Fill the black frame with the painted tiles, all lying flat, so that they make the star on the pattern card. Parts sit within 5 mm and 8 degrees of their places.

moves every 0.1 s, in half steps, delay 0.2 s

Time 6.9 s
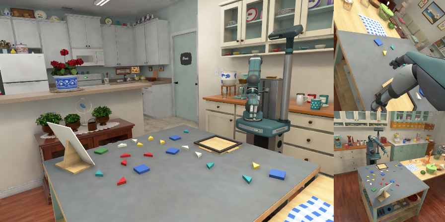C513 R627584553501600500459500409096t515488623i521606624m504606625e669503658

hold
R500496500
R500486500e500486500
R500470500e500468500
R500458500e500458500
R500450500e501458502
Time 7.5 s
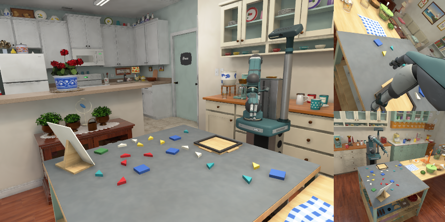C513 R627580553501600500459500409096t515488623i521606624m504606625e669500658

R500450500e501458502
R500454500e501458502
R500458500e500458500
R500460500e500458500
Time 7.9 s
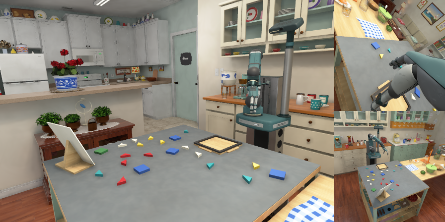C513 R627570553501600500459500409096t515488623i521606624m504606625e669490658

R498458501e500458500
R498460501e500458500
R500458500e500458500
R500460500e500458500
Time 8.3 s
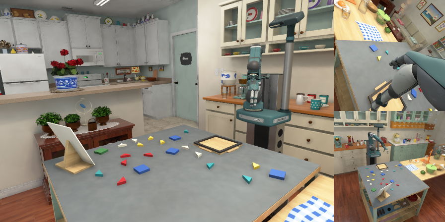C513 R627561553501600500459500409096t515488623i521606624m504606625e669481658

R500460500e500458500
R500468500e498458497
R500482500e498468497
hold
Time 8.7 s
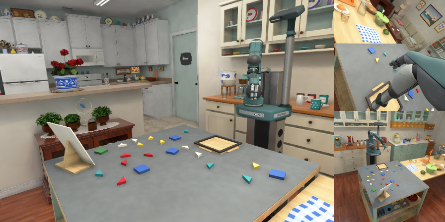C513 R627552553501600500459500409096t515488623i521606624m504606625e669472658

R500498500
hold
hold
hold
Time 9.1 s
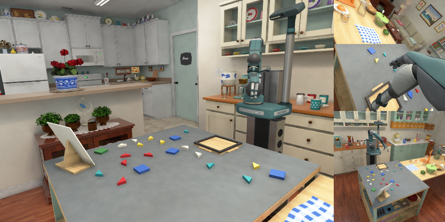C513 R627552553501600500459500409096t515488623i521606624m504606625e669471658

hold
Ri501500500
Ri502500500m501500500
Rm502500500
Rm502500500
Ri501500500
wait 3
R466518490500508500500
R432534479500514500500
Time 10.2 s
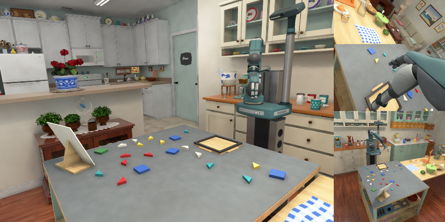C513 R627552553501600500459500409096t515488623i524605624m506606625e669471658

R412544476500518500500
R406546480498520501500
R400546487498520501500
R397546492500518503500
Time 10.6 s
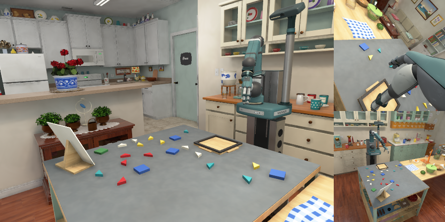C513 R611560548501600500448500415096t515488623i524605624m506606625e663469643

R396546497500518503500
R396544502498520501500
R396542509498520501500
R394542513500518503500
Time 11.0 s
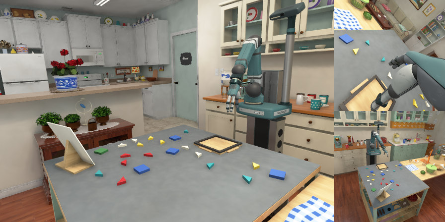C513 R590570546501600499436500423096t515488623i524605624m506606625e652471630

R395542517500518503500
R396542522500518503500
R399540526501518502500
R400540531501518502500
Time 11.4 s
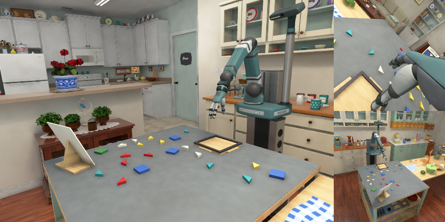C513 R568579549500600499426500432096t515488623i524605624m506606625e639475621

R400540535500518503500
R401538540500516503500
R403538543500516503500
R404538545500516503500
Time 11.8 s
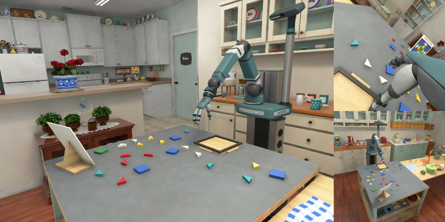C513 R547587555500600500418500442096t515488623i524605624m506606625e626482616

R406538551500516503500
R408538554500516500500
R411536557500516500500
R412536559500516503500
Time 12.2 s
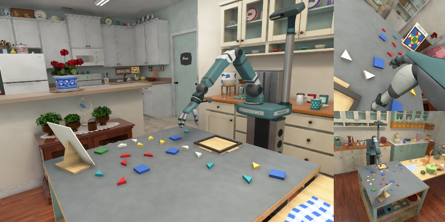C513 R528596565500600500412500452096t515488623i524605624m506606625e613490616

R414536565500516503500
R418536567500516503500
R420536570500516503500
R423534571501514502500
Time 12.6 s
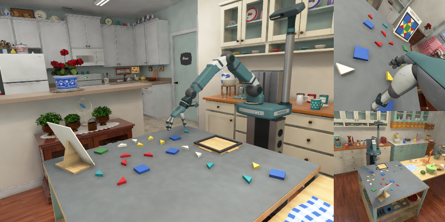C513 R510603577499600499407499463096t515488623i524605624m506606625e602499618

R432530567501514502500
R444526559500512503500
R467514537
R490504514500502500500
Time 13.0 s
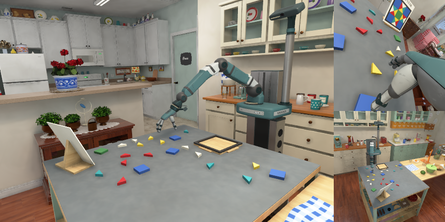C513 R495610591499600500404499473096t515488623i524605624m506606625e593509623

hold
hold
R498500501
hold
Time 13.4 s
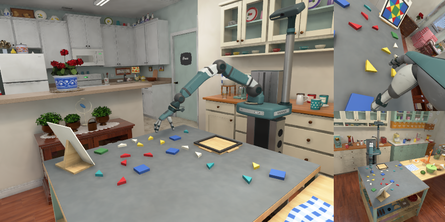C513 R494611593499600500404499474096t515488623i524605624m506606625e592510623

B498500503
B493500512
B485500526
R504498499 B477499540
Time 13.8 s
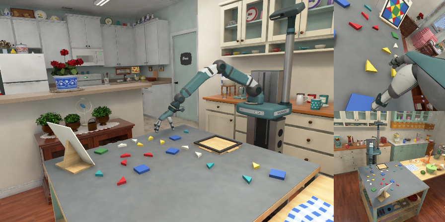C513 R495611591499600500404499472096t515488623i524605624m506606625e593510623

B470499552
R502498499 B464498560
R500498500 B460498568
B457497573
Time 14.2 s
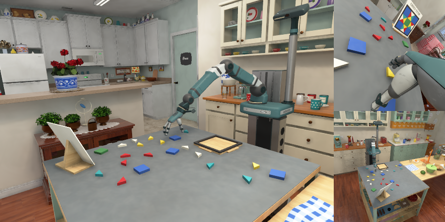C513 R516611572499600499409499459096t515488623i524605624m506606625e608510618

B456497575
R500500500 B455497574
R500500500 B457497571
B461497565
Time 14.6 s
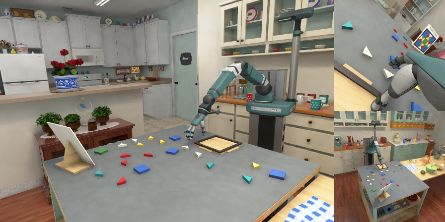C513 R553611550499600499420499439096t515488623i524605624m506606625e632510616

B466498557
R497502500 B472498546
B479499535
R498500501 B487499521
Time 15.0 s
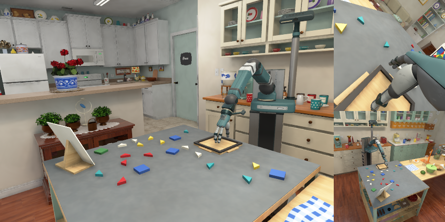C513 R585611539499600499432499426096t515488623i524605624m506606625e651510618

B495500509
R497502500 B507500509
B523500519
B538501533
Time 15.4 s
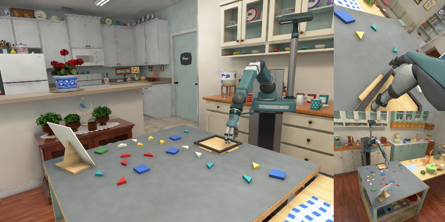C513 R592610537499600499436498423096t515488623i524605624m506606625e655510617

R500504493 B549502544
R502502496 B555502548
B556502548
B553502546
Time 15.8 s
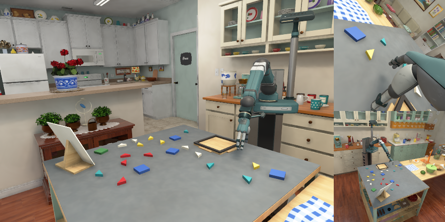C513 R603611505499600499445499417096t515488623i524605624m506606625e657510594

B545502539
R500498503 B532501527
B516500512
R497496507
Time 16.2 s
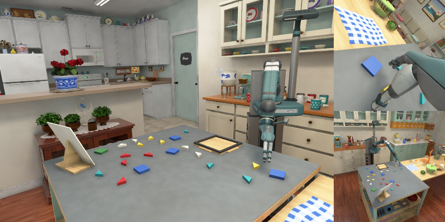C513 R618611476499600499455499411096t515488623i524605624m506606625e661510570

hold
hold
hold
hold
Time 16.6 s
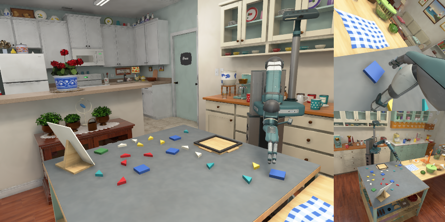C513 R618611475499600499455499411096t515488623i524605624m506606625e661510569

R500498500
hold
hold
R504518471500498500500t500502501i500497501m500498500
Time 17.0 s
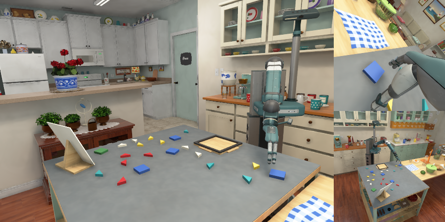C513 R618611475499600499455499411096t515488623i524605624m506606625e661510569

R507536444500494500500t500511501i500485501m500488500
R509548443t500512501
R507548458498496501500t500512501m500488500
R504542478t500508501m500495500
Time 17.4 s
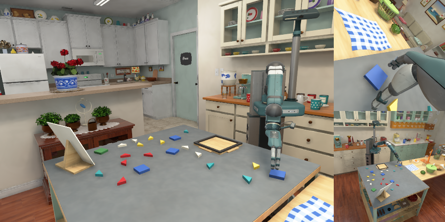C513 R619617467500600500458499409084t515495624i524592626m506597625e660520564

R501536492t500504499m500496500
R500520497t500496499i500499500m500499500
Rt500503500i500494500m500493499
Rt500501499i500499500m500499500
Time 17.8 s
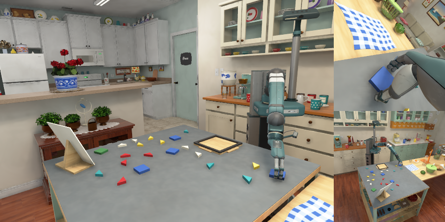C513 R619625464499600499459499409073t515503625i524590625m506591625e660527561

R500500500t500508500i500496500m500496500
Rt500500499i500495500m500494500
Rt500510500i500490500m500489500
Rt500509499i500495500m500495500
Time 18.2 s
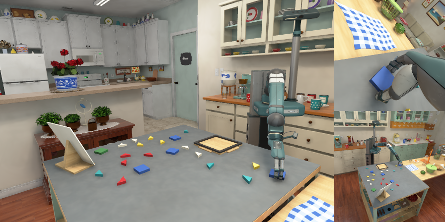C513 R619624464499600498459498409063t515507625i524585625m506585625e660527561

Rt500499500i500500499m500496500
Rt500502500i500498500m500499500
Ri500496500
Rt501506500m500499500
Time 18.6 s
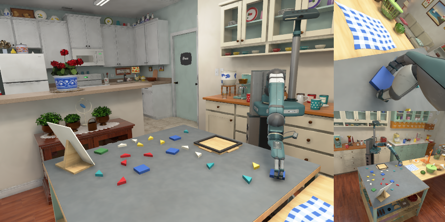C513 R619624464499600498459498409058t515508625i524582625m506580625e660527561

Ri500496500m500498500
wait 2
R500478500
R493456505
R469450522500506500500
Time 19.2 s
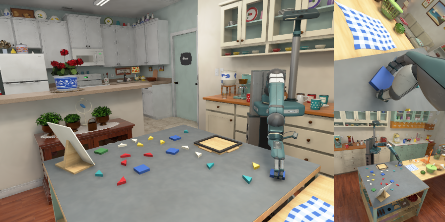C513 R619623463499600498459498409056t515509625i524581625m506579625e660525561

R443458540500512500500
R425474553502514499500
R416486561502516499500
R416494566500516500500
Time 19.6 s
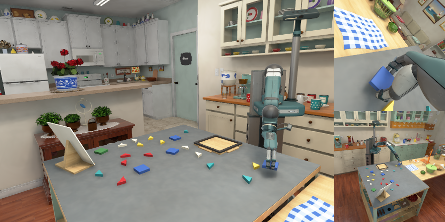C513 R609614471499600499452498412056t515509625i524581625m506579625e656518566

R417498570500516500500
R419500573500516500500
R422502577500516500500
R423502578500516500500
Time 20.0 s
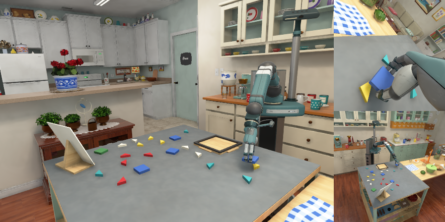C513 R591614485499600499442498419056t515509625i524581625m506579625e649515573

R426500579500516500500
R429502584502516499500
R430502585502516499500
R434500587500516500500
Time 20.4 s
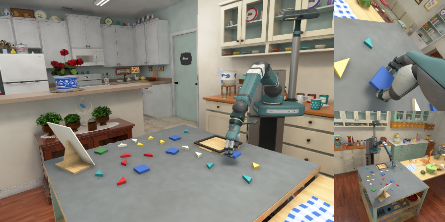C513 R576614502499600499432499427056t515509625i524581625m506579625e643512580

R438500589500516500500
R440502593500516500500
R443502593500518500500
R446500594500518500500
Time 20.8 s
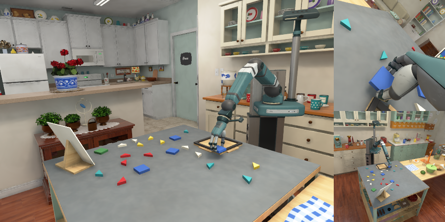C513 R563614521499600499423499436056t515509625i524581625m506579625e637509588

R448502597502516499500
R452502599503516500500
R456500601500518500500
R460500603500518500500
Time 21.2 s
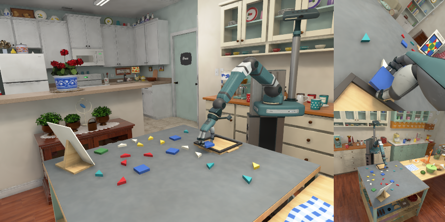C513 R552615541499600500416499446056t515509625i524581625m506579625e633507596

R463502601500518500500
R469502592500516500500
R476500578500512500500
R487500548
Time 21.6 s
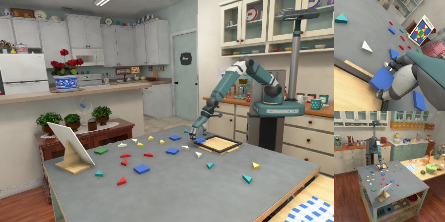C513 R544615562499600500409499458056t515509625i524581625m506579625e630505605

R495500518500502500500
hold
hold
hold
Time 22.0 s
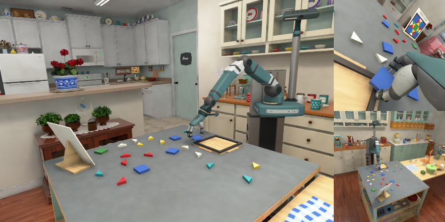C513 R543615567499600500408499461056t515509625i524581625m506579625e629504608

hold
B499500504
B495500514
R501500502500500500500 B489500529
R503498500 B484499544
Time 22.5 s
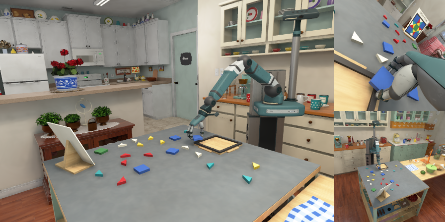C513 R544615565499600500409499459056t515509625i524581625m506579625e630504607

B480499555
B477499562
R500500500 B475499568
B475498571
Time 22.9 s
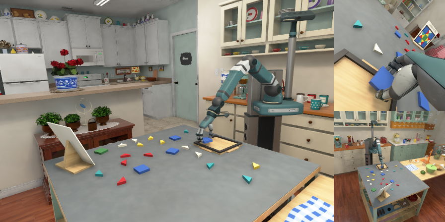C513 R561615550499600500416499445056t515509625i524581625m506579625e639504606

R502500499 B476498568
B478499560
B481499551
B485499541
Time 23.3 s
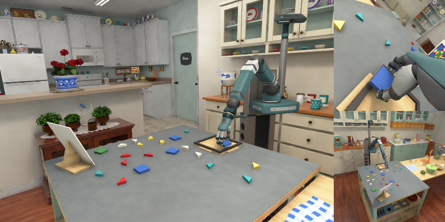C513 R584615536499600500429499429056t515509625i524581625m506579625e650504605

R499500498 B491500527
B497500512
R497500500
hold
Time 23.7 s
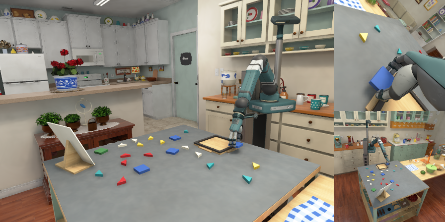C513 R595615531499600499435499424056t515509625i524581625m506579625e654504606

hold
hold
hold
hold
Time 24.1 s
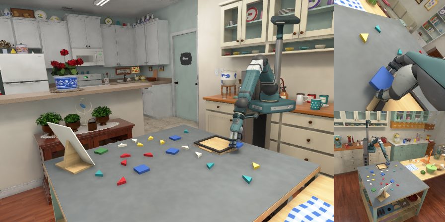C513 R595615531499600499435499424056t515509625i524581625m506579625e654504606

hold
R471500508500504500500
R441500517500510500500
R422500525500512500500
R419498527500512500500
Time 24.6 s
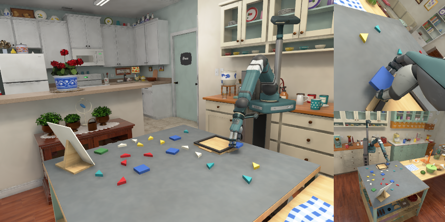C513 R591615532499600500434499425056t515509625i524581625m506579625e652506606

R428498526501510502500
R443500523500508503500
R467500516
R487498506500502500500
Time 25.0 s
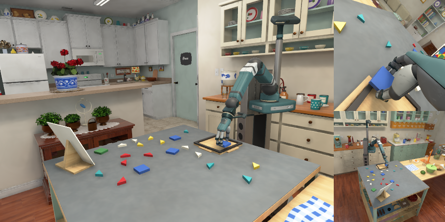C513 R575615537499600500428499431056t515509625i524581625m506579625e645511608

hold
hold
hold
hold
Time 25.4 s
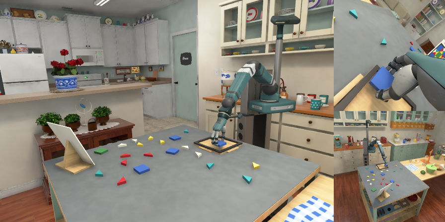C513 R572615538499600500427499432056t515509625i524581625m506579625e645511609

R501512504
R502520506
R501516504
hold
hold
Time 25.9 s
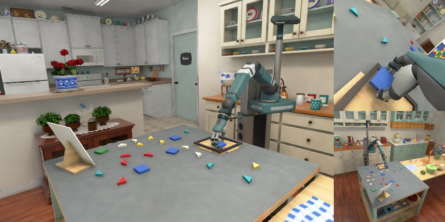C513 R572618539499600500427499432056t515509625i524581625m506579625e644512608

hold
R500508500
R500514500498502501500
R500514500
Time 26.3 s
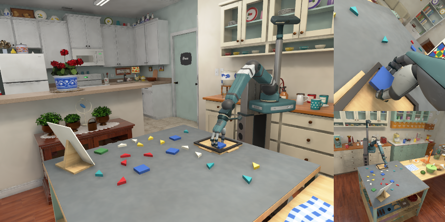C513 R572618539498600500427499432056t515509625i524581625m506579625e644513608

R500510500500500500500
hold
R500502497
hold
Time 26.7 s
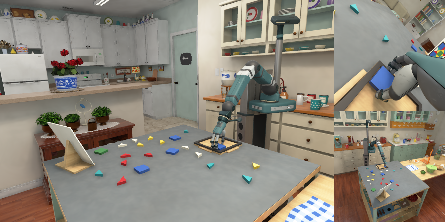C513 R572621539498600500426498432056t515509625i524581625m506579625e643514608

R499500496
hold
hold
hold
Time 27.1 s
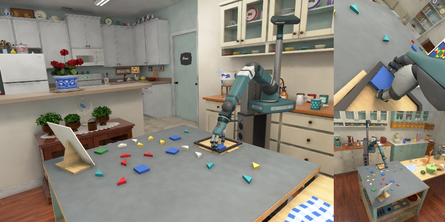C513 R572621538498600499426498432056t515509625i524580625m506579625e643514608

Rt501503500i499498500
Rt501500500i500500501m500499500
Rt500498500i500502500m500502500
Rt500496500i500505500m500505500
Rt500495500i500508499m500510500
Rt500497500i500508500m500508500
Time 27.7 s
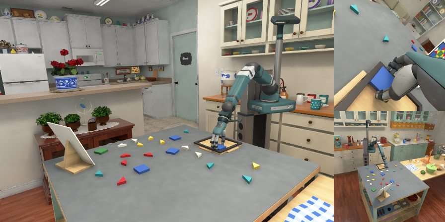C513 R572621538498600499426498432061t516506625i524583626m506581625e643514608

Rt499500500i500504500
hold
Rt500501500i500499500
Rt500501500
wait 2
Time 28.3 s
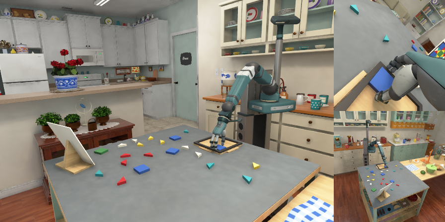C513 R572621538498600499426498432069t515505625i524589626m506589625e643514608

R499480506499504496500
R495460513499512491500
R488458532495530479500
R482466551493550466500
R479474561493560461500
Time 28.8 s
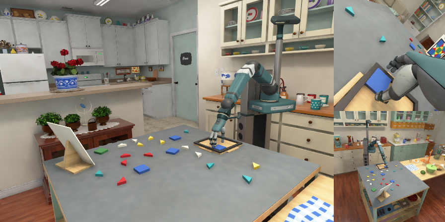C513 R571615542506600497419503441069t515505625i524589626m506589625e644511610

R480480565493564461500
R484484567495566462500
R485486566496566463500
R486488568498568465500
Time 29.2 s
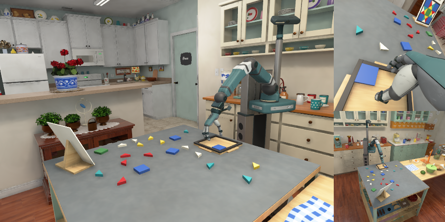C513 R568610554530594483405527483069t515505625i524589626m506589625e641508616

R488490567499568467500
R488490567501568470500
R489492568504570471500
R491494567507570471500
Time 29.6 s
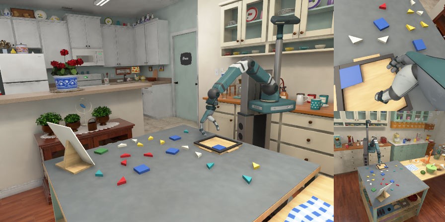C513 R566607568538585464418549529069t515505625i524589626m506589625e638507622

R493496563508570473500
R493498563509572474500
R493500563512572475500
R495502562514570475500
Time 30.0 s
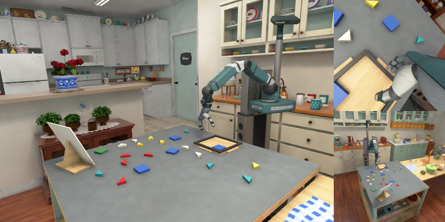C513 R564606581531580449456560567069t515505625i524589626m506589625e635508626

R495502562517570476500
R495504559518570477500
R495506559522568480500
R494508558524568478500
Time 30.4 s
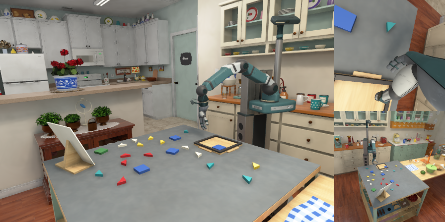C513 R562606595516582446508554584069t515505625i524589626m506589625e631511630

R494508558527568479500
R496510557531568481500
R497510556533566482500
R497510556535564480500
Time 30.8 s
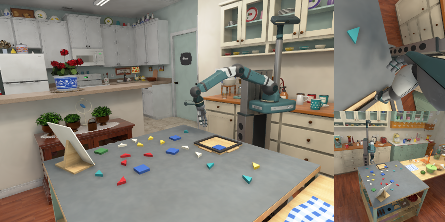C513 R560608609504591458557532576069t515505625i524589626m506589625e625520633

R496510554538562481500
R497510548536554485500
R499508540531544488500
R502504523519526492500
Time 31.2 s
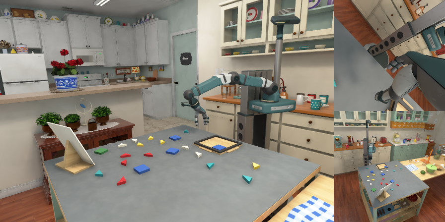C513 R560610622502599483588506547069t515505625i524589626m506589625e619536636

hold
hold
hold
hold
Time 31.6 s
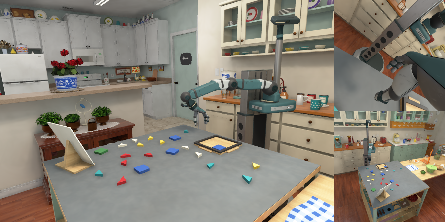C513 R560611625504600491593499537069t515505625i524589626m506589625e617542637

hold
B499500501
B497500503
R500500500 B493500506
B489500510
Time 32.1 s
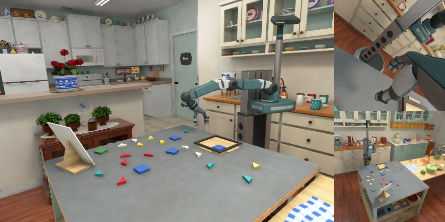C513 R560611625504599491593499538069t515505625i524589626m506589625e617542637

B485500514
B481500518
B477500521
R500500500 B474499525
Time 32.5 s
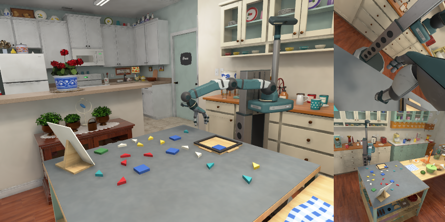C513 R560611625505599491591499541069t515505625i524589626m506589625e617542640

B470499528
R502500499500500500500 B467499530
B464499532
B460499537
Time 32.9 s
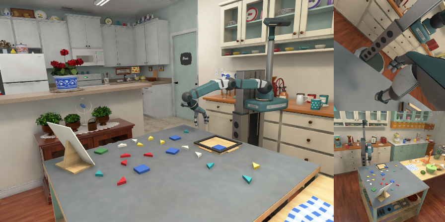C513 R561611626506600492587499549069t515505625i524589626m506589625e616542646

B457498540
B453498543
B451498544
B448498547
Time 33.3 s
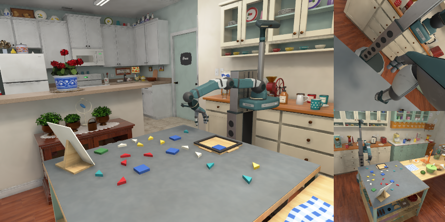C513 R561611628506600492581499559069t515505625i524589626m506589625e614542654

R500500500 B445497551
B442497553
B440497554
B438497557
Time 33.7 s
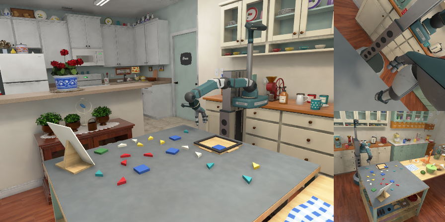C513 R561611630507600494571499570069t515505625i524589626m506589625e609542664

B435496560
B433496561
B432496562
B430496564
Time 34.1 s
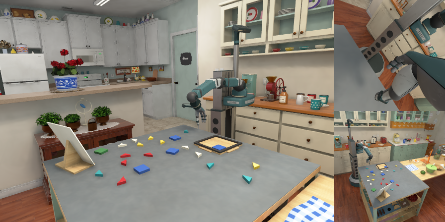C513 R561611633508600495557499582069t515505625i524589626m506589625e602542675

B429495565
B427495566
B426495566
B425495567
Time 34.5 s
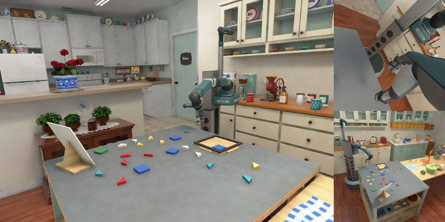C513 R560611636509600497540499592069t515505625i524589626m506589625e593542685

B425495568
R502500499 B424495569
B424495570
B423494570
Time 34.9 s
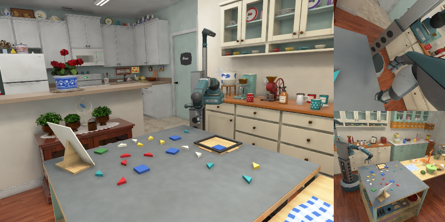C513 R559611639510600499520499598069t515505625i524589626m506589625e580542694

B423494570
B424495568
B425495567
B425495568
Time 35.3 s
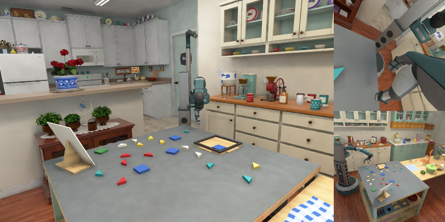C513 R556611642510600501499499600069t515505625i524589626m506589625e566542700

B425494568
B426495567
B428495564
B430495563
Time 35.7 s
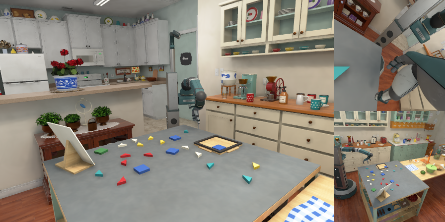C513 R554611644509600503477499597069t515505625i524589626m506589625e551542702

B431495562
B432496558
R499500498 B434496556
B437496556
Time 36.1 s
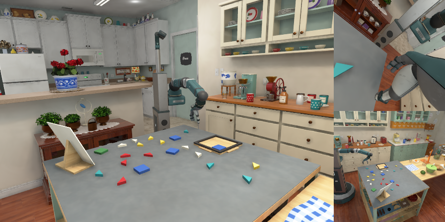C513 R551611645509600505459499591069t515505625i524589626m506589625e537542702

B439496553
B441497550
B444497547
B447497546
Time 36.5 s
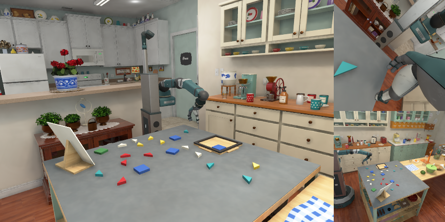C513 R549611646508600506444499583069t515505625i524589626m506589625e524542699

B449498543
R500500500 B452498539
B455498538
B458499535
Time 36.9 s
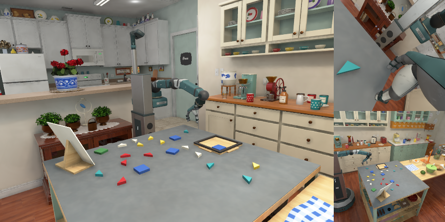C513 R546611646507599507432499574069t515505625i524589626m506589625e515542695

B461499531
B465499529
R500500500 B469499527
B472500523
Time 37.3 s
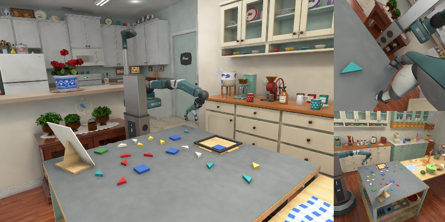C513 R545611645506599508425499566069t515505625i524589626m506589625e508542691

B475500519
B479500517
R499500498 B483500515
B486500513
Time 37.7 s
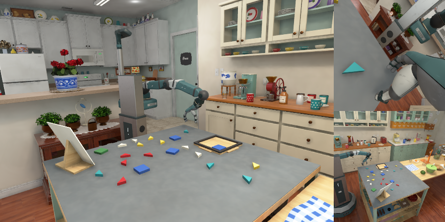C513 R543611645506599508421499561069t515505625i524589626m506589625e503542688

R500500500 B490500510
B494500507
B497500503
B493500498
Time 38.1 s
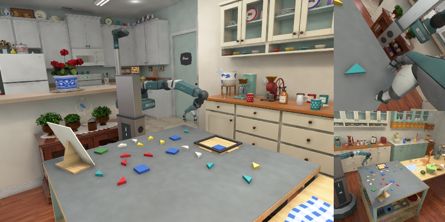C513 R542611644505599509419499559069t515505625i524589626m506589625e501542686

B484500488
B471501476
B460502464
R494500495 B451502457
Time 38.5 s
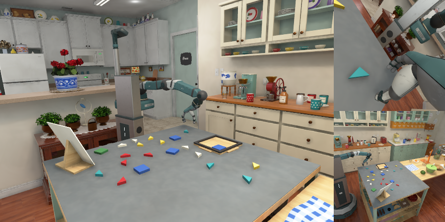C513 R535611636505600508421499561069t515505625i524589626m506589625e495542679

B444503452
B438503447
B435504445
B435504445
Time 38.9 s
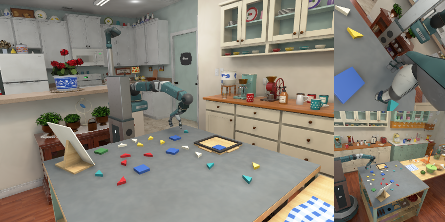C513 R504611606507599508430499571069t515505625i524589626m506589625e470542654

B437504448
B441503453
B448503458
B457502465
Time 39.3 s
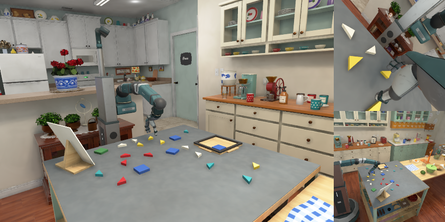C513 R463611576508599507442499582069t515505625i524589626m506589625e438542630

B467502475
B478501484
R507498503 B490501494
hold
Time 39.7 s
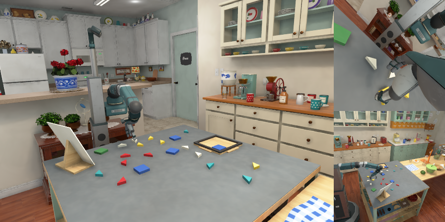C513 R438611563509599506450499586069t515505625i524589626m506589625e418542618

R505500504
hold
hold
hold
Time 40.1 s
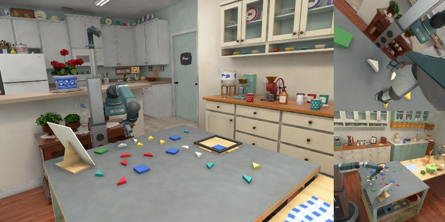C513 R439611563508599506449499586069t515505625i524589626m506589625e418542619

hold
R475510513500504500500t500510500i500490500m500489500 B500500500
R451522524500508500500t500511500i500489500m500488500
R441528531500510500500t500510500i500489500m500488500
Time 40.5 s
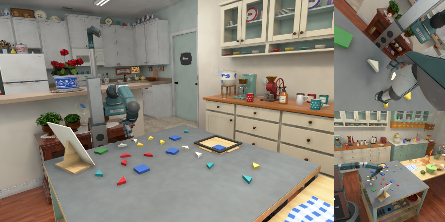C513 R437612564508600506450499587065t515507625i524587626m506587626e417538619

R446530531500508500500t500510500i500490500m500495500
R460534523500506500500t500508500i500494500m500495500
R473536517500506500500t500503500i500495500m500495500
R488534511t500499500m500499500
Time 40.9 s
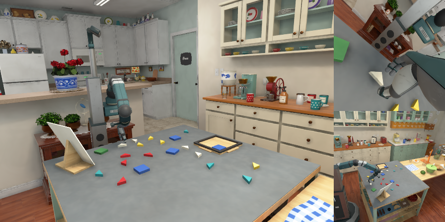C513 R425618570509599505456500590039t515520625i524573626m506575626e411527620

R498528504t500504499i499496499m500498499
R501516502t500501500i500499500m500499500
Rt500504499i500498499m500497499
R500500500500500500500t500501500i500501500m500499500
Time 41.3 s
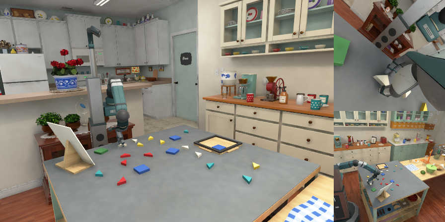C513 R424624571509600505457499590033t515522624i524569625m506572625e411529619

hold
Rt500504500i500495500m500495500
Rt500501500i500499500m500499500
Rt500505500i500498500m500498500
Ri500496500m500496500
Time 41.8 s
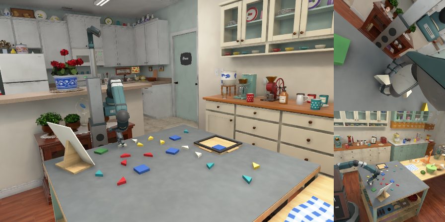C513 R424624571509600505457499590028t515525624i524567625m506568625e411529619

Rt500504500i500496500
Rt500504500i500496500m500496500
Rt500499500i500501500m500496500
Rt500502500i500499500m500499500
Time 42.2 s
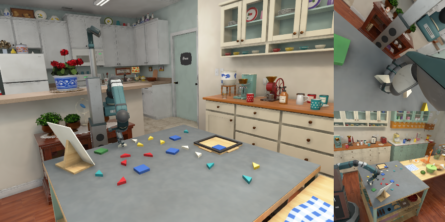C513 R424624571509600505457499590021t515528624i524564625m506565625e411529619

Rt500505498i499498499m500499499
Rt500504499m500501500
Rt500504499m500499499
Ri500497500
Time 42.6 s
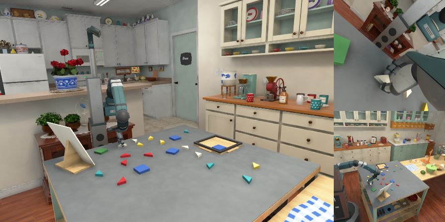C513 R424624571509600505457499590020t515529624i524564625m506564625e411529619

hold
R500496500
R500484500
R503468500
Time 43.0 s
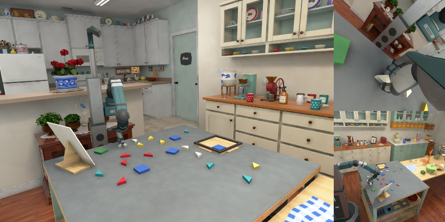C513 R424624571509600505457499590020t515529624i524564626m506564625e411529619

R517456496500498500500
R534454493500494500500
R558470492500490500500
R574490490500486500500
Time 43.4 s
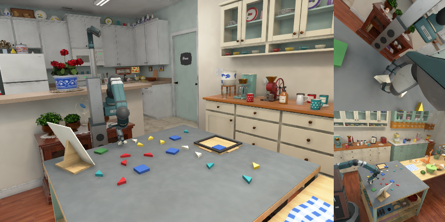C513 R426617571508600505456500590020t515529624i524564626m506564625e412526620

R572502491500486500500
R556504493500490500500
R529504497t501504499
Rm500499500
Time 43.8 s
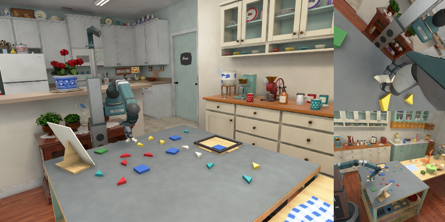C513 R441615569508600506448499585020t515529624i524564626m506564625e420536621

hold
R497498500499500498500
hold
hold
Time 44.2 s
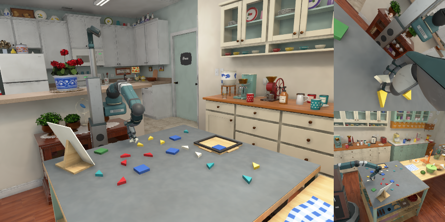C513 R443615569507600505447499585019t515529624i524564626m506564625e421536621

hold
B506500503
B516500509
B527500516
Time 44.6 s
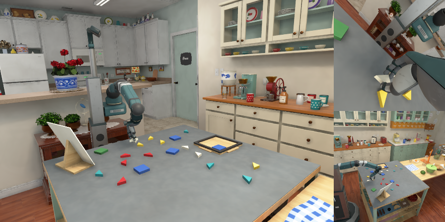C513 R443615569508600505446500584019t515529624i524564626m506564625e422536621

B538501521
R504500502 B547501526
B554501529
B560502534
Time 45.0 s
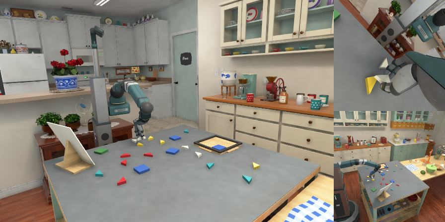C513 R461615579508600506442500581019t515529624i524564626m506564625e440536632

B565502538
B567502538
B567502537
B564502537
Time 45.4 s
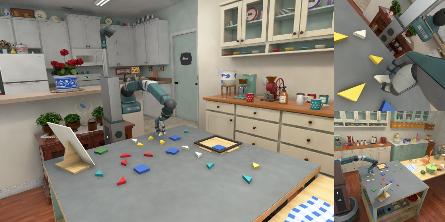C513 R496615601507600506434500575019t515529624i524564626m506564625e470536652

B560502535
B554502531
B547501526
B537501520
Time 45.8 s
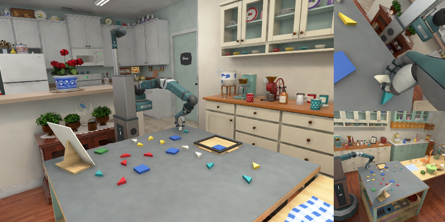C513 R529615628506600507426500567019t515529624i524564626m506564625e497536675

B526501515
R495500496 B515500509
B506500502
B504500498
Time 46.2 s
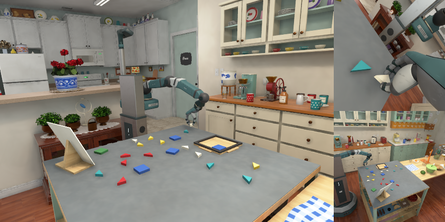C513 R546615644505600507422500563019t515529624i524564626m506564625e508536686

B507500494
B512500489
B516500484
B520500480
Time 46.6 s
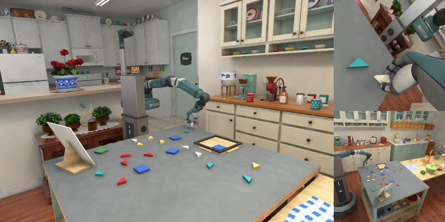C513 R546615644506600507423500564019t515529624i524564626m506564625e510536687

B525500476
R500500500 B529499471
B533499466
B537499464
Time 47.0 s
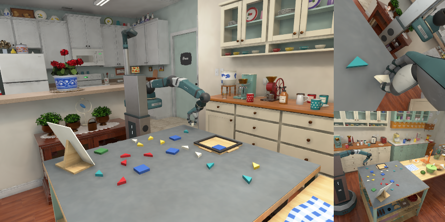C513 R548615644506600507427500568019t515529624i524564626m506564625e514536689

B542499462
B545498457
B549498453
R499500498 B552498451
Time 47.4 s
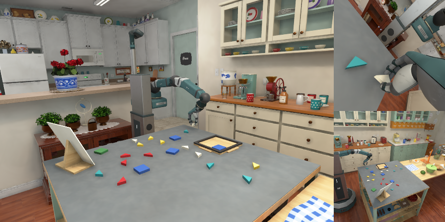C513 R549615643507600506435500576019t515529624i524564626m506564625e521536692

B555498449
B558497445
B561497442
B563496440
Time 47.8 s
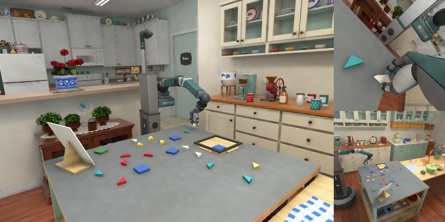C513 R552615642508600505447500585019t515529624i524564626m506564625e532536694

B566496438
B568496437
B570496435
R500500500 B571495433
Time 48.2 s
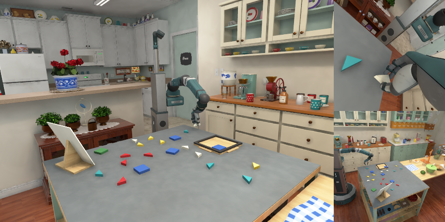C513 R555615640509600504464500593019t515529624i524564626m506564625e545536696

B573495431
B574495432
B575495432
B576495430
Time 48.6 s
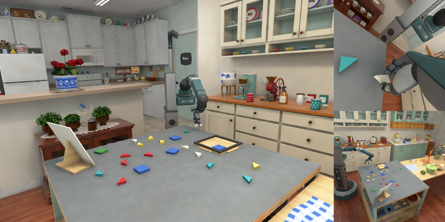C513 R557615638509600502483500599019t515530624i524564626m506564625e559536694

B576494430
B576494430
B575495432
B575495432
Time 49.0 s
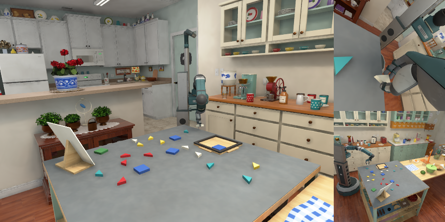C513 R559615634509600500505500600019t515530624i524564626m506564625e574536689

B575494431
B574494431
B572495435
B570495437
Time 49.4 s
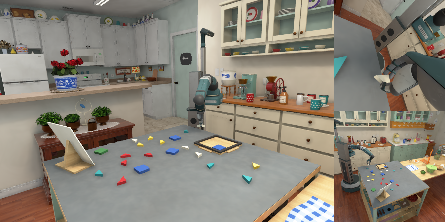C513 R561615631509600498526500596019t515530624i524564626m506564625e586536681

B569495437
B567495438
B565496441
B563496444
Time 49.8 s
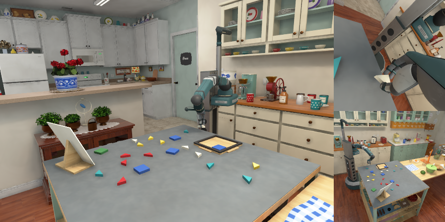C513 R562615627509600496545500589019t515530624i524564626m506564625e597536672

B560496446
B557496448
B554497453
B551497457
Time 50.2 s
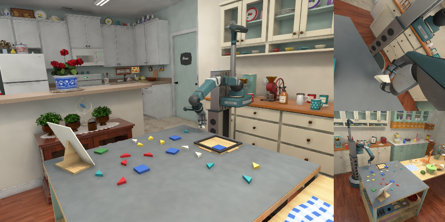C513 R562615624508600494560500580019t515530624i524564626m506564625e604536662

B547498460
R500500500 B544498463
B540498466
B536498470
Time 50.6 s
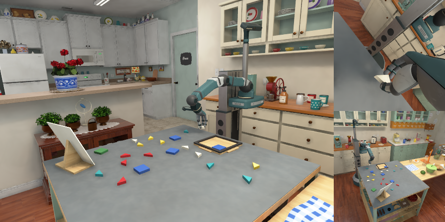C513 R562615621507600493571500571019t515530624i524564626m506564625e608536653

B532499475
B528499479
B524499482
R502500499 B520500486
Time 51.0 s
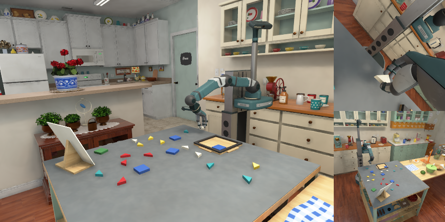C513 R561615619506600493578500563019t515530624i524564626m506564625e611536647

B515500490
B511500492
B507500494
hold
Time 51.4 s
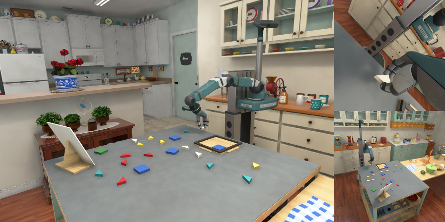C513 R562615617506600493580500559019t515530624i524564626m506564625e612536643

hold
hold
hold
hold
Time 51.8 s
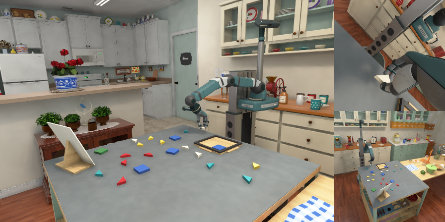C513 R562615617506600493581500559019t515530624i524564626m506564625e613536642

R500498500
hold
hold
R504500495500498500500
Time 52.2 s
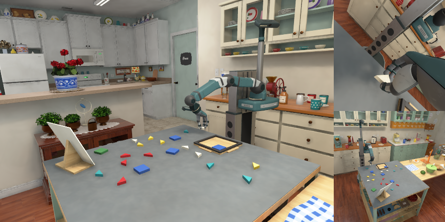C513 R562615617506600493581500559019t515530624i524564626m506564625e612536642

R519500465500492500500
R538500432500484500500
R554500413500480500500
R559500413500478500500
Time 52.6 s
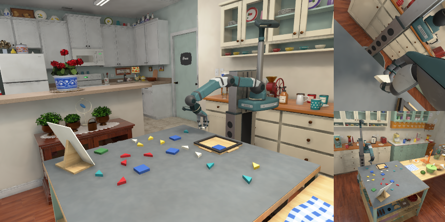C513 R564615612506600493578500562019t515530624i524564626m506564625e615536638

R554498423500480500500
R547500438500484500500
R528500466499490498500i499496499
R508500490t500503500i499497499
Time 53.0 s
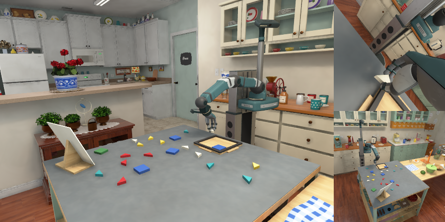C513 R577615594507600494568500573019t515530624i524564626m506564625e622537628

hold
Ri500497499
hold
hold
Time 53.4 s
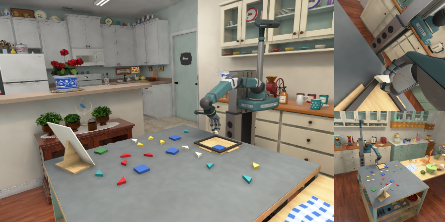C513 R579615591508600494566500575020t515529625i524564625m506564625e623537627

B501500498
B505500490
B511500479
R500500500 B517500468
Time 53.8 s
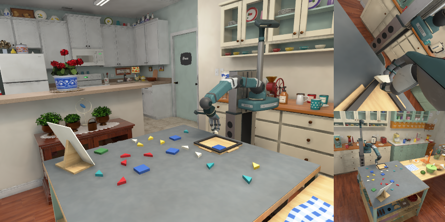C513 R578615592507600494566500575020t515529625i524563625m506564625e622537627

B523499459
R498500501 B528499450
R498500501 B531499443
B535498436
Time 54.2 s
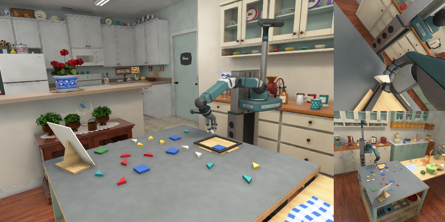C513 R571615596507600493574500567020t515529625i524563625m506564625e618537626

B538498428
R500500500 B540497424
R500500500 B541497422
B541497422
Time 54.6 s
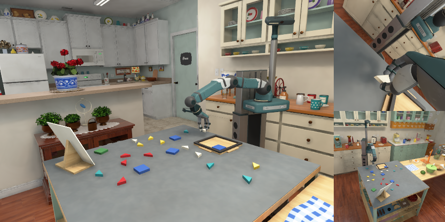C513 R559615606505600492586500551020t515529625i524563625m506564625e611537626

B541497423
B539497425
B537497430
B534498436
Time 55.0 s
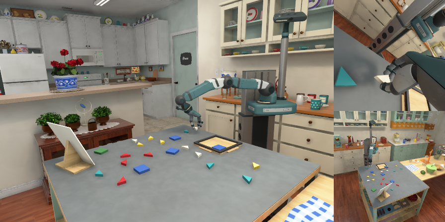C513 R547615620503600491596500529020t515529625i524563625m506564625e603537627

B531498444
B526498451
B520499460
R502500499 B515499471
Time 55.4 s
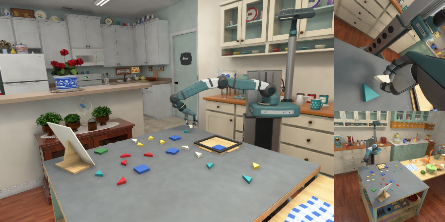C513 R541615632501600490599500511020t515529625i524563625m506564625e597537629

B510499481
hold
R499498498500500500500t502504499
hold
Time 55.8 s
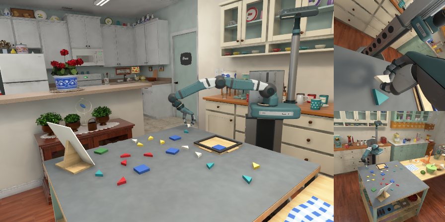C513 R539615637501600490600500503020t515529625i524563625m506564625e595537629

hold
hold
hold
hold
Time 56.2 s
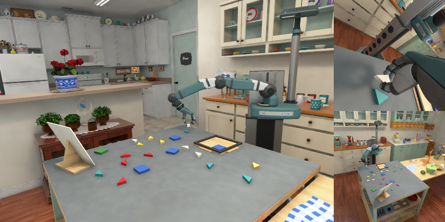C513 R539615637501600490600500503019t516529624i524563625m506564625e595537630

hold
hold
R498500465500492500500
R496500427500484500500t499504499
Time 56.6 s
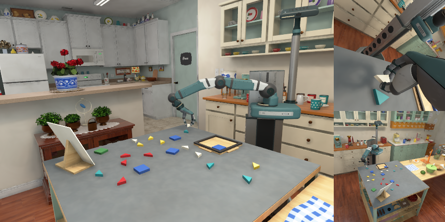C513 R539615638501600490600500503019t516529624i524564625m506564625e595537630

R496500403500480500500
R499500401500480500500
R503500403500480500500
R507500402498480501500
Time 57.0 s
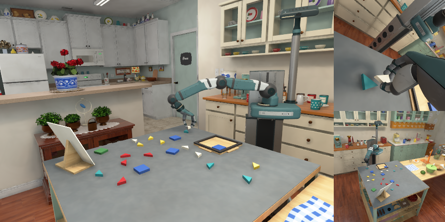C513 R538615619502600491599500516019t515529624i524563625m506564625e595537619

R512500402498480501500
R513500403498480501500
R517500405498480501500
R522500406500480500500
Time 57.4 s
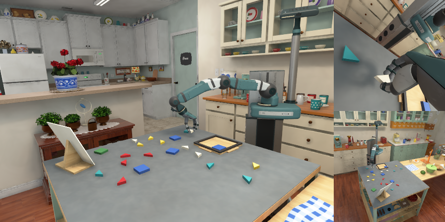C513 R540615597503600491595500531019t515529624i524563625m506564625e596536606

R525498407500480500500
R528500407498478501500t501504499i499497499
R532500409498478501500
R536500412500480500500
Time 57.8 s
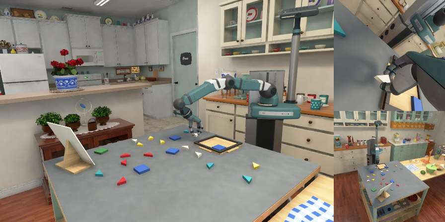C513 R546615576504600491589501546019t515529624i524563625m506564625e600535593

R539498412500480500500
R541500415499478498500
R541500425497480500500
R535500442498486501500
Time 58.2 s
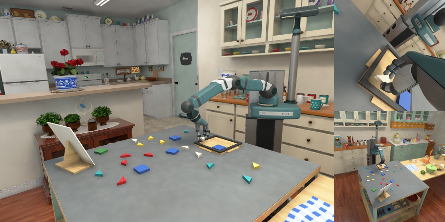C513 R555615556505600492581501559019t515529624i524563625m506564625e605535582

R520498469500492500500
R504500492
hold
hold
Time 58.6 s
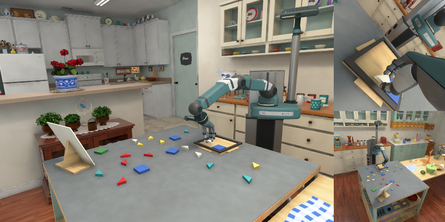C513 R560615548506600492576501565019t515529624i524563625m506564625e609534577

hold
hold
R502510503
R506518505501502502500
R505514504
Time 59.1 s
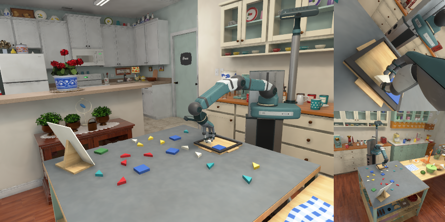C513 R560615548506599492576501565019t515529624i524563625m506564625e608534577

hold
hold
R500508500
R500514500
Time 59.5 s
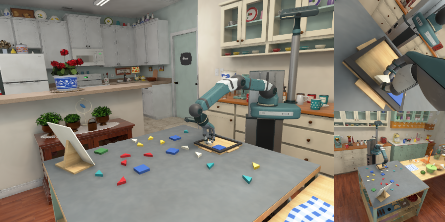C513 R560618549505600492577501564019t515529624i524563625m506564625e608534577

R499514498
R499510498
hold
R500502500
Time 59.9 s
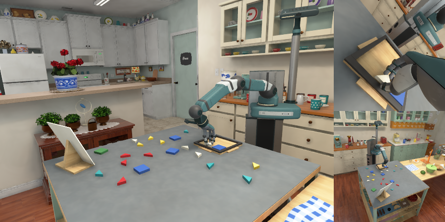C513 R560620549505600492577501564019t515529624i524563625m506564625e608536577

R499502498
R496502498
hold
hold
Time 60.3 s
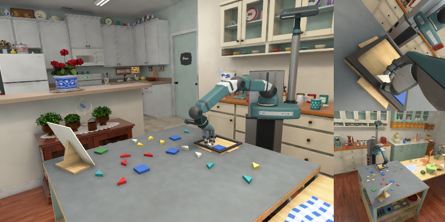C513 R560621548505600492577501564019t515530624i524564625m506564625e608537576

R500500500t502503499
Rt502504499
hold
Rt501503500
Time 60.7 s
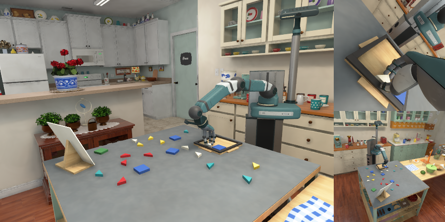C513 R560621548505600492577501564019t516530624i524564625m506564625e608537576

Rt500501500i500499500m500499500
Rt500499500i500501500m500501500
Rt500497500i500503500m500504500
Rt500495500i500505500m500506500
Rt500490500i500510500m500509500
Rt500489500i500507500
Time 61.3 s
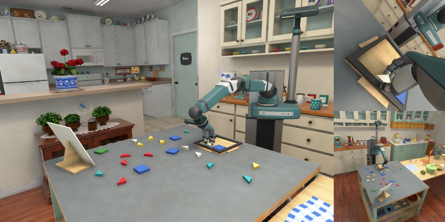C513 R560621548505600492577501564023t515528624i524566625m506567625e608537576

Rt500490500
Rt500498500
R500500500
Rt500503500
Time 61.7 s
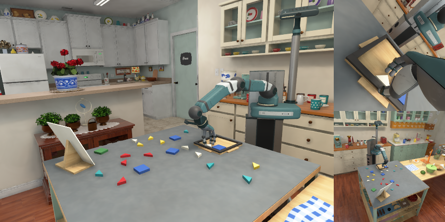C513 R560621548505600492577501564042t515517624i524574625m506574625e608537576

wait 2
R502480496497496500500t500488500i500513500m500512500
R502460489491488501500t500483500i500518500m500517500
R507458471477470502500
R510466454465452502500
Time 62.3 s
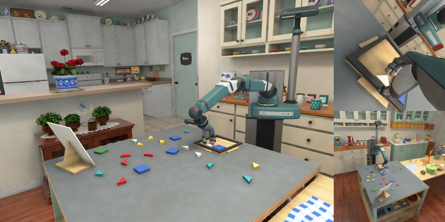C513 R560618548505599491575502566052t515514624i524581626m506581625e609533577

R513474442461442503500
R514478439462436505500
R515482438463434506500
R517486440464434508500
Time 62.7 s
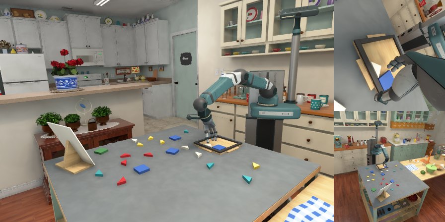C513 R562611536511594469547523586074t515503624i524592625m506591625e615521575

R517488440465432510500
R517488440468430510500
R518490439472430512500
R520490437473430514500
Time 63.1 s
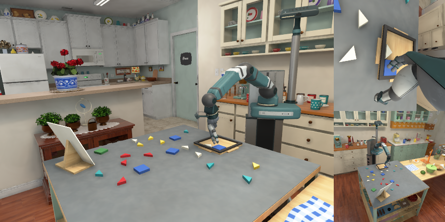C513 R567608522526585454499547588074t515503624i524592625m506591625e621514573

R520492437476430514500
R519494436478430518500
R519498436479430519500
R520498435482430520500
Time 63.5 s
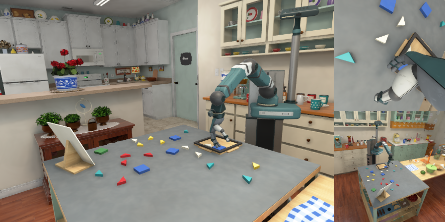C513 R572606509542580457452560564074t515503624i524592625m506591625e626510571

R520500435483430521500
R522502434486430525500
R522504434487430526500
R524506432488430528500
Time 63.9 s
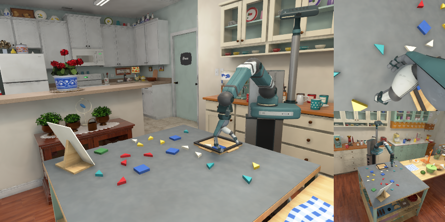C513 R576606495549582471419555521074t515503624i524592625m506591625e630510567

R525508431489432530500
R526508433490432531500
R528508435491434533500
R532508434491434536500
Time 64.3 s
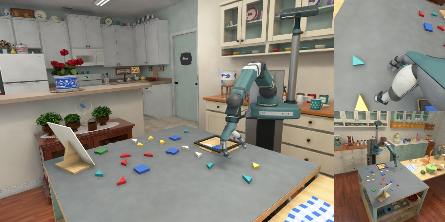C513 R581607481541590489412537471074t515503624i524592625m506591625e633513562

R534510433493434539500
R534510437493438539500
R533510443494446536500
R528508453496456532500
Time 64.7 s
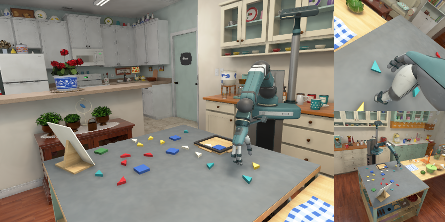C513 R587609468518598499430512429074t515502624i524592625m506591625e638515557

R518504473497474519500
hold
hold
R502500499500500500500
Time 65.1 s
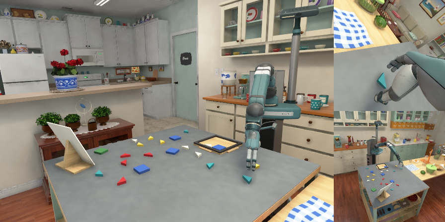C513 R590611460499600499451498413074t515502624i524592625m506591625e640517555

hold
hold
B498500502
B494500506
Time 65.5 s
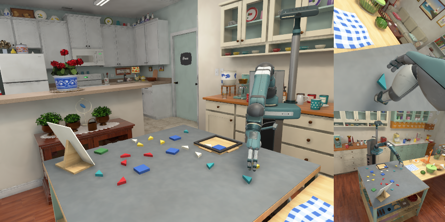C513 R591611460499600499451498413074t515502624i524592625m506591625e640517555

B490500510
B486500512
B482500514
B479500517
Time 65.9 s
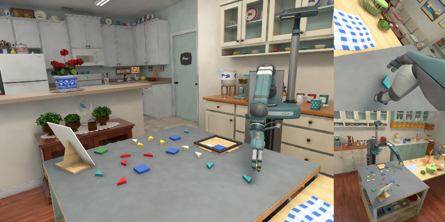C513 R597611459499600499454498411074t515502624i524592625m506591625e645517557

B475500520
B471500524
R501500502 B467500528
B464500533
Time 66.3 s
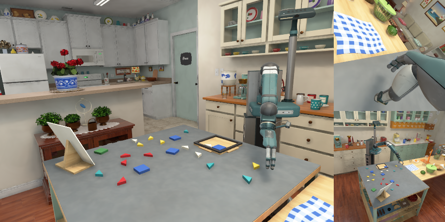C513 R614611463499600499461498408074t515502624i524592625m506591625e654517565

R503498500 B461500537
B458499542
B454499547
B451499551
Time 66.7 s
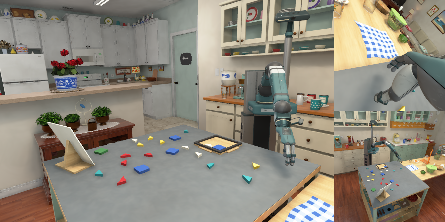C513 R639611472500600498471498404074t515502624i524592625m506591625e668517578

R500500500 B448499555
B445498560
B442498563
R501498502500500500500 B440497566
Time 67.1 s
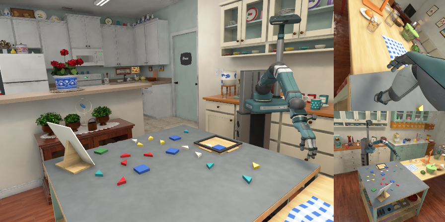C513 R671611488500600498487498401074t515502624i524592625m506591625e683517598

B437497570
B435496572
B433496574
B432496575
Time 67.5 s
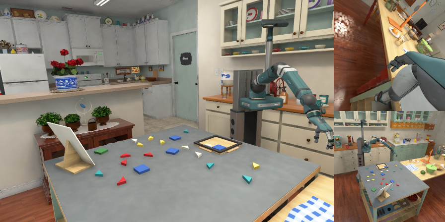C513 R707611514500600499507499400074t515502624i524592625m506591625e697517625

B430495576
B428495579
B426495580
B426494581
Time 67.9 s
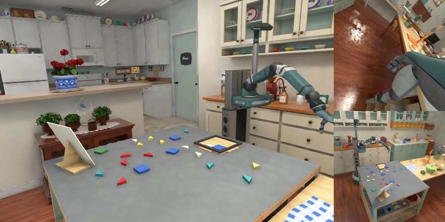C513 R742611553500600499530499405074t515502624i524592625m506591625e706517659

B425494582
B425494580
B424494581
B424494582
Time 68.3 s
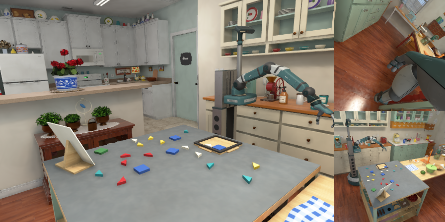C513 R767611601501600499552499415074t515502624i524592625m506591625e706517695

B423494582
B424494582
B425494581
R500500500 B426494580
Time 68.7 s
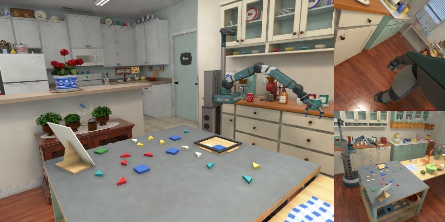C513 R779611656501600499572499431074t515502624i524592625m506591625e698517732

B426494579
B427494578
B428494577
B429494575
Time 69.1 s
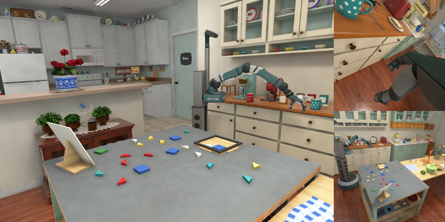C513 R778611711501600499587499450074t515502624i524592625m506591625e681517764

B431494572
B434495569
B436495566
B438495565
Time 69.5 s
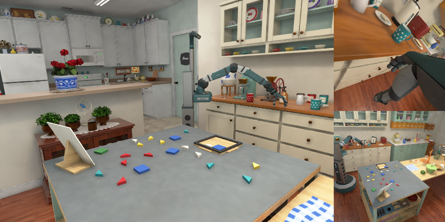C513 R765610761502600500596498472074t515502624i524592625m506591625e658517790

B440495562
B442496557
R500502497 B445497553
R500500497 B449497551
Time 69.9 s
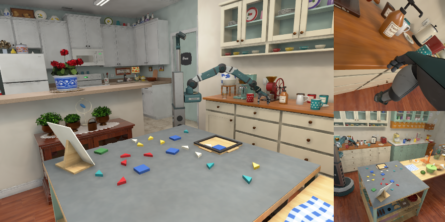C513 R744610803502600500600498493074t515502624i524592625m506591625e634517808

B452497549
B454498544
B457498539
B461498537
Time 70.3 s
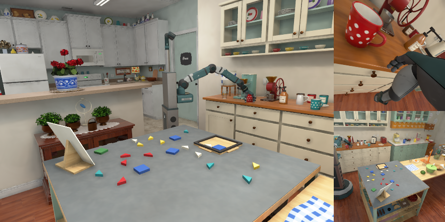C513 R721611832502600500600498510074t515502624i524592625m506591625e612517818

B465499534
R502502499 B469499529
B472499526
B475500522
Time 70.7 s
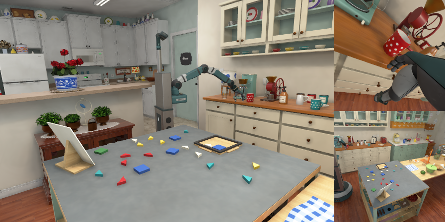C513 R701611850502600500598498522074t515502624i524592625m506591625e595517824

B479500517
R500500497 B483500515
R502500499 B487500513
B491500509
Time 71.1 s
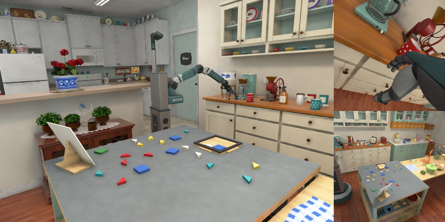C513 R687611859502600500596498529074t515502624i524592625m506591625e584517825

B495500506
B498500504
B495500503
B488500503
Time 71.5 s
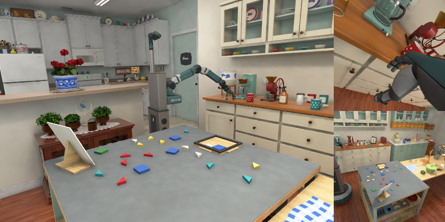C513 R683610861502600500595498530074t515502624i524592625m506591625e582517825

B480500502
B472500500
B466500499
B459500499
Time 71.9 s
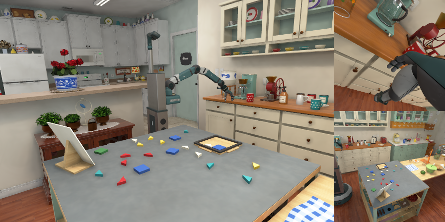C513 R677611861501600500595499532074t515502624i524592625m506591625e574517823

B453501500
B447501500
B443501503
B438500505
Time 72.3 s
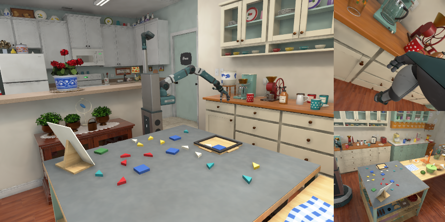C513 R660611852501600500595499532074t515502624i524592625m506591625e557517813

B435500506
B432500505
B430500505
B428500506
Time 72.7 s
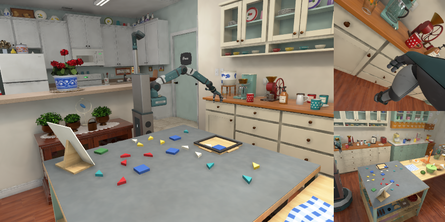C513 R636610842501600500594498533074t515502624i524592625m506591625e532517801

B427500506
B427500506
B429500506
B431500506
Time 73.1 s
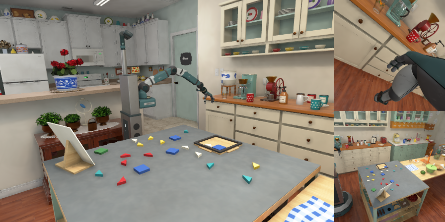C513 R607611829501600500594498535074t515502624i524592625m506591625e505517786

B433500506
B436500505
B441500505
B446500505
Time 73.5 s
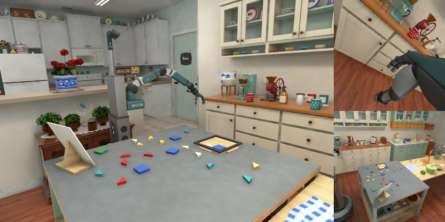C513 R581610816502600500593498536074t515502624i524592625m506591625e479517772

B451500504
B456500503
B463500503
B469500503
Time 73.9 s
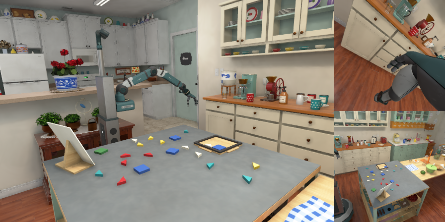C513 R561610806502600501593498537074t515502624i524592625m506591625e460517762

B476500502
B484500501
B492500501
B497500498
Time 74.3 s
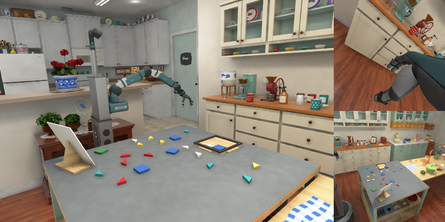C513 R549610801502600501592498538074t515502624i524592625m506591625e451517756

B495500489
B490500477
R499498496 B484501465
B480501454
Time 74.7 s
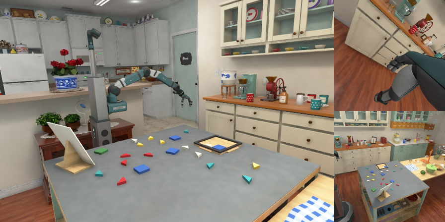C513 R549611796501600500593499536074t515502624i524592625m506591625e450517752

R499500498 B475502444
R499498498 B471502437
B468502431
B466502427
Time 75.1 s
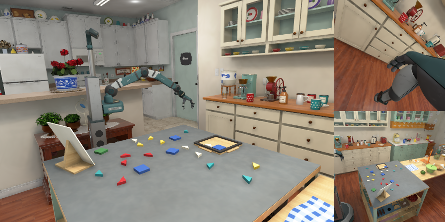C513 R550611763501600500598499522074t515502624i524592625m506591625e445517733

R500500500 B465503423
B464503421
B465503424
R500500500500500500500 B467503428
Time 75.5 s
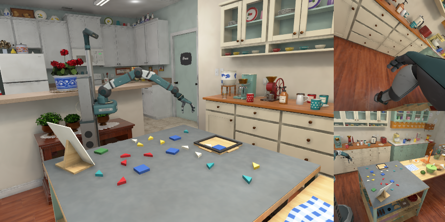C513 R542611713501600500600499499074t515502624i524592625m506591625e433517708

B469502433
R500502500 B471502440
R500500503 B475502447
B480501456
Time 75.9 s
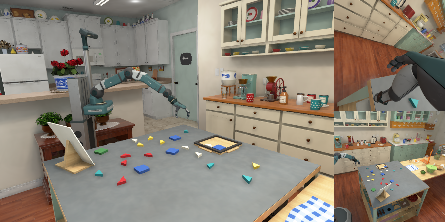C513 R525611670501600500598499478074t515502624i524592625m506591625e417517689

B486501468
R501500502 B491501479
R501500502 B496501490
R501500502
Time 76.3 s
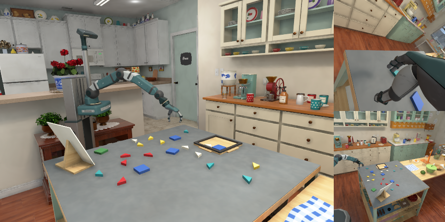C513 R511611648501600499594498466074t515502624i524592625m506591625e408517680

B500501497
B498501495
B497501494
B497501493
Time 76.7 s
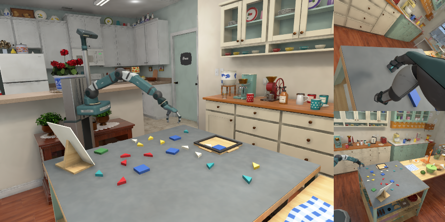C513 R509611646501600499594499465074t515502624i524592625m506591625e407517680

B497501492
B496501490
B495501490
B495501489
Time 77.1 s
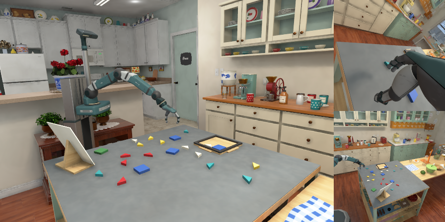C513 R506611642501600499593499463074t515502624i524592625m506591625e405517678

B494501488
B494501486
B493501486
B493501485
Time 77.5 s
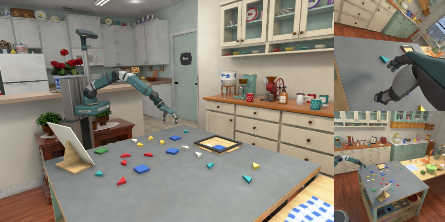C513 R501611635501600499591499460074t515502624i524592625m506591625e401517675

B492501485
B492501485
B492501484
B493501483
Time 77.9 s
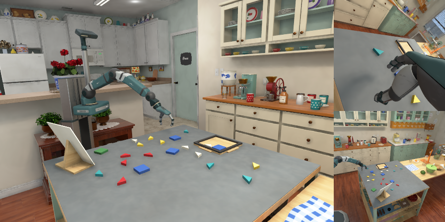C513 R494611627501600499589499455074t515502624i524592625m506591625e396517672

B492501483
B492501483
B492501483
B493501483
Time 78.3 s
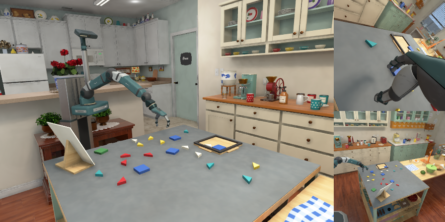C513 R486611619501600499587499451074t515502624i524592625m506591625e390517669

B493501484
B493501484
B493501484
B493501485
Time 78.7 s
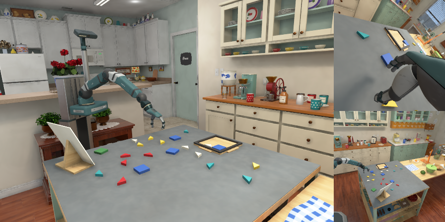C513 R478611611501600499584499446074t515502624i524592625m506591625e385517666

B493501487
B494501488
B495501489
B496501489
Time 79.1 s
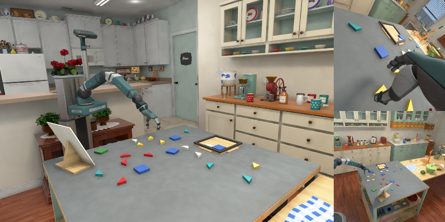C513 R471611605501600499582499443074t515502624i524592625m506591625e380517664

B496501489
B496501490
B497501493
B498501495
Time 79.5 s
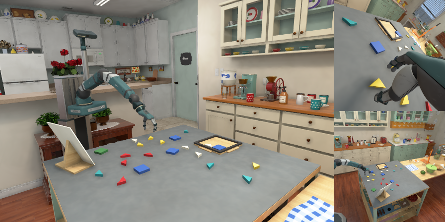C513 R466611601501600499580499440074t515502624i524592625m506591625e377517662

B499501496
R500500500 B500501496
hold
hold
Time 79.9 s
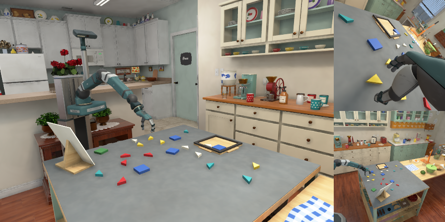C513 R463611600501600499579499439074t515502624i524592625m506591625e376517662

hold
hold
hold
hold
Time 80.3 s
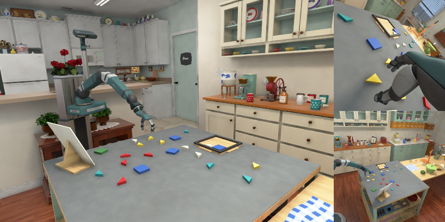C513 R463611599501600499579499439074t515502624i524592625m506591625e376517662

B500500500
hold
hold
hold
hold
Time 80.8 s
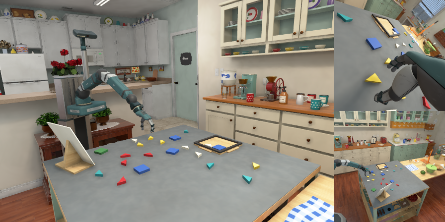C513 R463611599501600499579499439074t515502624i524592625m506591625e376517662

hold
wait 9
R468500478500506500500
R433500456500512500500
R416498446500514500500
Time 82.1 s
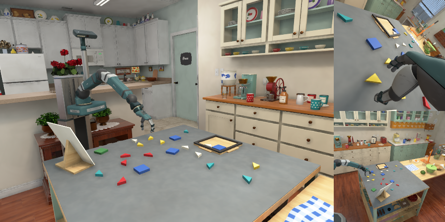C513 R461611597501600499578499438074t515502624i524592625m506591625e375516661

R411500445500516500500
R407500448500516500500
R404500450500516500500
R401500452501516502500
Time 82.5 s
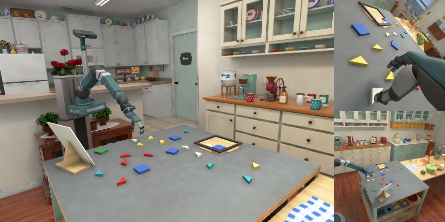C513 R442611586501600499570498429074t515502624i524592625m506591625e366510657

R399500456501518502500
R397500460500518500500
R396500463500516500500
R396498466500516500500
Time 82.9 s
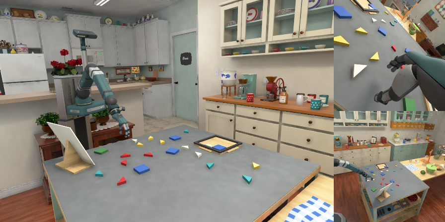C513 R421611577501600499560498420074t515502624i524592625m506591625e357505654

R395500471501518502500
R394500474501518502500
R392500478500518500500
R391500481500518500500
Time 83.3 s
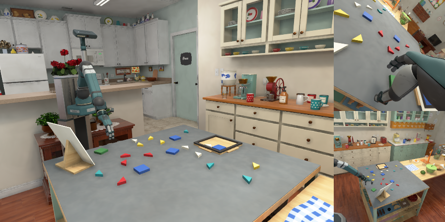C513 R399611571501600499549499413074t515502624i524592625m506591625e348500652

R390500486500518500500
R391500491501518502500
R392500495501518502500
R390500499500518500500
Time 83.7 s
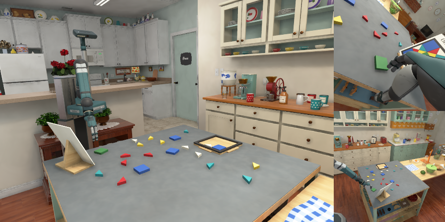C513 R376610568501600499537498407074t515502624i524592625m506591625e338495651

R390500503500518500500
R389500509501518502500
R389500512501520502500
R391500518500520500500
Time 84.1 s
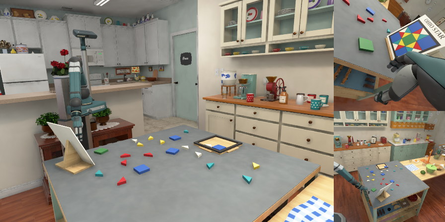C513 R353610569501600499524499403074t515502624i524592625m506591625e329492653

R393500521500520500500
R393500525501520502500
R394500530501520502500
R394500537500522500500
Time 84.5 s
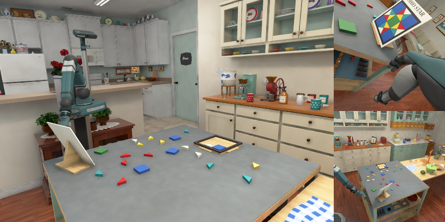C513 R331611573500600499508499400074t515502624i524592625m506591625e320488655

R397500540500522500500
R399500544501522502500
R401500550501522502500
R402500556501522502500
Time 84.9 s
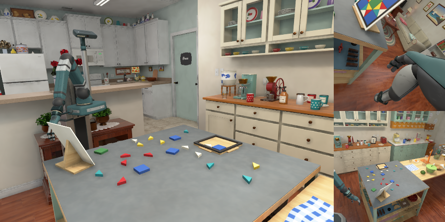C513 R310611582500600499492499400074t515502624i524592625m506591625e312485660

R406500558501522502500
R417498556501520502500
R434500549500518500500
R460500530
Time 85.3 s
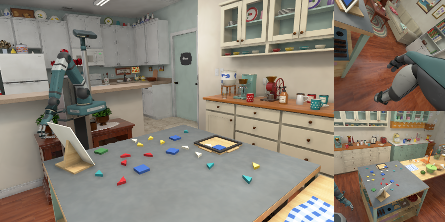C513 R291610594500600499476499403074t515502624i524592625m506591625e305482665

R482500513
R494500502501500502500
hold
hold
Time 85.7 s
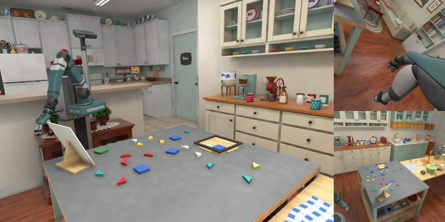C513 R286610598500600499471499404074t515502624i524592625m506591625e303481667

hold
B501500497
B504500487
R500500500 B509500472
R500500500 B513499457
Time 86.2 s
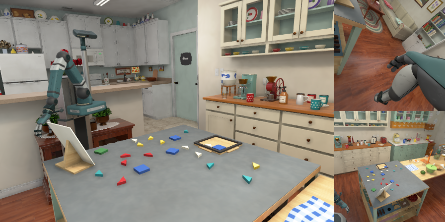C513 R285610598500600499471499404074t515502624i524592625m506591625e303481667

B517499445
R498500501 B520499436
B522499429
B523498424
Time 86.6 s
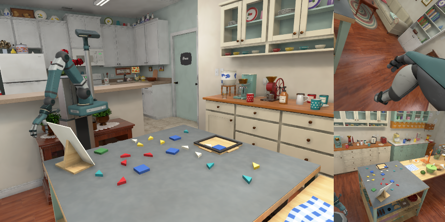C513 R275610598499600499459499409074t515502624i524592625m506591625e301481664

B524498423
B523498425
B522498431
B519499439
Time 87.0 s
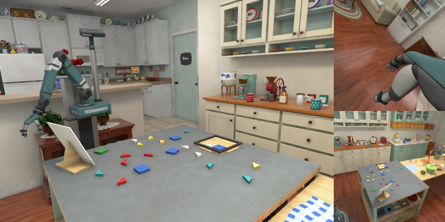C513 R259610601499600499440499420074t515502624i524592625m506591625e298481660

B516499451
B512499463
R500500500 B507499477
B504499493
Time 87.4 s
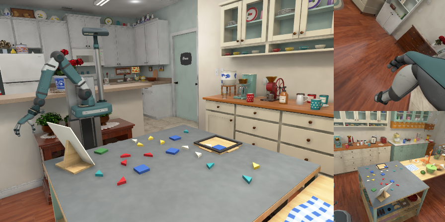C513 R246610606499600499427499432074t515502624i524592625m506591625e296481657

R500500500 B509500509
B522500524
B537501538
R504500495 B548502550
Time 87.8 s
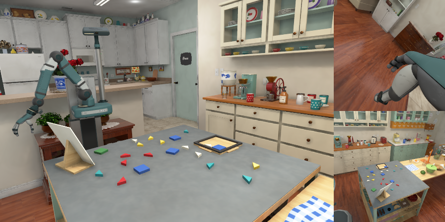C513 R247610604499600499427499432074t515502624i524592625m506591625e299481653

B556503559
B559503561
B559503560
B554502555
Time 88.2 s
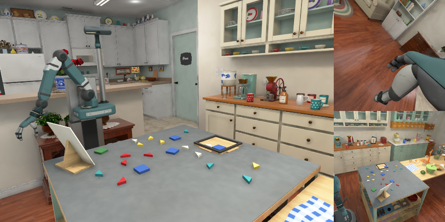C513 R275610576499600499438499422074t515502624i524592625m506591625e320481631

B545502546
B533501535
B519500520
hold
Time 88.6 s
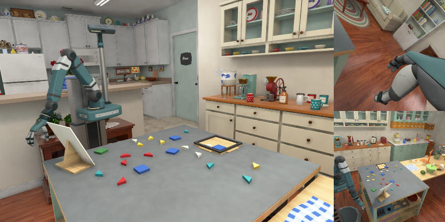C513 R308610552499600499451499413074t515502624i524592625m506591625e341481616

R497500502
hold
hold
hold
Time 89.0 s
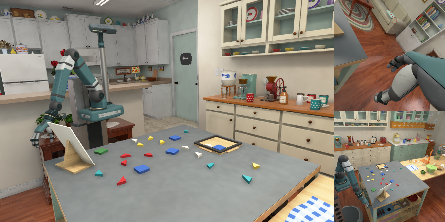C513 R312610550499600499453499412074t515502624i524592625m506591625e343481615

hold
R500462500
R500422500
R501398502
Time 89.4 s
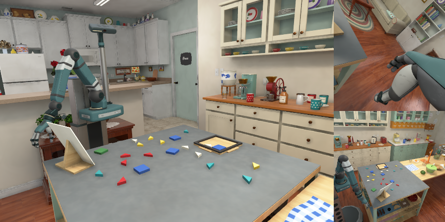C513 R312610550499600499452499412074t515502624i524592625m506591625e344479617

R501394502
R499394498
R499394498
R502394499
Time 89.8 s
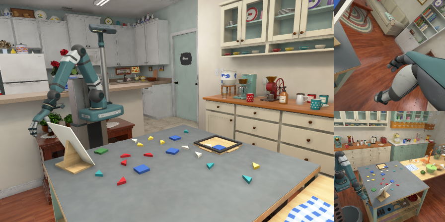C513 R312588550499600499452498412074t515502624i524592625m506591625e353472633

R505394497
R514398485500496500500
R528406473500490500500
R549428458502484499500
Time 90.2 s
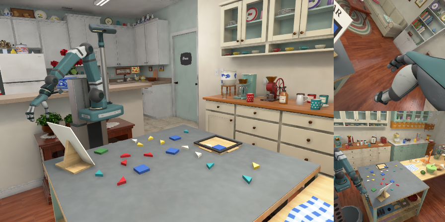C513 R313565549499600498453498412074t515502624i524592625m506591625e360469646

R569452445502480499500
R581476438500476500500
R591492439500476500500
R598500444499476498500
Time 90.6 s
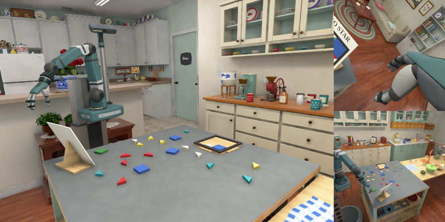C513 R324551540499600499464499407074t515502624i524592625m506591625e361469646

R602504446499476498500
R605502451499476498500
R606502456499476498500
R609502461499476498500
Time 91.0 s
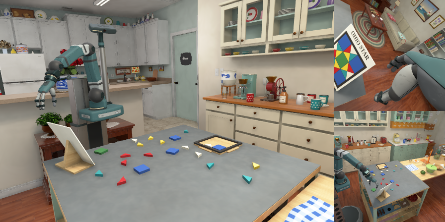C513 R343551529499600499482499402074t515502624i524592625m506591625e361470640

R611502467499476498500
R611502471499478498500
R612502476499478498500
R614504482499478498500
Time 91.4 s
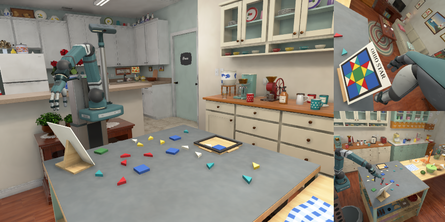C513 R365551521499600499499499400074t515502624i524592625m506591625e363471634

R616502488499478498500
R615502493499478498500
R614504496499478498500
R615504500500478500500
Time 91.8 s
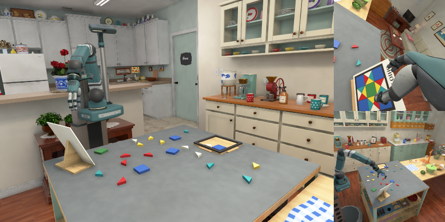C513 R388551517500600499516499401074t515502624i524592625m506591625e367473629

R614502506500478500500
R613502512499478498500
R614506513499480498500
R610518511499480498500
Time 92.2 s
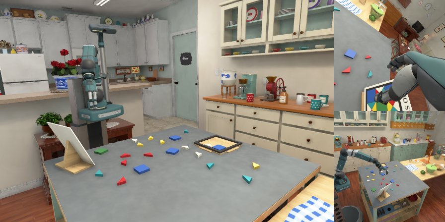C513 R411551517500600499532499405074t515502624i524592625m506591625e373474625

R606532504499482498500
R593552494499486498500
R579570484502490499500
R560584470502494499500
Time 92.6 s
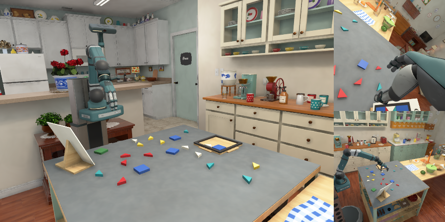C513 R433555519500600498545498411074t515502624i524592625m506591625e381478618

R543592460
R534594457
R528594456
R527596455497500500500
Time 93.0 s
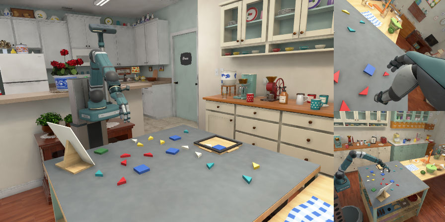C513 R445573512500600500548500412074t515502624i524592625m506591625e389488605

R526596453
R524596454
R524594454
R522584458
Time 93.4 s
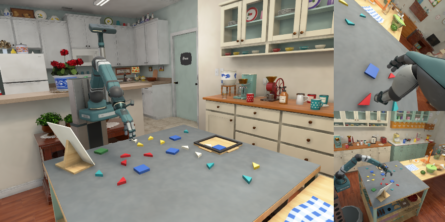C513 R451593502500600499549499413074t515502624i524592625m506591625e396503593

R518570466
R509542482
hold
hold
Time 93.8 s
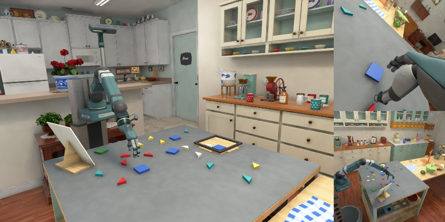C513 R455610494500600499549499413074t515502624i524592625m506591625e400516586

hold
R522518482500498500500t500502500
R546538468500496500500t500506500i500498500m500498500
R549550468500496500500t500501500
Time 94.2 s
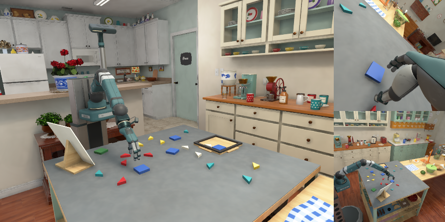C513 R456611494501600499549498413074t515503624i524592625m506591625e401519585

R534548476i500498500
R518542487
R507536495
R502522499
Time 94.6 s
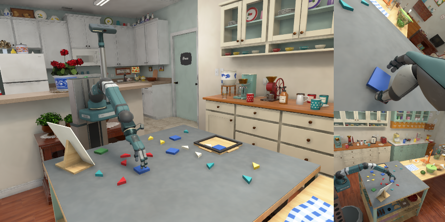C513 R465621488501600499551499414070t515505624i524590625m506590625e405535581

hold
hold
hold
Rt500507500i500494500m500494500
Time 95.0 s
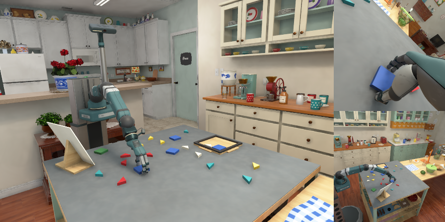C513 R465624487501600499551499414071t515504624i524590625m506590625e406537581

Rt500512500i500488500m501488500
Rt500502500i500498500m501496500
Rt500505500i500499500m500498500
Rt500505500
Rt500506500i500498500
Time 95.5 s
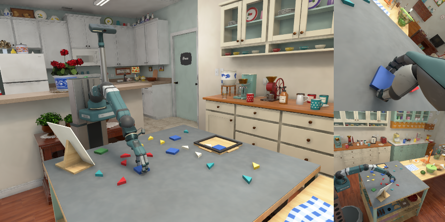C513 R465624487501600499551499414059t515509624i524583626m507583625e406537581

Rt500505500i500497500m500497500
Rm500496499
Rt500505500
R500496500
R500480500
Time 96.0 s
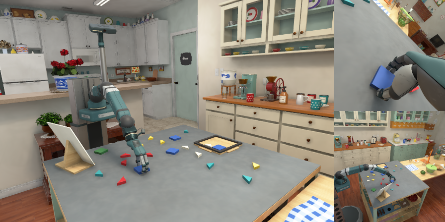C513 R465624487501600499551499414056t516511625i524582626m506583625e406537581

R495462503
R469454512500502500500
R442454521500506500500
R420470532500508500500
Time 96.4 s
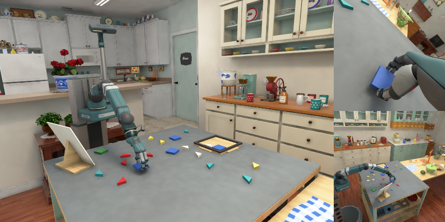C513 R463618488501600499550498413056t516511625i524582626m506583625e404529582

R411486537501510502500
R409498541501510502500
R409502544501510502500
R408504547503510500500
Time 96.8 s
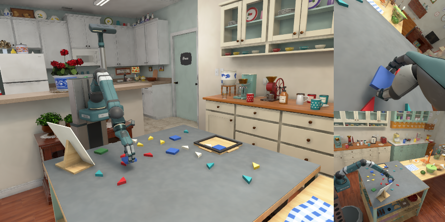C513 R445614496501600498544498410056t516511625i524582626m506583625e396512586

R411504547503510500500
R422504545503510500500
R437504539501508502500
R463502521501504502500
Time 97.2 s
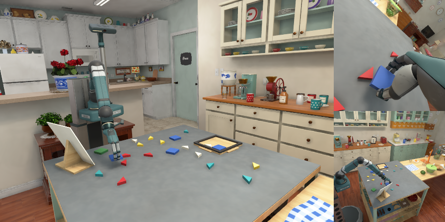C513 R426615506501600499537498407056t516511625i524582626m506583625e388501591

R486502505
hold
hold
R498498501
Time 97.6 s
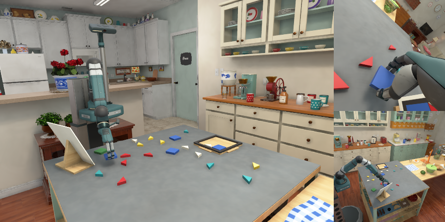C513 R422615509500600499535499406056t516511625i524582626m506583625e386499592

B500500503
R500500500 B500500509
B500500517
B500500524
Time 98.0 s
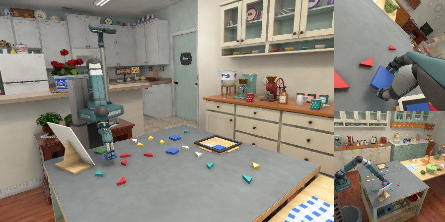C513 R423615510500600499536499407056t516511625i524582626m506583625e387499592

R501500502 B500500530
B500500535
B500500541
B500500547
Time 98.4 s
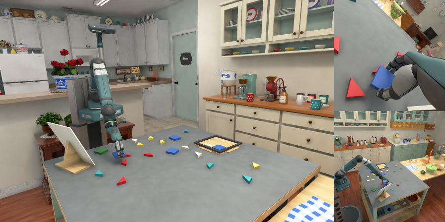C513 R436615517501600499544499410056t516511625i524582626m506583625e393499596

R501498502 B501500553
B501500558
R503500500 B500500563
B500500568
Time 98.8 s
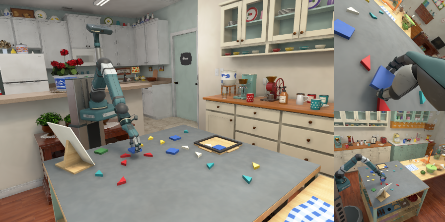C513 R458615532501600499558499418056t516511625i524582626m506583625e403499603

B500500571
B501500574
B501500577
R500500500500500500500 B500500580
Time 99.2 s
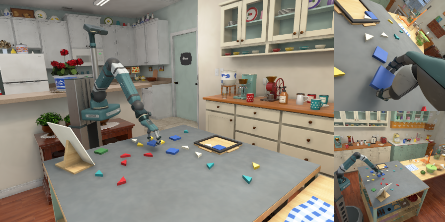C513 R483615557501600500574499432056t516511625i524582626m506583625e414499615

B500500583
R498498501 B501500584
B501500585
R501500502 B500500586
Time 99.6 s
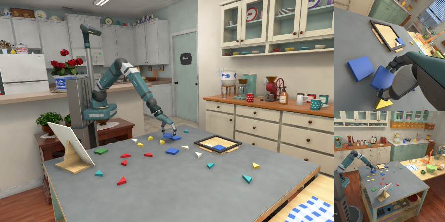C513 R505615592501600500588499452056t516511625i524582626m506583625e424499632

B500500586
B501500585
B501500584
B500500582
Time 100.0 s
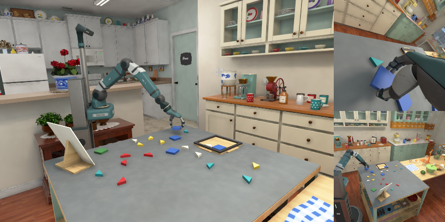C513 R517615634501600500597499476056t516511625i524582626m506583625e429499651

B500500580
B501500577
B501500574
B500499571
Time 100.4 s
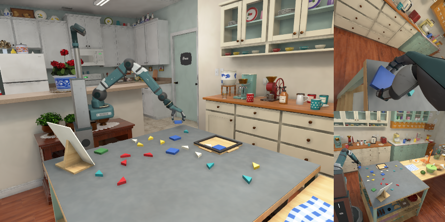C513 R519615674501600500600499500056t516511625i524582626m506583625e429499670

B500499567
R499498498 B500499562
B501499557
B501499552
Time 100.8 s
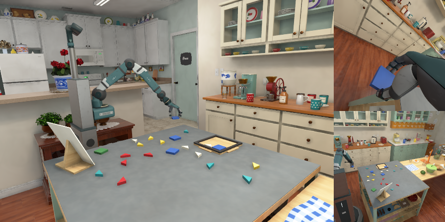C513 R513615708501600500598499521056t516511625i524582626m506583625e426499685

R500500500 B500499547
B500499541
B500499535
R502500499 B501499529
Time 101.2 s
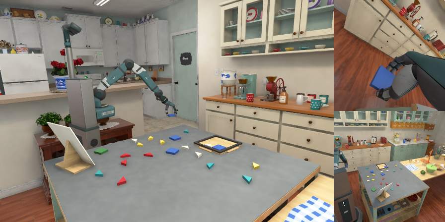C513 R505615731501600500594499535056t516511625i524582626m506583625e422499696

B501499522
Rt499506499m500497500 B500499515
R502500499 B500499509
B502499502
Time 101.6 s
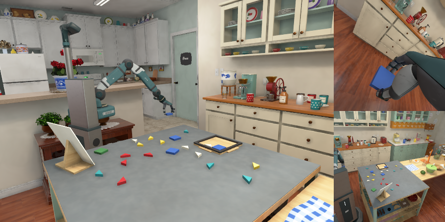C513 R500615741501600500591499541056t516512625i524582626m506583625e419499701

R500500500 B507499497
B515499494
B525499494
B533499495
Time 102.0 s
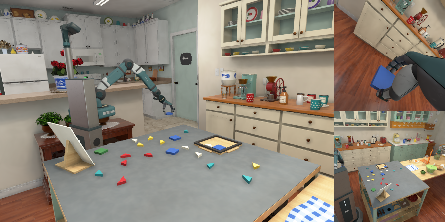C513 R503615741501600500592499539056t515512624i524582626m506584625e422499702

B541500493
B548500490
B555500486
B560500483
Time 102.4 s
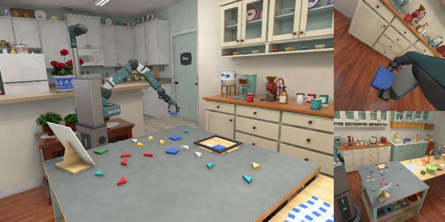C513 R517615748501600500594499535056t515512624i524582626m506584625e434499713

B564500481
B567500478
R502500499 B570500476
B570500474
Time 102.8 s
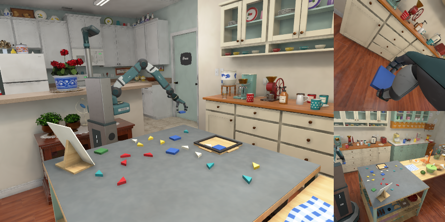C513 R539615758501600500596499529056t515512624i524582626m506584625e454499728

Rt501505500 B569499473
B568499473
B565499475
B560500476
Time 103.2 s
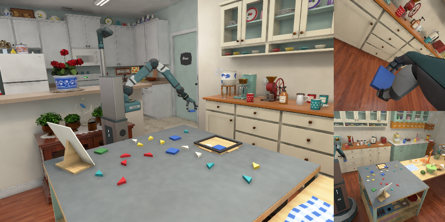C513 R565615767501600500598499521056t515512624i524582626m506584625e477499744

B555500477
B549500479
B543500481
B535500485
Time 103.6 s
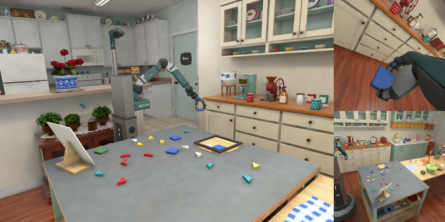C513 R586615772501600500599499515056t516512624i524582626m506583625e497499755

R497498500 B526500488
R497498500 B516500492
B507500496
hold
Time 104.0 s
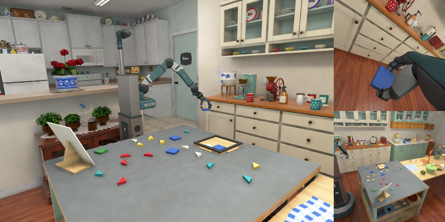C513 R596615774501600500599499512056t516512624i524582626m506584625e507499760

hold
R503500459500508500500
R506500418500516500500
R504500397500518500500
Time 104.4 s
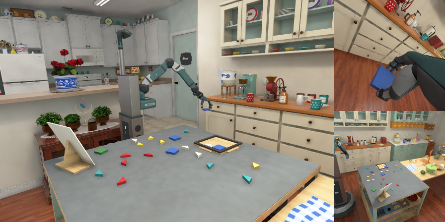C513 R597615771501600500600499509056t516512624i524582626m506583625e508499758

R499498391500520500500
R495498389500520500500
R493500385500520500500
R488500384500520500500
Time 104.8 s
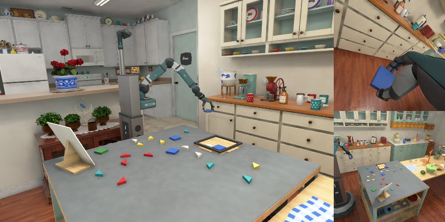C513 R597615748501600500600499494056t516512624i524582626m506583625e507498749

R483500388500520500500
R478500388500520500500
R474500386500520500500
R470500387500520500500
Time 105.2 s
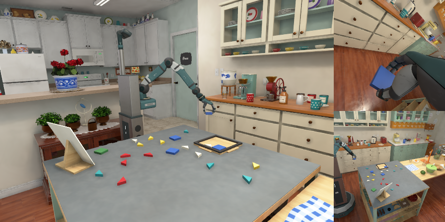C513 R594615725501600500598499479056t516512624i524582626m506583625e506498739

R465500390500520500500
R462500393500520500500
R457498393500520500500
R453498394500520500500
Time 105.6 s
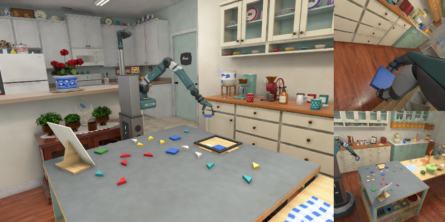C513 R587615702501600500593499464056t516512624i524582626m506583625e503498730

R450500396500520500500
R445500400500520500500
R441500402500520500500
R437498403499520498500
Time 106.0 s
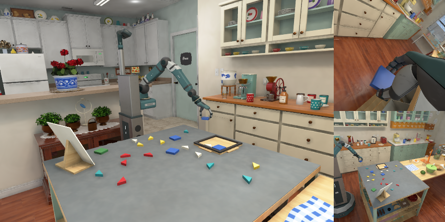C513 R577615680501600500587500450056t516512624i524582626m506583625e498497721

R432500406500520500500
R429500408500520500500
R427500412500522500500
R422498416500522500500
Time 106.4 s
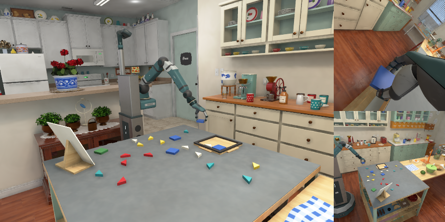C513 R563615661501600500578499437056t516512624i524582626m506583625e492497713

R418498418498520501500
R415500420498520501500
R416500425500520500500
R420500434500520500500
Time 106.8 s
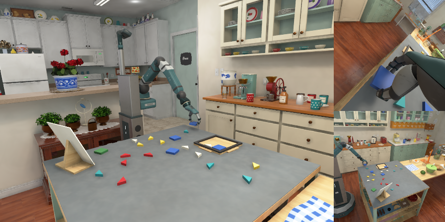C513 R546615643501600500567499425056t516512624i524582626m506583625e485496706

R429500447500516500500
R457500469
R484500487498502501500
hold
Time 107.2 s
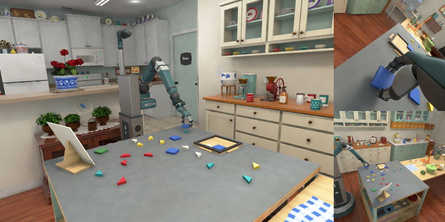C513 R533615633501600500558499418056t516512624i524582626m506583625e479496702

hold
B501500500
B502500499
B505500496
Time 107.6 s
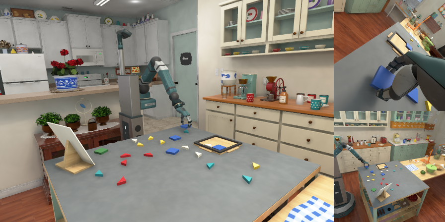C513 R533615632501600499558499418056t516512624i524582626m506583625e479496701

B509500492
B513500488
B517500485
B521500482
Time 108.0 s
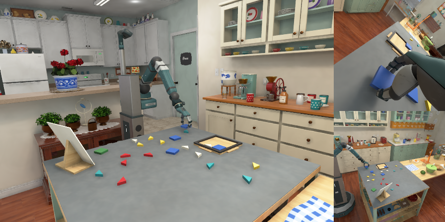C513 R533615632500600499556499417056t516512624i524582626m506583625e481496702

B524500480
B527499476
B531499473
B535499471
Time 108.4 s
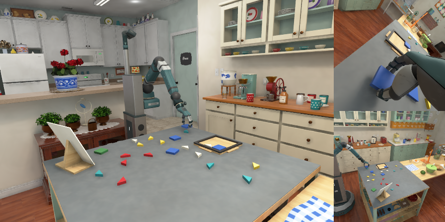C513 R534615632500600499551499414056t516512624i524582626m506583625e487496705

R500500500 B538499469
B541499465
B544498462
B547498459
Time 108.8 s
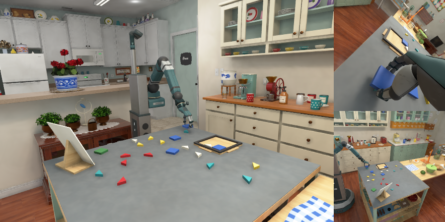C513 R537615632500600499543499409056t516512624i524582626m506583625e496496709

B550498458
B553498457
B556498453
B559497450
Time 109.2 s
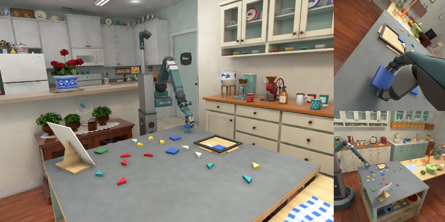C513 R539615631500600499531499405056t516512624i524582626m506583625e509496713

B561497448
B563497447
R500500500 B565497446
B567496443
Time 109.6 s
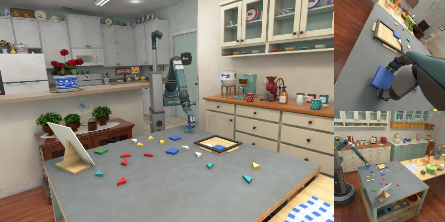C513 R543615630500600499515499401056t516512624i524582626m506583625e526496715

B568496442
B570496442
B572496441
B573495438
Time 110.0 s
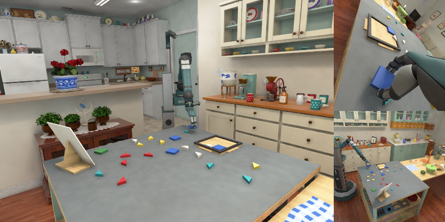C513 R546615627500600499498499400056t516512624i524582626m506583625e545496715

R500500500 B574495438
B575495438
B575495438
B576495437
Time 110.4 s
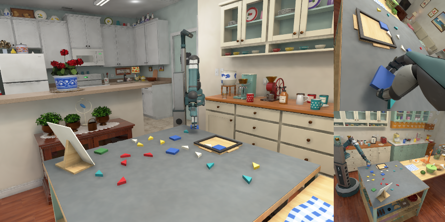C513 R549615625500600499479499402056t516512624i524582626m506583625e564496710

B577495437
B576495437
B576495437
B576495437
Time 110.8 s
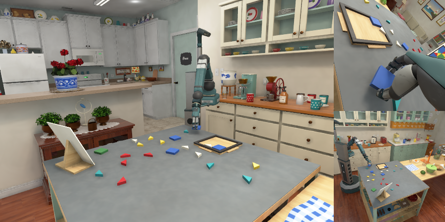C513 R552615621499600499460499408056t516512624i524582626m506583625e584496702

B576495437
B575495437
B574495438
B573495440
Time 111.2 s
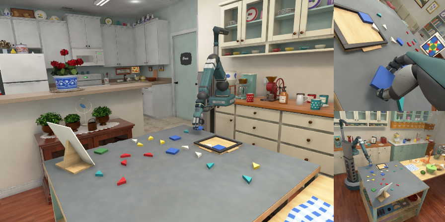C513 R554615617499600499443499418056t516512624i524582626m506583625e601496690

B572495441
B571496443
B569496445
B567496445
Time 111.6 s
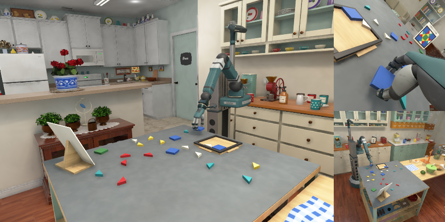C513 R555615613499600499428499430056t516512624i524582626m506583625e615496676

B565496447
B564497450
B562497452
B559497453
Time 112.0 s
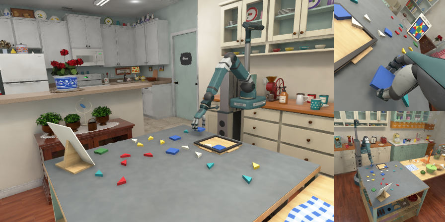C513 R555615609499600500418499443056t516512624i524582626m506583625e625496661

B556497455
B554498458
B551498460
B549498461
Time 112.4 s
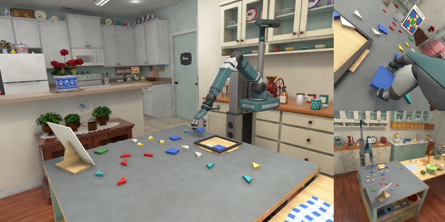C513 R555615605499600500410499456056t516512624i524582626m506583625e632496647

B546498464
R500500500 B542499468
B539499470
B536499472
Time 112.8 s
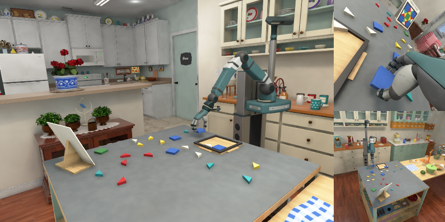C513 R554615602499600500406499467056t516512624i524582626m506583625e636496634

B532499475
B529500478
B526500481
B522500483
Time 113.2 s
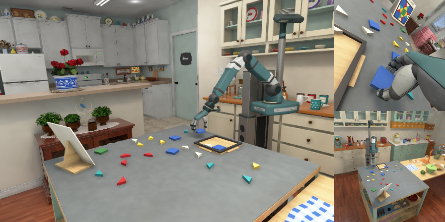C513 R554615600499600500403499475056t516512624i524582626m506583625e637496625

R500500497 B518500485
B514500488
B511500490
B507500492
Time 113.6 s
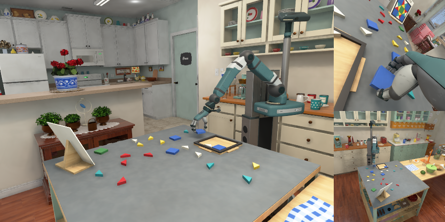C513 R554615598499600500402499479056t516512624i524582626m506583625e638496619

B503500495
hold
hold
R500498500
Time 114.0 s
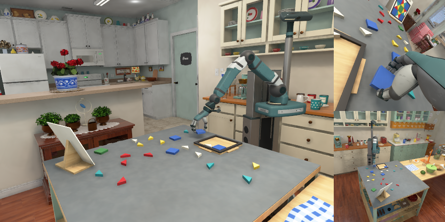C513 R554615598499600500402499481056t516512624i524582626m506583625e638496618

hold
hold
hold
hold
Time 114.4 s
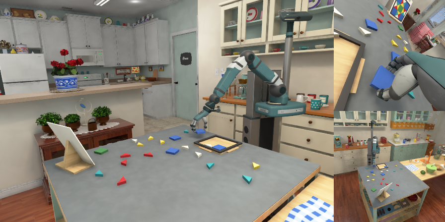C513 R553615598499600500402499481056t516512624i524582626m506583625e638496619

R521500471500494500500
R544500440500488500500
R558500426500486500500
R562500425499484498500
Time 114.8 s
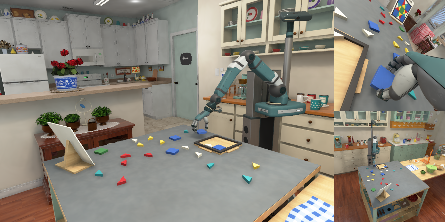C513 R558615592499600500403499476056t516512624i524582626m506583625e640495616

R568500426499484498500
R572500425497482500500
R575500426498482501500
R576500430499482498500
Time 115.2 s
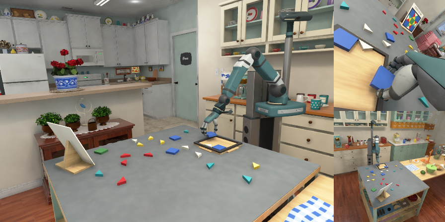C513 R572615577499600499406499465056t516512624i524582626m506583625e646491610

R579500435499482498500
R581500438499482498500
R577500446499484498500
R562500457499488498500t499505500
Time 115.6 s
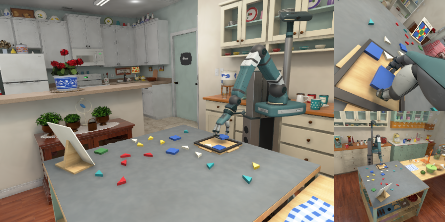C513 R589615564499600498412499452056t516512624i524582626m506583625e653488604

R538500474499492498500
hold
hold
hold
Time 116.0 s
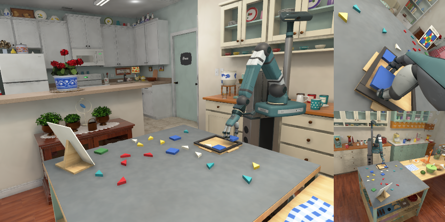C513 R597615558500600498415499447056t515511624i524582626m506583625e656487602

hold
R498510497499502498500
R495518496497504500500
R496516498
hold
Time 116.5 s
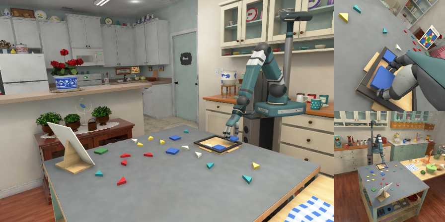C513 R597616557501600497415499448056t515511624i524582626m506583625e655488601

hold
hold
hold
R498502501
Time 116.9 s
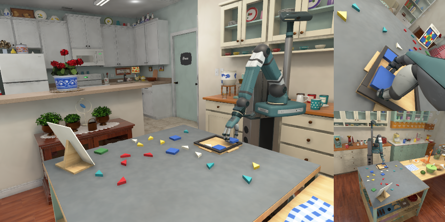C513 R597618557500600496414498448056t515511624i524582626m506583625e654488600

R498506501
R500510500
R500510500
R500508500t501505500
hold
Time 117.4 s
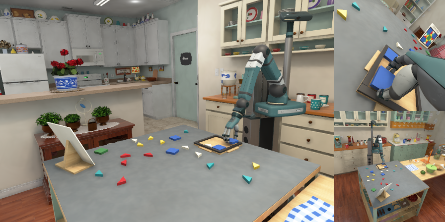C513 R596620557500600497414499448056t515511624i524582626m506583625e653490600

R503502500
R504502499
R504500499
hold
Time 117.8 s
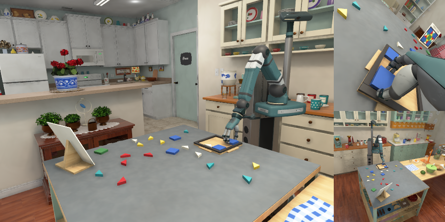C513 R597620557500600496414498448056t516511624i524582626m506583625e653490599

R502500499
hold
hold
Rt501504500
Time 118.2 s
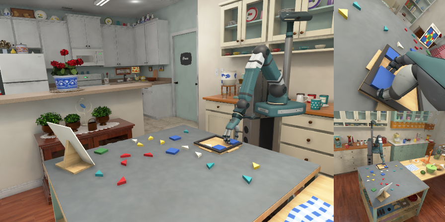C513 R597620557500600496414498448057t515511624i524582626m506584625e653490599

Rt500501500i500499500m500499500
Rt500499500i500501500m500501500
Rt500497500i500504500m500503500
Rt500495500i500506500m500505500
Rt500494500m500505500
Rt500496500m500502500
hold
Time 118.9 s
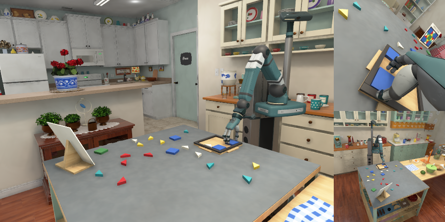C513 R597620557500600496414498448066t515507624i524587626m506588625e653490599

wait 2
R500480497500498500500t500497500i500503500m500503500
R498464487
R497462458500492500500
R495472426500486500500
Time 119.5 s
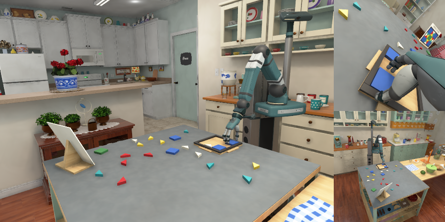C513 R597618557500600496415498448071t515503625i524590626m506590625e655488600

R495484406503484500500
R499492401500482500500
R505494399501482502500
R510496398500482500500
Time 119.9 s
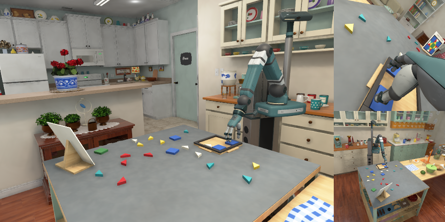C513 R596613541501600497420499439074t515502625i524591626m506591625e657490594

R514498398500484500500
R518498397498484501500
R522496399498484501500
R526496401500484503500
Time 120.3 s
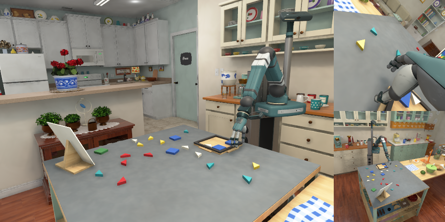C513 R598612519501600498429499430074t515502625i524591626m506591625e657496585

R531498401500484503500
R533498401500484500500
R536498404500484500500
R540496407498484501500
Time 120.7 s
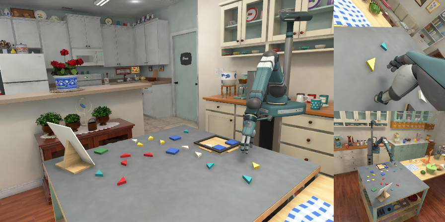C513 R603611498500600499438499421074t515502625i524591626m506591625e659503576

R544496409498484501500
R545498410498486501500
R543498419498488501500
R537498435498490501500
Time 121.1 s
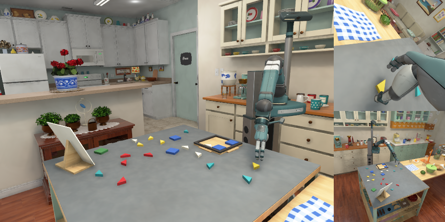C513 R611611478500600499448499415074t515502625i524591626m506591625e662511567

R523498462498494501500
hold
hold
R501500502500500500500
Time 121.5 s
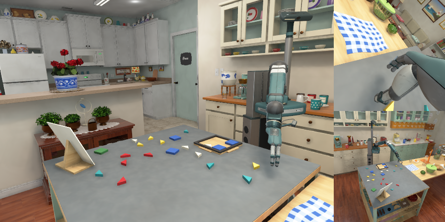C513 R617610467499600499453499412074t515502625i524591626m506591625e664516563

hold
hold
B494500506
B483500515
B470499526
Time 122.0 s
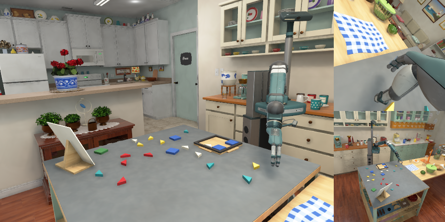C513 R618611467499600499453499412074t515502625i524591626m506591625e664516564

R501496504 B459499535
R503498500 B450498543
B443498549
B438497554
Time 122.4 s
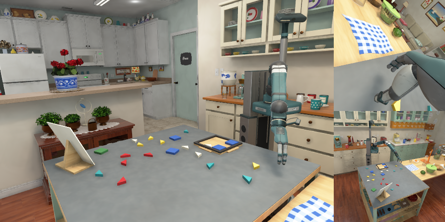C513 R630611474500600499461499408074t515502625i524591626m506591625e668516577

R501498502 B435497556
B435497556
B438497554
B443497550
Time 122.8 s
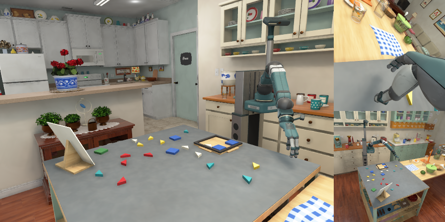C513 R651610492500600499477499403074t515502625i524591626m506591625e672516599

R500502497 B450498543
B459498534
R499502498 B470499526
B482499515
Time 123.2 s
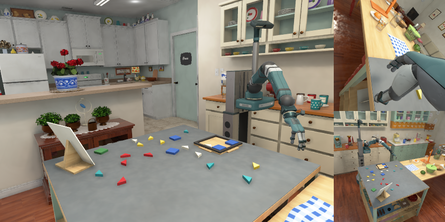C513 R667610509500600498491498400074t515502625i524591626m506591625e672516618

R498502497 B492499504
B494500492
B488500479
R497498502 B479500467
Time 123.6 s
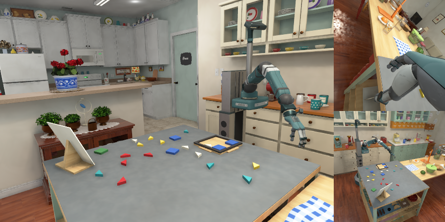C513 R669611515500600499494499400074t515502625i524591626m506591625e670516622

R495496503 B471501454
B464501442
R498500501 B459502434
R500498503 B455503428
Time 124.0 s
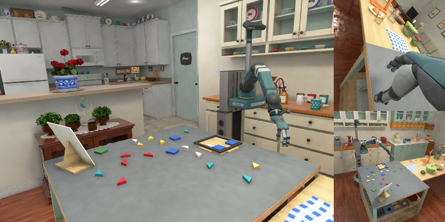C513 R642611524500600499484499401074t515502625i524591626m506591625e653516632

B452503423
B451503422
B451504421
R498500501 B452504423
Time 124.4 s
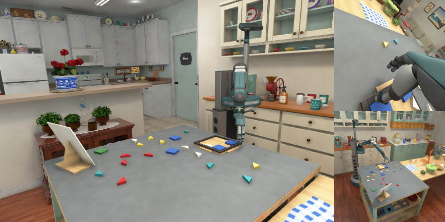C513 R593611550499600499463499407074t515502625i524591626m506591625e626516654

R498500501 B455503431
B460503439
R503500498 B466502447
B473502458
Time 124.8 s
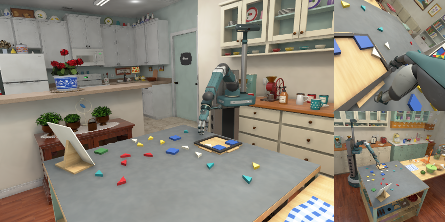C513 R550610587499600499444499417074t515502625i524591626m506591625e605516681

B480501470
R502500499 B488501483
R505500497 B498501495
R502500496 B509501499
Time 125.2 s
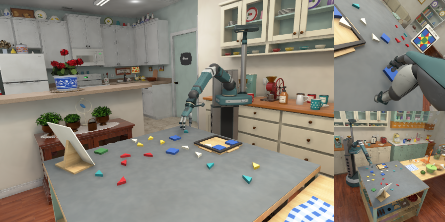C513 R530610611499600499434499425074t515502625i524591626m506591625e597516694

B520501497
B531501492
B542500489
B551500487
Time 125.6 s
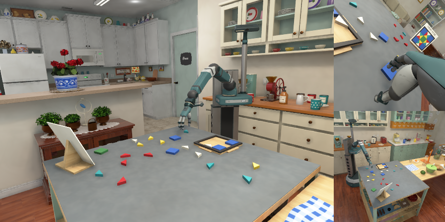C513 R530610606499600499434498425074t515502625i524591626m506591625e597516687

B558500487
B563500486
B566499485
B566499485
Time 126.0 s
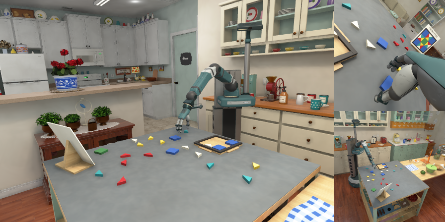C513 R524610587499600499432499427074t515502625i524591626m506591625e594516664

B564499486
B561499487
B555499488
B547499491
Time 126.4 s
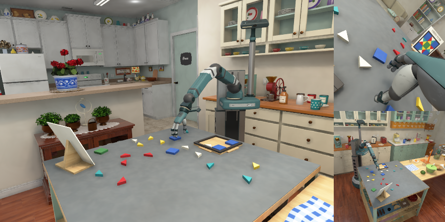C513 R516610564499600499429499430074t515502625i524591626m506591625e589516639

B538500493
B528500495
B516500496
hold
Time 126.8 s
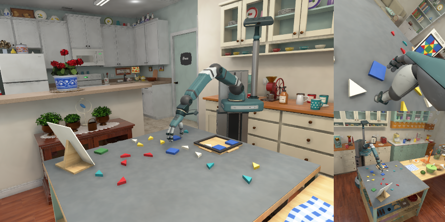C513 R510611548499600499427499432074t515502625i524591626m506591625e585516623

R501498504
hold
hold
hold
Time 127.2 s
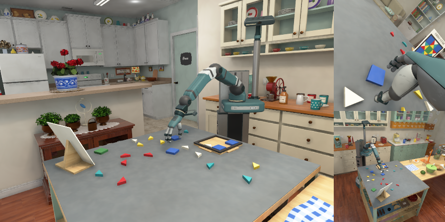C513 R509610547499600499426499432074t515502625i524591626m506591625e585516622

hold
hold
hold
R488520479
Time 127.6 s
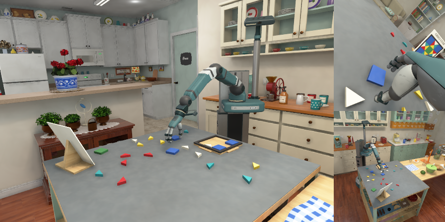C513 R509610547499600499427499432074t515502625i524591626m506591625e585516622

R476538463500498500500
R476550463
R483548473
R492542486
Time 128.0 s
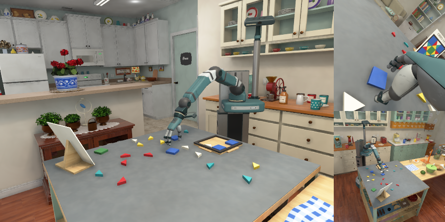C513 R506616542499600499427499431074t515502625i524591626m506591625e582526618

R499534496
R502518499
hold
R500500500
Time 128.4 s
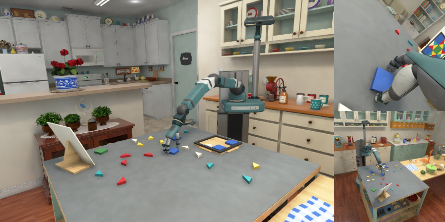C513 R505624539499600499427499431074t515502625i524591626m506591625e581533617

hold
Rt500505500i500495500m500494500
Rt500511500i500489500m500488500
Rt500511500i500489500m500488500
Rt500501500i499500500m500499500
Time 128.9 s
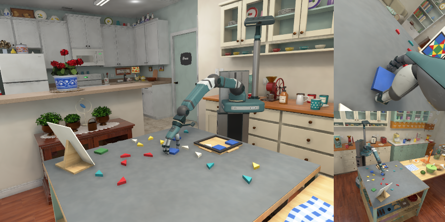C513 R505624539499600499427499431069t515504625i524588626m506588626e581533617

Rt500501500i499503500m500501499
Rt500502500i500502500
Rt500505500i500497500m500497500
Rm500497500
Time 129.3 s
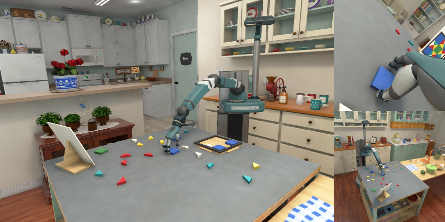C513 R505624539499600499427499431060t515509625i523584626m506584625e581533617

Rt500504500m500496500
Rt500505500i500498500
Rm500496500
R500496500
R500478500
R497460507
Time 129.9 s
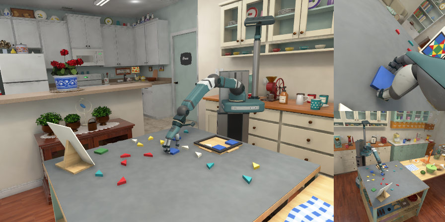C513 R505624539499600499427499431056t515511625i524582626m506583625e581533617

R488452532500504500500
R480458563500508500500
R473472584500512500500
R471486595500514500500
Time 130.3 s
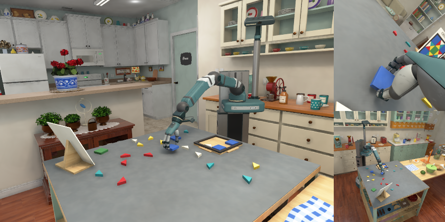C513 R503616544499600499426498433056t515511625i524582626m506583626e581524621

R472494600502516499500
R475498600502516499500
R479500603502514499500
R483502602502514499500
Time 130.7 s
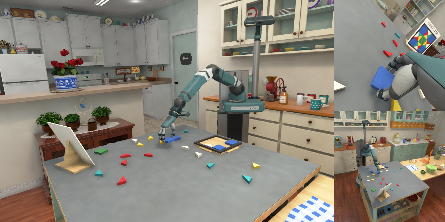C513 R497614564499600499419498441056t515511625i524582626m506583626e579514630

R487504604500516500500
R488504606500516500500
R493502605502516499500
R496500606502516499500
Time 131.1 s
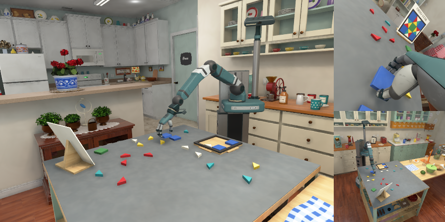C513 R494614586499600499413498451056t515511625i524582626m506583626e579507639

R500502605502516499500
R503502603500516500500
R506502593500514500500
R505502577502512499500
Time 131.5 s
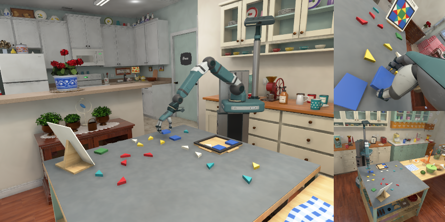C513 R494615608499600499408499462056t515511625i524582626m506583626e579501649

R502502545
R500500517
hold
hold
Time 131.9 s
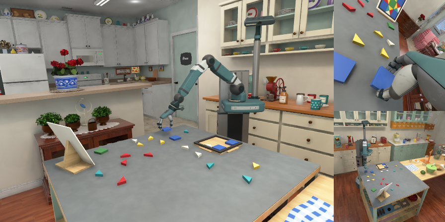C513 R495615620499600499405499468056t515511625i524582626m506583626e579499653

R501500502500502500500
hold
R500500500500500500500 B500500502
B500500510
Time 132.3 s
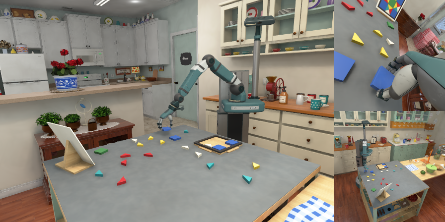C513 R495615621499600499405499469056t515511625i524582626m506583626e579499653

B499500522
R500500497 B499500534
B498500544
R502500499 B498500554
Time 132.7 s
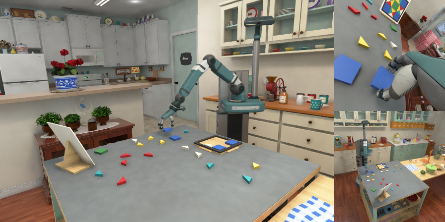C513 R499615612499600499407499463056t515511625i524582626m506583626e581499650

B498500562
R502498499 B498500568
B497500573
B497500577
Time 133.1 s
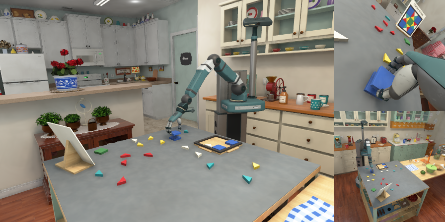C513 R515615588499600499415499447056t515511625i524582626m506583626e590499640

B497500579
R502500499 B497500579
B497500577
B497500573
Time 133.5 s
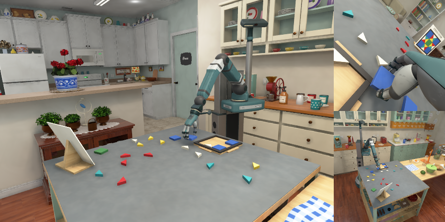C513 R542615563500600499430499429056t515511625i524582626m506583626e602499630

B497500567
B498500561
R498500501 B498500553
B498500543
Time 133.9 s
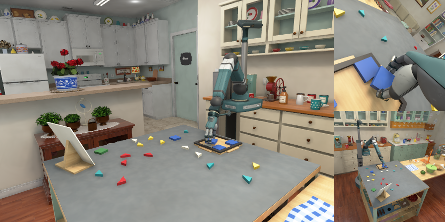C513 R570615546500600499446499416056t515511625i524582626m506583626e615499624

B499500532
B499500521
R500500500 B500500510
R498498501 B506500503
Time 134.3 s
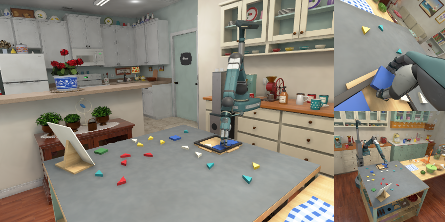C513 R585615540500600499455499411056t515511625i524582626m506583626e622499623

B517500502
B531500503
R502502496 B544500505
B554500506
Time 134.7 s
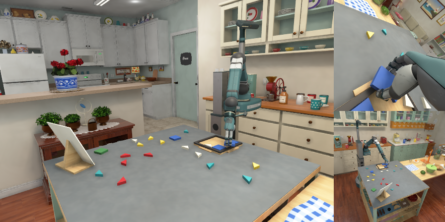C513 R591615534500600499456499410056t515511625i524582626m506583626e627499617

B559500508
B560500509
B557500510
B551500509
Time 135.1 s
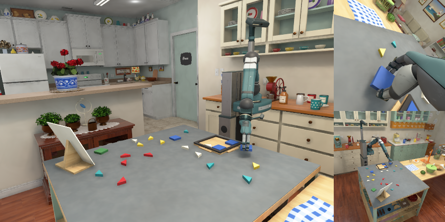C513 R610615514500600499458499409056t515511625i524582626m506583626e644499598

B540500507
B527500504
B513500502
hold
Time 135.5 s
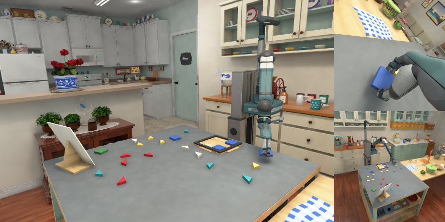C513 R625615499500600499460499408056t515511625i524582626m506583626e657499584

hold
hold
hold
hold
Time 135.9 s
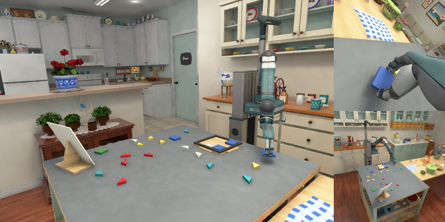C513 R625615499500600499460499408056t515511625i524582626m506583626e658499583

hold
R465500517500506500500
R431500534500514500500
R414498545500518500500
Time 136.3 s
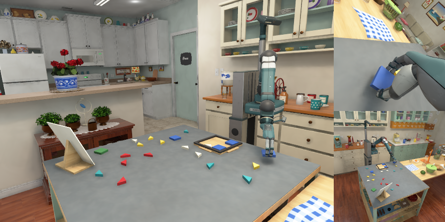C513 R623615500500600499459499409056t515511625i524582626m506583626e657499584

R411498550500518500500
R410500556501518502500
R409500561501518502500
R411500565501518502500
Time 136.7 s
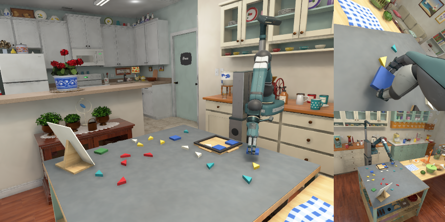C513 R604615510500600499447499415056t515511625i524582626m506583626e649498588

R412500566501518502500
R414500569501518502500
R419500573500520500500
R422498577500520500500
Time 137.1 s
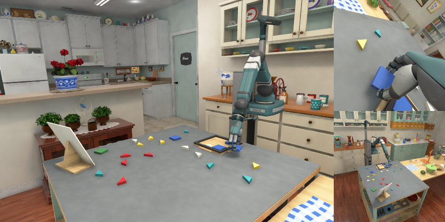C513 R586615524499600500436499423056t515511625i524582626m506583626e642498594

R424498580501518502500
R428500582501518502500
R430500585501518502500
R433500586501518502500
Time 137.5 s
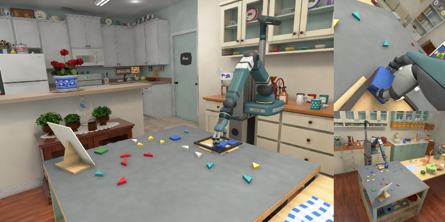C513 R570615540499600500425499434056t515511625i524582626m506583626e635498601

R437500588501518502500
R445500582501516502500
R456498570500514500500
R475498542500508500500
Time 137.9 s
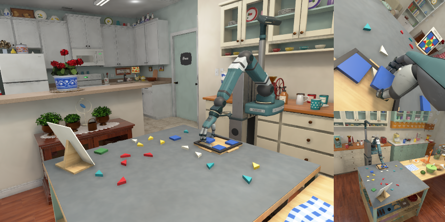C513 R557615558498600501417499444056t515511625i524582626m506583626e630497609

R491500516
R498500504
R500500503500500500500
hold
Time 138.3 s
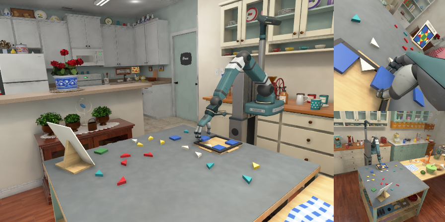C513 R554615563498600501415499447056t515511625i524582626m506583626e629497611

hold
R504510499
R510520500
R508516501
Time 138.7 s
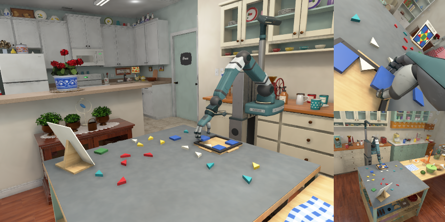C513 R554616563498600501415499447056t515511625i524582626m506583626e629497611

hold
hold
hold
R499508498
R499514498
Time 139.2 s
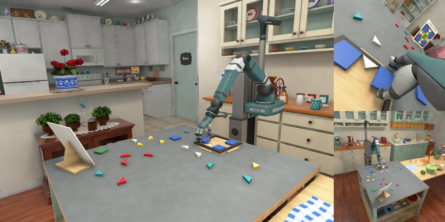C513 R555618563498600501415499447056t515511625i524582626m506583626e628498610

R500514500
R500508500
R500504500
R497502500500502500500
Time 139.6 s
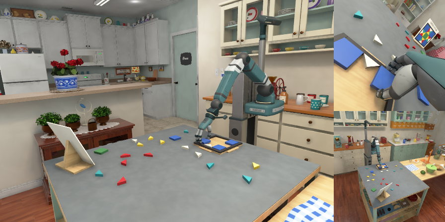C513 R555620563498600501415499447056t515511625i524582626m506583626e627500609

R494502499
R494500499
R497500500500500500500
hold
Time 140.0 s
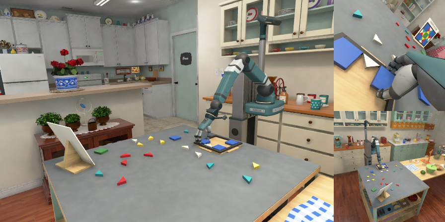C513 R554621563498600501415499448056t515511625i524581626m506582626e626500609

hold
Rt500503500i500499500m500498500
Rt500501500i500499500m500499500
Rt500498500i500502500m500502500
Rt500496500i500505500m500505500
Rt500494500i500508500m500507500
Rt500496500i500505500
Rm500504500
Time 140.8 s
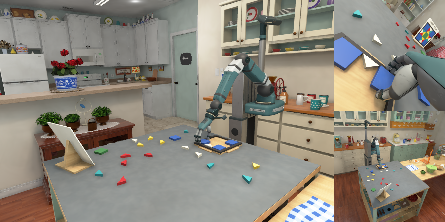C513 R554621563498600501415499448062t515508625i524585626m506585626e626500609

hold
Rm500500499
Rm500499500
hold
Rm500499500
hold
R499490498
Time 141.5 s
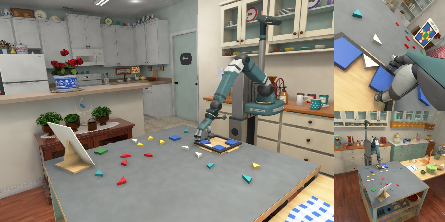C513 R554621563498600501415499448069t515504625i524588626m507589625e626500609

R498470494
R492460474500498500500
R480462443500494500500
R472472417499492498500
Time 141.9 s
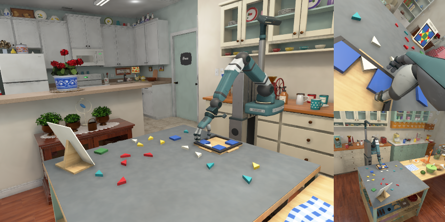C513 R553616561498600500415498447069t515504625i524588626m506589625e628499610

R471482406499490498500
R478490408498492501500
R483492417498492501500
R488494440498494501500
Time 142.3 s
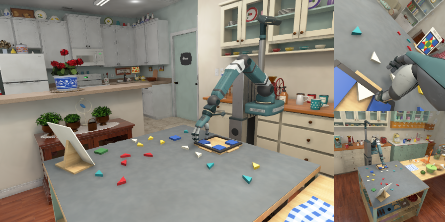C513 R548611542499600500419499442069t515504625i524588626m506589625e627505602

R495498472
hold
hold
R491506470492498510500t500504500i500496500m500495500
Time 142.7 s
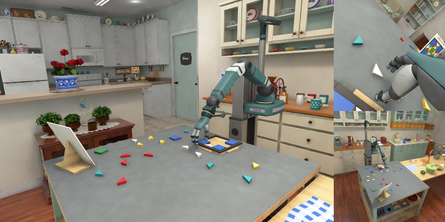C513 R546611534499600499420499439069t515504625i524588626m506589625e626509599

R478512440484496519500t500510500i500491500
R475518425480494524500i500496500m500495500
R475522425479494526500t500503500i500496500m500495500
R480526433480494524500t500502500i500497500m500495500
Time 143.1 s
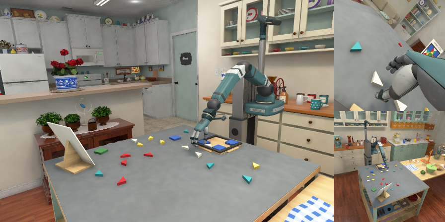C513 R542613523488599490423484438056t515512625i524582626m506584625e624515595

R486532444484496519500m500499500
R492536467489498512500m500499500
R496536488t500502500i500498500m500497500
R494522502t500499500i500500499m500499500
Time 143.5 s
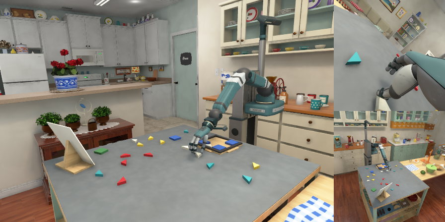C513 R538619512476595479428468438051t515514625i524579626m506581625e622526590

R489508508t500500499
R482502510500502500500i500501500
R478500510500504500500
R476498514
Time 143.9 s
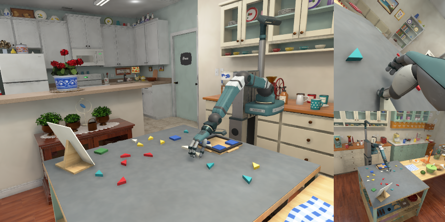C513 R536622513475594479428467439050t515514624i524579625m506579625e621529590

R477500516500504500500
R478500518500504500500
R481500518500504500500
R483500521500504500500
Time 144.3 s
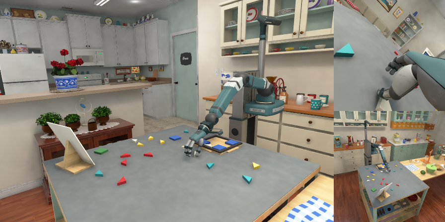C513 R531622516474594479426467441050t515514624i524579626m506579625e619531592

R483500524500504500500
R486500525500504500500
R488500525500504500500
R491498526500504500500
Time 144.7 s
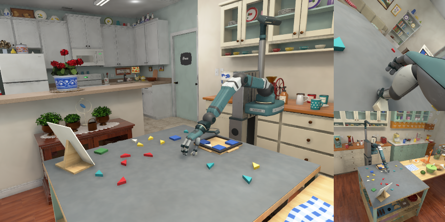C513 R527622521474594480424467443050t515514624i524579626m506579625e618531594

R492498527500504500500
R498500528
R499500527500504500500
R502500528
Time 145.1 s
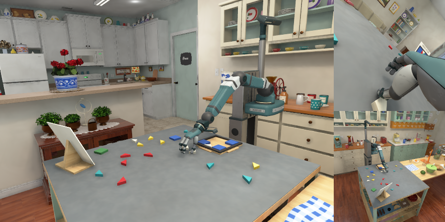C513 R526622526473594481423467446050t515514624i524579626m506579625e617528596

R503498525500502500500
R503482518
R505466511502500496500
R524462520508500487500
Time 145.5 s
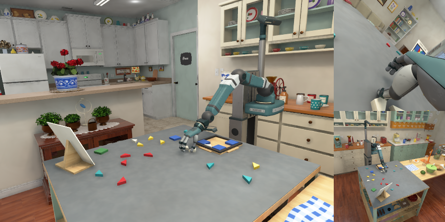C513 R526621531473594481422467447050t515514624i524579626m506579625e617525598

R544464535515500480500
R558470548517500476500
R561476550518502473500
R555482544516502474500
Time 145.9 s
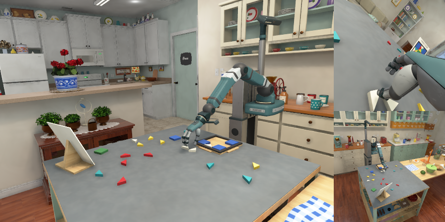C513 R535613538484598490419481445050t515514624i524579626m506579625e622512601

R547486536512500479500
R528492522508500487500
hold
hold
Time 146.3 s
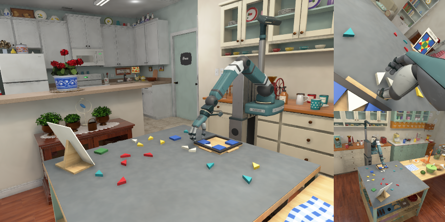C513 R545610546498600498417497445050t515514624i524579626m506579625e626504605

hold
R483506497492500510500
R464514494486502522500
R455520492484504526500
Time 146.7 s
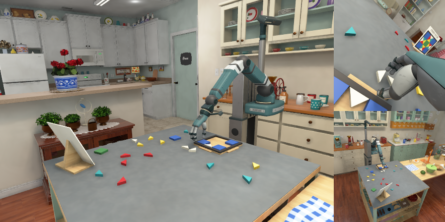C513 R543611546496600497417495445050t515514624i524579626m506579625e625505605

R455522495482504527500
R461526496484502526500
R467534498488502521500
R480538499492502513500
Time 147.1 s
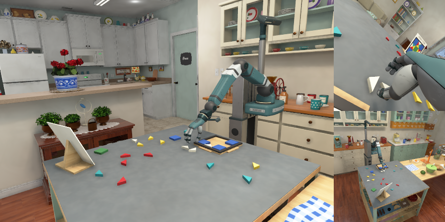C513 R533615544477596486418473449050t515514624i524579626m506579625e621512604

R493534497
R504520495
R509506489500498500500
R513502484500496500500
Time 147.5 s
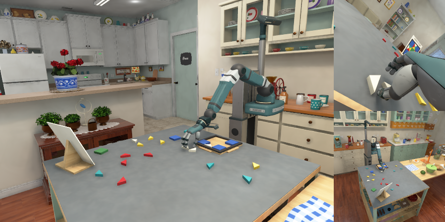C513 R531622543472594482420467450050t515514624i524579626m506579625e618518602

R516500481500496500500
R516500481500496500500
R514500478500496500500
R513500476500496500500
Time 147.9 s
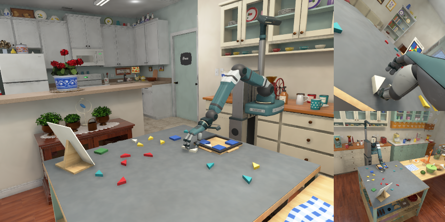C513 R534622540472594481421467448050t515514624i524579626m506579625e619518600

R512500475500496500500
R509500474500496500500
R504500475500496500500
R502498474500496500500
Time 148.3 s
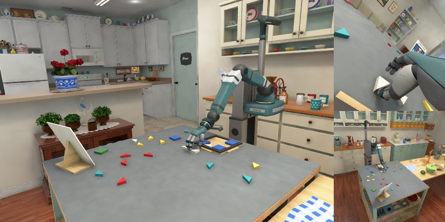C513 R536622534473594481423467446050t515514624i524579626m506579625e620518598

R502498474500496500500
R499498474
R496500473500498500500
R493500476500498500500
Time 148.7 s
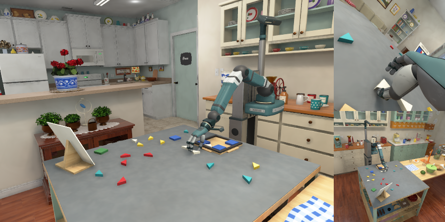C513 R536622529473594480424467444050t515514624i524579626m506579625e620520596

R492498479500498500500
R498482490
R503466505502500496500
R506460523509502489500
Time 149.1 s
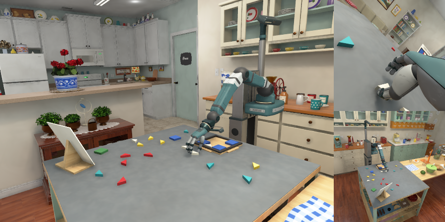C513 R535621525474594480425467443050t515514624i524579626m506579625e621522595

R505464535513504481500
R504472541517504476500
R504476541519504475500
R504480537516504477500
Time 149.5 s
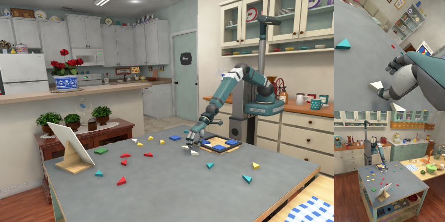C513 R537614532485598489420482442050t515514624i524579626m506579625e622515598

R502484530513504481500
R501492519
R500496507502500496500
hold
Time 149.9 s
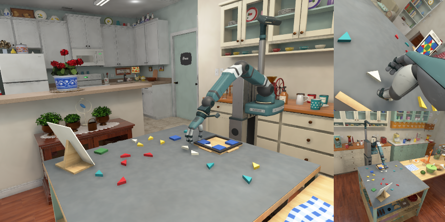C513 R538610538498600499418498443050t515514624i524579626m506579625e622512601

hold
R491520477500498500500t500505501i500495500m500495500
R484540455500496500500
R484552455500496500500t500505500i500495500m500495500
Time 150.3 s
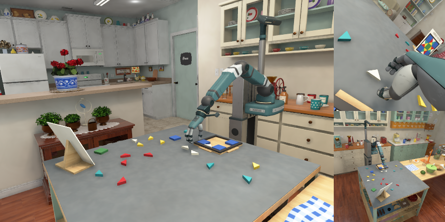C513 R537612537499600499418498443048t515515624i524578626m506578625e621514600

R490550468500496500500t500504500i500495500m500495500
R496542483t500501500i500499500m500499500
R498532494t500505499i500497499m500498499
R499520498t500501500i500498500m500499500
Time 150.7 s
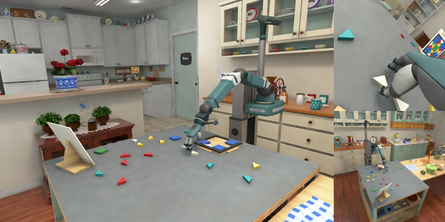C513 R535622529499600500419499441037t515520625i524572626m506572625e618527595

Rt500504499i500496499m500497499
Rt500501500i500501500m500500501
Rt500505500i500499500m500498500
Rt500501500m500500501
Rt499502500i500497500m500496500
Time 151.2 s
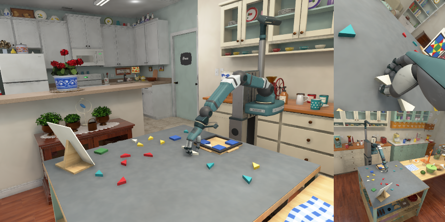C513 R534625529499600499419499441032t516524624i524570625m506571625e618528595

Rt499504500i500495500m500495500
Rt500504500i500499500m500498499
Rt500502500i500497500m500496500
Rt500503500i500496500m500495500
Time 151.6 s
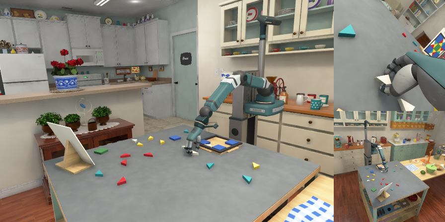C513 R534625529499600499419499441024t515527624i524566625m506567625e618528595

Rm500496500
Rt500499500i500498500m500501500
Rt500503499m500499499
Rt501505499m500498499
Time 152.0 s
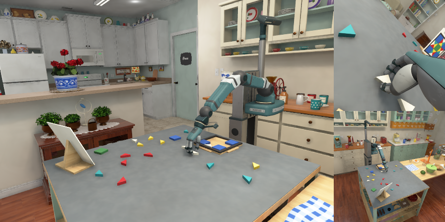C513 R534625529499600499419499441021t515528624i524564625m506564625e618528595

Rt500504499
hold
hold
R500478500
R505458504
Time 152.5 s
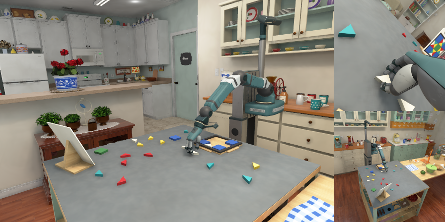C513 R534625529499600499419499441020t515529624i524564625m506564625e618528595

R528450519
R552454537
R569468550
R579486557t500504499i499498499m500497499
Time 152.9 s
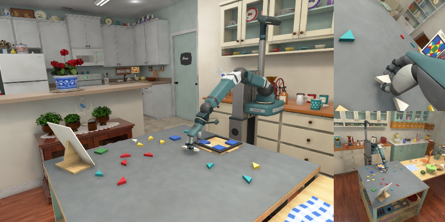C513 R538617532499600499419498441020t515529624i524564625m506564625e622516598

R584498561500502497500
R584502561
R582504562
R582504562
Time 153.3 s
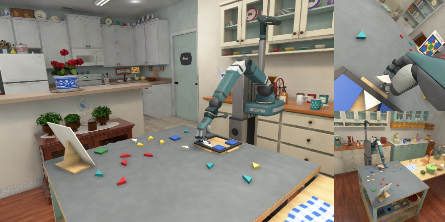C513 R555614544499600498419498442020t515529624i523564625m506564625e630500604

R584504561
R584504561
R584504561500502497500
R581504560
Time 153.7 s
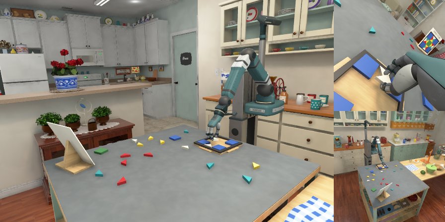C513 R573614557499600498419498442020t515529624i523564625m506564625e638490610

R571504553
R557502543
R534502525
hold
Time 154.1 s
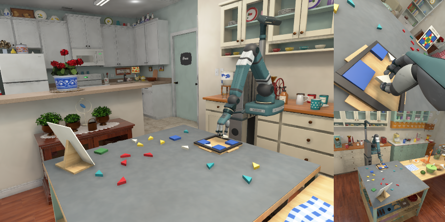C513 R589615570499600498418499442020t515529624i523564625m506564625e644484614

hold
hold
R496510501503500498500
R494520502
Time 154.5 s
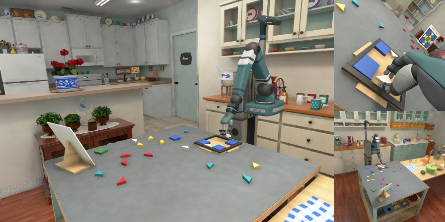C513 R592615572500600499418499442020t515529624i523564625m506564625e645484615

R496518501
hold
hold
hold
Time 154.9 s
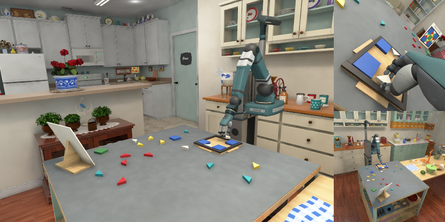C513 R591618572501600500418501442020t515529624i523564625m506564625e642485613

R499506498
R499512498
R499510498
R500508500
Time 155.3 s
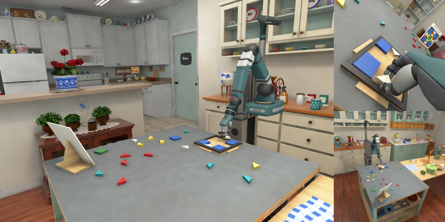C513 R591619572501600500418501442020t515529624i523564625m506564625e642486613

hold
R503502500
R503500500
R503500500
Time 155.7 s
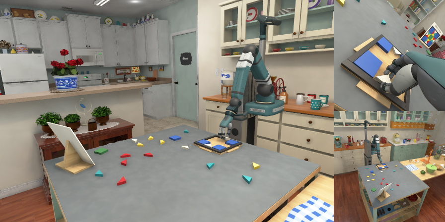C513 R591620572501600500418501442020t515529624i523564625m506564625e641487612

R503500500
hold
hold
Rt500502500i500499500m500499500
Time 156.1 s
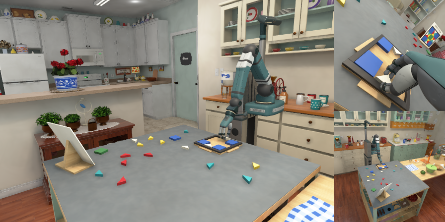C513 R592620572501600500418501442020t515529624i523564625m506564625e641487612

Rt500499500i500499500m500499500
Rt500498500i500502500m500502500
Rt500496500i500504500m500504500
Rt500492500i500509500m500510500
Ri500508500
hold
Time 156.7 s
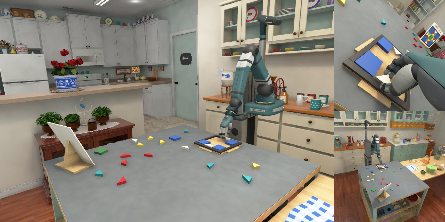C513 R592620572501600500418501442026t515526624i524567625m506567625e641487612

hold
hold
hold
hold
hold
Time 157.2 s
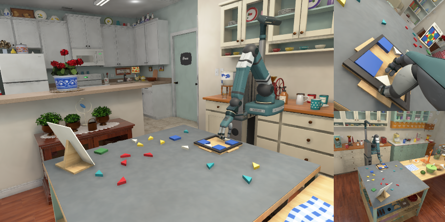C513 R592620572501600500418501442039t515520624i524574625m506574625e641487612

R499480496500498500500t500494500i500505500m500505500
R495462486
R485462457500494500500
R474474428500490500500i500502500
R470484409500488500500
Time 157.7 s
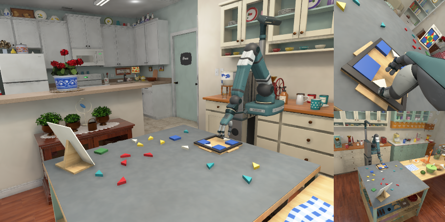C513 R590615568501600500420500440049t515515624i524578625m506579625e644485613

R473490402500486500500
R478494398498486501500
R482496398498488501500
R484496397498488501500
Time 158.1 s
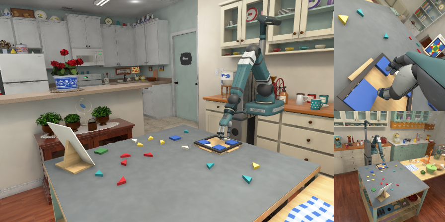C513 R584612547501600500426501433050t515514624i524579625m506579625e642490605

R488496396498488501500
R494498397498488501500
R498498396498488501500
R500496395497488502500
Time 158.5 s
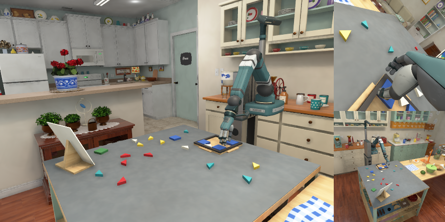C513 R581612525501600500432501426050t515514624i524579625m506579625e640498596

R504496397497488502500
R506496408498488501500
R506498425498490501500
R506498457
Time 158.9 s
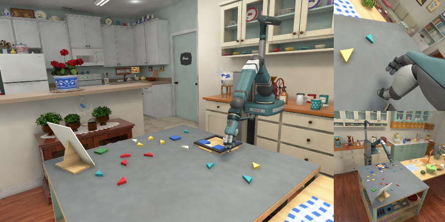C513 R581611504500600500439500421050t515514624i524579625m506579625e640507586

hold
hold
hold
B501500500
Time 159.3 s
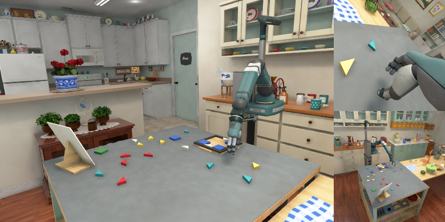C513 R582611498499600499441499419050t515514624i524579625m506579625e640510584

B507500497
B517500491
B530500485
R502502496 B542499480
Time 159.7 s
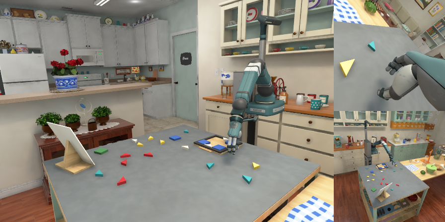C513 R582610497499600499440499420050t515514624i524579625m506579625e642510582

B551499476
R500500500 B558499473
R498500501 B562498471
B564498468
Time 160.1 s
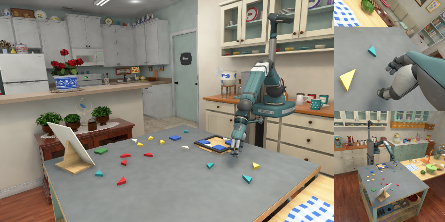C513 R585611487499600499435499424050t515514624i524579625m506579625e650510568

B564498470
B561498472
B554499474
B546499479
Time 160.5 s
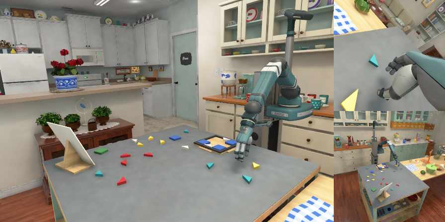C513 R587611475499600499428499431050t515514624i524579625m506579625e659510549

B535499483
R500500500 B523500489
B511500496
hold
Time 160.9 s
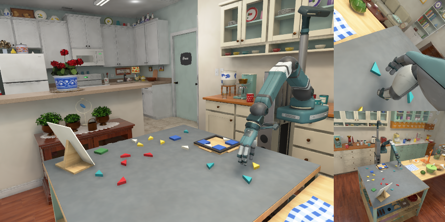C513 R588611467499600499424499435050t515514624i524579625m506579625e664510538

hold
hold
R502500499
hold
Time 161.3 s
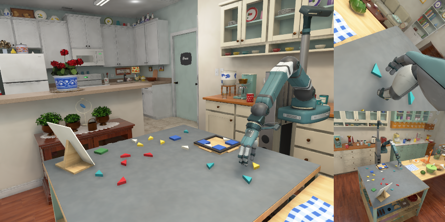C513 R588611467499600499424499435050t515514624i524579625m506579625e664510537

hold
R481506472492498510500
R461512444482498520500
R452520428478498525500
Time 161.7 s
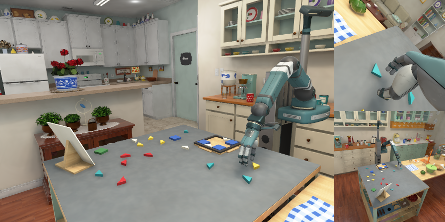C513 R586611465496600497425495434050t515514624i524579625m506579625e663512537

R452520428478496525500
R458526436480496524500
R467532450484498519500
R481536469488500511500
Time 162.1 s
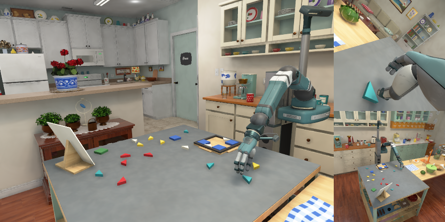C513 R576615450480596482429473435050t515514624i524579625m506579625e660526531

R494536487
R506522498
R514508502500498503500
R520500501
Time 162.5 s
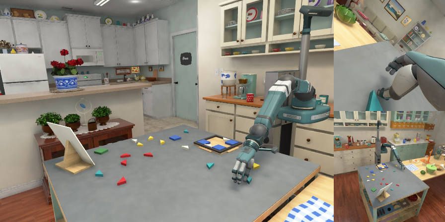C513 R574622446476594477430467436050t515514624i524579625m506579625e658534529

R526500499500498500500
R527500501502498499500
R527498503500498500500
R528500505500498500500
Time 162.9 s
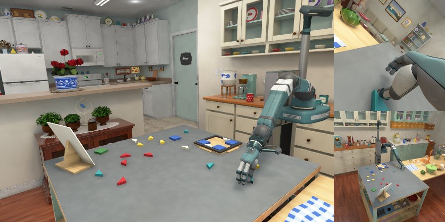C513 R579622446476594477432467435050t515514624i524579625m506579625e660530529

R527500508
R525500512
R524500513500498500500
R521500517
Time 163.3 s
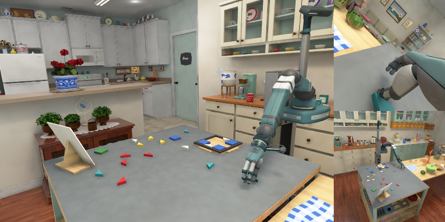C513 R584622448476594476433466434050t515514624i524579625m506579625e662526529

R520500518
R517500520
R515500521
R512500524500502500500
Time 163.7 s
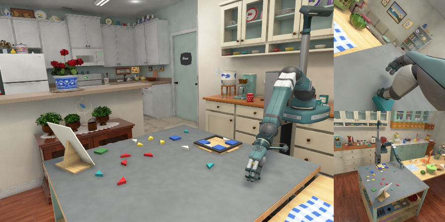C513 R589622451476594476433466434050t515514624i524579625m506579625e663521530

R510496525
R507482517503502498500
R504466512504502495500
R503462529509504489500
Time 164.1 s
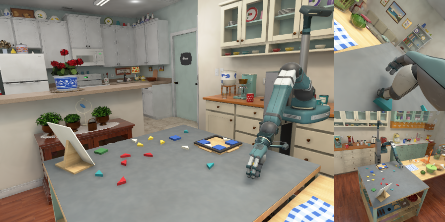C513 R591621456476594477432467434050t515514624i524579625m506579625e664517532

R507466551517506483500
R508470568521506478500
R510476571520508476500
R510482564518506477500
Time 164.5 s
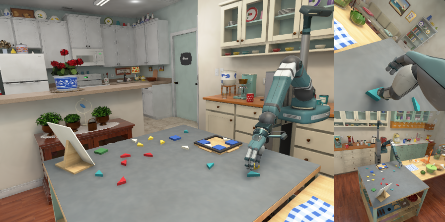C513 R592613466486598488427481434050t515514624i524579625m506579625e666507538

R508486553516506481500
R505492531
R501498512505500497500
hold
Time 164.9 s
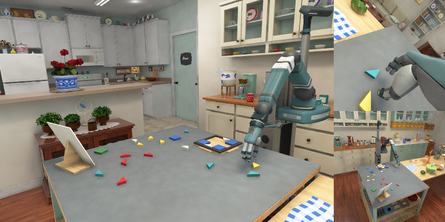C513 R595610477498600498423497437050t515514624i524579625m506579625e668502542

hold
R487518475500498500500t500502500m500499500
R477536450500496500500t500501500i500499500
R478548447
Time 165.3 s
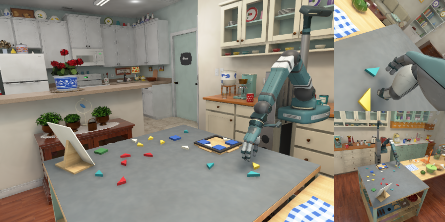C513 R594612476499600499423498436050t515515624i524579625m506579625e667504541

R484548460500498500500
R494542477498498501500
R499536491
R500520497
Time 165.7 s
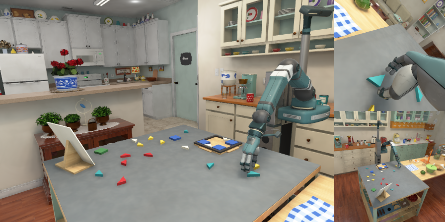C513 R590622467499600499425499434048t515515624i524579625m506579625e662515535

R500506500
hold
hold
Rt500506500i500494500m500494500
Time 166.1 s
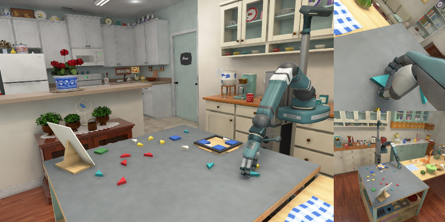C513 R590624467499600499425498434048t515515624i524578625m506579625e662517534

Rt500512500i500488500m500488500
Ri500488500m500488500
Rt500510500i500488500m500488500
Rt500497500i500501500m500494500
Rt501500500i500498500m500499500
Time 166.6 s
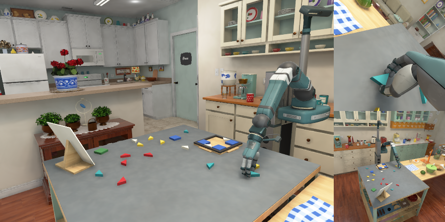C513 R590624467499600499425498434028t515524624i524568626m506567626e662517534

Rt501505499i499496499m500501499
Rt501505499i499496499m500500499
Rt500505499i499496499m500498499
hold
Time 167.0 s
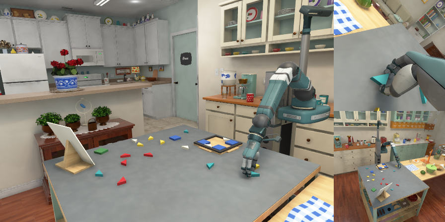C513 R590624467499600499425498434026t515524624i524567626m506564625e662517535

hold
R500484500
R500468500
R500456500
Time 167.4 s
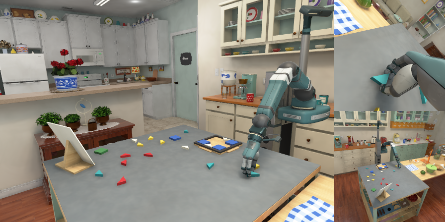C513 R590624467499600499425498434025t515525624i524567626m506562625e662516535

R500456500i500495499
R500470500
hold
Rt501505499i499496499
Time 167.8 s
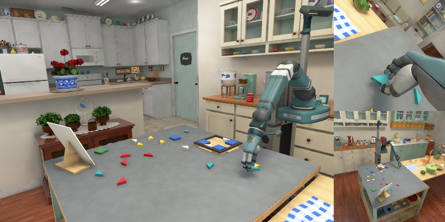C513 R590615467499600499425498434025t515525624i524566626m506562625e664512536

hold
hold
B497500501
B491500501
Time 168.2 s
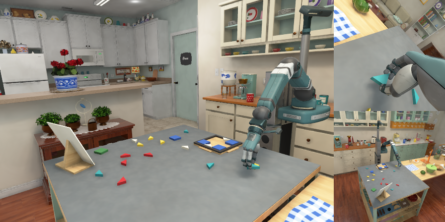C513 R590615467499600499425498434024t515525624i525566626m506562625e664511536

B484500502
B478500502
B472500503
B466500504
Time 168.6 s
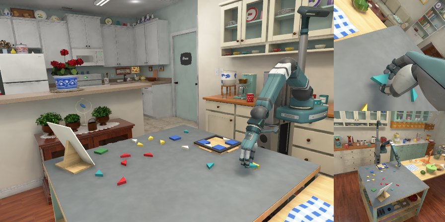C513 R588615472499600499425498434024t515525624i525566626m506562625e661511542

B461500504
B455500504
B450500505
B445500506
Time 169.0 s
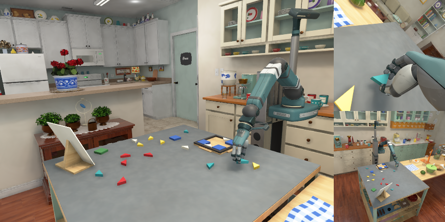C513 R581615485499600499426498433024t515525624i525566626m506562625e654511556

B441500506
B437499506
B434499507
B432500505
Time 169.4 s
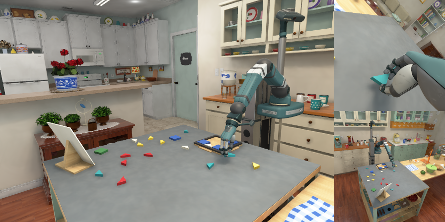C513 R571615505499600499427498432024t515525624i525566626m506562625e643511577

B430500504
B428499507
B426499508
B426500506
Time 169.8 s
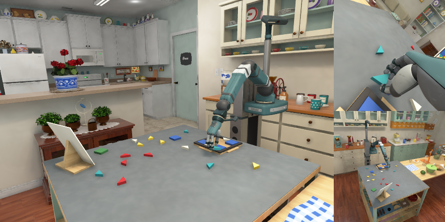C513 R558615528499600499428498430024t515525624i525566626m506562625e628511602

B427500505
B428499507
B428499507
B430500505
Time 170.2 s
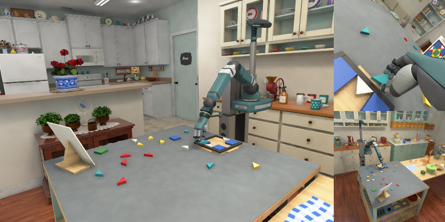C513 R544615553499600499430498429024t515525624i525566626m506562625e613511628

B433500505
B436499507
B439499507
B443500504
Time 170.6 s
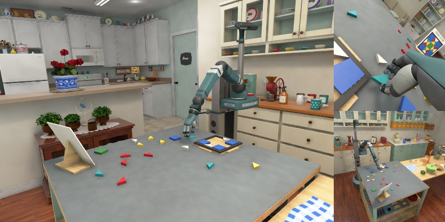C513 R531615576499600499431498427024t515525624i525566626m506562625e598511652

B447500503
B452500504
B458500504
B463500503
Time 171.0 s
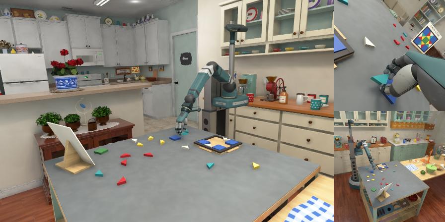C513 R520615594499600499432498427024t515525624i525566626m506562625e586511671

B469500503
B475500503
B481500502
B487500502
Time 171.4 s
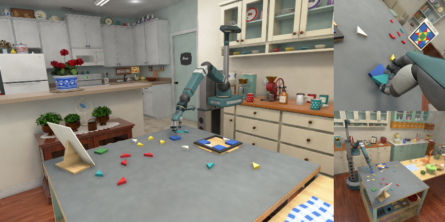C513 R513615605499600499433498426024t515525624i525566626m506562625e579511682

hold
hold
hold
hold
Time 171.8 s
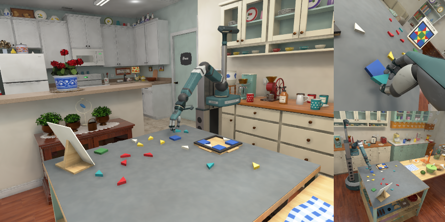C513 R512615607499600499433498426024t515525624i525566626m506562625e577511684

hold
hold
R531500474500494500500
R559500449500486500500
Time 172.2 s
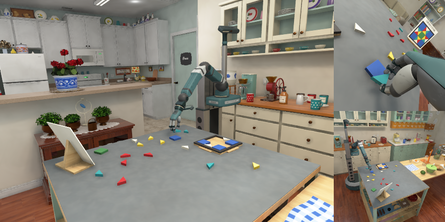C513 R512615607499600499433498426024t515525624i525566626m506562625e577511684

R576500435501482502500
R582500433500482500500
R587500437500482500500
R591500439500482500500
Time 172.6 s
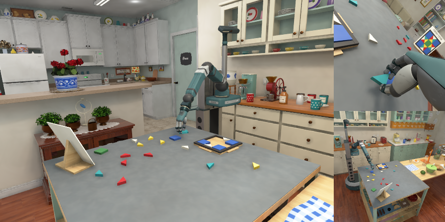C513 R527615594499600499442498418024t515525624i525566626m506562625e584512679

R594498439500482500500
R594500442500482500500
R596500445500482500500
R598500449500482500500t502505500i499495499m500500501
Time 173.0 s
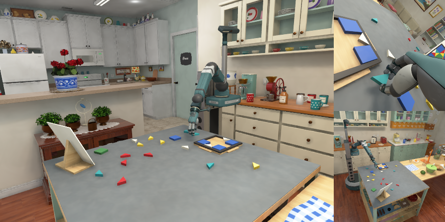C513 R546615582498600499454499411024t515525624i525566626m506562625e592513674

R602500454500482500500
R603500455500482500500
R603500460500482500500
R603500462500482500500
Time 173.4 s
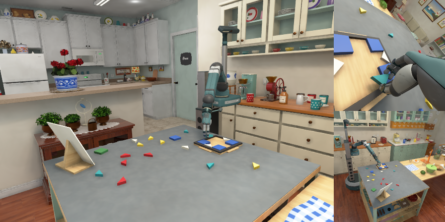C513 R567615572498600499466499406024t516525625i525566626m506562625e600514669

R595500468500484500500
R579500477502488499500
R547498487500492500500
R518498495
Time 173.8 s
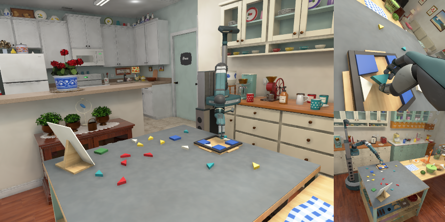C513 R586615565498600500477499403024t516525625i525566626m506562625e608515666

hold
Rt500505499
hold
hold
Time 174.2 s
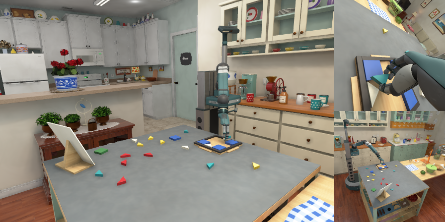C513 R589615564498600499479499402024t516525625i525566626m506562625e609515666

R494510502501498502500
R490518502502496503500
R493514500
hold
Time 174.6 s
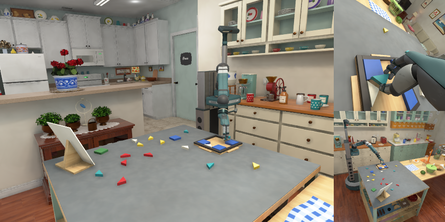C513 R588617565497600500480499402024t515525625i525566626m506562626e609516665

hold
hold
R498506501
R498512501500502500500
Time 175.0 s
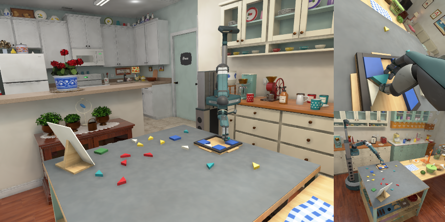C513 R587618565496600500481500402024t515525625i525566626m506562626e609516665

R501510502
R504506499500500500500
R507502500
R507500500
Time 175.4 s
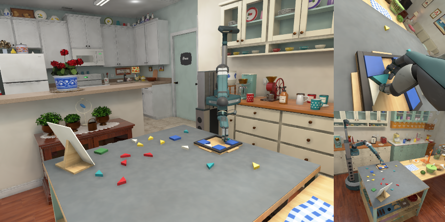C513 R587620565497600500480500402024t515525625i525566626m506562626e609517664

hold
R503500500500500500500
R500500500
R500500500
Rt500504499i499496499
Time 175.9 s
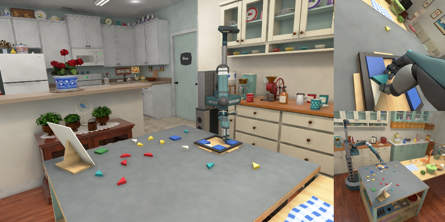C513 R589619565497600500481500402024t515525625i525566626m506562626e609517664

Rt500501500i500499500
Rt500499500i500501500m500501500
Rt500497500i500503500m500504500
Rt500495500i500505500m500506500
Rt500492500i499508500m500513500
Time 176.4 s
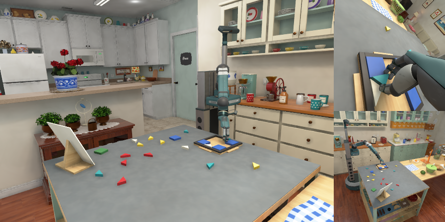C513 R589619565497600500480500402026t515524625i525567626m506563625e609517664

Rt501494500i499508500m500510500
Rt501499500i499506499m500505500
Ri499502499
Rt500502500i500498500
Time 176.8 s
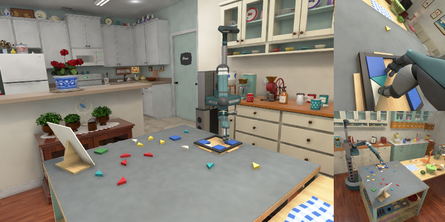C513 R589620565497600500480500402043t515517625i524576626m506575626e609517664

Rt500502500
hold
Ri500499500
hold
hold
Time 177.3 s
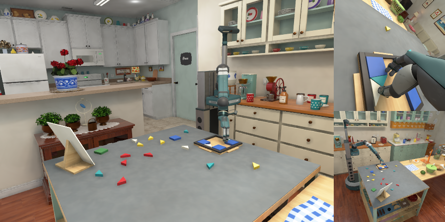C513 R588619565497600500480500402040t515519625i524575626m506574626e609517664

R494480502t500495499i500505500m500505500
R480462507500504500500t499494499
R449462514500510500500t500495500
R419476524500514500500t500498500i500501500
R402488531500516500500
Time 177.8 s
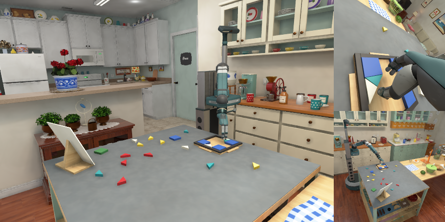C513 R583614566497600500477499403050t515514624i524579626m506579626e607514667

R397494538500518500500
R397496540500518500500
R396496543500518500500
R398498546500518500500
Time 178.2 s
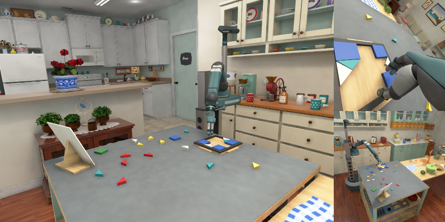C513 R562612574497600500465499406050t515514624i524579626m506579626e599512671

R400498553500520500500
R402498556500520500500
R404498557500518500500
R406500561500518500500
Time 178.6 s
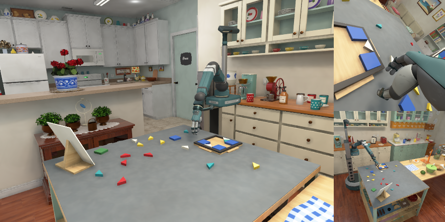C513 R541611584498600500452499412050t515514624i524579626m506579626e590511675

R408500564500518500500
R410498567500518500500
R412498569498518501500
R414500572498518501500
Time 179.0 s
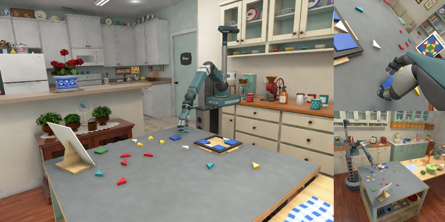C513 R522611597499600500440499420050t515514624i524579626m506579626e582511681

R417500577500518500500
R420498580500518500500
R422498581500518500500
R426498583500518500500
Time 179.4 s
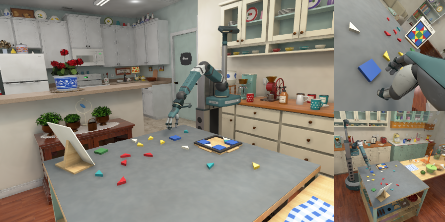C513 R504611613498600500430499429050t515514624i524579626m506579626e575510688

R429498586500520500500
R431498590500520500500
R432498591500518500500
R436498593500518500500
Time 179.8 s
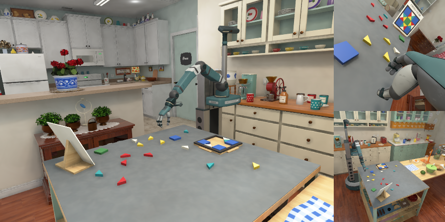C513 R489611631499600500420499440050t515514624i524579626m506579626e569509696

R440498593500518500500
R449498587500516500500
R459498575500514500500
R476500546
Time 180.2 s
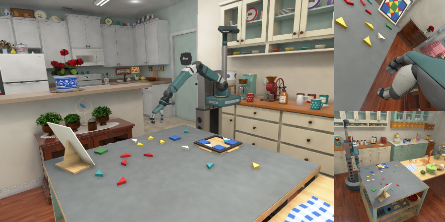C513 R476610650499600500413499451050t515514624i524579626m506579626e564509704

hold
R498500504500500500500
hold
hold
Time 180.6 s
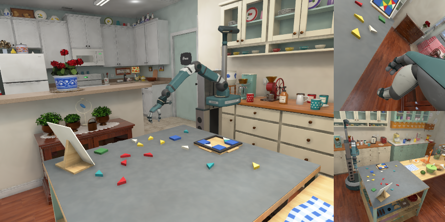C513 R473610655499600500411499454050t515514624i524579626m506579626e563509706

B498500503
B494500509
R500500500 B490500516
B486500522
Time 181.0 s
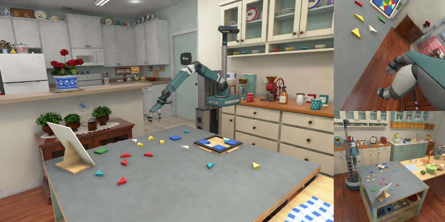C513 R474610655499600500412499453050t515514624i524579626m506579626e563509706

R502500499 B482500528
B478499534
R500500500 B475499540
B471499544
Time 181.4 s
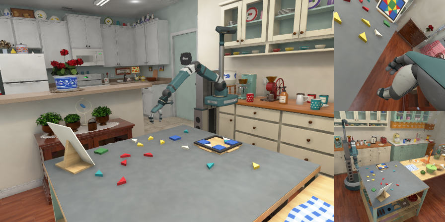C513 R478610649499600499416499446050t515514624i524579626m506579626e562509708

B467499549
R500500500 B464498556
B461498561
R502500499 B458497564
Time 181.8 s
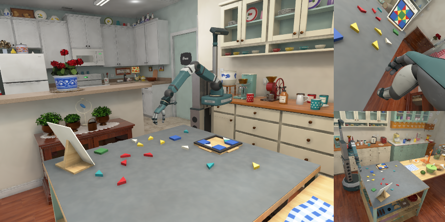C513 R486610640499600499425499434050t515514624i524579626m506579626e561509711

R500500500 B456497567
B453497571
B451497574
B449496578
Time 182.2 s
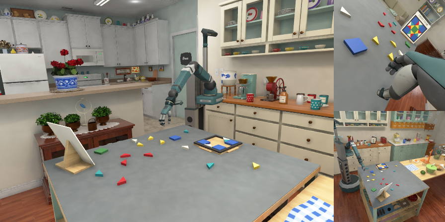C513 R499610630499600499440499420050t515514624i524579626m506579626e558509714

B448496580
R502500499 B447496581
B445495583
B444495585
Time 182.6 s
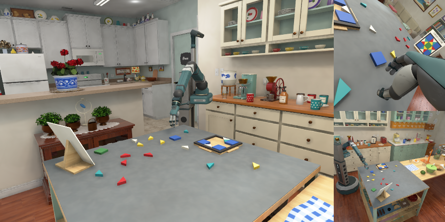C513 R517610622499600499461499408050t515514624i524579626m506579626e554509718

B444495583
B445495583
B445495584
B445495583
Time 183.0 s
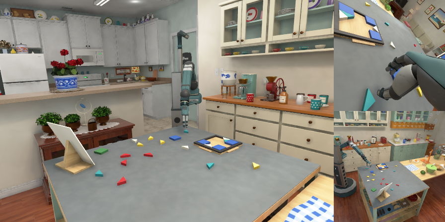C513 R537610618500600499486499401050t515514624i524579626m506579626e548509720

B445495581
B447495580
B448496578
B450496575
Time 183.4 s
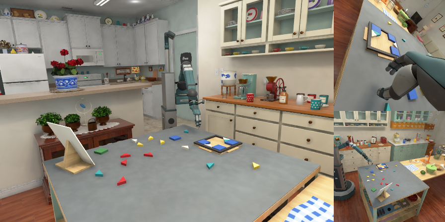C513 R557610620500600499511499401050t515514624i524579626m506579626e543509721

B452496573
B454496570
B457496565
B460497560
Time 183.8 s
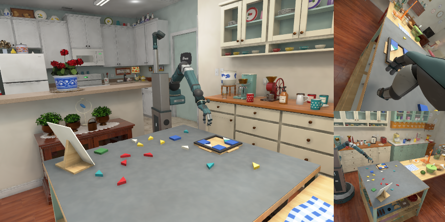C513 R575610625500600499533499406050t515514624i524579626m506579626e537509721

R500500500 B462497555
B465497550
B469498545
R500500500 B473498538
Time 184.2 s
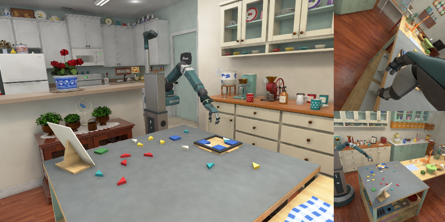C513 R588610633501600499550499413050t515514624i524579626m506579626e534509720

B476498533
B480499526
B484499520
R500500500 B488499516
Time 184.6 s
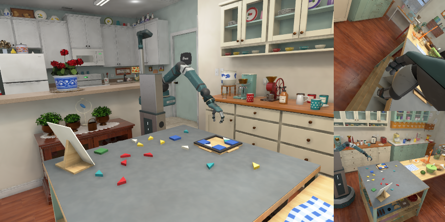C513 R595610638501600499559499420050t515514624i524579626m506579626e531509718

R500500500 B491499512
B495499506
B497499501
B492499495
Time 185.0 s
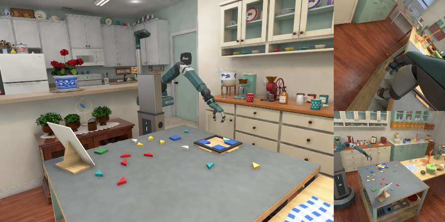C513 R596610639501600499562499422050t515514624i524579626m506579626e530509717

B482499488
B472500477
R497500495 B463501464
R499500498 B454502456
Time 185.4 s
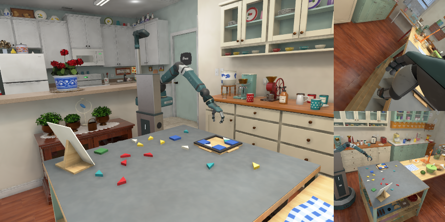C513 R589610632500600499561499421050t515514624i524579626m506579626e524509711

B447502452
R496498498 B441503448
B436504444
B433505443
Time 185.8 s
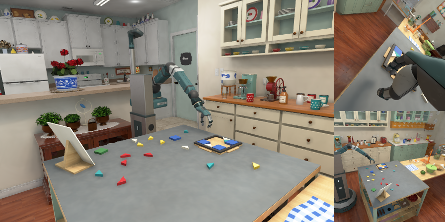C513 R557610604500600499551499414050t515514624i524579626m506579626e501509691

B431505444
B430506445
B431506447
B434505451
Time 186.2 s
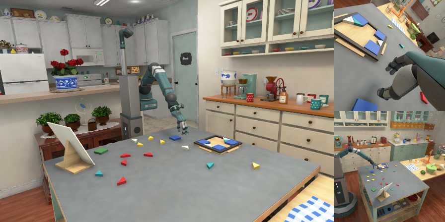C513 R508610573500600499536499407050t515514624i524579626m506579626e468509667

R501500502 B437505457
B443504460
B449504466
B456503472
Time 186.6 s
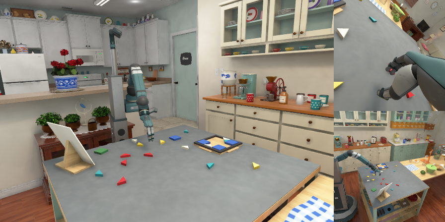C513 R460610551500600499522499403050t515514624i524579626m506579626e434509651

B465503479
R501500502 B474502485
R504500502 B484502492
hold
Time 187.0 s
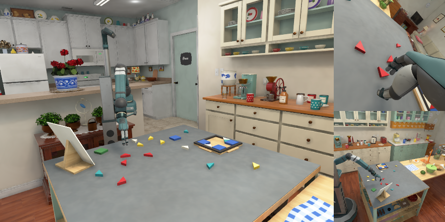C513 R432610543500600499515499401050t515514624i524579626m506579626e413509644

hold
hold
hold
hold
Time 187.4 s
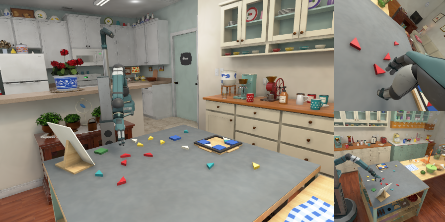C513 R431610543500600499515499401050t515514624i524579626m506579626e412509643

hold
hold
hold
R517506469486498498500 B500500500
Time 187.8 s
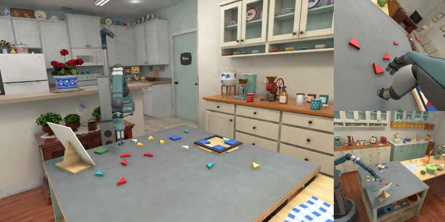C513 R430610542500600499515499401050t515514624i524579626m506579626e412509643

R536512436475496496500
R547520421469496495500
R547522421467496494500
R541526433469496495500
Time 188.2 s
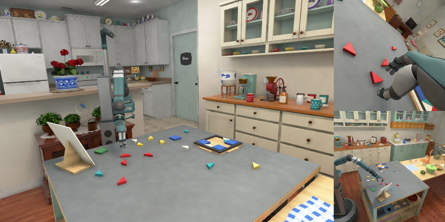C513 R437613531503599485516484403050t515514624i524579626m506579626e414517639

R536532446475496496500
R522536468
R508536487492500499500
R500522503
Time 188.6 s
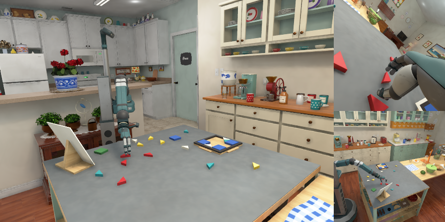C513 R444619519506595469518469407050t515514624i524579626m506579626e417531634

R499506513
R498500521500500500500
R499500527
R498500528
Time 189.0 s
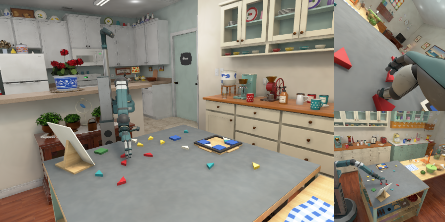C513 R444622521507594467518467407050t515514624i524579626m506579626e418531634

R495500528
R489500527
R487498526
R484500523
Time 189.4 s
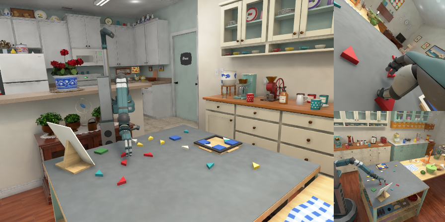C513 R443622527507594467518466408050t515514624i524579626m506579626e417525636

R482496520500502500500
R488484514503502500500
R492466510506500501500
R479462519514502502500
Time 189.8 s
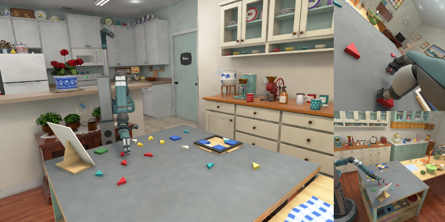C513 R439621531506594468517467407050t515514624i524579626m506579626e416520638

R462464534525506504500
R451470542529506504500
R449476545531508505500
R454482542529506504500
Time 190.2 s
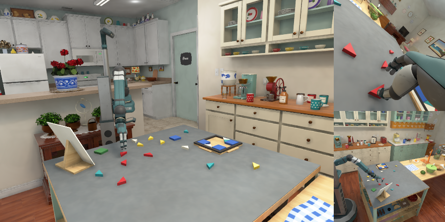C513 R432613538503598482515482403050t515514624i524579626m506579626e413511642

R461486535524506503500
R477492519514504502500
hold
R498500501
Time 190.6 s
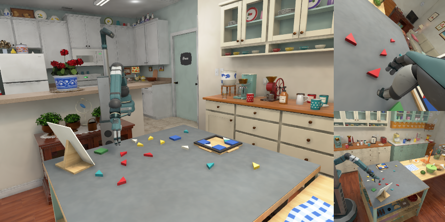C513 R424610546501600498511498401050t515514624i524579626m506579626e410506645

hold
R502502496t500501500
R515516473500498500500t500505500i500498500m500497500
R527534452500496500500t500503500i500497500
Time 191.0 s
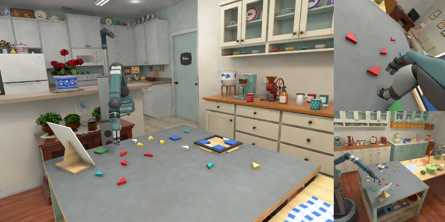C513 R424611545500600498511498401050t515514624i524579626m506579626e409506645

R529546451500496500500t500504500
R523548462t500499500i500499500
R512544479500498500500t500500501
R506536491t500499500
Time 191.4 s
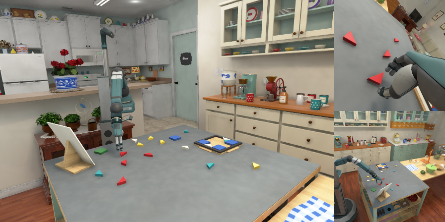C513 R430619536500600499513499401044t515518624i524577626m506577626e412519638

R502522499
hold
hold
hold
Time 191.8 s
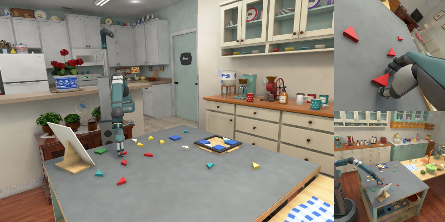C513 R430624535500600499514499401045t515517624i524577626m506577626e413523636

Rt500506500i500494500m500494500
Rt500512500i500488500m500488500
Ri500487500m500488500
Rt500511500i500494500
Rt500497500i500500499m500494500
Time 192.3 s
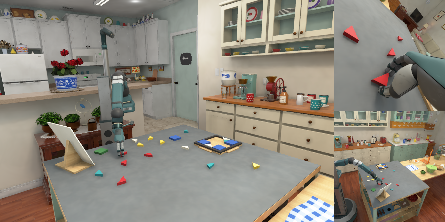C513 R430624535500600499514499401029t515524624i524569626m506568626e413523636

R500500500t501503499i499496499m500499499
Rt501505498i499494498
Ri499495499
Rt500507499i499494499m501499500
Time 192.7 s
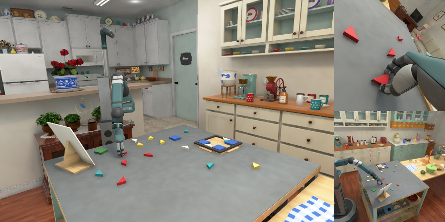C513 R430624535500600499514499401026t515524625i524567626m506563625e413523636

Rt500506499
hold
R500498500
R500484500
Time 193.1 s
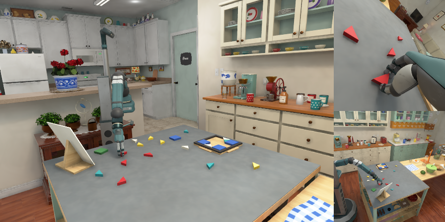C513 R430624535500600499514499401024t515526624i524566626m506564626e413523636

R500468500
R500458500
R500456500
R500470500
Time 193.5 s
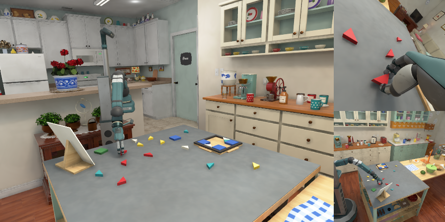C513 R430620535500600499514499401024t515526624i524566626m506564626e412519638

hold
hold
hold
B501500503
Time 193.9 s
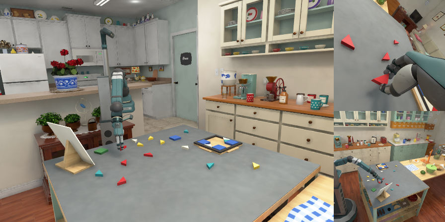C513 R430615535500600499514499401024t515526624i524566626m506564626e412517639

B503500512
B506500524
R503500500 B510500537
B514501547
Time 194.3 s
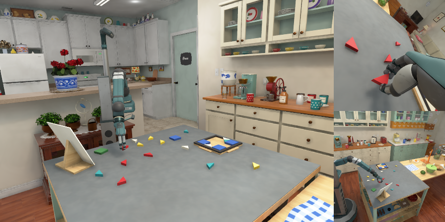C513 R438615537500600499517499402024t515526624i524566626m506564626e416517640

R504498502t502505499m500498499 B516501557
B518501564
B519501570
B521501574
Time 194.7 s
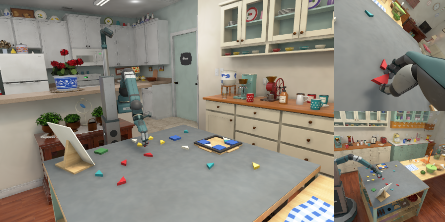C513 R473615551500600499534499406024t516525624i524566626m506563625e434517648

B521501576
R501500502 B521501576
B520501573
B518501568
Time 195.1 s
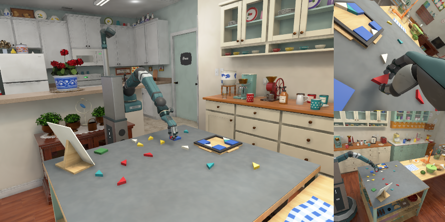C513 R515615578500600499554499416024t516525624i524566626m506563625e455517664

B516501561
R499500498 B514501551
B511501541
R499500498 B508501529
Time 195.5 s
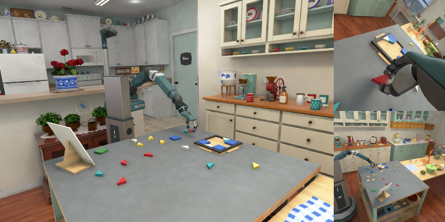C513 R545615606501600499569499427024t516525624i524566626m506563625e470517680

B505500516
R496498498t500506499m500499500
B504500497
R500500500 B509500491
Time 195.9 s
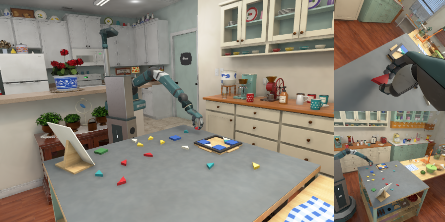C513 R552615615501600499573499431024t516525624i524566626m506563625e473517685

B514500484
B519500479
R499500498 B524500474
B529499468
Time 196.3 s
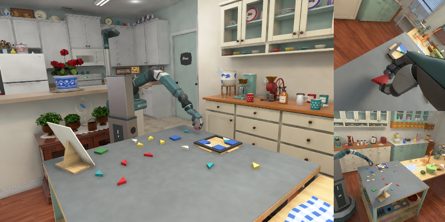C513 R551615614501600499570499429024t515525624i524566626m506563625e475517687

R500500500 B534499462
B538499459
B542498456
B547498450
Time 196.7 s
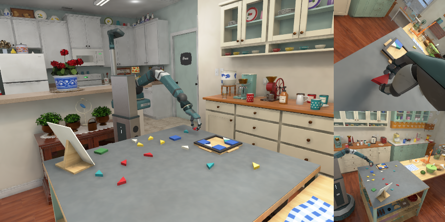C513 R548615611500600499562499422024t515525624i524566626m506563625e480517692

B551498447
B555497444
R499500498 B558497439
B561496437
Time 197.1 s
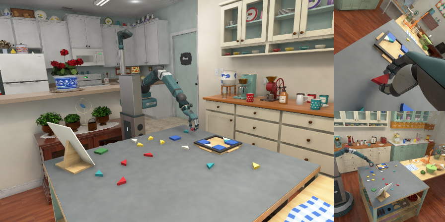C513 R542615608500600499549499413024t515525624i524566626m506563625e487517698

R500500500 B564496434
B567495432
B569495430
B570495429
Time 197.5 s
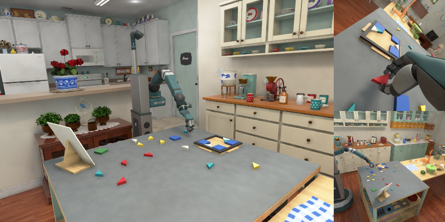C513 R534615605500600499531499405024t515525624i524566626m506563625e498517703

R500500500 B572495428
B574494426
B575494425
B575494425
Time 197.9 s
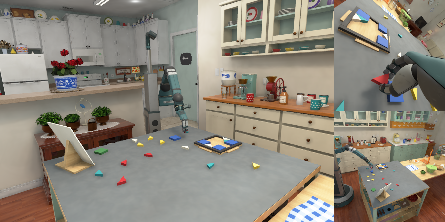C513 R525615603500600499509499400024t515525624i524566626m506563625e512517707

B575494426
B575494425
B575494426
Rt499506499m501500500 B574494427
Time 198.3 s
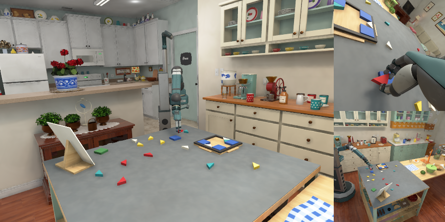C513 R515615604500600499486499401024t515525624i524566626m506563625e527517708

B572495428
B571495430
B570495430
B567495432
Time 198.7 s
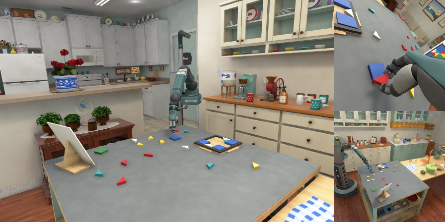C513 R507615606499600499464499407024t514525624i524566626m507564626e541517705

B564495435
B562495439
Rt502506499m500499500 B559496442
B555496447
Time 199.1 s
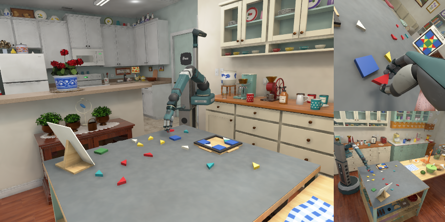C513 R499615611499600499446499416024t514525624i524566626m507564626e553517701

B552497450
B548497455
R502500499 B544497459
B540498464
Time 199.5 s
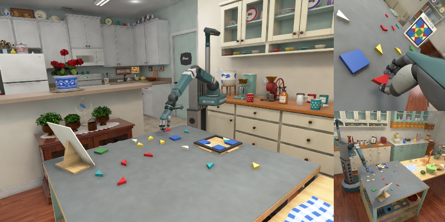C513 R494615615499600499433499426024t515525624i524566626m506564626e562517695

B535498470
B530499474
B526499479
R500500500 B521499484
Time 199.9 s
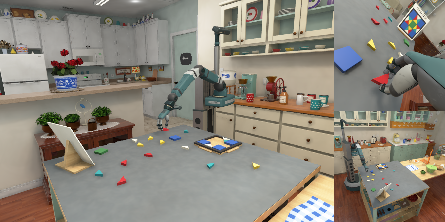C513 R490615618499600500425499434024t515525624i524566626m506564626e567517690

R502500499 B516499488
B511499492
B506500496
R500498500
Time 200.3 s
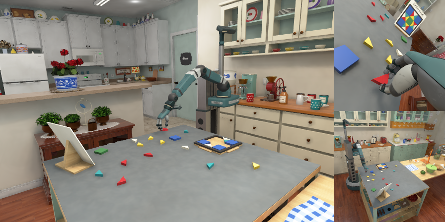C513 R490615619499600500422499437024t515525624i524566626m506564626e570517687

hold
hold
hold
hold
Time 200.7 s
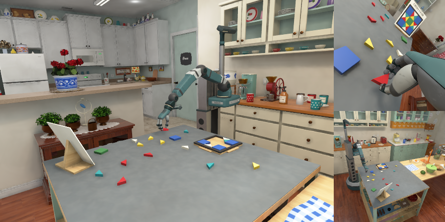C513 R491615618499600499422499437024t515525624i524566626m506564626e570517687

R500500500
hold
hold
hold
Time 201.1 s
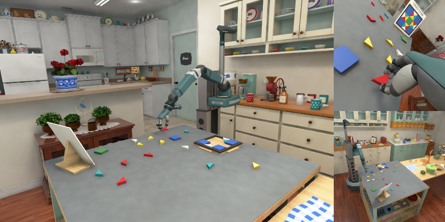C513 R490615618499600500422499438024t515525624i524566626m506564626e570517687

R520500469500494500500
R539500437500488500500
R552500420500484500500
R555500418500484500500
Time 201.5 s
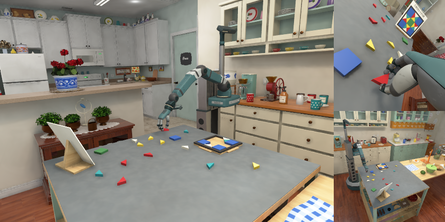C513 R494615612499600500425499434024t515525624i524566626m506564626e572518684

R560500419500484500500
R565500418500484500500
R568500419500484500500
R567498422500484500500
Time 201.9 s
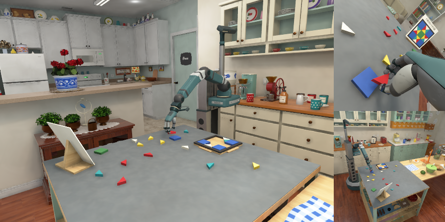C513 R507615595499600500433499426024t515525624i524566626m506564626e577522677

R569500425500484500500
R572500425498484501500
R576500427500484500500
R578500431500484500500
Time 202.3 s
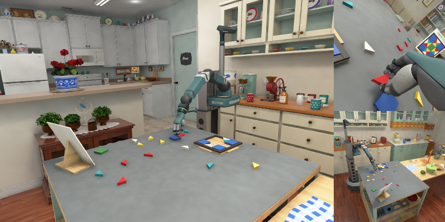C513 R521615578499600500442499418024t515525624i524566626m506564626e583527669

R580500432500484500500
R581500434498484501500
R583500437498486501500
R585500441500486500500
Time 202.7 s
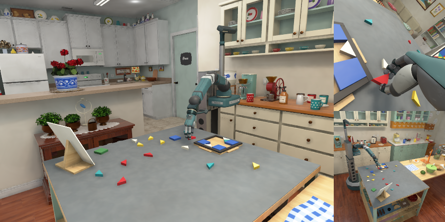C513 R538615564498600500453499412024t515525624i524566626m506564626e590532663

R586498442500486500500
R586500445500486500500
R579500452500486500500
R566500461500488500500
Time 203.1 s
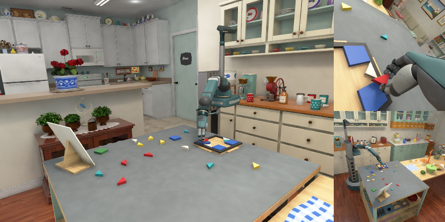C513 R556615552498600500463500407024t515525624i524566626m506564626e597538658

R541500479
hold
hold
hold
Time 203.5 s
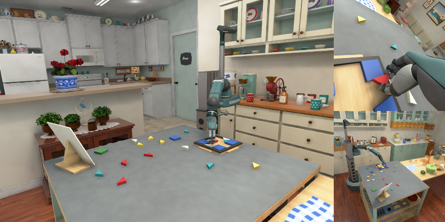C513 R565615547498600500468500405024t515525624i524566626m506564626e601541656

R502510503498500501500
R505520507
R505516507
hold
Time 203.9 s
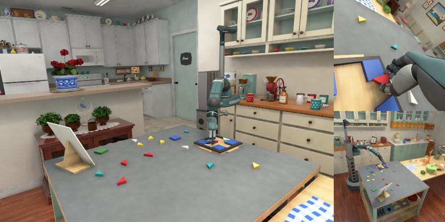C513 R565617547498600500468499405024t515525624i524566626m506564626e601540656

hold
hold
R498506501
R497512500501498502500
R498510497
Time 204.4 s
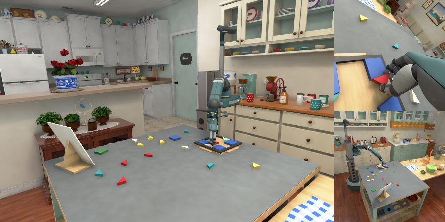C513 R566618548498600499468499405024t515525624i524566626m506564626e601540656

R499504496
R499502496
R499502496
Rt502506499m500499499
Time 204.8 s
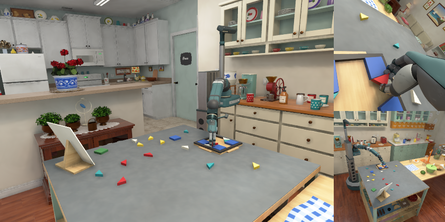C513 R565620547497600500469499405024t515525624i524566626m506564626e601543655

hold
hold
Rt501503499i499498499
Rt499500500i500499500m500500501
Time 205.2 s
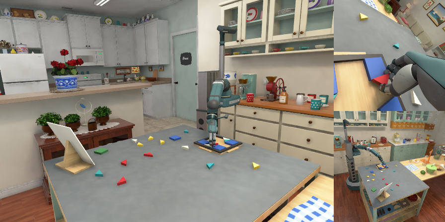C513 R565620547497600500469499405024t516525625i524566626m506563625e601543655

Rt500498500i500502500m500502500
Rt500496500i500504500m500505500
Rt500492500i500510500m500512500
R499500498i499510500m500512500
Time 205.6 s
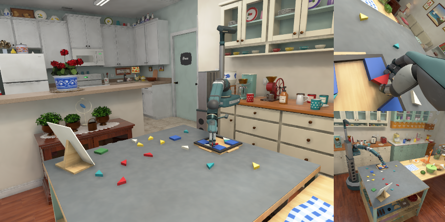C513 R565620547497600500469499405027t515523625i525566626m506564625e601543655

Rt500498500i499509500m500507500
Rt500502500m500501500
hold
hold
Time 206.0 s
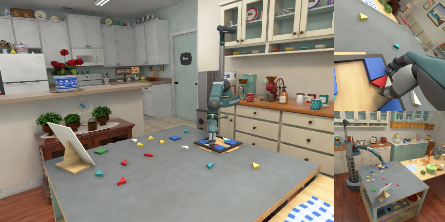C513 R565620546497600500469499405044t515517625i524577625m506576625e601544655

R493480505500502500500t500488500i500514499m500512500
R483462514500504500500t500483500i499521498m500517500
R458462534500508500500i500513500
R436474555500512500500i500502501
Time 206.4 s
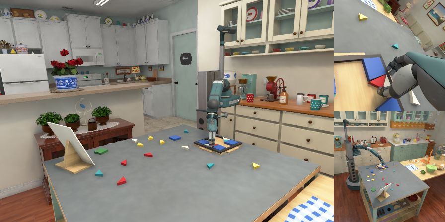C513 R563616548498600500467499405062t515510625i523590625m506585626e601540656

R422484567500516500500i501496501
R421490572500516500500
R422494577502516499500
R421496579502518499500
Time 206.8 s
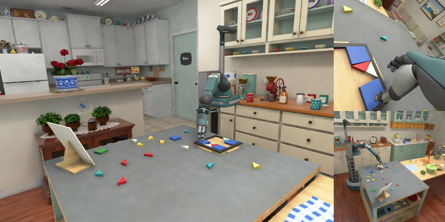C513 R548612561498600499458498409074t515502625i524592626m506592625e595527662

R423498583500518500500
R427498585500516500500
R431498587500516500500
R434498590500518500500
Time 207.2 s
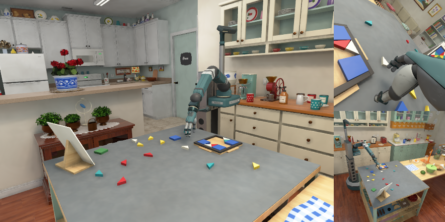C513 R532611578498600499446498416074t515502625i524591625m506592625e588518670

R435496592500518500500
R439496591502518499500
R447498585502516499500
R458498573500514500500
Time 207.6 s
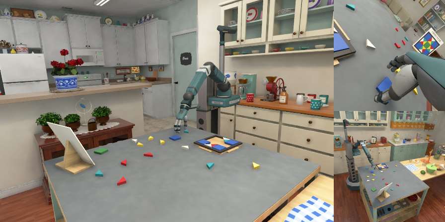C513 R519611597499600499436498423074t515502625i524591625m506592625e583510679

R475498544500508500500
hold
hold
hold
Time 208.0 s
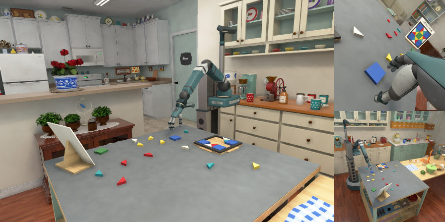C513 R514610607499600499431498428074t515502625i524591625m506592625e581507683

R492518474500498500500
R483536448500496500500t500504500i500498500m500498500
R484548445500496500500t500499500i500501500m501500500
R489548459t500504500i500498500m500498500
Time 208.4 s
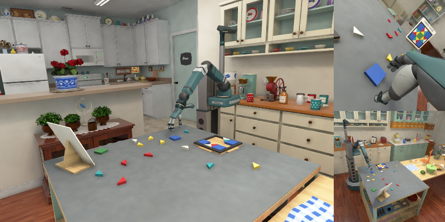C513 R512614602499600499432499427073t515503625i524591625m506591625e579514680

R495542479498498501500t500499500i500499500m500499500
R499536491i500499500
R500522497
Rm500501500
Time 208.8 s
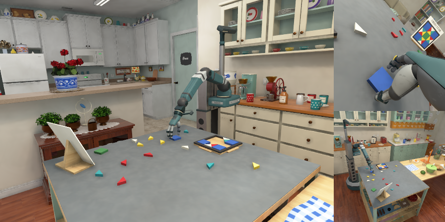C513 R510623596499600499433499426071t515504625i524590625m506590625e577524676

hold
hold
Rt500505500i500494500m500494500
Rt500511500i500488500m500488500
Rt500511500i500489500m500488500
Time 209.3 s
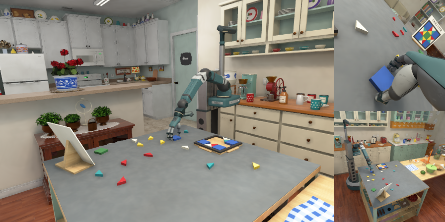C513 R510625596499600499433498426072t515503625i524590625m506591625e577524675

Rt500504500i500500499m500495500
Rt500500499i500499500m500500499
Rt500504500i499497500m500499500
hold
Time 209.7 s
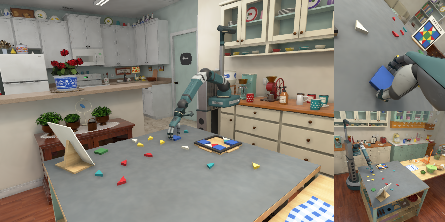C513 R510624596499600499433498426058t515509624i524583625m506581625e577524675

Rt500506500i500496500m500497500
hold
hold
R500480500
R502462503
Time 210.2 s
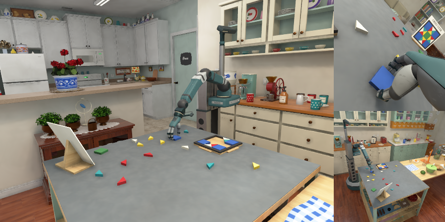C513 R510624596499600499433498426056t515510624i524581625m506580626e577524675

R513452525
R524456549502502499500
R534470569502504499500
R539486580502504499500
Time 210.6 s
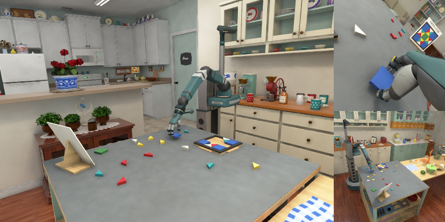C513 R512617599498600499433498426056t515510624i524581626m506580626e580514679

R544498584502504499500
R544504584502504499500
R539506573502504499500
R533504558502504499500
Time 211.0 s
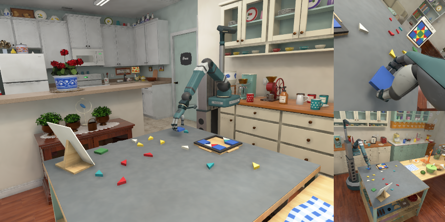C513 R521614616499600499431498428056t515510624i524581626m506580626e584501687

R518502533
R506500513
hold
hold
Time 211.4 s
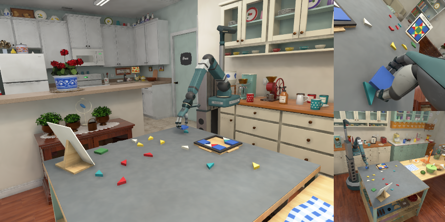C513 R526615626499600499429499429056t515510624i524581626m506580626e586496691

Rt502506500m500497499 B503500500
B511500498
B522500496
B533500494
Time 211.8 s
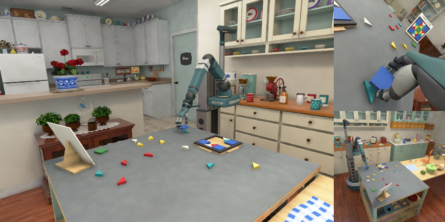C513 R527615626499600500429499429056t515510625i524581626m507580625e587496690

B544500492
B552500490
Rt499506500m500498500 B559499489
B564499488
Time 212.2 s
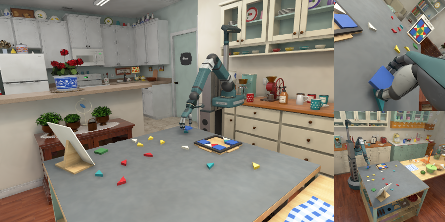C513 R536615617499600500428499431056t516510625i524581626m507580625e599496678

B566499489
B566499489
B564499488
B559499490
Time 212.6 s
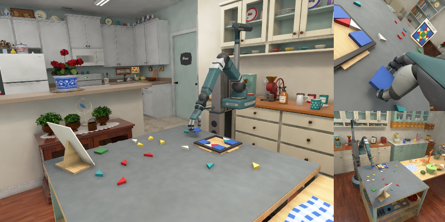C513 R551615600499600500425499433056t515510625i524581626m507580625e616496659

B553500491
B545500493
B535500493
B524500495
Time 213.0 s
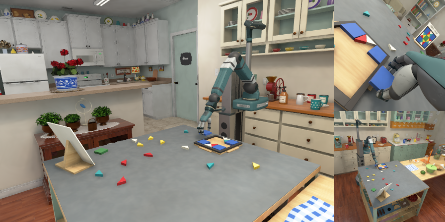C513 R564615585499600500424499435056t515510625i524581626m507580625e630496643

B513500497
hold
hold
hold
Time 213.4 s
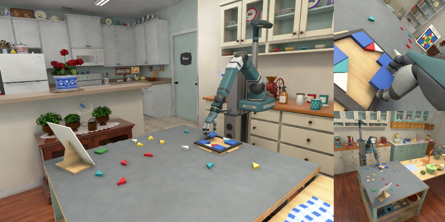C513 R569615580499600500423499437056t515510625i524581626m507580625e634496638

hold
hold
hold
R520500501500498500500
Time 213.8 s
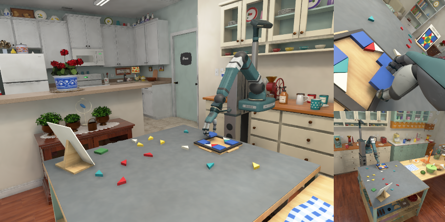C513 R569615580499600500423499437056t515510625i524581626m507580625e634496638

R540500501500496500500
R544502504500494500500
R536506502
R522514500500498500500t502506500
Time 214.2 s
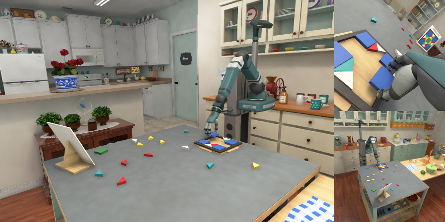C513 R574615580499600500424499435056t515510625i524581626m507580625e637494638

R510516500500498500500
R504512499
hold
R500500500
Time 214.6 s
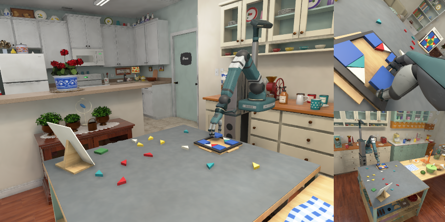C513 R578618581499600500425499434056t516510625i524581626m507580625e637495637

hold
Rt499506500
R500506500501498502500
R500510500
R500512500501498502500
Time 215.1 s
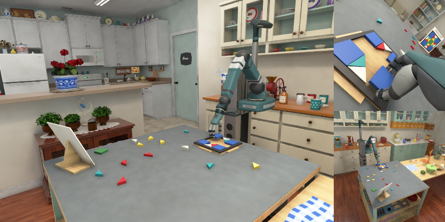C513 R578618581499600500425499433056t516510625i524581626m507580625e637495637

R500508500
R501504502
R502502503
R502502506
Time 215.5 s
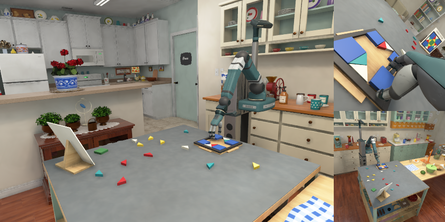C513 R578620581498600500426499432056t515510625i524581626m507580625e636496636

R502500506
hold
R501500502
hold
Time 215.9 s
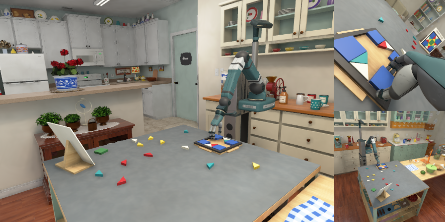C513 R578620582498600500426499432056t516510625i524581626m507580625e636496637

hold
Rt500504500i499497500
Rt500501500i500499500m500499500
Rt500499500i500501500m500501500
Rt500497500i500503500m500503500
Rt500495500i500505500m500505500
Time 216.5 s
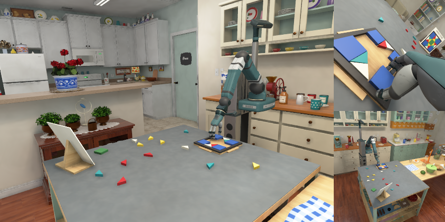C513 R578620582498600500426499432057t516509625i524582626m507581626e636496637

Rt499494500i500506500m500508500
Rt499498500i500504500m500506500
Rm500503500
hold
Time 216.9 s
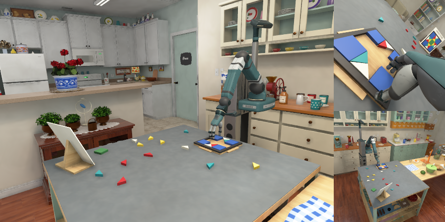C513 R578620582498600501426499432069t516504625i524588626m507588626e636496637

hold
R494480499
R483462497500502500500
R453460492500506500500
R423470488499510498500
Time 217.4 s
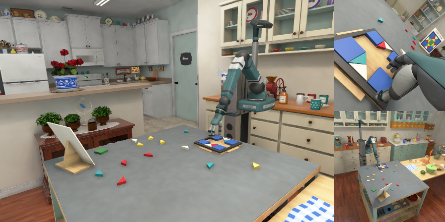C513 R577616581498600500426499433069t515505625i524589626m507589626e637494638

R402482485499512498500
R396488487498512501500
R395492493498510501500
R396494497498510501500
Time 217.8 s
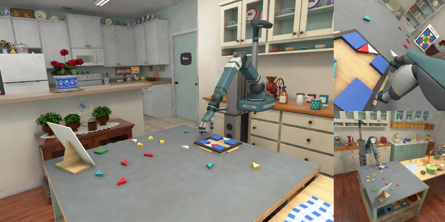C513 R558612578499600500421499439069t515505625i524589626m507589626e630500638

R407494499498510501500
R422496500498508501500
R455496502
R485498503498502501500
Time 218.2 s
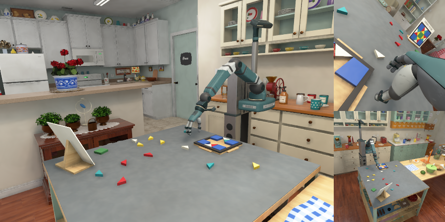C513 R538611577499600500417499445069t515505625i524589626m507589626e622510637

hold
hold
B500500501
B503500508
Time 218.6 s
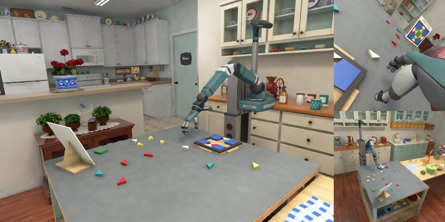C513 R536610578499600499416498446069t515505625i524589626m507589626e621511638

R500500500 B507500521
R502500496 B511500536
B515501549
R502500499 B519501559
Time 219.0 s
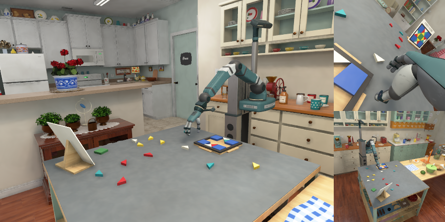C513 R544610568499600499419498441069t515505625i524589626m507589626e626511633

B521501566
R503500500 B523501572
B523502575
B523502573
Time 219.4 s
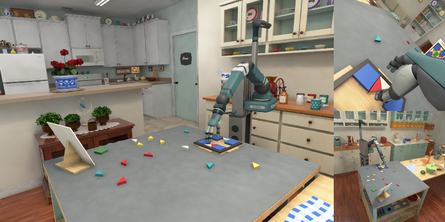C513 R577611539499600499432498426069t515505625i524589626m507589626e644511618

B521501566
B518501556
B515501547
B511501535
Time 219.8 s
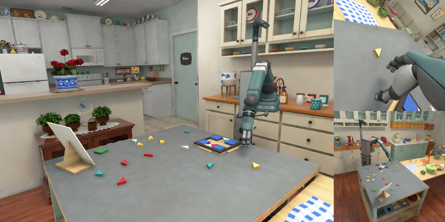C513 R615610517499600499449498414069t515505625i524589626m507589626e665511608

R500500500 B507500520
R496500501 B501500506
B491500495
B478501486
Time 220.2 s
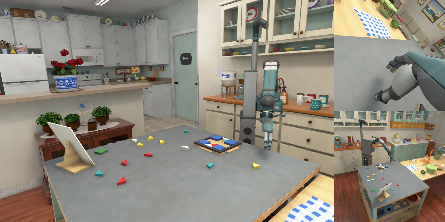C513 R629610511499600499455498411069t515505625i524589626m507589626e673511605

B465501479
B455501475
R498500501 B446502470
B440502464
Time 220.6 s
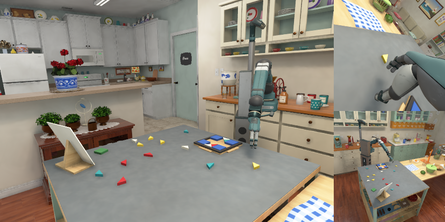C513 R607611520499600499450498414069t515505625i524589626m507589626e656511611

R497500502 B436502463
B436502462
R501498502500500500500 B438502462
B442502465
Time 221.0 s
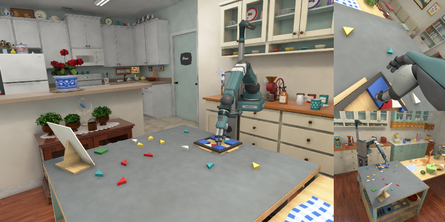C513 R565611541499600499440498420069t515505625i524589626m507589626e624511626

B449502470
R502500499 B459501476
B470501483
R505500497 B482501490
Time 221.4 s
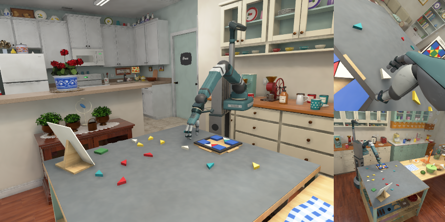C513 R532610562499600499433498426069t515505625i524589626m507589626e599511641

hold
hold
hold
hold
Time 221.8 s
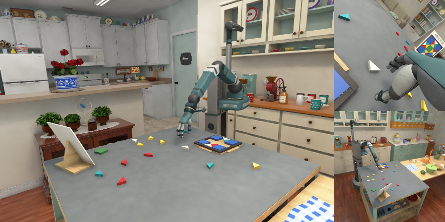C513 R527610565499600499432498427069t515505625i524589626m507589626e595511644

hold
hold
hold
R493504473493498507500t500508500i500491500m500495500 B500500500
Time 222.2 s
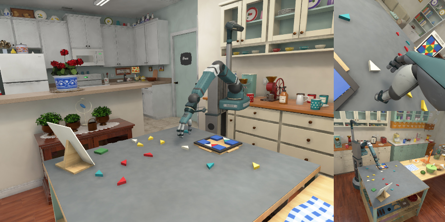C513 R526610566499600499432498427069t515505625i524589626m507589626e595511644

R484510443485496513500t500510500
R483514427483494517500i500496500m500495500
R482516422481494518500t500502500i500497500m500495500
R486516424478494518500m500499500
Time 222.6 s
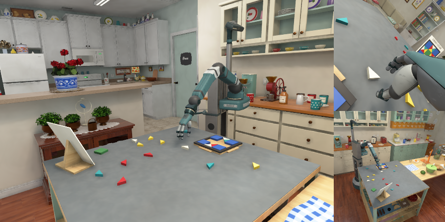C513 R524612555491599491434487426054t515513625i524581626m507584626e594517640

R490520429480496517500t500503499i499496499m500497499
R491526445485496513500t500501500i500499500
R494530460488496511500t500505499i500498499m500496499
R498530477t500499500i500501500m500499500
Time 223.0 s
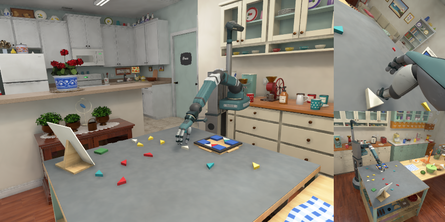C513 R520617540481596478439471426049t515515624i524578625m507580625e593530635

R501528492
R504516502
R510504510
R516500513
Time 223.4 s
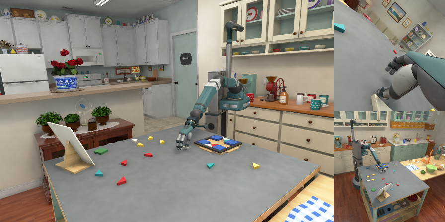C513 R520622538479594474441467426049t515515624i524579625m507579625e593536633

R522500514
R521500517
R520498518500500500500
R517500520
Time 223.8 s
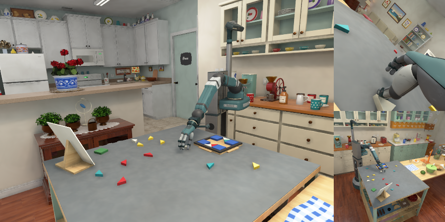C513 R524622541479594474441467426049t515515624i524579625m507579625e594530634

R515500521
R512500524
R509498523
R507500524500502500500
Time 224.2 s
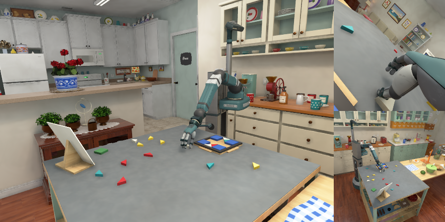C513 R528622545479594474441466426049t515515624i524579625m507579625e595525635

R504498524
R504484517503502498500
R504466512505500497500
R502460528510502490500
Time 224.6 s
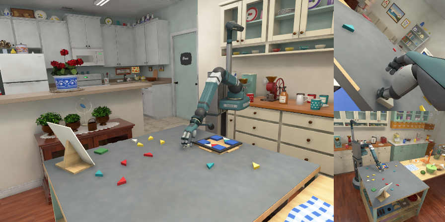C513 R529621550479594474440467427049t515515624i524579625m507579625e595521637

R499464552519506485500
R500472566522506480500
R501476568524508478500
R502482562521506481500
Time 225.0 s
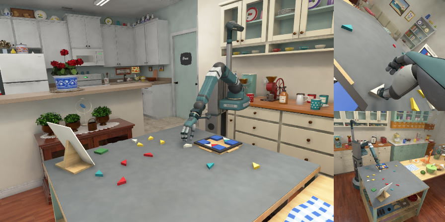C513 R529613560488598486435481426050t515514624i524579625m507579625e597511642

R501486553519504485500
R500492532512502489500
hold
hold
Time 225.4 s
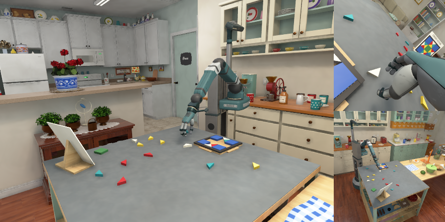C513 R530610571499600499432498427050t515514624i524579625m507579625e597506647

R498500501500500500500
R498502497t500503500i500497500m500497500
R491518472500498500500t500504500i500498500m500499500
R481534448500496500500t500503500i500498500m500497500
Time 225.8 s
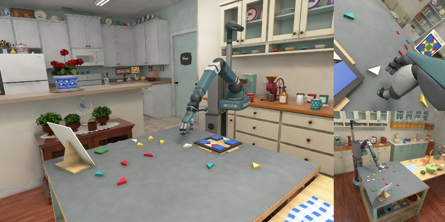C513 R530610571499600499431499427049t515515624i524578625m507579625e597506647

R480546443t500504500i500498500m500499500
R485548457498498501500t500499500i500501500m500501500
R493544476498498501500t500499500i500499500m500500501
R499536491i500500501
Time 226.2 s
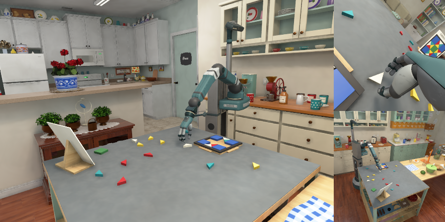C513 R526619560499600499433499426043t515519624i524576625m507577625e593519640

R499522498i500499500
R500506500m500499500
hold
Ri500501500
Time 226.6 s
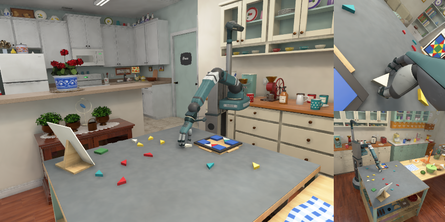C513 R526624559499600499433499425044t515517624i524576625m507577626e592523638

Rt500506500i500494500m500493500
Rt500512500i500488500m500487500
Rt500512500i500488500m500487500
Rt500511500i500495500m500494499
Rt500501499m500499499
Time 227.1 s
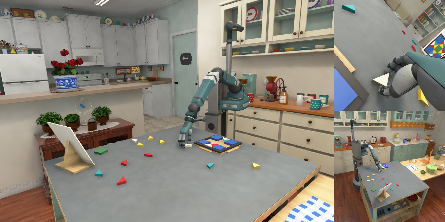C513 R526624559499600499433498425029t515524625i524568626m507568626e592523639

Rt501505498i499496499m500499499
Rm500498499
Rt501506499i499494499m500497500
hold
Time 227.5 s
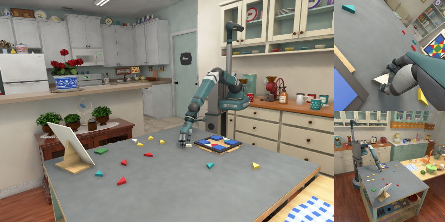C513 R526624559499600499433499425026t515525624i524568626m506565625e592523639

hold
hold
R500478500
R507456495
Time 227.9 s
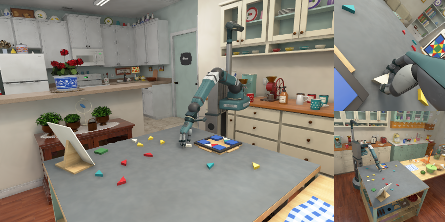C513 R526624559499600499433498425025t515525625i524567626m506563626e592523639

R533450482500494500500
R561458465500488500500
R582472453500486500500
R591486452502484499500
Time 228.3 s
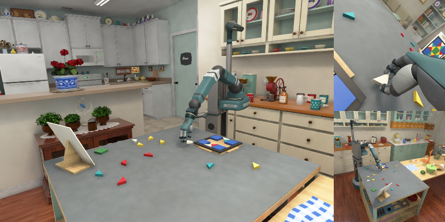C513 R531616556499600499436498424025t515525625i524566626m506563626e596517639

R596496453502484499500
R600500455500484500500
R601502459500484500500
R603502462500484500500
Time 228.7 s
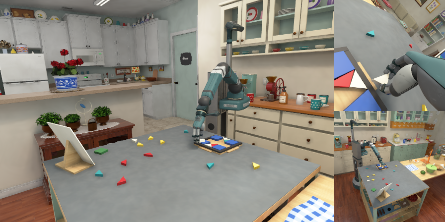C513 R550613547499600499445499416025t515525625i524566626m506563626e605513635

R604502464500484500500
R604500467500484500500
R605502473502482499500
R607502475502482499500
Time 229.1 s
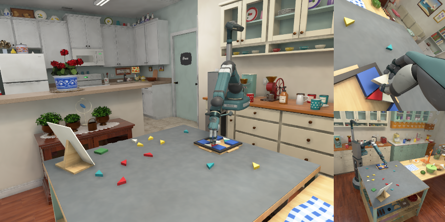C513 R572614539499600499456498410025t515525625i524566626m506563626e614510632

R609502478500484500500
R608500481499484498500
R610502487500484500500
R610502489502482499500
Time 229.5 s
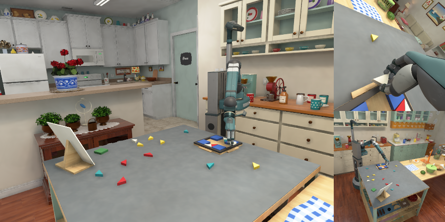C513 R594614534500600499468499405025t515525625i524566626m506563626e623508629

R609502492500482500500
R608502498500482500500
R598502500502484499500
R582502502502488499500
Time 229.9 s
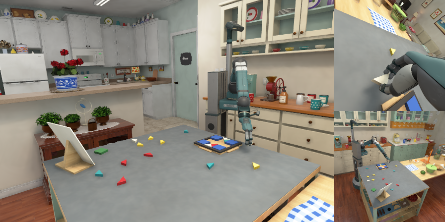C513 R617615532500600499481499402025t515525625i524566626m506563626e633506628

R550500502
R520498501499498498500
hold
hold
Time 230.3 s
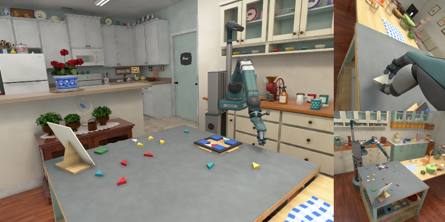C513 R631615533500600500488500401025t515525625i524566626m506563626e637505628

B500500499
B496500489
B491500472
R494500502 B485501455
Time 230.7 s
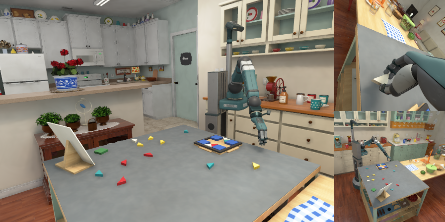C513 R629615533500600499487499401025t515525625i524566626m506563626e636505629

B482501445
R498500501 B483501446
B486501455
B491500471
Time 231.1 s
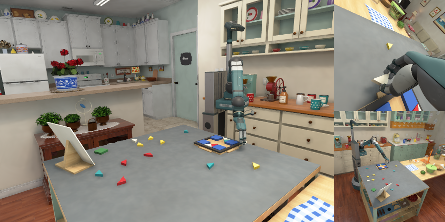C513 R597615540501600499472499404025t515525625i524566626m506563626e619505634

R502500499
R504500499
hold
hold
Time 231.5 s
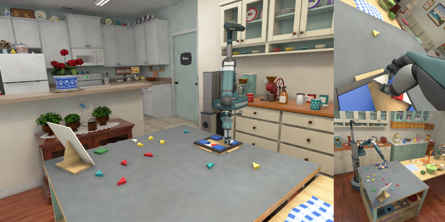C513 R587615543501600499468499405025t515525625i524566626m506563626e614505636

hold
hold
R495510503
R487518506500502500500
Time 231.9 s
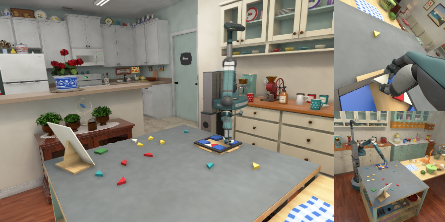C513 R587615543501600499468499405025t515525625i524566626m506563626e614505636

R491516504
hold
hold
hold
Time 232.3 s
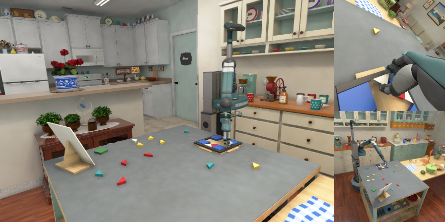C513 R586618544500600499467499406025t515525625i524566626m506563626e613507635

R498506501498500501500
R498512501
R500510500
hold
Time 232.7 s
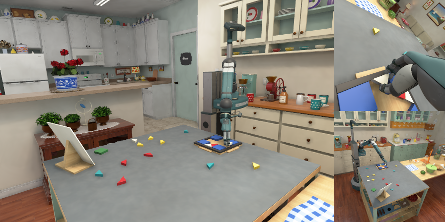C513 R586619544500600499467499406025t515525625i524566626m506563626e613507635

R500500500
R500500500
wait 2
Rt500503499i499497499m500500499
Rt500499500i500499500m500499500
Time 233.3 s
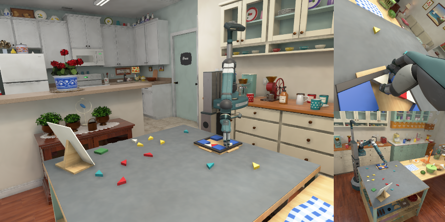C513 R586620544500600499467499406025t515525625i524566626m506563626e612508634

Rt500498500i500502500m500502500
Rt500496500i500505500m500505500
Rt500493500i500510500m500512500
Ri499508499m500511500
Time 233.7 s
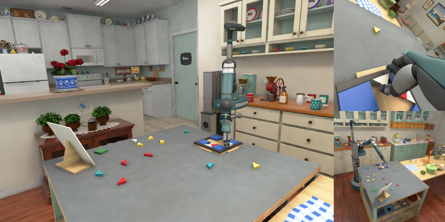C513 R586620544500600498467499406030t515523625i524569626m506565626e612508634

Rt500499500i499503499m500506500
Rm500501500
Ri500498500
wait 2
R500482500t500495500i500505500m500505500
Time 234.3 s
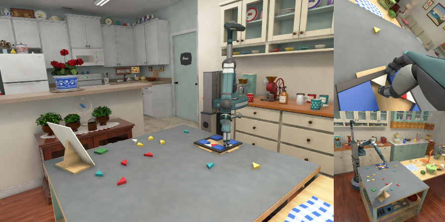C513 R586620544500600498467499406040t515519625i524574625m506575626e612507634

R495464496501498502500
R473458482502496506500
R453466467503494508500
R445478463504492509500
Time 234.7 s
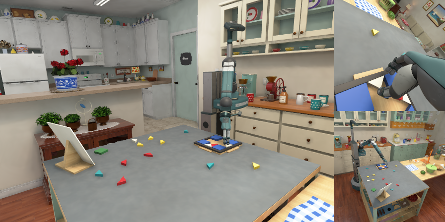C513 R583614542498600499468498405049t515515625i524579625m506579626e612506636

R448488468504492509500
R467494481
R488498494500498503500
R498500501
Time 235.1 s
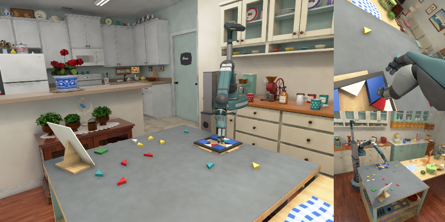C513 R573610536493600502473500404050t515515625i524579625m506580626e609511633

hold
hold
B506500500
B515500499
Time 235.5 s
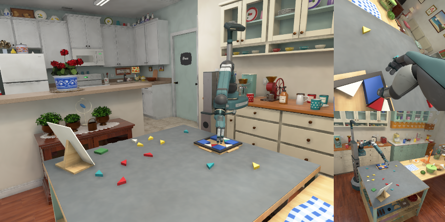C513 R573610536492600501473499404050t515515625i524579625m506580626e609511633

B526500498
B537500498
B546500498
B553500497
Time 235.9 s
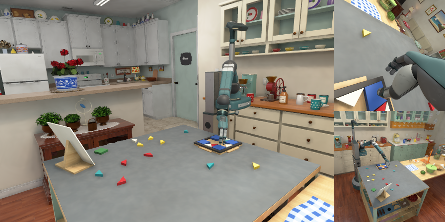C513 R578610529492600501472499404050t515515625i524579625m506580626e615511626

B560500496
B564500495
B567500494
B567500493
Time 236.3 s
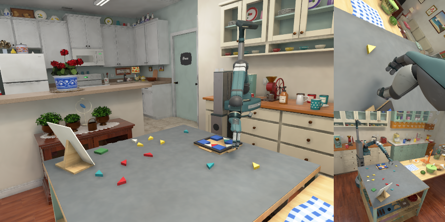C513 R593610511492600501471499404050t515515625i524579625m506580626e631511607

B566500493
B563500493
B558500494
B551500495
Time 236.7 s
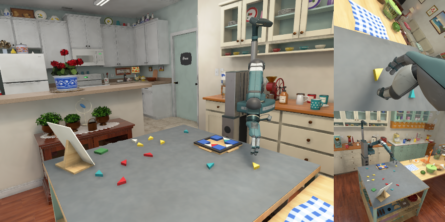C513 R608610490492600502470499405050t515515625i524579625m506580626e648511586

B544500496
B534500496
B524500497
B513500499
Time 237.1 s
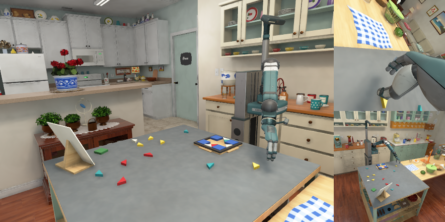C513 R618611476492600502468499405050t515515625i524579625m506580626e659511572

B505500497
B505500487
B510500472
R500502497 B517499458
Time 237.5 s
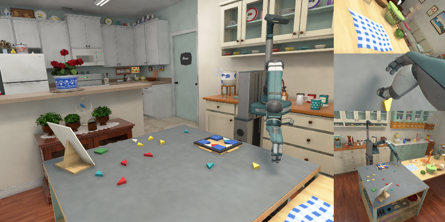C513 R618610474492600502467499406050t515515625i524579625m506580626e660511569

R499502498 B522499446
B525498438
B528498431
R498500501 B530498428
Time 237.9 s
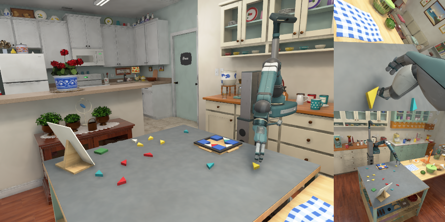C513 R597610479492600503453499412050t515515625i524579625m506580626e653511566

B530498428
B529498430
B526498436
B523498444
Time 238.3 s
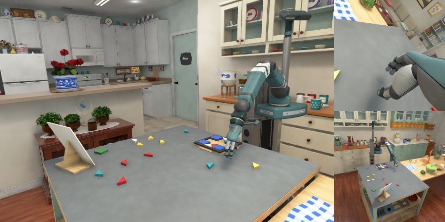C513 R569611491493600505435499424050t515515625i524579625m506580626e643511563

B519499455
R502498499 B513499468
B507499482
R501498502
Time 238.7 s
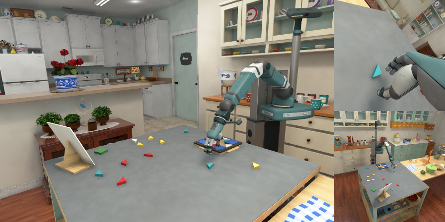C513 R553611501494600506425499434050t515515625i524579625m506580626e637511563

R502500499
R502500499
hold
hold
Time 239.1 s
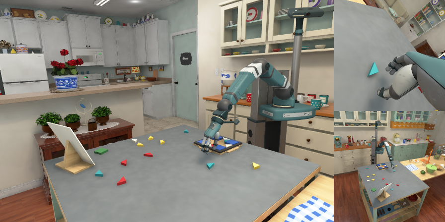C513 R553610501494600506424499435050t515515625i524579625m506580626e637511563

R482506474491502509500
R462512446480504517500
R453518433475506520500
R455522432473506521500
R461528437475504520500
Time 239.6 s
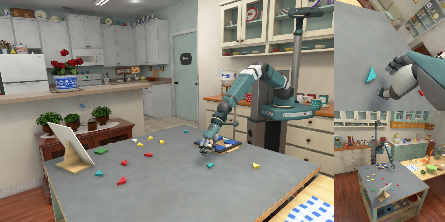C513 R547612494487599497423488437050t515514625i524579625m506580626e634518559

R469532448478502518500
R481536469486502512500
R494536487
R507522495
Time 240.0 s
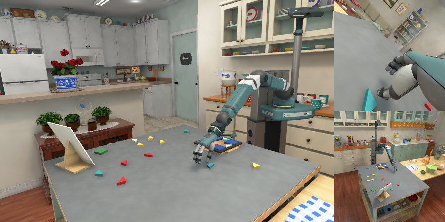C513 R539618481474595482424468443050t515514625i524579625m506580626e631531555

R516506499498498501500
R522500500
R526500499500498500500
R528500498500498500500
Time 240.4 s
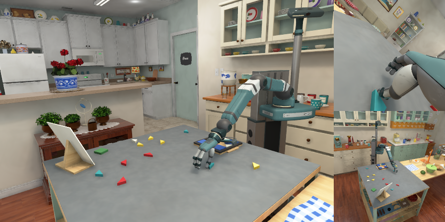C513 R540622481473594480425466443050t515514625i524579625m506580626e632531554

R527500501500498500500
R526498506500498500500
R527500508
R526500509
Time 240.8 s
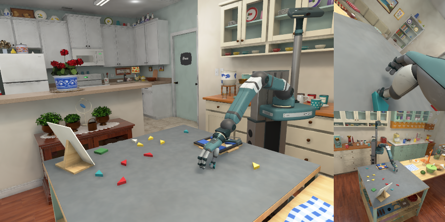C513 R546622481473594479426466442050t515514625i524579625m506580626e633527554

R524500513
R523500516
R521500517
R518500519
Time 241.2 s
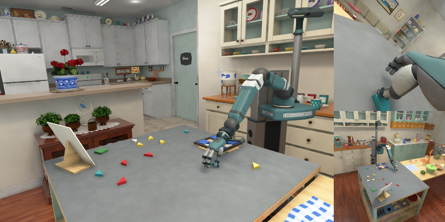C513 R551622483474594479426466441050t515514625i524579625m506580626e635522555

R515496519
R509482513503500498500
R505466511505500497500
R509462528513500491500
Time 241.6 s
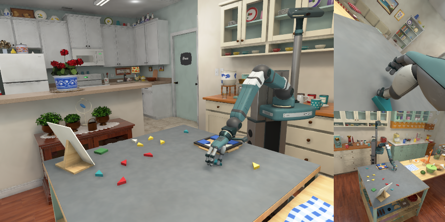C513 R555622487474594479426466441050t515514625i524579625m506580626e636518556

R513466550521498485500
R516470562526498482500
R517476563525498480500
R517482559523498481500
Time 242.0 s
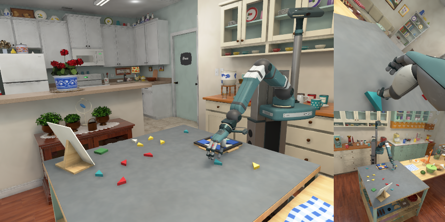C513 R558614495481598490425479438050t515514625i524579625m506580626e639508561

R513486550519498485500
R508492529510500490500
R502498510
R500500503502500499500
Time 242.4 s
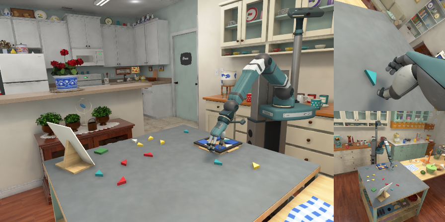C513 R561610507493600504424497435050t515514625i524579625m506580626e641503566

hold
R498502497t500506500i500495500m500495500
R494520477500498500500
R490538458500494500500i500495500m500495500
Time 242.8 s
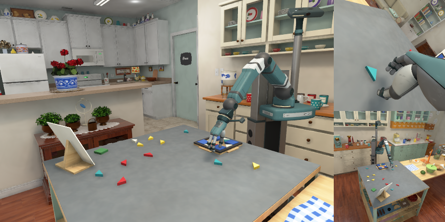C513 R561610508494600505424499435050t515515625i524579625m506579626e641503565

R491550460t500503499i500499500m500498499
R495548472500496500500t500505499i500498500m500497499
R497540485t500501500i500499500m500499500
R498532494t500503500i500498500m500498500
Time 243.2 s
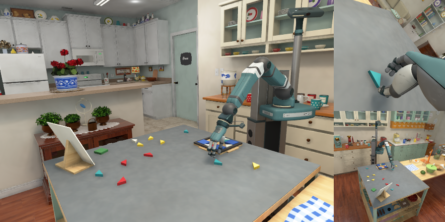C513 R560619501494600506426499433038t515521624i524574625m506574625e637512560

R502520499t500498500i501500500m500500501
Rt500498500i500501500
Ri500501500m500501500
hold
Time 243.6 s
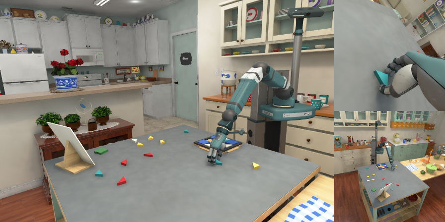C513 R559624499494600505426499432035t515522624i524573625m506572625e636515559

Rt500505500i500494500m500493499
Rt500511500i500488500m500488500
Rt500511500i500488500m500488500
Rt500501500i500499500m501500500
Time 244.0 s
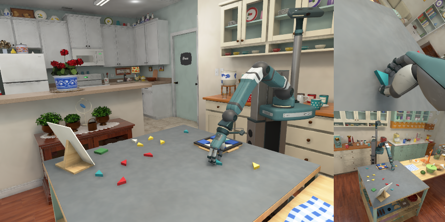C513 R560624499494600505426499432027t515526624i524568625m506567625e636515559

Rt501503499i499500499m500500499
hold
Rt500505499i500496499m500497499
hold
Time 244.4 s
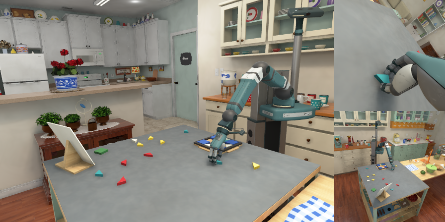C513 R560624499494600505426499432021t515529624i524565625m506564625e636515559

hold
hold
R500478500t501504499i499498500
R501454502498506497500
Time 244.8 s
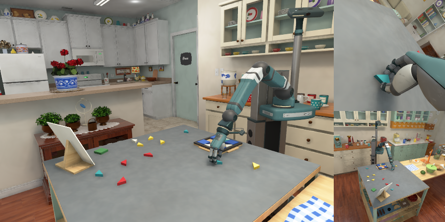C513 R560624499494600505426499432020t515529624i524564625m507563625e636515559

R504444509495524482500
R510448518490544465500
R512458521489556459500
R514470524490562458500
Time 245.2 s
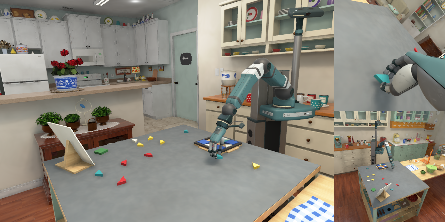C513 R561614501508600501416507446020t515529624i524565626m507563625e638510562

R517480525491564460500
R517484525494566460500
R517486525498566462500
R517488525499568464500
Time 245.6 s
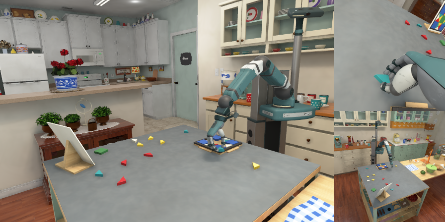C513 R566609505534593484406532488020t515529624i524565626m507563625e638507564

R520492525503570466500
R522496524504570468500
R523498523508570470500
R524500524512570472500
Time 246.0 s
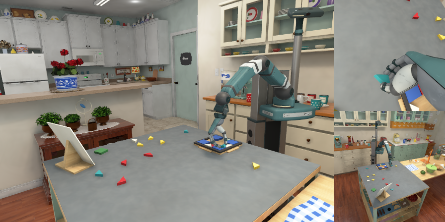C513 R571607510542583464423554534020t515529624i524565626m507563625e638507565

R524502524515570473500
R525504522519570475500
R525508519521568478500
R528510519525568480500
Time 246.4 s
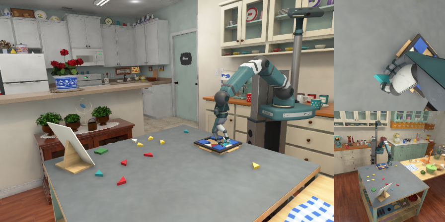C513 R575607515535580451464560572020t515529624i524565626m507563625e637508565

R528512519529568482500
R527512518533568484500
R526514516537566486500
R527518515541564489500
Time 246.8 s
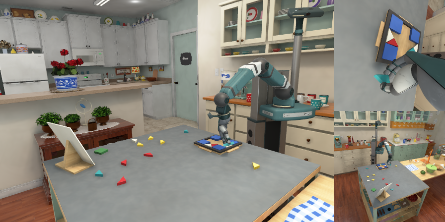C513 R581609519521586454513544589020t515529624i524565626m507563625e636512563

R527518515543562492500
R526518513545560495500
R524516513544552496500
R518514512538540498500
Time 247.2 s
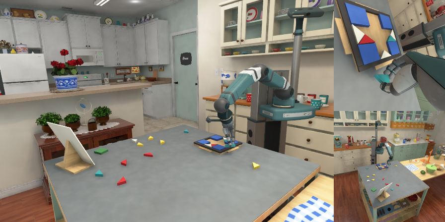C513 R586613523509597477556514581020t515529624i524565626m507563625e634521558

R509508506522524500500
hold
R501500502502500499500
hold
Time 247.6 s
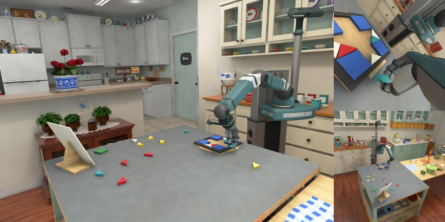C513 R588615525507600493571500570020t515529624i524565626m507563625e632527556

R500500500500500500500
B499500500
R500500500 B491500493
B478500481
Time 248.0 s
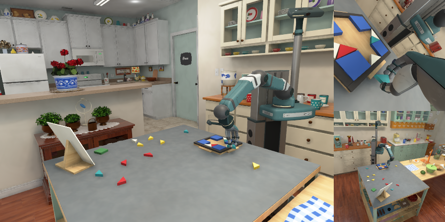C513 R589615525507600493571500570020t515529624i524565626m507563625e632527556

B469501467
R496498508 B471501464
B484501475
hold
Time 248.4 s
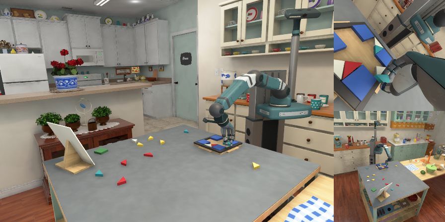C513 R582615542507599492574500567020t515529624i524565626m507563625e628527570

R503502493
hold
hold
hold
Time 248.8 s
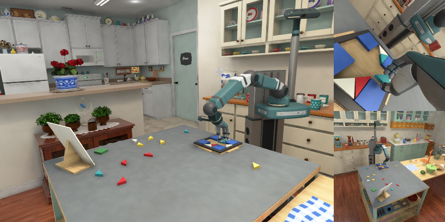C513 R580615545507599492576500565020t515529624i524565626m507563625e626527572

R500500497
hold
hold
hold
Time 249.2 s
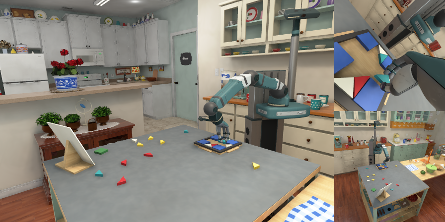C513 R581615545507600493576500565020t515529624i524565626m507563625e626527572

R502510503498500501500
R505518507497498502500
R503514505
hold
hold
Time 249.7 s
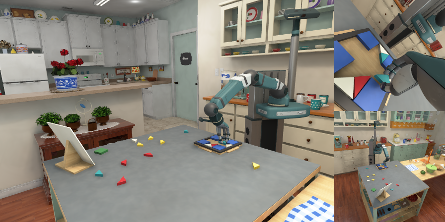C513 R581617546506599491575501566020t515529624i524565626m507563625e627526572

hold
R500506500
R500512500502500499500
R500510497
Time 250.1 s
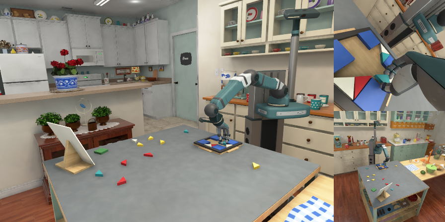C513 R581618546506599491575502566020t515529624i524565626m507563625e626527572

hold
R500502497
hold
hold
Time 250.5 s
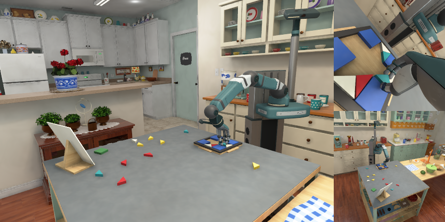C513 R581620545506599492575501566020t515529624i524565626m507563625e626529572

hold
Rt500502500i500498500m500499500
Rt499500500i500499500m500499500
Rt500498500i500502500m500502500
Rt500496500i500505500m500504500
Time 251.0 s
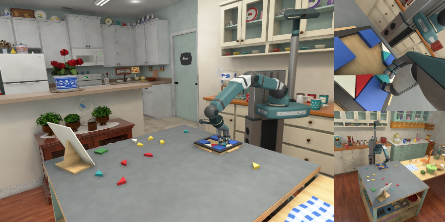C513 R581620545506599492575501566020t515529624i524565626m507564625e626529572

Rt500491500i500510500m500510500
Rt500489500m500509500
Rt501490500i500504499
Rt500496500
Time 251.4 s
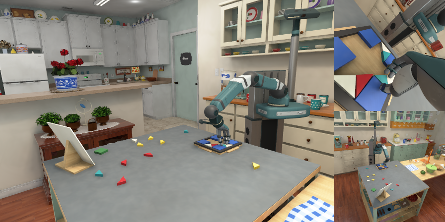C513 R581620545506599492575501566033t515523624i524572626m507570625e626529572

Rt500501500
hold
hold
Rt500502500
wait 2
R497480502496498501500t500494500i500505500m500505500
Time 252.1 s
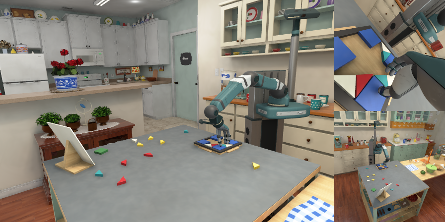C513 R581620545506599492575501566040t515519624i524574625m507574625e626529572

R490462507491492501500t500493500
R476458522475478503500t500495500
R458466534457462505500
R448472544452452509500
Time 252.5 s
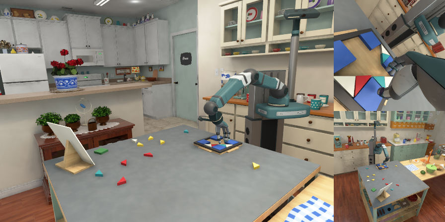C513 R578614547506598483570508571050t515514624i524578625m507579625e627522575

R447478547453446513500
R446482545458442517500
R446484545463440521500
R448488544468440525500
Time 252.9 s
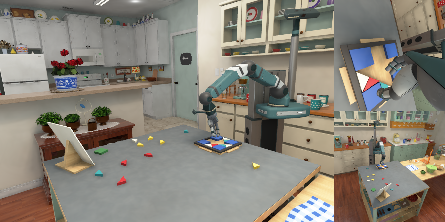C513 R567608555511588454536540584050t515514624i524579625m507579625e627511587

R449490543472438527500
R449492543479436529500
R448496541485434530500
R448498541490434531500
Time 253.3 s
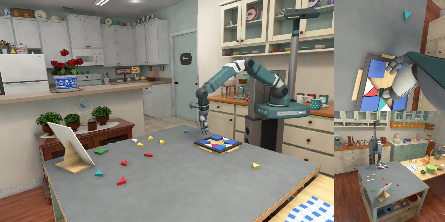C513 R556606565520580443488559579050t515514624i524579625m507579625e628505596

R450500540496436532500
R451502539500436534500
R453504538505434535500
R453506538510436535500
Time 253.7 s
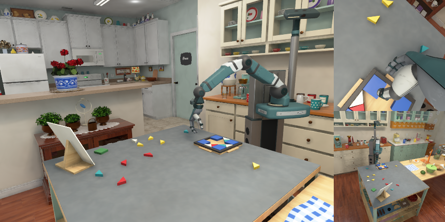C513 R545606574527583452439554558050t515514624i524579625m507579625e627504601

R455506536514438534500
R455508536520438535500
R456510535522438536500
R459510536527442535500
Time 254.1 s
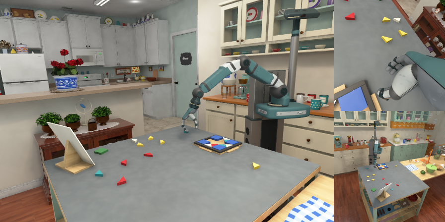C513 R535607583523594474408530525050t515514624i524579625m507579625e626505605

R462510536530444535500
R468510535529452531500
R473508528527462525500
R484506519516478516500
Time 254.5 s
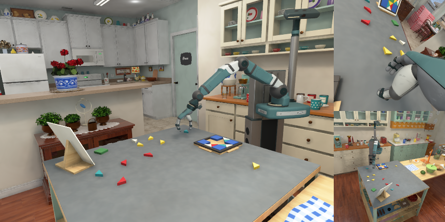C513 R526610591504600500401504488050t515514624i524579625m507579625e624506607

hold
hold
hold
B499500501
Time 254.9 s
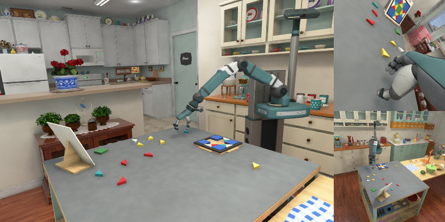C513 R523610594497600507402498478050t515514624i524579625m507579625e624507608

B495500505
B488500512
B481500521
R500498500 B476499530
B470499538
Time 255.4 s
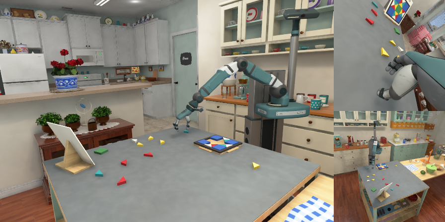C513 R523610596497600507402499478050t515514624i524579625m507579625e624507612

R500500497 B464498545
B459497551
B454496554
B449496556
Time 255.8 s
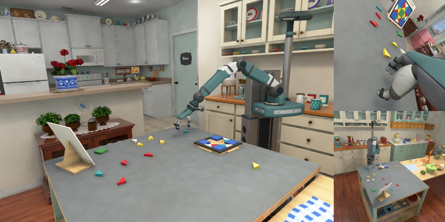C513 R526610594496600507405498469050t515514624i524579625m507579625e625507619

R500500500 B444495559
B441495562
B437494563
R500500500 B434494564
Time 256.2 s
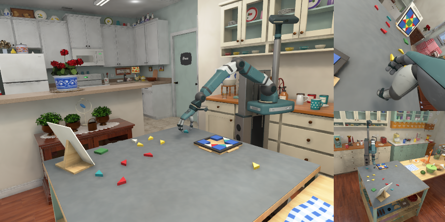C513 R531610589495600506411498454050t515514624i524579625m507579625e624507631

B431494565
B429494565
B427494567
B426494567
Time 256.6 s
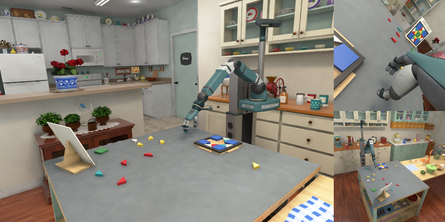C513 R538610587494600505422498437050t515514624i524579625m507579625e621507646

B426494568
B426494567
B427494567
B428494566
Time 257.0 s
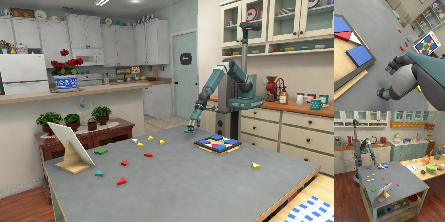C513 R545610586493600504437498422050t515514624i524579625m507579625e613507662

B429494564
B431495562
B434495559
B437495556
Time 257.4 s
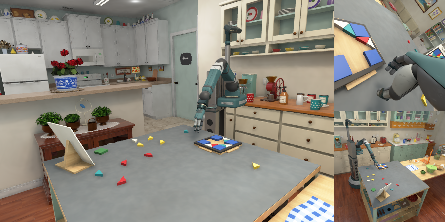C513 R552610587493600502455498411050t515514624i524579625m507579625e603507675

B441496553
B445496548
R500500500 B449497543
B453498538
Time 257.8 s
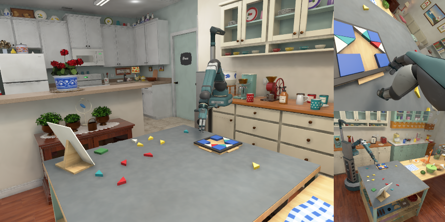C513 R558610589492600501472498404050t515514624i524579625m507579625e593507685

B458498533
B464498529
B470499523
R500500500 B476499516
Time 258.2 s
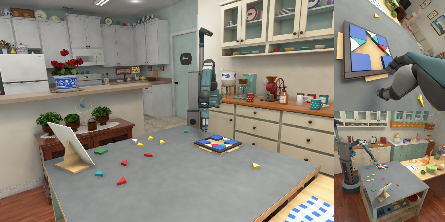C513 R562610591492600500485498401050t515514624i524579625m507579625e584507690

R497500500 B481499512
B487500508
B493500503
B497500502
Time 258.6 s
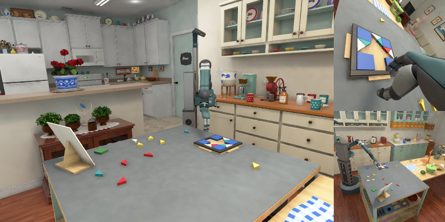C513 R562610592492600499491498400050t515514624i524579625m507579625e579507692

B494500506
B488500513
B480499519
B474499523
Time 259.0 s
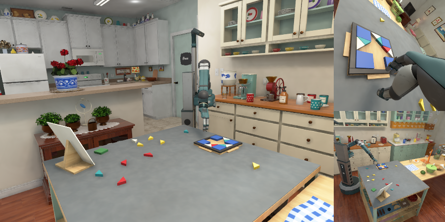C513 R563610592492600499492499400050t515514624i524579625m507579625e577507693

R503500500 B467499525
B461499529
B455499535
B450499541
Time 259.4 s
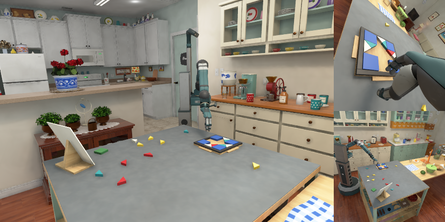C513 R566610594492600498501499400050t515514624i524579625m507579625e571507696

B445498547
R500500500 B441498552
R500500500 B438498555
B434497559
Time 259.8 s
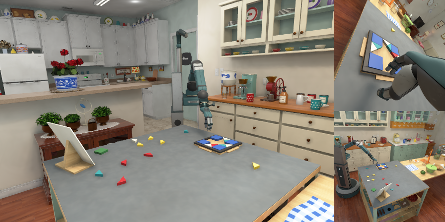C513 R568610597493600497515498401050t515514624i524579625m507579625e558507699

B431497563
R500500500 B430496564
B429496567
R503500500501498502500 B427496567
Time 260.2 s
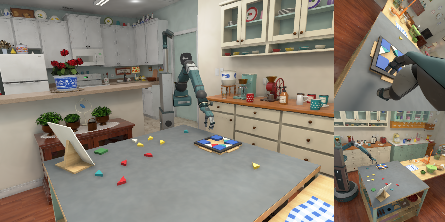C513 R569610602493600496532498405050t515514624i524579625m507579625e541507700

B427496567
R499500498500500500500 B428496567
B430496566
B432496564
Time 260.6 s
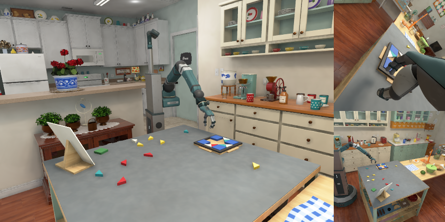C513 R571610608494600495552499414050t515514624i524579625m507579625e524507698

B434496562
B436496558
B441496554
B445497549
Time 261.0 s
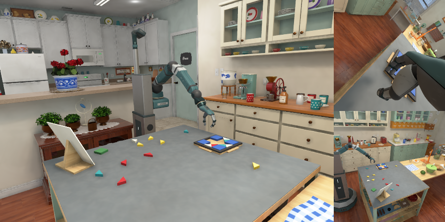C513 R572610614495600494567499426050t515514624i524579625m507579625e509507694

B450497544
R500500500 B455498540
R500500500 B461498534
B467498528
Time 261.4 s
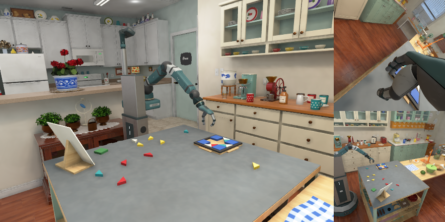C513 R572610619496600493577499437050t515514624i524579625m507579625e498507688

B474499522
R500500500 B481499514
R499500498 B487499510
B493499506
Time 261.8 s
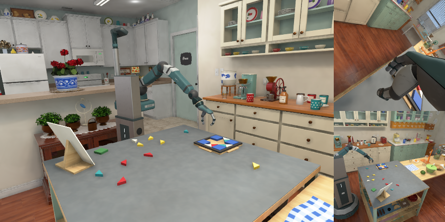C513 R571610620496600493582499443050t515514624i524579625m507579625e492507684

B496499500
B492499497
B482499493
B473500487
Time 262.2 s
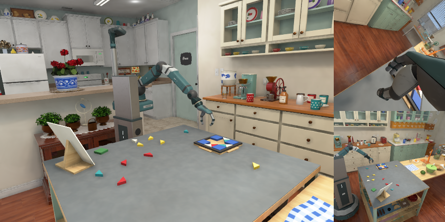C513 R570610619496600493583499444050t515514624i524579625m507579625e490507682

B465500478
B457501474
R500500500 B450501470
B444502467
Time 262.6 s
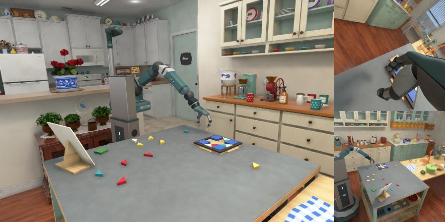C513 R559610607496600493582499442050t515514624i524579625m507579625e479507669

B440503466
B436503465
B432503466
B430503466
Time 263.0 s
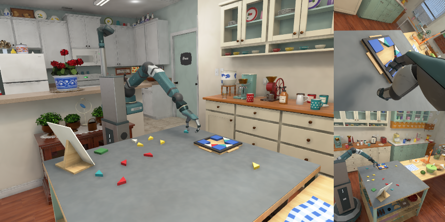C513 R532610577495600493576499435050t515514624i524579625m507579625e457507646

R497500500 B429504466
B429504466
B431503469
B434503472
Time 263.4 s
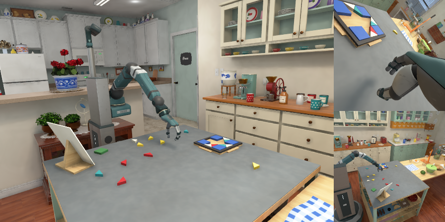C513 R496611545495600494569499428050t515514624i524579625m507579625e428507621

B437503473
B442503476
B448502480
B454502483
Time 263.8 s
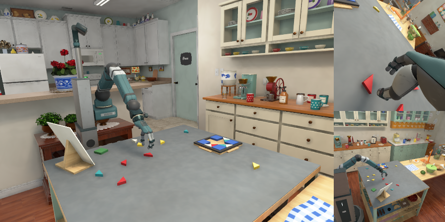C513 R461610520494600494562499422050t515514624i524579625m507579625e401507602

R504500502 B461502485
B469501488
B478501493
B487501496
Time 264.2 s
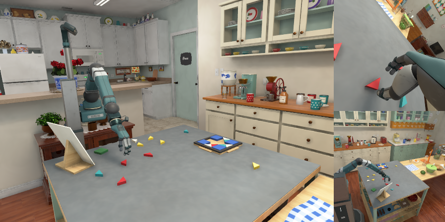C513 R436610504494600495558499418050t515514624i524579625m507579625e383507591

hold
hold
hold
hold
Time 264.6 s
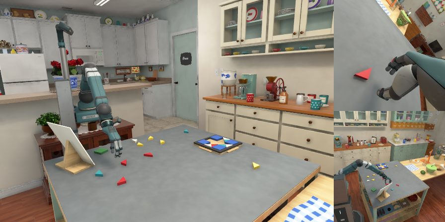C513 R431610502494600494557499418050t515514624i524579625m507579625e380507589

hold
hold
hold
R504502502t500502500i500499500m500499500 B500500500
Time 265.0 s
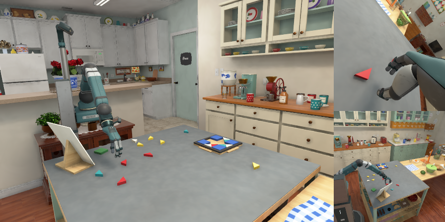C513 R431610502494600494557499418050t515514624i524579625m507579625e380507589

R523518508500496500500t500504500
R545536515500492500500t500506500i499498500m500498500
R545548515500492500500t500502500i500499500m500499500
R534548513t500504500i500497500m500497500
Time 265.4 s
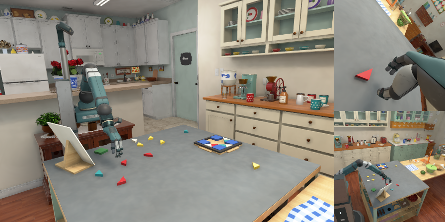C513 R434613503494600494559499419047t515516624i524578625m507578625e382510589

R517544507500498500500t500501500i500499500m500499500
R507534503t500499500
R503518500
R501506502
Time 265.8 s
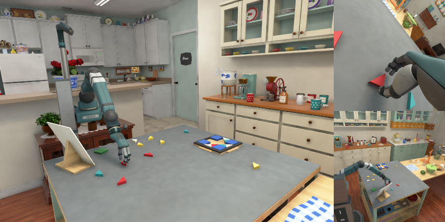C513 R440623505494600495561499421042t515519624i524576625m507576625e386516587

hold
hold
Rt500505500i500495500m500495500
Rt500511500i500489500m500488500
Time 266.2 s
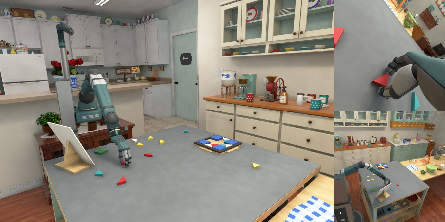C513 R440624505494600494561499421044t515518624i524576625m507576625e386516587

Rt500511500i500489500
Rt500510500i500489500m500489500
R498500501500500500500t500497500i500502500m500495500
Rt500501500i499498500m500499500
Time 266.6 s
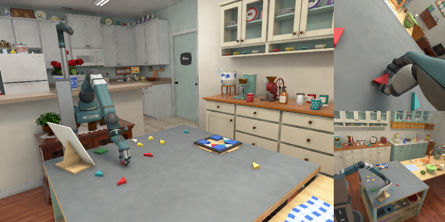C513 R440624505494600494561499421026t515525625i524567626m507565626e386516587

Rt501506498i499497499m500500499
Rt501508498i499495499
Rt501508499i499495499m500499500
Rt500506499m500498499
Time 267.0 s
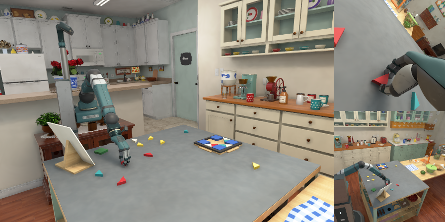C513 R440624505494600494561499421026t515525624i524567626m506564625e386516587

hold
hold
R500478500
R495456503
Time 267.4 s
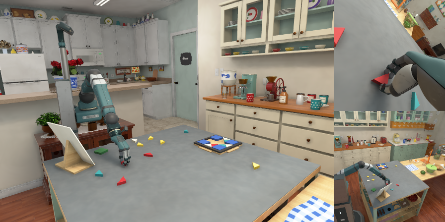C513 R440624505494600494561499421025t515525624i524567626m506564625e386516587

R472450522500504497500
R445458543500508497500
R427472556502512496500
R418488564503512498500
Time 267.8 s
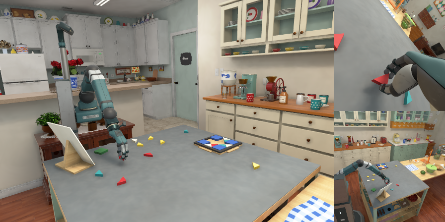C513 R434615510495600494559498419025t515525624i524567626m506564625e382506591

R417500570503512498500
R418504572505514497500
R421506572505514497500
R424506573503514498500
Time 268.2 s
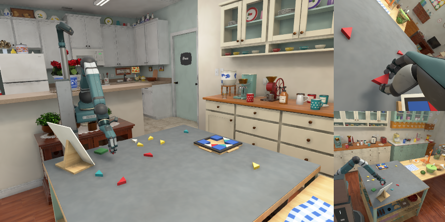C513 R417614524498600497551498414025t515525624i524567626m506564625e374494598

R431504565503512498500
R443504554503510498500
R467504533502506499500
hold
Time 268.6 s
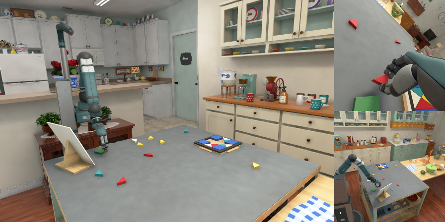C513 R403615539501600498543498410025t515525624i524567626m506564625e368487604

hold
hold
B500500501
B500500510
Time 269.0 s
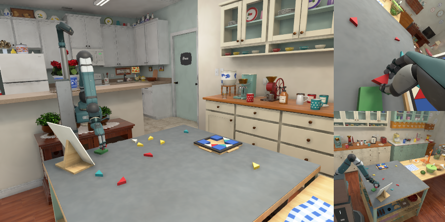C513 R402615540501600498542498409025t515525624i524567626m506564625e367486605

B500500527
B500500545
R501498502 B500500557
B500500562
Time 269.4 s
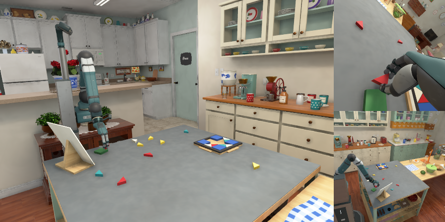C513 R409615545501600499549498413025t515525624i524567626m506564625e370486607

B500500560
R500500500i499494499m500499501 B500500551
B500500536
R500500500 B500500518
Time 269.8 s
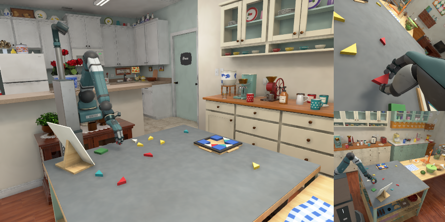C513 R425615560501600499563498422025t515525624i524567626m506564625e376486615

B503500505
R499500498 B510500500
B519500500
B527500501
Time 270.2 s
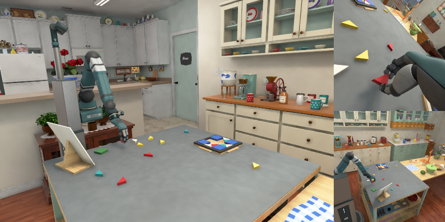C513 R429615565501600499566498425025t515526624i524567626m506564626e378486617

B535500502
B543500503
B550500503
B556500505
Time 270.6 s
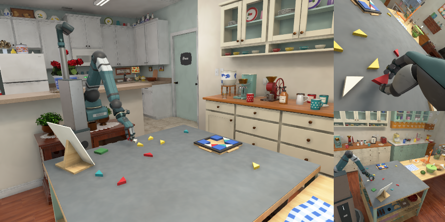C513 R440615575501600499567498425025t515526624i524567626m506564626e389486628

B561500506
B565500507
B568500508
B570500508
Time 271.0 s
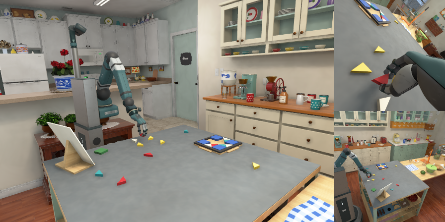C513 R460615595501600499568498426025t515526624i524567626m506564626e408486646

B571500508
B571501508
B570501508
B567500506
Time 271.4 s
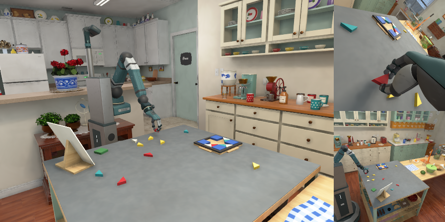C513 R484615619501600499570498428025t515526624i524567626m506564626e430486669

B563500506
B559500507
B554500507
B547500505
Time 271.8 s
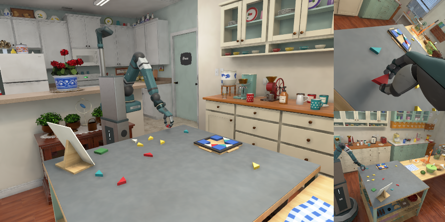C513 R505615641501600499571498429025t515526624i524567626m506564626e450486690

B540500505
B533500504
B525500503
B516500502
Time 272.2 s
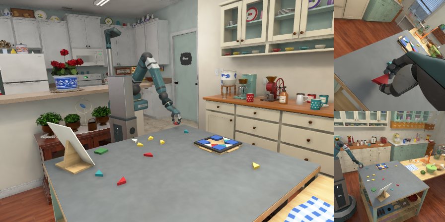C513 R518615656501600499572498430025t515526624i524567626m506564626e463486704

B507500501
B503500498
Rm500498498 B505500494
B510500489
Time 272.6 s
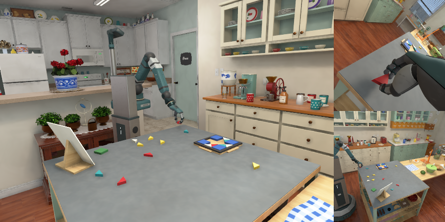C513 R521615659501600499572498431025t515526624i524567626m506564626e466486707

B515500484
B519500479
B524500474
R500500500 B529499469
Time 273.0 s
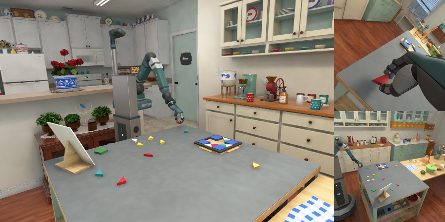C513 R522615659501600499569498428025t515525624i524566626m506564625e469486710

B533499464
B537499461
B541499458
R500500500m500499500 B545498453
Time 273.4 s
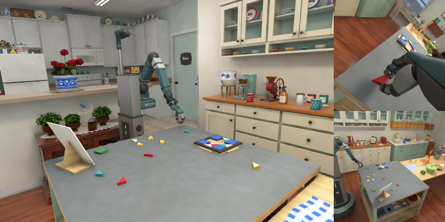C513 R524615659501600499561498421025t515525624i524566626m506564625e476486715

R500500500 B548498448
B552497445
B556497442
B559497440
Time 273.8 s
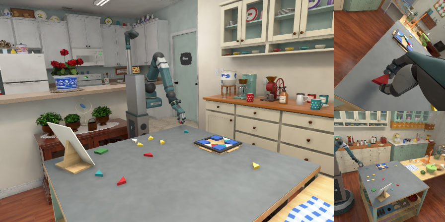C513 R526615658501600499548498412025t515525624i524566626m506564625e488486720

B561496437
R499500498 B564496433
B566496432
B569495429
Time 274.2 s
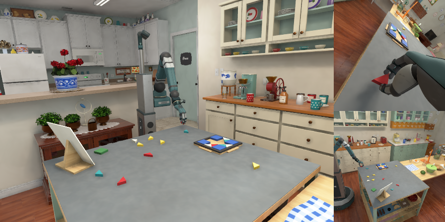C513 R529615656500600498530498405025t515525624i524566626m506564625e503486725

B570495426
B572495426
B573495425
B574494423
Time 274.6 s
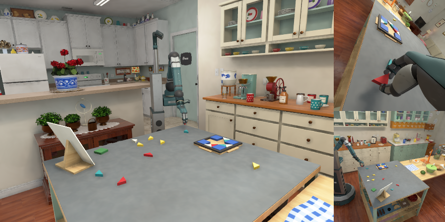C513 R532615654500600498509498400025t515525624i524566626m506564625e523486727

B575494422
B576494423
B576494423
B575494423
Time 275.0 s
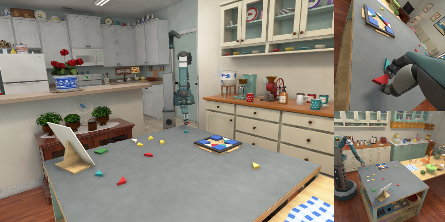C513 R535615651500600498485498401025t515525624i524566626m506564625e543486724

B575494423
B574494424
B573494425
B572494427
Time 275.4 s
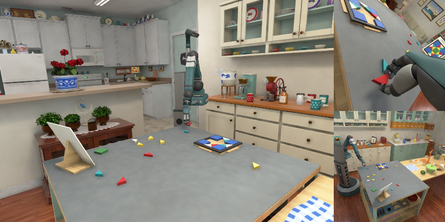C513 R537615647499600499462498408025t515525624i524566626m506564625e562486716

B571495428
B569495430
B566495432
B563495435
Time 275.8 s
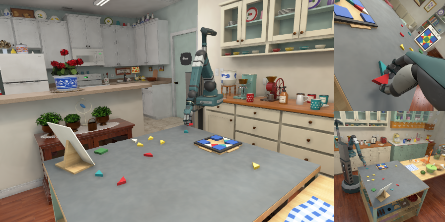C513 R539615643499600499442498418025t515525624i524566626m506564625e578486704

B561496438
B559496442
B556496445
B552497448
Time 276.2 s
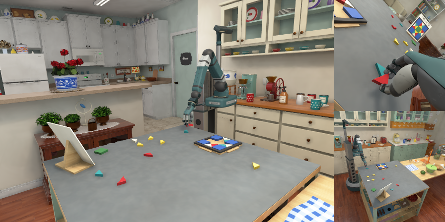C513 R539615639499600499427498432025t515525624i524566626m506564625e589486692

B548497454
R500500500 B544498457
B541498461
B537498465
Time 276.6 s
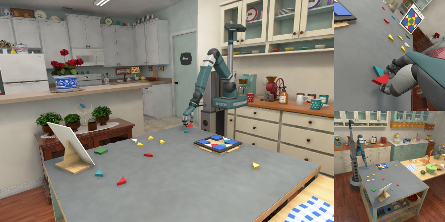C513 R538615636499600499417498444025t515525624i524566626m506564625e596486680

B533499470
B528499476
B524499479
B520499483
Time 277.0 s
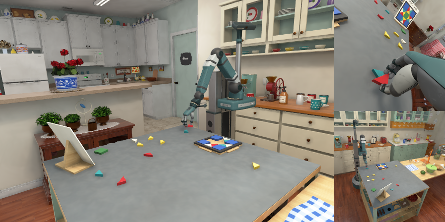C513 R537615634499600499412498453025t515525624i524566626m506564625e600486672

R500500500 B515499488
B510500492
B506500495
hold
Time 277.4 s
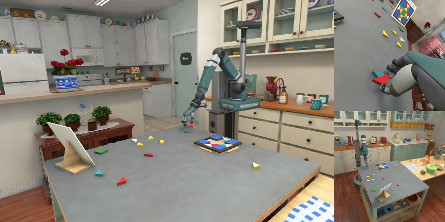C513 R538615632498600499410498457025t515525624i524566626m506564625e602486667

hold
hold
hold
hold
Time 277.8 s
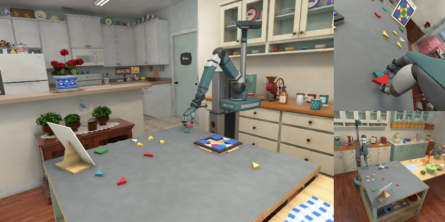C513 R538615632499600499410498457025t515525624i524566626m506564625e602486667

hold
hold
hold
hold
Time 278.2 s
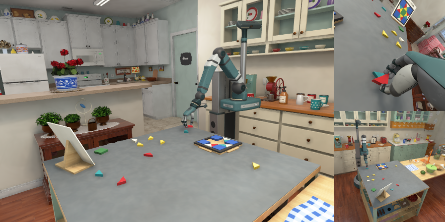C513 R538615633499600499410498457025t515525624i524566626m506564625e602486667

R511492480490518482500
R521486461482538464500
R527482452481550455500
R532480448484554453500
R537480448488558455500
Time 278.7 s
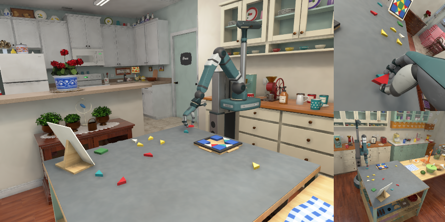C513 R541613627515598490404512474025t515525624i524566626m506564625e604485665

R541482447494560456500
R543482446499562457500
R544484448503564459500
R546490446510566462500
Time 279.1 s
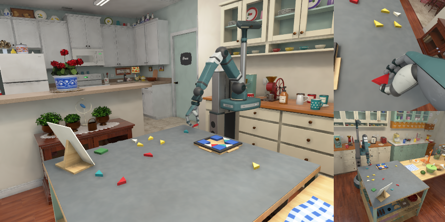C513 R550609615538588471411543514025t515525624i524566626m506564625e607485661

R547494445515566465500
R548500442523566470500
R549504441528566473500
R549508441532564480500
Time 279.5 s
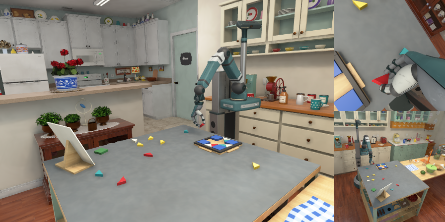C513 R560606603542580457443560556025t515525624i524566626m506564625e608489653

R548512440539564485500
R550516439543562492500
R550520439547558497500
R553522439549556505500
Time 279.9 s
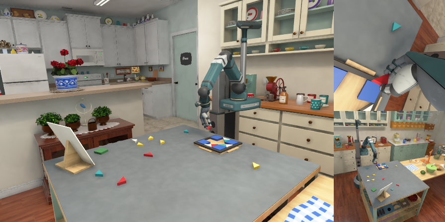C513 R571608590533586460486546588025t515525624i524566626m506564625e608499639

R552522442551552511500
R548520450548544513500
R539518461540534516500
R520510479522520511500
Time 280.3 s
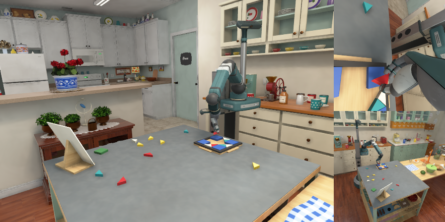C513 R583613578516597485523511597025t515526624i524566626m506564625e611517622

hold
hold
hold
hold
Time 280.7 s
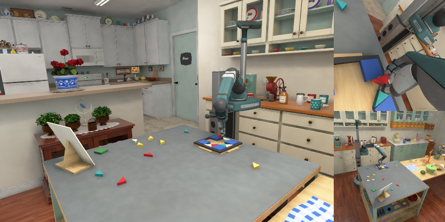C513 R586615574509600498535499594025t515526624i524566626m506564625e612524618

hold
R498500501
hold
hold
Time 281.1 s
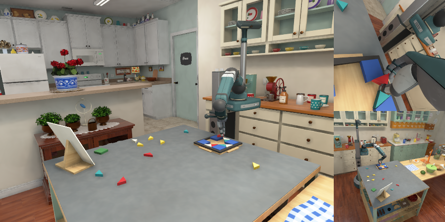C513 R586615574509600497535499594025t515526624i524566626m506564625e612524618

R498510494
R498518490502500499500
R497514492
hold
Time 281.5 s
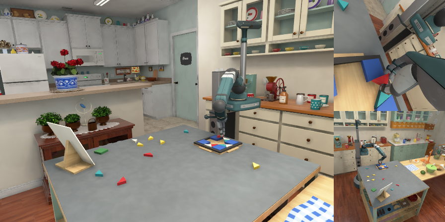C513 R586617573510600498535499594025t515526624i524566626m506564625e611527617

hold
hold
hold
hold
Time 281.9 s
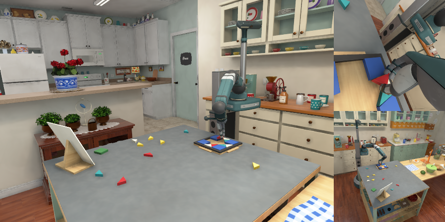C513 R585618573510600498535498594025t515526624i524566626m506564625e611527617

R502500499
hold
hold
hold
R500504500
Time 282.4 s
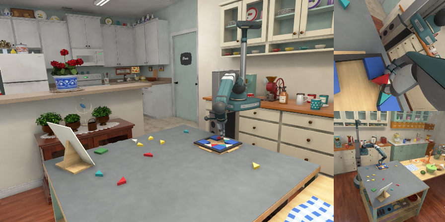C513 R586618573510600498535499594025t515526624i524566626m506564625e611528617

R500508500
R500508500
R501506502
R501504502
R502502503
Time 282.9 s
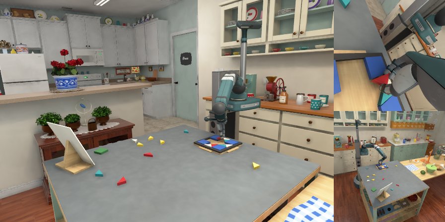C513 R586619573510600498535498594025t515526624i524566626m506564625e611528617

R502502506
R502502506
R501502504
hold
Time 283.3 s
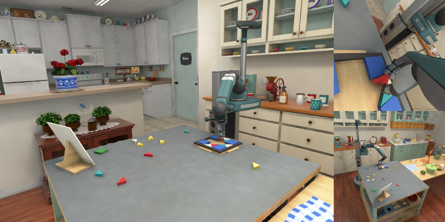C513 R586619573510600498535499594024t515525624i524566626m506564625e611527617

hold
Rt500504499i499497499
Rt500501500i500499500m501500500
Rt500499500i500501500m500501500
Rt500497500i500504500m500504500
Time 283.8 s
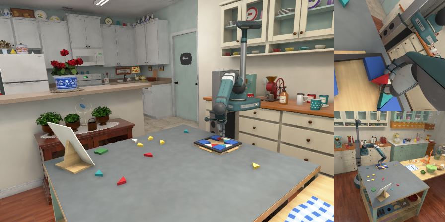C513 R586619574510600498535498594025t514525624i524565626m506563625e611527617

Rt500495500i500506500m500506500
Rt501493500i500511500m500511500
Rt501496500i499510500m500510500
Rt501500500i499509500m500505500
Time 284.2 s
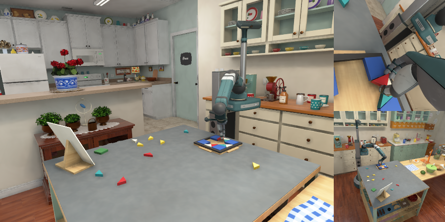C513 R586619574510600498535498594033t514520625i524568625m506568625e611527617

hold
Rm500499500
Ri500501500
Ri500499500
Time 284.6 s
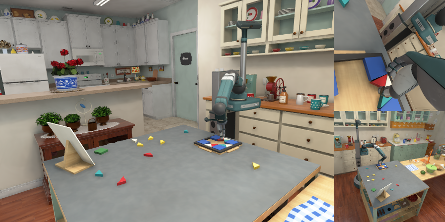C513 R586619574510600498535498594042t515519625i523578625m506575625e611527617

hold
R500496500t500495500i501503500m500505500
R494480499494498499500i501504500
R484462499488492496500i500502500
R460456501472476488500
R435464501457460484500i500499500
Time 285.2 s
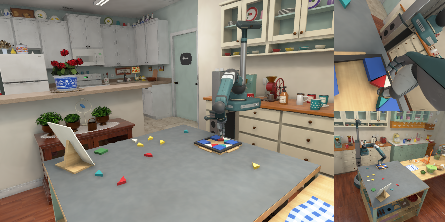C513 R585615573511599494532502595050t515515625i524581625m506579625e611523619

R421472502448448485500
R416478502449442489500
R417482504452440497500
R416486505453438503500
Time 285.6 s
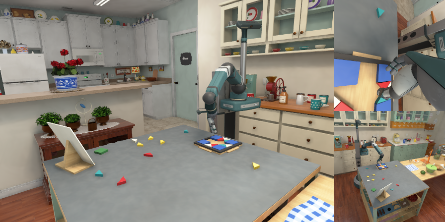C513 R569609573529590468499534594051t515514625i524580625m506580625e605513628

R416488502458434510500
R418492501461432515500
R420496500468432520500
R421498502473432524500
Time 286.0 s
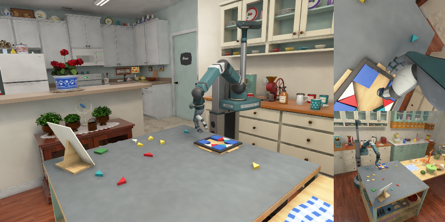C513 R551606573543580459456558568051t515514625i524580625m506580625e600509636

R422500500476432529500
R424502499481430533500
R425506501486432536500
R427508500490434538500
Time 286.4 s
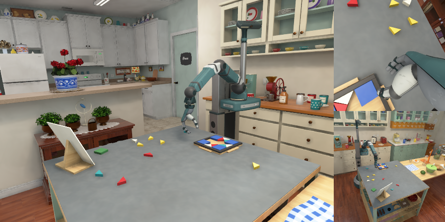C513 R535606574546583469419554524051t515514625i524580625m506580625e595509640

R428508499495434542500
R430510500499434544500
R431512502502436548500
R433512502505440550500
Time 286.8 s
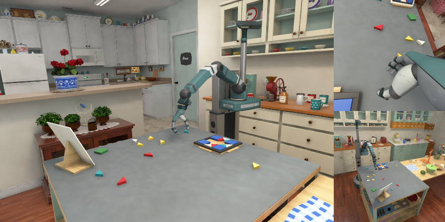C513 R519608575531594486407528478051t515514625i524580625m506580625e591513642

R442512504509448545500
R452510504509460538500
R473506504504476524500
R491502501501492509500
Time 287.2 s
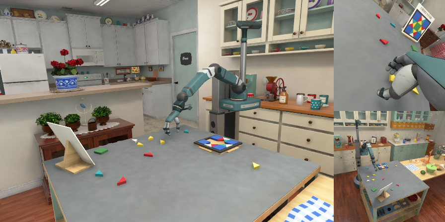C513 R505610576503600498418501443051t515514625i524580625m506580625e588516643

hold
hold
B499500501
B494500506
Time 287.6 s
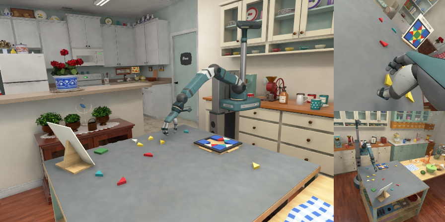C513 R503610576499600499420499440051t515514625i524580625m506580625e587517643

B485500516
B474499527
B463499537
R501500502 B454498546
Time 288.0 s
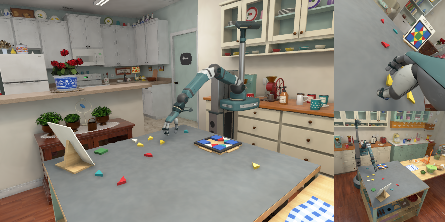C513 R507610575499600499422499437051t515514625i524580625m506580625e587517646

R500500500 B446497555
R502498499 B440497561
B436496563
R500500500 B434496567
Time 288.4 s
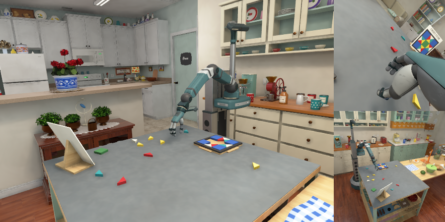C513 R517610574499600499434499425051t515514625i524580625m506580625e585516657

B433496567
B434496566
B438496563
B444497557
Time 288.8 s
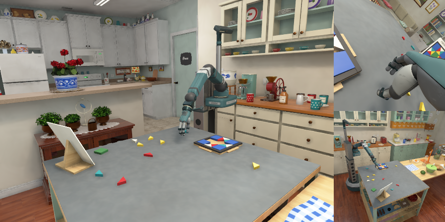C513 R530610576500600499450499413051t515514625i524580625m506580625e580516671

B451497549
B459498541
R500500500 B468499531
B479499520
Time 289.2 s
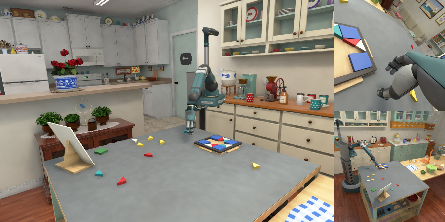C513 R540610579500600499464499407051t515514625i524580625m506580625e574516680

B491499510
R500500500 B499499496
B501499481
B500499465
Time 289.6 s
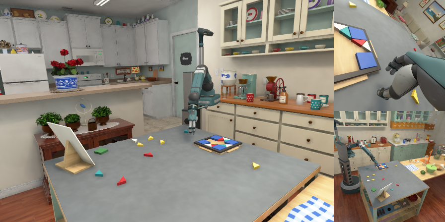C513 R540610580500600499467499406051t515514625i524580625m506580625e572516683

R496500501 B500499450
R497500500 B500499439
B500499433
R498500501 B500499430
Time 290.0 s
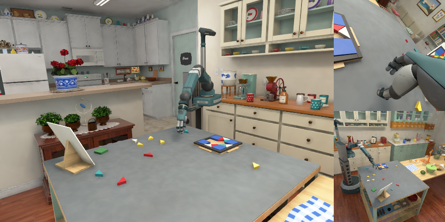C513 R514610588499600499454499411051t515514625i524580625m506580625e560517685

B500499432
B500499439
B500499450
R502500499 B499499463
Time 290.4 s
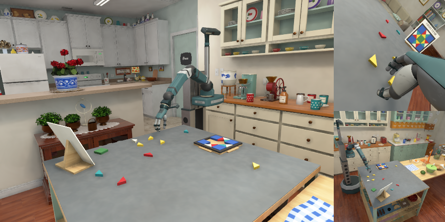C513 R481610605499600499437499422051t515514625i524580625m506580625e546517691

B499499479
R503500500
R504498499
R502498499
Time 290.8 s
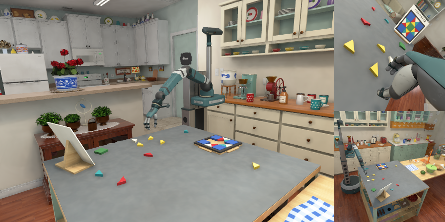C513 R470611613499600499431499427051t515514625i524580625m506580625e541517694

hold
hold
hold
R497512475500498500500t500502500i500499500 B500500500
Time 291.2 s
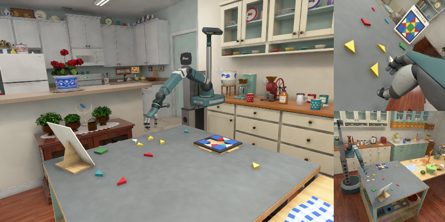C513 R470610613499600499432499427051t515514625i524580625m506580625e541516694

R493524449500496500500t500506499i500497500m500498500
R491534438500494500500t500502500i500499500m500499500
R493534444t500505500i500497500m500497500
R496534459498496501500t500501500i500499500m500499500
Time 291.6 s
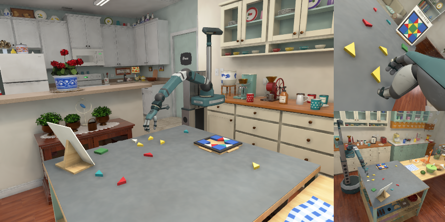C513 R469615604500600499434499425045t515518624i524578625m506579625e539527690

R499536471t500505500i500497500m500498500
R500536486t500498500i500499500
R501528494
R499514498
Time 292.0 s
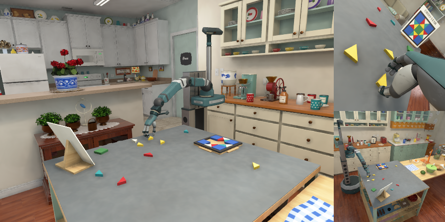C513 R468622598499600499435499424041t515521624i524576625m506577625e538540686

hold
R500502500
hold
Rt500506500i500494500m500495500
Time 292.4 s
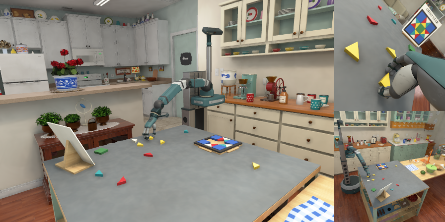C513 R468624598499600499435498424043t515518624i524576625m506576625e538541686

Rt500512500i500488500m500489500
Ri500488500m500489500
Rt500510500i500495500m500489500
Rt500498500i500494500m500502500
Rt500504499i499498499m500499499
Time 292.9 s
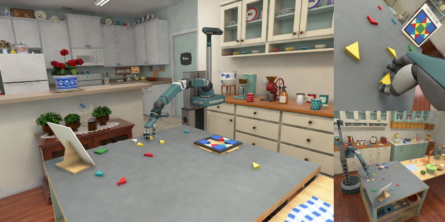C513 R468624598499600499435498424026t515526625i524566626m506568626e538541686

Rt500506498i499497499
Rt501508498m500495499
hold
Rt500506499i500497500
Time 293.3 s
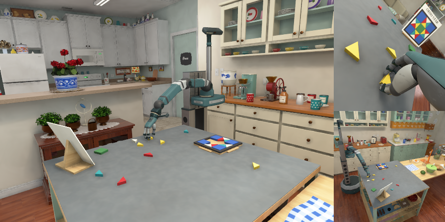C513 R468624598499600499435498424025t515526624i524564625m506568626e538541686

hold
R500496500
R500484500
R500470500
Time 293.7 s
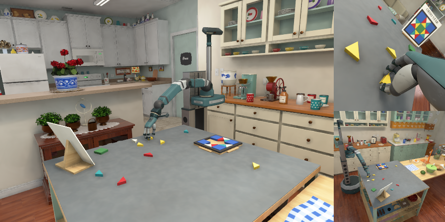C513 R468624598499600499435498424024t515527624i525563626m506567626e538541686

R501458502
R500454500
R500470500
hold
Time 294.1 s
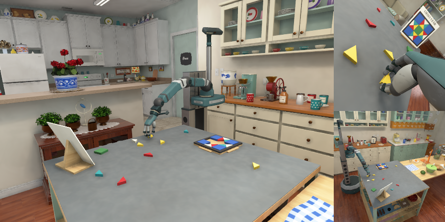C513 R468617598499600499435498424024t515527624i525563626m506567626e539536687

hold
hold
hold
B500500508
B500500521
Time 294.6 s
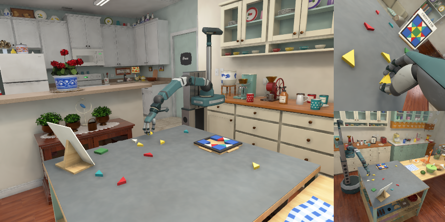C513 R468615598499600499435498424024t515527624i525563626m506567626e539535687

R503500498 B500500536
B500500549
R503500500501498502500 B500500560
R503500500 B500500567
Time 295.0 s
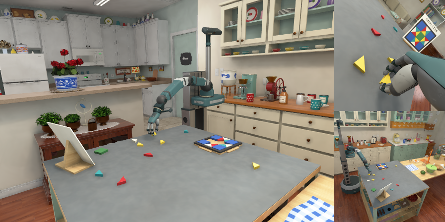C513 R481615589499600499441498419024t515527624i525563626m506567626e547535683

R502498499500500500500 B500500572
B500500573
B501500572
B501500566
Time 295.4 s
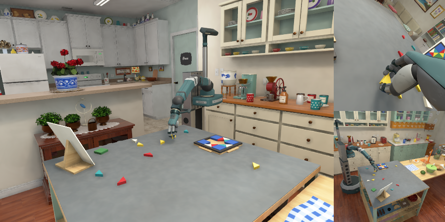C513 R519615572499600499459499409024t515527624i525563626m506567626e564535677

B500500558
B500500547
R498500501 B500500533
B501500518
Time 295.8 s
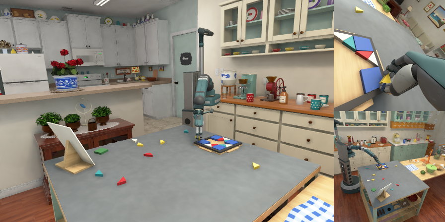C513 R556615563500600499477499403024t515527624i525563626m506567626e579535675

R498500501 B498500502
B488500483
R496498501 B475501463
R491498501 B466502447
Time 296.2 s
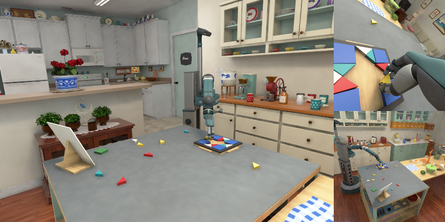C513 R563615563499600499481499402024t515527624i525563626m506567626e579535675

B464502443
R503500500 B468502452
Ri499498499m501495498 B478501468
hold
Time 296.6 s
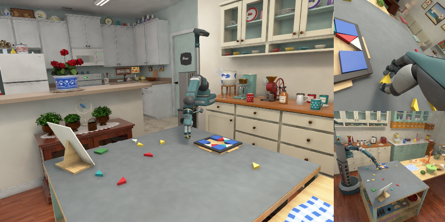C513 R521615574499600499467499405024t515527624i525563626m506567626e553535683

R508500497
hold
hold
hold
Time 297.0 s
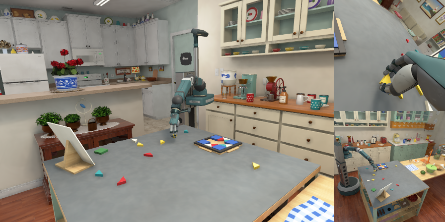C513 R512615578499600499464499407024t515526625i524563625m506567626e550535685

hold
R538500488500494500500
R573500476500488500500
R594500471500486500500
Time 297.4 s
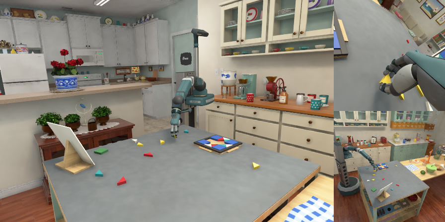C513 R512615578499600499464499407024t515526625i524563625m506567626e551535685

R601500471500484500500
R604498474500484500500
R603498477500484500500
R606500480500486500500
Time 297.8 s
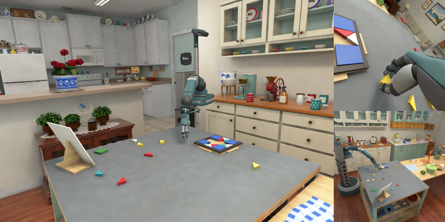C513 R533615572499600499475499403024t515526625i524563625m506567626e560535682

R608500483500486500500
R607500486500484500500
R608498488500484500500
R609500492502484499500
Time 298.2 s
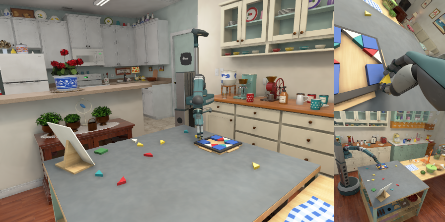C513 R555615568499600499486499401024t515526625i524563625m506567625e569535680

R609500495502484499500
R597500499500486500500t501506499i499499500
R580500500500488500500
R549500500
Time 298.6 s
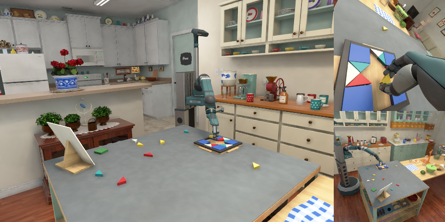C513 R578615566499600499498499400024t515526625i524563625m506567625e578535679

R518500502
hold
hold
R498510494498498501500
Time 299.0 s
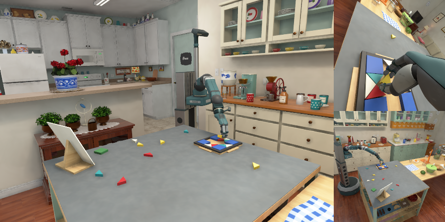C513 R586615566499600499502499400024t516526625i524563626m506567626e581535679

R495520489500496503500
R494516492
hold
hold
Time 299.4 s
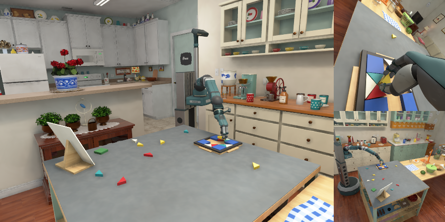C513 R585618565498600499504499400024t516526625i524563626m506567626e581540678

hold
R498502501
R498504501500500500500
R498506501
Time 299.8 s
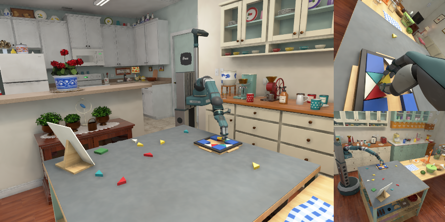C513 R585618565498600499504499400024t516526625i524563626m506567626e581539679

R500508500
R501506502
R504504502
R505502504
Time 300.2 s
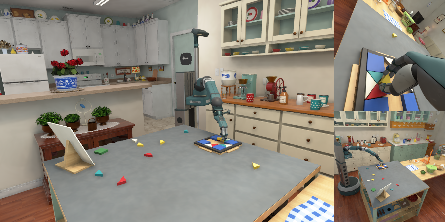C513 R585619565498600499504499400024t516526625i524563626m506567626e581540678

R505500504
hold
hold
hold
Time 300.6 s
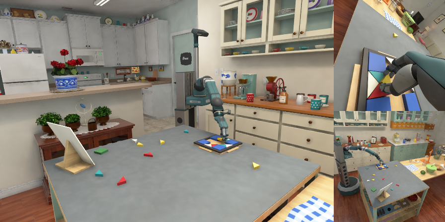C513 R586619566498600499504499400024t516527625i524563626m506567626e581539679

Rt500503499m500498499
Rt499500500i500499500m500499500
Rt500498500i500502500m500502500
Rt500496500i500505500m500504500
Rt500492500i500512500m500508500
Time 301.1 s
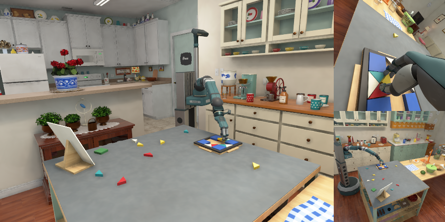C513 R586620566498600499504499400025t515526625i524563626m506568626e581539679

Rt500492500i500512500m500508500
Rt500496500i500507500m500503500
Ri499501500m500499500
Rt500502500
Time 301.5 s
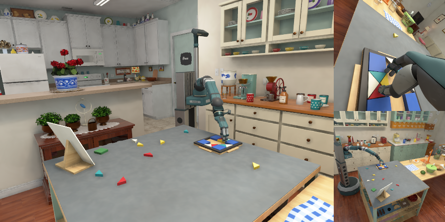C513 R586620566498600499504499400043t515518625i524575626m506576626e581539679

Ri500498500
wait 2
R493480505t500495500i500505500m500505500
R482462510500502500500
R455462526500508500500
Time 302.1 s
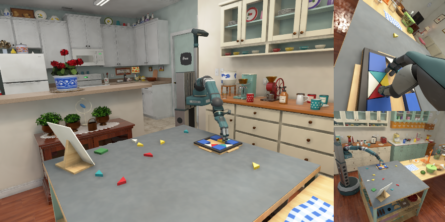C513 R585618566498600499504499400041t515519625i524575626m506575626e581537679

R428476543500512500500
R411486555500514500500
R410492560502514499500
R411494565502514499500
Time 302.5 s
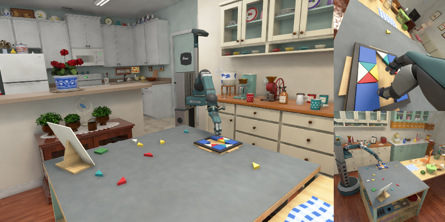C513 R572612574498600499496499400049t515515625i524579626m506579626e575523684

R410498567500516500500
R412498569500516500500
R415498571502516499500
R419498576503516500500
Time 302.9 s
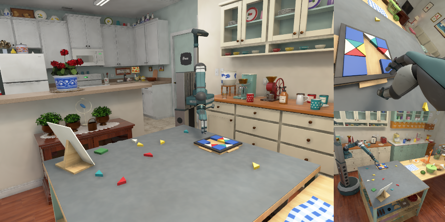C513 R553612588499600498484498401049t515515625i524579626m506579626e567510690

R421498579503516500500
R423498583500516500500
R427500585500516500500
R431500587502516499500
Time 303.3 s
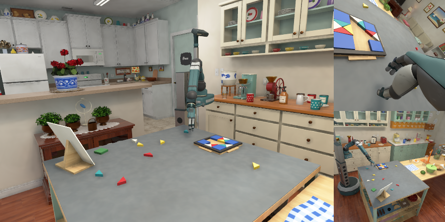C513 R537611605499600499473498404049t515515625i524579626m506579626e561501698

R434498590502518499500
R438498592500518500500
R441498594500518500500
R445498597502518499500
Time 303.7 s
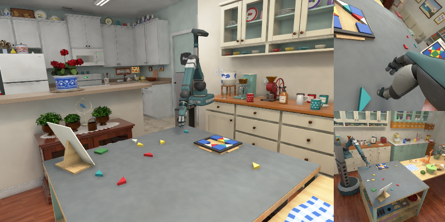C513 R523611624499600498460498408049t515515625i524579626m506579626e556494708

R451498598502518499500
R458498590500516500500
R468500576501512502500
R480500545503508500500
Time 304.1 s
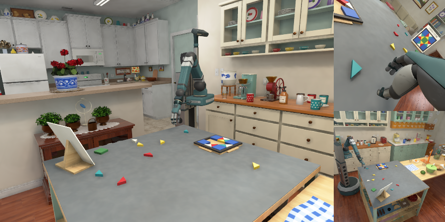C513 R514610644499600498448498414049t515515625i524579626m506579626e553488717

R490500517
R495500503
hold
hold
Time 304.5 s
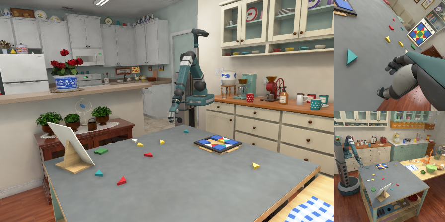C513 R511611650499600499445499416049t515515625i524579626m506579626e552486719

hold
R502500499 B499500501
B494500506
B488500515
B482500526
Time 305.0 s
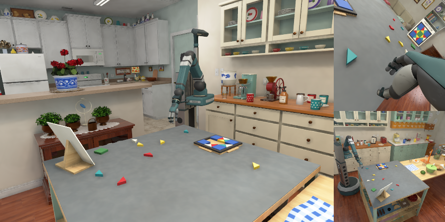C513 R511611650499600499446499416049t515515625i524579626m506579626e551486720

R500500500 B476499535
B469499543
R500500500500500500500 B464498551
B459497558
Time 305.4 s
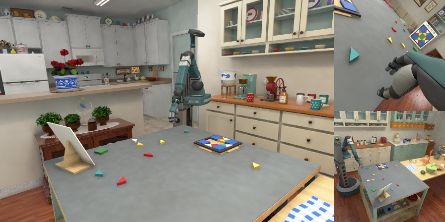C513 R512611652499600499452499412049t515515625i524579626m506579626e547486724

B454496564
B449496567
R500500500 B445495571
B441495575
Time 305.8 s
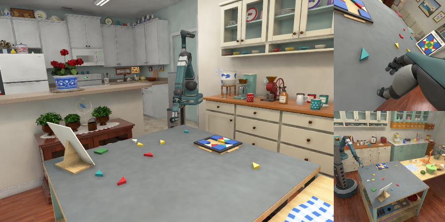C513 R517611653500600499469499405049t515515625i524579626m506579626e538486731

B438494577
B436494580
B434494581
R502500499 B432494581
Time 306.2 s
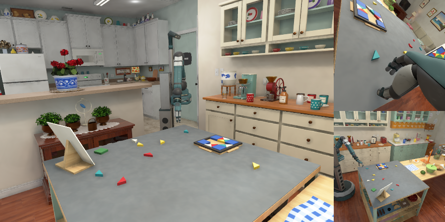C513 R522611657500600499492499400049t515515625i524579626m506579626e525486737

B432493582
B432493582
B432494580
B433494578
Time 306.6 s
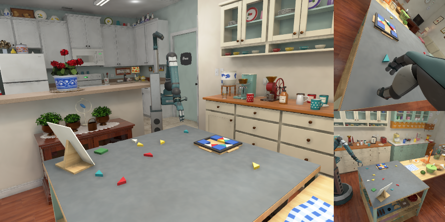C513 R527610663500600499517499402049t515515625i524579626m506579626e509486741

B435494578
B437494575
B440495571
B443495567
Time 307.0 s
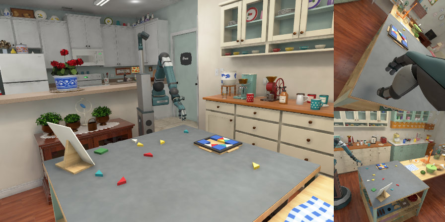C513 R528610669501600499540499409049t515515625i524579626m506579626e492486740

B447496563
R502500499 B451496557
B456497551
R500500500 B461497544
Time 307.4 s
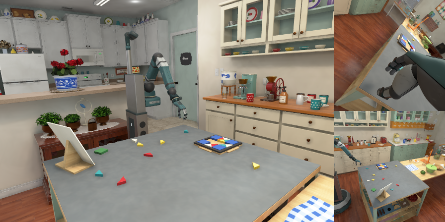C513 R529610674501600499558499419049t515515625i524579626m506579626e479486737

B466498537
B472498529
B478498522
B484499515
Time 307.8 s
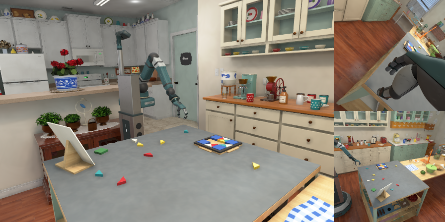C513 R529610677501600499568499427049t515515625i524579626m506579626e471486733

R500500500 B490499507
B496499502
B494499498
B485499494
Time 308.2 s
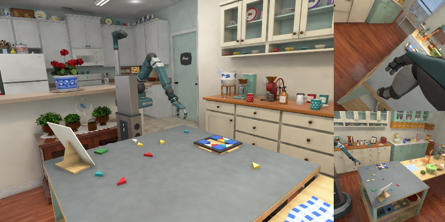C513 R527610677501600499570499429049t515515625i524579626m506579626e468486731

B474499486
B464500474
R499500498 B455501466
B447502462
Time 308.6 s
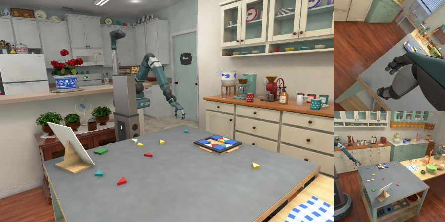C513 R519611668501600499569499428049t515515625i524579626m506579626e461486723

B440503460
B435503459
B433504460
R500500500 B432504459
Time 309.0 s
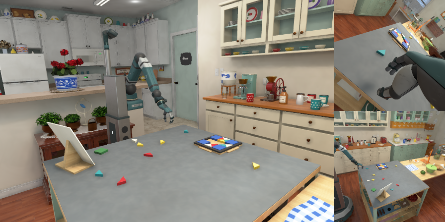C513 R492611642501600499562499422049t515515625i524579626m506579626e439486703

B433504462
B436504466
B442504469
B448503474
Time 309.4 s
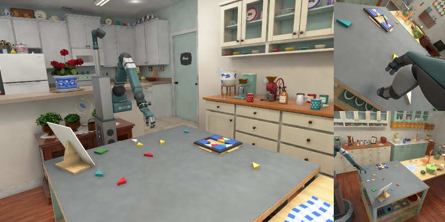C513 R458611615501600499553499415049t515515625i524579626m506579626e412486681

B456503480
B466503485
R501500502 B476502491
R504500502 B487502499
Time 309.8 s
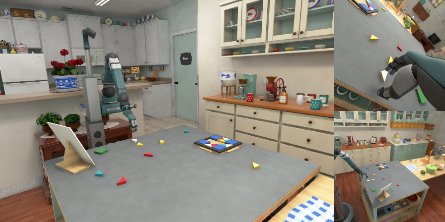C513 R433611599501600499547499412049t515515625i524579626m506579626e392486669

hold
hold
hold
hold
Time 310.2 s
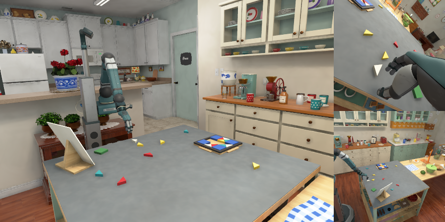C513 R430611598500600499547499412049t515515625i524579626m506579626e389486668

R509506482488500494500 B500500500
R518512463478500489500
R521518454473500485500
R520520452471502483500
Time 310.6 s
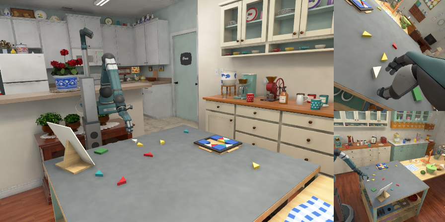C513 R432612594505599491547490412050t515515625i524579626m506579626e391489665

R517528459474502487500
R513534466478500489500
R508538480485500493500
R504534495
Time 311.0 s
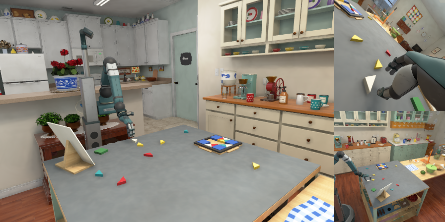C513 R437617584514595473544469416050t515515625i524579626m506579626e395498657

R507520503
R513508508500498500500
R517502515500496500500
R518500519500496500500
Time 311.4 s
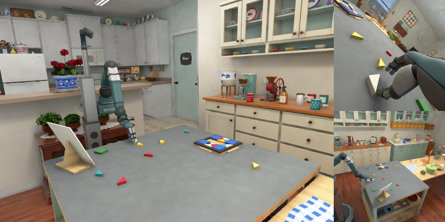C513 R438622584516594471544467417050t515515625i524579626m506579626e397502654

R521498520500494500500
R524500517500494500500
R525500512500494500500
R527500511500494500500
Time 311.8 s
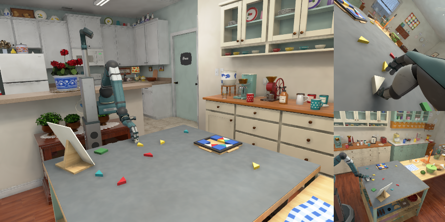C513 R443622588517594471548467419050t515515625i524579626m506579626e399501655

R528500509500494500500
R527500508
R527500503500496500500
R527500501500496500500
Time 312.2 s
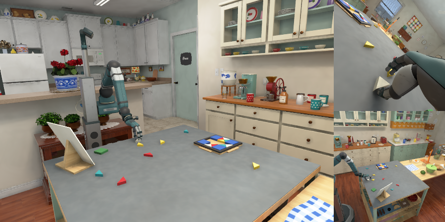C513 R448622590518594472551467421050t515515625i524579626m506579626e401502656

R529500497500496500500
R528498495500496500500
R526498492
R523496491500498500500
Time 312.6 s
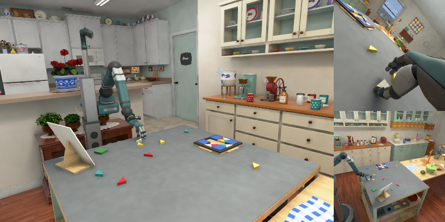C513 R454622589519594473553467422050t515515625i524579626m506579626e404503657

R510482498
R495468503504500502500
R477462506513504508500
R466464507521504512500
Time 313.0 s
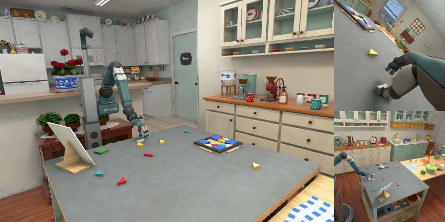C513 R457619588518595474554468422050t515515625i524579626m506579626e403501658

R460470506524506517500
R459476507526506516500
R462482505523506516500
R469486505519504513500
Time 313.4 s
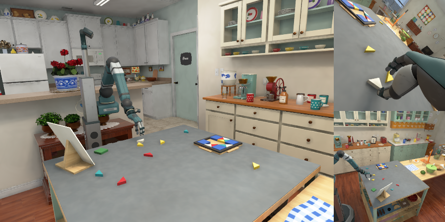C513 R448612590507599489553487416050t515515625i524579626m506579626e397493663

R482490503513502508500
R493496500
hold
hold
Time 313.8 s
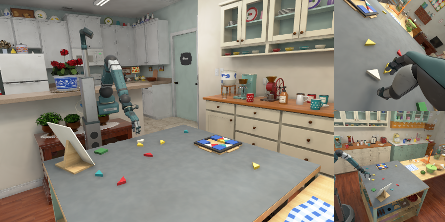C513 R444610592501600499552499415050t515515625i524579626m506579626e395491664

R524520488500496500500t500507500i500495500m500494500
R545538481500494500500
R545550481500494500500i500494500m500494500
R534548486i500498499m500498499
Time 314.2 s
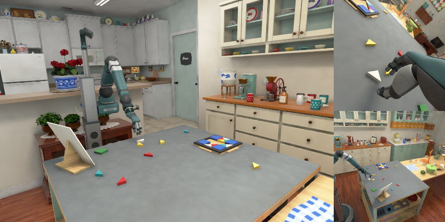C513 R448614589500600499554499416041t515519625i524575626m506575626e398496661

R518542495499498498500t500505499i500496499m500497499
R507534500t500501500i500498500
R501520502t500504499i500497500m500497500
Rt500499500i500501500m500501500
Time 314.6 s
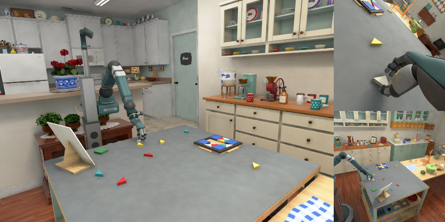C513 R453624587500600499555499417033t515523624i524571625m506571625e403503656

Ri500500501m500500501
Ri500501500
Rt500505500i500495500m500495500
Rt500504501m500496500
Rt500504499m500498499
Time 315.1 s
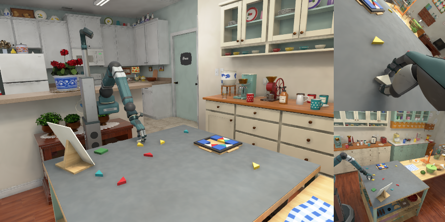C513 R453624588501600499555499417033t515523624i524571626m506571626e403503656

Rt500503500i500496500m500495500
Rt500504500i500495500
Ri500495500m500495500
Rt499500500i500499500m500499500
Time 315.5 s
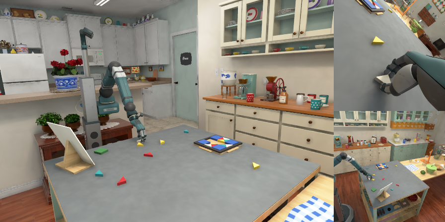C513 R453624588501600499555499417022t515528624i524565625m506565625e403503656

Rt500504499i499499499m500498499
Rt500505498i499499499
Rt501507498i499497499m500497499
hold
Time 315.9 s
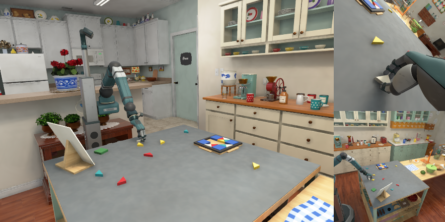C513 R453624588501600499555499417020t515529624i524563625m506563625e403503656

Rt500505499
hold
R500496500
R500480500
R506460501
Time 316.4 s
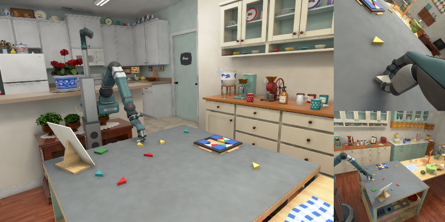C513 R453624588501600499555499417019t515529624i524563625m506563625e403503656

R532452507500494500500
R562456513500488500500
R584472519500486500500
R595488524500484500500
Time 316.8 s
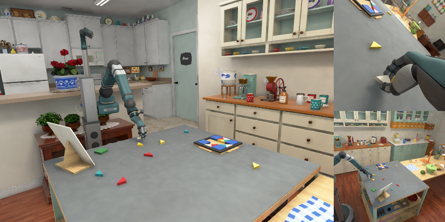C513 R458616588501600499558498418019t515529624i524563625m506563625e404500660

R598496529500482500500
R599500533500484500500
R596502540500484500500
R596502543500484500500
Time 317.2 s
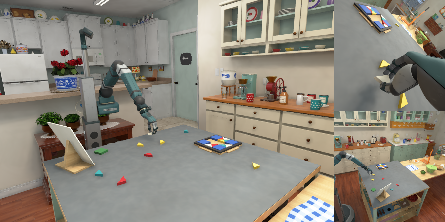C513 R477614593500600499567499426019t515529624i524563625m506563625e412504663

R595502546499484498500
R594502547499484498500
R591500551500484500500
R589500555500484500500
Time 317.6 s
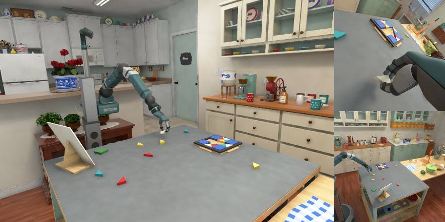C513 R498614602501600499576499435019t515529624i524563625m506563625e421510666

R587502559499486498500
R586502560500486497500
R585502563500486500500
R581502563500484500500
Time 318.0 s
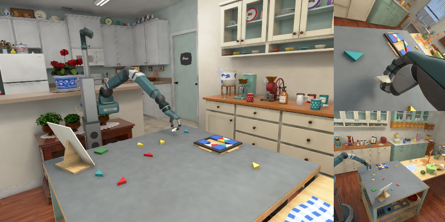C513 R517614614501600499583499444019t515529624i524563625m506563625e429517671

R571502560499486498500
R555500552499490498500
R531500530
R512500511
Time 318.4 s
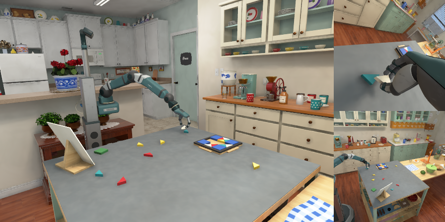C513 R533615626501600499588499453019t515529624i524563625m506563625e436524676

R502500503500500500500
hold
hold
B505500497
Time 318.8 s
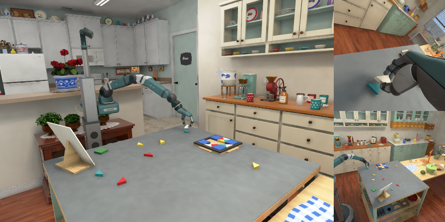C513 R535615629501600499589499454019t515529624i524563625m506563625e436525676

B514500492
B525500485
R503502500500500500500 B535499479
B544499473
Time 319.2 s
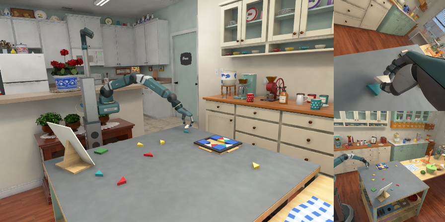C513 R537615628501600499588499453019t515529624i524563625m506563625e441525677

B552498470
R500502500 B558498466
B563498464
B566498463
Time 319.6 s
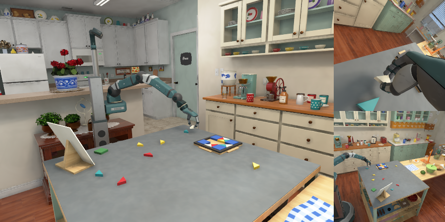C513 R548615621501600499584499446019t515529624i524563625m506563625e457525678

R502500499 B568498461
B568497461
B567497462
B563498465
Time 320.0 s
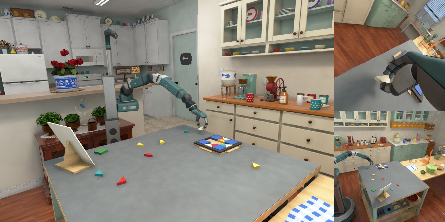C513 R564615611501600499577499437019t515529624i524563625m506563625e480525678

B558498468
B551498471
B544499475
B535499481
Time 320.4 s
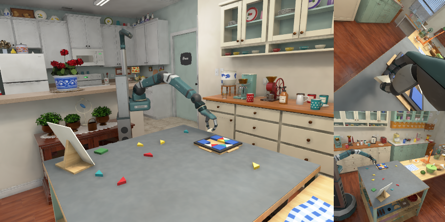C513 R576615600500600499570499429019t515529624i524563625m506563625e499525675

B526499486
R498498501 B515500492
hold
hold
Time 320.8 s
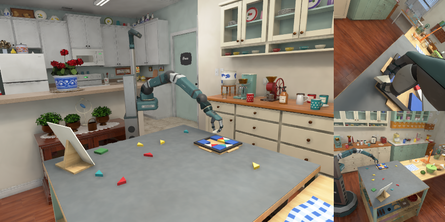C513 R583615594500600499566499425019t515529624i524563625m506563625e509525674

hold
hold
hold
hold
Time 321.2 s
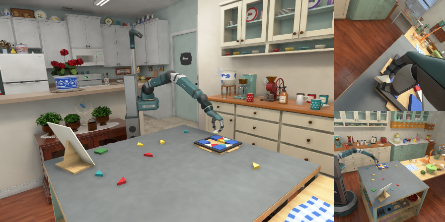C513 R583615594501600499566499425019t515529624i524563625m506563625e509525674

R476500476500504500500
R451500451498508501500
R436500440498510501500
R432498438498510501500i500498500m500496499
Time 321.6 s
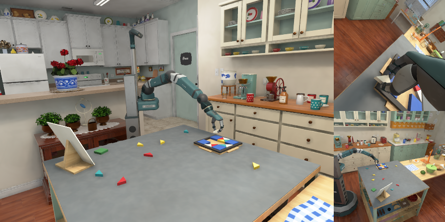C513 R580615590500600499564499424019t515529624i524563625m506563625e506526672

R437500444498508504500
R446500454500506503500
R467498474498504501500
R487500492
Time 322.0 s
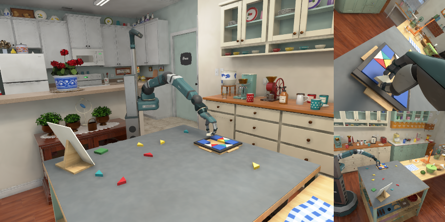C513 R566615578498600498559499419019t515529624i524563626m506563626e501528667

Rt499504499m500497498
hold
R499502498m500497499
R502510499t500505499
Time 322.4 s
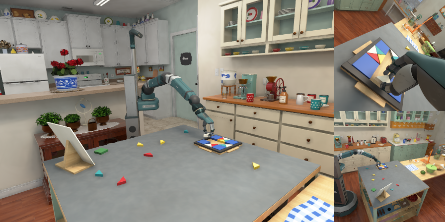C513 R564615576498600497558499419019t515529624i524563626m506563625e500528667

R503520498500502500500
R503516498
hold
hold
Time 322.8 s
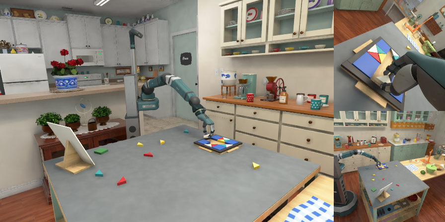C513 R564618576498600498558499419019t515529624i524563626m506563626e501530666

R498500501500500500500
R500500500
R500502500500502497500
R501508502500504497500
R500512500500504497500
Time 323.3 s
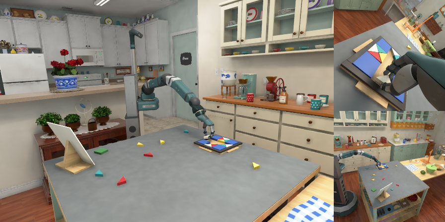C513 R564618575499600497558499418019t515529624i524563626m506563626e501530666

R500512500
hold
R501502502
R500502503t501505500
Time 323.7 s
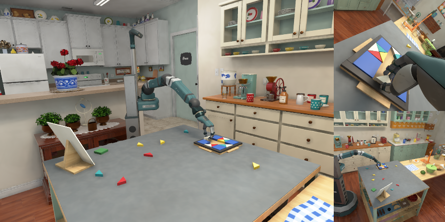C513 R564620576500600498556498417019t515529624i524563626m506563626e501531666

hold
R498500501
R498500501
hold
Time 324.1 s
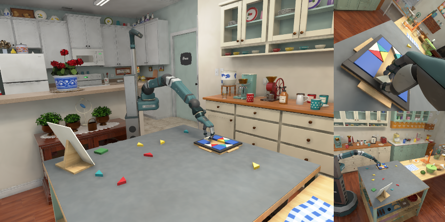C513 R564620576500600498556498417019t515529625i524563626m506563626e501531666

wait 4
R501502502
hold
Rt501505498
Rt502505498
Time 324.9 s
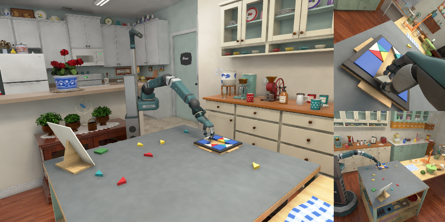C513 R564620576500600498556498417019t515529625i524563626m506563626e501531666

Rt501504499m500497499
Rt500501500i500499500m500499500
R498500501t500499501i500501500m500501500
Rt500497501i500503500m500503500
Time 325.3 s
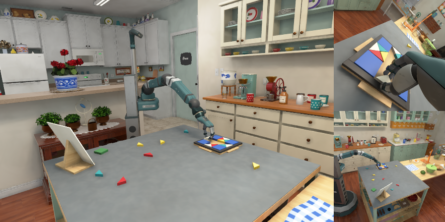C513 R564620576500600498556498417019t515529624i524563626m506563626e501531666

Rt500494500i500505500m500505500
Rt500488499i500512499m500512499
Rt500488499i500509499m500509499
Rt500491500i500505500m500505500
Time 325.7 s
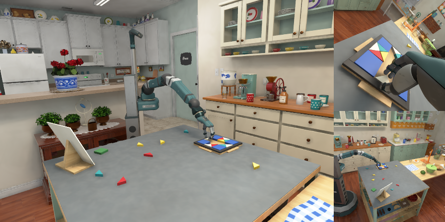C513 R564620576500600498556498417031t515524625i524570626m506570626e501530666

Rt500499500
Rt500502500m500499500
Rt500503500i500499500
hold
hold
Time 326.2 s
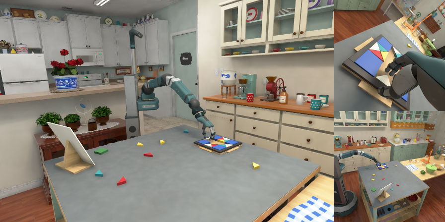C513 R564621576500600498556498417041t515519624i524574626m506574625e501531666

R495480496500502500500t500495500i500505500m500505500
R484462491500504500500t500495500
R455462478500508500500
R427474465500512500500
R408484459500516500500
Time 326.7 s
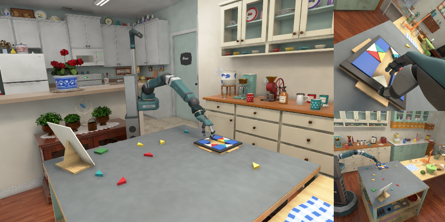C513 R561616575501600498554498416048t515515624i524578626m506579625e498526666

R403490458500516500500
R399494460500516500500
R397496464503516500500
R397496467502518499500
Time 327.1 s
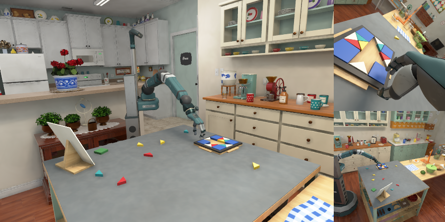C513 R542612566501600498545498411050t515514624i524579626m506579625e489522663

R395496471500516500500
R394498474500516500500
R392498475500516500500
R392496478500516500500
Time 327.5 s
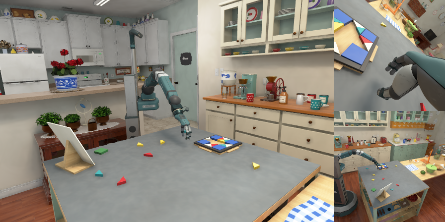C513 R520612560500600498533498406050t515514624i524579626m506579625e480519661

R391496483500516500500
R392496488500516500500
R391498491500516500500
R402498493500516500500
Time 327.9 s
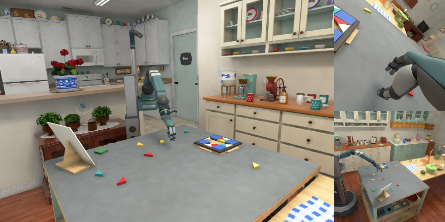C513 R497611556500600498521498402050t515514624i524579626m506579625e470516660

R420498497502512499500
R451498500501506502500
R480500499501502502500
hold
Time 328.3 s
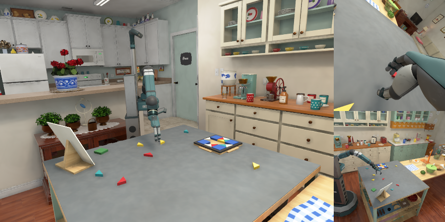C513 R479611554501600498510498401050t515514624i524579626m506579625e464514659

R500500500
B500500501
B495500507
B487500519
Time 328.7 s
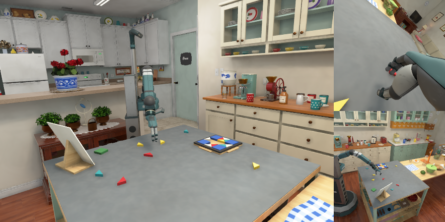C513 R478611554500600499510499401050t515514624i524579626m506579625e463514659

B477499533
R498498501 B469499546
B461498557
R503500500 B455497566
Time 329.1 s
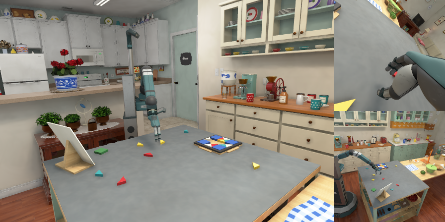C513 R485611557500600499519499402050t515514624i524579626m506579625e461514660

B451497571
R500500500500500500500 B448496574
B447496576
B447496574
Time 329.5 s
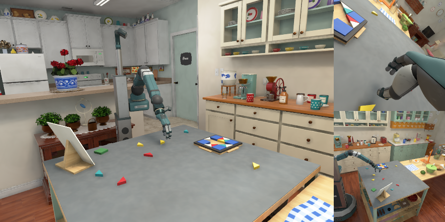C513 R500611566501600499539499408050t515514624i524579626m506579625e455514662

B450496570
B454497564
B460498555
B468498545
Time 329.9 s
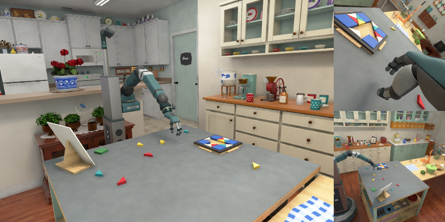C513 R513611578501600499558499418050t515514624i524579626m506579625e449514662

R500500500 B476499534
B485499520
R499500498 B493499507
B490499496
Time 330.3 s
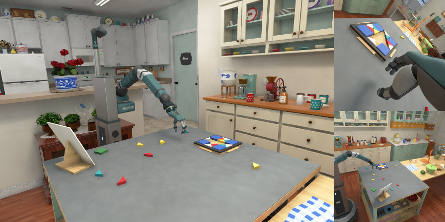C513 R518611584501600499566499425050t515514624i524579626m506579625e446514662

B478500485
B463500475
R493500493 B451501468
B444501464
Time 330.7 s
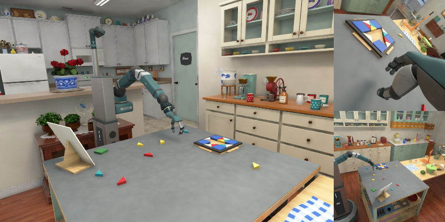C513 R507611574501600499563499423050t515514624i524579626m506579625e437514654

B442502463
B444502464
B450501469
B461501476
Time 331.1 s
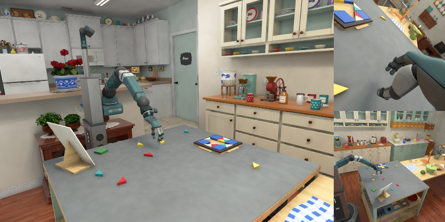C513 R473611546501600499555499416050t515514624i524579626m506579625e412515633

B475500483
R505500504
hold
hold
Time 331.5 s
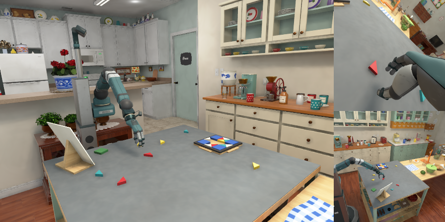C513 R455611534501600499550499414050t515514624i524579626m506579625e399515624

hold
hold
hold
hold
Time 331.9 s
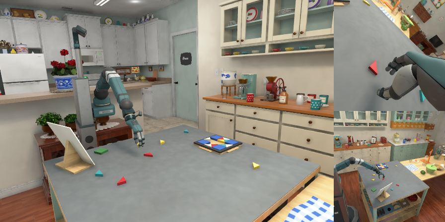C513 R456611535501600499551499414050t515514624i524579626m506579625e400514624

hold
R503502498t500502500i500498500m500499500
R526510492500498500500t500505500
R551520482500494500500t500507500i499497500m500497500
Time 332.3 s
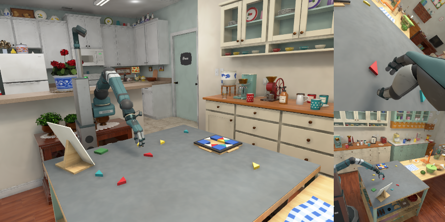C513 R457611535501600499551499414049t515515624i524579626m506579625e400515624

R560530478500494500500t500502500m500499500
R558532479499494498500t500498500i500499500m500499500
R546534485t500497500
R532536490499496498500
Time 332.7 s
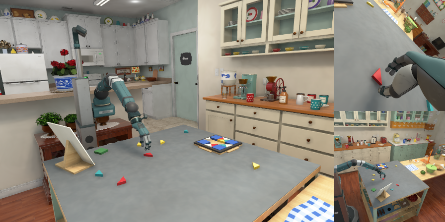C513 R468616531500600499554499416043t515519624i523576626m506577625e406528621

R518536495i500501500
R506528498
R501516502
hold
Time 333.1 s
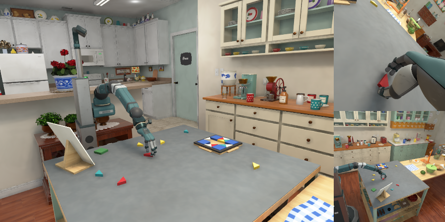C513 R473624529501600499556499417045t515517624i524577626m506577625e408538620

R500500500500500500500
hold
hold
hold
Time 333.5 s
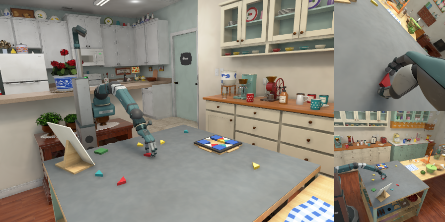C513 R473624529501600499556499417045t515517624i524577626m506577625e408538620

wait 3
R499500498
hold
R500500500
hold
Rt500512500i500488500m500488500
hold
Rt500512500i500487500m500488500
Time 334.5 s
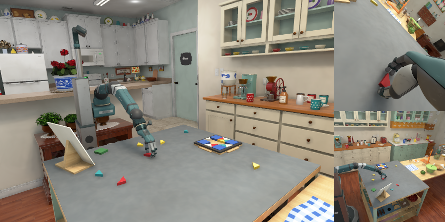C513 R473624529501600499555499417044t515517624i524577626m506577625e408539620

Rt500500499m500500499
Rt500502499i499498499m500498499
Rt501506498m500497498
hold
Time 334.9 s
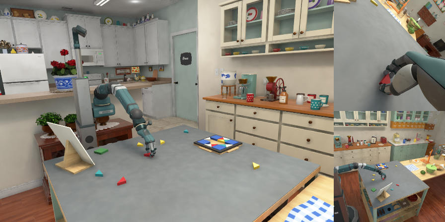C513 R473624529501600499555499417026t515524625i524564626m506568626e408539620

hold
R500480500t500505499
R497462502
R478454513500502500500
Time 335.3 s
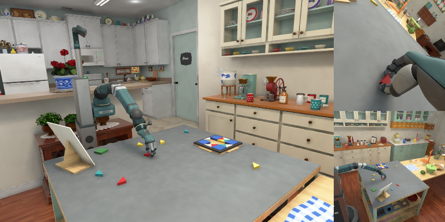C513 R473624529501600499555499417025t516526624i524565625m506568625e408538620

R455456526
R437468539500504500500
R427486546501506502500
R422498549
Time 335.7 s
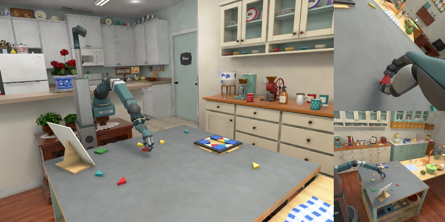C513 R467615533501600498554498416025t516526624i524565625m506568625e404521623

R423504551501504502500
R433504547501506502500
R446504538
R470502521
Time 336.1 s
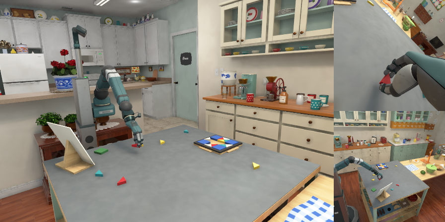C513 R450614544500600498551498414025t515526624i524565625m506568625e397507628

R490502507
hold
Rt499504499m500496499
hold
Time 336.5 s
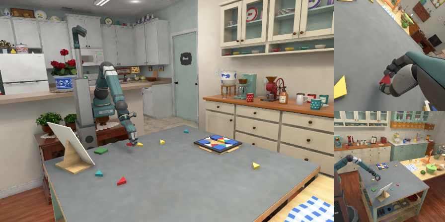C513 R445615548500600498550499413025t515526624i524565625m506568625e395504629

B505500501
B513500504
B523500509
B532501514
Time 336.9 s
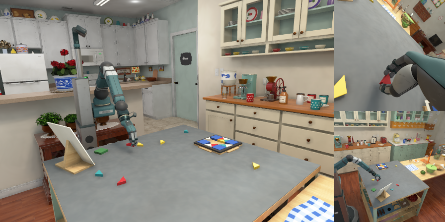C513 R445615548500600499550499413025t515526624i524565625m506568625e397504630

B541501517
B548501518
B555501519
B560502521
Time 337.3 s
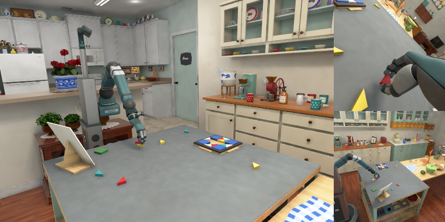C513 R463615559500600499552499415025t515526624i524565625m506568625e413504641

B565502522
B568502522
B569502521
B569502521
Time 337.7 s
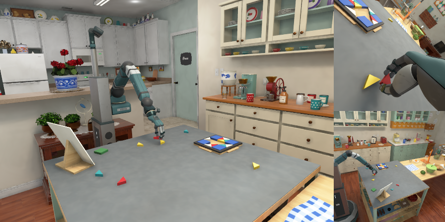C513 R492615580500600499557499418025t515526624i524565625m506568625e439504659

B568502520
B566502519
B562502517
B557502515
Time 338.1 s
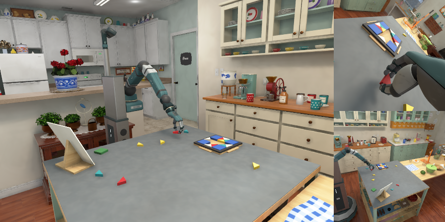C513 R524615605500600499562499422025t515526624i524565625m506568625e465504681

B551502513
B544501510
B535501508
B526501506
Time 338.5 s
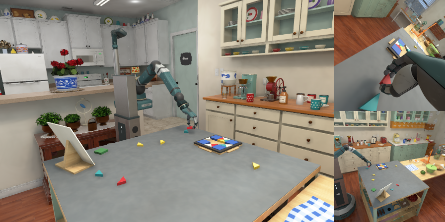C513 R548615626500600499566499425025t515526624i524565625m506568625e484504698

B516501504
B507501500
B506501496
B512501488
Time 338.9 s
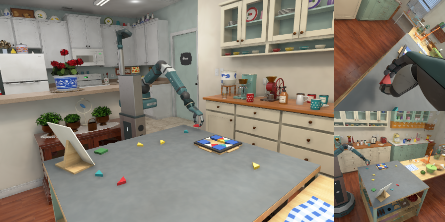C513 R557615635500600498568499426025t515526624i524565625m506568625e491504704

B523500477
R501500502 B533500466
B541499457
B549498449
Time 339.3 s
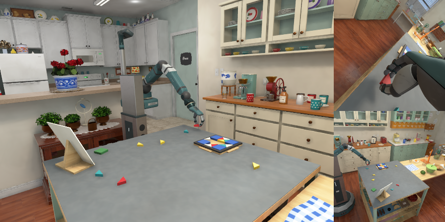C513 R557615634500600499564499423025t515526624i524565625m506568625e495504707

R499500498500502500500 B556497441
B562497437
B565496434
B568495431
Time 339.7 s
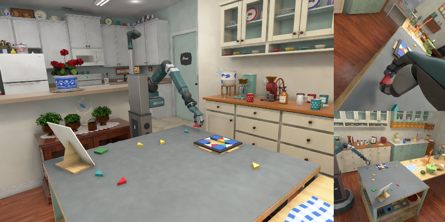C513 R556615631500600499552499414025t515526624i524565625m506568625e506504712

B569495430
B568495433
B566495435
B563496439
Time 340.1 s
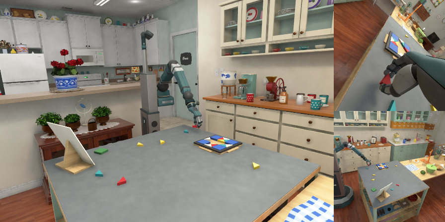C513 R554615627500600499533499406025t515526624i524565625m506568625e521504716

B558496445
B551497451
R497500500500500500500 B543497460
B535498468
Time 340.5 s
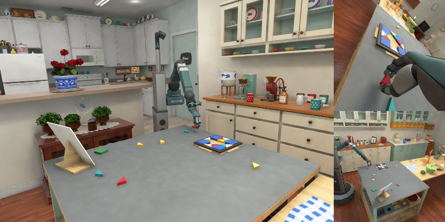C513 R551615623499600499515499401025t515526624i524565625m506568625e534504717

R500498500 B526498478
B516499487
R500500500
hold
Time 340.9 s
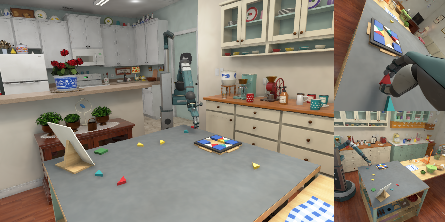C513 R550615622499600499507499400025t515526624i524565625m506568625e541504717

hold
hold
hold
B500500499
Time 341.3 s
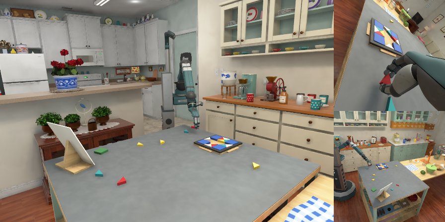C513 R550615622499600499507499400025t515526624i524565625m506568625e541504717

B502500494
B504500484
B507500473
R497500500 B510500463
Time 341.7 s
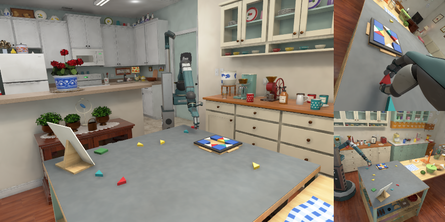C513 R549615621499600499505499400025t515526624i524565625m506568625e541504717

B513499453
B515499444
B517499438
R500500500 B518499433
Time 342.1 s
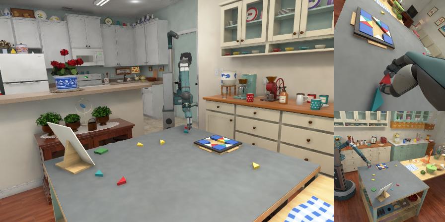C513 R532615620499600499492499400025t515526624i524565625m506568625e536504715

B519499427
B520499423
R498500501 B521498421
B521498420
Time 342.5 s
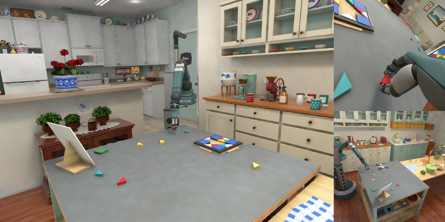C513 R505615621499600499472499404025t515526624i524565625m506568625e529504713

B521498423
B520499426
B518499430
B517499435
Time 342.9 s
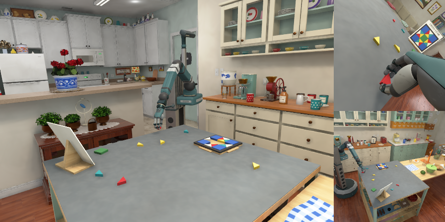C513 R476615630499600500450499414025t515526624i524565625m506568625e521504713

B515499441
R502500499 B513499450
B510499460
B508499470
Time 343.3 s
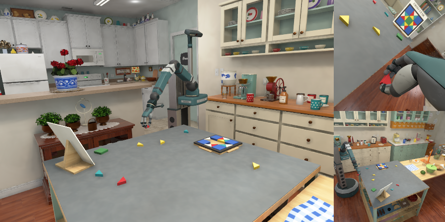C513 R455615641499600500435499424025t515526624i524565625m506568625e515504715

R500498500 B505499480
B502499490
R502500499
hold
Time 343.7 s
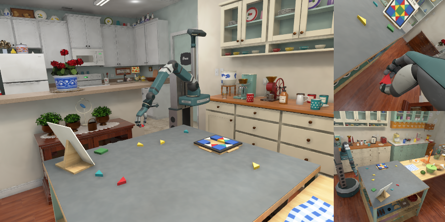C513 R447615646499600500429499430025t515526624i524565625m506568625e514504715

hold
hold
R522500468500494500500 B500500500
R543500436500486500500
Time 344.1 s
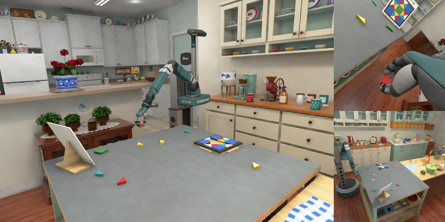C513 R447615646499600500429499430025t515526624i524565625m506568625e513504715

R558500418501482502500
R564498417500482500500
R568500419500482500500
R572500418500482500500
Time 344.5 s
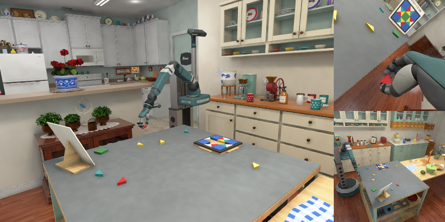C513 R456615633498600500436499423025t515526624i524565625m506568625e518507709

R576500420498482501500
R578500423498482501500
R581498427500482500500
R585500429500482500500
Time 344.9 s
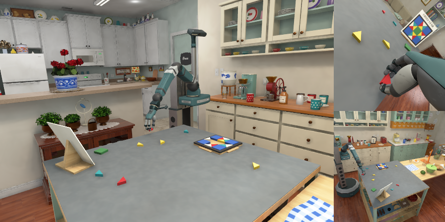C513 R472615616498600500447499415025t515526624i524565625m506568625e524511701

R586500431500482500500
R588498434498482501500
R589500438498482501500
R590500440500484500500
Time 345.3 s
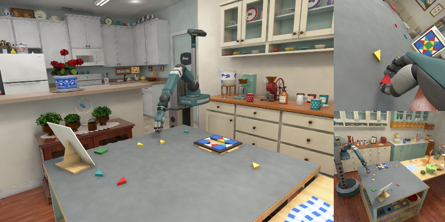C513 R489615601498600500459499409025t515526624i524565625m506568625e532515695

R595500444500484500500
R596500445500482500500
R597500450500482500500
R599500453498484501500
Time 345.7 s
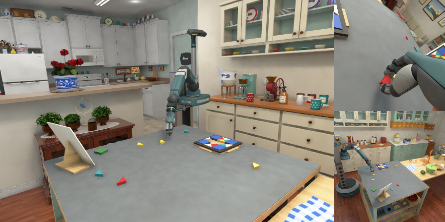C513 R508615589497600500472499404025t515526624i524565625m506568625e540519689

R600500457498484501500
R601500459500484500500
R602500461500484500500
R602500465500484500500
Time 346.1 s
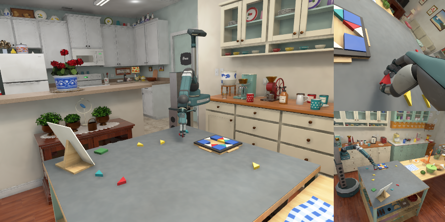C513 R529615579497600500484499401025t515526624i524565625m506568625e548524685

R605500468498484501500
R604500471498484501500
R594500478500486500500
R578498482500488500500
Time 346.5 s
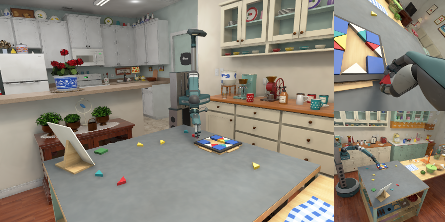C513 R551615572497600499496499400025t515526624i524565625m506568625e558530682

R548500491
hold
hold
hold
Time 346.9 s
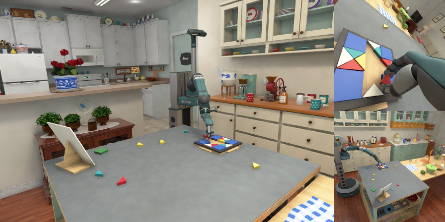C513 R564615569496600499503499400025t515526624i524565625m506568625e562533681

hold
hold
R503510498
R508518497
R506516498
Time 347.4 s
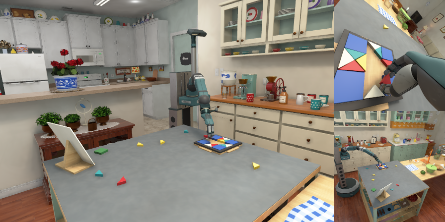C513 R565616568497600499503499400025t515526624i524565625m506568625e562533681

R503504498497500500500
R500498500
R500498500500500500500
hold
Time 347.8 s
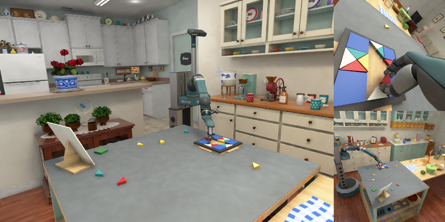C513 R565618568497600498503498400025t515526624i524565625m506568625e563535681

hold
R501504502
R501510502501498502500
R498510501
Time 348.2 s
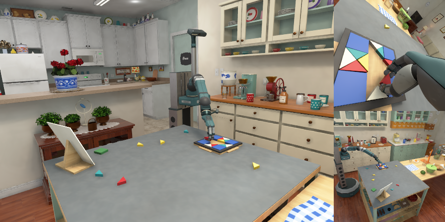C513 R565618568497600498503499400025t515526624i524565625m506568625e563535680

hold
R496502501
R494500502
hold
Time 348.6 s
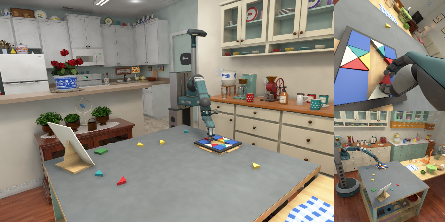C513 R565619568496600499504499400025t515526624i524565625m506568625e563536680

hold
hold
Rt500502500i500499500m500497499
Rt499500500i500499500m500499500
Rt500498500i500502500m500502500
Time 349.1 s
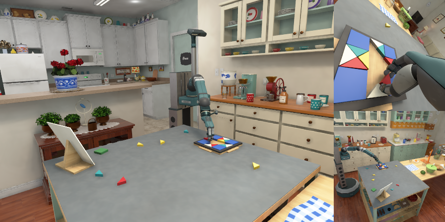C513 R564619568496600499504499400026t515526624i524565625m506568625e562536680

Rt500496500i500505500m500505500
Rt500494500i500510500m500506500
Ri500509500m500505500
Rt501498500i500505500
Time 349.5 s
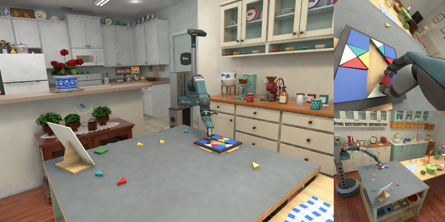C513 R564619568496600499504499400034t514522624i524570625m506572625e562536680

Ri500501500m501500500
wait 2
R495482503500502500500t500495500i500505500m500505500
R487464509
R463462528500506500500
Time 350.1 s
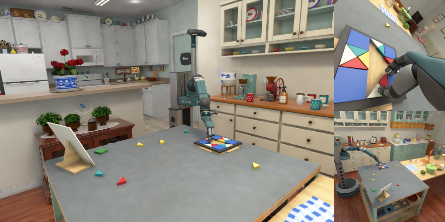C513 R564619569496600499504499400040t515519624i524574625m507574625e562534681

R439474550499510498500
R426484561499514498500
R422492567502514499500
R424496570502514499500
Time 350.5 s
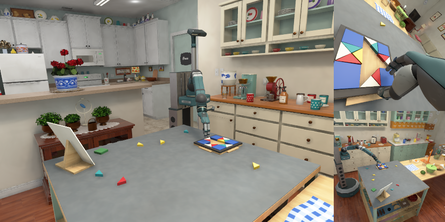C513 R555612576497600498498498400049t515515624i524579625m507579625e557519686

R425498571502514499500
R428498575502514499500
R429498576502514499500
R431500580500514500500
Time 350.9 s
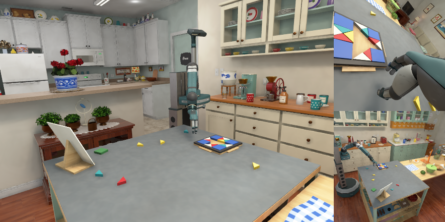C513 R539612591497600499487498401050t515515624i524579625m507579625e551507693

R435500582500514500500
R439498584502514499500
R440498586502516499500
R442498589502516499500
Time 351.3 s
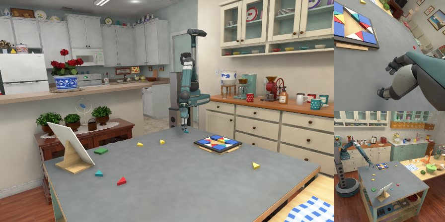C513 R525611608498600498477498403050t515515624i524579625m507579625e546498702

R446498591502516499500
R450498593500516500500
R456500594500516500500
R459500595502516499500
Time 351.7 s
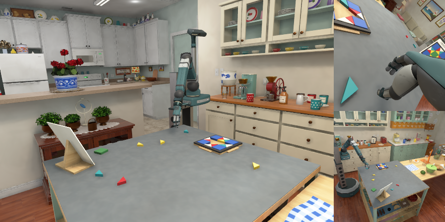C513 R514611627498600498465498406050t515515624i524579625m507579625e542491711

R463498597502516499500
R467498599502516499500
R472498600502518499500
R478500591500516500500
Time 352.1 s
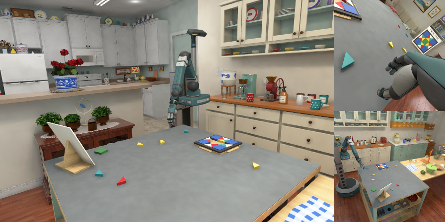C513 R506611648499600498454498411050t515515624i524579625m507579625e540485721

R482500576500512500500
R488500545502508499500
hold
hold
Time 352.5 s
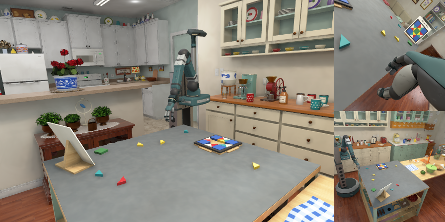C513 R503610665499600498445498417050t515515624i524579625m507579625e539481728

hold
B500500501
B500500507
B500500518
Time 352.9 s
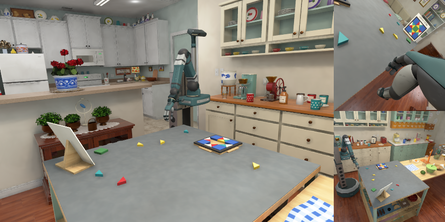C513 R502610666499600499444499417050t515515624i524579625m507579625e539481728

B500500531
R503500500 B500500543
B500500554
B500500563
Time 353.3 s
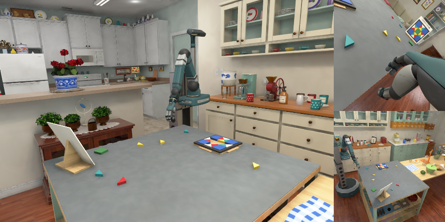C513 R509610663499600499450499414050t515515624i524579625m507579625e543481727

B500500570
R502500499 B500500574
B500500576
B500500576
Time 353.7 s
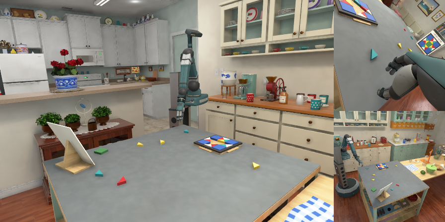C513 R532611657500600499467499406050t515515624i524579625m507579625e553481726

B500500574
B500500569
B500500562
R500500500 B500500553
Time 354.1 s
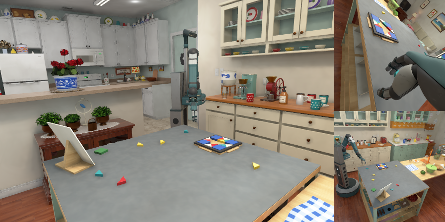C513 R559611655500600499489499401050t515515624i524579625m507579625e563481727

B500500542
B500500530
R500500500 B500500517
R497500500 B499500507
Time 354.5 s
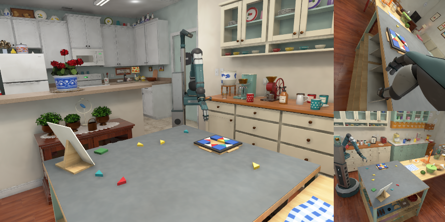C513 R576611657500600499504499400050t515515624i524579625m507579625e570481729

B495500506
B487500513
B479499522
R498498501 B471499530
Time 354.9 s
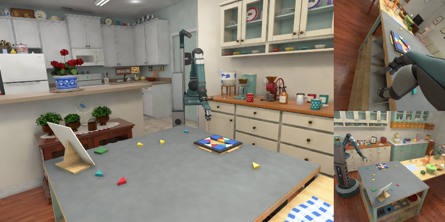C513 R578611658500600499507499400050t515515624i524579625m507579625e568481730

B463499536
R500500500 B456498543
B451498551
R500500500 B445497556
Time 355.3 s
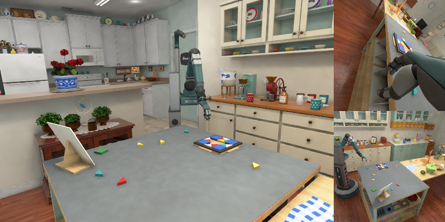C513 R576610663500600499517499401050t515515624i524579625m507579625e558481733

B440497561
R500500500 B436496565
B433496569
B430495572
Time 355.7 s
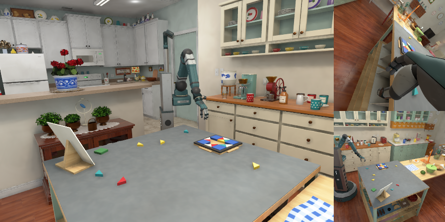C513 R570610669501600499534499406050t515515624i524579625m507579625e540481735

B429495573
R500500500 B428495573
B429495572
B430495572
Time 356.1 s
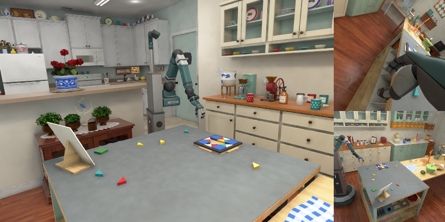C513 R563610676501600499554499416050t515515624i524579625m507579625e518481734

B432495570
B435495566
B439496561
B444496556
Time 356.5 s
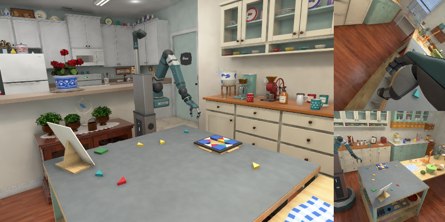C513 R553610682501600499571499429050t515515624i524579625m507579625e498481728

B449497552
B454497545
B461498538
R502500499 B469498531
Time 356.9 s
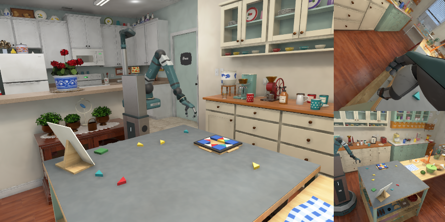C513 R545610684501600499582499442050t515515624i524579625m507579625e483481721

B477499523
B484499514
R499500498 B492499507
B495499499
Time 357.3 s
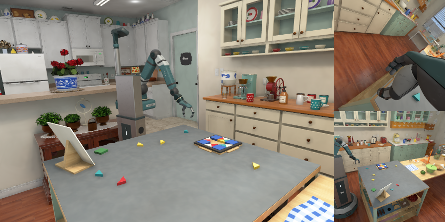C513 R541610684501600500587499450050t515515624i524579625m507579625e477481716

B491499491
R500500500 B482499480
B473500466
R498500497 B464501451
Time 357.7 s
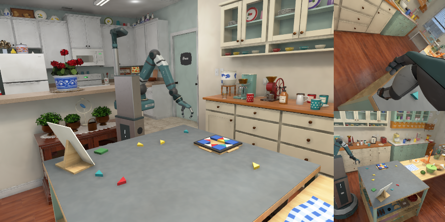C513 R538611681501600499586499449050t515515624i524579625m507579625e474481712

B457502441
B450503433
B443504426
B438505421
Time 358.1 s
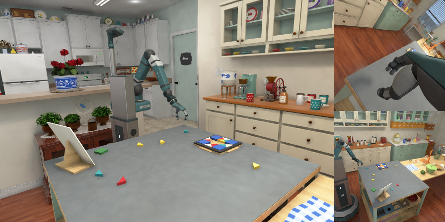C513 R520611655501600499579499439050t515515624i524579625m507579625e459481693

B435506418
R497498500 B432506417
B431506417
R497500500 B431507418
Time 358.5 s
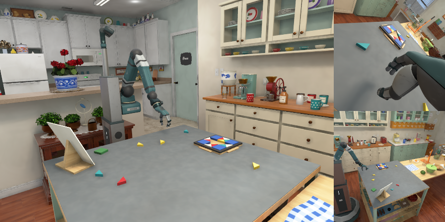C513 R483611617501600499563499422050t515515624i524579625m507579625e430481667

B433507420
B436506427
B440505433
R501498502 B445505439
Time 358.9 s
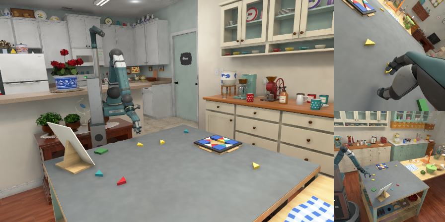C513 R433611587501600499542499409050t515515624i524579625m507579625e395481649

B451504445
B459503455
B467503465
B476502474
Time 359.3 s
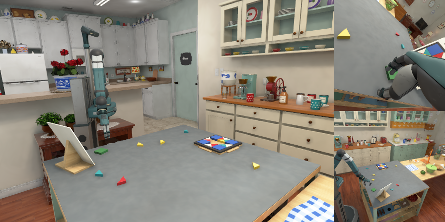C513 R391610573501600499525499403050t515515624i524579625m507579625e367481641

R501500502 B485502486
R504500502 B494502493
B499502490
B501502475
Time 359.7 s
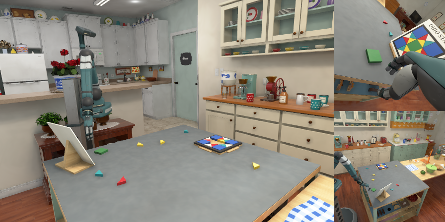C513 R374610570501600499518499402050t515515624i524579625m507579625e358481639

R496500498 B500502458
B500502444
R497500500500500500500 B500502436
B501502430
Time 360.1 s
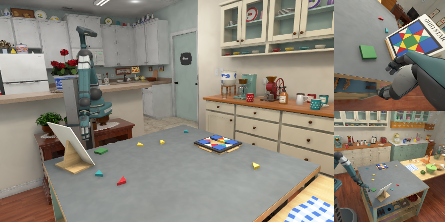C513 R365610567500600499510499400050t515515624i524579625m507579625e353481637

B501502429
B501502432
B500502441
B500502453
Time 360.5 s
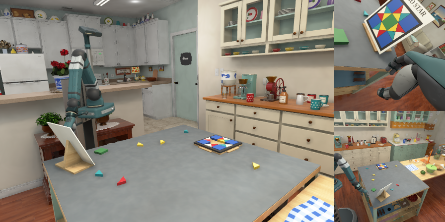C513 R340610563500600499489499401050t515515624i524579625m507579625e343481634

R500500500 B501502468
B502502485
R503500500 B507502495
R503500500 B519502497
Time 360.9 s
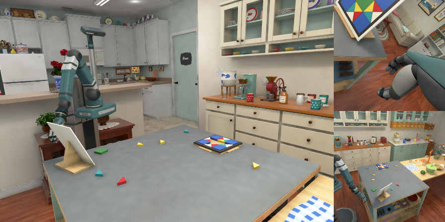C513 R325610563500600499477499403050t515515624i524579625m507579625e338481634

B535501489
B548500478
B555500477
R497500500 B554499478
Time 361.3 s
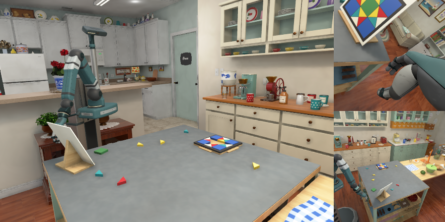C513 R336610559500600498478499403050t515515624i524579625m507579625e351481629

B549499478
R498500501 B538499483
B523499487
hold
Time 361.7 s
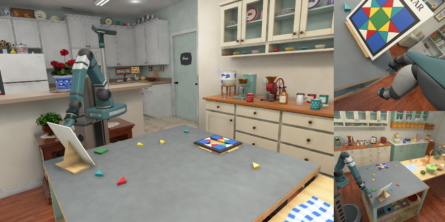C513 R352611550500600499474499403050t515515624i524579625m507579625e368481620

hold
hold
hold
hold
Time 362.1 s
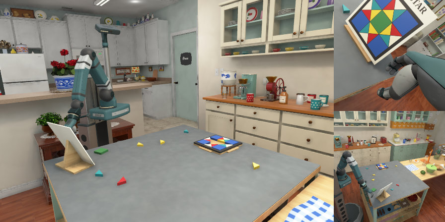C513 R352610550500600499472499404050t515515624i524579625m507579625e368481619

R500500500
hold
hold
hold
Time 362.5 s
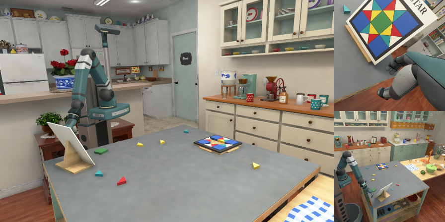C513 R353611549500600499472499404050t515515624i524579625m507579625e369481619

hold
R500462500 B500500500
R500422500
R501402502
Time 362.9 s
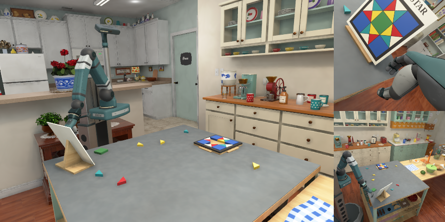C513 R353608549500600499473499404050t515515624i524579625m507579625e369479622

R501398502
R499396498
R499394498
R502394499
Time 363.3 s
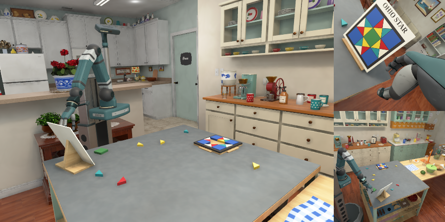C513 R353586549500600498473498404050t515515624i524579625m507579625e374472639

R505396497
R511400488500496500500
R521406474500492500500
R541424454502488499500
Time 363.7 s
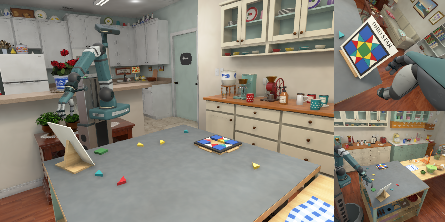C513 R354563548500600498474498404050t515515624i524579625m507579625e378469653

R560448439502484499500
R572474432500482500500
R580490432500480500500
R586498435500480500500
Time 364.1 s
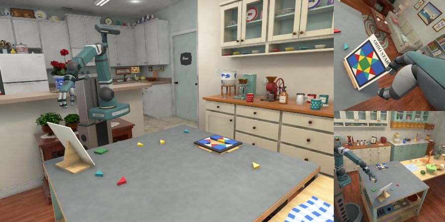C513 R365551537500600499485499401050t515515624i524579625m507579625e379470649

R592502436497480500500
R595504441497480500500
R596506445499482498500
R594516446499482498500
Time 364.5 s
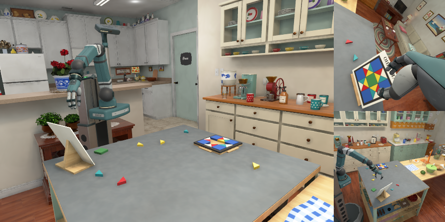C513 R383551523500600499500499400050t515515624i524579625m507579625e380472637

R589530445499484498500
R577550446499488498500
R561568448497490500500
R542582449
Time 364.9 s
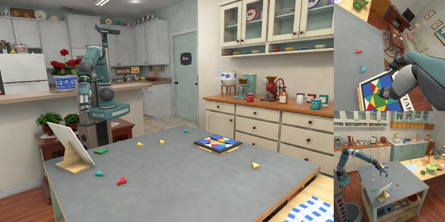C513 R401557512500600499511499401050t515515624i524579625m507579625e385477624

R526592450499498498500
R516596453
R510596454
R508596455
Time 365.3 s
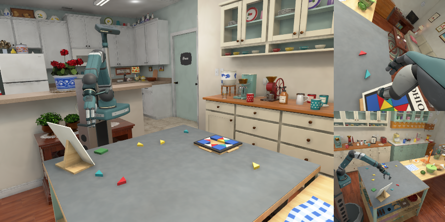C513 R407575501500600499514499401050t515515624i524579625m507579625e388487609

R508598455
R507600454
R505596455
R504586461
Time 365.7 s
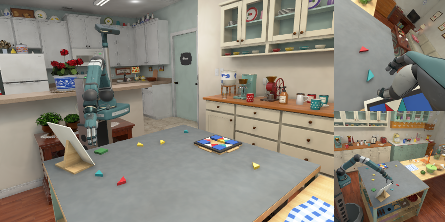C513 R409596491500600499514499401050t515515624i524579625m507579625e390500596

R504572468
R502542482
R498514494
R497502500498500501500
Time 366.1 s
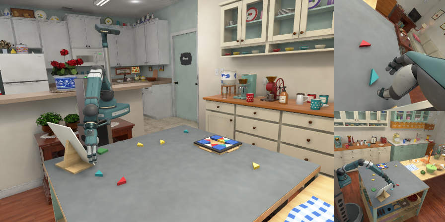C513 R410610484501600499514499401050t515515624i524579625m507579625e391512587

hold
R502502496497500500500
R511506478487498499500
R522512455476496497500
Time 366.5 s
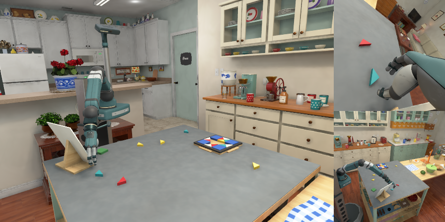C513 R410611484500600498514498401050t515515624i524579625m507579625e391512587

R530518442469496495500
R532522441467498494500
R529528448469498495500
R525534458476498497500
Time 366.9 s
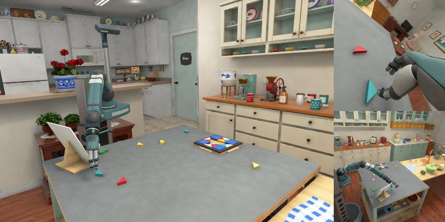C513 R416614472504598478516478404050t515515624i524579625m507579625e393521583

R514538475486498498500
R506536491
R502520506497500500500
R503506515
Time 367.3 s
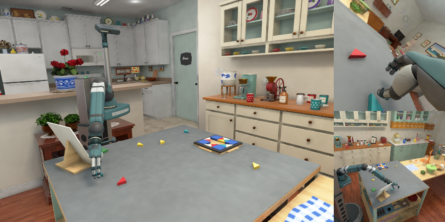C513 R419621466506595468517467407050t515515624i524579625m507579625e395531580

R507500520
R509500523500498500500
R510500525
R508500526500498500500
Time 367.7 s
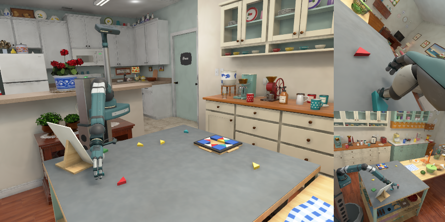C513 R420622469506594467518467407050t515515624i524579625m507579625e396528581

R507500527
R504500527
R499500527
R497500527
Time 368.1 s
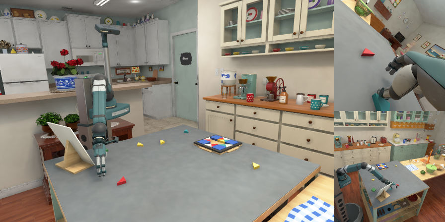C513 R422622475507594467519466408050t515515624i524579625m507579625e396524583

R494500526
R492496523
R495482513503500500500
R498466504506500501500
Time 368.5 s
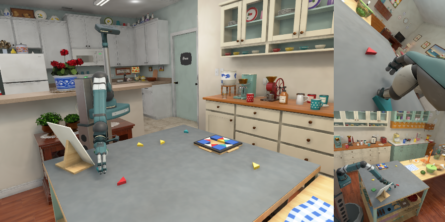C513 R420622481507594467519466408050t515515624i524579625m507579625e396519584

R490462507514502502500
R478466513523502506500
R471472518529504507500
R469476519531504505500
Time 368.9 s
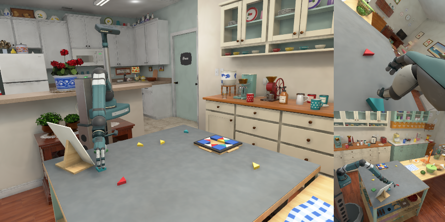C513 R418615483504597476518476405050t515515624i524579625m507579625e394513587

R474480518528504505500
R477486516522504504500
R487490509514502502500
hold
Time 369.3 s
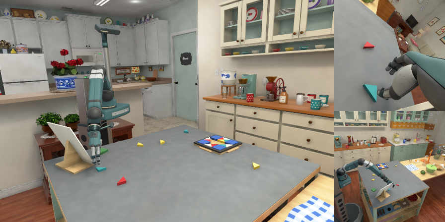C513 R412611488501600496516496401050t515515624i524579625m507579625e392509589

hold
hold
hold
R500524507t500506500i500495500m500495500
R499548513
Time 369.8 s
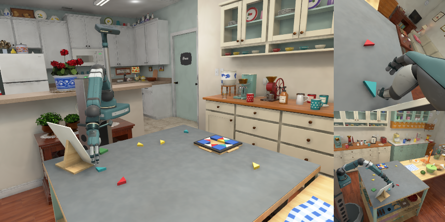C513 R412610488500600499516499401050t515515624i524579625m507579625e392509589

R501554512i500495500m500495500
R500548507t500501500i500499500m500499500
R501536504t500504500i500498500m500498500
R501528502t500501500i500499500
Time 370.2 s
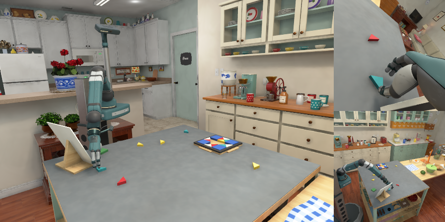C513 R411621490500600499516499401039t515520624i524574625m506574625e392513587

R500516500t500504499i500497499m500497499
Rt500501500i500499500m500499500
Rt500499500
Rt500498501
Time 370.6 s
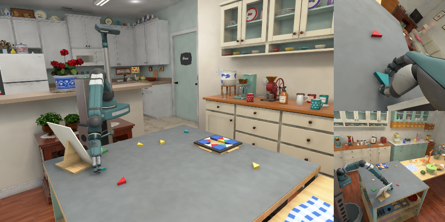C513 R411625491500600499516499401034t515523624i524572625m506572625e392515586

Rt500504500i500495500m500494500
Rt500511500i500488500m500488500
Rt500512500i500488500m500489500
Rt500503499i500499499m500499499
Rt501504499i499500499m500500499
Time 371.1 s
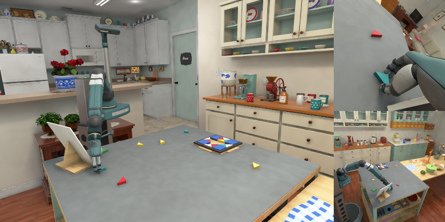C513 R411625491500600499516499401020t515529625i524564626m507563626e393515586

hold
Rt500506499i499496499m500496499
Rt500505499
hold
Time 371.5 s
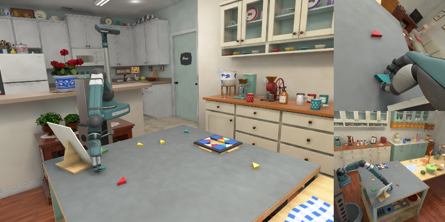C513 R411625491500600499516499401020t515530624i524565625m506564625e392515586

R500496500i500496500
R501476502
R503458508
R514450534500496500500
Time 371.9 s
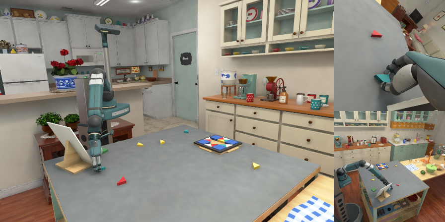C513 R412623491500600499516499401019t515530624i524564626m507563625e392514586

R524458566500494500500
R529474587501492502500
R530490599503490500500
R529500601503490500500
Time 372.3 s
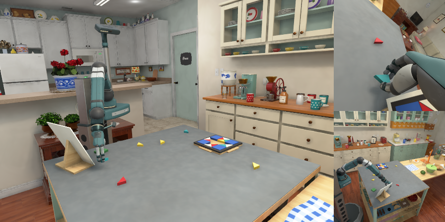C513 R416614503500600498520498402019t515530624i524564626m507563625e394502595

R525506602503492500500
R521506593503492500500
R517504576503492500500
R510502546
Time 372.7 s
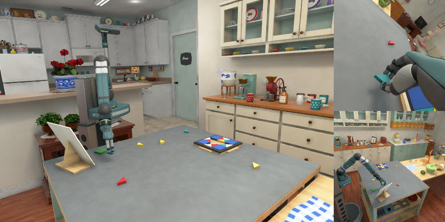C513 R420615524500600499526499404019t515530624i524564626m507563625e396493604

R504502517
hold
hold
Rm500498500
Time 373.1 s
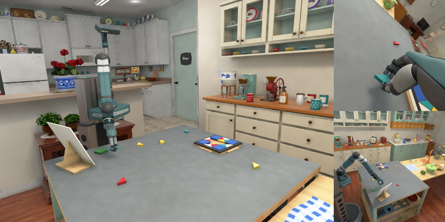C513 R422615530499600500528500404019t515530624i524564626m507563625e396491606

hold
B500500501
B500500505
B500500512
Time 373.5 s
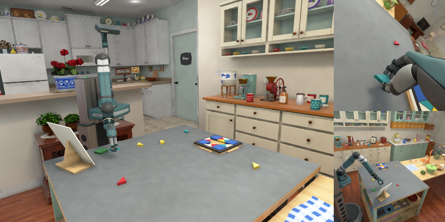C513 R422615530499600500528500404019t515530624i524564626m507563626e396491606

B500500519
B500500525
R501500502 B500500531
B500500537
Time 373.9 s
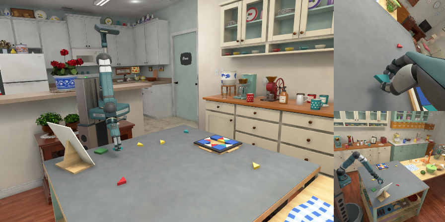C513 R429615533500600500533500406019t515530624i524564626m507563626e399491608

B500500542
B500500547
B500500553
R503500500 B500500558
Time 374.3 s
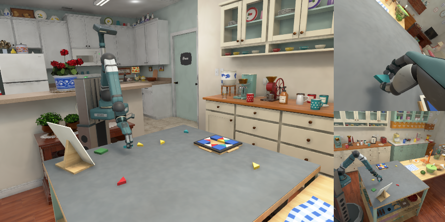C513 R445615542500600500544500410019t515530624i524564626m507563626e406491612

B500500562
B500500566
B500500570
B500500573
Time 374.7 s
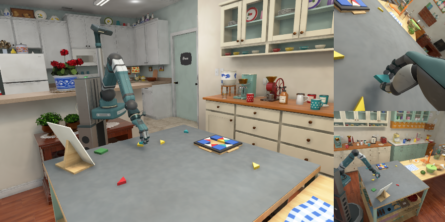C513 R467615558500600500560500420019t515530624i524564626m507563626e416491620

B500500577
B500500580
B500500582
B500500583
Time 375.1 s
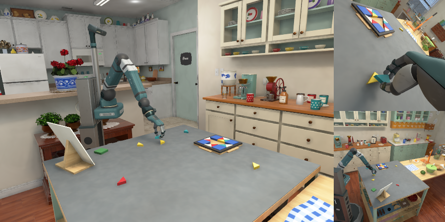C513 R490615584500600500577500436019t515530624i524564626m507563626e426491633

B500500585
B500500585
B500500586
B500500586
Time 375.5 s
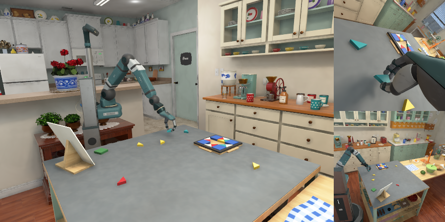C513 R507615617500600500591500458019t515530624i524564626m507563626e433491649

B500500585
R500498503 B500500584
B500500583
B500500581
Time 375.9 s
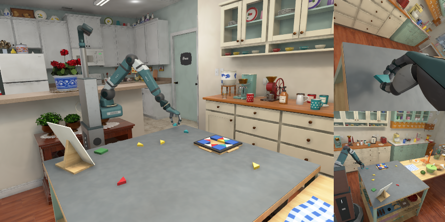C513 R515615655500600500598500482019t515530624i524564626m507563626e435491666

B500500579
B500500576
R500500500 B500500572
B500500568
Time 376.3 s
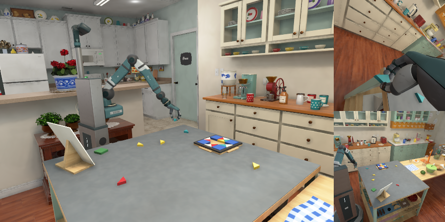C513 R513615690500600500600500506019t515530624i524564626m507563626e433491682

B500500565
R500500500t502506499i499496499 B500500561
B500500556
B500500550
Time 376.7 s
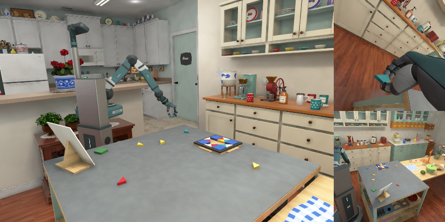C513 R506615718500600500597500525019t515530624i524564626m507563626e429491695

R500500500 B500500545
B500500540
R500500500 B500500534
B500500528
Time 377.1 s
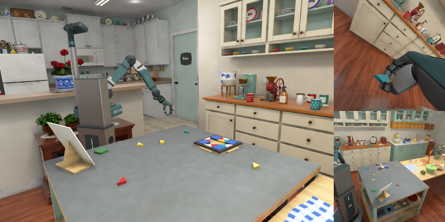C513 R498615737500600500592500539019t516530624i524564626m507563626e425491703

R502500499 B500500522
Rt500506499m500499500 B500500516
R502500499 B500500509
hold
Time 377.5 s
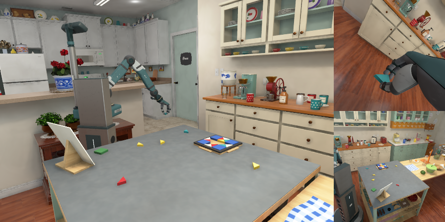C513 R493615746500600500589500545019t516530625i524564626m507563626e422491707

B502500496
B504500487
B507500477
R500500500 B510500468
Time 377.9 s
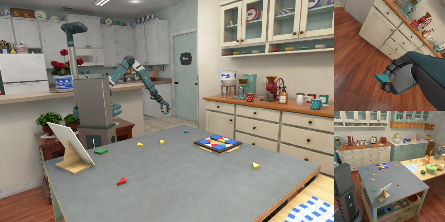C513 R494615745500600500590500544019t515530625i524564626m507563626e423491707

B513500461
R502500499 B515500453
B518499446
B520499439
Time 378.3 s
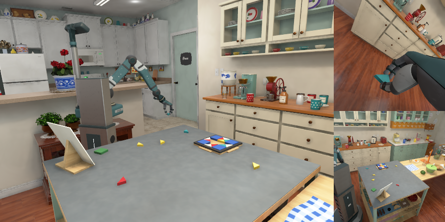C513 R503615736500600499594500534019t515530625i524564626m507563626e429491706

B522499435
B524499430
B525498425
R500500497 B526498420
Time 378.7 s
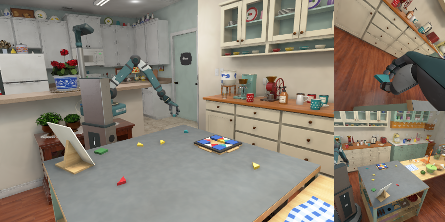C513 R517615717500600499599500515019t515530625i524564626m507563626e438491702

B527498419
B527498418
B527498417
B528498417
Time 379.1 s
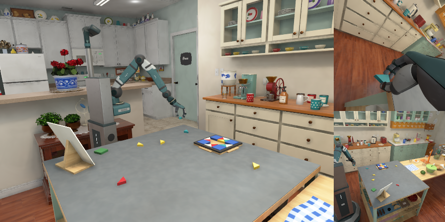C513 R529615690500600499600500491019t515530625i524564626m507563626e449491694

B528498418
B526498420
B525498424
R499500498 B524498429
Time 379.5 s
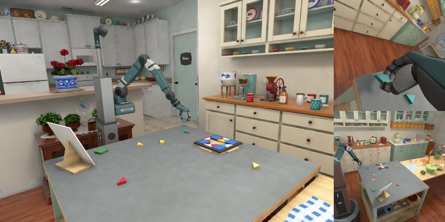C513 R534615660500600499594500467019t515530625i524564626m507563626e457491684

B523498434
B520498440
B518499446
R498498501 B516499454
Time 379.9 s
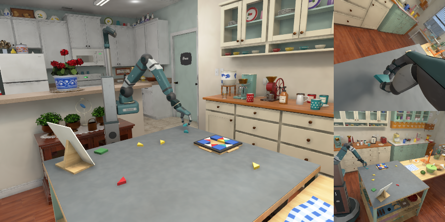C513 R533615635500600499585500448019t515530625i524564626m507563626e463491675

R501500502499500498500 B514499460
B511499467
B508499476
R498498501 B505499485
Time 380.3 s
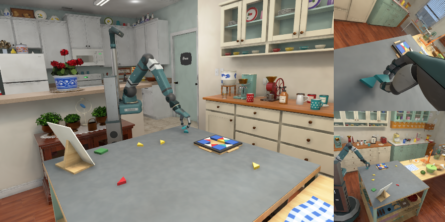C513 R530615621500600499578499438019t515530625i524564626m507563626e465491668

R500498503
hold
hold
hold
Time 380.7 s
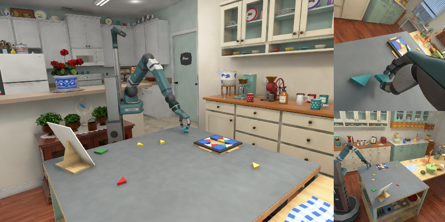C513 R529615618500600499577499436019t515530625i524564626m507563626e465491667

hold
R475500471500508500500 B500500500
R450500442498514501500t500505498m500498499
R432500428500518503500
R426500425500520503500
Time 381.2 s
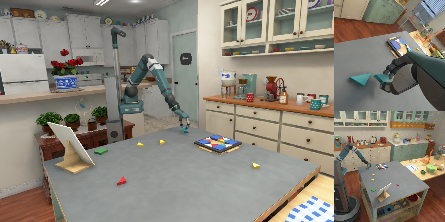C513 R526615614500600499574499433019t515530625i524564626m507563626e463491665

R420500427500520503500
R418500431500520503500
R423500439498518501500
R434498451498514501500
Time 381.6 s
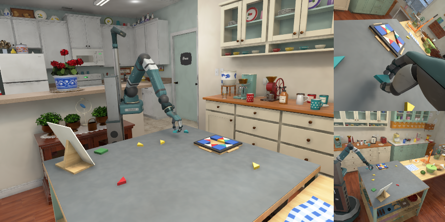C513 R510615599498600499564500423019t515529624i524564626m507563626e457491659

R461500471
R485500489
hold
R497498500500500500500
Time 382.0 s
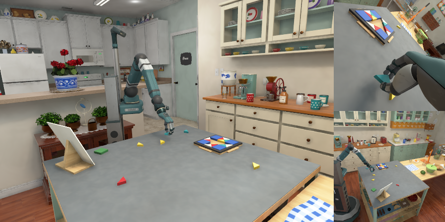C513 R499615591498600499557500418019t515529624i524564626m507563626e453491656

B499500501
B492500506
B479500516
B465499527
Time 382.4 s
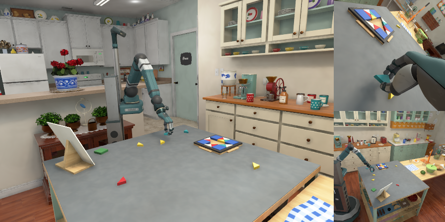C513 R499615591498600499557500418019t515529624i524564626m507563626e452491656

B453499535
B445498540
R500500500 B441498544
R501500502 B442498544
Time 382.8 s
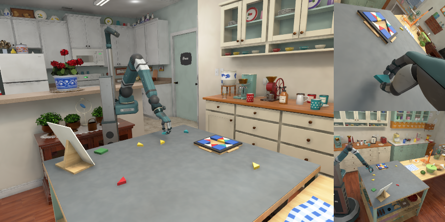C513 R493615597498600498565500424019t515529624i524564626m507563626e438491658

B448498541
B457499535
B469499524
R502502499 B483500512
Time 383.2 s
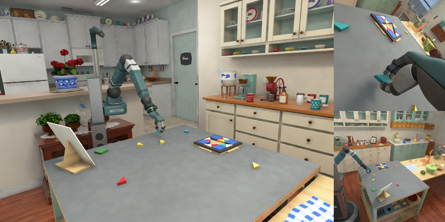C513 R482615604498600498574500433019t515529624i524564626m507563626e421491658

R502502499 B499500504
B514500501
R503500500 B527500503
B539500505
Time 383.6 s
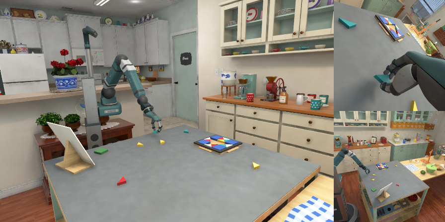C513 R480615605498600498576500435019t515529624i524564626m507563626e420491658

B549501506
B557501505
B562501503
B564500502
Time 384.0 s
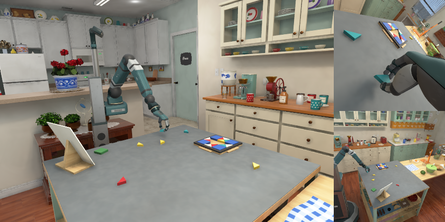C513 R497615613498600498577500436019t515529624i524564626m507563626e439491666

B562500502
B558500502
B551500503
B542500502
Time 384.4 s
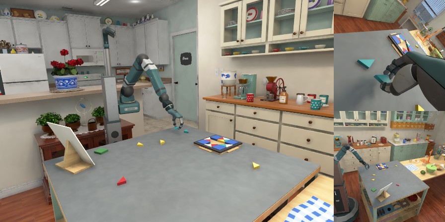C513 R523615624498600498577500436019t515529624i524564626m507563626e463491677

B530500501
B516500500
B505500498
B500500492
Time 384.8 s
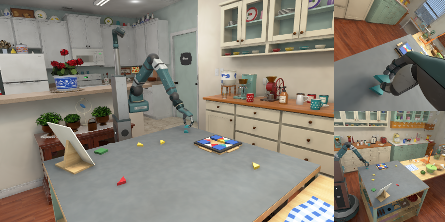C513 R538615631498600498577500437019t515529624i524564626m507563626e476491682

B499500482
B500500472
R499500498 B500500462
B500500454
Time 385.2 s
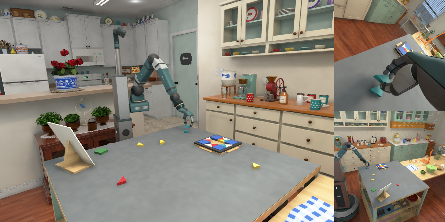C513 R536615628498600498575500434019t515529624i524564626m507563626e475491680

B500500447
B500500440
R500500500 B500500434
B500500428
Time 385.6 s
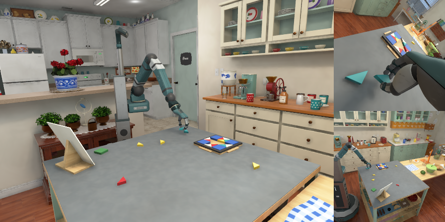C513 R522615612498600498565500424019t515529624i524564626m507563626e469491671

R499500498 B500500424
R499500498500502500500 B500500421
B500500420
R500500500500500500500 B499500419
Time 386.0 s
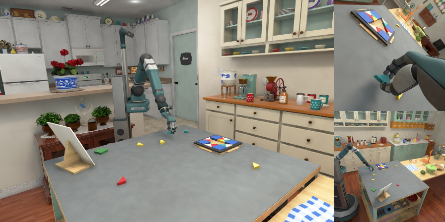C513 R497615592497600499547500412019t515529624i524564626m507563626e458491661

B499500419
B500500420
B500500423
B500500427
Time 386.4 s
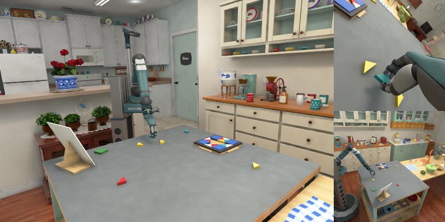C513 R465615577497600500523500403019t515529624i524564626m507563626e444491654

B500500432
B500500438
B500500445
R501500502 B500500453
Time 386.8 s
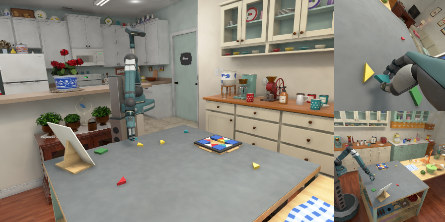C513 R435615570497600500502500400019t515529624i524564626m507563626e431491650

B500500461
B500500470
R500498500 B500500479
B500500489
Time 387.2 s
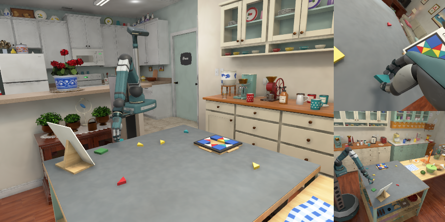C513 R415615570497600501489500401019t515529624i524564626m507563626e423491649

R503500500
hold
R500500500
hold
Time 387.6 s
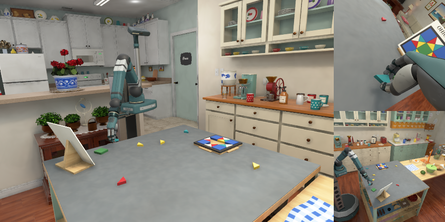C513 R411615570498600501486500401019t515529624i524564626m507563626e422491649

Rt502505499
hold
hold
R531500478500494500500
R565500457500486500500
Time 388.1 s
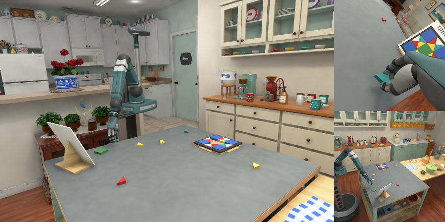C513 R411615570498600501486500401019t516529624i524564626m507563626e422491649

R585500448500482500500
R592500450500482500500
R596498453499482498500
R598500456499482498500
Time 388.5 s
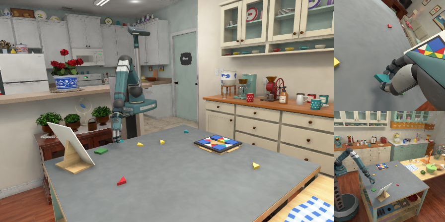C513 R425615561497600501496501400019t516529624i524564626m507563625e429494645

R602500461500482500500
R604500464500482500500t500505499
R605500468497482500500
R607500472497482500500
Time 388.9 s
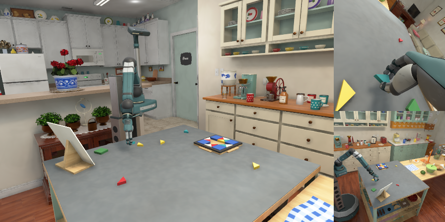C513 R446615552498600501510501400019t516529624i524564626m507563625e437499640

R608500476499482498500
R607498479499484498500
R606498485499484498500
R607500489500484500500
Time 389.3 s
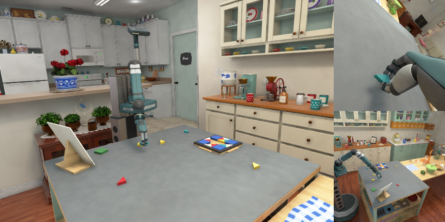C513 R468615546498600500523500403019t516529624i524564626m507563625e447505638

R609500492500484500500
R609500495499484498500
R609500499499484498500
R607500503499484498500
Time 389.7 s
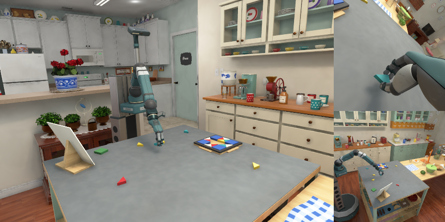C513 R491615543498600500535501406019t516529624i524564626m507563625e457511636

R608500508499484498500
R607500511499484498500
R607500513499484498500
R606498516500484500500
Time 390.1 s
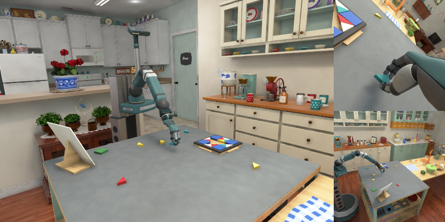C513 R514615544498600499546500411019t516529624i524564626m507563625e466518636

R607498521500484500500
R606500523499486498500
R604500527499486498500
R601500530499486498500
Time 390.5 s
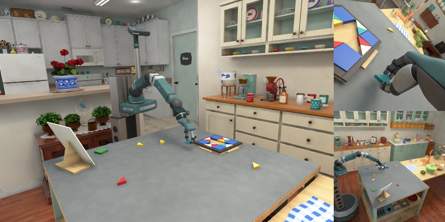C513 R536615548498600499556500417019t516529624i524564626m507563625e476526638

R592500531499488498500
R578500528499490498500
R546500517500494500500t499505499
hold
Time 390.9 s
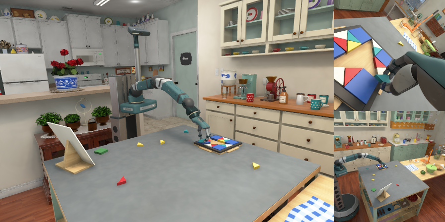C513 R557615553499600499564500423019t516529624i524564626m507563625e484536640

R503500500
R501500502499500498500
hold
hold
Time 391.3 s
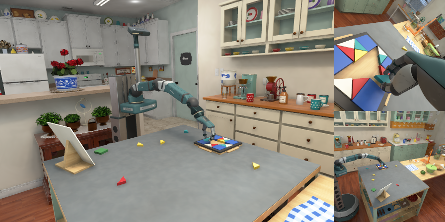C513 R560615555499600499565500424019t514529624i524564626m507563625e485538641

R504510499502502499500
R509520499503504498500
R507518500
R503506500
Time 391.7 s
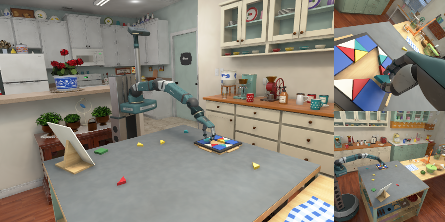C513 R561616555500600499564500424019t514529624i524564626m507563625e486541640

Rt502505499
hold
hold
R500504500
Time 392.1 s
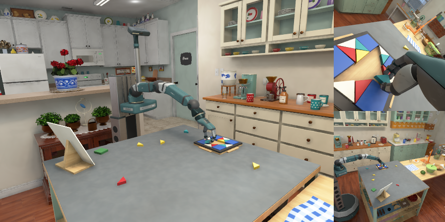C513 R562618555500600500564500423019t515529624i524564626m507563625e486542640

R500508500502502499500
R499508498
R496506498
R494502499
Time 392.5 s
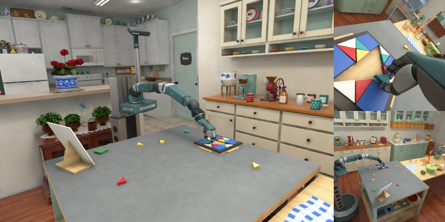C513 R562619555501600500563500422019t515529624i524564626m507563625e486543640

R493500497
hold
R497500500
R498500501500500500500
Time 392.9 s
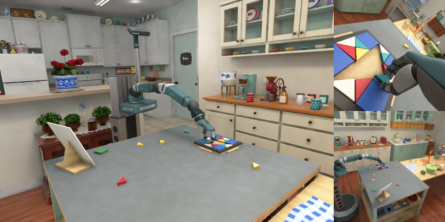C513 R561620554500600500563500422019t515529624i524564626m507563625e486542640

hold
R500500500t500504499i499497499m500499500
Rt500501500i500499500
Rt500499500i500501500m500501500
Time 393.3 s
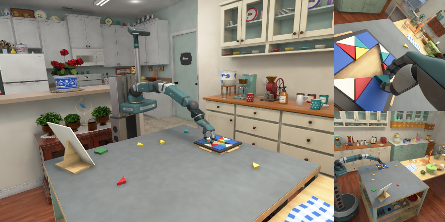C513 R561620555500600500563500422019t515529624i524564626m507563625e486542640

Rt500497500i500503500m500503500
Rt500495500i500505500m500506500
Rt500489500i500511500m500513500
Rt500492500i500508500m500509500
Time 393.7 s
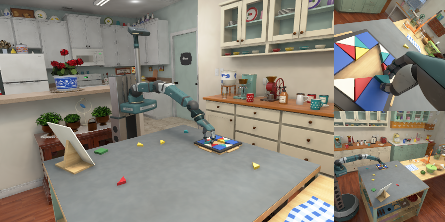C513 R561620555500600500563500422023t515527624i524566626m507565626e486542640

Rt500496500i500504500
hold
hold
hold
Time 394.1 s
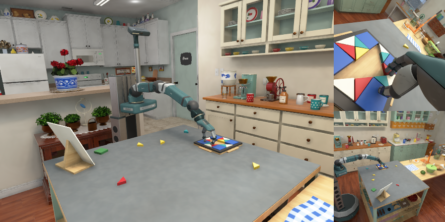C513 R561620555500600500563500422040t515519624i524574626m507574626e486542640

hold
R494480499t500490500i500511500m500511500
R483464497500502500500t500478500i500523500m500523500
R454464493503506500500t501473499i499527499m500530499
R423476490505510504500t501479498m500521499
R404484489506512505500t500488498i500509498
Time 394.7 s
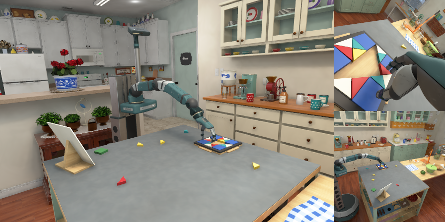C513 R556614554500600501561500421081t515500625i524596626m507596626e483534640

R398492490506514505500i500504499
R396496494508514504500
R396498497506514505500
R395500500506514505500
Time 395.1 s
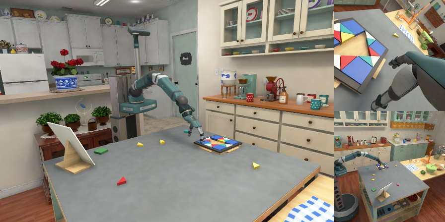C513 R535612552498600505553506415096t515488623i524606624m507606625e474521639

R396500502508514504500
R397500506508514504500
R396500509508514504500
R395498514508514504500
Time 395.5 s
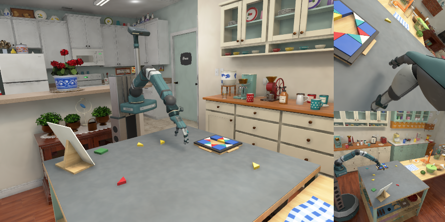C513 R513612553496599510544511411096t515488623i524606624m507606625e465511640

R397498516509514506500
R397500520509514506500
R398500525509514503500
R399500529509514503500
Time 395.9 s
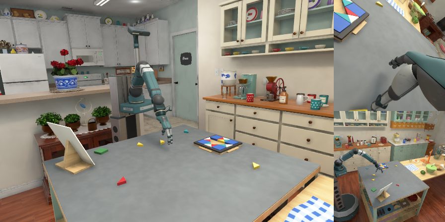C513 R491612557494598516534517407096t515488623i524606624m507606625e456503641

R400500531509516503500
R402500534509516503500
R404500540509516503500
R404500545509516503500
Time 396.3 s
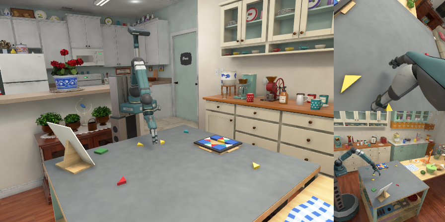C513 R470612565495597523522524405096t515488623i524606624m507606625e447497644

R408500547509516503500
R419500544508514501500
R433500540508512501500
R460500523
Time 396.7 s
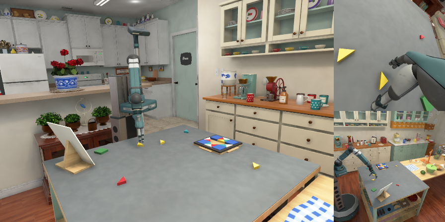C513 R451612575497595530511530405096t515488623i524606624m507606625e439491649

R486500508
hold
hold
hold
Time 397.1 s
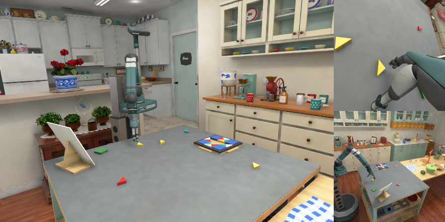C513 R446612578497595532508532406096t515488623i524606624m507606625e437490650

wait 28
Ri499511495m497493500
Ri499510495
Ri500510495m498494500
Ri500509495
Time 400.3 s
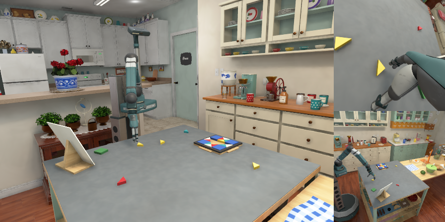C513 R446612578497595532508532406096t515488623i523612622m505602625e437490650

hold
Ri501508495
Ri501507495
hold
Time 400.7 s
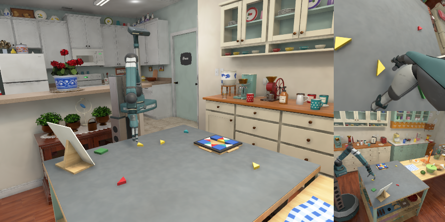C513 R446612578497595532508532406096t515488623i523620618m504599625e437490650

hold
R497504500500490503500
R496510498500480507500
R497514495500476507500
R497516495500478507500
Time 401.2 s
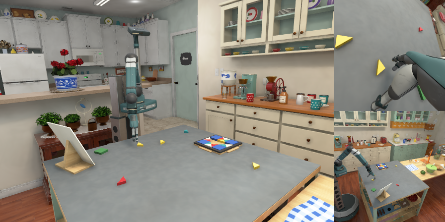C513 R446613578493595531514532406096t515488623i523622616m504599625e437491649

R496522498499480506500
R497528500499484506500
R500530500
R501526502
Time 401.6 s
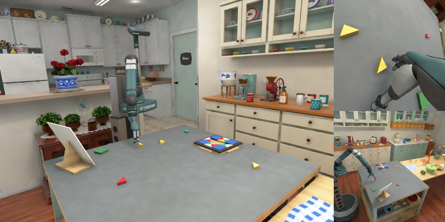C513 R445618577484594530526533409096t515488623i523622616m504599625e437493646

R504516509500498500500
R510506518
R513500525500496500500
R515498529500496500500
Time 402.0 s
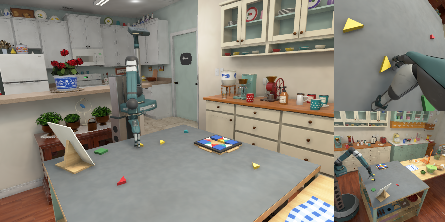C513 R446621579483594529528533410096t515488623i523622616m504599625e438495645

R517500532500496500500
R518500536500496500500
R520500540500494500500
R524500544500494500500
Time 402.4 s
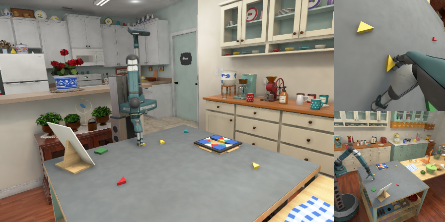C513 R449621586482594528531533411096t515488623i523623616m504599625e439492648

R524500549500492500500
R525500551500492500500
R527500549500492500500
R527500552500492500500
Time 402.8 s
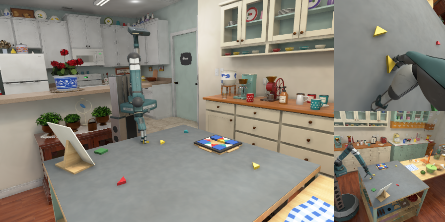C513 R454621596480594527536532412096t515488623i523623616m504599625e442488653

R527500552503490500500
R527500552503490500500
R527500549500490500500
R527500549500490500500
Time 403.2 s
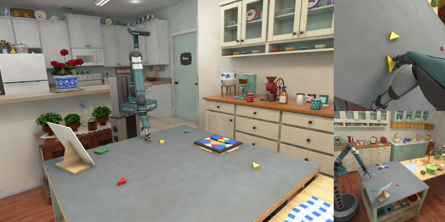C513 R459621607478594526542533415096t515488623i523623616m504599625e444485657

R528498551500490500500
R526500548500490500500
R516500530
R507498510500498500500
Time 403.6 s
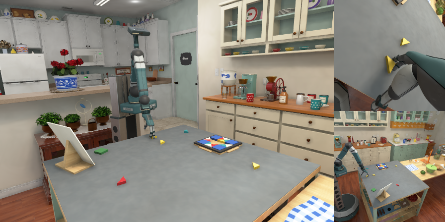C513 R464621617477594524548532419096t515488623i523623616m504599625e447482662

R502482499
R500466497500502500500
R503458493492506496500
R505462489486512490500
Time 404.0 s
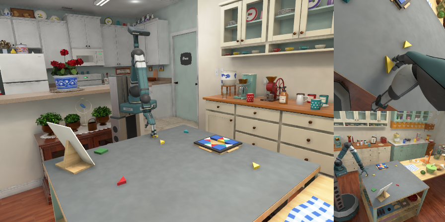C513 R465618618477594523549532419096t515488623i523623616m504599625e446480666

R506472488481516487500
R508484490480516485500
R508492490479516483500
R508494490479516483500
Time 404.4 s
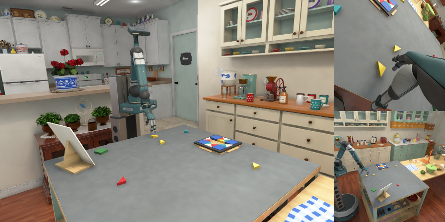C513 R467611615487598513542517411096t515488623i523623616m504599625e444477672

R508494490483512485500
R507496493486510488500
R505500497491506491500
hold
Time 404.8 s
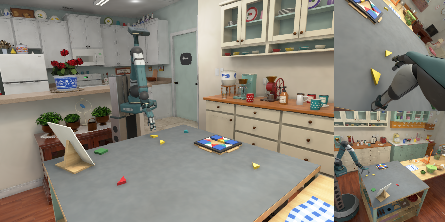C513 R469610613499600500534500406096t515488623i523623616m504599625e444477672

hold
hold
Ri501486507m502508500
hold
Ri500487506m502506500
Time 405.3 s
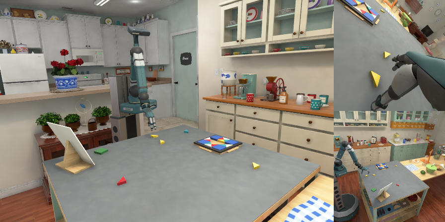C513 R469610613501600499533499406096t515488623i524619618m504600625e444477671

hold
hold
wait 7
R463500482500512500500
R428500463500522500500
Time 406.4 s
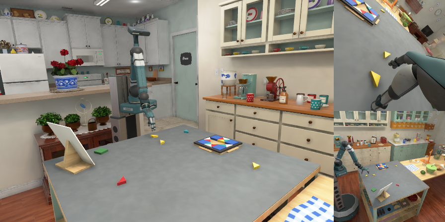C513 R469611613501600499533499406096t515488623i524604625m506606625e444477671

R406500456500528500500
R395500458500530500500
R390498465498530501500
R386500470498530501500
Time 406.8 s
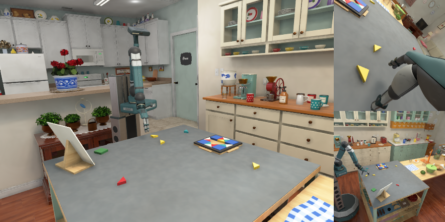C513 R454611606501600499518499402096t515488623i524604625m506606625e438478668

R384500476501530502500
R383500482501530502500
R381500490500530503500
R380500496498530501500
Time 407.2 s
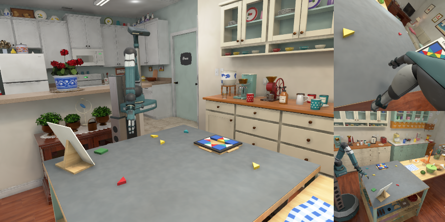C513 R432610600500600499495499400096t515488623i524604625m506606625e429479666

R380500503500530503500
R380500510501528502500
R381498517501528502500
R381498522500528503500
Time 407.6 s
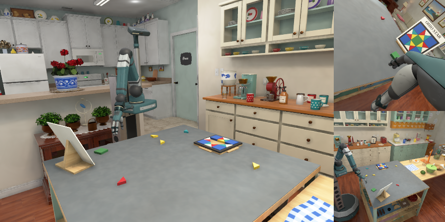C513 R408611599500600499474499403096t515488623i524604625m506606625e421479666

R384500530500528503500
R386500536500528500500
R388500542500528500500
R388500546501528502500
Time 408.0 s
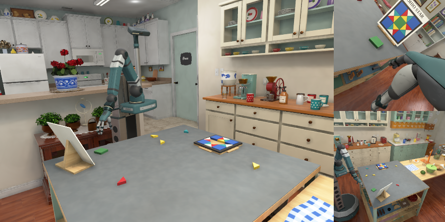C513 R384611603500600499454499411096t515488623i524604625m506606625e412480668

R393500553501528502500
R395500559501528502500
R398498564500528503500
R403498567500526503500
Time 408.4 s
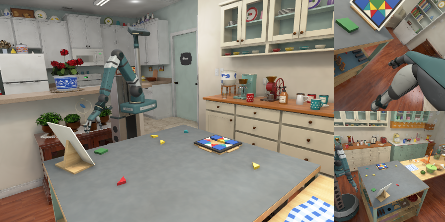C513 R363611613500600499437499422096t515488623i524604625m506606625e404481672

R415500567501524502500
R429500559501520502500
R457500537501512502500
R483500517
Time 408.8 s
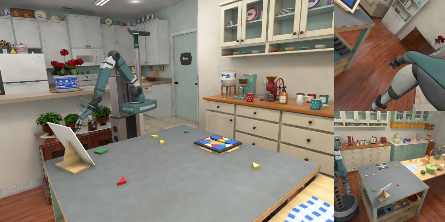C513 R344611625499600499424499435096t515488623i524604625m506606625e397482676

hold
hold
hold
hold
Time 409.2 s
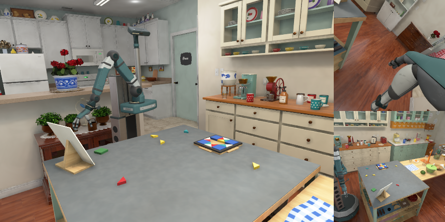C513 R340610628499600499422499438096t515488623i524604625m506606625e396482677

hold
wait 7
B496500506
B486500519
R500500500 B475499537
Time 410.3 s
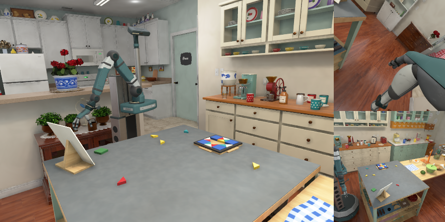C513 R340610629498600499422498438096t515488623i524604625m506606625e396482677

B465498552
R500500500 B457498561
B454497565
R500500500 B454497567
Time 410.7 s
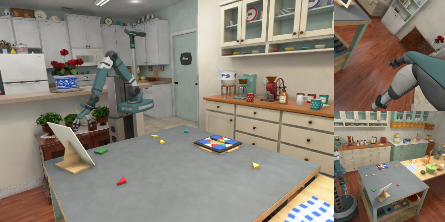C513 R342610626499600499430498429096t515488623i524604625m506606625e389482682

B458498560
B466498548
B476499535
R502500499 B488500517
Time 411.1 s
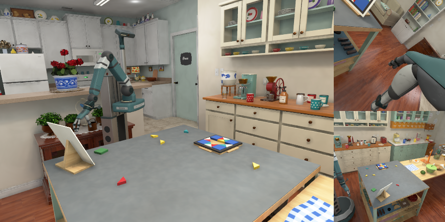C513 R343610622499600499445498417096t515488623i524604625m506606625e381482686

B500500508
R502500499 B510500515
B519500529
B527501543
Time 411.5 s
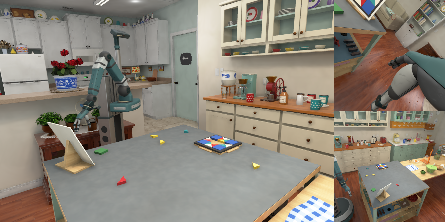C513 R345611621499600499449499414096t515488623i524604625m506606625e381482686

R503500500500500500500 B534501555
B539502564
B544503570
B547503574
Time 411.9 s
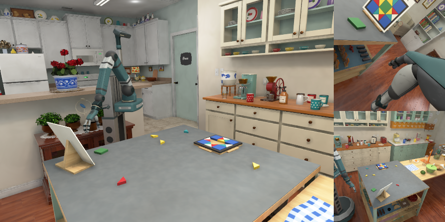C513 R372611613499600499461499408096t515488623i524604625m506606625e401482683

R503498500 B548503575
B547503575
B545503571
B541503564
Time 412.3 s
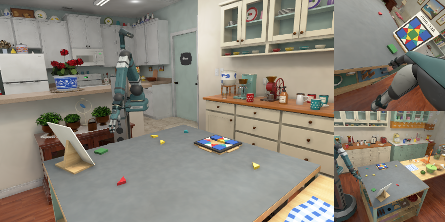C513 R418610610499600499483499402096t515488623i524604625m506606625e431482684

R500500500 B535502555
B528502544
R497500500 B520501532
B512501518
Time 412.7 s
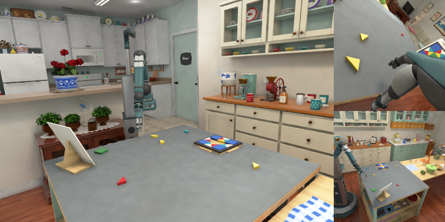C513 R456610615500600499501499400096t515488623i524604625m506606625e454482689

R497500500
hold
hold
hold
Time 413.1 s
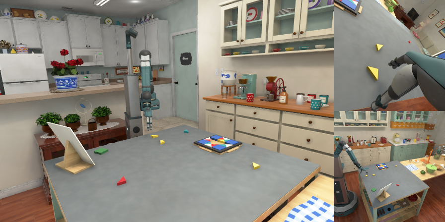C513 R465610617500600498506499400096t515488623i524604625m506606625e458482691

hold
hold
B500500500
hold
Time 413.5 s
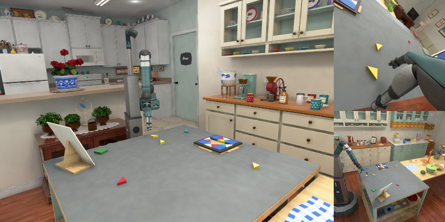C513 R465610617500600499506499400096t515488623i524604625m506606625e458482691

hold
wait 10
R515518480500496500500t500514501i500492500m500491500
R530538459500494500500t500517501i500489500m500488500
R532548458500494500500t500515501i500489500m500488500
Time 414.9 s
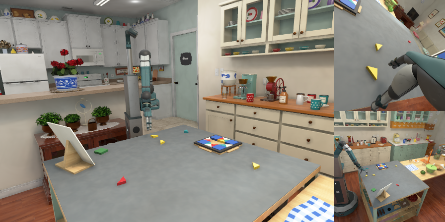C513 R466612616500600499507499400096t515491624i524602626m506604625e458483689

R524548471t500513500i500489500m500488500
R512542486499498498500t500513500i500488500m500488500
R505534497t500513500i500489500m500488500
R502520499t500510500i500489500m500488500
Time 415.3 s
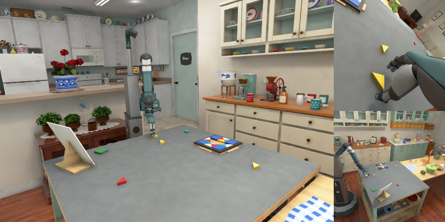C513 R471622609500600499510499400061t515511624i523585626m506588625e461492678

Rt500502500i500495500m500489500
Rt500502500i500495500m500495500
Rt500498500i500499500m501500500
Rt501509499i500494499m500497499
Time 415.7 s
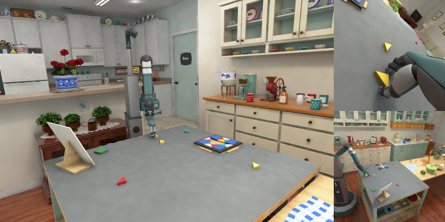C513 R472624609500600499510499400041t515519624i523575626m506575625e461493677

Rt500505500i500494500m500494500
Rt500511500i500488500m500488500
Rt500510500i500489500m500489500
Rt500504500i500497500m500497500
Rt500503499i500499499m500500499
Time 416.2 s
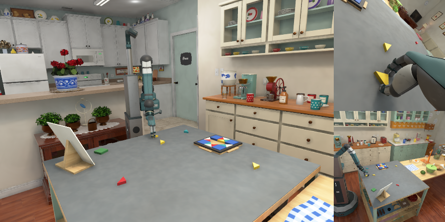C513 R472624609500600498510498400024t515527624i524566626m507566625e461493677

Rt500506498i500497499m500498499
Rt500505499
Ri499496499
hold
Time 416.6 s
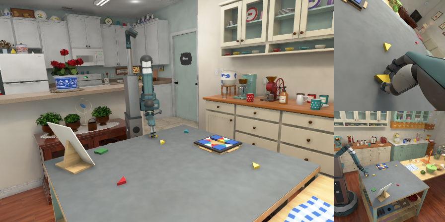C513 R472624609500600498510498400020t515530624i524564625m506564625e461493677

R500496500
R500482500t501505499
R502468499
R506454488500498500500
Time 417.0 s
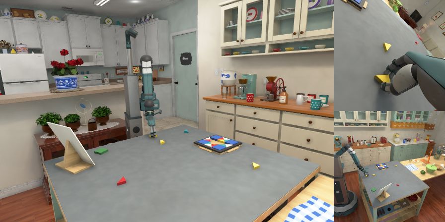C513 R472624609500600499510499400020t515529624i524564625m506564625e461492678

R514450475
R521472464502496499500
R526496460
R519504472
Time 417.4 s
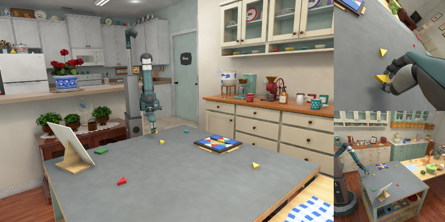C513 R474614605500600498511498401019t515529624i524564625m506564625e462489681

R508502490500498500500
hold
hold
B499500501
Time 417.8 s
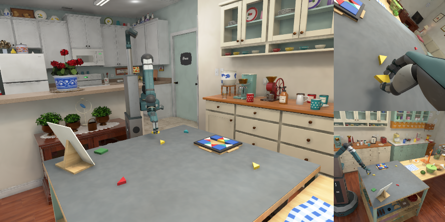C513 R477615600500600499512499401019t515529624i524564625m506564625e463491680

B493500509
B481500524
B467499541
R497500500 B455498555
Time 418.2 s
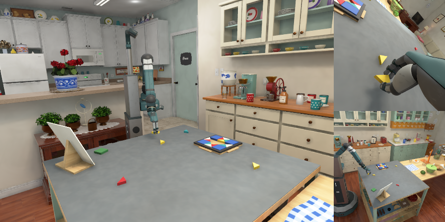C513 R477615600500600499514499401019t515529624i524564625m506564625e461491679

B448497565
B445496568
R502500499 B445496567
B449497560
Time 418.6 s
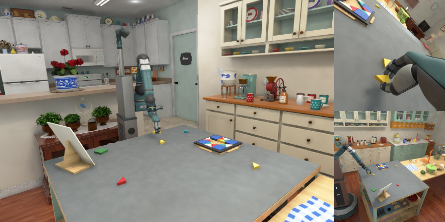C513 R481615600501600499531499405019t515529624i524564625m506564625e451491675

B457498551
B468499538
R501500502 B482499522
B496499507
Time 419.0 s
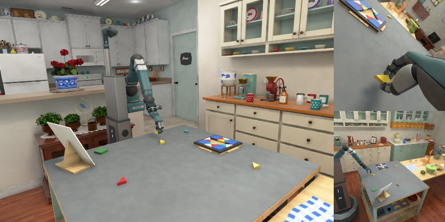C513 R484615600501600499547499412019t515529624i524564625m506564625e442491669

R501500502 B510499497
B522499492
B533499491
B543499489
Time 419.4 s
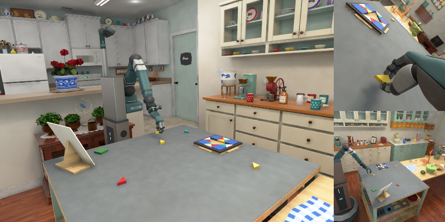C513 R485615602501600499548499412019t515529624i524564625m506564625e444491671

B552499487
B559499485
B563499484
B566499482
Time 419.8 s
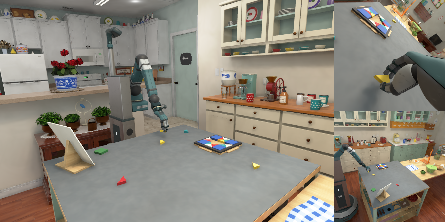C513 R496615611501600499544499410019t515529624i524564625m506564625e459491683

B566499481
B563499482
B558499483
B551499485
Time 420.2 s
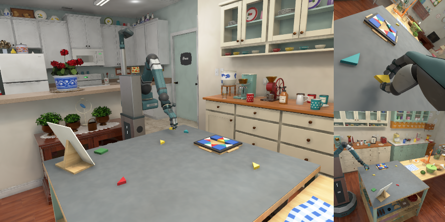C513 R513615624500600499539499408019t515529624i524564625m506564625e479491698

B542499488
B532499492
B521500496
B510500499
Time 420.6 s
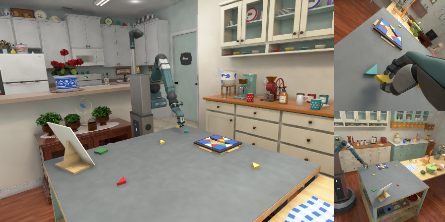C513 R525615633500600499535499406019t515529624i524564625m506564625e493491707

B504500497
B505500492
B510500486
B515499482
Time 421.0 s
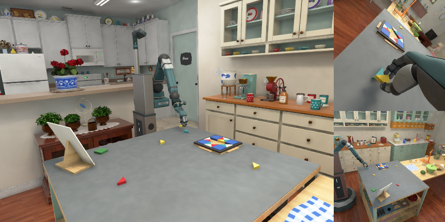C513 R527615635501600499535499406019t515529624i524564625m506564625e496491709

B520499479
R497500500 B525499476
B529499472
B533499468
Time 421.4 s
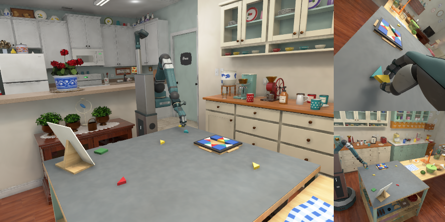C513 R526615635501600499529499404019t515529624i524564625m506564625e500491711

B538499463
B542498458
B546498453
B549498451
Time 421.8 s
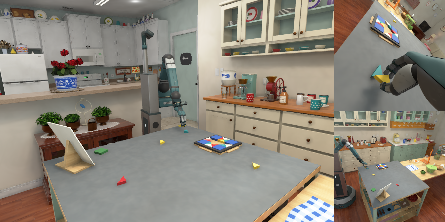C513 R526615636500600499519499402019t515529624i524564625m506564625e509491715

R499500498 B552497447
B556497442
B559497440
R500500500500500500500 B562496437
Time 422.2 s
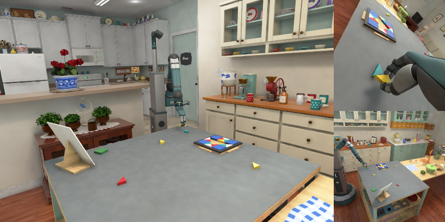C513 R526615638500600499503499400019t515529624i524564625m506564625e522491718

R500500500 B564496433
B567496433
B569495431
B571495427
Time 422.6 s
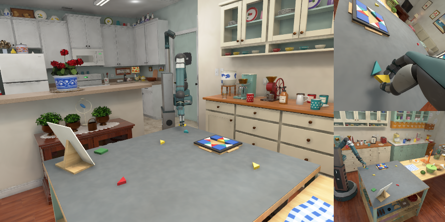C513 R527615640500600499484499401019t515529624i524564625m506564625e539491720

B572495427
B573495426
B574494424
B575494423
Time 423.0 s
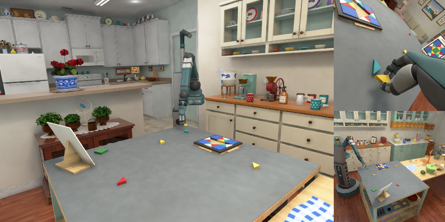C513 R528615642500600499462499407019t515529624i524564625m506564625e557491718

B575494424
B575494424
B575494425
B575494426
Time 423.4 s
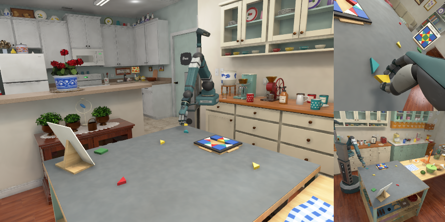C513 R530615645499600499442499419019t515529624i524564625m506564625e576491711

B574494427
R498500501 B573494428
B571495430
B569495433
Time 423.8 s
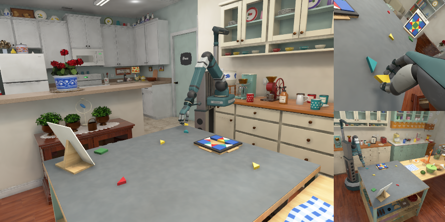C513 R532615646499600499424499435019t515529624i524564625m506564625e592491700

B567495434
B565496437
R499500498 B563496440
B560496442
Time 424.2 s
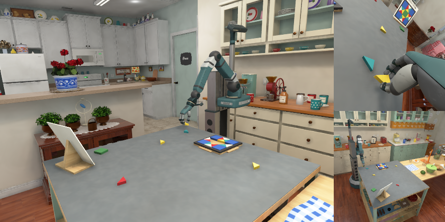C513 R534615648499600499412499453019t515529624i524564625m506564625e604491687

B557497445
B554497450
B550498452
B547498455
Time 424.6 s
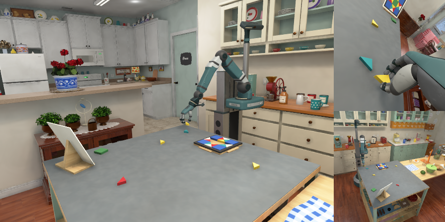C513 R536615648499600500405499470019t515529624i524564625m506564625e612491674

R500500500 B543498459
B539499463
B535499468
B531499471
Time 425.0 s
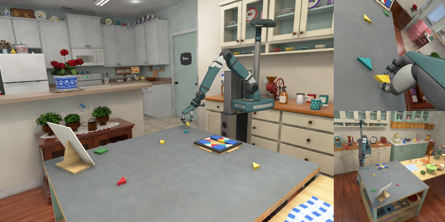C513 R538615648499600500401499484019t515529624i524564625m506564625e617491664

B527499476
R500500500 B522500481
B517500485
R500500500 B513500488
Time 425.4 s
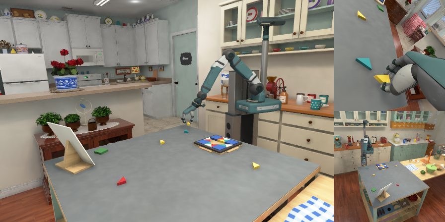C513 R539615647499600500400499493019t515529624i524564625m506564625e619491656

B508500491
B504500495
hold
hold
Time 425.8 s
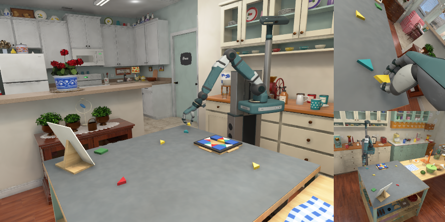C513 R539615646499600500400499495019t515529624i524564625m506564625e619491654

hold
R500500461500492500500 B500500500
R498500423500484500500
R499500401500480500500
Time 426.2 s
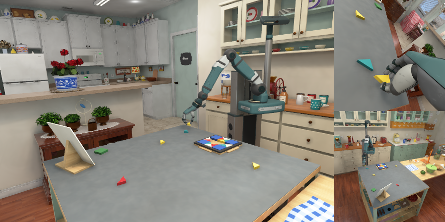C513 R539615646499600500400499495019t515529624i524564625m506564625e619491652

R504500394499480498500
R511500393499480498500
R514498390500478500500
R518500390500478500500
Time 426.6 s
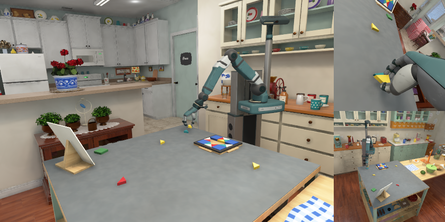C513 R540615625500600500402500480019t515529624i524564625m506564625e619492644

R524500391499480498500
R528500393499480498500
R532500395500480500500
R536500394500480500500
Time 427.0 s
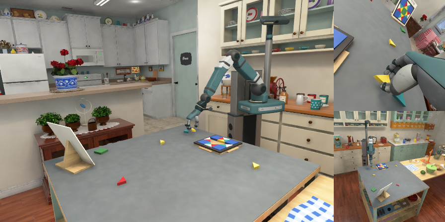C513 R544615602501600500406500465019t515529624i524564625m506564625e621493634

R540500397500480500500
R544500399500480500500
R548498401500480500500
R553498402499480498500
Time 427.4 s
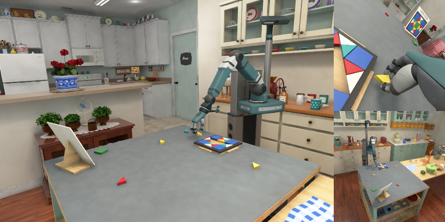C513 R551615581501600500413501451019t515529624i524564625m506564625e624495625

R554500406499480498500
R551500416500482500500
R545500432500486500500
R530500459498492501500
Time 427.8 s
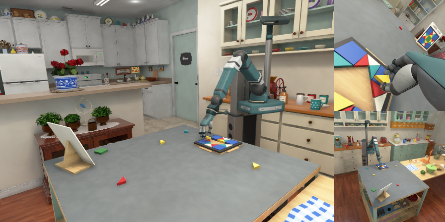C513 R562615561501600501421501438019t515529624i524564625m506564625e628496617

hold
hold
R500498497
R500500497
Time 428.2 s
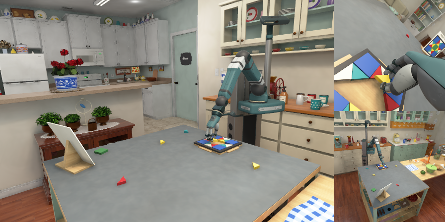C513 R567615554501600500425501434019t515529624i524564625m506564625e629496615

R503510500502500499500
R508520504
R507514503
hold
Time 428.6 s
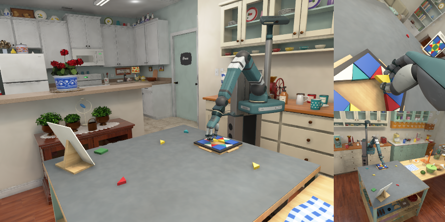C513 R567616554502600500425502434019t515529624i524564625m506564625e629497614

R500500500500500500500
hold
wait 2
R501502502
R501504502
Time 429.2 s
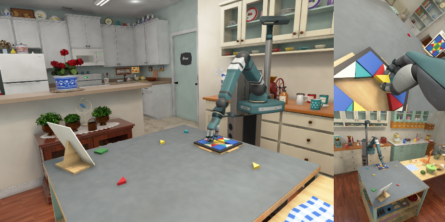C513 R568618554502600500425502434019t515529624i524564625m506564625e629498614

R498506501
R498508501
R499506498
R498504497
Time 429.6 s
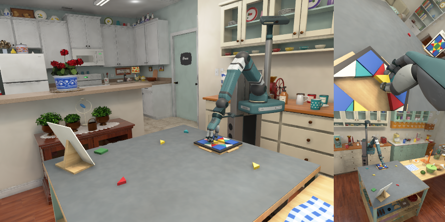C513 R568619554502600500425502434019t515529624i524564625m506564625e628498614

R498502497
R496500498
hold
hold
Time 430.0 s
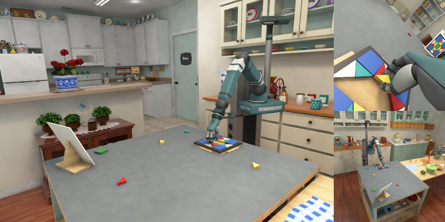C513 R567620554502600500425502434019t515529624i524564625m506564625e628499613

hold
Rt501503499i500499500m500499500
Rt500499500i500499500m500499500
Rt500498500i500502500m500502500
Rt500496500i500504500m500505500
Rt500491500i500510500m500510500
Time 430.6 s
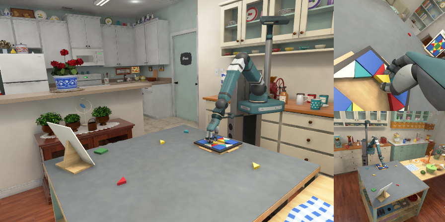C513 R567620554502600500425502434021t515528624i524564625m506564625e628499613

Rt500492500
Rt500495500i500505500
hold
hold
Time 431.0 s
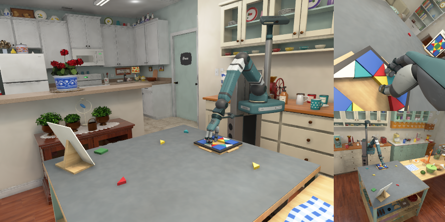C513 R567620554502600500425502434038t515520624i524573625m506573625e628499613

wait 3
R498480504500502500500
R490462514498504501500
R474464540498510501500
R458474566500514500500
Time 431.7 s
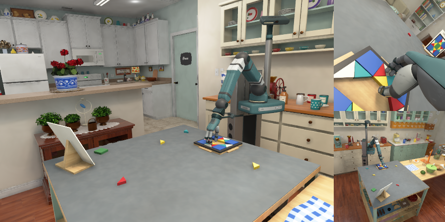C513 R566617554502600500424501435039t515519624i524574625m506574625e629497615

R451486583500518500500
R450492593500520500500
R453496596501520502500
R455498600501520502500
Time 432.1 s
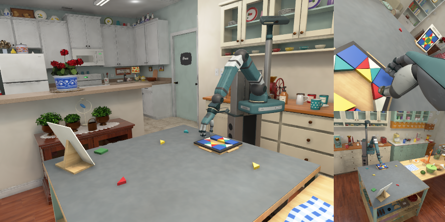C513 R558612569501600499417501444039t515519624i524574625m506574625e627493623

R459498602501520502500
R464498603501520502500
R467498603501520502500
R471498605501520502500
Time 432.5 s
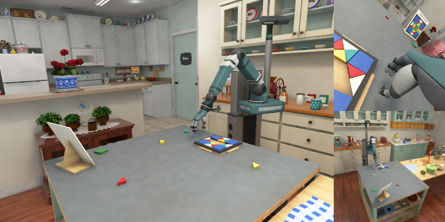C513 R549611589500600499410500457039t515519624i524574625m506574625e624491632

R477498606501520502500
R479498607500520500500
R483498609500522500500
R489498607501520502500
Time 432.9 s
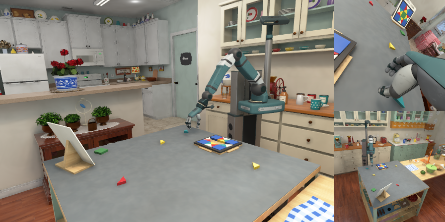C513 R544611611499600499404499471039t515519624i524574625m506574625e623490641

R494498597501518502500
R496498581500516500500
R498500550
hold
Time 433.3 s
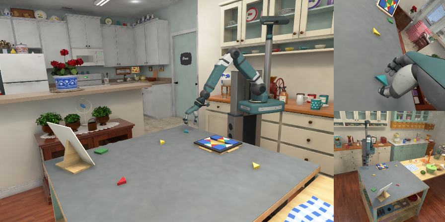C513 R542611632498600499401498485039t515519624i524574625m506574625e623488649

hold
hold
R500500503500500500500
hold
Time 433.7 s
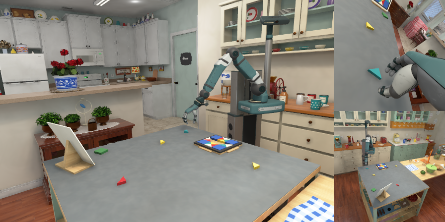C513 R541611636499600500401499488039t515519624i524574625m506574625e623488650

hold
hold
R477518484500496500500t500503500i500499500m500499500
R457536469500494500500t500506500i500497500m500498500
R457548466500494500500t500502500i500499500m500499500
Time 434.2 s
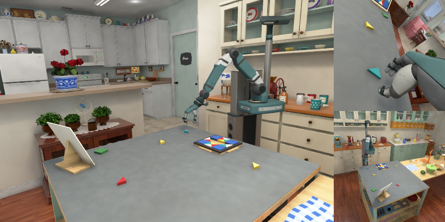C513 R541611636499600500401499488039t515519624i524574625m506574625e621490649

R468548476t500505499i500497499m500497499
R485542486t500501500i500499500m500499500
R495534493t500504499i500498500m500498500
R499520498
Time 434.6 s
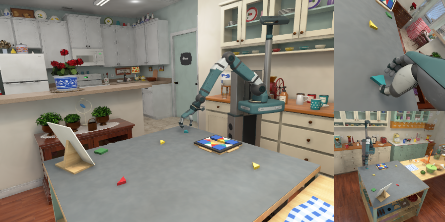C513 R533621630499600500401499484032t515524624i524571625m506571625e613498646

Rt500498500i500500501
Ri500501500
Rm500500501
hold
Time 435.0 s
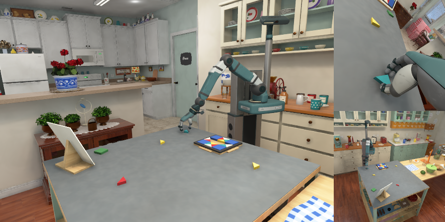C513 R532624629499600500401499484030t515525624i524570626m506570625e611500646

hold
R502500499
hold
R500500497
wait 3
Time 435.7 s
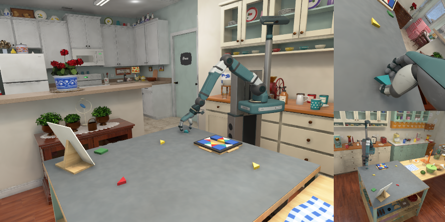C513 R532624629499600499401498484032t515524624i524571625m506570626e611500646

Rt500511500i500489500m500494499
hold
Ri500495500m500494500
Rt500499500m500499500
Rt501503499i499498499m500498499
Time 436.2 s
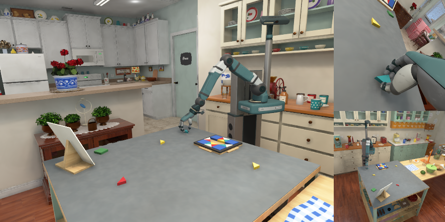C513 R532624629499600499401498484019t515530625i524563626m506566626e611500646

Ri499497499
Rt501505499i499496499m500497499
Rt500504499
hold
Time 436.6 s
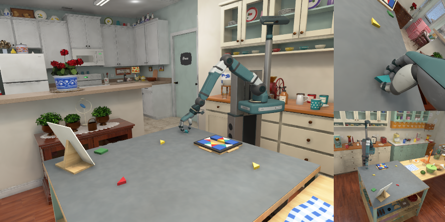C513 R533624629499600499401498484019t515530624i524563625m506565625e611500646

Rt500505499
hold
R500488500i500498500
R502464499500498500500
R510450479500494500500
R523452445500488500500
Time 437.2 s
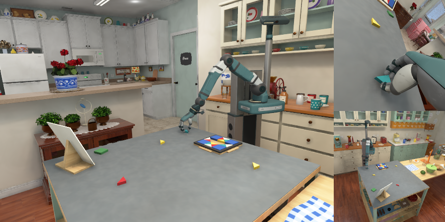C513 R533623629499600500401499484019t515530624i524563626m506565625e613498646

R536466419500482500500
R547484406500480500500
R553496402499478498500
R558502401500478497500
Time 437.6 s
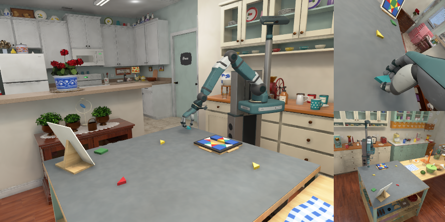C513 R538614617498600500403498474019t515530624i524563626m506565625e620492640

R563504402500478497500
R569502406499478498500
R571502409500478500500
R575504411500478500500
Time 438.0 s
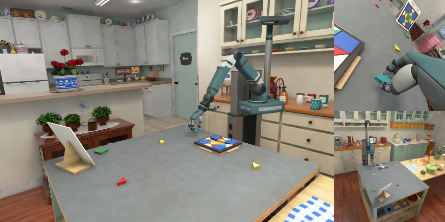C513 R551614597499600500409500459019t515530624i524563626m506565625e625491632

R575504419499478498500
R568502430499480498500
R552502452499486498500
R526502474
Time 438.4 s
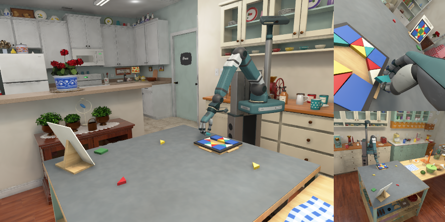C513 R566615580499600500417500444019t515530624i524563626m506565625e631489625

hold
hold
hold
hold
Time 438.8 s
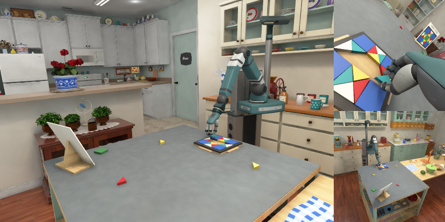C513 R571615575500600500419500441019t515530624i524563626m506565625e632489624

R500508497499502498500
R499518496
R499514498499502498500
hold
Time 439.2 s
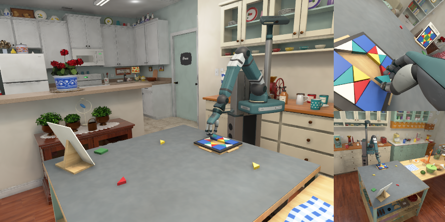C513 R571616575501600499419500442019t515530624i524563626m506565625e631490623

hold
hold
R500506500
R500512500
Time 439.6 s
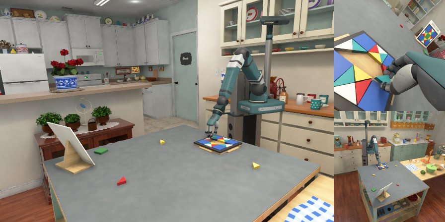C513 R571618574501600499418500442019t515530624i524563626m506565625e630491623

R500510500
R498506501
R500502503500502500500
R501500504
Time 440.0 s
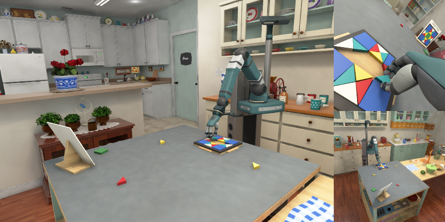C513 R571619574501600499418500442019t515530624i524563626m506565625e629492622

hold
hold
hold
Rt500503500i500498500m500499500
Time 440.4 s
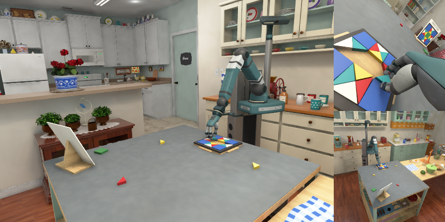C513 R571620575501600499418500443019t515530624i524563626m506565625e629492622

Rt500500499i500499500m500499500
Rt500498500i500502500m500502500
Rt500496500i500505500m500504500
Rt500490500i500512499m500511499
Rm500508500
Ri499506500m500504500
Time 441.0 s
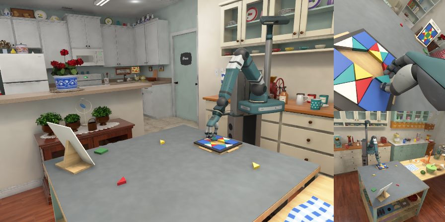C513 R571620575501600499418500443025t515527624i524567626m506568625e629492622

hold
Ri500499500
hold
hold
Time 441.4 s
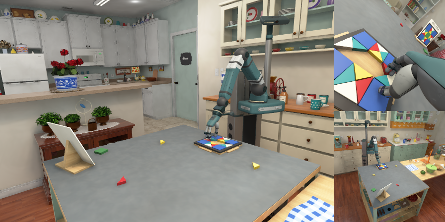C513 R571620575501600499418500443040t515519624i524574625m506574625e629492622

R499482496t500495500i500505500m500505500
R498464487500498500500
R496462459500494500500
R492472430500488500500
R492484411501486502500
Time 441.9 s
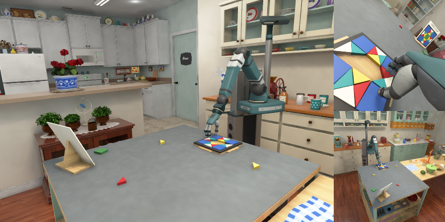C513 R571614571501600499419500441049t515515624i524578625m506579625e632490623

R496492403500484503500
R502494401498484501500
R506496401498486501500
R508498399498486501500
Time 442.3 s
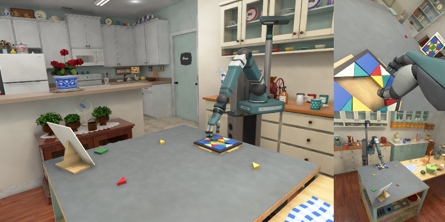C513 R569611551500600499426500432050t515514624i524579625m506579625e632494615

R511498400498484501500
R516498401500484503500
R520496403498486501500
R519496416498488501500
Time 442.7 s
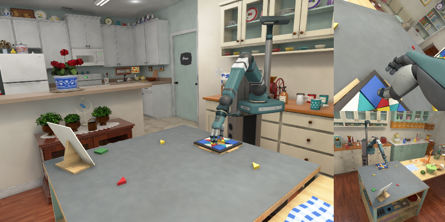C513 R571611530500600500434499424050t515514624i524579625m506579625e632502605

R517498430498490501500
R510498459
R507500485
hold
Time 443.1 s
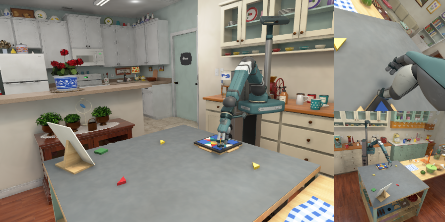C513 R574611516499600500440499420050t515514624i524579625m506579625e633508599

hold
B500500501
B496500507
B489500519
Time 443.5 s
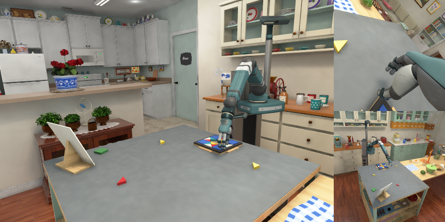C513 R575611515499600499440499420050t515514624i524579625m506579625e633508599

B481499532
R501498502 B474499545
B468498555
B463498563
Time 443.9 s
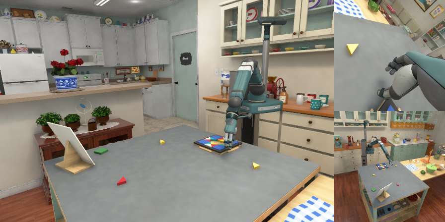C513 R587611514499600499447499415050t515514624i524579625m506579625e638508603

R501498502 B459498569
B456497573
B456497577
B457497574
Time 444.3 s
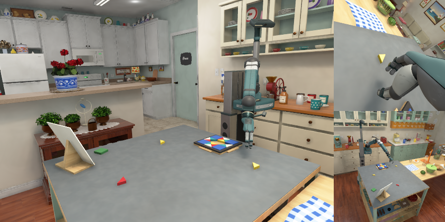C513 R615610516500600499466499406050t515514624i524579625m506579625e646508613

B459497569
B462498563
B467498554
B474499545
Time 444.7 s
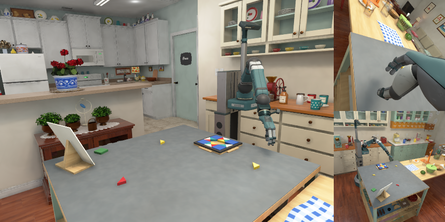C513 R642610524500600499486499401050t515514624i524579625m506579625e653508626

B481499533
R499502498 B489499519
B494499506
R499500498 B491500491
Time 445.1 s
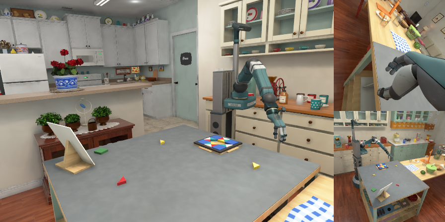C513 R655610530500600498497498400050t515514624i524579625m506579625e655508632

B479500476
R494498502 B465501460
B453502447
R497498502 B445503437
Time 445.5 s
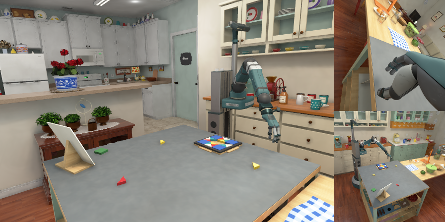C513 R637611536500600499491499400050t515514624i524579625m506579625e643508638

B440503433
B438504430
B439504431
R500500500 B444503437
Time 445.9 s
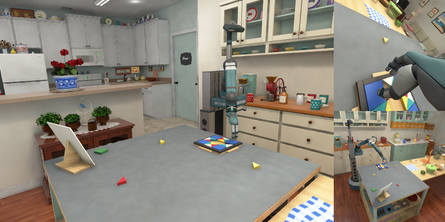C513 R584611559499600499471499404050t515514624i524579625m506579625e611508658

B451503446
B461502457
R502500499 B474501472
B488501487
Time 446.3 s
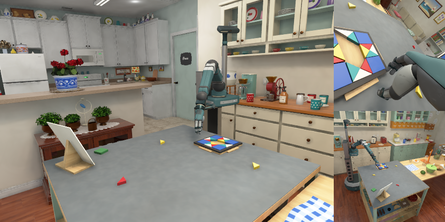C513 R544610586499600499456499410050t515514624i524579625m506579625e586508679

R505502497 B502501491
B514500481
R497502500 B525500464
B534499449
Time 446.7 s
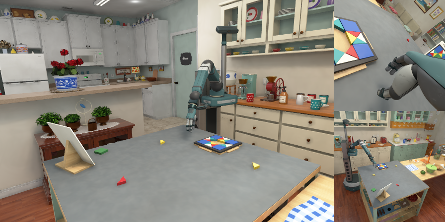C513 R537610590499600499452498413050t515514624i524579625m506579625e583508681

B541498438
R499500498 B545498431
R497500500 B545498432
B542498435
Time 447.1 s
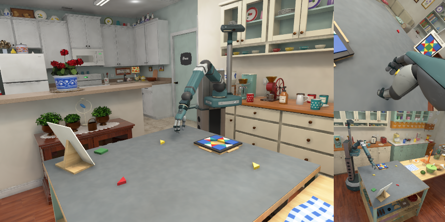C513 R514610590499600499437499422050t515514624i524579625m506579625e575508671

B537498443
B529499456
B518500472
R503498500
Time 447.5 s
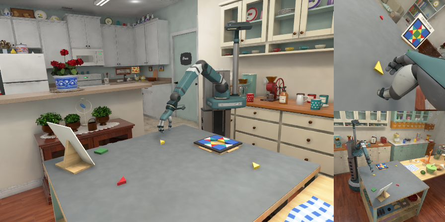C513 R492611593499600499425499434050t515514624i524579625m506579625e566508663

R503498500
hold
hold
hold
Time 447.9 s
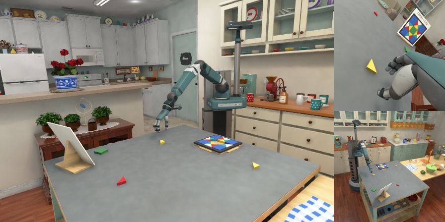C513 R489610594499600499424499436050t515514624i524579625m506579625e565508663

hold
R497500495498500501500
R484506467492498510500
R470512436484496519500
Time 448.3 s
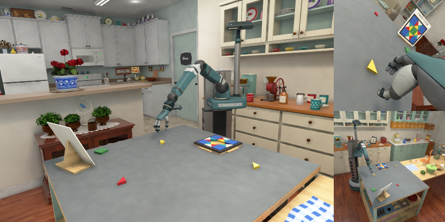C513 R489611593499600499424498435050t515514624i524579625m506579625e565508663

R463518419480494524500
R465522415478494525500
R469526424479494522500
R477532438483496517500
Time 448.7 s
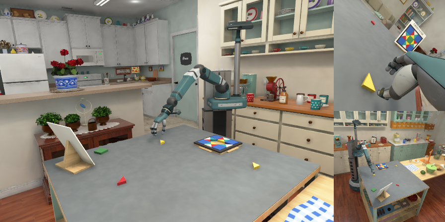C513 R482614577484598485428478434050t515514624i524579625m506579625e562520656

R485536464489498512500
R495536486
R505522497
R517508496498498501500
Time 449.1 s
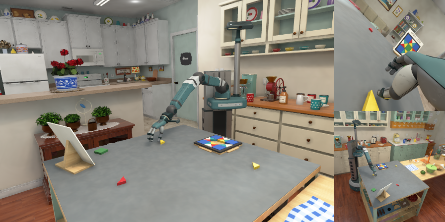C513 R478621569476595478432467435050t515514624i524579625m506579625e560531652

R524498496
R528498498500498500500
R529500499500498500500
R528500502500498500500
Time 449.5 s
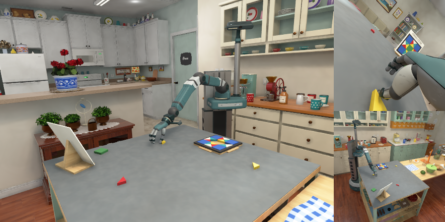C513 R482622568476594476433466434050t515514624i524579625m506579625e561529652

R528500505500498500500
R528502509502498499500
R527500511
R526500513500498500500
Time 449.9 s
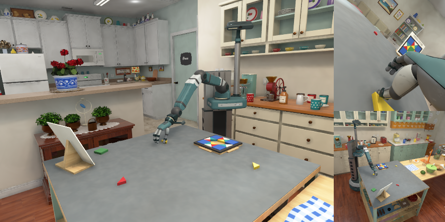C513 R488622569477594476434466433050t515514624i524579625m506579625e564525652

R523498516
R521500520
R518500522
R514502524
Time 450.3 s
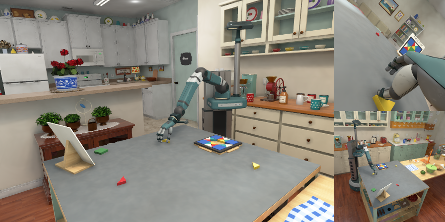C513 R493622572477594476435466432050t515514624i524579625m506579625e565520653

R511500526502502499500
R510496525
R507482517
R504466512504502495500
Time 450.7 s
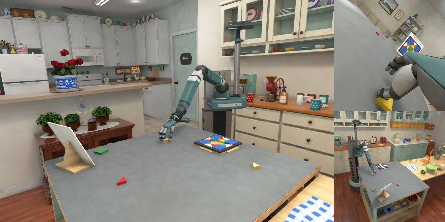C513 R496622578477594476434467433050t515514624i524579625m506579625e566516655

R503464529511504488500
R505466553517506483500
R508470568521506481500
R508476570521508478500
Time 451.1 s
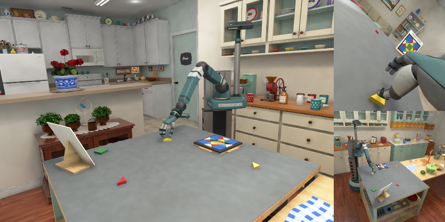C513 R497615585483597483430476433050t515514624i524579625m506579625e568508659

R507482563520508479500
R508486553516506481500
R503492532
R501496512505500497500
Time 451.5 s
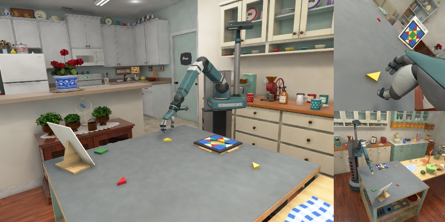C513 R500611599497600497425496434050t515514624i524579625m506579625e570501665

hold
hold
hold
hold
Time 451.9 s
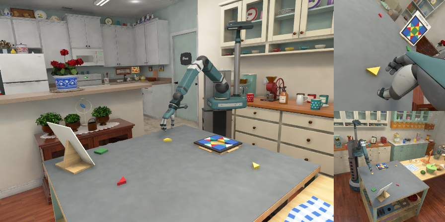C513 R500610600499600499425499434050t515514624i524579625m506579625e570500666

R497502500
hold
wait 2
R489516474500498500500t501501500i500499500m500498500
R478534447500496500500
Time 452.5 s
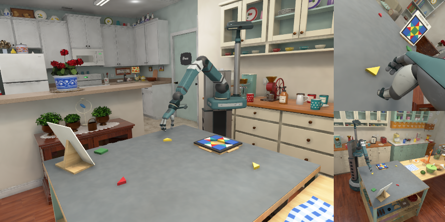C513 R499611600499600499425499434050t515514624i524579625m506579625e570500666

R477548443500496500500m500499500
R484548455t500501500
R491542477498498501500
R497536492
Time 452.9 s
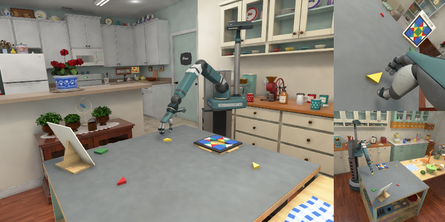C513 R495618591499600500426499432048t515515624i524578625m506578625e565512659

R500522497
hold
hold
hold
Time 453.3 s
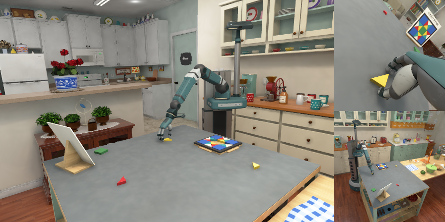C513 R495624589499600499427499432047t515516624i524578625m506578625e564516657

Rt500506500i500494500m500494500
Rt500512500i500488500m500488500
Ri500488500m500488500
Rt500510500i500488500m500488500
Rt500497500i499500500m500495500
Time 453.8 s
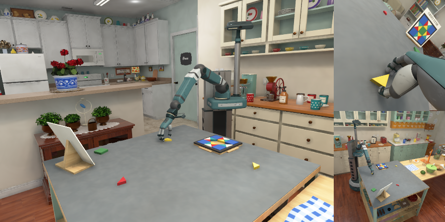C513 R495624589499600499427498432032t515523624i524570626m506570625e564516657

Rt500500499i499497499m500500499
Rt501506498i499496498m500501499
Rt501506499
hold
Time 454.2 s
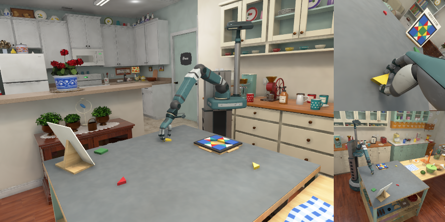C513 R495624589499600499427498432027t515523624i524567626m506564625e564516657

Rt500504500i499497500
hold
hold
hold
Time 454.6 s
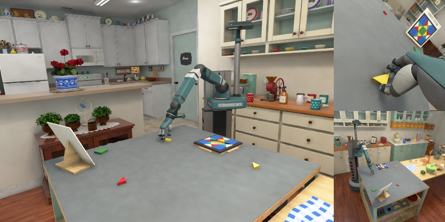C513 R495624589499600499427498432026t515525624i524567626m506564625e564516657

R500480500
R499462496i499496499
R504454471500496500500
R508458441500492500500
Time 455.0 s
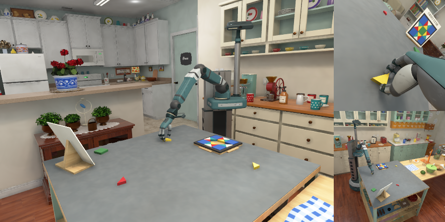C513 R495622588499600499427498432026t515525624i524567626m506564625e565513658

R513472418502490499500t501504499
R518488407502488499500
R520498403500488500500t501505499
R521504405500488500500i499495499m500499500
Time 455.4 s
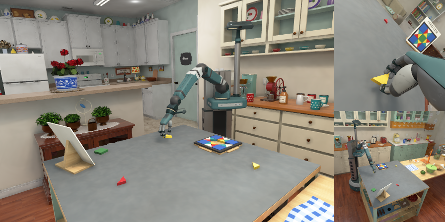C513 R497614575499600500431499428025t515525624i524567626m506564625e567518653

R524504415500490500500
R522504431498492501500
R516502460498494501500
hold
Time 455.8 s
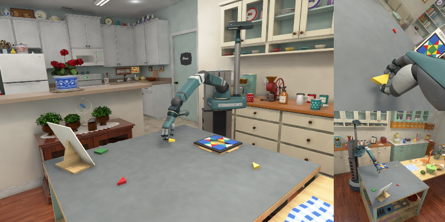C513 R501615556500600500437500422025t515525624i524567626m506564625e568532645

hold
hold
B499500502
B497500509
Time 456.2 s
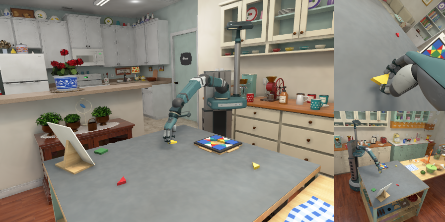C513 R502615553500600500439500421025t515525624i524567626m506564625e569533644

B493500521
R502498499 B488500534
B484499545
R503500500 B481499556
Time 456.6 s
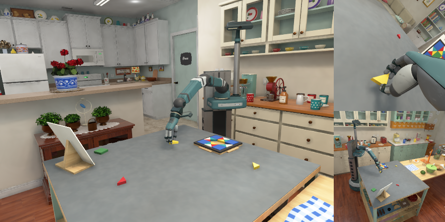C513 R508615551500600500441500419025t515525624i524567626m506564625e572533644

B478499564
B475498572
R500498500 B473498579
B472497583
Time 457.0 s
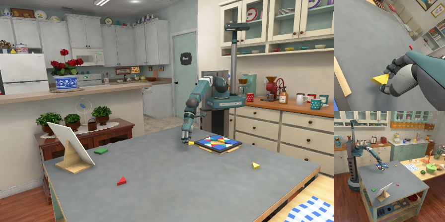C513 R536615544500600500455500411025t515525624i524567626m506564625e586533647

R500500500 B471497586
B470497586
B470497584
B471497581
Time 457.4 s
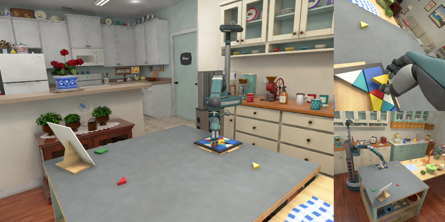C513 R579615542500600500477500403025t515525624i524567626m506564625e603533653

B473497577
B475497571
B477497563
B479498554
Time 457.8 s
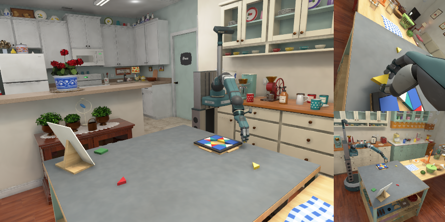C513 R621615549500600499500499400025t515525624i524567626m506564625e619533663

R499500498 B483498544
B487498534
R500502500 B491498524
B495499512
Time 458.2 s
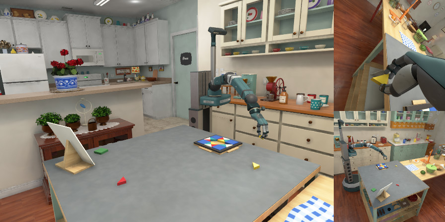C513 R647615560500600499516499401025t515525624i524567626m506564625e626534671

R497498500
R499500498
hold
Rt500505499m500501500
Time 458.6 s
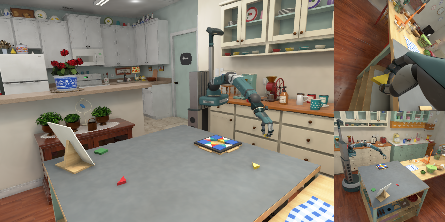C513 R652615563500600499519499402025t515525624i524567626m506564625e627533673

hold
hold
R463500496500506500500 B500500500
R425500491500512500500
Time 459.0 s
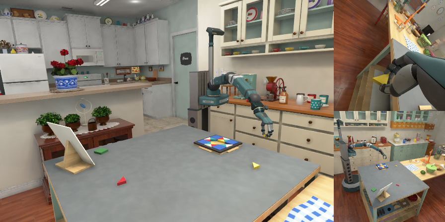C513 R652615563500600499519499402025t514525624i524567626m506565625e627533673

R403500490500514500500
R398500493500514500500
R394498496500516500500
R393498497500516500500
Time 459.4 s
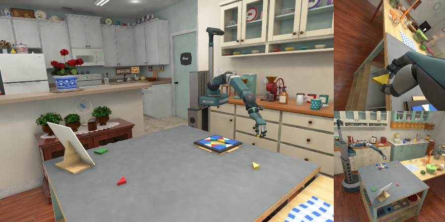C513 R636615561500600500511500401025t514525624i524567626m506565625e619531672

R393500501500516500500
R393500504500516500500
R394500508500516500500
R395500510500516500500
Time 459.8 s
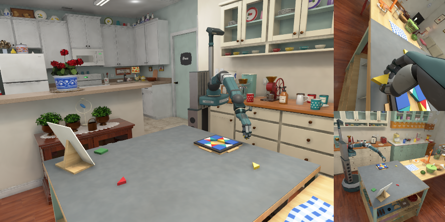C513 R614615561500600499499499400025t514525624i524567626m506565625e610530672

R394498513500516500500
R394498515501516502500
R394500520501516502500
R398502522500516500500
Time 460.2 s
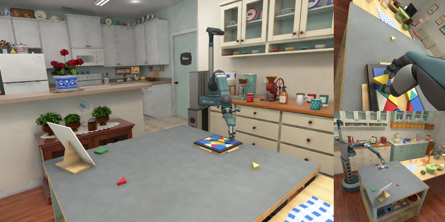C513 R591615563501600499487499401025t514525624i524567626m506565625e600528673

R408500522500514500500
R424500521500510500500
R455498512500506500500
hold
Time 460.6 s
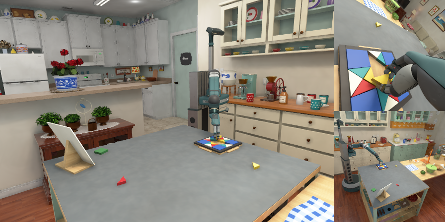C513 R571615567501600500476500403025t514525624i524567626m506565625e592527675

hold
hold
R499512498500502500500
R500520497499502498500
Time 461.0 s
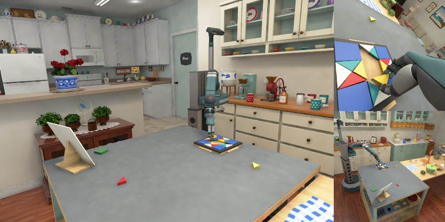C513 R567615568501600500474500403025t514525624i524567626m506565625e591527676

R502516496499502498500
hold
R501500502
hold
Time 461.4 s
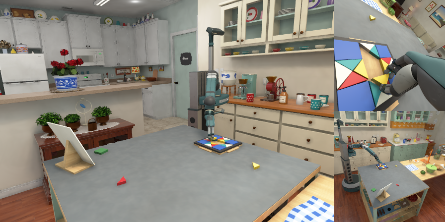C513 R568618568501600499473500404025t514525624i524567626m506565625e591529675

hold
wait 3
R503498500
hold
hold
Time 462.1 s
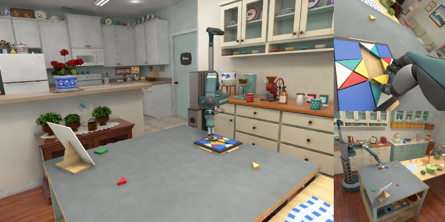C513 R568618568502600499473500404025t514525624i524567626m506565625e591529675

hold
R500506500
R498512501
R498510501
R498504501
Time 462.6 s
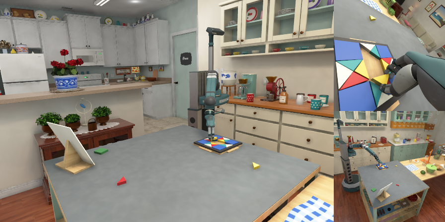C513 R568619568502600499473500404025t514525624i524567626m506565625e591529675

R498502501
R497500502
hold
hold
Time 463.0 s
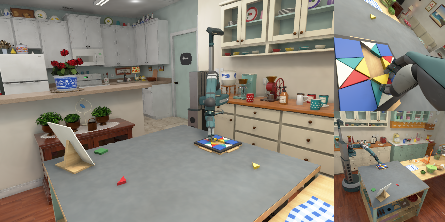C513 R567620568501600499473500404025t514525624i524567626m506565625e591529675

hold
Rt501502499i500497499
Rt501500500i500499500
Rt500498500i500502500m500502500
Rt500496500i499505500m500505500
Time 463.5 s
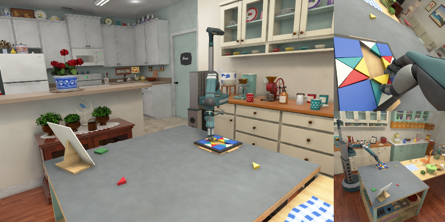C513 R567620568501600499473500404026t515525624i524567626m506565625e591529675

Rt500493500i499509499m500510500
Rt500496500i500507499
Ri500503499m500504500
hold
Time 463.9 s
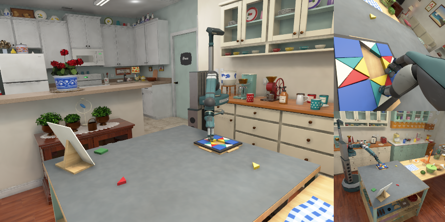C513 R567620568501600499473500404040t514519624i524575625m506573625e591529675

Rt501500500i500499500
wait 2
R509480499t500488500i500512500m500513500
R521462495498500497500t500476500i500524500m500525500
R552464488497502492500t500474500i500526500m500530500
R584478481499504488500t500480499
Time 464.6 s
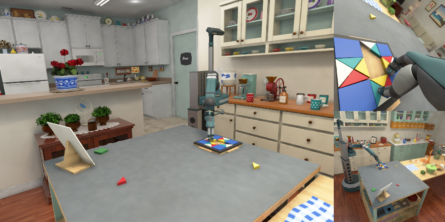C513 R568617568502600499473499404053t515513624i524581625m506581625e592527675

R599488477500504486500t500490498
R606494480500502486500i500504499
R609498485498502487500
R610500487498504487500
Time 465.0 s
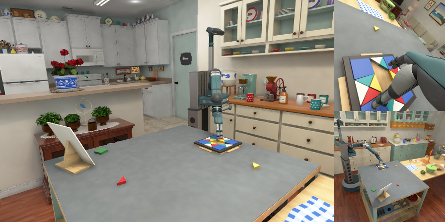C513 R586612564510599498470501405096t515489623i524603625m506606625e600526674

R611500488500504486500
R612500493500504486500
R611500495500504486500
R612500500500504486500
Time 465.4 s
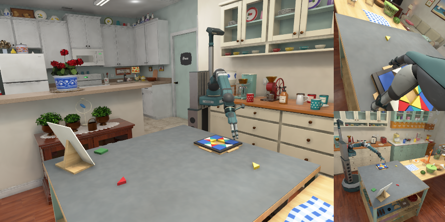C513 R610612561521598497468503405096t515488623i524606624m506606625e609527673

R610502504502502486500
R611500508502502486500
R612500510502504486500
R611500513502504486500
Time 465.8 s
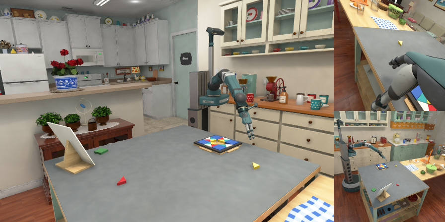C513 R634612562531595497467508406096t515488623i524606624m506606625e619527673

R609502517502504486500
R608502522502504486500
R608500525502502486500
R609500527504502488500
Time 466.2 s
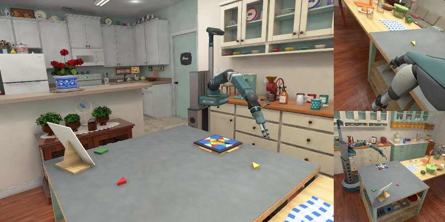C513 R658612565541591498465513407096t515488623i524606624m506606625e629528674

R607502531505502487500
R606502533505504487500
R604500537505504487500
R602500538505502487500
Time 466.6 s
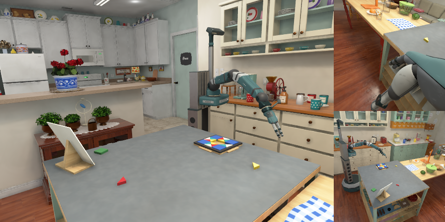C513 R681612571549587500465519408096t515488623i524606624m506606625e638529677

R592500538505502489500
R577500534503502491500
R545500522
R516498509502500499500
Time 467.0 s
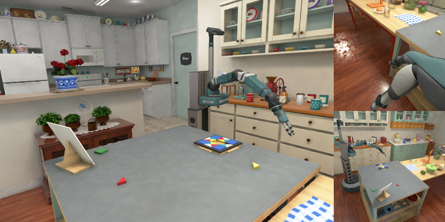C513 R701612579557582502465526410096t515488623i524606624m506606625e646529680

hold
hold
hold
R500500500
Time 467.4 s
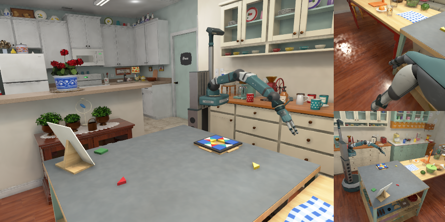C513 R705612581558582502465527410096t515488623i524606624m506606625e647529680

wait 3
R500500500
hold
hold
B499500501
B495500505
B490500512
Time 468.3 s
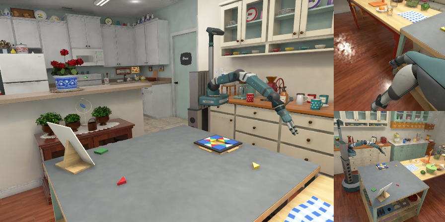C513 R705612581558582502465527410096t515488623i524606624m506606625e647529680

B484500519
B479500525
R501500502 B474499530
B470499537
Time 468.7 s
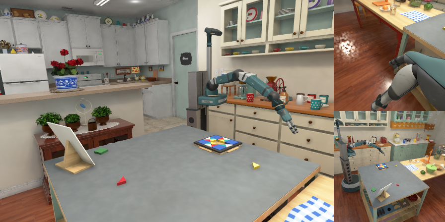C513 R709612590557582505470527409096t515488623i524606624m506606625e646529687

B465499541
R498498501 B459498546
B455498553
B451497557
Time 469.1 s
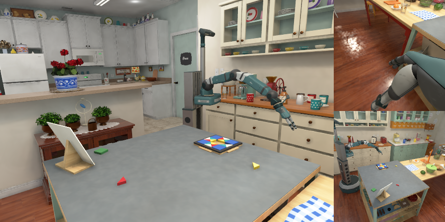C513 R718613614556582513481527406096t515488623i524606624m506606625e643529702

R500498500 B447497561
B444497565
R498498501 B441496569
B438496574
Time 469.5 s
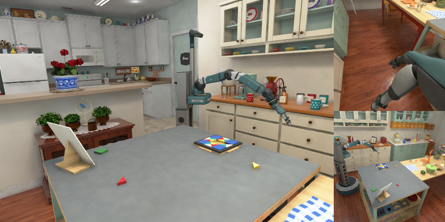C513 R725612651553582523499527404096t515488623i524606624m506606625e635529724

B434495576
B432495578
B431495580
R500500500 B430494582
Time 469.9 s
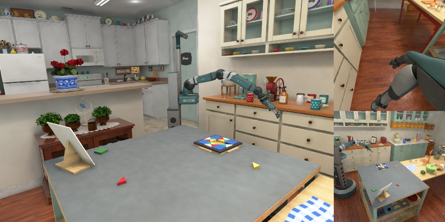C513 R724612699547582534521527406096t515488623i524606624m506606625e619529748

B428494584
B427494584
B427494584
B427494584
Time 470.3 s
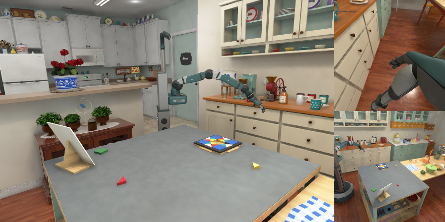C513 R710612748536582545544527415096t515488623i524606624m506606625e596529770

B428494583
B428494583
B429494582
B432494579
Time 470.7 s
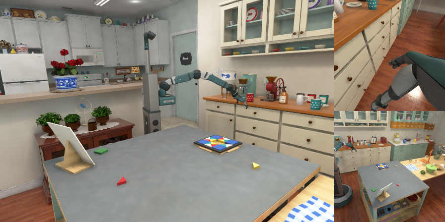C513 R683612794524582553565527429096t515488623i524606624m506606625e568529786

B434494577
B436495573
B438495569
B441495567
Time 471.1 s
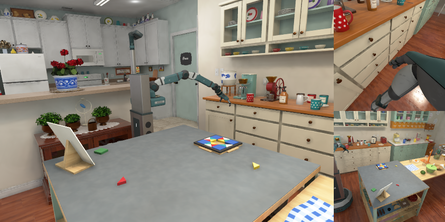C513 R649612828510582557580527446096t515488623i524606624m506606625e539529793

B445496563
R503500500 B449496556
B453497552
R500502500 B457497546
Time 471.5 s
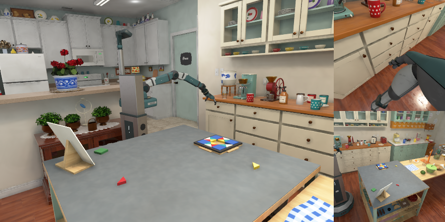C513 R614612851499582558589527463096t515488623i524606624m506606625e514529794

B461498541
R502500499 B466498535
B471499529
B476499523
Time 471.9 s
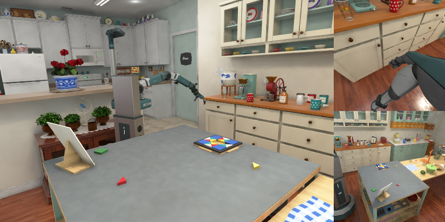C513 R588612862491582557593527476096t515488623i524606624m506606625e496529792

B482499517
R502502499 B487499513
B492499508
B496499503
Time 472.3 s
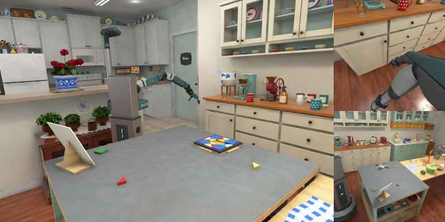C513 R575612864487582556595527482096t515488623i524606624m506606625e488529789

B496499498
B491499493
B484500486
R499496498 B477500477
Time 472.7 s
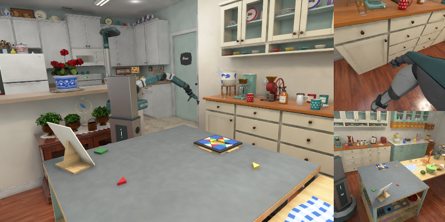C513 R574613862487582556595527482096t515488623i524606624m506606625e487529786

R500498497 B471500468
B464501460
R500498497 B458502452
B453503448
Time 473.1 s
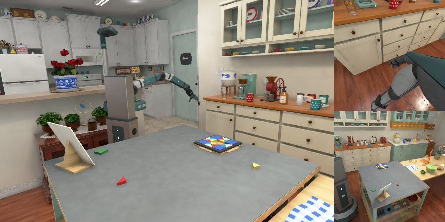C513 R576613841491582557593527476096t515488623i524606624m506606625e484529771

R500498497 B448503445
R500500500 B443504443
B438505440
B435505437
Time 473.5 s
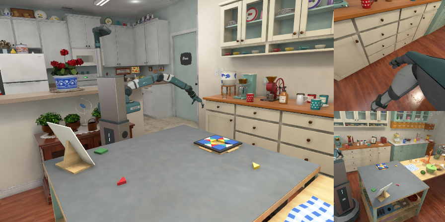C513 R580613798499582558589527463096t515488623i524606624m506606625e479529742

B432506437
B430506436
B427506437
B427506438
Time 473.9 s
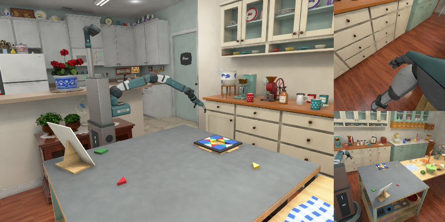C513 R575613740510582557580527447096t515488623i524606624m506606625e465529704

B426506437
B427506438
B428506440
B429505442
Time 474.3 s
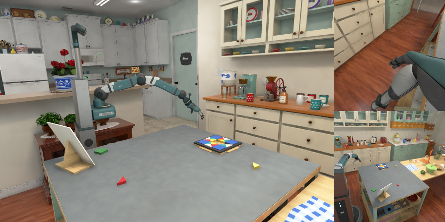C513 R557612682521582554568527432096t515488623i524606624m506606625e442529669

B431505444
B435505445
B438504448
B442504453
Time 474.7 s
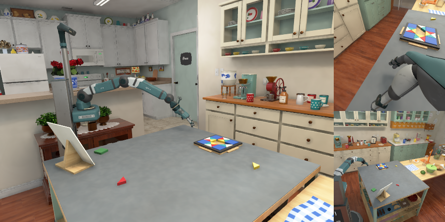C513 R530612632530582549555527421096t515488623i524606624m506606625e415529640

B447503456
B452503461
B457502466
R501500502 B462502471
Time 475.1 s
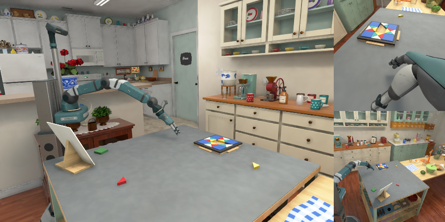C513 R502612596537582544543527414096t515488623i524606624m506606625e390529621

B468502477
B475501483
R501502502 B482501491
B489501495
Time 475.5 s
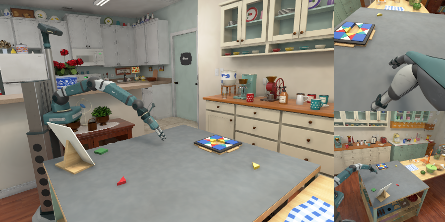C513 R483612577541582541535527410096t515488623i524606624m506606625e373529611

B496501497
B502501493
B509501480
R500500497 B516500463
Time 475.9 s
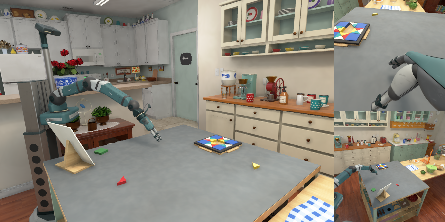C513 R480612576541582540534527410096t515488623i524606624m506606625e370529611

B523499447
R500502497 B528499435
B532498426
R499500498 B535497419
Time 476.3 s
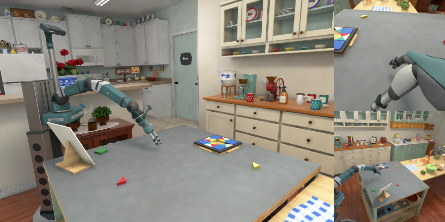C513 R480612552546582535523527407096t515488623i524606624m506606625e375529600

B537497416
B537497417
B536496419
B533497425
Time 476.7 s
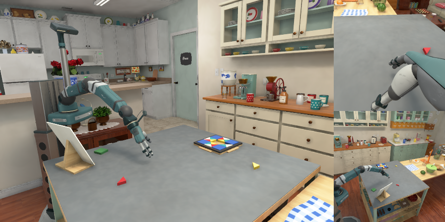C513 R471612509552582524502527404096t515488623i524606624m506606625e379529579

B529497436
B524497447
R500498500 B519498460
R501500502 B512498477
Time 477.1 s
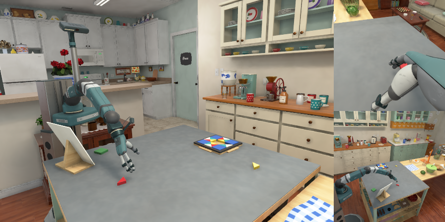C513 R455612475556582514484527405096t515488623i524606624m506606625e378529561

hold
R501496504
hold
hold
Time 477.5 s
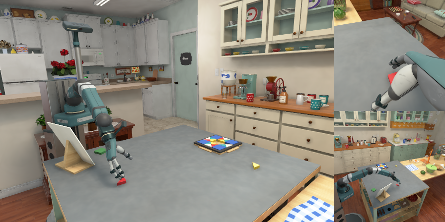C513 R451612468557582511480527406096t515488623i524606624m506606625e378529557

hold
hold
B500500500
hold
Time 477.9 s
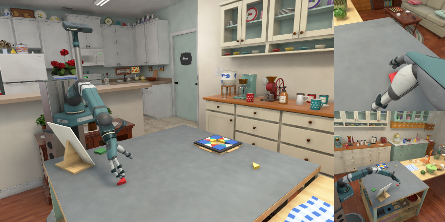C513 R451612469557582512480527406096t515488623i524606624m506606625e378529558

hold
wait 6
R474496491500504500500
R449494482500508500500
R440492481500510500500
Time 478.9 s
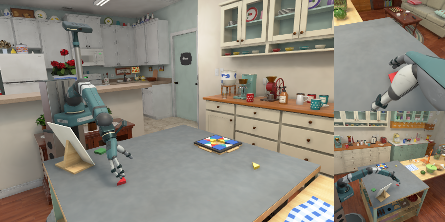C513 R449612468557582511479527406096t515488623i524606624m506606625e377528557

R450494484500508500500
R472498491500504500500
hold
hold
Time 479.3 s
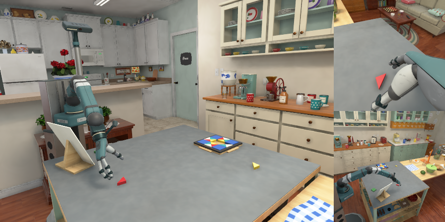C513 R440611464558581508474527407096t515488623i524606624m506606625e373524556

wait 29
Ri497500500m498495500
Rm498481501
Rm498480501
Rm500481500
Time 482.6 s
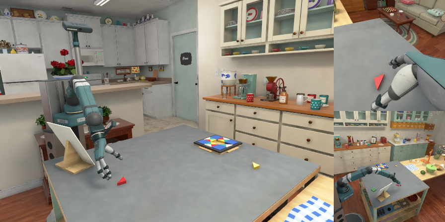C513 R439611464557581508474527407096t515488623i522606624m505603625e373524556

Rm500487499
hold
hold
hold
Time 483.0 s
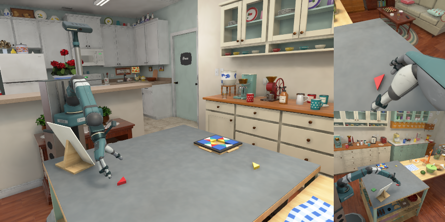C513 R439611464557581508474527407090t515488623i521606624m504580625e373524556

hold
R508518497
R516536491500498500500
R514542492
R508538497
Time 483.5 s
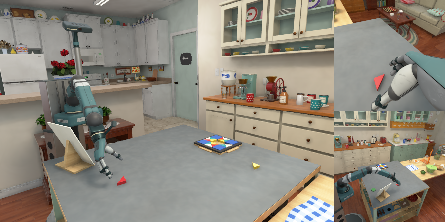C513 R440613464557581508474527407089t515488623i521606624m504578625e374528555

R502530499
R501524502
R507512507
R513504515500498500500
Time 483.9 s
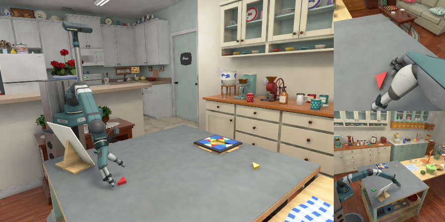C513 R442621463557582508475527407089t515488623i521606624m504578625e375533554

R518500522500496500500
R523500526500494500500
R528498529500494500500
R529498531500494500500
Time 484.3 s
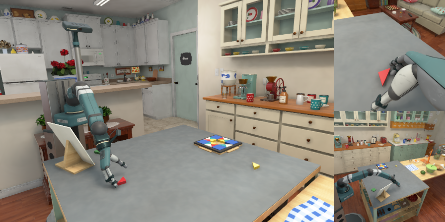C513 R445622467557581510477527407089t515488623i521606624m504578625e377532556

R531500534500494500500
R535500539500492500500
R539500541500492500500
R541500545500492500500
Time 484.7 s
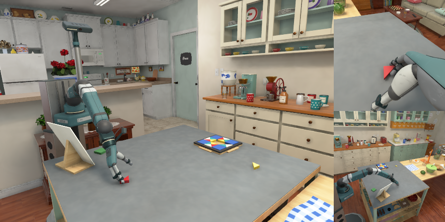C513 R451622474557581512481527406089t515488623i521606624m504578625e379530559

R542500546500490500500
R542500546500490500500
R541500545500492500500
R542500546500492500500
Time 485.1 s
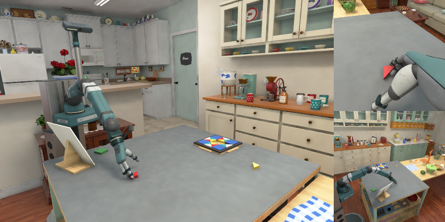C513 R460622483556581516488527404089t515488623i521606624m504578625e383528562

R542498546500490500500
R542500546500490500500
R541500545500492500500
R542500546500492500500
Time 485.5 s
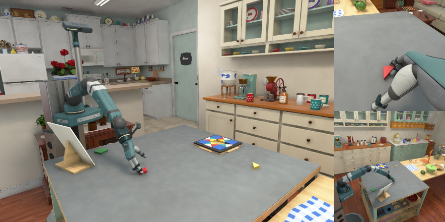C513 R469622493555581519494527404089t515488623i521606624m504578625e387527566

R542500546500490500500
R542500546500490500500
R541500545500492500500
R541500545500492500500
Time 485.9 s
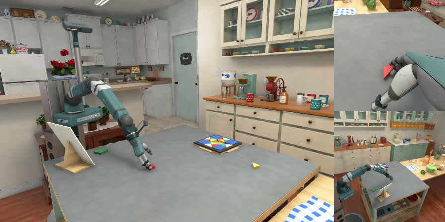C513 R477622503553581523501527404089t515488623i521606624m504578625e391527570

R542500546500490500500
R544498545500490500500
R544498545500492500500
R541500545500492500500
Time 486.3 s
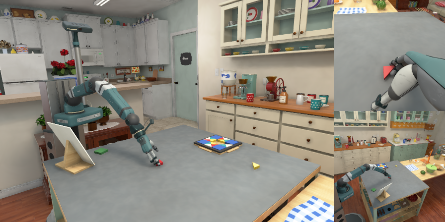C513 R486622513551582527508527404089t515488623i521606624m504578625e395528574

R541500545500490500500
R541500545500492500500
R542500546500492500500
R541500545500492500500
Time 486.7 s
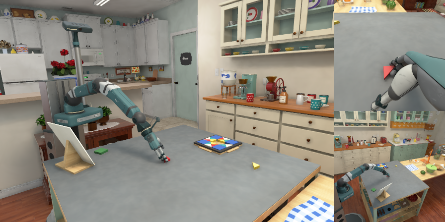C513 R495622522549582530514527405089t515488623i521606624m504578625e399530578

R541500545500492500500
R541500545500492500500
R542500546500490500500
R541500545500492500500
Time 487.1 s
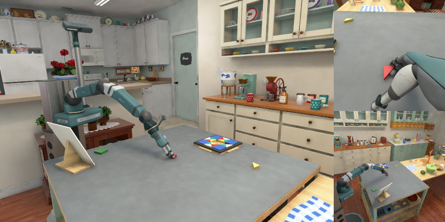C513 R504622532547581534520527406089t515488623i521606624m504578625e403534582

R543498544500492500500
R541500545500492500500
R542500546499492498500
R539500541499492498500
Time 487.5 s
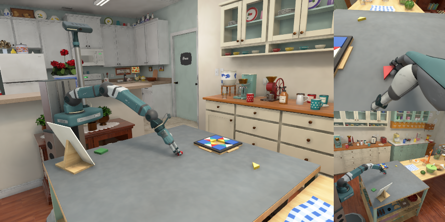C513 R512622541545582537526527407089t515488623i521606624m504578625e406540586

R524500527
R509496509
R500478500498498501500
R498462497497496502500
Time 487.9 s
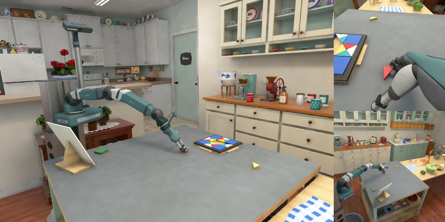C513 R519622548543582538530527409089t515488623i521606624m504578625e408544589

R495462493491486504500
R494470492485478506500
R495480493480472507500
R497486492479470508500
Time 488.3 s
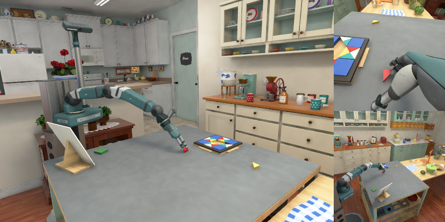C513 R518615547539584537536523410089t515488623i521606624m504578625e407539589

R497490492480472509500
R498492494481472508500
R497492495481472508500
R497492495479472508500
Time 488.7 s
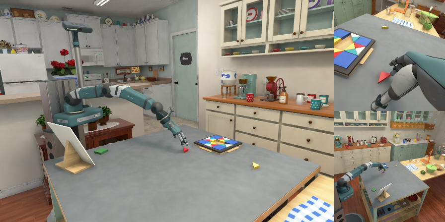C513 R517613545526591531554513417089t515488623i521606624m504578625e407540588

R497494495479470508500
R497496495480472509500
R497496495481472508500
R497496495480472507500
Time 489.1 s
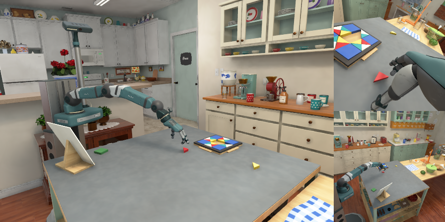C513 R515612544515597521571504429089t515488623i521606624m504578625e407540588

R497496495479472508500
R497496495480472509500
R495496496481474508500
R496498498485480506500
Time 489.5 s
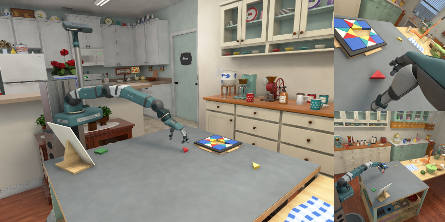C513 R514611542506600508584499446089t515488623i521606624m504578625e407540588

R497498500492488503500
hold
hold
Rt500504501i503496501m502522500
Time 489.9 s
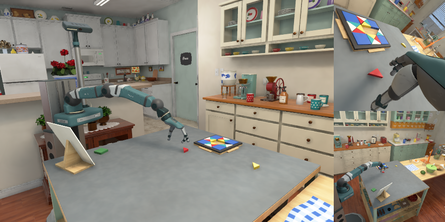C513 R513610542502600499590498457089t515488623i521606624m504578625e407539588

R500500500500500500500t500499500i503500500m502523501
Rt500499500m502520500
Rm501512499
hold
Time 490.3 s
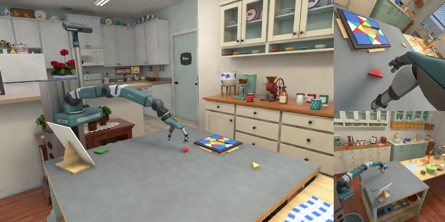C513 R513611542501600499590498457096t515489623i524605625m506598626e407539588

hold
Rm500501500
hold
hold
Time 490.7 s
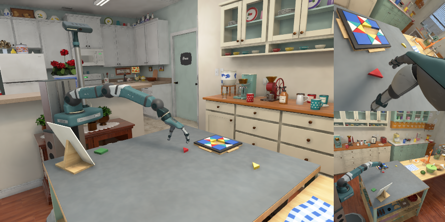C513 R513611542501600499590498457096t515488623i524606624m506607625e407539588

R478470510
R453438520
R437418529
R435420529
R437420529
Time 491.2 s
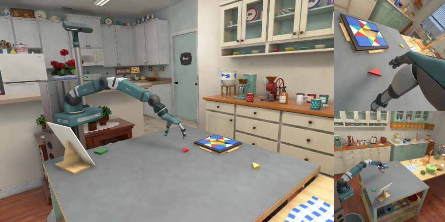C513 R505600545502600499590497457096t515488623i524606624m506606625e401519591

R436416530
R435416529
R435418529
R437418529
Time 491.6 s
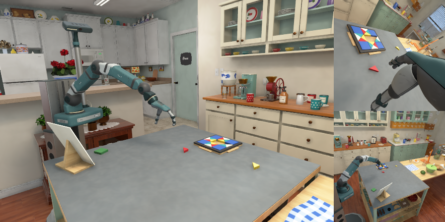C513 R492582551503600499590497457096t515488623i524606624m506606625e389498597

R436416527
R433418522501502502500
R428422511502504503500
R423430490502508503500
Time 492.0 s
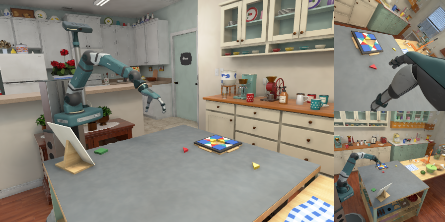C513 R478564557503600499590497456096t515488623i524606624m506606625e374483604

R419444468501512502500
R419462447501516502500
R419478432501518502500
R420490424501520502500
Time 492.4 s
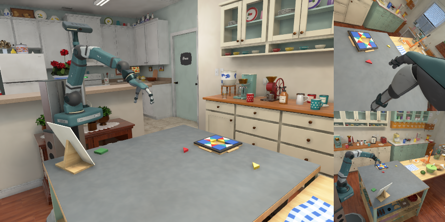C513 R461552552502600499586498449096t515488623i524606624m506606625e360476607

R421496421501522502500
R418500421501522502500
R415500423498520501500
R411500428498520501500
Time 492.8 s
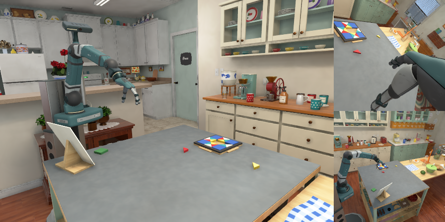C513 R444551536502600500577499436096t515488623i524606624m506606625e353474606

R409498432500522500500
R405500437500522500500
R402500439500522500500
R400500443501522502500
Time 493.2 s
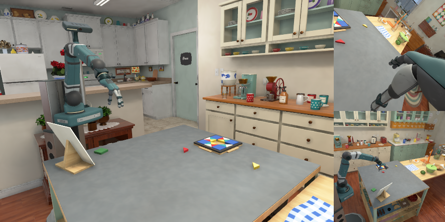C513 R425551522502600499565498424096t515488623i524606624m506606625e347473606

R397500447500522503500
R396500453498522501500
R393500458498522501500
R390500462500524500500
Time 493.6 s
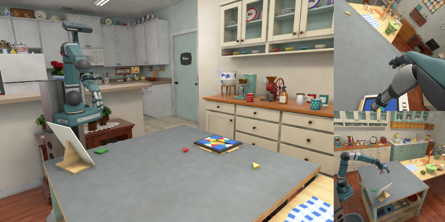C513 R404551512501600499552498414096t515488623i524606624m506606625e342471607

R391500466501524502500
R388500473501522502500
R386500477498524501500
R385500482498524501500
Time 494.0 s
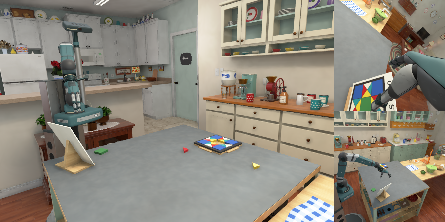C513 R382551505501600499536499407096t515488623i524606624m506606625e337471609

R384498488501524502500
R385500492501524502500
R384500498501524502500
R384500505500524503500
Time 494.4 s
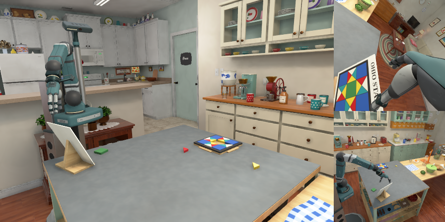C513 R359551503501600499518499402096t515488623i524606624m506606625e333470613

R385500510498524501500
R384500515500526500500
R386500521501526502500
R386498526501526502500
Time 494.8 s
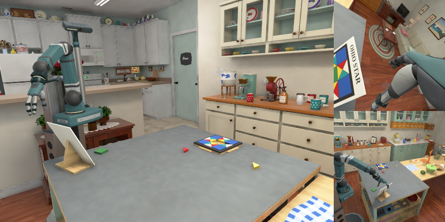C513 R336551505501600498500498400096t515488623i524606624m506606625e331469618

R388498532501526502500
R390500538500526503500
R392500544500526503500
R393500550501528502500
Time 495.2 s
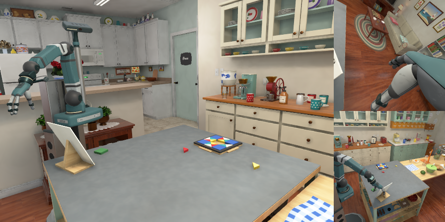C513 R313551511500600498480498402096t515488623i524606624m506606625e331469623

R397500555501528502500
R400500560501528502500
R405498564501528502500
R414498565501526502500
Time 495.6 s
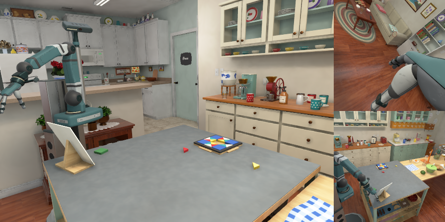C513 R293551522500600498461499408096t515488623i524606624m506606625e333469628

R428500558501522502500
R455500536501514502500
R480500517
R492500506
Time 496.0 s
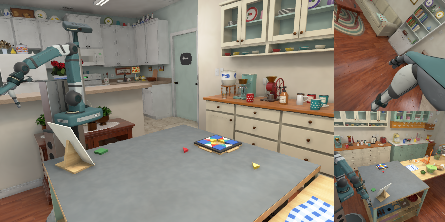C513 R280551533500600498447499415096t515488623i524606624m506606625e335469631

hold
hold
hold
hold
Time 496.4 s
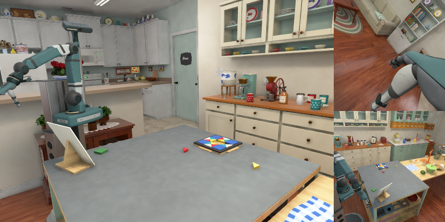C513 R279551534499600499447499415096t515488623i524606624m506606625e336469631

R497500500
hold
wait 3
B500500504
B500500511
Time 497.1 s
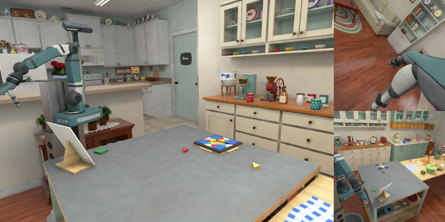C513 R278551534499600499447499415096t515488623i524606624m506606625e335469631

B500500520
R502500499 B500500528
B500500536
B500500543
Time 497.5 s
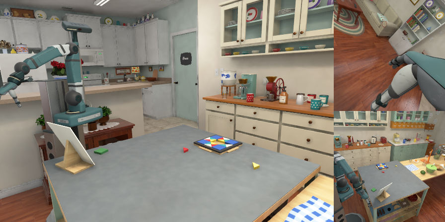C513 R284551532499600499451499413096t515488623i524606624m506606625e335469632

B500500550
B500500556
B500500562
R503500500 B500500567
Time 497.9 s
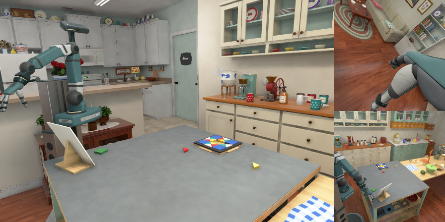C513 R299551528499600499465499407096t515488623i524606624m506606625e335469634

B500500572
B500500575
B500500579
B500500581
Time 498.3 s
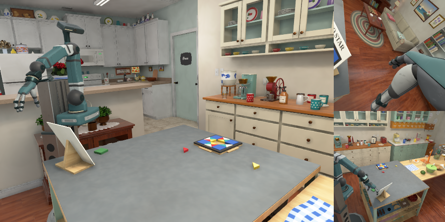C513 R321551526500600499485499401096t515488623i524606624m506606625e334469638

B500500583
B500500583
B500500584
B500500583
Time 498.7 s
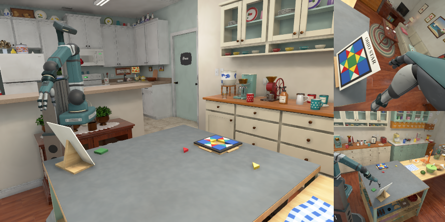C513 R347551530500600499510499401096t515488623i524606624m506606625e332469642

B500500581
B500500579
B500500576
B500500571
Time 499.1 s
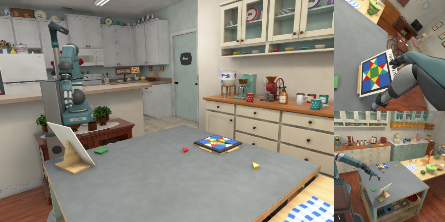C513 R371551540500600499534499406096t515488623i524606624m506606625e329469645

B500500566
B500500561
B500500556
R500500500 B500500549
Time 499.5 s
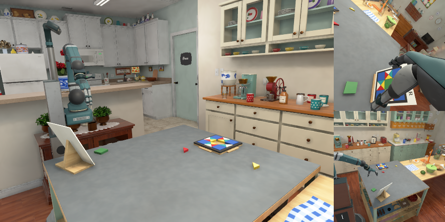C513 R389551553501600499552499415096t515488623i524606624m506606625e326469647

B500500542
B500500535
B500500527
R500500500 B500500519
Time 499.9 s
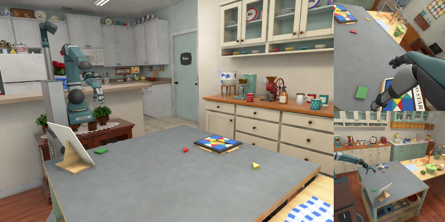C513 R398551563501600499563499422096t515488623i524606624m506606625e324469648

B500500511
R499500498 B501500503
B504500499
B509500498
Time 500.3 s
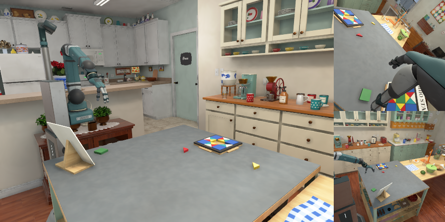C513 R401551566501600499566499425096t515488623i524606624m506606625e324469648

B514500497
B519500497
B524500496
B530500496
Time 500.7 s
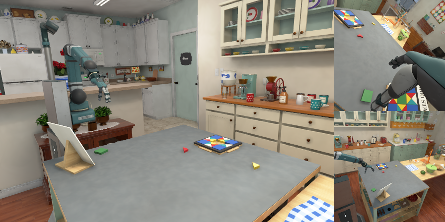C513 R404551569501600499565499424096t515488623i524606624m506606625e328469652

B535500495
B539500494
B543500493
B548500493
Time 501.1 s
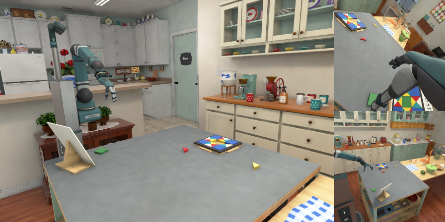C513 R414551578501600499564499423096t515488623i524606624m506606625e339469662

B552500493
B556499492
B559499491
B562499493
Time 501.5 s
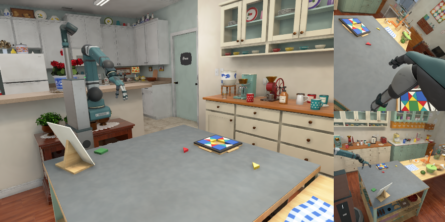C513 R429551590501600499562499422096t515488623i524606624m506606625e356469676

B565500493
B568499492
B570499490
B572499491
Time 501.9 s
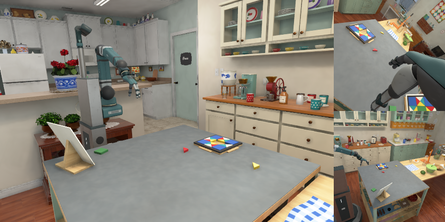C513 R449551606501600499560499420096t515488623i524606624m506606625e378469694

B573499491
B574499490
B575499491
B575499491
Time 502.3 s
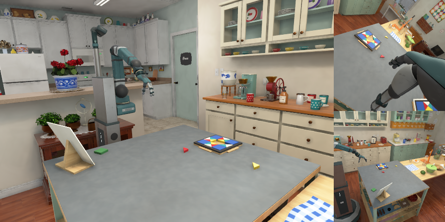C513 R471551624501600499558499418096t515488623i524606624m506606625e403469714

B575499490
B575499490
B574499491
B572500491
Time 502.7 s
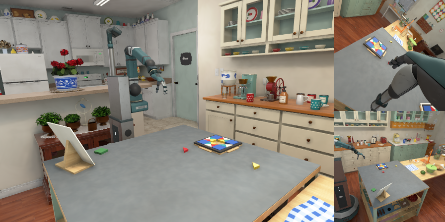C513 R495551641501600499555499417096t515488623i524606624m506606625e429469733

B571500491
B569499490
B567499490
B564500492
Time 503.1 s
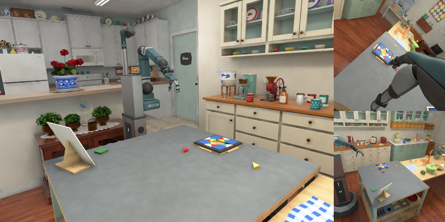C513 R518551657501600499553499415096t515488623i524606624m506606625e455469751

R499500498 B562500492
B559499491
B555499492
B551500494
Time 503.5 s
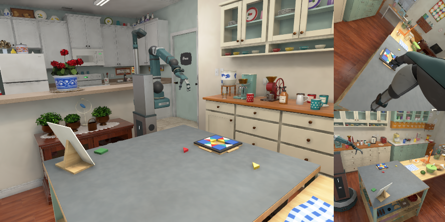C513 R538551670501600499551499414096t515488623i524606624m506606625e478469765

B547500495
B543500494
B538500494
B533500495
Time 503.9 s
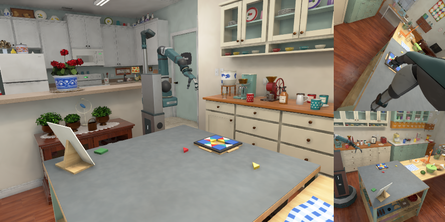C513 R554551680500600499549499413096t515488623i524606624m506606625e496469776

B528500496
B524500496
B519500497
B513500498
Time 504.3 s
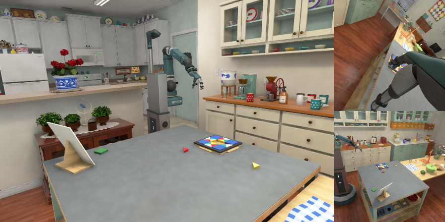C513 R564551686500600499548499412096t515488623i524606624m506606625e507469783

B508500499
hold
B503500497
B506500492
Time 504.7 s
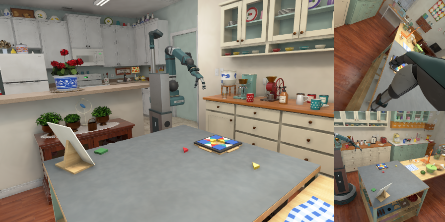C513 R567551687500600499548499412096t515488623i524606624m506606625e510469785

B511500487
B515500483
B519499478
B523499473
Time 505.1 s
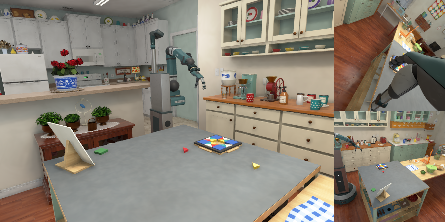C513 R568551687500600499545499411096t515488623i524606624m506606625e514469787

B528499470
B532499466
B536499461
R499500498 B540498456
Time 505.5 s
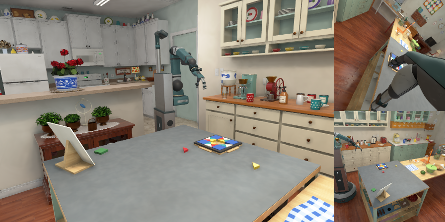C513 R571551687500600499536499407096t515488623i524606624m506606625e526469791

B543498451
B546498448
B550497445
B554497440
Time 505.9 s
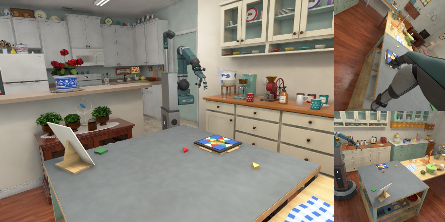C513 R574551686500600499523499403096t515488623i524606624m506606625e545469795

B557497438
B559496435
B561496431
B564496430
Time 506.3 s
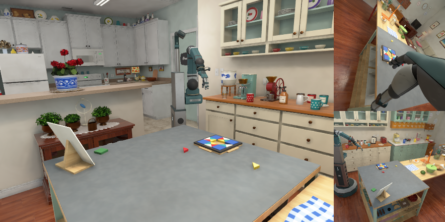C513 R579551684500600499504499400096t515488623i524606624m506606625e571469797

B567495427
B568495423
R499500498 B570495423
B571494421
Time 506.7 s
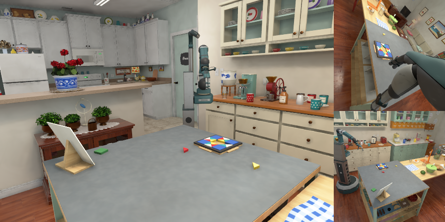C513 R584551681500600499481499402096t515488623i524606624m506606625e602469792

B573494418
B574494419
B575494418
B575494417
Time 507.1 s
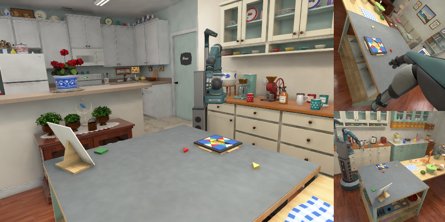C513 R588551676499600499458499409096t515488623i524606624m506606625e633469780

B576494417
B576493416
B575493416
B575493419
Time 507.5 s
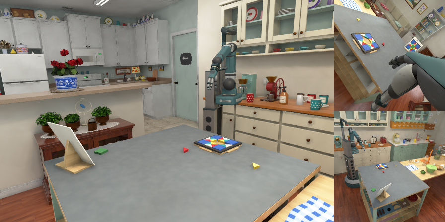C513 R592551670499600499436499423096t515488623i524606624m506606625e662469759

B574494420
B573494420
B572494421
B571494423
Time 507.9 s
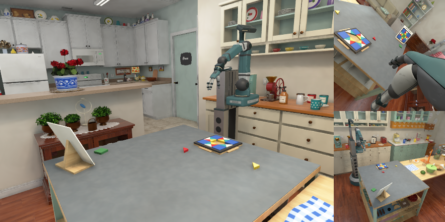C513 R594551664499600499419499442096t515488623i524606624m506606625e683469732

B569494426
B567495429
B565495433
B562496434
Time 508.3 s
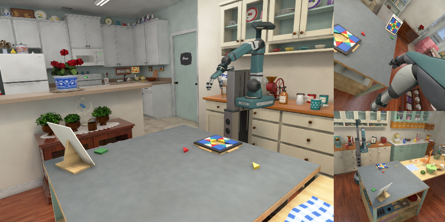C513 R593551657499600500407499463096t515488623i524606624m506606625e697469702

B559496437
B557496440
B554497443
B551497448
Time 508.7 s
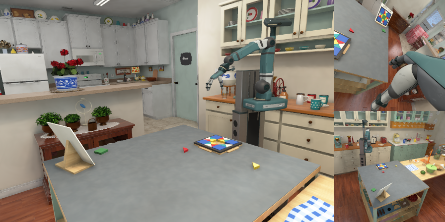C513 R592551652499600500401499483096t515488623i524606624m506606625e703469675

B548497451
B545498455
R500500500 B541498459
R500500500 B537499462
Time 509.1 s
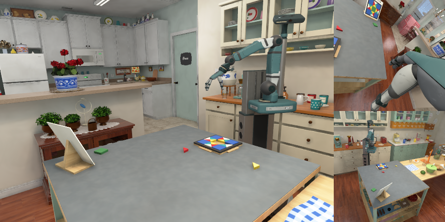C513 R590551648499600500400499500096t515488623i524606624m506606625e703469652

B533499467
B529499472
B525499475
B521500480
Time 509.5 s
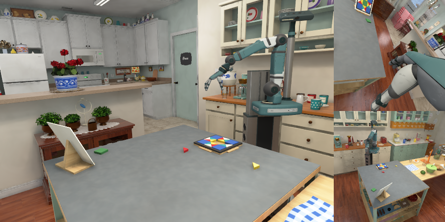C513 R589551645499600500401499511096t515488623i524606624m506606625e701469636

B517500485
R500500500 B513500488
B509500490
hold
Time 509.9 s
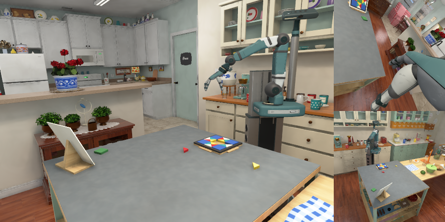C513 R588551643499600500401499516096t515488623i524606624m506606625e700469628

hold
hold
hold
hold
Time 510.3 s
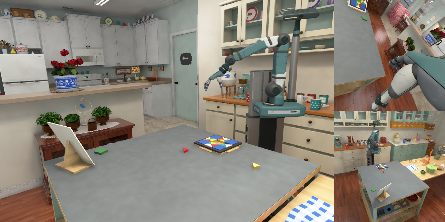C513 R587551643499600500401499517096t515488623i524606624m506606625e699469627

hold
hold
hold
R495504496
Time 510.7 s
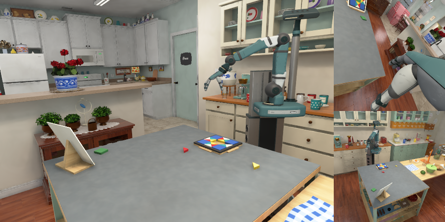C513 R587551643499600500401499517096t515488623i524606624m506606625e699469627

R472520481500494500500
R447540462500488500500
R430552449500484500500
R429556440500484500500
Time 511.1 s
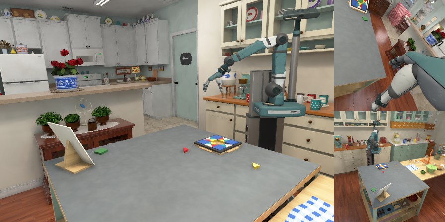C513 R582555639499600500401499513096t515488623i524606624m506606625e692469628

R431556433498484501500
R432556430500484503500
R433554425500484503500
R438554421498484501500
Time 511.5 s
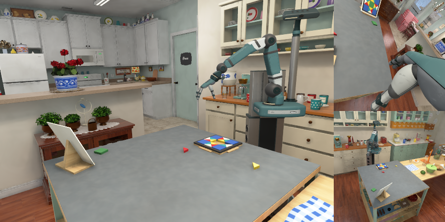C513 R567567626499600500400499501096t515488623i524606624m506606625e673471628

R441554419498484501500
R444554417500484503500
R448552415500484503500
R451550412498486501500
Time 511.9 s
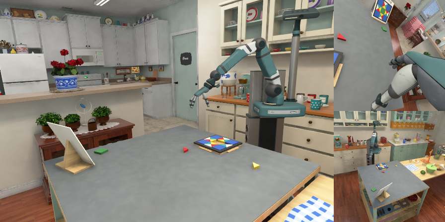C513 R554579610499600500401499489096t515488623i524606624m506606625e655477624

R454550410498486501500
R456552409500484503500
R459550407500484503500
R464548406498486501500
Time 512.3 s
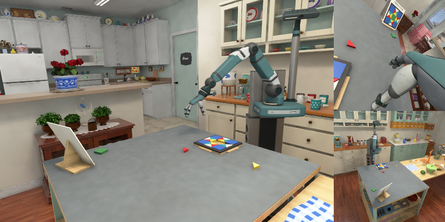C513 R544590592499600500403499478096t515488623i524606624m506606625e641486617

R467548404498486501500
R470550401498486501500
R475548401498486501500
R479546403498486501500
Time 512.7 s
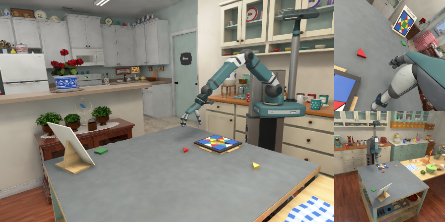C513 R536601572499600500405499468096t515488623i524606624m506606625e631498608

R482542410498488501500
R486534424498490501500
R494520453
hold
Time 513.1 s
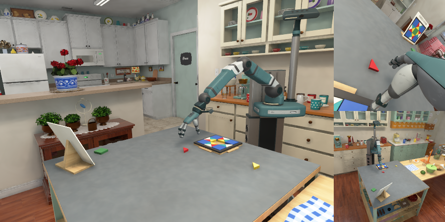C513 R532610553500600500409500459096t515488623i524606624m506606625e625510599

hold
hold
hold
hold
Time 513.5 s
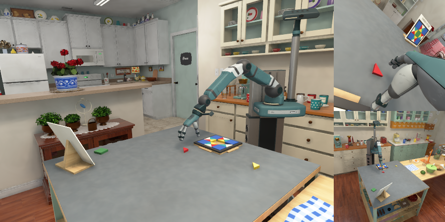C513 R532611551499600499409499459096t515488623i524606624m506606625e625511598

R499498498
hold
R500500497
hold
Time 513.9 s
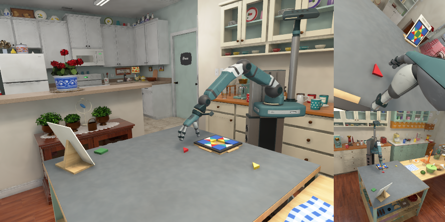C513 R532610551499600499409499459096t515488623i524606624m506606625e625511598

hold
hold
R484506474496496512500t500512501i500484501m500488500
R466514448490494524500
R459520434486494529500t500514501i500487500m500488500
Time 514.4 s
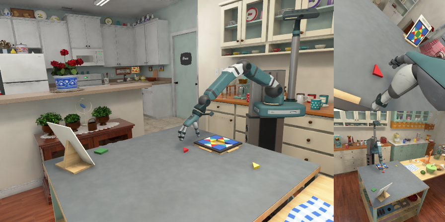C513 R531610550498600499409498458096t515488623i524605624m506606625e624512597

R460522433486494529500t500512500i500489500m500488500
R466526441487494526500t500513500i500489500m500488500
R473532451489496522500t500511500i500495500m500488500
R484536470493498515500t500504500i500496500m500495500
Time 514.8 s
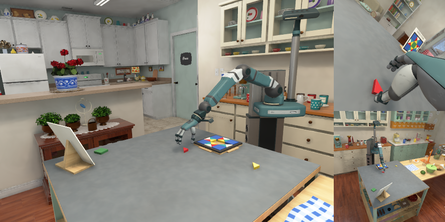C513 R522615536479597489414476455066t515506625i524585625m506589625e621523591

R494536487t500498500i500499500m500499500
R496522501t500506499i499494499m500497499
R491506509498502501500t500502500i500499500m500498500
R485500513498504501500t500509499i500495500m500495499
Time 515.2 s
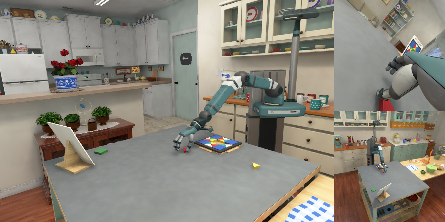C513 R519622531471595485417467455054t515511624i524580625m506581625e619531589

R479500515t500499500i500502500m500500501
R477500516500504500500i500502500m500501500
R479498519500504500500
R482500523500504500500
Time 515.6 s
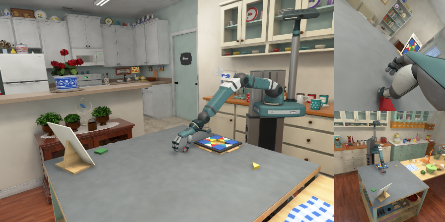C513 R515622533470594485416467457046t515517624i524577625m506578625e618533591

R483500521500504500500
R486500522500504500500
R488498525
R491498528500504500500
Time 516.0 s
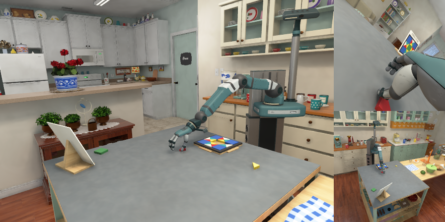C513 R511622538470594486415467459050t515515624i524579625m506579625e617534593

R493500529500504500500
R497500527500504500500
R497500527
R501500529500504500500
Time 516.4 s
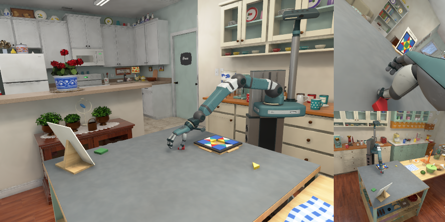C513 R510622544470594487414467462050t515515624i524579625m506579625e616533595

R503500529500504500500
R507498527
R509496523500502500500
R508484514500502497500
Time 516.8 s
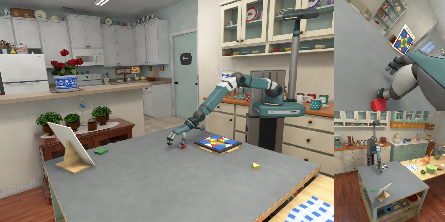C513 R510622550469594487413467464050t515515624i524579625m506579625e616530597

R509468509502500496500
R527462515505500487500
R551464528508502477500
R564470536511502473500
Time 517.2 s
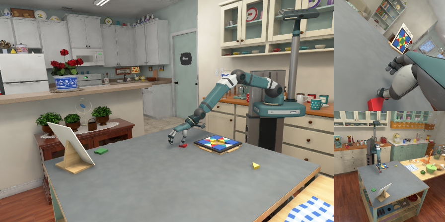C513 R512618553471595489412469464050t515515624i524579625m506579625e618522599

R570476537511500470500
R564482533512500472500
R553486527510500476500
R530492515
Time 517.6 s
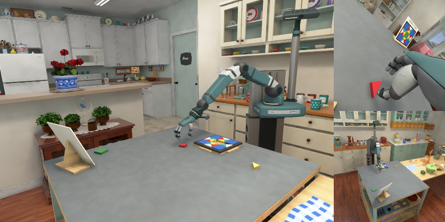C513 R527612560490599496407489464050t515514624i524579625m506579625e624509602

hold
R503500500500500497500
R500500500
hold
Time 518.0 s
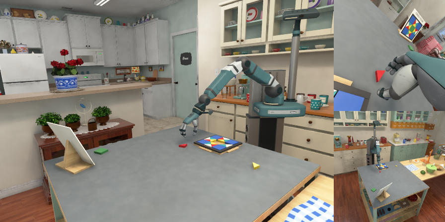C513 R532610563498600499407498464050t515515624i524579625m506579625e626506603

R495502496498500501500
R470506485495500511500
R439512472492500523500
R423520463489498530500
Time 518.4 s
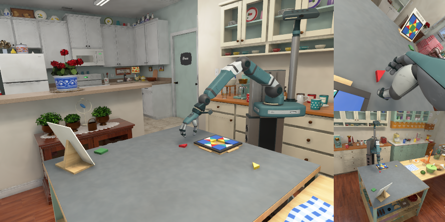C513 R531611562497600499407497464050t515514624i524579625m506579625e624508602

R422524462488498532500
R433528466488500528500
R446532474490500521500
R468534486495500513500
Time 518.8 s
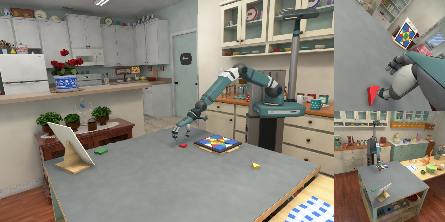C513 R515615555477597491410475464050t515514624i524579625m506580625e618522599

R489534495
R501522504498500504500
R505506514500502503500
R508500521
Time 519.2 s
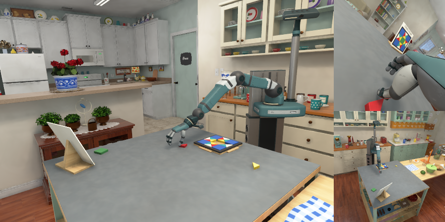C513 R509622552470595488412468465050t515514624i524579625m506579625e615530598

R508500526500502500500
R509500528500504500500
R512500528
R516498526500502500500
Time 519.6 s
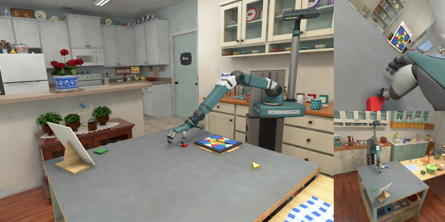C513 R510622557469594489412467467050t515514624i524579625m506579625e616527600

R517500525500502500500
R520500522500502500500
R523500518500502500500
R526500516
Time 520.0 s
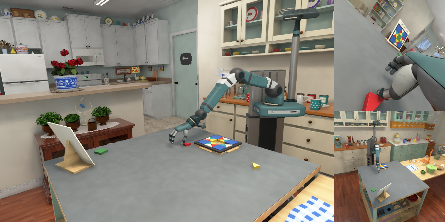C513 R514622562468594489411466469050t515514624i524579625m506579625e617522602

R526500513
R528500509
R526496506
R518482505500500497500
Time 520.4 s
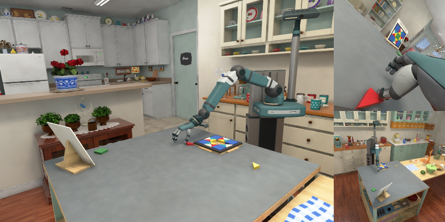C513 R519622565468594489411466469050t515514624i524579625m506579625e618518603

R511468505503500493500
R523462508504500485500
R541464510508500477500
R554470511509498472500
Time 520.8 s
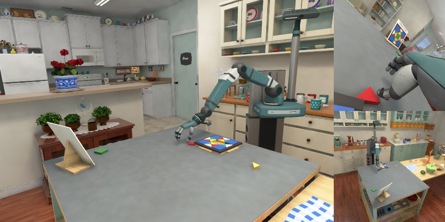C513 R523618567471595490410470469050t515514624i524579625m506580625e622511604

R558476510511498470500
R553482509511498473500
R543486509507500478500
R525492504505500487500
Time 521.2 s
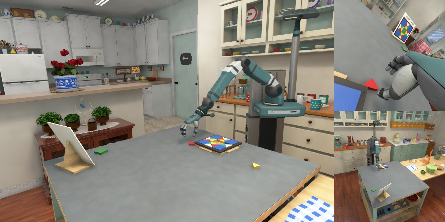C513 R536612569490599497406490467050t515514624i524579625m506580625e628502606

hold
hold
hold
R481500535500508500500
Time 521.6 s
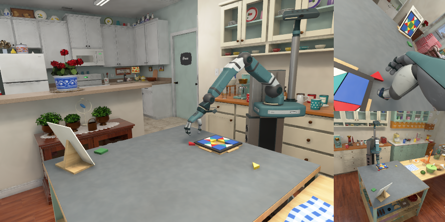C513 R540610570498600500406498466050t515514624i524579625m506580625e629500606

R463500572500514500500
R455500592500518500500
R455500600500518500500
R458498605500520500500
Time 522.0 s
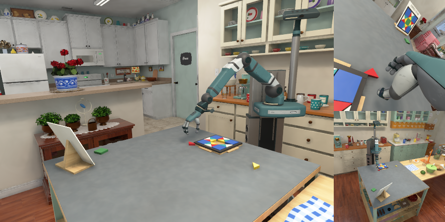C513 R535611580499600500404499473050t515514624i524579625m506580625e627501611

R462500607500520500500
R466500609500518500500
R469500609501518502500
R473498612501518502500
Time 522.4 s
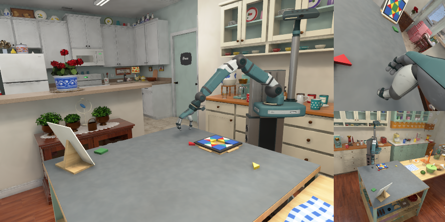C513 R527611602499600500401499487050t515514624i524579625m506580625e623504620

R478500613500518500500
R481500613500518500500
R486500612500518500500
R488500613501518502500
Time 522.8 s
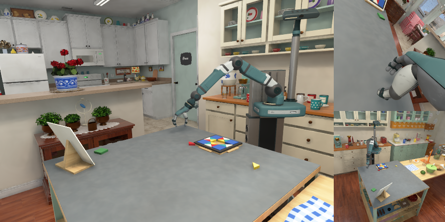C513 R521611625499600500400499501050t515514624i524579625m506580625e621506630

R493500612500518500500
R496500603500516500500
R501500585501512502500
R501500550501508502500
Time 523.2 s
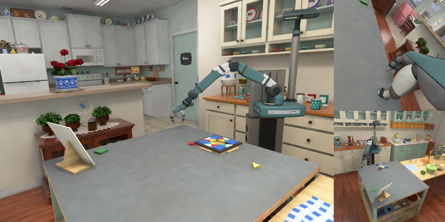C513 R519611649499600500401499514050t515514624i524579625m506580625e620508639

R501498519
hold
hold
hold
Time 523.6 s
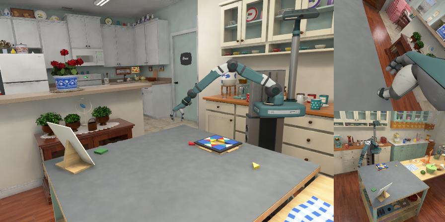C513 R519610657498600500402498519050t515514624i524579625m506580625e620509642

hold
B500500504
B500500515
B500500531
R500500497 B500500546
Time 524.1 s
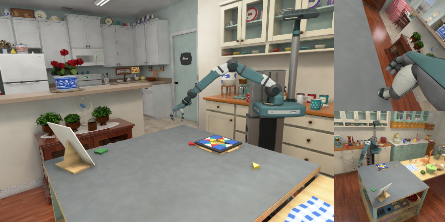C513 R519610656498600500402498518050t515514624i524579625m506580625e621509641

B500500557
R500500497 B500500565
B500500570
B500500572
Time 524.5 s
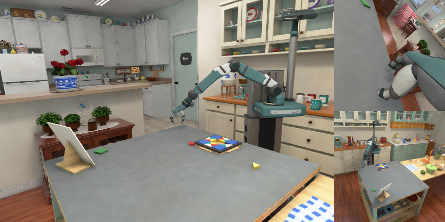C513 R519610630498600500400498504050t515514624i524579625m506580625e622509629

B500500568
B500500560
B500500549
R500500500 B500500536
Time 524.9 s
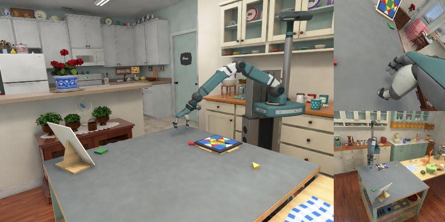C513 R525610594498600499401498483050t515514624i524579625m506580625e626509615

R498500501 B500500521
R500500503 B498500508
R500500503 B491500507
B480500515
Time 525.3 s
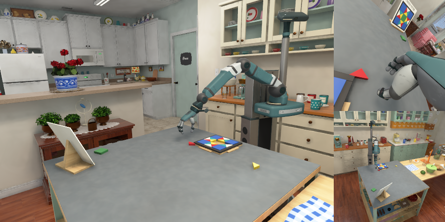C513 R530611579498600499404498474050t515514624i524579625m506580625e628509610

B469499526
R500500500 B459499535
B451498541
B444498547
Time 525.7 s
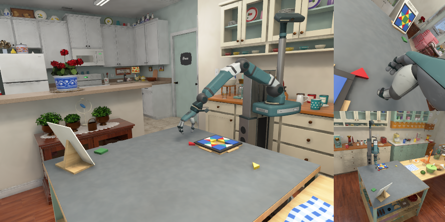C513 R531611580498600499405498469050t515514624i524579625m506580625e627509617

R500500500 B438497552
B435497555
B433496556
B433497555
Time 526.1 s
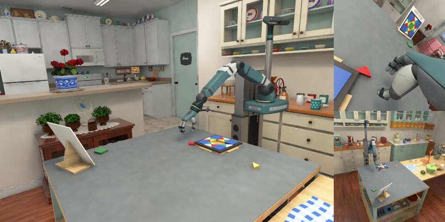C513 R532611579498600499411498455050t515514624i524579625m506580625e621509631

B435497553
B439497551
B444497547
B452498539
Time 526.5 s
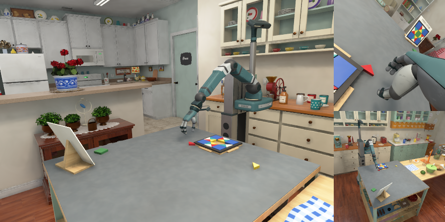C513 R534611580499600499419498441050t515514624i524579625m506580625e614509645

B461499531
R502500499 B471499523
B482499515
R500498500 B493499506
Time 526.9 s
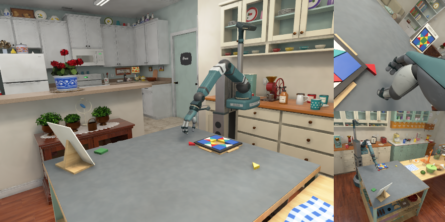C513 R535611581499600499426498432050t515514624i524579625m506580625e607509654

hold
hold
hold
hold
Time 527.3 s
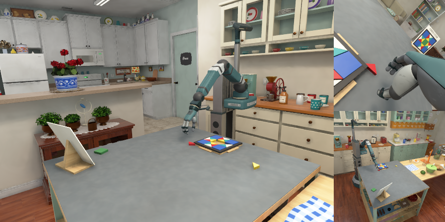C513 R535610581499600499428498431050t515514624i524579625m506580625e607509655

R498516465500496500500t500505500i500495500m500495500 B500500500
R495534433500492500500
R495548430500492500500t500505500i500495500m500495500
R500548444500494500500t500504500i500496500m500495500
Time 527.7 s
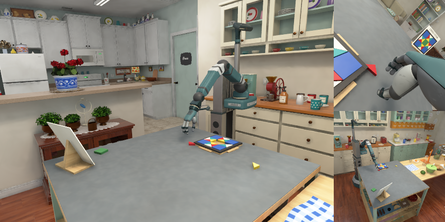C513 R534613576499600499429498430045t515517624i524577625m506577625e605515651

R502544467t500503500i500496500
R500538486i500499500m500499500
R499522496t501513498i499494499m500494499
Rt500504500i500498500m500498500
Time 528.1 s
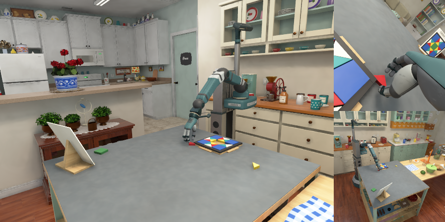C513 R534623566499600499432499427035t515521624i524571625m506571625e603527646

R503500500t501512497i499493499m500493498
Rt499494501i501502501m500503501
Rt499501501i501497501m500497501
Rt499497501i500501500m500501501
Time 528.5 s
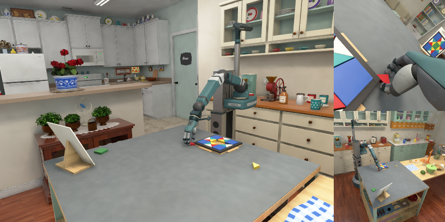C513 R534624566499600499432499427021t516530623i523567625m506567624e603527645

Rt500504499i500498499m500497499
Rt500503500i500494500m500495500
Ri500497500m500496500
Rt500497501i500501501m500499501
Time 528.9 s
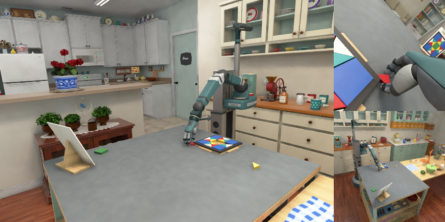C513 R534624566499600499432499427023t515529624i524566625m506566625e603527645

Rt500502499i499500499m500501499
Rt500504499m500500499
Ri500497499m500498499
Rt500503500
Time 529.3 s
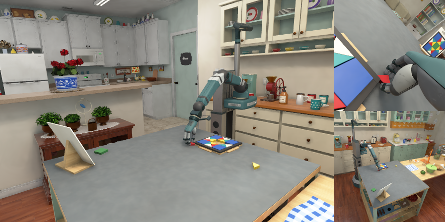C513 R534624566499600499432499427021t515529624i524565625m506565625e603527645

hold
hold
hold
Rt500501500i500499500m500499500
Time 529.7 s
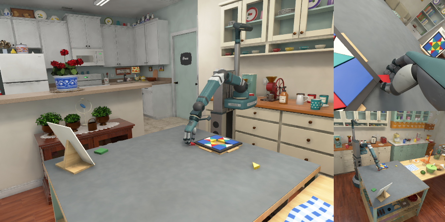C513 R534624566499600499432499427020t515529624i524564625m506564625e603527645

Rt500500499i500501500m500501500
Rt500498500i500502500m500502500
Rt500496500i500504500m500504500
Rt500489500i500511500m500511500
Rt500487500i500512500m500513500
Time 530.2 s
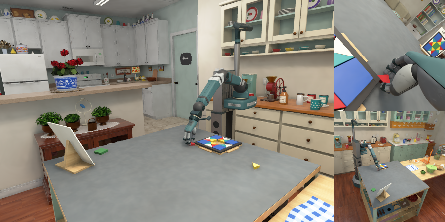C513 R534624566499600499432499427023t515528624i524566625m506565625e603527645

hold
hold
hold
hold
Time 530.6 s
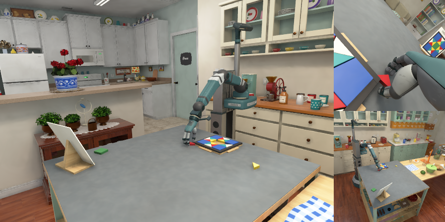C513 R534624566499600499432499427048t515515624i524578625m506578625e603527645

Ri500501500
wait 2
R500482500
R500462503
R504444517
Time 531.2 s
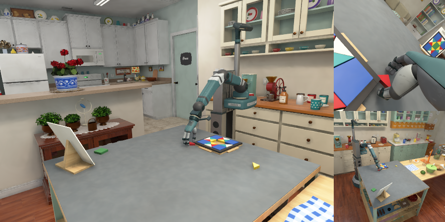C513 R534623566499600499432499427050t515514624i524579625m506579625e604526646

R510440532500502500500
R515454546500504500500
R515474550
R510490535502502499500
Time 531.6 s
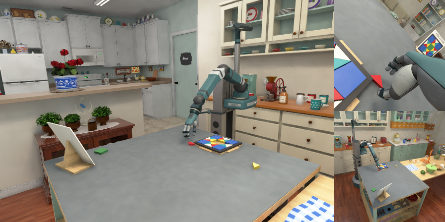C513 R536612572498600498431498428050t515514624i524579625m506579625e606514650

hold
hold
hold
hold
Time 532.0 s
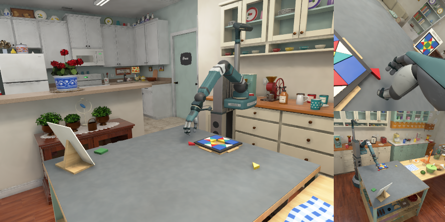C513 R537611576499600499430498429050t515514624i524579625m506579625e607510653

hold
R492518474500498500500t500505500i500495500m500496500
R485536450500496500500
R485548450t500505500i500495500m500496500
R489548464498498501500t500504500i500495500m500496500
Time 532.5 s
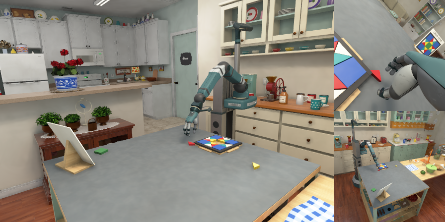C513 R535614571499600499431499428044t515517624i524576625m506576625e606517649

R496542481t500504500m500496500
R499536491t500501500i499500500m501500500
R500520497500500500500t500504500i499498500m500498500
R500506500t500501500i500499500m500499500
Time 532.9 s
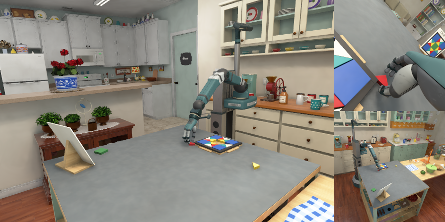C513 R534624566499600499432499427035t515521624i524572625m506572625e603527646

Rt500504500i500497500m500497500
Rt500502500i500499500m500499500
Rt500505500i500495500m500495500
Rt500503500i500497500m500497500
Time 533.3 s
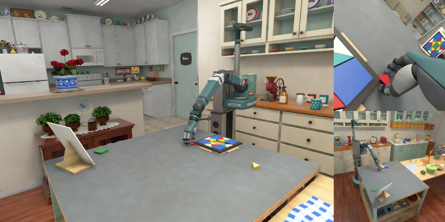C513 R534624566499600499432499427030t515524624i524570625m506570625e603527645

Rt500504499
Rt500503500i500496500m500496500
Rt500503500
Ri500495500m500496500
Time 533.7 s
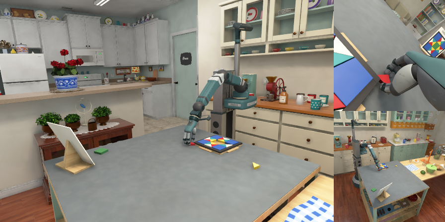C513 R534624566499600499432499427023t515529624i524566625m506567625e603527645

Rt500501500i500499500m500501500
Rt500505498i500498499m500499499
hold
Rt500505499i499497499m500497499
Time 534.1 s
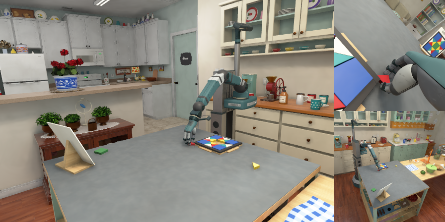C513 R534624566499600499432499427021t515529624i524564626m506565625e603527645

hold
hold
Rt500502500i500499500m500499500
Rt500500499i501500500m500501500
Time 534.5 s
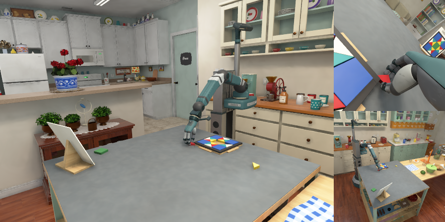C513 R534624566499600499432499427019t515529624i524564625m506564625e603527645

Rt500498500i500502500m500503500
Rt500496500i500505500m500505500
Rt500489500i500512500m500511500
Rt500488500i500513500m500512500
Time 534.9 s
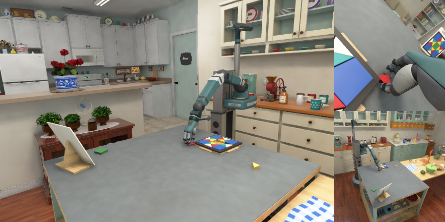C513 R534624566499600499432499427024t515527624i524566625m506567625e603527645

Rt500490500
hold
hold
hold
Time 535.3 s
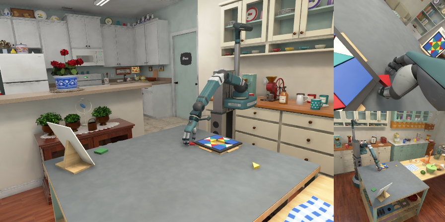C513 R534624566499600499432499427048t515515624i524579625m506579625e603527645

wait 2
R500482500
R501460502
R506444515
R510440532500502500500
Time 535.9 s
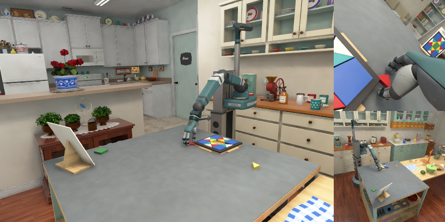C513 R534622566499600499432499427049t515515624i524579625m506579625e604525646

R513454547500504500500
R514472551500504500500
R510488535
hold
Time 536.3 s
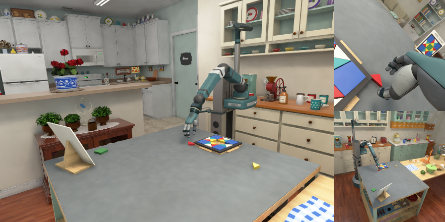C513 R536611573498600498430498428049t515515624i524579625m506579625e607512652

hold
hold
hold
hold
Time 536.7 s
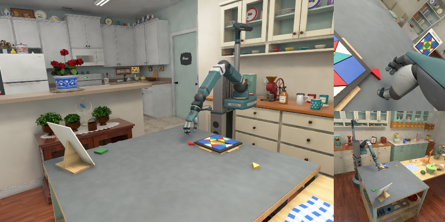C513 R537610576498600499430498429049t515515624i524579625m506579625e607510653

R492520474t500506500i500495500m500496500
R483538451500496500500
R485550450i500495500m500496500
R489548464500498500500t500504500i500495500m500496500
R496542481m500496500
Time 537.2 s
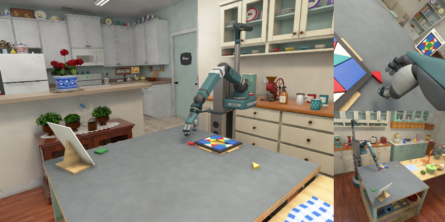C513 R535616570499600499431499428041t515520624i524575625m506575625e605520648

R500534493i500499500m500499500
R499520498i500499500m500498500
R500506500t500502500i500498500m500499500
Rt500499500i500499500m500501500
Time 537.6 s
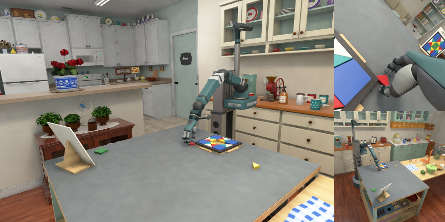C513 R534624566499600499431499427034t515522624i524571625m506572625e603527646

Rt500504500i500498500m500499500
Rt500505500i500494500m500495500
Rt500511500i500490500m500489500
Rt500506500i500495500m500490500
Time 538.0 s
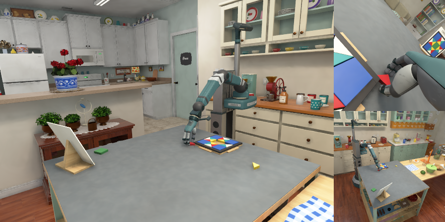C513 R534624566499600499431499427031t515524624i524569625m506571625e603527646

Ri500495500m500496500
Ri499498499m500501499
Rt501504499i499497499m500501499
hold
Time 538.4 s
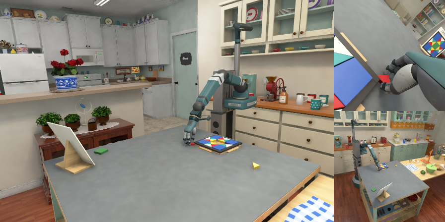C513 R534624566499600499431498427020t515529625i525563626m506564626e603527646

Rt501503499
Rm500499500
hold
hold
Rt500502500i500499500
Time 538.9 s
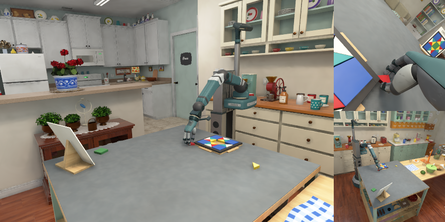C513 R534624566499600499431498427020t515529624i524563626m506565625e603527646

Rt500501500i500501500m500501500
Rt500498500i500502500m500503500
Rt500496500i500504500m500505500
Rt500489500i500512500m500511500
Rt500487500i500514500m500512500
hold
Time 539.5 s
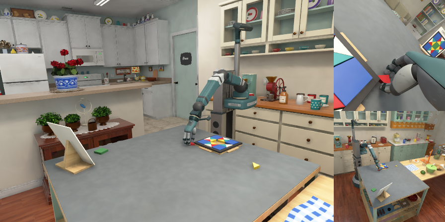C513 R534624566499600499431498427030t515524625i524569626m506571625e603527646

hold
hold
hold
hold
hold
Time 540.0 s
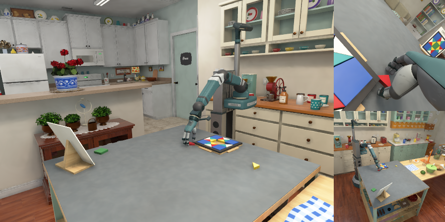C513 R534624566499600499431498427050t515515624i524579626m506579625e603527646

Rt500514500i500488500m500488500
hold
Rt500513500i500486500m500488500
Rt500510500m500489500
Rt500504500i499493500m500495500
Rt500500499i499497499m500500499
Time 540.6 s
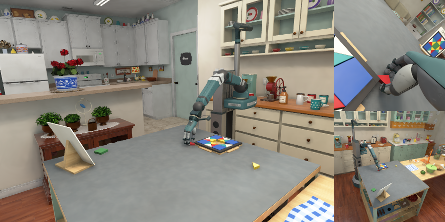C513 R534624566499600499431498427023t515528625i524566626m506566625e603527646

Rt501504498i499496498m500499498
Rt501505498m500499499
Rt501504499i500498500
Ri500498500
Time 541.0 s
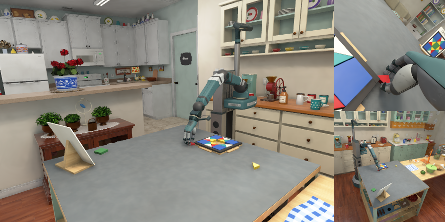C513 R534624566499600499431498427020t515529624i524563625m506564625e603527646

hold
Rt500503499
hold
R500490500
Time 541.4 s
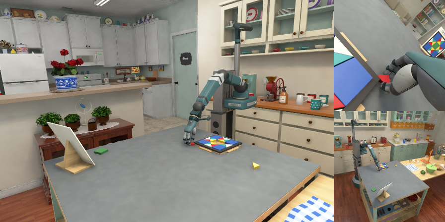C513 R534624566499600499431498427020t515529624i524563626m506565625e603527646

R500474500
R509460509
R526452526
R544460542
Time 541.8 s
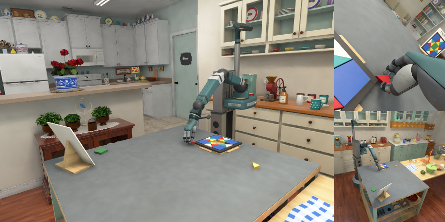C513 R534620567499600499431498427020t515529624i524563626m506565625e604523647

R556478556i499498499
R562494561502498499500t500501501i500498500m500497501
R563500563
R560504561t500502501m500497501
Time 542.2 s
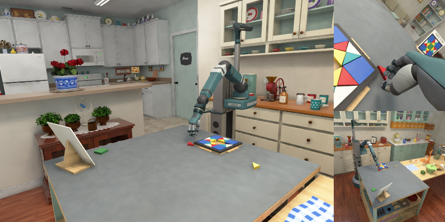C513 R545614578498600498432498427014t515532623i523560625m506563625e610507653

R551504552t500502499i500499499m500498499
R534504535t500499500i499500500m500499499
R516502516t500501500i500500501
Rt500500501
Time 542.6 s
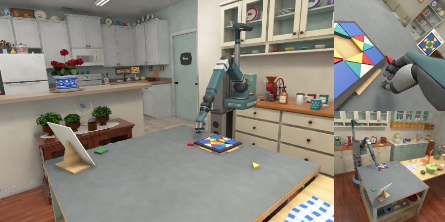C513 R556615589499600499432498427010t515534624i524559625m506559625e615499657

R499500498502500499500
hold
R500500500m500500501
R500500500i500501500m500501501
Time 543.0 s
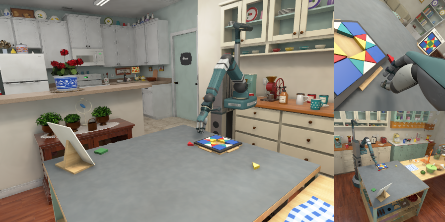C513 R556615589499600499432499427011t515534625i524559626m506560625e615499657

R510496483500496500500t500488499i500513499m500513500
R525494458500492500500t500486500i500514500m500514500
R537490440500488500500i500511500
R544488430500486500500t500495500m500504500
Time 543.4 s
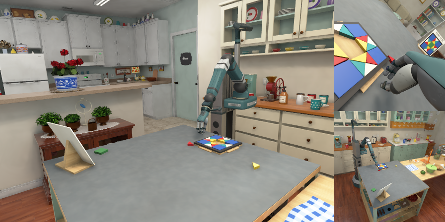C513 R558614585499600499434499425029t515525624i524569626m506570625e616499656

R548488430500486500500
R551488430498486501500
R550490436498488501500
R546490446500490500500
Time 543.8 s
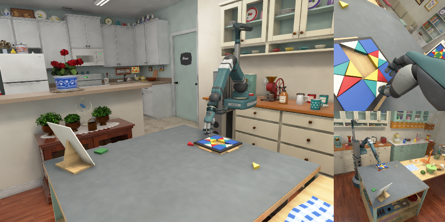C513 R568612570499600499443499418038t515521624i524573626m506573625e620501650

R532494465500492500500
R514498485
R505500497
hold
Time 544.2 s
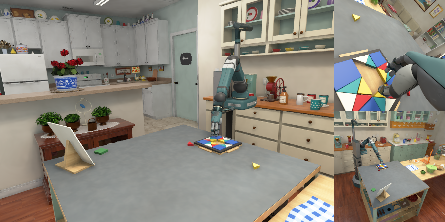C513 R575610563499600499448499415038t515520624i524573626m506573625e623502647

hold
B503500496
B510500484
B519499469
B528499454
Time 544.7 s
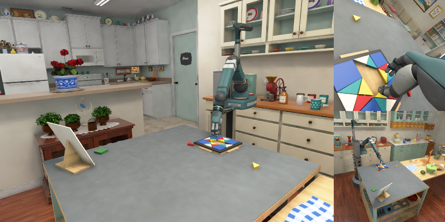C513 R574610563499600499447499415038t515520624i524573626m506573625e623502647

R499500498 B535498444
R498500501 B541498435
B544497430
B545497428
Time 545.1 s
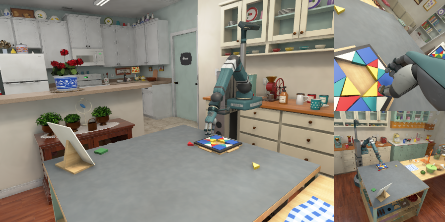C513 R561610566499600499435499424038t515520624i524573626m506573625e622502641

B543497431
B539498438
R498500501 B534498446
B526499458
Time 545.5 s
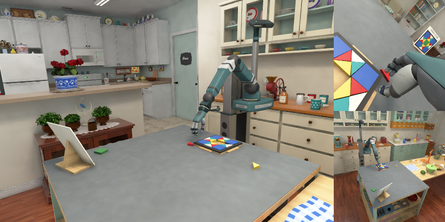C513 R544610573499600499420499440038t515520624i524573626m506573625e620502634

R500500500 B517499473
B508499488
R500500500
R500500500
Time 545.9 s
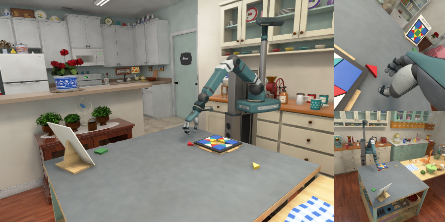C513 R536611578499600500414499449038t515520624i524573626m506573625e618502631

hold
hold
R492516471500496500500t500501500i500499500m500498500 B500500500
R483534444500494500500
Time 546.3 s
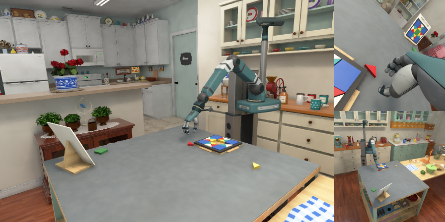C513 R536611578499600499414499449038t515520624i524573626m506573625e618502631

R480548440500494500500m500499500
R488548455
R496542476498498501500
R499536491
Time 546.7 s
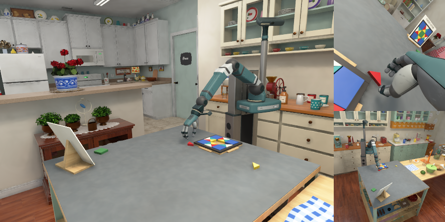C513 R533618568499600500416499445036t515521624i524572626m506572625e614513624

R499520496
hold
hold
R501500502
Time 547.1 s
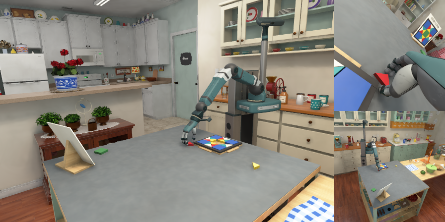C513 R532624565499600499417499445036t515521624i524572626m506572625e612517623

Rt500506500i500493500m500494500
Rt500512500i500487500m500488500
Rt500511500i500493500m500489500
Rt500504500i500494499m500494500
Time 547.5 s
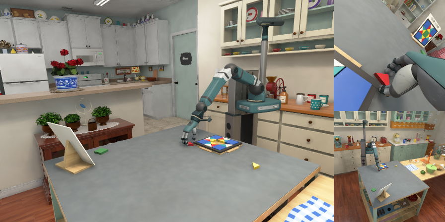C513 R533624566499600499417498445029t515524624i524569626m506569625e612517623

Rm500500499
Rt500505498i499494498m500499498
Ri499496499
Rt501506498i499495499m500497499
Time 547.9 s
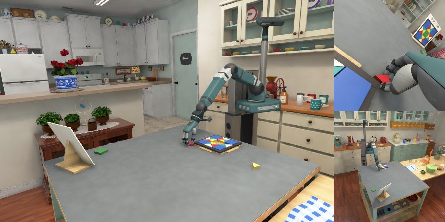C513 R533624566499600499417498445020t515528625i524563626m506563625e612517623

Rt501505499m500498500
hold
Ri499496499
R500496500
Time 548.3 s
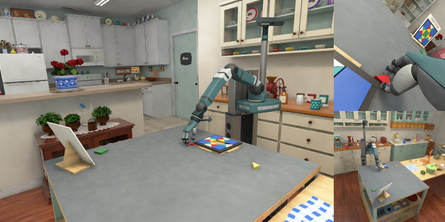C513 R533624566499600499417498445019t515528624i524562626m506562625e612517623

R500478500
R503460505
R523454523
R544458545500502500500
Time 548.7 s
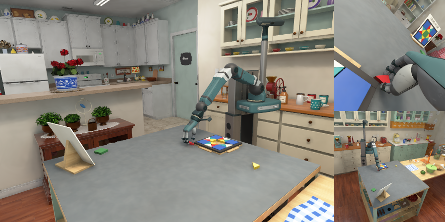C513 R533621566499600499417498445019t515528624i524562626m506562625e614514624

R560472561502504499500
R568488570502504499500t502506499
R570500573502504499500t502507499
R571504570500504497500i499495499
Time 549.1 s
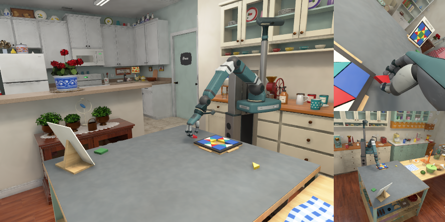C513 R543614576499600499416498446019t515528624i524562626m506562625e621500630

R564506560500504497500
R553506551500504497500m500498499
R531504530t501506499
Rt501505499i499496499m500498500
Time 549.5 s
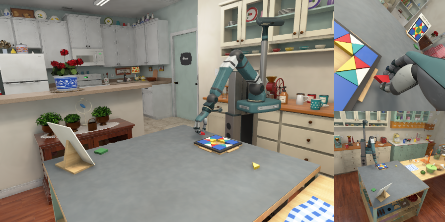C513 R557615590499600499414499449019t516529625i524562626m506562625e626492636

Rm500499500
hold
hold
R501500502
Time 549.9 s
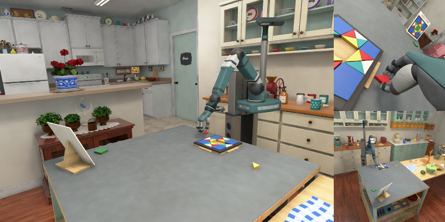C513 R559615592500600499414499450019t515528625i524562626m506562626e627491636

B504500497
B516500488
B531499476
R499500496 B544499467
B551498463
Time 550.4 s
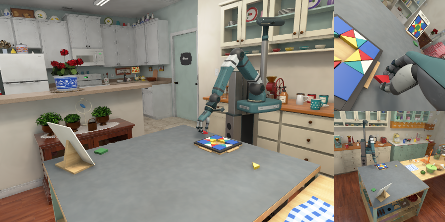C513 R559615591500600499412499452019t515528625i524562626m506562626e627491632

B552498462
R500500500500500500500 B546499467
B534499476
B519500485
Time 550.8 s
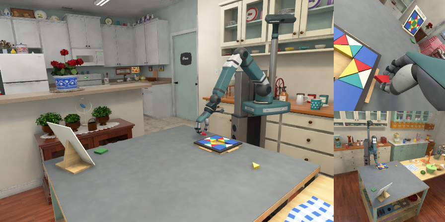C513 R555615583500600500408499462019t516528625i524562626m506562626e628491616

hold
hold
hold
hold
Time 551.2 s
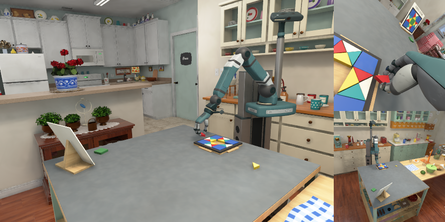C513 R554615581500600500406499465019t516528625i524562626m506562626e628491613

hold
hold
R522500475500492500500
R544500448500486500500
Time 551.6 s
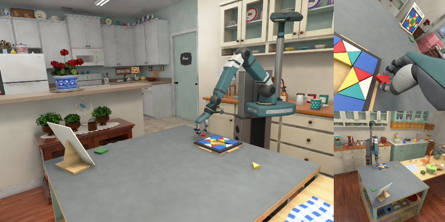C513 R554615581500600500406499465019t516528625i524562626m506562626e628491613

R557500436502482499500
R564500434502480499500
R569500435502480499500
R572500435500480500500t500506499
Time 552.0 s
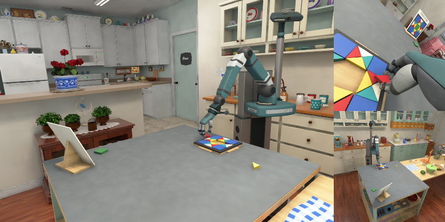C513 R563615571500600501411500455019t516528625i524562626m506562626e633489608

R575500436500478500500t500507498
R575500440502478499500i499495498m500498499
R568500448502480499500
R557500460500484500500
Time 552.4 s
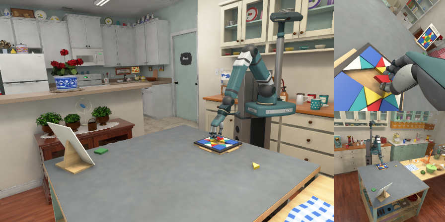C513 R579615558499600501419500442019t515529625i524562626m506563626e639487603

R534500476t501506499i499496499m500499500
R515500490t501505499
hold
Rt501506499
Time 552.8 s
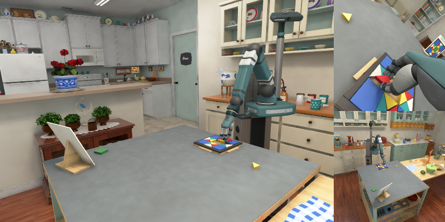C513 R588615551499600502424500435019t515529624i524562626m506562626e642486600

R500500497
R496510498499504498500
R493518500499506496500
R496514501499506496500
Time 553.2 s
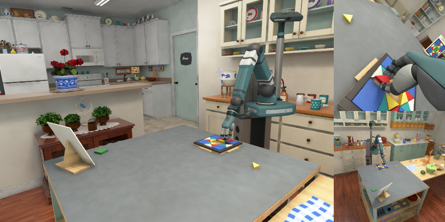C513 R588615551499600501424500435019t515529625i524562626m506563626e642487600

R498506501499502498500
hold
hold
hold
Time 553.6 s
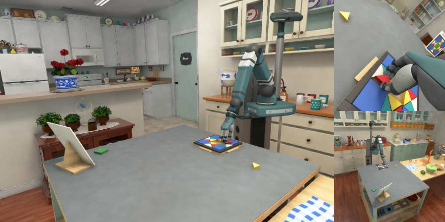C513 R588618551502600501422502437019t515529625i524562626m506563626e640488599

R498502501
R498506501
R500510500
R503508500
R504504499
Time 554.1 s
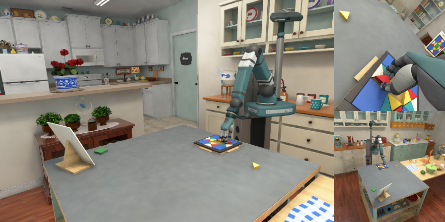C513 R587619551501600501422502437019t515529625i524562626m506563626e640489599

R504500499
R504500499
R504500499
hold
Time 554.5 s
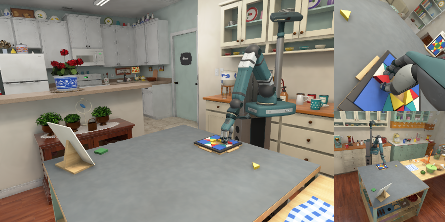C513 R588619551502600501422502437019t515529625i524562626m506563626e640489598

hold
hold
Rt501503500i500498500
Rt501500500i500499500m500499500
Rt500498500i500502500m500502500
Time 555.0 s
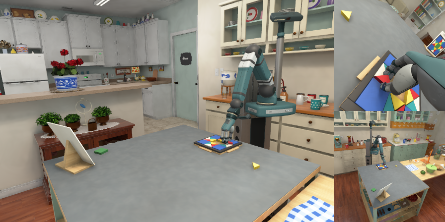C513 R589619551502600501422502437019t515529625i524562626m506563626e640489598

Rt500496500i500504500m500505500
Rt500490499i500512499m500512499
Ri499512499
Rt500495500i499507500m500506500
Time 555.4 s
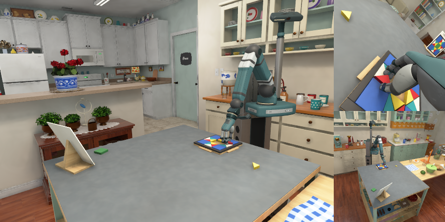C513 R589619551502600501422502437025t515525625i524566626m506566626e640489598

Ri500502500
Ri500499500
Rt501501500
hold
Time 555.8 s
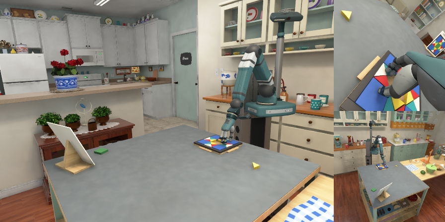C513 R589619551502600501422502437040t515519625i524574626m506574626e640489598

hold
R495480503t500495500i500505500m500505500
R484460509500504500500
R455462526500510500500
R427474546500518500500
R414486558498520501500
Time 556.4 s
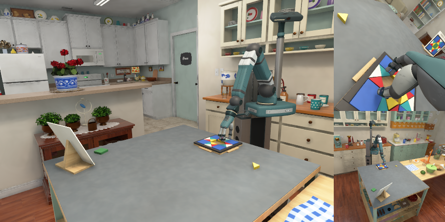C513 R584613554501600501420502440049t515515625i524579626m506579626e641486602

R412492566500522503500
R414496572500522503500
R416498576501522502500
R418498582501520502500
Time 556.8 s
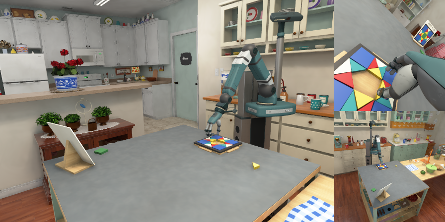C513 R566611566501600500411500453050t515514625i524579626m506579626e635487608

R423498585501520502500
R428498589500522503500
R429498591500522503500
R436498593501520502500
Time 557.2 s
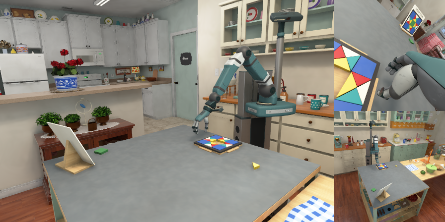C513 R549611583500600500405500468050t515514625i524579626m506579626e628490615

R440498596501520502500
R450498589501518502500
R459498575501514502500
R478498545501508502500
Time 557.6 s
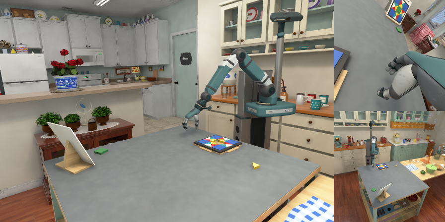C513 R537611602500600500402500482050t515514625i524579626m506579626e623493622

R494500519
R499500506
hold
hold
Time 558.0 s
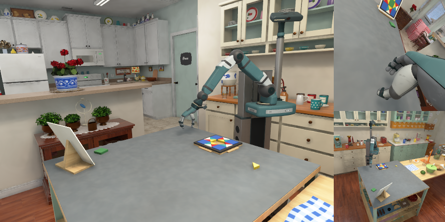C513 R534610608499600500401499486050t515514625i524579626m506579626e622494624

hold
R501500502 B501500503
B503500511
B506500523
R500500497 B510500535
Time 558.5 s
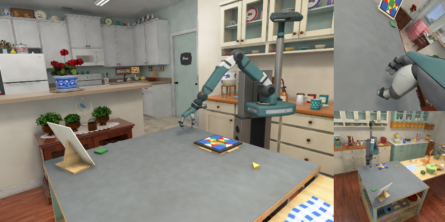C513 R534610607499600500401499485050t515514625i524579626m506579626e622494623

R500500497 B513501546
B516501554
R502498499 B518501561
B520501568
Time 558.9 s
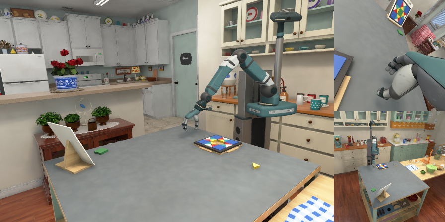C513 R541611585499600500404499473050t515514625i524579626m506579626e628494610

R502500499 B521501574
B522501576
B522502577
B522502577
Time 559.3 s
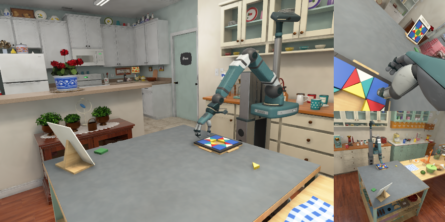C513 R560610549499600500411499454050t515514625i524579626m506579626e639494591

B521502573
B519501567
B517501561
B515501554
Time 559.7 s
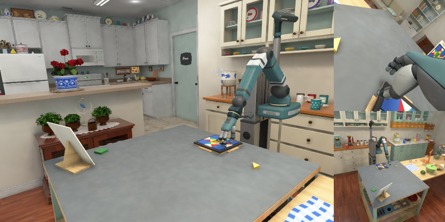C513 R588610515499600500424499435050t515514625i524579626m506579626e655494575

B512501545
R500500500 B509501533
B506501522
R498500501 B503500510
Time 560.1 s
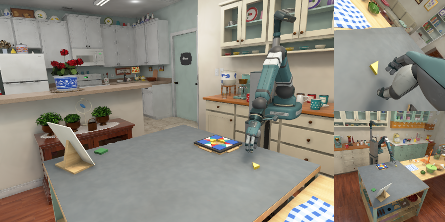C513 R610610497499600499435499424050t515514625i524579626m506579626e667494567

hold
hold
hold
hold
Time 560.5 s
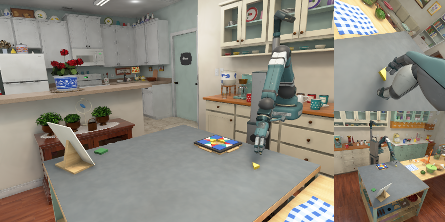C513 R614610495499600499437499423050t515514625i524579626m506579626e668494566

R477516474t500504500i500499500m500498500 B500500500
R455532449t500506499i500498499m500497499
R451546444t500504500i500499500m500498500
R462548456t500499500i500499500
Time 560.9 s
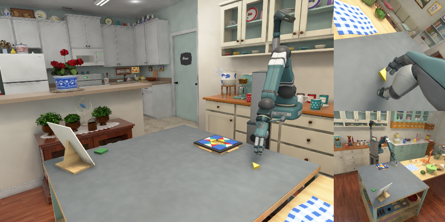C513 R611613491499600499437499423047t515516625i524579625m506578626e665499563

R478544476
R491538491
R498522497
hold
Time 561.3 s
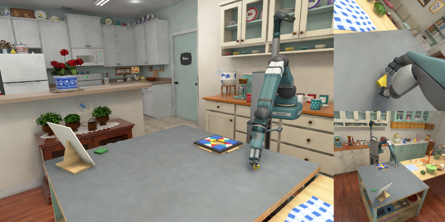C513 R604622483499600500437500423045t515517624i524577625m506577626e660510557

hold
hold
Rt500506500i500494500m500494500
Rt500512500i500488500m500487500
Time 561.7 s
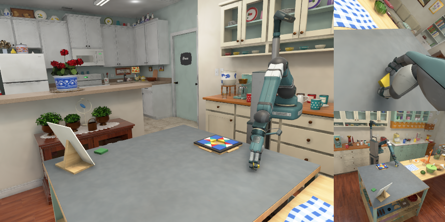C513 R604624483499600499437499423045t515517624i524577625m506577626e660510557

Ri500488500m500487500
Rt500511500i500489500
Rt500498500i500494500m500500499
Rt500502499i500499499m500496498
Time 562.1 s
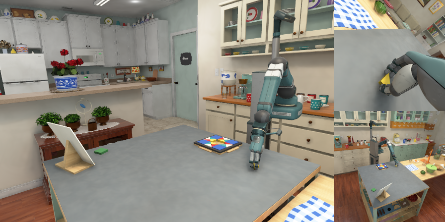C513 R604624483499600499437499423027t515525625i524566626m506567627e660510557

Rt501507498i499499499m500494498
Rm500495499
hold
Rt500506499
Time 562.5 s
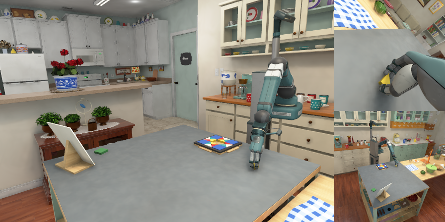C513 R604624483499600499437499423025t515525625i524565625m506566626e660510557

hold
hold
R501478502
R499456508500502500500
R490450534500506500500
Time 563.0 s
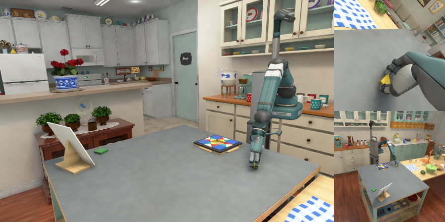C513 R604623483499600499437499423026t515525625i524565625m506566626e660509557

R481460564500510500500
R479478588500514500500
R477494596500514500500
R479502593502514499500
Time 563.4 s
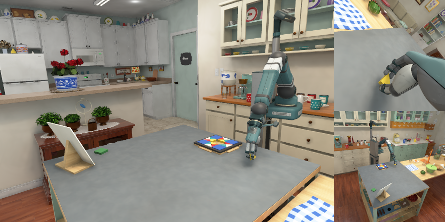C513 R601614495499600499431498427026t515525625i524565625m506566626e661500565

R484504579502512499500
R492504547
hold
hold
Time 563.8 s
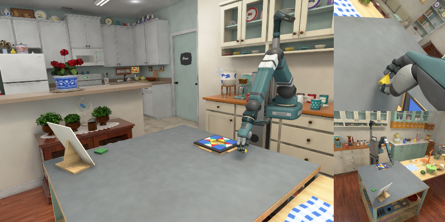C513 R598615511499600499426499433026t515525625i524565625m506566626e660496571

hold
hold
hold
hold
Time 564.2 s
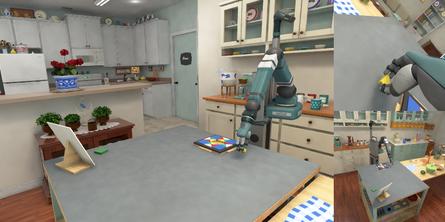C513 R598615511499600500426499433026t515525625i524565625m506566626e660496572

R498500501500500500500
hold
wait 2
B503500496
B511500486
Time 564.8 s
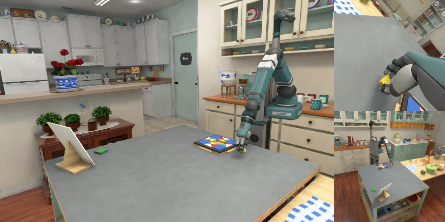C513 R597615511499600500426499433026t515525625i524565625m506566626e660496572

B522499470
R502500499t499506499 B533499454
R500500500 B543498442
B550497433
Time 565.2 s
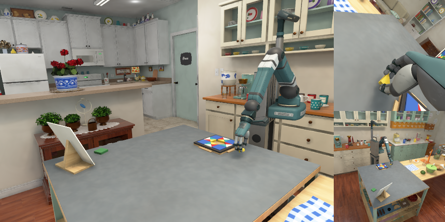C513 R595615514499600500421499439026t515525625i524565625m506566626e663496569

R500500500 B553496428
B553496429
B551497433
B547497440
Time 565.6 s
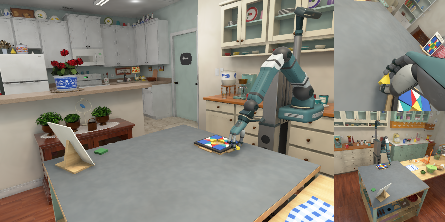C513 R591615522499600500410499457026t515525625i524565625m506566626e668496562

B539498449
B529498462
R498500501 B518499477
B507499490
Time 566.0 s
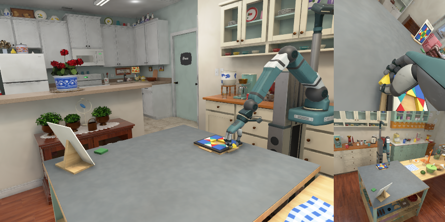C513 R589615527499600501404499472025t515525625i524565625m506566626e672496555

R502500499 B500499487
R500500503 B499499470
B500499452
R500500500 B500499444
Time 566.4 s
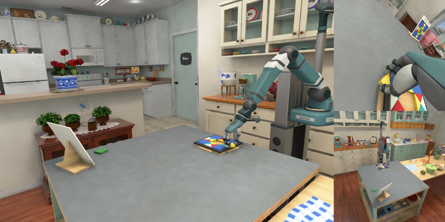C513 R587615534499600500403499477025t515525625i524565625m506566626e671496556

B500499446
B500499456
B500499473
hold
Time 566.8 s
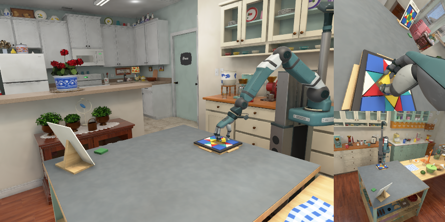C513 R581615555499600500400499492025t515525625i524565625m506566626e667496565

R500498497
hold
R500500500
hold
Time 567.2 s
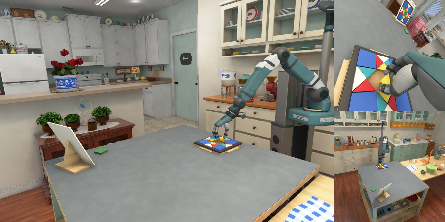C513 R580615557499600500400499494025t515525625i524565625m506566626e667496566

hold
hold
R501500480500498500500 B500500500
R503502462497496500500
R502510467
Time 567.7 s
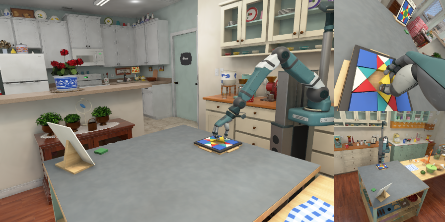C513 R580615557499600500400499494025t515525625i524565625m506566626e667496565

R502516482500498500500
R501512494500498500500
hold
hold
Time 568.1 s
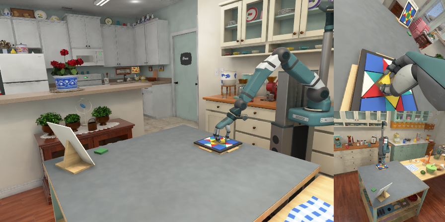C513 R581617551499600499400499491025t515525625i524565625m506566626e666498563

hold
R500506500
R500512500499502498500
R500510497
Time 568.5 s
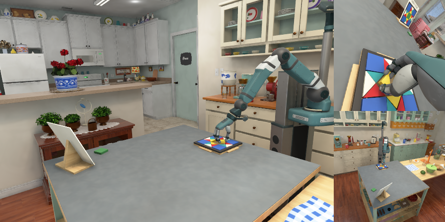C513 R581618551499600499400499491025t515525625i524565625m506566626e665498563

R502504496500500500500
R505500497t501506499i499497499
R505500497
hold
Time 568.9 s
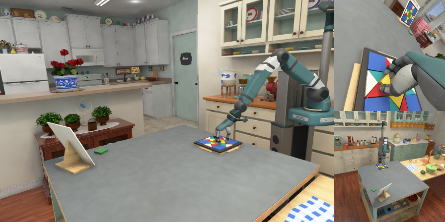C513 R581619551500600499400500492025t515525625i524565625m506566626e665498563

hold
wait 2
Rt500503500i500499500m500498500
Rt501500500i500499500m500499500
Rt500498500i500502500m500502500
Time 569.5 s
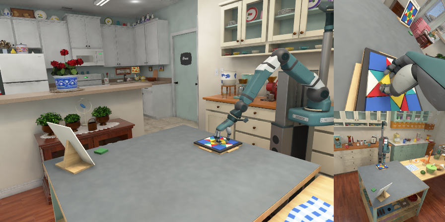C513 R582620550500600499400500491025t515525625i524565625m506566626e665498563

Rt500496500i500504500m500504500
Rt500493500i500509500m500509500
Rt500493500i499509500m500509499
Rt500494499i500505500m500505499
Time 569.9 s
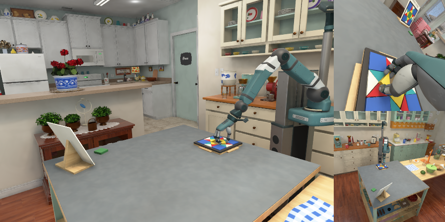C513 R582620550500600499400500491031t515522625i524568625m506569626e665498563

Rt500499499i500501500m500500499
Rt500502500
Rt500503500
hold
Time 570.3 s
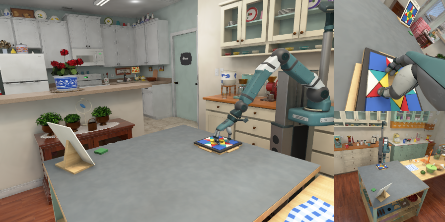C513 R582620550500600499400500491042t515518624i524574625m506575625e665498563

hold
R497486502501500504500t500496500i500505500m501505500
R490472507500500510500
R480474514499502520500
R472484519498502528500
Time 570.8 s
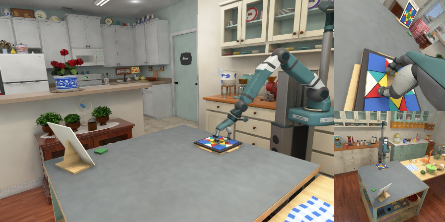C513 R580617551496600499400496492047t515516624i524578625m507578625e666497563

R470494521499504530500
R472500519499502527500
R477508516500502524500
R483518514499502520500
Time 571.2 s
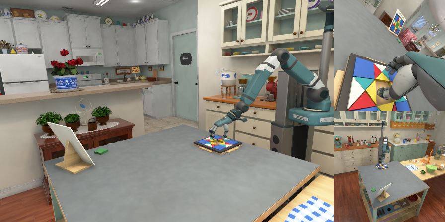C513 R574615555476597498403476494049t515515624i524579625m507579625e665499565

R490524510499502513500
R497526502
R504518495
R508506490500498500500
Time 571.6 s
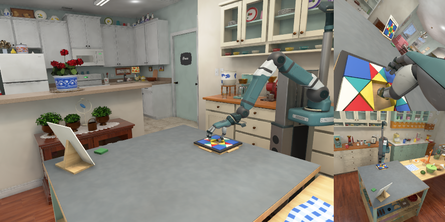C513 R571619557467594498406467495049t515515624i524579625m507579625e661504565

R508500490
hold
R502500506
R501500516500502500500
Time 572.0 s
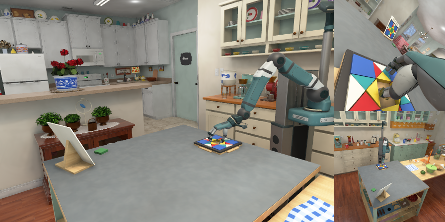C513 R572620555467594498406467494049t515515624i524579625m507579625e661504565

R500500522500504500500
R499500523500504500500
R498500521500504500500
R498500521500504500500
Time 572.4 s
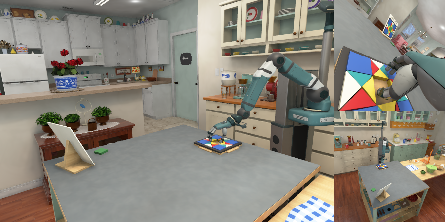C513 R572620559467594499406467496049t515515624i524579625m507579625e661504566

R505500518
R509500513500502500500
R509498509
hold
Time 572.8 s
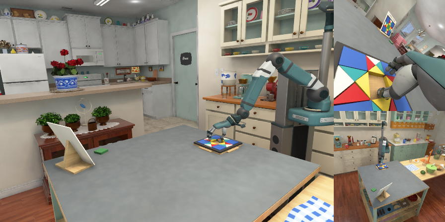C513 R573620563467594499406467498049t515515624i524579625m507579625e661503568

R495500496
R488500489500498500500
R484500487
R482500488500498500500
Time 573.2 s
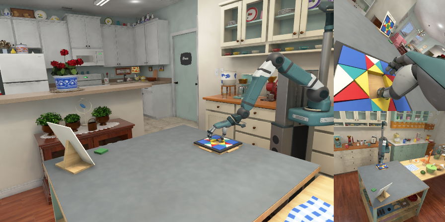C513 R572620562467594499406467498049t515515624i524579625m507579625e661503568

R484500487500498500500
R484500487500498500500
R484500487500498500500
R481500487500498500500
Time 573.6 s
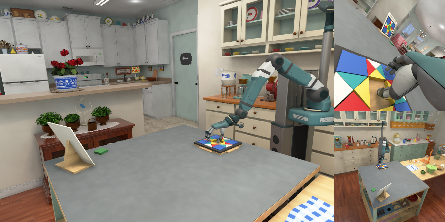C513 R568620559467594499406467497049t515515624i524579625m507579625e659505567

R483500485500498500500
R484500487500498500500
R489500491
R494498495
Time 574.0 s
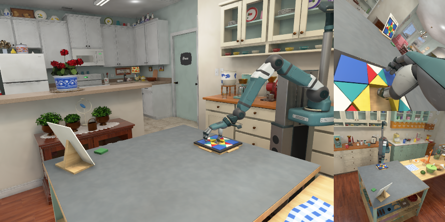C513 R564620557467594498406467495049t515515624i524579625m507579625e658507565

R503498500
R510494508
R511480509
R513466508499502496500
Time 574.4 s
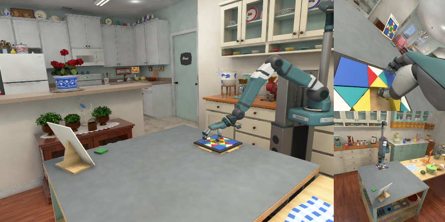C513 R565619557467594498406467495049t515515624i524579625m507579625e659507565

R527464518501504484500
R542470529502504474500
R553478534501506470500
R555482537501506470500
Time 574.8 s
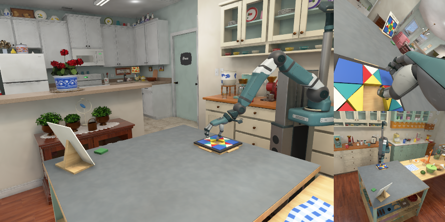C513 R571613561476597499403476497049t515515624i524579625m507579625e665499567

R550486533501506473500
R542490525500506476500
R525496514
R509498506501500494500
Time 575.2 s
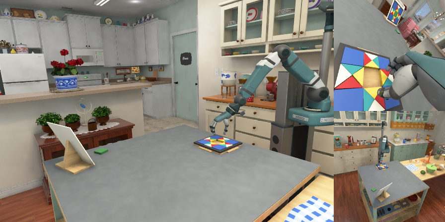C513 R582610567496600500400496501049t515515624i524579625m507579625e671492570

R501500502500500497500
R498500501
hold
R496500501t500494500i500506500m500505500
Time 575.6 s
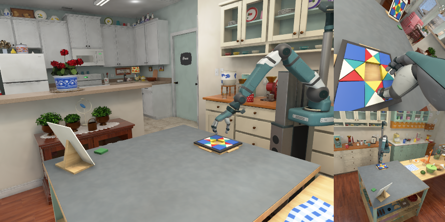C513 R583610568499600500400499502049t515515624i524579625m507579625e671492570

R466500500t500487500i500513500m500512500
R434502500
R414504499
R410502500
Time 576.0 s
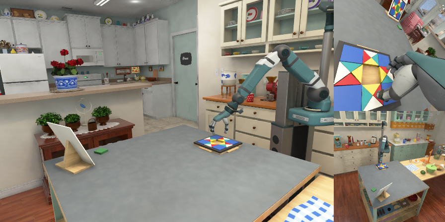C513 R576610568499600500400499502070t515505624i524590626m507589625e668495570

R417500499
R434502500
R461502500
hold
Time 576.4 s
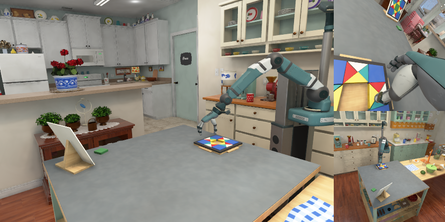C513 R559611568500600500400500501075t515502624i524592625m507591625e659506570

R500498500
hold
hold
B497500501
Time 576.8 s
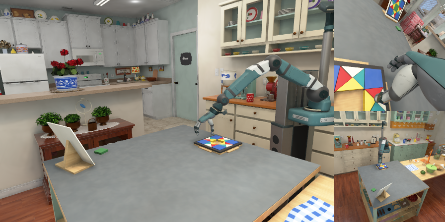C513 R557610568499600500400499502075t515502624i524592625m507591625e658507570

B493500504
B487500507
B482500509
B477500511
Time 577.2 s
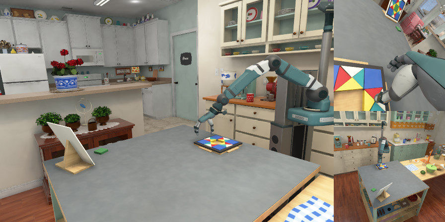C513 R557610568499600500400499500075t515502624i524592625m507591625e658507572

B472500514
B466499517
B462499520
R500500500 B458499521
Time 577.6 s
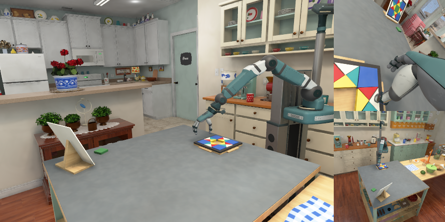C513 R554610573499600500400499496075t515502624i524592625m507591625e655507581

B453499523
B448499526
B445499528
B442498530
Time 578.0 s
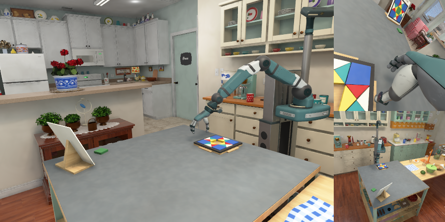C513 R550610580499600500401499489075t515502624i524592625m507591625e650507595

B439498532
B435498532
B433498533
B431498536
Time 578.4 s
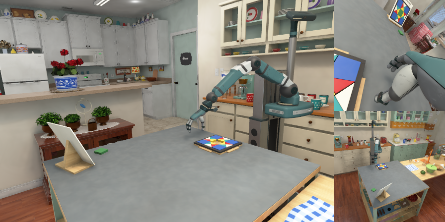C513 R544610589499600500402499480075t515502624i524592625m507591625e642507613

R500500497 B429498536
B427497537
B426497538
B425497538
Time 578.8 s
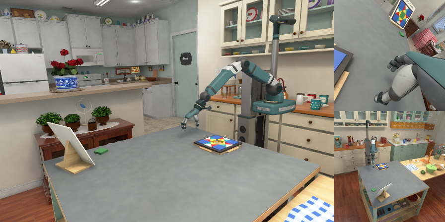C513 R536610598499600499405499469075t515502624i524592625m507591625e631507633

B425497537
B425497538
B426497537
B427497537
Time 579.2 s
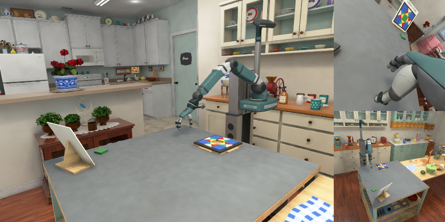C513 R526610607499600499409499458075t515502624i524592625m507591625e616507653

B427497536
B428498535
B431498534
B434498535
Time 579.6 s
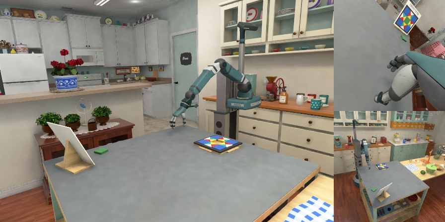C513 R515610614499600499414499448075t515502624i524592625m507591625e600507670

B436498534
B439498531
B442498529
B445498527
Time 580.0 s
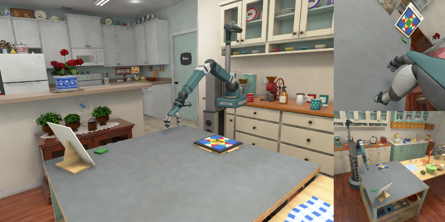C513 R506610620499600499420499440075t515502624i524592625m507591625e584507684

R500500500 B449498525
B454499523
B458499520
B463499519
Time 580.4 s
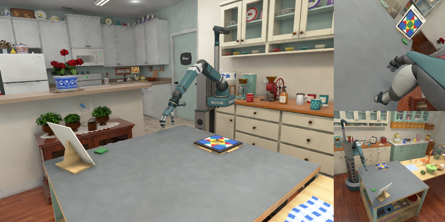C513 R497610624499600499425499434075t515502624i524592625m507591625e570507694

B467499517
R500500500 B472499513
B477499510
B483499508
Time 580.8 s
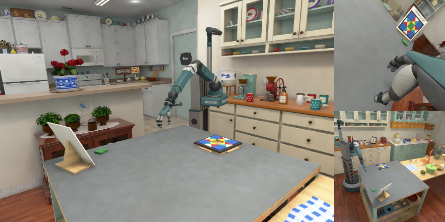C513 R492610626499600499429499430075t515502624i524592625m507591625e561507700

B488499506
B493499503
B497499503
B495499507
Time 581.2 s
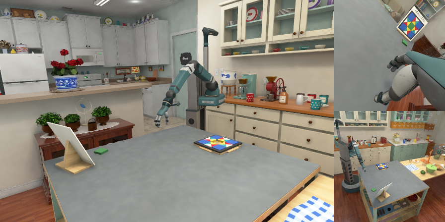C513 R489611627499600499430499429075t515502624i524592625m507591625e557507702

B490499514
B483499519
B477499524
B470499529
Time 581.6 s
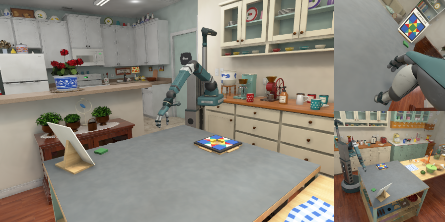C513 R491610625499600499433499426075t515502624i524592625m507591625e555507703

R500500500 B465499535
R500500500500498500500 B459498541
R502500499 B454498547
B449498552
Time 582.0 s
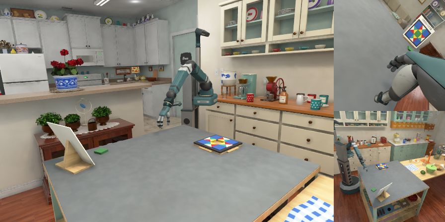C513 R494610620499600499443499418075t515502624i524592625m507591625e549507705

B445497558
B441497565
R502500499 B437496568
B434496571
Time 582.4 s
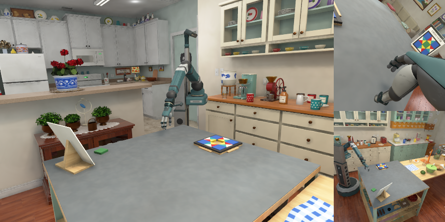C513 R500610614499600499459499409075t515502624i524592625m507591625e538507708

B432496574
B430495577
B428495580
B427495581
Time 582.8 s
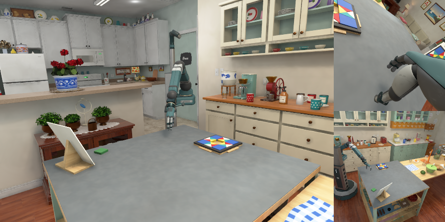C513 R508610609500600499480499402075t515502624i524592625m507591625e525507708

B427494581
B427494582
B428494579
B429495577
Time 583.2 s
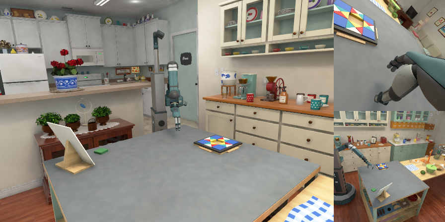C513 R519610605500600499505499400075t515502624i524592625m507591625e510507705

B431495575
B433495573
B436495570
B440496565
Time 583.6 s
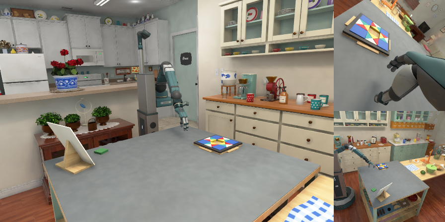C513 R529610603500600499528499404075t515502624i524592625m507591625e497507699

B443496561
B447497556
R500500500 B452497550
B458498545
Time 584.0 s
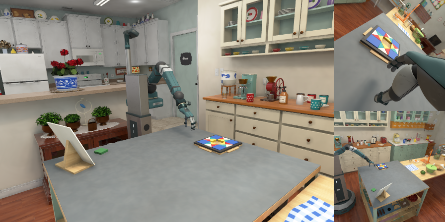C513 R538610604501600499547499412075t515502624i524592625m507591625e488507692

B463498539
R500500500 B469498532
B475499524
R500500500 B480499516
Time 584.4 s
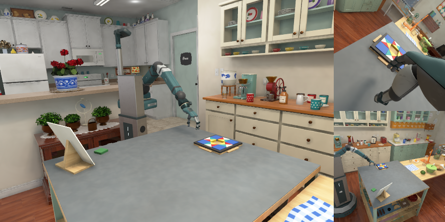C513 R544610606501600499558499419075t515502624i524592625m507591625e483507687

R499500498 B486499511
B493499506
B499499499
B501499493
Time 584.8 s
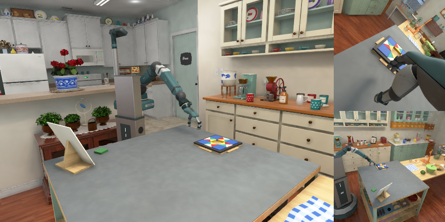C513 R544611605501600499561499421075t515502624i524592625m507591625e480507683

B501499484
B500499474
B500499463
R500500500500502500500 B500499454
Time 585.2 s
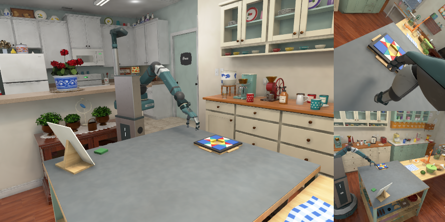C513 R538611599500600499557499418075t515502624i524592625m507591625e478507681

R497500500 B500499446
B499499439
B499499432
R500498500 B500499426
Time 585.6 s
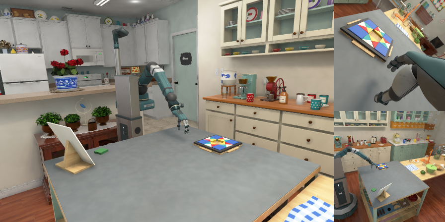C513 R517611584500600499543499410075t515502624i524592625m507591625e470507674

B500499423
R500500500 B499499421
B499499419
B499499418
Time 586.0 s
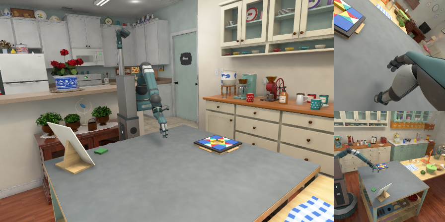C513 R482610568500600499521499402075t515502624i524592625m507591625e457507666

B499499420
B499499423
B499499426
B499499431
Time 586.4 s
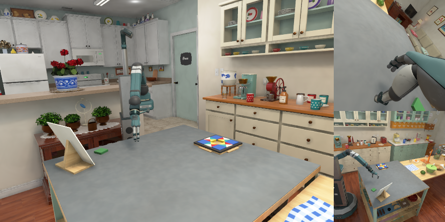C513 R441611559500600499497499400075t515502624i524592625m507591625e441507661

B499499437
B499499444
B499499451
R502498499 B499499460
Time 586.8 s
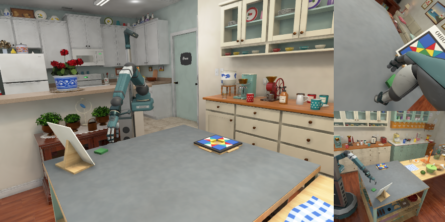C513 R409611560500600499478499402075t515502624i524592625m507591625e428507660

B499499469
R503500500 B499499479
B499498488
hold
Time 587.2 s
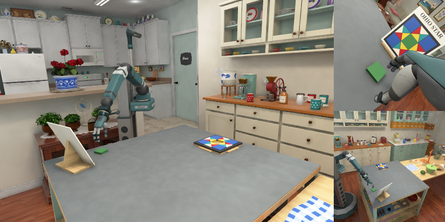C513 R393610563500600499468499405075t515502624i524592625m507591625e421507660

R500500500500500500500
hold
hold
R510516469500496500500t500501500i500499500 B500500500
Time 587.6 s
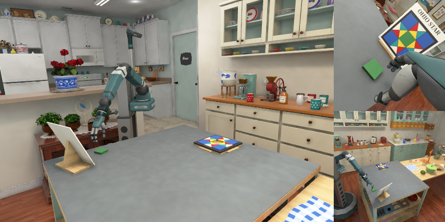C513 R392611563500600499468499405075t515502624i524592625m507591625e420507660

R521534439500494500500
R522546434500494500500
R518548449498494501500
R512544472498496501500
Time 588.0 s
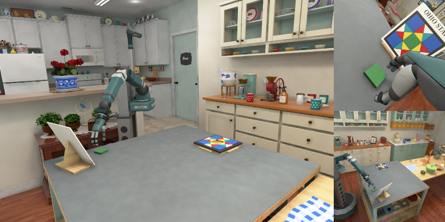C513 R394617553500600499471499404074t515502624i524591625m507591625e421517654

R505538489
R500522497
R500508500
hold
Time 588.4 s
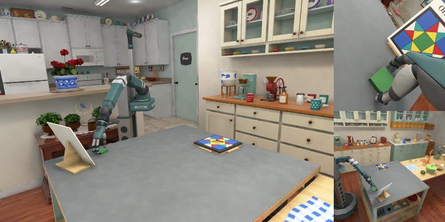C513 R396624549499600499473499404074t515503624i524591625m507591625e421525650

hold
Rt500507500i500494500m500494500
Rt500513500i500488500m500488500
Rt500512500i500488500m500488500
Rt500502500i499500500m499500500
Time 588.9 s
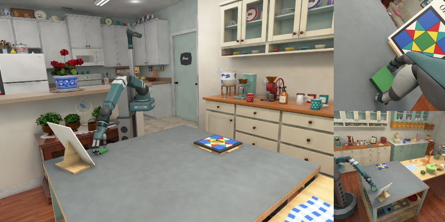C513 R396625549499600499473499404067t515506624i524587625m507588625e421525650

Rt501503500i499501500m500503500
hold
Rt501505500i500496500m500498500
Rt500504500m500497500
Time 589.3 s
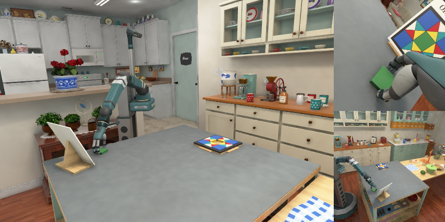C513 R396624549499600499473499404058t515511624i523584625m506584625e421525650

Ri500495500
R500496500t500505500
R500484500
R500468500
R501456502
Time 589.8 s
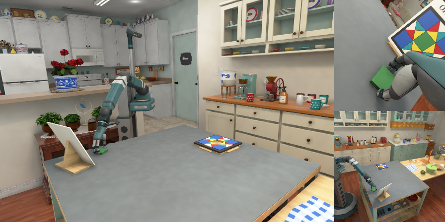C513 R396624549499600499473499404056t515511624i524583626m507582625e421524651

R501456502
R500470500
hold
hold
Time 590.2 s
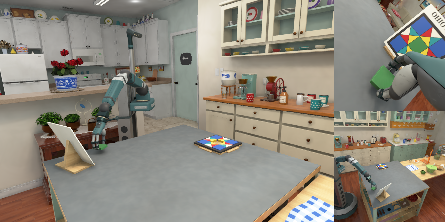C513 R396615549499600498473498404056t515512624i524583626m507583625e422519653

hold
B500500502
B500500509
B500500520
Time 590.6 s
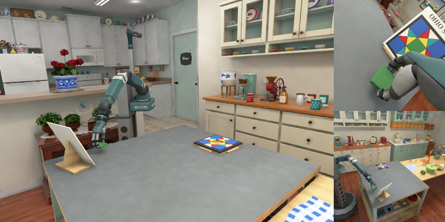C513 R396615549499600499473499404056t515512624i524583626m507583625e422519653

R503500500 B500500530
B500500540
B500500549
R502498499 B500500557
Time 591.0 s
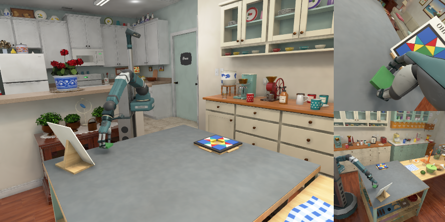C513 R411615547500600499481499402056t515512624i524583626m507583625e428519652

B501500563
B501500569
R501500502 B500500575
R501500502 B500500578
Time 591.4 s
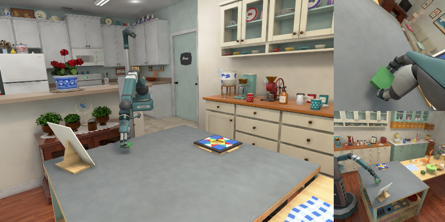C513 R446615547500600499499499400056t515512624i524583626m507583625e443519654

B501500579
B501500581
B501500581
B501500578
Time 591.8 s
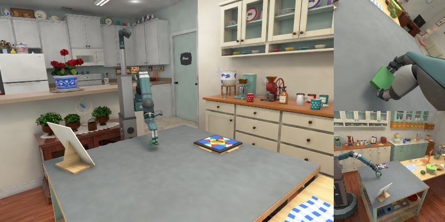C513 R488615557500600499523499403056t515512624i524583626m507583625e460519659

B500500574
B500500570
B501500564
R500500500500500500500 B501500557
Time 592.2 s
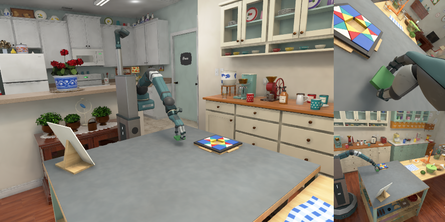C513 R525615575501600499545499410056t515512624i524583626m507583625e474519668

B501500550
B500500541
B500500531
R499498498 B500500521
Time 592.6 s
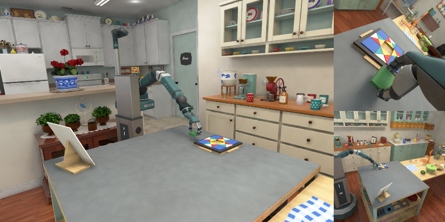C513 R548615591501600499558499418056t515512624i524583626m507583625e483519676

B501499510
R497500500
B504499496
B508499492
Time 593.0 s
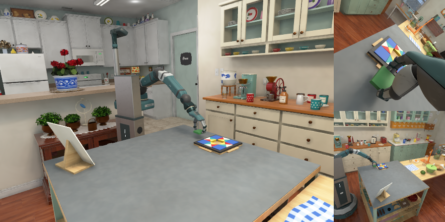C513 R553615596501600499561499421056t515512624i524583626m507583625e485519678

B513499489
B517499487
B520499484
B524499481
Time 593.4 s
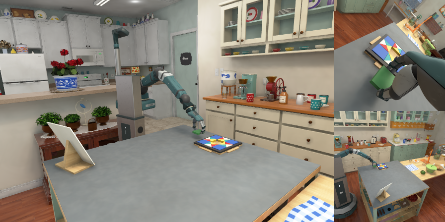C513 R550615594501600499557499418056t515512624i524583626m507583625e486519679

B528499478
R500498500 B532499475
B535499472
R499500498 B538499468
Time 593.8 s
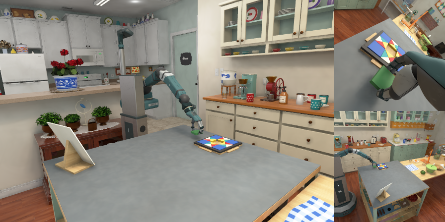C513 R547615594501600499551499414056t515512624i524583626m507583625e491519683

B542499464
B546499460
B549498457
B551498453
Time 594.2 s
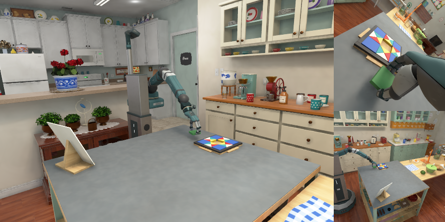C513 R543615593500600499540499408056t515512624i524583626m507583625e498519689

B554498450
R500500500 B557498447
B560497444
B563497441
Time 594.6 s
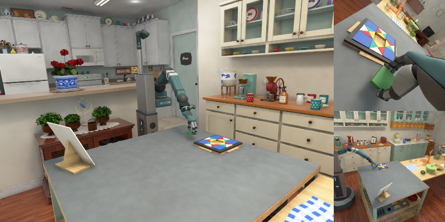C513 R538615593500600499526499403056t515512624i524583626m507583625e507519695

B565497439
R500500500500500500500 B566497437
B568496434
B570496432
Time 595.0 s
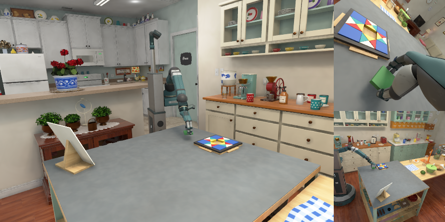C513 R532615595500600499507499400056t515512624i524583626m507583625e520519701

B571496431
R500500500 B573495430
B574495428
B575495429
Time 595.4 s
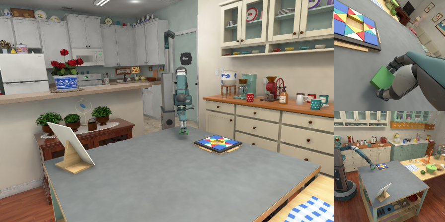C513 R524615598500600499486499401056t515512624i524583626m507583625e535519703

B576495429
B576495428
B576494427
B576494427
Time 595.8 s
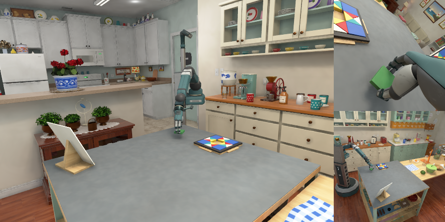C513 R517615602499600499465499406056t515512624i524583626m507583625e551519703

B575494429
B575495430
B575495431
B574495431
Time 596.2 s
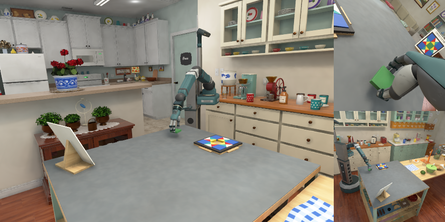C513 R511615609499600499445499416056t515512624i524583626m507583625e567519699

B572495431
B571495434
B570495436
B568495437
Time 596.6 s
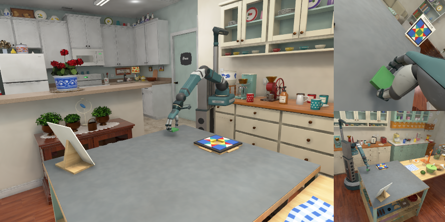C513 R507615616499600499429499430056t515512624i524583626m507583625e581519692

B566496440
B564496443
B561496444
B559496446
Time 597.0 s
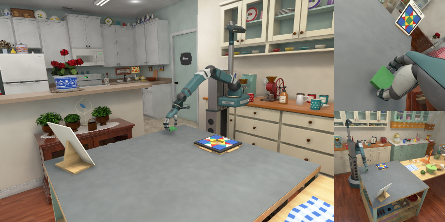C513 R505615622499600500416499445056t515512624i524583626m507583625e592519683

B557497450
B554497454
B551498456
R500500500 B547498458
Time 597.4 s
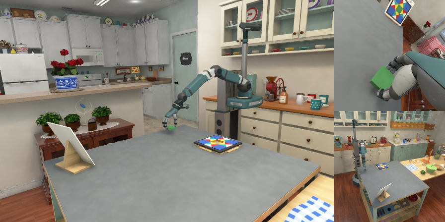C513 R504615629499600500408499460056t515512624i524583626m507583625e600519674

B544498461
B541498464
B538499468
B534499472
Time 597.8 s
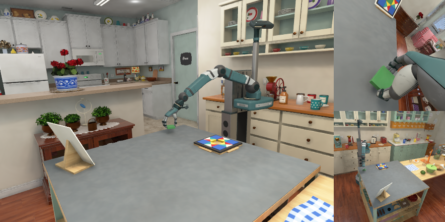C513 R504615634499600500404499473056t515512624i524583626m507583625e605519666

B531499475
B527500478
B523500482
R500500497 B519500484
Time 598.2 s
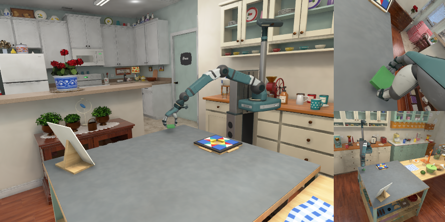C513 R504615636499600500402499481056t515512624i524583626m507583625e608519659

B515500486
B511500490
B507500492
hold
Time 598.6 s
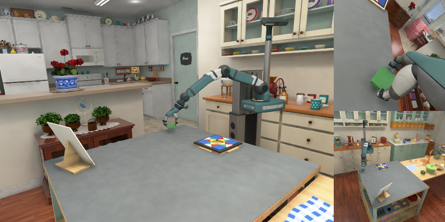C513 R505615636499600500401499485056t515512624i524583626m507583625e610519656

hold
hold
R516500467500494500500 B500500500
R534500433500488500500
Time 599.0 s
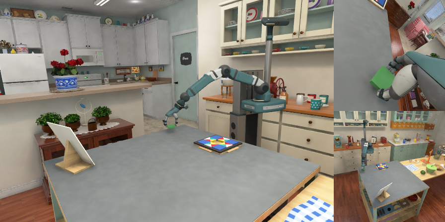C513 R505615637499600500401499486056t515512624i524583626m507583625e610519655

R545498415500486500500
R549498412500486500500
R551500413500484500500
R556500412500484500500
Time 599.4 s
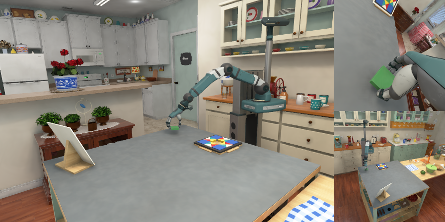C513 R514615620498600500403498476056t515512624i524583626m507583625e613514648

R559500413499484498500
R563498415499484498500
R567500417499484498500
R568500419500484500500
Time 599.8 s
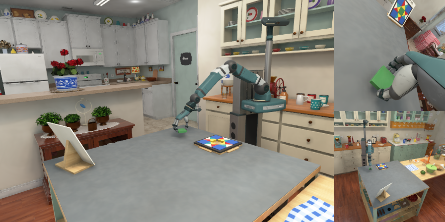C513 R526615602499600500406499465056t515512624i524583626m507583625e618510641

R570500422500484500500
R572498425499484498500
R575498426499484498500
R577500429500484500500
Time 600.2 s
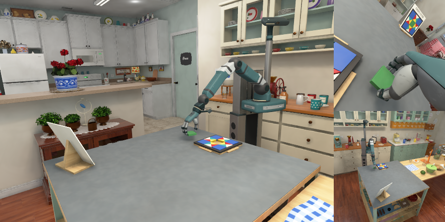C513 R541615586499600499411499454056t515512624i524583626m507583625e625505634

R580500432500482500500
R582500433500482497500
R585500436499484498500
R585500441499484498500
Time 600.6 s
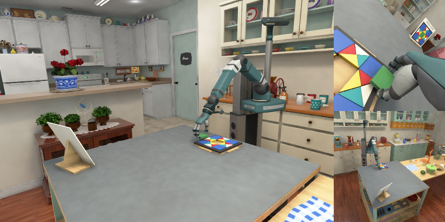C513 R558615572499600500418499443056t515512624i524583626m507583625e632501628

R579498450500484500500
R567500460500486500500
R540500477
R515500490
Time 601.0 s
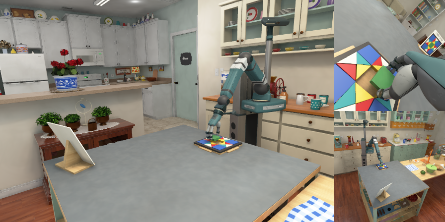C513 R574615562499600499425498434056t515512624i524583626m507583625e638498624

hold
hold
hold
hold
hold
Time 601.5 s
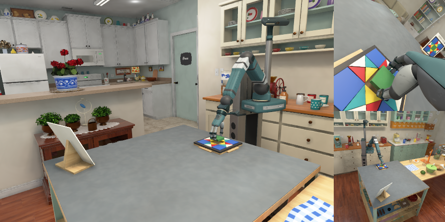C513 R576615560499600499426499433056t515512624i524583626m507583625e639498623

R502500499
hold
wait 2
R498510501
R498518501
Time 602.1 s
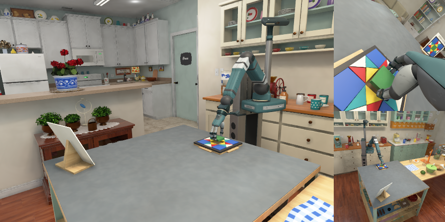C513 R576615560499600499426499433056t515512624i524583626m507583625e639498623

R498514501
hold
R501500502
hold
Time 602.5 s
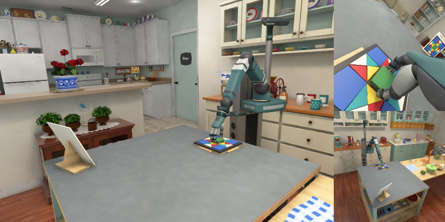C513 R576618560499600499426499433056t515512624i524583626m507583625e638499622

hold
R500506500
R500510500
R500508500
R500504500
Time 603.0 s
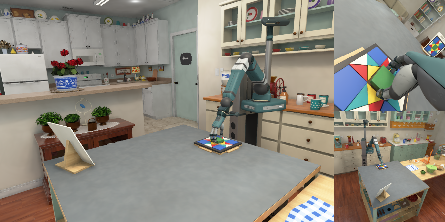C513 R576619561499600499426499433056t515512624i524583626m507583625e638500622

hold
hold
hold
Rt500503500i500498500
Rt500499500i500499500m500499500
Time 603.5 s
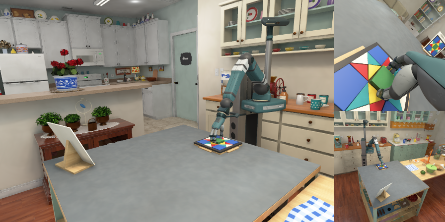C513 R576619560499600499426499433057t515511624i524583626m507582625e638500622

Rt500498500i500502500m500502500
Rt500496500i500505500m500505500
Rt500495500i500506500m500506500
Ri500503500
hold
Rt501499500
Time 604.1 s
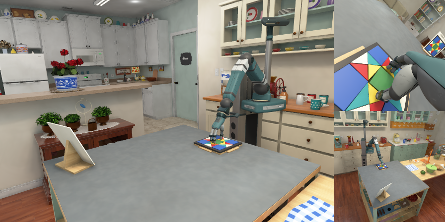C513 R576619560499600499426499433068t514506624i524589626m507588625e638500622

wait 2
R500480503
R498460511500502500500
R495446535500506500500
R490442558500510500500
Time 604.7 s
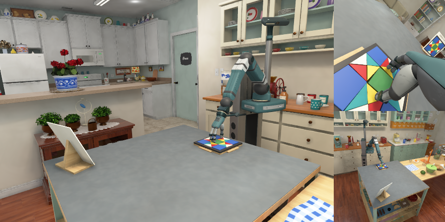C513 R575615561499600499425499434068t515505624i524589626m507588625e639498624

R489444576500512500500
R489448583502512499500
R492454579502512499500
R494464565502510499500
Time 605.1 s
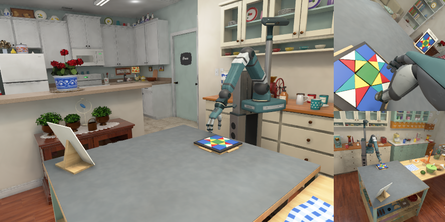C513 R574603576499600499420498440068t515505624i524589626m507588625e644488634

R496480539500506500500
hold
hold
hold
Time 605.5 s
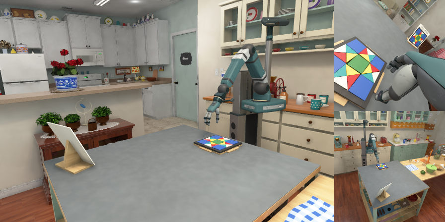C513 R573598585499600499417498444068t515505624i524589626m507588625e647484639

hold
hold
hold
hold
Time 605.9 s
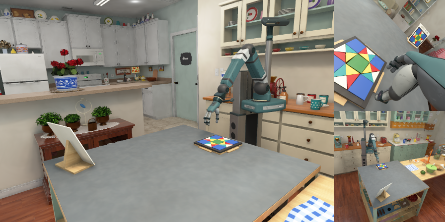C513 R573598585499600499417498444068t515505624i524589626m507588625e647484639

hold
hold
hold
hold
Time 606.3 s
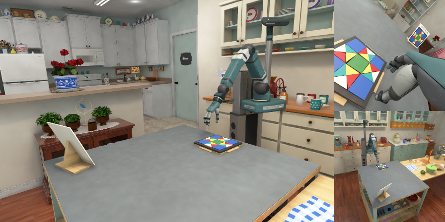C513 R573598585499600499417499444068t515505624i524589626m507588625e647484639

done
